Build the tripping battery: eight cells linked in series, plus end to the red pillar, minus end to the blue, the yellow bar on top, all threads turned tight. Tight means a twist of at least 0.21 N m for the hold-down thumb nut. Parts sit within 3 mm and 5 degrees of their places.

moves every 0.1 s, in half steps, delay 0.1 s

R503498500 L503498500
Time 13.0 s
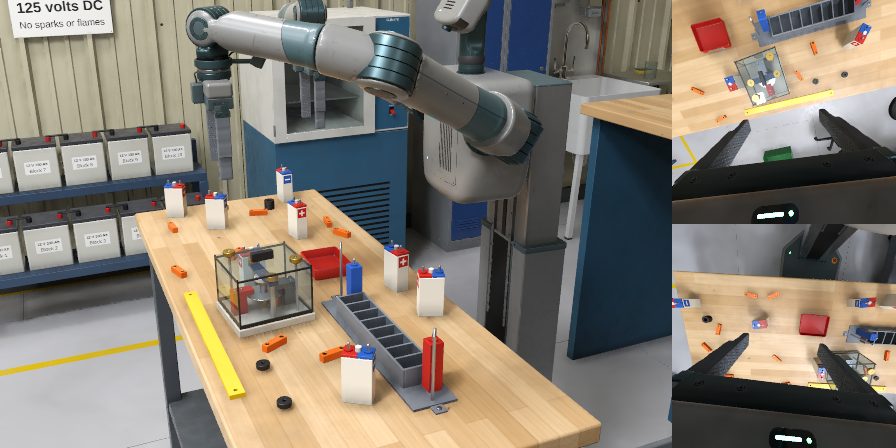C520 R485602710500600501528500404128e474550793 L442597592500600500528500404128e523544566

B501497498
B503489494
B506478487
B510466480
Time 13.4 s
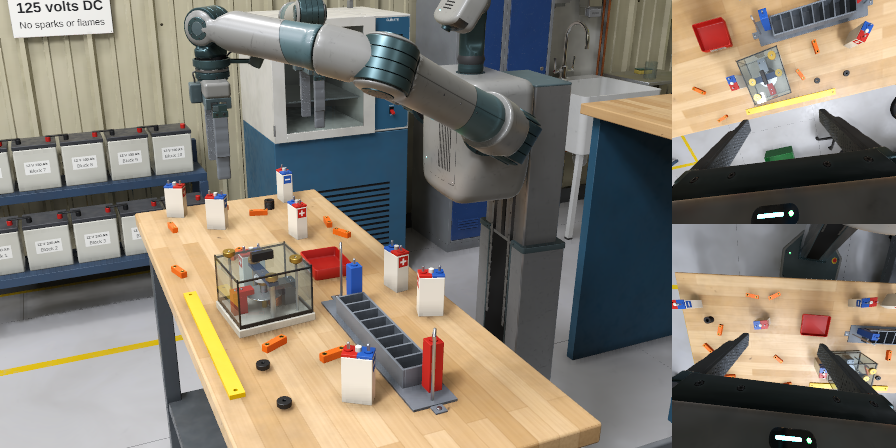C520 R484601714500600501526501404128e473549798 L439597596500600501526501403128e518544571

B513456474
B515447469
B516440465
B517435462
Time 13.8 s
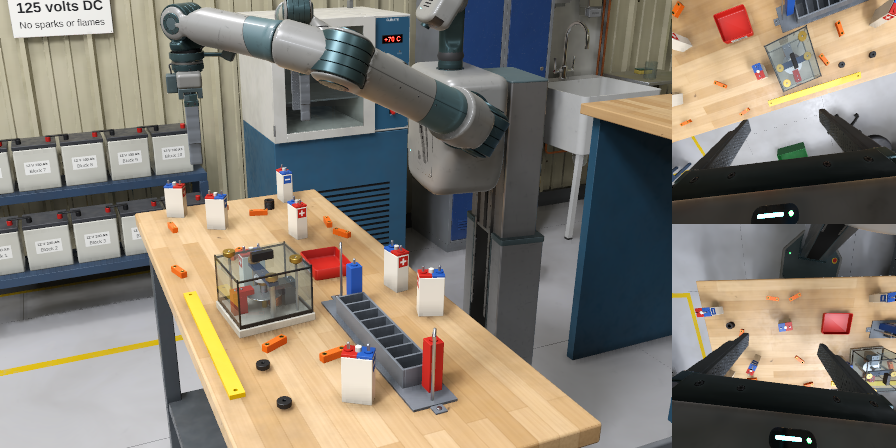C520 R474602744501600501518500402128e472550827 L419598630500600500518500402128e497544596

B517432461
B517432460
B517433461
B516437463
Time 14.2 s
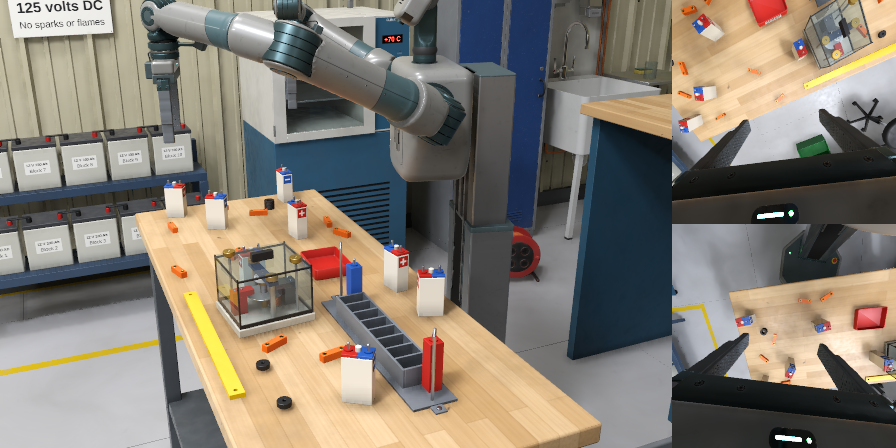C520 R466602782501600500507500400128e473549865 L400597675500600500507500400128e473544632

B515442466
B514450470
B512459475
B509469481
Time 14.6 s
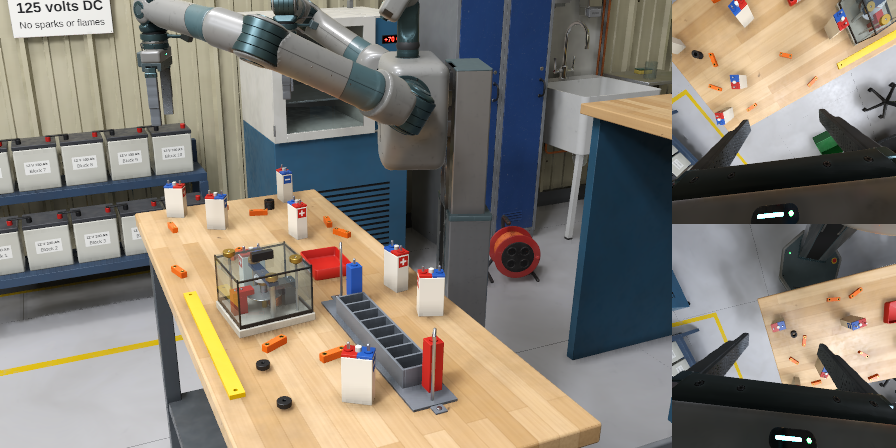C520 R464602813501600500498500400128e478549893 L388597712500600499498499400128e457544662

B505480488
hold
hold
hold
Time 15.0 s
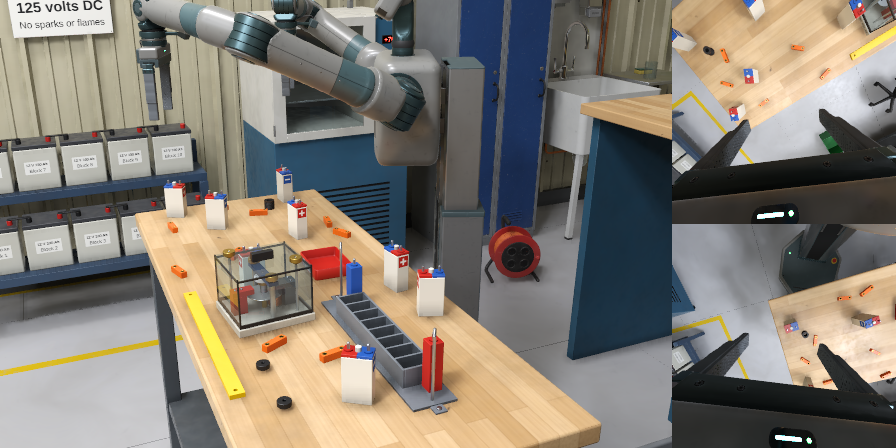C520 R464602819501600500496500400128e479549900 L386597720500600500496500400128e454544669

hold
hold
hold
hold
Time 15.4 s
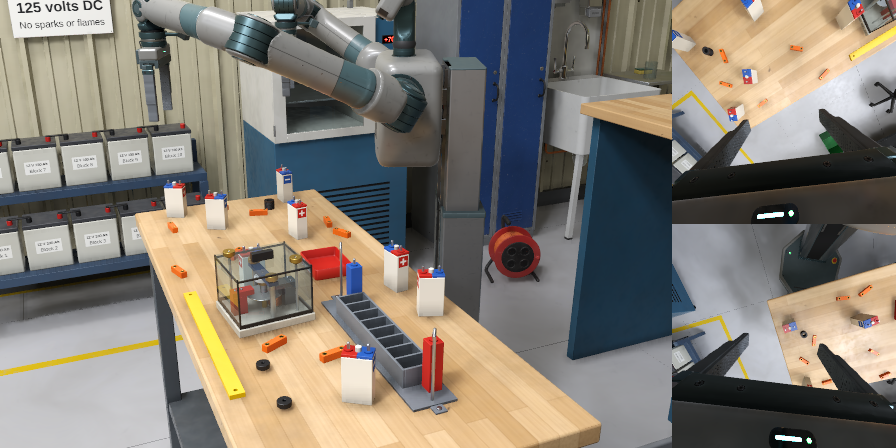C520 R463602819501600500496500400128e479550900 L386597719500600500496500400128e454544670

hold
hold
hold
hold
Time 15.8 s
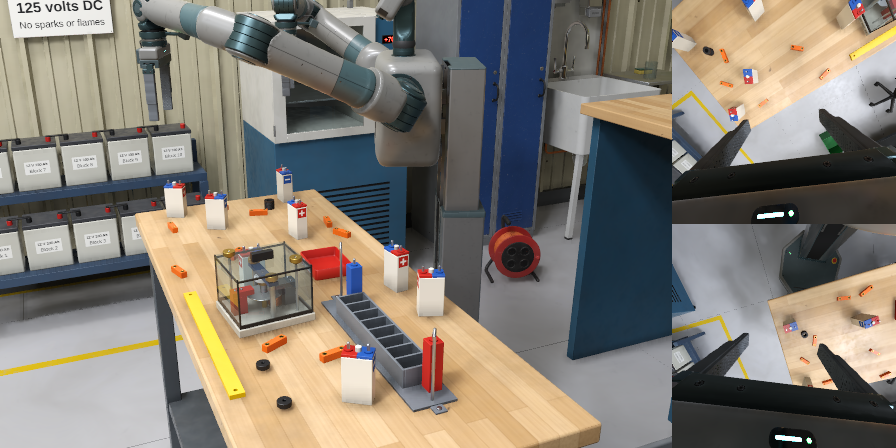C520 R464602819501600500496500400128e479550900 L386597719500600500496500400128e454544670

hold
hold
R499528496500492500460 L500520521500484500460
R495556491500484500460 L497542542500468500460
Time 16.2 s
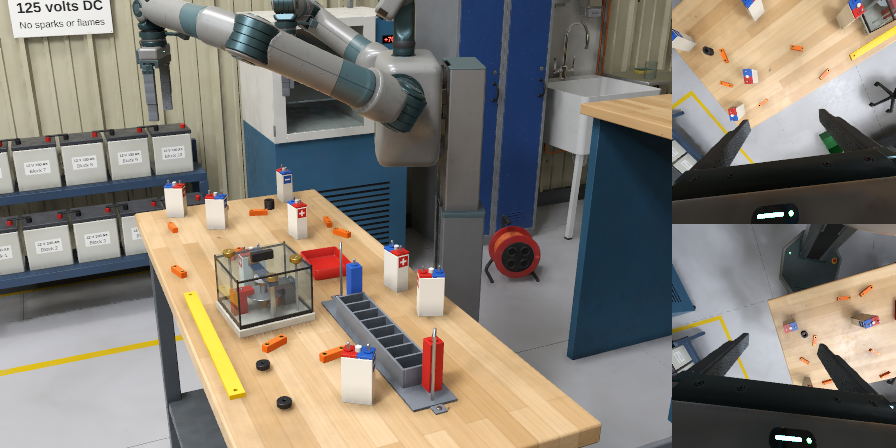C520 R463602819501600500496500400124e479550900 L386598720500600500497500400124e453544670

R492582488500476500460 L494562561500456500460
R488590489500474500487e468554496 L489568567500450500487
R488592489500474500500e470552496 L490570569500450500500
R490590488500474500500 L492568567500450500500
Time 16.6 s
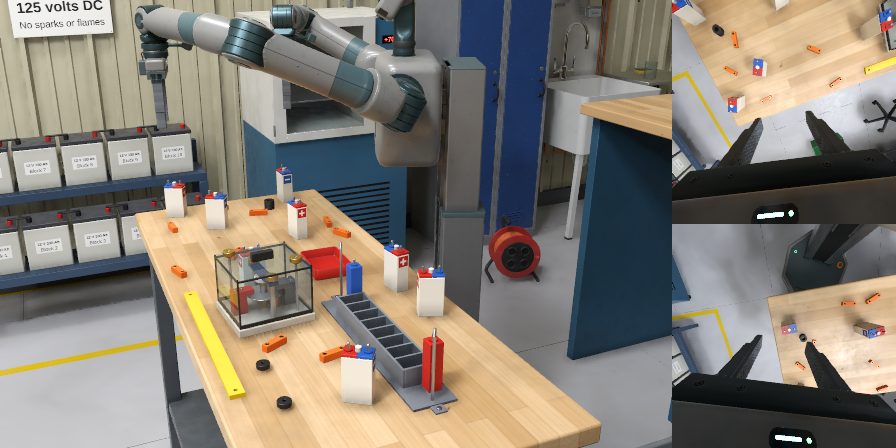C520 R461616817501600501510500400080e474558900 L384608730500600500523500403080e449547676

R494590487498474501500 L494568566501450502500
R493590485500474503500 L492568567501450502500
R491592487498474501500 L492568567501448502500
R490592488500474500500e472562489 L490570569500448500500e474528562
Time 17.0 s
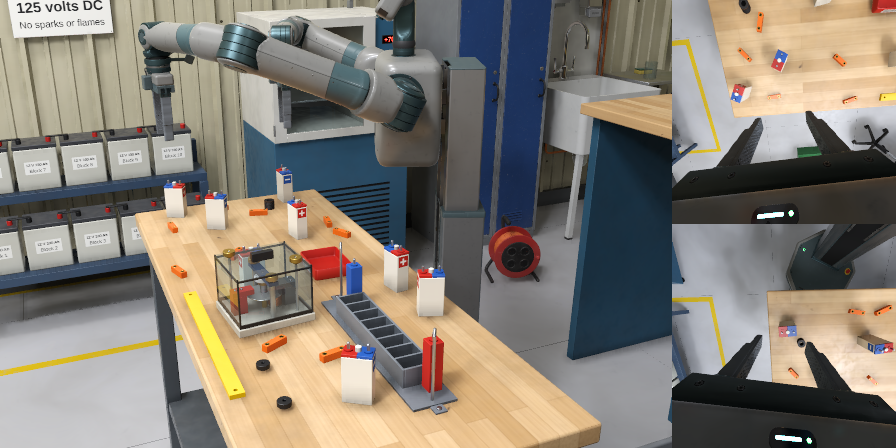C520 R460631815501600501524500403080e469567899 L382619741500600500549500413080e445551683

R488592486500474500500e475560490 L491568566500448500500e475528563
R491588487501474502500 L490568569500450500500e476530568
R492578488500478503500 L492568567501450502500
R494562490498482501500 L492568567501450502500
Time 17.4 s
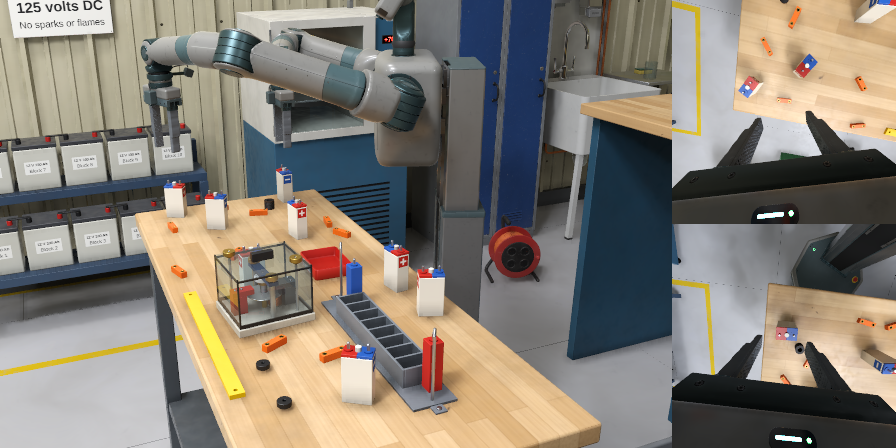C520 R458646813501600501538501407080e465576897 L380631752501600500572499430080e442555693

R496538493 L491570566501450502500
L491568566501450502500
R502506499 L491568566500450500500
L492568567498450501500
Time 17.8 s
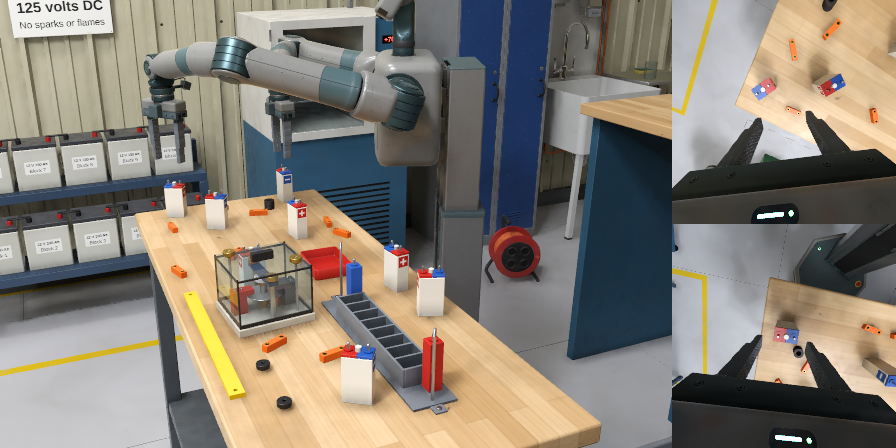C520 R457651812501600500542500409080e465580896 L378642763501600500588500453080e439561704

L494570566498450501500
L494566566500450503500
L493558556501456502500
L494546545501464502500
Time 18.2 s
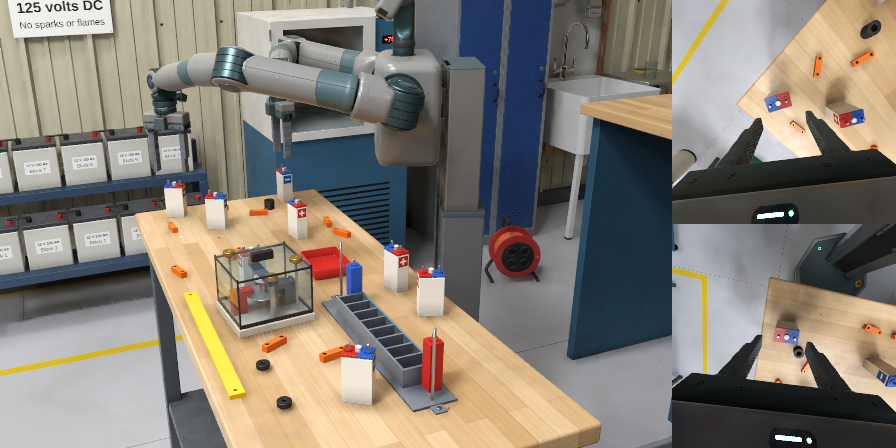C520 R457651813501600500542500409080e465580897 L376653774500600499598499479080e437569715

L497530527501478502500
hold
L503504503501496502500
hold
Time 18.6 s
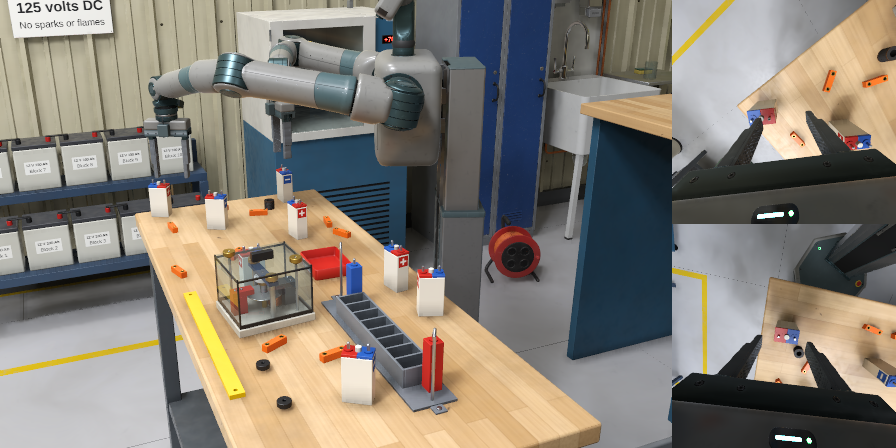C520 R457651813501600500542500409080e465580897 L376657777500600500599500489080e437572719

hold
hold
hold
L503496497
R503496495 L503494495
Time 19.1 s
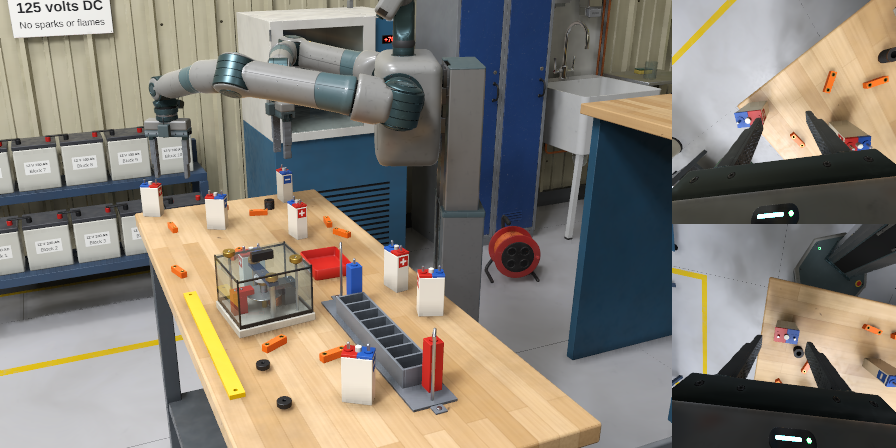C520 R457651813501600500542500409080e465580897 L376657778500600500599500489080e437572719

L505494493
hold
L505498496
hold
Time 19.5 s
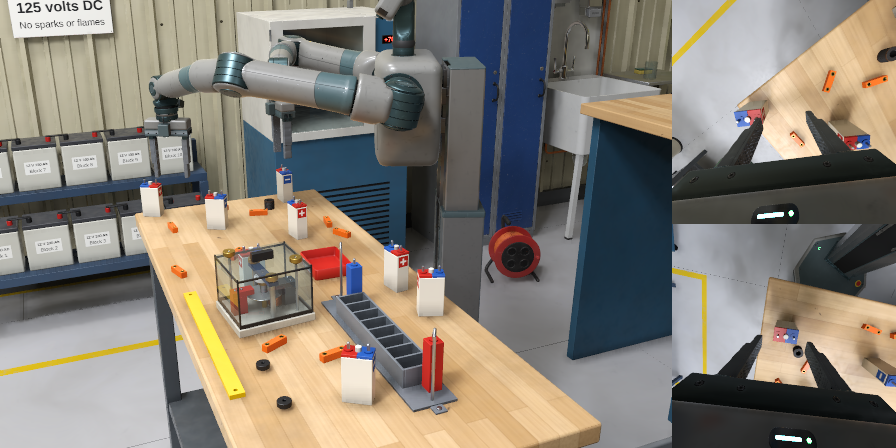C520 R457651812501600500542500409080e464580896 L376657777500600500599500489080e437571719

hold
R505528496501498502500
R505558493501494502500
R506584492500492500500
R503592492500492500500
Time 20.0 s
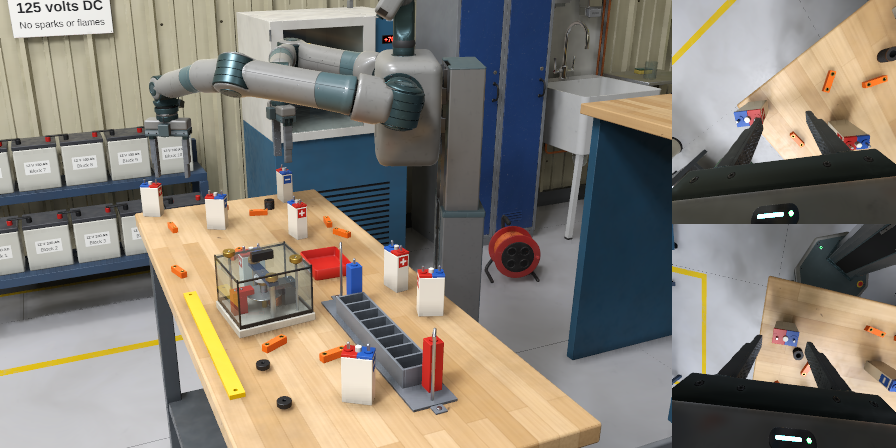C520 R457658812500600500544500410080e463585895 L376657777500600500599500489080e437571719

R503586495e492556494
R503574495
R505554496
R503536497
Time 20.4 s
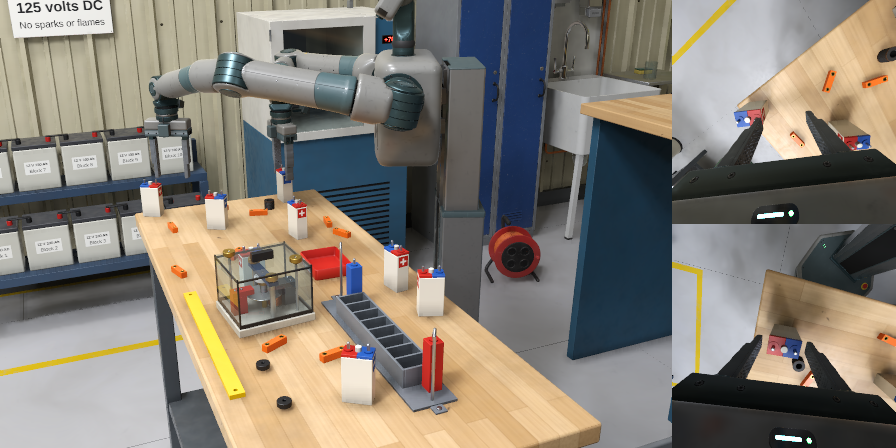C520 R458671811500600500546500411080e462593895 L376657777500600500599500489080e437571719

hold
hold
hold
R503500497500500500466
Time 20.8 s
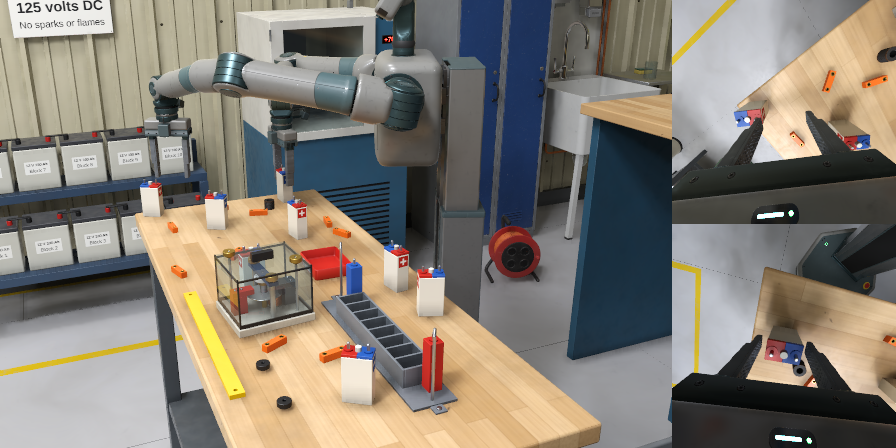C520 R458673811500600500546500411080e462595895 L376657777500600500599500489080e437571719

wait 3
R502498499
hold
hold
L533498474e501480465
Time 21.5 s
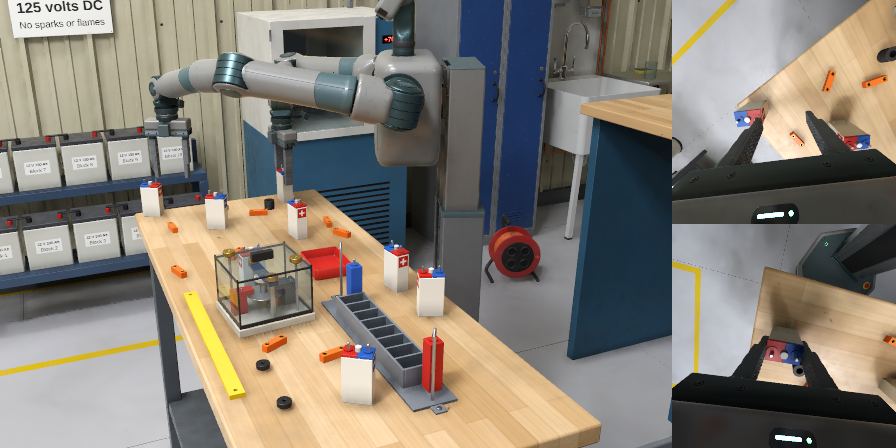C520 R458673811500600500546500411057e462595895 L376657777500600500599500489080e437571719

L563498454500502500500e505458429
L589498432
L599496425
L601498424502502499500
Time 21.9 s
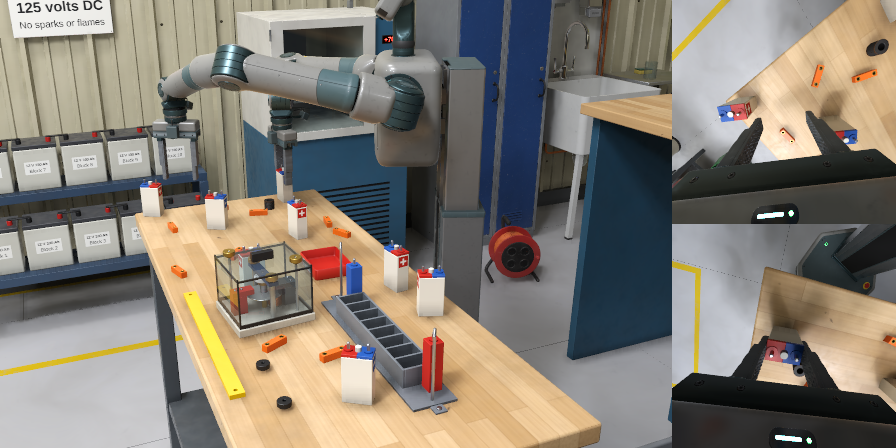C520 R458673811500600500546500411057e462595895 L387657769499600500599501488080e438563705

L601498424
L602498426500504497500
L599498428
L587498436499504498500e525470431
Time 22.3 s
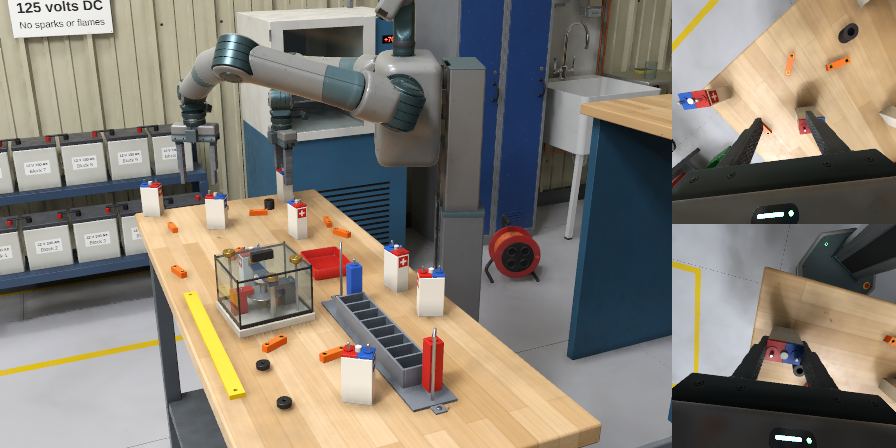C520 R458673811500600500546500411057e462595895 L403657757499600500599501486080e442556689

L571500447
L545498467
hold
L510498494
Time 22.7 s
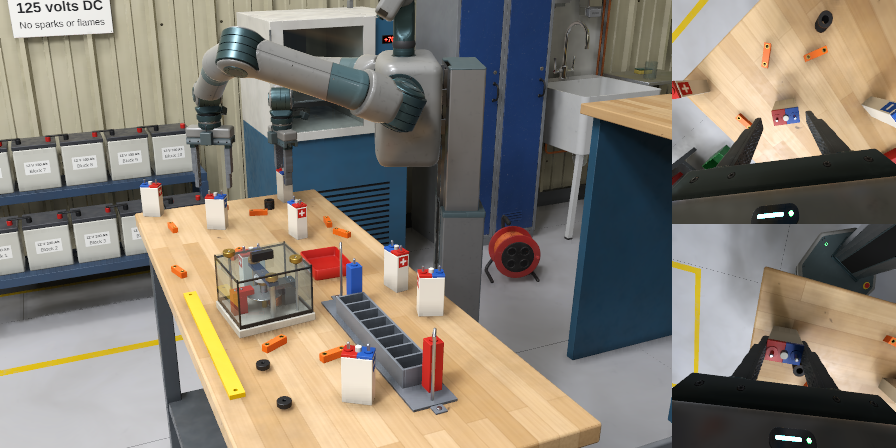C520 R458673811500600500546500411057e462595895 L411657751500600500599500485080e445552682

hold
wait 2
L500534497500496500500
L498568494500494500500
L499588493
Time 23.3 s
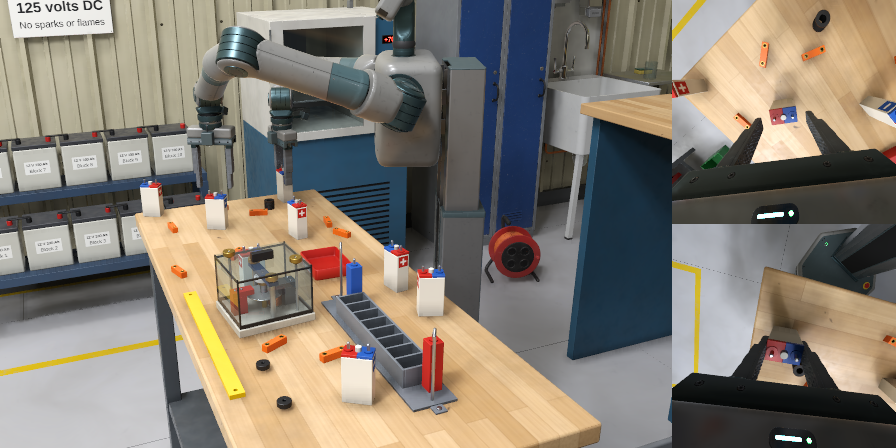C520 R458673811500600500546500411057e462595895 L412659751500600500599500486080e444555682

L499578496
L500556497
L502536499e491522508
L503518500e494512508
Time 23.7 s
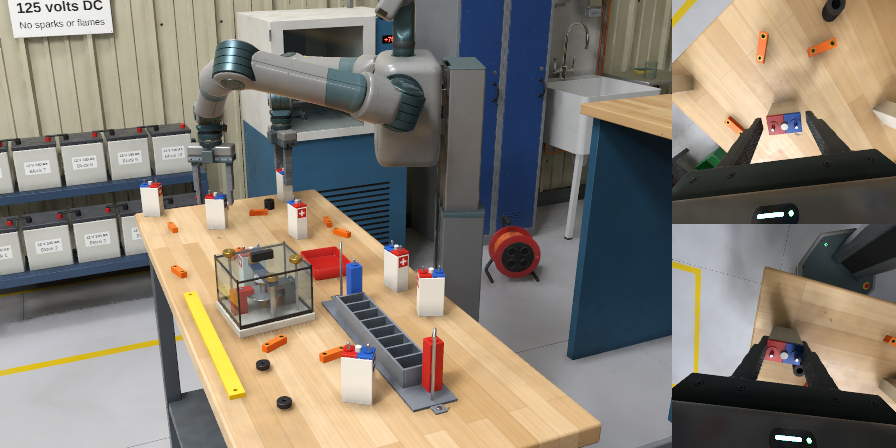C520 R458673811500600500546500411057e462595895 L411671750500600500599500488080e442561683

L503508500e497506505
Le498502504
L503500497500498500466
hold
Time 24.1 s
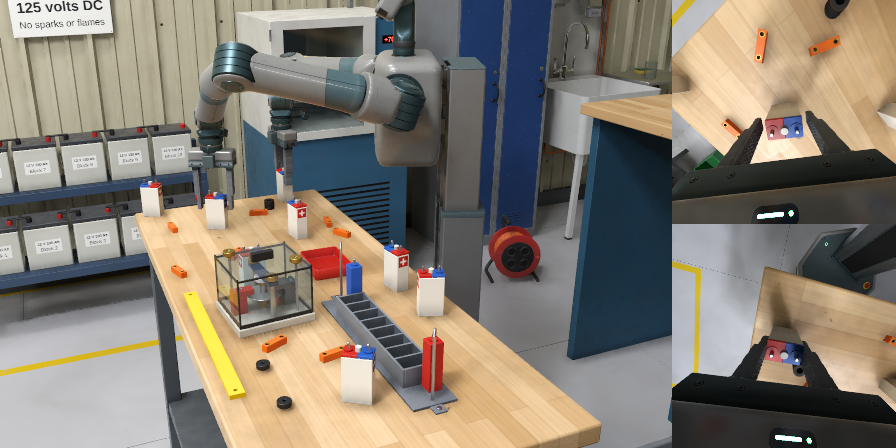C520 R458673811500600500546500411057e462595895 L411673750500600500599500488080e442561684

hold
L502498499
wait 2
R503460497 L502460499
R503422497 L502422499
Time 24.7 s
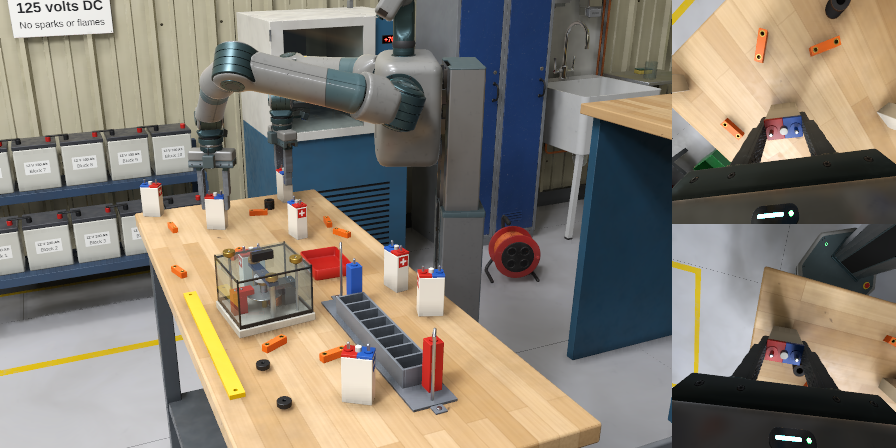C520 R458673811500600500546500411057e462594895 L411673750500600500599500489056e442561684

R502386499 L502386499
R504374499e506420500 L504372499
R504372499e510414502 L504370499
R502372499 L503372500
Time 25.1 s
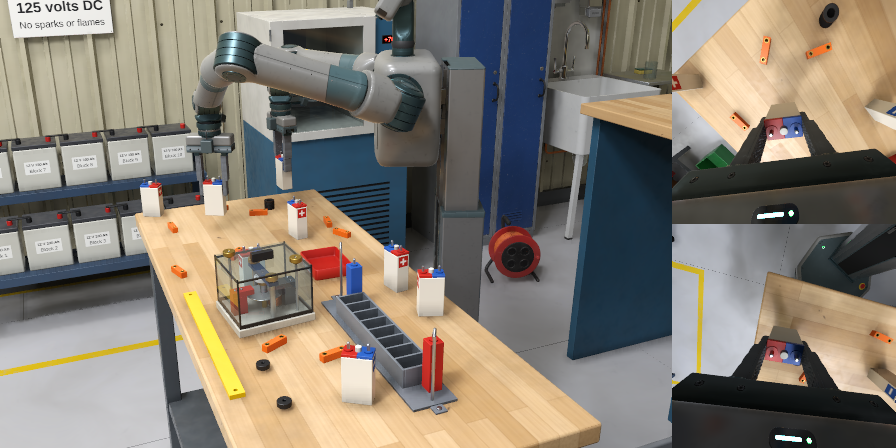C520 R458657811500600500546500411057e463582895 L411657750500600500599500489056e446551681

R502374499 L502374499e529444491
R502378499 L502378499e529446494
R503392497 L502392499e526452496
R503412497 L504412499e520464499
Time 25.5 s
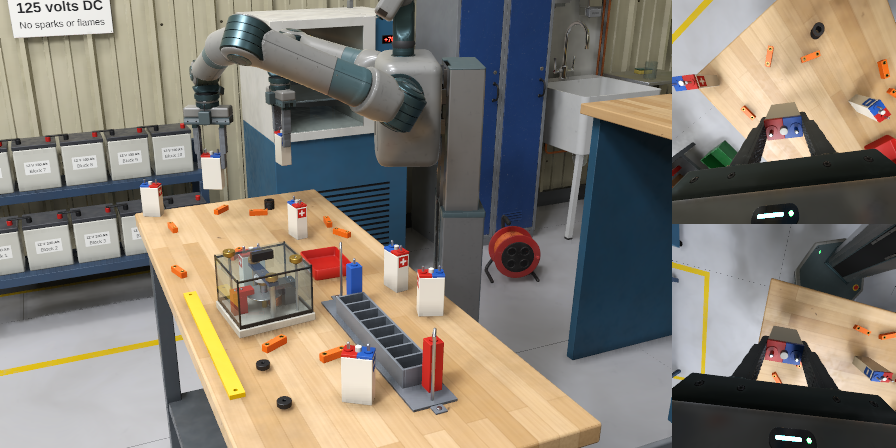C520 R458637811500600500546500411057e466570895 L411638750500600500599500489056e451542679

R504442499 L504442499
hold
hold
hold
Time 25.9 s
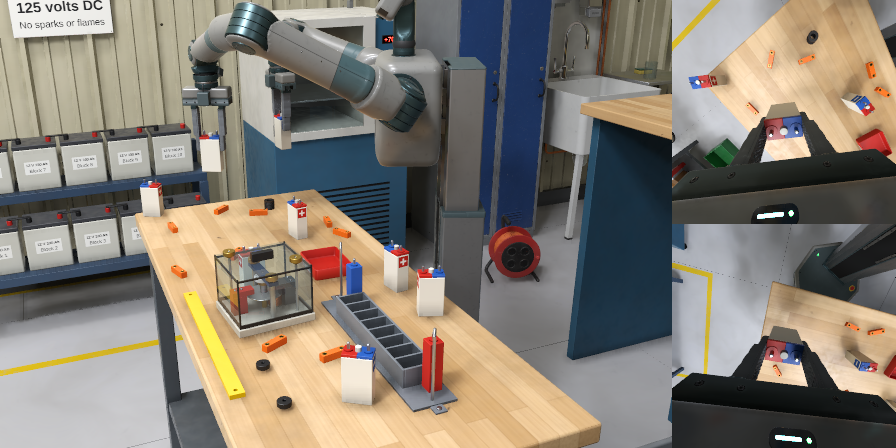C520 R458629811500600500546500411057e467566895 L411629750500600500599500489056e453539679

hold
hold
hold
hold
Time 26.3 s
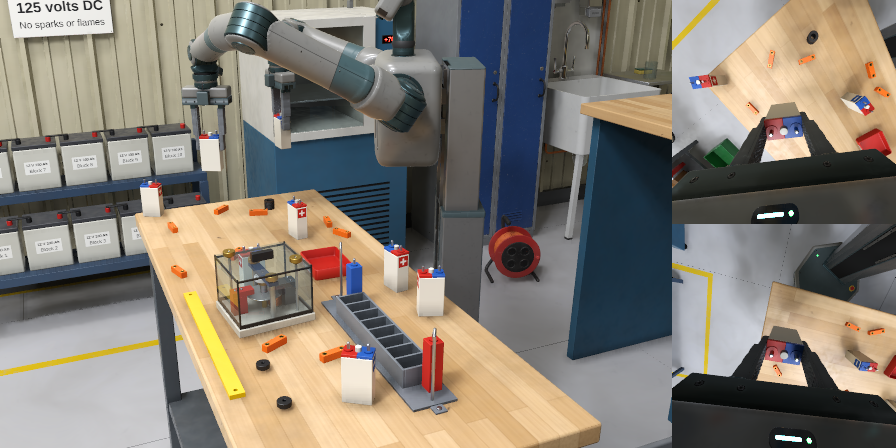C520 R458629811500600500546500411057e467566895 L411629750500600500599500489056e453539679

hold
hold
B499502502
B496509509
B492518519
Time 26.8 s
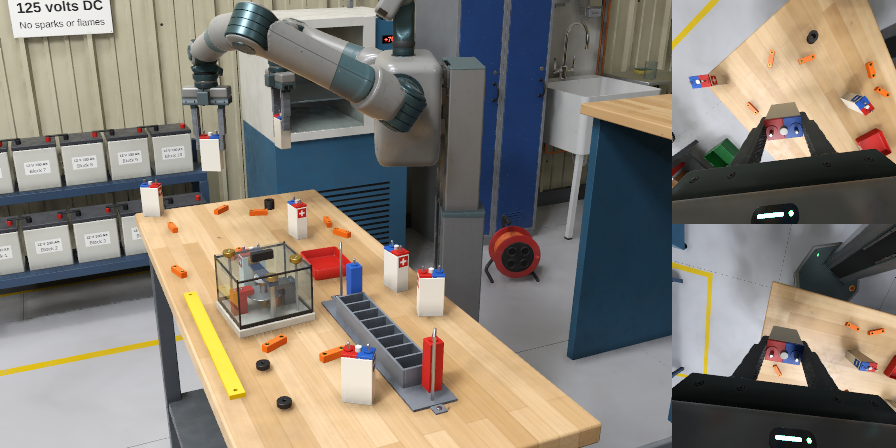C520 R458629810501600500547500412057e466566893 L412629748500600499599499490056e454539677

B488529530
B483538539
B479546548
B475552555
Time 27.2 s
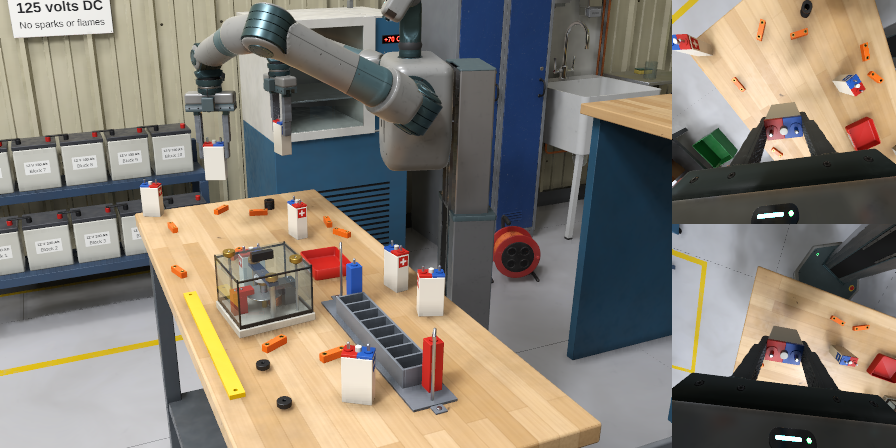C520 R460629783501600500556500417057e459565867 L421629717501600500600499500056e471539651

L506494500501500502500 B473558561
B471562564
B469564567
B468565569
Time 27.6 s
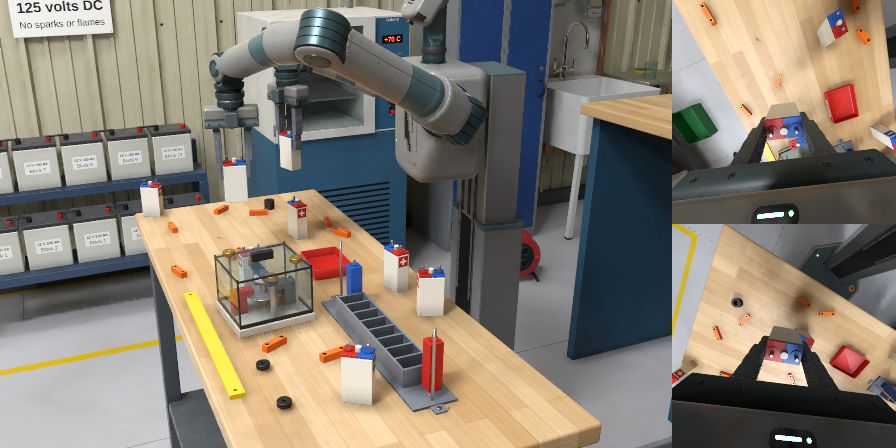C520 R470629740501600500570500428057e455566823 L443629668500600500598500518056e505539612

B469564569
B470562567
B472558563
L500496506 B475553557
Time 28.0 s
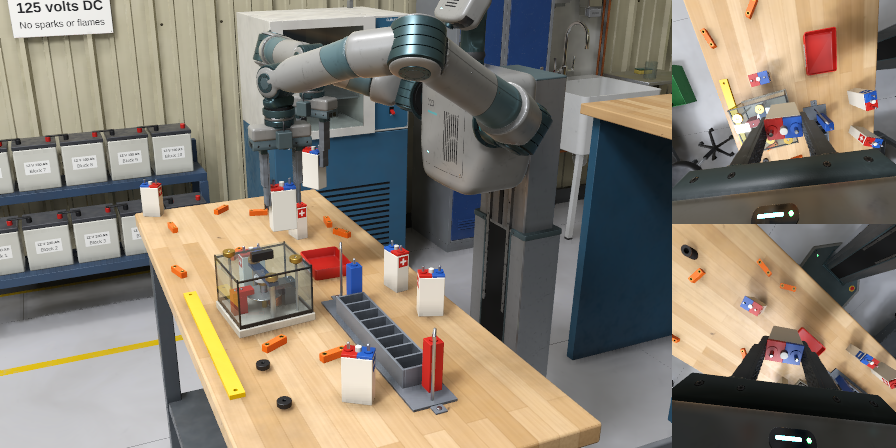C520 R490629697500600501582500443057e458566776 L477629621500600501593500536056e547539578

B478547549
B482540541
B486531532
B491521523
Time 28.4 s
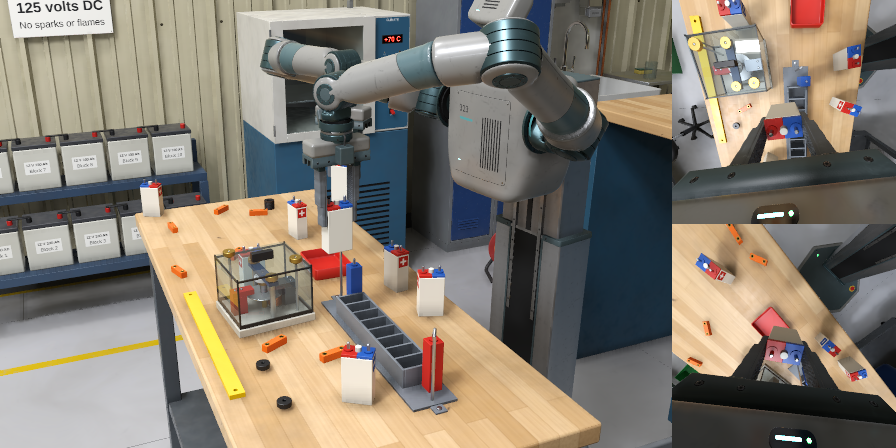C520 R507628671500600501588501453057e465566746 L503629595499600501588500548056e578539561

B495511512
hold
hold
hold
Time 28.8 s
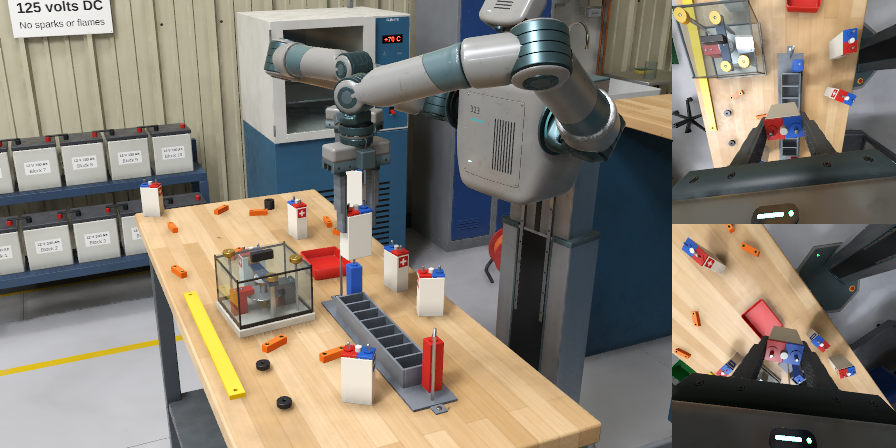C520 R509629668500600501589500455057e467566741 L507629591500600500587500549056e583539558

hold
hold
hold
hold
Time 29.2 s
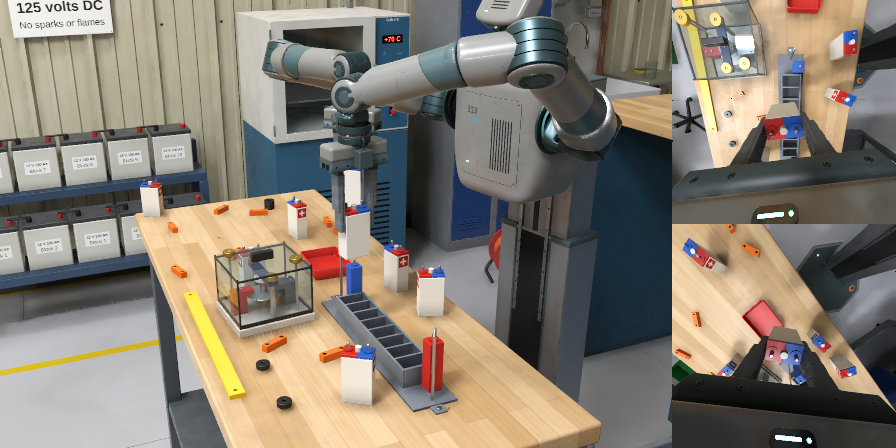C520 R509629668500600500589500455057e467566741 L508629591500600500587500549056e583539558

hold
hold
hold
hold
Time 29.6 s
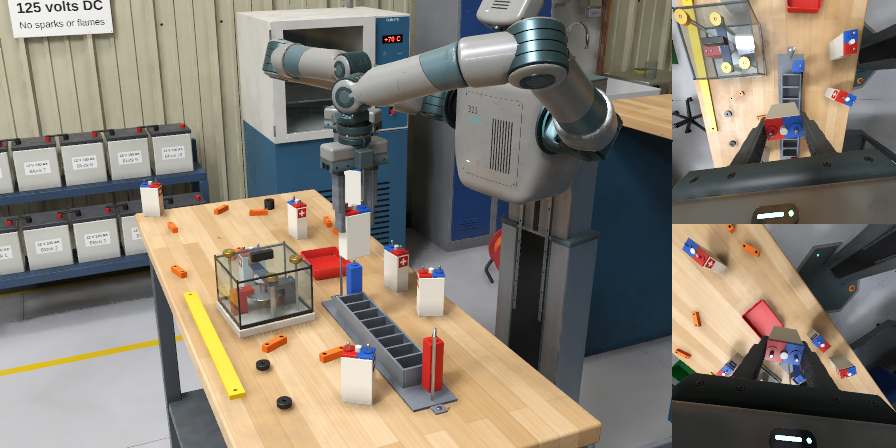C520 R509629668500600500589500455057e467566741 L507629591500600500587500549056e583539558

hold
R504496489500512500500 L509498492500484500500
R503498476500524500500 L513500484500468500500
R503498466500534500500 L515502477500456500500
R504498462500536500500 L516502473500452500500
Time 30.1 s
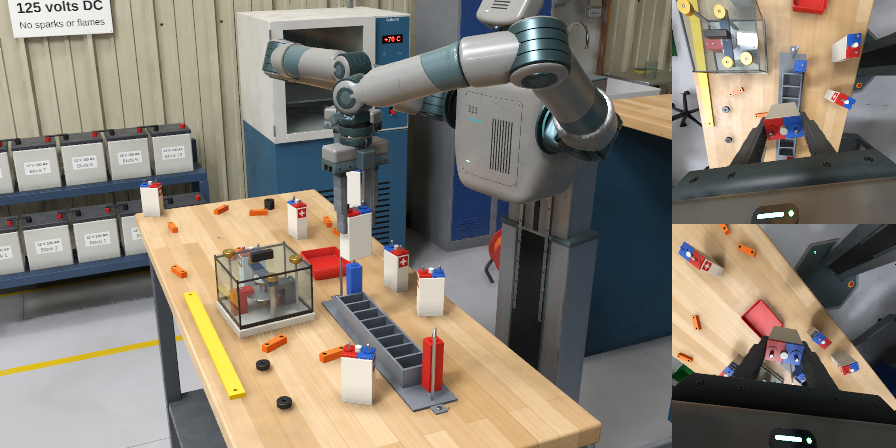C520 R509629666500600501585500447057e467565738 L508629590500600500580500560056e584539558

R504498462500538500500 L516502473500450500500
R504498462500538500500 L518500474500450500500
R504498462498538501500 L518500474498450501500e513490500
R504498462498538501500e504486465 L518502474498450501500
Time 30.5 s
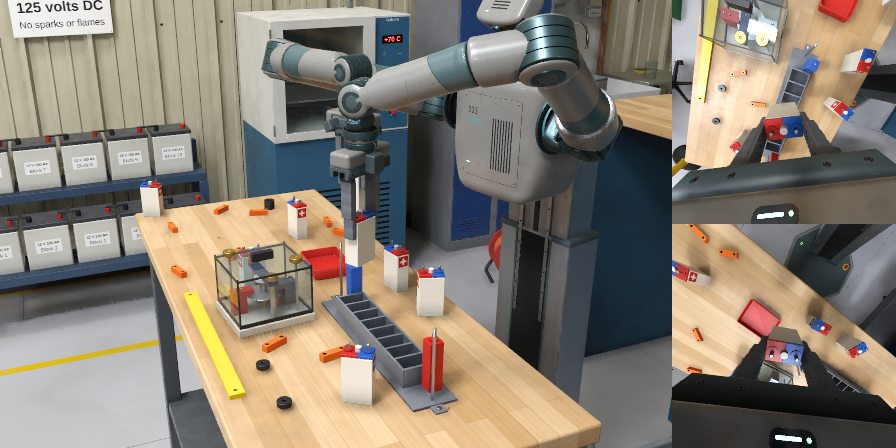C520 R509629659500600501571500430057e467564732 L511630585500600500560500580056e587537557

R504498462498538501500 L518502474500450500500e513502491
R503498463500538500500 L516502476500450500500e513516481
R504498462500538500500 L518502474500450500500
R503500461499538498500 L518502474500450500500
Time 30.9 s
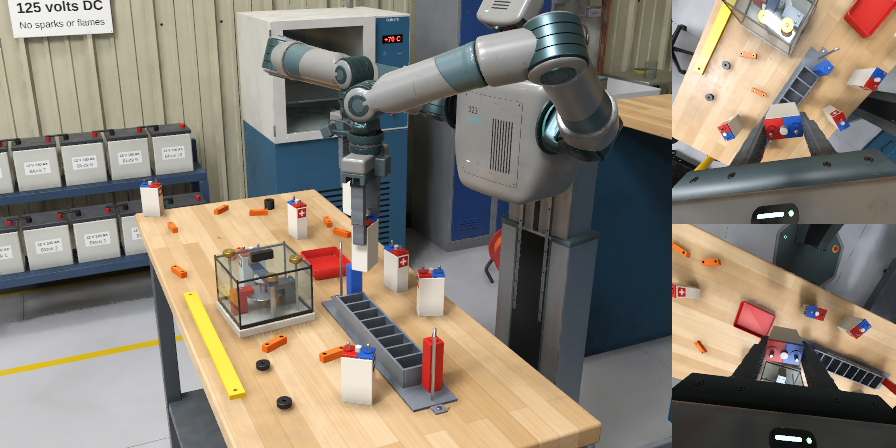C520 R509630653500600501555500416057e468562727 L513631581500600500536500593056e590538555

R504500462499538498500 L516502476500450500500e513512484
R503498463500538500500 L516500476500450500500e513520478
R504498465500538500500 L516502476500450500500e511520480
R503498463500538500500 L516502476500450500500e513514484
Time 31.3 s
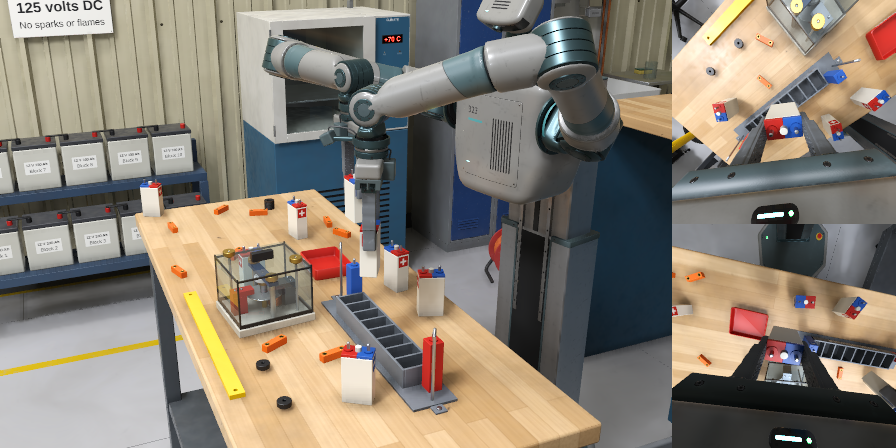C520 R510630647501600501536500407057e469561721 L515632577500600500509500600056e593539552

R503498463498538501500 L518502474500450500500e513516484
R503498463498538501500 L516502476498450501500e513522481
R503498463498538501500 L516502476498450501500
R503498463500538500500 L516502476498450501500
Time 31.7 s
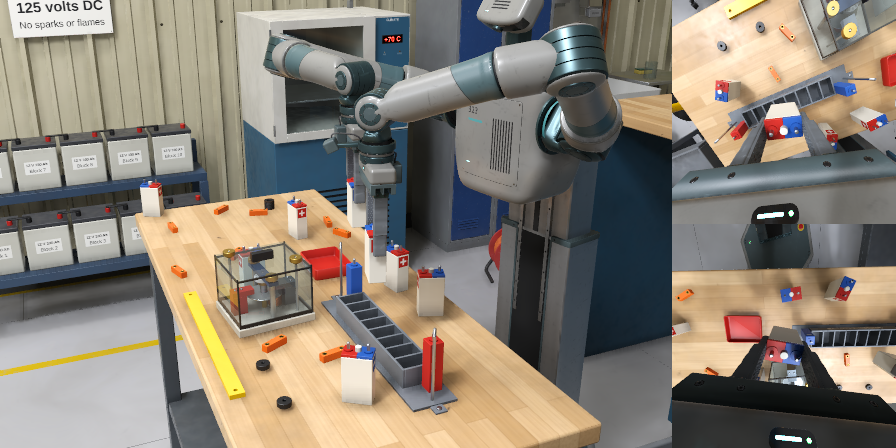C520 R510631640500600500515500401057e470559716 L517633572500600500481500598056e597542549

R503498463500538500500 L516502476500450500500
R503498463500538500500 L516500476500452500500e511512488
R503498463500538500500 L516500476500450500500e511522482
R501498465497538500500 L516502476500450500500
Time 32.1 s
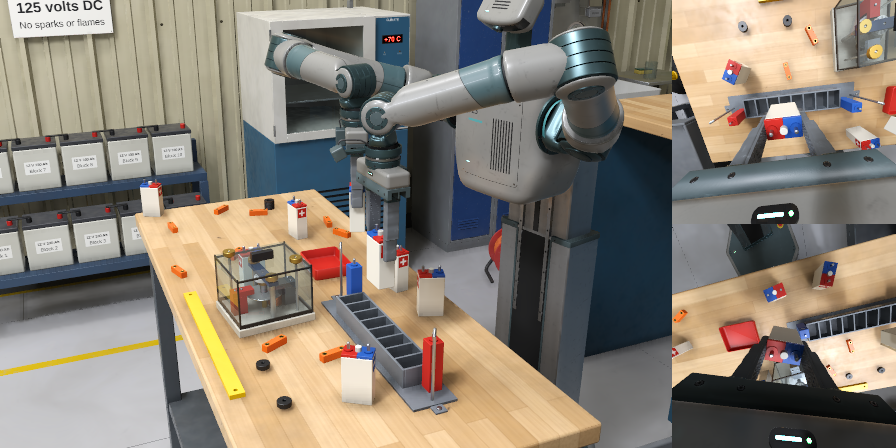C520 R510631634500600501494501400057e472558710 L520634568500600500455500589056e600543547

R503498463497538500500 L516502476500450500500
R501500465497538500500 L516502476500450500500
R501500465500538500500 L516500476500450500500e512512490
R501500465500538500500 L515500477499450498500e511522485
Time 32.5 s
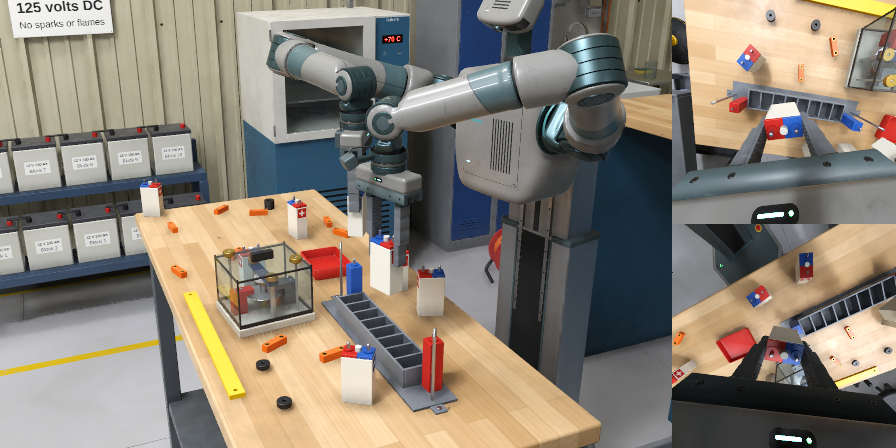C520 R510631628500600500473500404057e473558705 L522635564500600500432500573056e603544545

R503502463500538500500 L516502476499450498500
R503506463500538500500e514496464 L516502476500450500500
R504508465500538500500e513498466 L515502477498450501500
R503510466500538500500e514500464 L515502477498450501500e513524484
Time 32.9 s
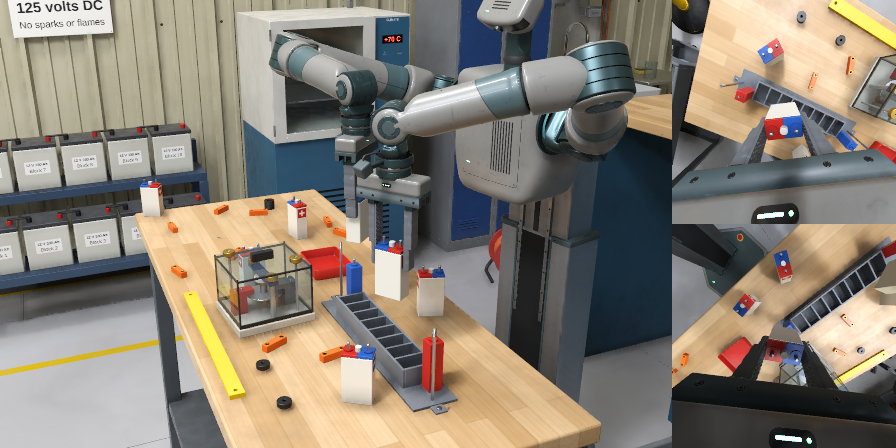C520 R510633622501600500453500412057e476557699 L524636559500600500414500551056e605546543

R503512466498538501500e511504467 L515500477498452501500
R501512465498538501500e511506467 L516502476500450500500
R503512463498538501500e513508463 L516502476500450500500
R501512465499538498500e514504464 L517502477500450500500
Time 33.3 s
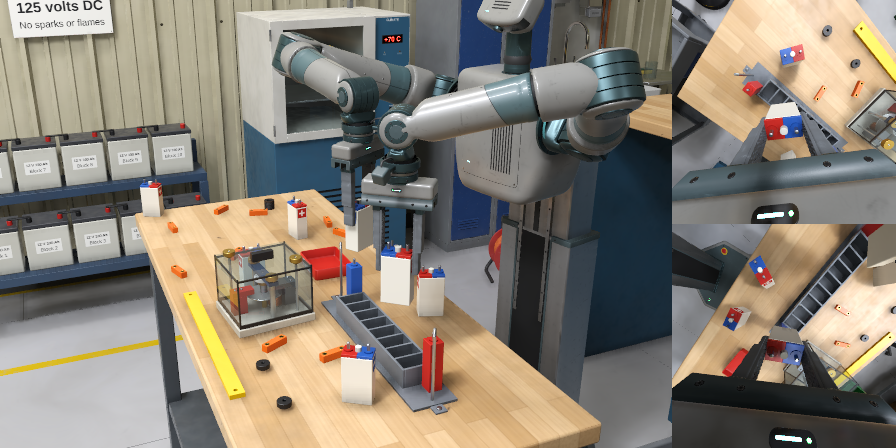C520 R510635615500600500436500424057e478557694 L527637555500600500403500525056e609549540

R503512466499538498500e514506464 L516500479500450500500e509516489
R500512466499540498500 L516500479499450498500e511526485
R501512465500538500500 L515502477499450498500
R501514465500538500500 L515502477500450500500
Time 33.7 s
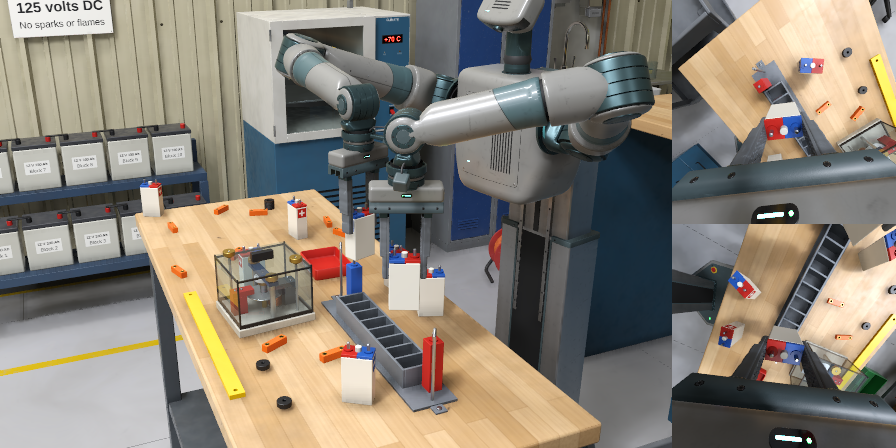C520 R510638609501600500421501439057e480558689 L529638551500600500400500498056e611551539

R501512465498538501500 L515502477500450500500
R503510466498538501500 L516502479500452500500
R502508472498532501500 L514508483500460500500
R502506477500526500500 L511514488500472500500e503520492
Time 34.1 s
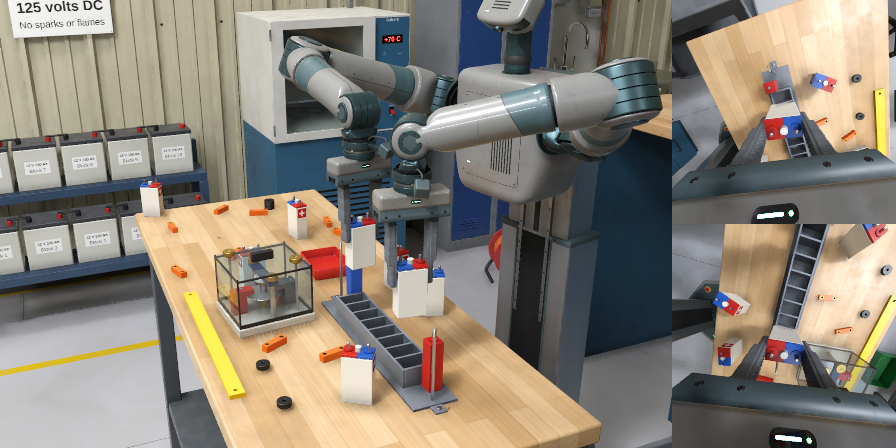C520 R511641603500600500410500457057e483558683 L531639547500600500404500471056e614552538

R501504486500516500500 L506512495498484501500
R500500494
hold
hold
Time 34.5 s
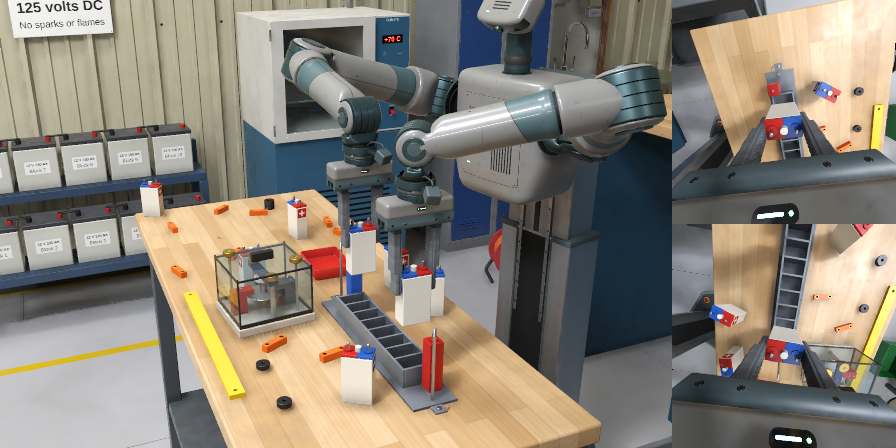C520 R511642601500600500407500463057e484559681 L532642545500600500406500465056e615554537

hold
hold
hold
L500496503
R500496506 L498496504
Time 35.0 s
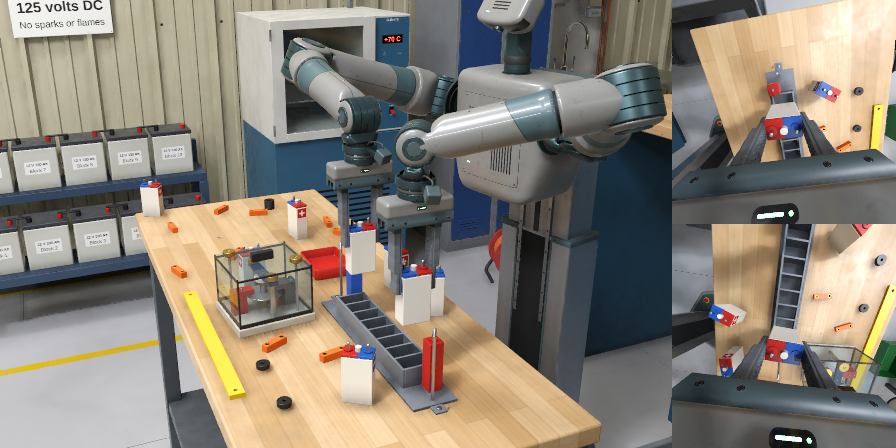C520 R511642601500600500407500463057e484559681 L532642546500600500406500465056e615554537

L498494507
L498494507
hold
hold
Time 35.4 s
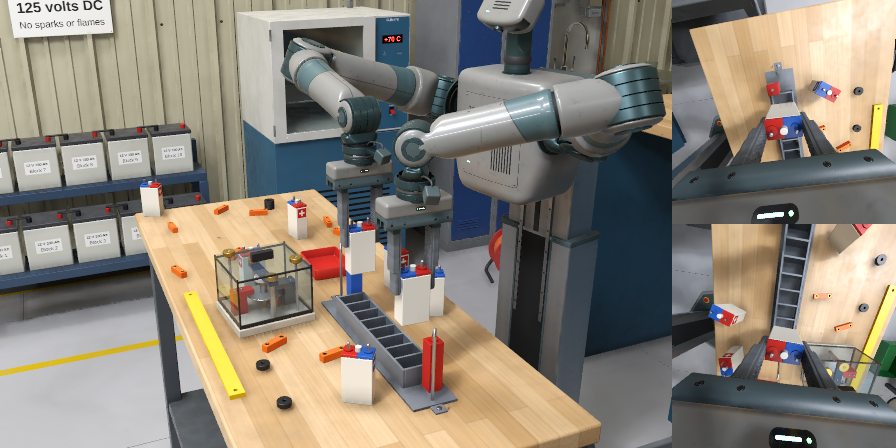C520 R510642601500600500407500463057e483559682 L531642546500600500406500465056e614554537

hold
R505498496 L505500493500498500500
R506506492 L510506487500496500500
R506528492 L510528484
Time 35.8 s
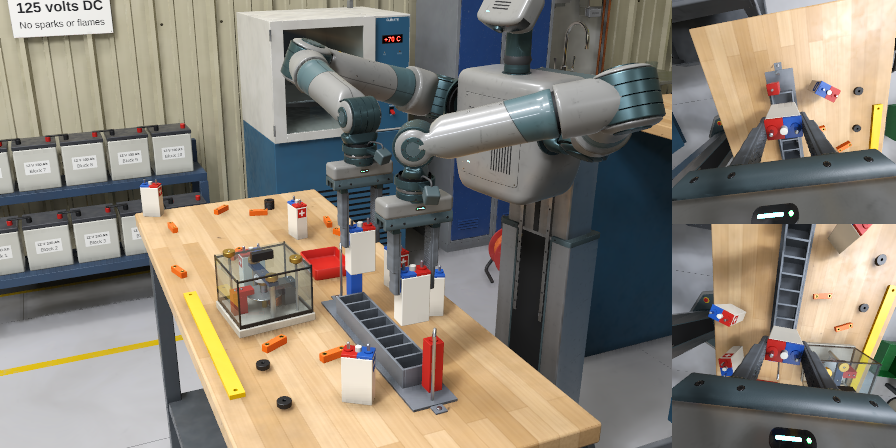C520 R511642601500600500407500463057e484559681 L532642545500600500407500464056e615555536

R505554496 L508552491
R501582502 L503582497e480556486
R501600504 L501600504e479576481
R500600506 L500598506e479572484
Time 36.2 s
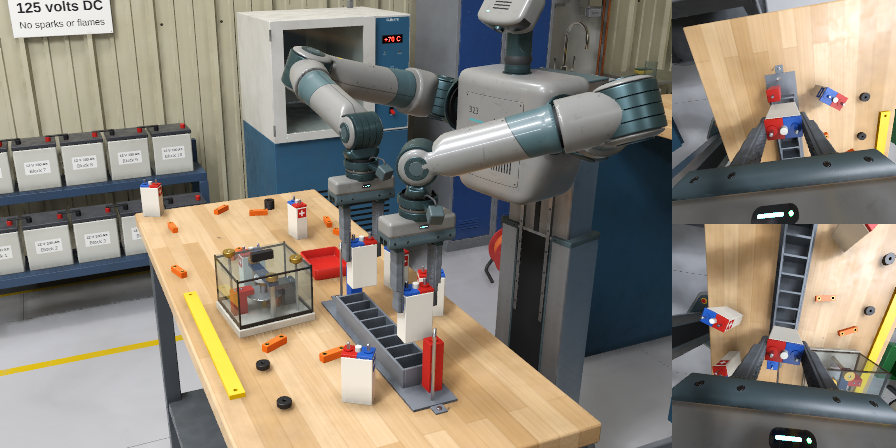C520 R511653600500600500407500463057e483566678 L532653543500600500407500463056e614561534

R501588504 L501588504
R503572503 L503572503
R504560505 L504560505
R503548503 L501548502
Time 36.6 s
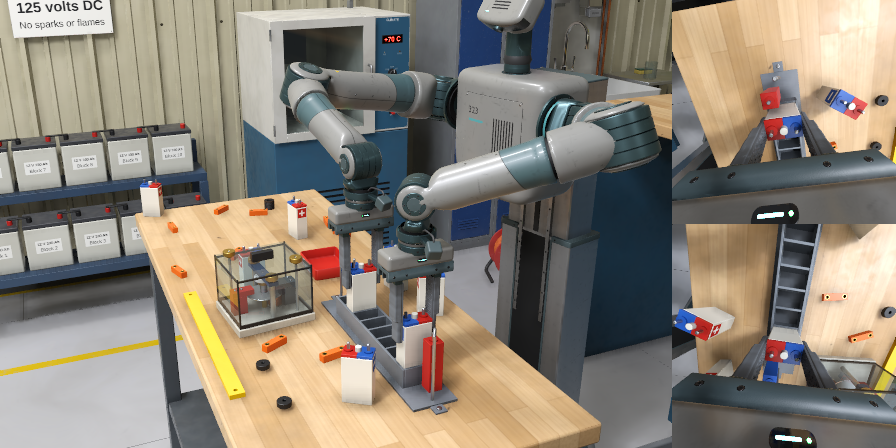C520 R511667600500600500407500463056e482574677 L533667544500600500407500463056e612570533

R501534504 L500532503
hold
hold
R501498504
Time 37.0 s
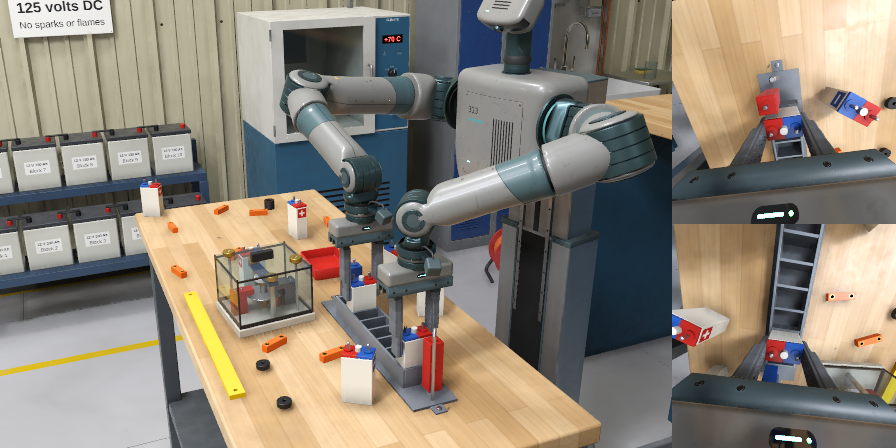C520 R511672600500600500407500463056e482577676 L532672544500600500407500463056e611572532

hold
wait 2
R503498503500500500516 L501498502500500500516
hold
hold
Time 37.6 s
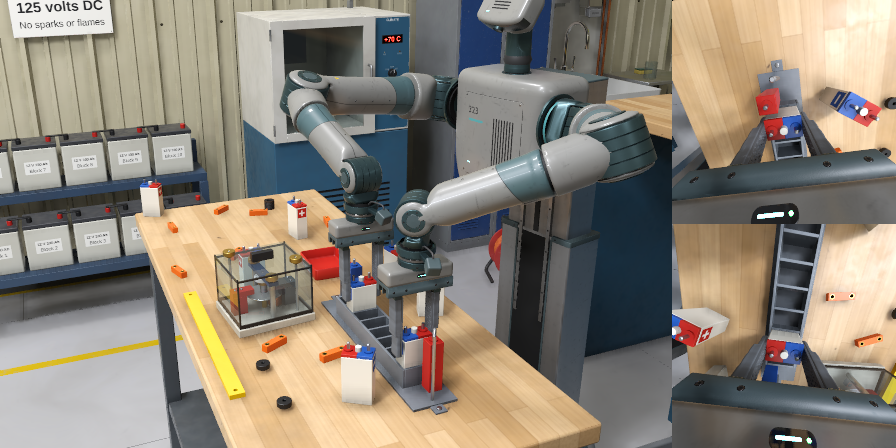C520 R511672600500600500407500463072e482577676 L532672543500600500407500463072e611572532

hold
R500494503e503494497 L501492504
R500462503 L501456504
R500424503 L500414503
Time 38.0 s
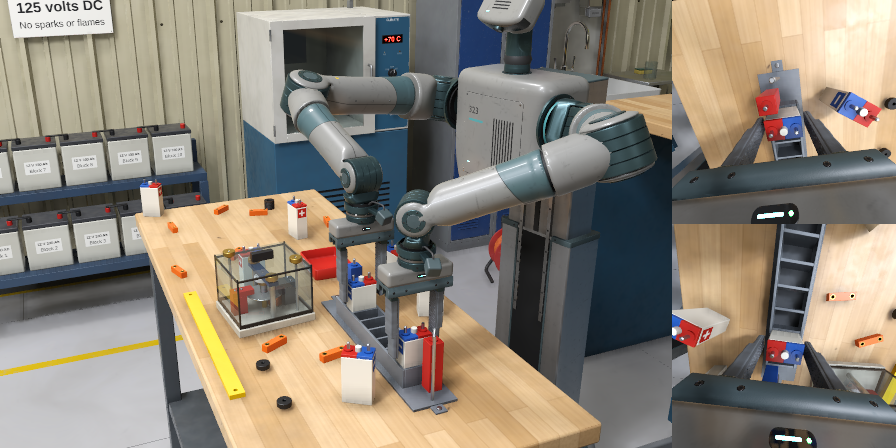C520 R511671600500600500407500463072e482576676 L532671543500600500407500463072e611572532

R500394503 L498384501500502500500e511448509
R507386505 L492384499499506498500
R528406511500506500500 L474420491499518498500
R554436517500514500500 L453460479499532498500
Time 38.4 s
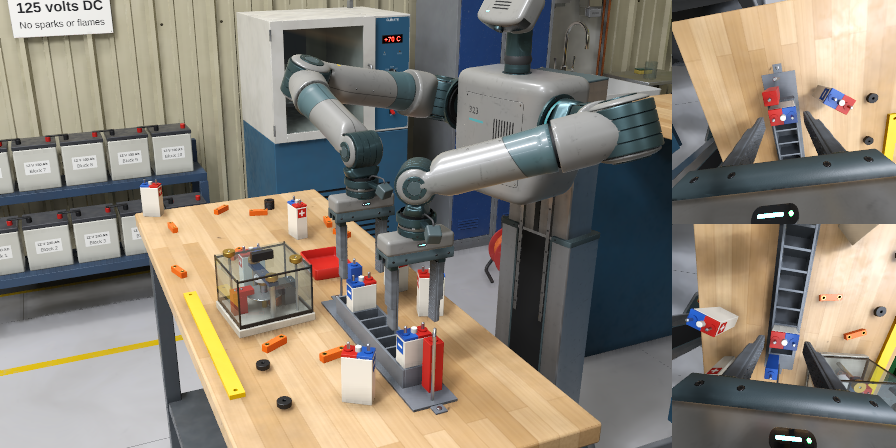C520 R512654600500600500407500464072e483566678 L531654543500600500406500466072e613564534

R580472523502522499500 L438492471500542500500
R599496526500526500508 L432506466500546500508
R611512528502528499500 L432508466500546500500
R617516532500528500500e531482465 L433508468498546501500
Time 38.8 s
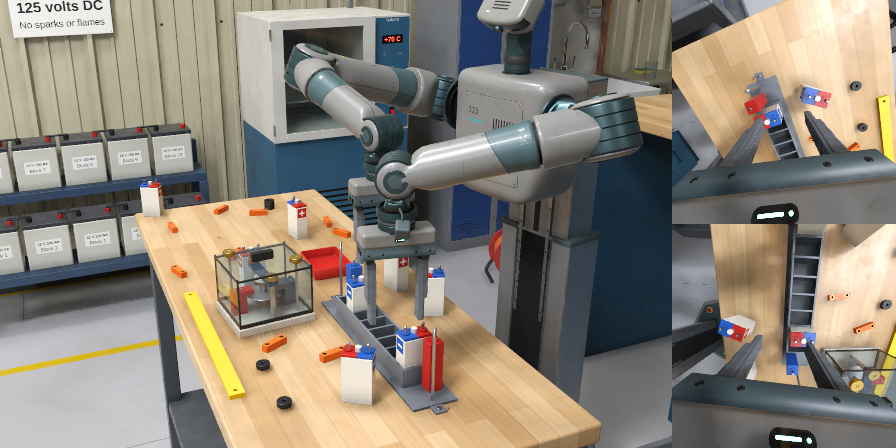C520 R526652604500600500403500476080e486561676 L521653537501600500401501489080e604566536

R618518533499528498500e534486460 L433508468498546501500
R612518533499528498500e537484460 L431508469498546501500
R599516529500524497500 L440508473498542501500
R579512524500520497500 L452506478498534501500
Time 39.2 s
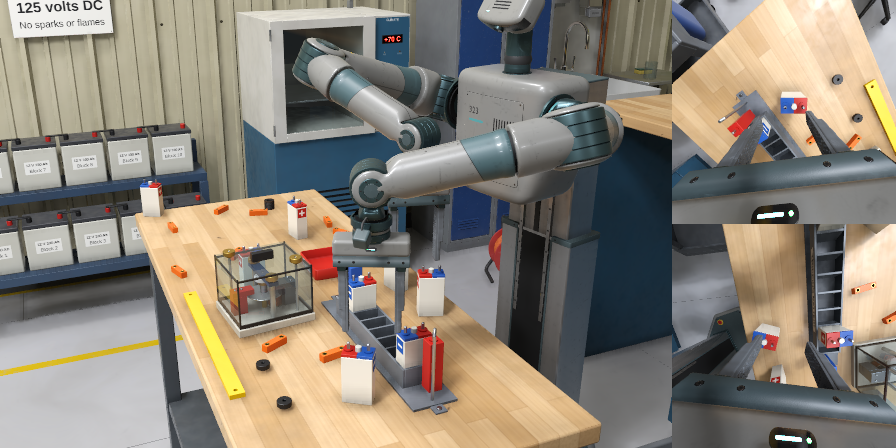C520 R544655608500600499400500491080e492558670 L510655532501600500401501515080e593570539

R551506517 L470502486
L485500495498510501500
R510500505500502500500 L496498501
hold
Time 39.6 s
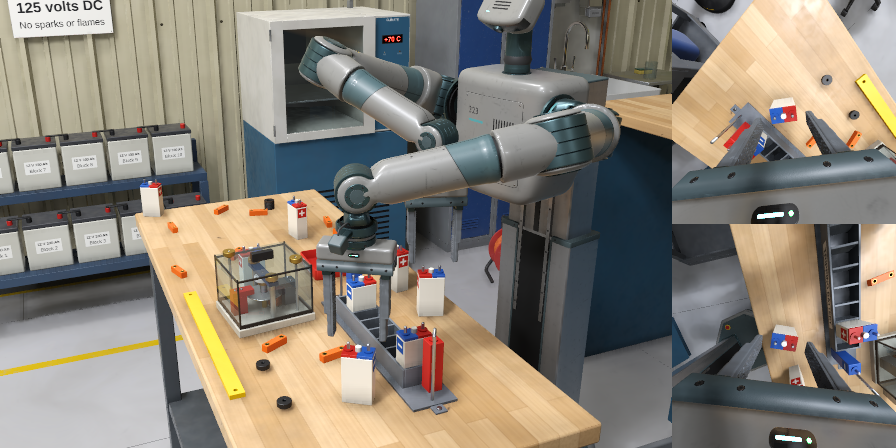C520 R550656610500600499400500497080e495557667 L506656530500600500403500524080e590572540

hold
R500498503
R498516507500502500500 L503516503
R496550514500504500500 L504550502
R496576517 L505576503
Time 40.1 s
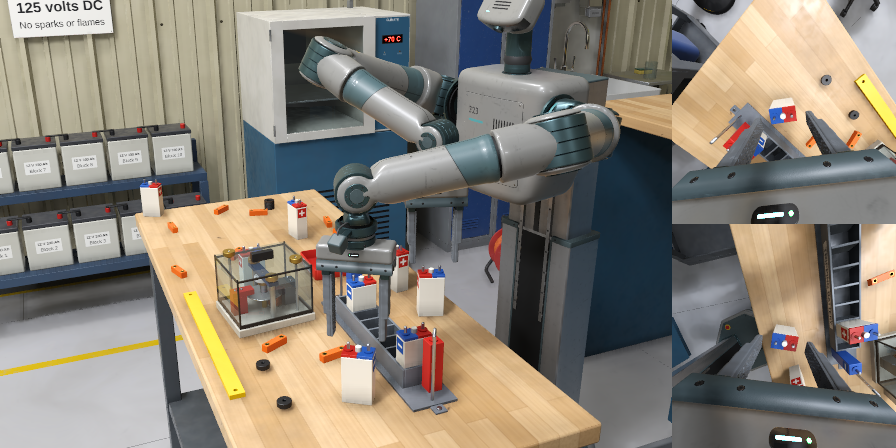C520 R550657610500600500400500497080e494558667 L506657530500600500403500524080e589573540

R496584514500504500500 L504582502
R498568507 L503566503
R500546506 L503544503
R501526504 L501524504
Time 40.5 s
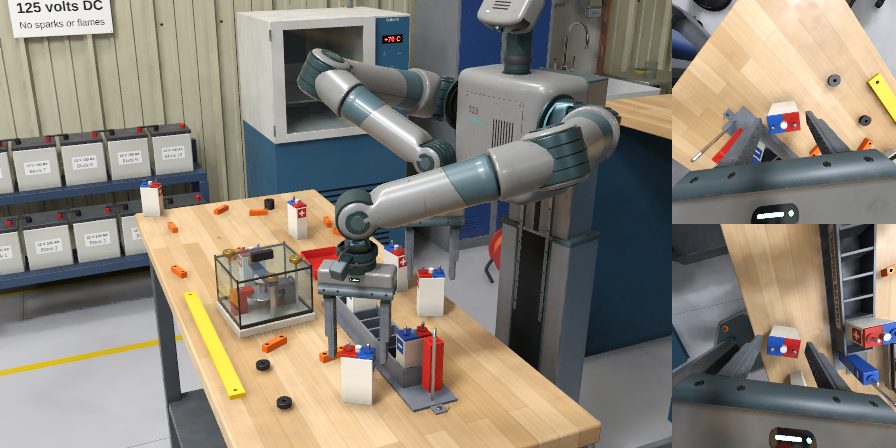C520 R549670612500600500400500499080e494566665 L506669530500600500403500523080e589580540

R503512503
hold
L500500503
R500498503500500500466 L500498503500500500466
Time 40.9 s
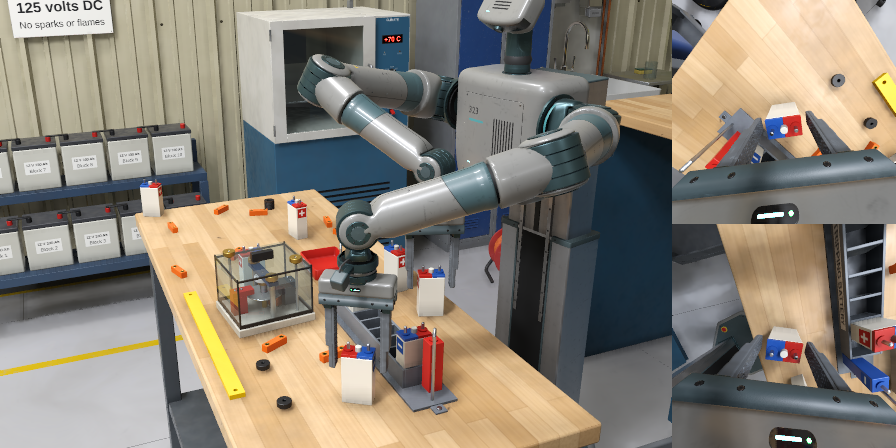C520 R549672612500600500400500499080e494567664 L507672530500600500403500524080e588581540

hold
hold
hold
hold
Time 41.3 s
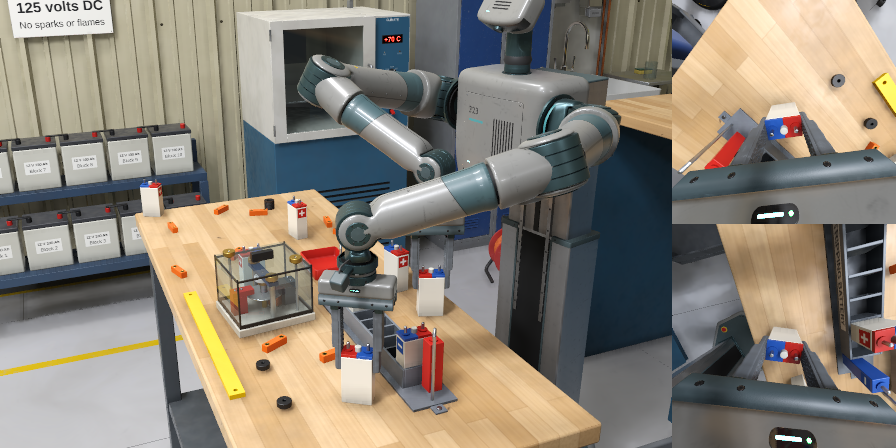C520 R549672612500600500400500499056e494567664 L506672530500600500403500523056e588581540

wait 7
R489466502500496500500 L508456509500494500500e504474502
R474434501500494500500 L514418517500490500500e516452500
R455406499500488500500 L525382526500482500500e530428498
R440398501499484498500 L534370537500476500500
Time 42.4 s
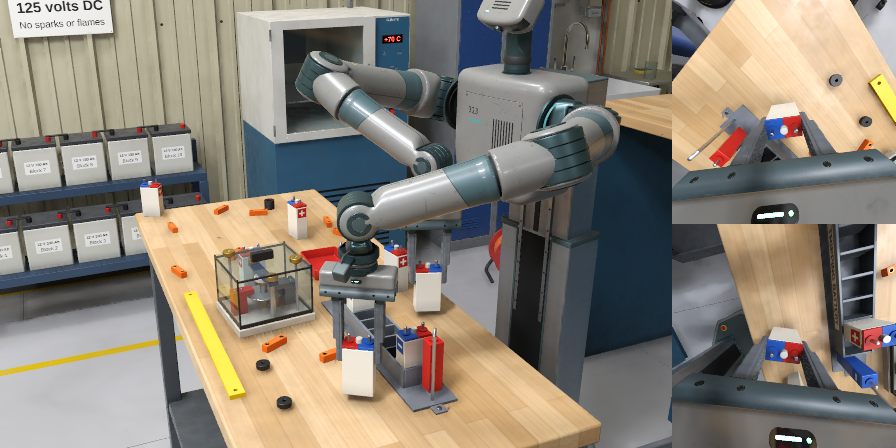C520 R546665611500600500400500496056e492563668 L508663531500600500402500519056e591574539

R430402502500482500500 L538370541500472500500
R423404500498482501500 L539376543500470500500
R422408498498480501500 L542394543500468500500
R421410497498480501500 L548416546500464500500
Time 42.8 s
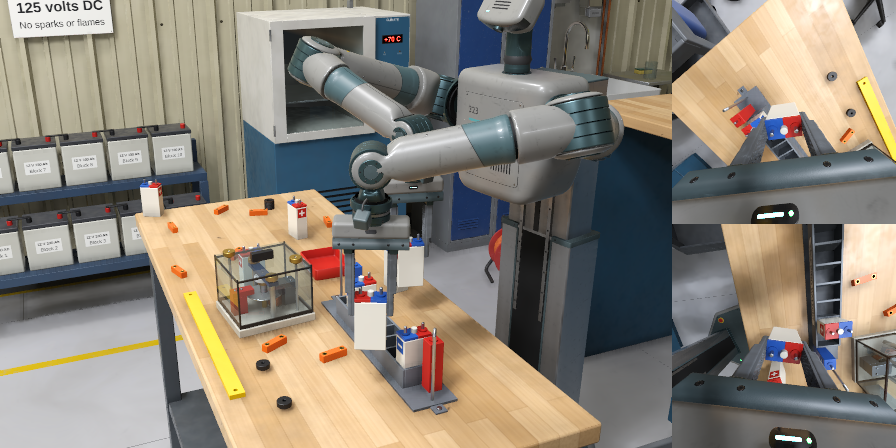C520 R534650611500600500401500486056e487556677 L514644538500600500400500503056e599562539

R418420497500478500500e478480548 L554446554502460499500
R411432497500478500500e480486544 L557470557502458499500
R401454498500476500500 L559488560502456499500
R394476496498474501500 L556496560500458500500
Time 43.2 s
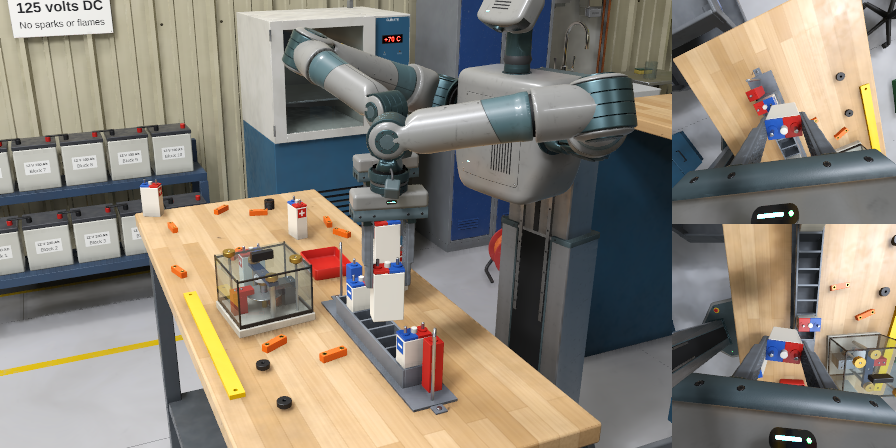C520 R520639610501600500403501474056e483553685 L522638546500600500402500481056e607557538

R409498499498478501500 L547504549500464500500
R433512499498484501500 L534510537500474500500
R464512502 L521510521
L510506512
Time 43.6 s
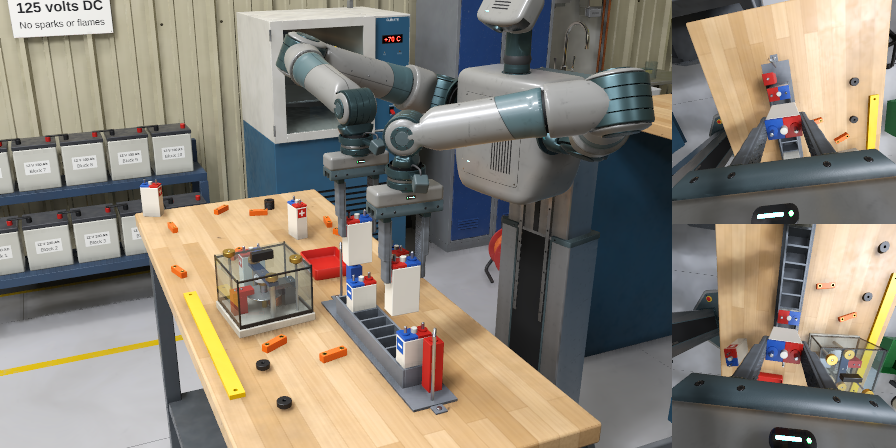C520 R508640609501600500407501464056e480557689 L528639552499600500407499464056e612556537

R497500503501498502500
hold
hold
hold
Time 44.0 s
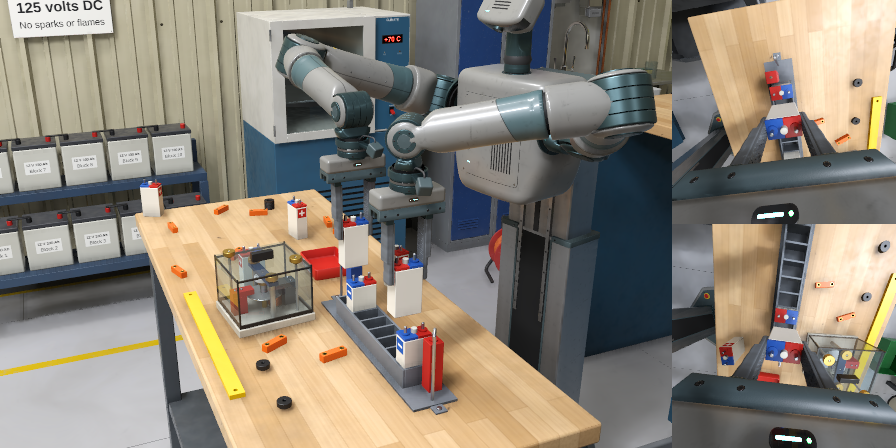C520 R507640609500600500407500463056e480558689 L529640553500600500407500464056e612556537

hold
R503526503 L501526504e484510500
R503558503 L501558502e479524497
R503592503 L503592503
R500606503 L501606502
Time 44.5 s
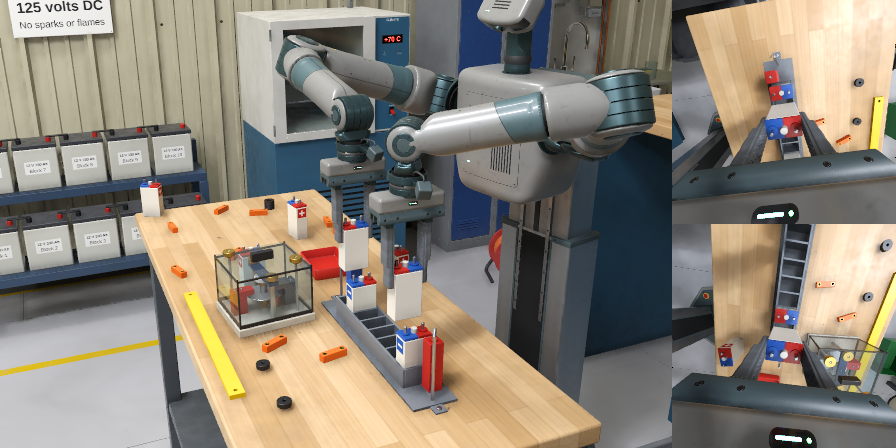C520 R507646609500600500407500463056e479561687 L529645553500600500407500464056e610558536

R503602503 L501600504500498500500
R504588505 L501586504
R504572505 L501572504
R502560506 L504560505
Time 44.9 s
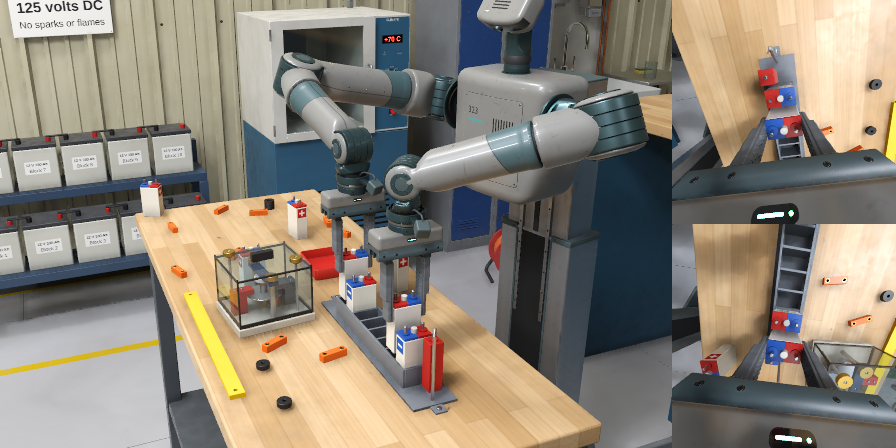C520 R507662609500600501407500463056e478571685 L529662552500600500407500463056e607566535

R501548504 L500546503
R501532504 L500532503
R501516504 L500516503
R501504504
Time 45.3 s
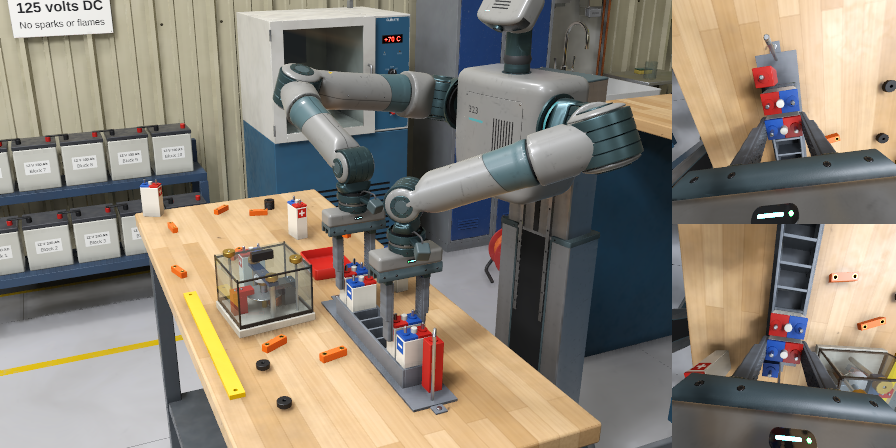C520 R507670609500600500407500463056e477575684 L529670552500600500407500463056e606570534

hold
hold
R501500504500500500516 L500498503500500500516
hold
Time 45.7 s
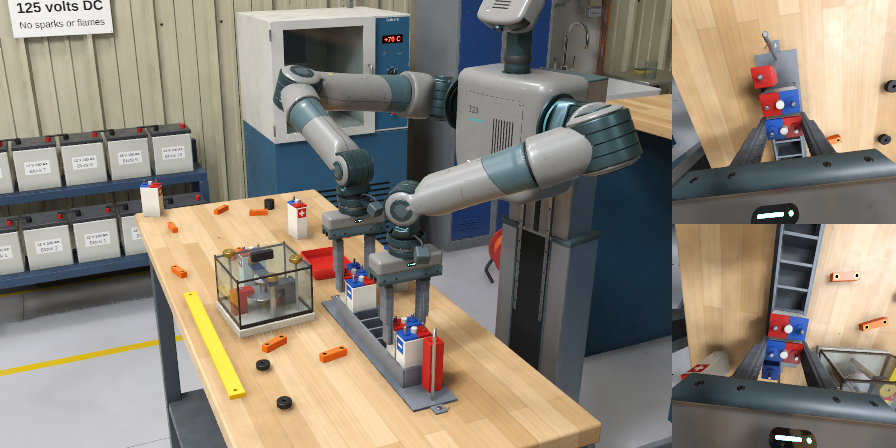C520 R507671609500600500407500463056e477575684 L529670552500600500407500463056e606570534

hold
hold
R501474502e503484500 L503476503
R501428502e505456509 L503438503
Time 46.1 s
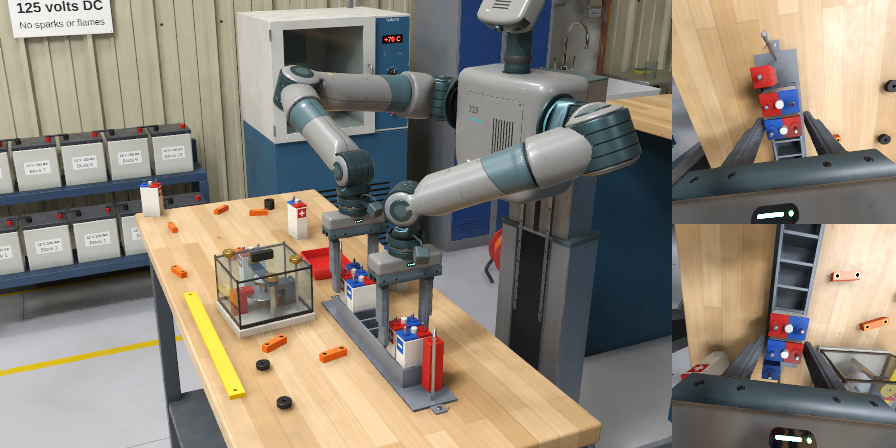C520 R508671609500600500407500464072e477575684 L529670552500600500407500463072e606570534

R498386507499498498500e506432519 L503400503e512450508
R497364518499494498500e502426533 L501378504e515440511
R491382545500484500500 L503390519500508500500
R480422578500470500500 L503426547499520498500
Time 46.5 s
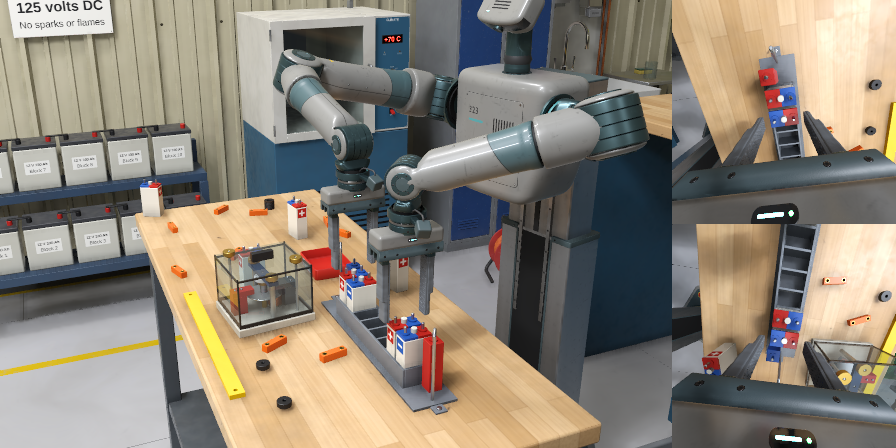C520 R507652611500600500408500461072e478564689 L529654553499600500407499464072e609561536

R469460608500458500500 L504466573499532498500
R463486626500452500500 L504490591499540498500
R461496633500450500508 L504502600500542500508
R464502633500450500500e468510625 L506504603502544499500
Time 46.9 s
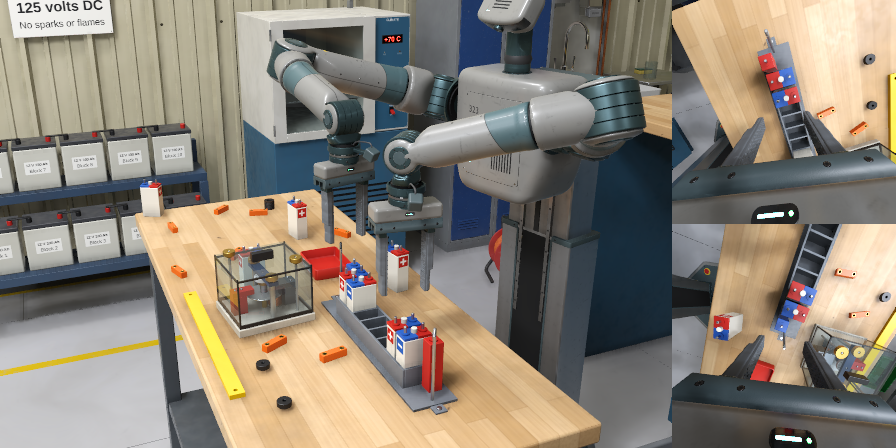C520 R501647629500600499420500440073e471562707 L529650565500600499402500482080e606558537

R466506632503448500500e473512626 L508506601502544499500
R466508632503448500500e479516629 L508504601502544499500
R464510633503448500500e484522632 L507506600500544500500
R464510633500448500500e492522636 L507506600500544500500
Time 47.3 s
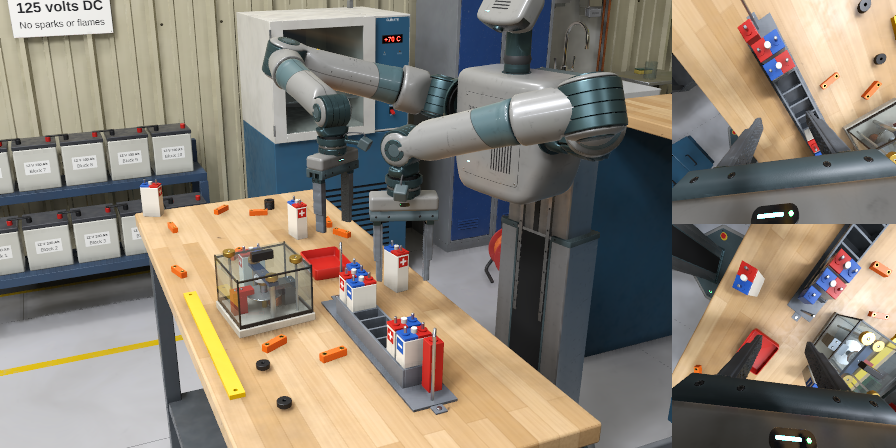C520 R496649650500600500441500419080e467564729 L530651581500600499400500507080e600557540

R464512633500448500500e499524638 L508506601500544500500
R464510633501448502500e505530641 L508506601503544500500
R464510633501450502500e513534641 L508506601503544500500
R466510632501450502500e522534642 L508506598503544500500
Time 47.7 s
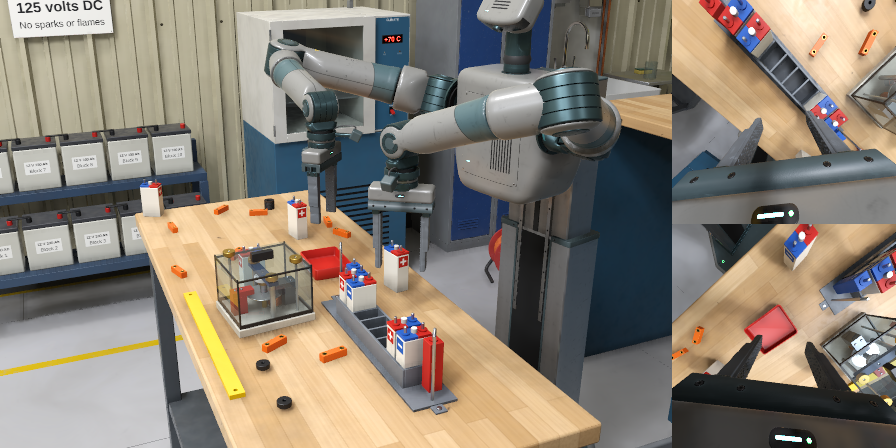C520 R489651671500600499466500406080e468568752 L531652597500600500405500531080e591557544

R466510632503448500500e530534640 L508506598500544500500
R466510632503448500500e539534638 L508506598500544500500
R464510631503448500500e546538637 L507504600500544500500
R464510631501448502500e555540632 L509504600500544500500
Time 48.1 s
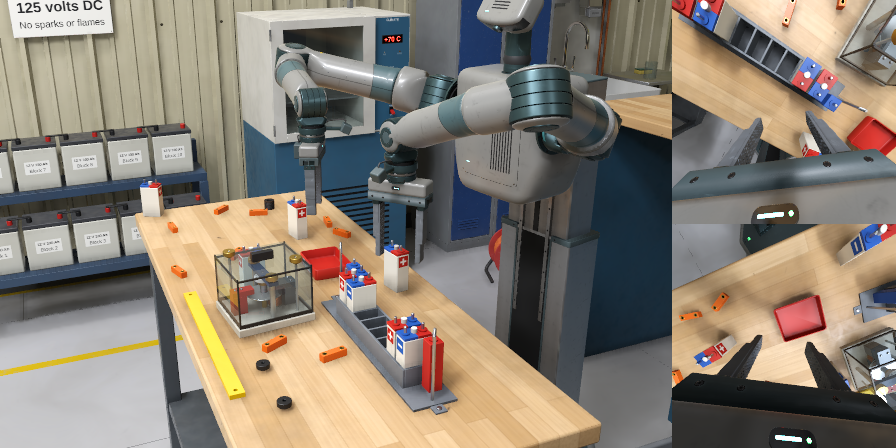C520 R483653692501600500494500400080e474574776 L532653613500600499415500553080e581556551

R464510631501448502500e564540633 L508506598500542500500
R466510632501448502500 L508506598501544502500
R467510631501448502500 L510506597503544500500e433502560
R466510629501448502500 L510506597503544500500
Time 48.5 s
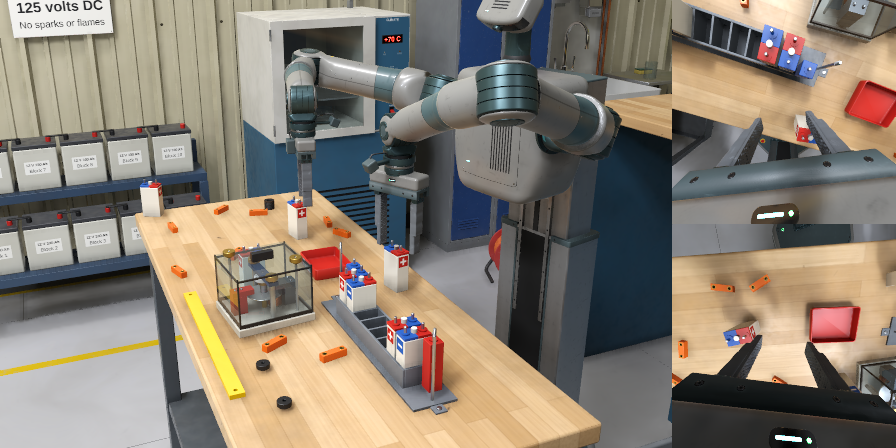C520 R477654713501600500523499403080e485581798 L532655629500600499431500572080e570556559

R468510620501452502500 L509506590502540499500
R472508603501458502500 L508504577500534500500
R482504574503470500500 L506502556500524500500
R491500542 L505500530501514502500
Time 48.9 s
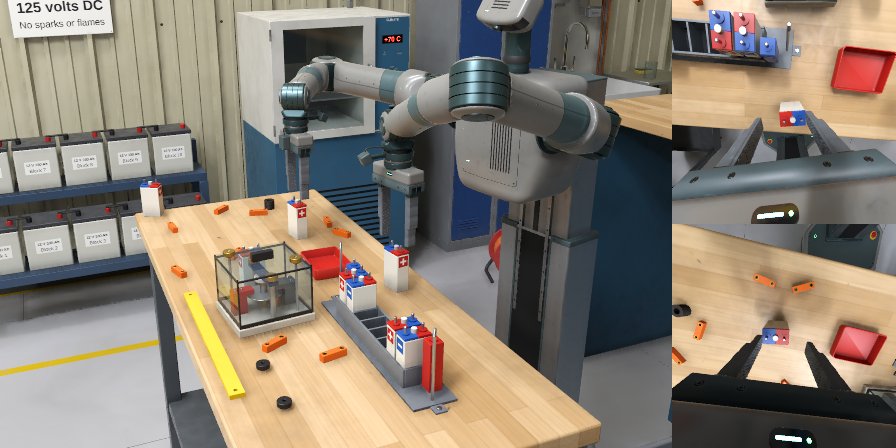C520 R472656731501600499546499411080e497588812 L533655642500600499447501585080e561556569

L505500512
R501498502501498502500
hold
R503498500
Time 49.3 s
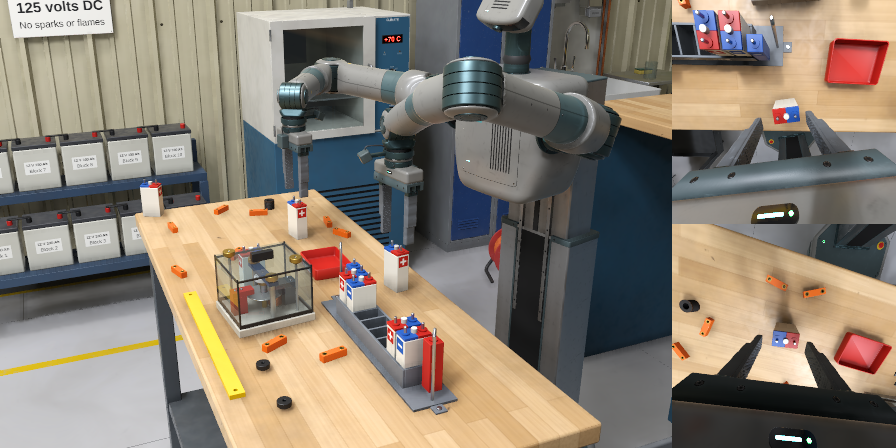C520 R471656732500600500548500413080e498588813 L533656644500600500449500586080e560556570

hold
hold
L503500497
R505496496 L505502496
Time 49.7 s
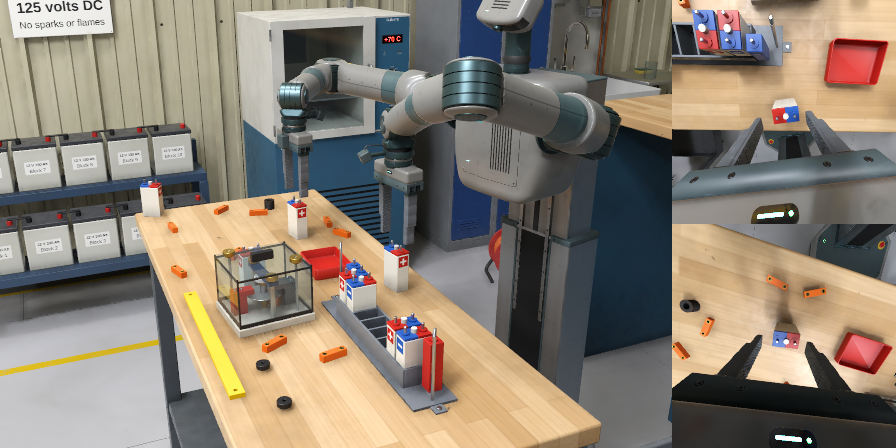C520 R471656733500600500548500412080e498588813 L533656644500600500449500586080e560556570

hold
hold
hold
hold
R502532496 L501532504500502500500
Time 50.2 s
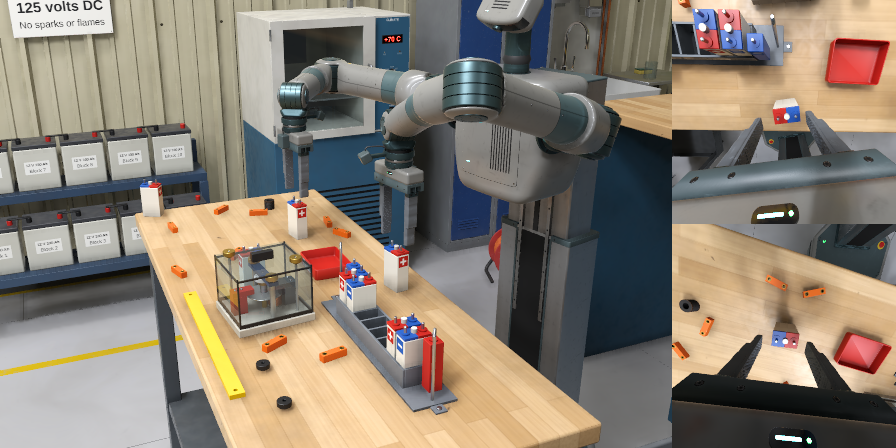C520 R472656732500600500548500412080e498588813 L534656643500600500449500586080e560556569

R502566493500498500500 L501564510
R502584493 L501584510500504500500
R502578496 L500578506500502500500
R503556497 L501558502e481538508
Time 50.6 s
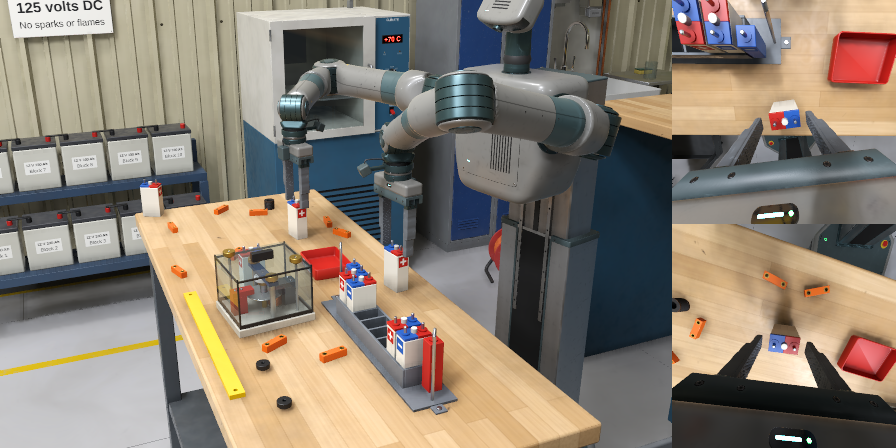C520 R471667731501600501549500413080e496590812 L533667645500600500450500587080e555564571

R506536500 L504536499
R506518500 L504518499
hold
L503502500
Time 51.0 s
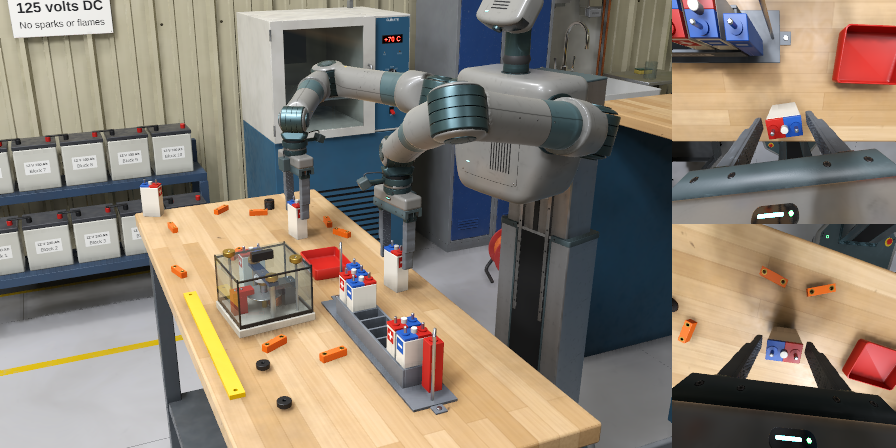C520 R472672731500600500549500413080e496591812 L533672645500600500450500587080e554567571

R502498499500500500466 L503500500500500500466
hold
hold
hold
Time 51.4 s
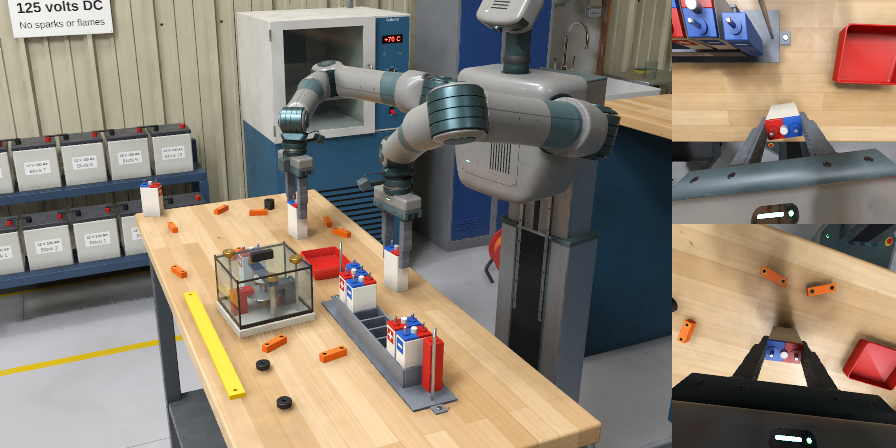C520 R471672731501600500549500413056e496591811 L533672645500600500450500587056e554567572

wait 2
L502468480500490500500
L499438459500480500500
L494418431500468500500
L494416413500458500500
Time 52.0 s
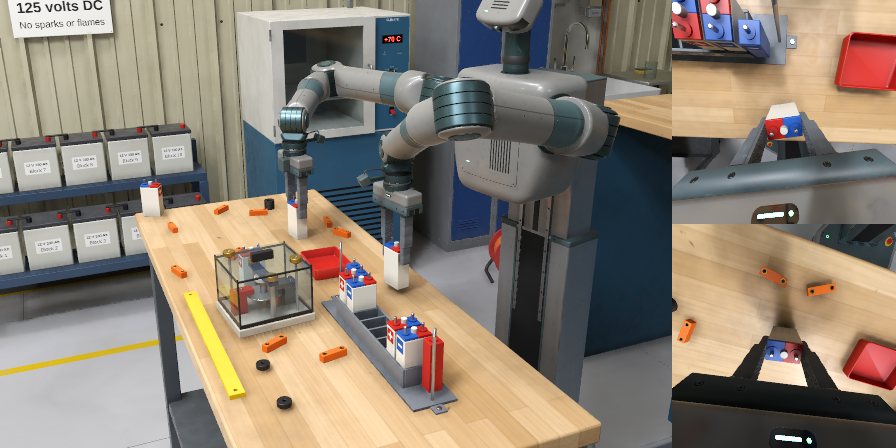C520 R471672731501600500549500413056e496591811 L533665640500600500443500582056e559562567

L495424402500452500500
L494428397500450500500
L492430396498448501500e585458446
L492432396498448501500e585462451
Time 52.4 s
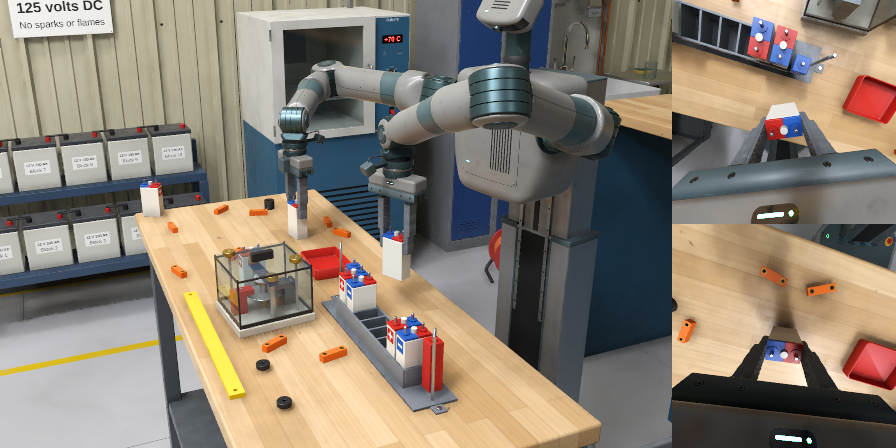C520 R472672731501600500549500413056e496591811 L531654624500600500423500564056e573556556

L492432396498448501500e583464455
L492434396500450500500e581470459
L492444396500450500500
L492458396500450500500
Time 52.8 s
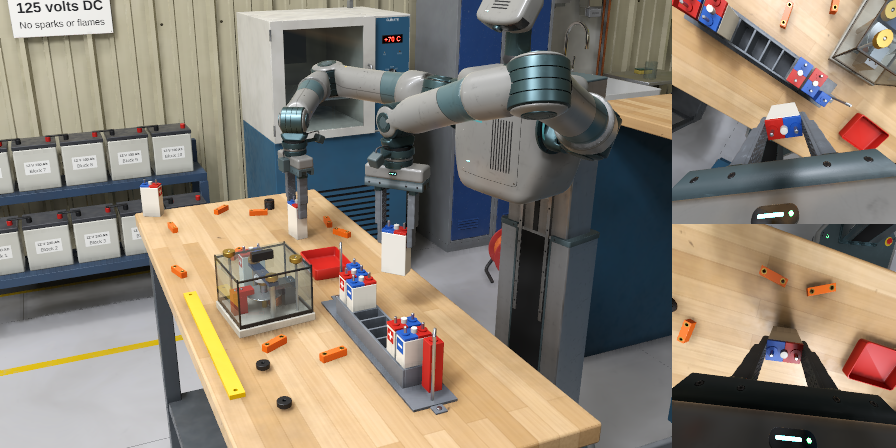C520 R472672731501600500549500413056e496591812 L530644607500600500408500540056e587550549

L492472396498448501500
L492480396498448501500
L494486395498448501500
L494486395500448500500
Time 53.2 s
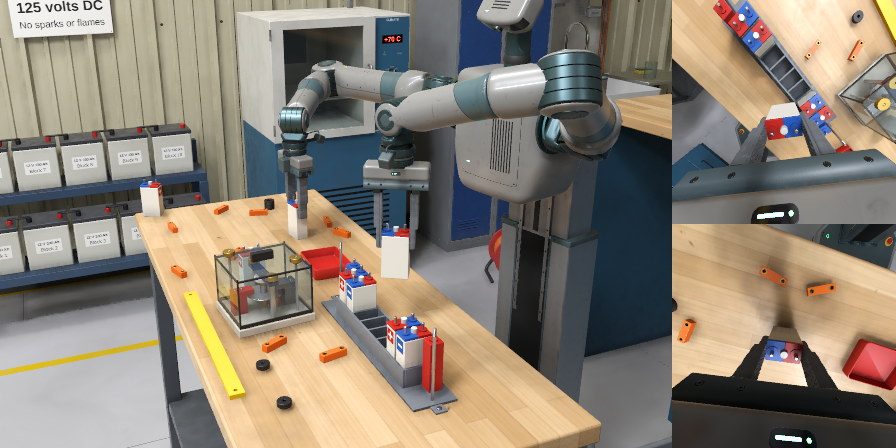C520 R472672731501600500549500413056e496591812 L528640591500600500401500512056e596550544

L492488396500450500500
L492488396500450500500
L492488396498450501500
L493488400498450501500
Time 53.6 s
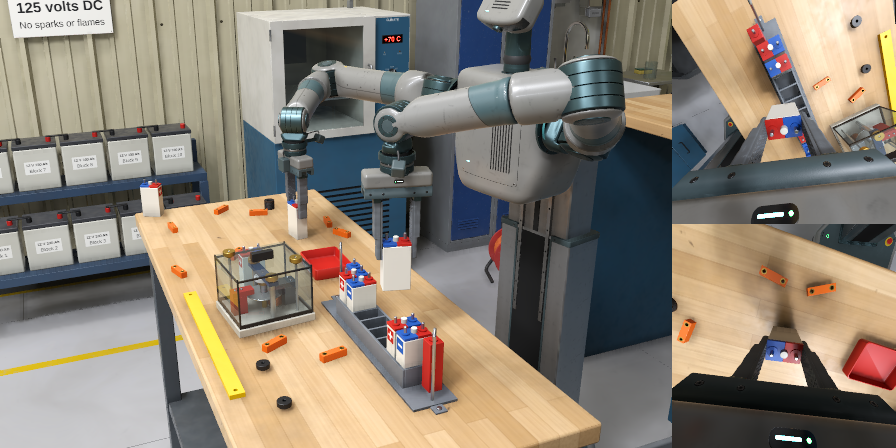C520 R471672731501600500549500413056e496591812 L526639574500600501401500484056e603552541

L496498416497458500500
L498506439499470498500e506506495
L500508463500482500500e499504498
L501504483
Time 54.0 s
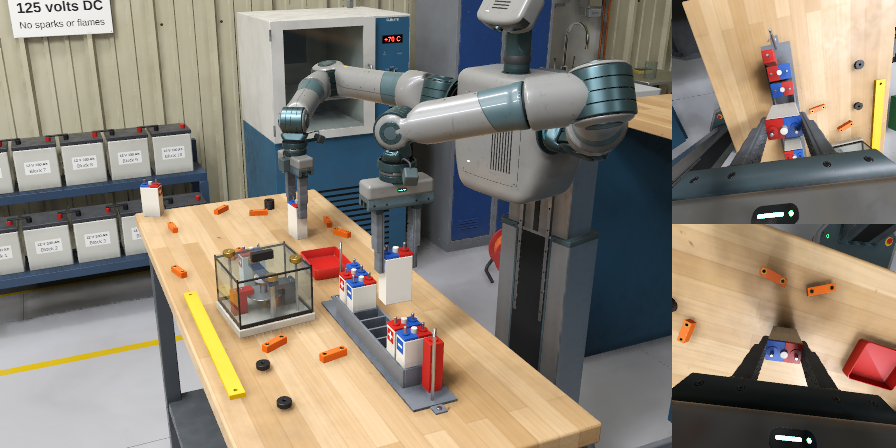C520 R472672731501600500549500413056e496591812 L525640562501600500406501465056e605553540

hold
L503496500498500501500
hold
hold
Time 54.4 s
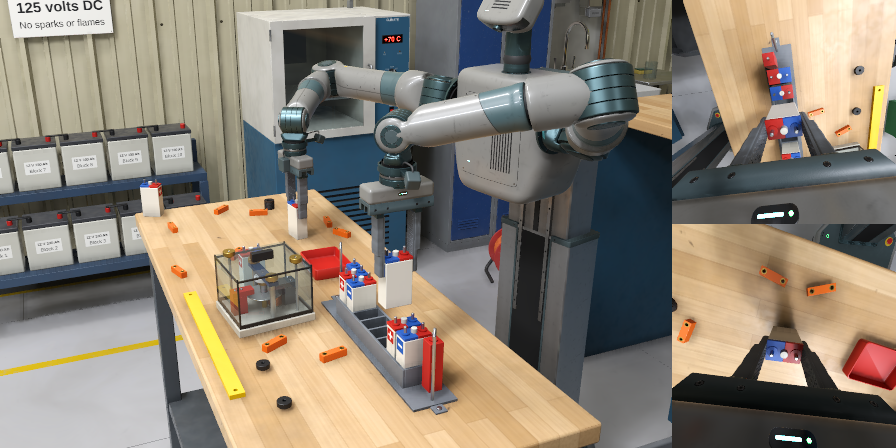C520 R472672731501600500549500413056e496591812 L525640562500600500407500463056e606553540

hold
L503528500
L503560500
L504594499
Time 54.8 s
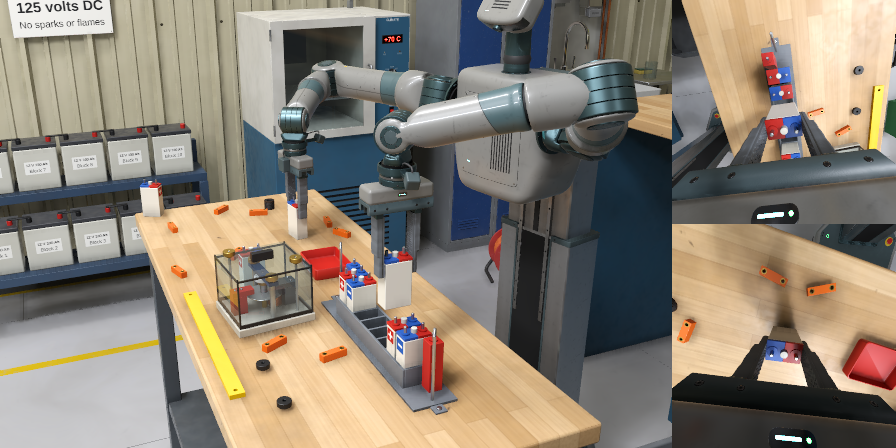C520 R472672731501600500549500413056e496591812 L525644562500600500407500463056e605555539

L504606499
L504602499
L504588502
L504574502
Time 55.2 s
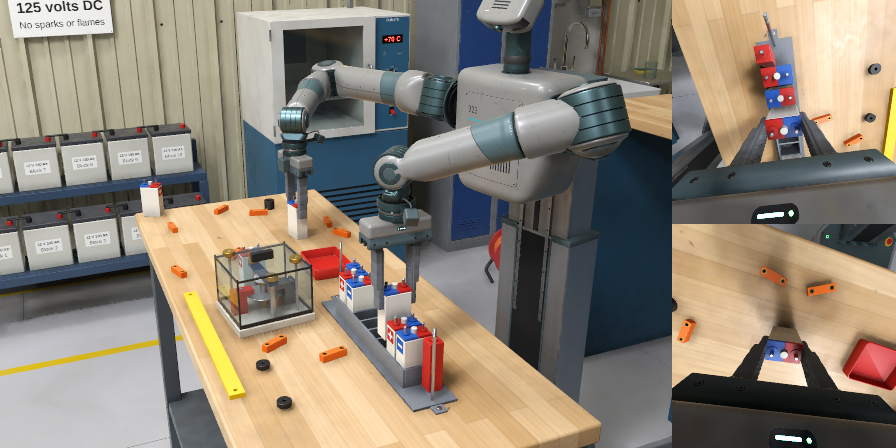C520 R471672731501600500549500413056e496590812 L525660561500600500407500463056e602563537

L504562502e479532500
L503548500e484522500
L503532500
hold
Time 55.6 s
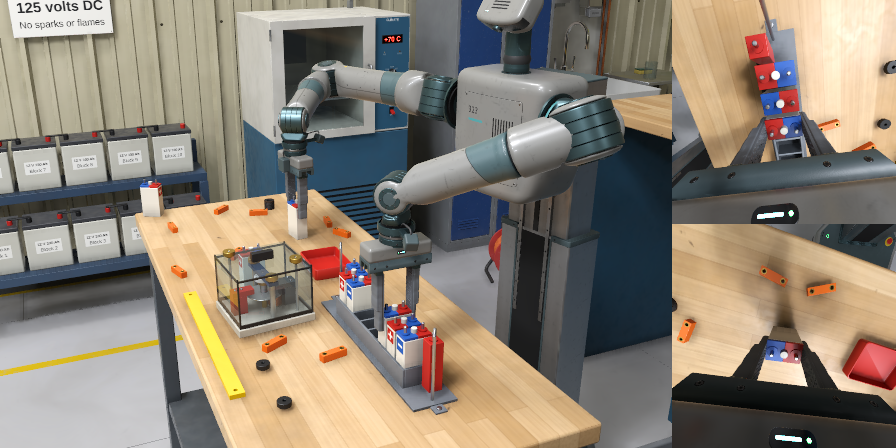C520 R471672731501600500549500413056e496591812 L525670562500600500407500463056e600568537

hold
hold
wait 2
L503502500500500500516
hold
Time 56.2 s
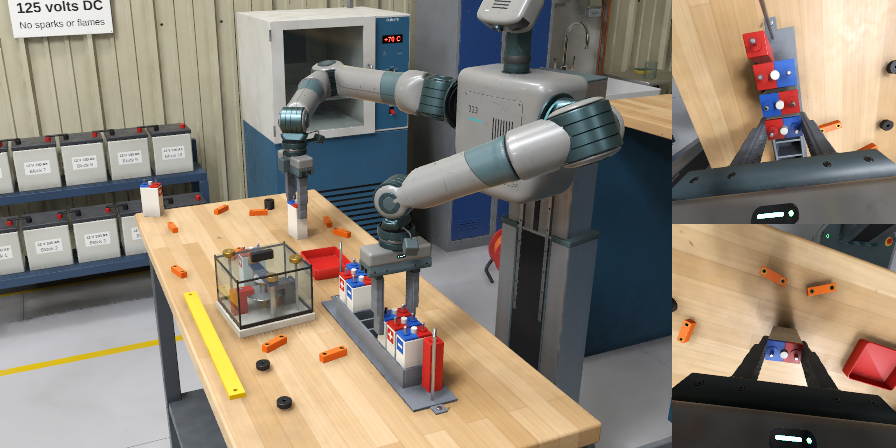C520 R472672731501600500549500413056e496590812 L525670562500600500407500463056e599568537

hold
hold
R503476500 L503486500
R503440500 L503464500
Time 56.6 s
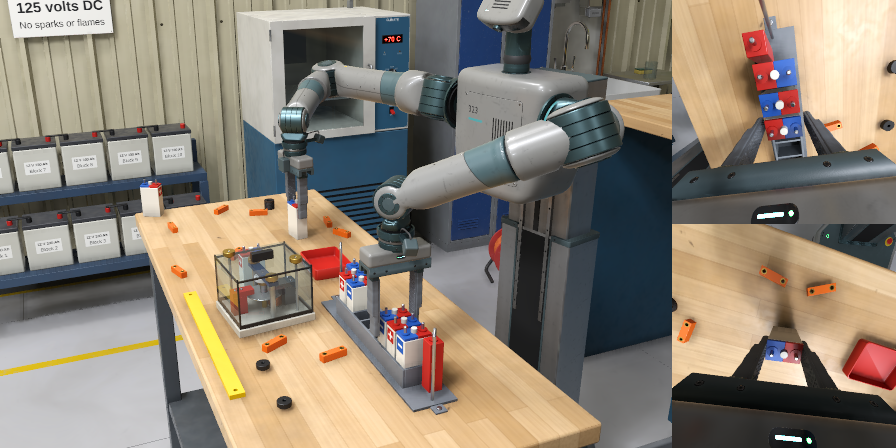C520 R472672731501600500549500413056e496590812 L525671562500600500407500463072e599568537

R503404500 L503442500
R503380500 L504430499
R504374499 L504426499
R503372497e496472495 L504426499
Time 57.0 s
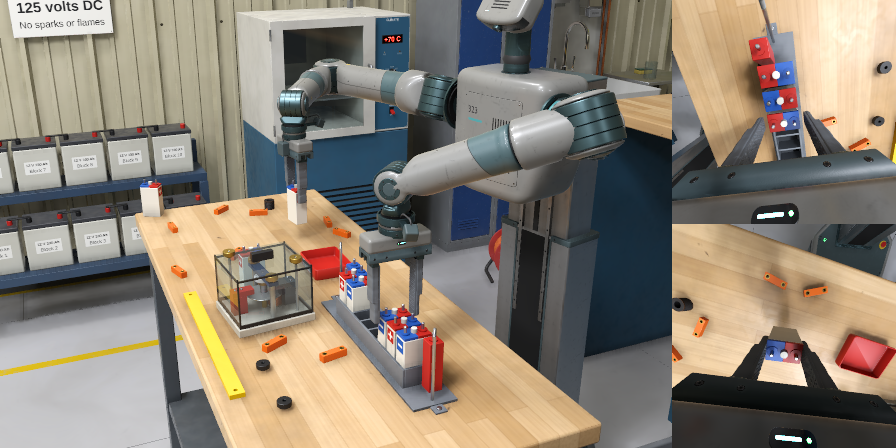C520 R472656732501600500549500413056e498588813 L525661562500600500407500463072e602563537

R503374497e492466491 L502426499
R502374499 L502426499
R503382500 L502430499
R503398500 L503442500
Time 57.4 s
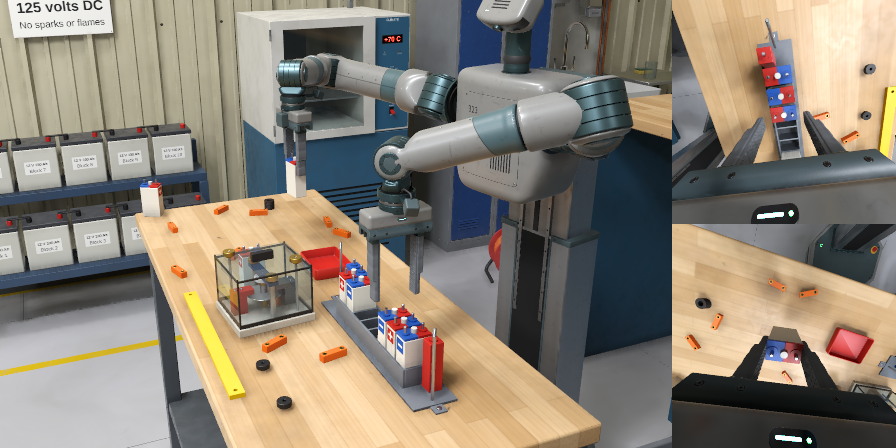C520 R471637731501600500549500413056e497583812 L525650562500600500407500463072e604558538

R504426499 L504458499
L504476499
R504480499
R503492500
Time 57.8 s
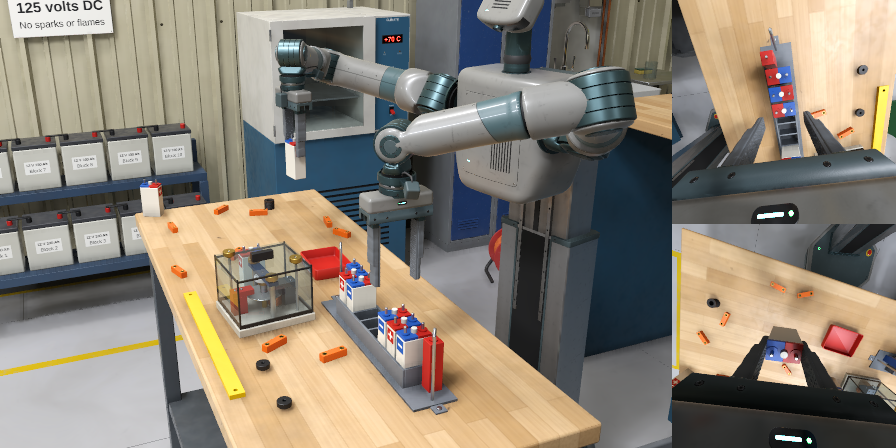C520 R472628731501600500549500413056e496581810 L525644562500600500407500463072e605556539

L503498500
hold
hold
B503492506
B509479517
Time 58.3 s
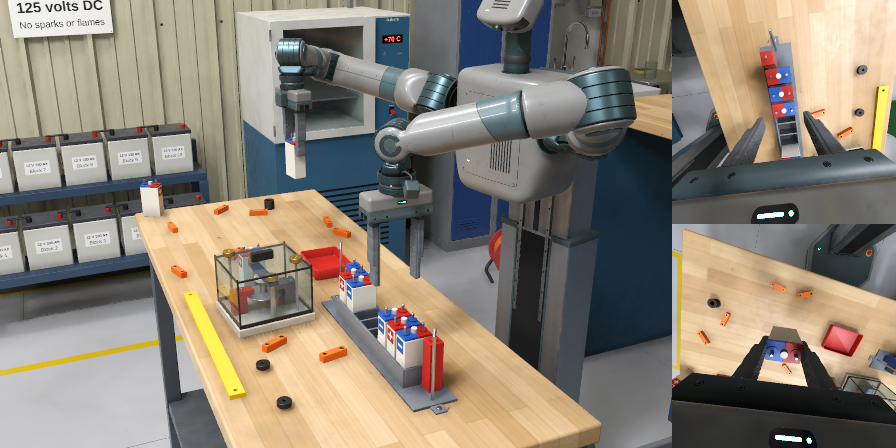C520 R471627731500600500550500413056e495581810 L525644562500600500407500463072e605556539

B516464529
B521454537
B524447542
B525446544
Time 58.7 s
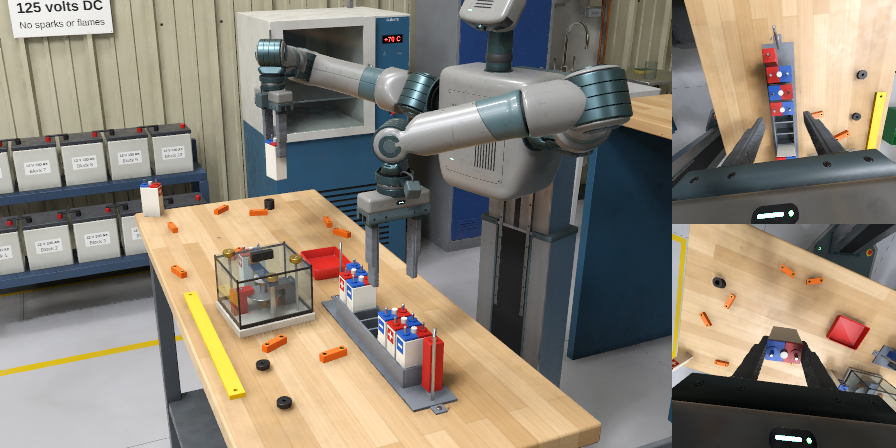C520 R451628726501600501558500418056e468581807 L522645563500600500411500454072e603556548

B523450541
B519459534
R512492495500500503500 B513471524
B507486512
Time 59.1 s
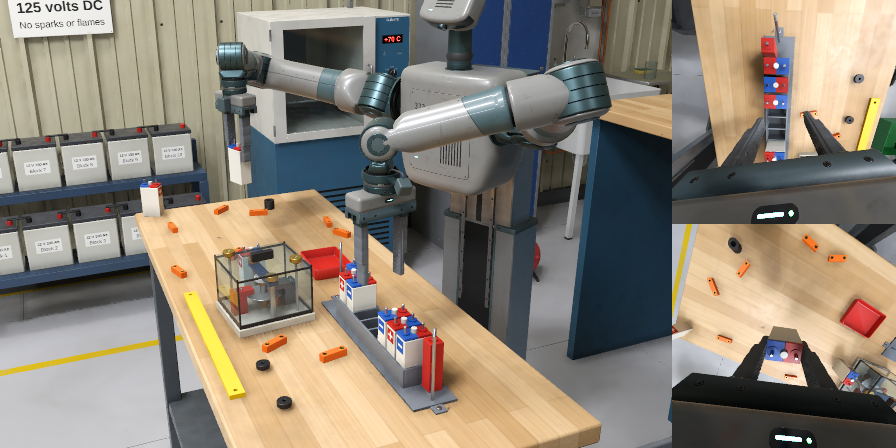C520 R432628720501600500566500425056e440581802 L518644564500600500416500446072e602556557

R510492499
hold
hold
hold
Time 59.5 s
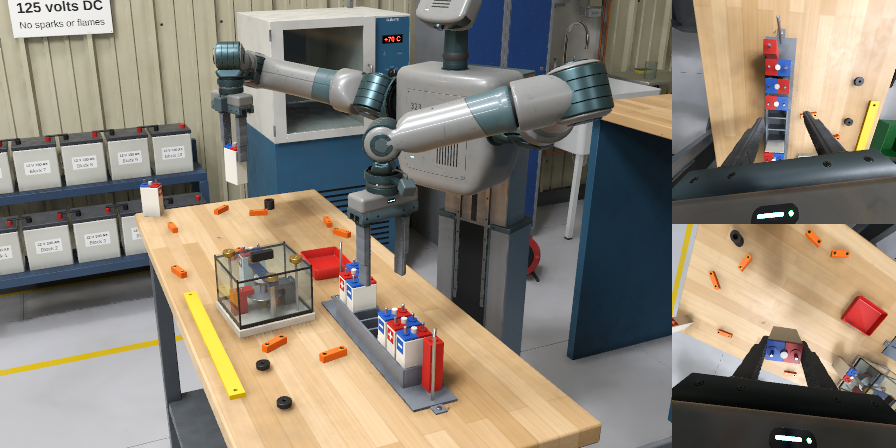C520 R433627719499600500566501425056e439581801 L520644563500600500416500445072e602556558

hold
hold
hold
hold
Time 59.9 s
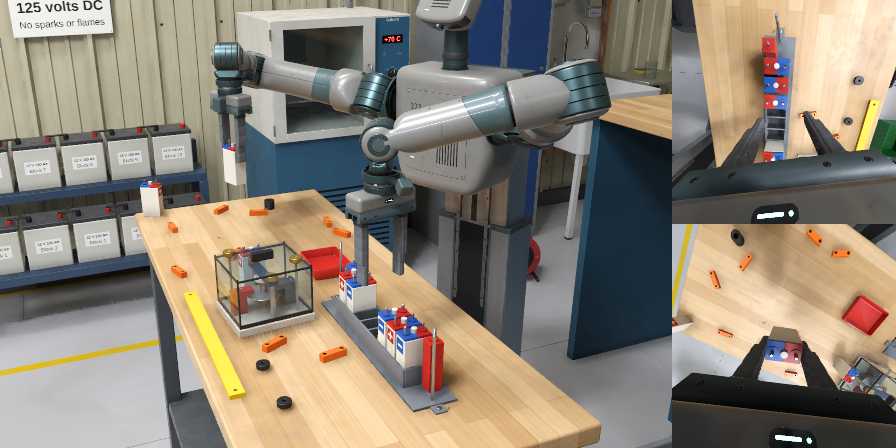C520 R431628719500600500566500425056e439581802 L519644564500600500416500445072e601556558

hold
hold
hold
R527498464500516500500 L530498498
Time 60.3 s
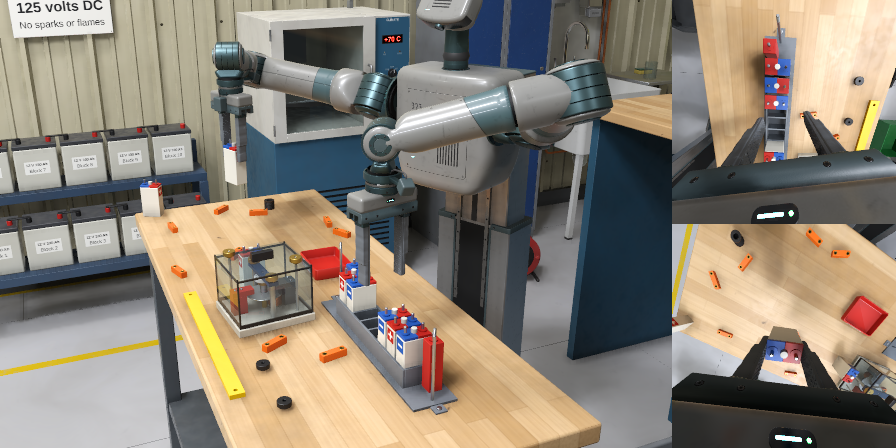C520 R432628719500600500566500425056e439581801 L519644564500600500416500445072e602556558

R551498424500532500500 L558498497
R573498392500544500500 L584498494
R582496380500550500500e451436384 L593500491
R583498379499550498500 L594500493
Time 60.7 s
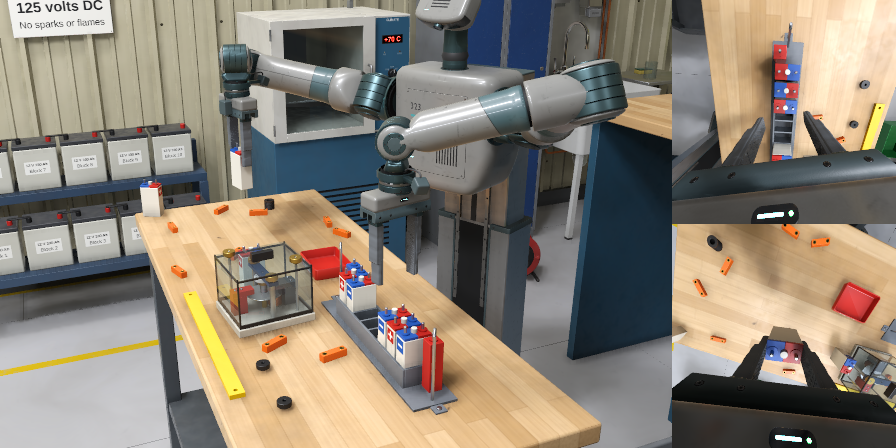C520 R440628706499600501550501413056e433575789 L529644563500600500416500445072e612557557

R580498381499552498500 L591498496
R580500381499552498500 L591496498
R580500381499552498500e475442351 L592498497
R582500380499552498500e483442348 L591498496
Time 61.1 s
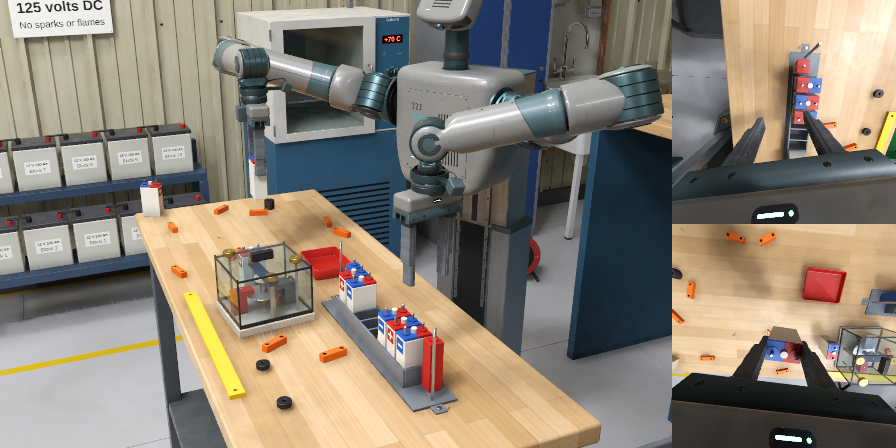C520 R453629687500600501523501403056e427565767 L543644562500600500416500445072e627559557

R582498380499552498500e493444348 L593500494
R582498380500552500500e501450344 L593498494
R579498380500552500500e509456345 L592498497
R579498380498552501500e519458344 L590496497e588546514
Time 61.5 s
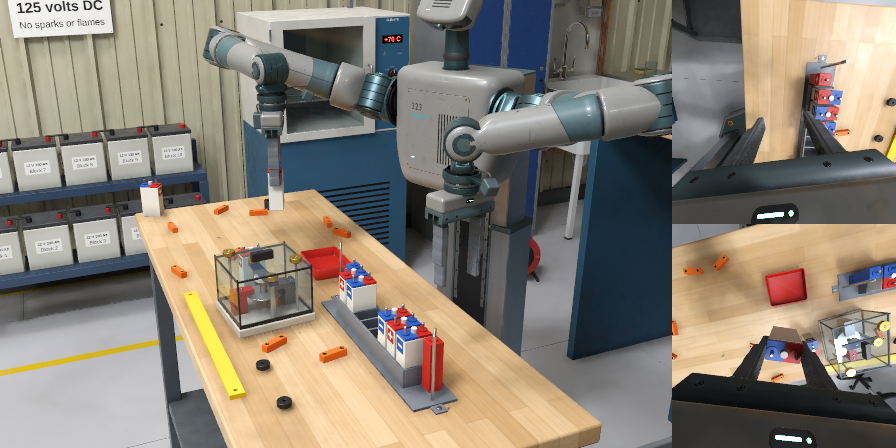C520 R465629667500600501494501400056e427556742 L558644561500600500416500445072e642563559

R579498380497552500500e529462349 L590496497
R580500381497552500500e537466352 L590498497
R578500383499552498500e544472354 L590498497
R577500381499550498500e550474359 L577498497
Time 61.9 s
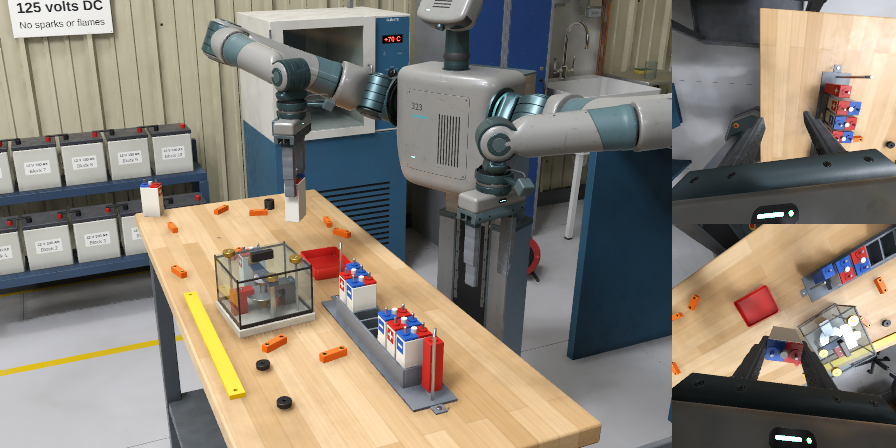C520 R478630648500600501466501406056e432550718 L572644560500600500416500445072e657570563

R577498381499550498500e557478364 L562498499
R577500381497552500500e564480369 L538498501
R576500382497552500500e569486372
R576500382498552501500e575490375
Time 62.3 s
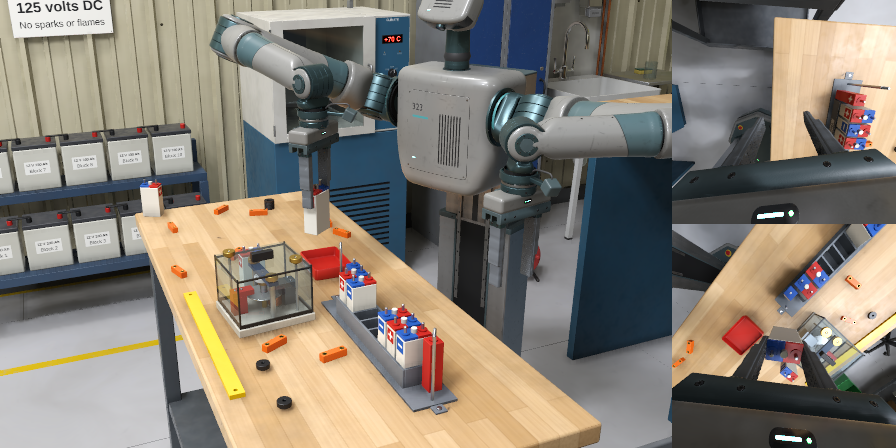C520 R490630629500600501441501419056e442547697 L580644560500600500416500445072e665574566

R574502384498552501500e582494380
R576510382498552501500e586502382
R577520381497552500500e588512385
R577528381497550500500e591522388
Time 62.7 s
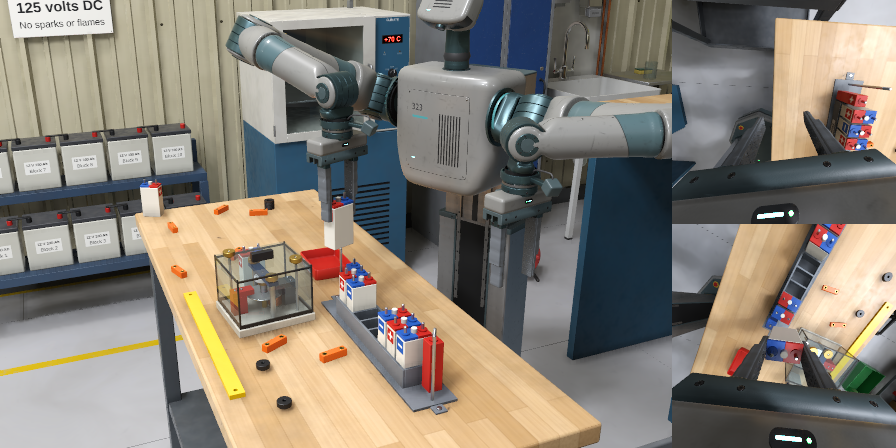C520 R503632609500600501420501439056e455546678 L580644560500600500416500445072e665574566

R574534387497550500500e592528395
R560536407497540500500e579532414
R545534433497530500500e560530435
R523524462497518500500
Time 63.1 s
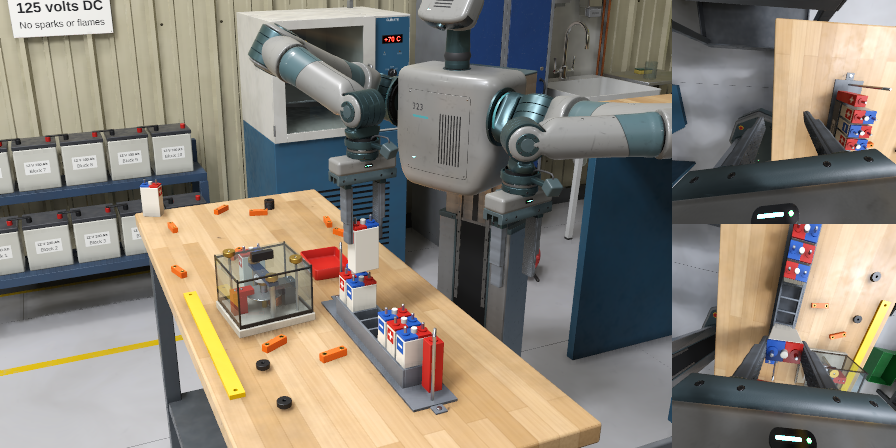C520 R513639593500600501408500460056e469551663 L580644560500600500416500445072e665574566

hold
hold
R500496503
hold
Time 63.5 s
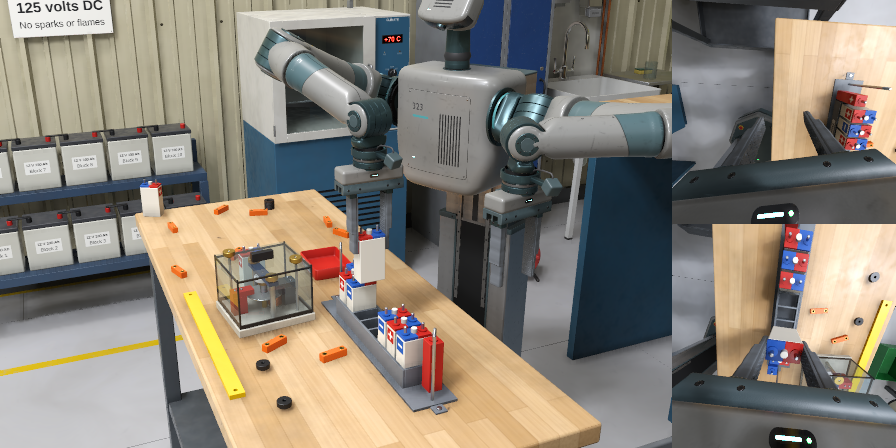C520 R515641591500600500407500464056e470552661 L580644560500600500416500445072e665574565

hold
hold
hold
R497496505 L500496506
hold
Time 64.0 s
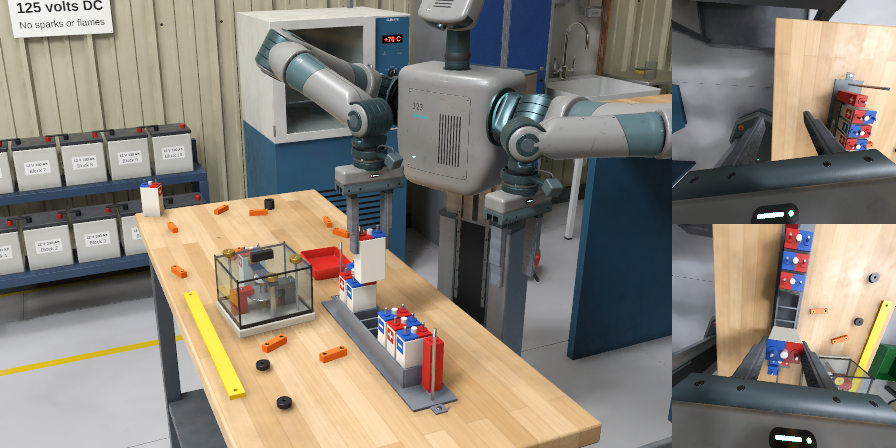C520 R515641590500600500407500464056e470552661 L580644560500600500416500445072e665574566

hold
hold
hold
R500524503
R501556502
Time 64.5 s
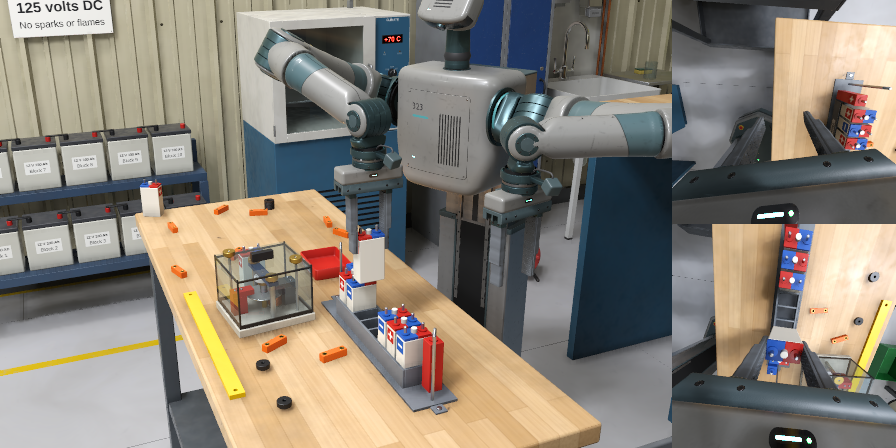C520 R514641591500600500407500464056e470552661 L580644560500600500416500445072e665574566

R501590502
R501606502
R501602504
R500588506
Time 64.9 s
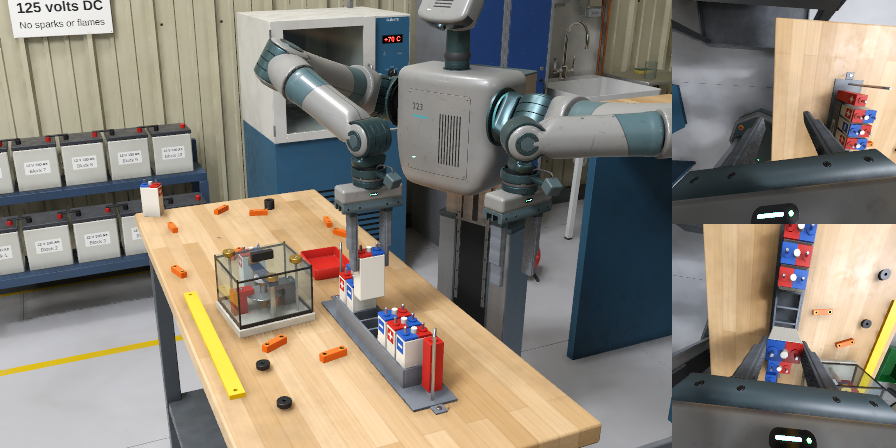C520 R514655590500600500407500464056e469561658 L580644560500600500416500445072e665574565

R501572504
R501560504
R501546504
R501532504e507522489
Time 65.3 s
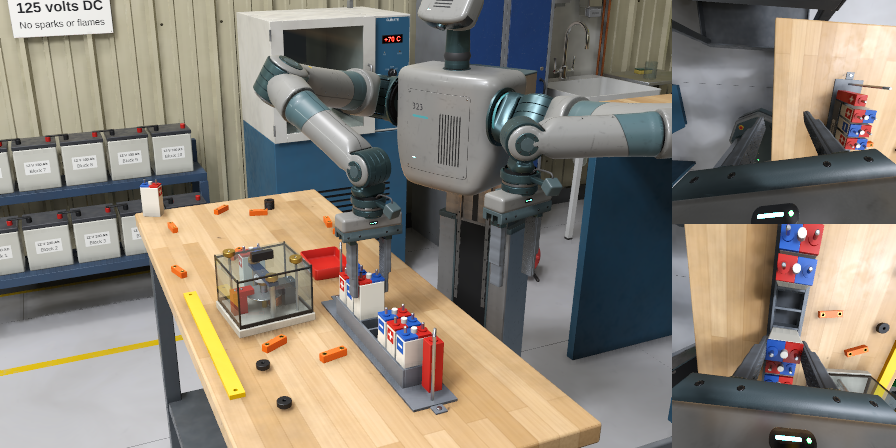C520 R514667591500600500407500464056e469568656 L580644560500600500416500445072e665574566

R500516503e506512492
Re506506495
hold
hold
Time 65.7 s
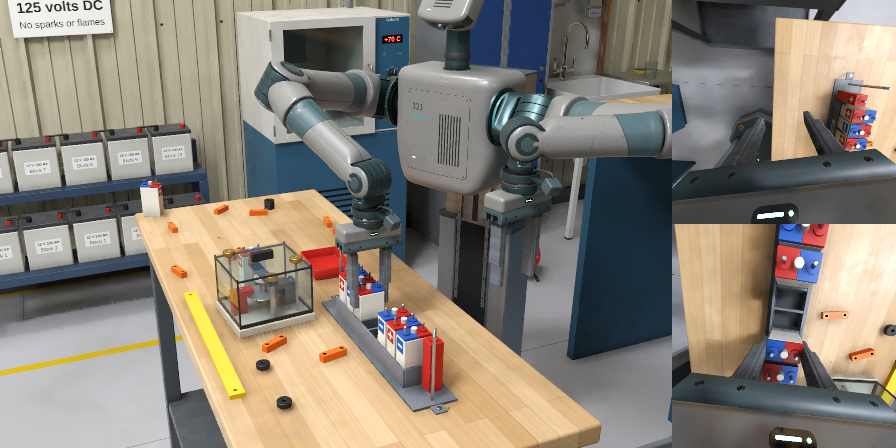C520 R515671590500600500407500464056e470569655 L580644560500600500416500445072e665574566

hold
hold
R500498503500500500516
hold
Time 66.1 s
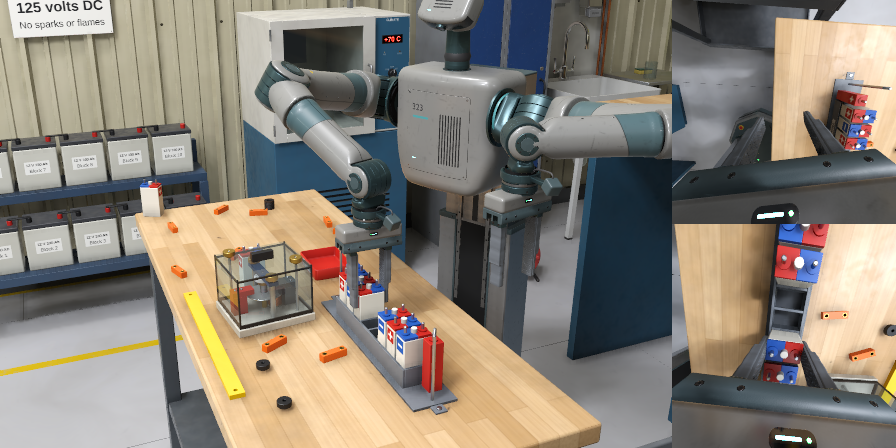C520 R514671590500600500407500464069e470569655 L580644560500600500416500445072e665574566

R501500504
R501500504
R501474504 L485498513500500500508
R500428503 L458498531500502500500
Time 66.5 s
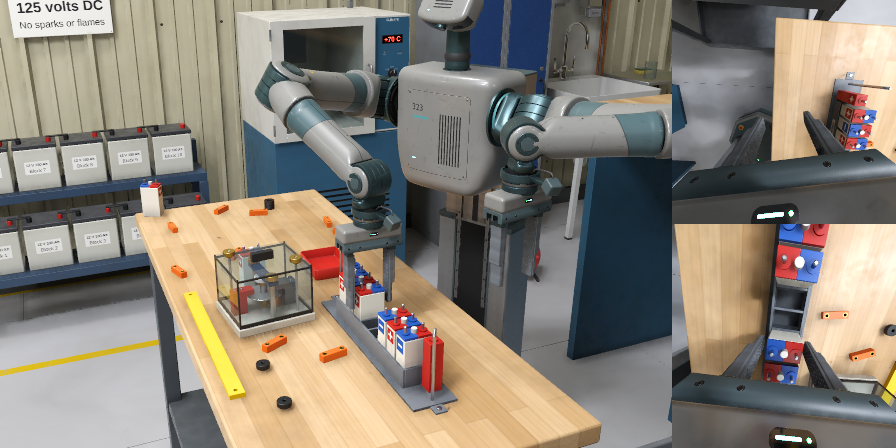C520 R515671591500600500407500464072e470569655 L580644560500600500416500445076e665574565

R495388507 L431498549
R489370515 L416498559
R467388536500502500500 L412498563500504500500e400454470
R440422562500504500500 L410500564e396454474
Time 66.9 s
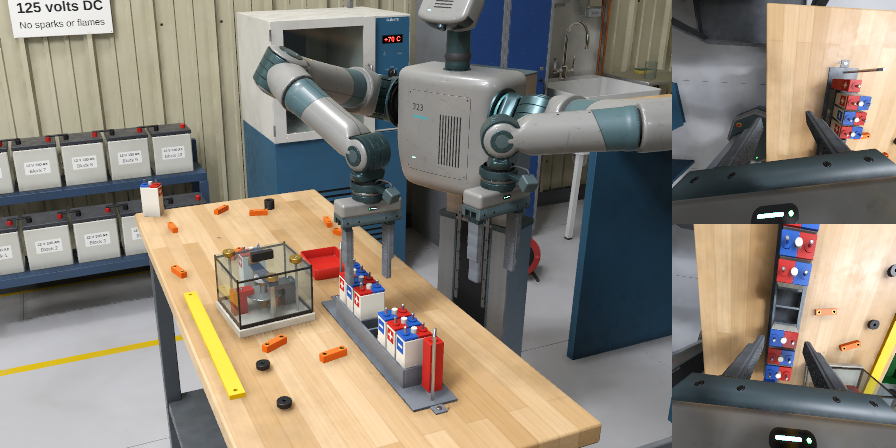C520 R513653592500600500407500464072e468558660 L568644568501600500416500446080e652568561

R417456587500508500500 L409500563e393458476
R401480603502508499500 L409500563500502500500e388460480
R398490609502510499508 L409500563500504500500e386464484
R397492610502510499500 L410500564e387468489
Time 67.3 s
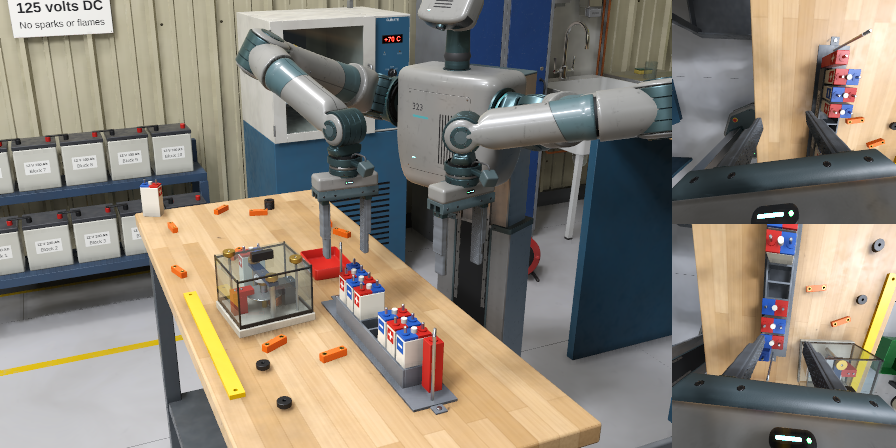C520 R499648606500600500405500468080e455552675 L554644577501600500415501448080e634561557

R398494611500510500500 L412500563501504502500e385472496
R398494611500508500500e427490615 L412500563
R399494613501508502500e433492618 L410498561
R399496613503508500500e438496622 L412498563498504501500
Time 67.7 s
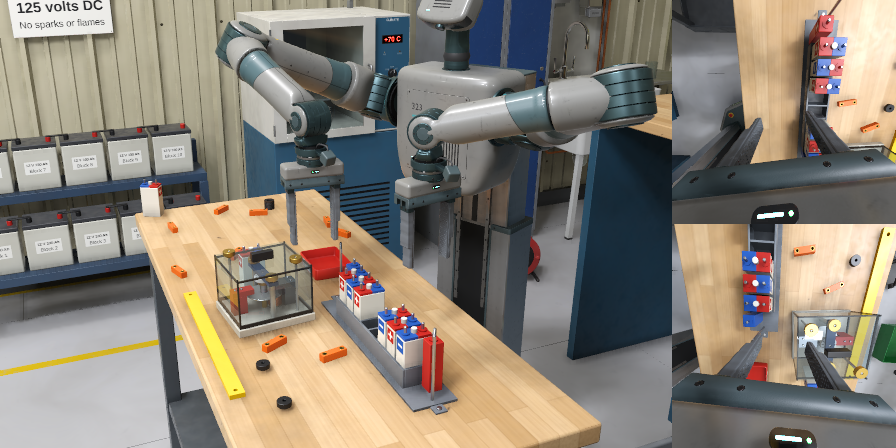C520 R482647623500600499404500473080e442549694 L539645587501600500414501449080e615556557

R399500613503510500500e442504623 L410500564
R399502613500510500500e448510626 L412500563
R402504613500510500500e452516631 L409500563501504502500
R403506615500508500500e459520633 L410500561
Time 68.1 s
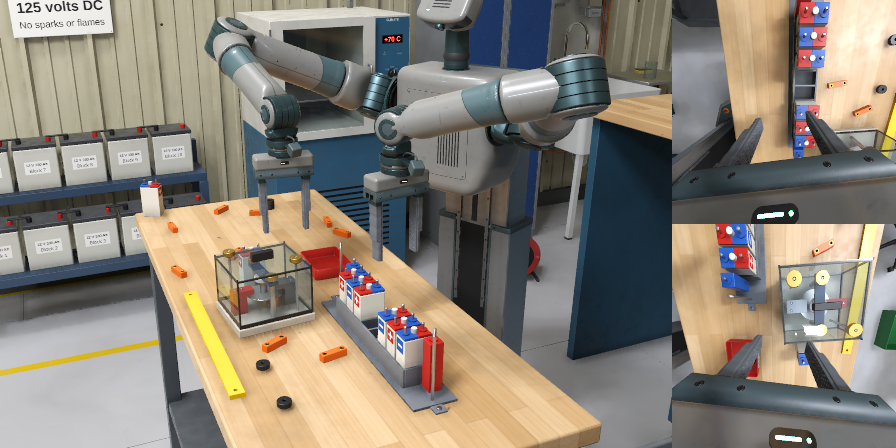C520 R466647641501600499403500478080e433550715 L525645596501600499413500451080e597553560

R403506615501508502500e464524633 L412500563501504502500
R403506615501508502500e473526634 L413500561
R405506616501510502500e478530635 L412498560
R406506615501510502500e486532634 L412500560500504500500
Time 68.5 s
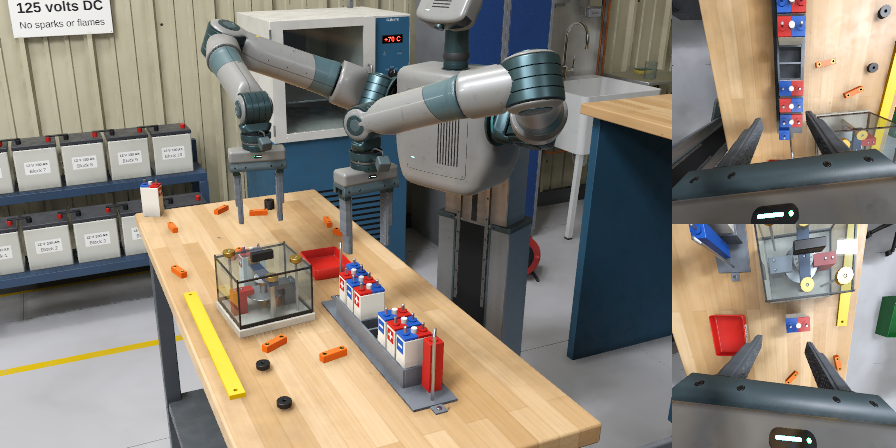C520 R450648659500600499402500482080e428554738 L510645606500600500412500452080e580552565

R407506616501510502500e488550634 L412500560
R407506616501510502500e494562634 L413500561
R407506616503510500500 L412500560500502503500
R409506618501510502500 L413500561500504503500
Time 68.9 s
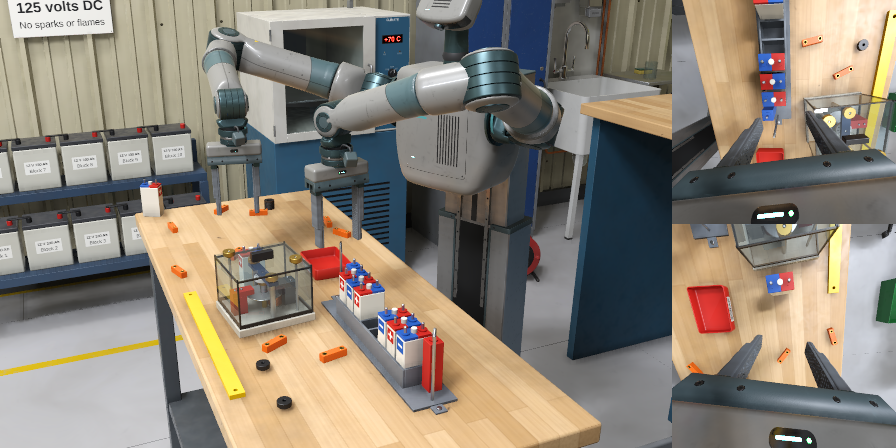C520 R434650677500600500401500488080e427562761 L495645615501600500411501453080e564552572

R410506617501508502500 L415500560
R413506617501508502500e520564612 L413500559
R412506618501508502500e526558607 L415500557501502502500
R412506618501510502500 L413500559501504502500
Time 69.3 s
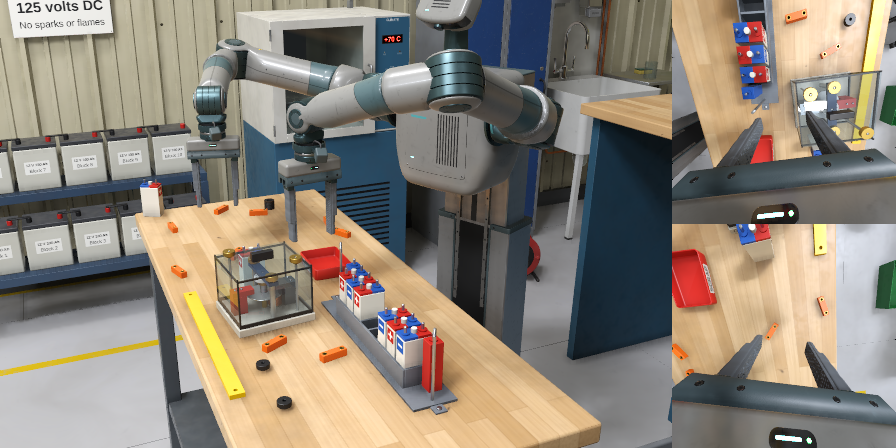C520 R419651696501600500400500492080e430572780 L481646625501600500411500455080e550554581

R413506620501510502500 L413502559
R413504620501510502500 L413504559
R416504620501510502500 L413508559498502501500
R414504621501510502500 L416516559498504501500
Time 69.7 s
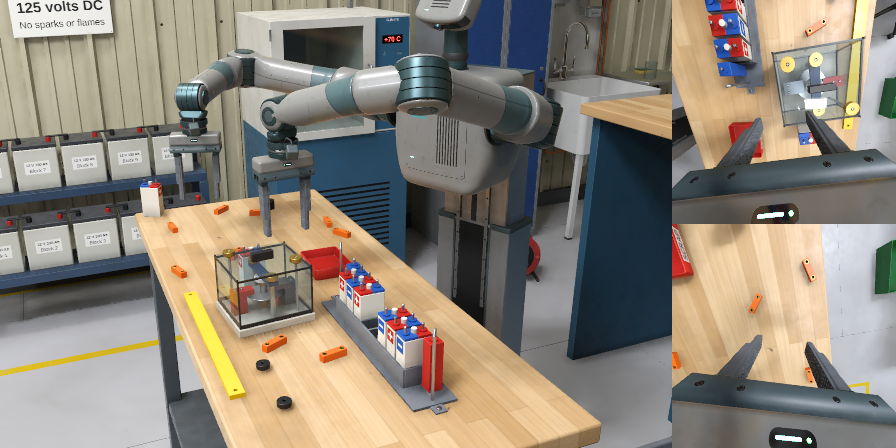C520 R405652715500600499400500498080e436580795 L467646634501600500410501457080e537558591

R417506621501508502500 L418524558
R415506623501508502500 L421536555
R418506623501508502500 L430540547500502503500
R418504623501510502500 L442540540500502503500
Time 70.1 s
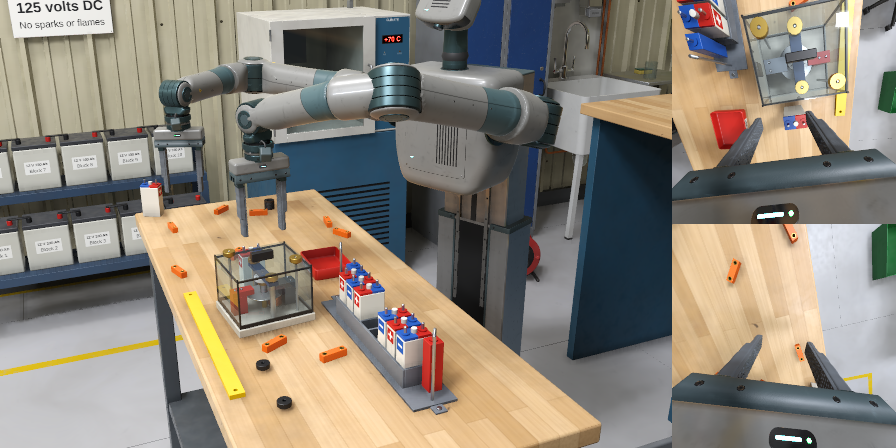C520 R391653734501600499400501502080e441586804 L453652643501600500409501458080e526564603

R420504624503510500500 L460528527
R418502623501510502500 L479516515
R421504623501508502500
R421504623501510502500
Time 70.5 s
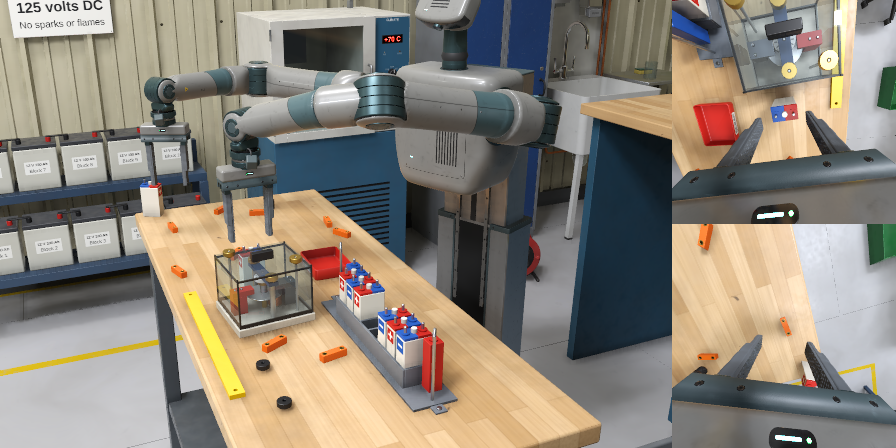C520 R377655754501600499400501508080e444589808 L448656647500600500409500459080e522568608

R422504625501510502500 L503498500
R421504626503510503500e487488482
R429504617503508503500e485486476
R438502600503506503500e481480472
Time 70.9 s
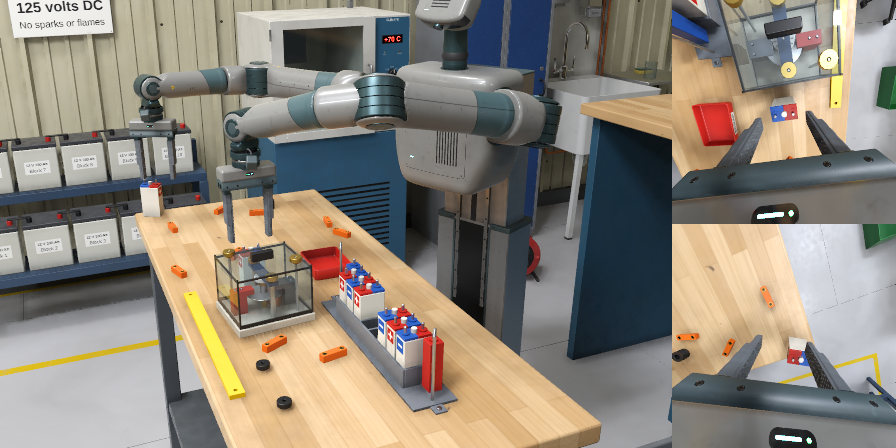C520 R364656774501600499401501513080e443588808 L447655647500600500409500459080e522568608

R456500572
hold
R490496516501502502500
R500496503
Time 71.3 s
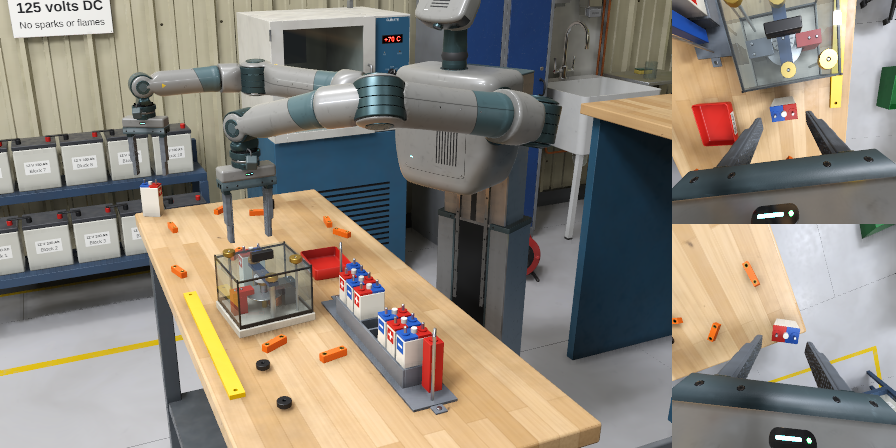C520 R358656783501600500401501514080e441587805 L448656647500600500409500459080e522568608

hold
hold
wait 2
R506496498 L504498499
R507496496 L506498498
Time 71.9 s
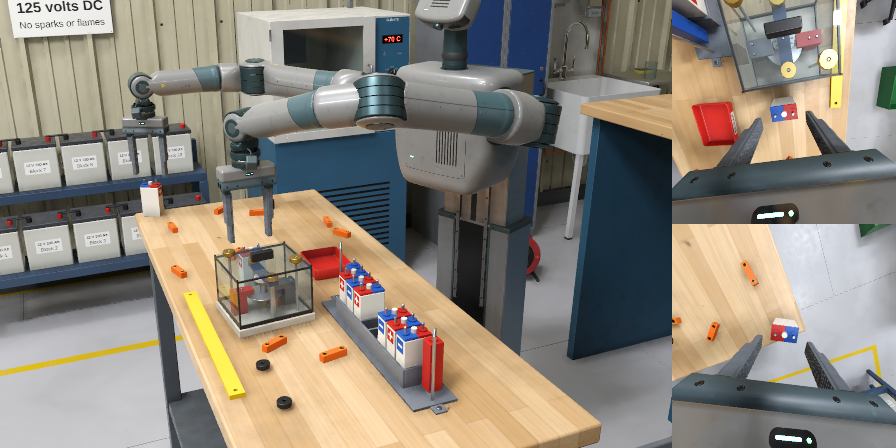C520 R358656783501600500401501515080e441587805 L448656647500600500409500459080e522568608

hold
hold
hold
R503498497 L503504500
R502504490500498500500 L503534497
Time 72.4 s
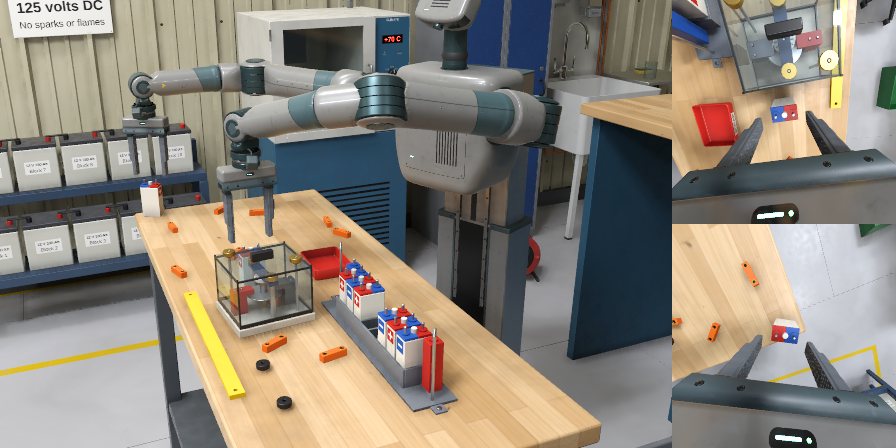C520 R359656783501600500401501515080e441587805 L448656646500600500409500459080e522568608

R501514483 L503568495
R501540483 L503582495
R501562489500498500500 L503576497
R503572497 L502556499
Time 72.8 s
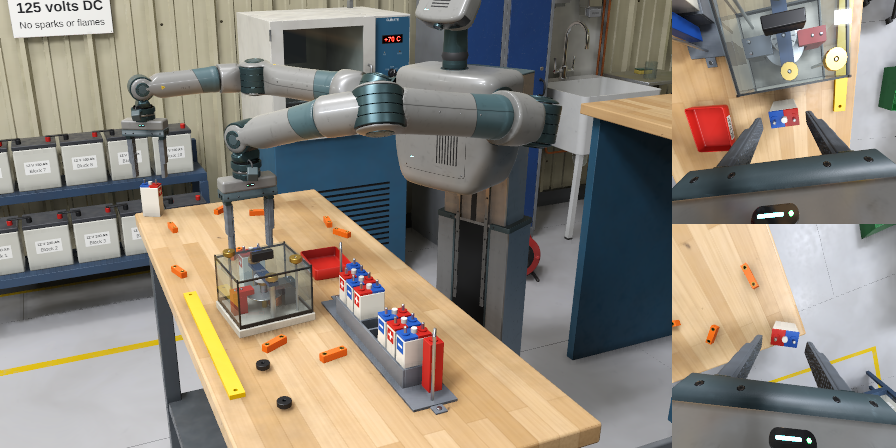C520 R358660780501600500401501514080e440587804 L448665646500600500409500459080e521575607

R504566502 L504538502
R504546502
R506530500
hold
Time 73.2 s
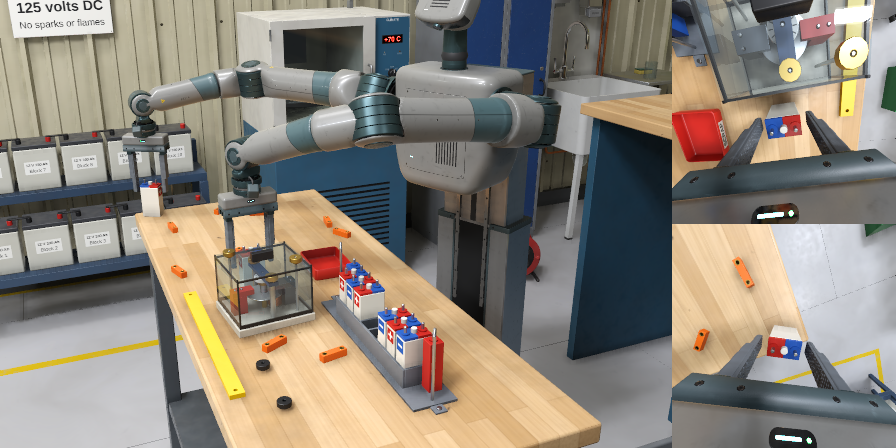C520 R358671780501600500401501514080e440589803 L448672646500600500409500459080e520578607

R504504499
L503498500
R503498500501500502466 L503498500500500500466
hold
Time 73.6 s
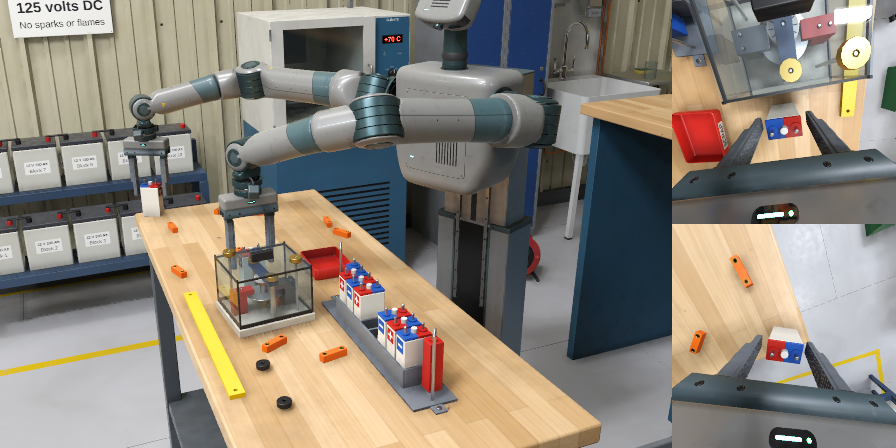C520 R358672780501600500401501514076e440589803 L448672646500600500409500459080e520578607

hold
R506496500500500500500
hold
hold
hold
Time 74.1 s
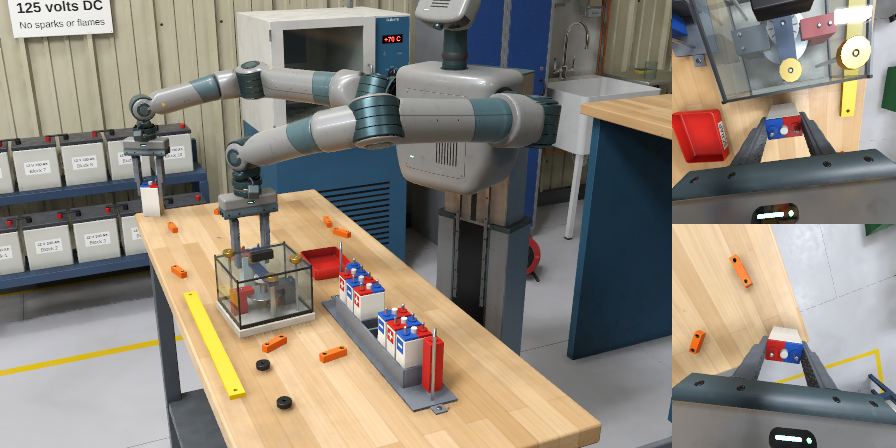C520 R358672780500600500401500514056e440589803 L448672646500600500409500459056e520578607

hold
R509472492 L507452496
R515448484 L512406490
R528432465 L520362483
R541428449 L527346479
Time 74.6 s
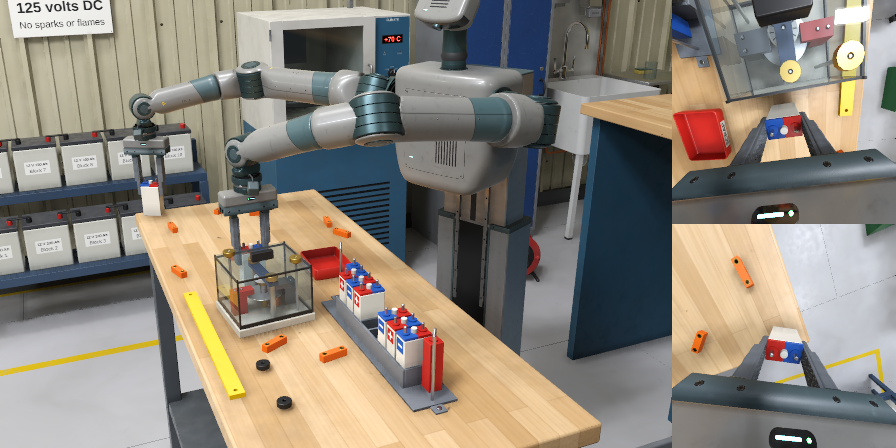C520 R359669779501600500401501514056e441589805 L448665645500600500409500459056e522571606

R550436439 L530344477
R552440434 L532350473
R552446434 L543370458
R551446433 L560396441
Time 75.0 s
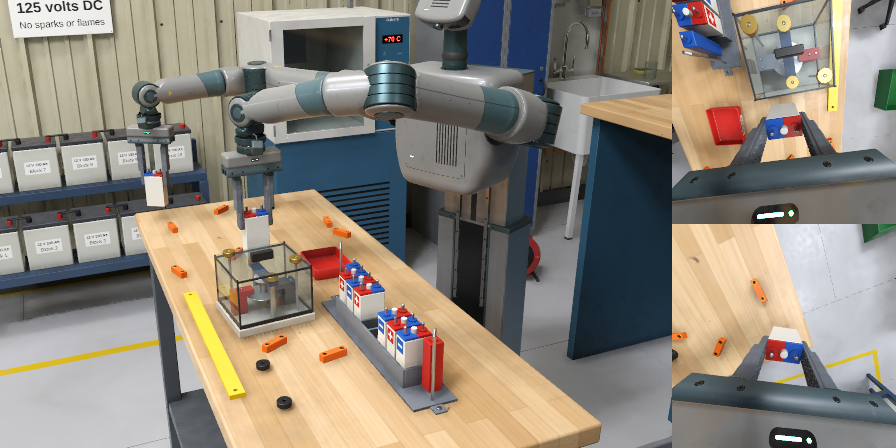C520 R366659770500600501401500514056e443589808 L453641641500600500409500459056e529557602

R551446433 L581432420500502500500
R553444433 L597460404
R553442433 L606482396
R553444433 L609492393502502499500
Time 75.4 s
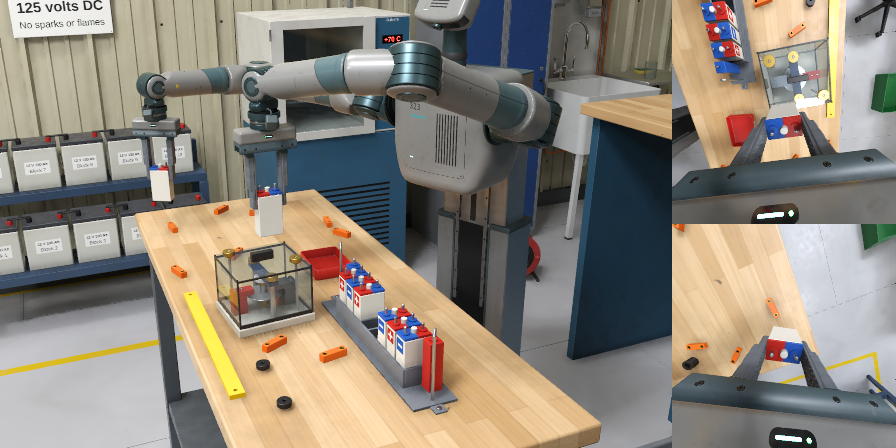C520 R374651759500600501401500514056e444588808 L465630628500600500409499459056e543550588

R552446434 L610500392
R550448436 L612504394502504499500
R550446436 L610506392
R552444434 L610506392
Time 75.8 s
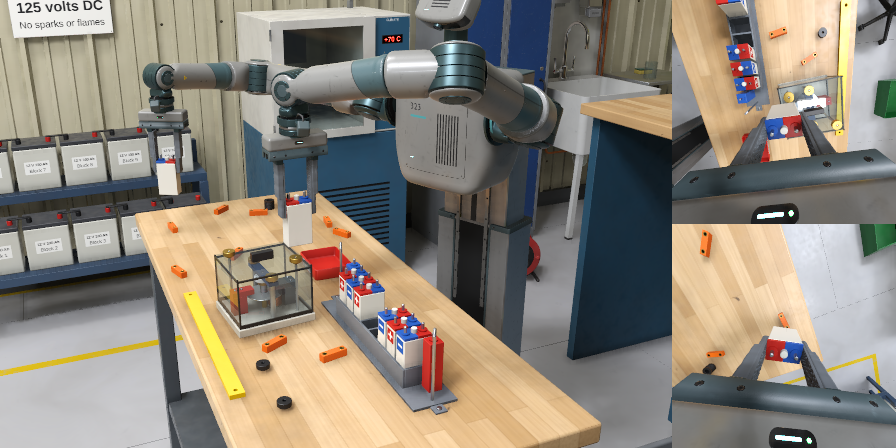C520 R381643749500600501401500514056e443586807 L482630611500600500408500461056e561550574

R551444433 L609510393499502498500
R552444434 L610514395
R552446434 L609518396499502498500e613520448
R550446436 L607520395500502500500e617524452
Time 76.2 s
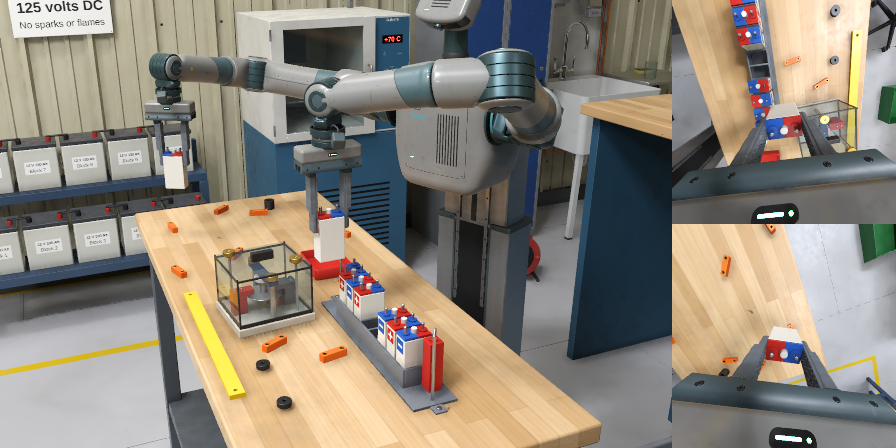C520 R389635738500600501401500514056e440583803 L499633594500600500408500462056e581553564

R544452444 L607520395500502500500e618526459
R538460455e488474476 L606522396500502500500e615530465
R526474472e493482485 L589524416
Re495488491 L566526438
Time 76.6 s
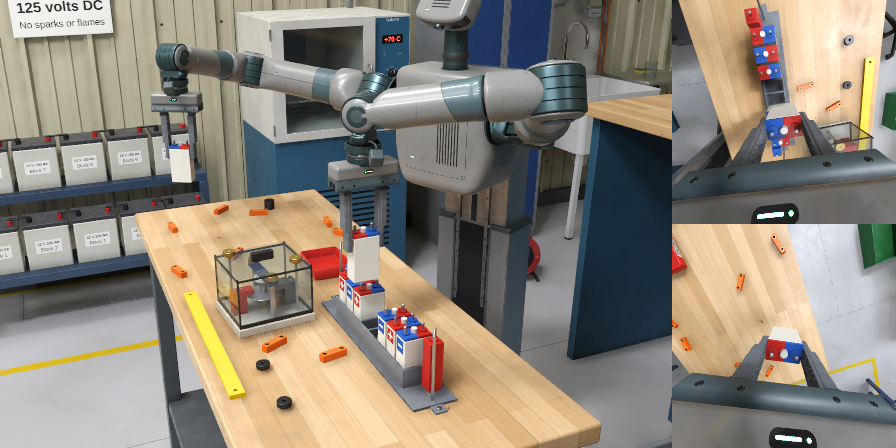C520 R396628729500600501401500514056e439580800 L515637577500600500407500463056e600558557

L539520466
hold
hold
hold
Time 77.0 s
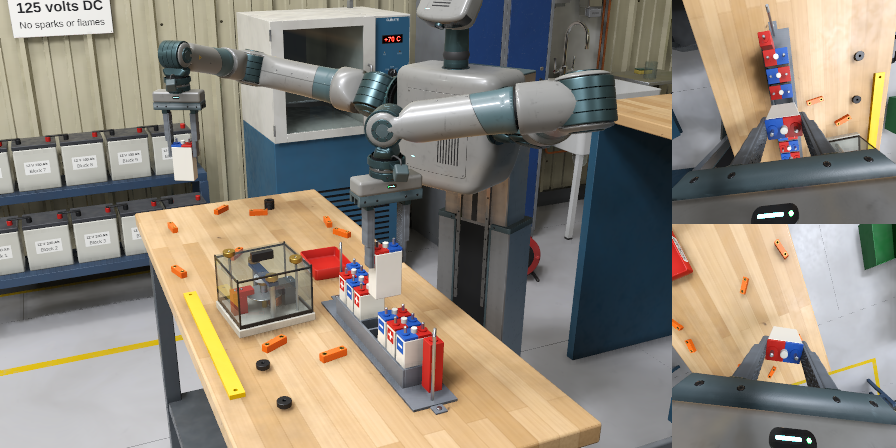C520 R396628728500600500401500514056e438579800 L521640571500600500407500463056e605559556

hold
hold
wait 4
L503526500
L504558502500502500500
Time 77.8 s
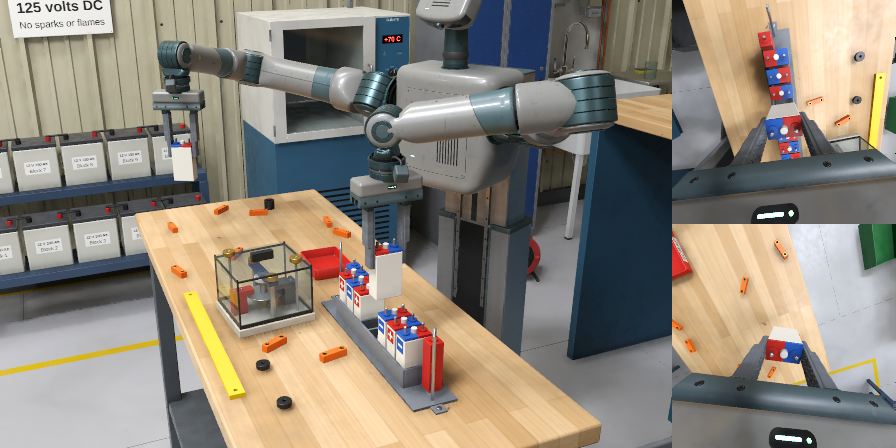C520 R396628728500600500401500514056e438579800 L521640571500600500407500463056e605560556

L504592502
R503494500 L504606502
L504602502
L504588502
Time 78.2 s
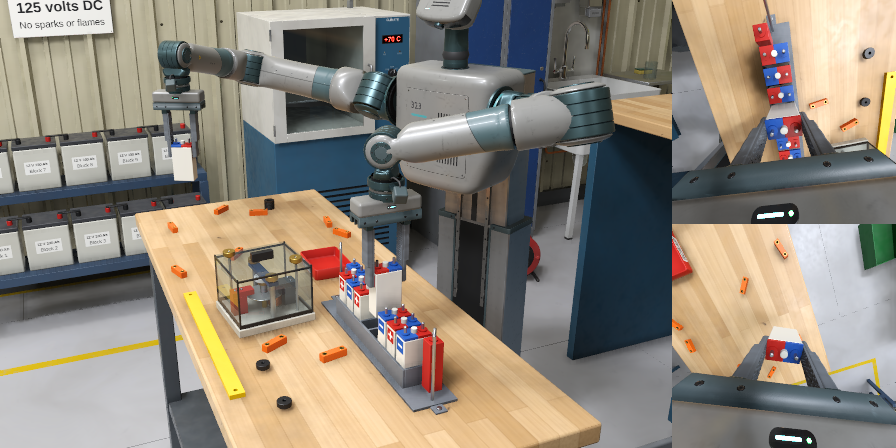C520 R396628728500600500401500514056e438579800 L521654571501600500407501464056e602568554

L504572502
L503562500e485530497
L503548500
L503532500
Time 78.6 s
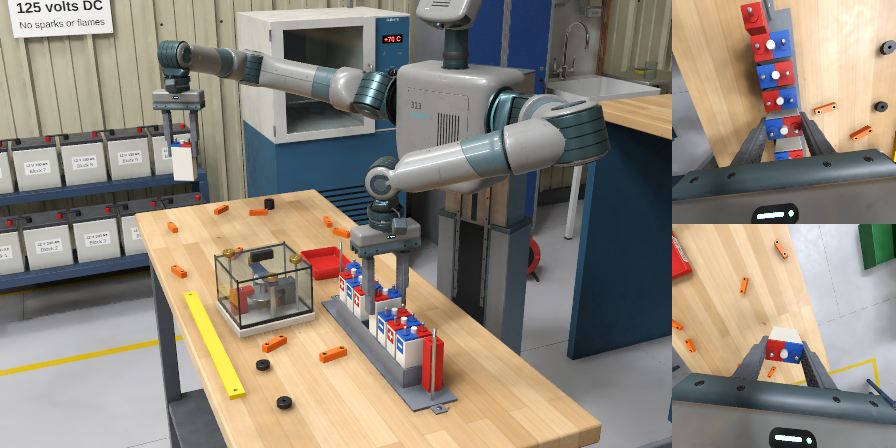C520 R396627728500600500401500514056e438580800 L522667571500600500407500464056e600574553

L503516500
hold
hold
hold
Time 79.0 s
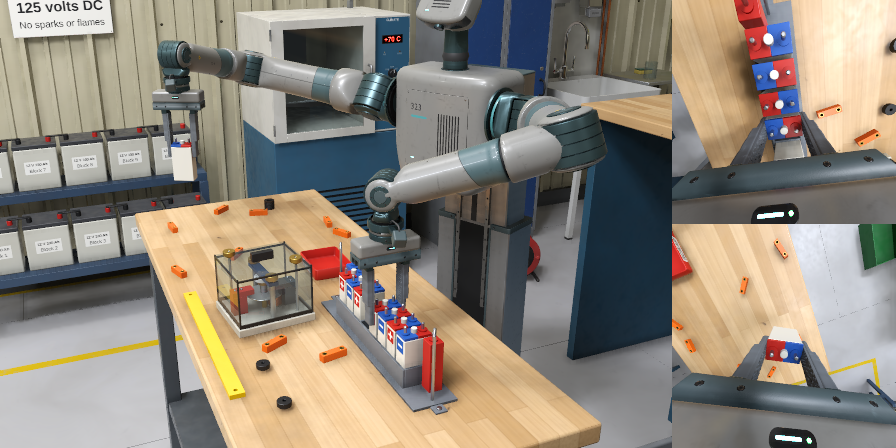C520 R396627728500600500401500514056e438580800 L522670571501600500407501464056e600575553

hold
L503500500500500500516
hold
hold
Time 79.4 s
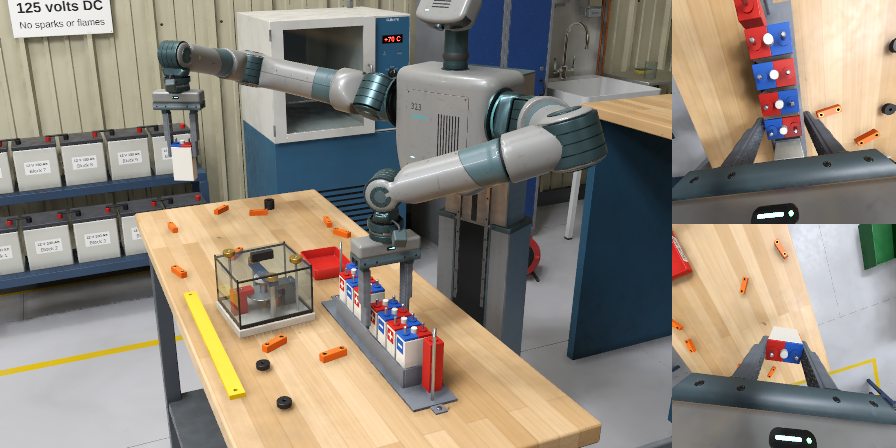C520 R396627728500600500401500514056e438580800 L521670571500600500407500464072e600575553

hold
L504492499
L503458500
L503418500
L503386500
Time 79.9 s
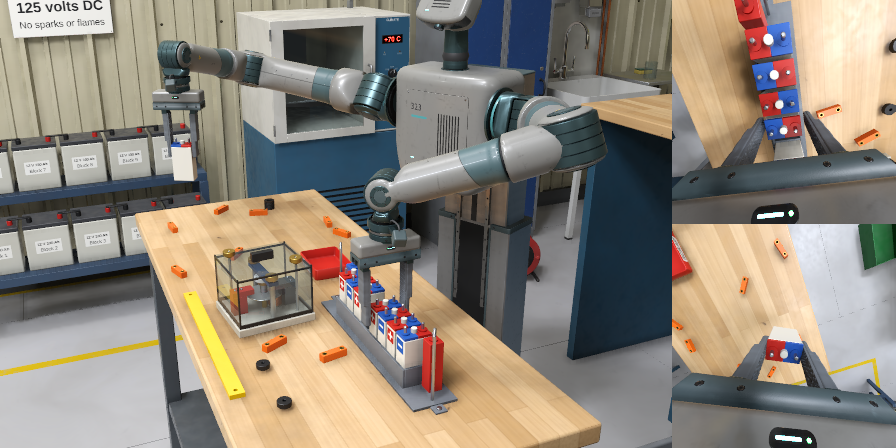C520 R396627728500600500401500514056e438580800 L521668571501600500407501464072e601573553

L504376502
L504388502e515444511
L503408500
L503442500
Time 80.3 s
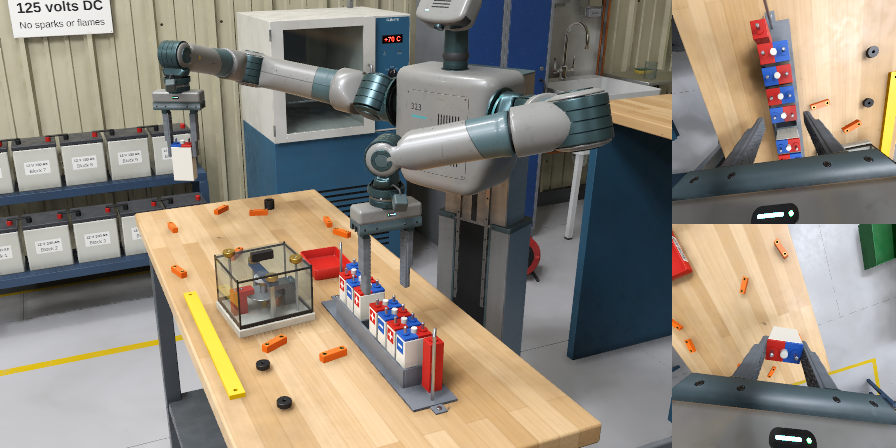C520 R396627728500600500401500514056e438580800 L521649571500600500407500464072e604564555

L503470500500500500500
hold
hold
hold
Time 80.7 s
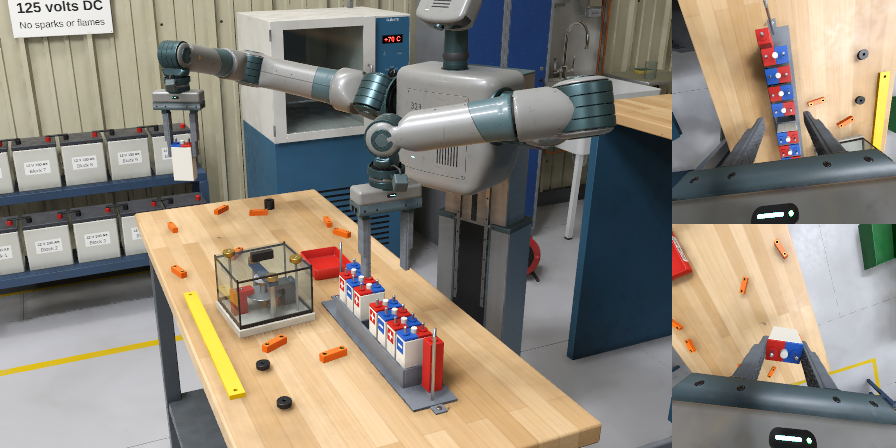C520 R396627728500600500401500514056e438580800 L521644571500600500407500464072e604562556

hold
B501505498
B503515495
B505527491
B508537487
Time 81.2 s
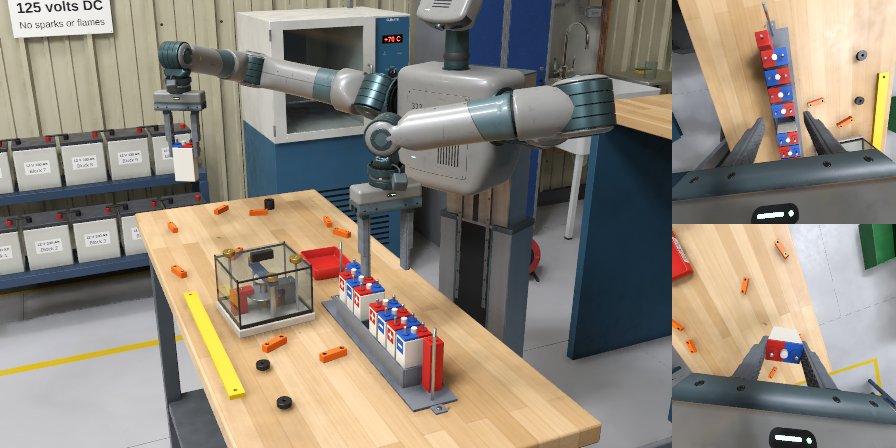C520 R399628727501600500401501515056e442580797 L522644569501600499406500465072e605562551

B510546484
B512554481
B513561478
B514566476
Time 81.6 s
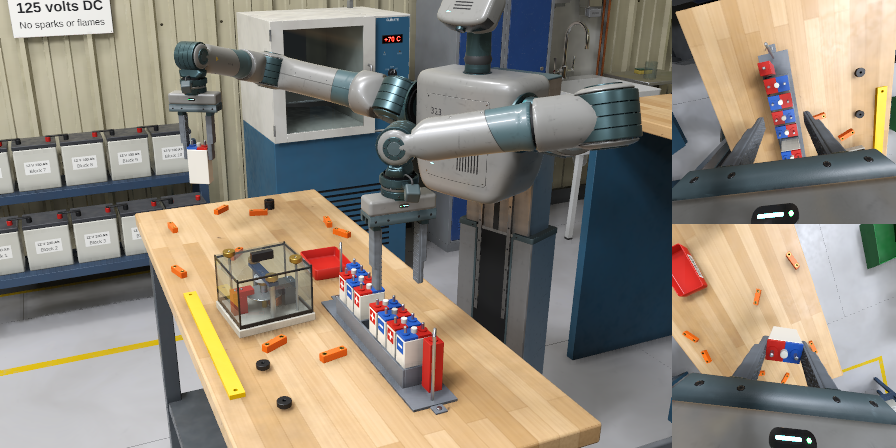C520 R412627717500600500402500520056e459580786 L527644553500600500405500470072e609562532

B514568475
L504498499 B515569475
B515569476
B515568477
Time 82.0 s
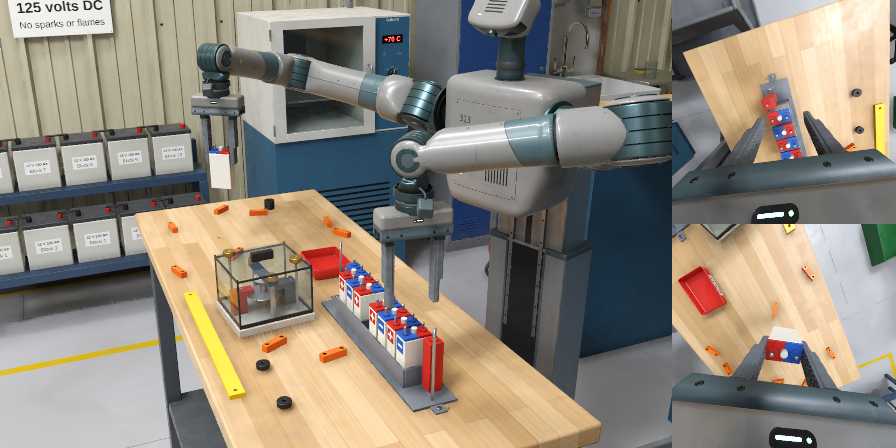C520 R429627705500600500404500527056e480580770 L531644533500600500403500477072e611562506

B513563478
B512557479
B510549482
B509541485
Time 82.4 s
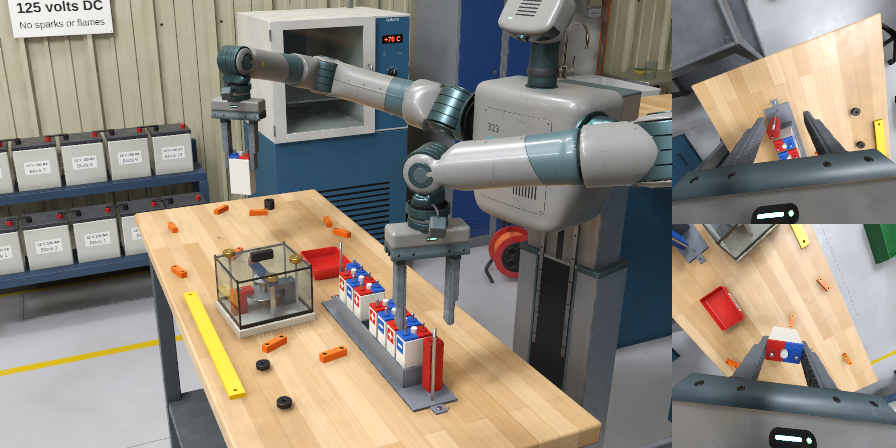C520 R442627693500600501405500533056e497580756 L534644515500600500402500482072e612562484

B507530489
B504520493
B502509497
hold
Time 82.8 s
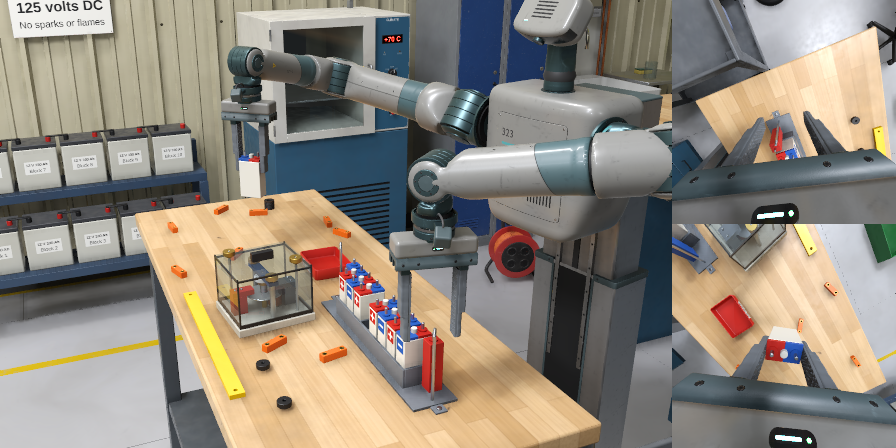C520 R447627688500600501406500535056e503580750 L535644508500600500401500485072e612562476

hold
hold
hold
hold
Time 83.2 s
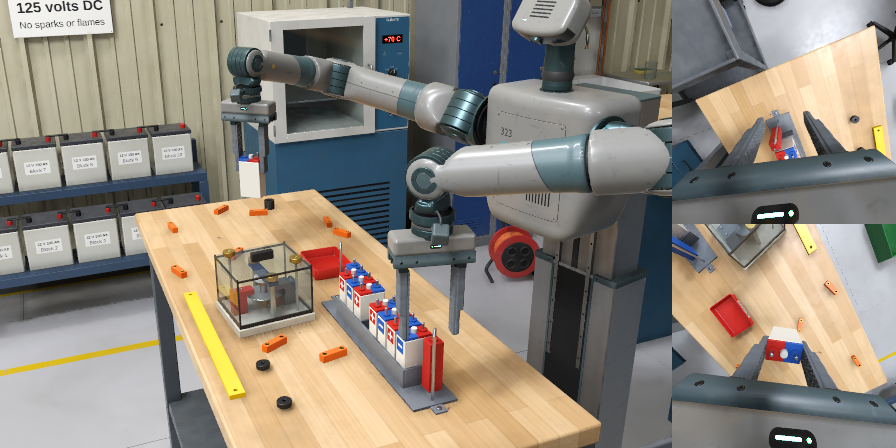C520 R446628690501600500406501535056e503580750 L534644509500600500401500485072e612562476

hold
hold
hold
hold
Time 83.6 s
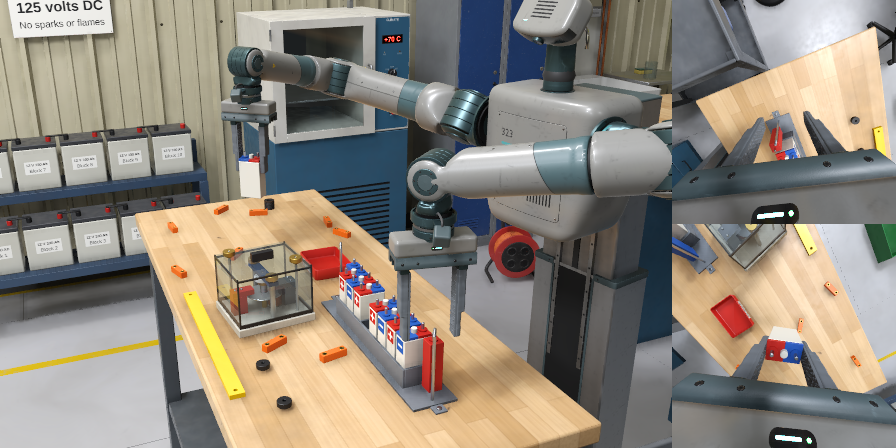C520 R446627689500600500406500535056e503580750 L535644509500600500401500485072e612562476

R528496462500492500500
R553498423500486500500
R574498389500478500500
R583500379500478500500
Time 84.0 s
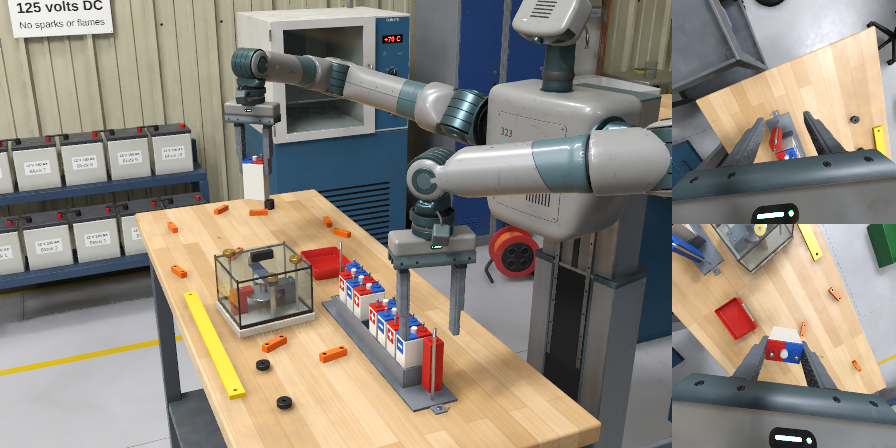C520 R452628681500600501404500529056e501578748 L535644509500600500401500485072e612562476

R585500377500476500500e463466450
R583500379500476500500e459462443
R584500380499476498500e457458434
R583498379499476498500e453460427
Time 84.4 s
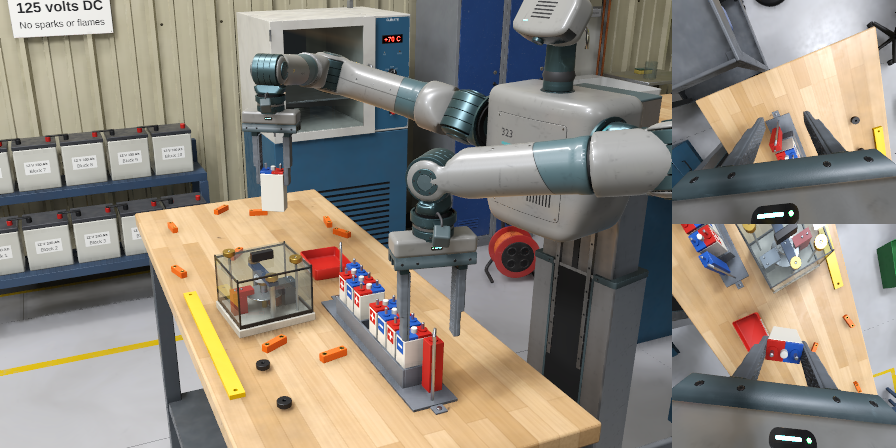C520 R465629661500600501401499516056e495573740 L535644509500600500401500485072e612562476

R585500377499476498500e451458415
R585500377499476498500e450456405
R585500377499476498500e452454399
R583500379499478498500
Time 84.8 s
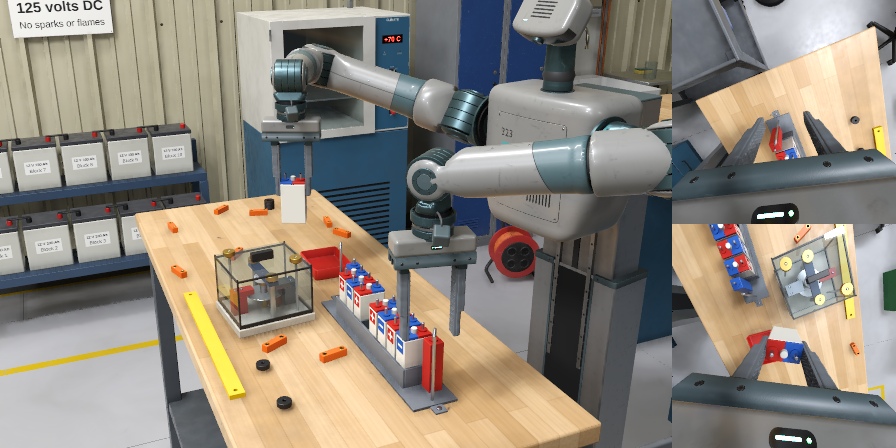C520 R477629642500600501400500503056e488566726 L535644509500600500401500485072e612562476

R583500379500478500500
R583502379500476500500
R583502379500476500500e462464364
R583504379497476500500e471466362
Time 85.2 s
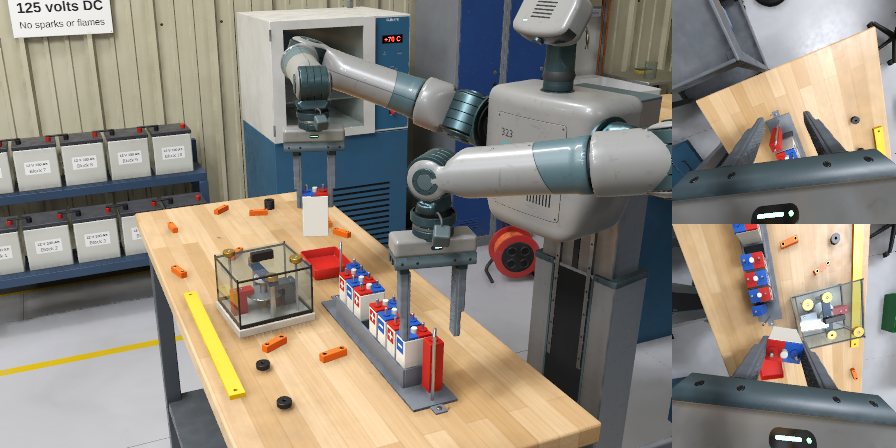C520 R490630623500600501400500490056e481560707 L535644509500600500401500485072e612562476

R583510379497476500500e477468359
R583516382499476498500
R583520382499476498500
R582522380499478498500
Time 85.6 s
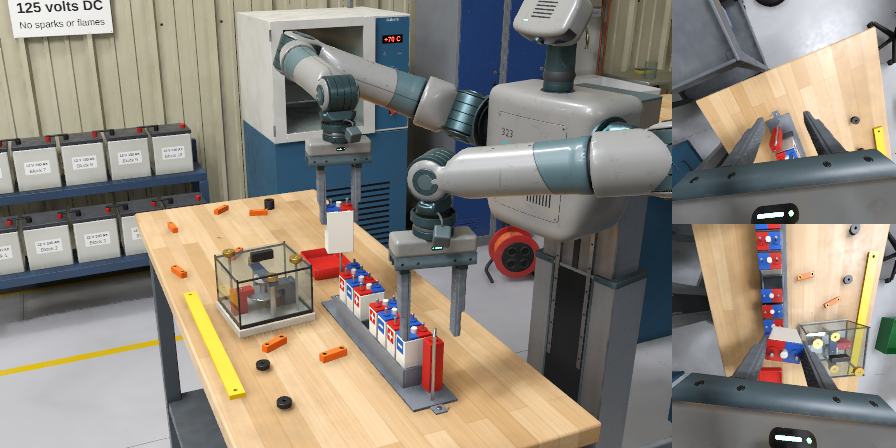C520 R503633604500600501403500477056e478556684 L535644509500600500401500485072e612562476

R580522381499478498500e500498347
R578522385498478501500e507500352
R565526407498482501500e511506377
R549528431498486501500e508514408
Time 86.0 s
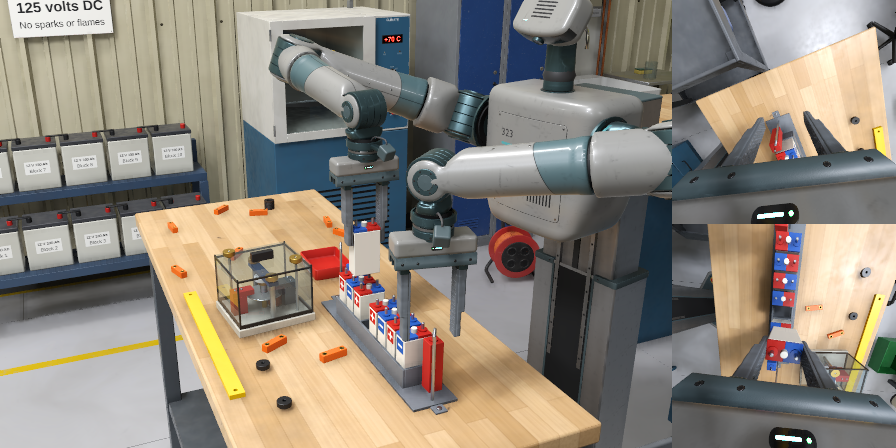C520 R515637585500600501406500466056e478555660 L535644508500600500401500485072e612561476

R528520462e504514449
Re500510476
hold
hold
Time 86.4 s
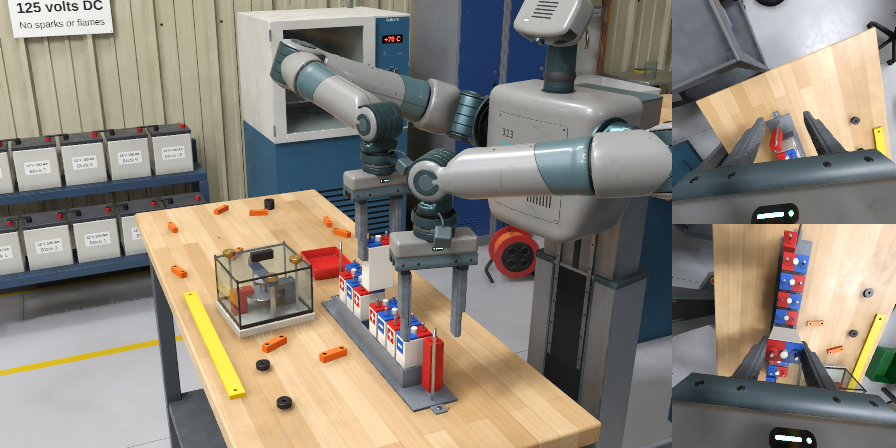C520 R518640580500600501407500463056e479557654 L535644508500600500401500485072e612562476

hold
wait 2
L501498502
R498498504
hold
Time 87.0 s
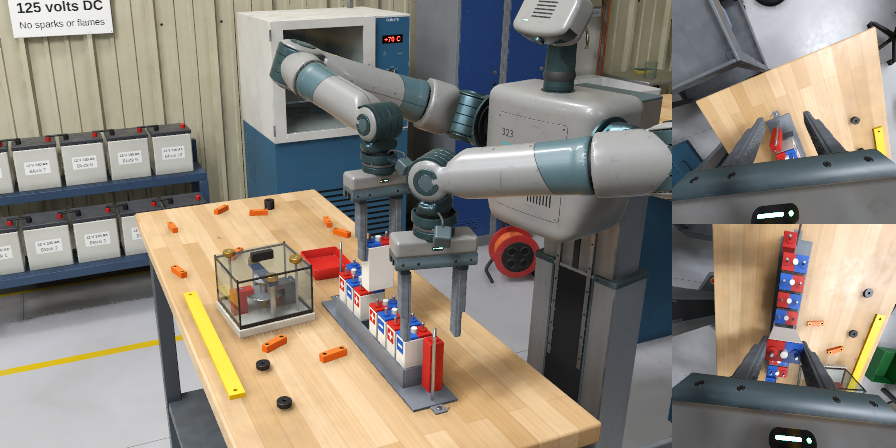C520 R518640580500600501407500463056e479557654 L535644508500600500401500485072e612562476

R498498504
hold
hold
R501526504
R502558506500502500500
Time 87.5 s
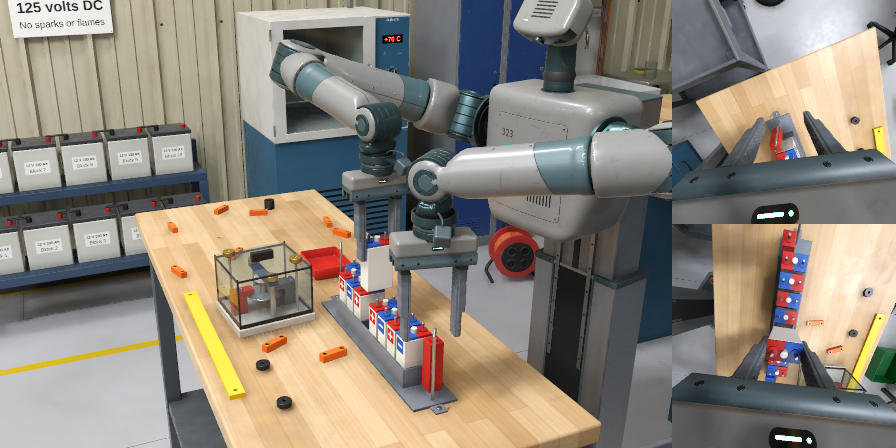C520 R518640581500600501407500463056e479557654 L535644508500600500401500485072e612562476

R502592506e485556486
R501606504e484564485
R501600504e489562481
R501588504e488560486
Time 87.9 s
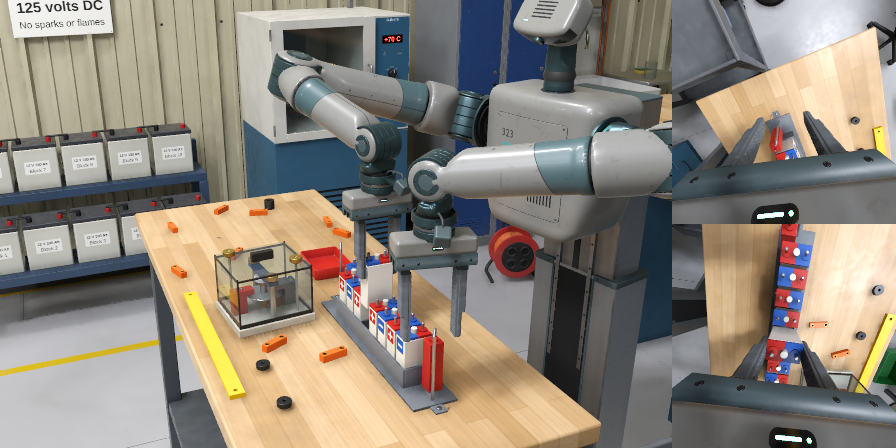C520 R518655581500600501407500464056e477566651 L535644508500600500401500485072e612562476

R503572503e493550485
R503562503e492546491
R501548502e495534491
R501534502e498526491
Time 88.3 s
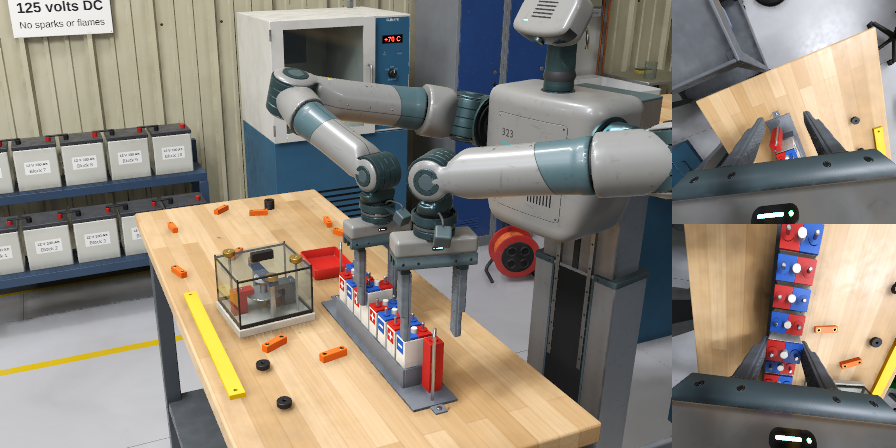C520 R518667581500600501407500463056e475574649 L535644508500600500401500485072e612562476

R501516502e499512496
Re500506497
hold
hold
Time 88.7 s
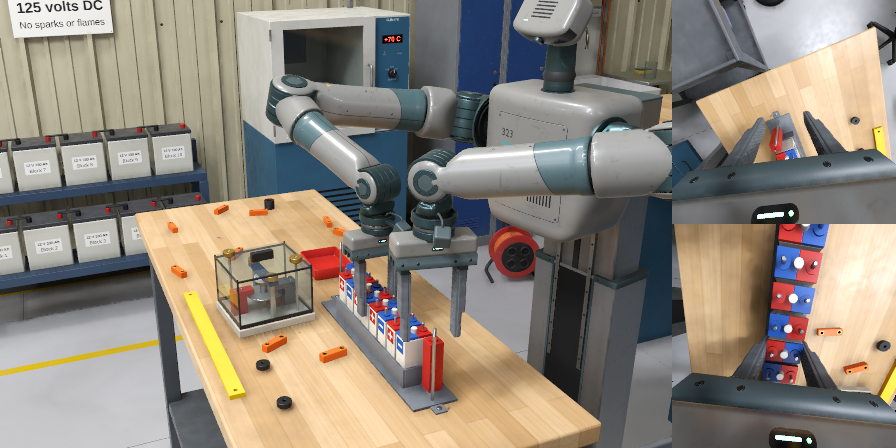C520 R518671581500600501407500463056e475575649 L535644508500600500401500485072e612562476

hold
R500498503500500500516
hold
hold
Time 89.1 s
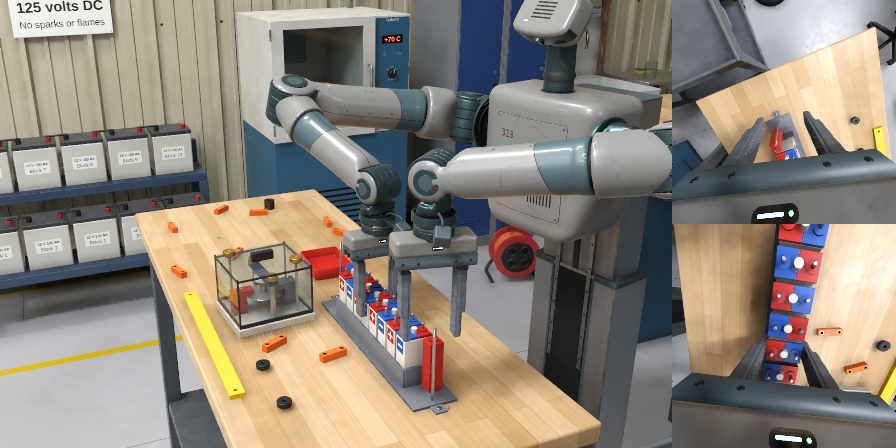C520 R518671581500600501407500463072e475575649 L535644508500600500401500485072e612562476

hold
R501492502 L500498506500502500472
R501454502 L489500520500510500500
R500410503 L477504538500520500500
R497378508e509424529 L468506551500528500500
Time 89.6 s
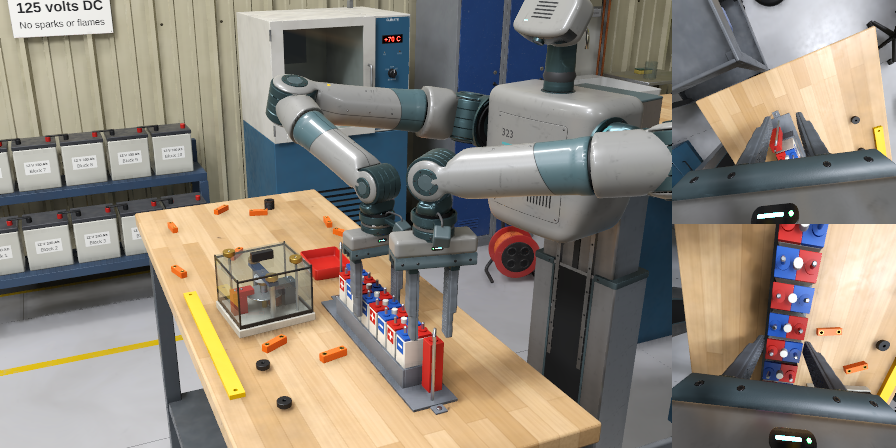C520 R518668581500600501407500464072e476572650 L534644510500600500401500487044e610562476

R489374520499502498500 L464506560500532500500
R468404551499508498500 L463504561500532500500
R444442582500514500500 L460504561500532500500
R425472606500518500500e488496637 L460506561500532500500
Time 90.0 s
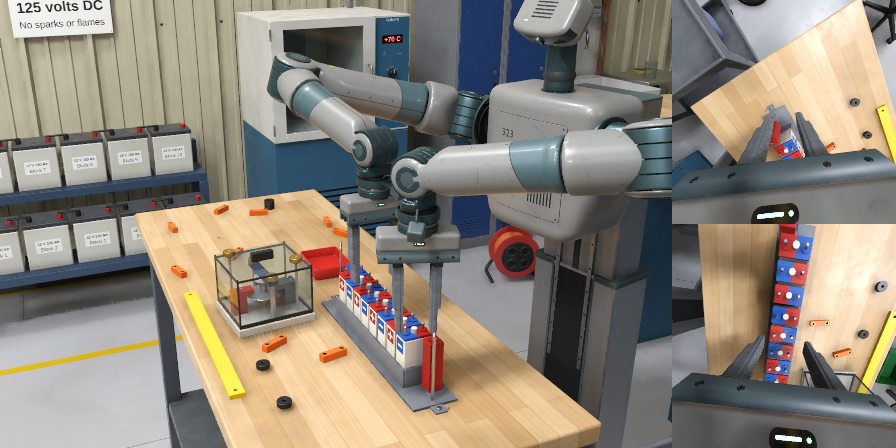C520 R515650585500600500406500465072e476562661 L528646518500600500400500504044e601562480

R417488618500520500472e493506648 L460510561500534500500
R414494621500522500500e500512653 L463516561500534503500
R415496623500522500500e509518648 L463520558500534503500
R417496621501522502500 L463524558501532502500
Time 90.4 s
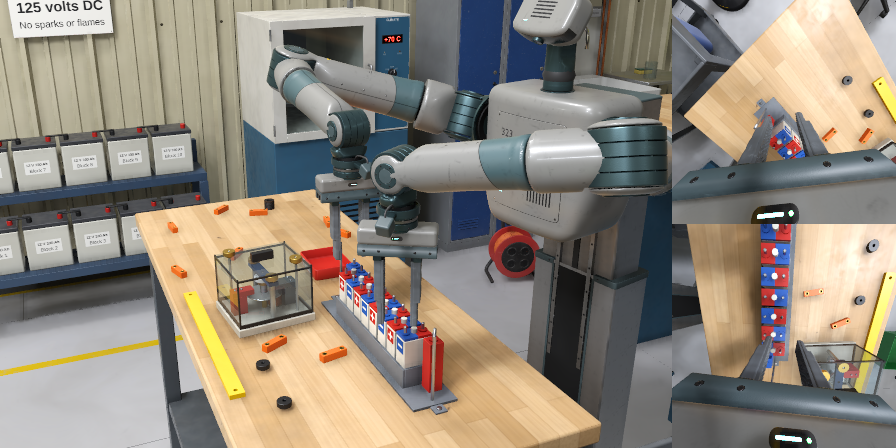C520 R501648603500600500403500476044e475563686 L521648528500600500403500523044e591564484

R416494620501520502500 L463528558500532500500
R416498620501520502500 L463530558500532500500
R414498618503520500500 L463530558500534500500
R416500620501522502500e539530622 L464534557501534502500
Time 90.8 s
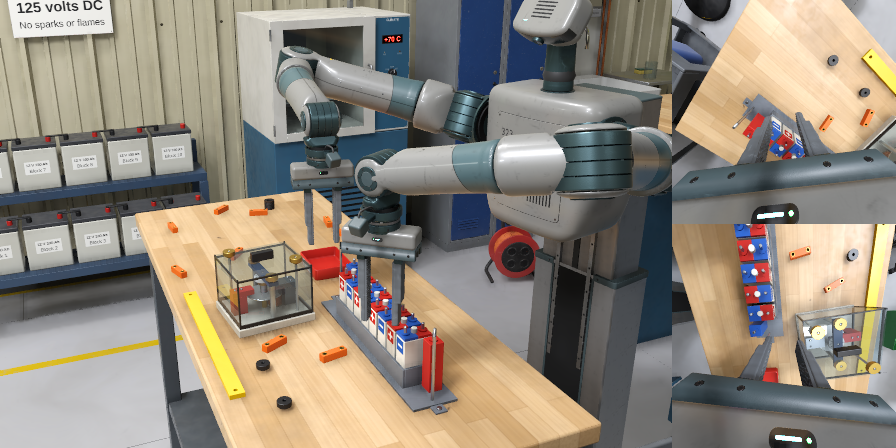C520 R488647622500600500401500487044e479568709 L515652537501600500408501540044e582567490

R416504620501522502500e543530611 L464536557501534502500
R419514617501522502500e543534603 L464542557501532502500e443528541
R419524614501520502500e541542591 L464544557500532500500
R420538613501520502500e541542581 L464546557498532501500
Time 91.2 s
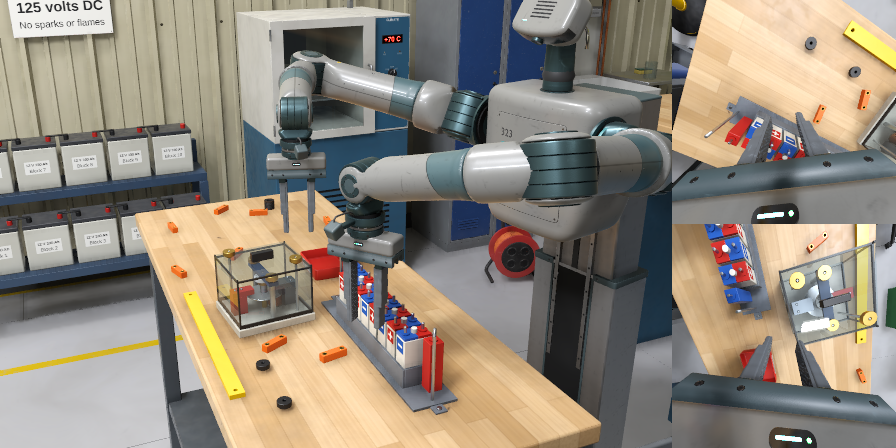C520 R474648641500600500400500499044e487574727 L509658546500600500417500556044e573571496

R421546610501520502500 L464546557498534501500
R423552610501520502500 L464546557500534503500
R422552609501518502500 L464546557501534502500
R423554610501518502500 L463546555501532502500
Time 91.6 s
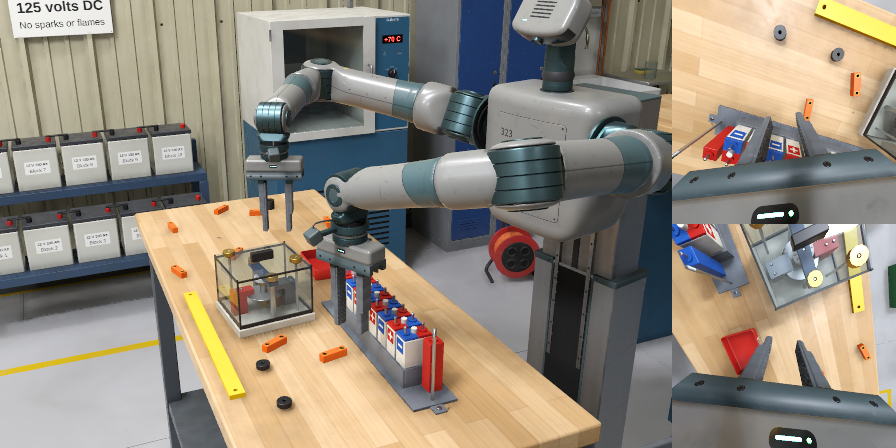C520 R460656659500600500401501510044e493581739 L503666555500600500429501571044e564576503

R422554609501518502500 L465546554501532502500
R422554609501520502500 L468540549500528500500
R422554609501520502500e518516521 L476532539500522500500
R423554610501520502500 L485518526500514500500
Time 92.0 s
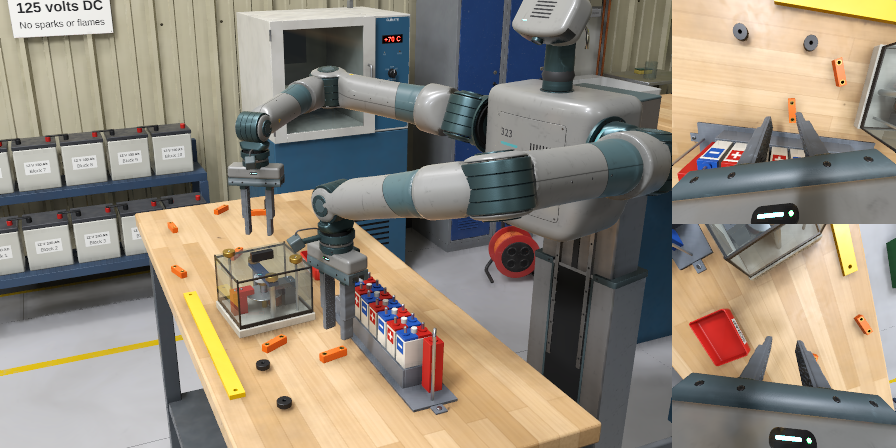C520 R447665676501600500402501521044e498586745 L497674564501600500442500582044e557582511

R425550606501520502500 L495508512
R435544596501516502500
R447534577501514502500
R468522549
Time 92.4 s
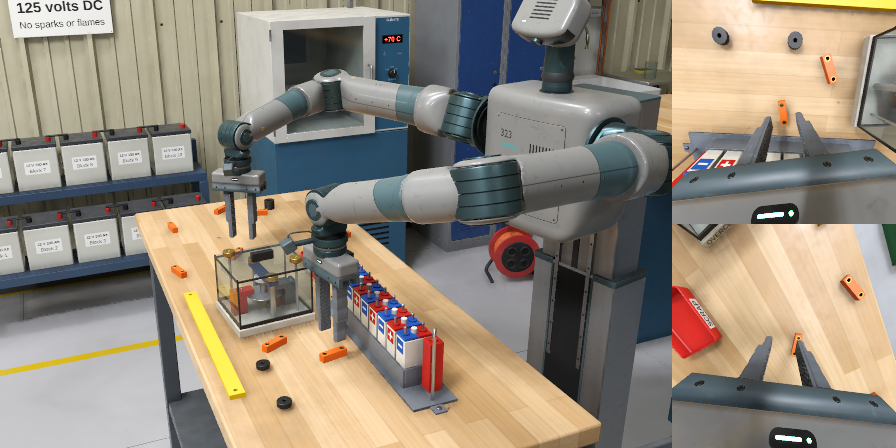C520 R436674693501600500405501531044e499588747 L495675566501600500446501584044e556584512

hold
hold
hold
R502496499
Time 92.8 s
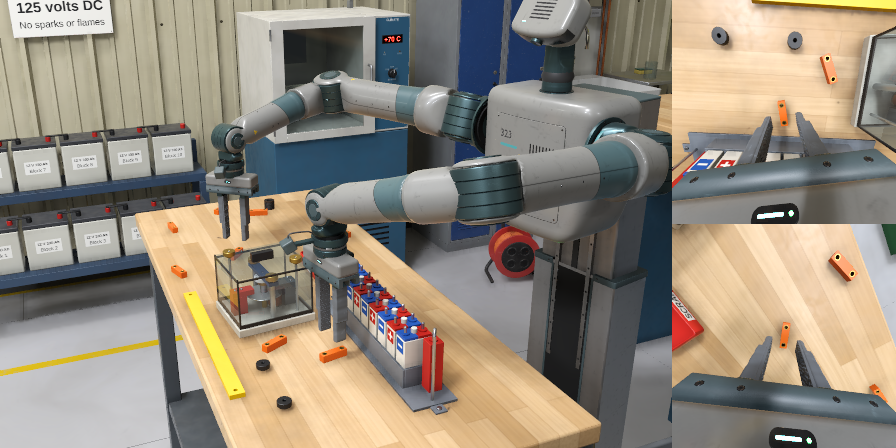C520 R432676697501600500406501533044e499588747 L495675566501600500446500584044e556584512

hold
R500512497 L503514497
R499538493 L505540496501502502500
R499556493 L506560495
R499560493 L505564496
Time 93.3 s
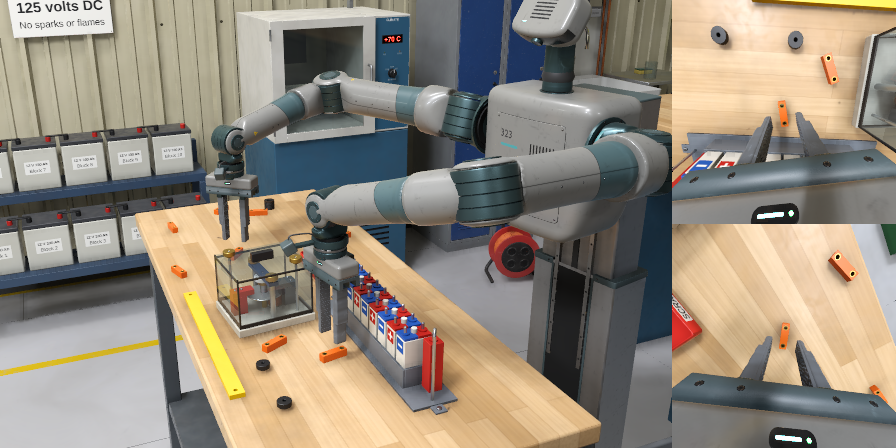C520 R432679697501600500406500533044e498589745 L495679566500600500446500584044e556587512

R502546496 L503548497
R503526497
hold
hold
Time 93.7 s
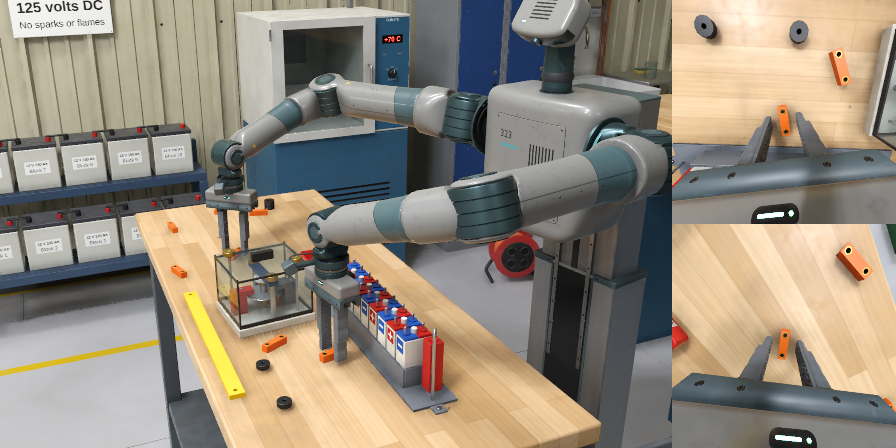C520 R432687696501600500406501533044e497590744 L495686566500600501447500585044e556591512

R503498500498500501464 L504500499498500501464
hold
hold
L503498500500500500500
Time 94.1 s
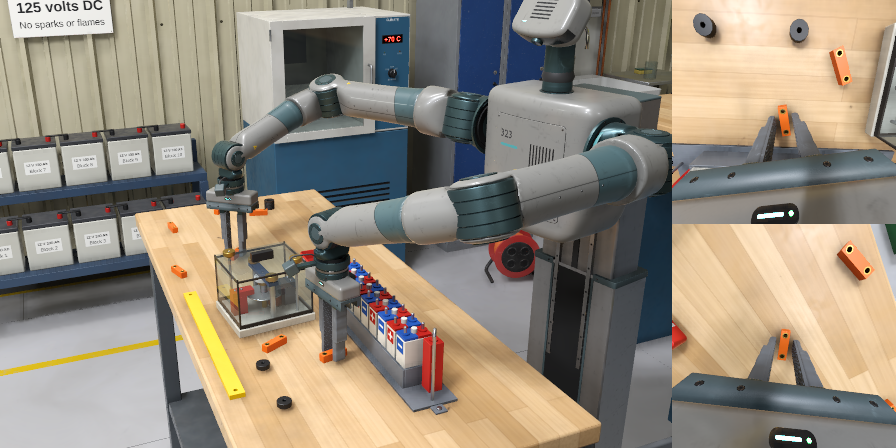C520 R432687696500600500406500533015e497591744 L495687566500600500447500585015e556591512

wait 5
R504496499
R505496496
hold
hold
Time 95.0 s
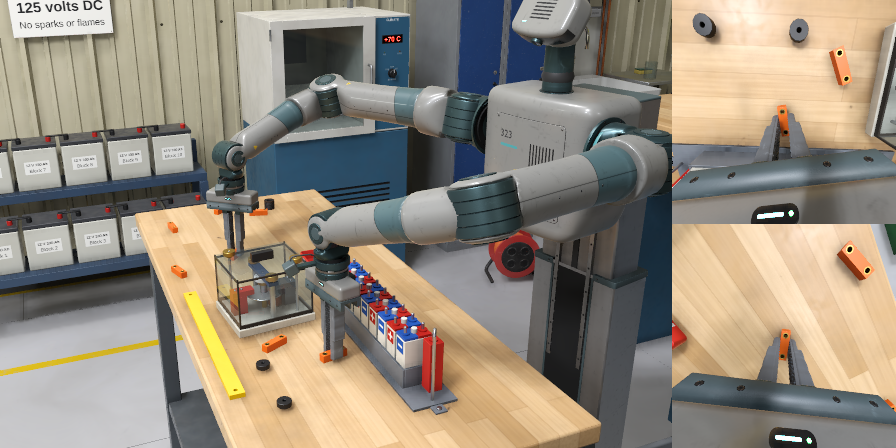C520 R432687696500600500406500533015e497591744 L495687566500600500447500585015e556591512

hold
R504496499
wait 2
R515466484501496502500 L510460494500510500500
R527438467501494502500 L519422489500520500500
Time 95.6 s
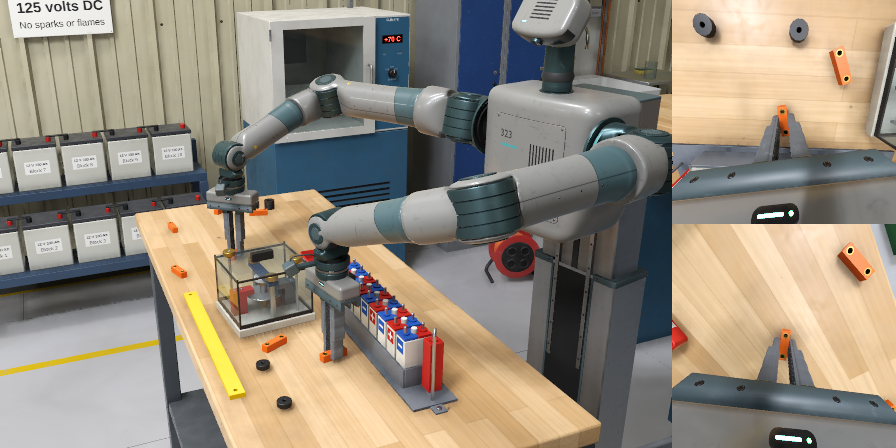C520 R432686696500600500406500533015e497591745 L496686566500600500448500585015e556590512

R547418441500488500500e501476502 L531394481500534500500e525428474
R562418425502484499500 L541390478500542500500e532428467
R572424415502480499500 L546394474500548500500
R572430409502480499500 L546398474502552499500
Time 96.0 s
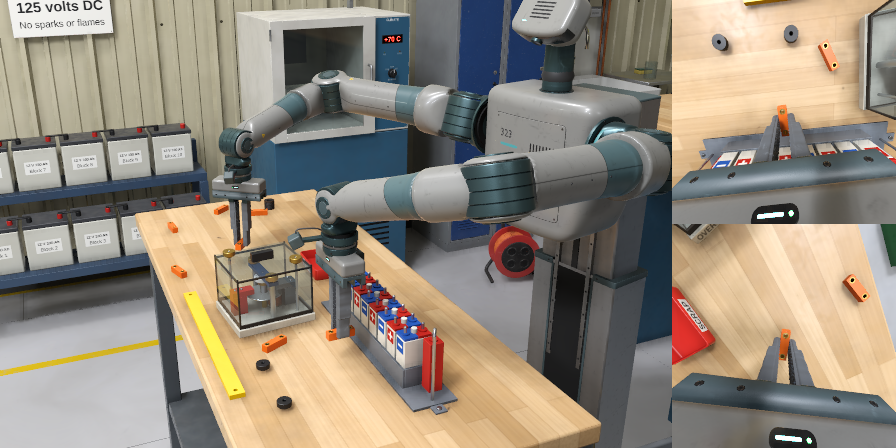C520 R440674685500600500403499525015e498587745 L501669562499600500466500594015e561579506

R574432408499480498500 L546404474502552499500
R574432408499480498500 L546414474499552498500
R574430408499480498500 L549434474499552498500
R574430408499480498500 L549456474499552498500
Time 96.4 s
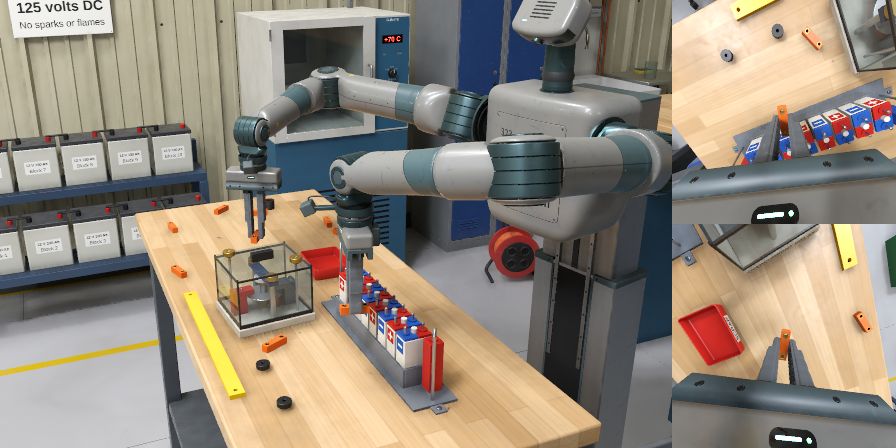C520 R451663671500600500401500514015e496584743 L508655558500600500495500600015e568571500

R575430406499480498500e469464455 L547474472500552500500
R575432406500480500500e468458451 L547488472500552500500
R574430408500480500500 L546496471500552500500
R575434409500480500500 L547498472500552500500
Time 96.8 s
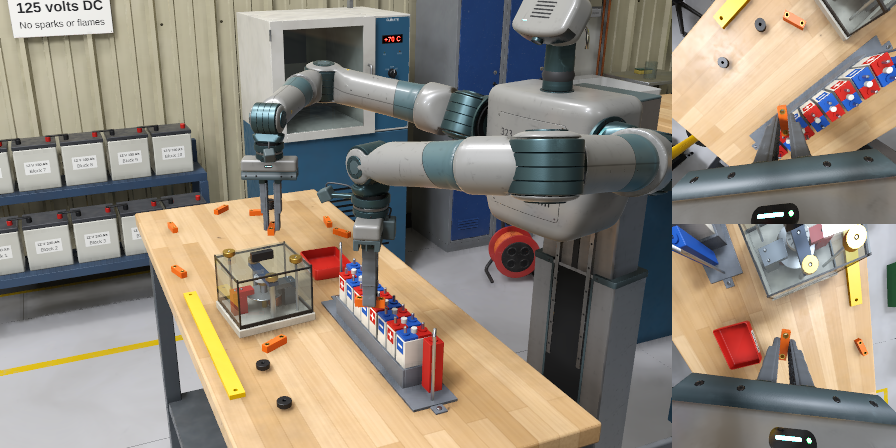C520 R463653656499600500400499503015e491578736 L515652554500600500524500597015e574570495

R577448405499480498500 L547498472502552499500
R581468401499478498500 L549498474502552499500
R583486397500478497500e456464409 L549498474502552499500
R586496395500476500500e457462400 L546498474500552500500
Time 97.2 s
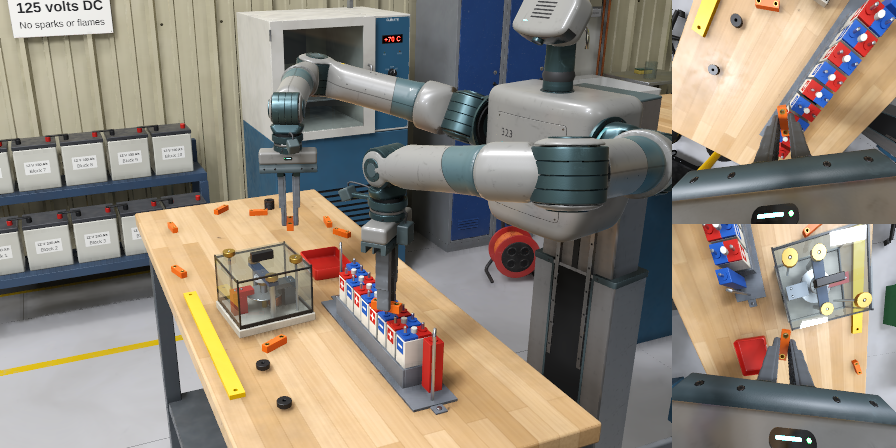C520 R475646640500600500400500492015e486572725 L522652550500600500551500586015e581571489

R585500393500476500500 L546498474500552500500
R586500395500476500500 L546500474500552500500e537498476
R586504395499478498500 L547498472500552500500e540504473
R585508396499478498500 L547498472500552500500e542500475
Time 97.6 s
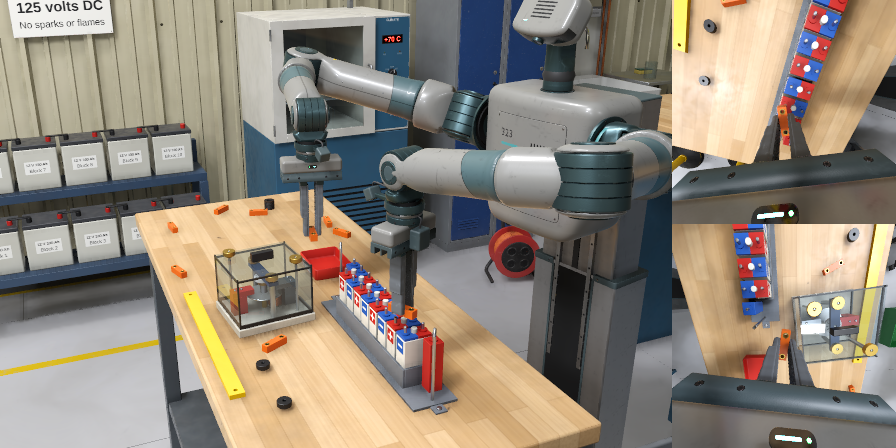C520 R488647624499600501402500479015e479567707 L529653545500600500573500568015e587571485

R585518396499478498500 L547498472500552500500e542506475
R580528400499478498500 L546500474499550498500e539510475
R569532414499482498500 L540502479499542498500e534508479
R555530435499486498500 L533504483500534500500
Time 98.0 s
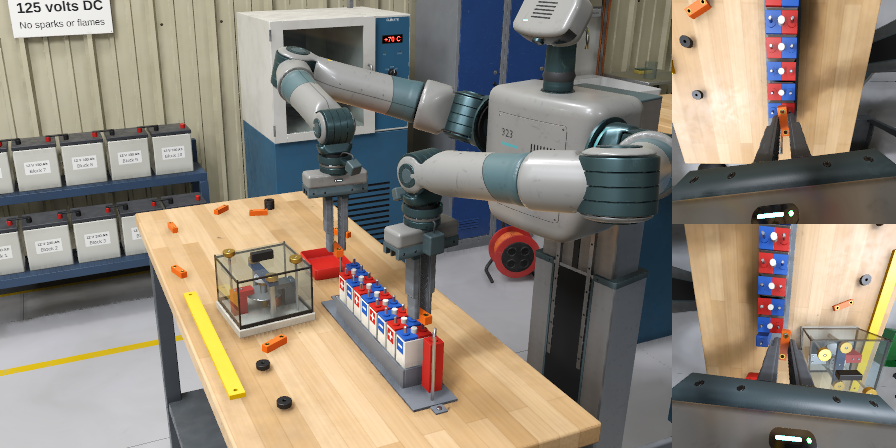C520 R501650607500600501405500467015e475565686 L536653541500600500589500545015e594572481

R536520462 L521502490500522500500
R518510482498494501500
R506502495498498501500 L504498502
hold
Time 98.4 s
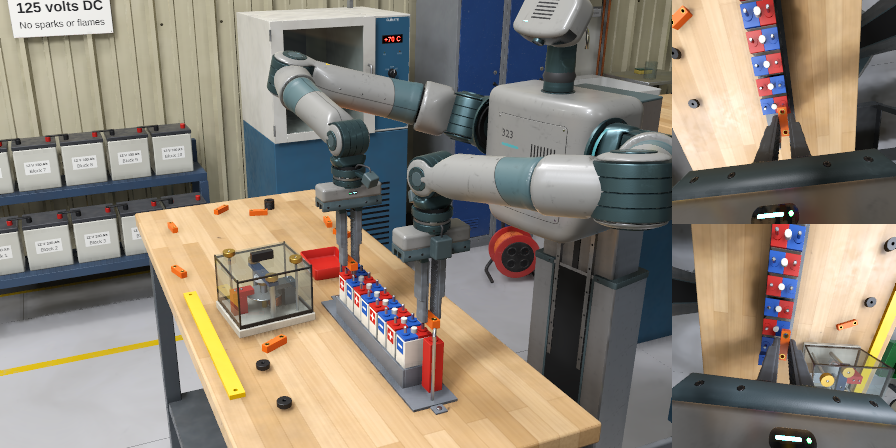C520 R505653602500600500407500463015e474566679 L538653540500600500593500536015e597573479

hold
hold
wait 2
R503498503
hold
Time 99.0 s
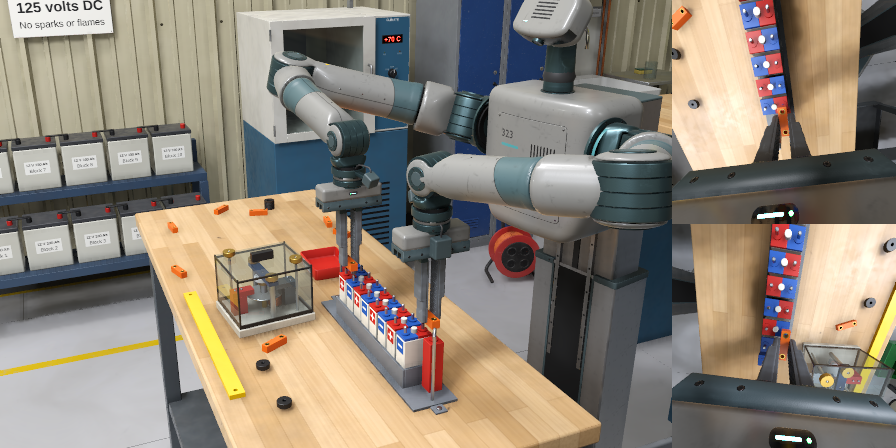C520 R505653602500600500407500464015e474566679 L538653540500600500593500536015e596573479

hold
R501500502
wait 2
R503504500 L503504503
R504512502 L504512505
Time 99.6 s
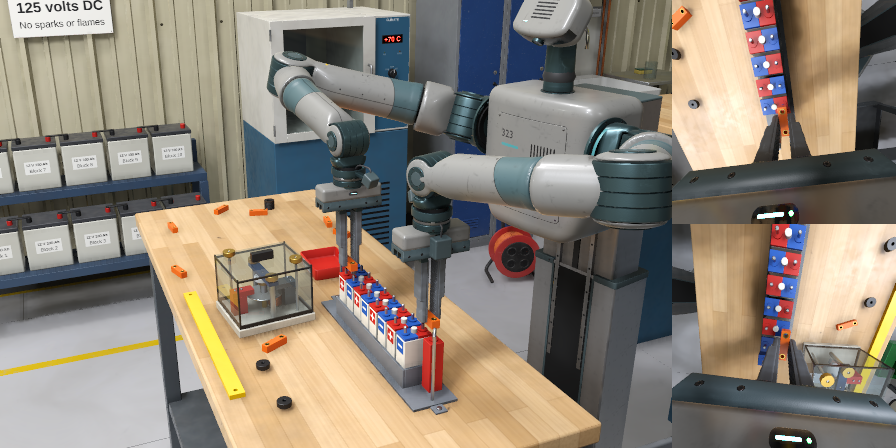C520 R505654603500600500407500464015e474566679 L538653540500600500593500536015e596573479

R506520500 L504520505
R504526502 L503526503
R503526500 L501526502
R501524502 L501526502
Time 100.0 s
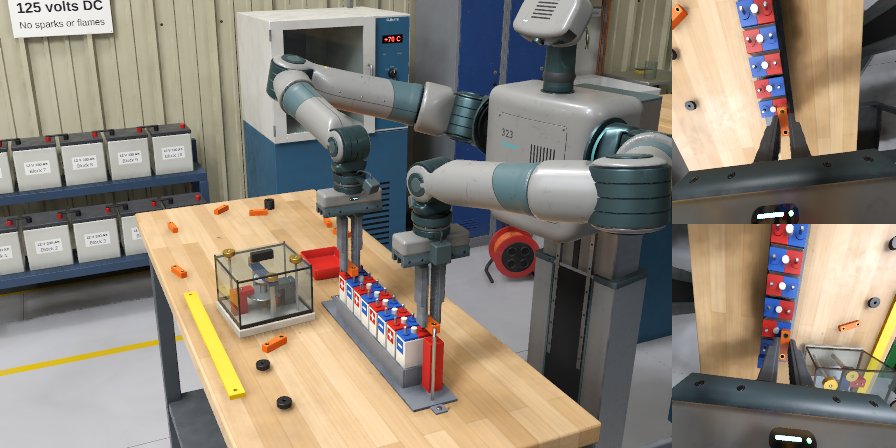C520 R505658603500600500407500464015e474569679 L539657540500600500593500536015e596575479

R503518500
hold
L503502500
L503500500
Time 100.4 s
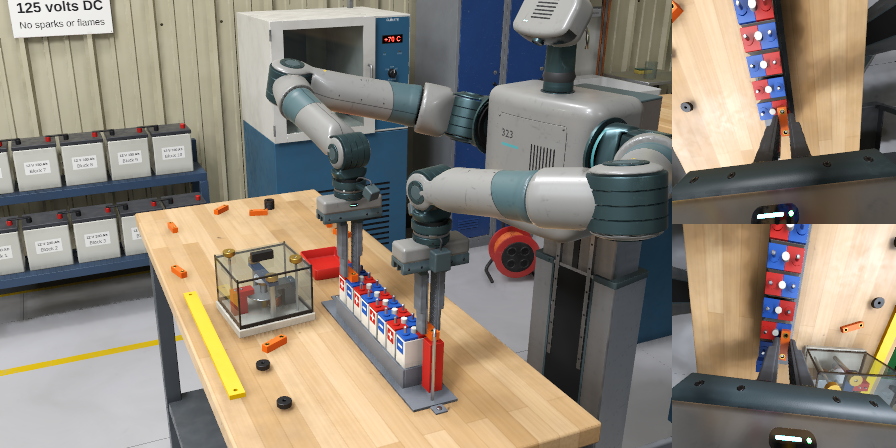C520 R505660603500600500407500464015e473570678 L538659540500600500593500536015e595577479

R501500502
hold
R501500502500500500512 L503500500500500500512
hold
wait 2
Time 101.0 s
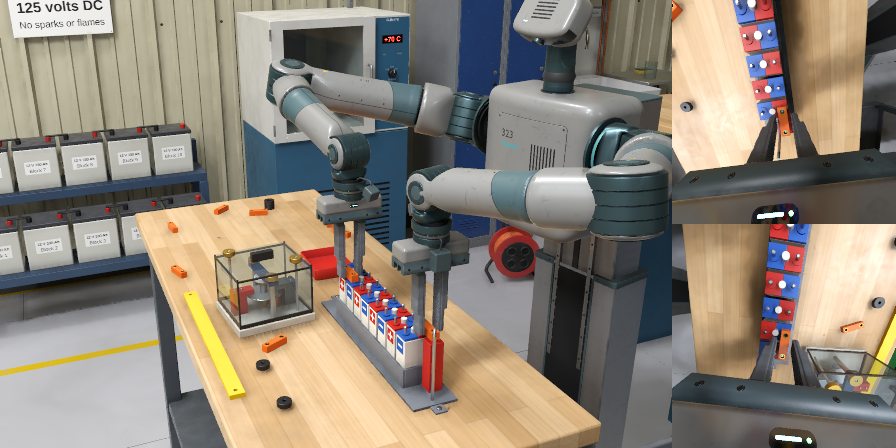C520 R505660603500600500407500464027e473571678 L539660540500600500593500536027e595577479

R503476500e503482500 L501476502
R503438500e508462506 L501440502
R503412500e512448511 L501412502
R504408502e513450512 L501408502
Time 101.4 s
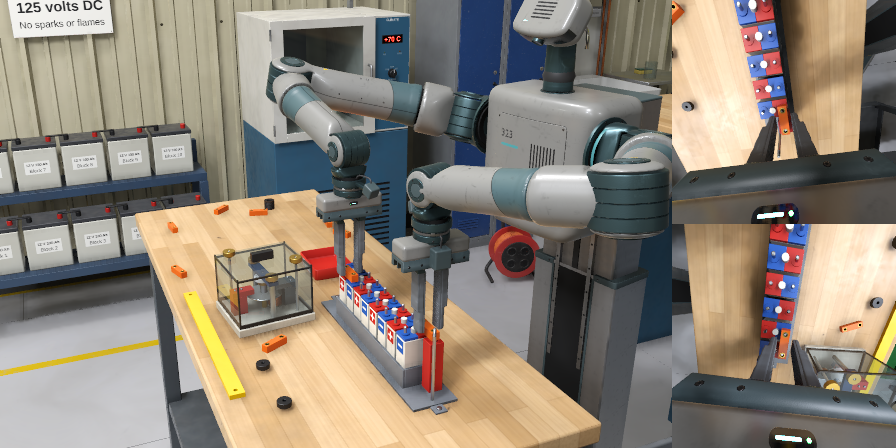C520 R505655602500600500407500464027e474566679 L538655540500600500593500536027e596573479

R503430503e511464509 L504428502
R501458502e505480506 L501458502
Re501492502
hold
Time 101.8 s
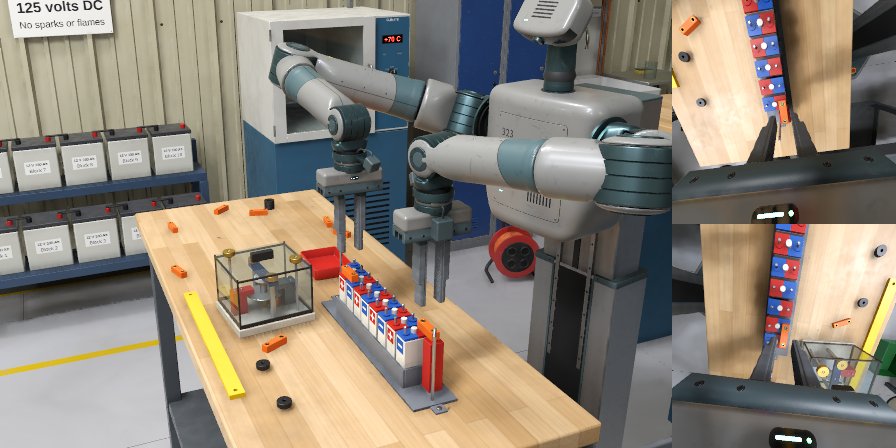C520 R505645603500600500407500464027e476561681 L539644540500600500593500536027e597567480

hold
L504498502
R504498502
hold
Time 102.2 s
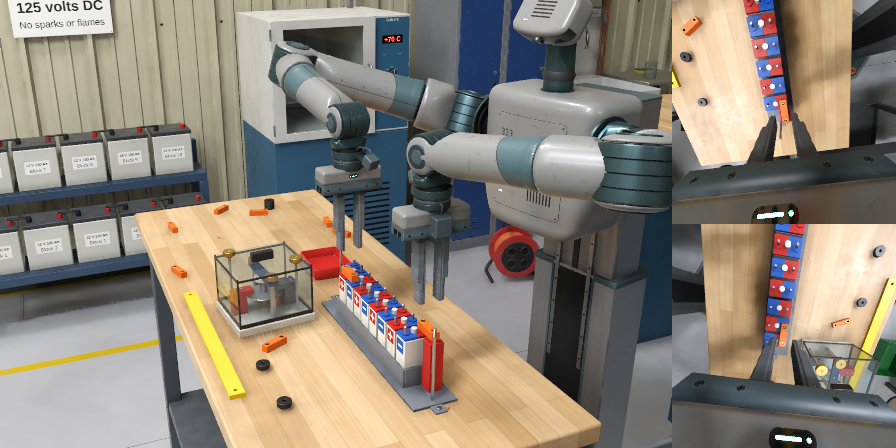C520 R505644603500600500407500464027e476561681 L538644540500600500593500536027e597567480

hold
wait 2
B500500496
L503498503 B500500485
B500501469
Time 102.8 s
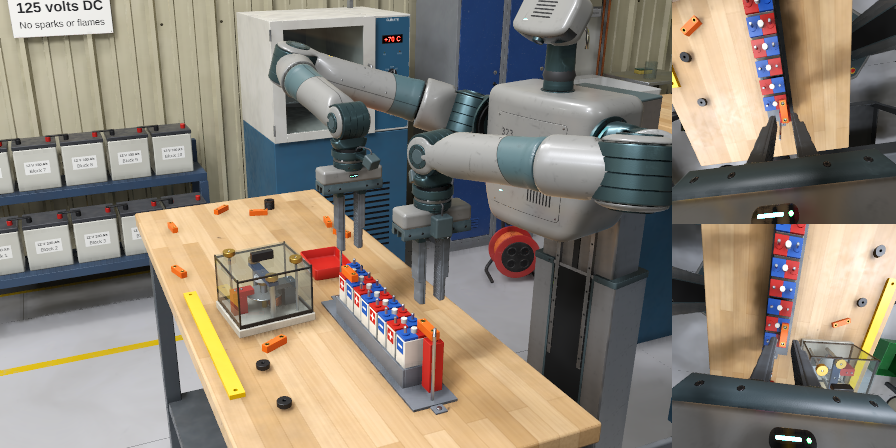C520 R505644603500600500407500464027e476561683 L538644541500600500593500536027e595567480

L501498504 B500501452
B499501439
B499501431
B499502428
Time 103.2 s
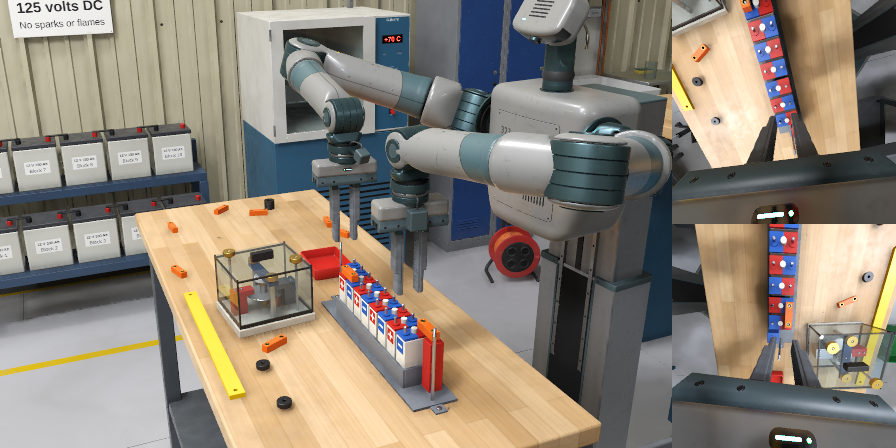C520 R502644621500600500402500478027e487561706 L526644554500600500598500522027e571567487

B500502428
B500501433
B500501443
B500501457
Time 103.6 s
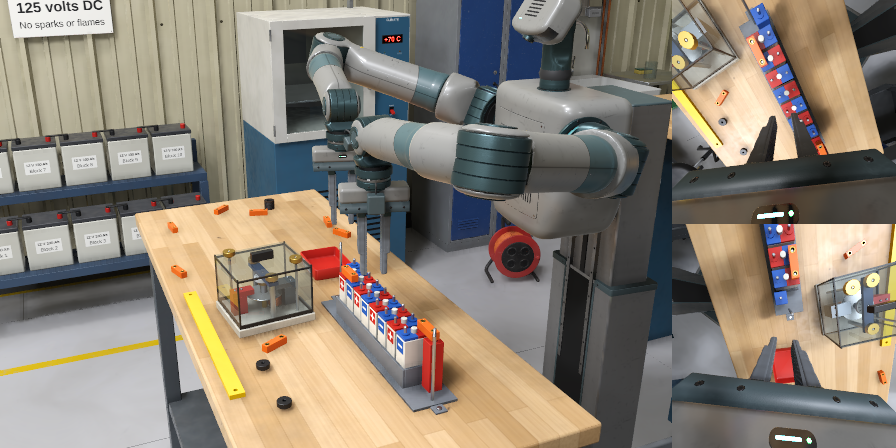C520 R502644645500600500400500498027e503561731 L513644575500600500600500502027e545567500

B500501473
hold
hold
hold
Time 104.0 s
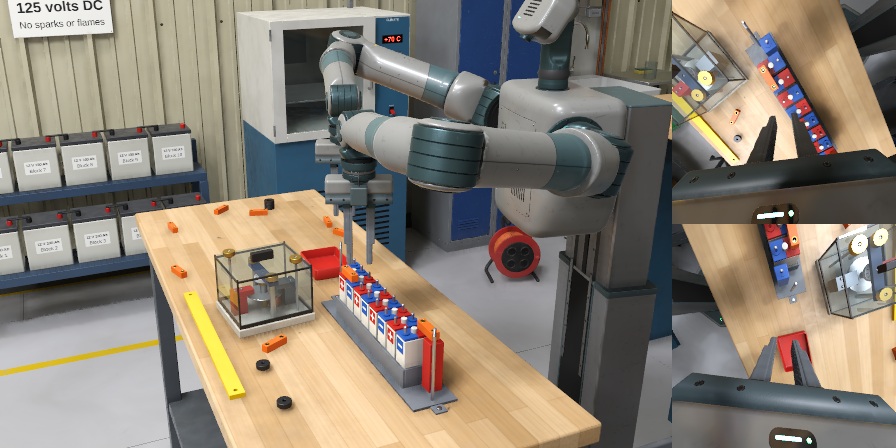C520 R503644653500600500400500504027e508561736 L509644583500600500600500496027e539567503

hold
hold
R498512544500498500517 L480508498500510500517
R495524583500494500500 L459516495500520500500
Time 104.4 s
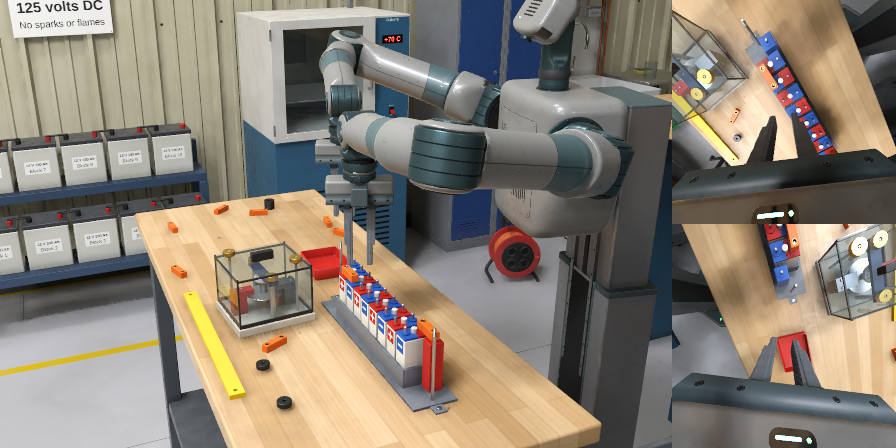C520 R503644653500600500400500504027e508561737 L509644582500600500600500496027e539567503

R491536618500492500500 L440524491500528500500
R489538631500490500500e566546617 L432526495500532500500
R488540634500490500500e574544611 L431528493498532501500
R490540633501490502500 L431528490498532501500
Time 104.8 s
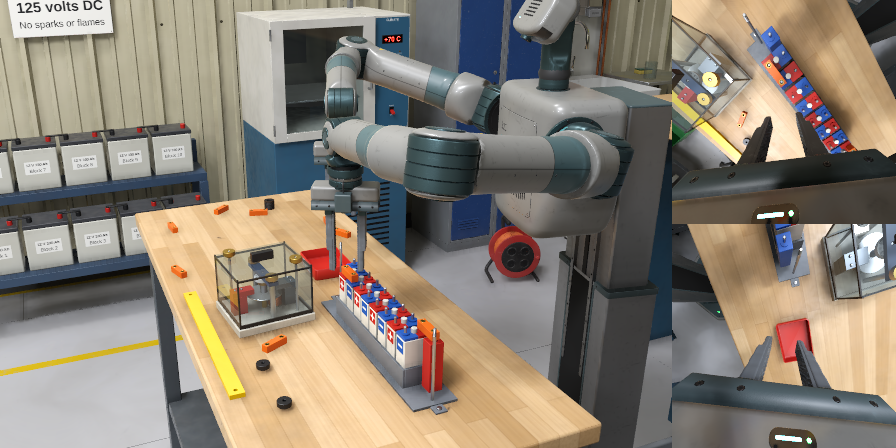C520 R501650670500600500400500500044e518568755 L500648581501600500598499481044e536572505

R490540633501492502500 L433528489500532503500
R490538633501492502500 L431526488501532502500
R490538633500492500500 L431528490501532502500
R490540633501490502500e591540575 L431528490500532500500
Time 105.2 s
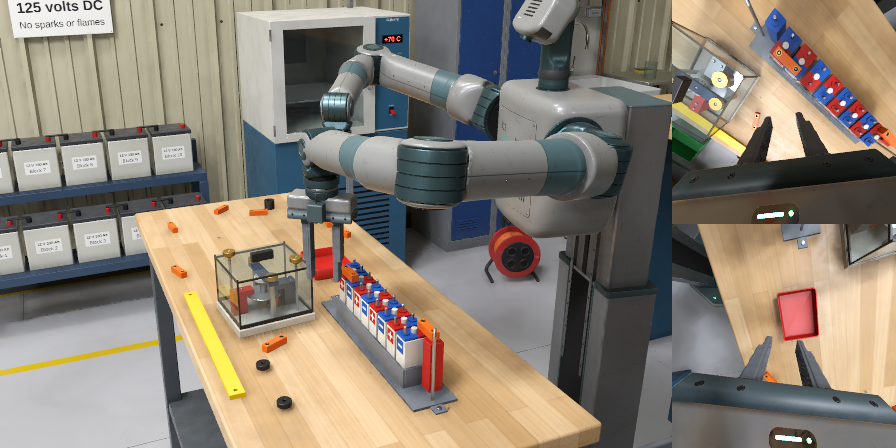C520 R499656691500600500400500495044e533577772 L489653580501600500593500464044e533576508

R490540633503490500500 L431528490498532501500e475520532
R489540631503490500500 L433528489500532503500
R489538631503492500500 L431526488500532503500
R489538631501492502500 L433528489501532502500
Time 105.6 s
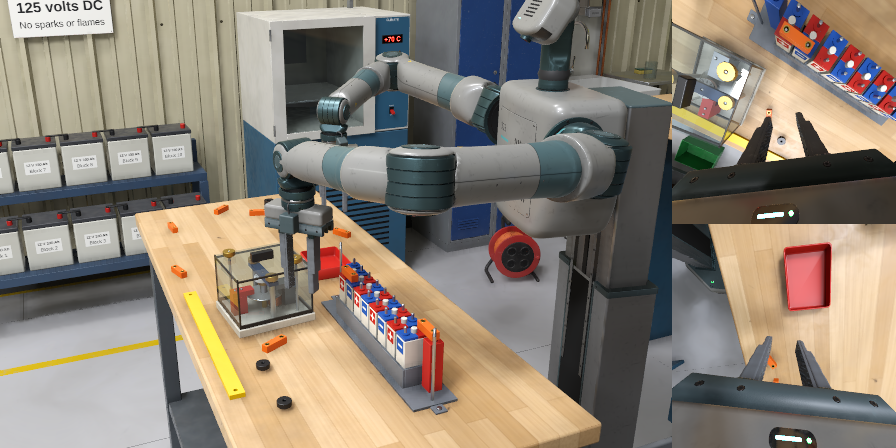C520 R497663713500600500401500489044e548583783 L477657578501600500585499448044e529580512

R490538633501492502500 L438532490500530500500
R490538633501490502500 L445540492500526500500
R490540633503490500500 L464556494500518503500
R490538627503490500500 L480572496
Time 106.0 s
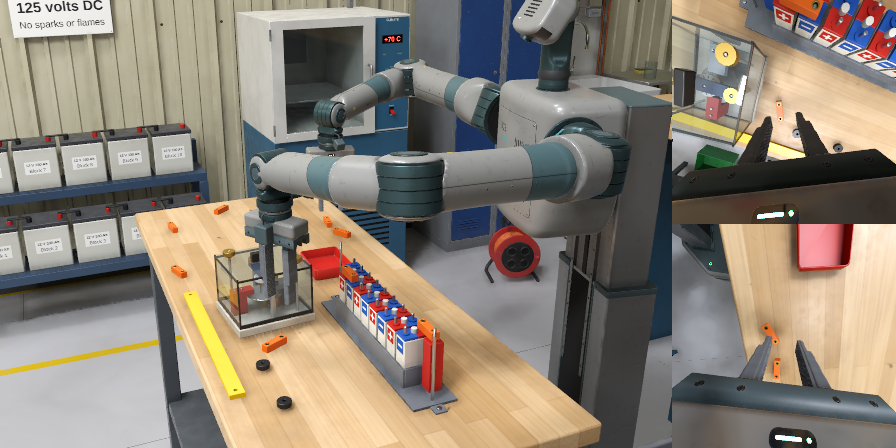C520 R495670734500600499401500484044e561589789 L467663577501600500576499435044e526585517

R491532613 L495572497
R493524590501494502500 L500562497
R497514558 L503538497
hold
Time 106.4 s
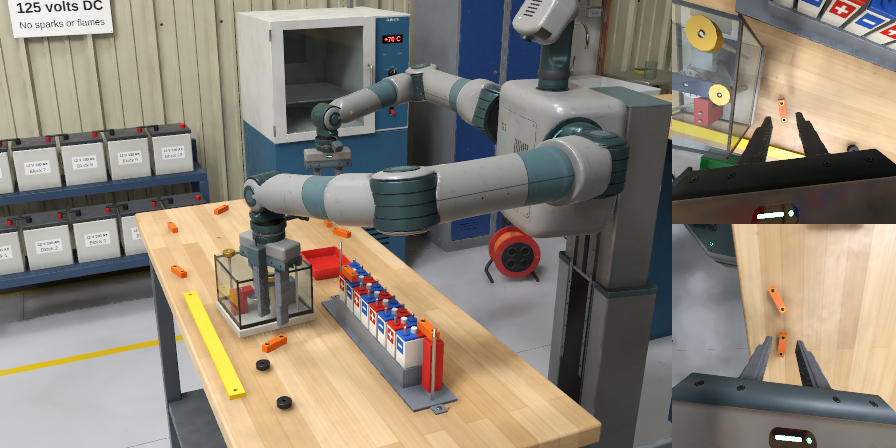C520 R493675752500600500402500480044e568591792 L465674577500600500574500433044e525591518

hold
hold
hold
hold
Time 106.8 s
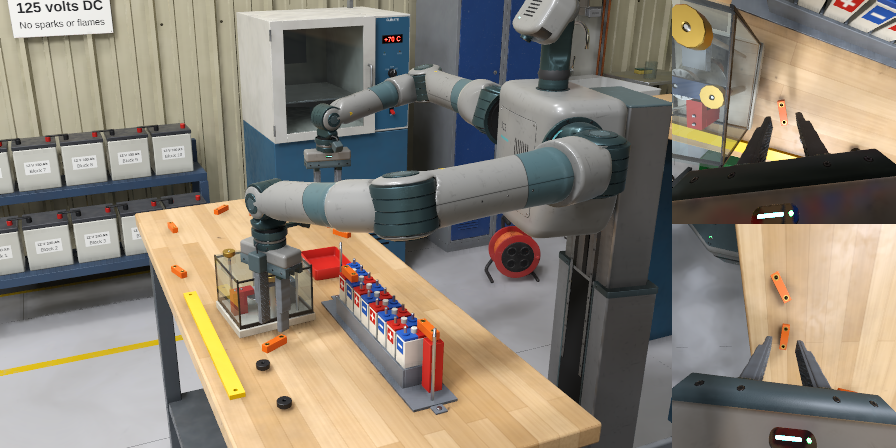C520 R493676754500600500402500479044e568592792 L466676577500600500574500433044e525591518

hold
L502498499
R502496496
hold
L502498499
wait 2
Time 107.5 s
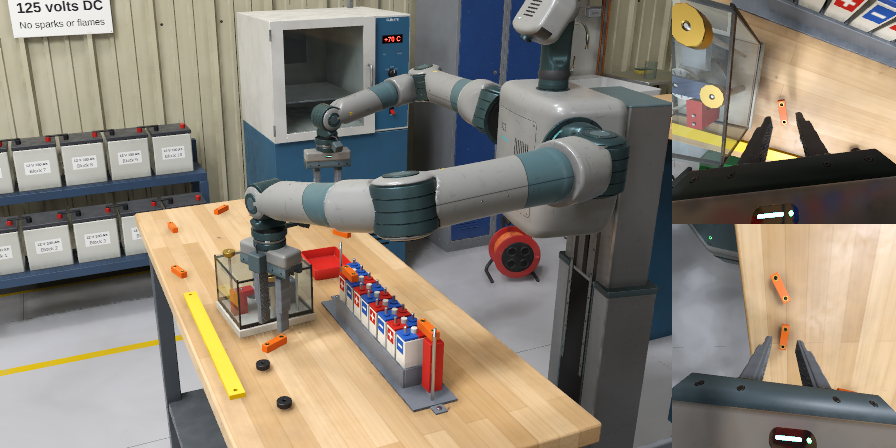C520 R493676754500600500402500479044e568592792 L465676577500600500574500433044e525591518

R502524499
R502550499
R502566499
R502560499
R503538500
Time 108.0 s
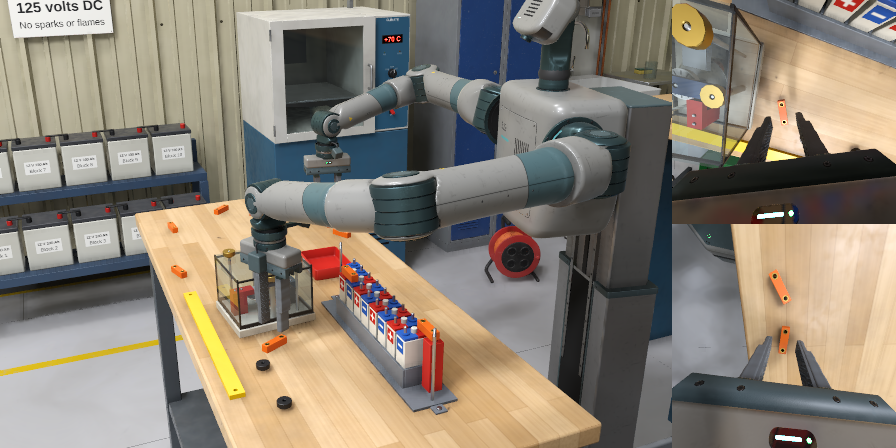C520 R493683754500600500402500479044e566592791 L465676577500600500574500433044e525591518

hold
hold
R503498497500500500464
hold
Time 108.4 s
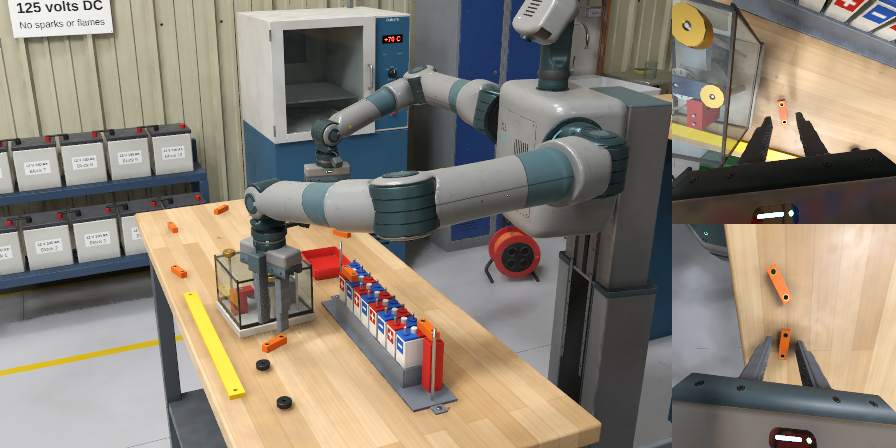C520 R493687754500600500402500480040e566593791 L465675577500600500574500433044e525591518

hold
hold
hold
hold
L502498499500456500500
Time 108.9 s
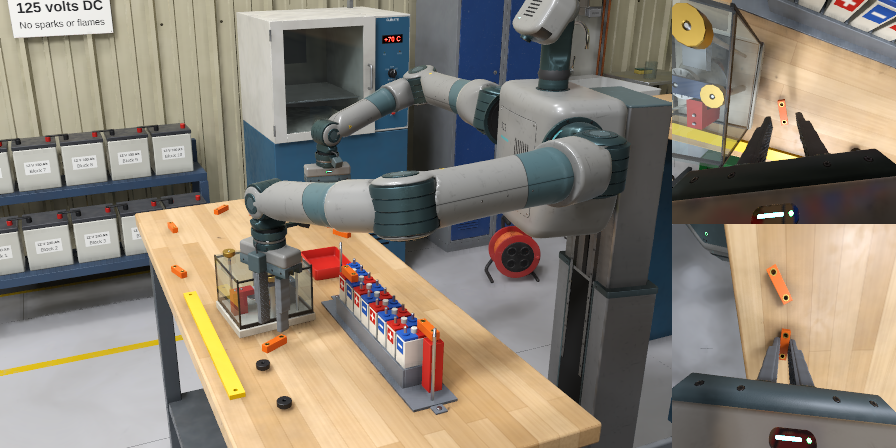C520 R493687754500600500402500480015e565593791 L465676577500600500574500433044e525591518

L502498499500412500506e497496508
L502498499500376500500
L502498499500364500533
L503498497500360500500
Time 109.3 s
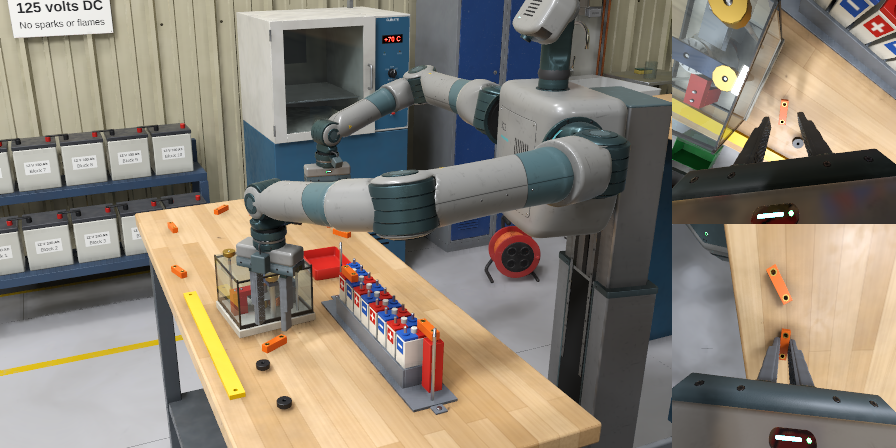C520 R493687754500600500402500480015e565592791 L465675577500600500596500472064e525591518

L503500497500358500500
L503500497500358500500e500498503
L502502499500364500500
L501514502501400502500
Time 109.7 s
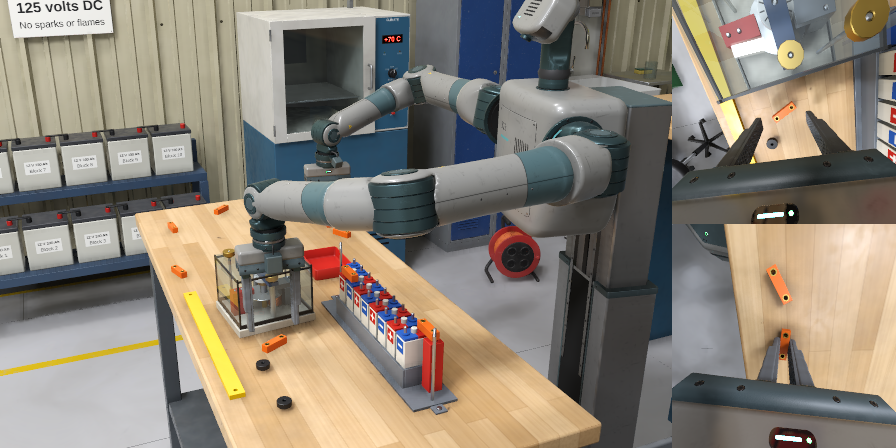C520 R493687754500600500402500480015e565592791 L465676577500600500588500547080e525590518

L501530504
L503544503
L501550502
L503546500
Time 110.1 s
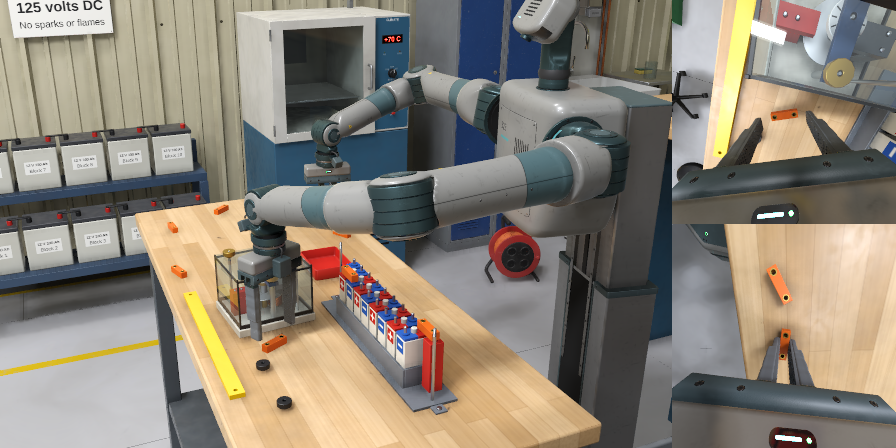C520 R493687754500600500402500480015e565592791 L465680577500600500567500574080e525594519

L502538499500500500500
L503522497
hold
hold
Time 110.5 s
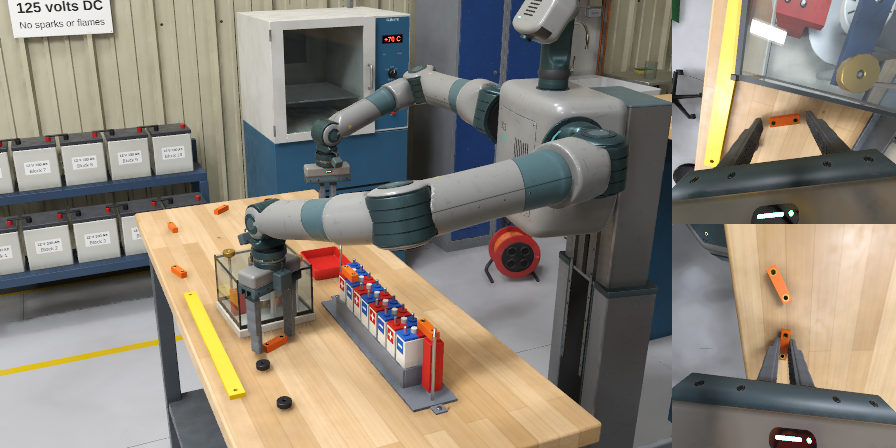C520 R493687754500600500402500480015e565592791 L465687577500600500567500574080e524597520

L502500499500500500466
hold
hold
hold
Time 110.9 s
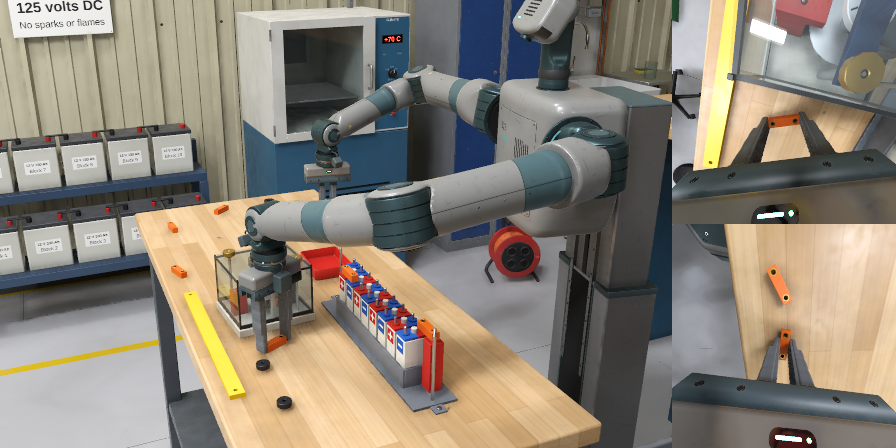C520 R493687754500600500402500480015e565592791 L465687577500600500567500574055e524597520

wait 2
R505468475500498500500 L512474495500496500500
R508442448 L521452490500492500500
R513428410500496500500 L537440482500482500500
R517436385500496500500 L553444473500474500500
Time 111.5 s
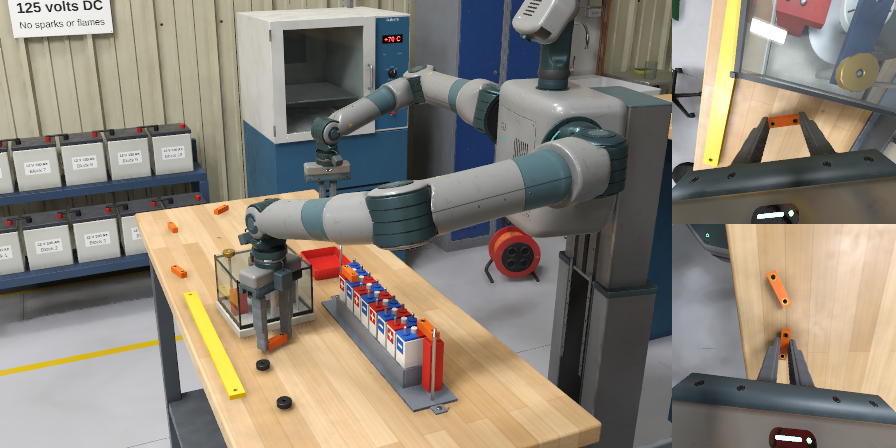C520 R493682750500600500402500479015e565592791 L466683577500600500565500576055e526593517

R517448367500494500500 L562452465500468500500e532464449
R518454361 L567458464500468500500
R518456358500494500500e412460459 L567458464500466500500e524476466
R519456360e407454453 L568460465500466500500e538472452
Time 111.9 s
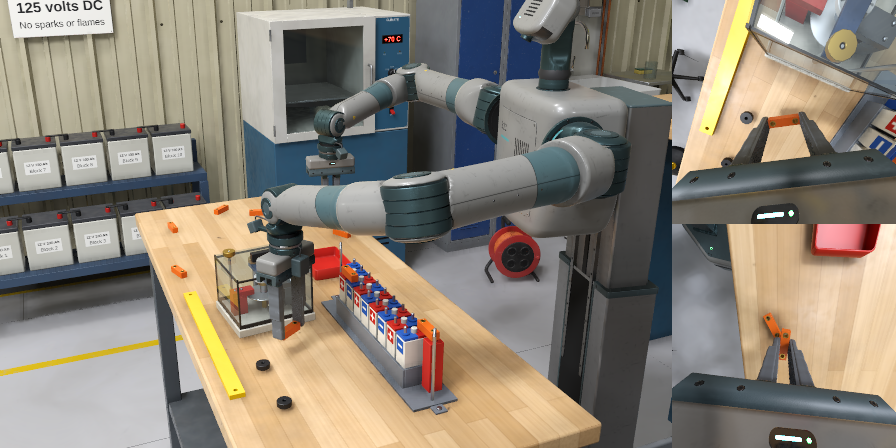C520 R495674729500600500403500476015e554589786 L476675572500600500552500586055e532588508

R521456358499494498500e401450443 L568458465500466500500
R522456360e399454434 L571460463502466499500
R521456358499494498500 L569458464502466499500
R519456360 L569458464500466497500
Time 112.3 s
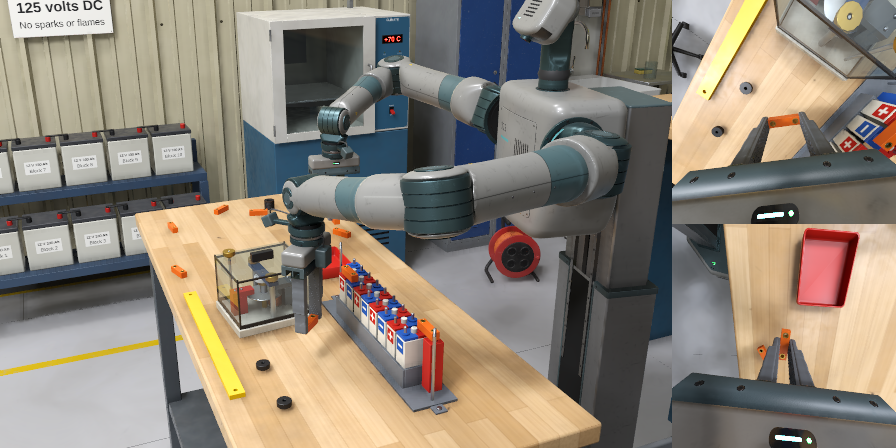C520 R498667707500600501404500474015e539581777 L486669566499600500535500594055e539583499

R519458360497494500500 L568458465500466500500
R521458358 L568458465500466500500
R521458358497494500500e403458393 L568460465500466500500
R521456358e406454381 L568458465500466497500
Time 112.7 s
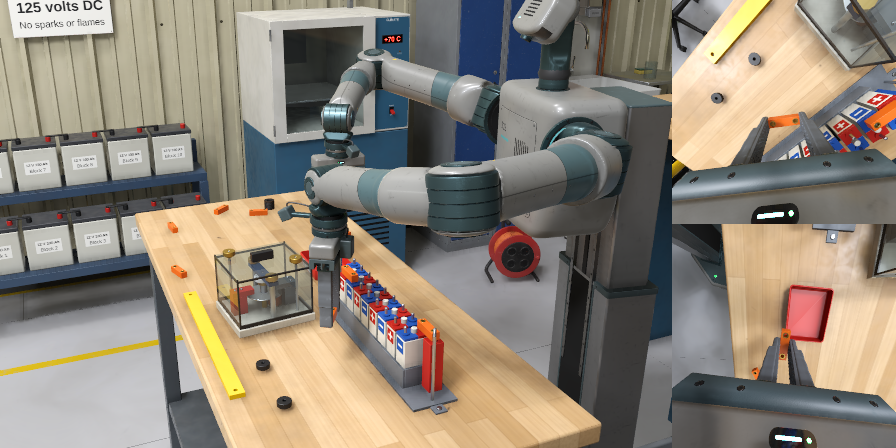C520 R501661685500600500404500471015e523575762 L497663561499600500516500599055e547579492

R519456360500494500500e412452376 L568460465500466497500
R519458360e419454372 L568460465500466497500
R519458360500494500500 L568462465500466500500
R521458361 L568466465500466500500
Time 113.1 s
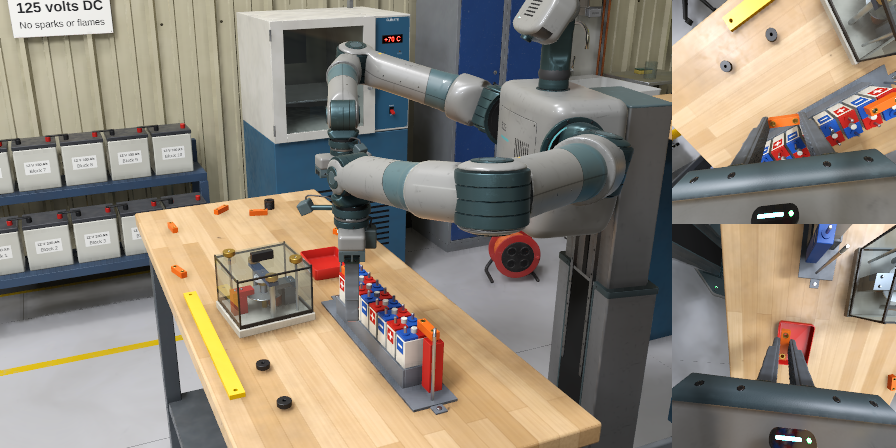C520 R504654662500600501405500468015e509567742 L507656555500600500497500600055e556576485

R519458360497494500500 L569474467500466500500
R521460361497494500500e455466365 L569484467499466498500
R519466360 L568490468499466498500
R519474360498494501500 L566494470499468498500
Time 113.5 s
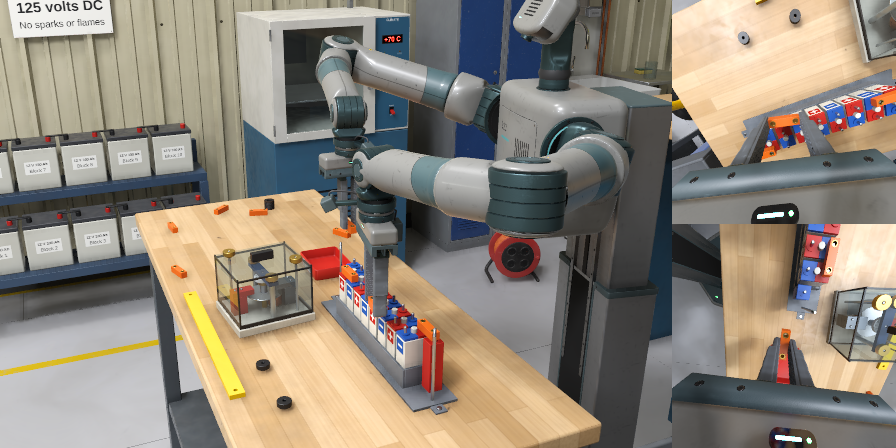C520 R507648640500600501406500465015e501561719 L518653550500600500478500598055e566576479

R519492365 L554500474500474500500
R518508377500496500500 L541506480500480500500
R514534415 L523506490
R508552454497498500500e486532446 L511504498
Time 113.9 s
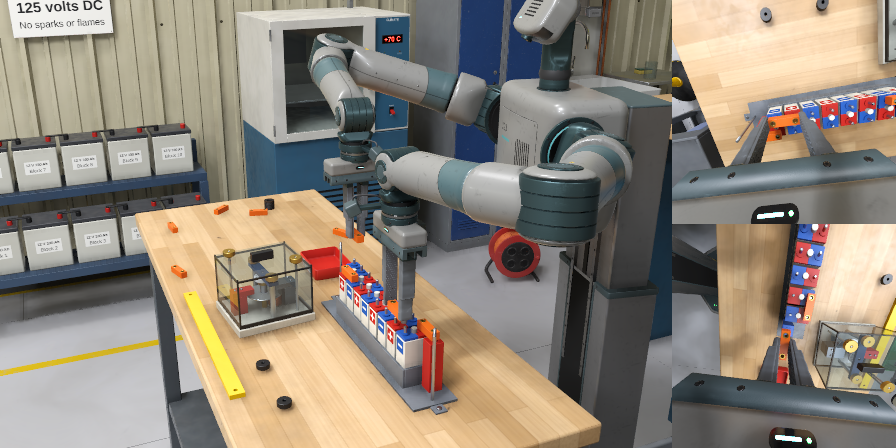C520 R509647618500600501407500463015e497561698 L526653545500600500464500593055e573577475

R502548487
hold
hold
hold
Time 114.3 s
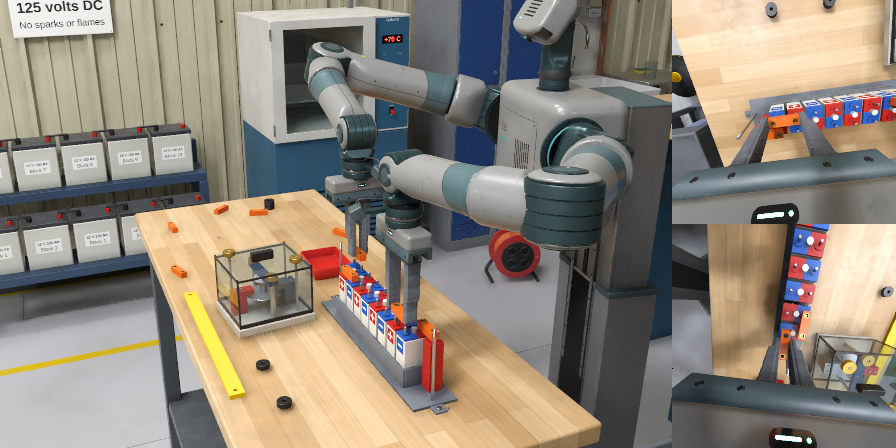C520 R510653614500600500407500463015e496564696 L527653545500600500463500593055e573577475

hold
hold
hold
L501498504
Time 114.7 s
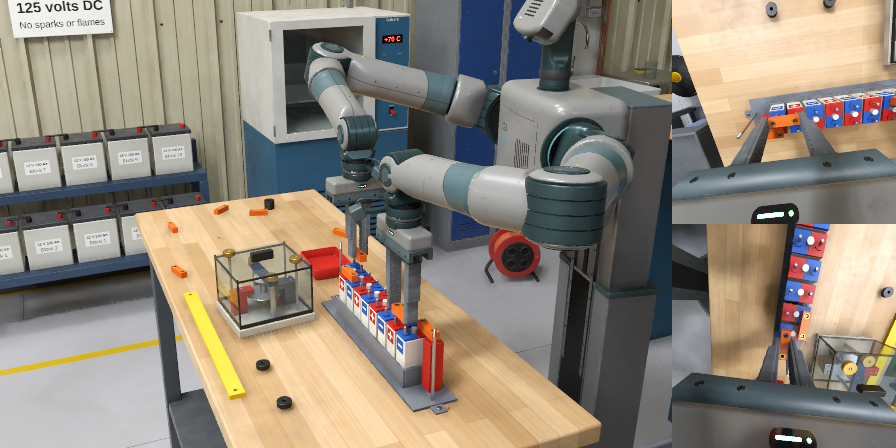C520 R510654614500600500407500463015e496564695 L527654545500600500463500593055e573577475

R501500507 L501498507
R502500509
hold
hold
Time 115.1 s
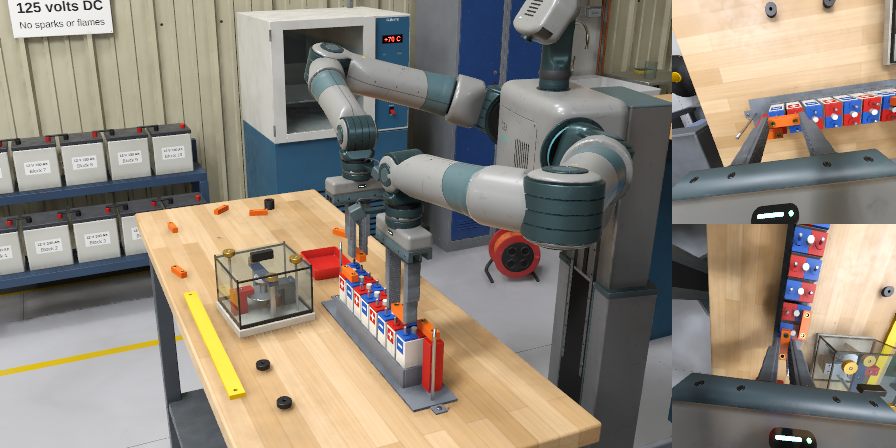C520 R510654615500600500407500463015e496564696 L527654546500600500463500593055e572577475

hold
hold
R503504503 L500502506e494496502
R504510505 L498504507e490496506
R502518506 L497506508
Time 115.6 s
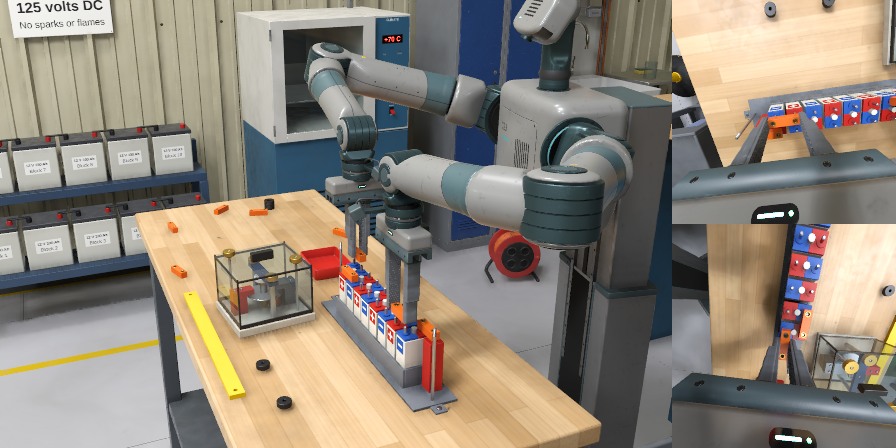C520 R510655615500600500407500463015e496565696 L527654546500600500463500593055e572577475

R501522504 L498506507
R500526503 L501512504
R501524502 L503518503
R503518500 L504524502
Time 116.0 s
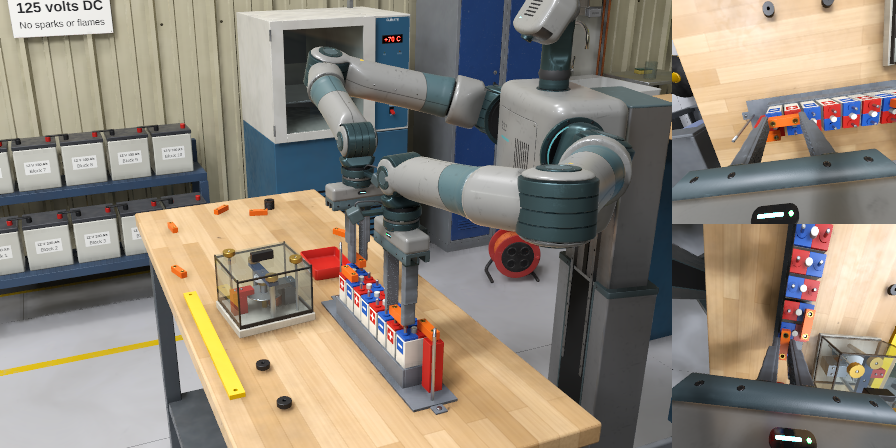C520 R510659615500600500407500463015e495567696 L526656546500600500463500593055e571577476

L501524502
L501518502
hold
hold
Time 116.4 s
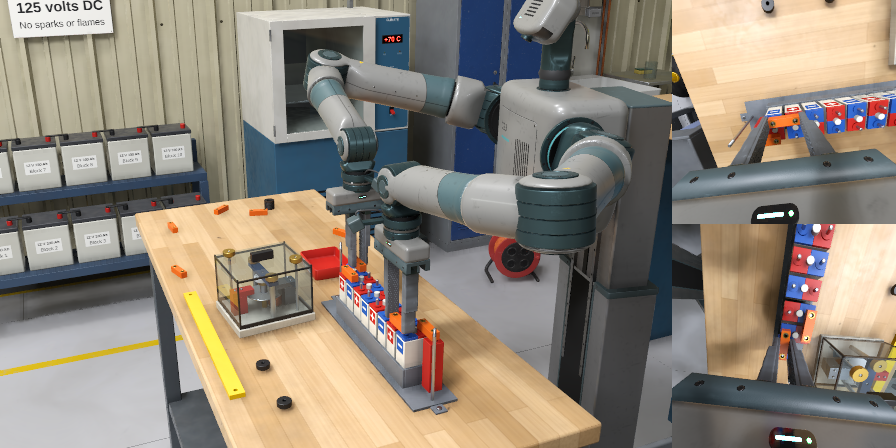C520 R510660615500600500407500463015e495568696 L526660546500600500463500593055e571579475

hold
hold
hold
R503500503500500500512 L501500502500500500512
hold
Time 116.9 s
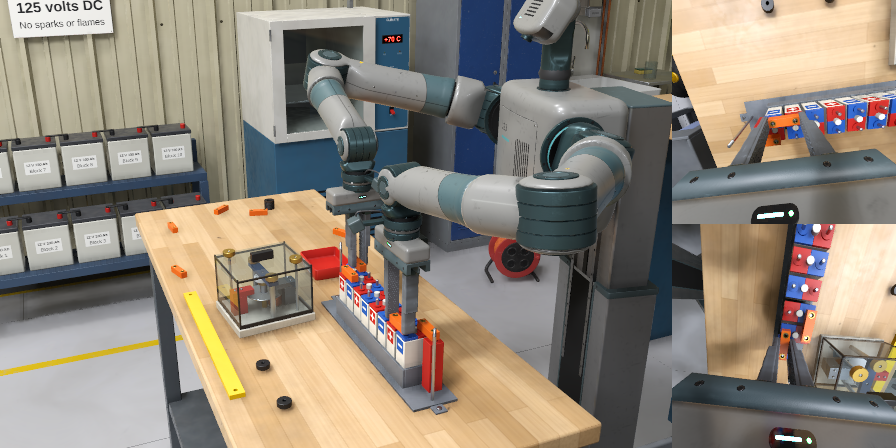C520 R510660615500600500407500463027e495568696 L526660546500600500463500593059e571579475

hold
hold
R502476509 L503482503
R500438518 L503456503
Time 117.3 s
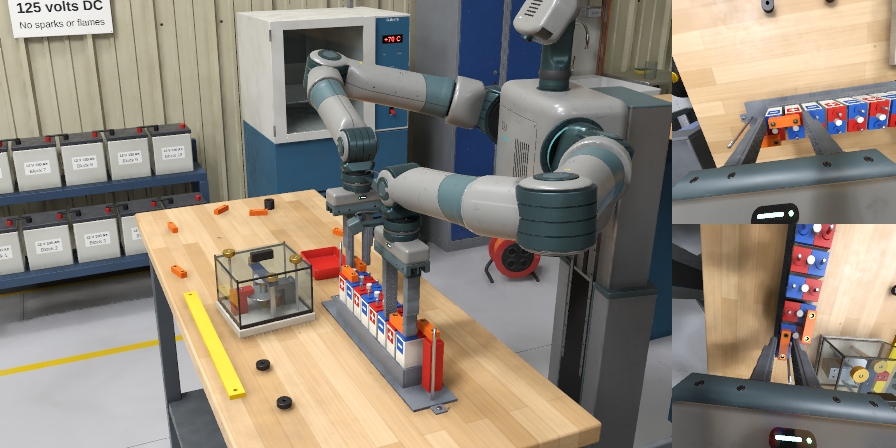C520 R510660615500600500407500463027e495568696 L526660546500600500463500593067e571579475

R498416544500496500500 L503438492
R499420575500492500500 L509432474
R497448608500488500500e527472611 L514442451
R496476627500486500500 L516456436
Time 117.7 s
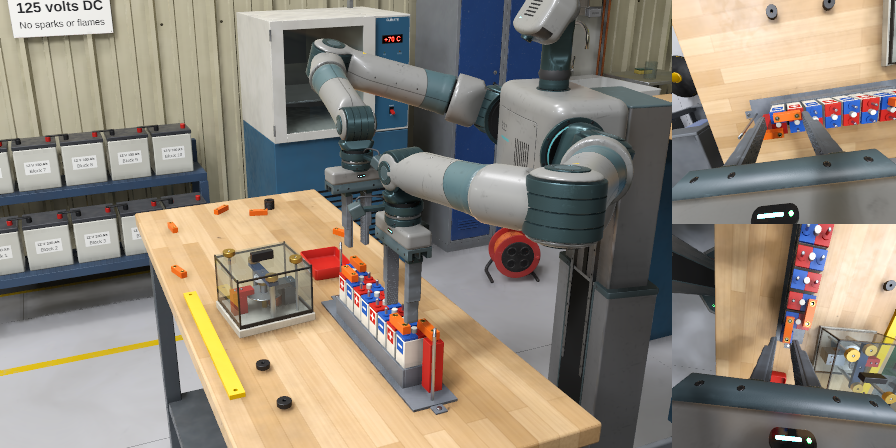C520 R509648625500600500409500460027e498561707 L527650543500600500463500593067e576576473

R497500637500486500500 L517468428
R495520639500486500500 L517480422e574504473
R495532639502486499517 L518484419
R495540639503486500500e550540631 L519488418
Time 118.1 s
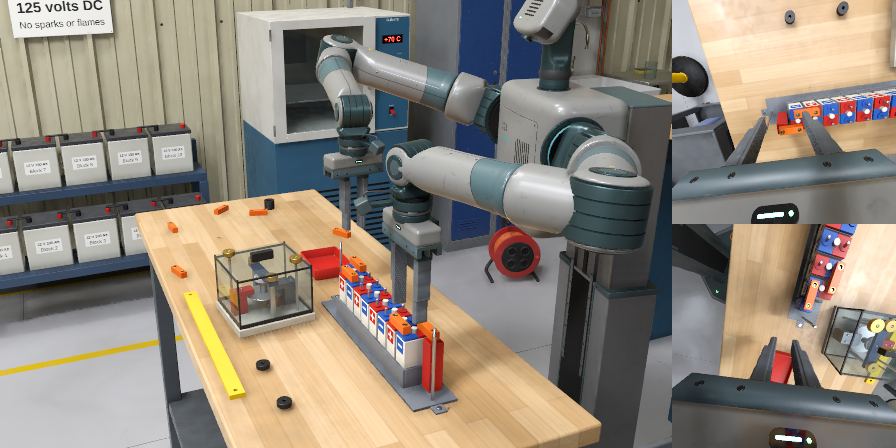C520 R508650646500600499412499452043e504564730 L529646530500600501463499593067e588577469

R497540637503486500500e558538629 L519488418
R497540637501484502500e568542629 L519490418
R497540637501484502500e577544626 L519490423
R495542639502484499500e583542618 L516490436
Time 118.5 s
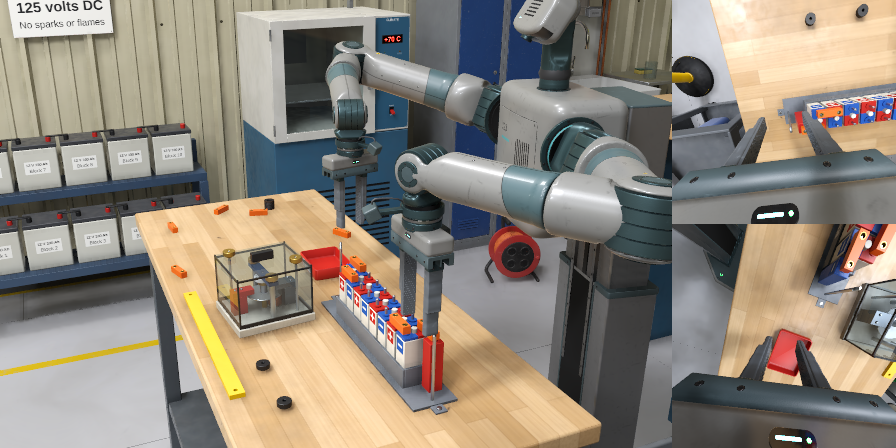C520 R507656668500600499416500445044e515571751 L532645517500600501463499593067e600580466

R494540637503486500500 L512492456
R494542637503486500500 L508496475
R495540636501486502500
R495542639501486502500
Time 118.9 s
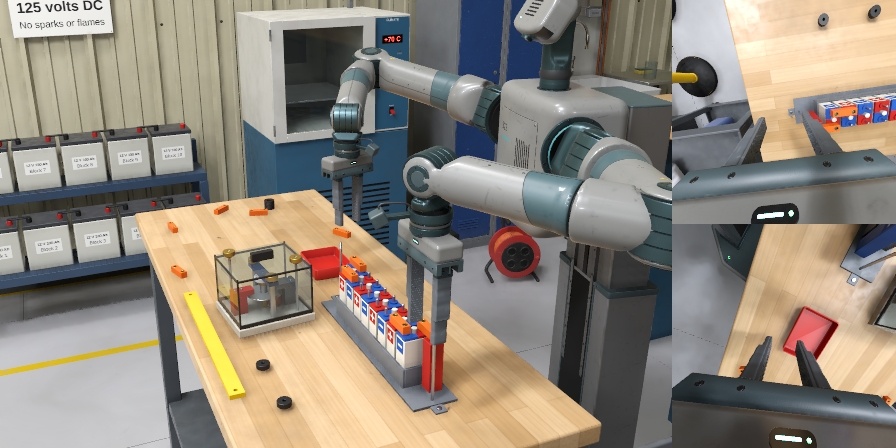C520 R506663690500600500421500438044e530578770 L534644511500600500463500593067e605581465

R495540639500486500500
R495540639501486502500
R494540637501486502500e608534565
R495540636503484500500e598530553
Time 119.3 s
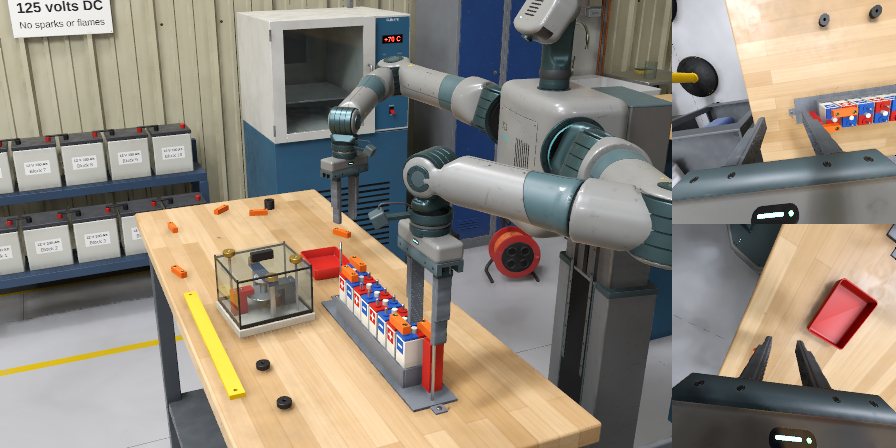C520 R504670712500600499426499432044e548586783 L534644511500600500463500593067e605581465

R496538625503486500500
R497532608503488500500
R498522578501492502500
R499512545
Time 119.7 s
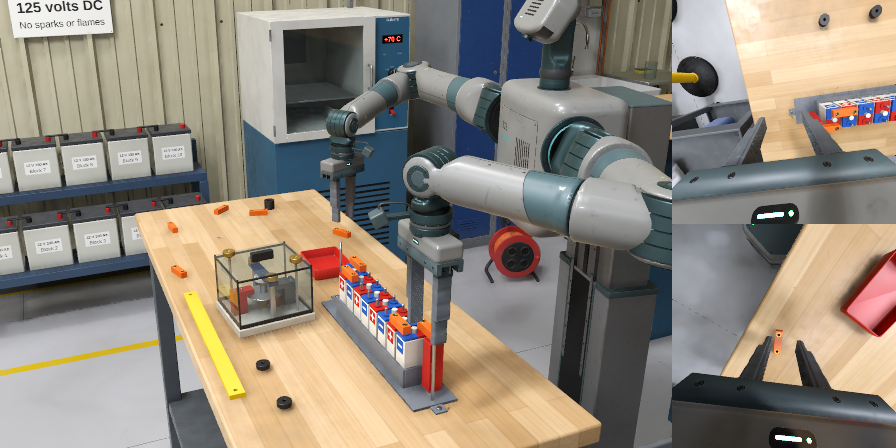C520 R504675730500600500431500427044e562590789 L534644511500600500463500593067e605581465

L502498499
hold
hold
hold
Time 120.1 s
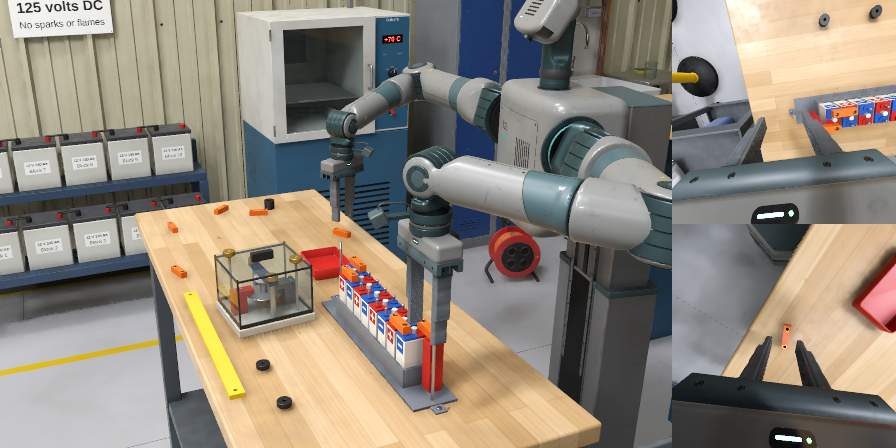C520 R503676732500600500432500427044e564590790 L533644511500600500463500593067e605581465

hold
hold
R503498497 L504498499
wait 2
R503498497
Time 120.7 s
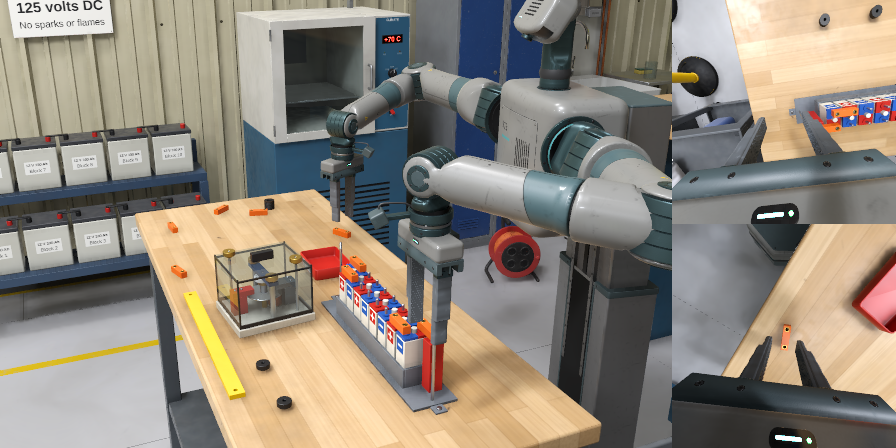C520 R503676732500600500432500427044e563590790 L534644511500600500463500593067e605581465

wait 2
L502500499
R500502500
R499524498
R496550498500498500500
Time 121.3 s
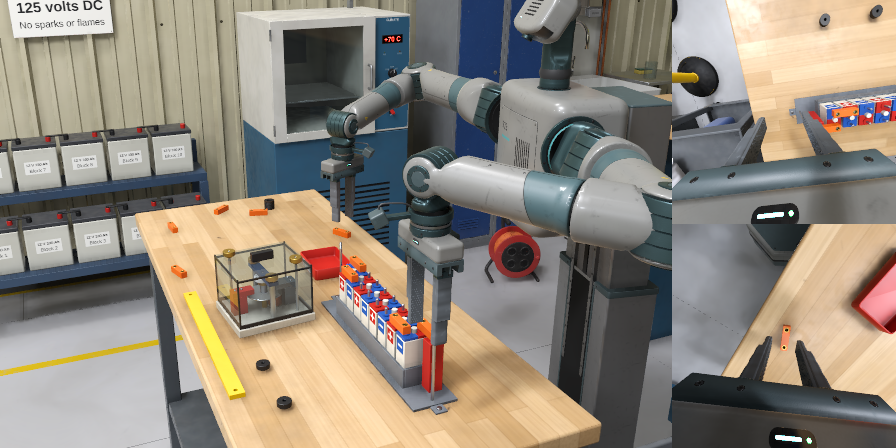C520 R503677732500600500432500427044e563590790 L534644511500600500463500593067e605581465

R497562497 L503498500
R499558498
R500538500
hold
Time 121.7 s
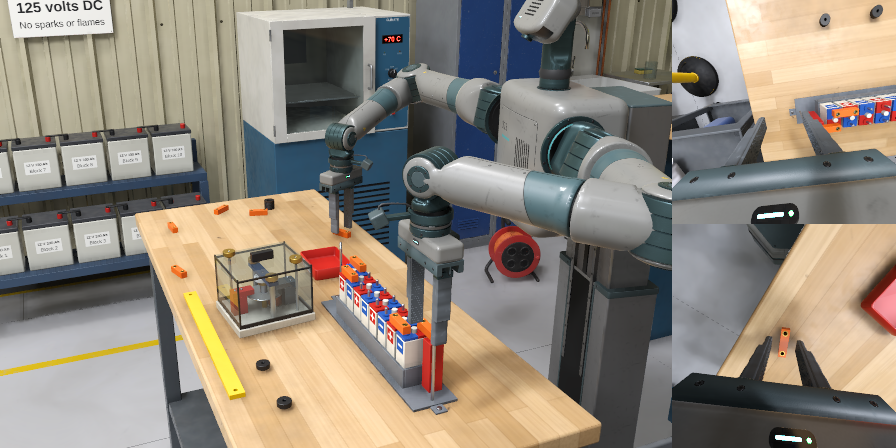C520 R503686731500600500432500426044e560592789 L534644511500600500463500593067e605581465

hold
R503498500500500500464
hold
hold
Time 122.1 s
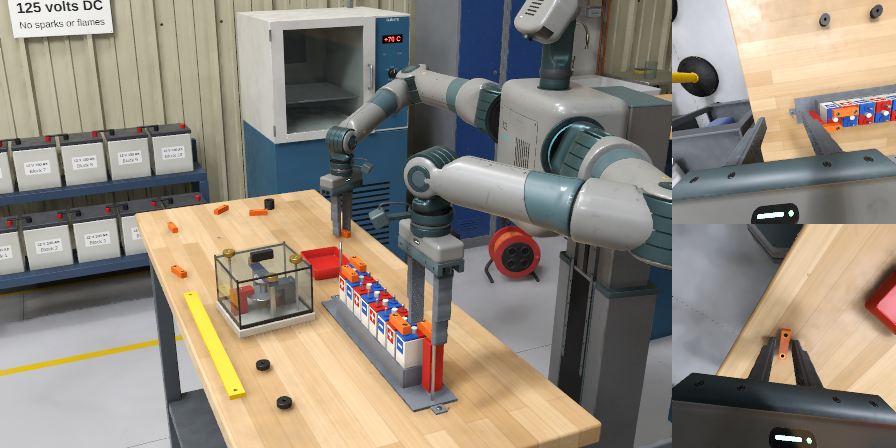C520 R503687731500600500432500426015e560592789 L534644511500600500463500593067e605581465

hold
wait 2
R505472472500502500500
R509448443500504500500e469482485
R513436405500508500500e444472474
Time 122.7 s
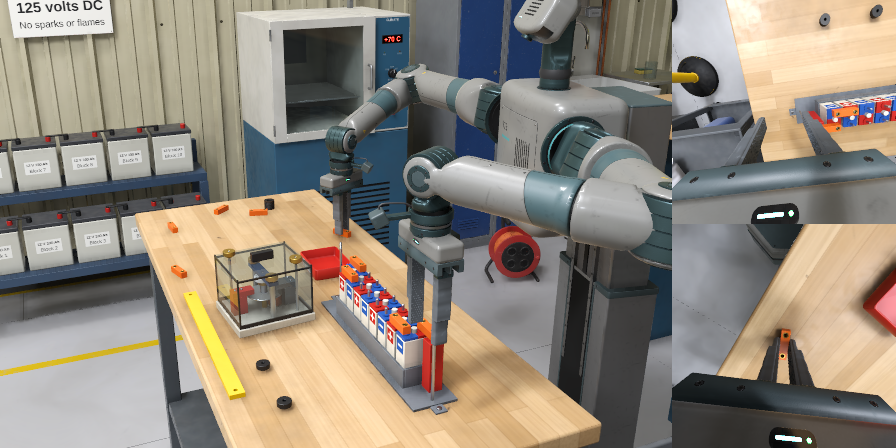C520 R503684728500600500432500427015e558591788 L534644511500600500463500593067e605581465

R518444379500510500500e415466459
R522454363500512500500 Le496502501
R524458356499512498500e386464432
R524462356499512498500
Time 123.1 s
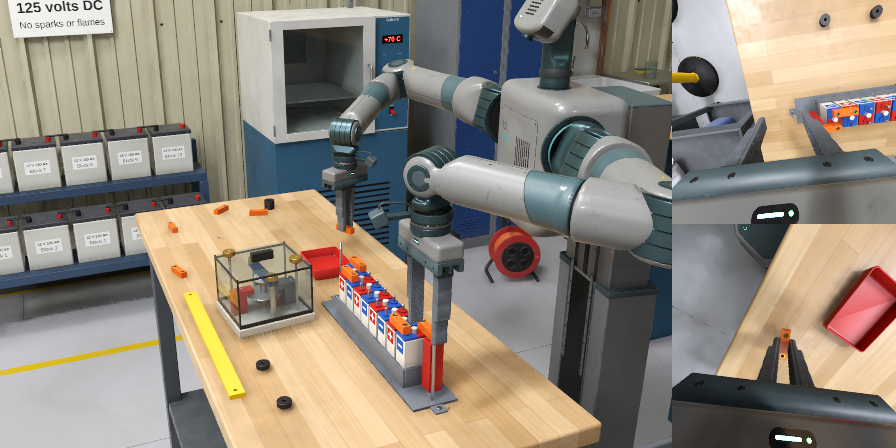C520 R506676708500600501428500431015e544586781 L534644511500600500463500593067e605581465

R524458356497512500500
R524458356499512498500
R525460354497512500500e385466388
R522460354499512498500e387462378
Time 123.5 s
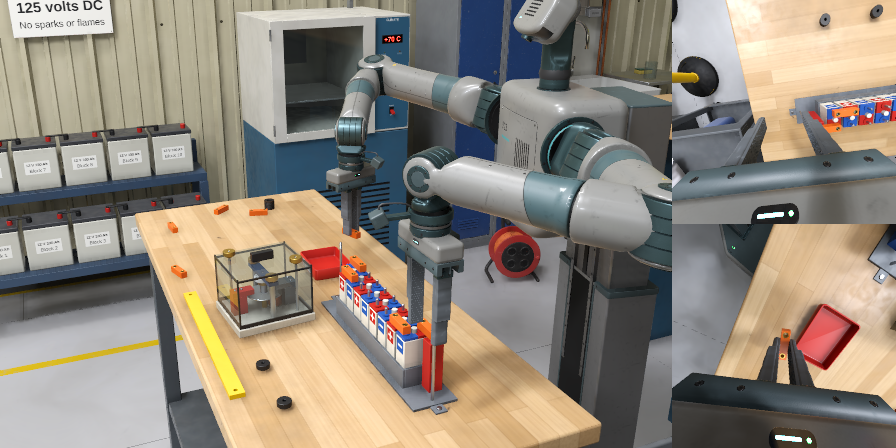C520 R509669685500600501423501436015e525580765 L534644511500600500463500593067e605581465

R522460354497512500500e396460370
R522460354499512498500
R524460356497512500500
R524460356499512498500
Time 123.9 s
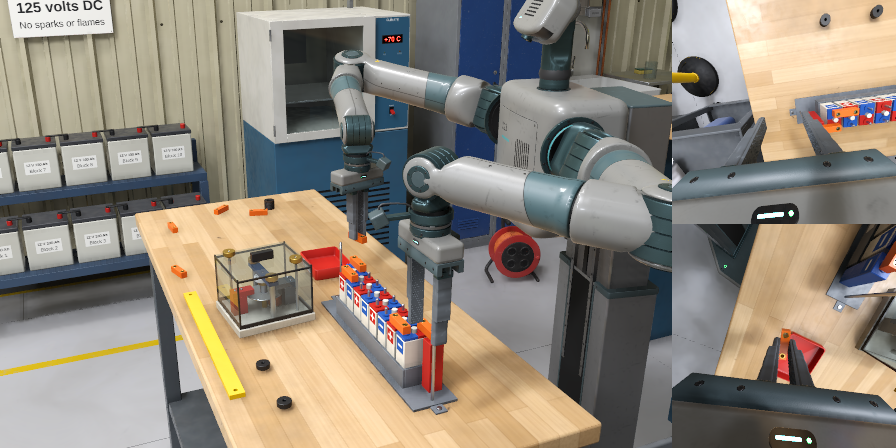C520 R512663661500600501419501441015e508574743 L534644511500600500463500593067e605581465

R524460356498512501500e434468346
R522460357498512501500e445464344
R524460356498512501500e457464345
R522462357497512500500e468472349
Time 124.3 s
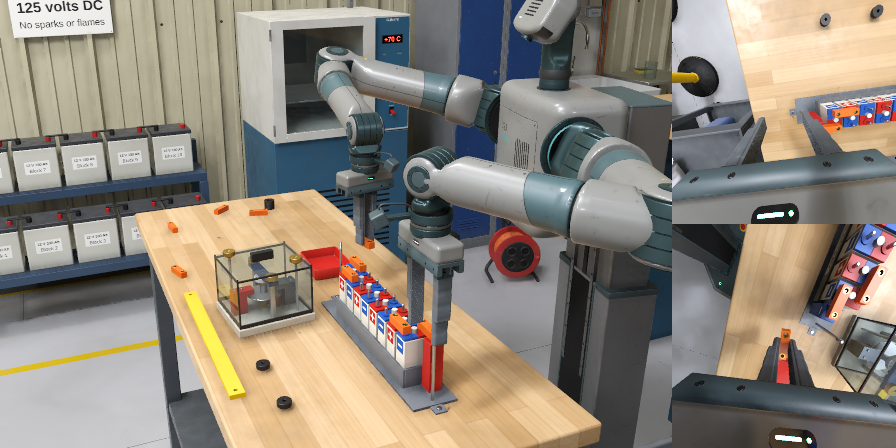C520 R516657638500600501415500447015e499568718 L534644511500600500463500593067e605581465

R524464356499512498500e476476349
R524472356499514498500e483484351
R522482354497514500500e492488349
R522492354498512501500
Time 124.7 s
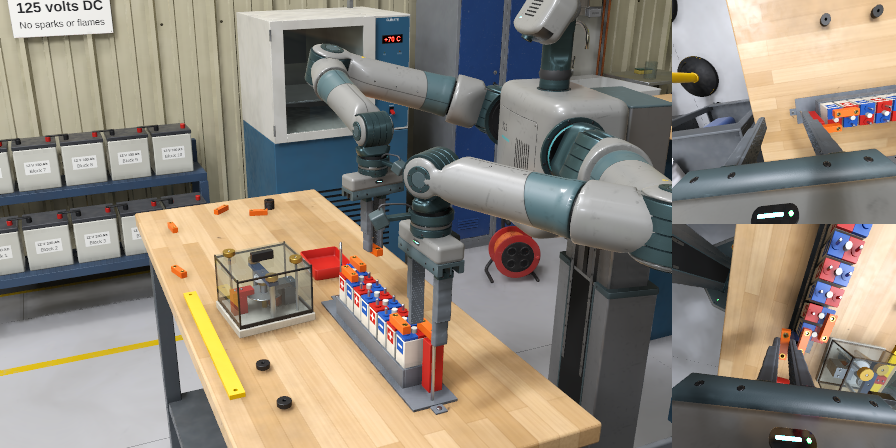C520 R519652615500600501411501454015e496565693 L534644511500600500463500593067e605581465

R524496353498512501500
R523500351498512501500
R522502357497512500500
R519506375497510500500
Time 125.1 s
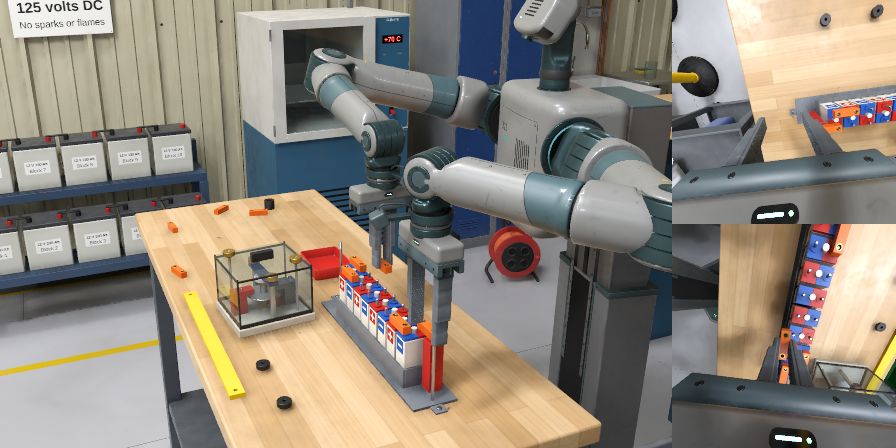C520 R522652591500600501408501460015e497565669 L534644510500600500463500593067e605581465

R516506405497508500500
R510506441
hold
hold
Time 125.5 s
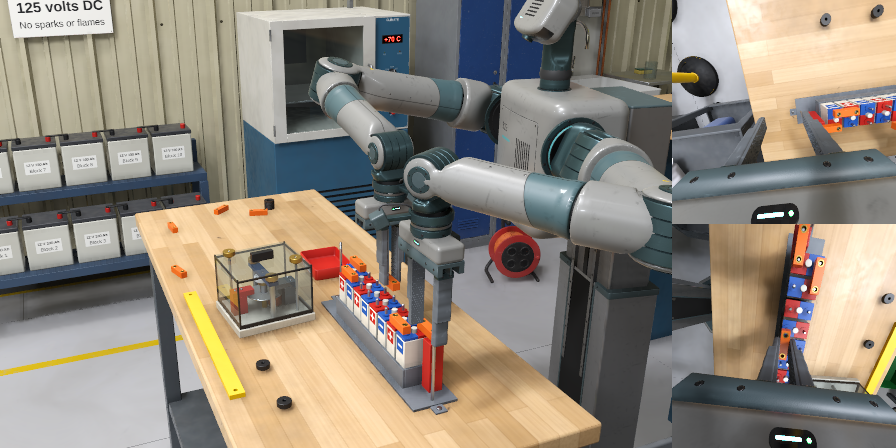C520 R524654578500600501407501463015e500567657 L534644510500600500463500593067e605581465

hold
hold
hold
hold
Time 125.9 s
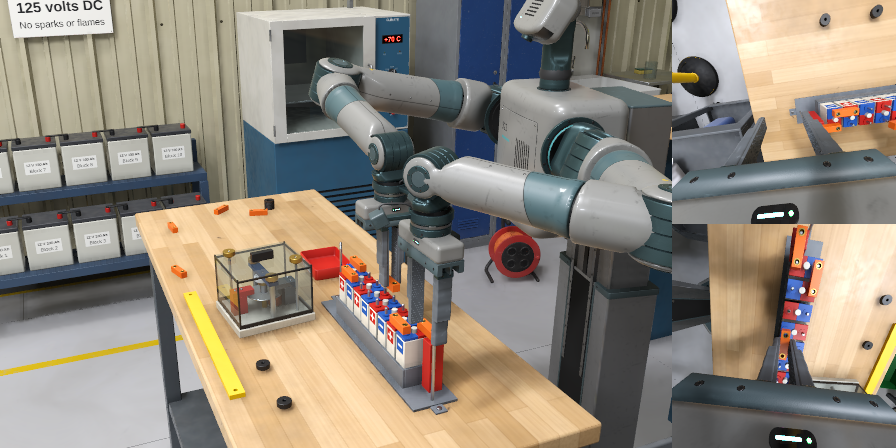C520 R524654578500600500407500463015e500568657 L534644511500600500463500593067e605581465

hold
R501498504
hold
hold
hold
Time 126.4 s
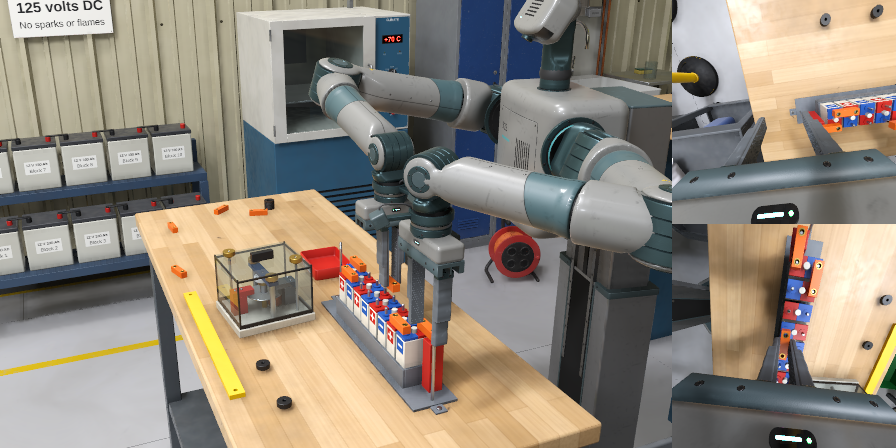C520 R524654578500600500407500463015e500568657 L534644511500600500463500593067e605581465

R503498503
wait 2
R503502503
R501508504
R501516504
R503524503
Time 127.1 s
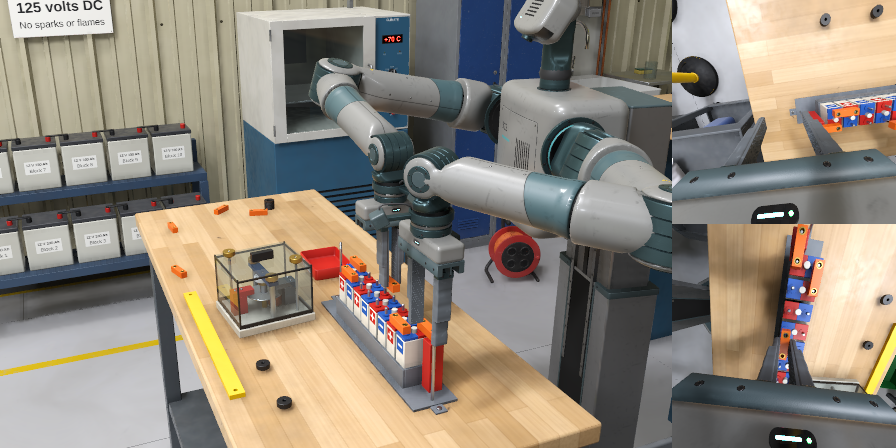C520 R524655578500600500407500463015e499568658 L534644511500600500463500593067e605581465

R503526503
R503526503e501512492
R503518503
hold
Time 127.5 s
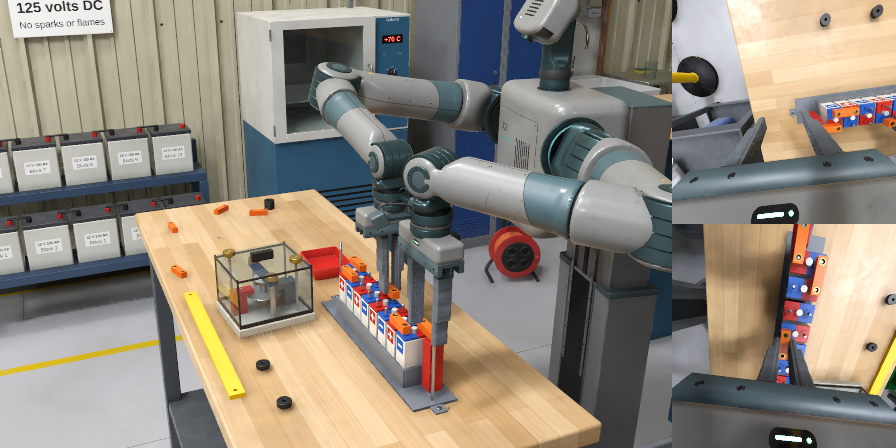C520 R524659578500600500407500463015e499570657 L534644511500600500463500593067e605581465

hold
hold
R501498502500500500512
hold
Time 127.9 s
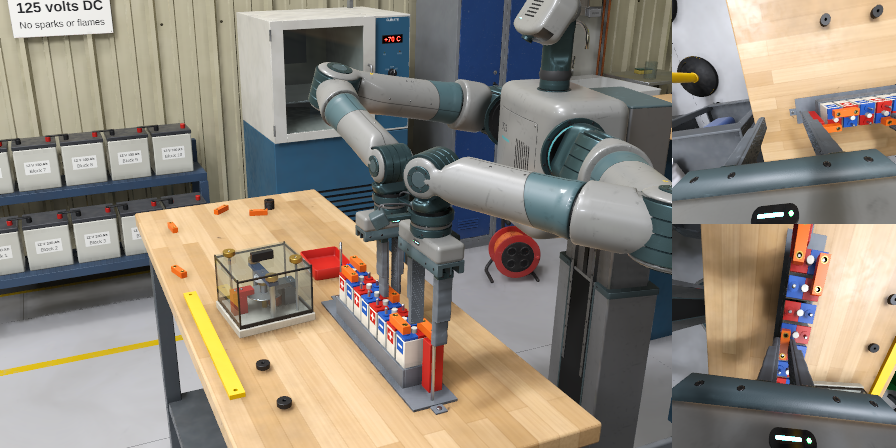C520 R524660578500600500407500463016e499570657 L534644511500600500463500593067e605581465

hold
hold
R501492504
R498462513500504500500
R492430525500508500500
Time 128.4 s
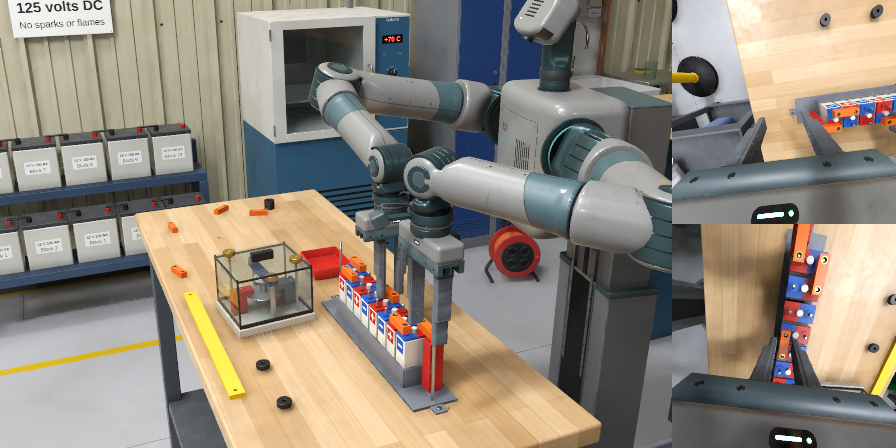C520 R524659578500600500407500463027e499569657 L534644511500600500463500593067e605581465

R478428561498516501500
R464448597500524500500
R451472624500532500500
R447484635500536500500
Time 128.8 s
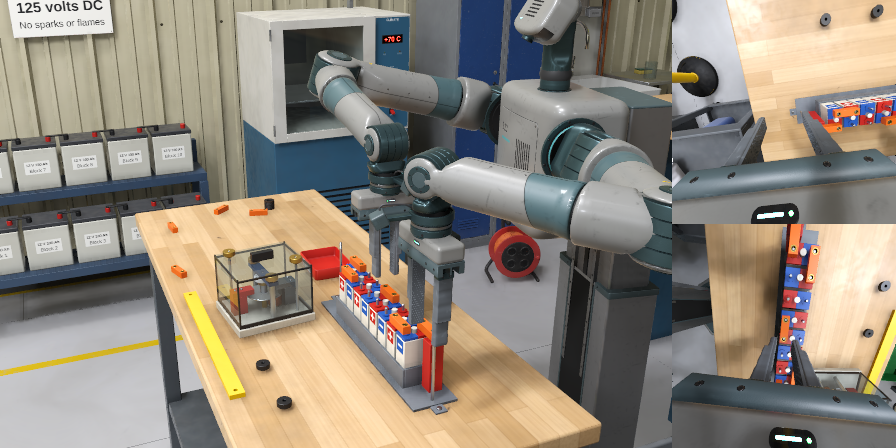C520 R520650587500600500404500472027e498563671 L534644510500600500463500593067e605581465

R446488636500536500500e491488637
R447490638500536500517e499488638
R447490638502536499500
R447492638502536499500
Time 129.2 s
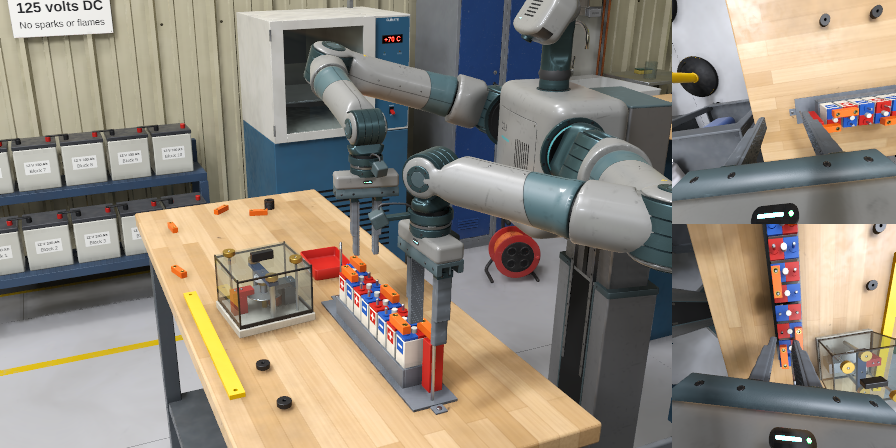C520 R511648609500600499400500491044e497561694 L534644511500600500463500593067e605581465

R447494638502536499500
R445498639501536502500
R446506636501536502500e530512630
R446514636501536502500e536514625
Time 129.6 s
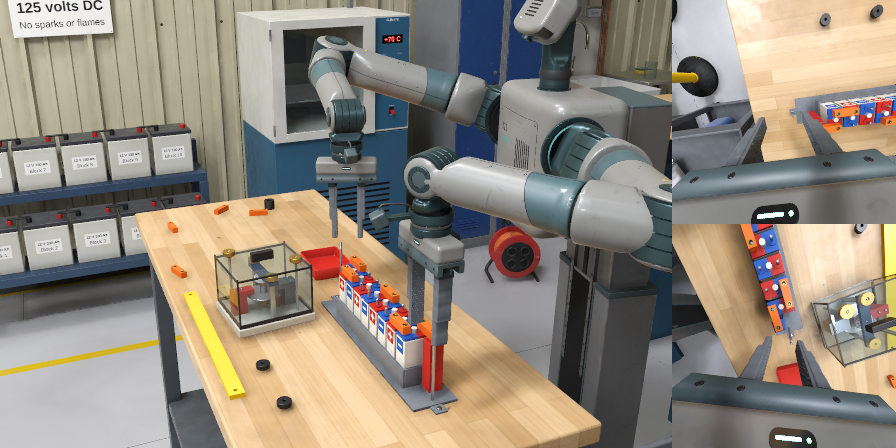C520 R502647631500600499401500512044e500562717 L534644511500600500463500593067e605581465

R447522635502536499500e539520619
R447524635502536499500e542528617
R447526635500536500500e548528614
R446526636501536502500
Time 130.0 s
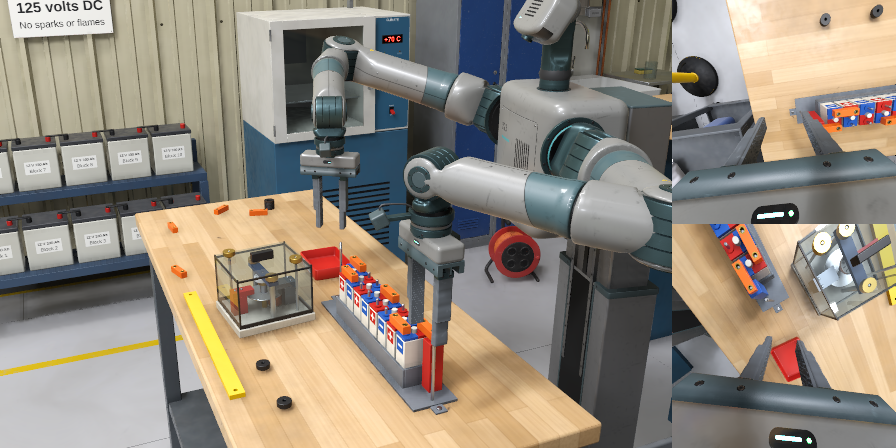C520 R493650652501600500405501531044e507566737 L534644511500600500463500593067e605581465

R446526636501536502500
R447524635501536502500
R447524635501534502500
R447526635500534500500e554526575
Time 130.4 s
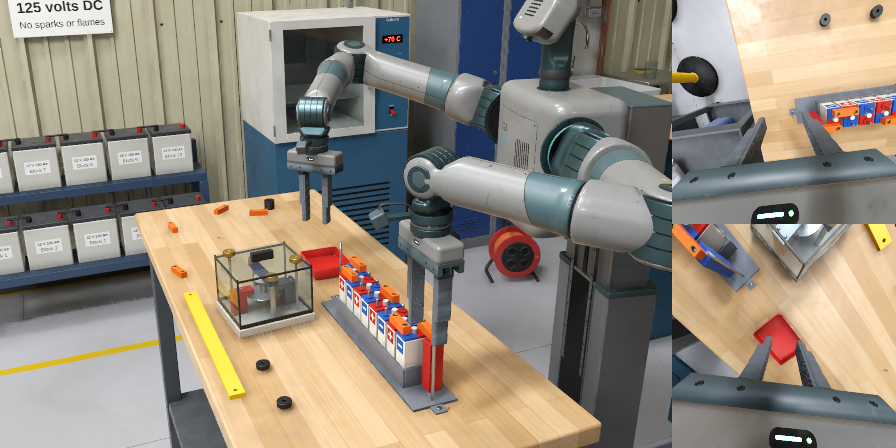C520 R484655673500600500413500549044e516571753 L534644511500600500463500593067e605581465

R447526635500536500500
R446526636500536500500
R447524635501536502500
R448526636503536500500
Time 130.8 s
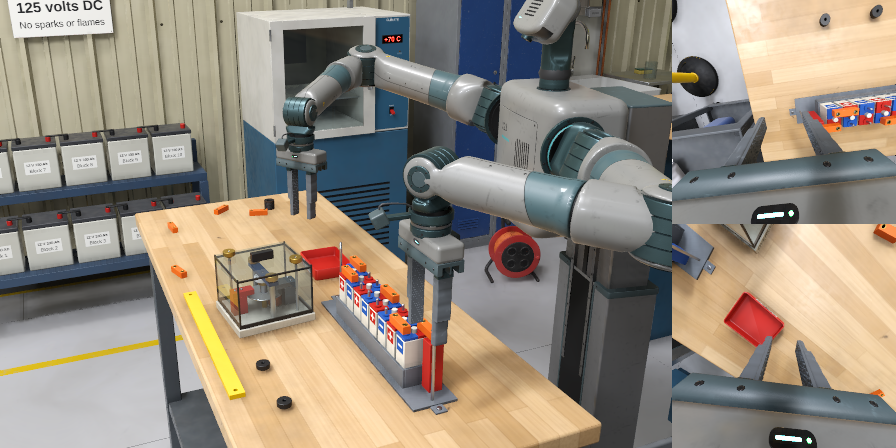C520 R475659694500600499424501565044e525575764 L534644511500600500463500593067e605581465

R447524635503536500500
R447524635501536502500e533518532
R447524635501536502500
R447526635501534502500
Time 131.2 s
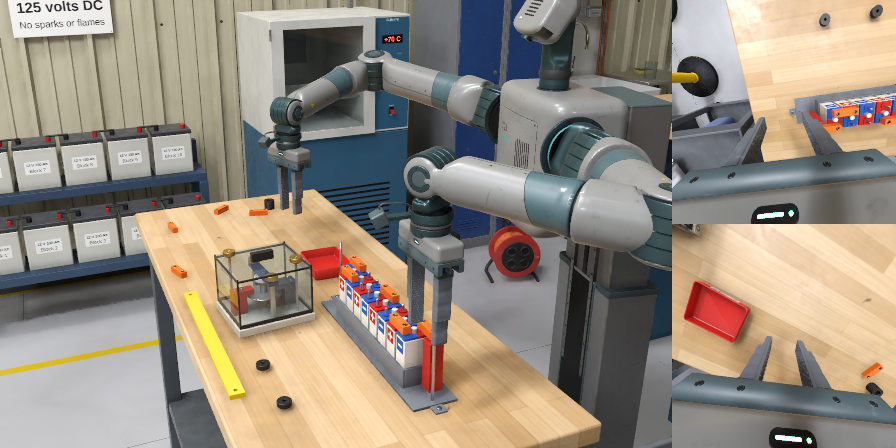C520 R466663716501600500439501579044e531579771 L534644511500600500463500593067e605581465

R447526635501534502500
R446526633501534502500
R446524633501536502500
R447524635501536502500e489514493
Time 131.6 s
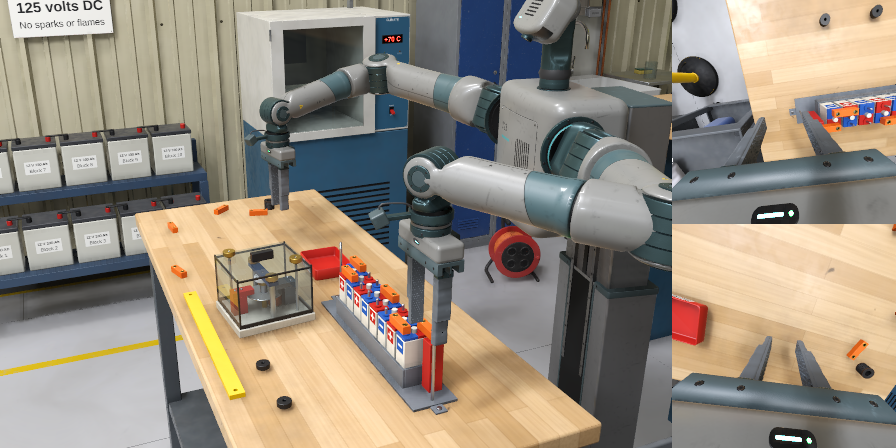C520 R457668737501600499455501589044e533583773 L534644511500600500463500593067e605581465

R446524633501536502500
R446524633501536502500
R446524633501536502500
R448522629503534500500
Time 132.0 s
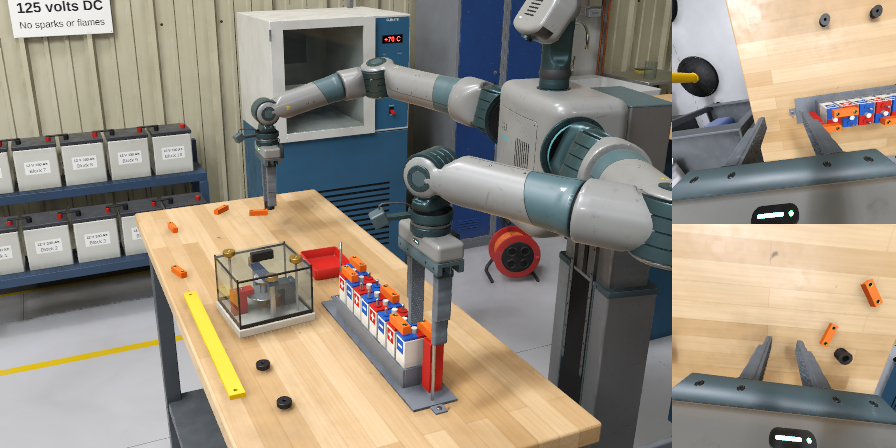C520 R448672759501600499474501597044e530585771 L534644511500600500463500593067e605581465

R455520613503530500500
R465516591504524502500
R477510556503516503500
hold
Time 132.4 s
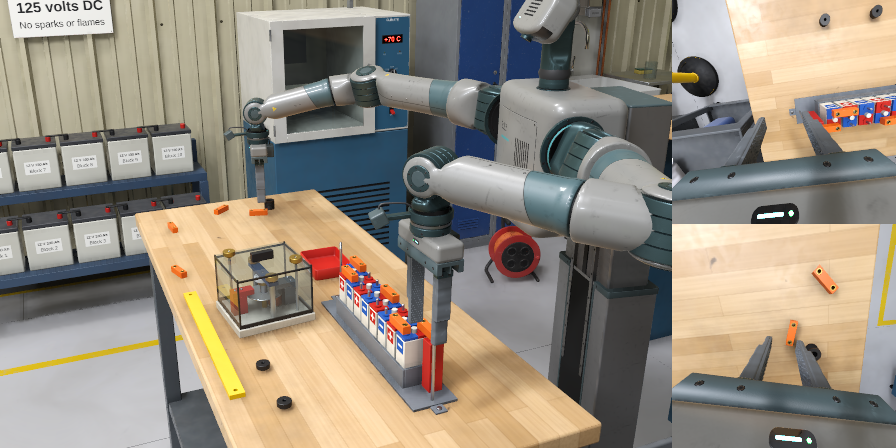C520 R441676776501600499490501600044e523590764 L534644511500600500463500593067e605581465

R497498508
hold
hold
hold
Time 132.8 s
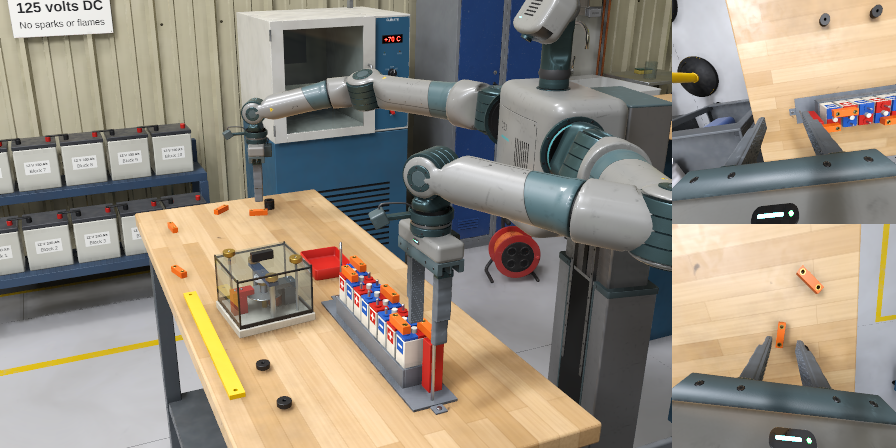C520 R440676779500600500492500600044e523591764 L534644511500600500463500593067e605581465

hold
hold
R503498497
hold
R503498497
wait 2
R501524492
R498548486
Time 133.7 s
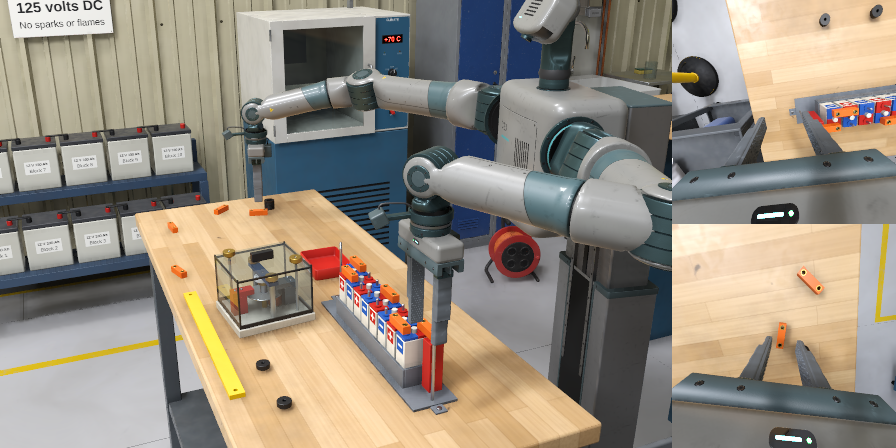C520 R440676778500600500492500600044e523591764 L534644511500600500463500593067e605581465

R498564486
R498558491
R500536497
hold
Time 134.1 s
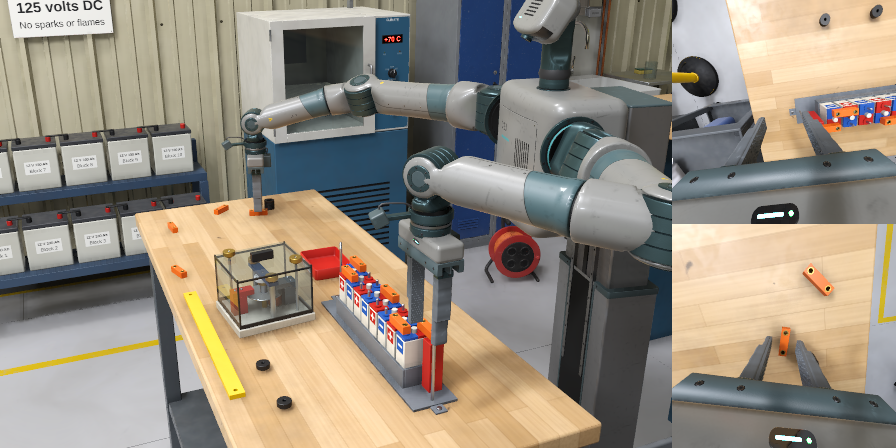C520 R439685776500600500492500600044e520596761 L534644511500600500463500593067e605581465

hold
R503500497500500500464
hold
hold
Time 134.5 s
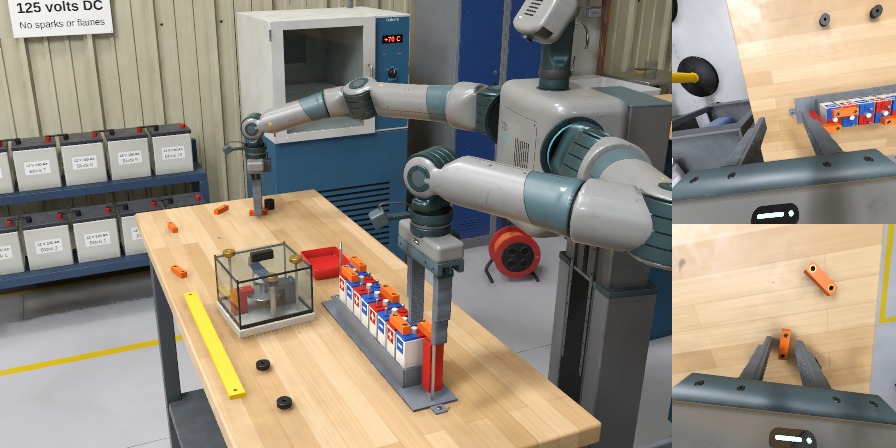C520 R439687776500600500492500600021e520596761 L534644511500600500463500593067e605581465

hold
R503498500
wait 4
R504498502
hold
hold
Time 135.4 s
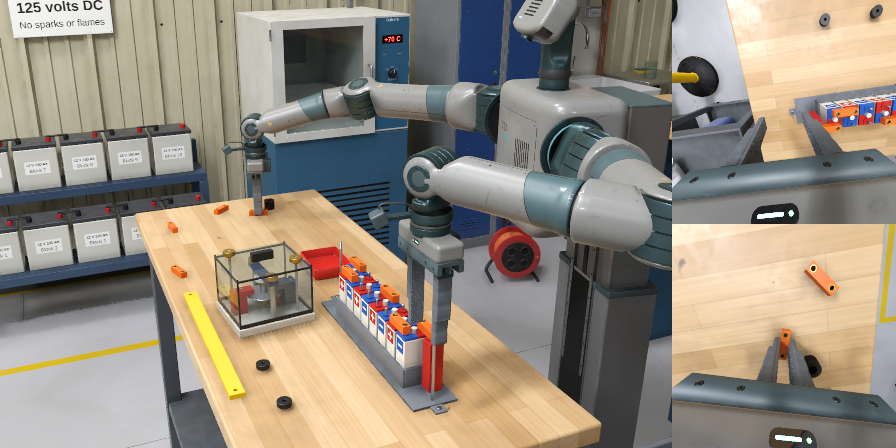C520 R439687776500600500492500600015e520596761 L534644511500600500463500593067e605581465

hold
hold
R502460499
R502422499
R502388499
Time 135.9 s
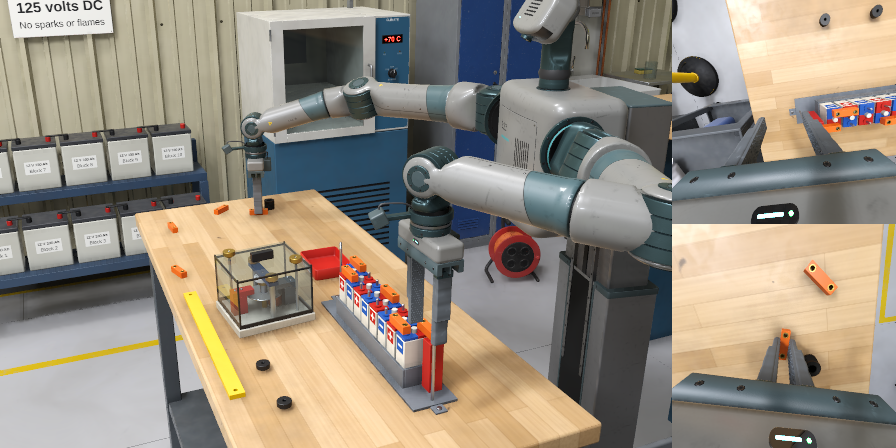C520 R439683777500600500492500600015e521594762 L534644511500600500463500593067e605581465

R504376499e509440508
R504374499e507438502
R504374499
R504376499
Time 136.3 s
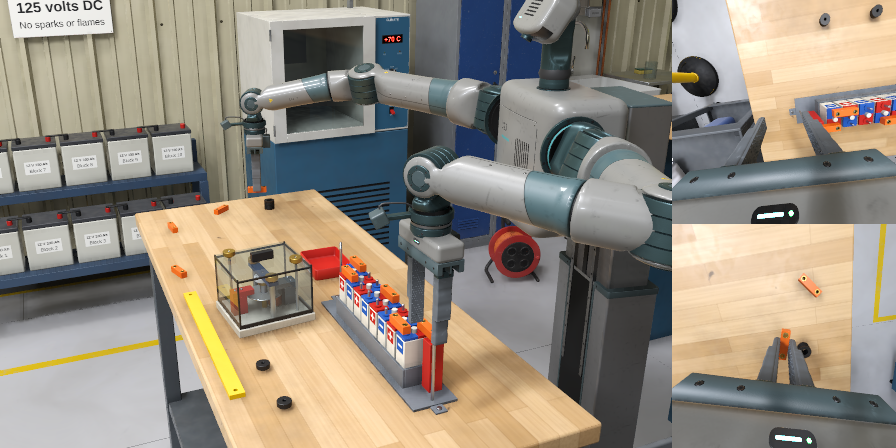C520 R439663777500600500492500600015e524584764 L534644511500600500463500593067e605581465

R503378500
R503394500
R504412499
R504444499
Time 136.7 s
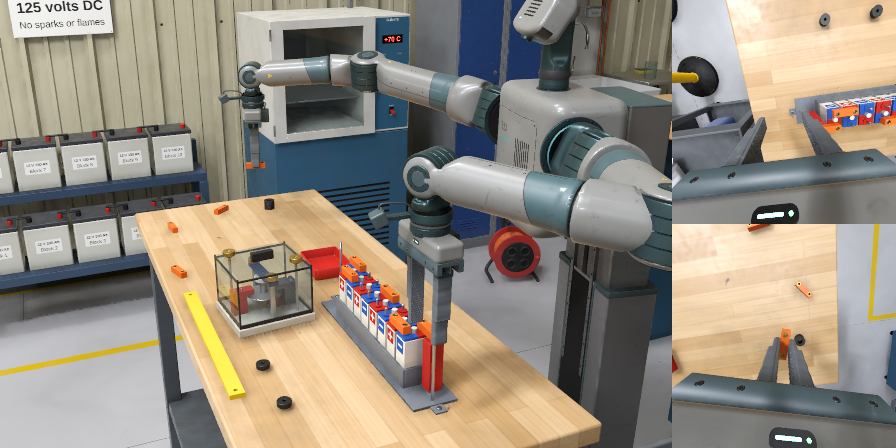C520 R439646777500600500492500600015e524577764 L534644511500600500463500593067e605581465

hold
hold
hold
hold
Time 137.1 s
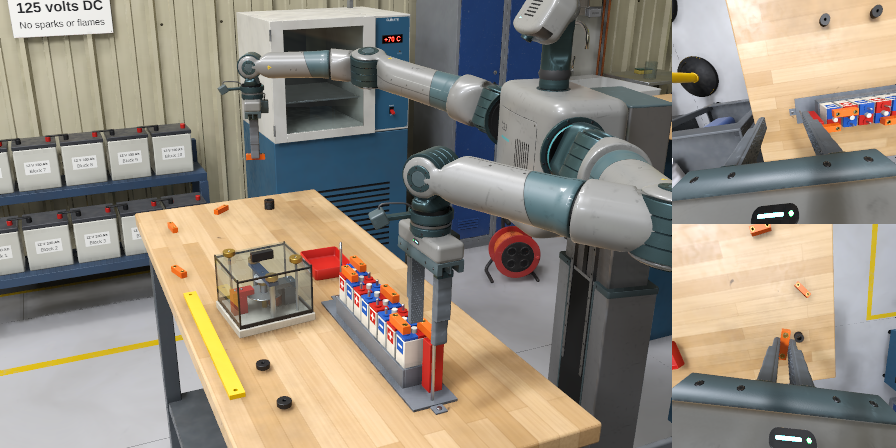C520 R439642777500600500492500600015e524575764 L534644511500600500463500593067e605581465

B502500505
B507501519
B515503538
B520504552
R497498490 B522504556
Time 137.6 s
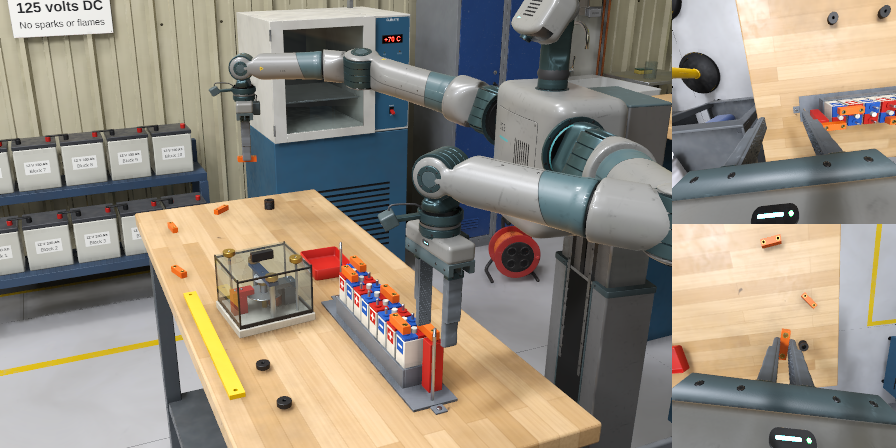C520 R427642763500600499485501599015e507575752 L540643504500600499457500590067e616581462

B520504551
B515503537
B507501518
hold
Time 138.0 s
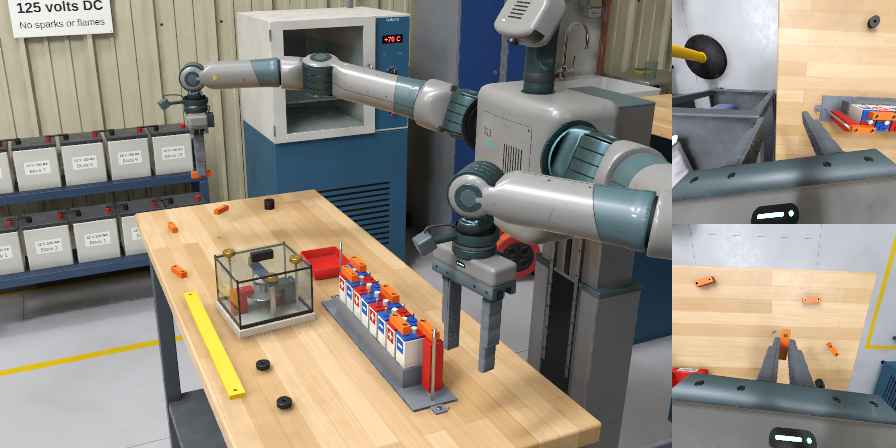C520 R404643731501600501473499596015e489575736 L549644490500600500445500584067e629582459

hold
hold
hold
hold
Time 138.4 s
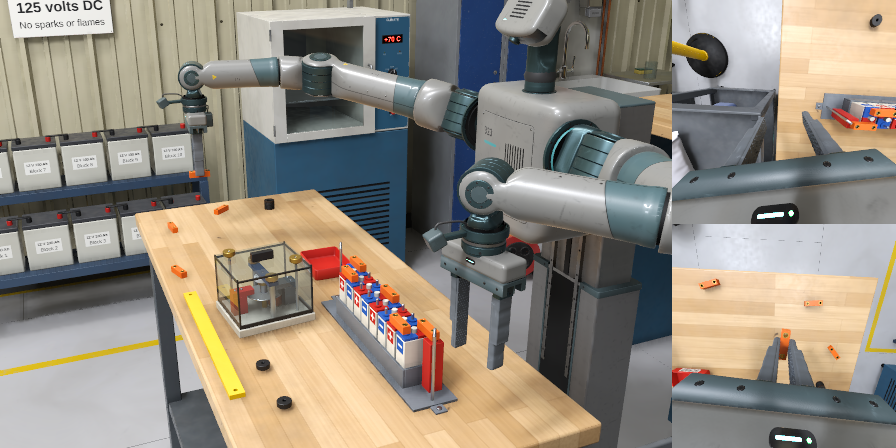C520 R405642733500600500473500596015e490575736 L550643491500600500445500584067e629581460

hold
hold
hold
hold
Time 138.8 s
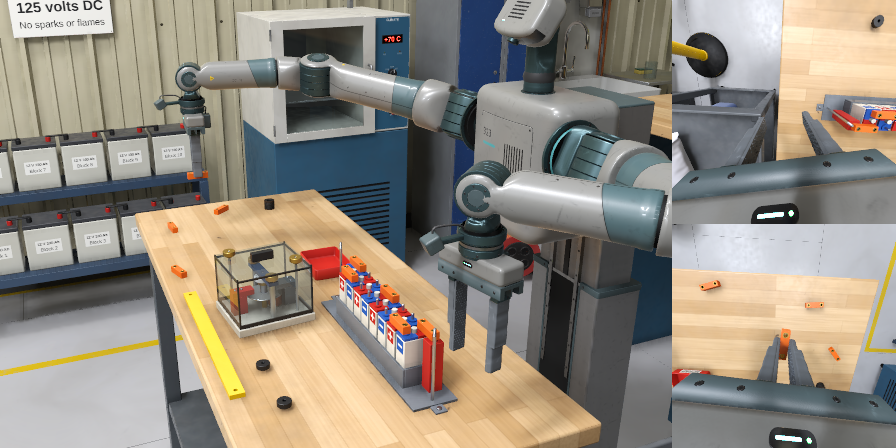C520 R404642732500600500473500596015e490575736 L549644490500600500445500584067e629581459

hold
hold
hold
R528498465500490500500
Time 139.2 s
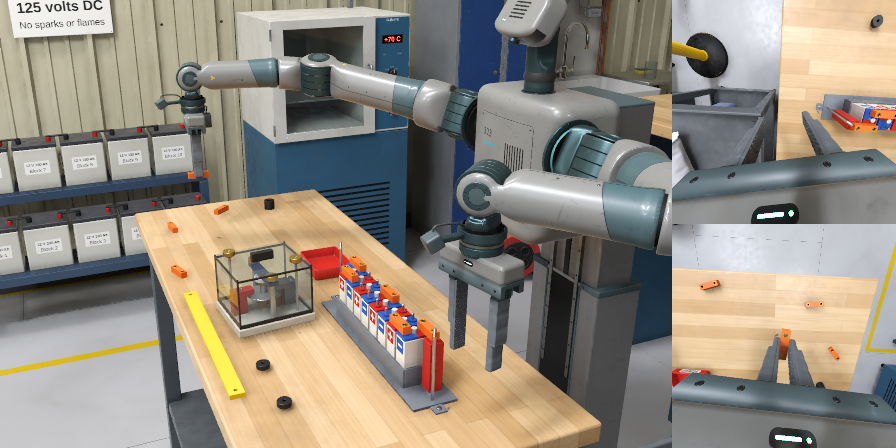C520 R404642732500600500473500596015e490575736 L549644491500600500445500584067e629581459

R552498432500478500500
R576500401500468500500
R587500386498464501500
R590500381497462500500
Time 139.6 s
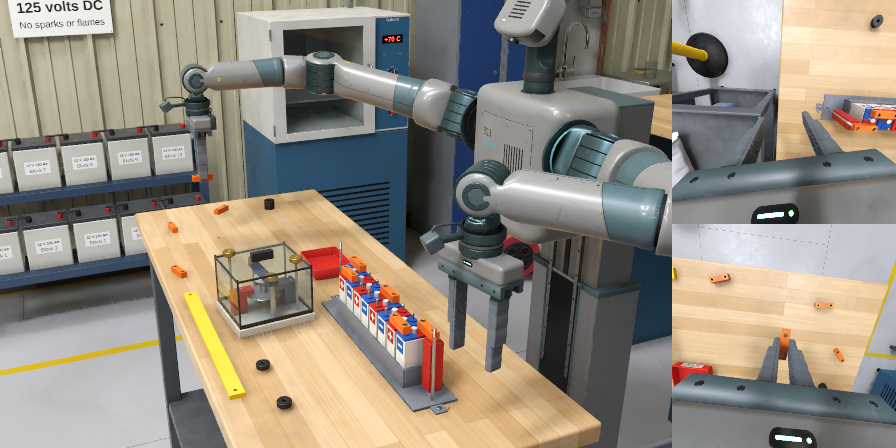C520 R411643722500600501462499593015e496574744 L549644491500600500445500584067e629581459

R592500377499460498500e518496521
R592502377499460498500e512490511
R593502378499460498500
R593502378497460497500
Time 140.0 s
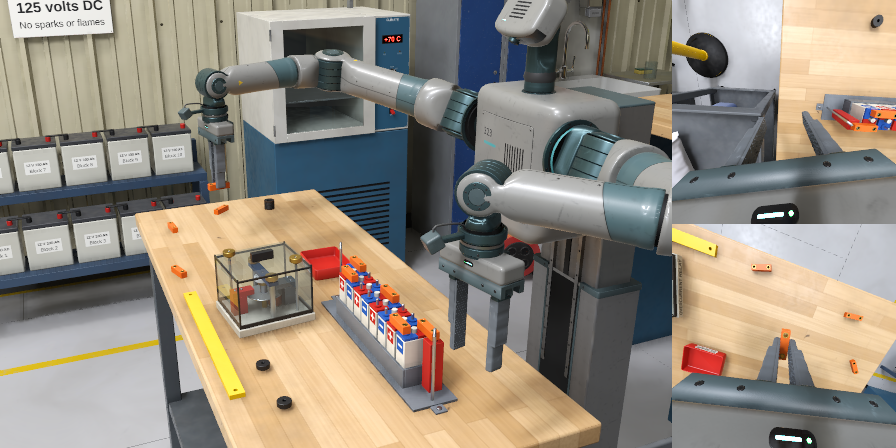C520 R425643703499600501443498582015e499573748 L549644491500600500445500584067e629582459

R593502378497460497500
R590502378497460497500
R590502378499462498500e478488471
R590502378499462498500e473482462
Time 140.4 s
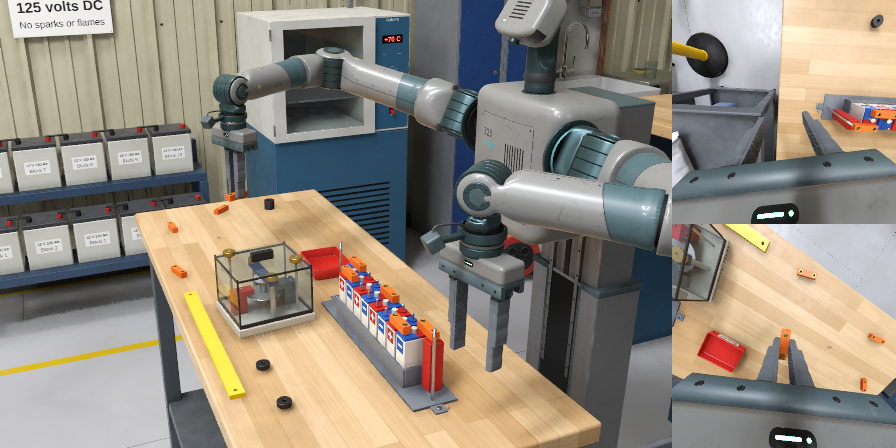C520 R439644684499600500427499568015e497572746 L549644491500600500445500584067e629582459

R591502379499462498500e468480454
R591502379499460498500e464480446
R591502379499460498500e461482439
R591502379499460498500e457482429
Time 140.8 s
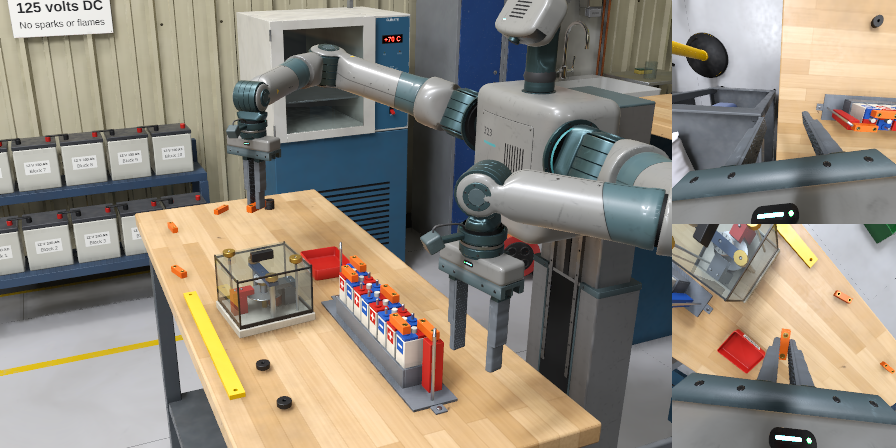C520 R453644665499600500414499551015e493569739 L549644490500600500445500584067e629581459

R590504381499460498500e455482420
R590504381499462498500e455480414
R590502381499462498500e455480404
R590500381499462498500e455480396
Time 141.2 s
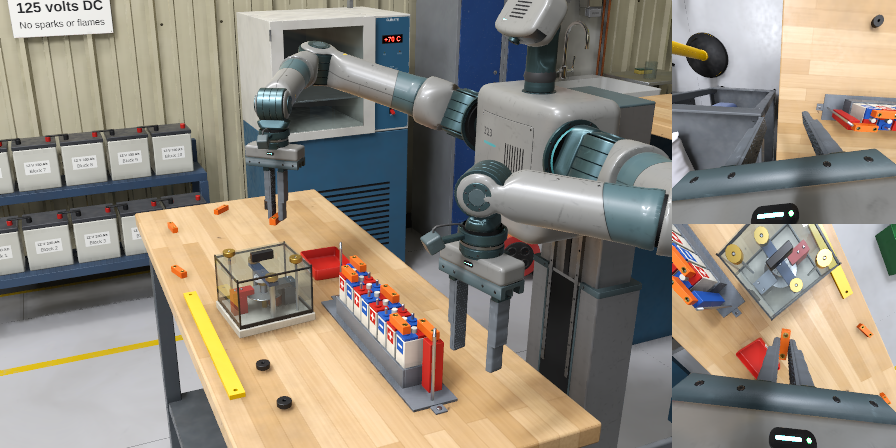C520 R468645645500600501405499531015e486565726 L549644490500600500445500584067e629581459

R590502381499460498500e457482389
R590502381499460498500
R590504381499460498500
R590508383500462500500
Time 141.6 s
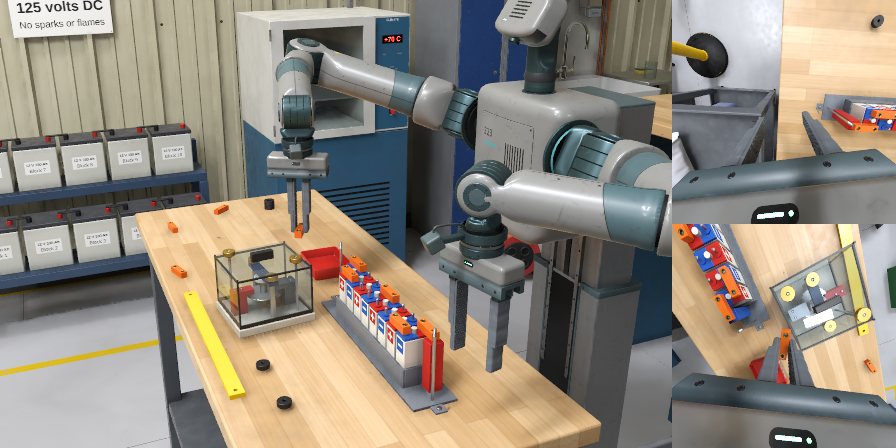C520 R482646626500600501400500510015e479562707 L550644490500600500445500584067e629581459

R590512383498462501500e474494362
R588516385497462500500e481498358
R588518385497462500500e487502356
R588520385499462498500e494508352
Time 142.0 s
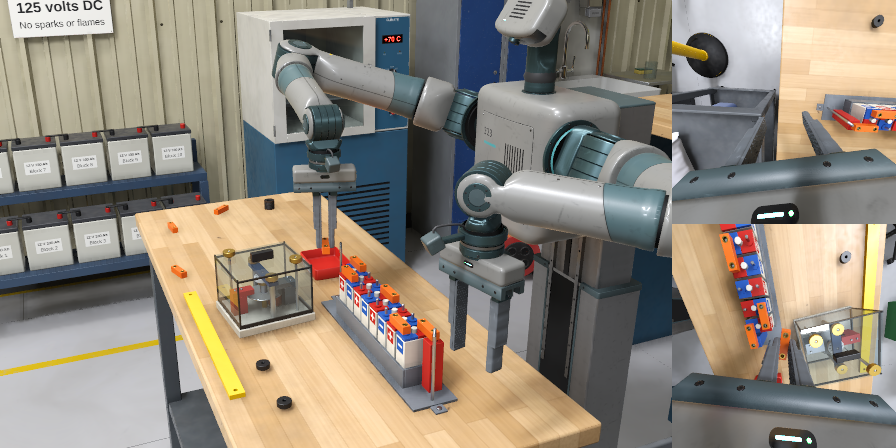C520 R496648607499600501401500488015e476561684 L550644490500600500445500584067e629581459

R587520383499462498500e501510351
R576522401499468498500
R560522422497474500500
R538516455497484500500
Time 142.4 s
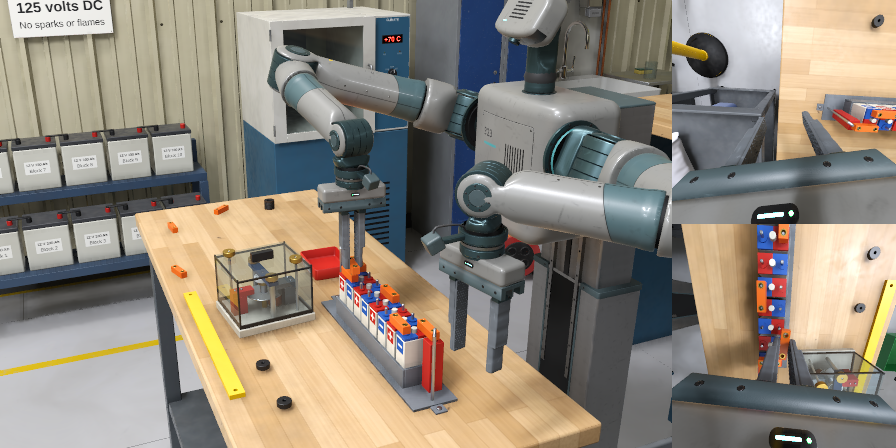C520 R509651589500600501405500469015e476563662 L550644490500600500445500584067e629581459

R521510479
hold
R503500500
hold
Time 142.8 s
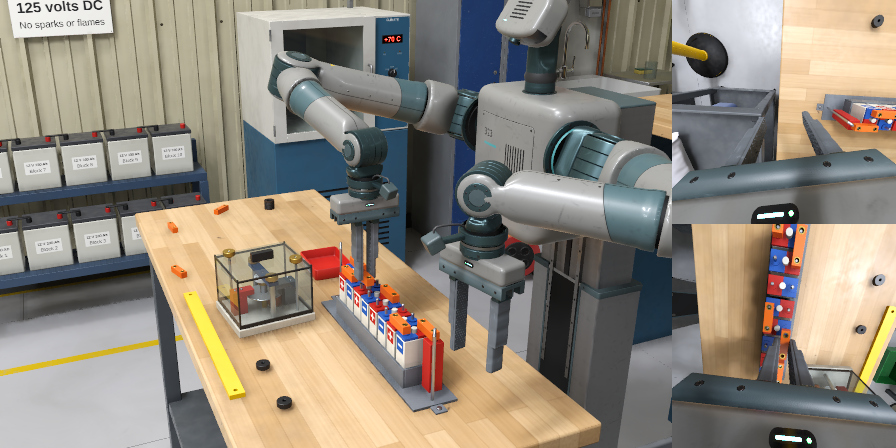C520 R512653584500600500407500464015e477564659 L549644490500600500445500584067e629581459

hold
hold
hold
R500498506
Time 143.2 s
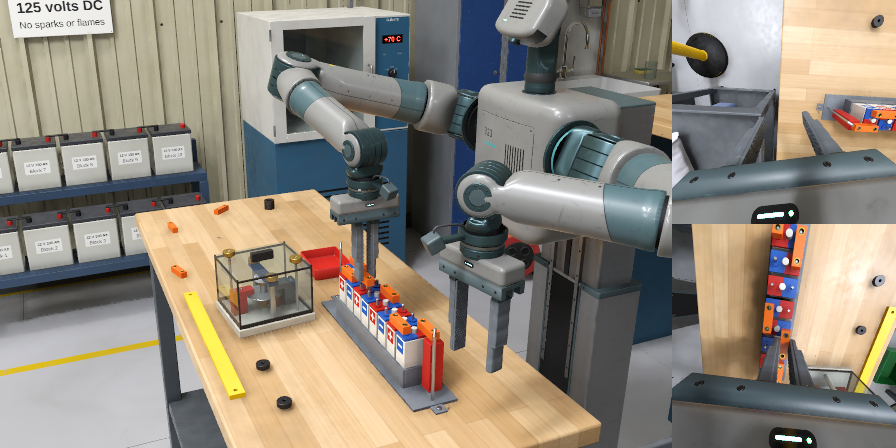C520 R512653584500600500407500464015e477564659 L550644490500600500445500584067e629581459

hold
hold
R500498503
hold
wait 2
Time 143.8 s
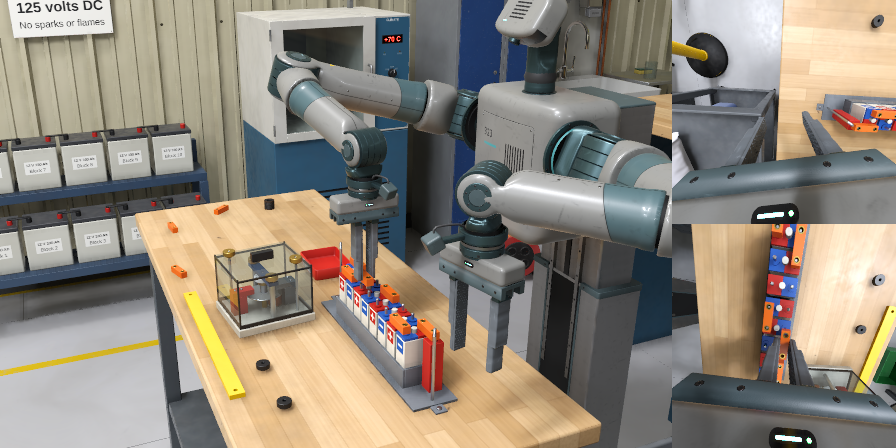C520 R512653584500600500407500464015e476564659 L550644490500600500445500584067e629581459

R503506503
R504512502500498500500
R504520502
R503524500
R501526502
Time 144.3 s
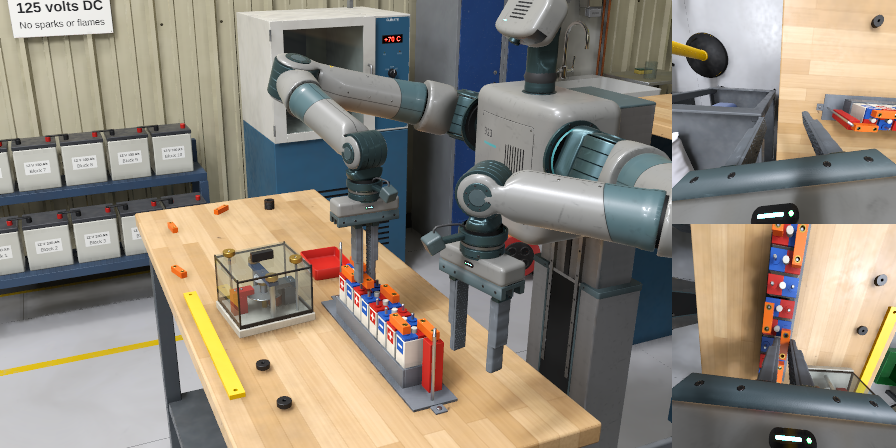C520 R512656584500600500407500463015e476566658 L550644490500600500445500584067e629581459

R501526502
hold
R503510503
hold
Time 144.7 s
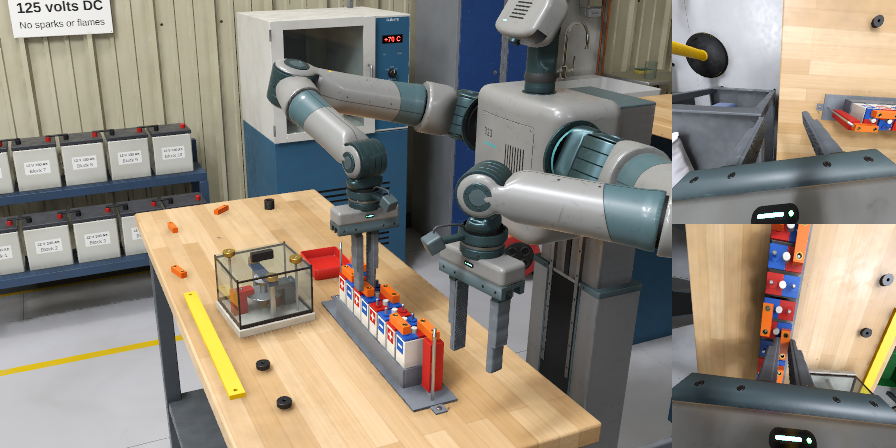C520 R512660584500600500407500463015e476568657 L549644490500600500445500584067e629581459

hold
R500500503500500500512
hold
hold
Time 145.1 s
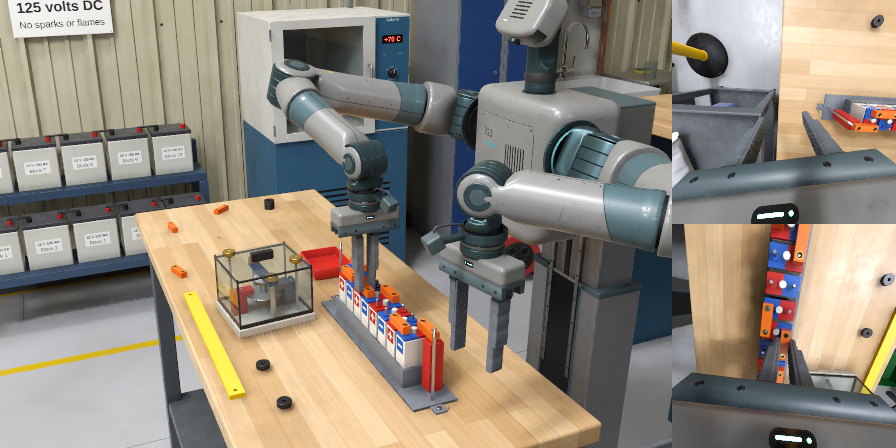C520 R512660584500600500407500463027e476568657 L550644490500600500445500584067e629581459

hold
R501492504
R494460508
R483430517
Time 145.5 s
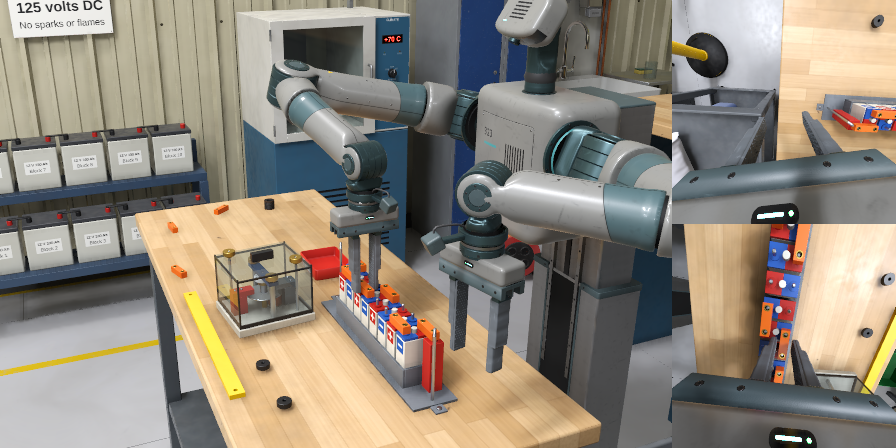C520 R512659584500600500407500463027e476568658 L550644490500600500445500584067e629581459

R453426540498496501500
R424446562500492500500e494478595
R399470582500490500500e491494613
R388482591500490500500
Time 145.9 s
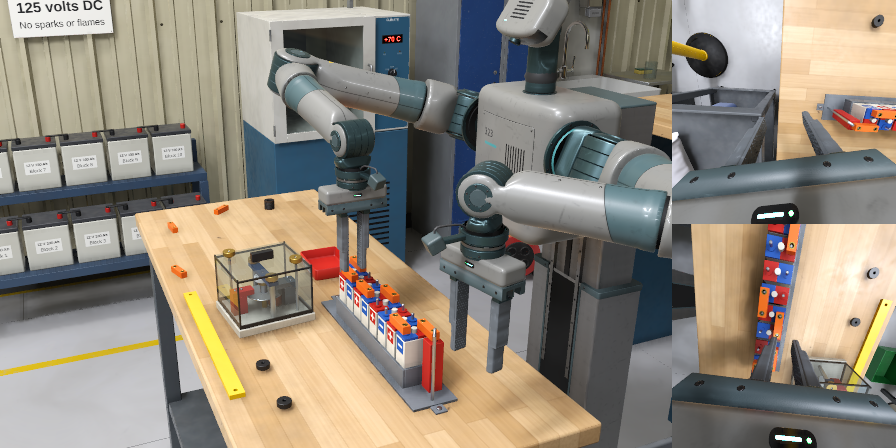C520 R502649592500600500408500460027e475563671 L550644490500600500445500584067e629581459

R387486592500490500500
R388488591501490502517
R388490591501490502500
R387490589501490502500
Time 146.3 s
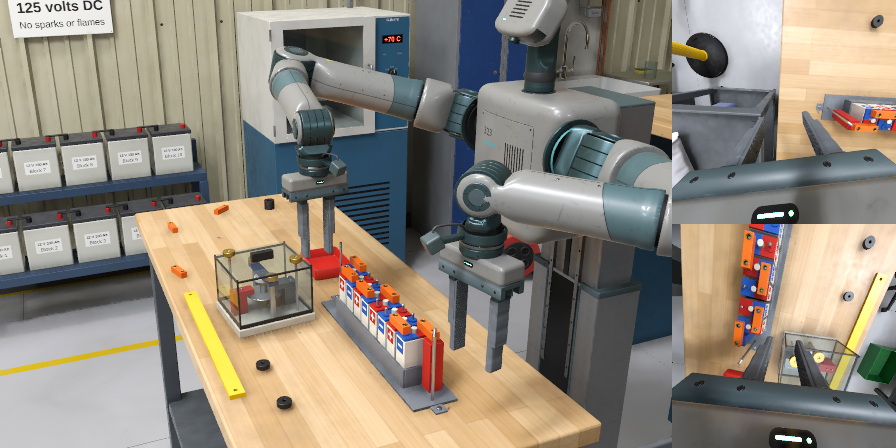C520 R483647606500600500411500455044e475565690 L549644490500600500445500584067e629581459

R385494591501490502500e512514587
R385496591501490502500
R387498592501490502500
R387500592500490503500
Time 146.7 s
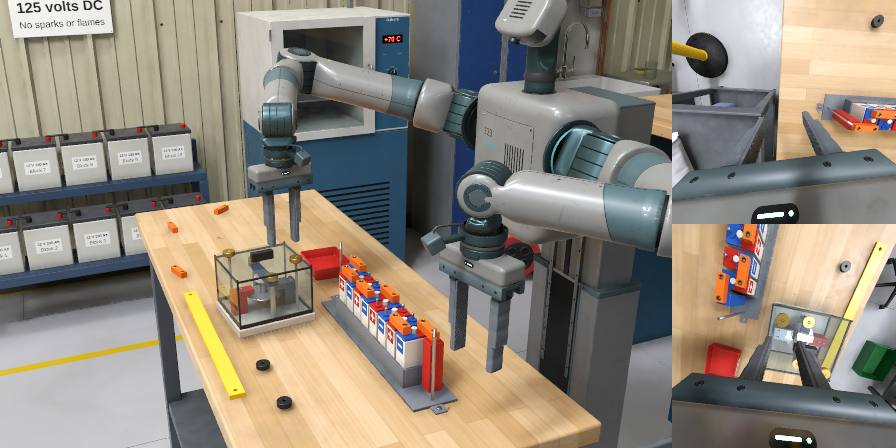C520 R465646620501600500413501450044e477568704 L550644490500600500445500584067e629582459

R387504592500490503500
R387512592500490503500
R390526589501490502500e506528534
R393542587501490502500e502532524
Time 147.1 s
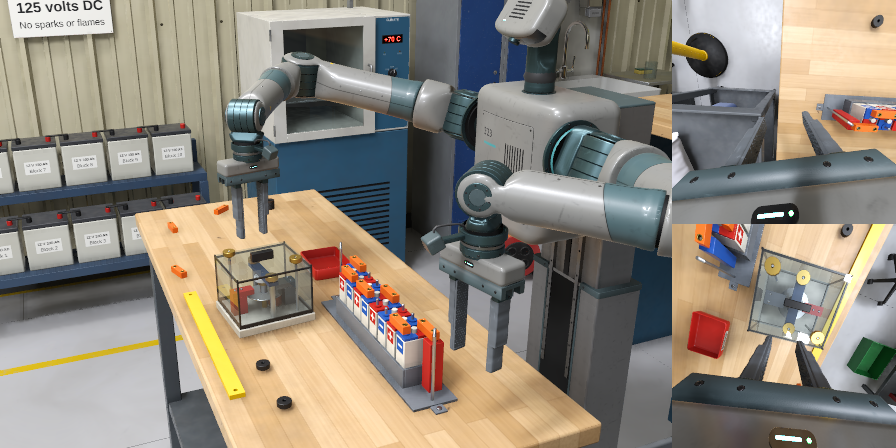C520 R447648634500600500416500445044e479572713 L550644490500600500445500584067e629582459

R396554584501492502500e500538518
R397560583501492502500e499542514
R397562583501492502500e495544504
R399564582500490503500e492540494
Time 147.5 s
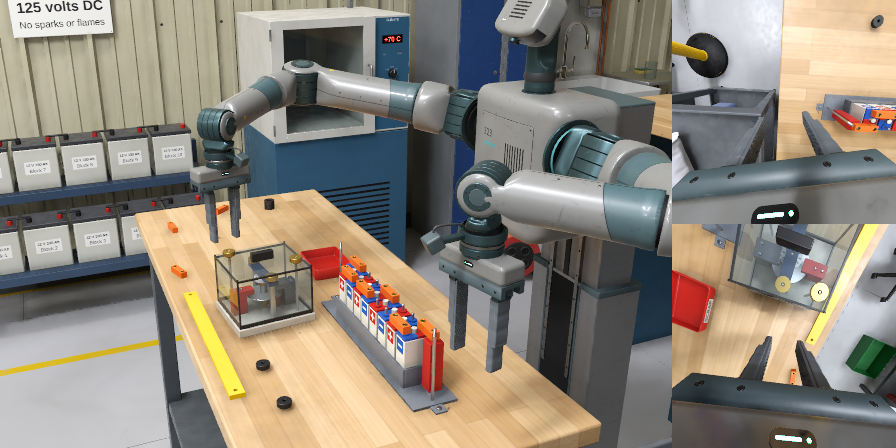C520 R430657647501600500419501441044e479578716 L549644490500600500445500584067e629581459

R397564580500490503500
R397562580500490503500
R399560579500492503500
R400560577501492502500
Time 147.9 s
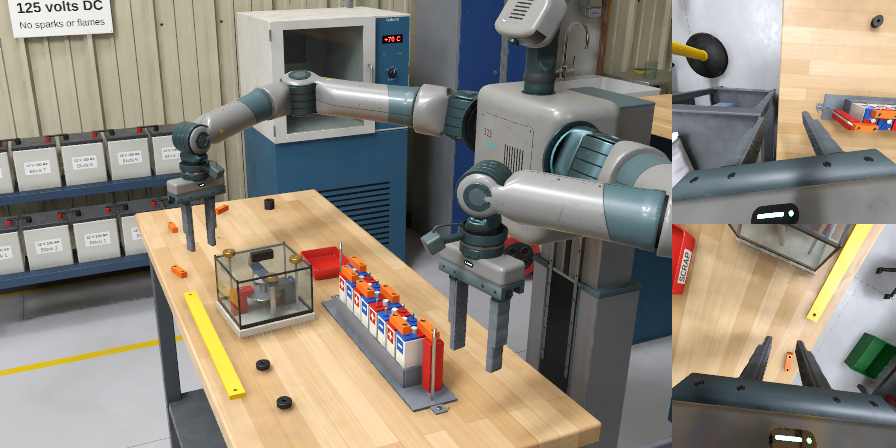C520 R413668659501600500423500437044e477585714 L549644490500600500445500584067e629582459

R414554569501492502500
R429544556
R456526535500496503500
hold
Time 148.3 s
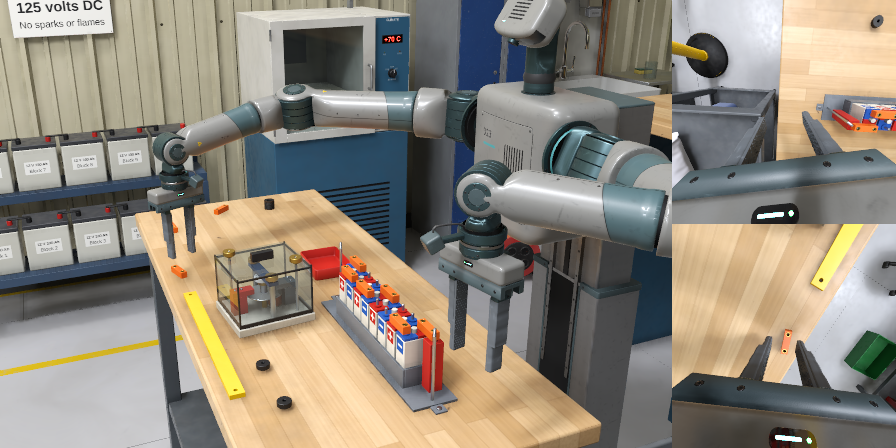C520 R400676669501600500425501434044e475592707 L549644490500600500445500584067e629582459

hold
hold
hold
hold
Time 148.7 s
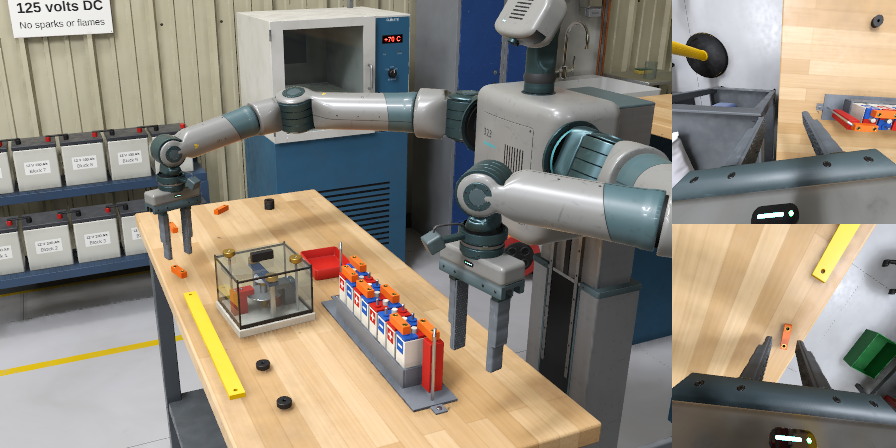C520 R399676670500600500425500434044e475592707 L549644490500600500445500584067e629582459

hold
hold
R502498499
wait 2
R503498500
hold
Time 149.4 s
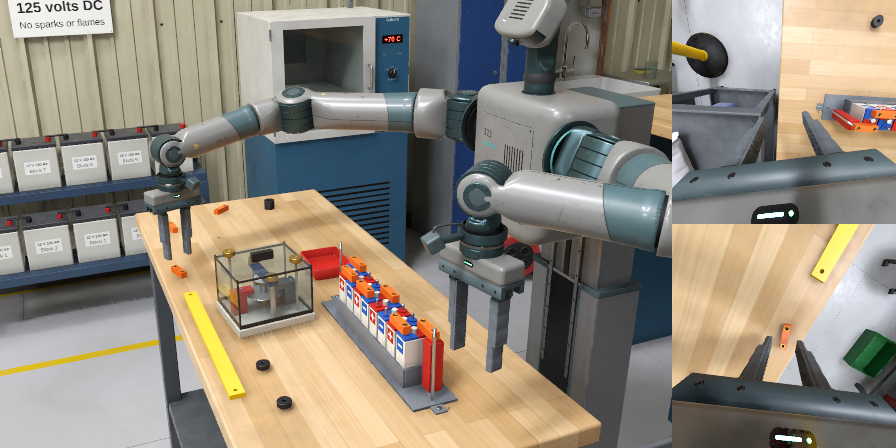C520 R399676669500600500425500434044e475592707 L549644490500600500445500584067e629582459

hold
R503524500500506500500
R502550496500510500500
R502564496500510500500
R502558499
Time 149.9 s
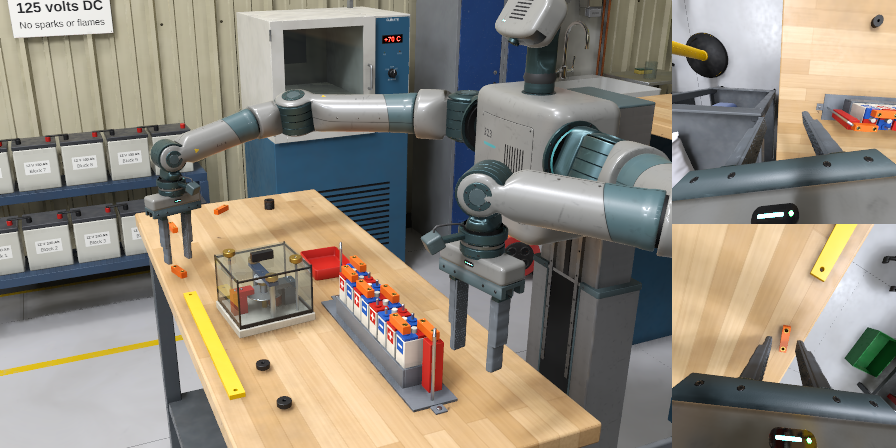C520 R399682669500600500423500437044e475596705 L550644490500600500445500584067e629582459

R501538502
hold
hold
R503498500500502500464
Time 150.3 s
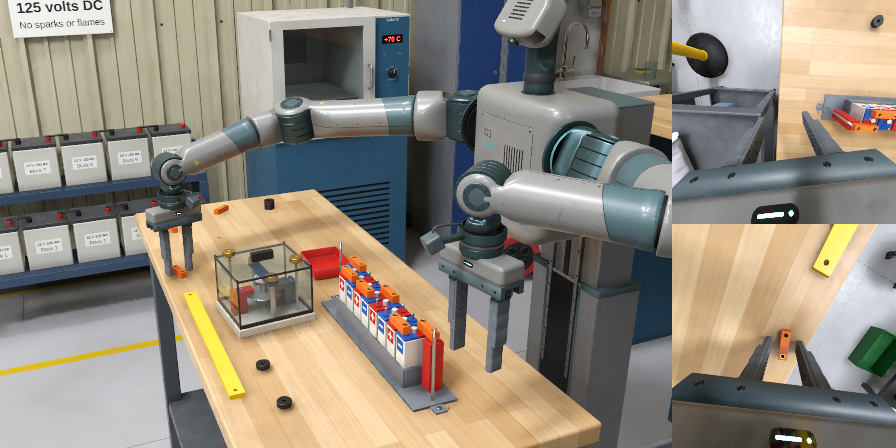C520 R399687669500600500422500437044e475598705 L549644490500600500445500584067e629582459

hold
hold
hold
hold
hold
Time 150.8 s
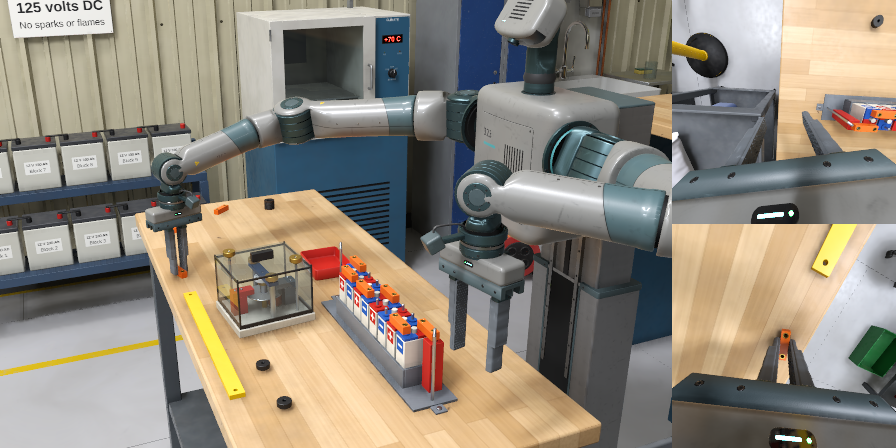C520 R399687669500600500421500438015e475598704 L549644490500600500445500584067e629582459

hold
hold
R503498503
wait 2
R521464487
R541430470500502500500
R565404447
R586402434500504500500e510430533
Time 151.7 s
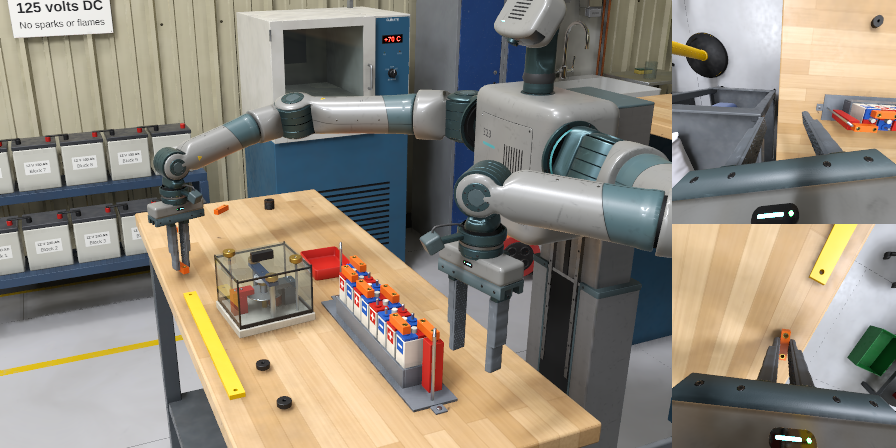C520 R404679665500600500421500439015e476593709 L549644490500600500445500584067e629582459

R595408424500506500500e511436528 Le494498500
R600412423499506498500e510444521
R600414420499506498500e505446506
R600416420499506498500
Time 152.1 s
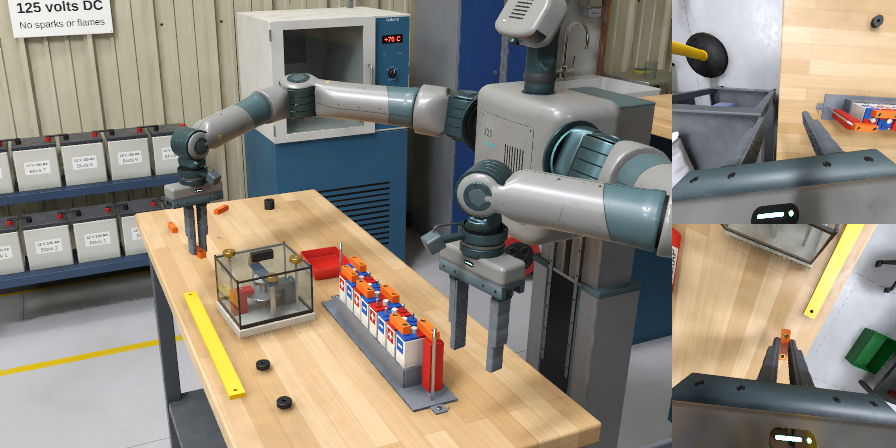C520 R419665653499600500419499441015e478583714 L550644490500600500445500584067e629582459

R600414420500506497500
R603414420500506497500
R603418417500506497500
R604428416499508498500
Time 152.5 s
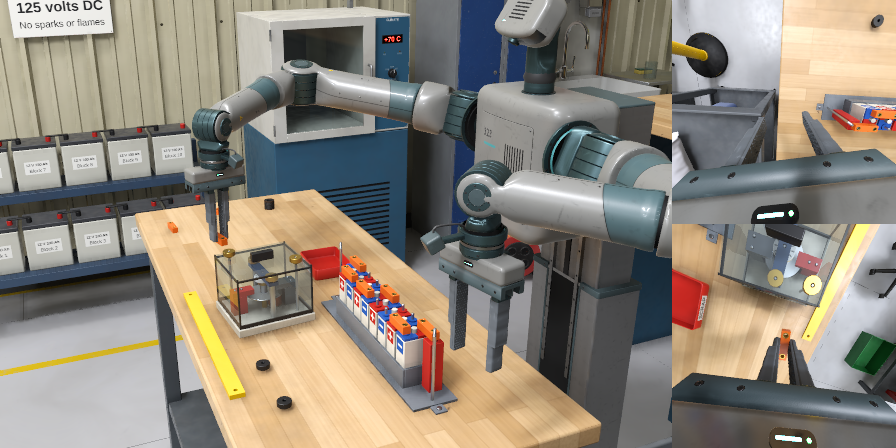C520 R434652640499600501417499444015e478574713 L549644490500600500445500584067e629582459

R609446412499508498500
R613466408499508498500e491470452
R616482405499506498500e489474444
R619492406499506498500e487476432
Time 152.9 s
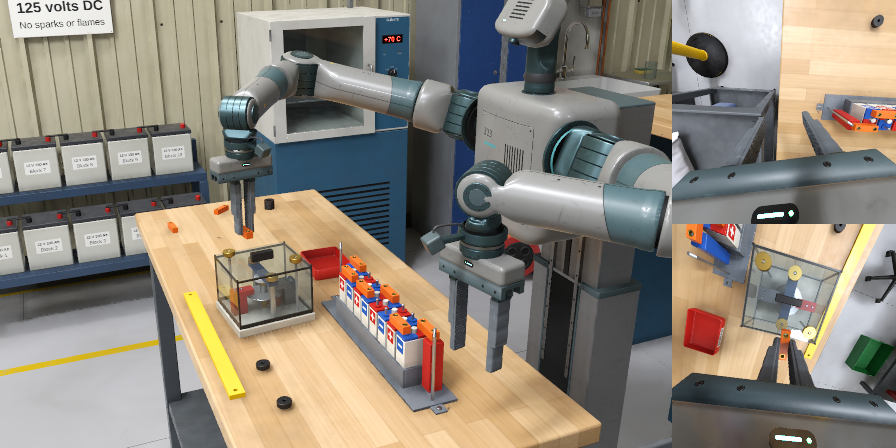C520 R452645625499600500415499447015e478569707 L549644490500600500445500584067e629582459

R619498406499508498500e487480427
R619500406499508498500e488482418
R619502406499508498500e488484410
R619504406499506498500e490486403
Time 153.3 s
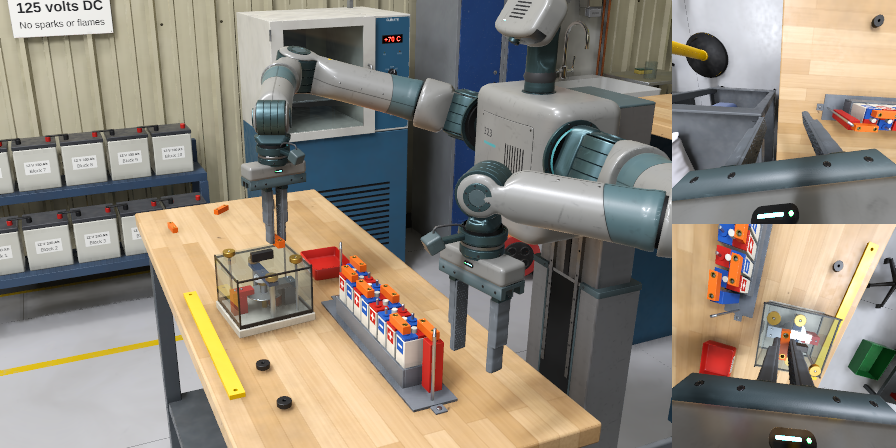C520 R470645610499600500413499451015e476565694 L550644490500600500445500584067e629582459

R618508407499506498500e492490396
R618510407499508498500e496492388
R618512407499508498500e501494381
R618514407499508498500e507494376
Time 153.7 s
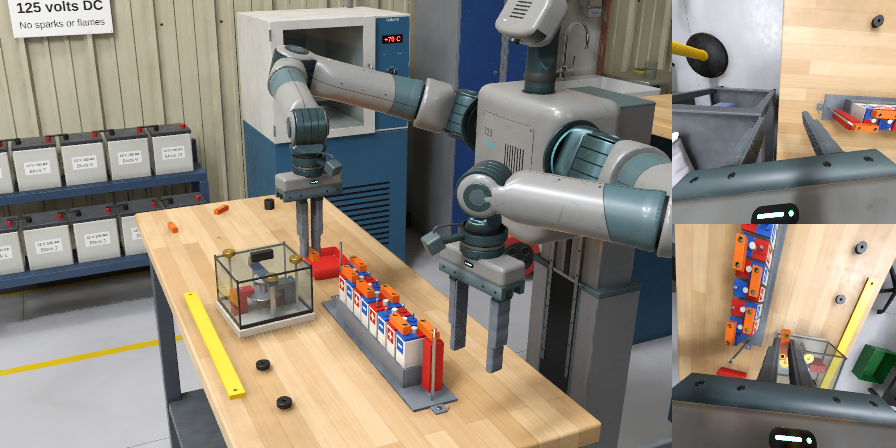C520 R489646595499600501411500455015e475563677 L550644490500600500445500584067e629582459

R619514406499506498500
R618514404499506498500
R616514405499508498500
R618514407499508498500
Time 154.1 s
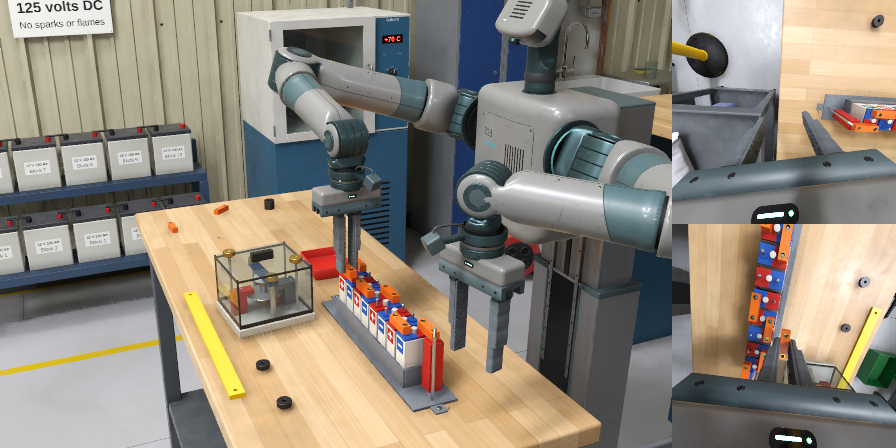C520 R508649579500600501409500458015e478562656 L550644490500600500445500584067e629582459

R618514407499508498500
R615514409499506498500e545504372
R600516423499506498500
R578518441
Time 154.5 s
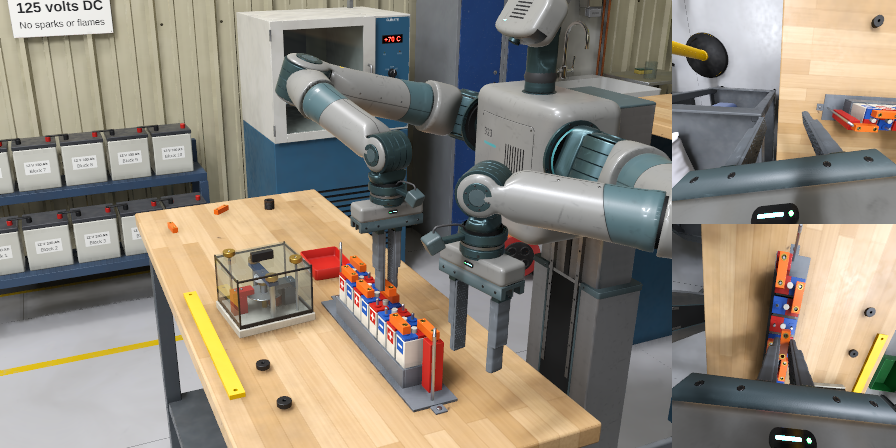C520 R526652564500600501408500462015e484562635 L550644490500600500445500584067e629582459

R549514465
R524508485
hold
hold
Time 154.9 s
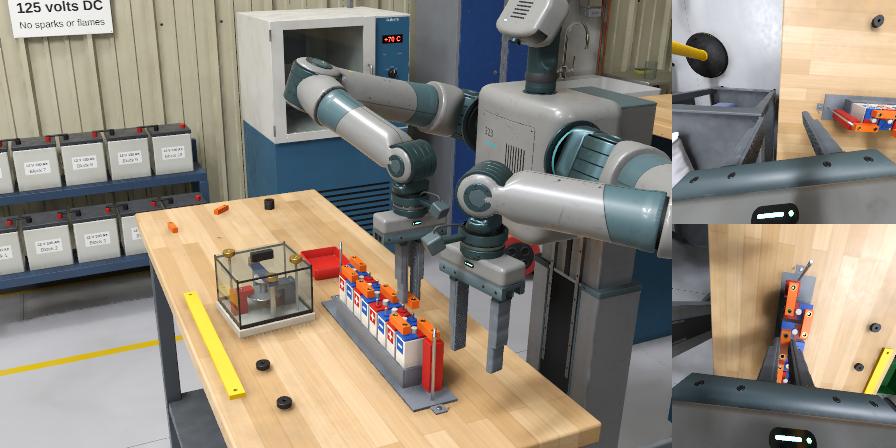C520 R532654559500600500407501463015e487563629 L550644490500600500445500584067e628582459

hold
hold
R501502502
R498510501
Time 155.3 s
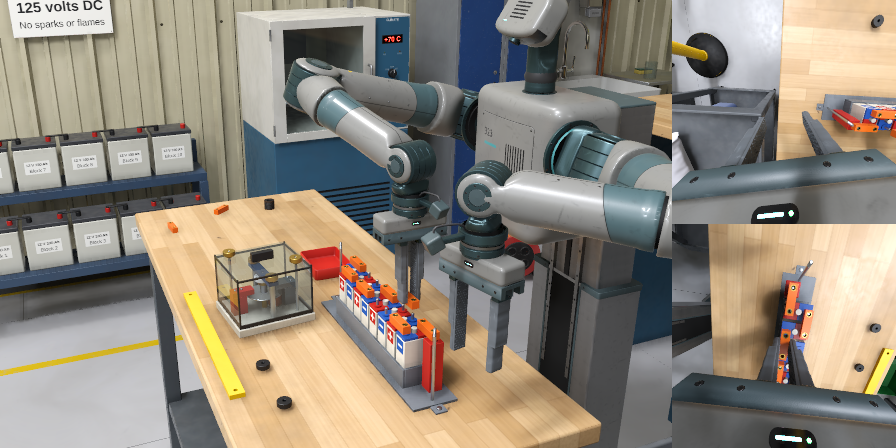C520 R532654559500600500407501463015e487564629 L550644490500600500445500584067e629582459

R498518501
R500524503
R501526502498502501500
R503524503
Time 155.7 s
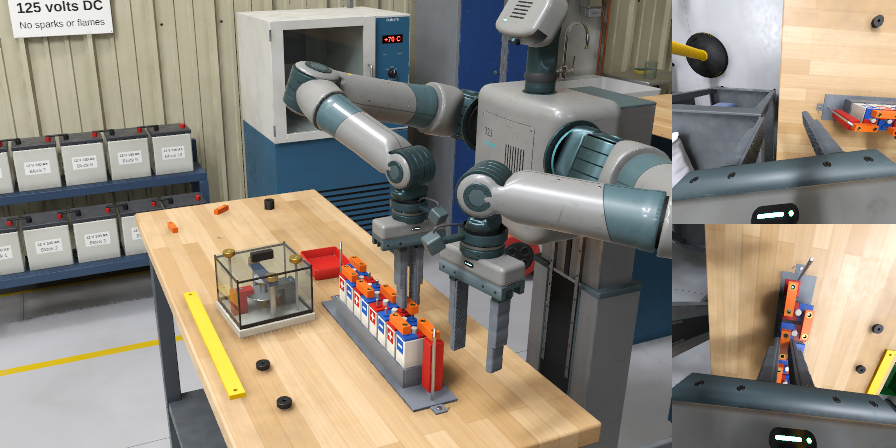C520 R531657559500600500407500463015e487566628 L549644490500600500445500584067e628582459

R503518503
hold
hold
hold
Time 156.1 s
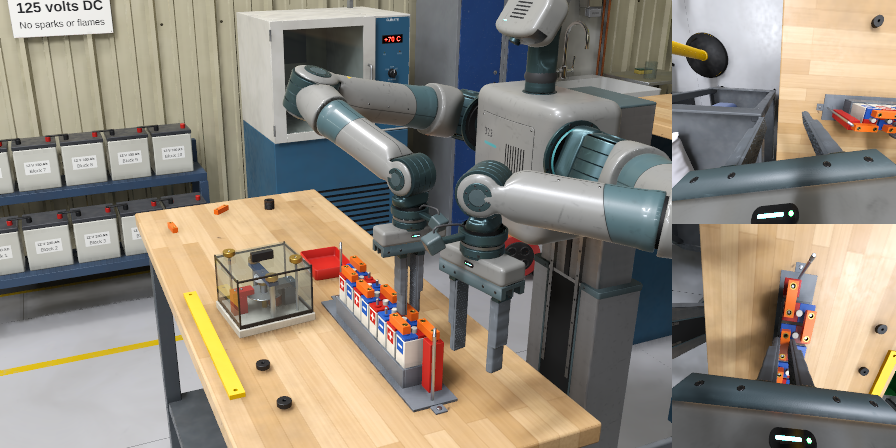C520 R531660559500600500407500464015e487567628 L550644490500600500445500584067e628582459

hold
hold
R501498502500500500512
hold
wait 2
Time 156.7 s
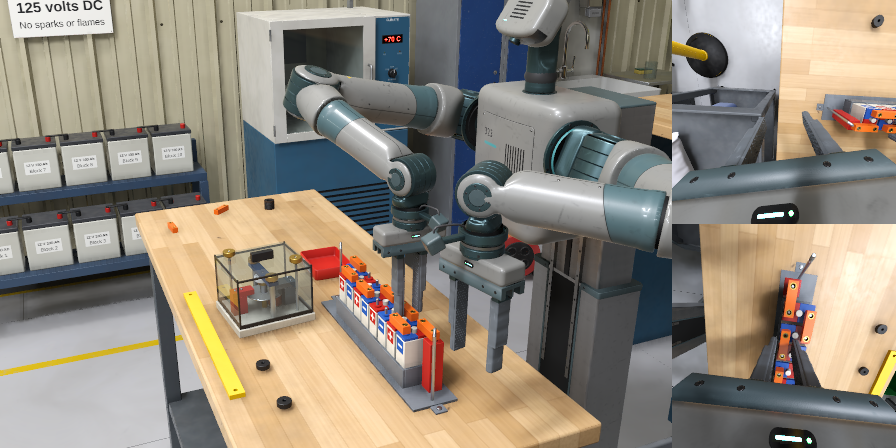C520 R531660559500600500407500464027e487567627 L550644490500600500445500584067e628582459

R501478504
R501440504
R501412504
R503408503
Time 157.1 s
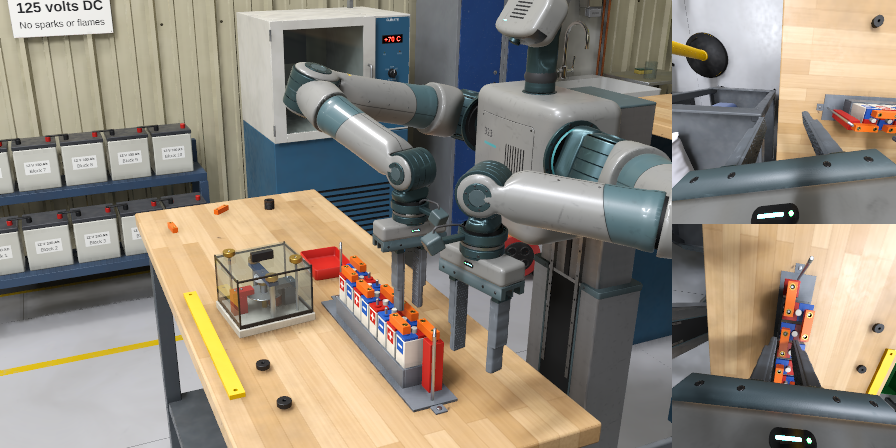C520 R531653559500600500407500464027e487563629 L549644490500600500445500584067e628582459

R503428503
R501458502
R500480503
hold
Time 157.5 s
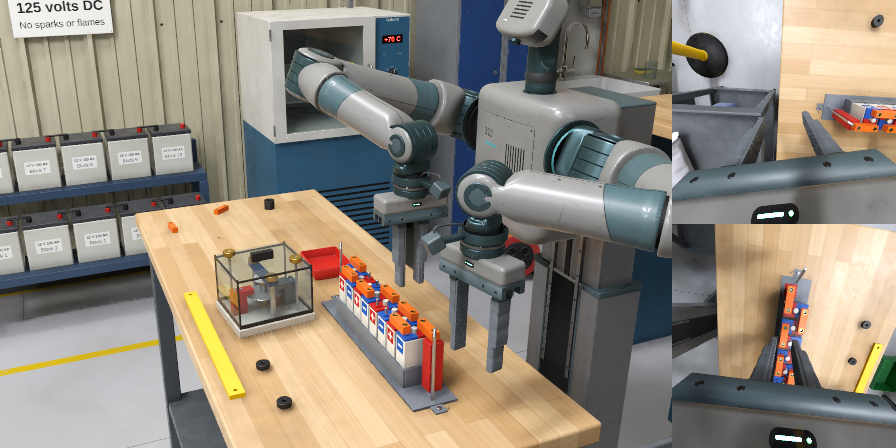C520 R532644559500600500407500464027e488558630 L550644490500600500445500584067e628582459

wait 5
R500500503
hold
hold
B500496500
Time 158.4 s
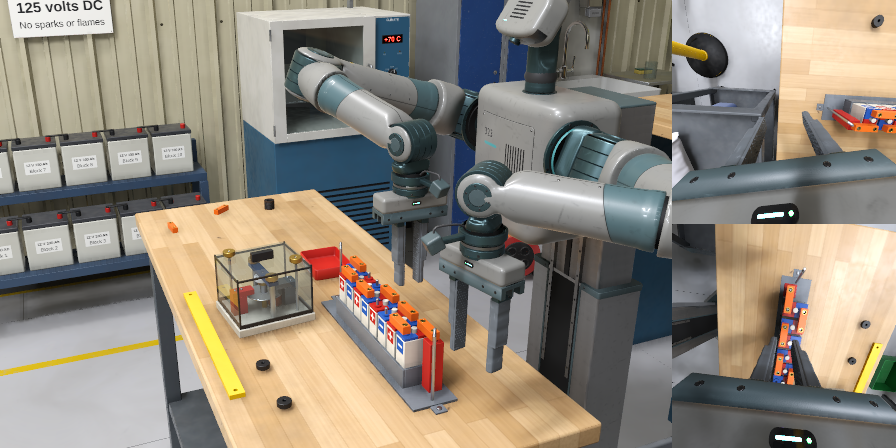C520 R531644559500600500407500464027e488558631 L550644490500600500445500584067e628582459

B500484500
B500468500
B500453500
B500446500
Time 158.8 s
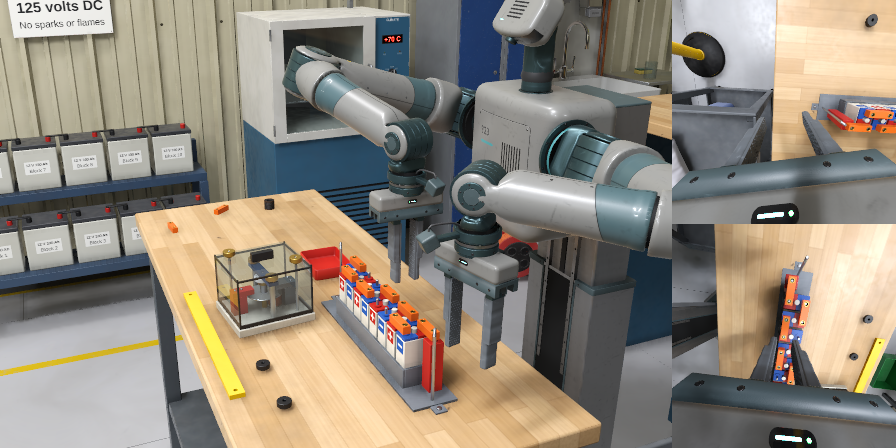C520 R528644569500600501407500464027e484558642 L546644500500600501445499584067e624581470

B501446500
B501455500
B500469500
B500487500
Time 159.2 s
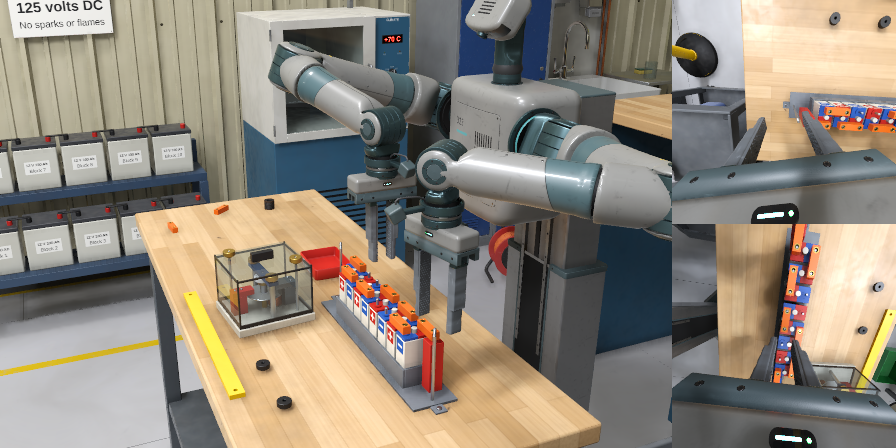C520 R520644589500600499407500464027e477558658 L538643520500600499445501584067e618582487

hold
hold
hold
hold
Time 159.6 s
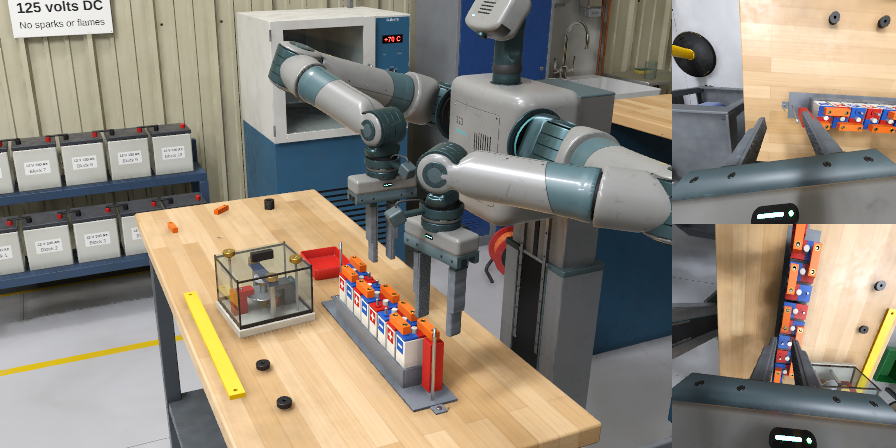C520 R521644586500600500407500464027e477558658 L539645517500600501445499584067e618582488

hold
hold
hold
hold
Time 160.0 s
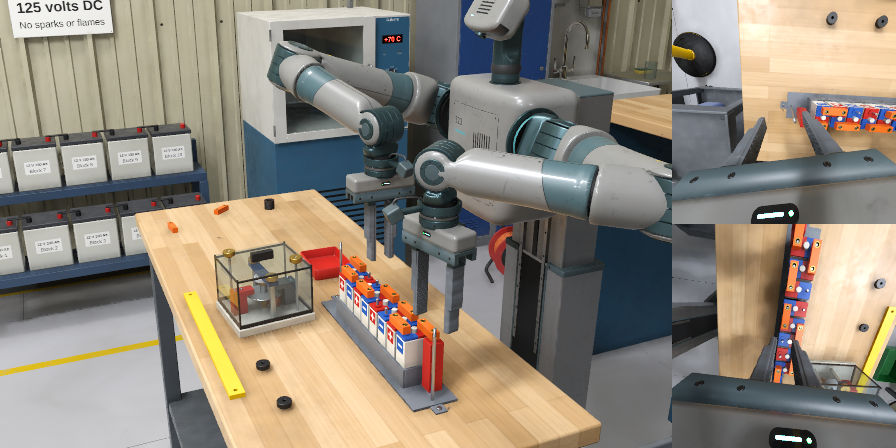C520 R520644588500600500407500464027e477558659 L538644519500600500446500584067e617582488

hold
hold
hold
R480500544500504500517
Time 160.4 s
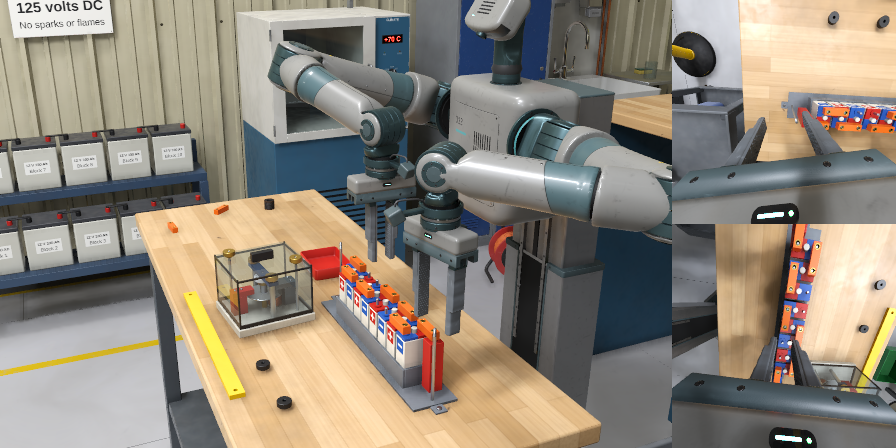C520 R520644587500600500407500464027e477558659 L539644519500600500445500584067e617582488

R457502582500510500500
R439506616500514500500
R432506630500516500500
R432506632500516500500e460502635
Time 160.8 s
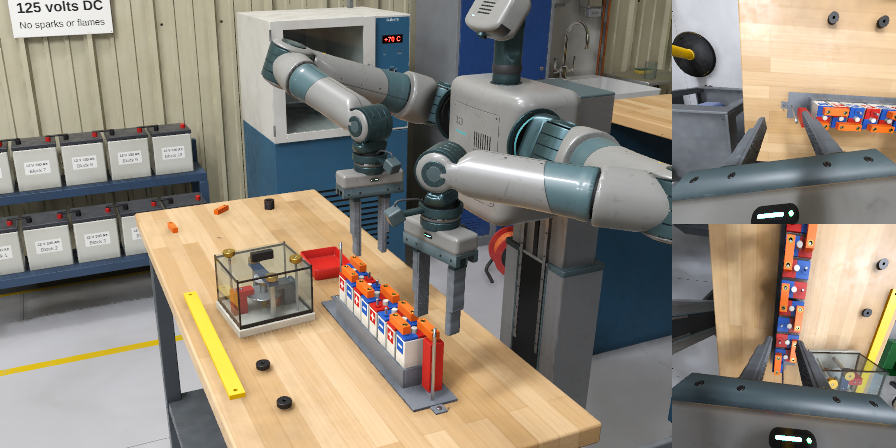C520 R512645602500600500405500469044e471558674 L538644519500600500445500584067e617582488

R432506630500516500500e467502639
R432506630500516500500e475504643
R432506630502516499500
R430508631503516500500
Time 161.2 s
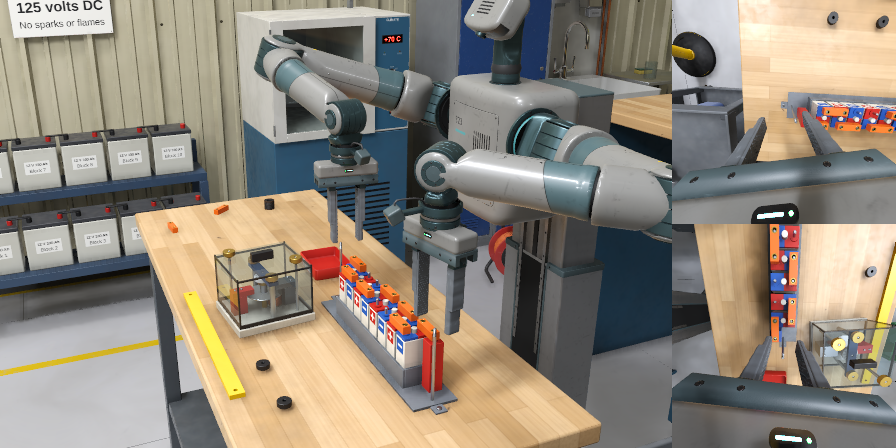C520 R501646622500600499402500478044e466559698 L539644519500600500445500584067e618582488

R431510628501516502500
R432516630501516502500e504522646
R432520630500516500500e513526650
R431522628500516500500e522526645
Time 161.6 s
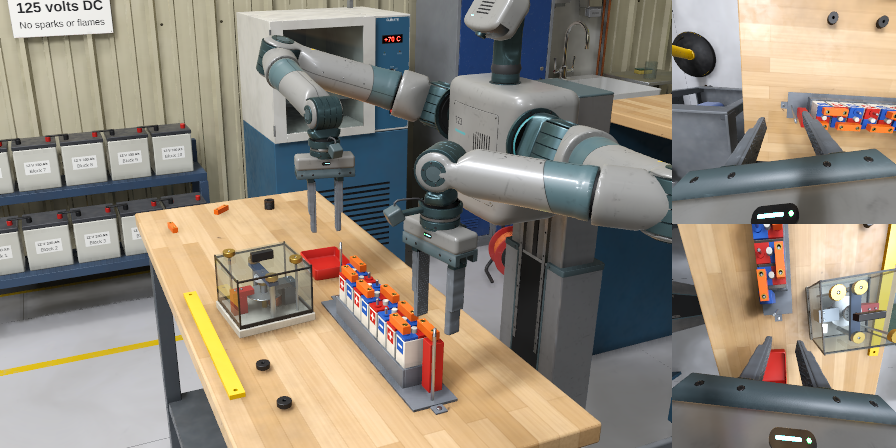C520 R489649642500600499401500487044e465562722 L538644519500600500445500584067e618582488

R431522628501516502500
R432522630501516502500
R433522628501516502500
R433524628502516499500
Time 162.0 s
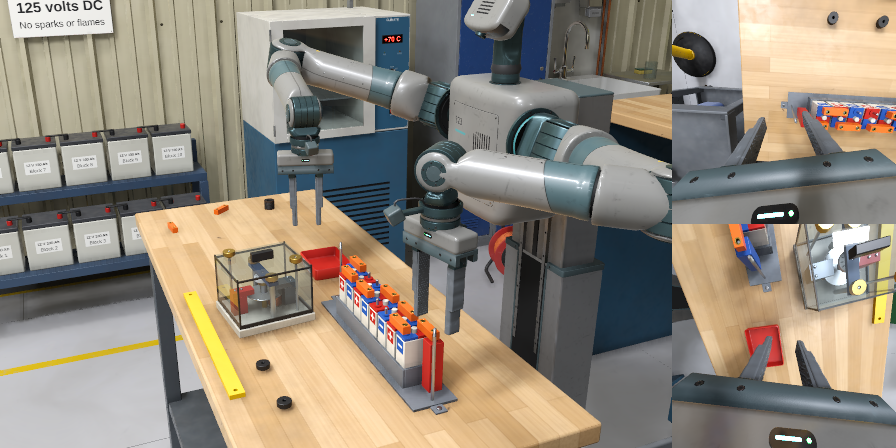C520 R478652662500600499400500496044e471568746 L539644519500600500445500584067e618582488

R431524628503516500500e552534619
R431522628501516502500e559530615
R431522628501516502500
R432522627501516502500
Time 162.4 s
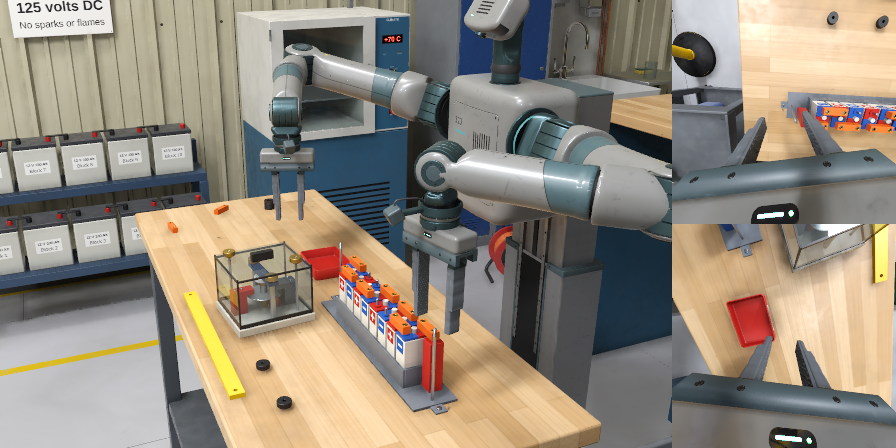C520 R467656682500600500400500504044e480573766 L538644519500600500445500584067e618582488

R431524628501516502500
R431524628501516502500
R433522628501516502500e559526568
R433522628501516502500
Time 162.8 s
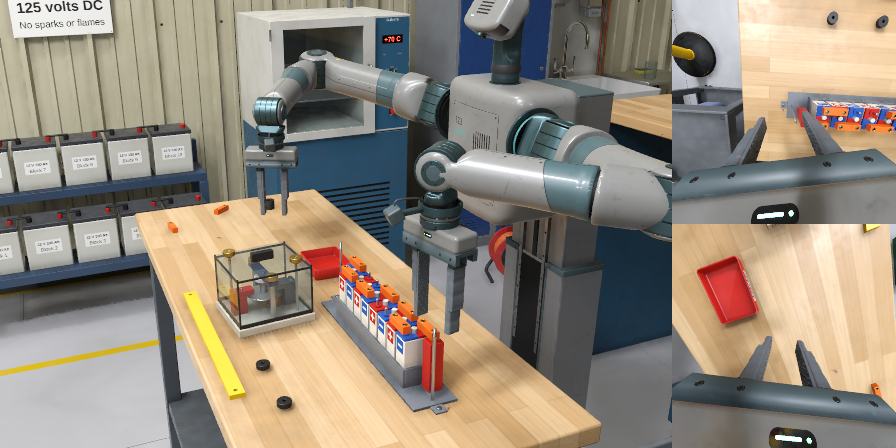C520 R455660703500600500401500513044e490579780 L538644519500600500445500584067e618582488

R432522627501516502500
R432522627501516502500
R432522627501516502500
R432522627501516502500
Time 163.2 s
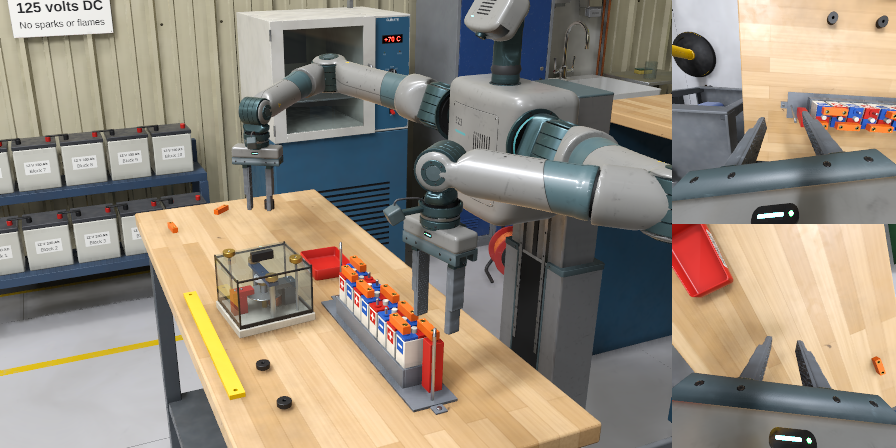C520 R444664723500600500402500522044e498583788 L538644519500600500445500584067e618582488

R432522627501516502500e521512519
R432522627501516502500
R432522627501516502500
R431522628501516502500
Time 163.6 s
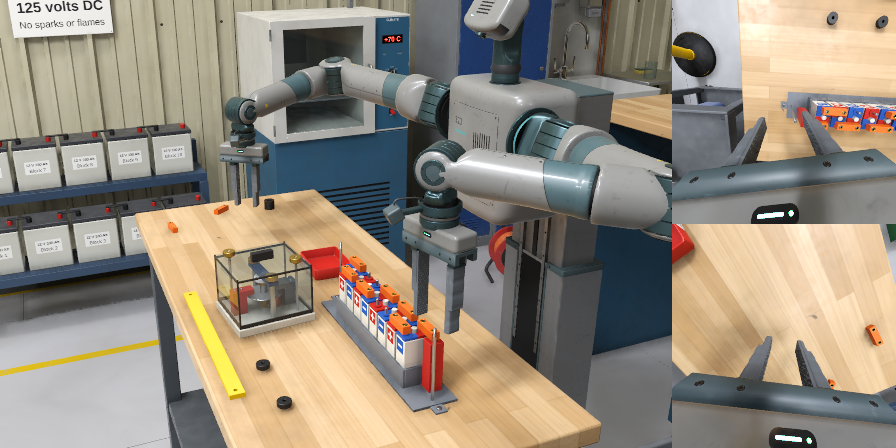C520 R433668743500600499405501531044e502586791 L538644519500600500445500584067e618582488

R431522628501516502500
R432522627501514502500
R432522624501514502500
R431522625501516502500e468500472
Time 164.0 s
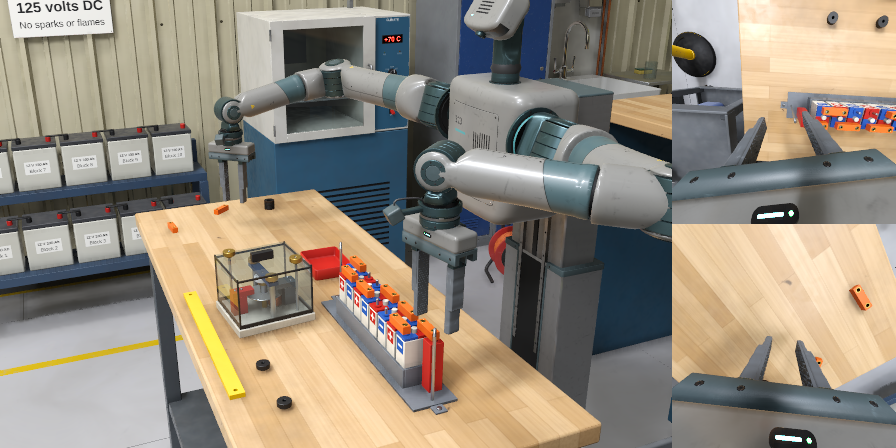C520 R422672763501600499408501538044e501587791 L538644519500600500445500584067e618582488

R433520621501516502500
R439516607503514503500
R451512587503510503500
R470508554
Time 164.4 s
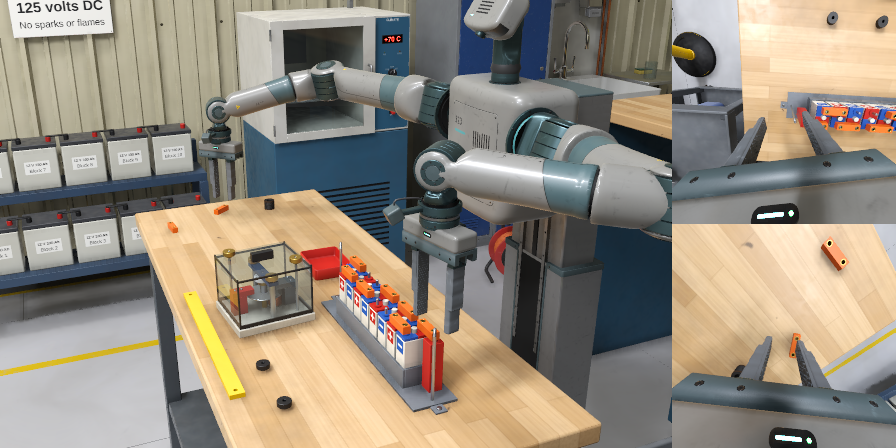C520 R412675781501600499411501546044e495588786 L538644519500600500445500584067e618582488

R485502526501504502500
hold
R500496500
hold
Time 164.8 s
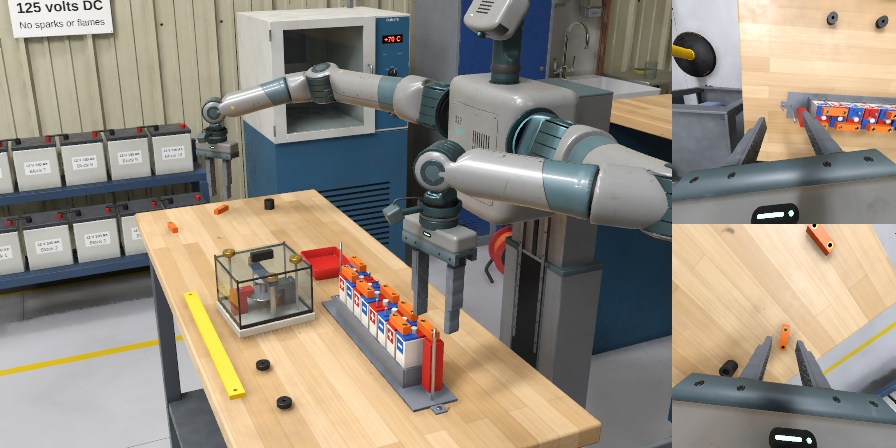C520 R410676784500600500412500547044e493589784 L538644519500600500445500584067e618582488

hold
R501524502
R501550502500498500500
R501564502
R502558499
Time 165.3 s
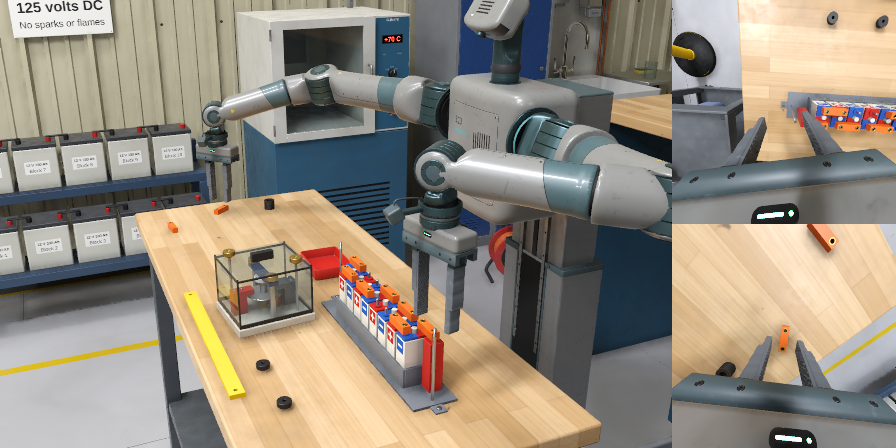C520 R410682785500600500412500547044e492591783 L538644519500600500445500584067e618582488

R502536499
R503518500501500502500
hold
R504498499501500502464
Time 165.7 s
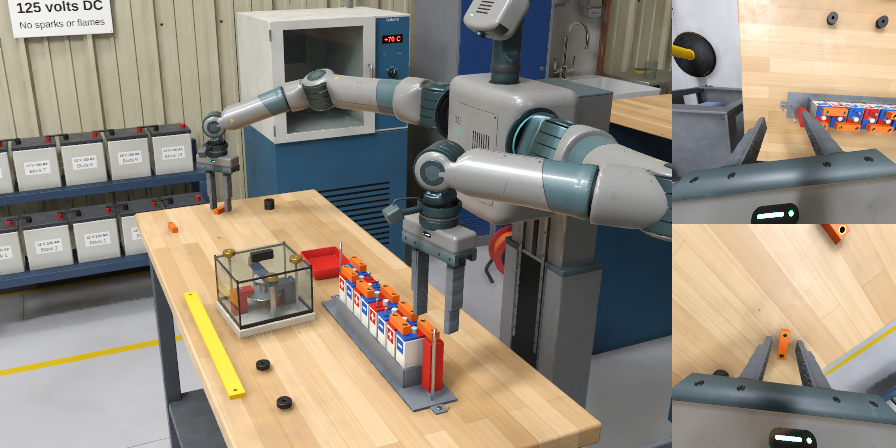C520 R409687785500600500411500547044e491593782 L538644519500600500445500584067e618582488

hold
R503498500500500500500
hold
hold
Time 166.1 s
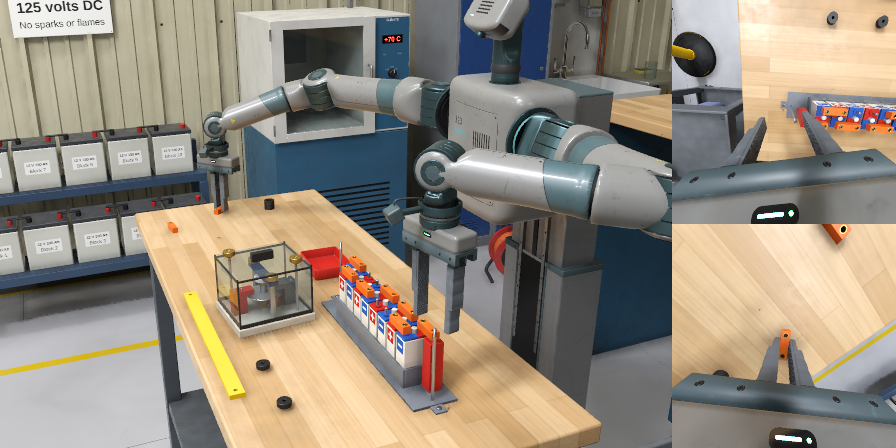C520 R410687785500600500411500547015e491593782 L538644519500600500445500584067e618582488

R502498499
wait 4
R503498497
hold
R503496497
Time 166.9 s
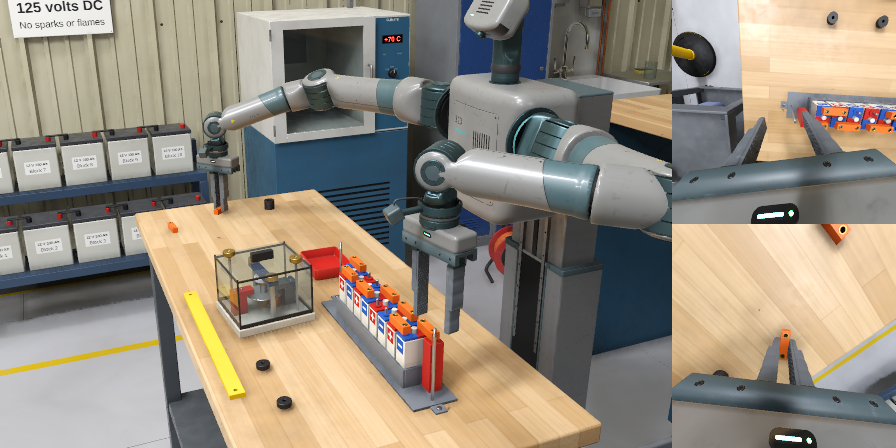C520 R409687784500600500411500546015e491593782 L538644519500600500445500584067e618582488

R503496497
hold
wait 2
R503460497
R503422497
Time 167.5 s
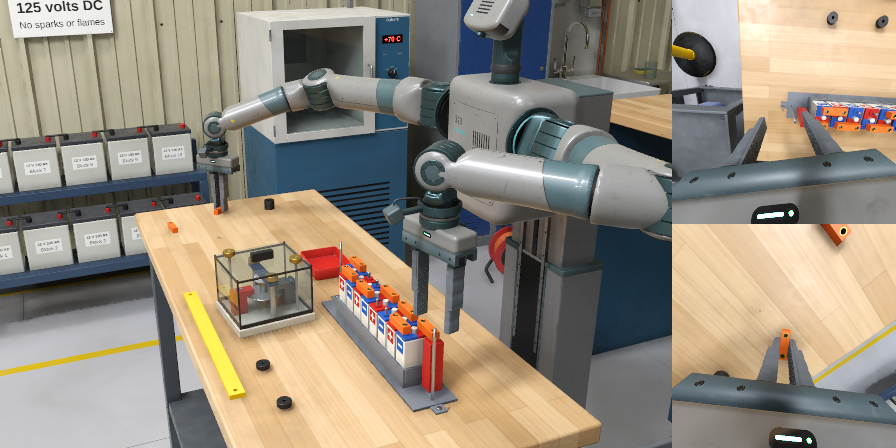C520 R410686784500600500411500546015e491593782 L538644519500600500445500584067e618582488

R502388496
R505378496
R504376499
R504376499e504456502
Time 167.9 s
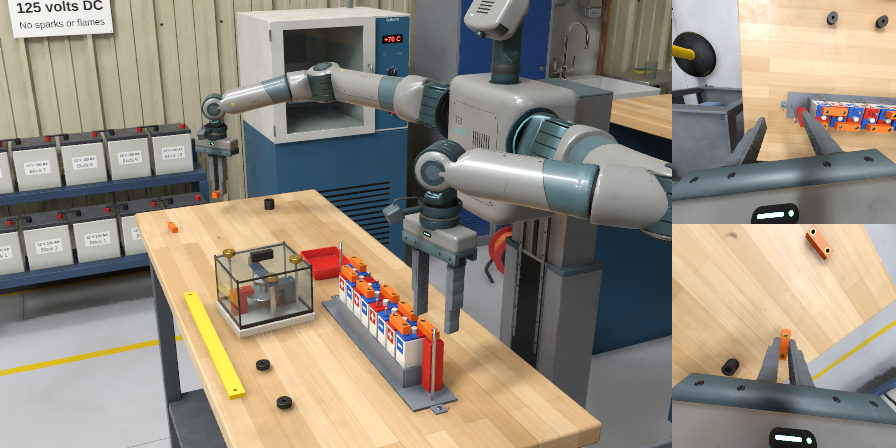C520 R410668784499600500411500546015e495587785 L538644519500600500445500584067e618582488

R503374500
R502378499
R502392499
R504414499
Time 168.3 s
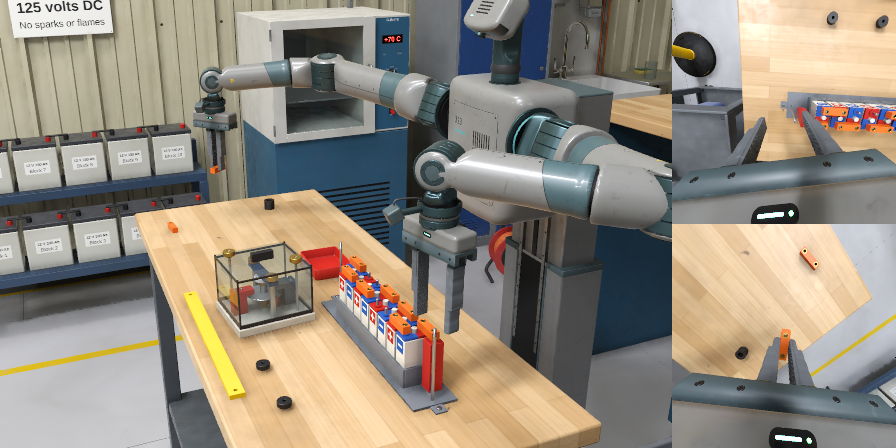C520 R409649784500600500411500546015e495580785 L538644519500600500445500584067e618582488

R504444499
hold
hold
hold
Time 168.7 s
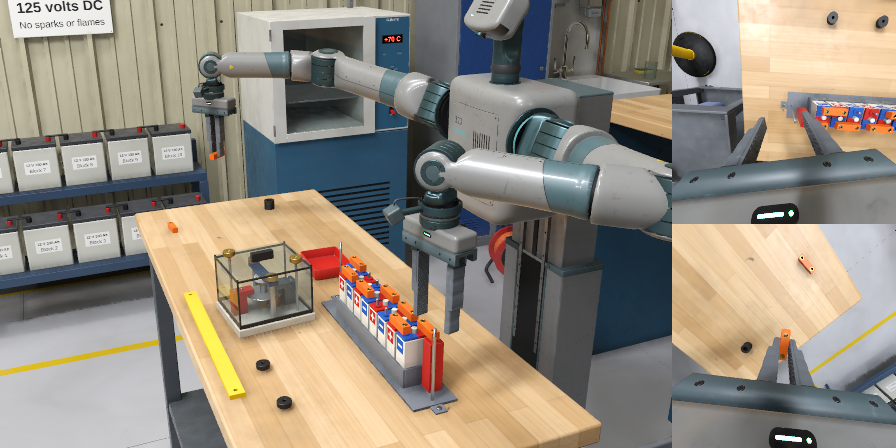C520 R410642784500600500411500546015e495578785 L538644519500600500445500584067e618582488

hold
B500500504
B500500515
B500500532
B500501548
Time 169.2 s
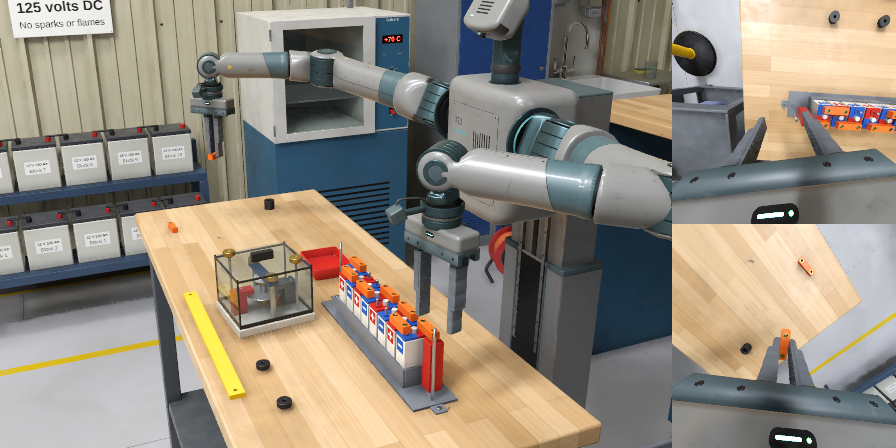C520 R406643779500600500410500544015e490578780 L542644518500600500443500582067e625582488

B500501561
B500501569
B501501573
B501501572
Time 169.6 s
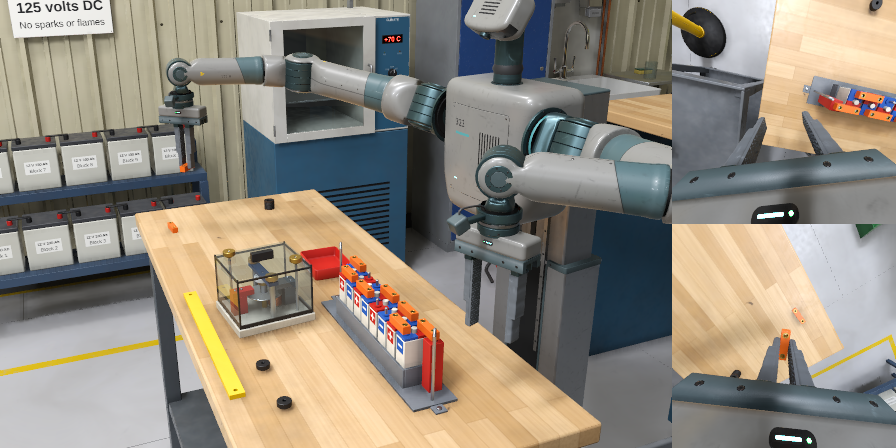C520 R388642741500600500404500528015e469578756 L568644508500600500430500571067e656582495

B500501567
B500500558
B500500544
B500500527
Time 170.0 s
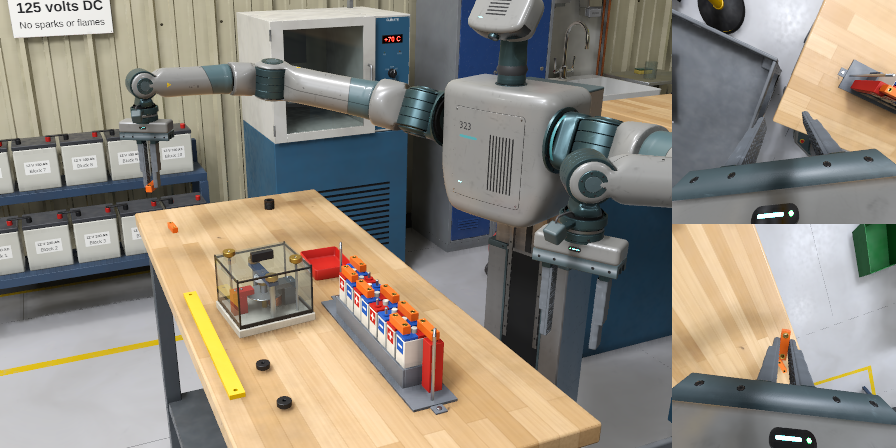C520 R377642700500600500400500510015e454578732 L595644503500600500418500557067e682582505

B500501511
hold
hold
hold
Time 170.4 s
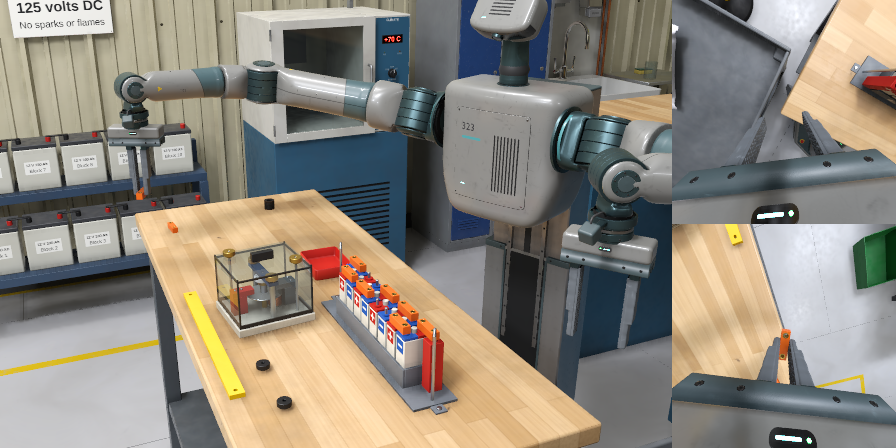C520 R375642693500600500400500507015e453578729 L600644503500600500416500555067e685582507

R503496500
hold
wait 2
R536498472500498500500
R570498440500494500500
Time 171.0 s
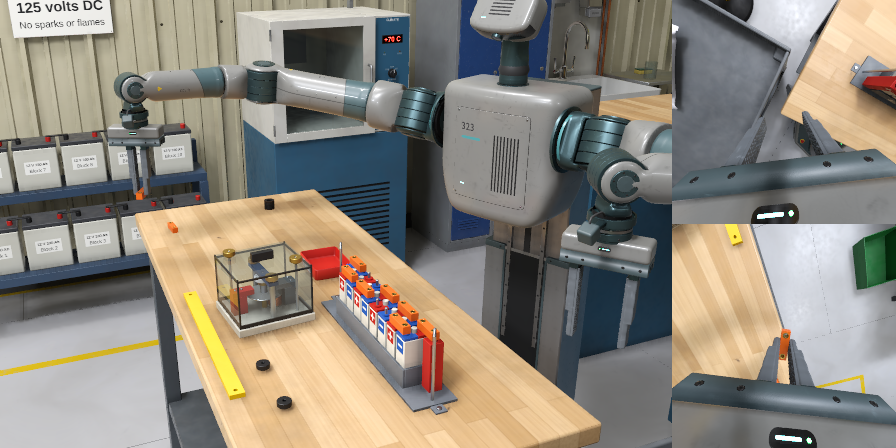C520 R375642693500600500400500507015e453578729 L600644503500600500416500555067e685582506

R600498414500492500500
R611498405500490500500
R614498402499490498500
R614500400499490498500e505498509
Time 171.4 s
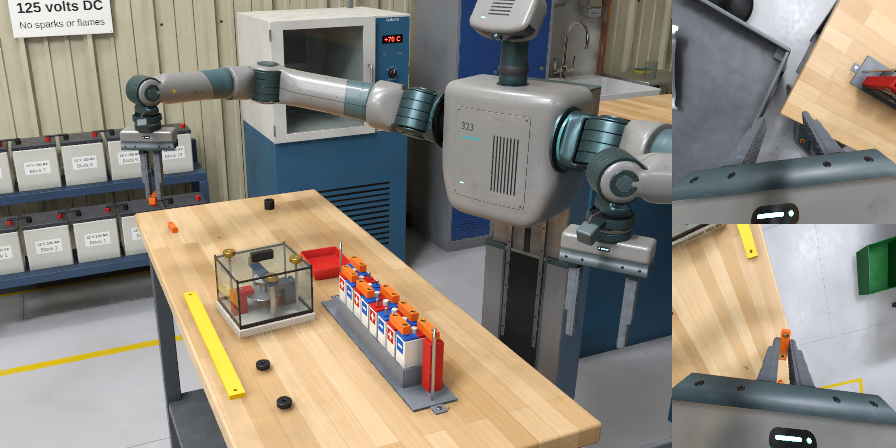C520 R389643680499600501400499502015e456580735 L600644503500600500416500555067e685582506

R613500401497490497500e500490497
R613500401499490498500
R614500402499490498500
R614500402499490498500
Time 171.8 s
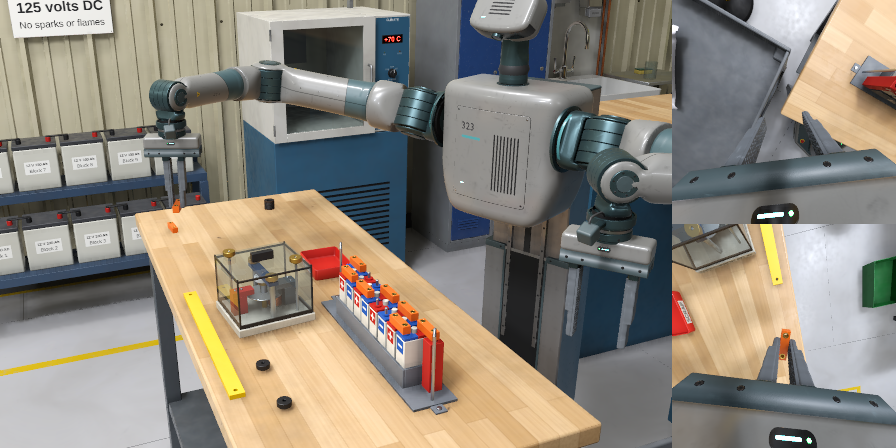C520 R407643665499600501400499497015e456578734 L600644503500600500416500555067e685582506

R614500402499492498500
R613500401499490498500
R614500402499490498500e479478444
R614502402499490498500e478474437
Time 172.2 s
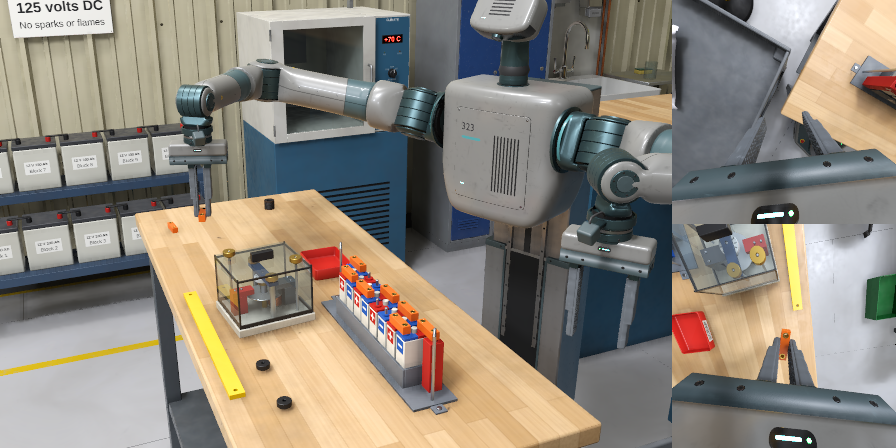C520 R425643649499600501400499492015e453576728 L600644503500600500416500555067e685582506

R612500404499490498500e477470427
R612500404499490498500e477472417
R612500404499490498500e477470409
R612500404499492498500e479470402
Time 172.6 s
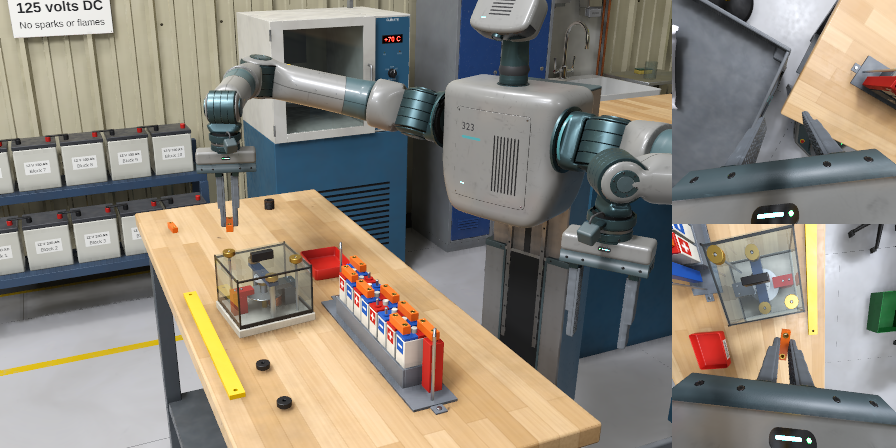C520 R442644633499600501401499486015e450572716 L600644503500600500416500555067e685582506

R612500404499492498500e481470395
R612500404499490498500e485472387
R611500405499490498500e489474380
R611502405499490498500e494476373
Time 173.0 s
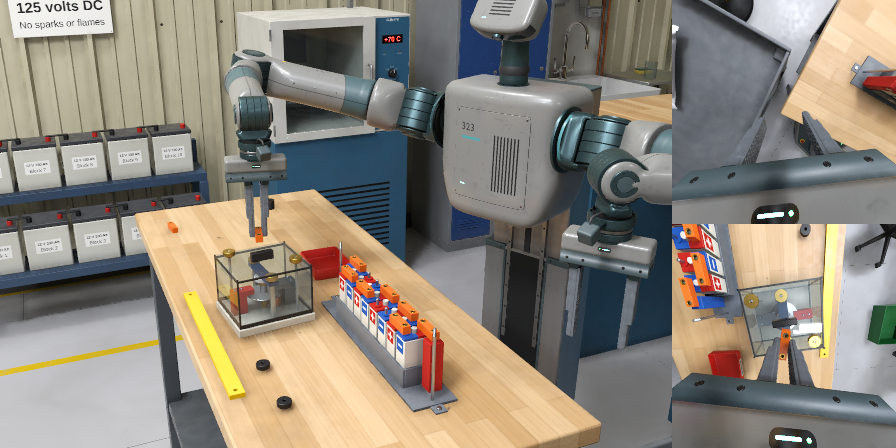C520 R460644618499600500402499481015e447567699 L600644503500600500416500555067e685582506

R611504405499490498500e499478369
R611506405499490498500e505482364
R611510405499490498500e512484361
R609514406499490498500e519490360
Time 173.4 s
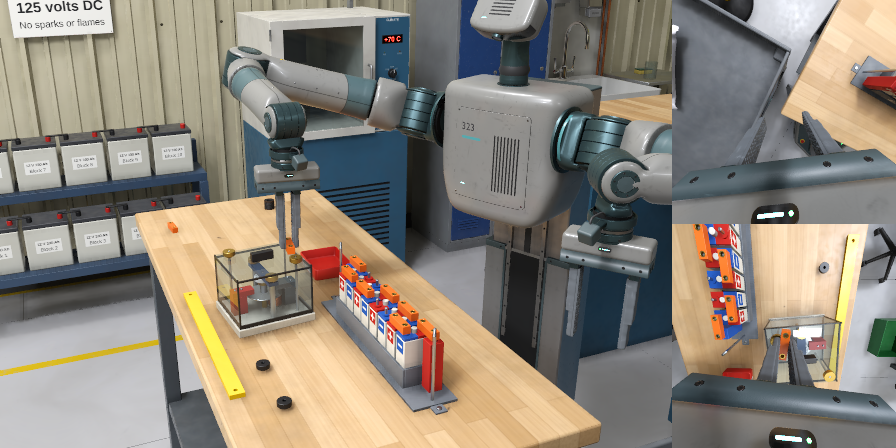C520 R477645602499600500403499476015e448563678 L600644503500600500416500555067e685582506

R609516406499490498500e525494360
R609516406499492498500e532498359
R609518406499492498500e539500361
R611518408499490498500
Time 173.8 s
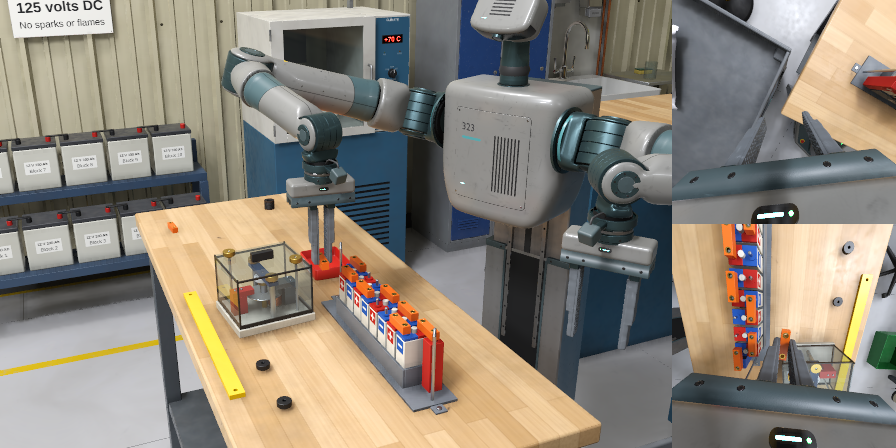C520 R495648587499600501404500471015e453562655 L600644503500600500416500555067e685582507

R609518406499490498500
R605518410499490498500
R588520424
R568520444497494500500
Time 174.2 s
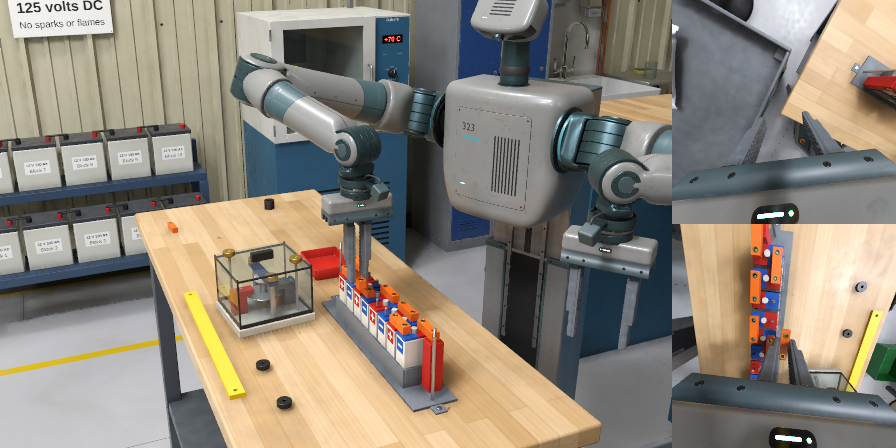C520 R512651571500600501406500466015e461563634 L600644503500600500416500555067e685582506

R541514468
hold
hold
hold
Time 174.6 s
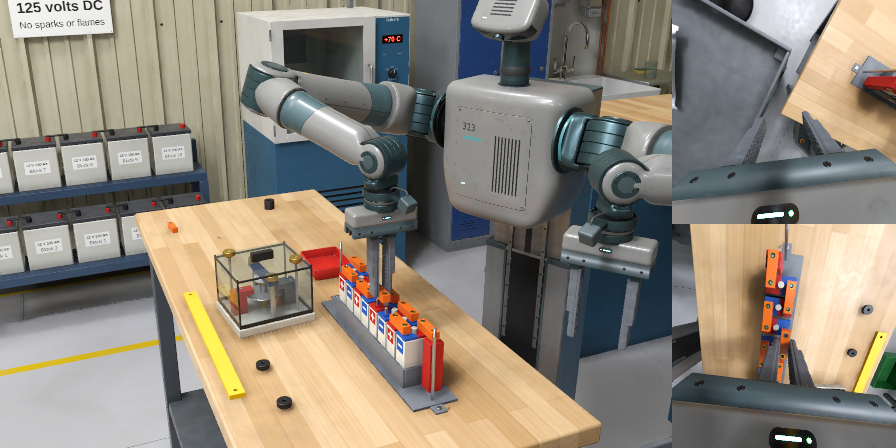C520 R519653566500600500407500464015e464565628 L600644503500600500416500555067e685582506

hold
hold
hold
hold
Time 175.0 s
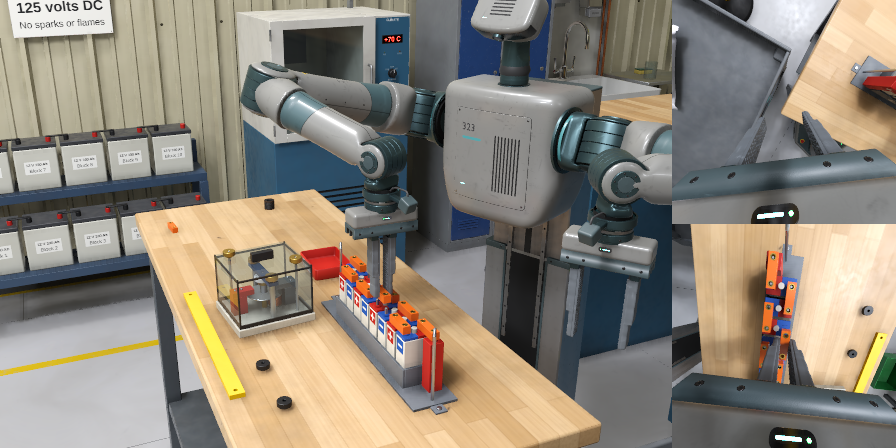C520 R519653565500600500407500464015e464565628 L600644503500600500416500555067e685582506

R500498506
R498498507
hold
hold
hold
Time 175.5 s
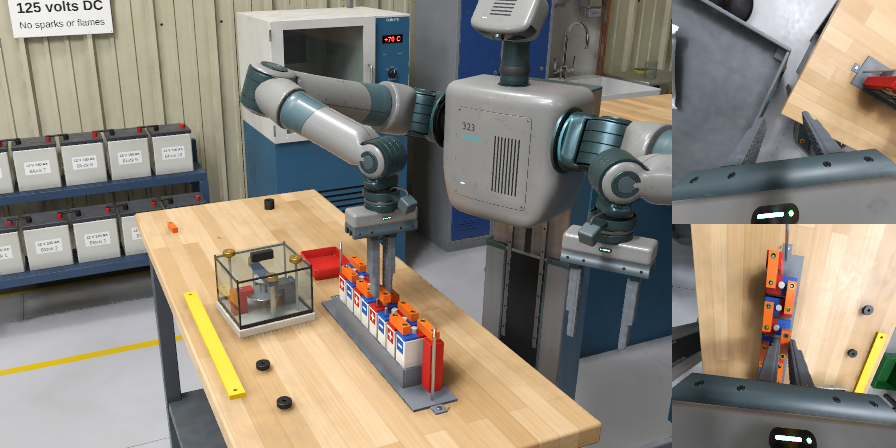C520 R519653566500600500407500464015e464565628 L600644503500600500416500555067e685582506

hold
R503502500
R503506497500498500500
R503508497
R502510499
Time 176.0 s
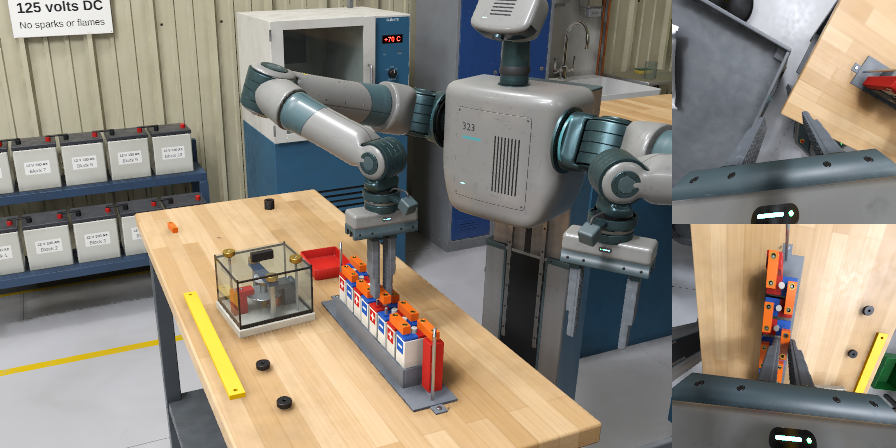C520 R519654565500600500407500464015e465565628 L600644503500600500416500555067e685582506

R501514502
R503520503
R501526504e502510493
R501526504e502510493
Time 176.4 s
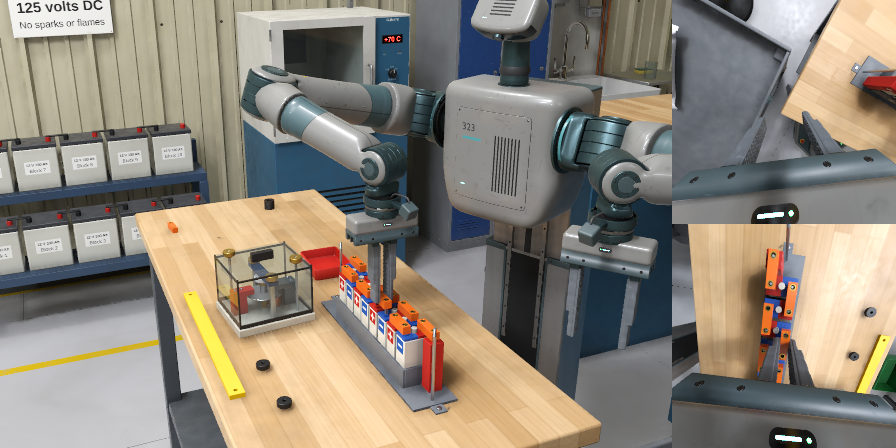C520 R519657565500600500407500463015e465567627 L600644503500600500416500555067e685582506

R500518503e502510493
hold
hold
hold
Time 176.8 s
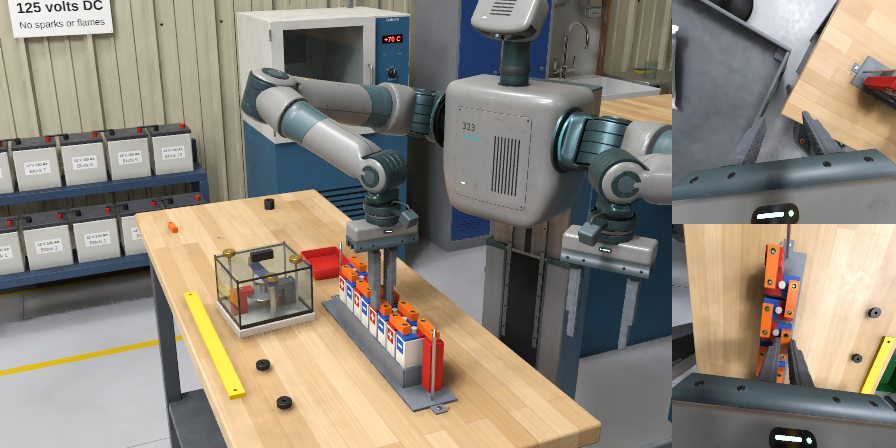C520 R519660565500600500407500463015e465568626 L600644503500600500416500555067e685582506

hold
R500500503500500500512
hold
hold
hold
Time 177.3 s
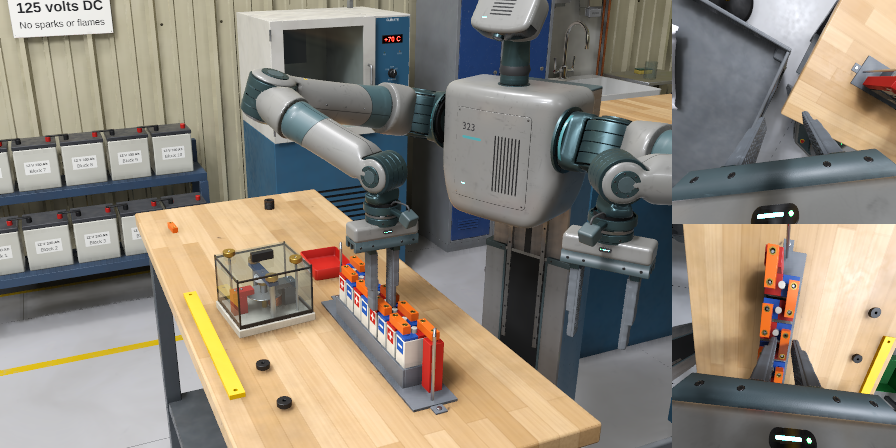C520 R519660565500600500407500463027e465568626 L600644503500600500416500555067e685582506

R495478507
R486442512
R462424527
R428438551
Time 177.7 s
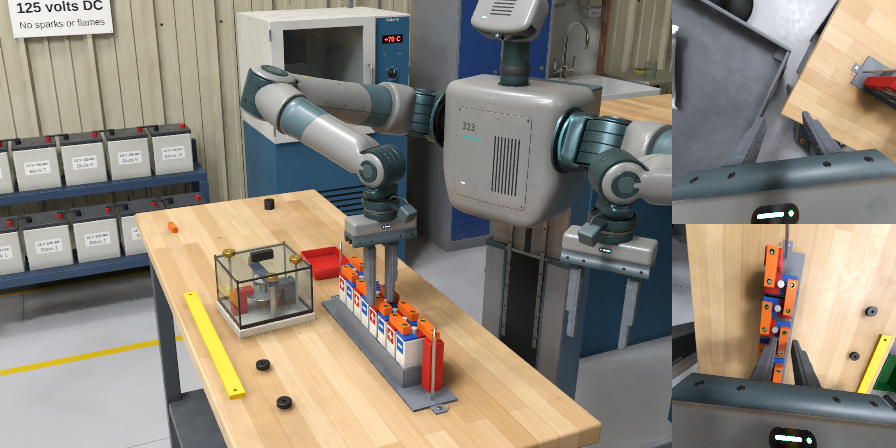C520 R517654566500600500407500463027e464565629 L600644503500600500416500555067e685582506

R398462572500498500500
R380482584e441498622
R376488588
R378490591
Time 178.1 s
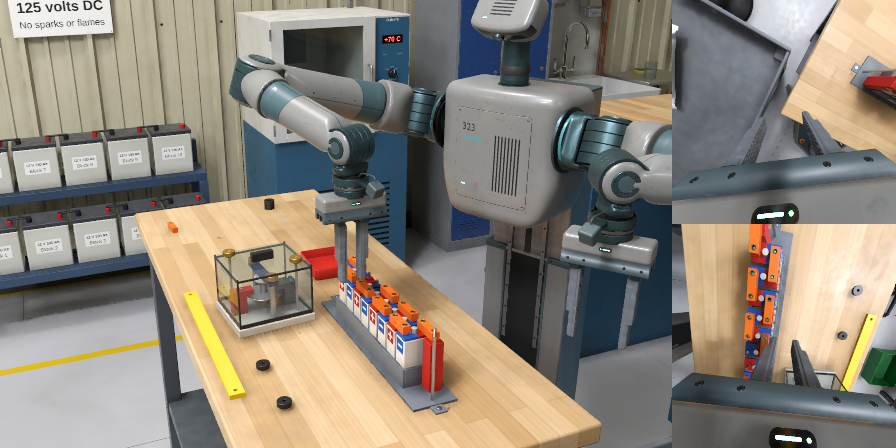C520 R500649578500600500407500463027e455563648 L600644503500600500416500555067e685582506

R382490593500498500517
R382490596e464514633
R385490599e473512634
R384490602e480514633
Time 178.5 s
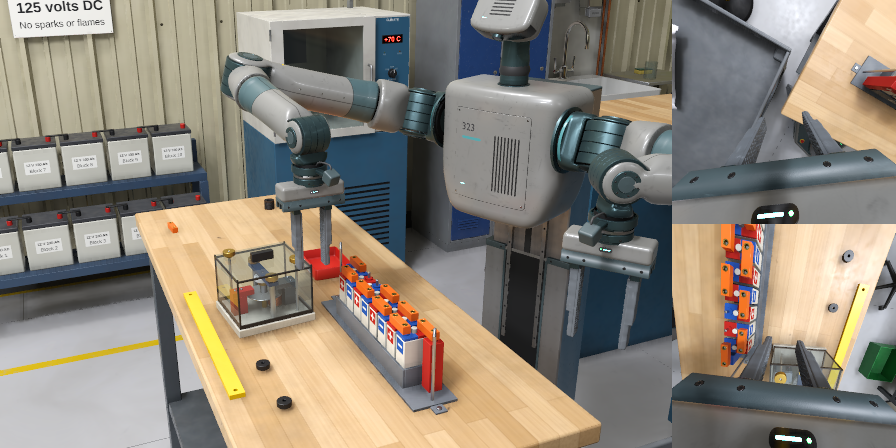C520 R481648592501600500408500462044e448565670 L600644503500600500416500554067e685582507

R387492602501498502500e486518631
R389494604e492522626
R391496607e499520625
R394498610
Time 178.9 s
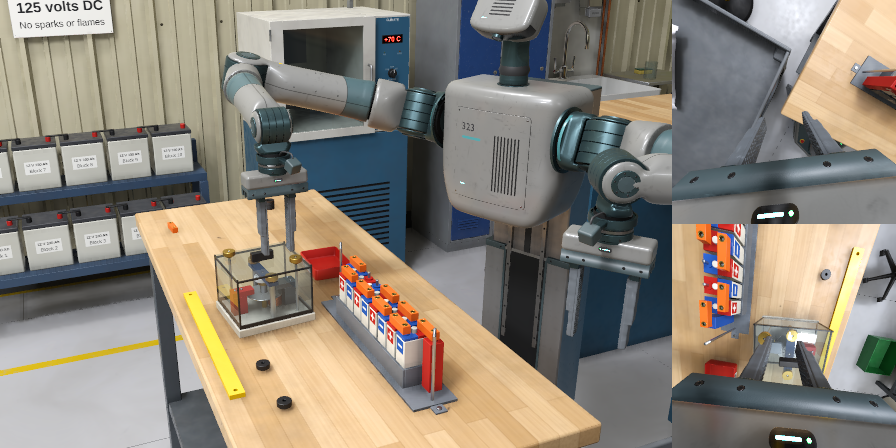C520 R463647608501600500408500461044e446568692 L600644503500600500416500555067e685582507

R395500611
R398504614500498503500
R399510616
R403518615e522530602
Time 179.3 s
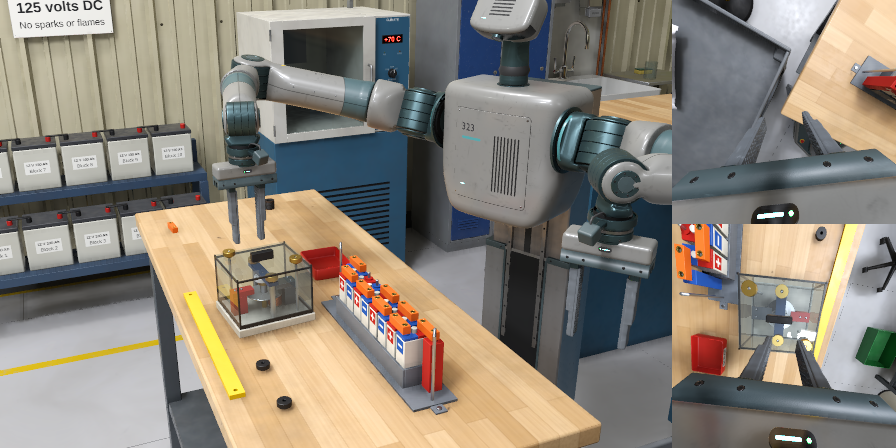C520 R446647626500600499408500460044e448573712 L600644503500600500416500555067e685582507

R407524616
R409528618501498502500
R411528621
R414530621
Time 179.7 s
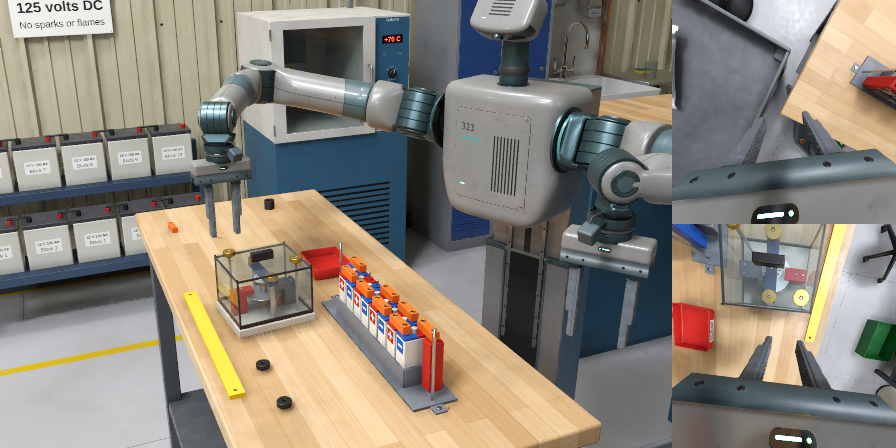C520 R431651644500600499409500459044e452579727 L600644503500600500416500555067e685582507

R415530623
R420530624
R422530627501498502500e532526562
R423528629e531520555
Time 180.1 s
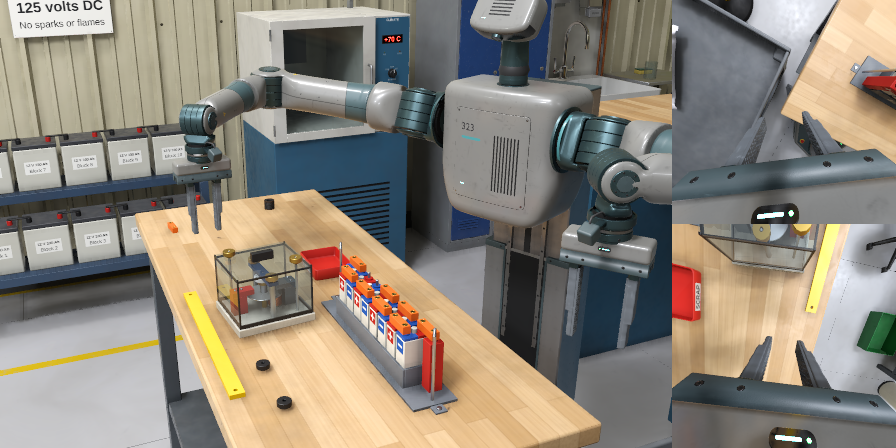C520 R417657664500600499409500459044e458585739 L600644503500600500416500555067e685582506

R426528629
R429530629
R433530631501498502500
R435530633
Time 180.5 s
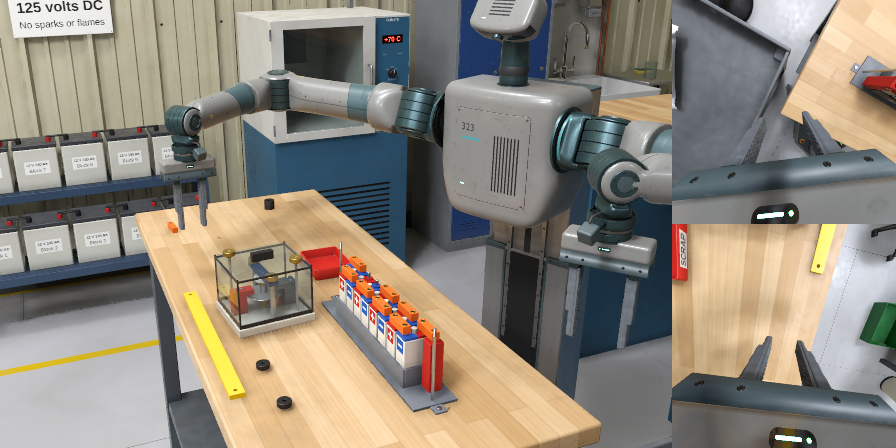C520 R406662684501600499409500458044e463588748 L600644503500600500416500555067e685582506

R437528636
R440528636
R443528636501498502500
R446530636
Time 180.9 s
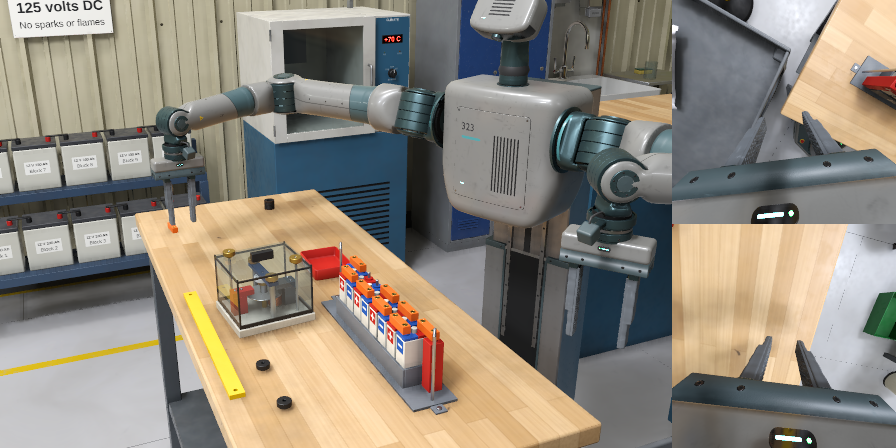C520 R395666706501600499410500457044e466591753 L600644503500600500416500555067e685582506

R447528638
R450528641
R452528641
R455528641501498502500
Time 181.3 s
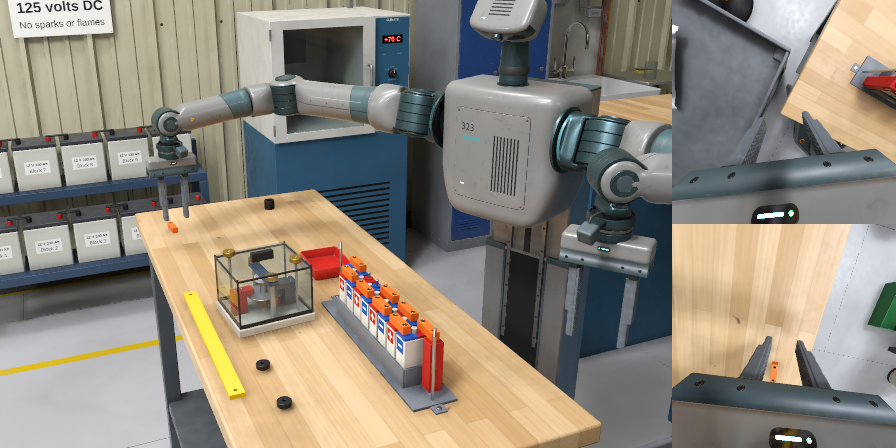C520 R387671728501600499410500457044e467592753 L600644503500600500416500555067e685582506

R460526632
R467522612e475500471
R477514580e477498473
R487506546e484498482
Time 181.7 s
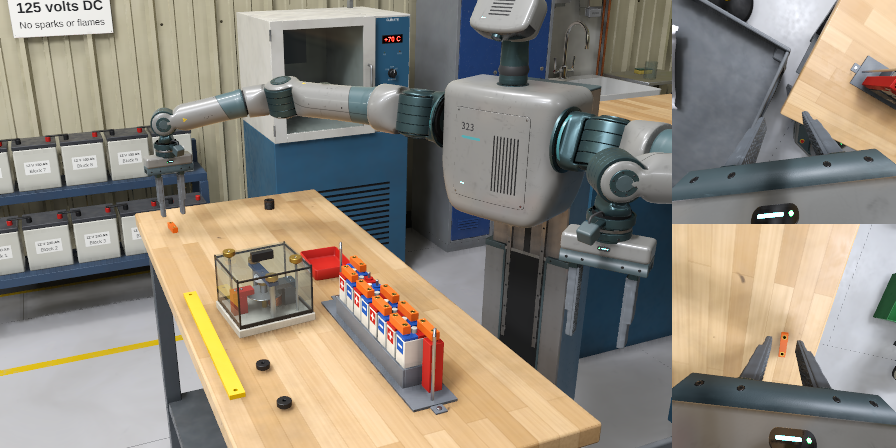C520 R381676747501600499410500456044e464592750 L600644503500600500416500555067e685581506

Re492498491
hold
hold
hold
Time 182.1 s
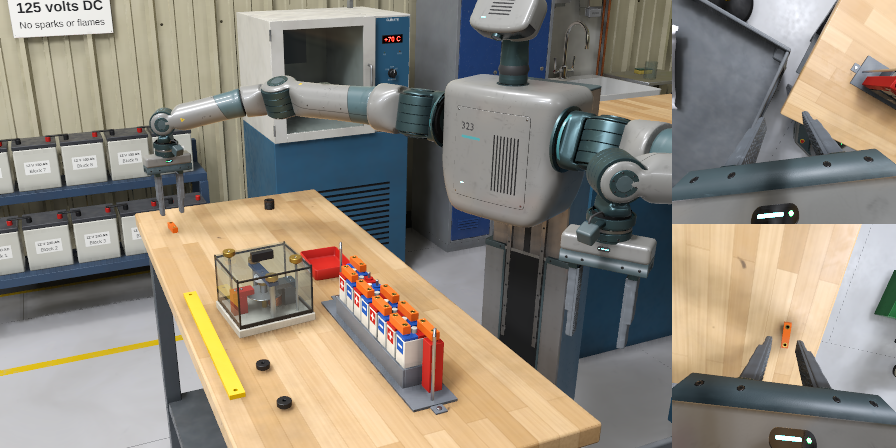C520 R380676749500600499410500456044e463592749 L600644503500600500416500555067e685582506

R502524493
R501550486500498500500
R501562486
R501556492
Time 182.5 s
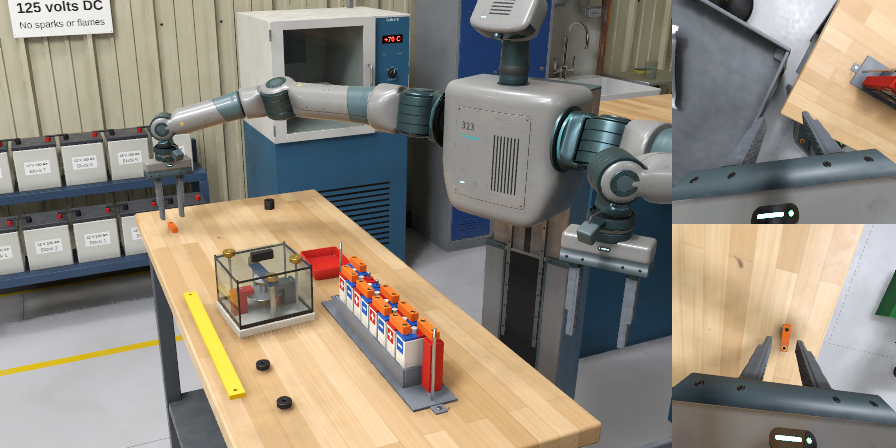C520 R379682747500600500411500455044e462593746 L600644503500600500416500555067e685582506

R502536496501498502500
hold
R504504502
R504498502500500500464
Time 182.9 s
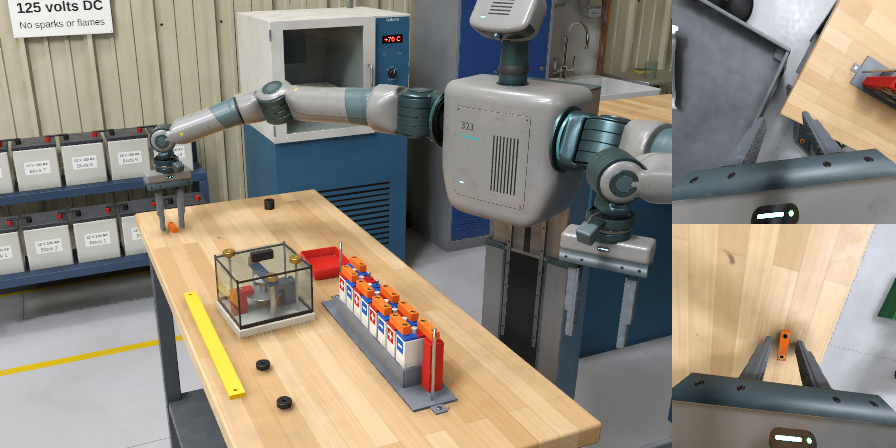C520 R379687747500600500411500455044e461595745 L600644503500600500416500555067e685582506

hold
hold
hold
hold
hold
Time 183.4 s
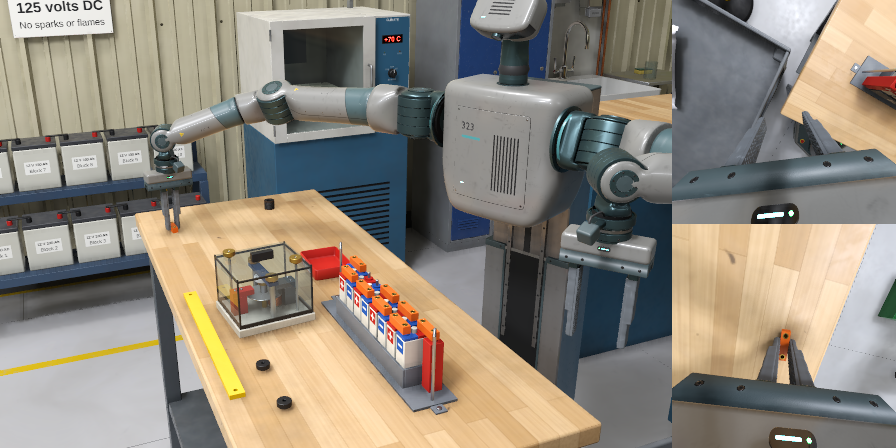C520 R379687747500600500411500455015e461595745 L600644503500600500416500555067e685582506

hold
hold
R503496497
hold
hold
R504496499
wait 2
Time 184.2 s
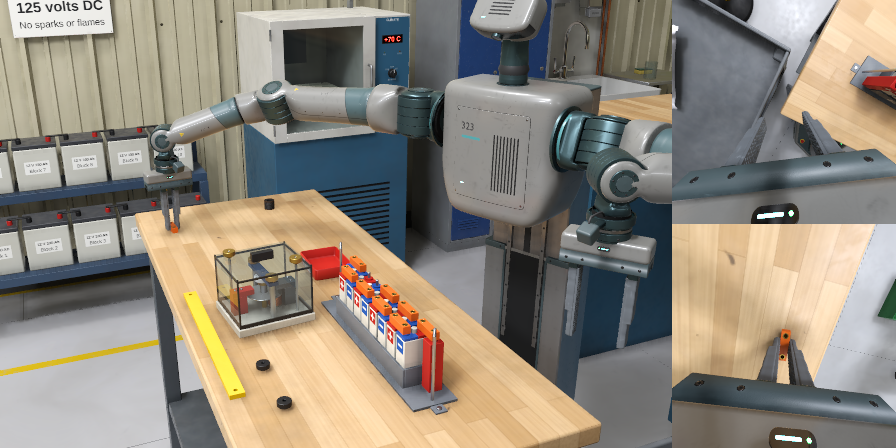C520 R379687747500600500411500455015e461595745 L600644503500600500416500555067e685582506

R503496500
R505484488 L489500502500496500489
R513458460 L460502508500486500500
R524440427 L430502513500478500500
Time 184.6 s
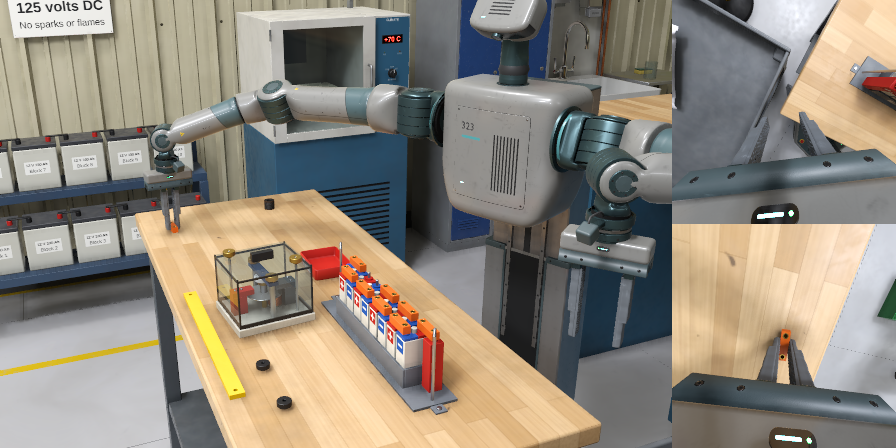C520 R380685745500600500411500455015e462594746 L598644503500600500415500553056e683581505

R534438395 L409504517500472500500
R541446375500502500500 L404504517500470500500
R546452366 L402504518500468500500
R553454365 L402502518500468503500e396476474
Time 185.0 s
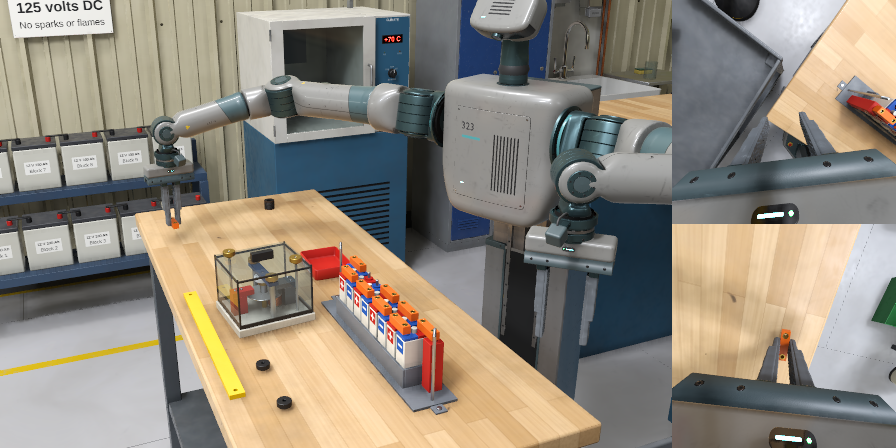C520 R385677727500600501411500455015e466592752 L583645506501600500408501538056e668577500

R557454364497502500500 L402504518500468503500e394478478
R561456366 L402504518500470503500e395478482
R563456367 L402502518498470501500
R567458369499502498500 L402502518500470500500
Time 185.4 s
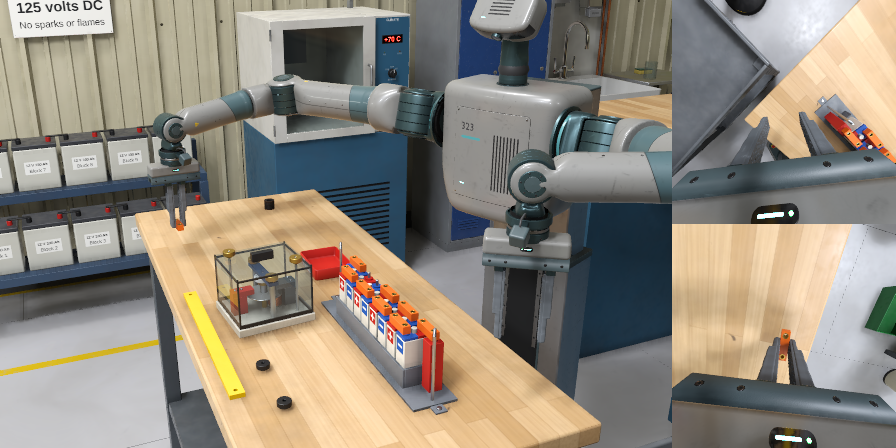C520 R394670706499600500410499456015e466591752 L567645509500600500402500522056e651574496

R570456369 L402502518500468500500
R572456369499502498500 L402504518501468502500
R576456374499502498500 L402504518500468503500
R580456376e475472458 L402504518500470503500
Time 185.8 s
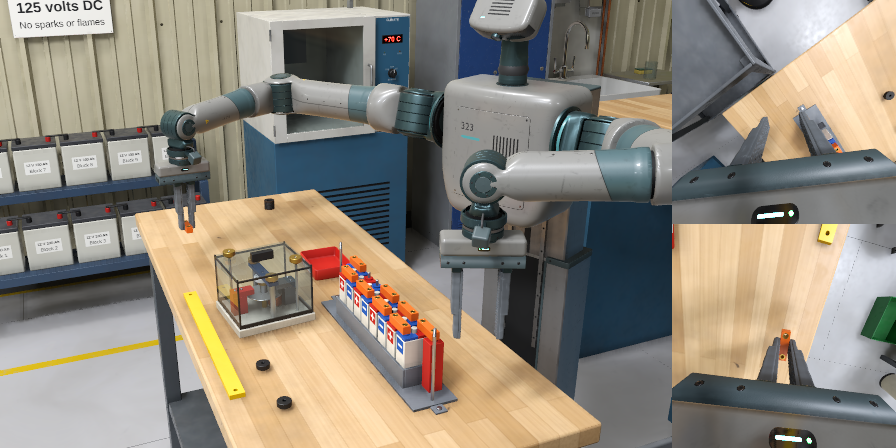C520 R405664685499600500410499457015e463589748 L550646511501600500400501504056e634572495

R583458379499502498500e472466455 L402502518498470501500
R586456382 L402502518498470501500
R590458383499502498500 L402504518498468501500e397492518
R594456385 L405508518498470501500
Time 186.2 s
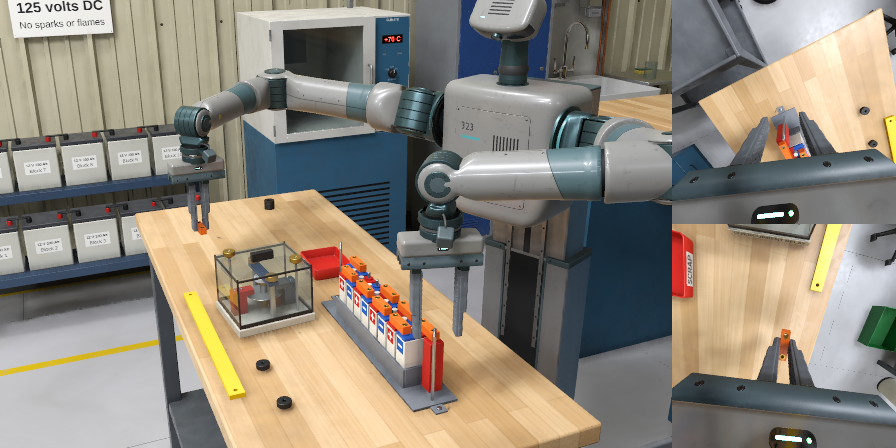C520 R418657666499600500409499458015e459584741 L534647514501600500401501487056e617571497

R598456390499502498500 L408520518498470501500
R600456393 L412532517500472503500
R605458395499502498500e469460424 L414542516500472503500
R606460396 L414546516500472503500
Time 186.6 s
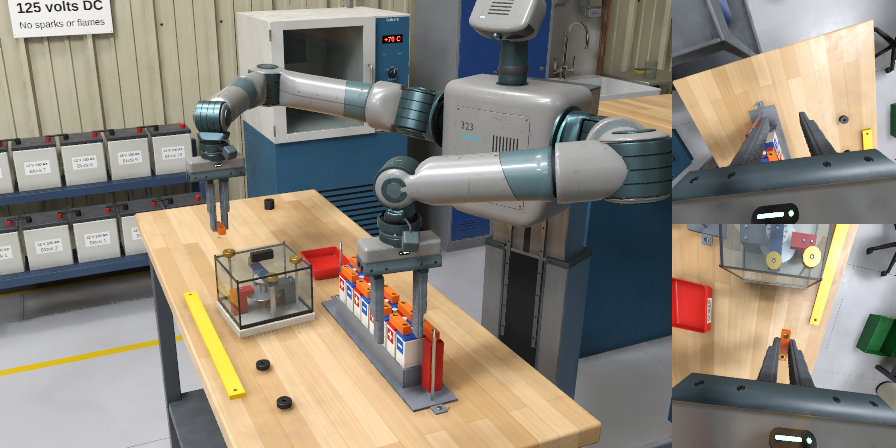C520 R433651649499600500409499459015e454580732 L519651517500600500404500471056e602572500

R610462398499502498500 L414548516500472500500
R614468402 L414546516500472500500
R619476406e475460403 L414546516498472501500
R622484409500502497500e477460396 L414544516498472501500
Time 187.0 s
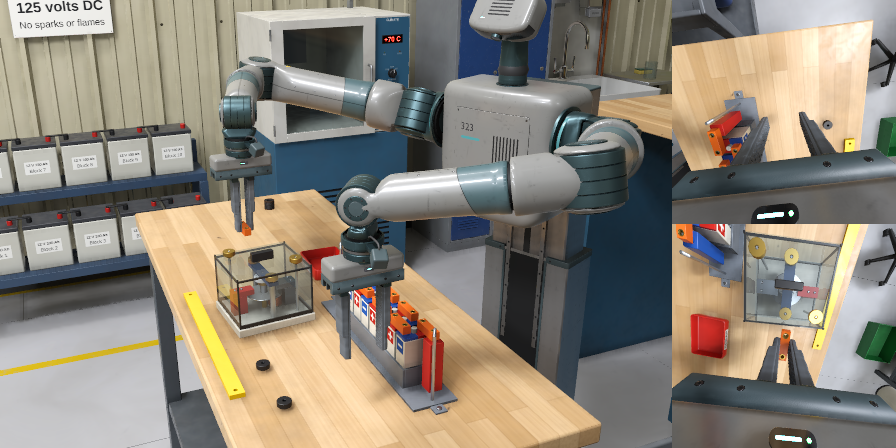C520 R451646633499600500408499460015e450573718 L505659519501600500410501457056e588577505

R624490412e480462388 L414546516498472501500
R627496415e483466382 L414546516500474503500
R628502416499502498500e488470376 L414546516500474503500
R631508419e493472372 L414546516500474503500
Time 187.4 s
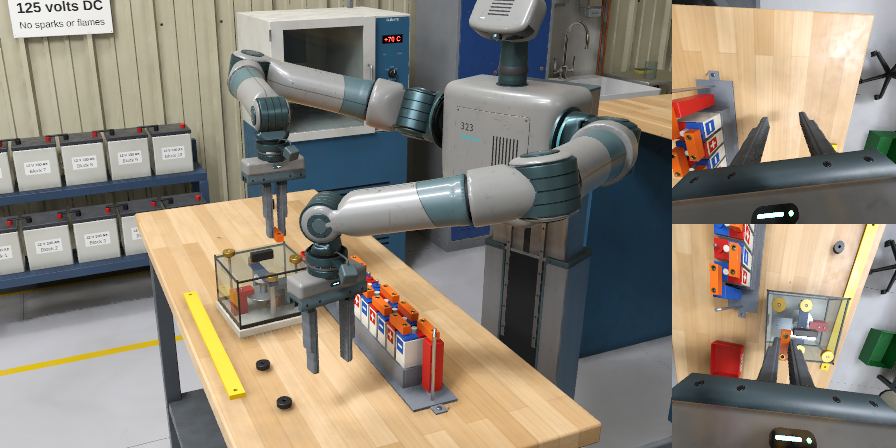C520 R470645619500600501408500461015e447567700 L490666522501600500418501443056e574583513

R633512425499502498500 L414546516498472501500
R636514428 L421542515498474501500
R636518431499502498500 L432536513498478501500
R637522435e520490351 L450524509498484501500
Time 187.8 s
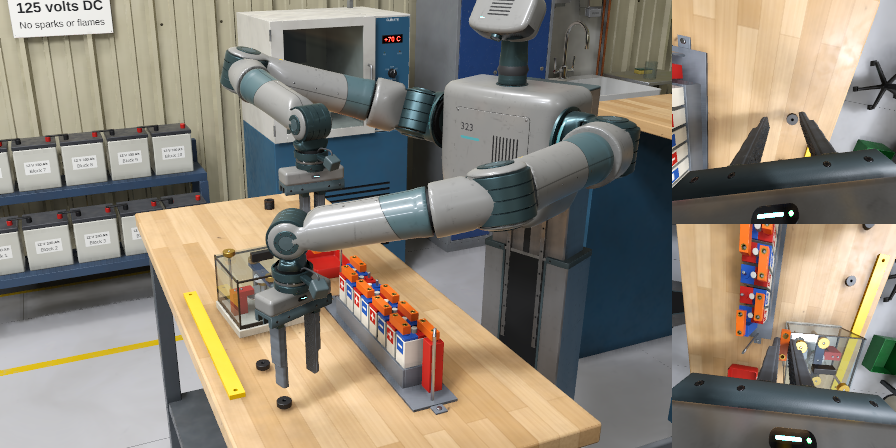C520 R491647607500600500408500462015e448563678 L477674524501600501427501432056e561590523

R639524438499502498500e530492348 L473514505
R632524445e535494357
R613526456
R582522469
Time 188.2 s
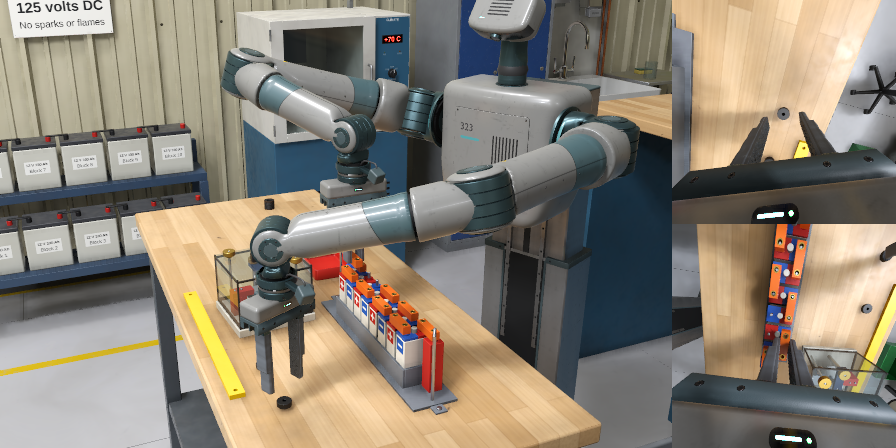C520 R511652598499600500407500463015e453561654 L473676524501600500429501429056e557592527

R547514484
hold
hold
hold
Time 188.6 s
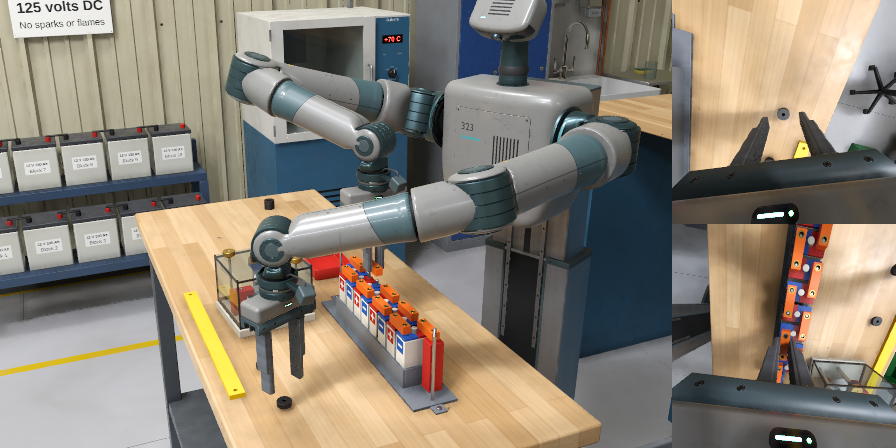C520 R517654596500600500407500463015e455562648 L473676525501600500429500429056e557592527

hold
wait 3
R501500502 L504498499
hold
hold
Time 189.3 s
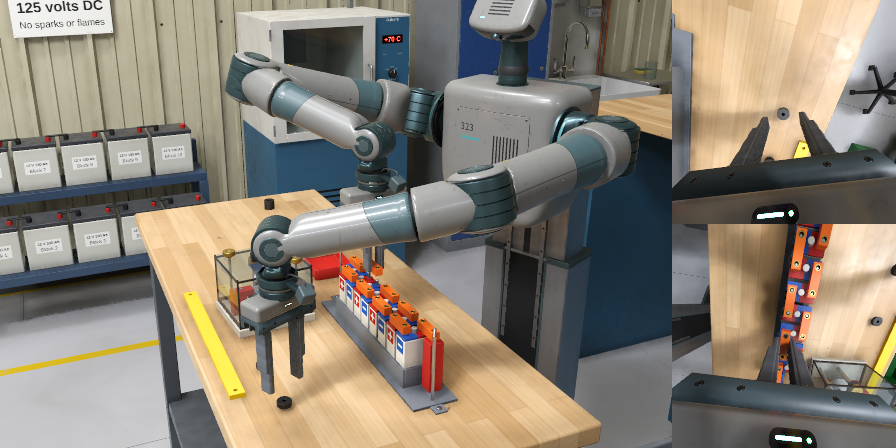C520 R517654596500600500407500463015e455562648 L473676524500600500429500429056e557592527

hold
hold
R504502505500502500500 L504528505
R504506507 L504554507
R504508507 L504570507
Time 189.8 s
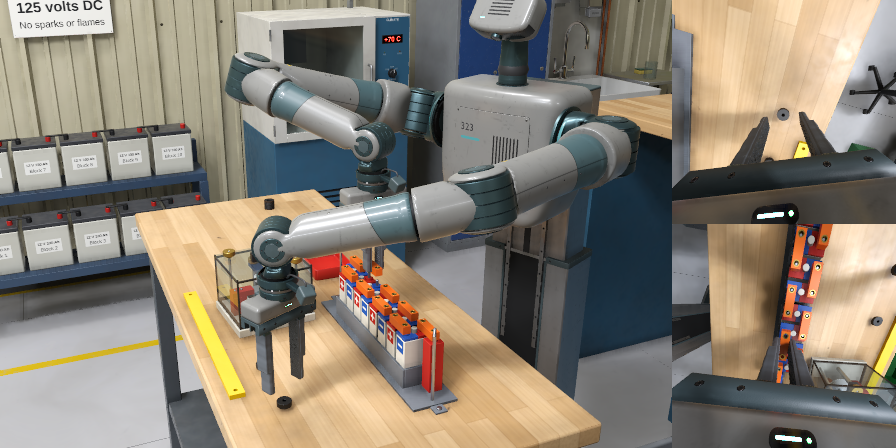C520 R517654596500600500407500463015e455563648 L473677524500600500429500429056e557594527

R502510506 L504562505
R503514503 L504538502
R504520502 L504518502498500501461
R503524500 L503504500
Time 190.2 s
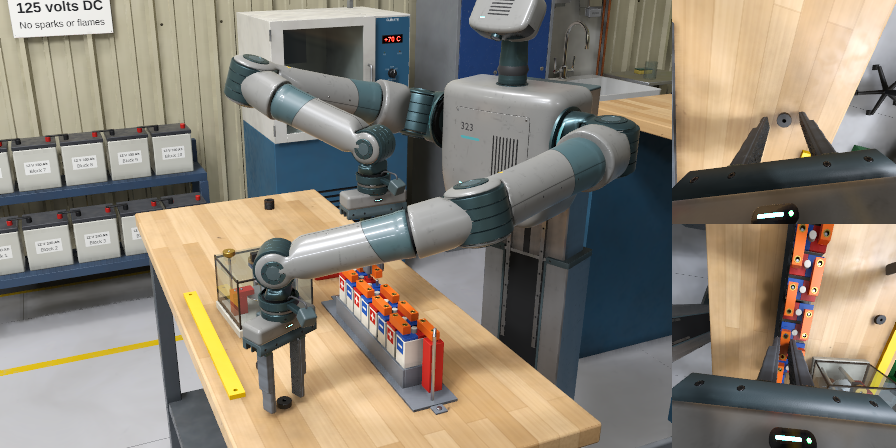C520 R517656597500600500407500463015e454564648 L473687525501600500429501429056e556599528

R503524500
R503518500
hold
hold
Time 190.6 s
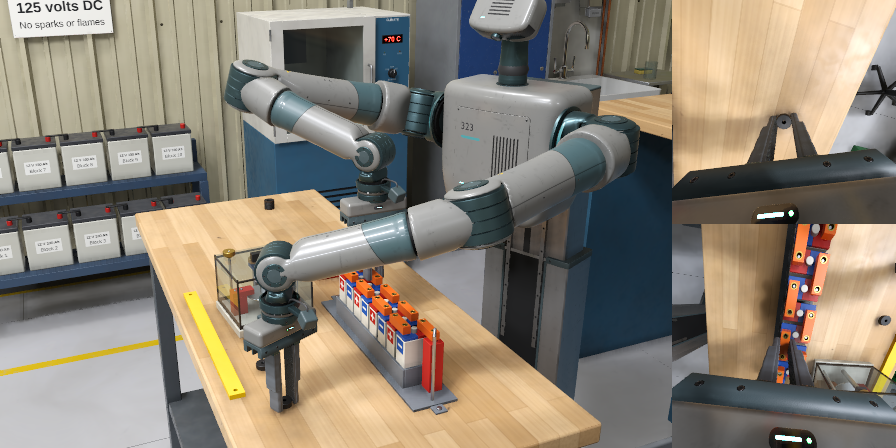C520 R517660597500600500407500463015e454567647 L473687525500600500429500429026e556599528

hold
R503498500500500500512
hold
hold
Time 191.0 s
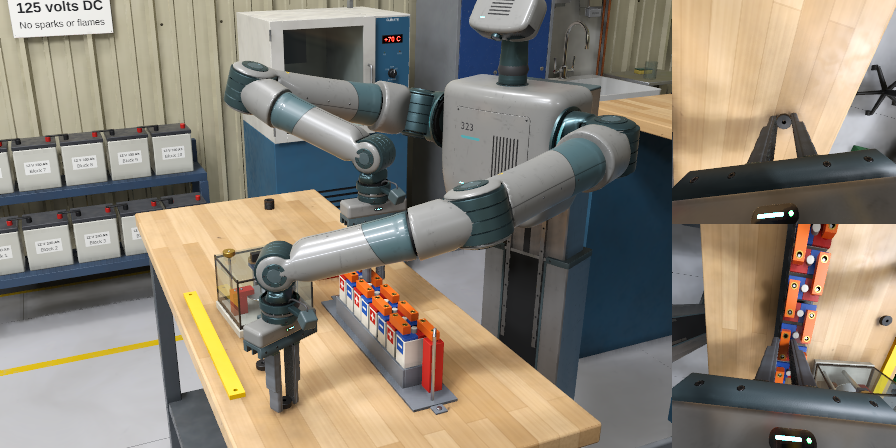C520 R517660597500600500407500463027e454567647 L473687525500600500429500429026e556599528

hold
R503494500 L506494500
R503470500 L524468498
R499444498e506464513 L549438492
R481440493e501462528 L579418485
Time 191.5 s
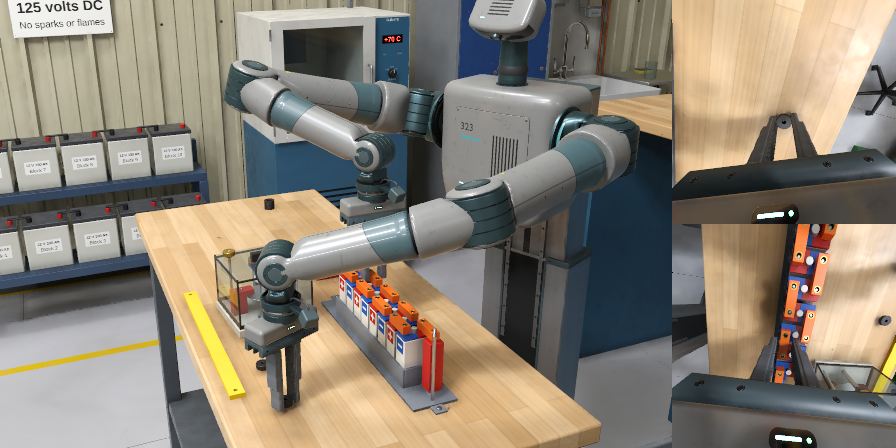C520 R517657596500600500407500464027e454565648 L476684524500600499429499429026e559596525

R459456485 L605416484
R435482479 L618422481
R420498474 L623426481
R413508472 L623428481e608442436
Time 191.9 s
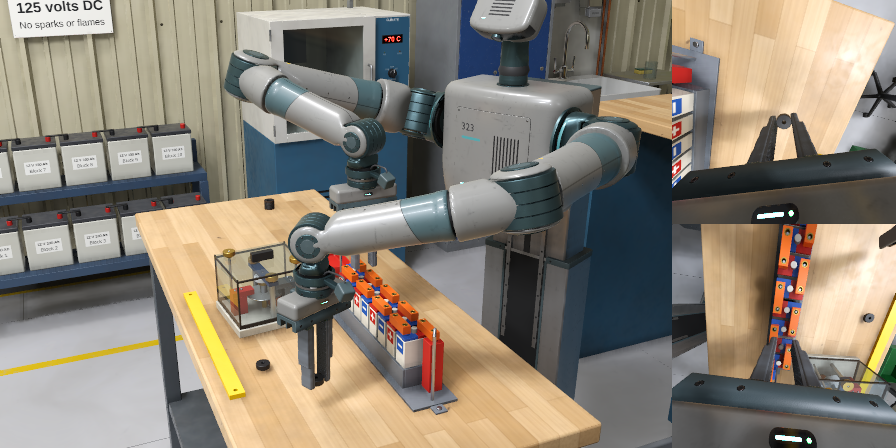C520 R508652593501600500407500463027e453562654 L492671521499600499429498429026e576585511

R413512472 L625428480e612442443
R413514472500502503500 L625428480
R413514472500502503529 L626428478
R413514472 L625428480
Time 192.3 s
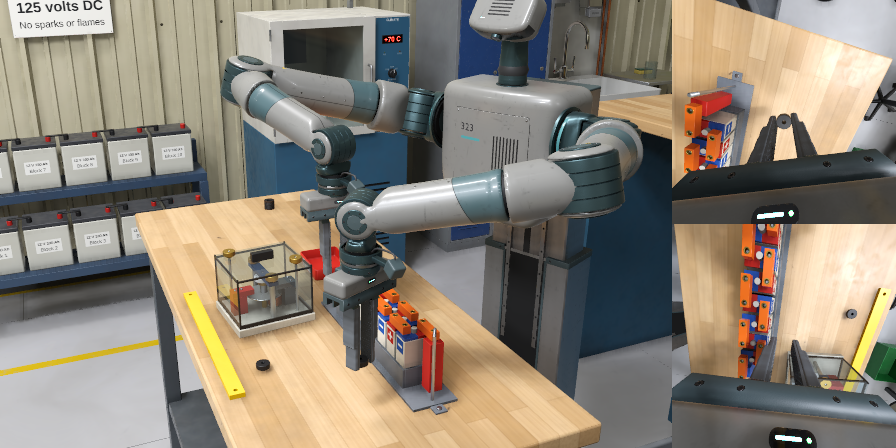C520 R494654589501600500407501464031e450566659 L512660518499600499429499429026e595575503

R413514472e492518512 L625428480
R413514472 L626432481
R413514472 L628438480
R413514472 L632452479
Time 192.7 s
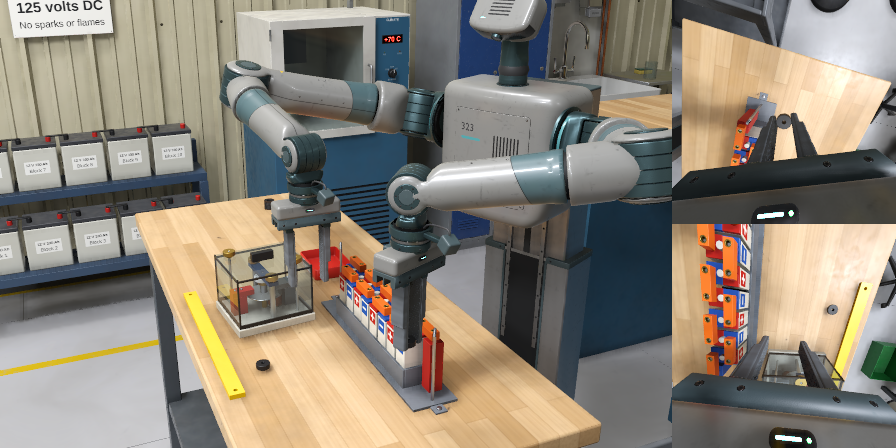C520 R480656584500600500407501464056e449569661 L532650515499600499429499429026e615569498

R413516472498502501500 L636470478
R413516472 L641482477
R413516472 L641488477e639510496
R413514472 L641490477e640512504
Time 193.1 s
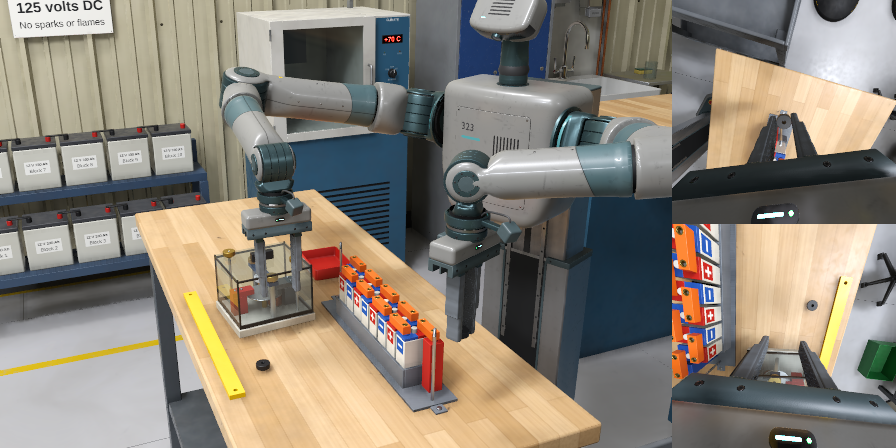C520 R466659579501600500406501465056e448573661 L553646511499600499429499429026e637569496

R411514473 L641490477e641516511
R411514473 L641490477e639522518
R411514473 L642490478e638524526
R411516473 L641490480
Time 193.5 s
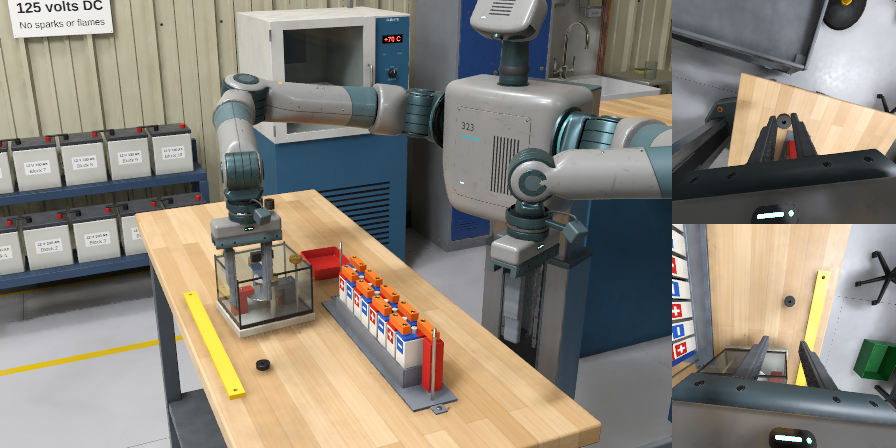C520 R452662574501600500406501465056e448576658 L576644507499600499429499429026e661572499

R414516474 L636490481502498499500
R424512479500502503500 L619490482
R440510483 L598492485
R461506491 L562494492
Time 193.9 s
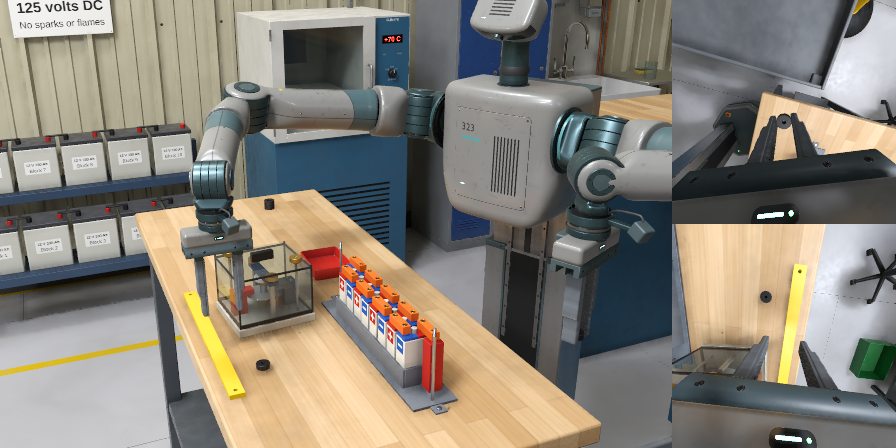C520 R439664570501600501406501466056e449580653 L596643503499600500430500429026e682578505

hold
hold
hold
hold
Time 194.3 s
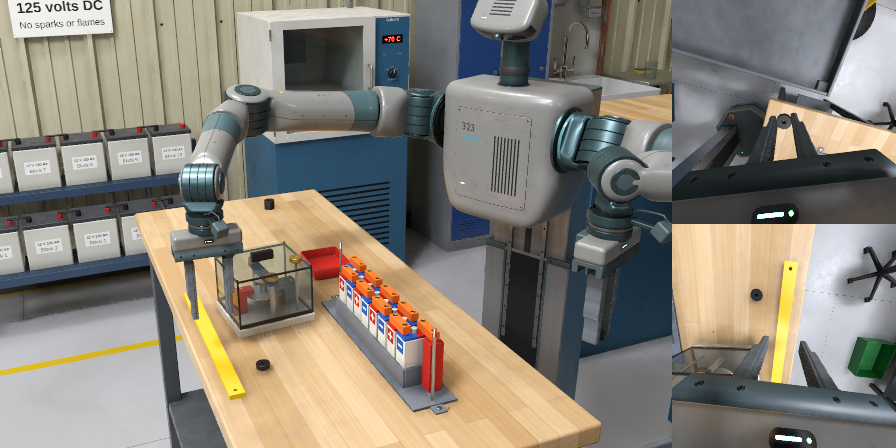C520 R437665569500600500406500466056e449581652 L600643503500600500430500429026e685580507

hold
hold
R500498503
R498498504 L498498504
hold
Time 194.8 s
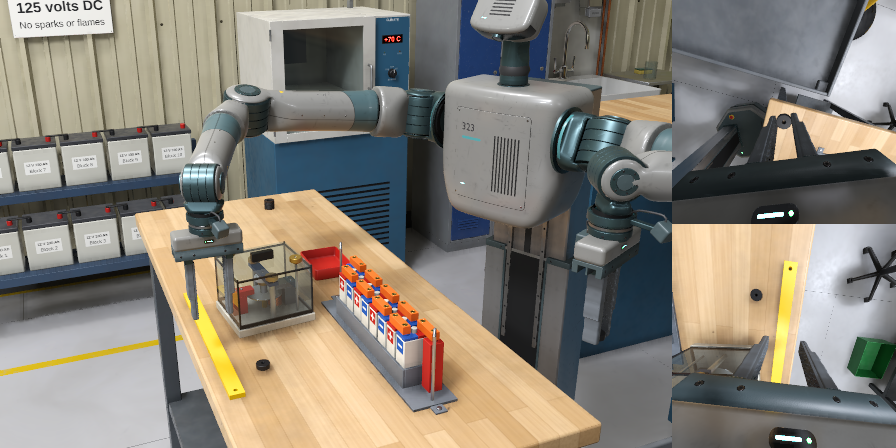C520 R437665569500600500406500466056e449581652 L600643503500600500430500429026e685580507

hold
hold
hold
R504526499500498500500
R507556496e504528483
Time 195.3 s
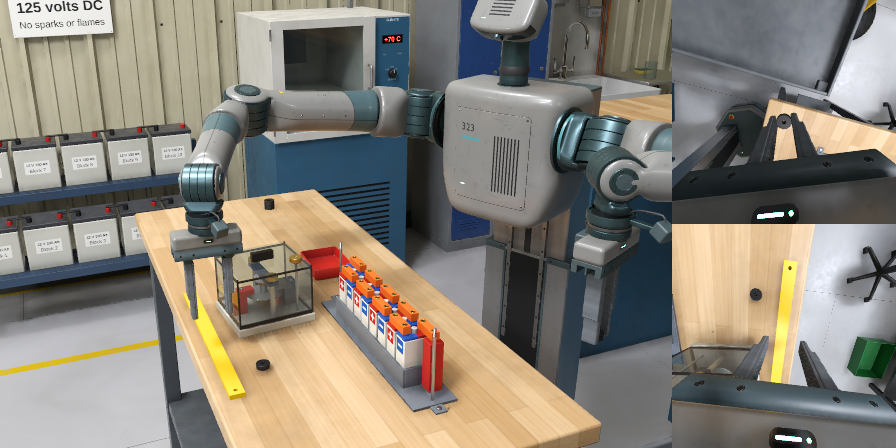C520 R437665569500600500406500466056e449581652 L599643503500600500430500429026e685580507

R510584494e505546475
R510590494500498500500e506548476
R509580492e506548476
R509566495e504542480
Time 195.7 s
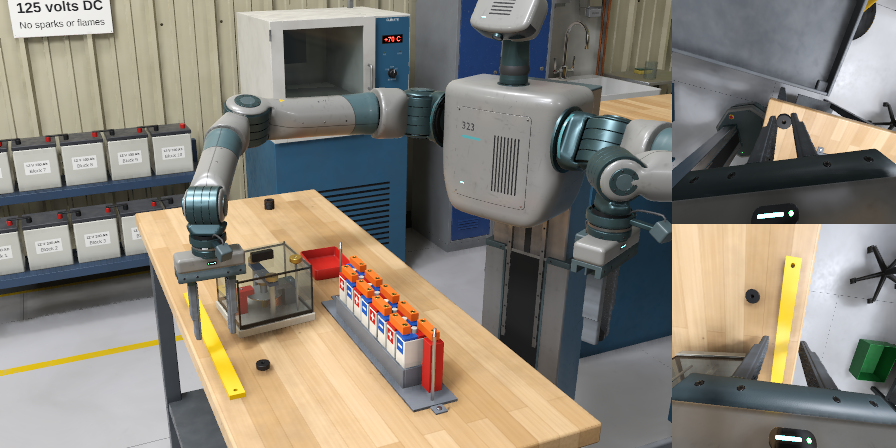C520 R438679568500600501406500465056e450588649 L599643503500600500430500429026e685579507

R506554498498498501500e505532485 L501496504
R503548500
R503534503
hold
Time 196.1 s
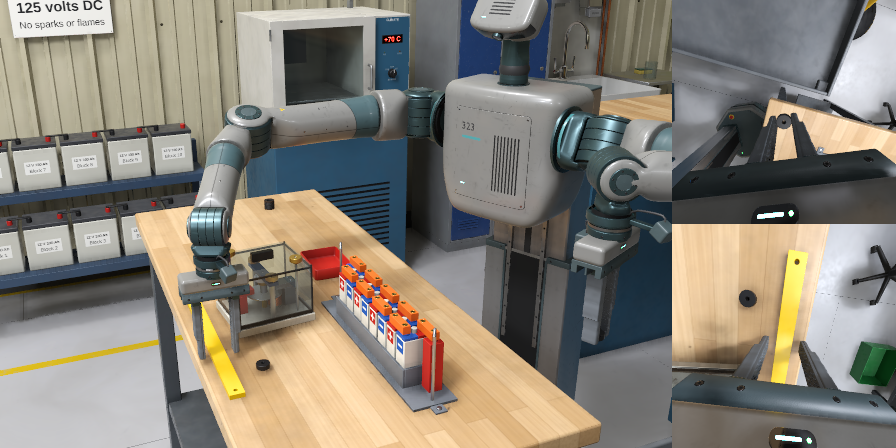C520 R439687567500600500407500464056e451592648 L600643503500600500430500429026e685579507

hold
R500498503499500498464
R500498503
hold
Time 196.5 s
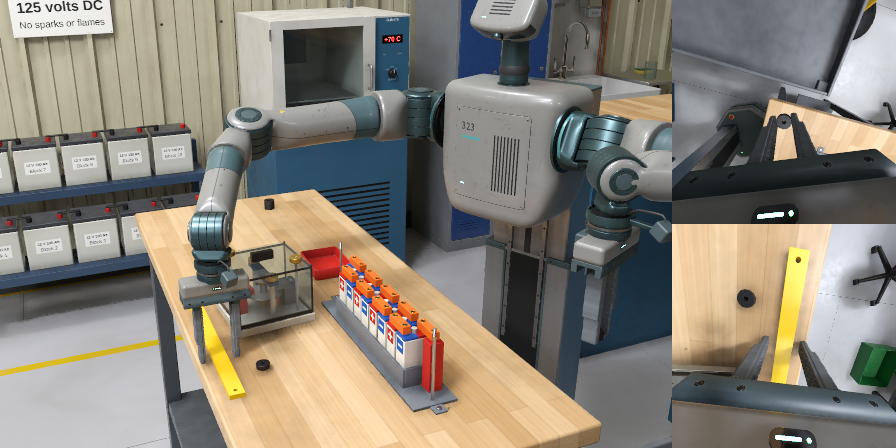C520 R439688567500600500407500464029e450593648 L600643503500600500430500429026e685579507

R500498503500500500500
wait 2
R500462503
R500426503
R500382503
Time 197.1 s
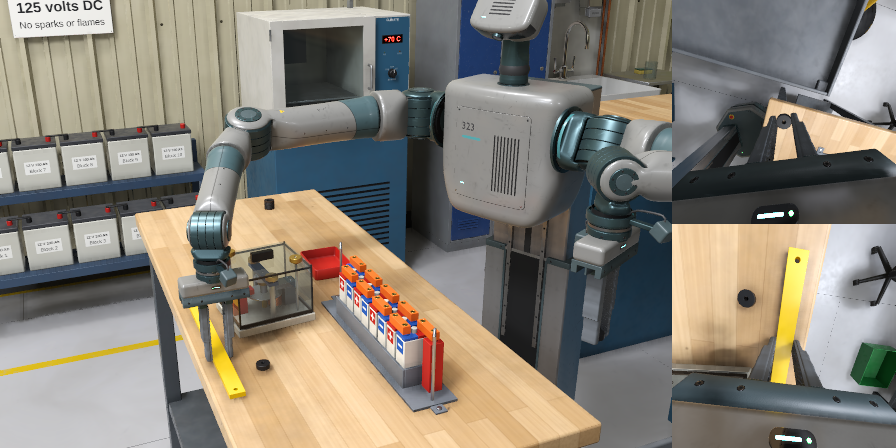C520 R439684567500600499407500464030e450591649 L599643503500600500430500429026e685579507

R503368503
R503396503
R503438503
hold
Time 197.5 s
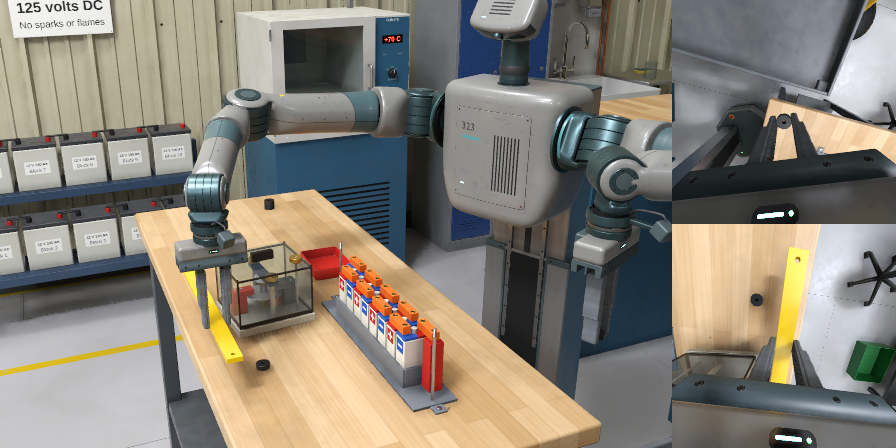C520 R439667567500600499407500464030e450582651 L600643503500600500430500429026e685579507

hold
hold
hold
R513452502
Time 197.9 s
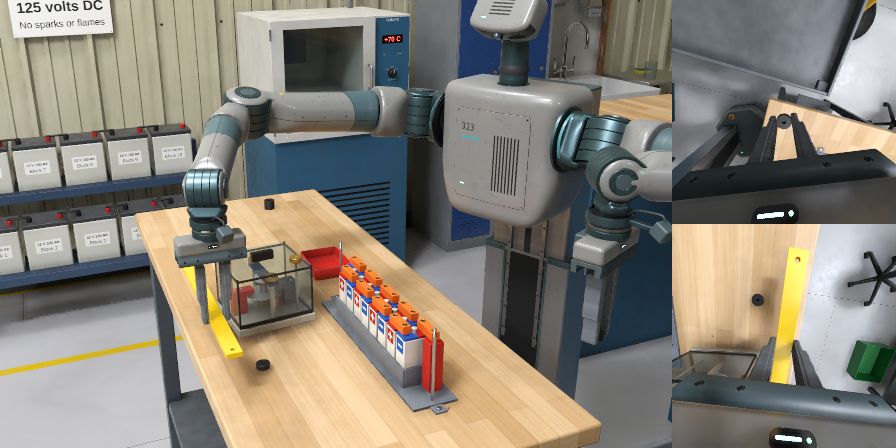C520 R439667567500600500407500464030e450581651 L599643503500600500430500429026e685579507

R525408502
R550380497
R575384496e513434494
R604418492e517442486
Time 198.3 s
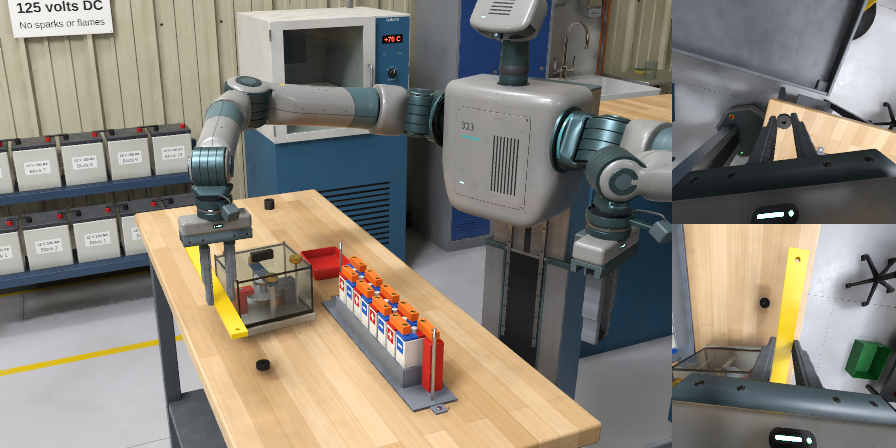C520 R445652566500600499407500464030e451573652 L599643503500600500430500429026e685579507

R626448490
R643476488
R650490487
R651494489
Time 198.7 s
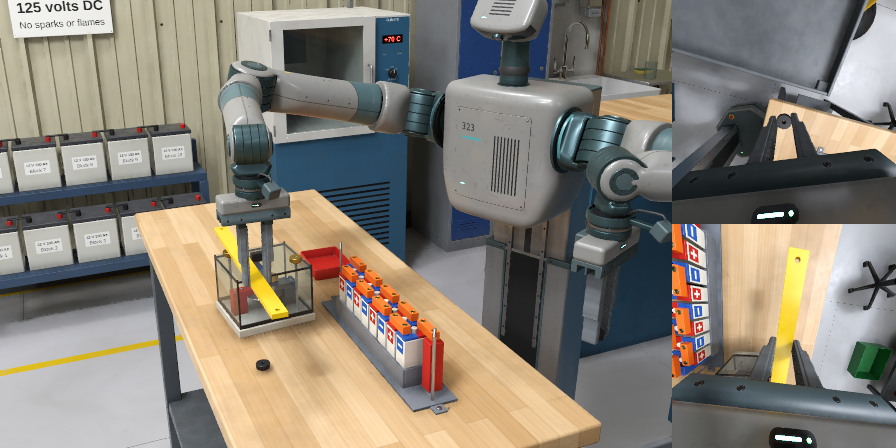C520 R466646564499600499407499464030e453566649 L600643503500600500430500429026e685579507

R651496489502498499500
R651498489e533482437
R651498486e538482433
R650500487e544480428
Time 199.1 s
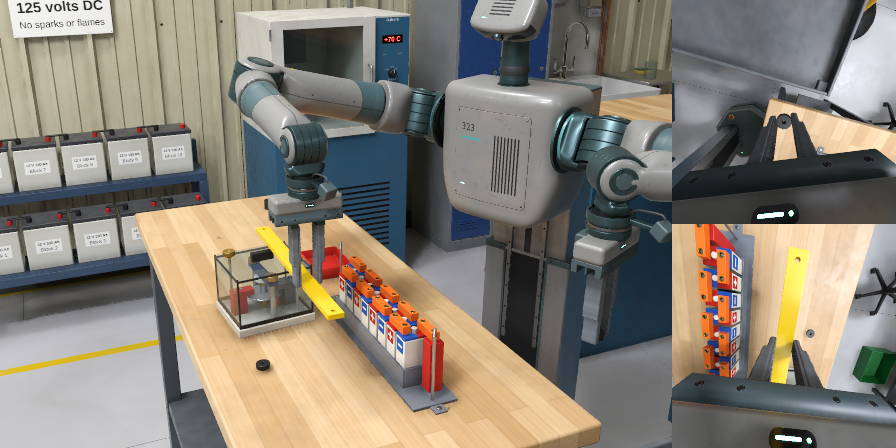C520 R490646562499600500407499464030e458563640 L599643503500600500430500429026e685579506

R650500487
R651500489
R647500490
R627502491
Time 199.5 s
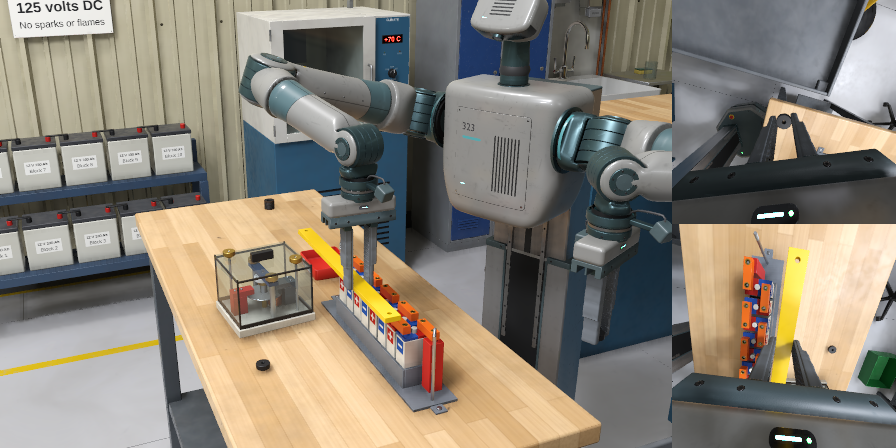C520 R514646559499600500407499464030e466560628 L600643503500600500430500429026e685579506

R600504493
R561504498
R530502501502500499500
hold
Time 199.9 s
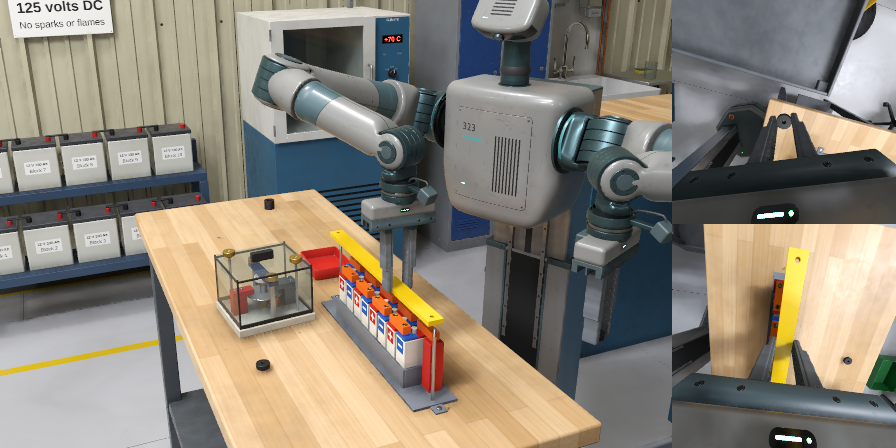C520 R527647558500600500407499464030e472560621 L600643503500600500430500429026e684579506

hold
hold
hold
R503502503
R503508503
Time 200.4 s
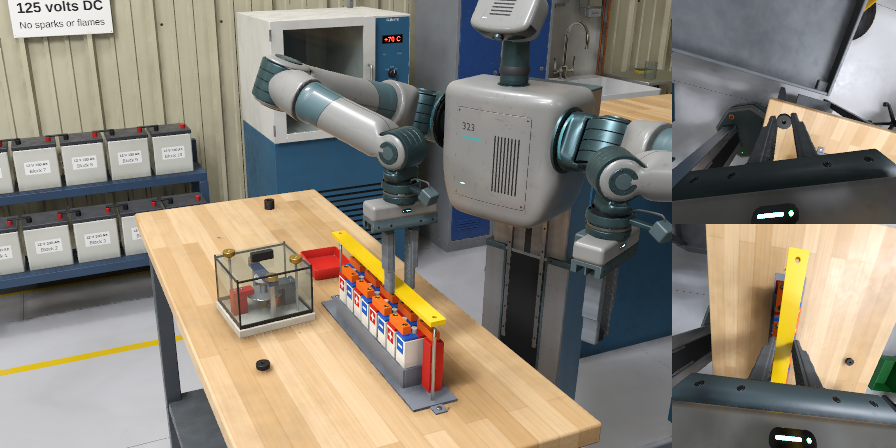C520 R527647558500600500407500464030e472560620 L599643503500600500430500429026e684579506

R501518504
R501524504
R500530503
R500530503
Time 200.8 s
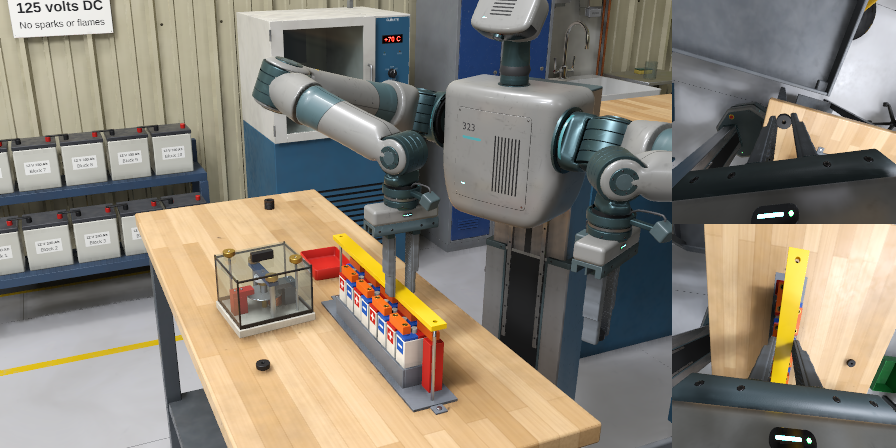C520 R527650558500600500407500464030e472562619 L600643503500600500430500429026e684579506

R501524502
R501514502
R503506503
R502502506
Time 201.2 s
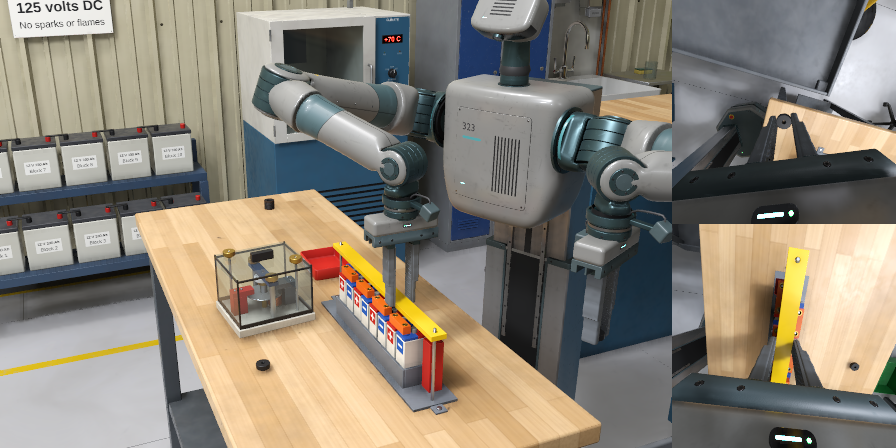C520 R527655558500600500407500464030e472565618 L599643503500600500430500429026e684579506

R501502507e500498500
R498500507
R497500505
R496500501
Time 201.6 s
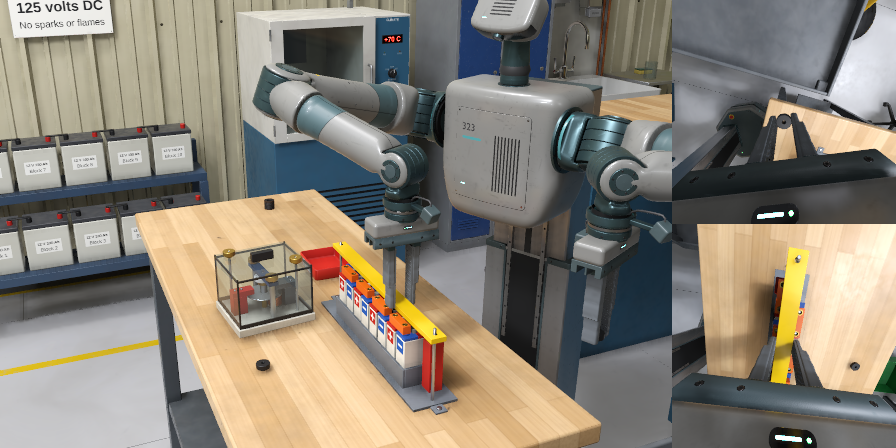C520 R527655558500600501407500464030e472564618 L599643503500600500430500429026e684579506

R498504501
R501508502
hold
hold
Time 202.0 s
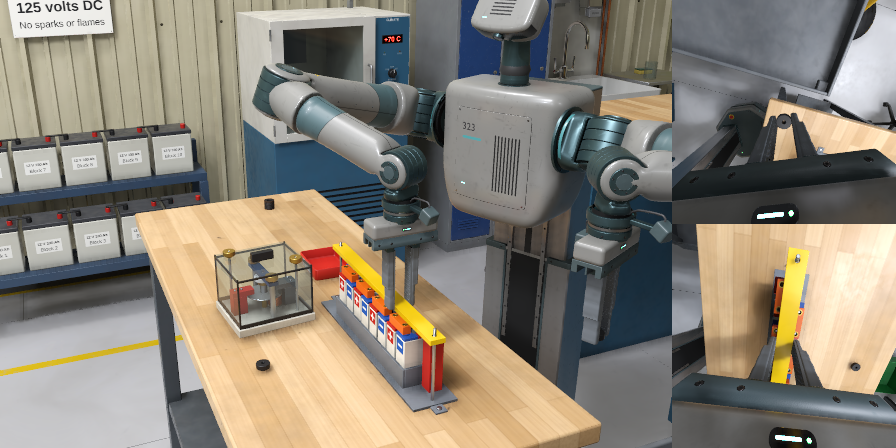C520 R527656558500600500407500464030e472565618 L600643503500600500430500429026e684579506

hold
hold
hold
R500500503500500500514
hold
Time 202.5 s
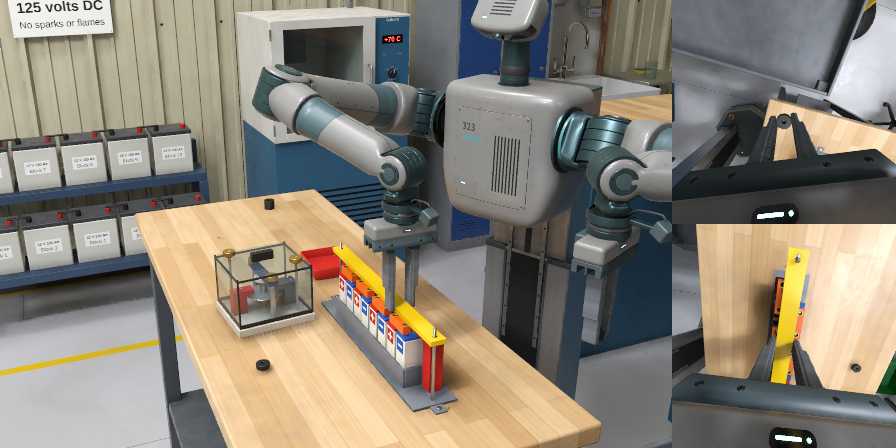C520 R527657558500600500407500464030e472565618 L600643503500600500430500429026e684579506

hold
hold
R501482504
R501452504
R500430503
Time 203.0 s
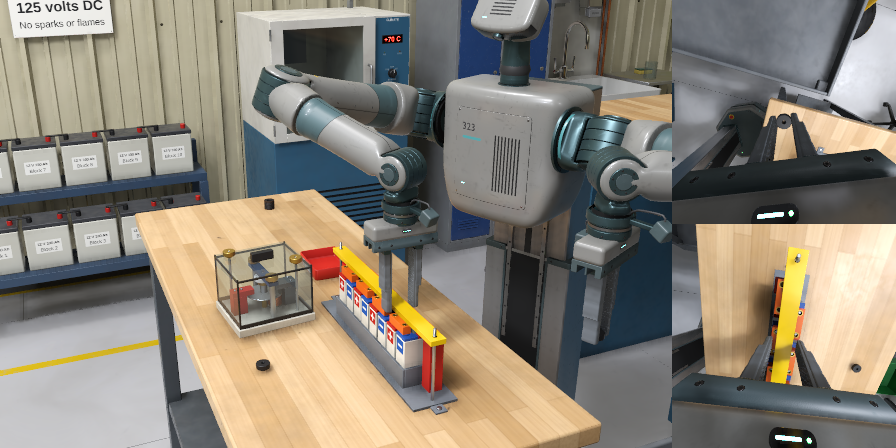C520 R527656558500600500407500464044e472564619 L600643503500600500430500429026e684579506

R500424503
R500442506
hold
R500486503
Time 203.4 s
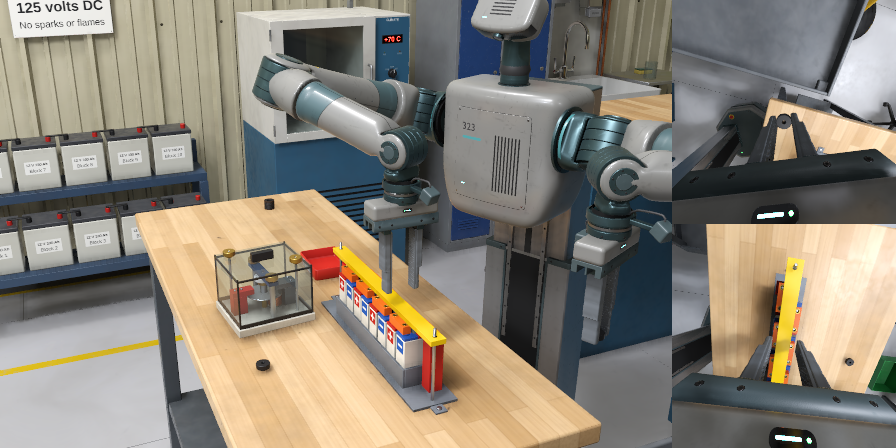C520 R527645558500600500407500464044e472558621 L600643503500600500430500429026e684579506

hold
hold
hold
B500500499
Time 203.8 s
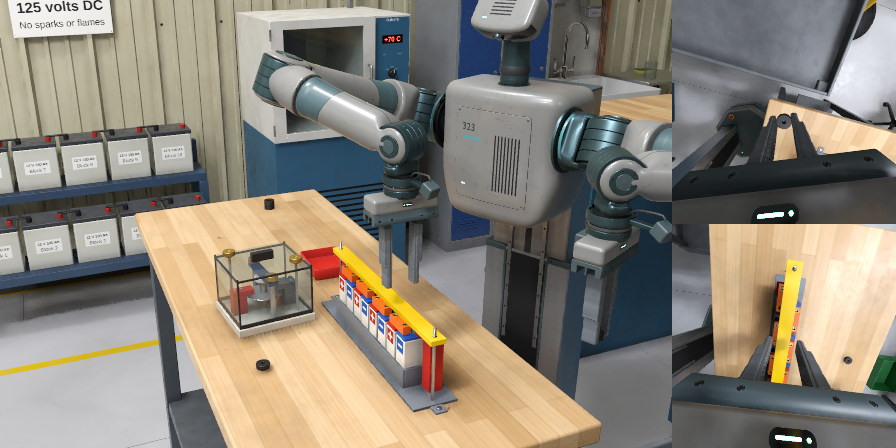C520 R527644558500600500407500464044e472558621 L599643503500600500430500429026e684579506

B500499489
B500498472
B499497453
B499497444
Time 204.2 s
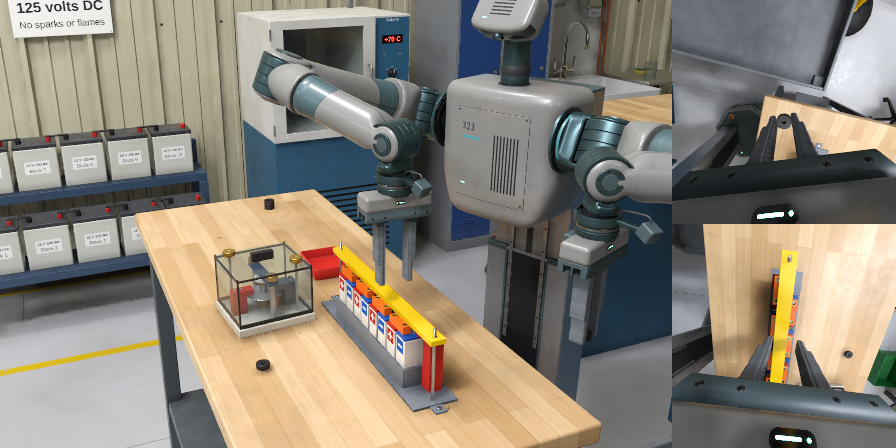C520 R521644564500600500405500470044e470558631 L589643504499600500425500434026e673579502

B499496444
B500497454
B500498472
hold
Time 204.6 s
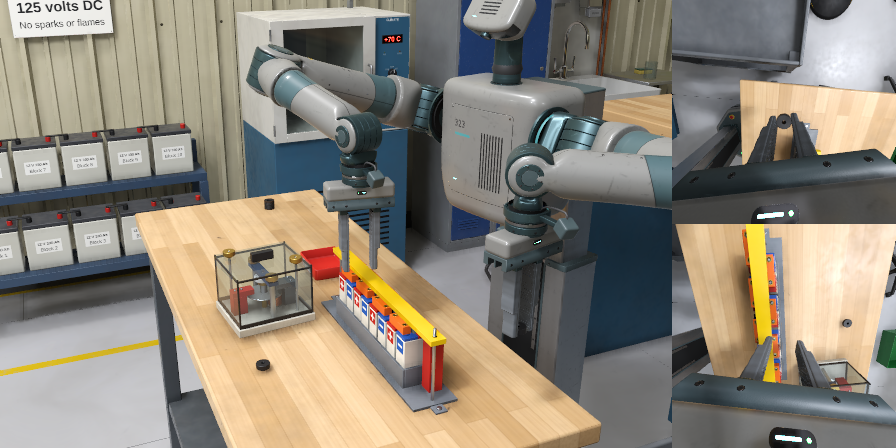C520 R508644578500600500401500483044e467558650 L567643509501600500417500444026e652579495

hold
hold
hold
R495498507500500500500
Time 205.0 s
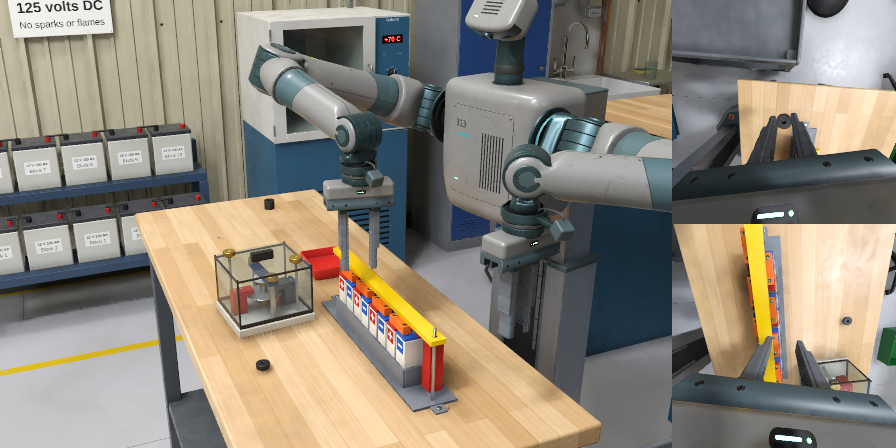C520 R509644577500600500401500483044e467558650 L568643508500600500417500444026e652579495

hold
R501498504
hold
hold
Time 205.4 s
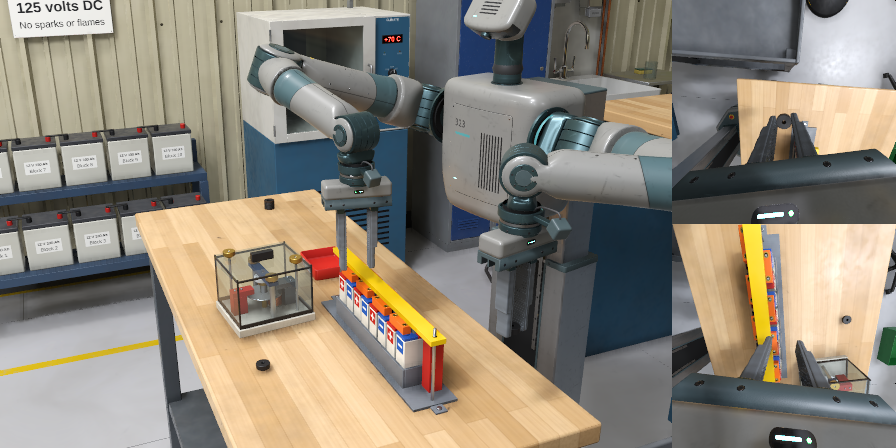C520 R508644577500600500401500483044e467558650 L568643509500600500417500444026e652579495

hold
hold
R467520489500488500512
R435542474500476500500
R408562463500464500500
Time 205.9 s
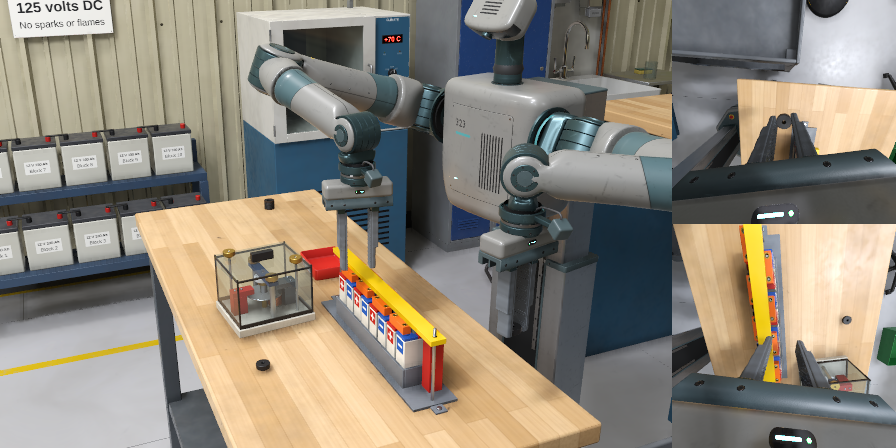C520 R506645576500600500402500480055e466561650 L568643509500600500417500444026e652579495

R397570459500460500500
R394570459498460501500
R395570458498460501500
R395570458498460501500
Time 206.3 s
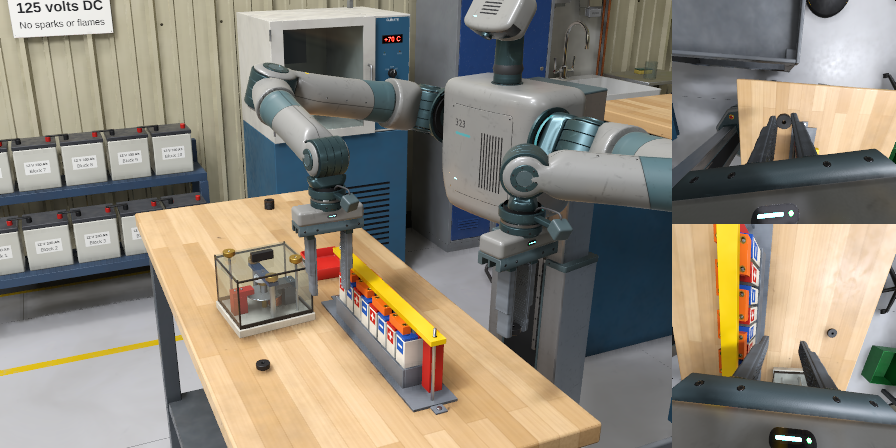C520 R490657569501600501408501460056e464573648 L568643509500600500417500444026e652579495

R395570458498460501500
R395570458498460501500
R397568459497460503500
R409560465498464504500
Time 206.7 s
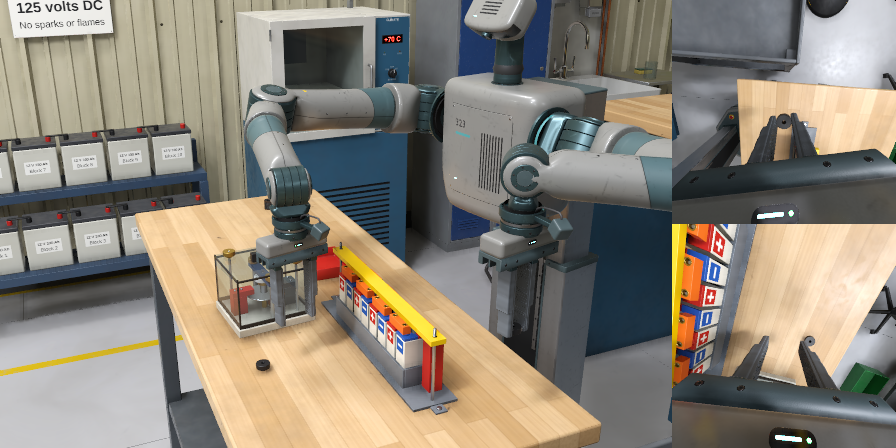C520 R474668562501600501420502441056e464584644 L568643509500600500417500444026e652579495

R427548473498472504500
R453528482500482503500
hold
R493502498
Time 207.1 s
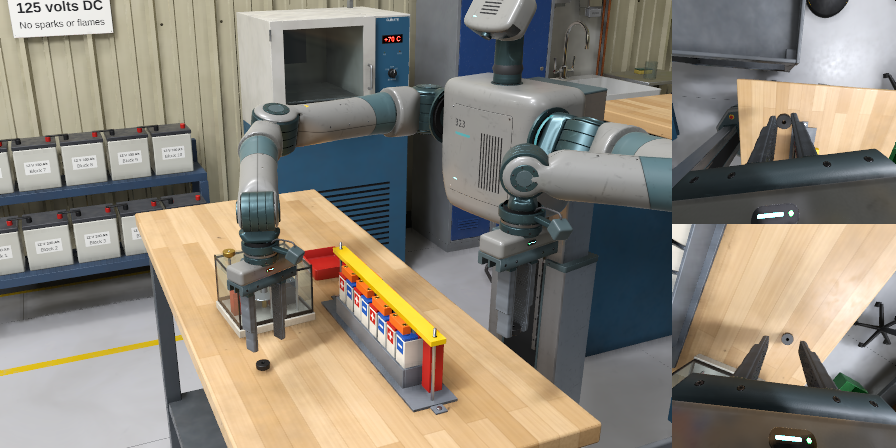C520 R462676557500600501429501429056e466590640 L568643509500600500417500444026e652579495

hold
hold
R500528506
R500558506
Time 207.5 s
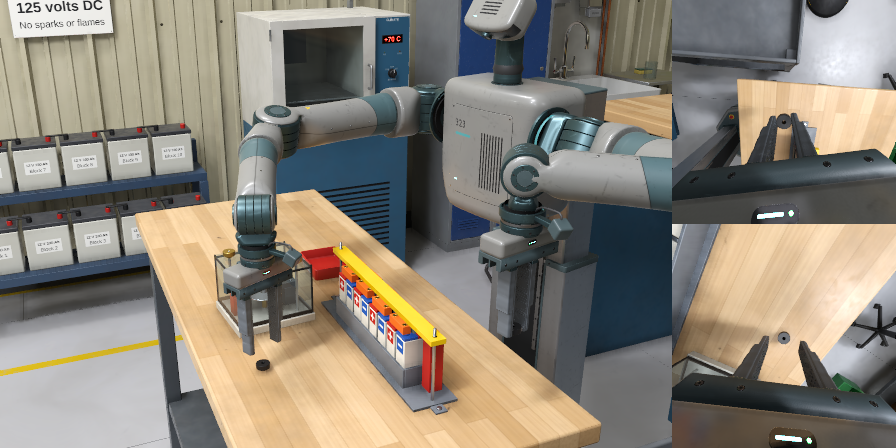C520 R462676557500600501430500429056e467590640 L568643509500600500417500444026e652579495

R500572506
R500562503
R500538503
hold
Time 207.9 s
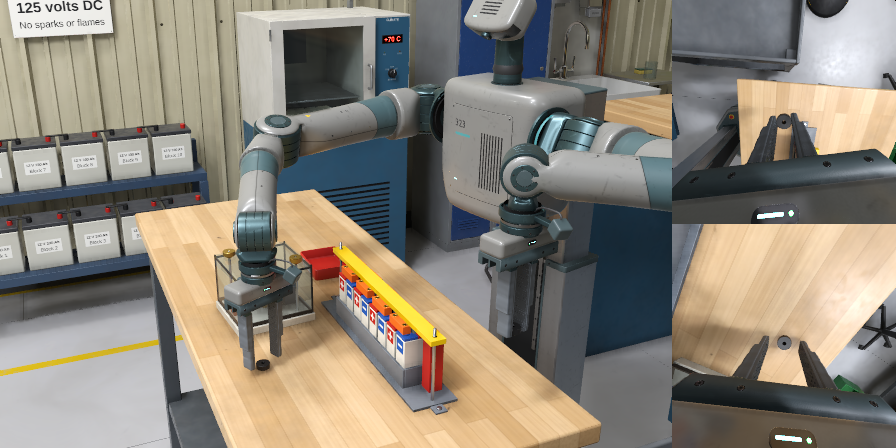C520 R461686557500600501430501429056e467597639 L568643509500600500417500444026e652579495

hold
R503500503497500500461
hold
hold
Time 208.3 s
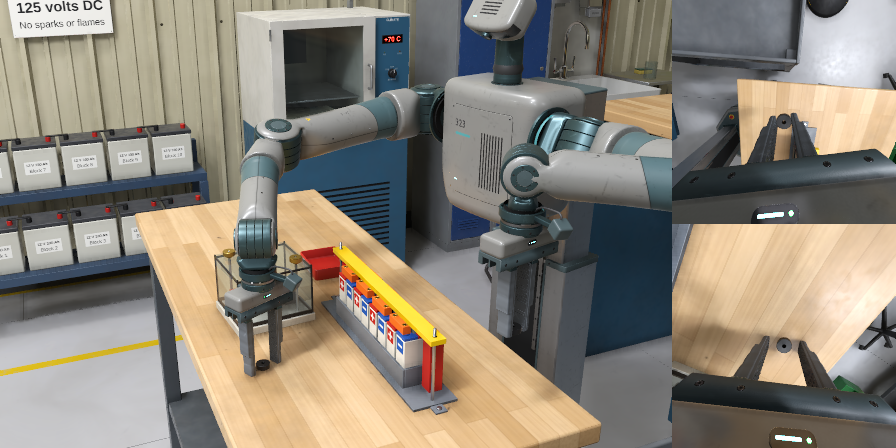C520 R462688557500600500430500429027e467597640 L568643509500600500417500444026e652579495

R500498503500500500500
hold
hold
hold
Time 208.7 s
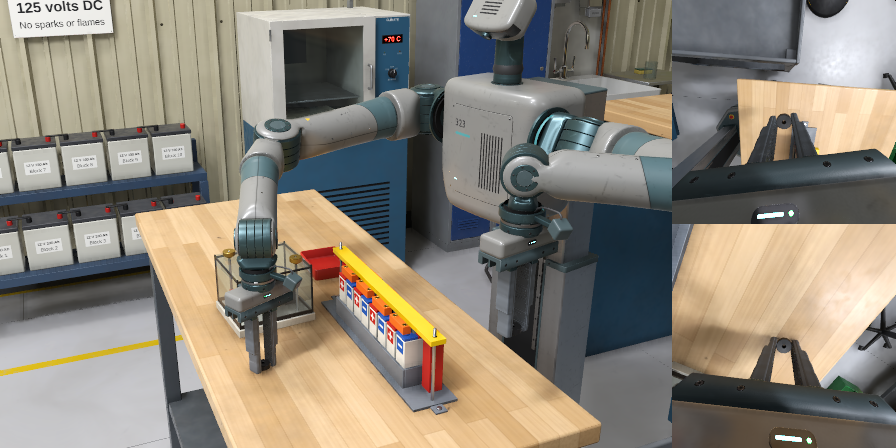C520 R462688557500600500430500429027e467597640 L568643509500600500417500444026e652579495

R511462519500494500500e490470516 L483500514500510500500
R523428539500488500500e477446535 L466502524500520500500
R535402565500480500500e464422562 L452502533500530500500
R546400584500474500500 L446502538500532500500
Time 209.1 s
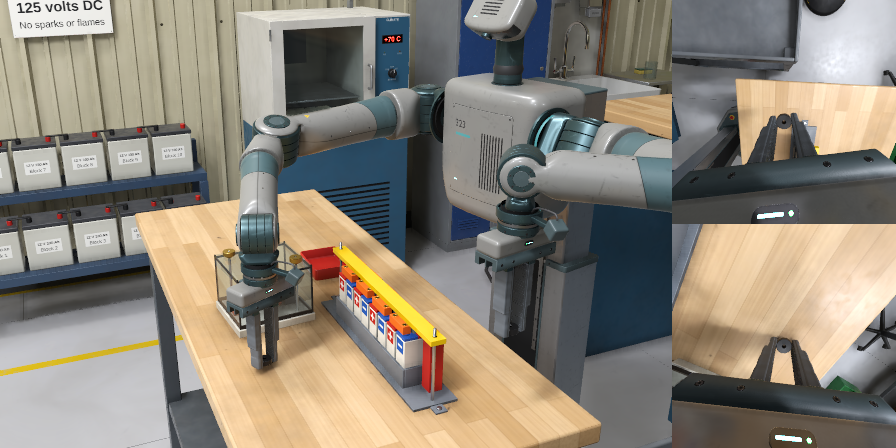C520 R463682560499600500433499426027e464590645 L565644510500600500414500449026e647577494

R552404595502470499500 L445502537498532501500
R558406598502468499500 L445502537498532501500
R558406598502468499500 L446504536500532500500
R559406600502466499500 L445504537501532502500
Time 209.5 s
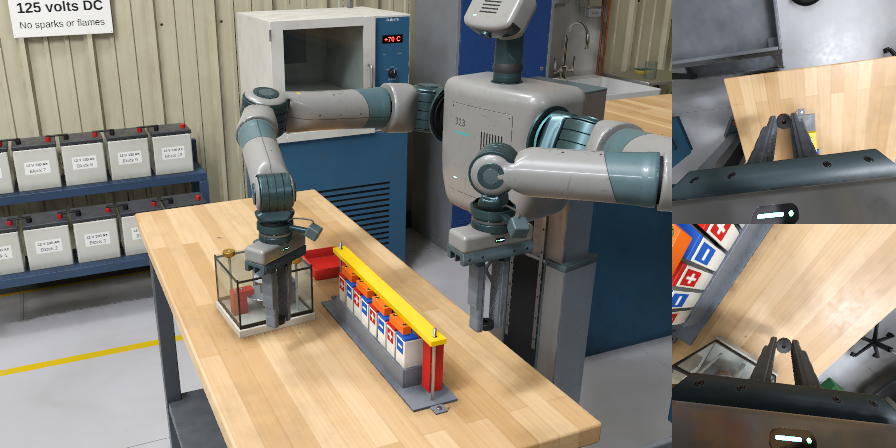C520 R471667574499600499445499416027e458578659 L556644516500600500406500466026e636575492

R559406600502466499500 L445504537501534502500
R559408602502466499500 L445502537500534503500
R561424608502466499500e491448579 L445502537498534501500
R565444613502464499500 L446504536500530500500e428490502
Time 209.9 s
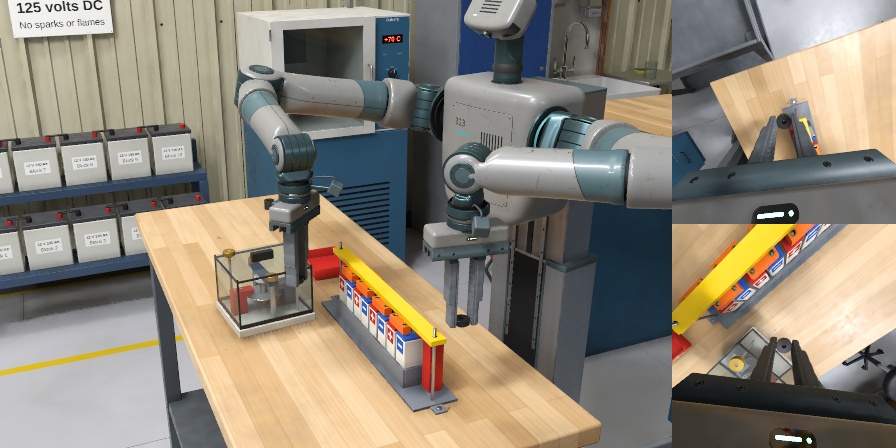C520 R480652589499600499462499408027e455569672 L547645521500600500401500484026e626573492

R569466620503460497500 L457508529500526500500e437490504
R571480626503458497500 L469512522500518500500e454494502
R573490628502458499500 L483510514
R573496625502458499500
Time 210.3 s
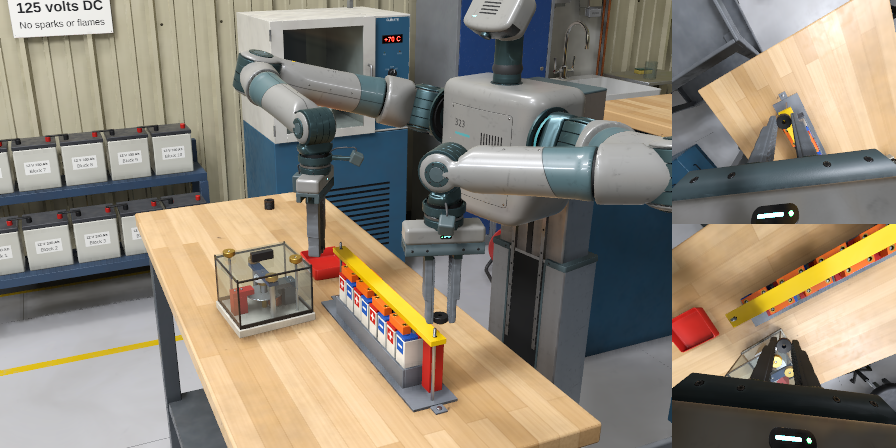C520 R490647608500600500482499402027e454564686 L540647525500600500400500497026e618572492

R561502605502466499500 L498500504
R548508580502468499500
R529510549502450499500
R514506525502424499500e498514510
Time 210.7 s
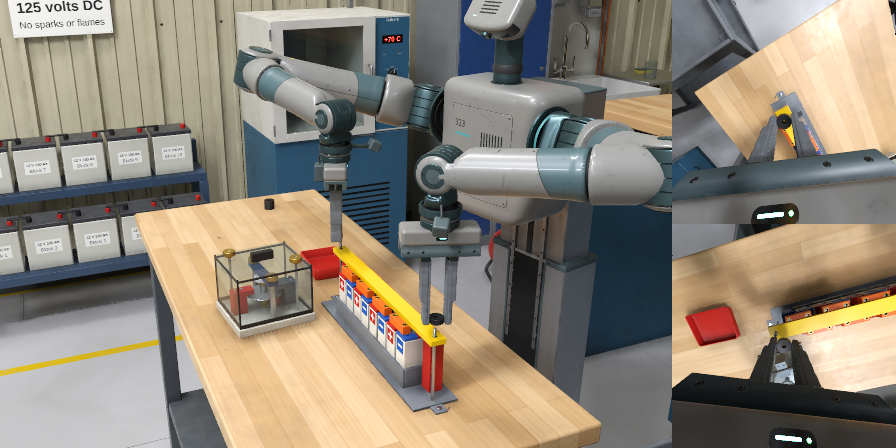C520 R500647624500600499502499400027e453566694 L540647526500600500400500498026e617572492

R506502510501402502500e497512503
R503498503501392502500e496510501
R503498503500388500500
R503498503500388500500 L503496503500502500500
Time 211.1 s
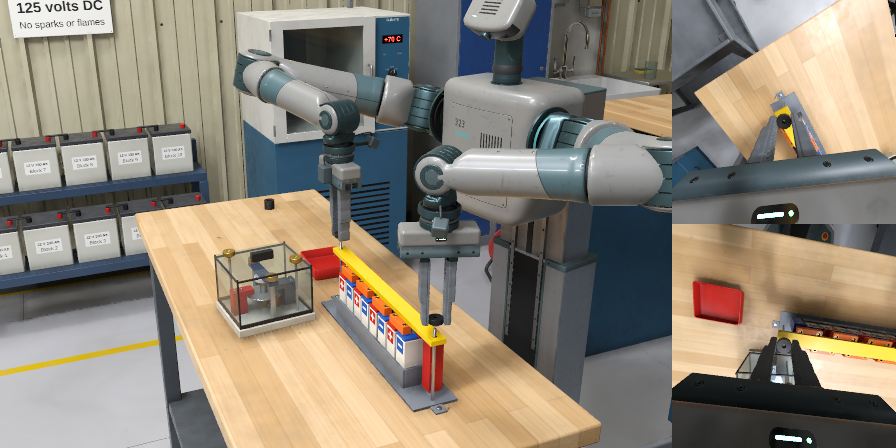C520 R501648626500600500551500414027e452567695 L539647526500600500400500498026e617572492

R500500503500388500500e497516500
R500500503498394501500
R501500502498422501500
hold
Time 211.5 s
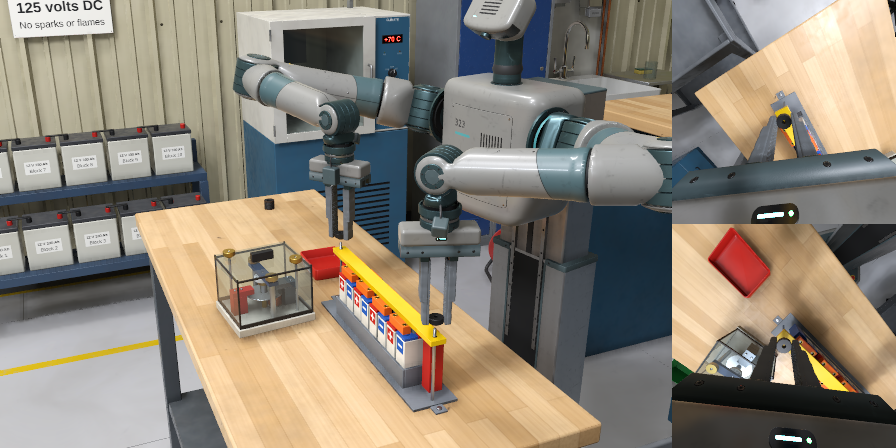C520 R501648626500600500591500459027e452570695 L540647526500600500400500499026e617572492

hold
hold
R501498502500498500500
hold
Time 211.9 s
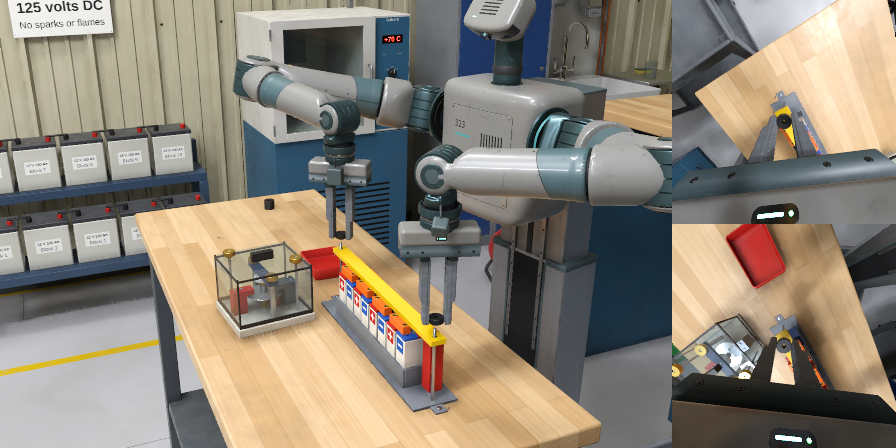C520 R501648626500600500596500470027e452570695 L540647526500600500400500499026e617572492

hold
hold
R500504506 L500504503
R499510508500498500500 L498510504500496500500
R499514508500484500500 L498514504500482500500
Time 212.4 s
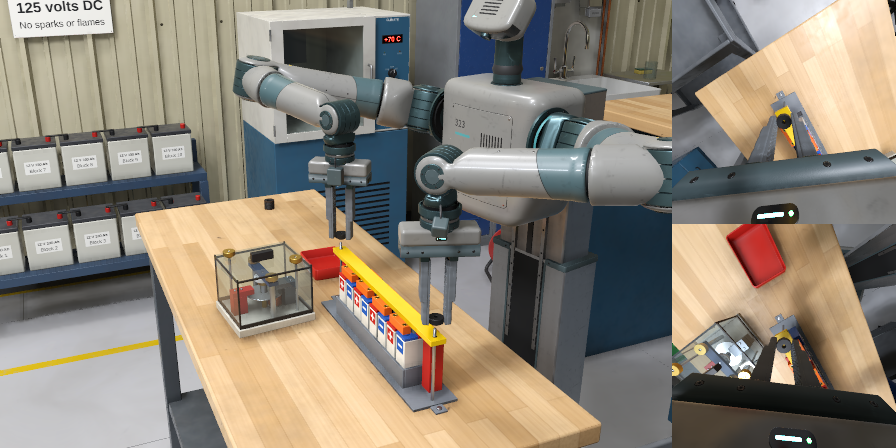C520 R501648626500600500596500471027e452571695 L540648526500600500400500499026e617572492

R500512506500468500500 L498512504500468500500
R500510503500454500500 L500510503498456501500
R501508504498450501500e500510497 L501508502500450500500
R503508503498448501500e499508498 L503506503500448500500
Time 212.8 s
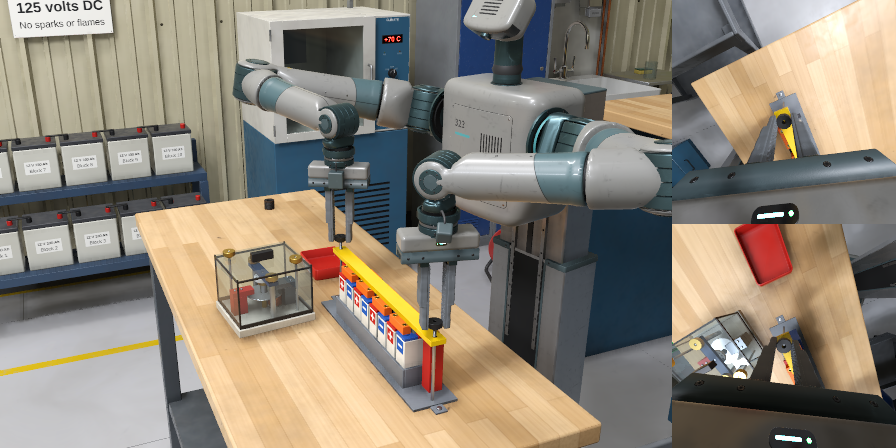C520 R500650626500600500599500488027e451573695 L539650526500600500402500482026e617573492

R501510504500448500500 L501508502500448500500
R501512504501446502500 L500510503500448500500
R501514504501446502500 L500510503500448500500
R501512504501448502500 L500510503500446500500
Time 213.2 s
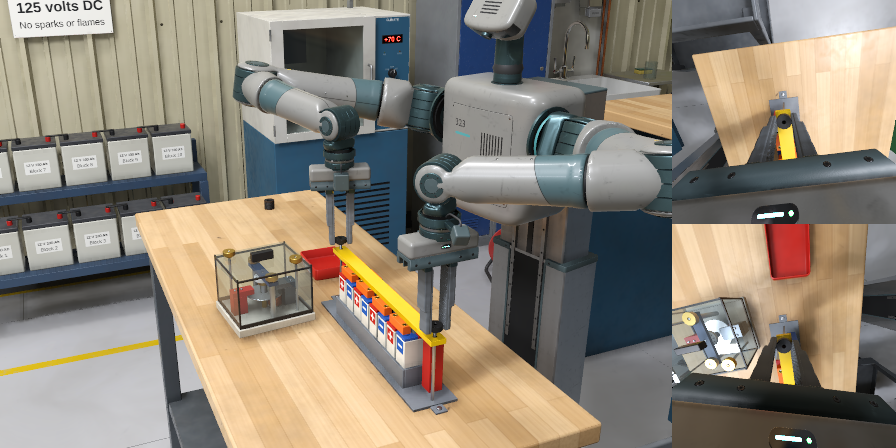C520 R500652626500600500599500517027e451574695 L539651526500600500411500455026e617574492

R501512504500450500500 L501510502500450500500e491498502
R501508504500464500500 L501506502500464500500
L500502500498480501500
hold
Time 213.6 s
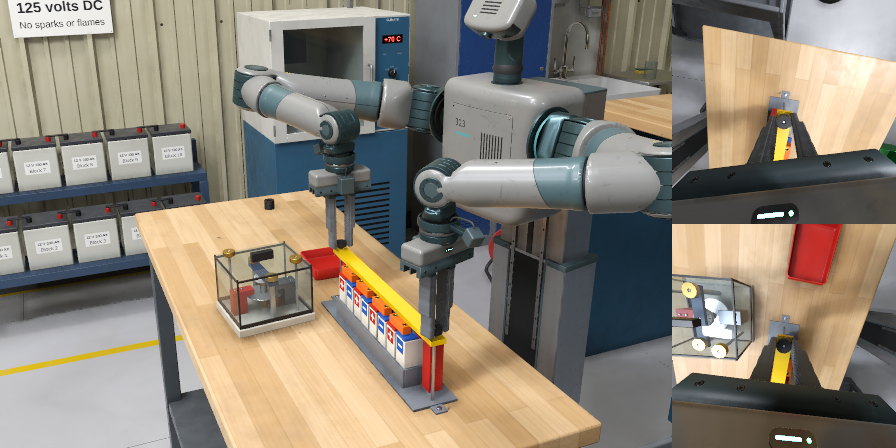C520 R500653626500600499591500541027e451576695 L539653526500600501425501434026e616573492

hold
hold
hold
R502502506502544499500e500496500 L500502503500544500500
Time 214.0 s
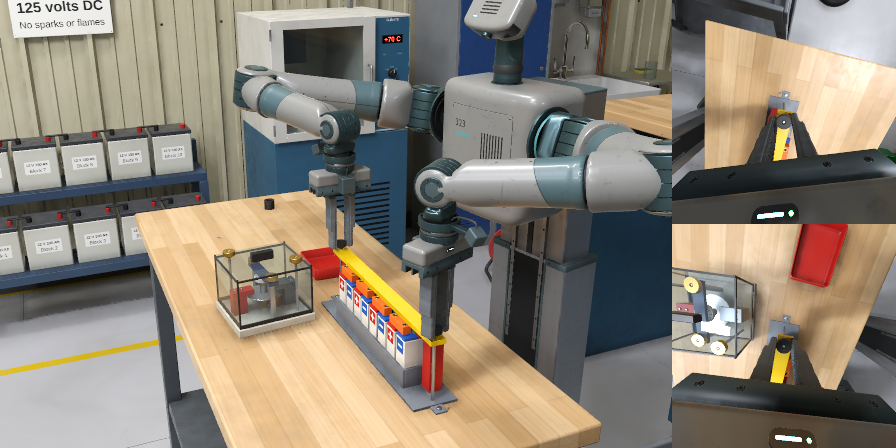C520 R500653626500600499591501542027e451576695 L539653526500600501426500433026e617573492

R501502504502590499500 L500502503500590500500
R501502504502630499500e502490496 L500502503498630501500
R501502504500646497500 L500502503498646501500
R500502506500650497500e501490502 L501502502498650501500e496508501
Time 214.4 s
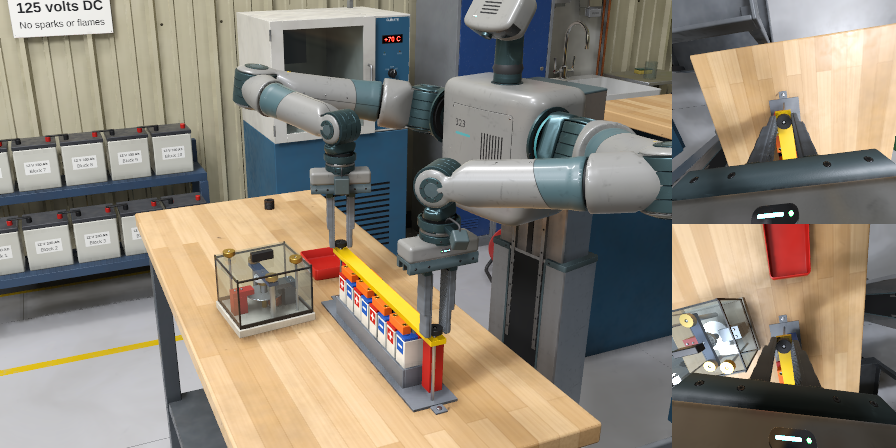C520 R500653626499600500599501488027e451575694 L539653526500600500402500482026e616574492

R500502506500650497500 L501502502500652500500
R500502506500652497500 L501502502500652500500
R500502506500652497500e503490500 L501502502500652500500e494510500
R500502506502652499500 L501502502500652500500
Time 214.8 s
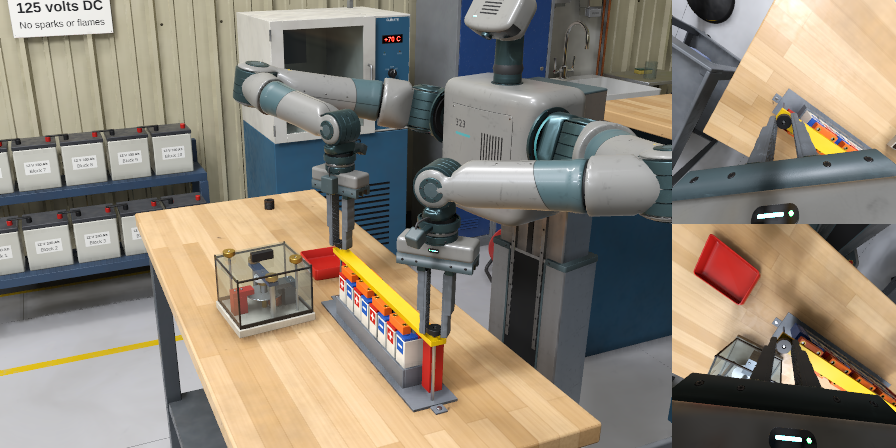C520 R501653626500600500558500419027e451573695 L539653526500600501420500560026e616575492

R500502506502652499500 L501502502500652500500e499504498
R500502506502652499500 L501502502500652500500
R500502506502652499500e500490503 L501502502500652500500
R500502506502650499500 L501502502500652500500
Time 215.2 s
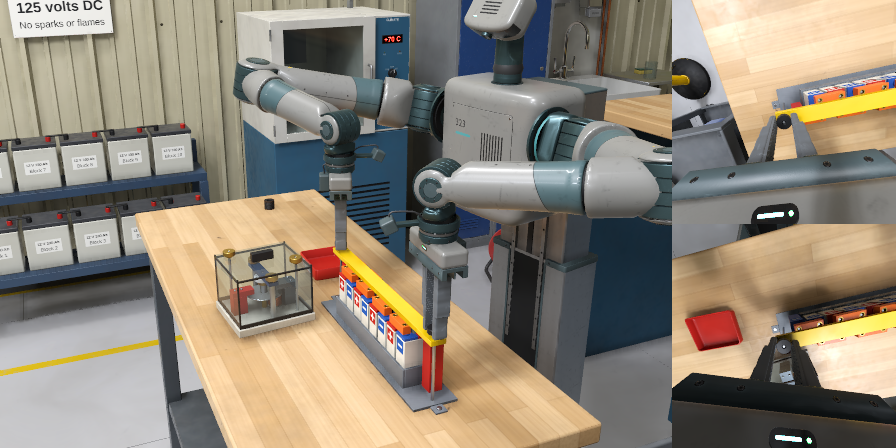C520 R501653626500600500480500402027e451571694 L539653526500600500489500599026e616576491

R500502506502650499500 L500502500500650500500e499506498
R500500506502652499500 L500502500500650500500
R501500507502652499500e503488500 L500500500500652500500
R501500507502652499500 L500500500498652501500
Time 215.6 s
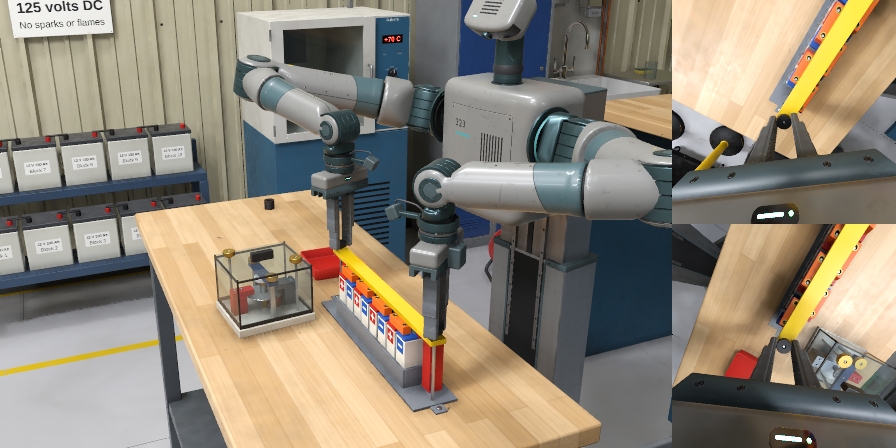C520 R501653626500600500415500448027e452570694 L539653526500600500565499576026e616577491

R501500507502652499500e503484500 L500500500498652501500e499506498
R501500507502652499500 L500500500498652501500
R501500507502652499500e501486502 L500500500500652500500
R501500507502650499500 L500500500500652500500
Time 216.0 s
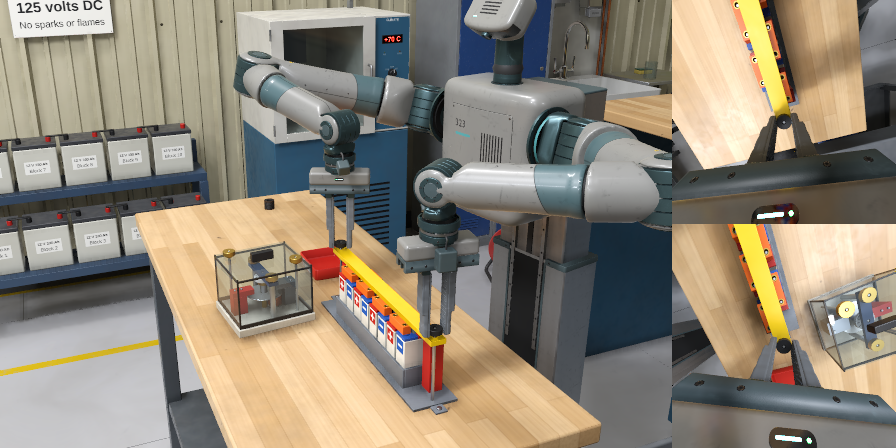C520 R500653626500600499404500527027e452567694 L539653526500600500600500503026e617578491

R501500507502650499500e503486500 L498500501500652500500e494504500
R501500507500650497500 L500500503498652501500
R501500507500652497500e504488499 L500500503498652501500
R501500507500652497500 L500500503498652501500
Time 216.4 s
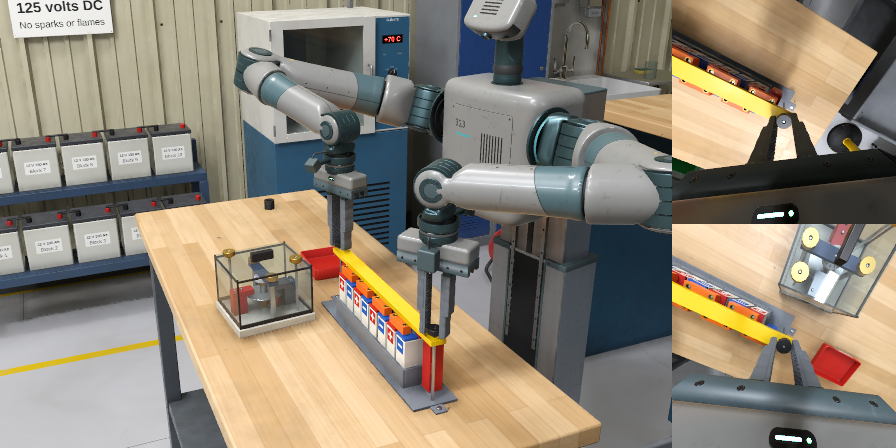C520 R500653626500600499454500589027e453565694 L539653526500600500570500429025e616579491

R501500507502652499500e503484497 L500500503498652501500e497504500
R501500507502652499500 L500500503498652501500
R502500506502644499500 L501500502498644501500
R502500506502606499500 L501500502500606500500
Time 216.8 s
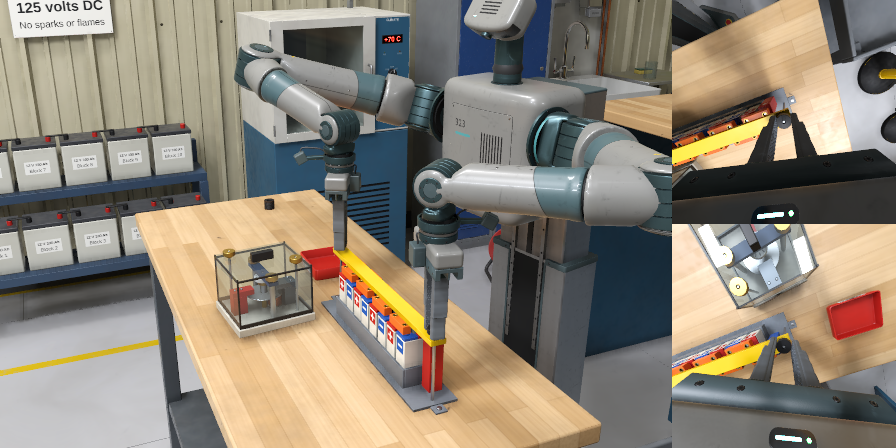C520 R500653626500600499534501594027e453563694 L539653526500600500496500400025e616580491

hold
hold
hold
R502500506502504499500
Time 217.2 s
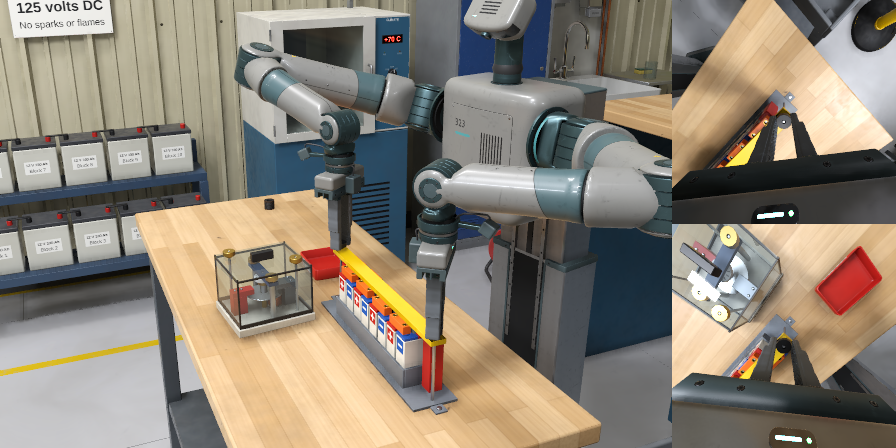C520 R500653626500600499556501583027e453563693 L539653526500600500471500404025e616580491

Re502496499
hold
hold
hold
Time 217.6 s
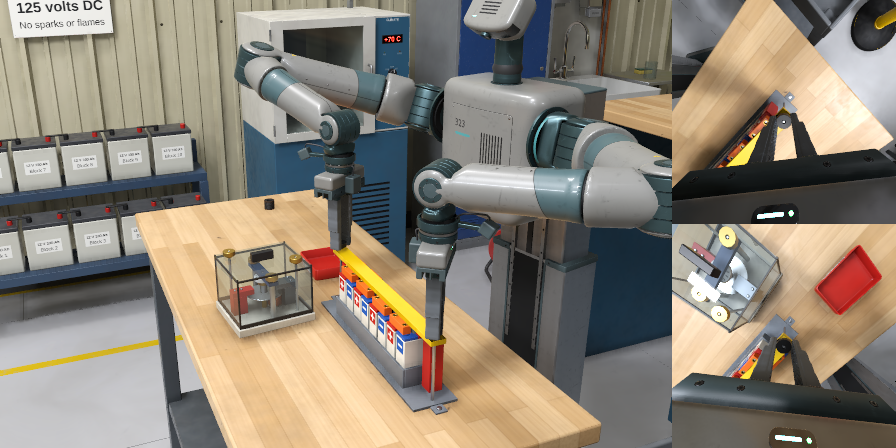C520 R500653626500600499557501582027e454562693 L539653526500600500471500404025e616580491

R502500506502456499510 L501500502500456500511e496494501
R502500506501410502509 L501500502500410500500
R501500504501370502500 L501498502500372500500
R500498503500356500500e496516501 L501496504500358500500e497494503
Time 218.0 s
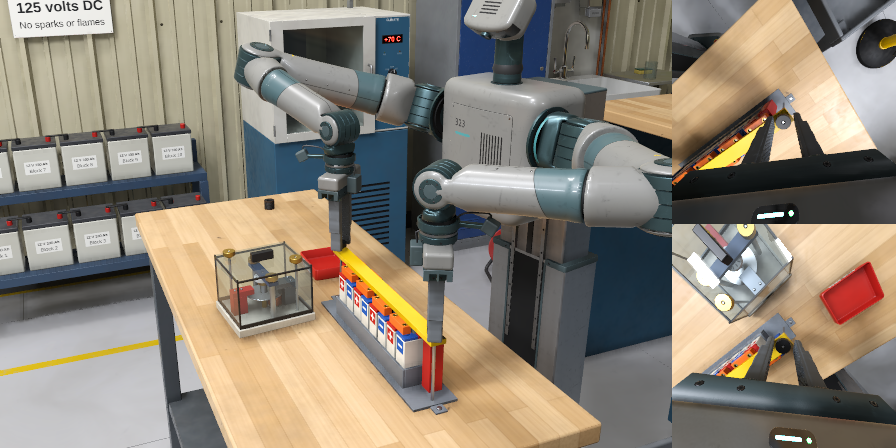C520 R501654627500600500524500597036e453563694 L539653526500600500507500400036e617580491

R500498503500352500500 L501498502500352500500
R501498502500350500500 L500498503500350500500
R503498503498350501500e497514503 L500498503500350500500e493494501
R501498502498350501500 L500496503500350500500
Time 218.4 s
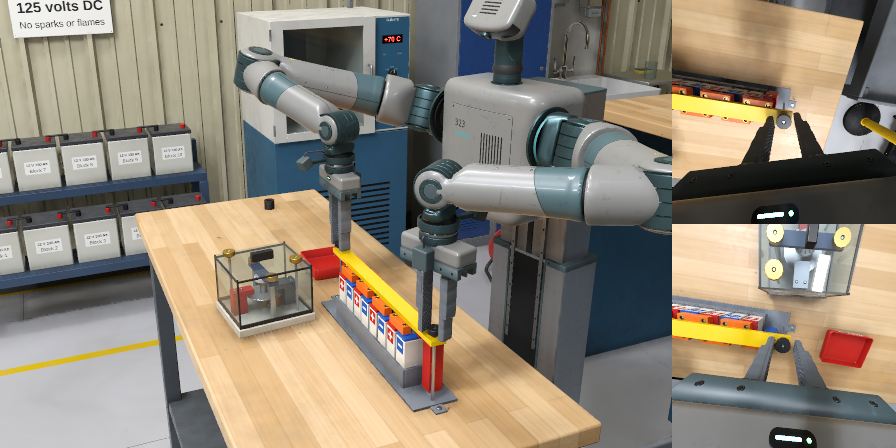C520 R500654627500600500445500584036e453566694 L539653526500600500578500437036e617579491

R501498502498350501500 L501496502500350500500
R500498503498350501500e497514503 L503498503500350500500e497494503
R501500504500350500500 L503498503500350500500
R501498504500350500500 L503498503500352500500
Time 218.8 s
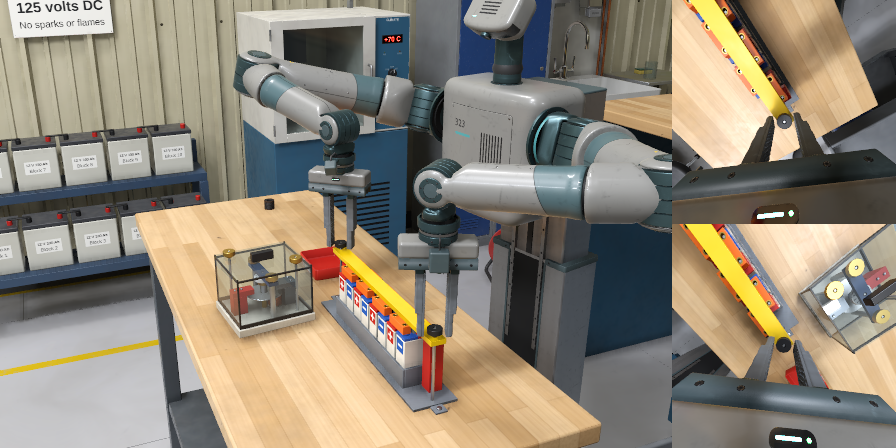C520 R500653627500600500401500516036e452568694 L539653526500600500599500515036e617578491

R503498503500350500500e497512500 L501498502500352500500e494494502
R501498502498350501500 L501498502500352500500
R501500502498352501500 L500498503500350500500
R501500502498352501500e497512500 L501498504500350500500e493492504
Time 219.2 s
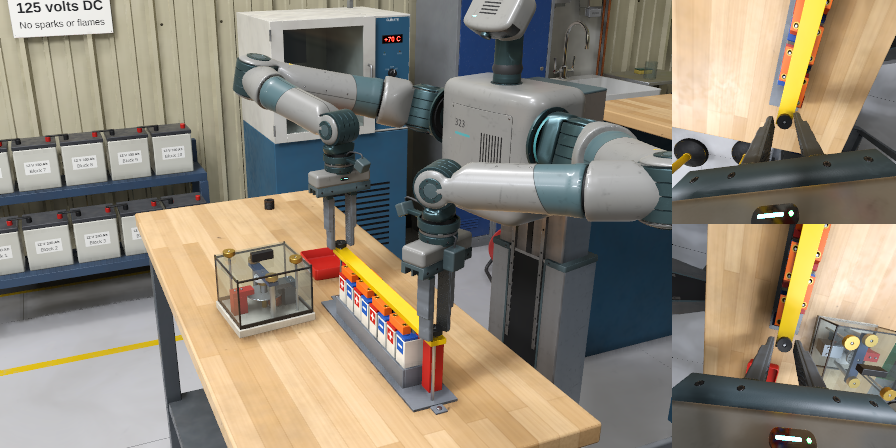C520 R500653627500600500421500438036e452570695 L539653526500600500557500582036e617577491

R501498502498350501500 L501498504500350500500
R500498503500350503500 L501498502500350500500
R500498503501350502500e496512501 L501496502500350500500
R500498503501350502500 L501496502500350500500
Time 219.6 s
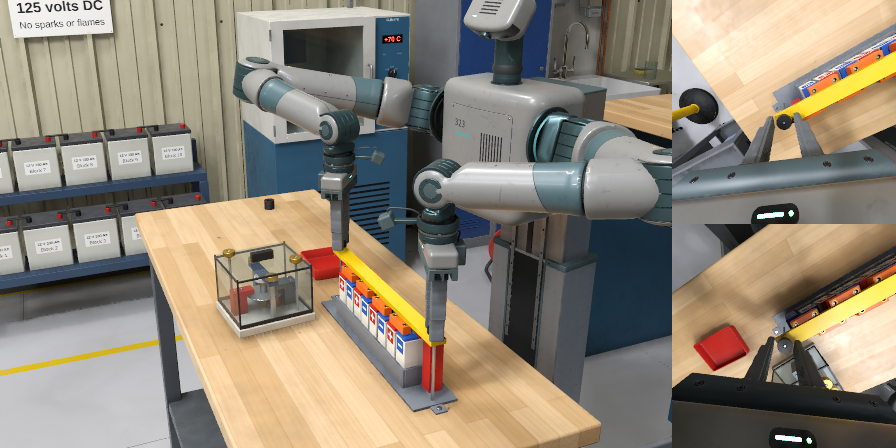C520 R500653627500600500492500400036e451572695 L539653526500600500478500597036e617576491

R501498502500350500500e497510500 L501498502500350500500e495490504
R503500503500350500500 L500498503500350500500
R503500503498350501500 L500498503500350500500
R503498503498350501500e497512500 L503498503499352498500e494492502
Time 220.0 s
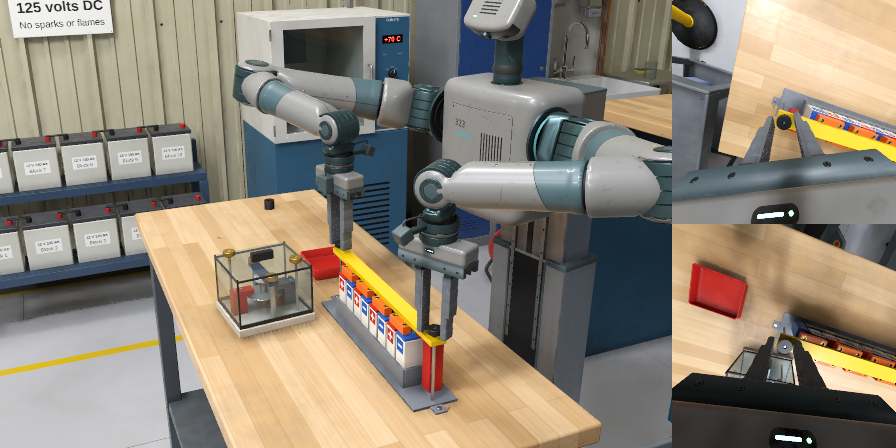C520 R500653627500600500568500427036e451574695 L539653526500600501413500549036e617575492

R501498502498352501500 L501498502499352498500
R501498502500352503500 L501498502500352500500
R500498503500352503500e499510498 L501498502500350500500e498492501
R500498503501366502500 L501498502500364500500
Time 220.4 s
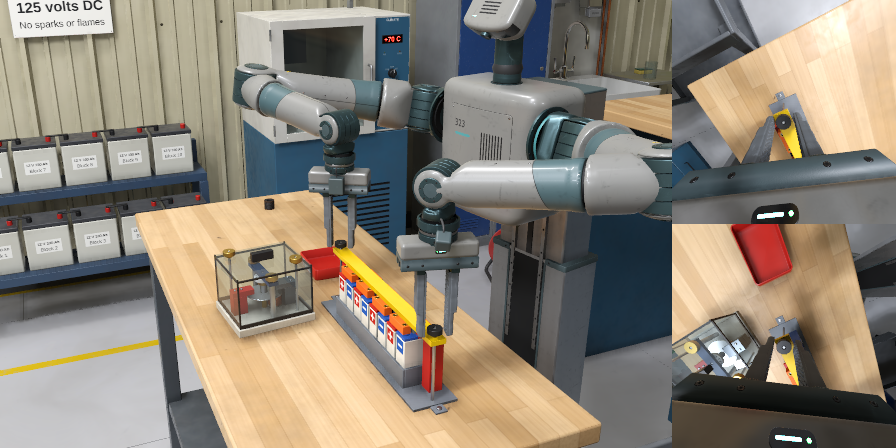C520 R501653627500600500600500500036e451575695 L539653526500600500405500470036e617574492

R500498503500442500500 L503498503500442500500
R501500502500530500481e498500501 L501496504500532500481
R501500502500604500500 L501498504500604500500
R501500502500636500500e502488499 L500498503500636500500e494504500
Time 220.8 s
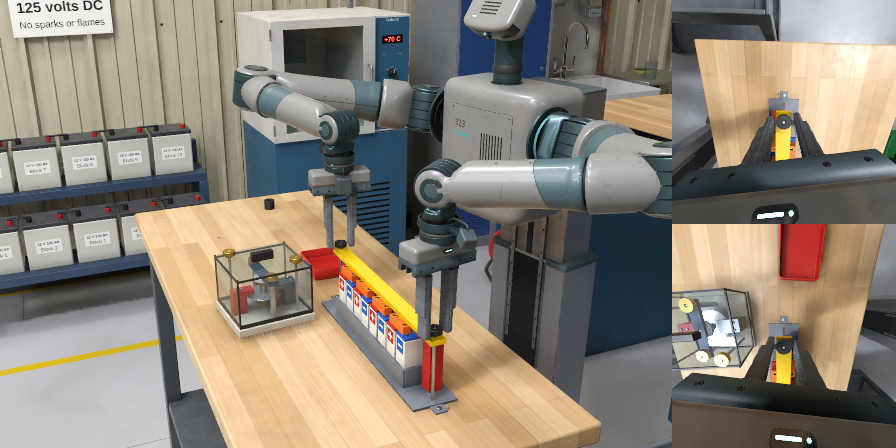C520 R500653627500600500600500508027e451575695 L539653526500600500407500463025e617574492

R501498502500648500500 L498498501500648500500
R500498503500650500500e501486502 L501498502500650500500
R498498501499650498500 L501498502500650500500
R498498501499650498500e501488502 L501498502500650500490e497506500
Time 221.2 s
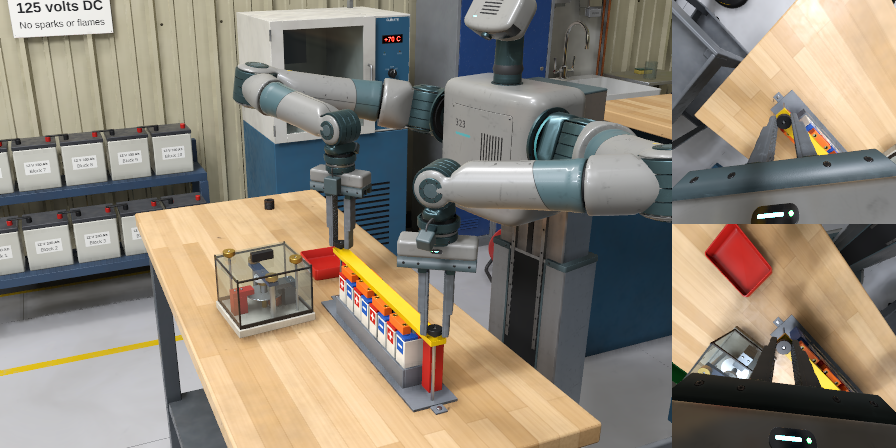C520 R501653627500600500574500433027e451574694 L539653526500600500409500542025e616575492

R497498503500650500500 L501498502500650500500
R497498503500652500500e501488502 L501498502500650500500
R495498504500652500500 L501498502500650500500e497504500
R497498505500652500500 L501498502500650500500
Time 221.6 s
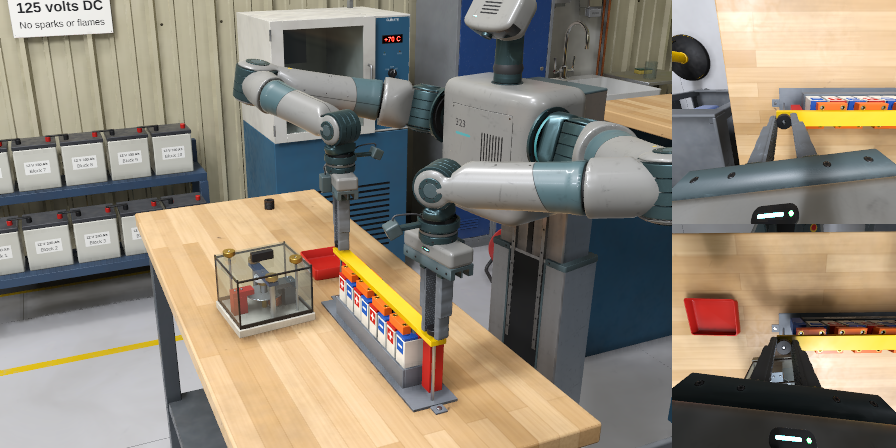C520 R501653626500600500501500400027e451572694 L539653526500600500469500595025e616576492

R495498507500650500500e503488503 L501498502500652500500
R495498507500650500500e503486503 L501498502500652500500
R497498508502650499500e504484502 L501498502500650500500
R497498508503650500500e503486497 L500498500500650500500
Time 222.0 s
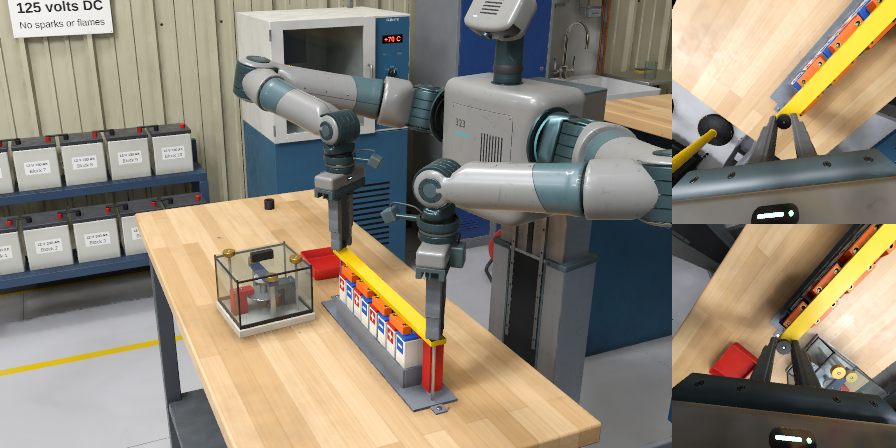C520 R501653626501600499427500432027e452570694 L539653526500600500550500587025e616577491

R498498510503652500500e503488497 L500498500500650500500
R498498510503652500500e502488499 L500498500500650500500
R499498511502650499500e503486503 L500498500500650500500
R501498510503650497500e503486500 L500498500500650500500
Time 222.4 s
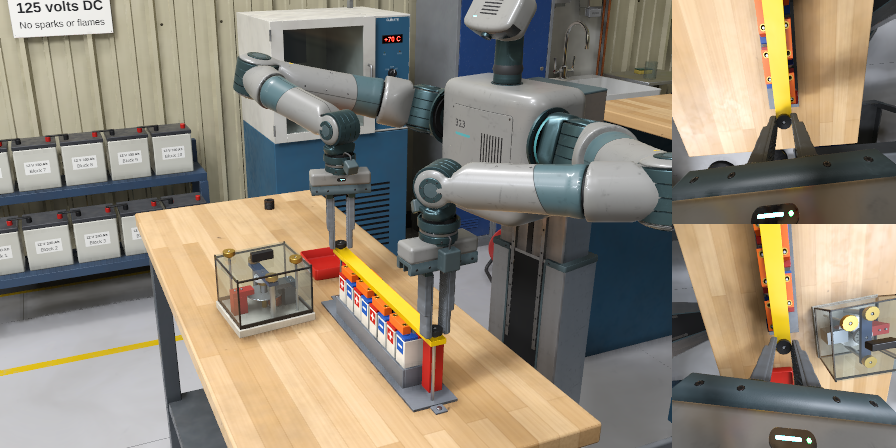C520 R500653626500600499400500508027e452568694 L539653526500600500598500522025e616578491

R501498510503650497500e505486496 L500498500500650500500
R502498509503650497500e502488499 L500498500500650500500
R502498509503650497500e503488497 L500498500500650500500
R502498509502650499500e503488497 L500498500500650500500
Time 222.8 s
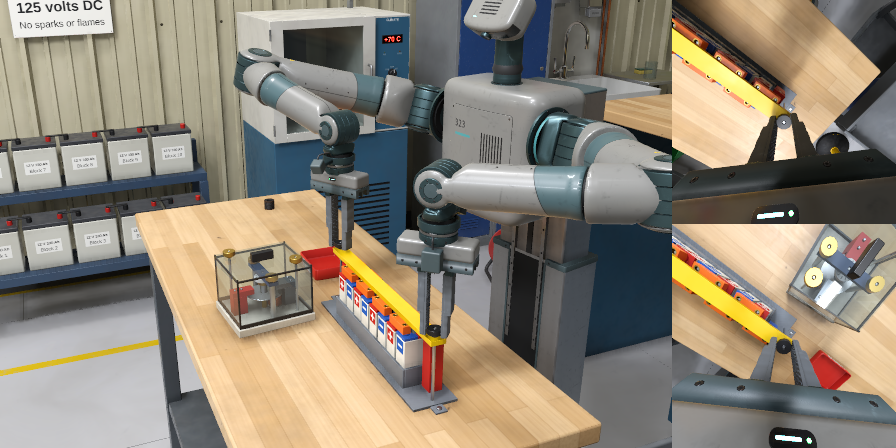C520 R500654626500600499439500579027e453566694 L539653526500600500582500443025e617579491

R502498509502650499500e505486496 L498498501498650501500
R504498507502650499500e503486497 L498498501498650501500
R504498507500650497500e504488499 L498498501498652501500
R504498507500644497500e504488499 L498498501498644501500
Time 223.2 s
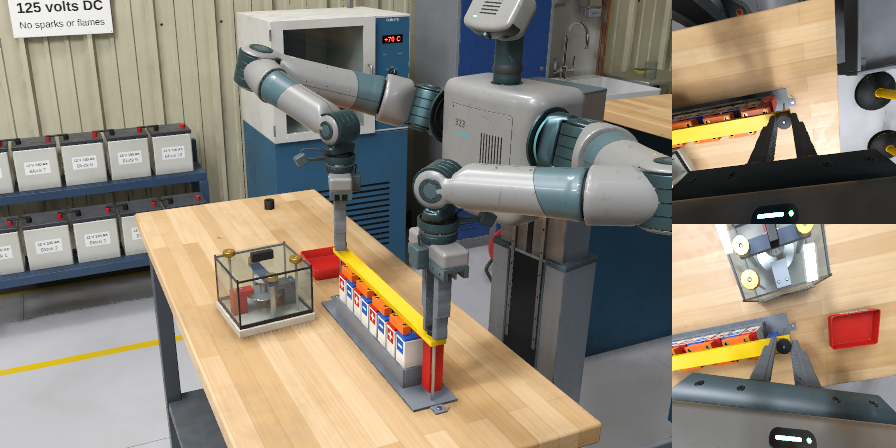C520 R500654626499600500517501599027e453563693 L539653526500600500513500401025e616580491

R502498506500606497500 L498498501500606500500
hold
hold
hold
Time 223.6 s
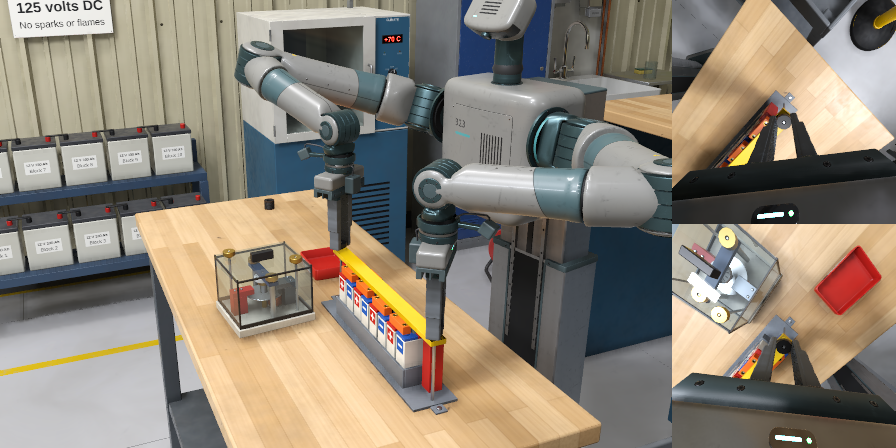C520 R500654626500600500559501581027e454562694 L539653526500600500468500405025e616580491

hold
hold
R504498505500454500510 L500498500501454502511
R504498505500408500509 L500498500501408502500e498498501
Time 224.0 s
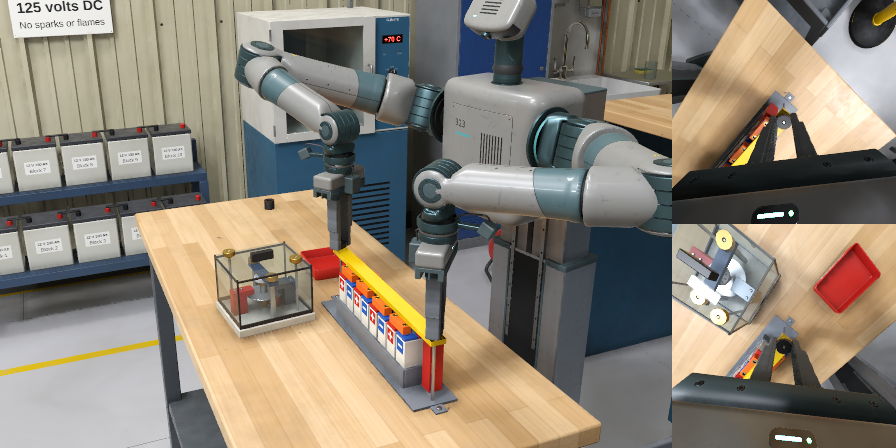C520 R500654626500600499557501582027e454562694 L539653526500600500470500405025e616580491

R504498505501368502500 L500498500498368501500
R500500503501354502500e497514497 L498498501500352500500
R500500500501350502500 L498498501500348500500
R501498502500350500500 L500498503500348500500e497494500
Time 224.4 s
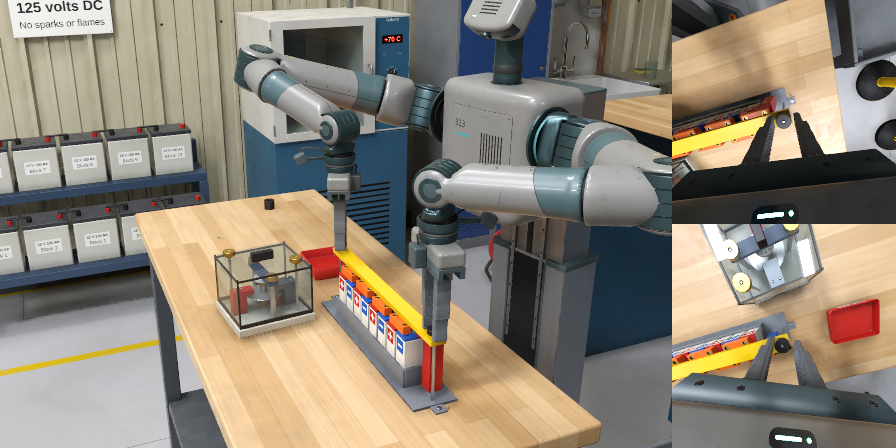C520 R500654627500600500485500599036e453564694 L539653526500600500543500410036e616580491

R503498503500350500500 L503498503500350500500
R501498504498350501500e497514505 L503498503500350500500
R501498504498350501500 L501498504500350500500e496494501
R501498502498350501500 L501498504500350500500
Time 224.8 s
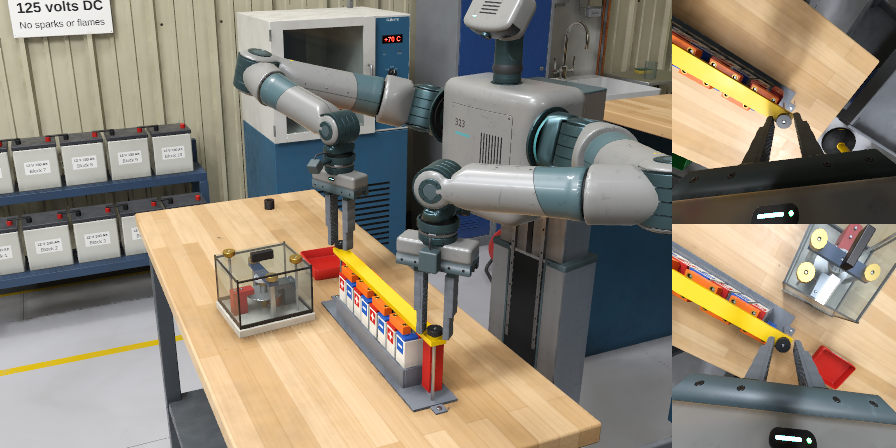C520 R500654627500600500417500556036e453566694 L539653526500600500596500471036e616579491

R501498502500350500500 L501498502500350500500
R501500502500350500500e497516500 L503498503500350500500e496492501
R501500502500350500500 L501498502500350500500
R501498502498350501500 L501496502500348500500
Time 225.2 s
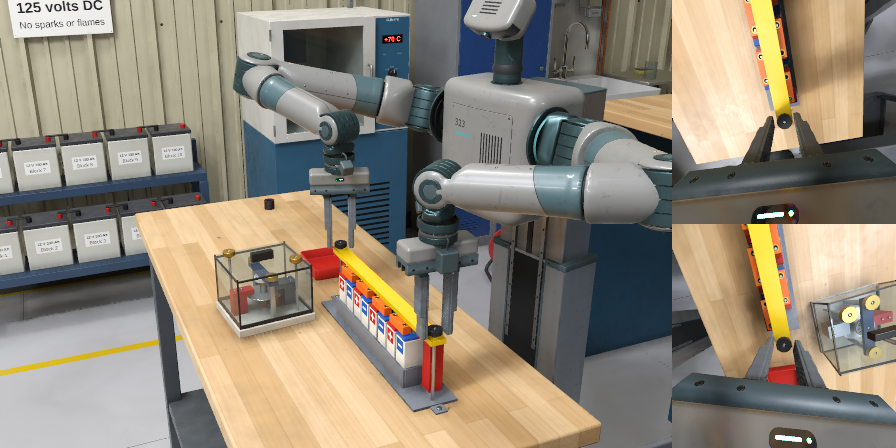C520 R500654627500600500403500477036e452569694 L539653526500600500586500551036e616578491

R503498503498350501500e498512501 L501496502500348500500e496494501
R501500504498350501500 L501498502500348500500
R500498503501350502500 L501498504499350498500
R500498503501350502500e497512500 L501498504499350498500e493492501
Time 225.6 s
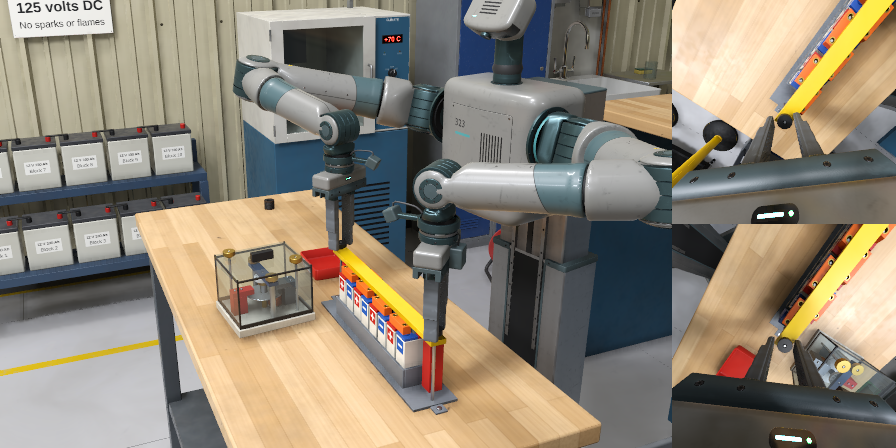C520 R500654627500600500452500413036e452571695 L539653526500600500519500598036e617577491

R501498502501350502500 L501498504500350500500
R501500502500348500500e497508503 L501498502500350500500
R503500503500348500500 L501498502498350501500
R501498502498350501500 L501498502500350500500e494492502
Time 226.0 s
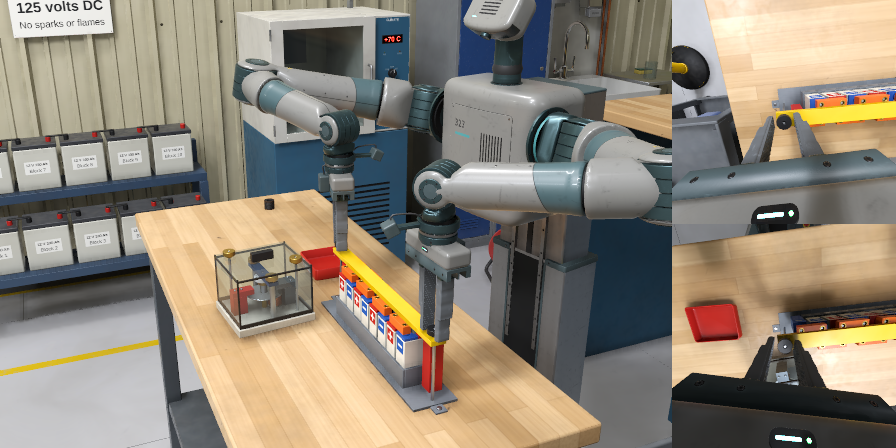C520 R500654627500600500532500405036e451572694 L539653526500600501441500581036e617576492

R501498502498350501500 L501498502499350498500
R500498503498350501500e500510500 L500498503500350500500
R500500503500350500500 L500498503500350500500
R500498503500350500500 L500498503500350500500e496492501
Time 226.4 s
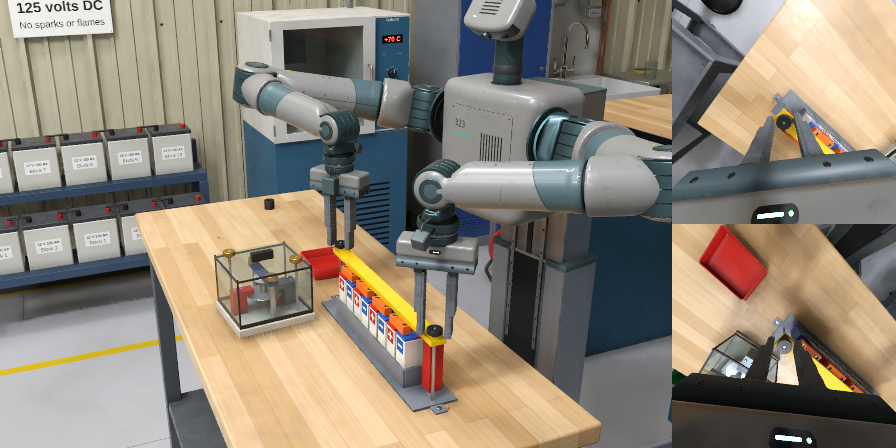C520 R500654627500600500592500460036e451574695 L539653526500600500401500511036e616575492

R503498503498350501500 L503498503500350500500
R503498503498364501500 L503496503500364500500
R503500503498442501500e500502500 L503498503500440500500
R500500503501532502481 L501496502500530500481e491500502
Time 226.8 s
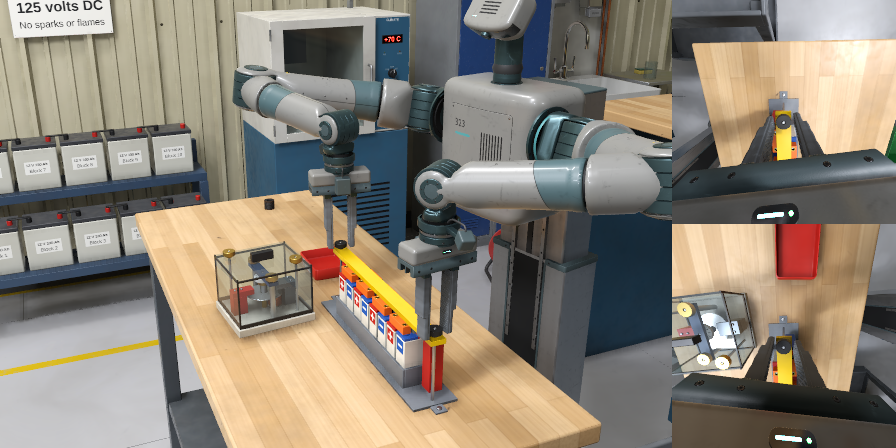C520 R500654627501600500595500530036e451576695 L539653526499600500418500442036e617574492

R501498502500604500500 L501498502499604498500
R501498502500636500500 L500498500500638500500
R501498502500646500500e502494499 L500498500500648500500e496504498
R500498500500650500500 L500498500500650500500
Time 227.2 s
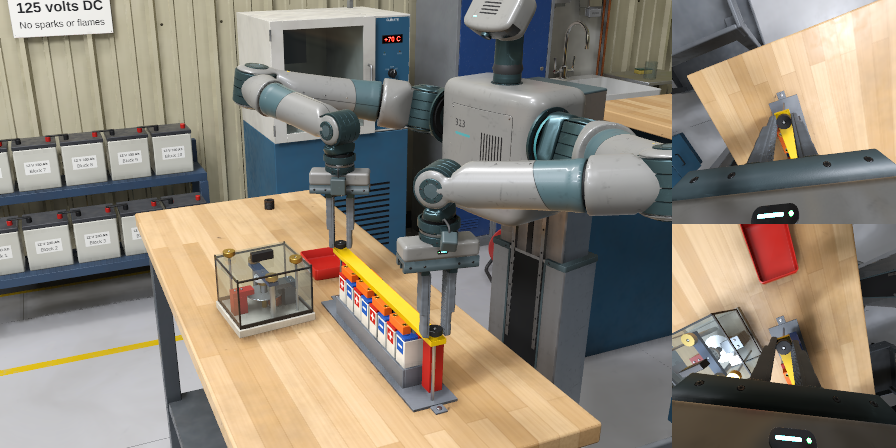C520 R501654627500600500595500469027e451575695 L539653526500600501400500501027e616575492

R498498501500652500500e502488499 L500498500498650501500
R498498501499652498500 L500498500498650501500
R497498503499650498500e503488503 L500498500498650501500
R497498503499650498500 L500498500500650500500
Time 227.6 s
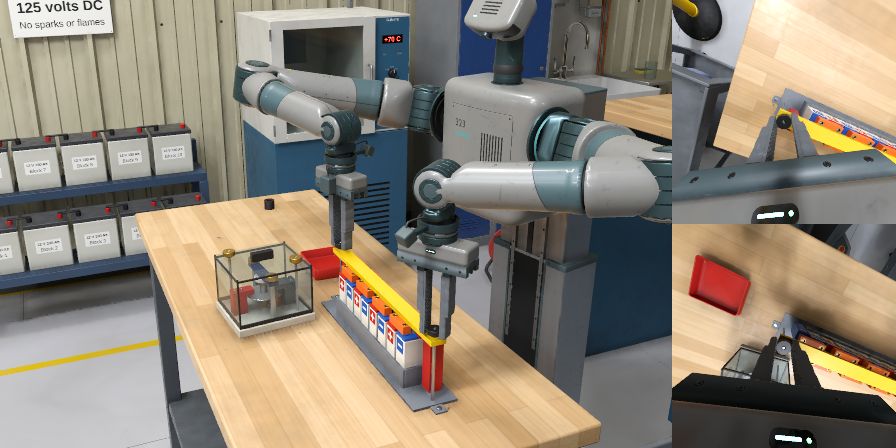C520 R501654626500600500541500409027e451573694 L539653526500600500433500575027e616576492

R495498504500650500500e503488503 L500498500500650500500e496504498
R495498504500652500500 L500498500500650500500
R495498507502652499500e504486502 L500498500500650500500
R495498507502652499500e503486503 L500498500500650500500
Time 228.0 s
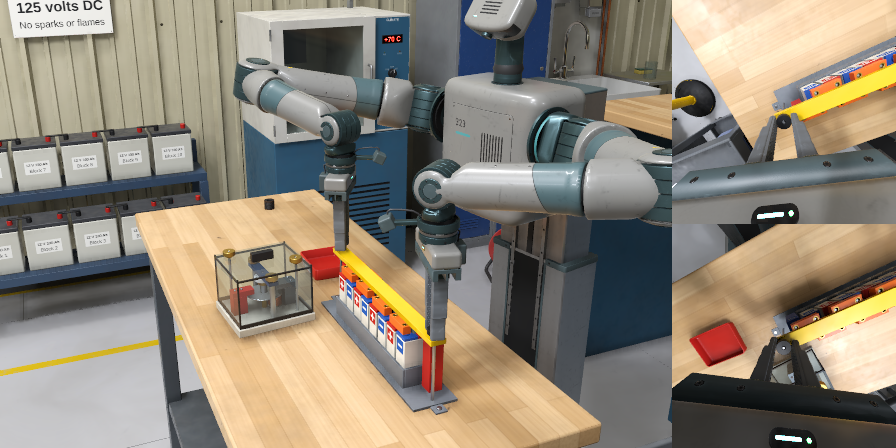C520 R501654626500600500460500408027e452571694 L539653526501600500510500599027e616577491

R497498508502650499500e504484502 L500498500500650500500
R497498508503650500500e503486497 L500498500500650500500
R498498510503650500500e503488497 L500498500500650500500
R498498510503652500500e502490499 L500498500500650500500
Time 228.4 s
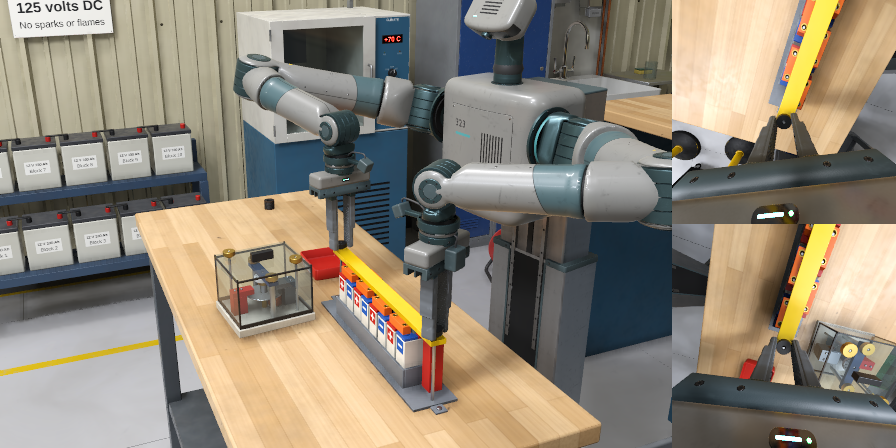C520 R501654626500600499406500467027e452569694 L539653526500600500580500560027e616578491

R499498511503652500500e503488497 L500498500500650500500
R501498510502650499500e504484499 L500498500498650501500
R501498504502650499500e502486499 L498498501498652501500
R501498504502650499500 L498498501498652501500
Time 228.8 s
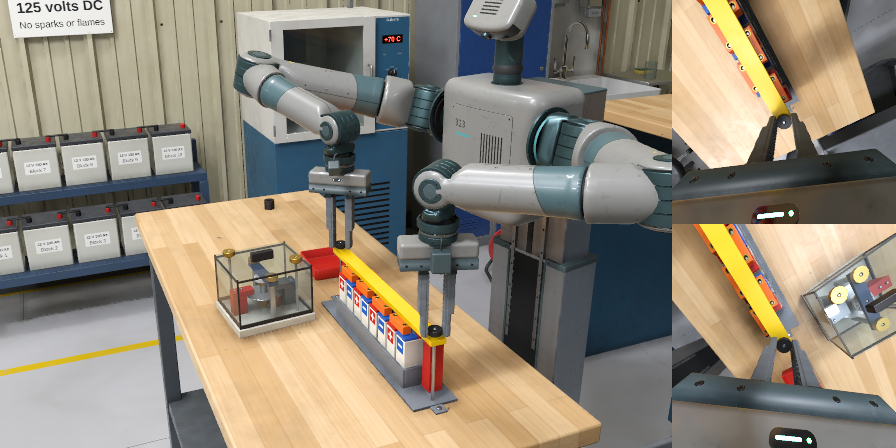C520 R501654626500600499412500548025e452567694 L539653526500600500598500481027e616579491

R500498506502650499500e503488497 L498498501500650500500e497502500
R500498506500650497500 L498498501500650500500
R500498506500650497500e504486502 L498498501500650500500
R500498506500652497500 L498498501500650500500
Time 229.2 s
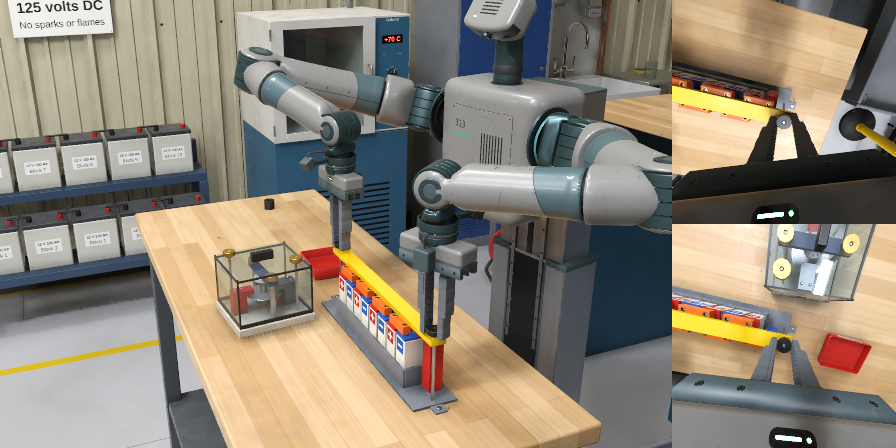C520 R501654626500600500476500597025e453565694 L539653526500600500552500415027e616579491

R500498506502652499500 L498498501501650502500e502504499
R500498506502644499500 L501498502501644502500
R498498507502604499500 L501498502501604502500
R498498507502560499500 L500498500498560501500
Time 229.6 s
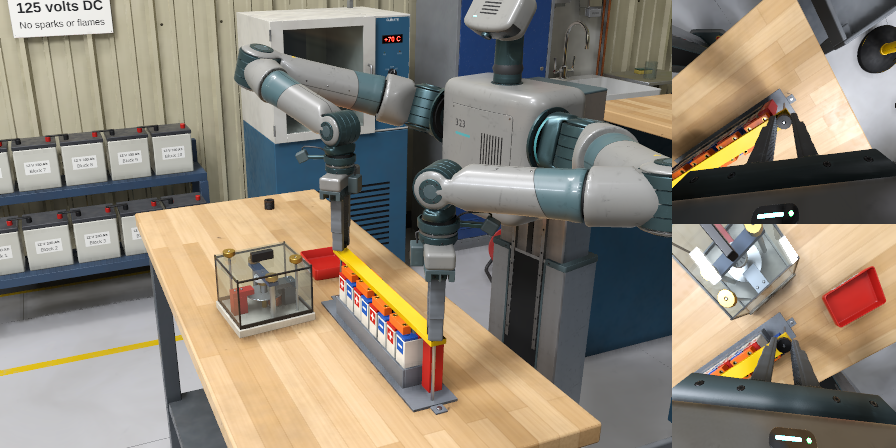C520 R501654626500600499551501586025e453563693 L539653526500600501477501403027e617580491

hold
hold
hold
hold
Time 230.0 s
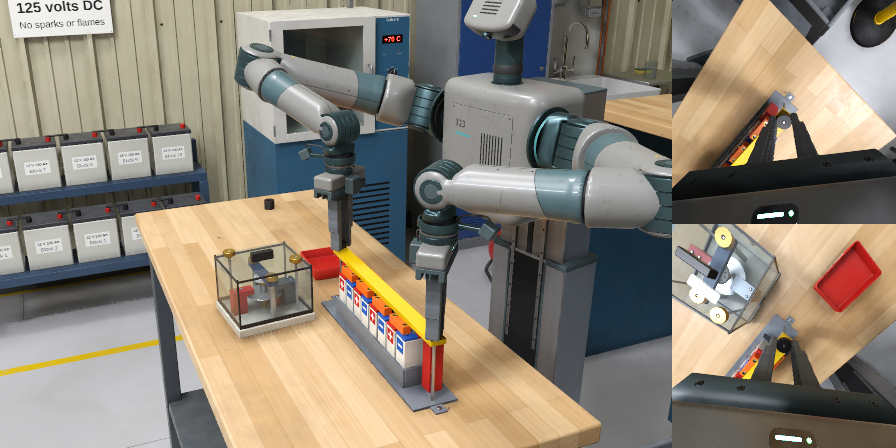C520 R501654626500600499560500580025e453563694 L539653526500600501467501405027e617580491

R499498508501454502511e500498500 L500498500497454500510
R499498508501406502500 L500498500497406500500
R498498507501368502500 L500498503500368500500e496494501
R501500504501354502500 L501498504500354500500
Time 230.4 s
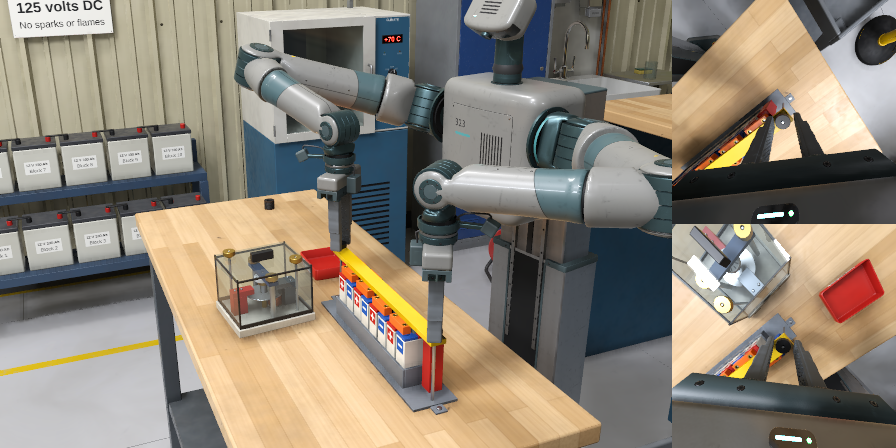C520 R500654627500600500526500597036e453564694 L539653526500600500505500400037e616580491

R501500502500350500500e497514500 L501498504500352500500
R503498500498350501500 L503498503500350500500
R501498502498350501500 L501498502500350500500e496494501
R501498502498350501500 L501496502500348500500
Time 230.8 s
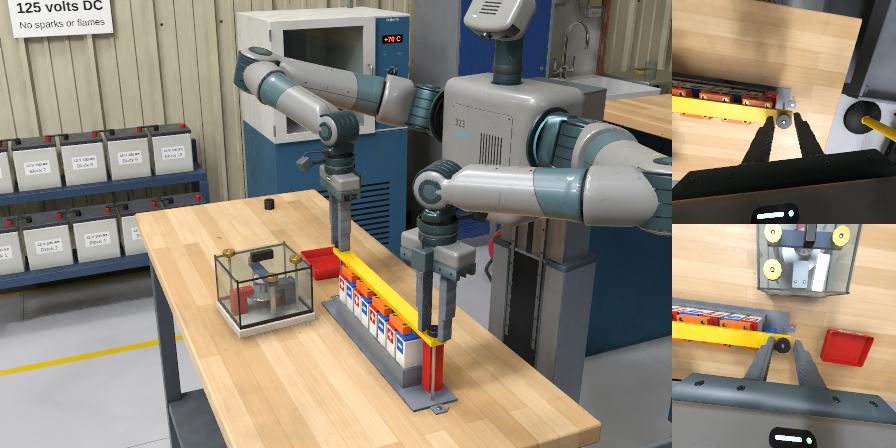C520 R500654627500600500447500585036e453566694 L539654526500600500576500435037e616580491

R501498504498350501500e498512501 L500496503500348500500
R503498503500350500500 L501498504500350500500
R503500503500350500500 L501498504500350500500e496492501
R501500502500348500500 L503498503500350500500
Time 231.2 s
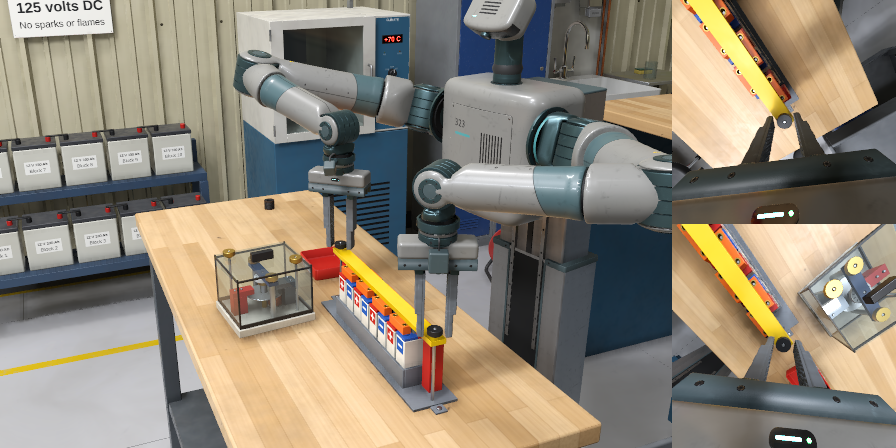C520 R500654627500600500402500518036e452568694 L539653526500600500599500513037e616579491

R500500503498348501500e498512501 L501498502500350500500
R500498503498350501500 L501498502500350500500
R501498502498350501500 L501498502500350500500e494492502
R501498502498350501500 L501498502500348500500
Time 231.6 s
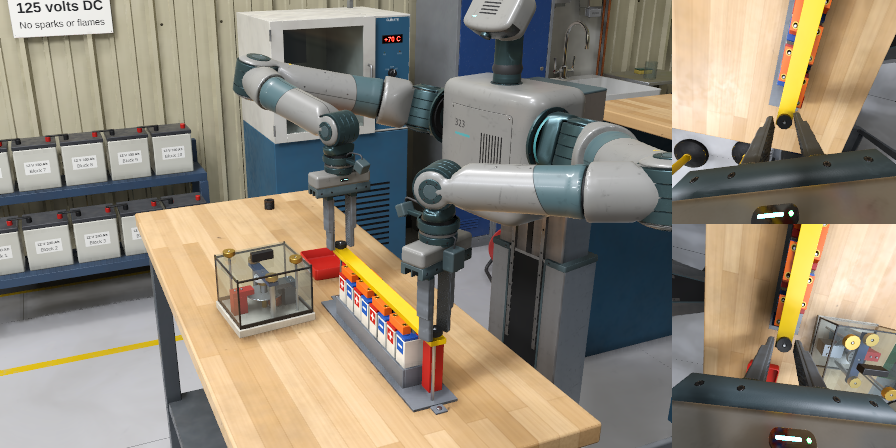C520 R500654627500600500421500439036e452570695 L539653526500600500557500582037e616578491

R501498502498350501500 L501498502500348500500
R500498503500350503500e497512500 L501498504500350500500
R500498503500350503500 L501498504500350500500
R503500503501350502500 L501498504499350498500e493492501
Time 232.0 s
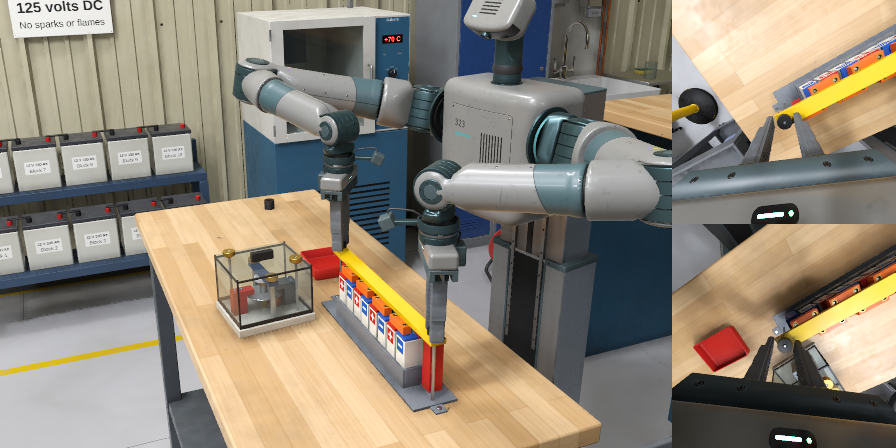C520 R500654627500600500491500400036e451572695 L539653526500600501478499598037e617577491

R503500503500350500500 L501498502499350498500
R501500502500350500500e498510501 L501498502499350498500e494488502
R500498503500350500500 L501498502500350500500
R500498503500348503500 L501496502500350500500
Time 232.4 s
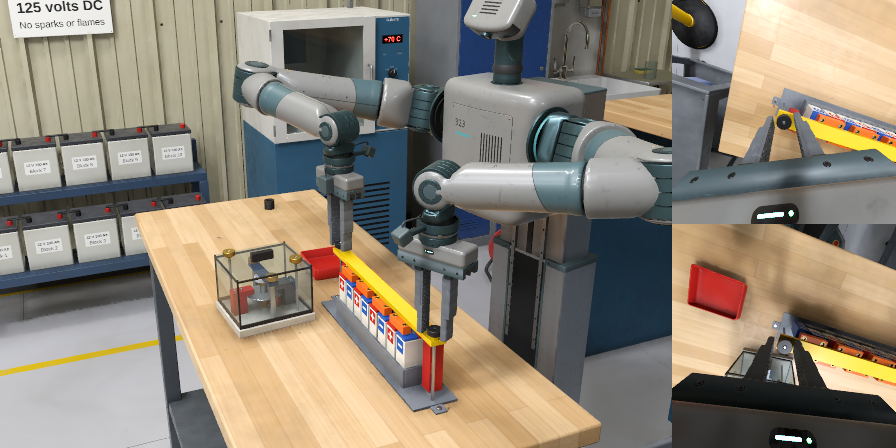C520 R500654627500600500568500426036e451574695 L539654526500600500413500549037e616575492

R503498503500348503500e499510498 L501496502500348500500e496494501
R501498502498350501500 L501498502500348500500
R501498502500350500500 L500498503499348498500
R500498503500366500500e498510501 L500498503499366498500e493492501
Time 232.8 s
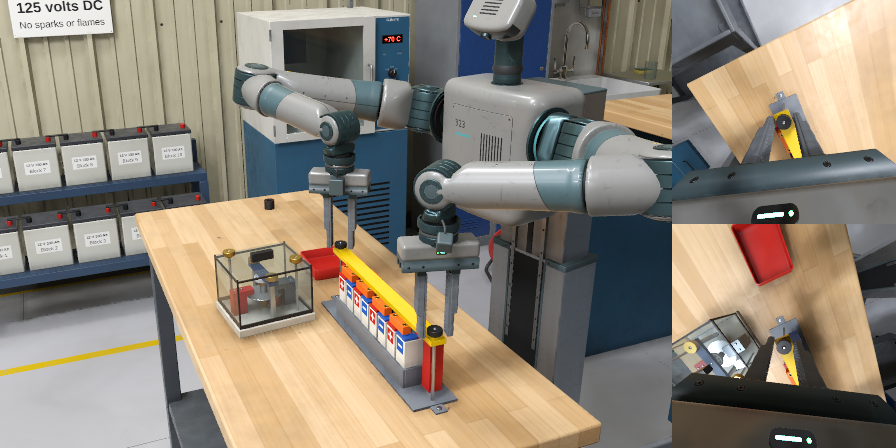C520 R500654627500600500600500501036e451575695 L539653526500600501405500469037e617575492

R500500503500442500500 L500498503500442500500
R500500503500532500481 L501498502498532501480
R501498502500604500500e502492499 L503498503498604501500e497504500
R501498502500636500500 L503498503500638500500
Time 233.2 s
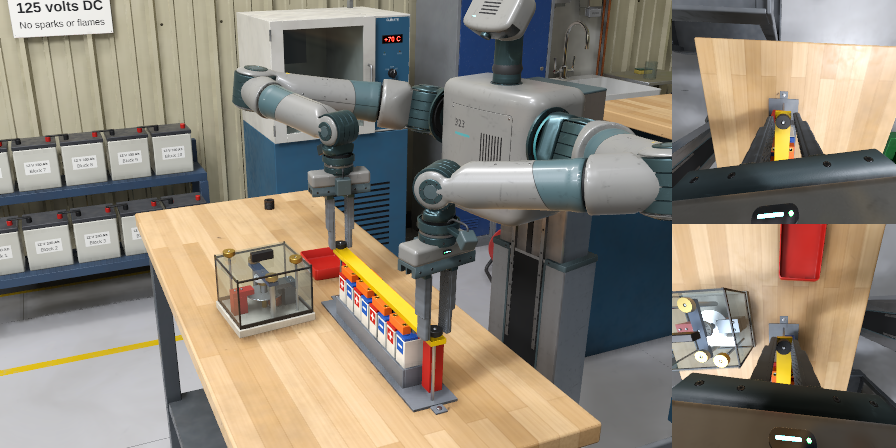C520 R500654627501600500600499509025e451576695 L539653526500600500408500461026e617575492

R501498502500646500500e503486497 L500498503500648500500
R498498501500650500500 L500498503500650500500
R498498501500650500500 L500498503500650500500e494504500
R498498501500652500500 L500498503500650500500
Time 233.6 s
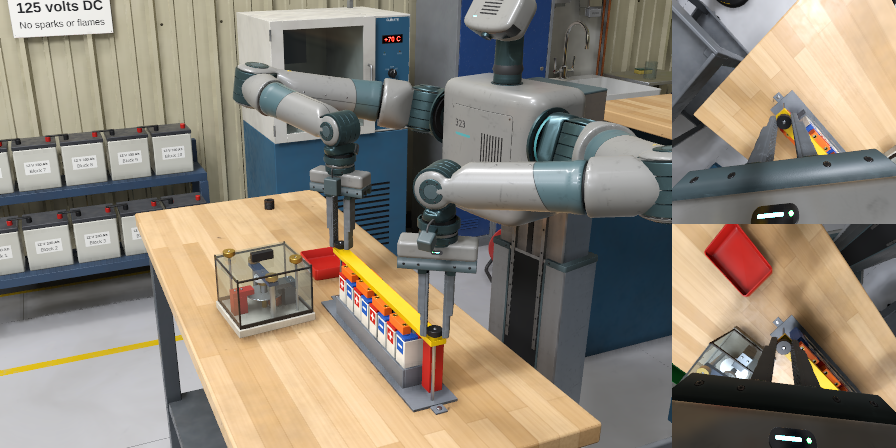C520 R501654627500600500575500434025e451574695 L539653526500600500409500541026e616576492

R497498503500652500500e502490499 L501498502500650500500
R497498503500652500500 L501498502500650500500
R495498504500650500500e503486503 L501498502500650500500e499504498
R497498505500650500500 L501498502500650500500
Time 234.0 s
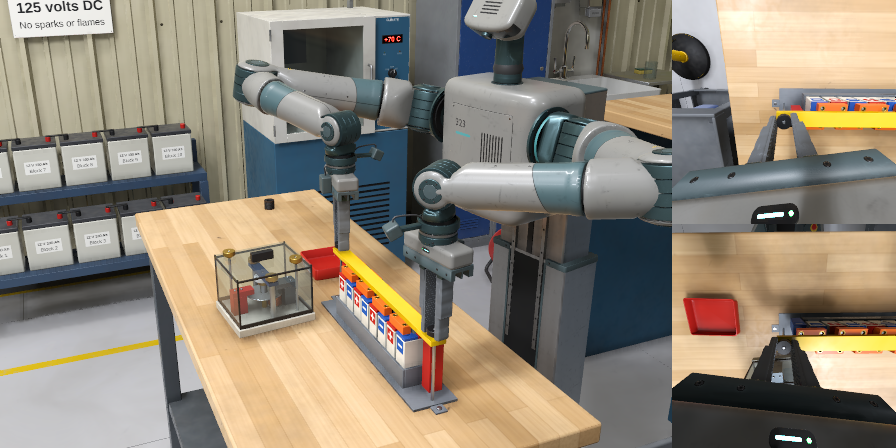C520 R501654626500600500501500400025e451572694 L539654526500600500468500595026e616576491

R495498507500650500500e503486503 L501498502500650500500
R495498507500652500500e503486503 L501498502500650500500
R497498508502652499500e503486503 L501498502500650500500
R497498508502652499500e503488503 L501498502500650500500
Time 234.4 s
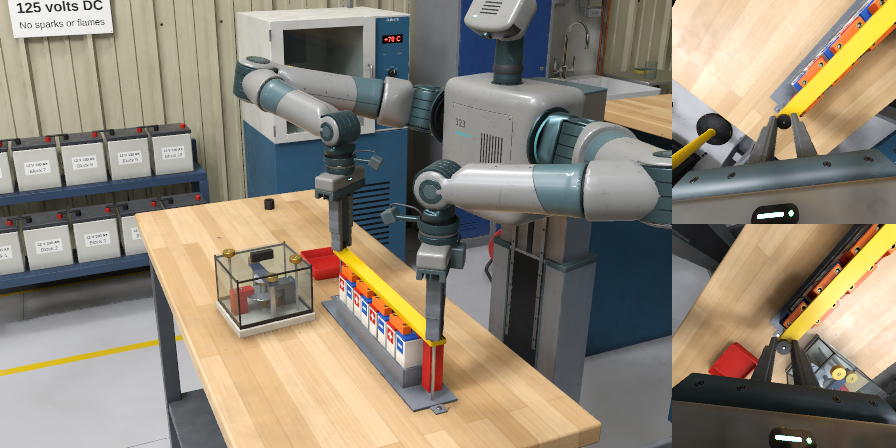C520 R501654626500600499427500432025e452570694 L539654526500600500549500587026e616577491

R498498510502650499500e504488499 L500498500500650500500
R498498510503650500500e502488499 L500498500498650501500
R499498511504650499500e502488499 L500498500498650501500
R499498511503650497500e505490496 L500498500498650501500
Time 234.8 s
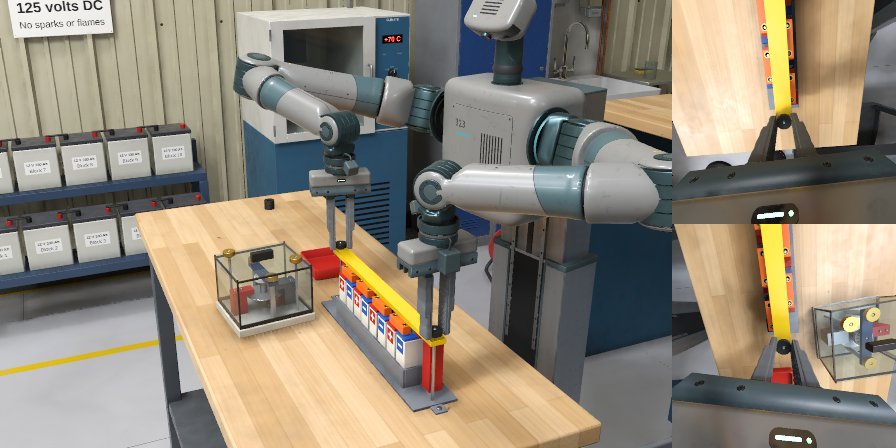C520 R500654626500600499400500508025e452568694 L539654526500600501597500523026e617578491

R501498510503650497500e503488497 L501498502498652501500
R502498511503650497500e503488497 L500498503498652501500
R503498510503652497500e503488497 L500498503498650501500
R503498510503652497500e503488497 L500498503498650501500
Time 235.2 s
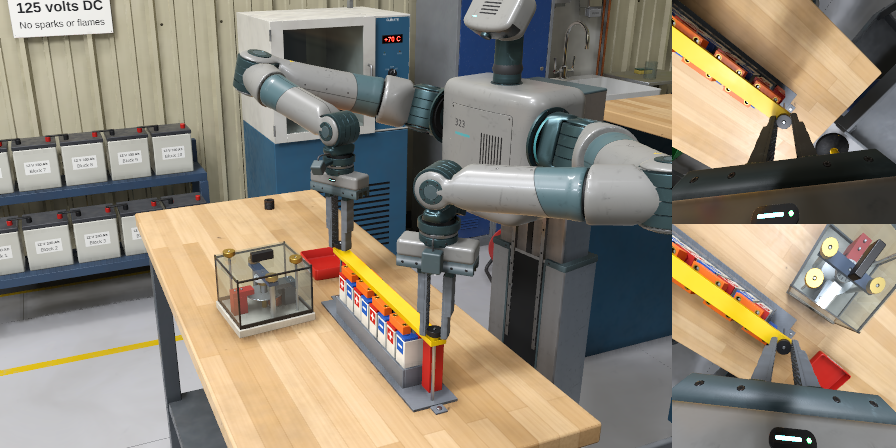C520 R500654626500600499438500579025e453566694 L539654526500600500583500444025e617579491

R505498509500650497500e504488499 L500498503498650501500
R505498509500650497500e503490500 L500498503498650501500
R504498507500650497500e503488500 L501498502498650501500
R505498506500644497500e503490497 L501498502498644501500
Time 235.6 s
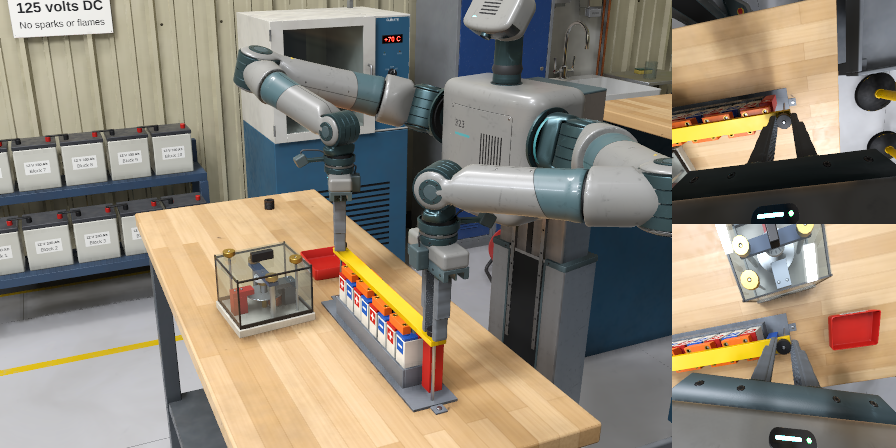C520 R500654626499600500517501599025e453564694 L539654526500600500514500401025e617580491

R505498506500604497500 L501498502498606501500
R504498505500560497500
hold
hold
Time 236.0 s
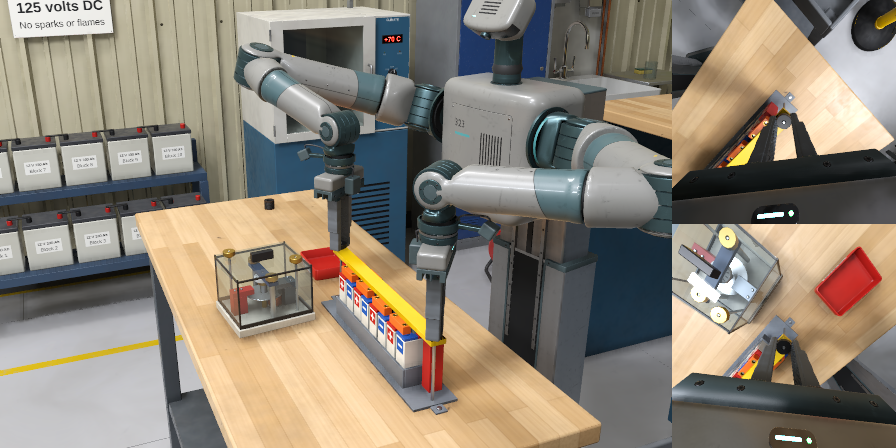C520 R500654626499600500559501581025e454563694 L539654526500600500469500405025e617580491

hold
hold
R504498505500454500511 L501498502500454500511
R504498505500406500500e497510500 L501498502500408500500e495496504
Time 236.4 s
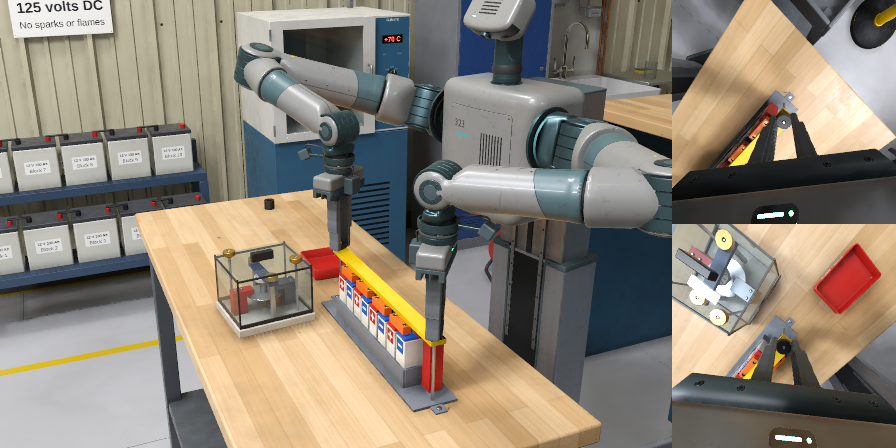C520 R500654627500600500556500583032e453563694 L539654526500600500472500404037e617580491

R503498503500368500500 L501498502500370500500
R501498502500354500500 L500498503498356501500
R501500502500352500500e497516500 L500498503499352498500e493494501
R501500502500350500500 L500498503500350500500
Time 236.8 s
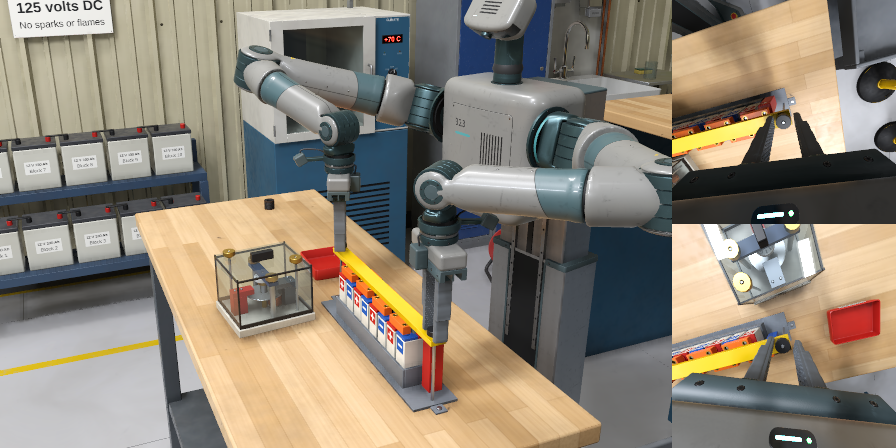C520 R500654627500600500485500599036e453565694 L539654526500600500545500410036e617580491

R501500502498350501500 L501498502500350500500
R501498502498350501500e496512501 L501496502500350500500e495494504
R503498503498350501500 L501498502500350500500
R503498503498350501500 L500498503500350500500
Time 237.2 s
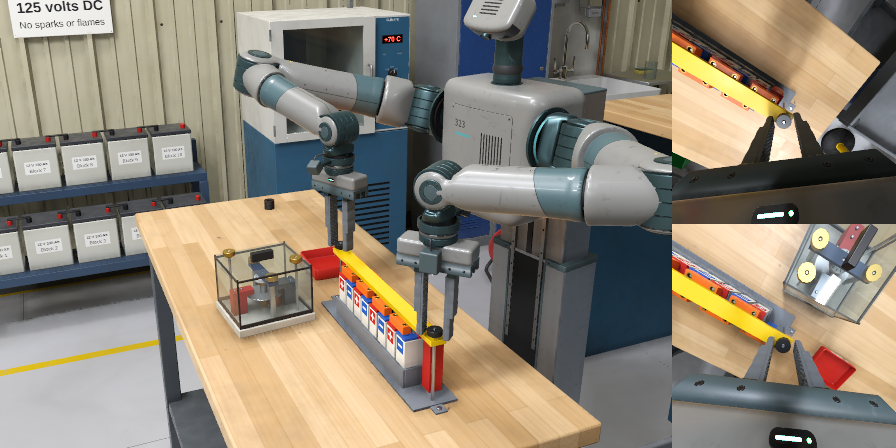C520 R500654626500600500417500556036e452567694 L539654526500600500596500472036e617579491

R503500503498350501500e497514500 L501500504500350500500e494494502
R500498503498350501500 L503498503500350500500
R500498503500350503500 L503498503500350500500
R500498503501350502500e497512500 L501496502500350500500e496494501
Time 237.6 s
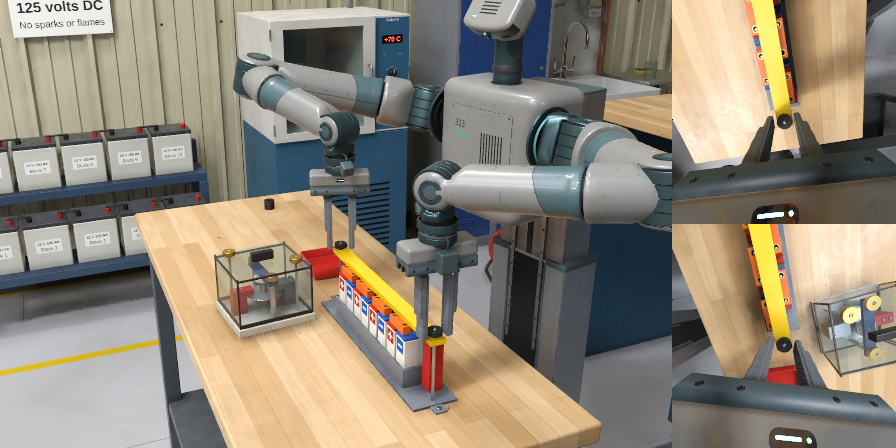C520 R500654627500600500403500476036e452569694 L539654526500600500585500552036e616578491

R501500502501350502500 L501498502500350500500
R501500502500350500500e497510503 L500498503500350500500
R501498502500348500500 L500498503500350500500
R500498503498348501500 L501498504500350500500e496492501
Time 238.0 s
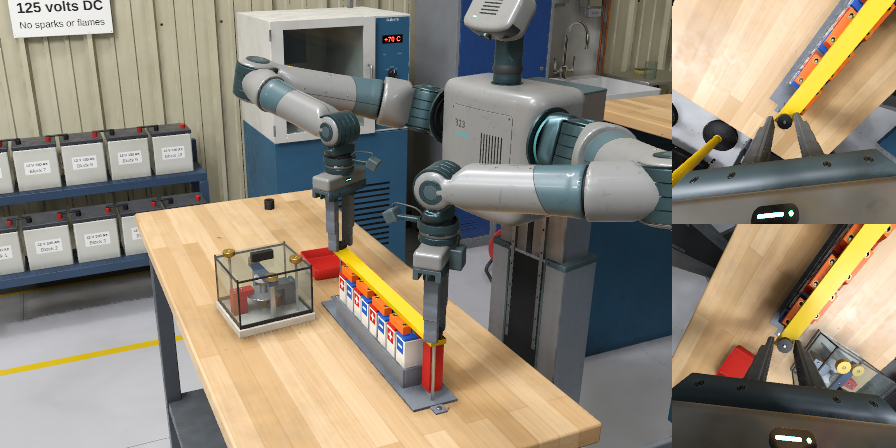C520 R500654627500600500452500412036e452571694 L539654526500600500519500598036e616577491

R503498503498350501500 L503498503500350500500
R503498503498350501500e498512501 L503498503500350500500
R503498503500350500500 L501498502500350500500
R501498502501350502500e499508498 L501498502499350498500e493490501
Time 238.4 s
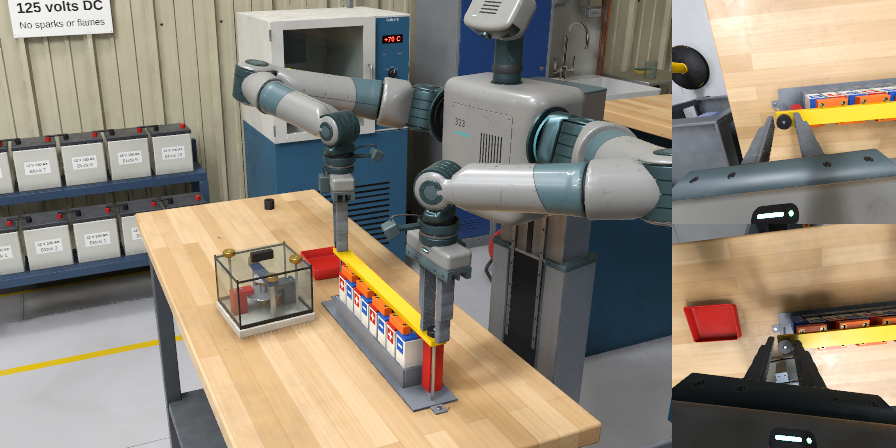C520 R501654627500600500533500406036e451573695 L539654526500600501441499581036e617576491

R500500503501350502500 L501498502499350498500
R500500503500350503500e499510498 L500496503499350498500
R500500503498350501500 L500496503500350500500
R501498502498350501500e498510501 L500498503500350500500
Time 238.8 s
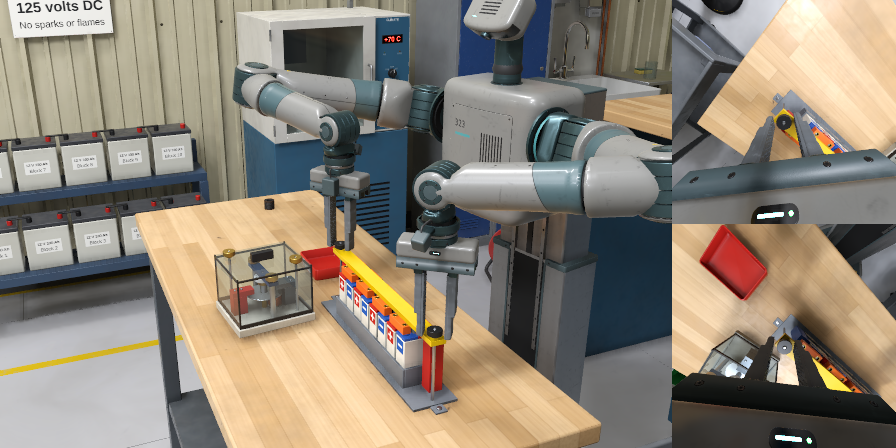C520 R500654627500600500592500460036e451574695 L539654526500600500401500511036e616575492

R501498502500350500500 L501498502500350500500
R501498502500364500500 L501498502500364500500e494492502
R501498502500440500500 L501498502500440500500
R500498503500530500481e500496503 L503498503500530500481
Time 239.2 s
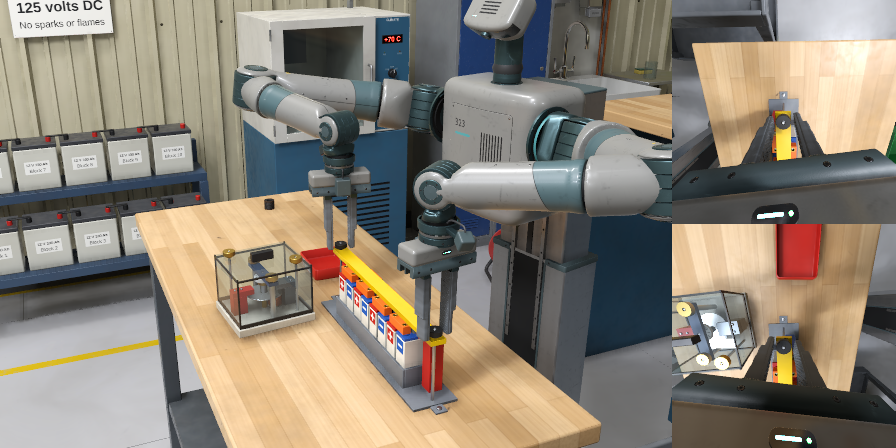C520 R500654627501600500595499531036e451576695 L539654526500600500418500442036e616574492

R500498503500602500500 L501498504500602500500
R501498504500634500500 L503498503500634500500
R501498502500644500500e502490499 L501498502498644501500e494506500
R500498503500648500500 L501498502498646501500
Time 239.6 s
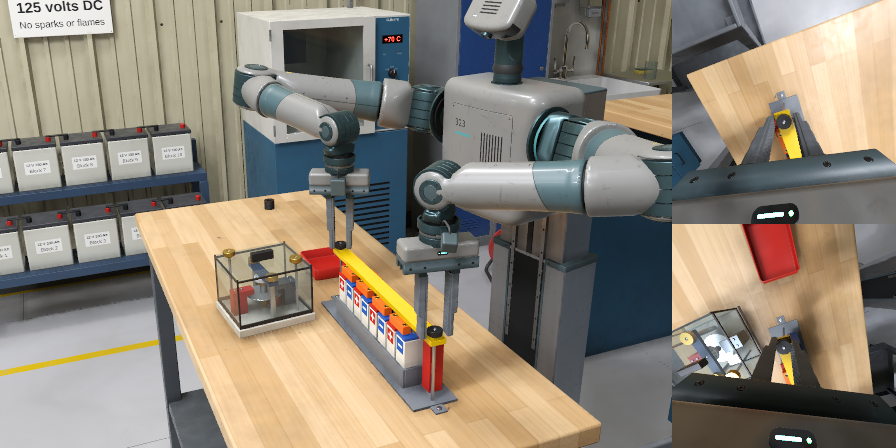C520 R501654627500600500596500471025e451575695 L539654526500600501400500500036e616575492

R498498501500648500500e503484497 L500498503500648500500
R498498501500648500500 L500498503500648500500
R497498503502648499500 L501498504500648500500e499506498
R497498503502648499500 L503498503500646500500
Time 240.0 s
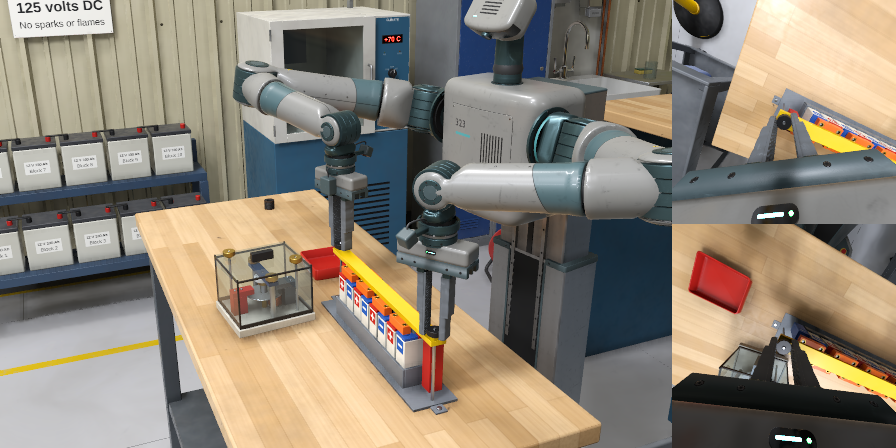C520 R501654626500600500545500411025e451573694 L539654526500600500431500573026e616576491

R495498504500648500500e503490503 L503498503500646500500e497502497
R497498505500648500500 L501498502500648500500
R495498507500648500500e504488502 L501498502500648500500
R495498507500648500500e504486502 L501498502500648500500
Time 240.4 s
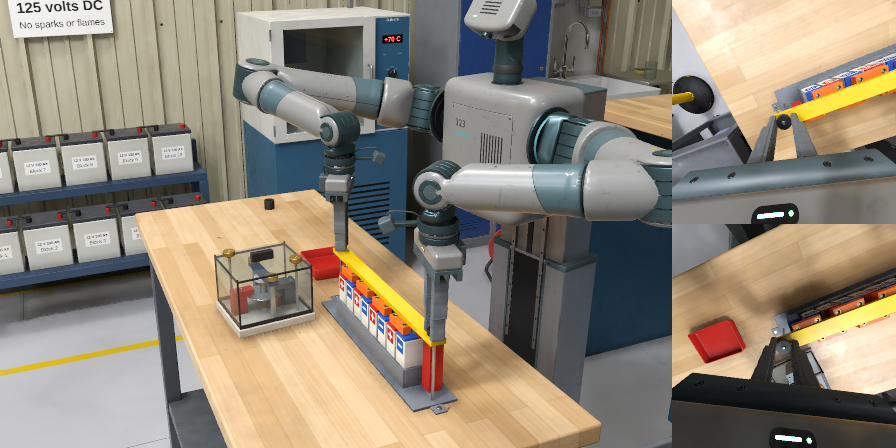C520 R501654626501600500466500406025e451572694 L539654526500600500506500600026e616577491

R497498508500648500500e504486502 L501498502500646500500
R497498508503650500500e501488502 L503498500500646500500
R498498510503650500500e502490499 L500498500498648501500
R498500510503650500500e502490499 L500498500498648501500
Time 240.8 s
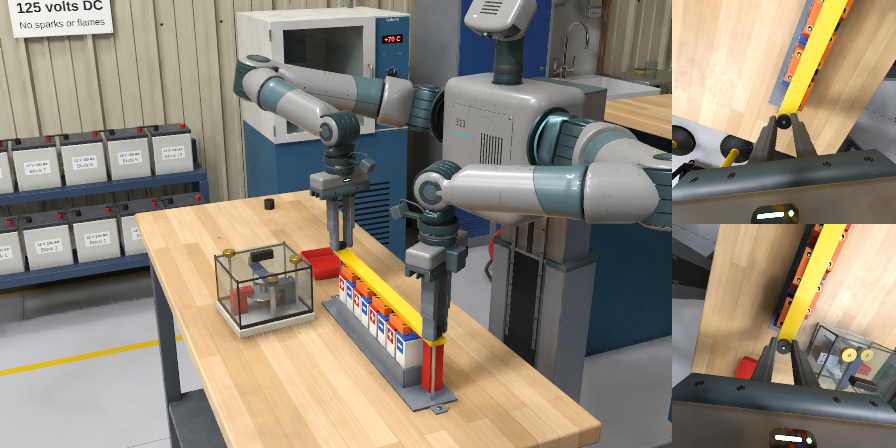C520 R501654626500600499408500460026e452570694 L539654526500600501576499565025e616578491

R499498508502650499500e503488497 L500498500498648501500e497502503
R501498504502650499500 L500498500498648501500
R501498502500650500500 L500498500498648501490
R500500500500648500500e503488497 L498498501498648501500e496504498
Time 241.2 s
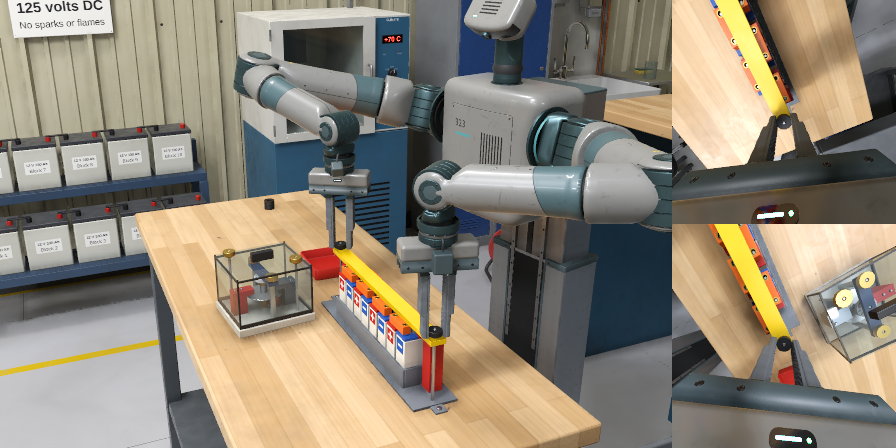C520 R501654627500600500408500540026e452568694 L539654526500600500599500489025e616579491

R498500501500648500500 L498498501498648501500
R497500503500642500500 L498498501498640501500
R497500503500604500500 L500498500500604500500
R495498504500560500500
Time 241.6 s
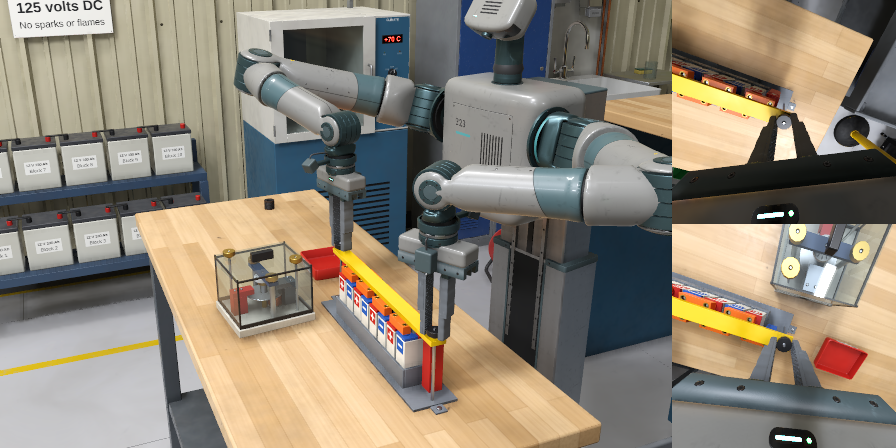C520 R501654626500600500461500592026e453566694 L539654526500600500565500424025e616580491

hold
hold
R500498506 L500498500498502501500
hold
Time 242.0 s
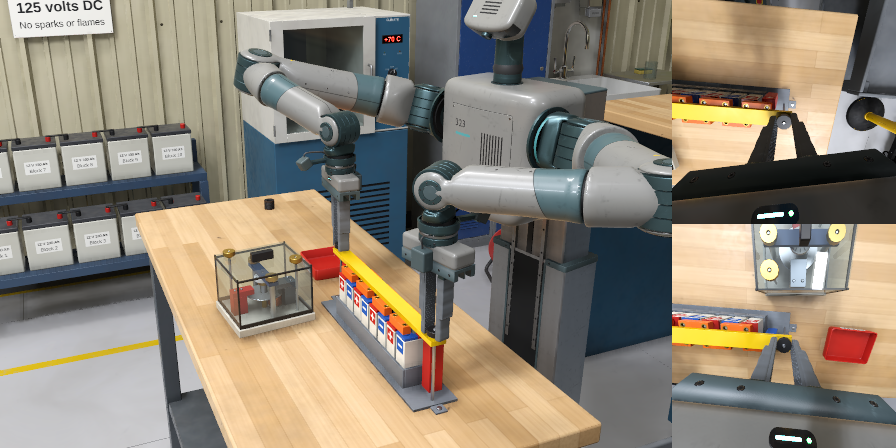C520 R501654626500600500470500596026e453566694 L539654526500600500556500417025e616580491

hold
hold
R500498506500532500500e503492500 L500498500498530501500e498496501
R500498506500558500500 L498498501498556501500
R500498506502558499500 L498498501498556501500
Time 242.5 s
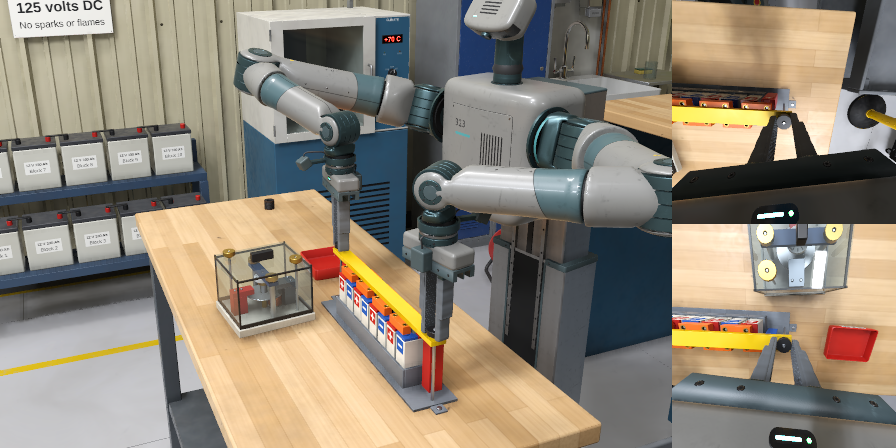C520 R501654626500600499482501598027e453565694 L539654526500600500546500411025e616580491

L498498501498536501500
hold
R498500507501506502500
hold
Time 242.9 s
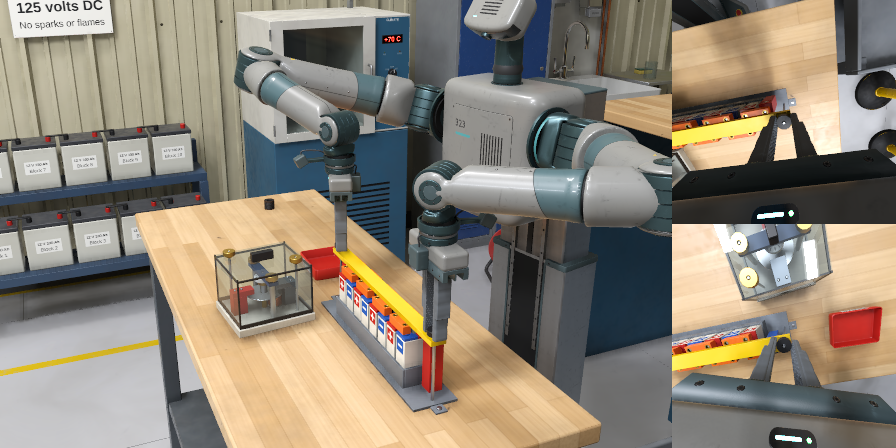C520 R501654626501600500498500600027e453565694 L539654526500600500532500405025e616580491

hold
hold
L498498501498532501500
L498498501498558501500
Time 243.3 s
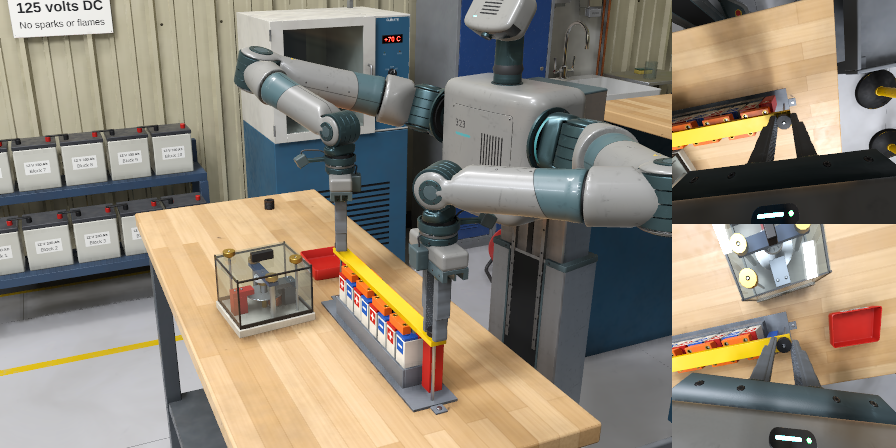C520 R501654626500600500498500600027e453565694 L539654526500600500529500404025e616580491

L498498501498558501500
hold
hold
hold
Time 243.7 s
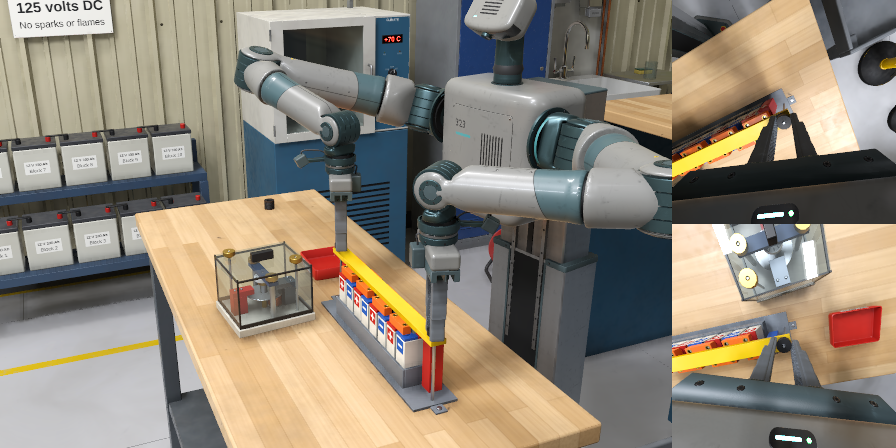C520 R501654626500600500498500600027e453565694 L539654526500600500505500400025e616581491

L498498501500502500500
hold
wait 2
L498498501498532501500e500494500
L498498501498556501500
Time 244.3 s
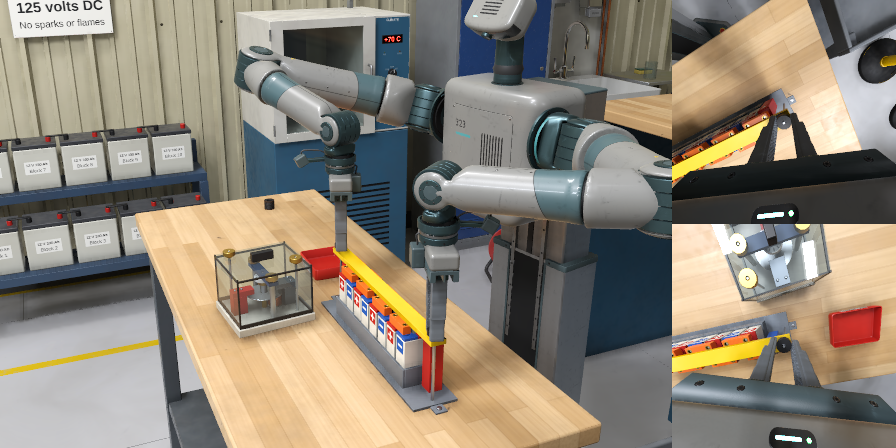C520 R501654626500600500498500600027e453565694 L539654526500600500504500400025e616580491

L498498501498558501500
hold
hold
hold
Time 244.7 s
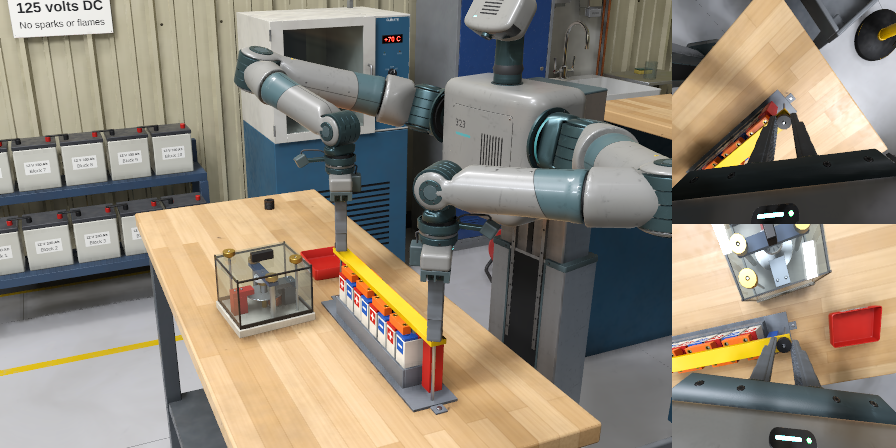C520 R501654626500600499498501600027e453565694 L539654526500600500478500403025e616580491

hold
hold
L498498501498456501511
L498498501498408501500
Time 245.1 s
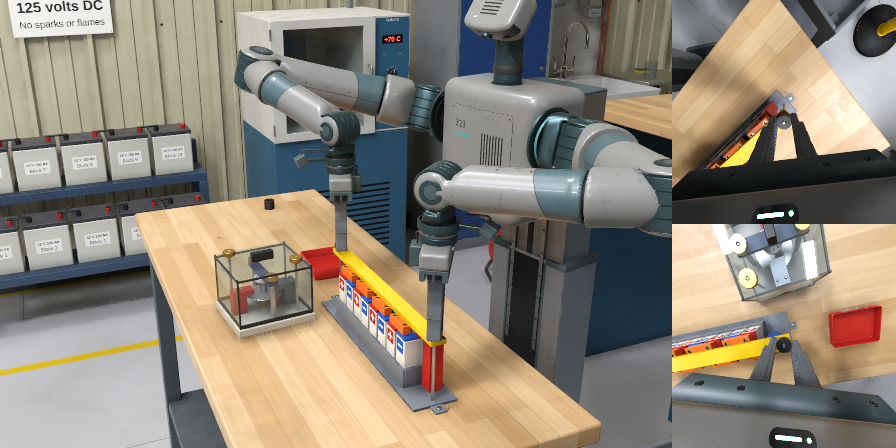C520 R501654626500600499499501600027e453565694 L539654526500600500477500403027e616580491

L500498503500370500500e496496501
L501496504500356500500
L501496504500352500500
L501496504500352500500e496496501
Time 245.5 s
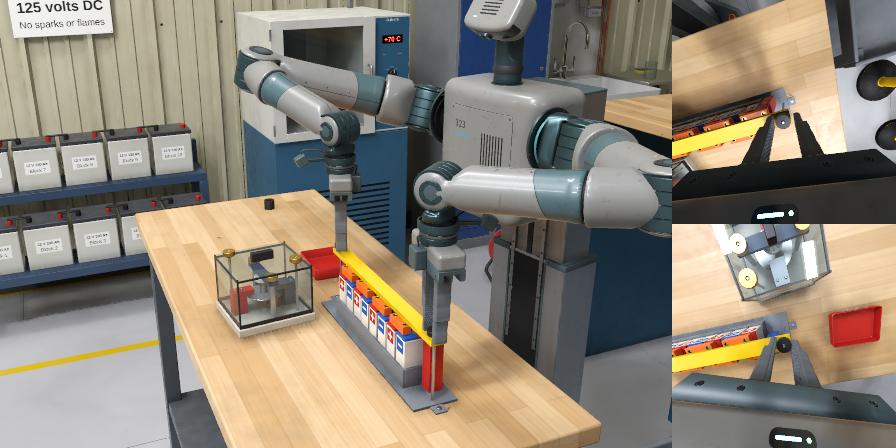C520 R501654626500600500499501600027e453565694 L539654526500600500542500409036e616580491

L501498504500352500500
L501498504500352500500e496494501
L500498503500350500500
L500496503500350500500e494490502
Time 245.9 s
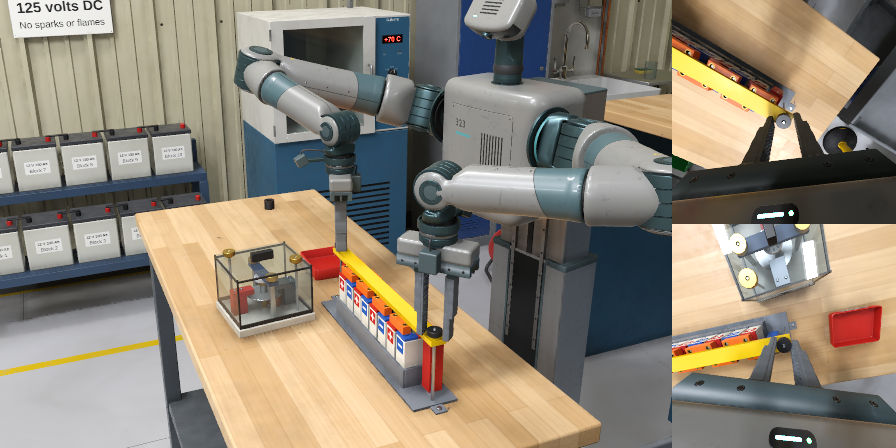C520 R501654626500600500499500600027e453565694 L539654526500600500595500469036e616579491

L500498503500350500500
L501498504500352500500
L501498504500352500500e494494502
L501496504500352500500
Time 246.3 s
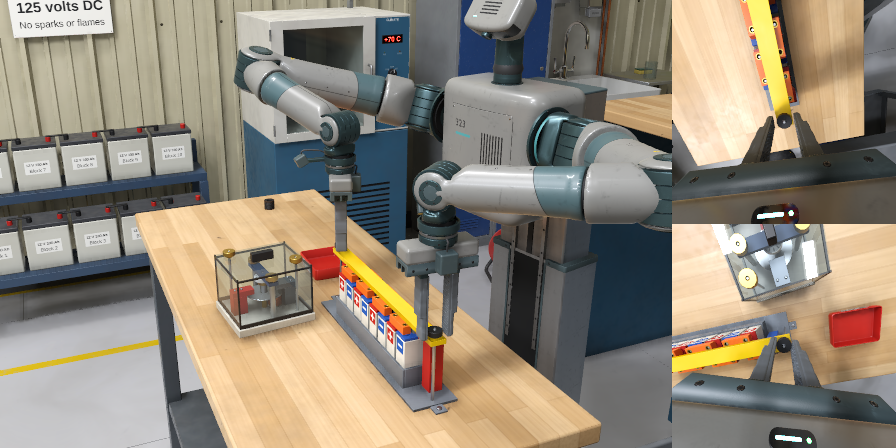C520 R501654626500600500499500600027e453565694 L539654526500600500587500549036e616578491

L500496503500350500500
L500496503500366500500
L500498503500442500500e496498501
L501498504499530498481
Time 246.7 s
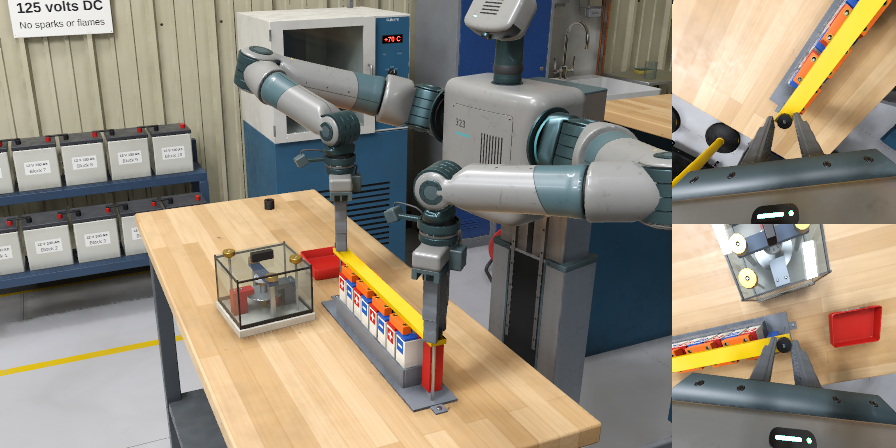C520 R501654626500600499499501600027e453565694 L539654526500600501527499596036e616577491

L501498504498602501500
L500498503498636501500e493504501
L500498500498648501500
L498498501498650501500
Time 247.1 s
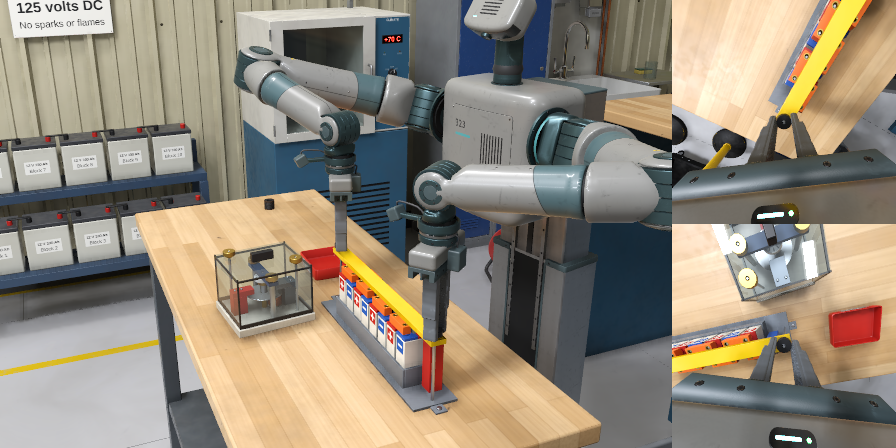C520 R501654626500600500499501600027e453565694 L539654526500600500568500573028e616578491

L500498503500650500500e493504501
L500498503500650500500
L500498503500650500500
L500498503498650501500e497506500
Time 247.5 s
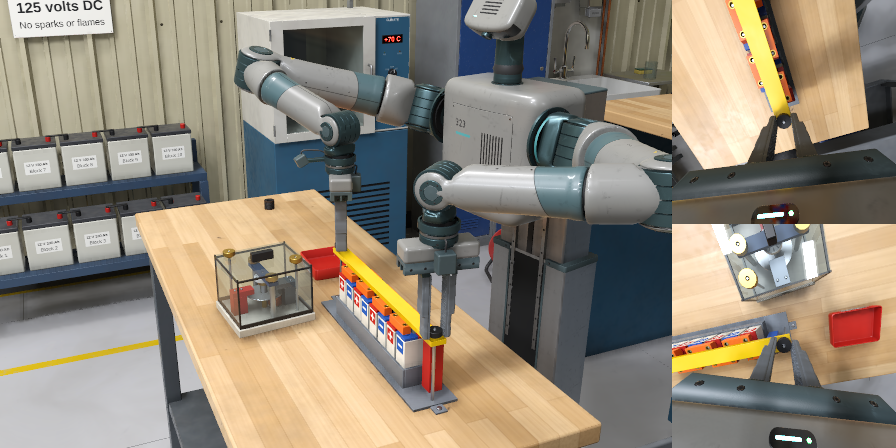C520 R501654626500600500499500600027e453565694 L539654526500600500600500500027e616579491

L500498503498650501500
L501498504498644501500
L501498504500606500500
hold
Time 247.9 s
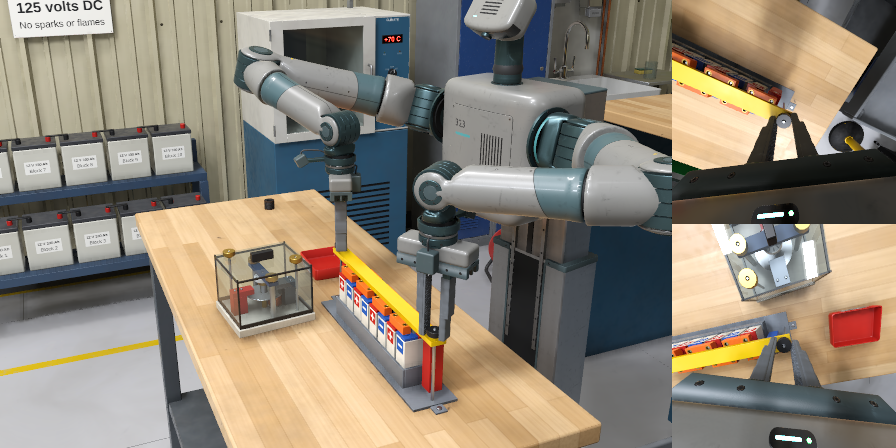C520 R501654626500600499499501600027e453565694 L539654526500600500569500428027e616580491

L503498503500524500500
hold
hold
hold
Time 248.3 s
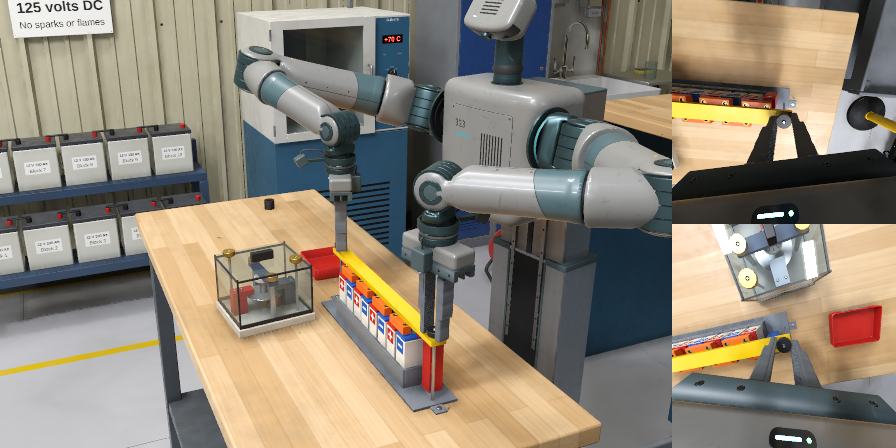C520 R501654626500600499499501600027e453565694 L539654526500600500556500417027e617580491

L503498503499532498500e497492500
L503498503500558500500
L501498502500558500500
hold
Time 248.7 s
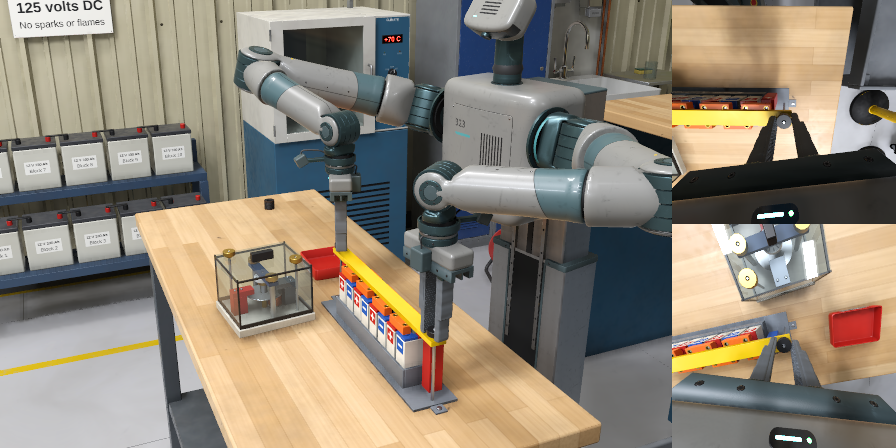C520 R501654626500600499499501600027e453565694 L539654526500600501541501409028e617579491

L501496502497516500500
hold
hold
hold
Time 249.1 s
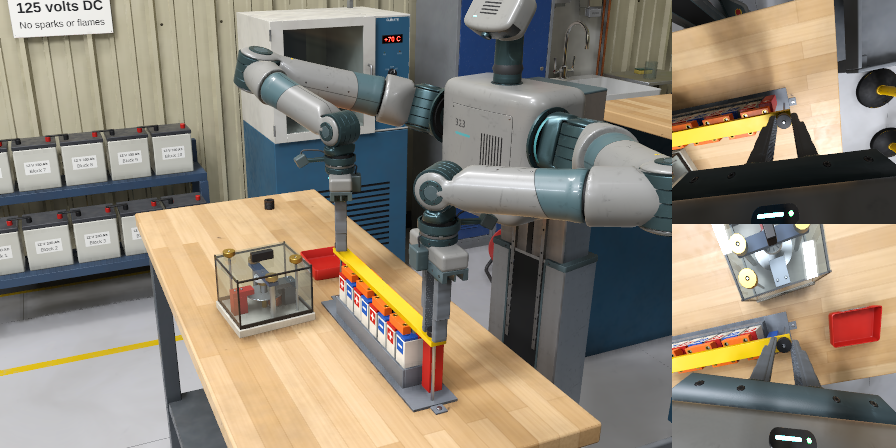C520 R501654626500600499499501600027e453565694 L539654526500600500531500405027e617580491

L501496502499530498500
L501496502500556500500
L501496502500556500500
L501498502500536500500
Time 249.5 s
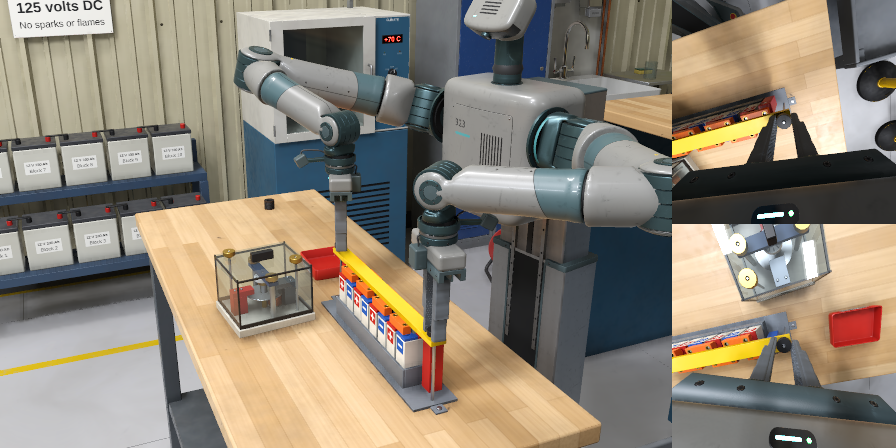C520 R501654626500600499499501600027e453565694 L539654526500600500514500401027e617580491

hold
hold
hold
hold
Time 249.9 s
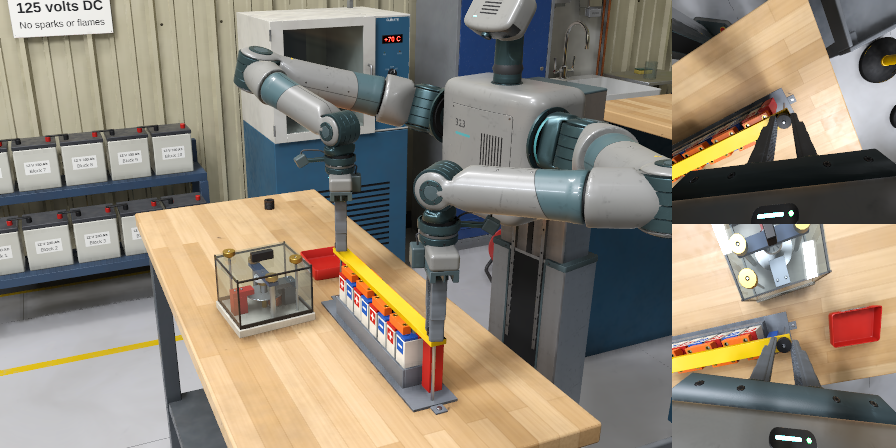C520 R501654626500600499499501600027e453565694 L539654526500600501504501400025e617580491

L501498502497532500500
L501498502497558500500
L501498502499558498500
L501498502500538500500
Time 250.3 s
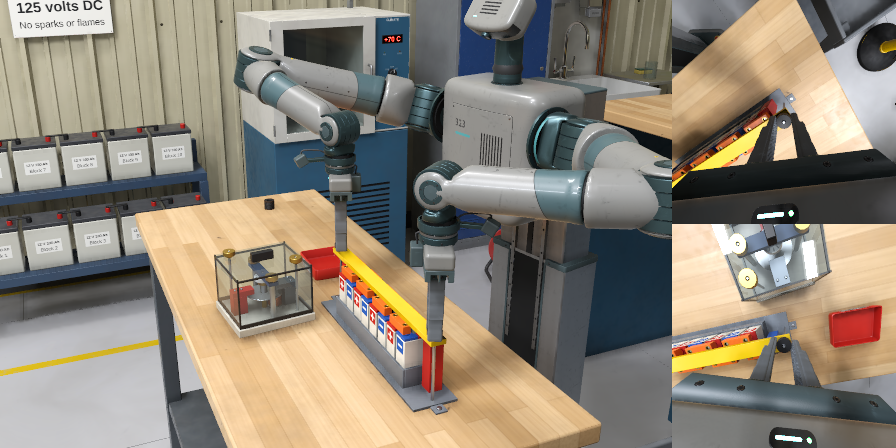C520 R501654626500600499499501600027e453565694 L539654526500600500483500401027e616581491

hold
hold
hold
hold
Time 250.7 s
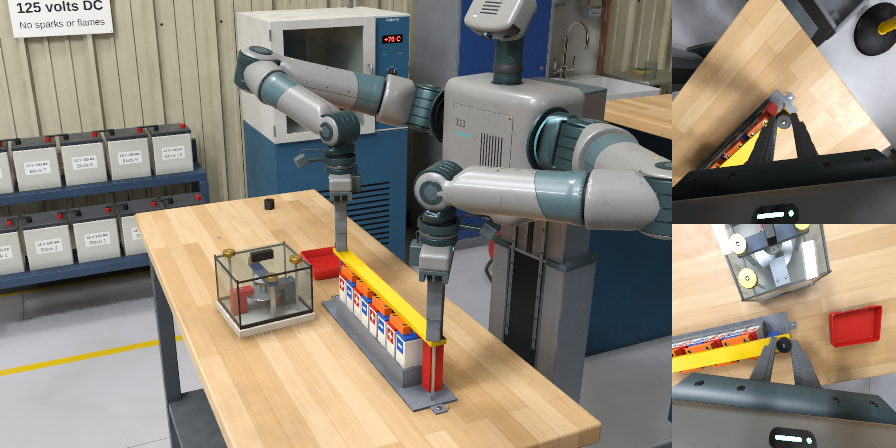C520 R501654626500600499499501600027e453565694 L539654526500600501476501403027e617581491

R500500506500526500500
R500500506502552499500
R500500506502574499500e502494499
R500500506502578499500
R501500507500558500500
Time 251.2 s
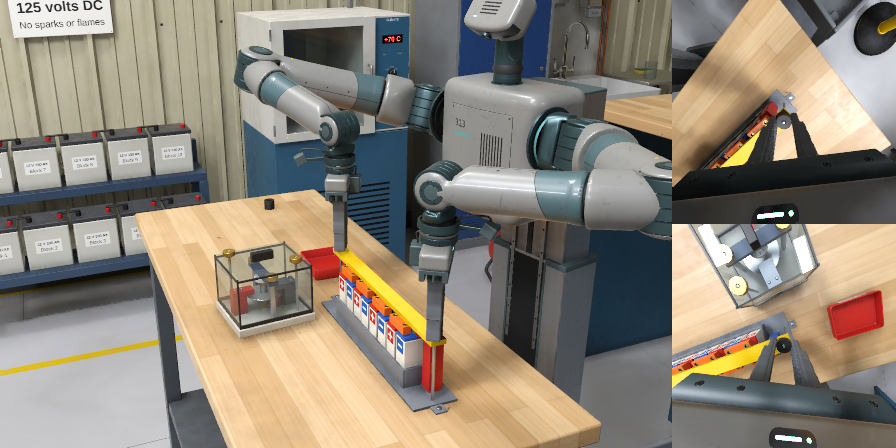C520 R500654626500600500525500597027e453564694 L539654526500600501476501403027e617581491

hold
hold
R501498507503506500500
hold
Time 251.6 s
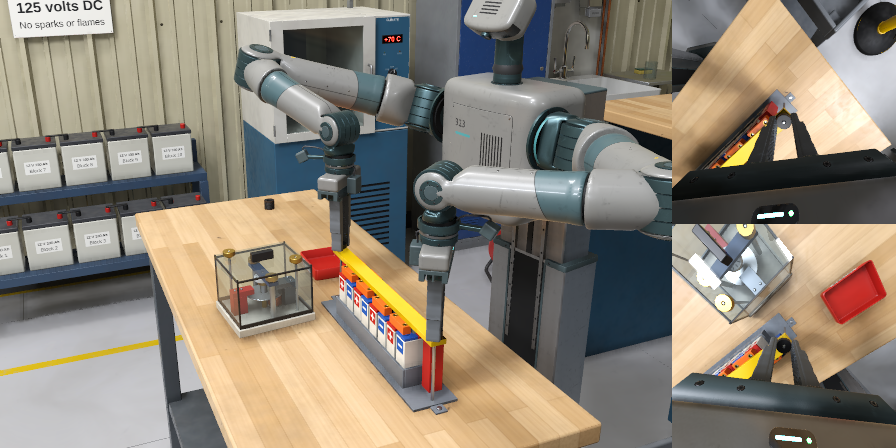C520 R500654626500600499543501590025e453564694 L539654526500600501476501403027e617581491

hold
hold
R501498507502520499500
R501498507502536499500
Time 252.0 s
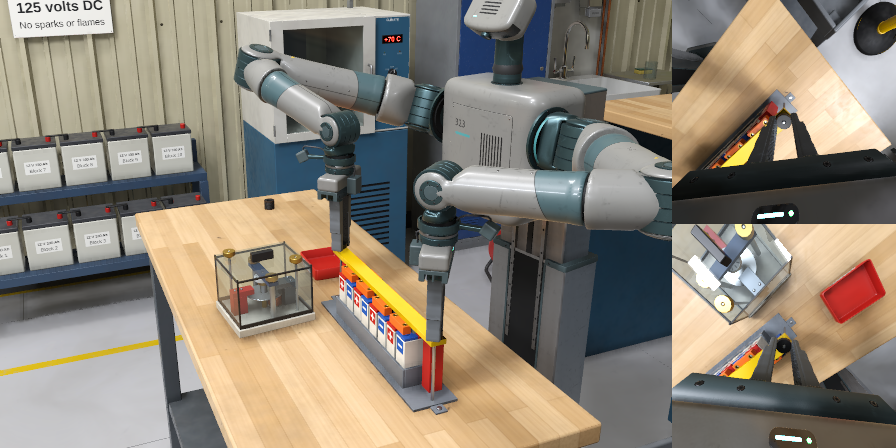C520 R500654626500600500544501590025e453564693 L539654526500600501476501403027e617581491

R500498506502536499500
R501498507500524500500
hold
hold
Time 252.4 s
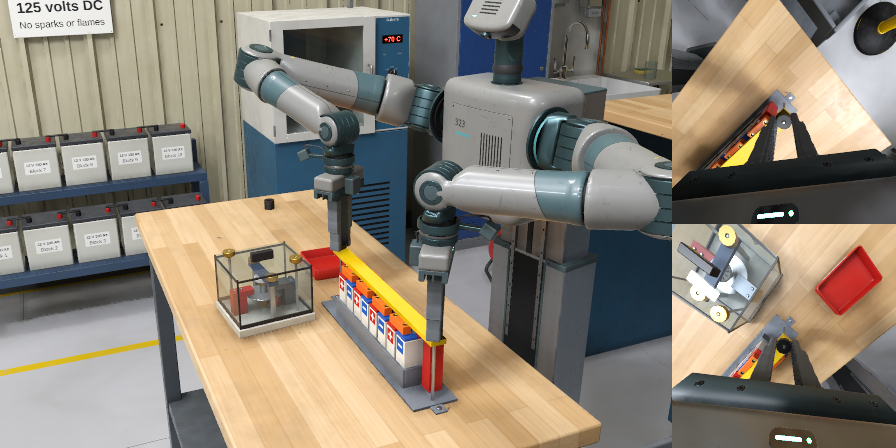C520 R500654626500600500558500582027e453564694 L539654526500600501476501403027e617581491

hold
hold
R501498504502502499512 L501498502497500500512
R501492504 L501492502e497492500
R501462504 L504458502e501476502
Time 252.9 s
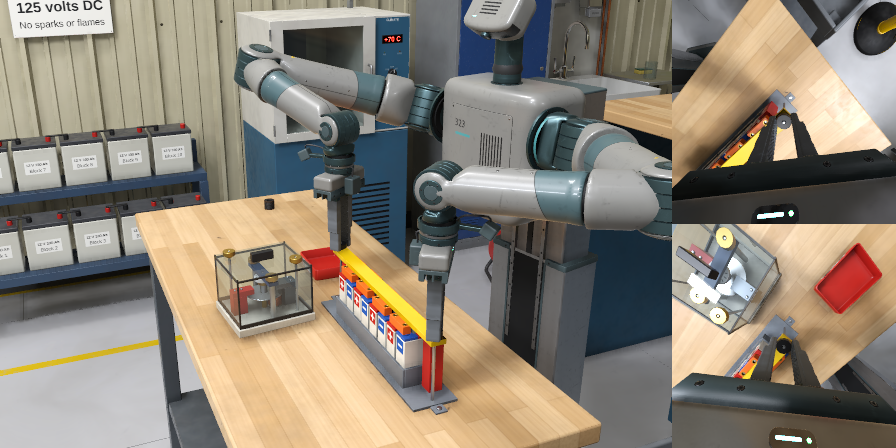C520 R500654626500600500559500581037e453564694 L539654526500600500476500403039e617581491

R501428502 L511420501e511462504
R501398502 L531392497e531454505
R503390503 L550388494
R503398503 L559402492
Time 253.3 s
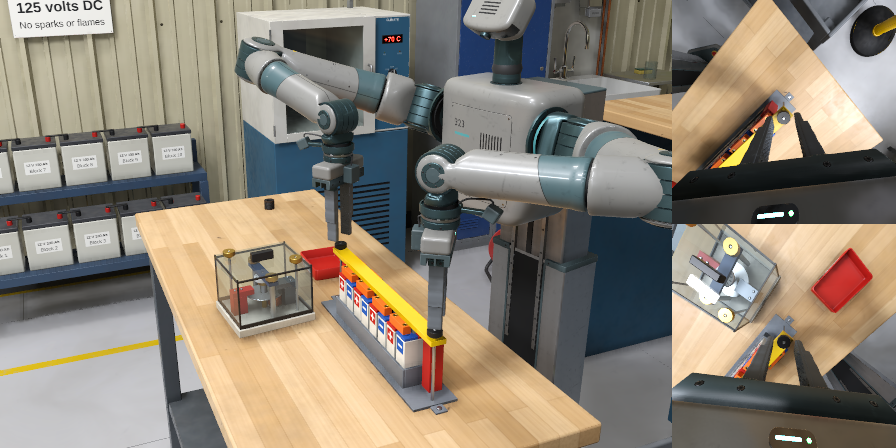C520 R500643626500600500559500581038e456555697 L541642526500600499475499403039e621574492

R503418500e519452513 L553424491
R501448502 L534452494
hold
hold
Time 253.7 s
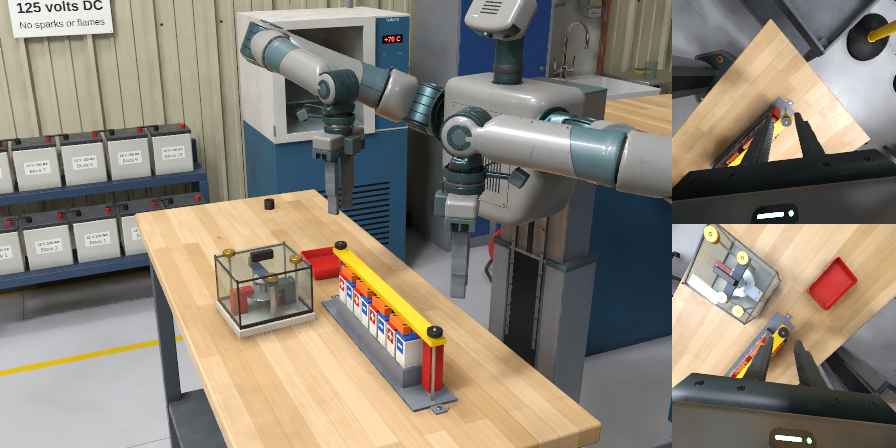C520 R501631626500600500559500581038e458549699 L549631524499600500476499403039e628572492

hold
R500498503
L503496503
hold
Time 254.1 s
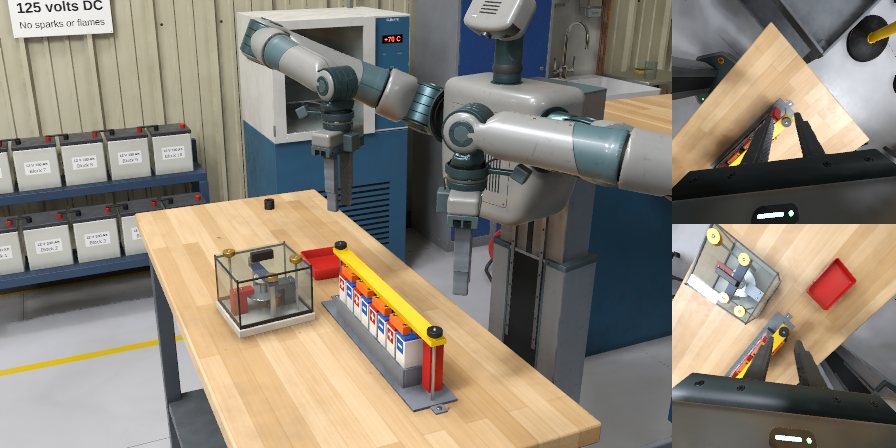C520 R500630626501600500559500581038e458549699 L549630524500600500476500403039e628572492

hold
hold
hold
hold
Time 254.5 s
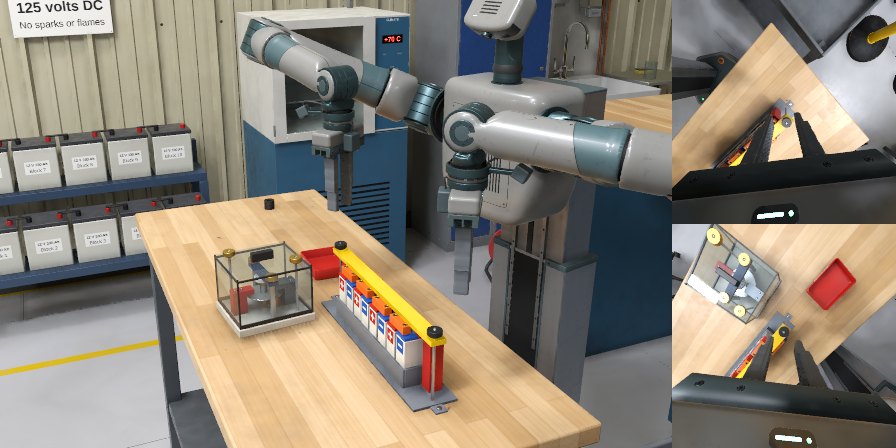C520 R500630626501600500559500581038e458549699 L550630524500600500476500403039e628572492

hold
hold
hold
hold
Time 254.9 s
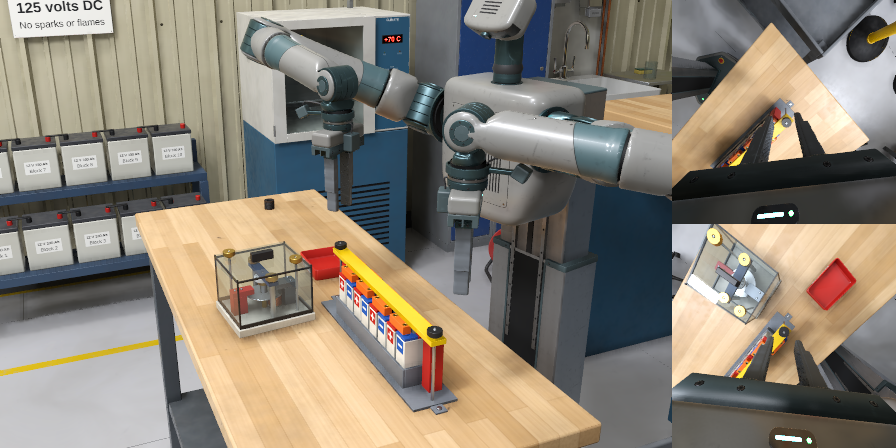C520 R500630626501600500559500581038e458549699 L550630524500600500476500403039e628572492

hold
hold
hold
hold
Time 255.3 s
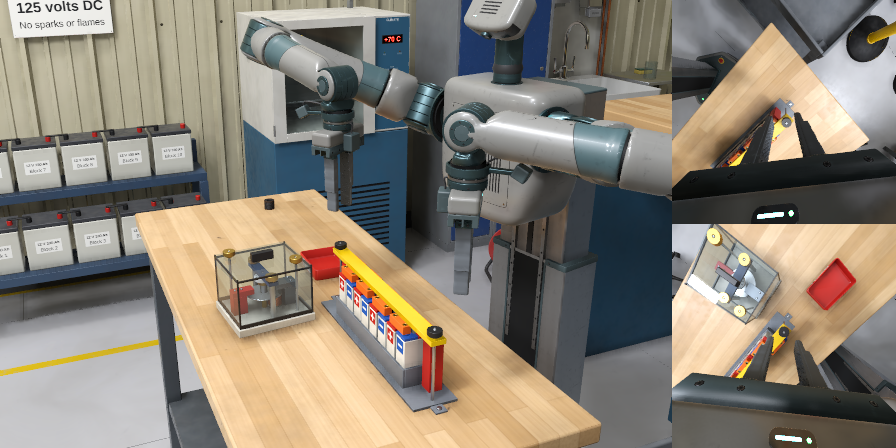C520 R500630626501600500559500581038e458549699 L550630524500600500476500403039e628572492

done
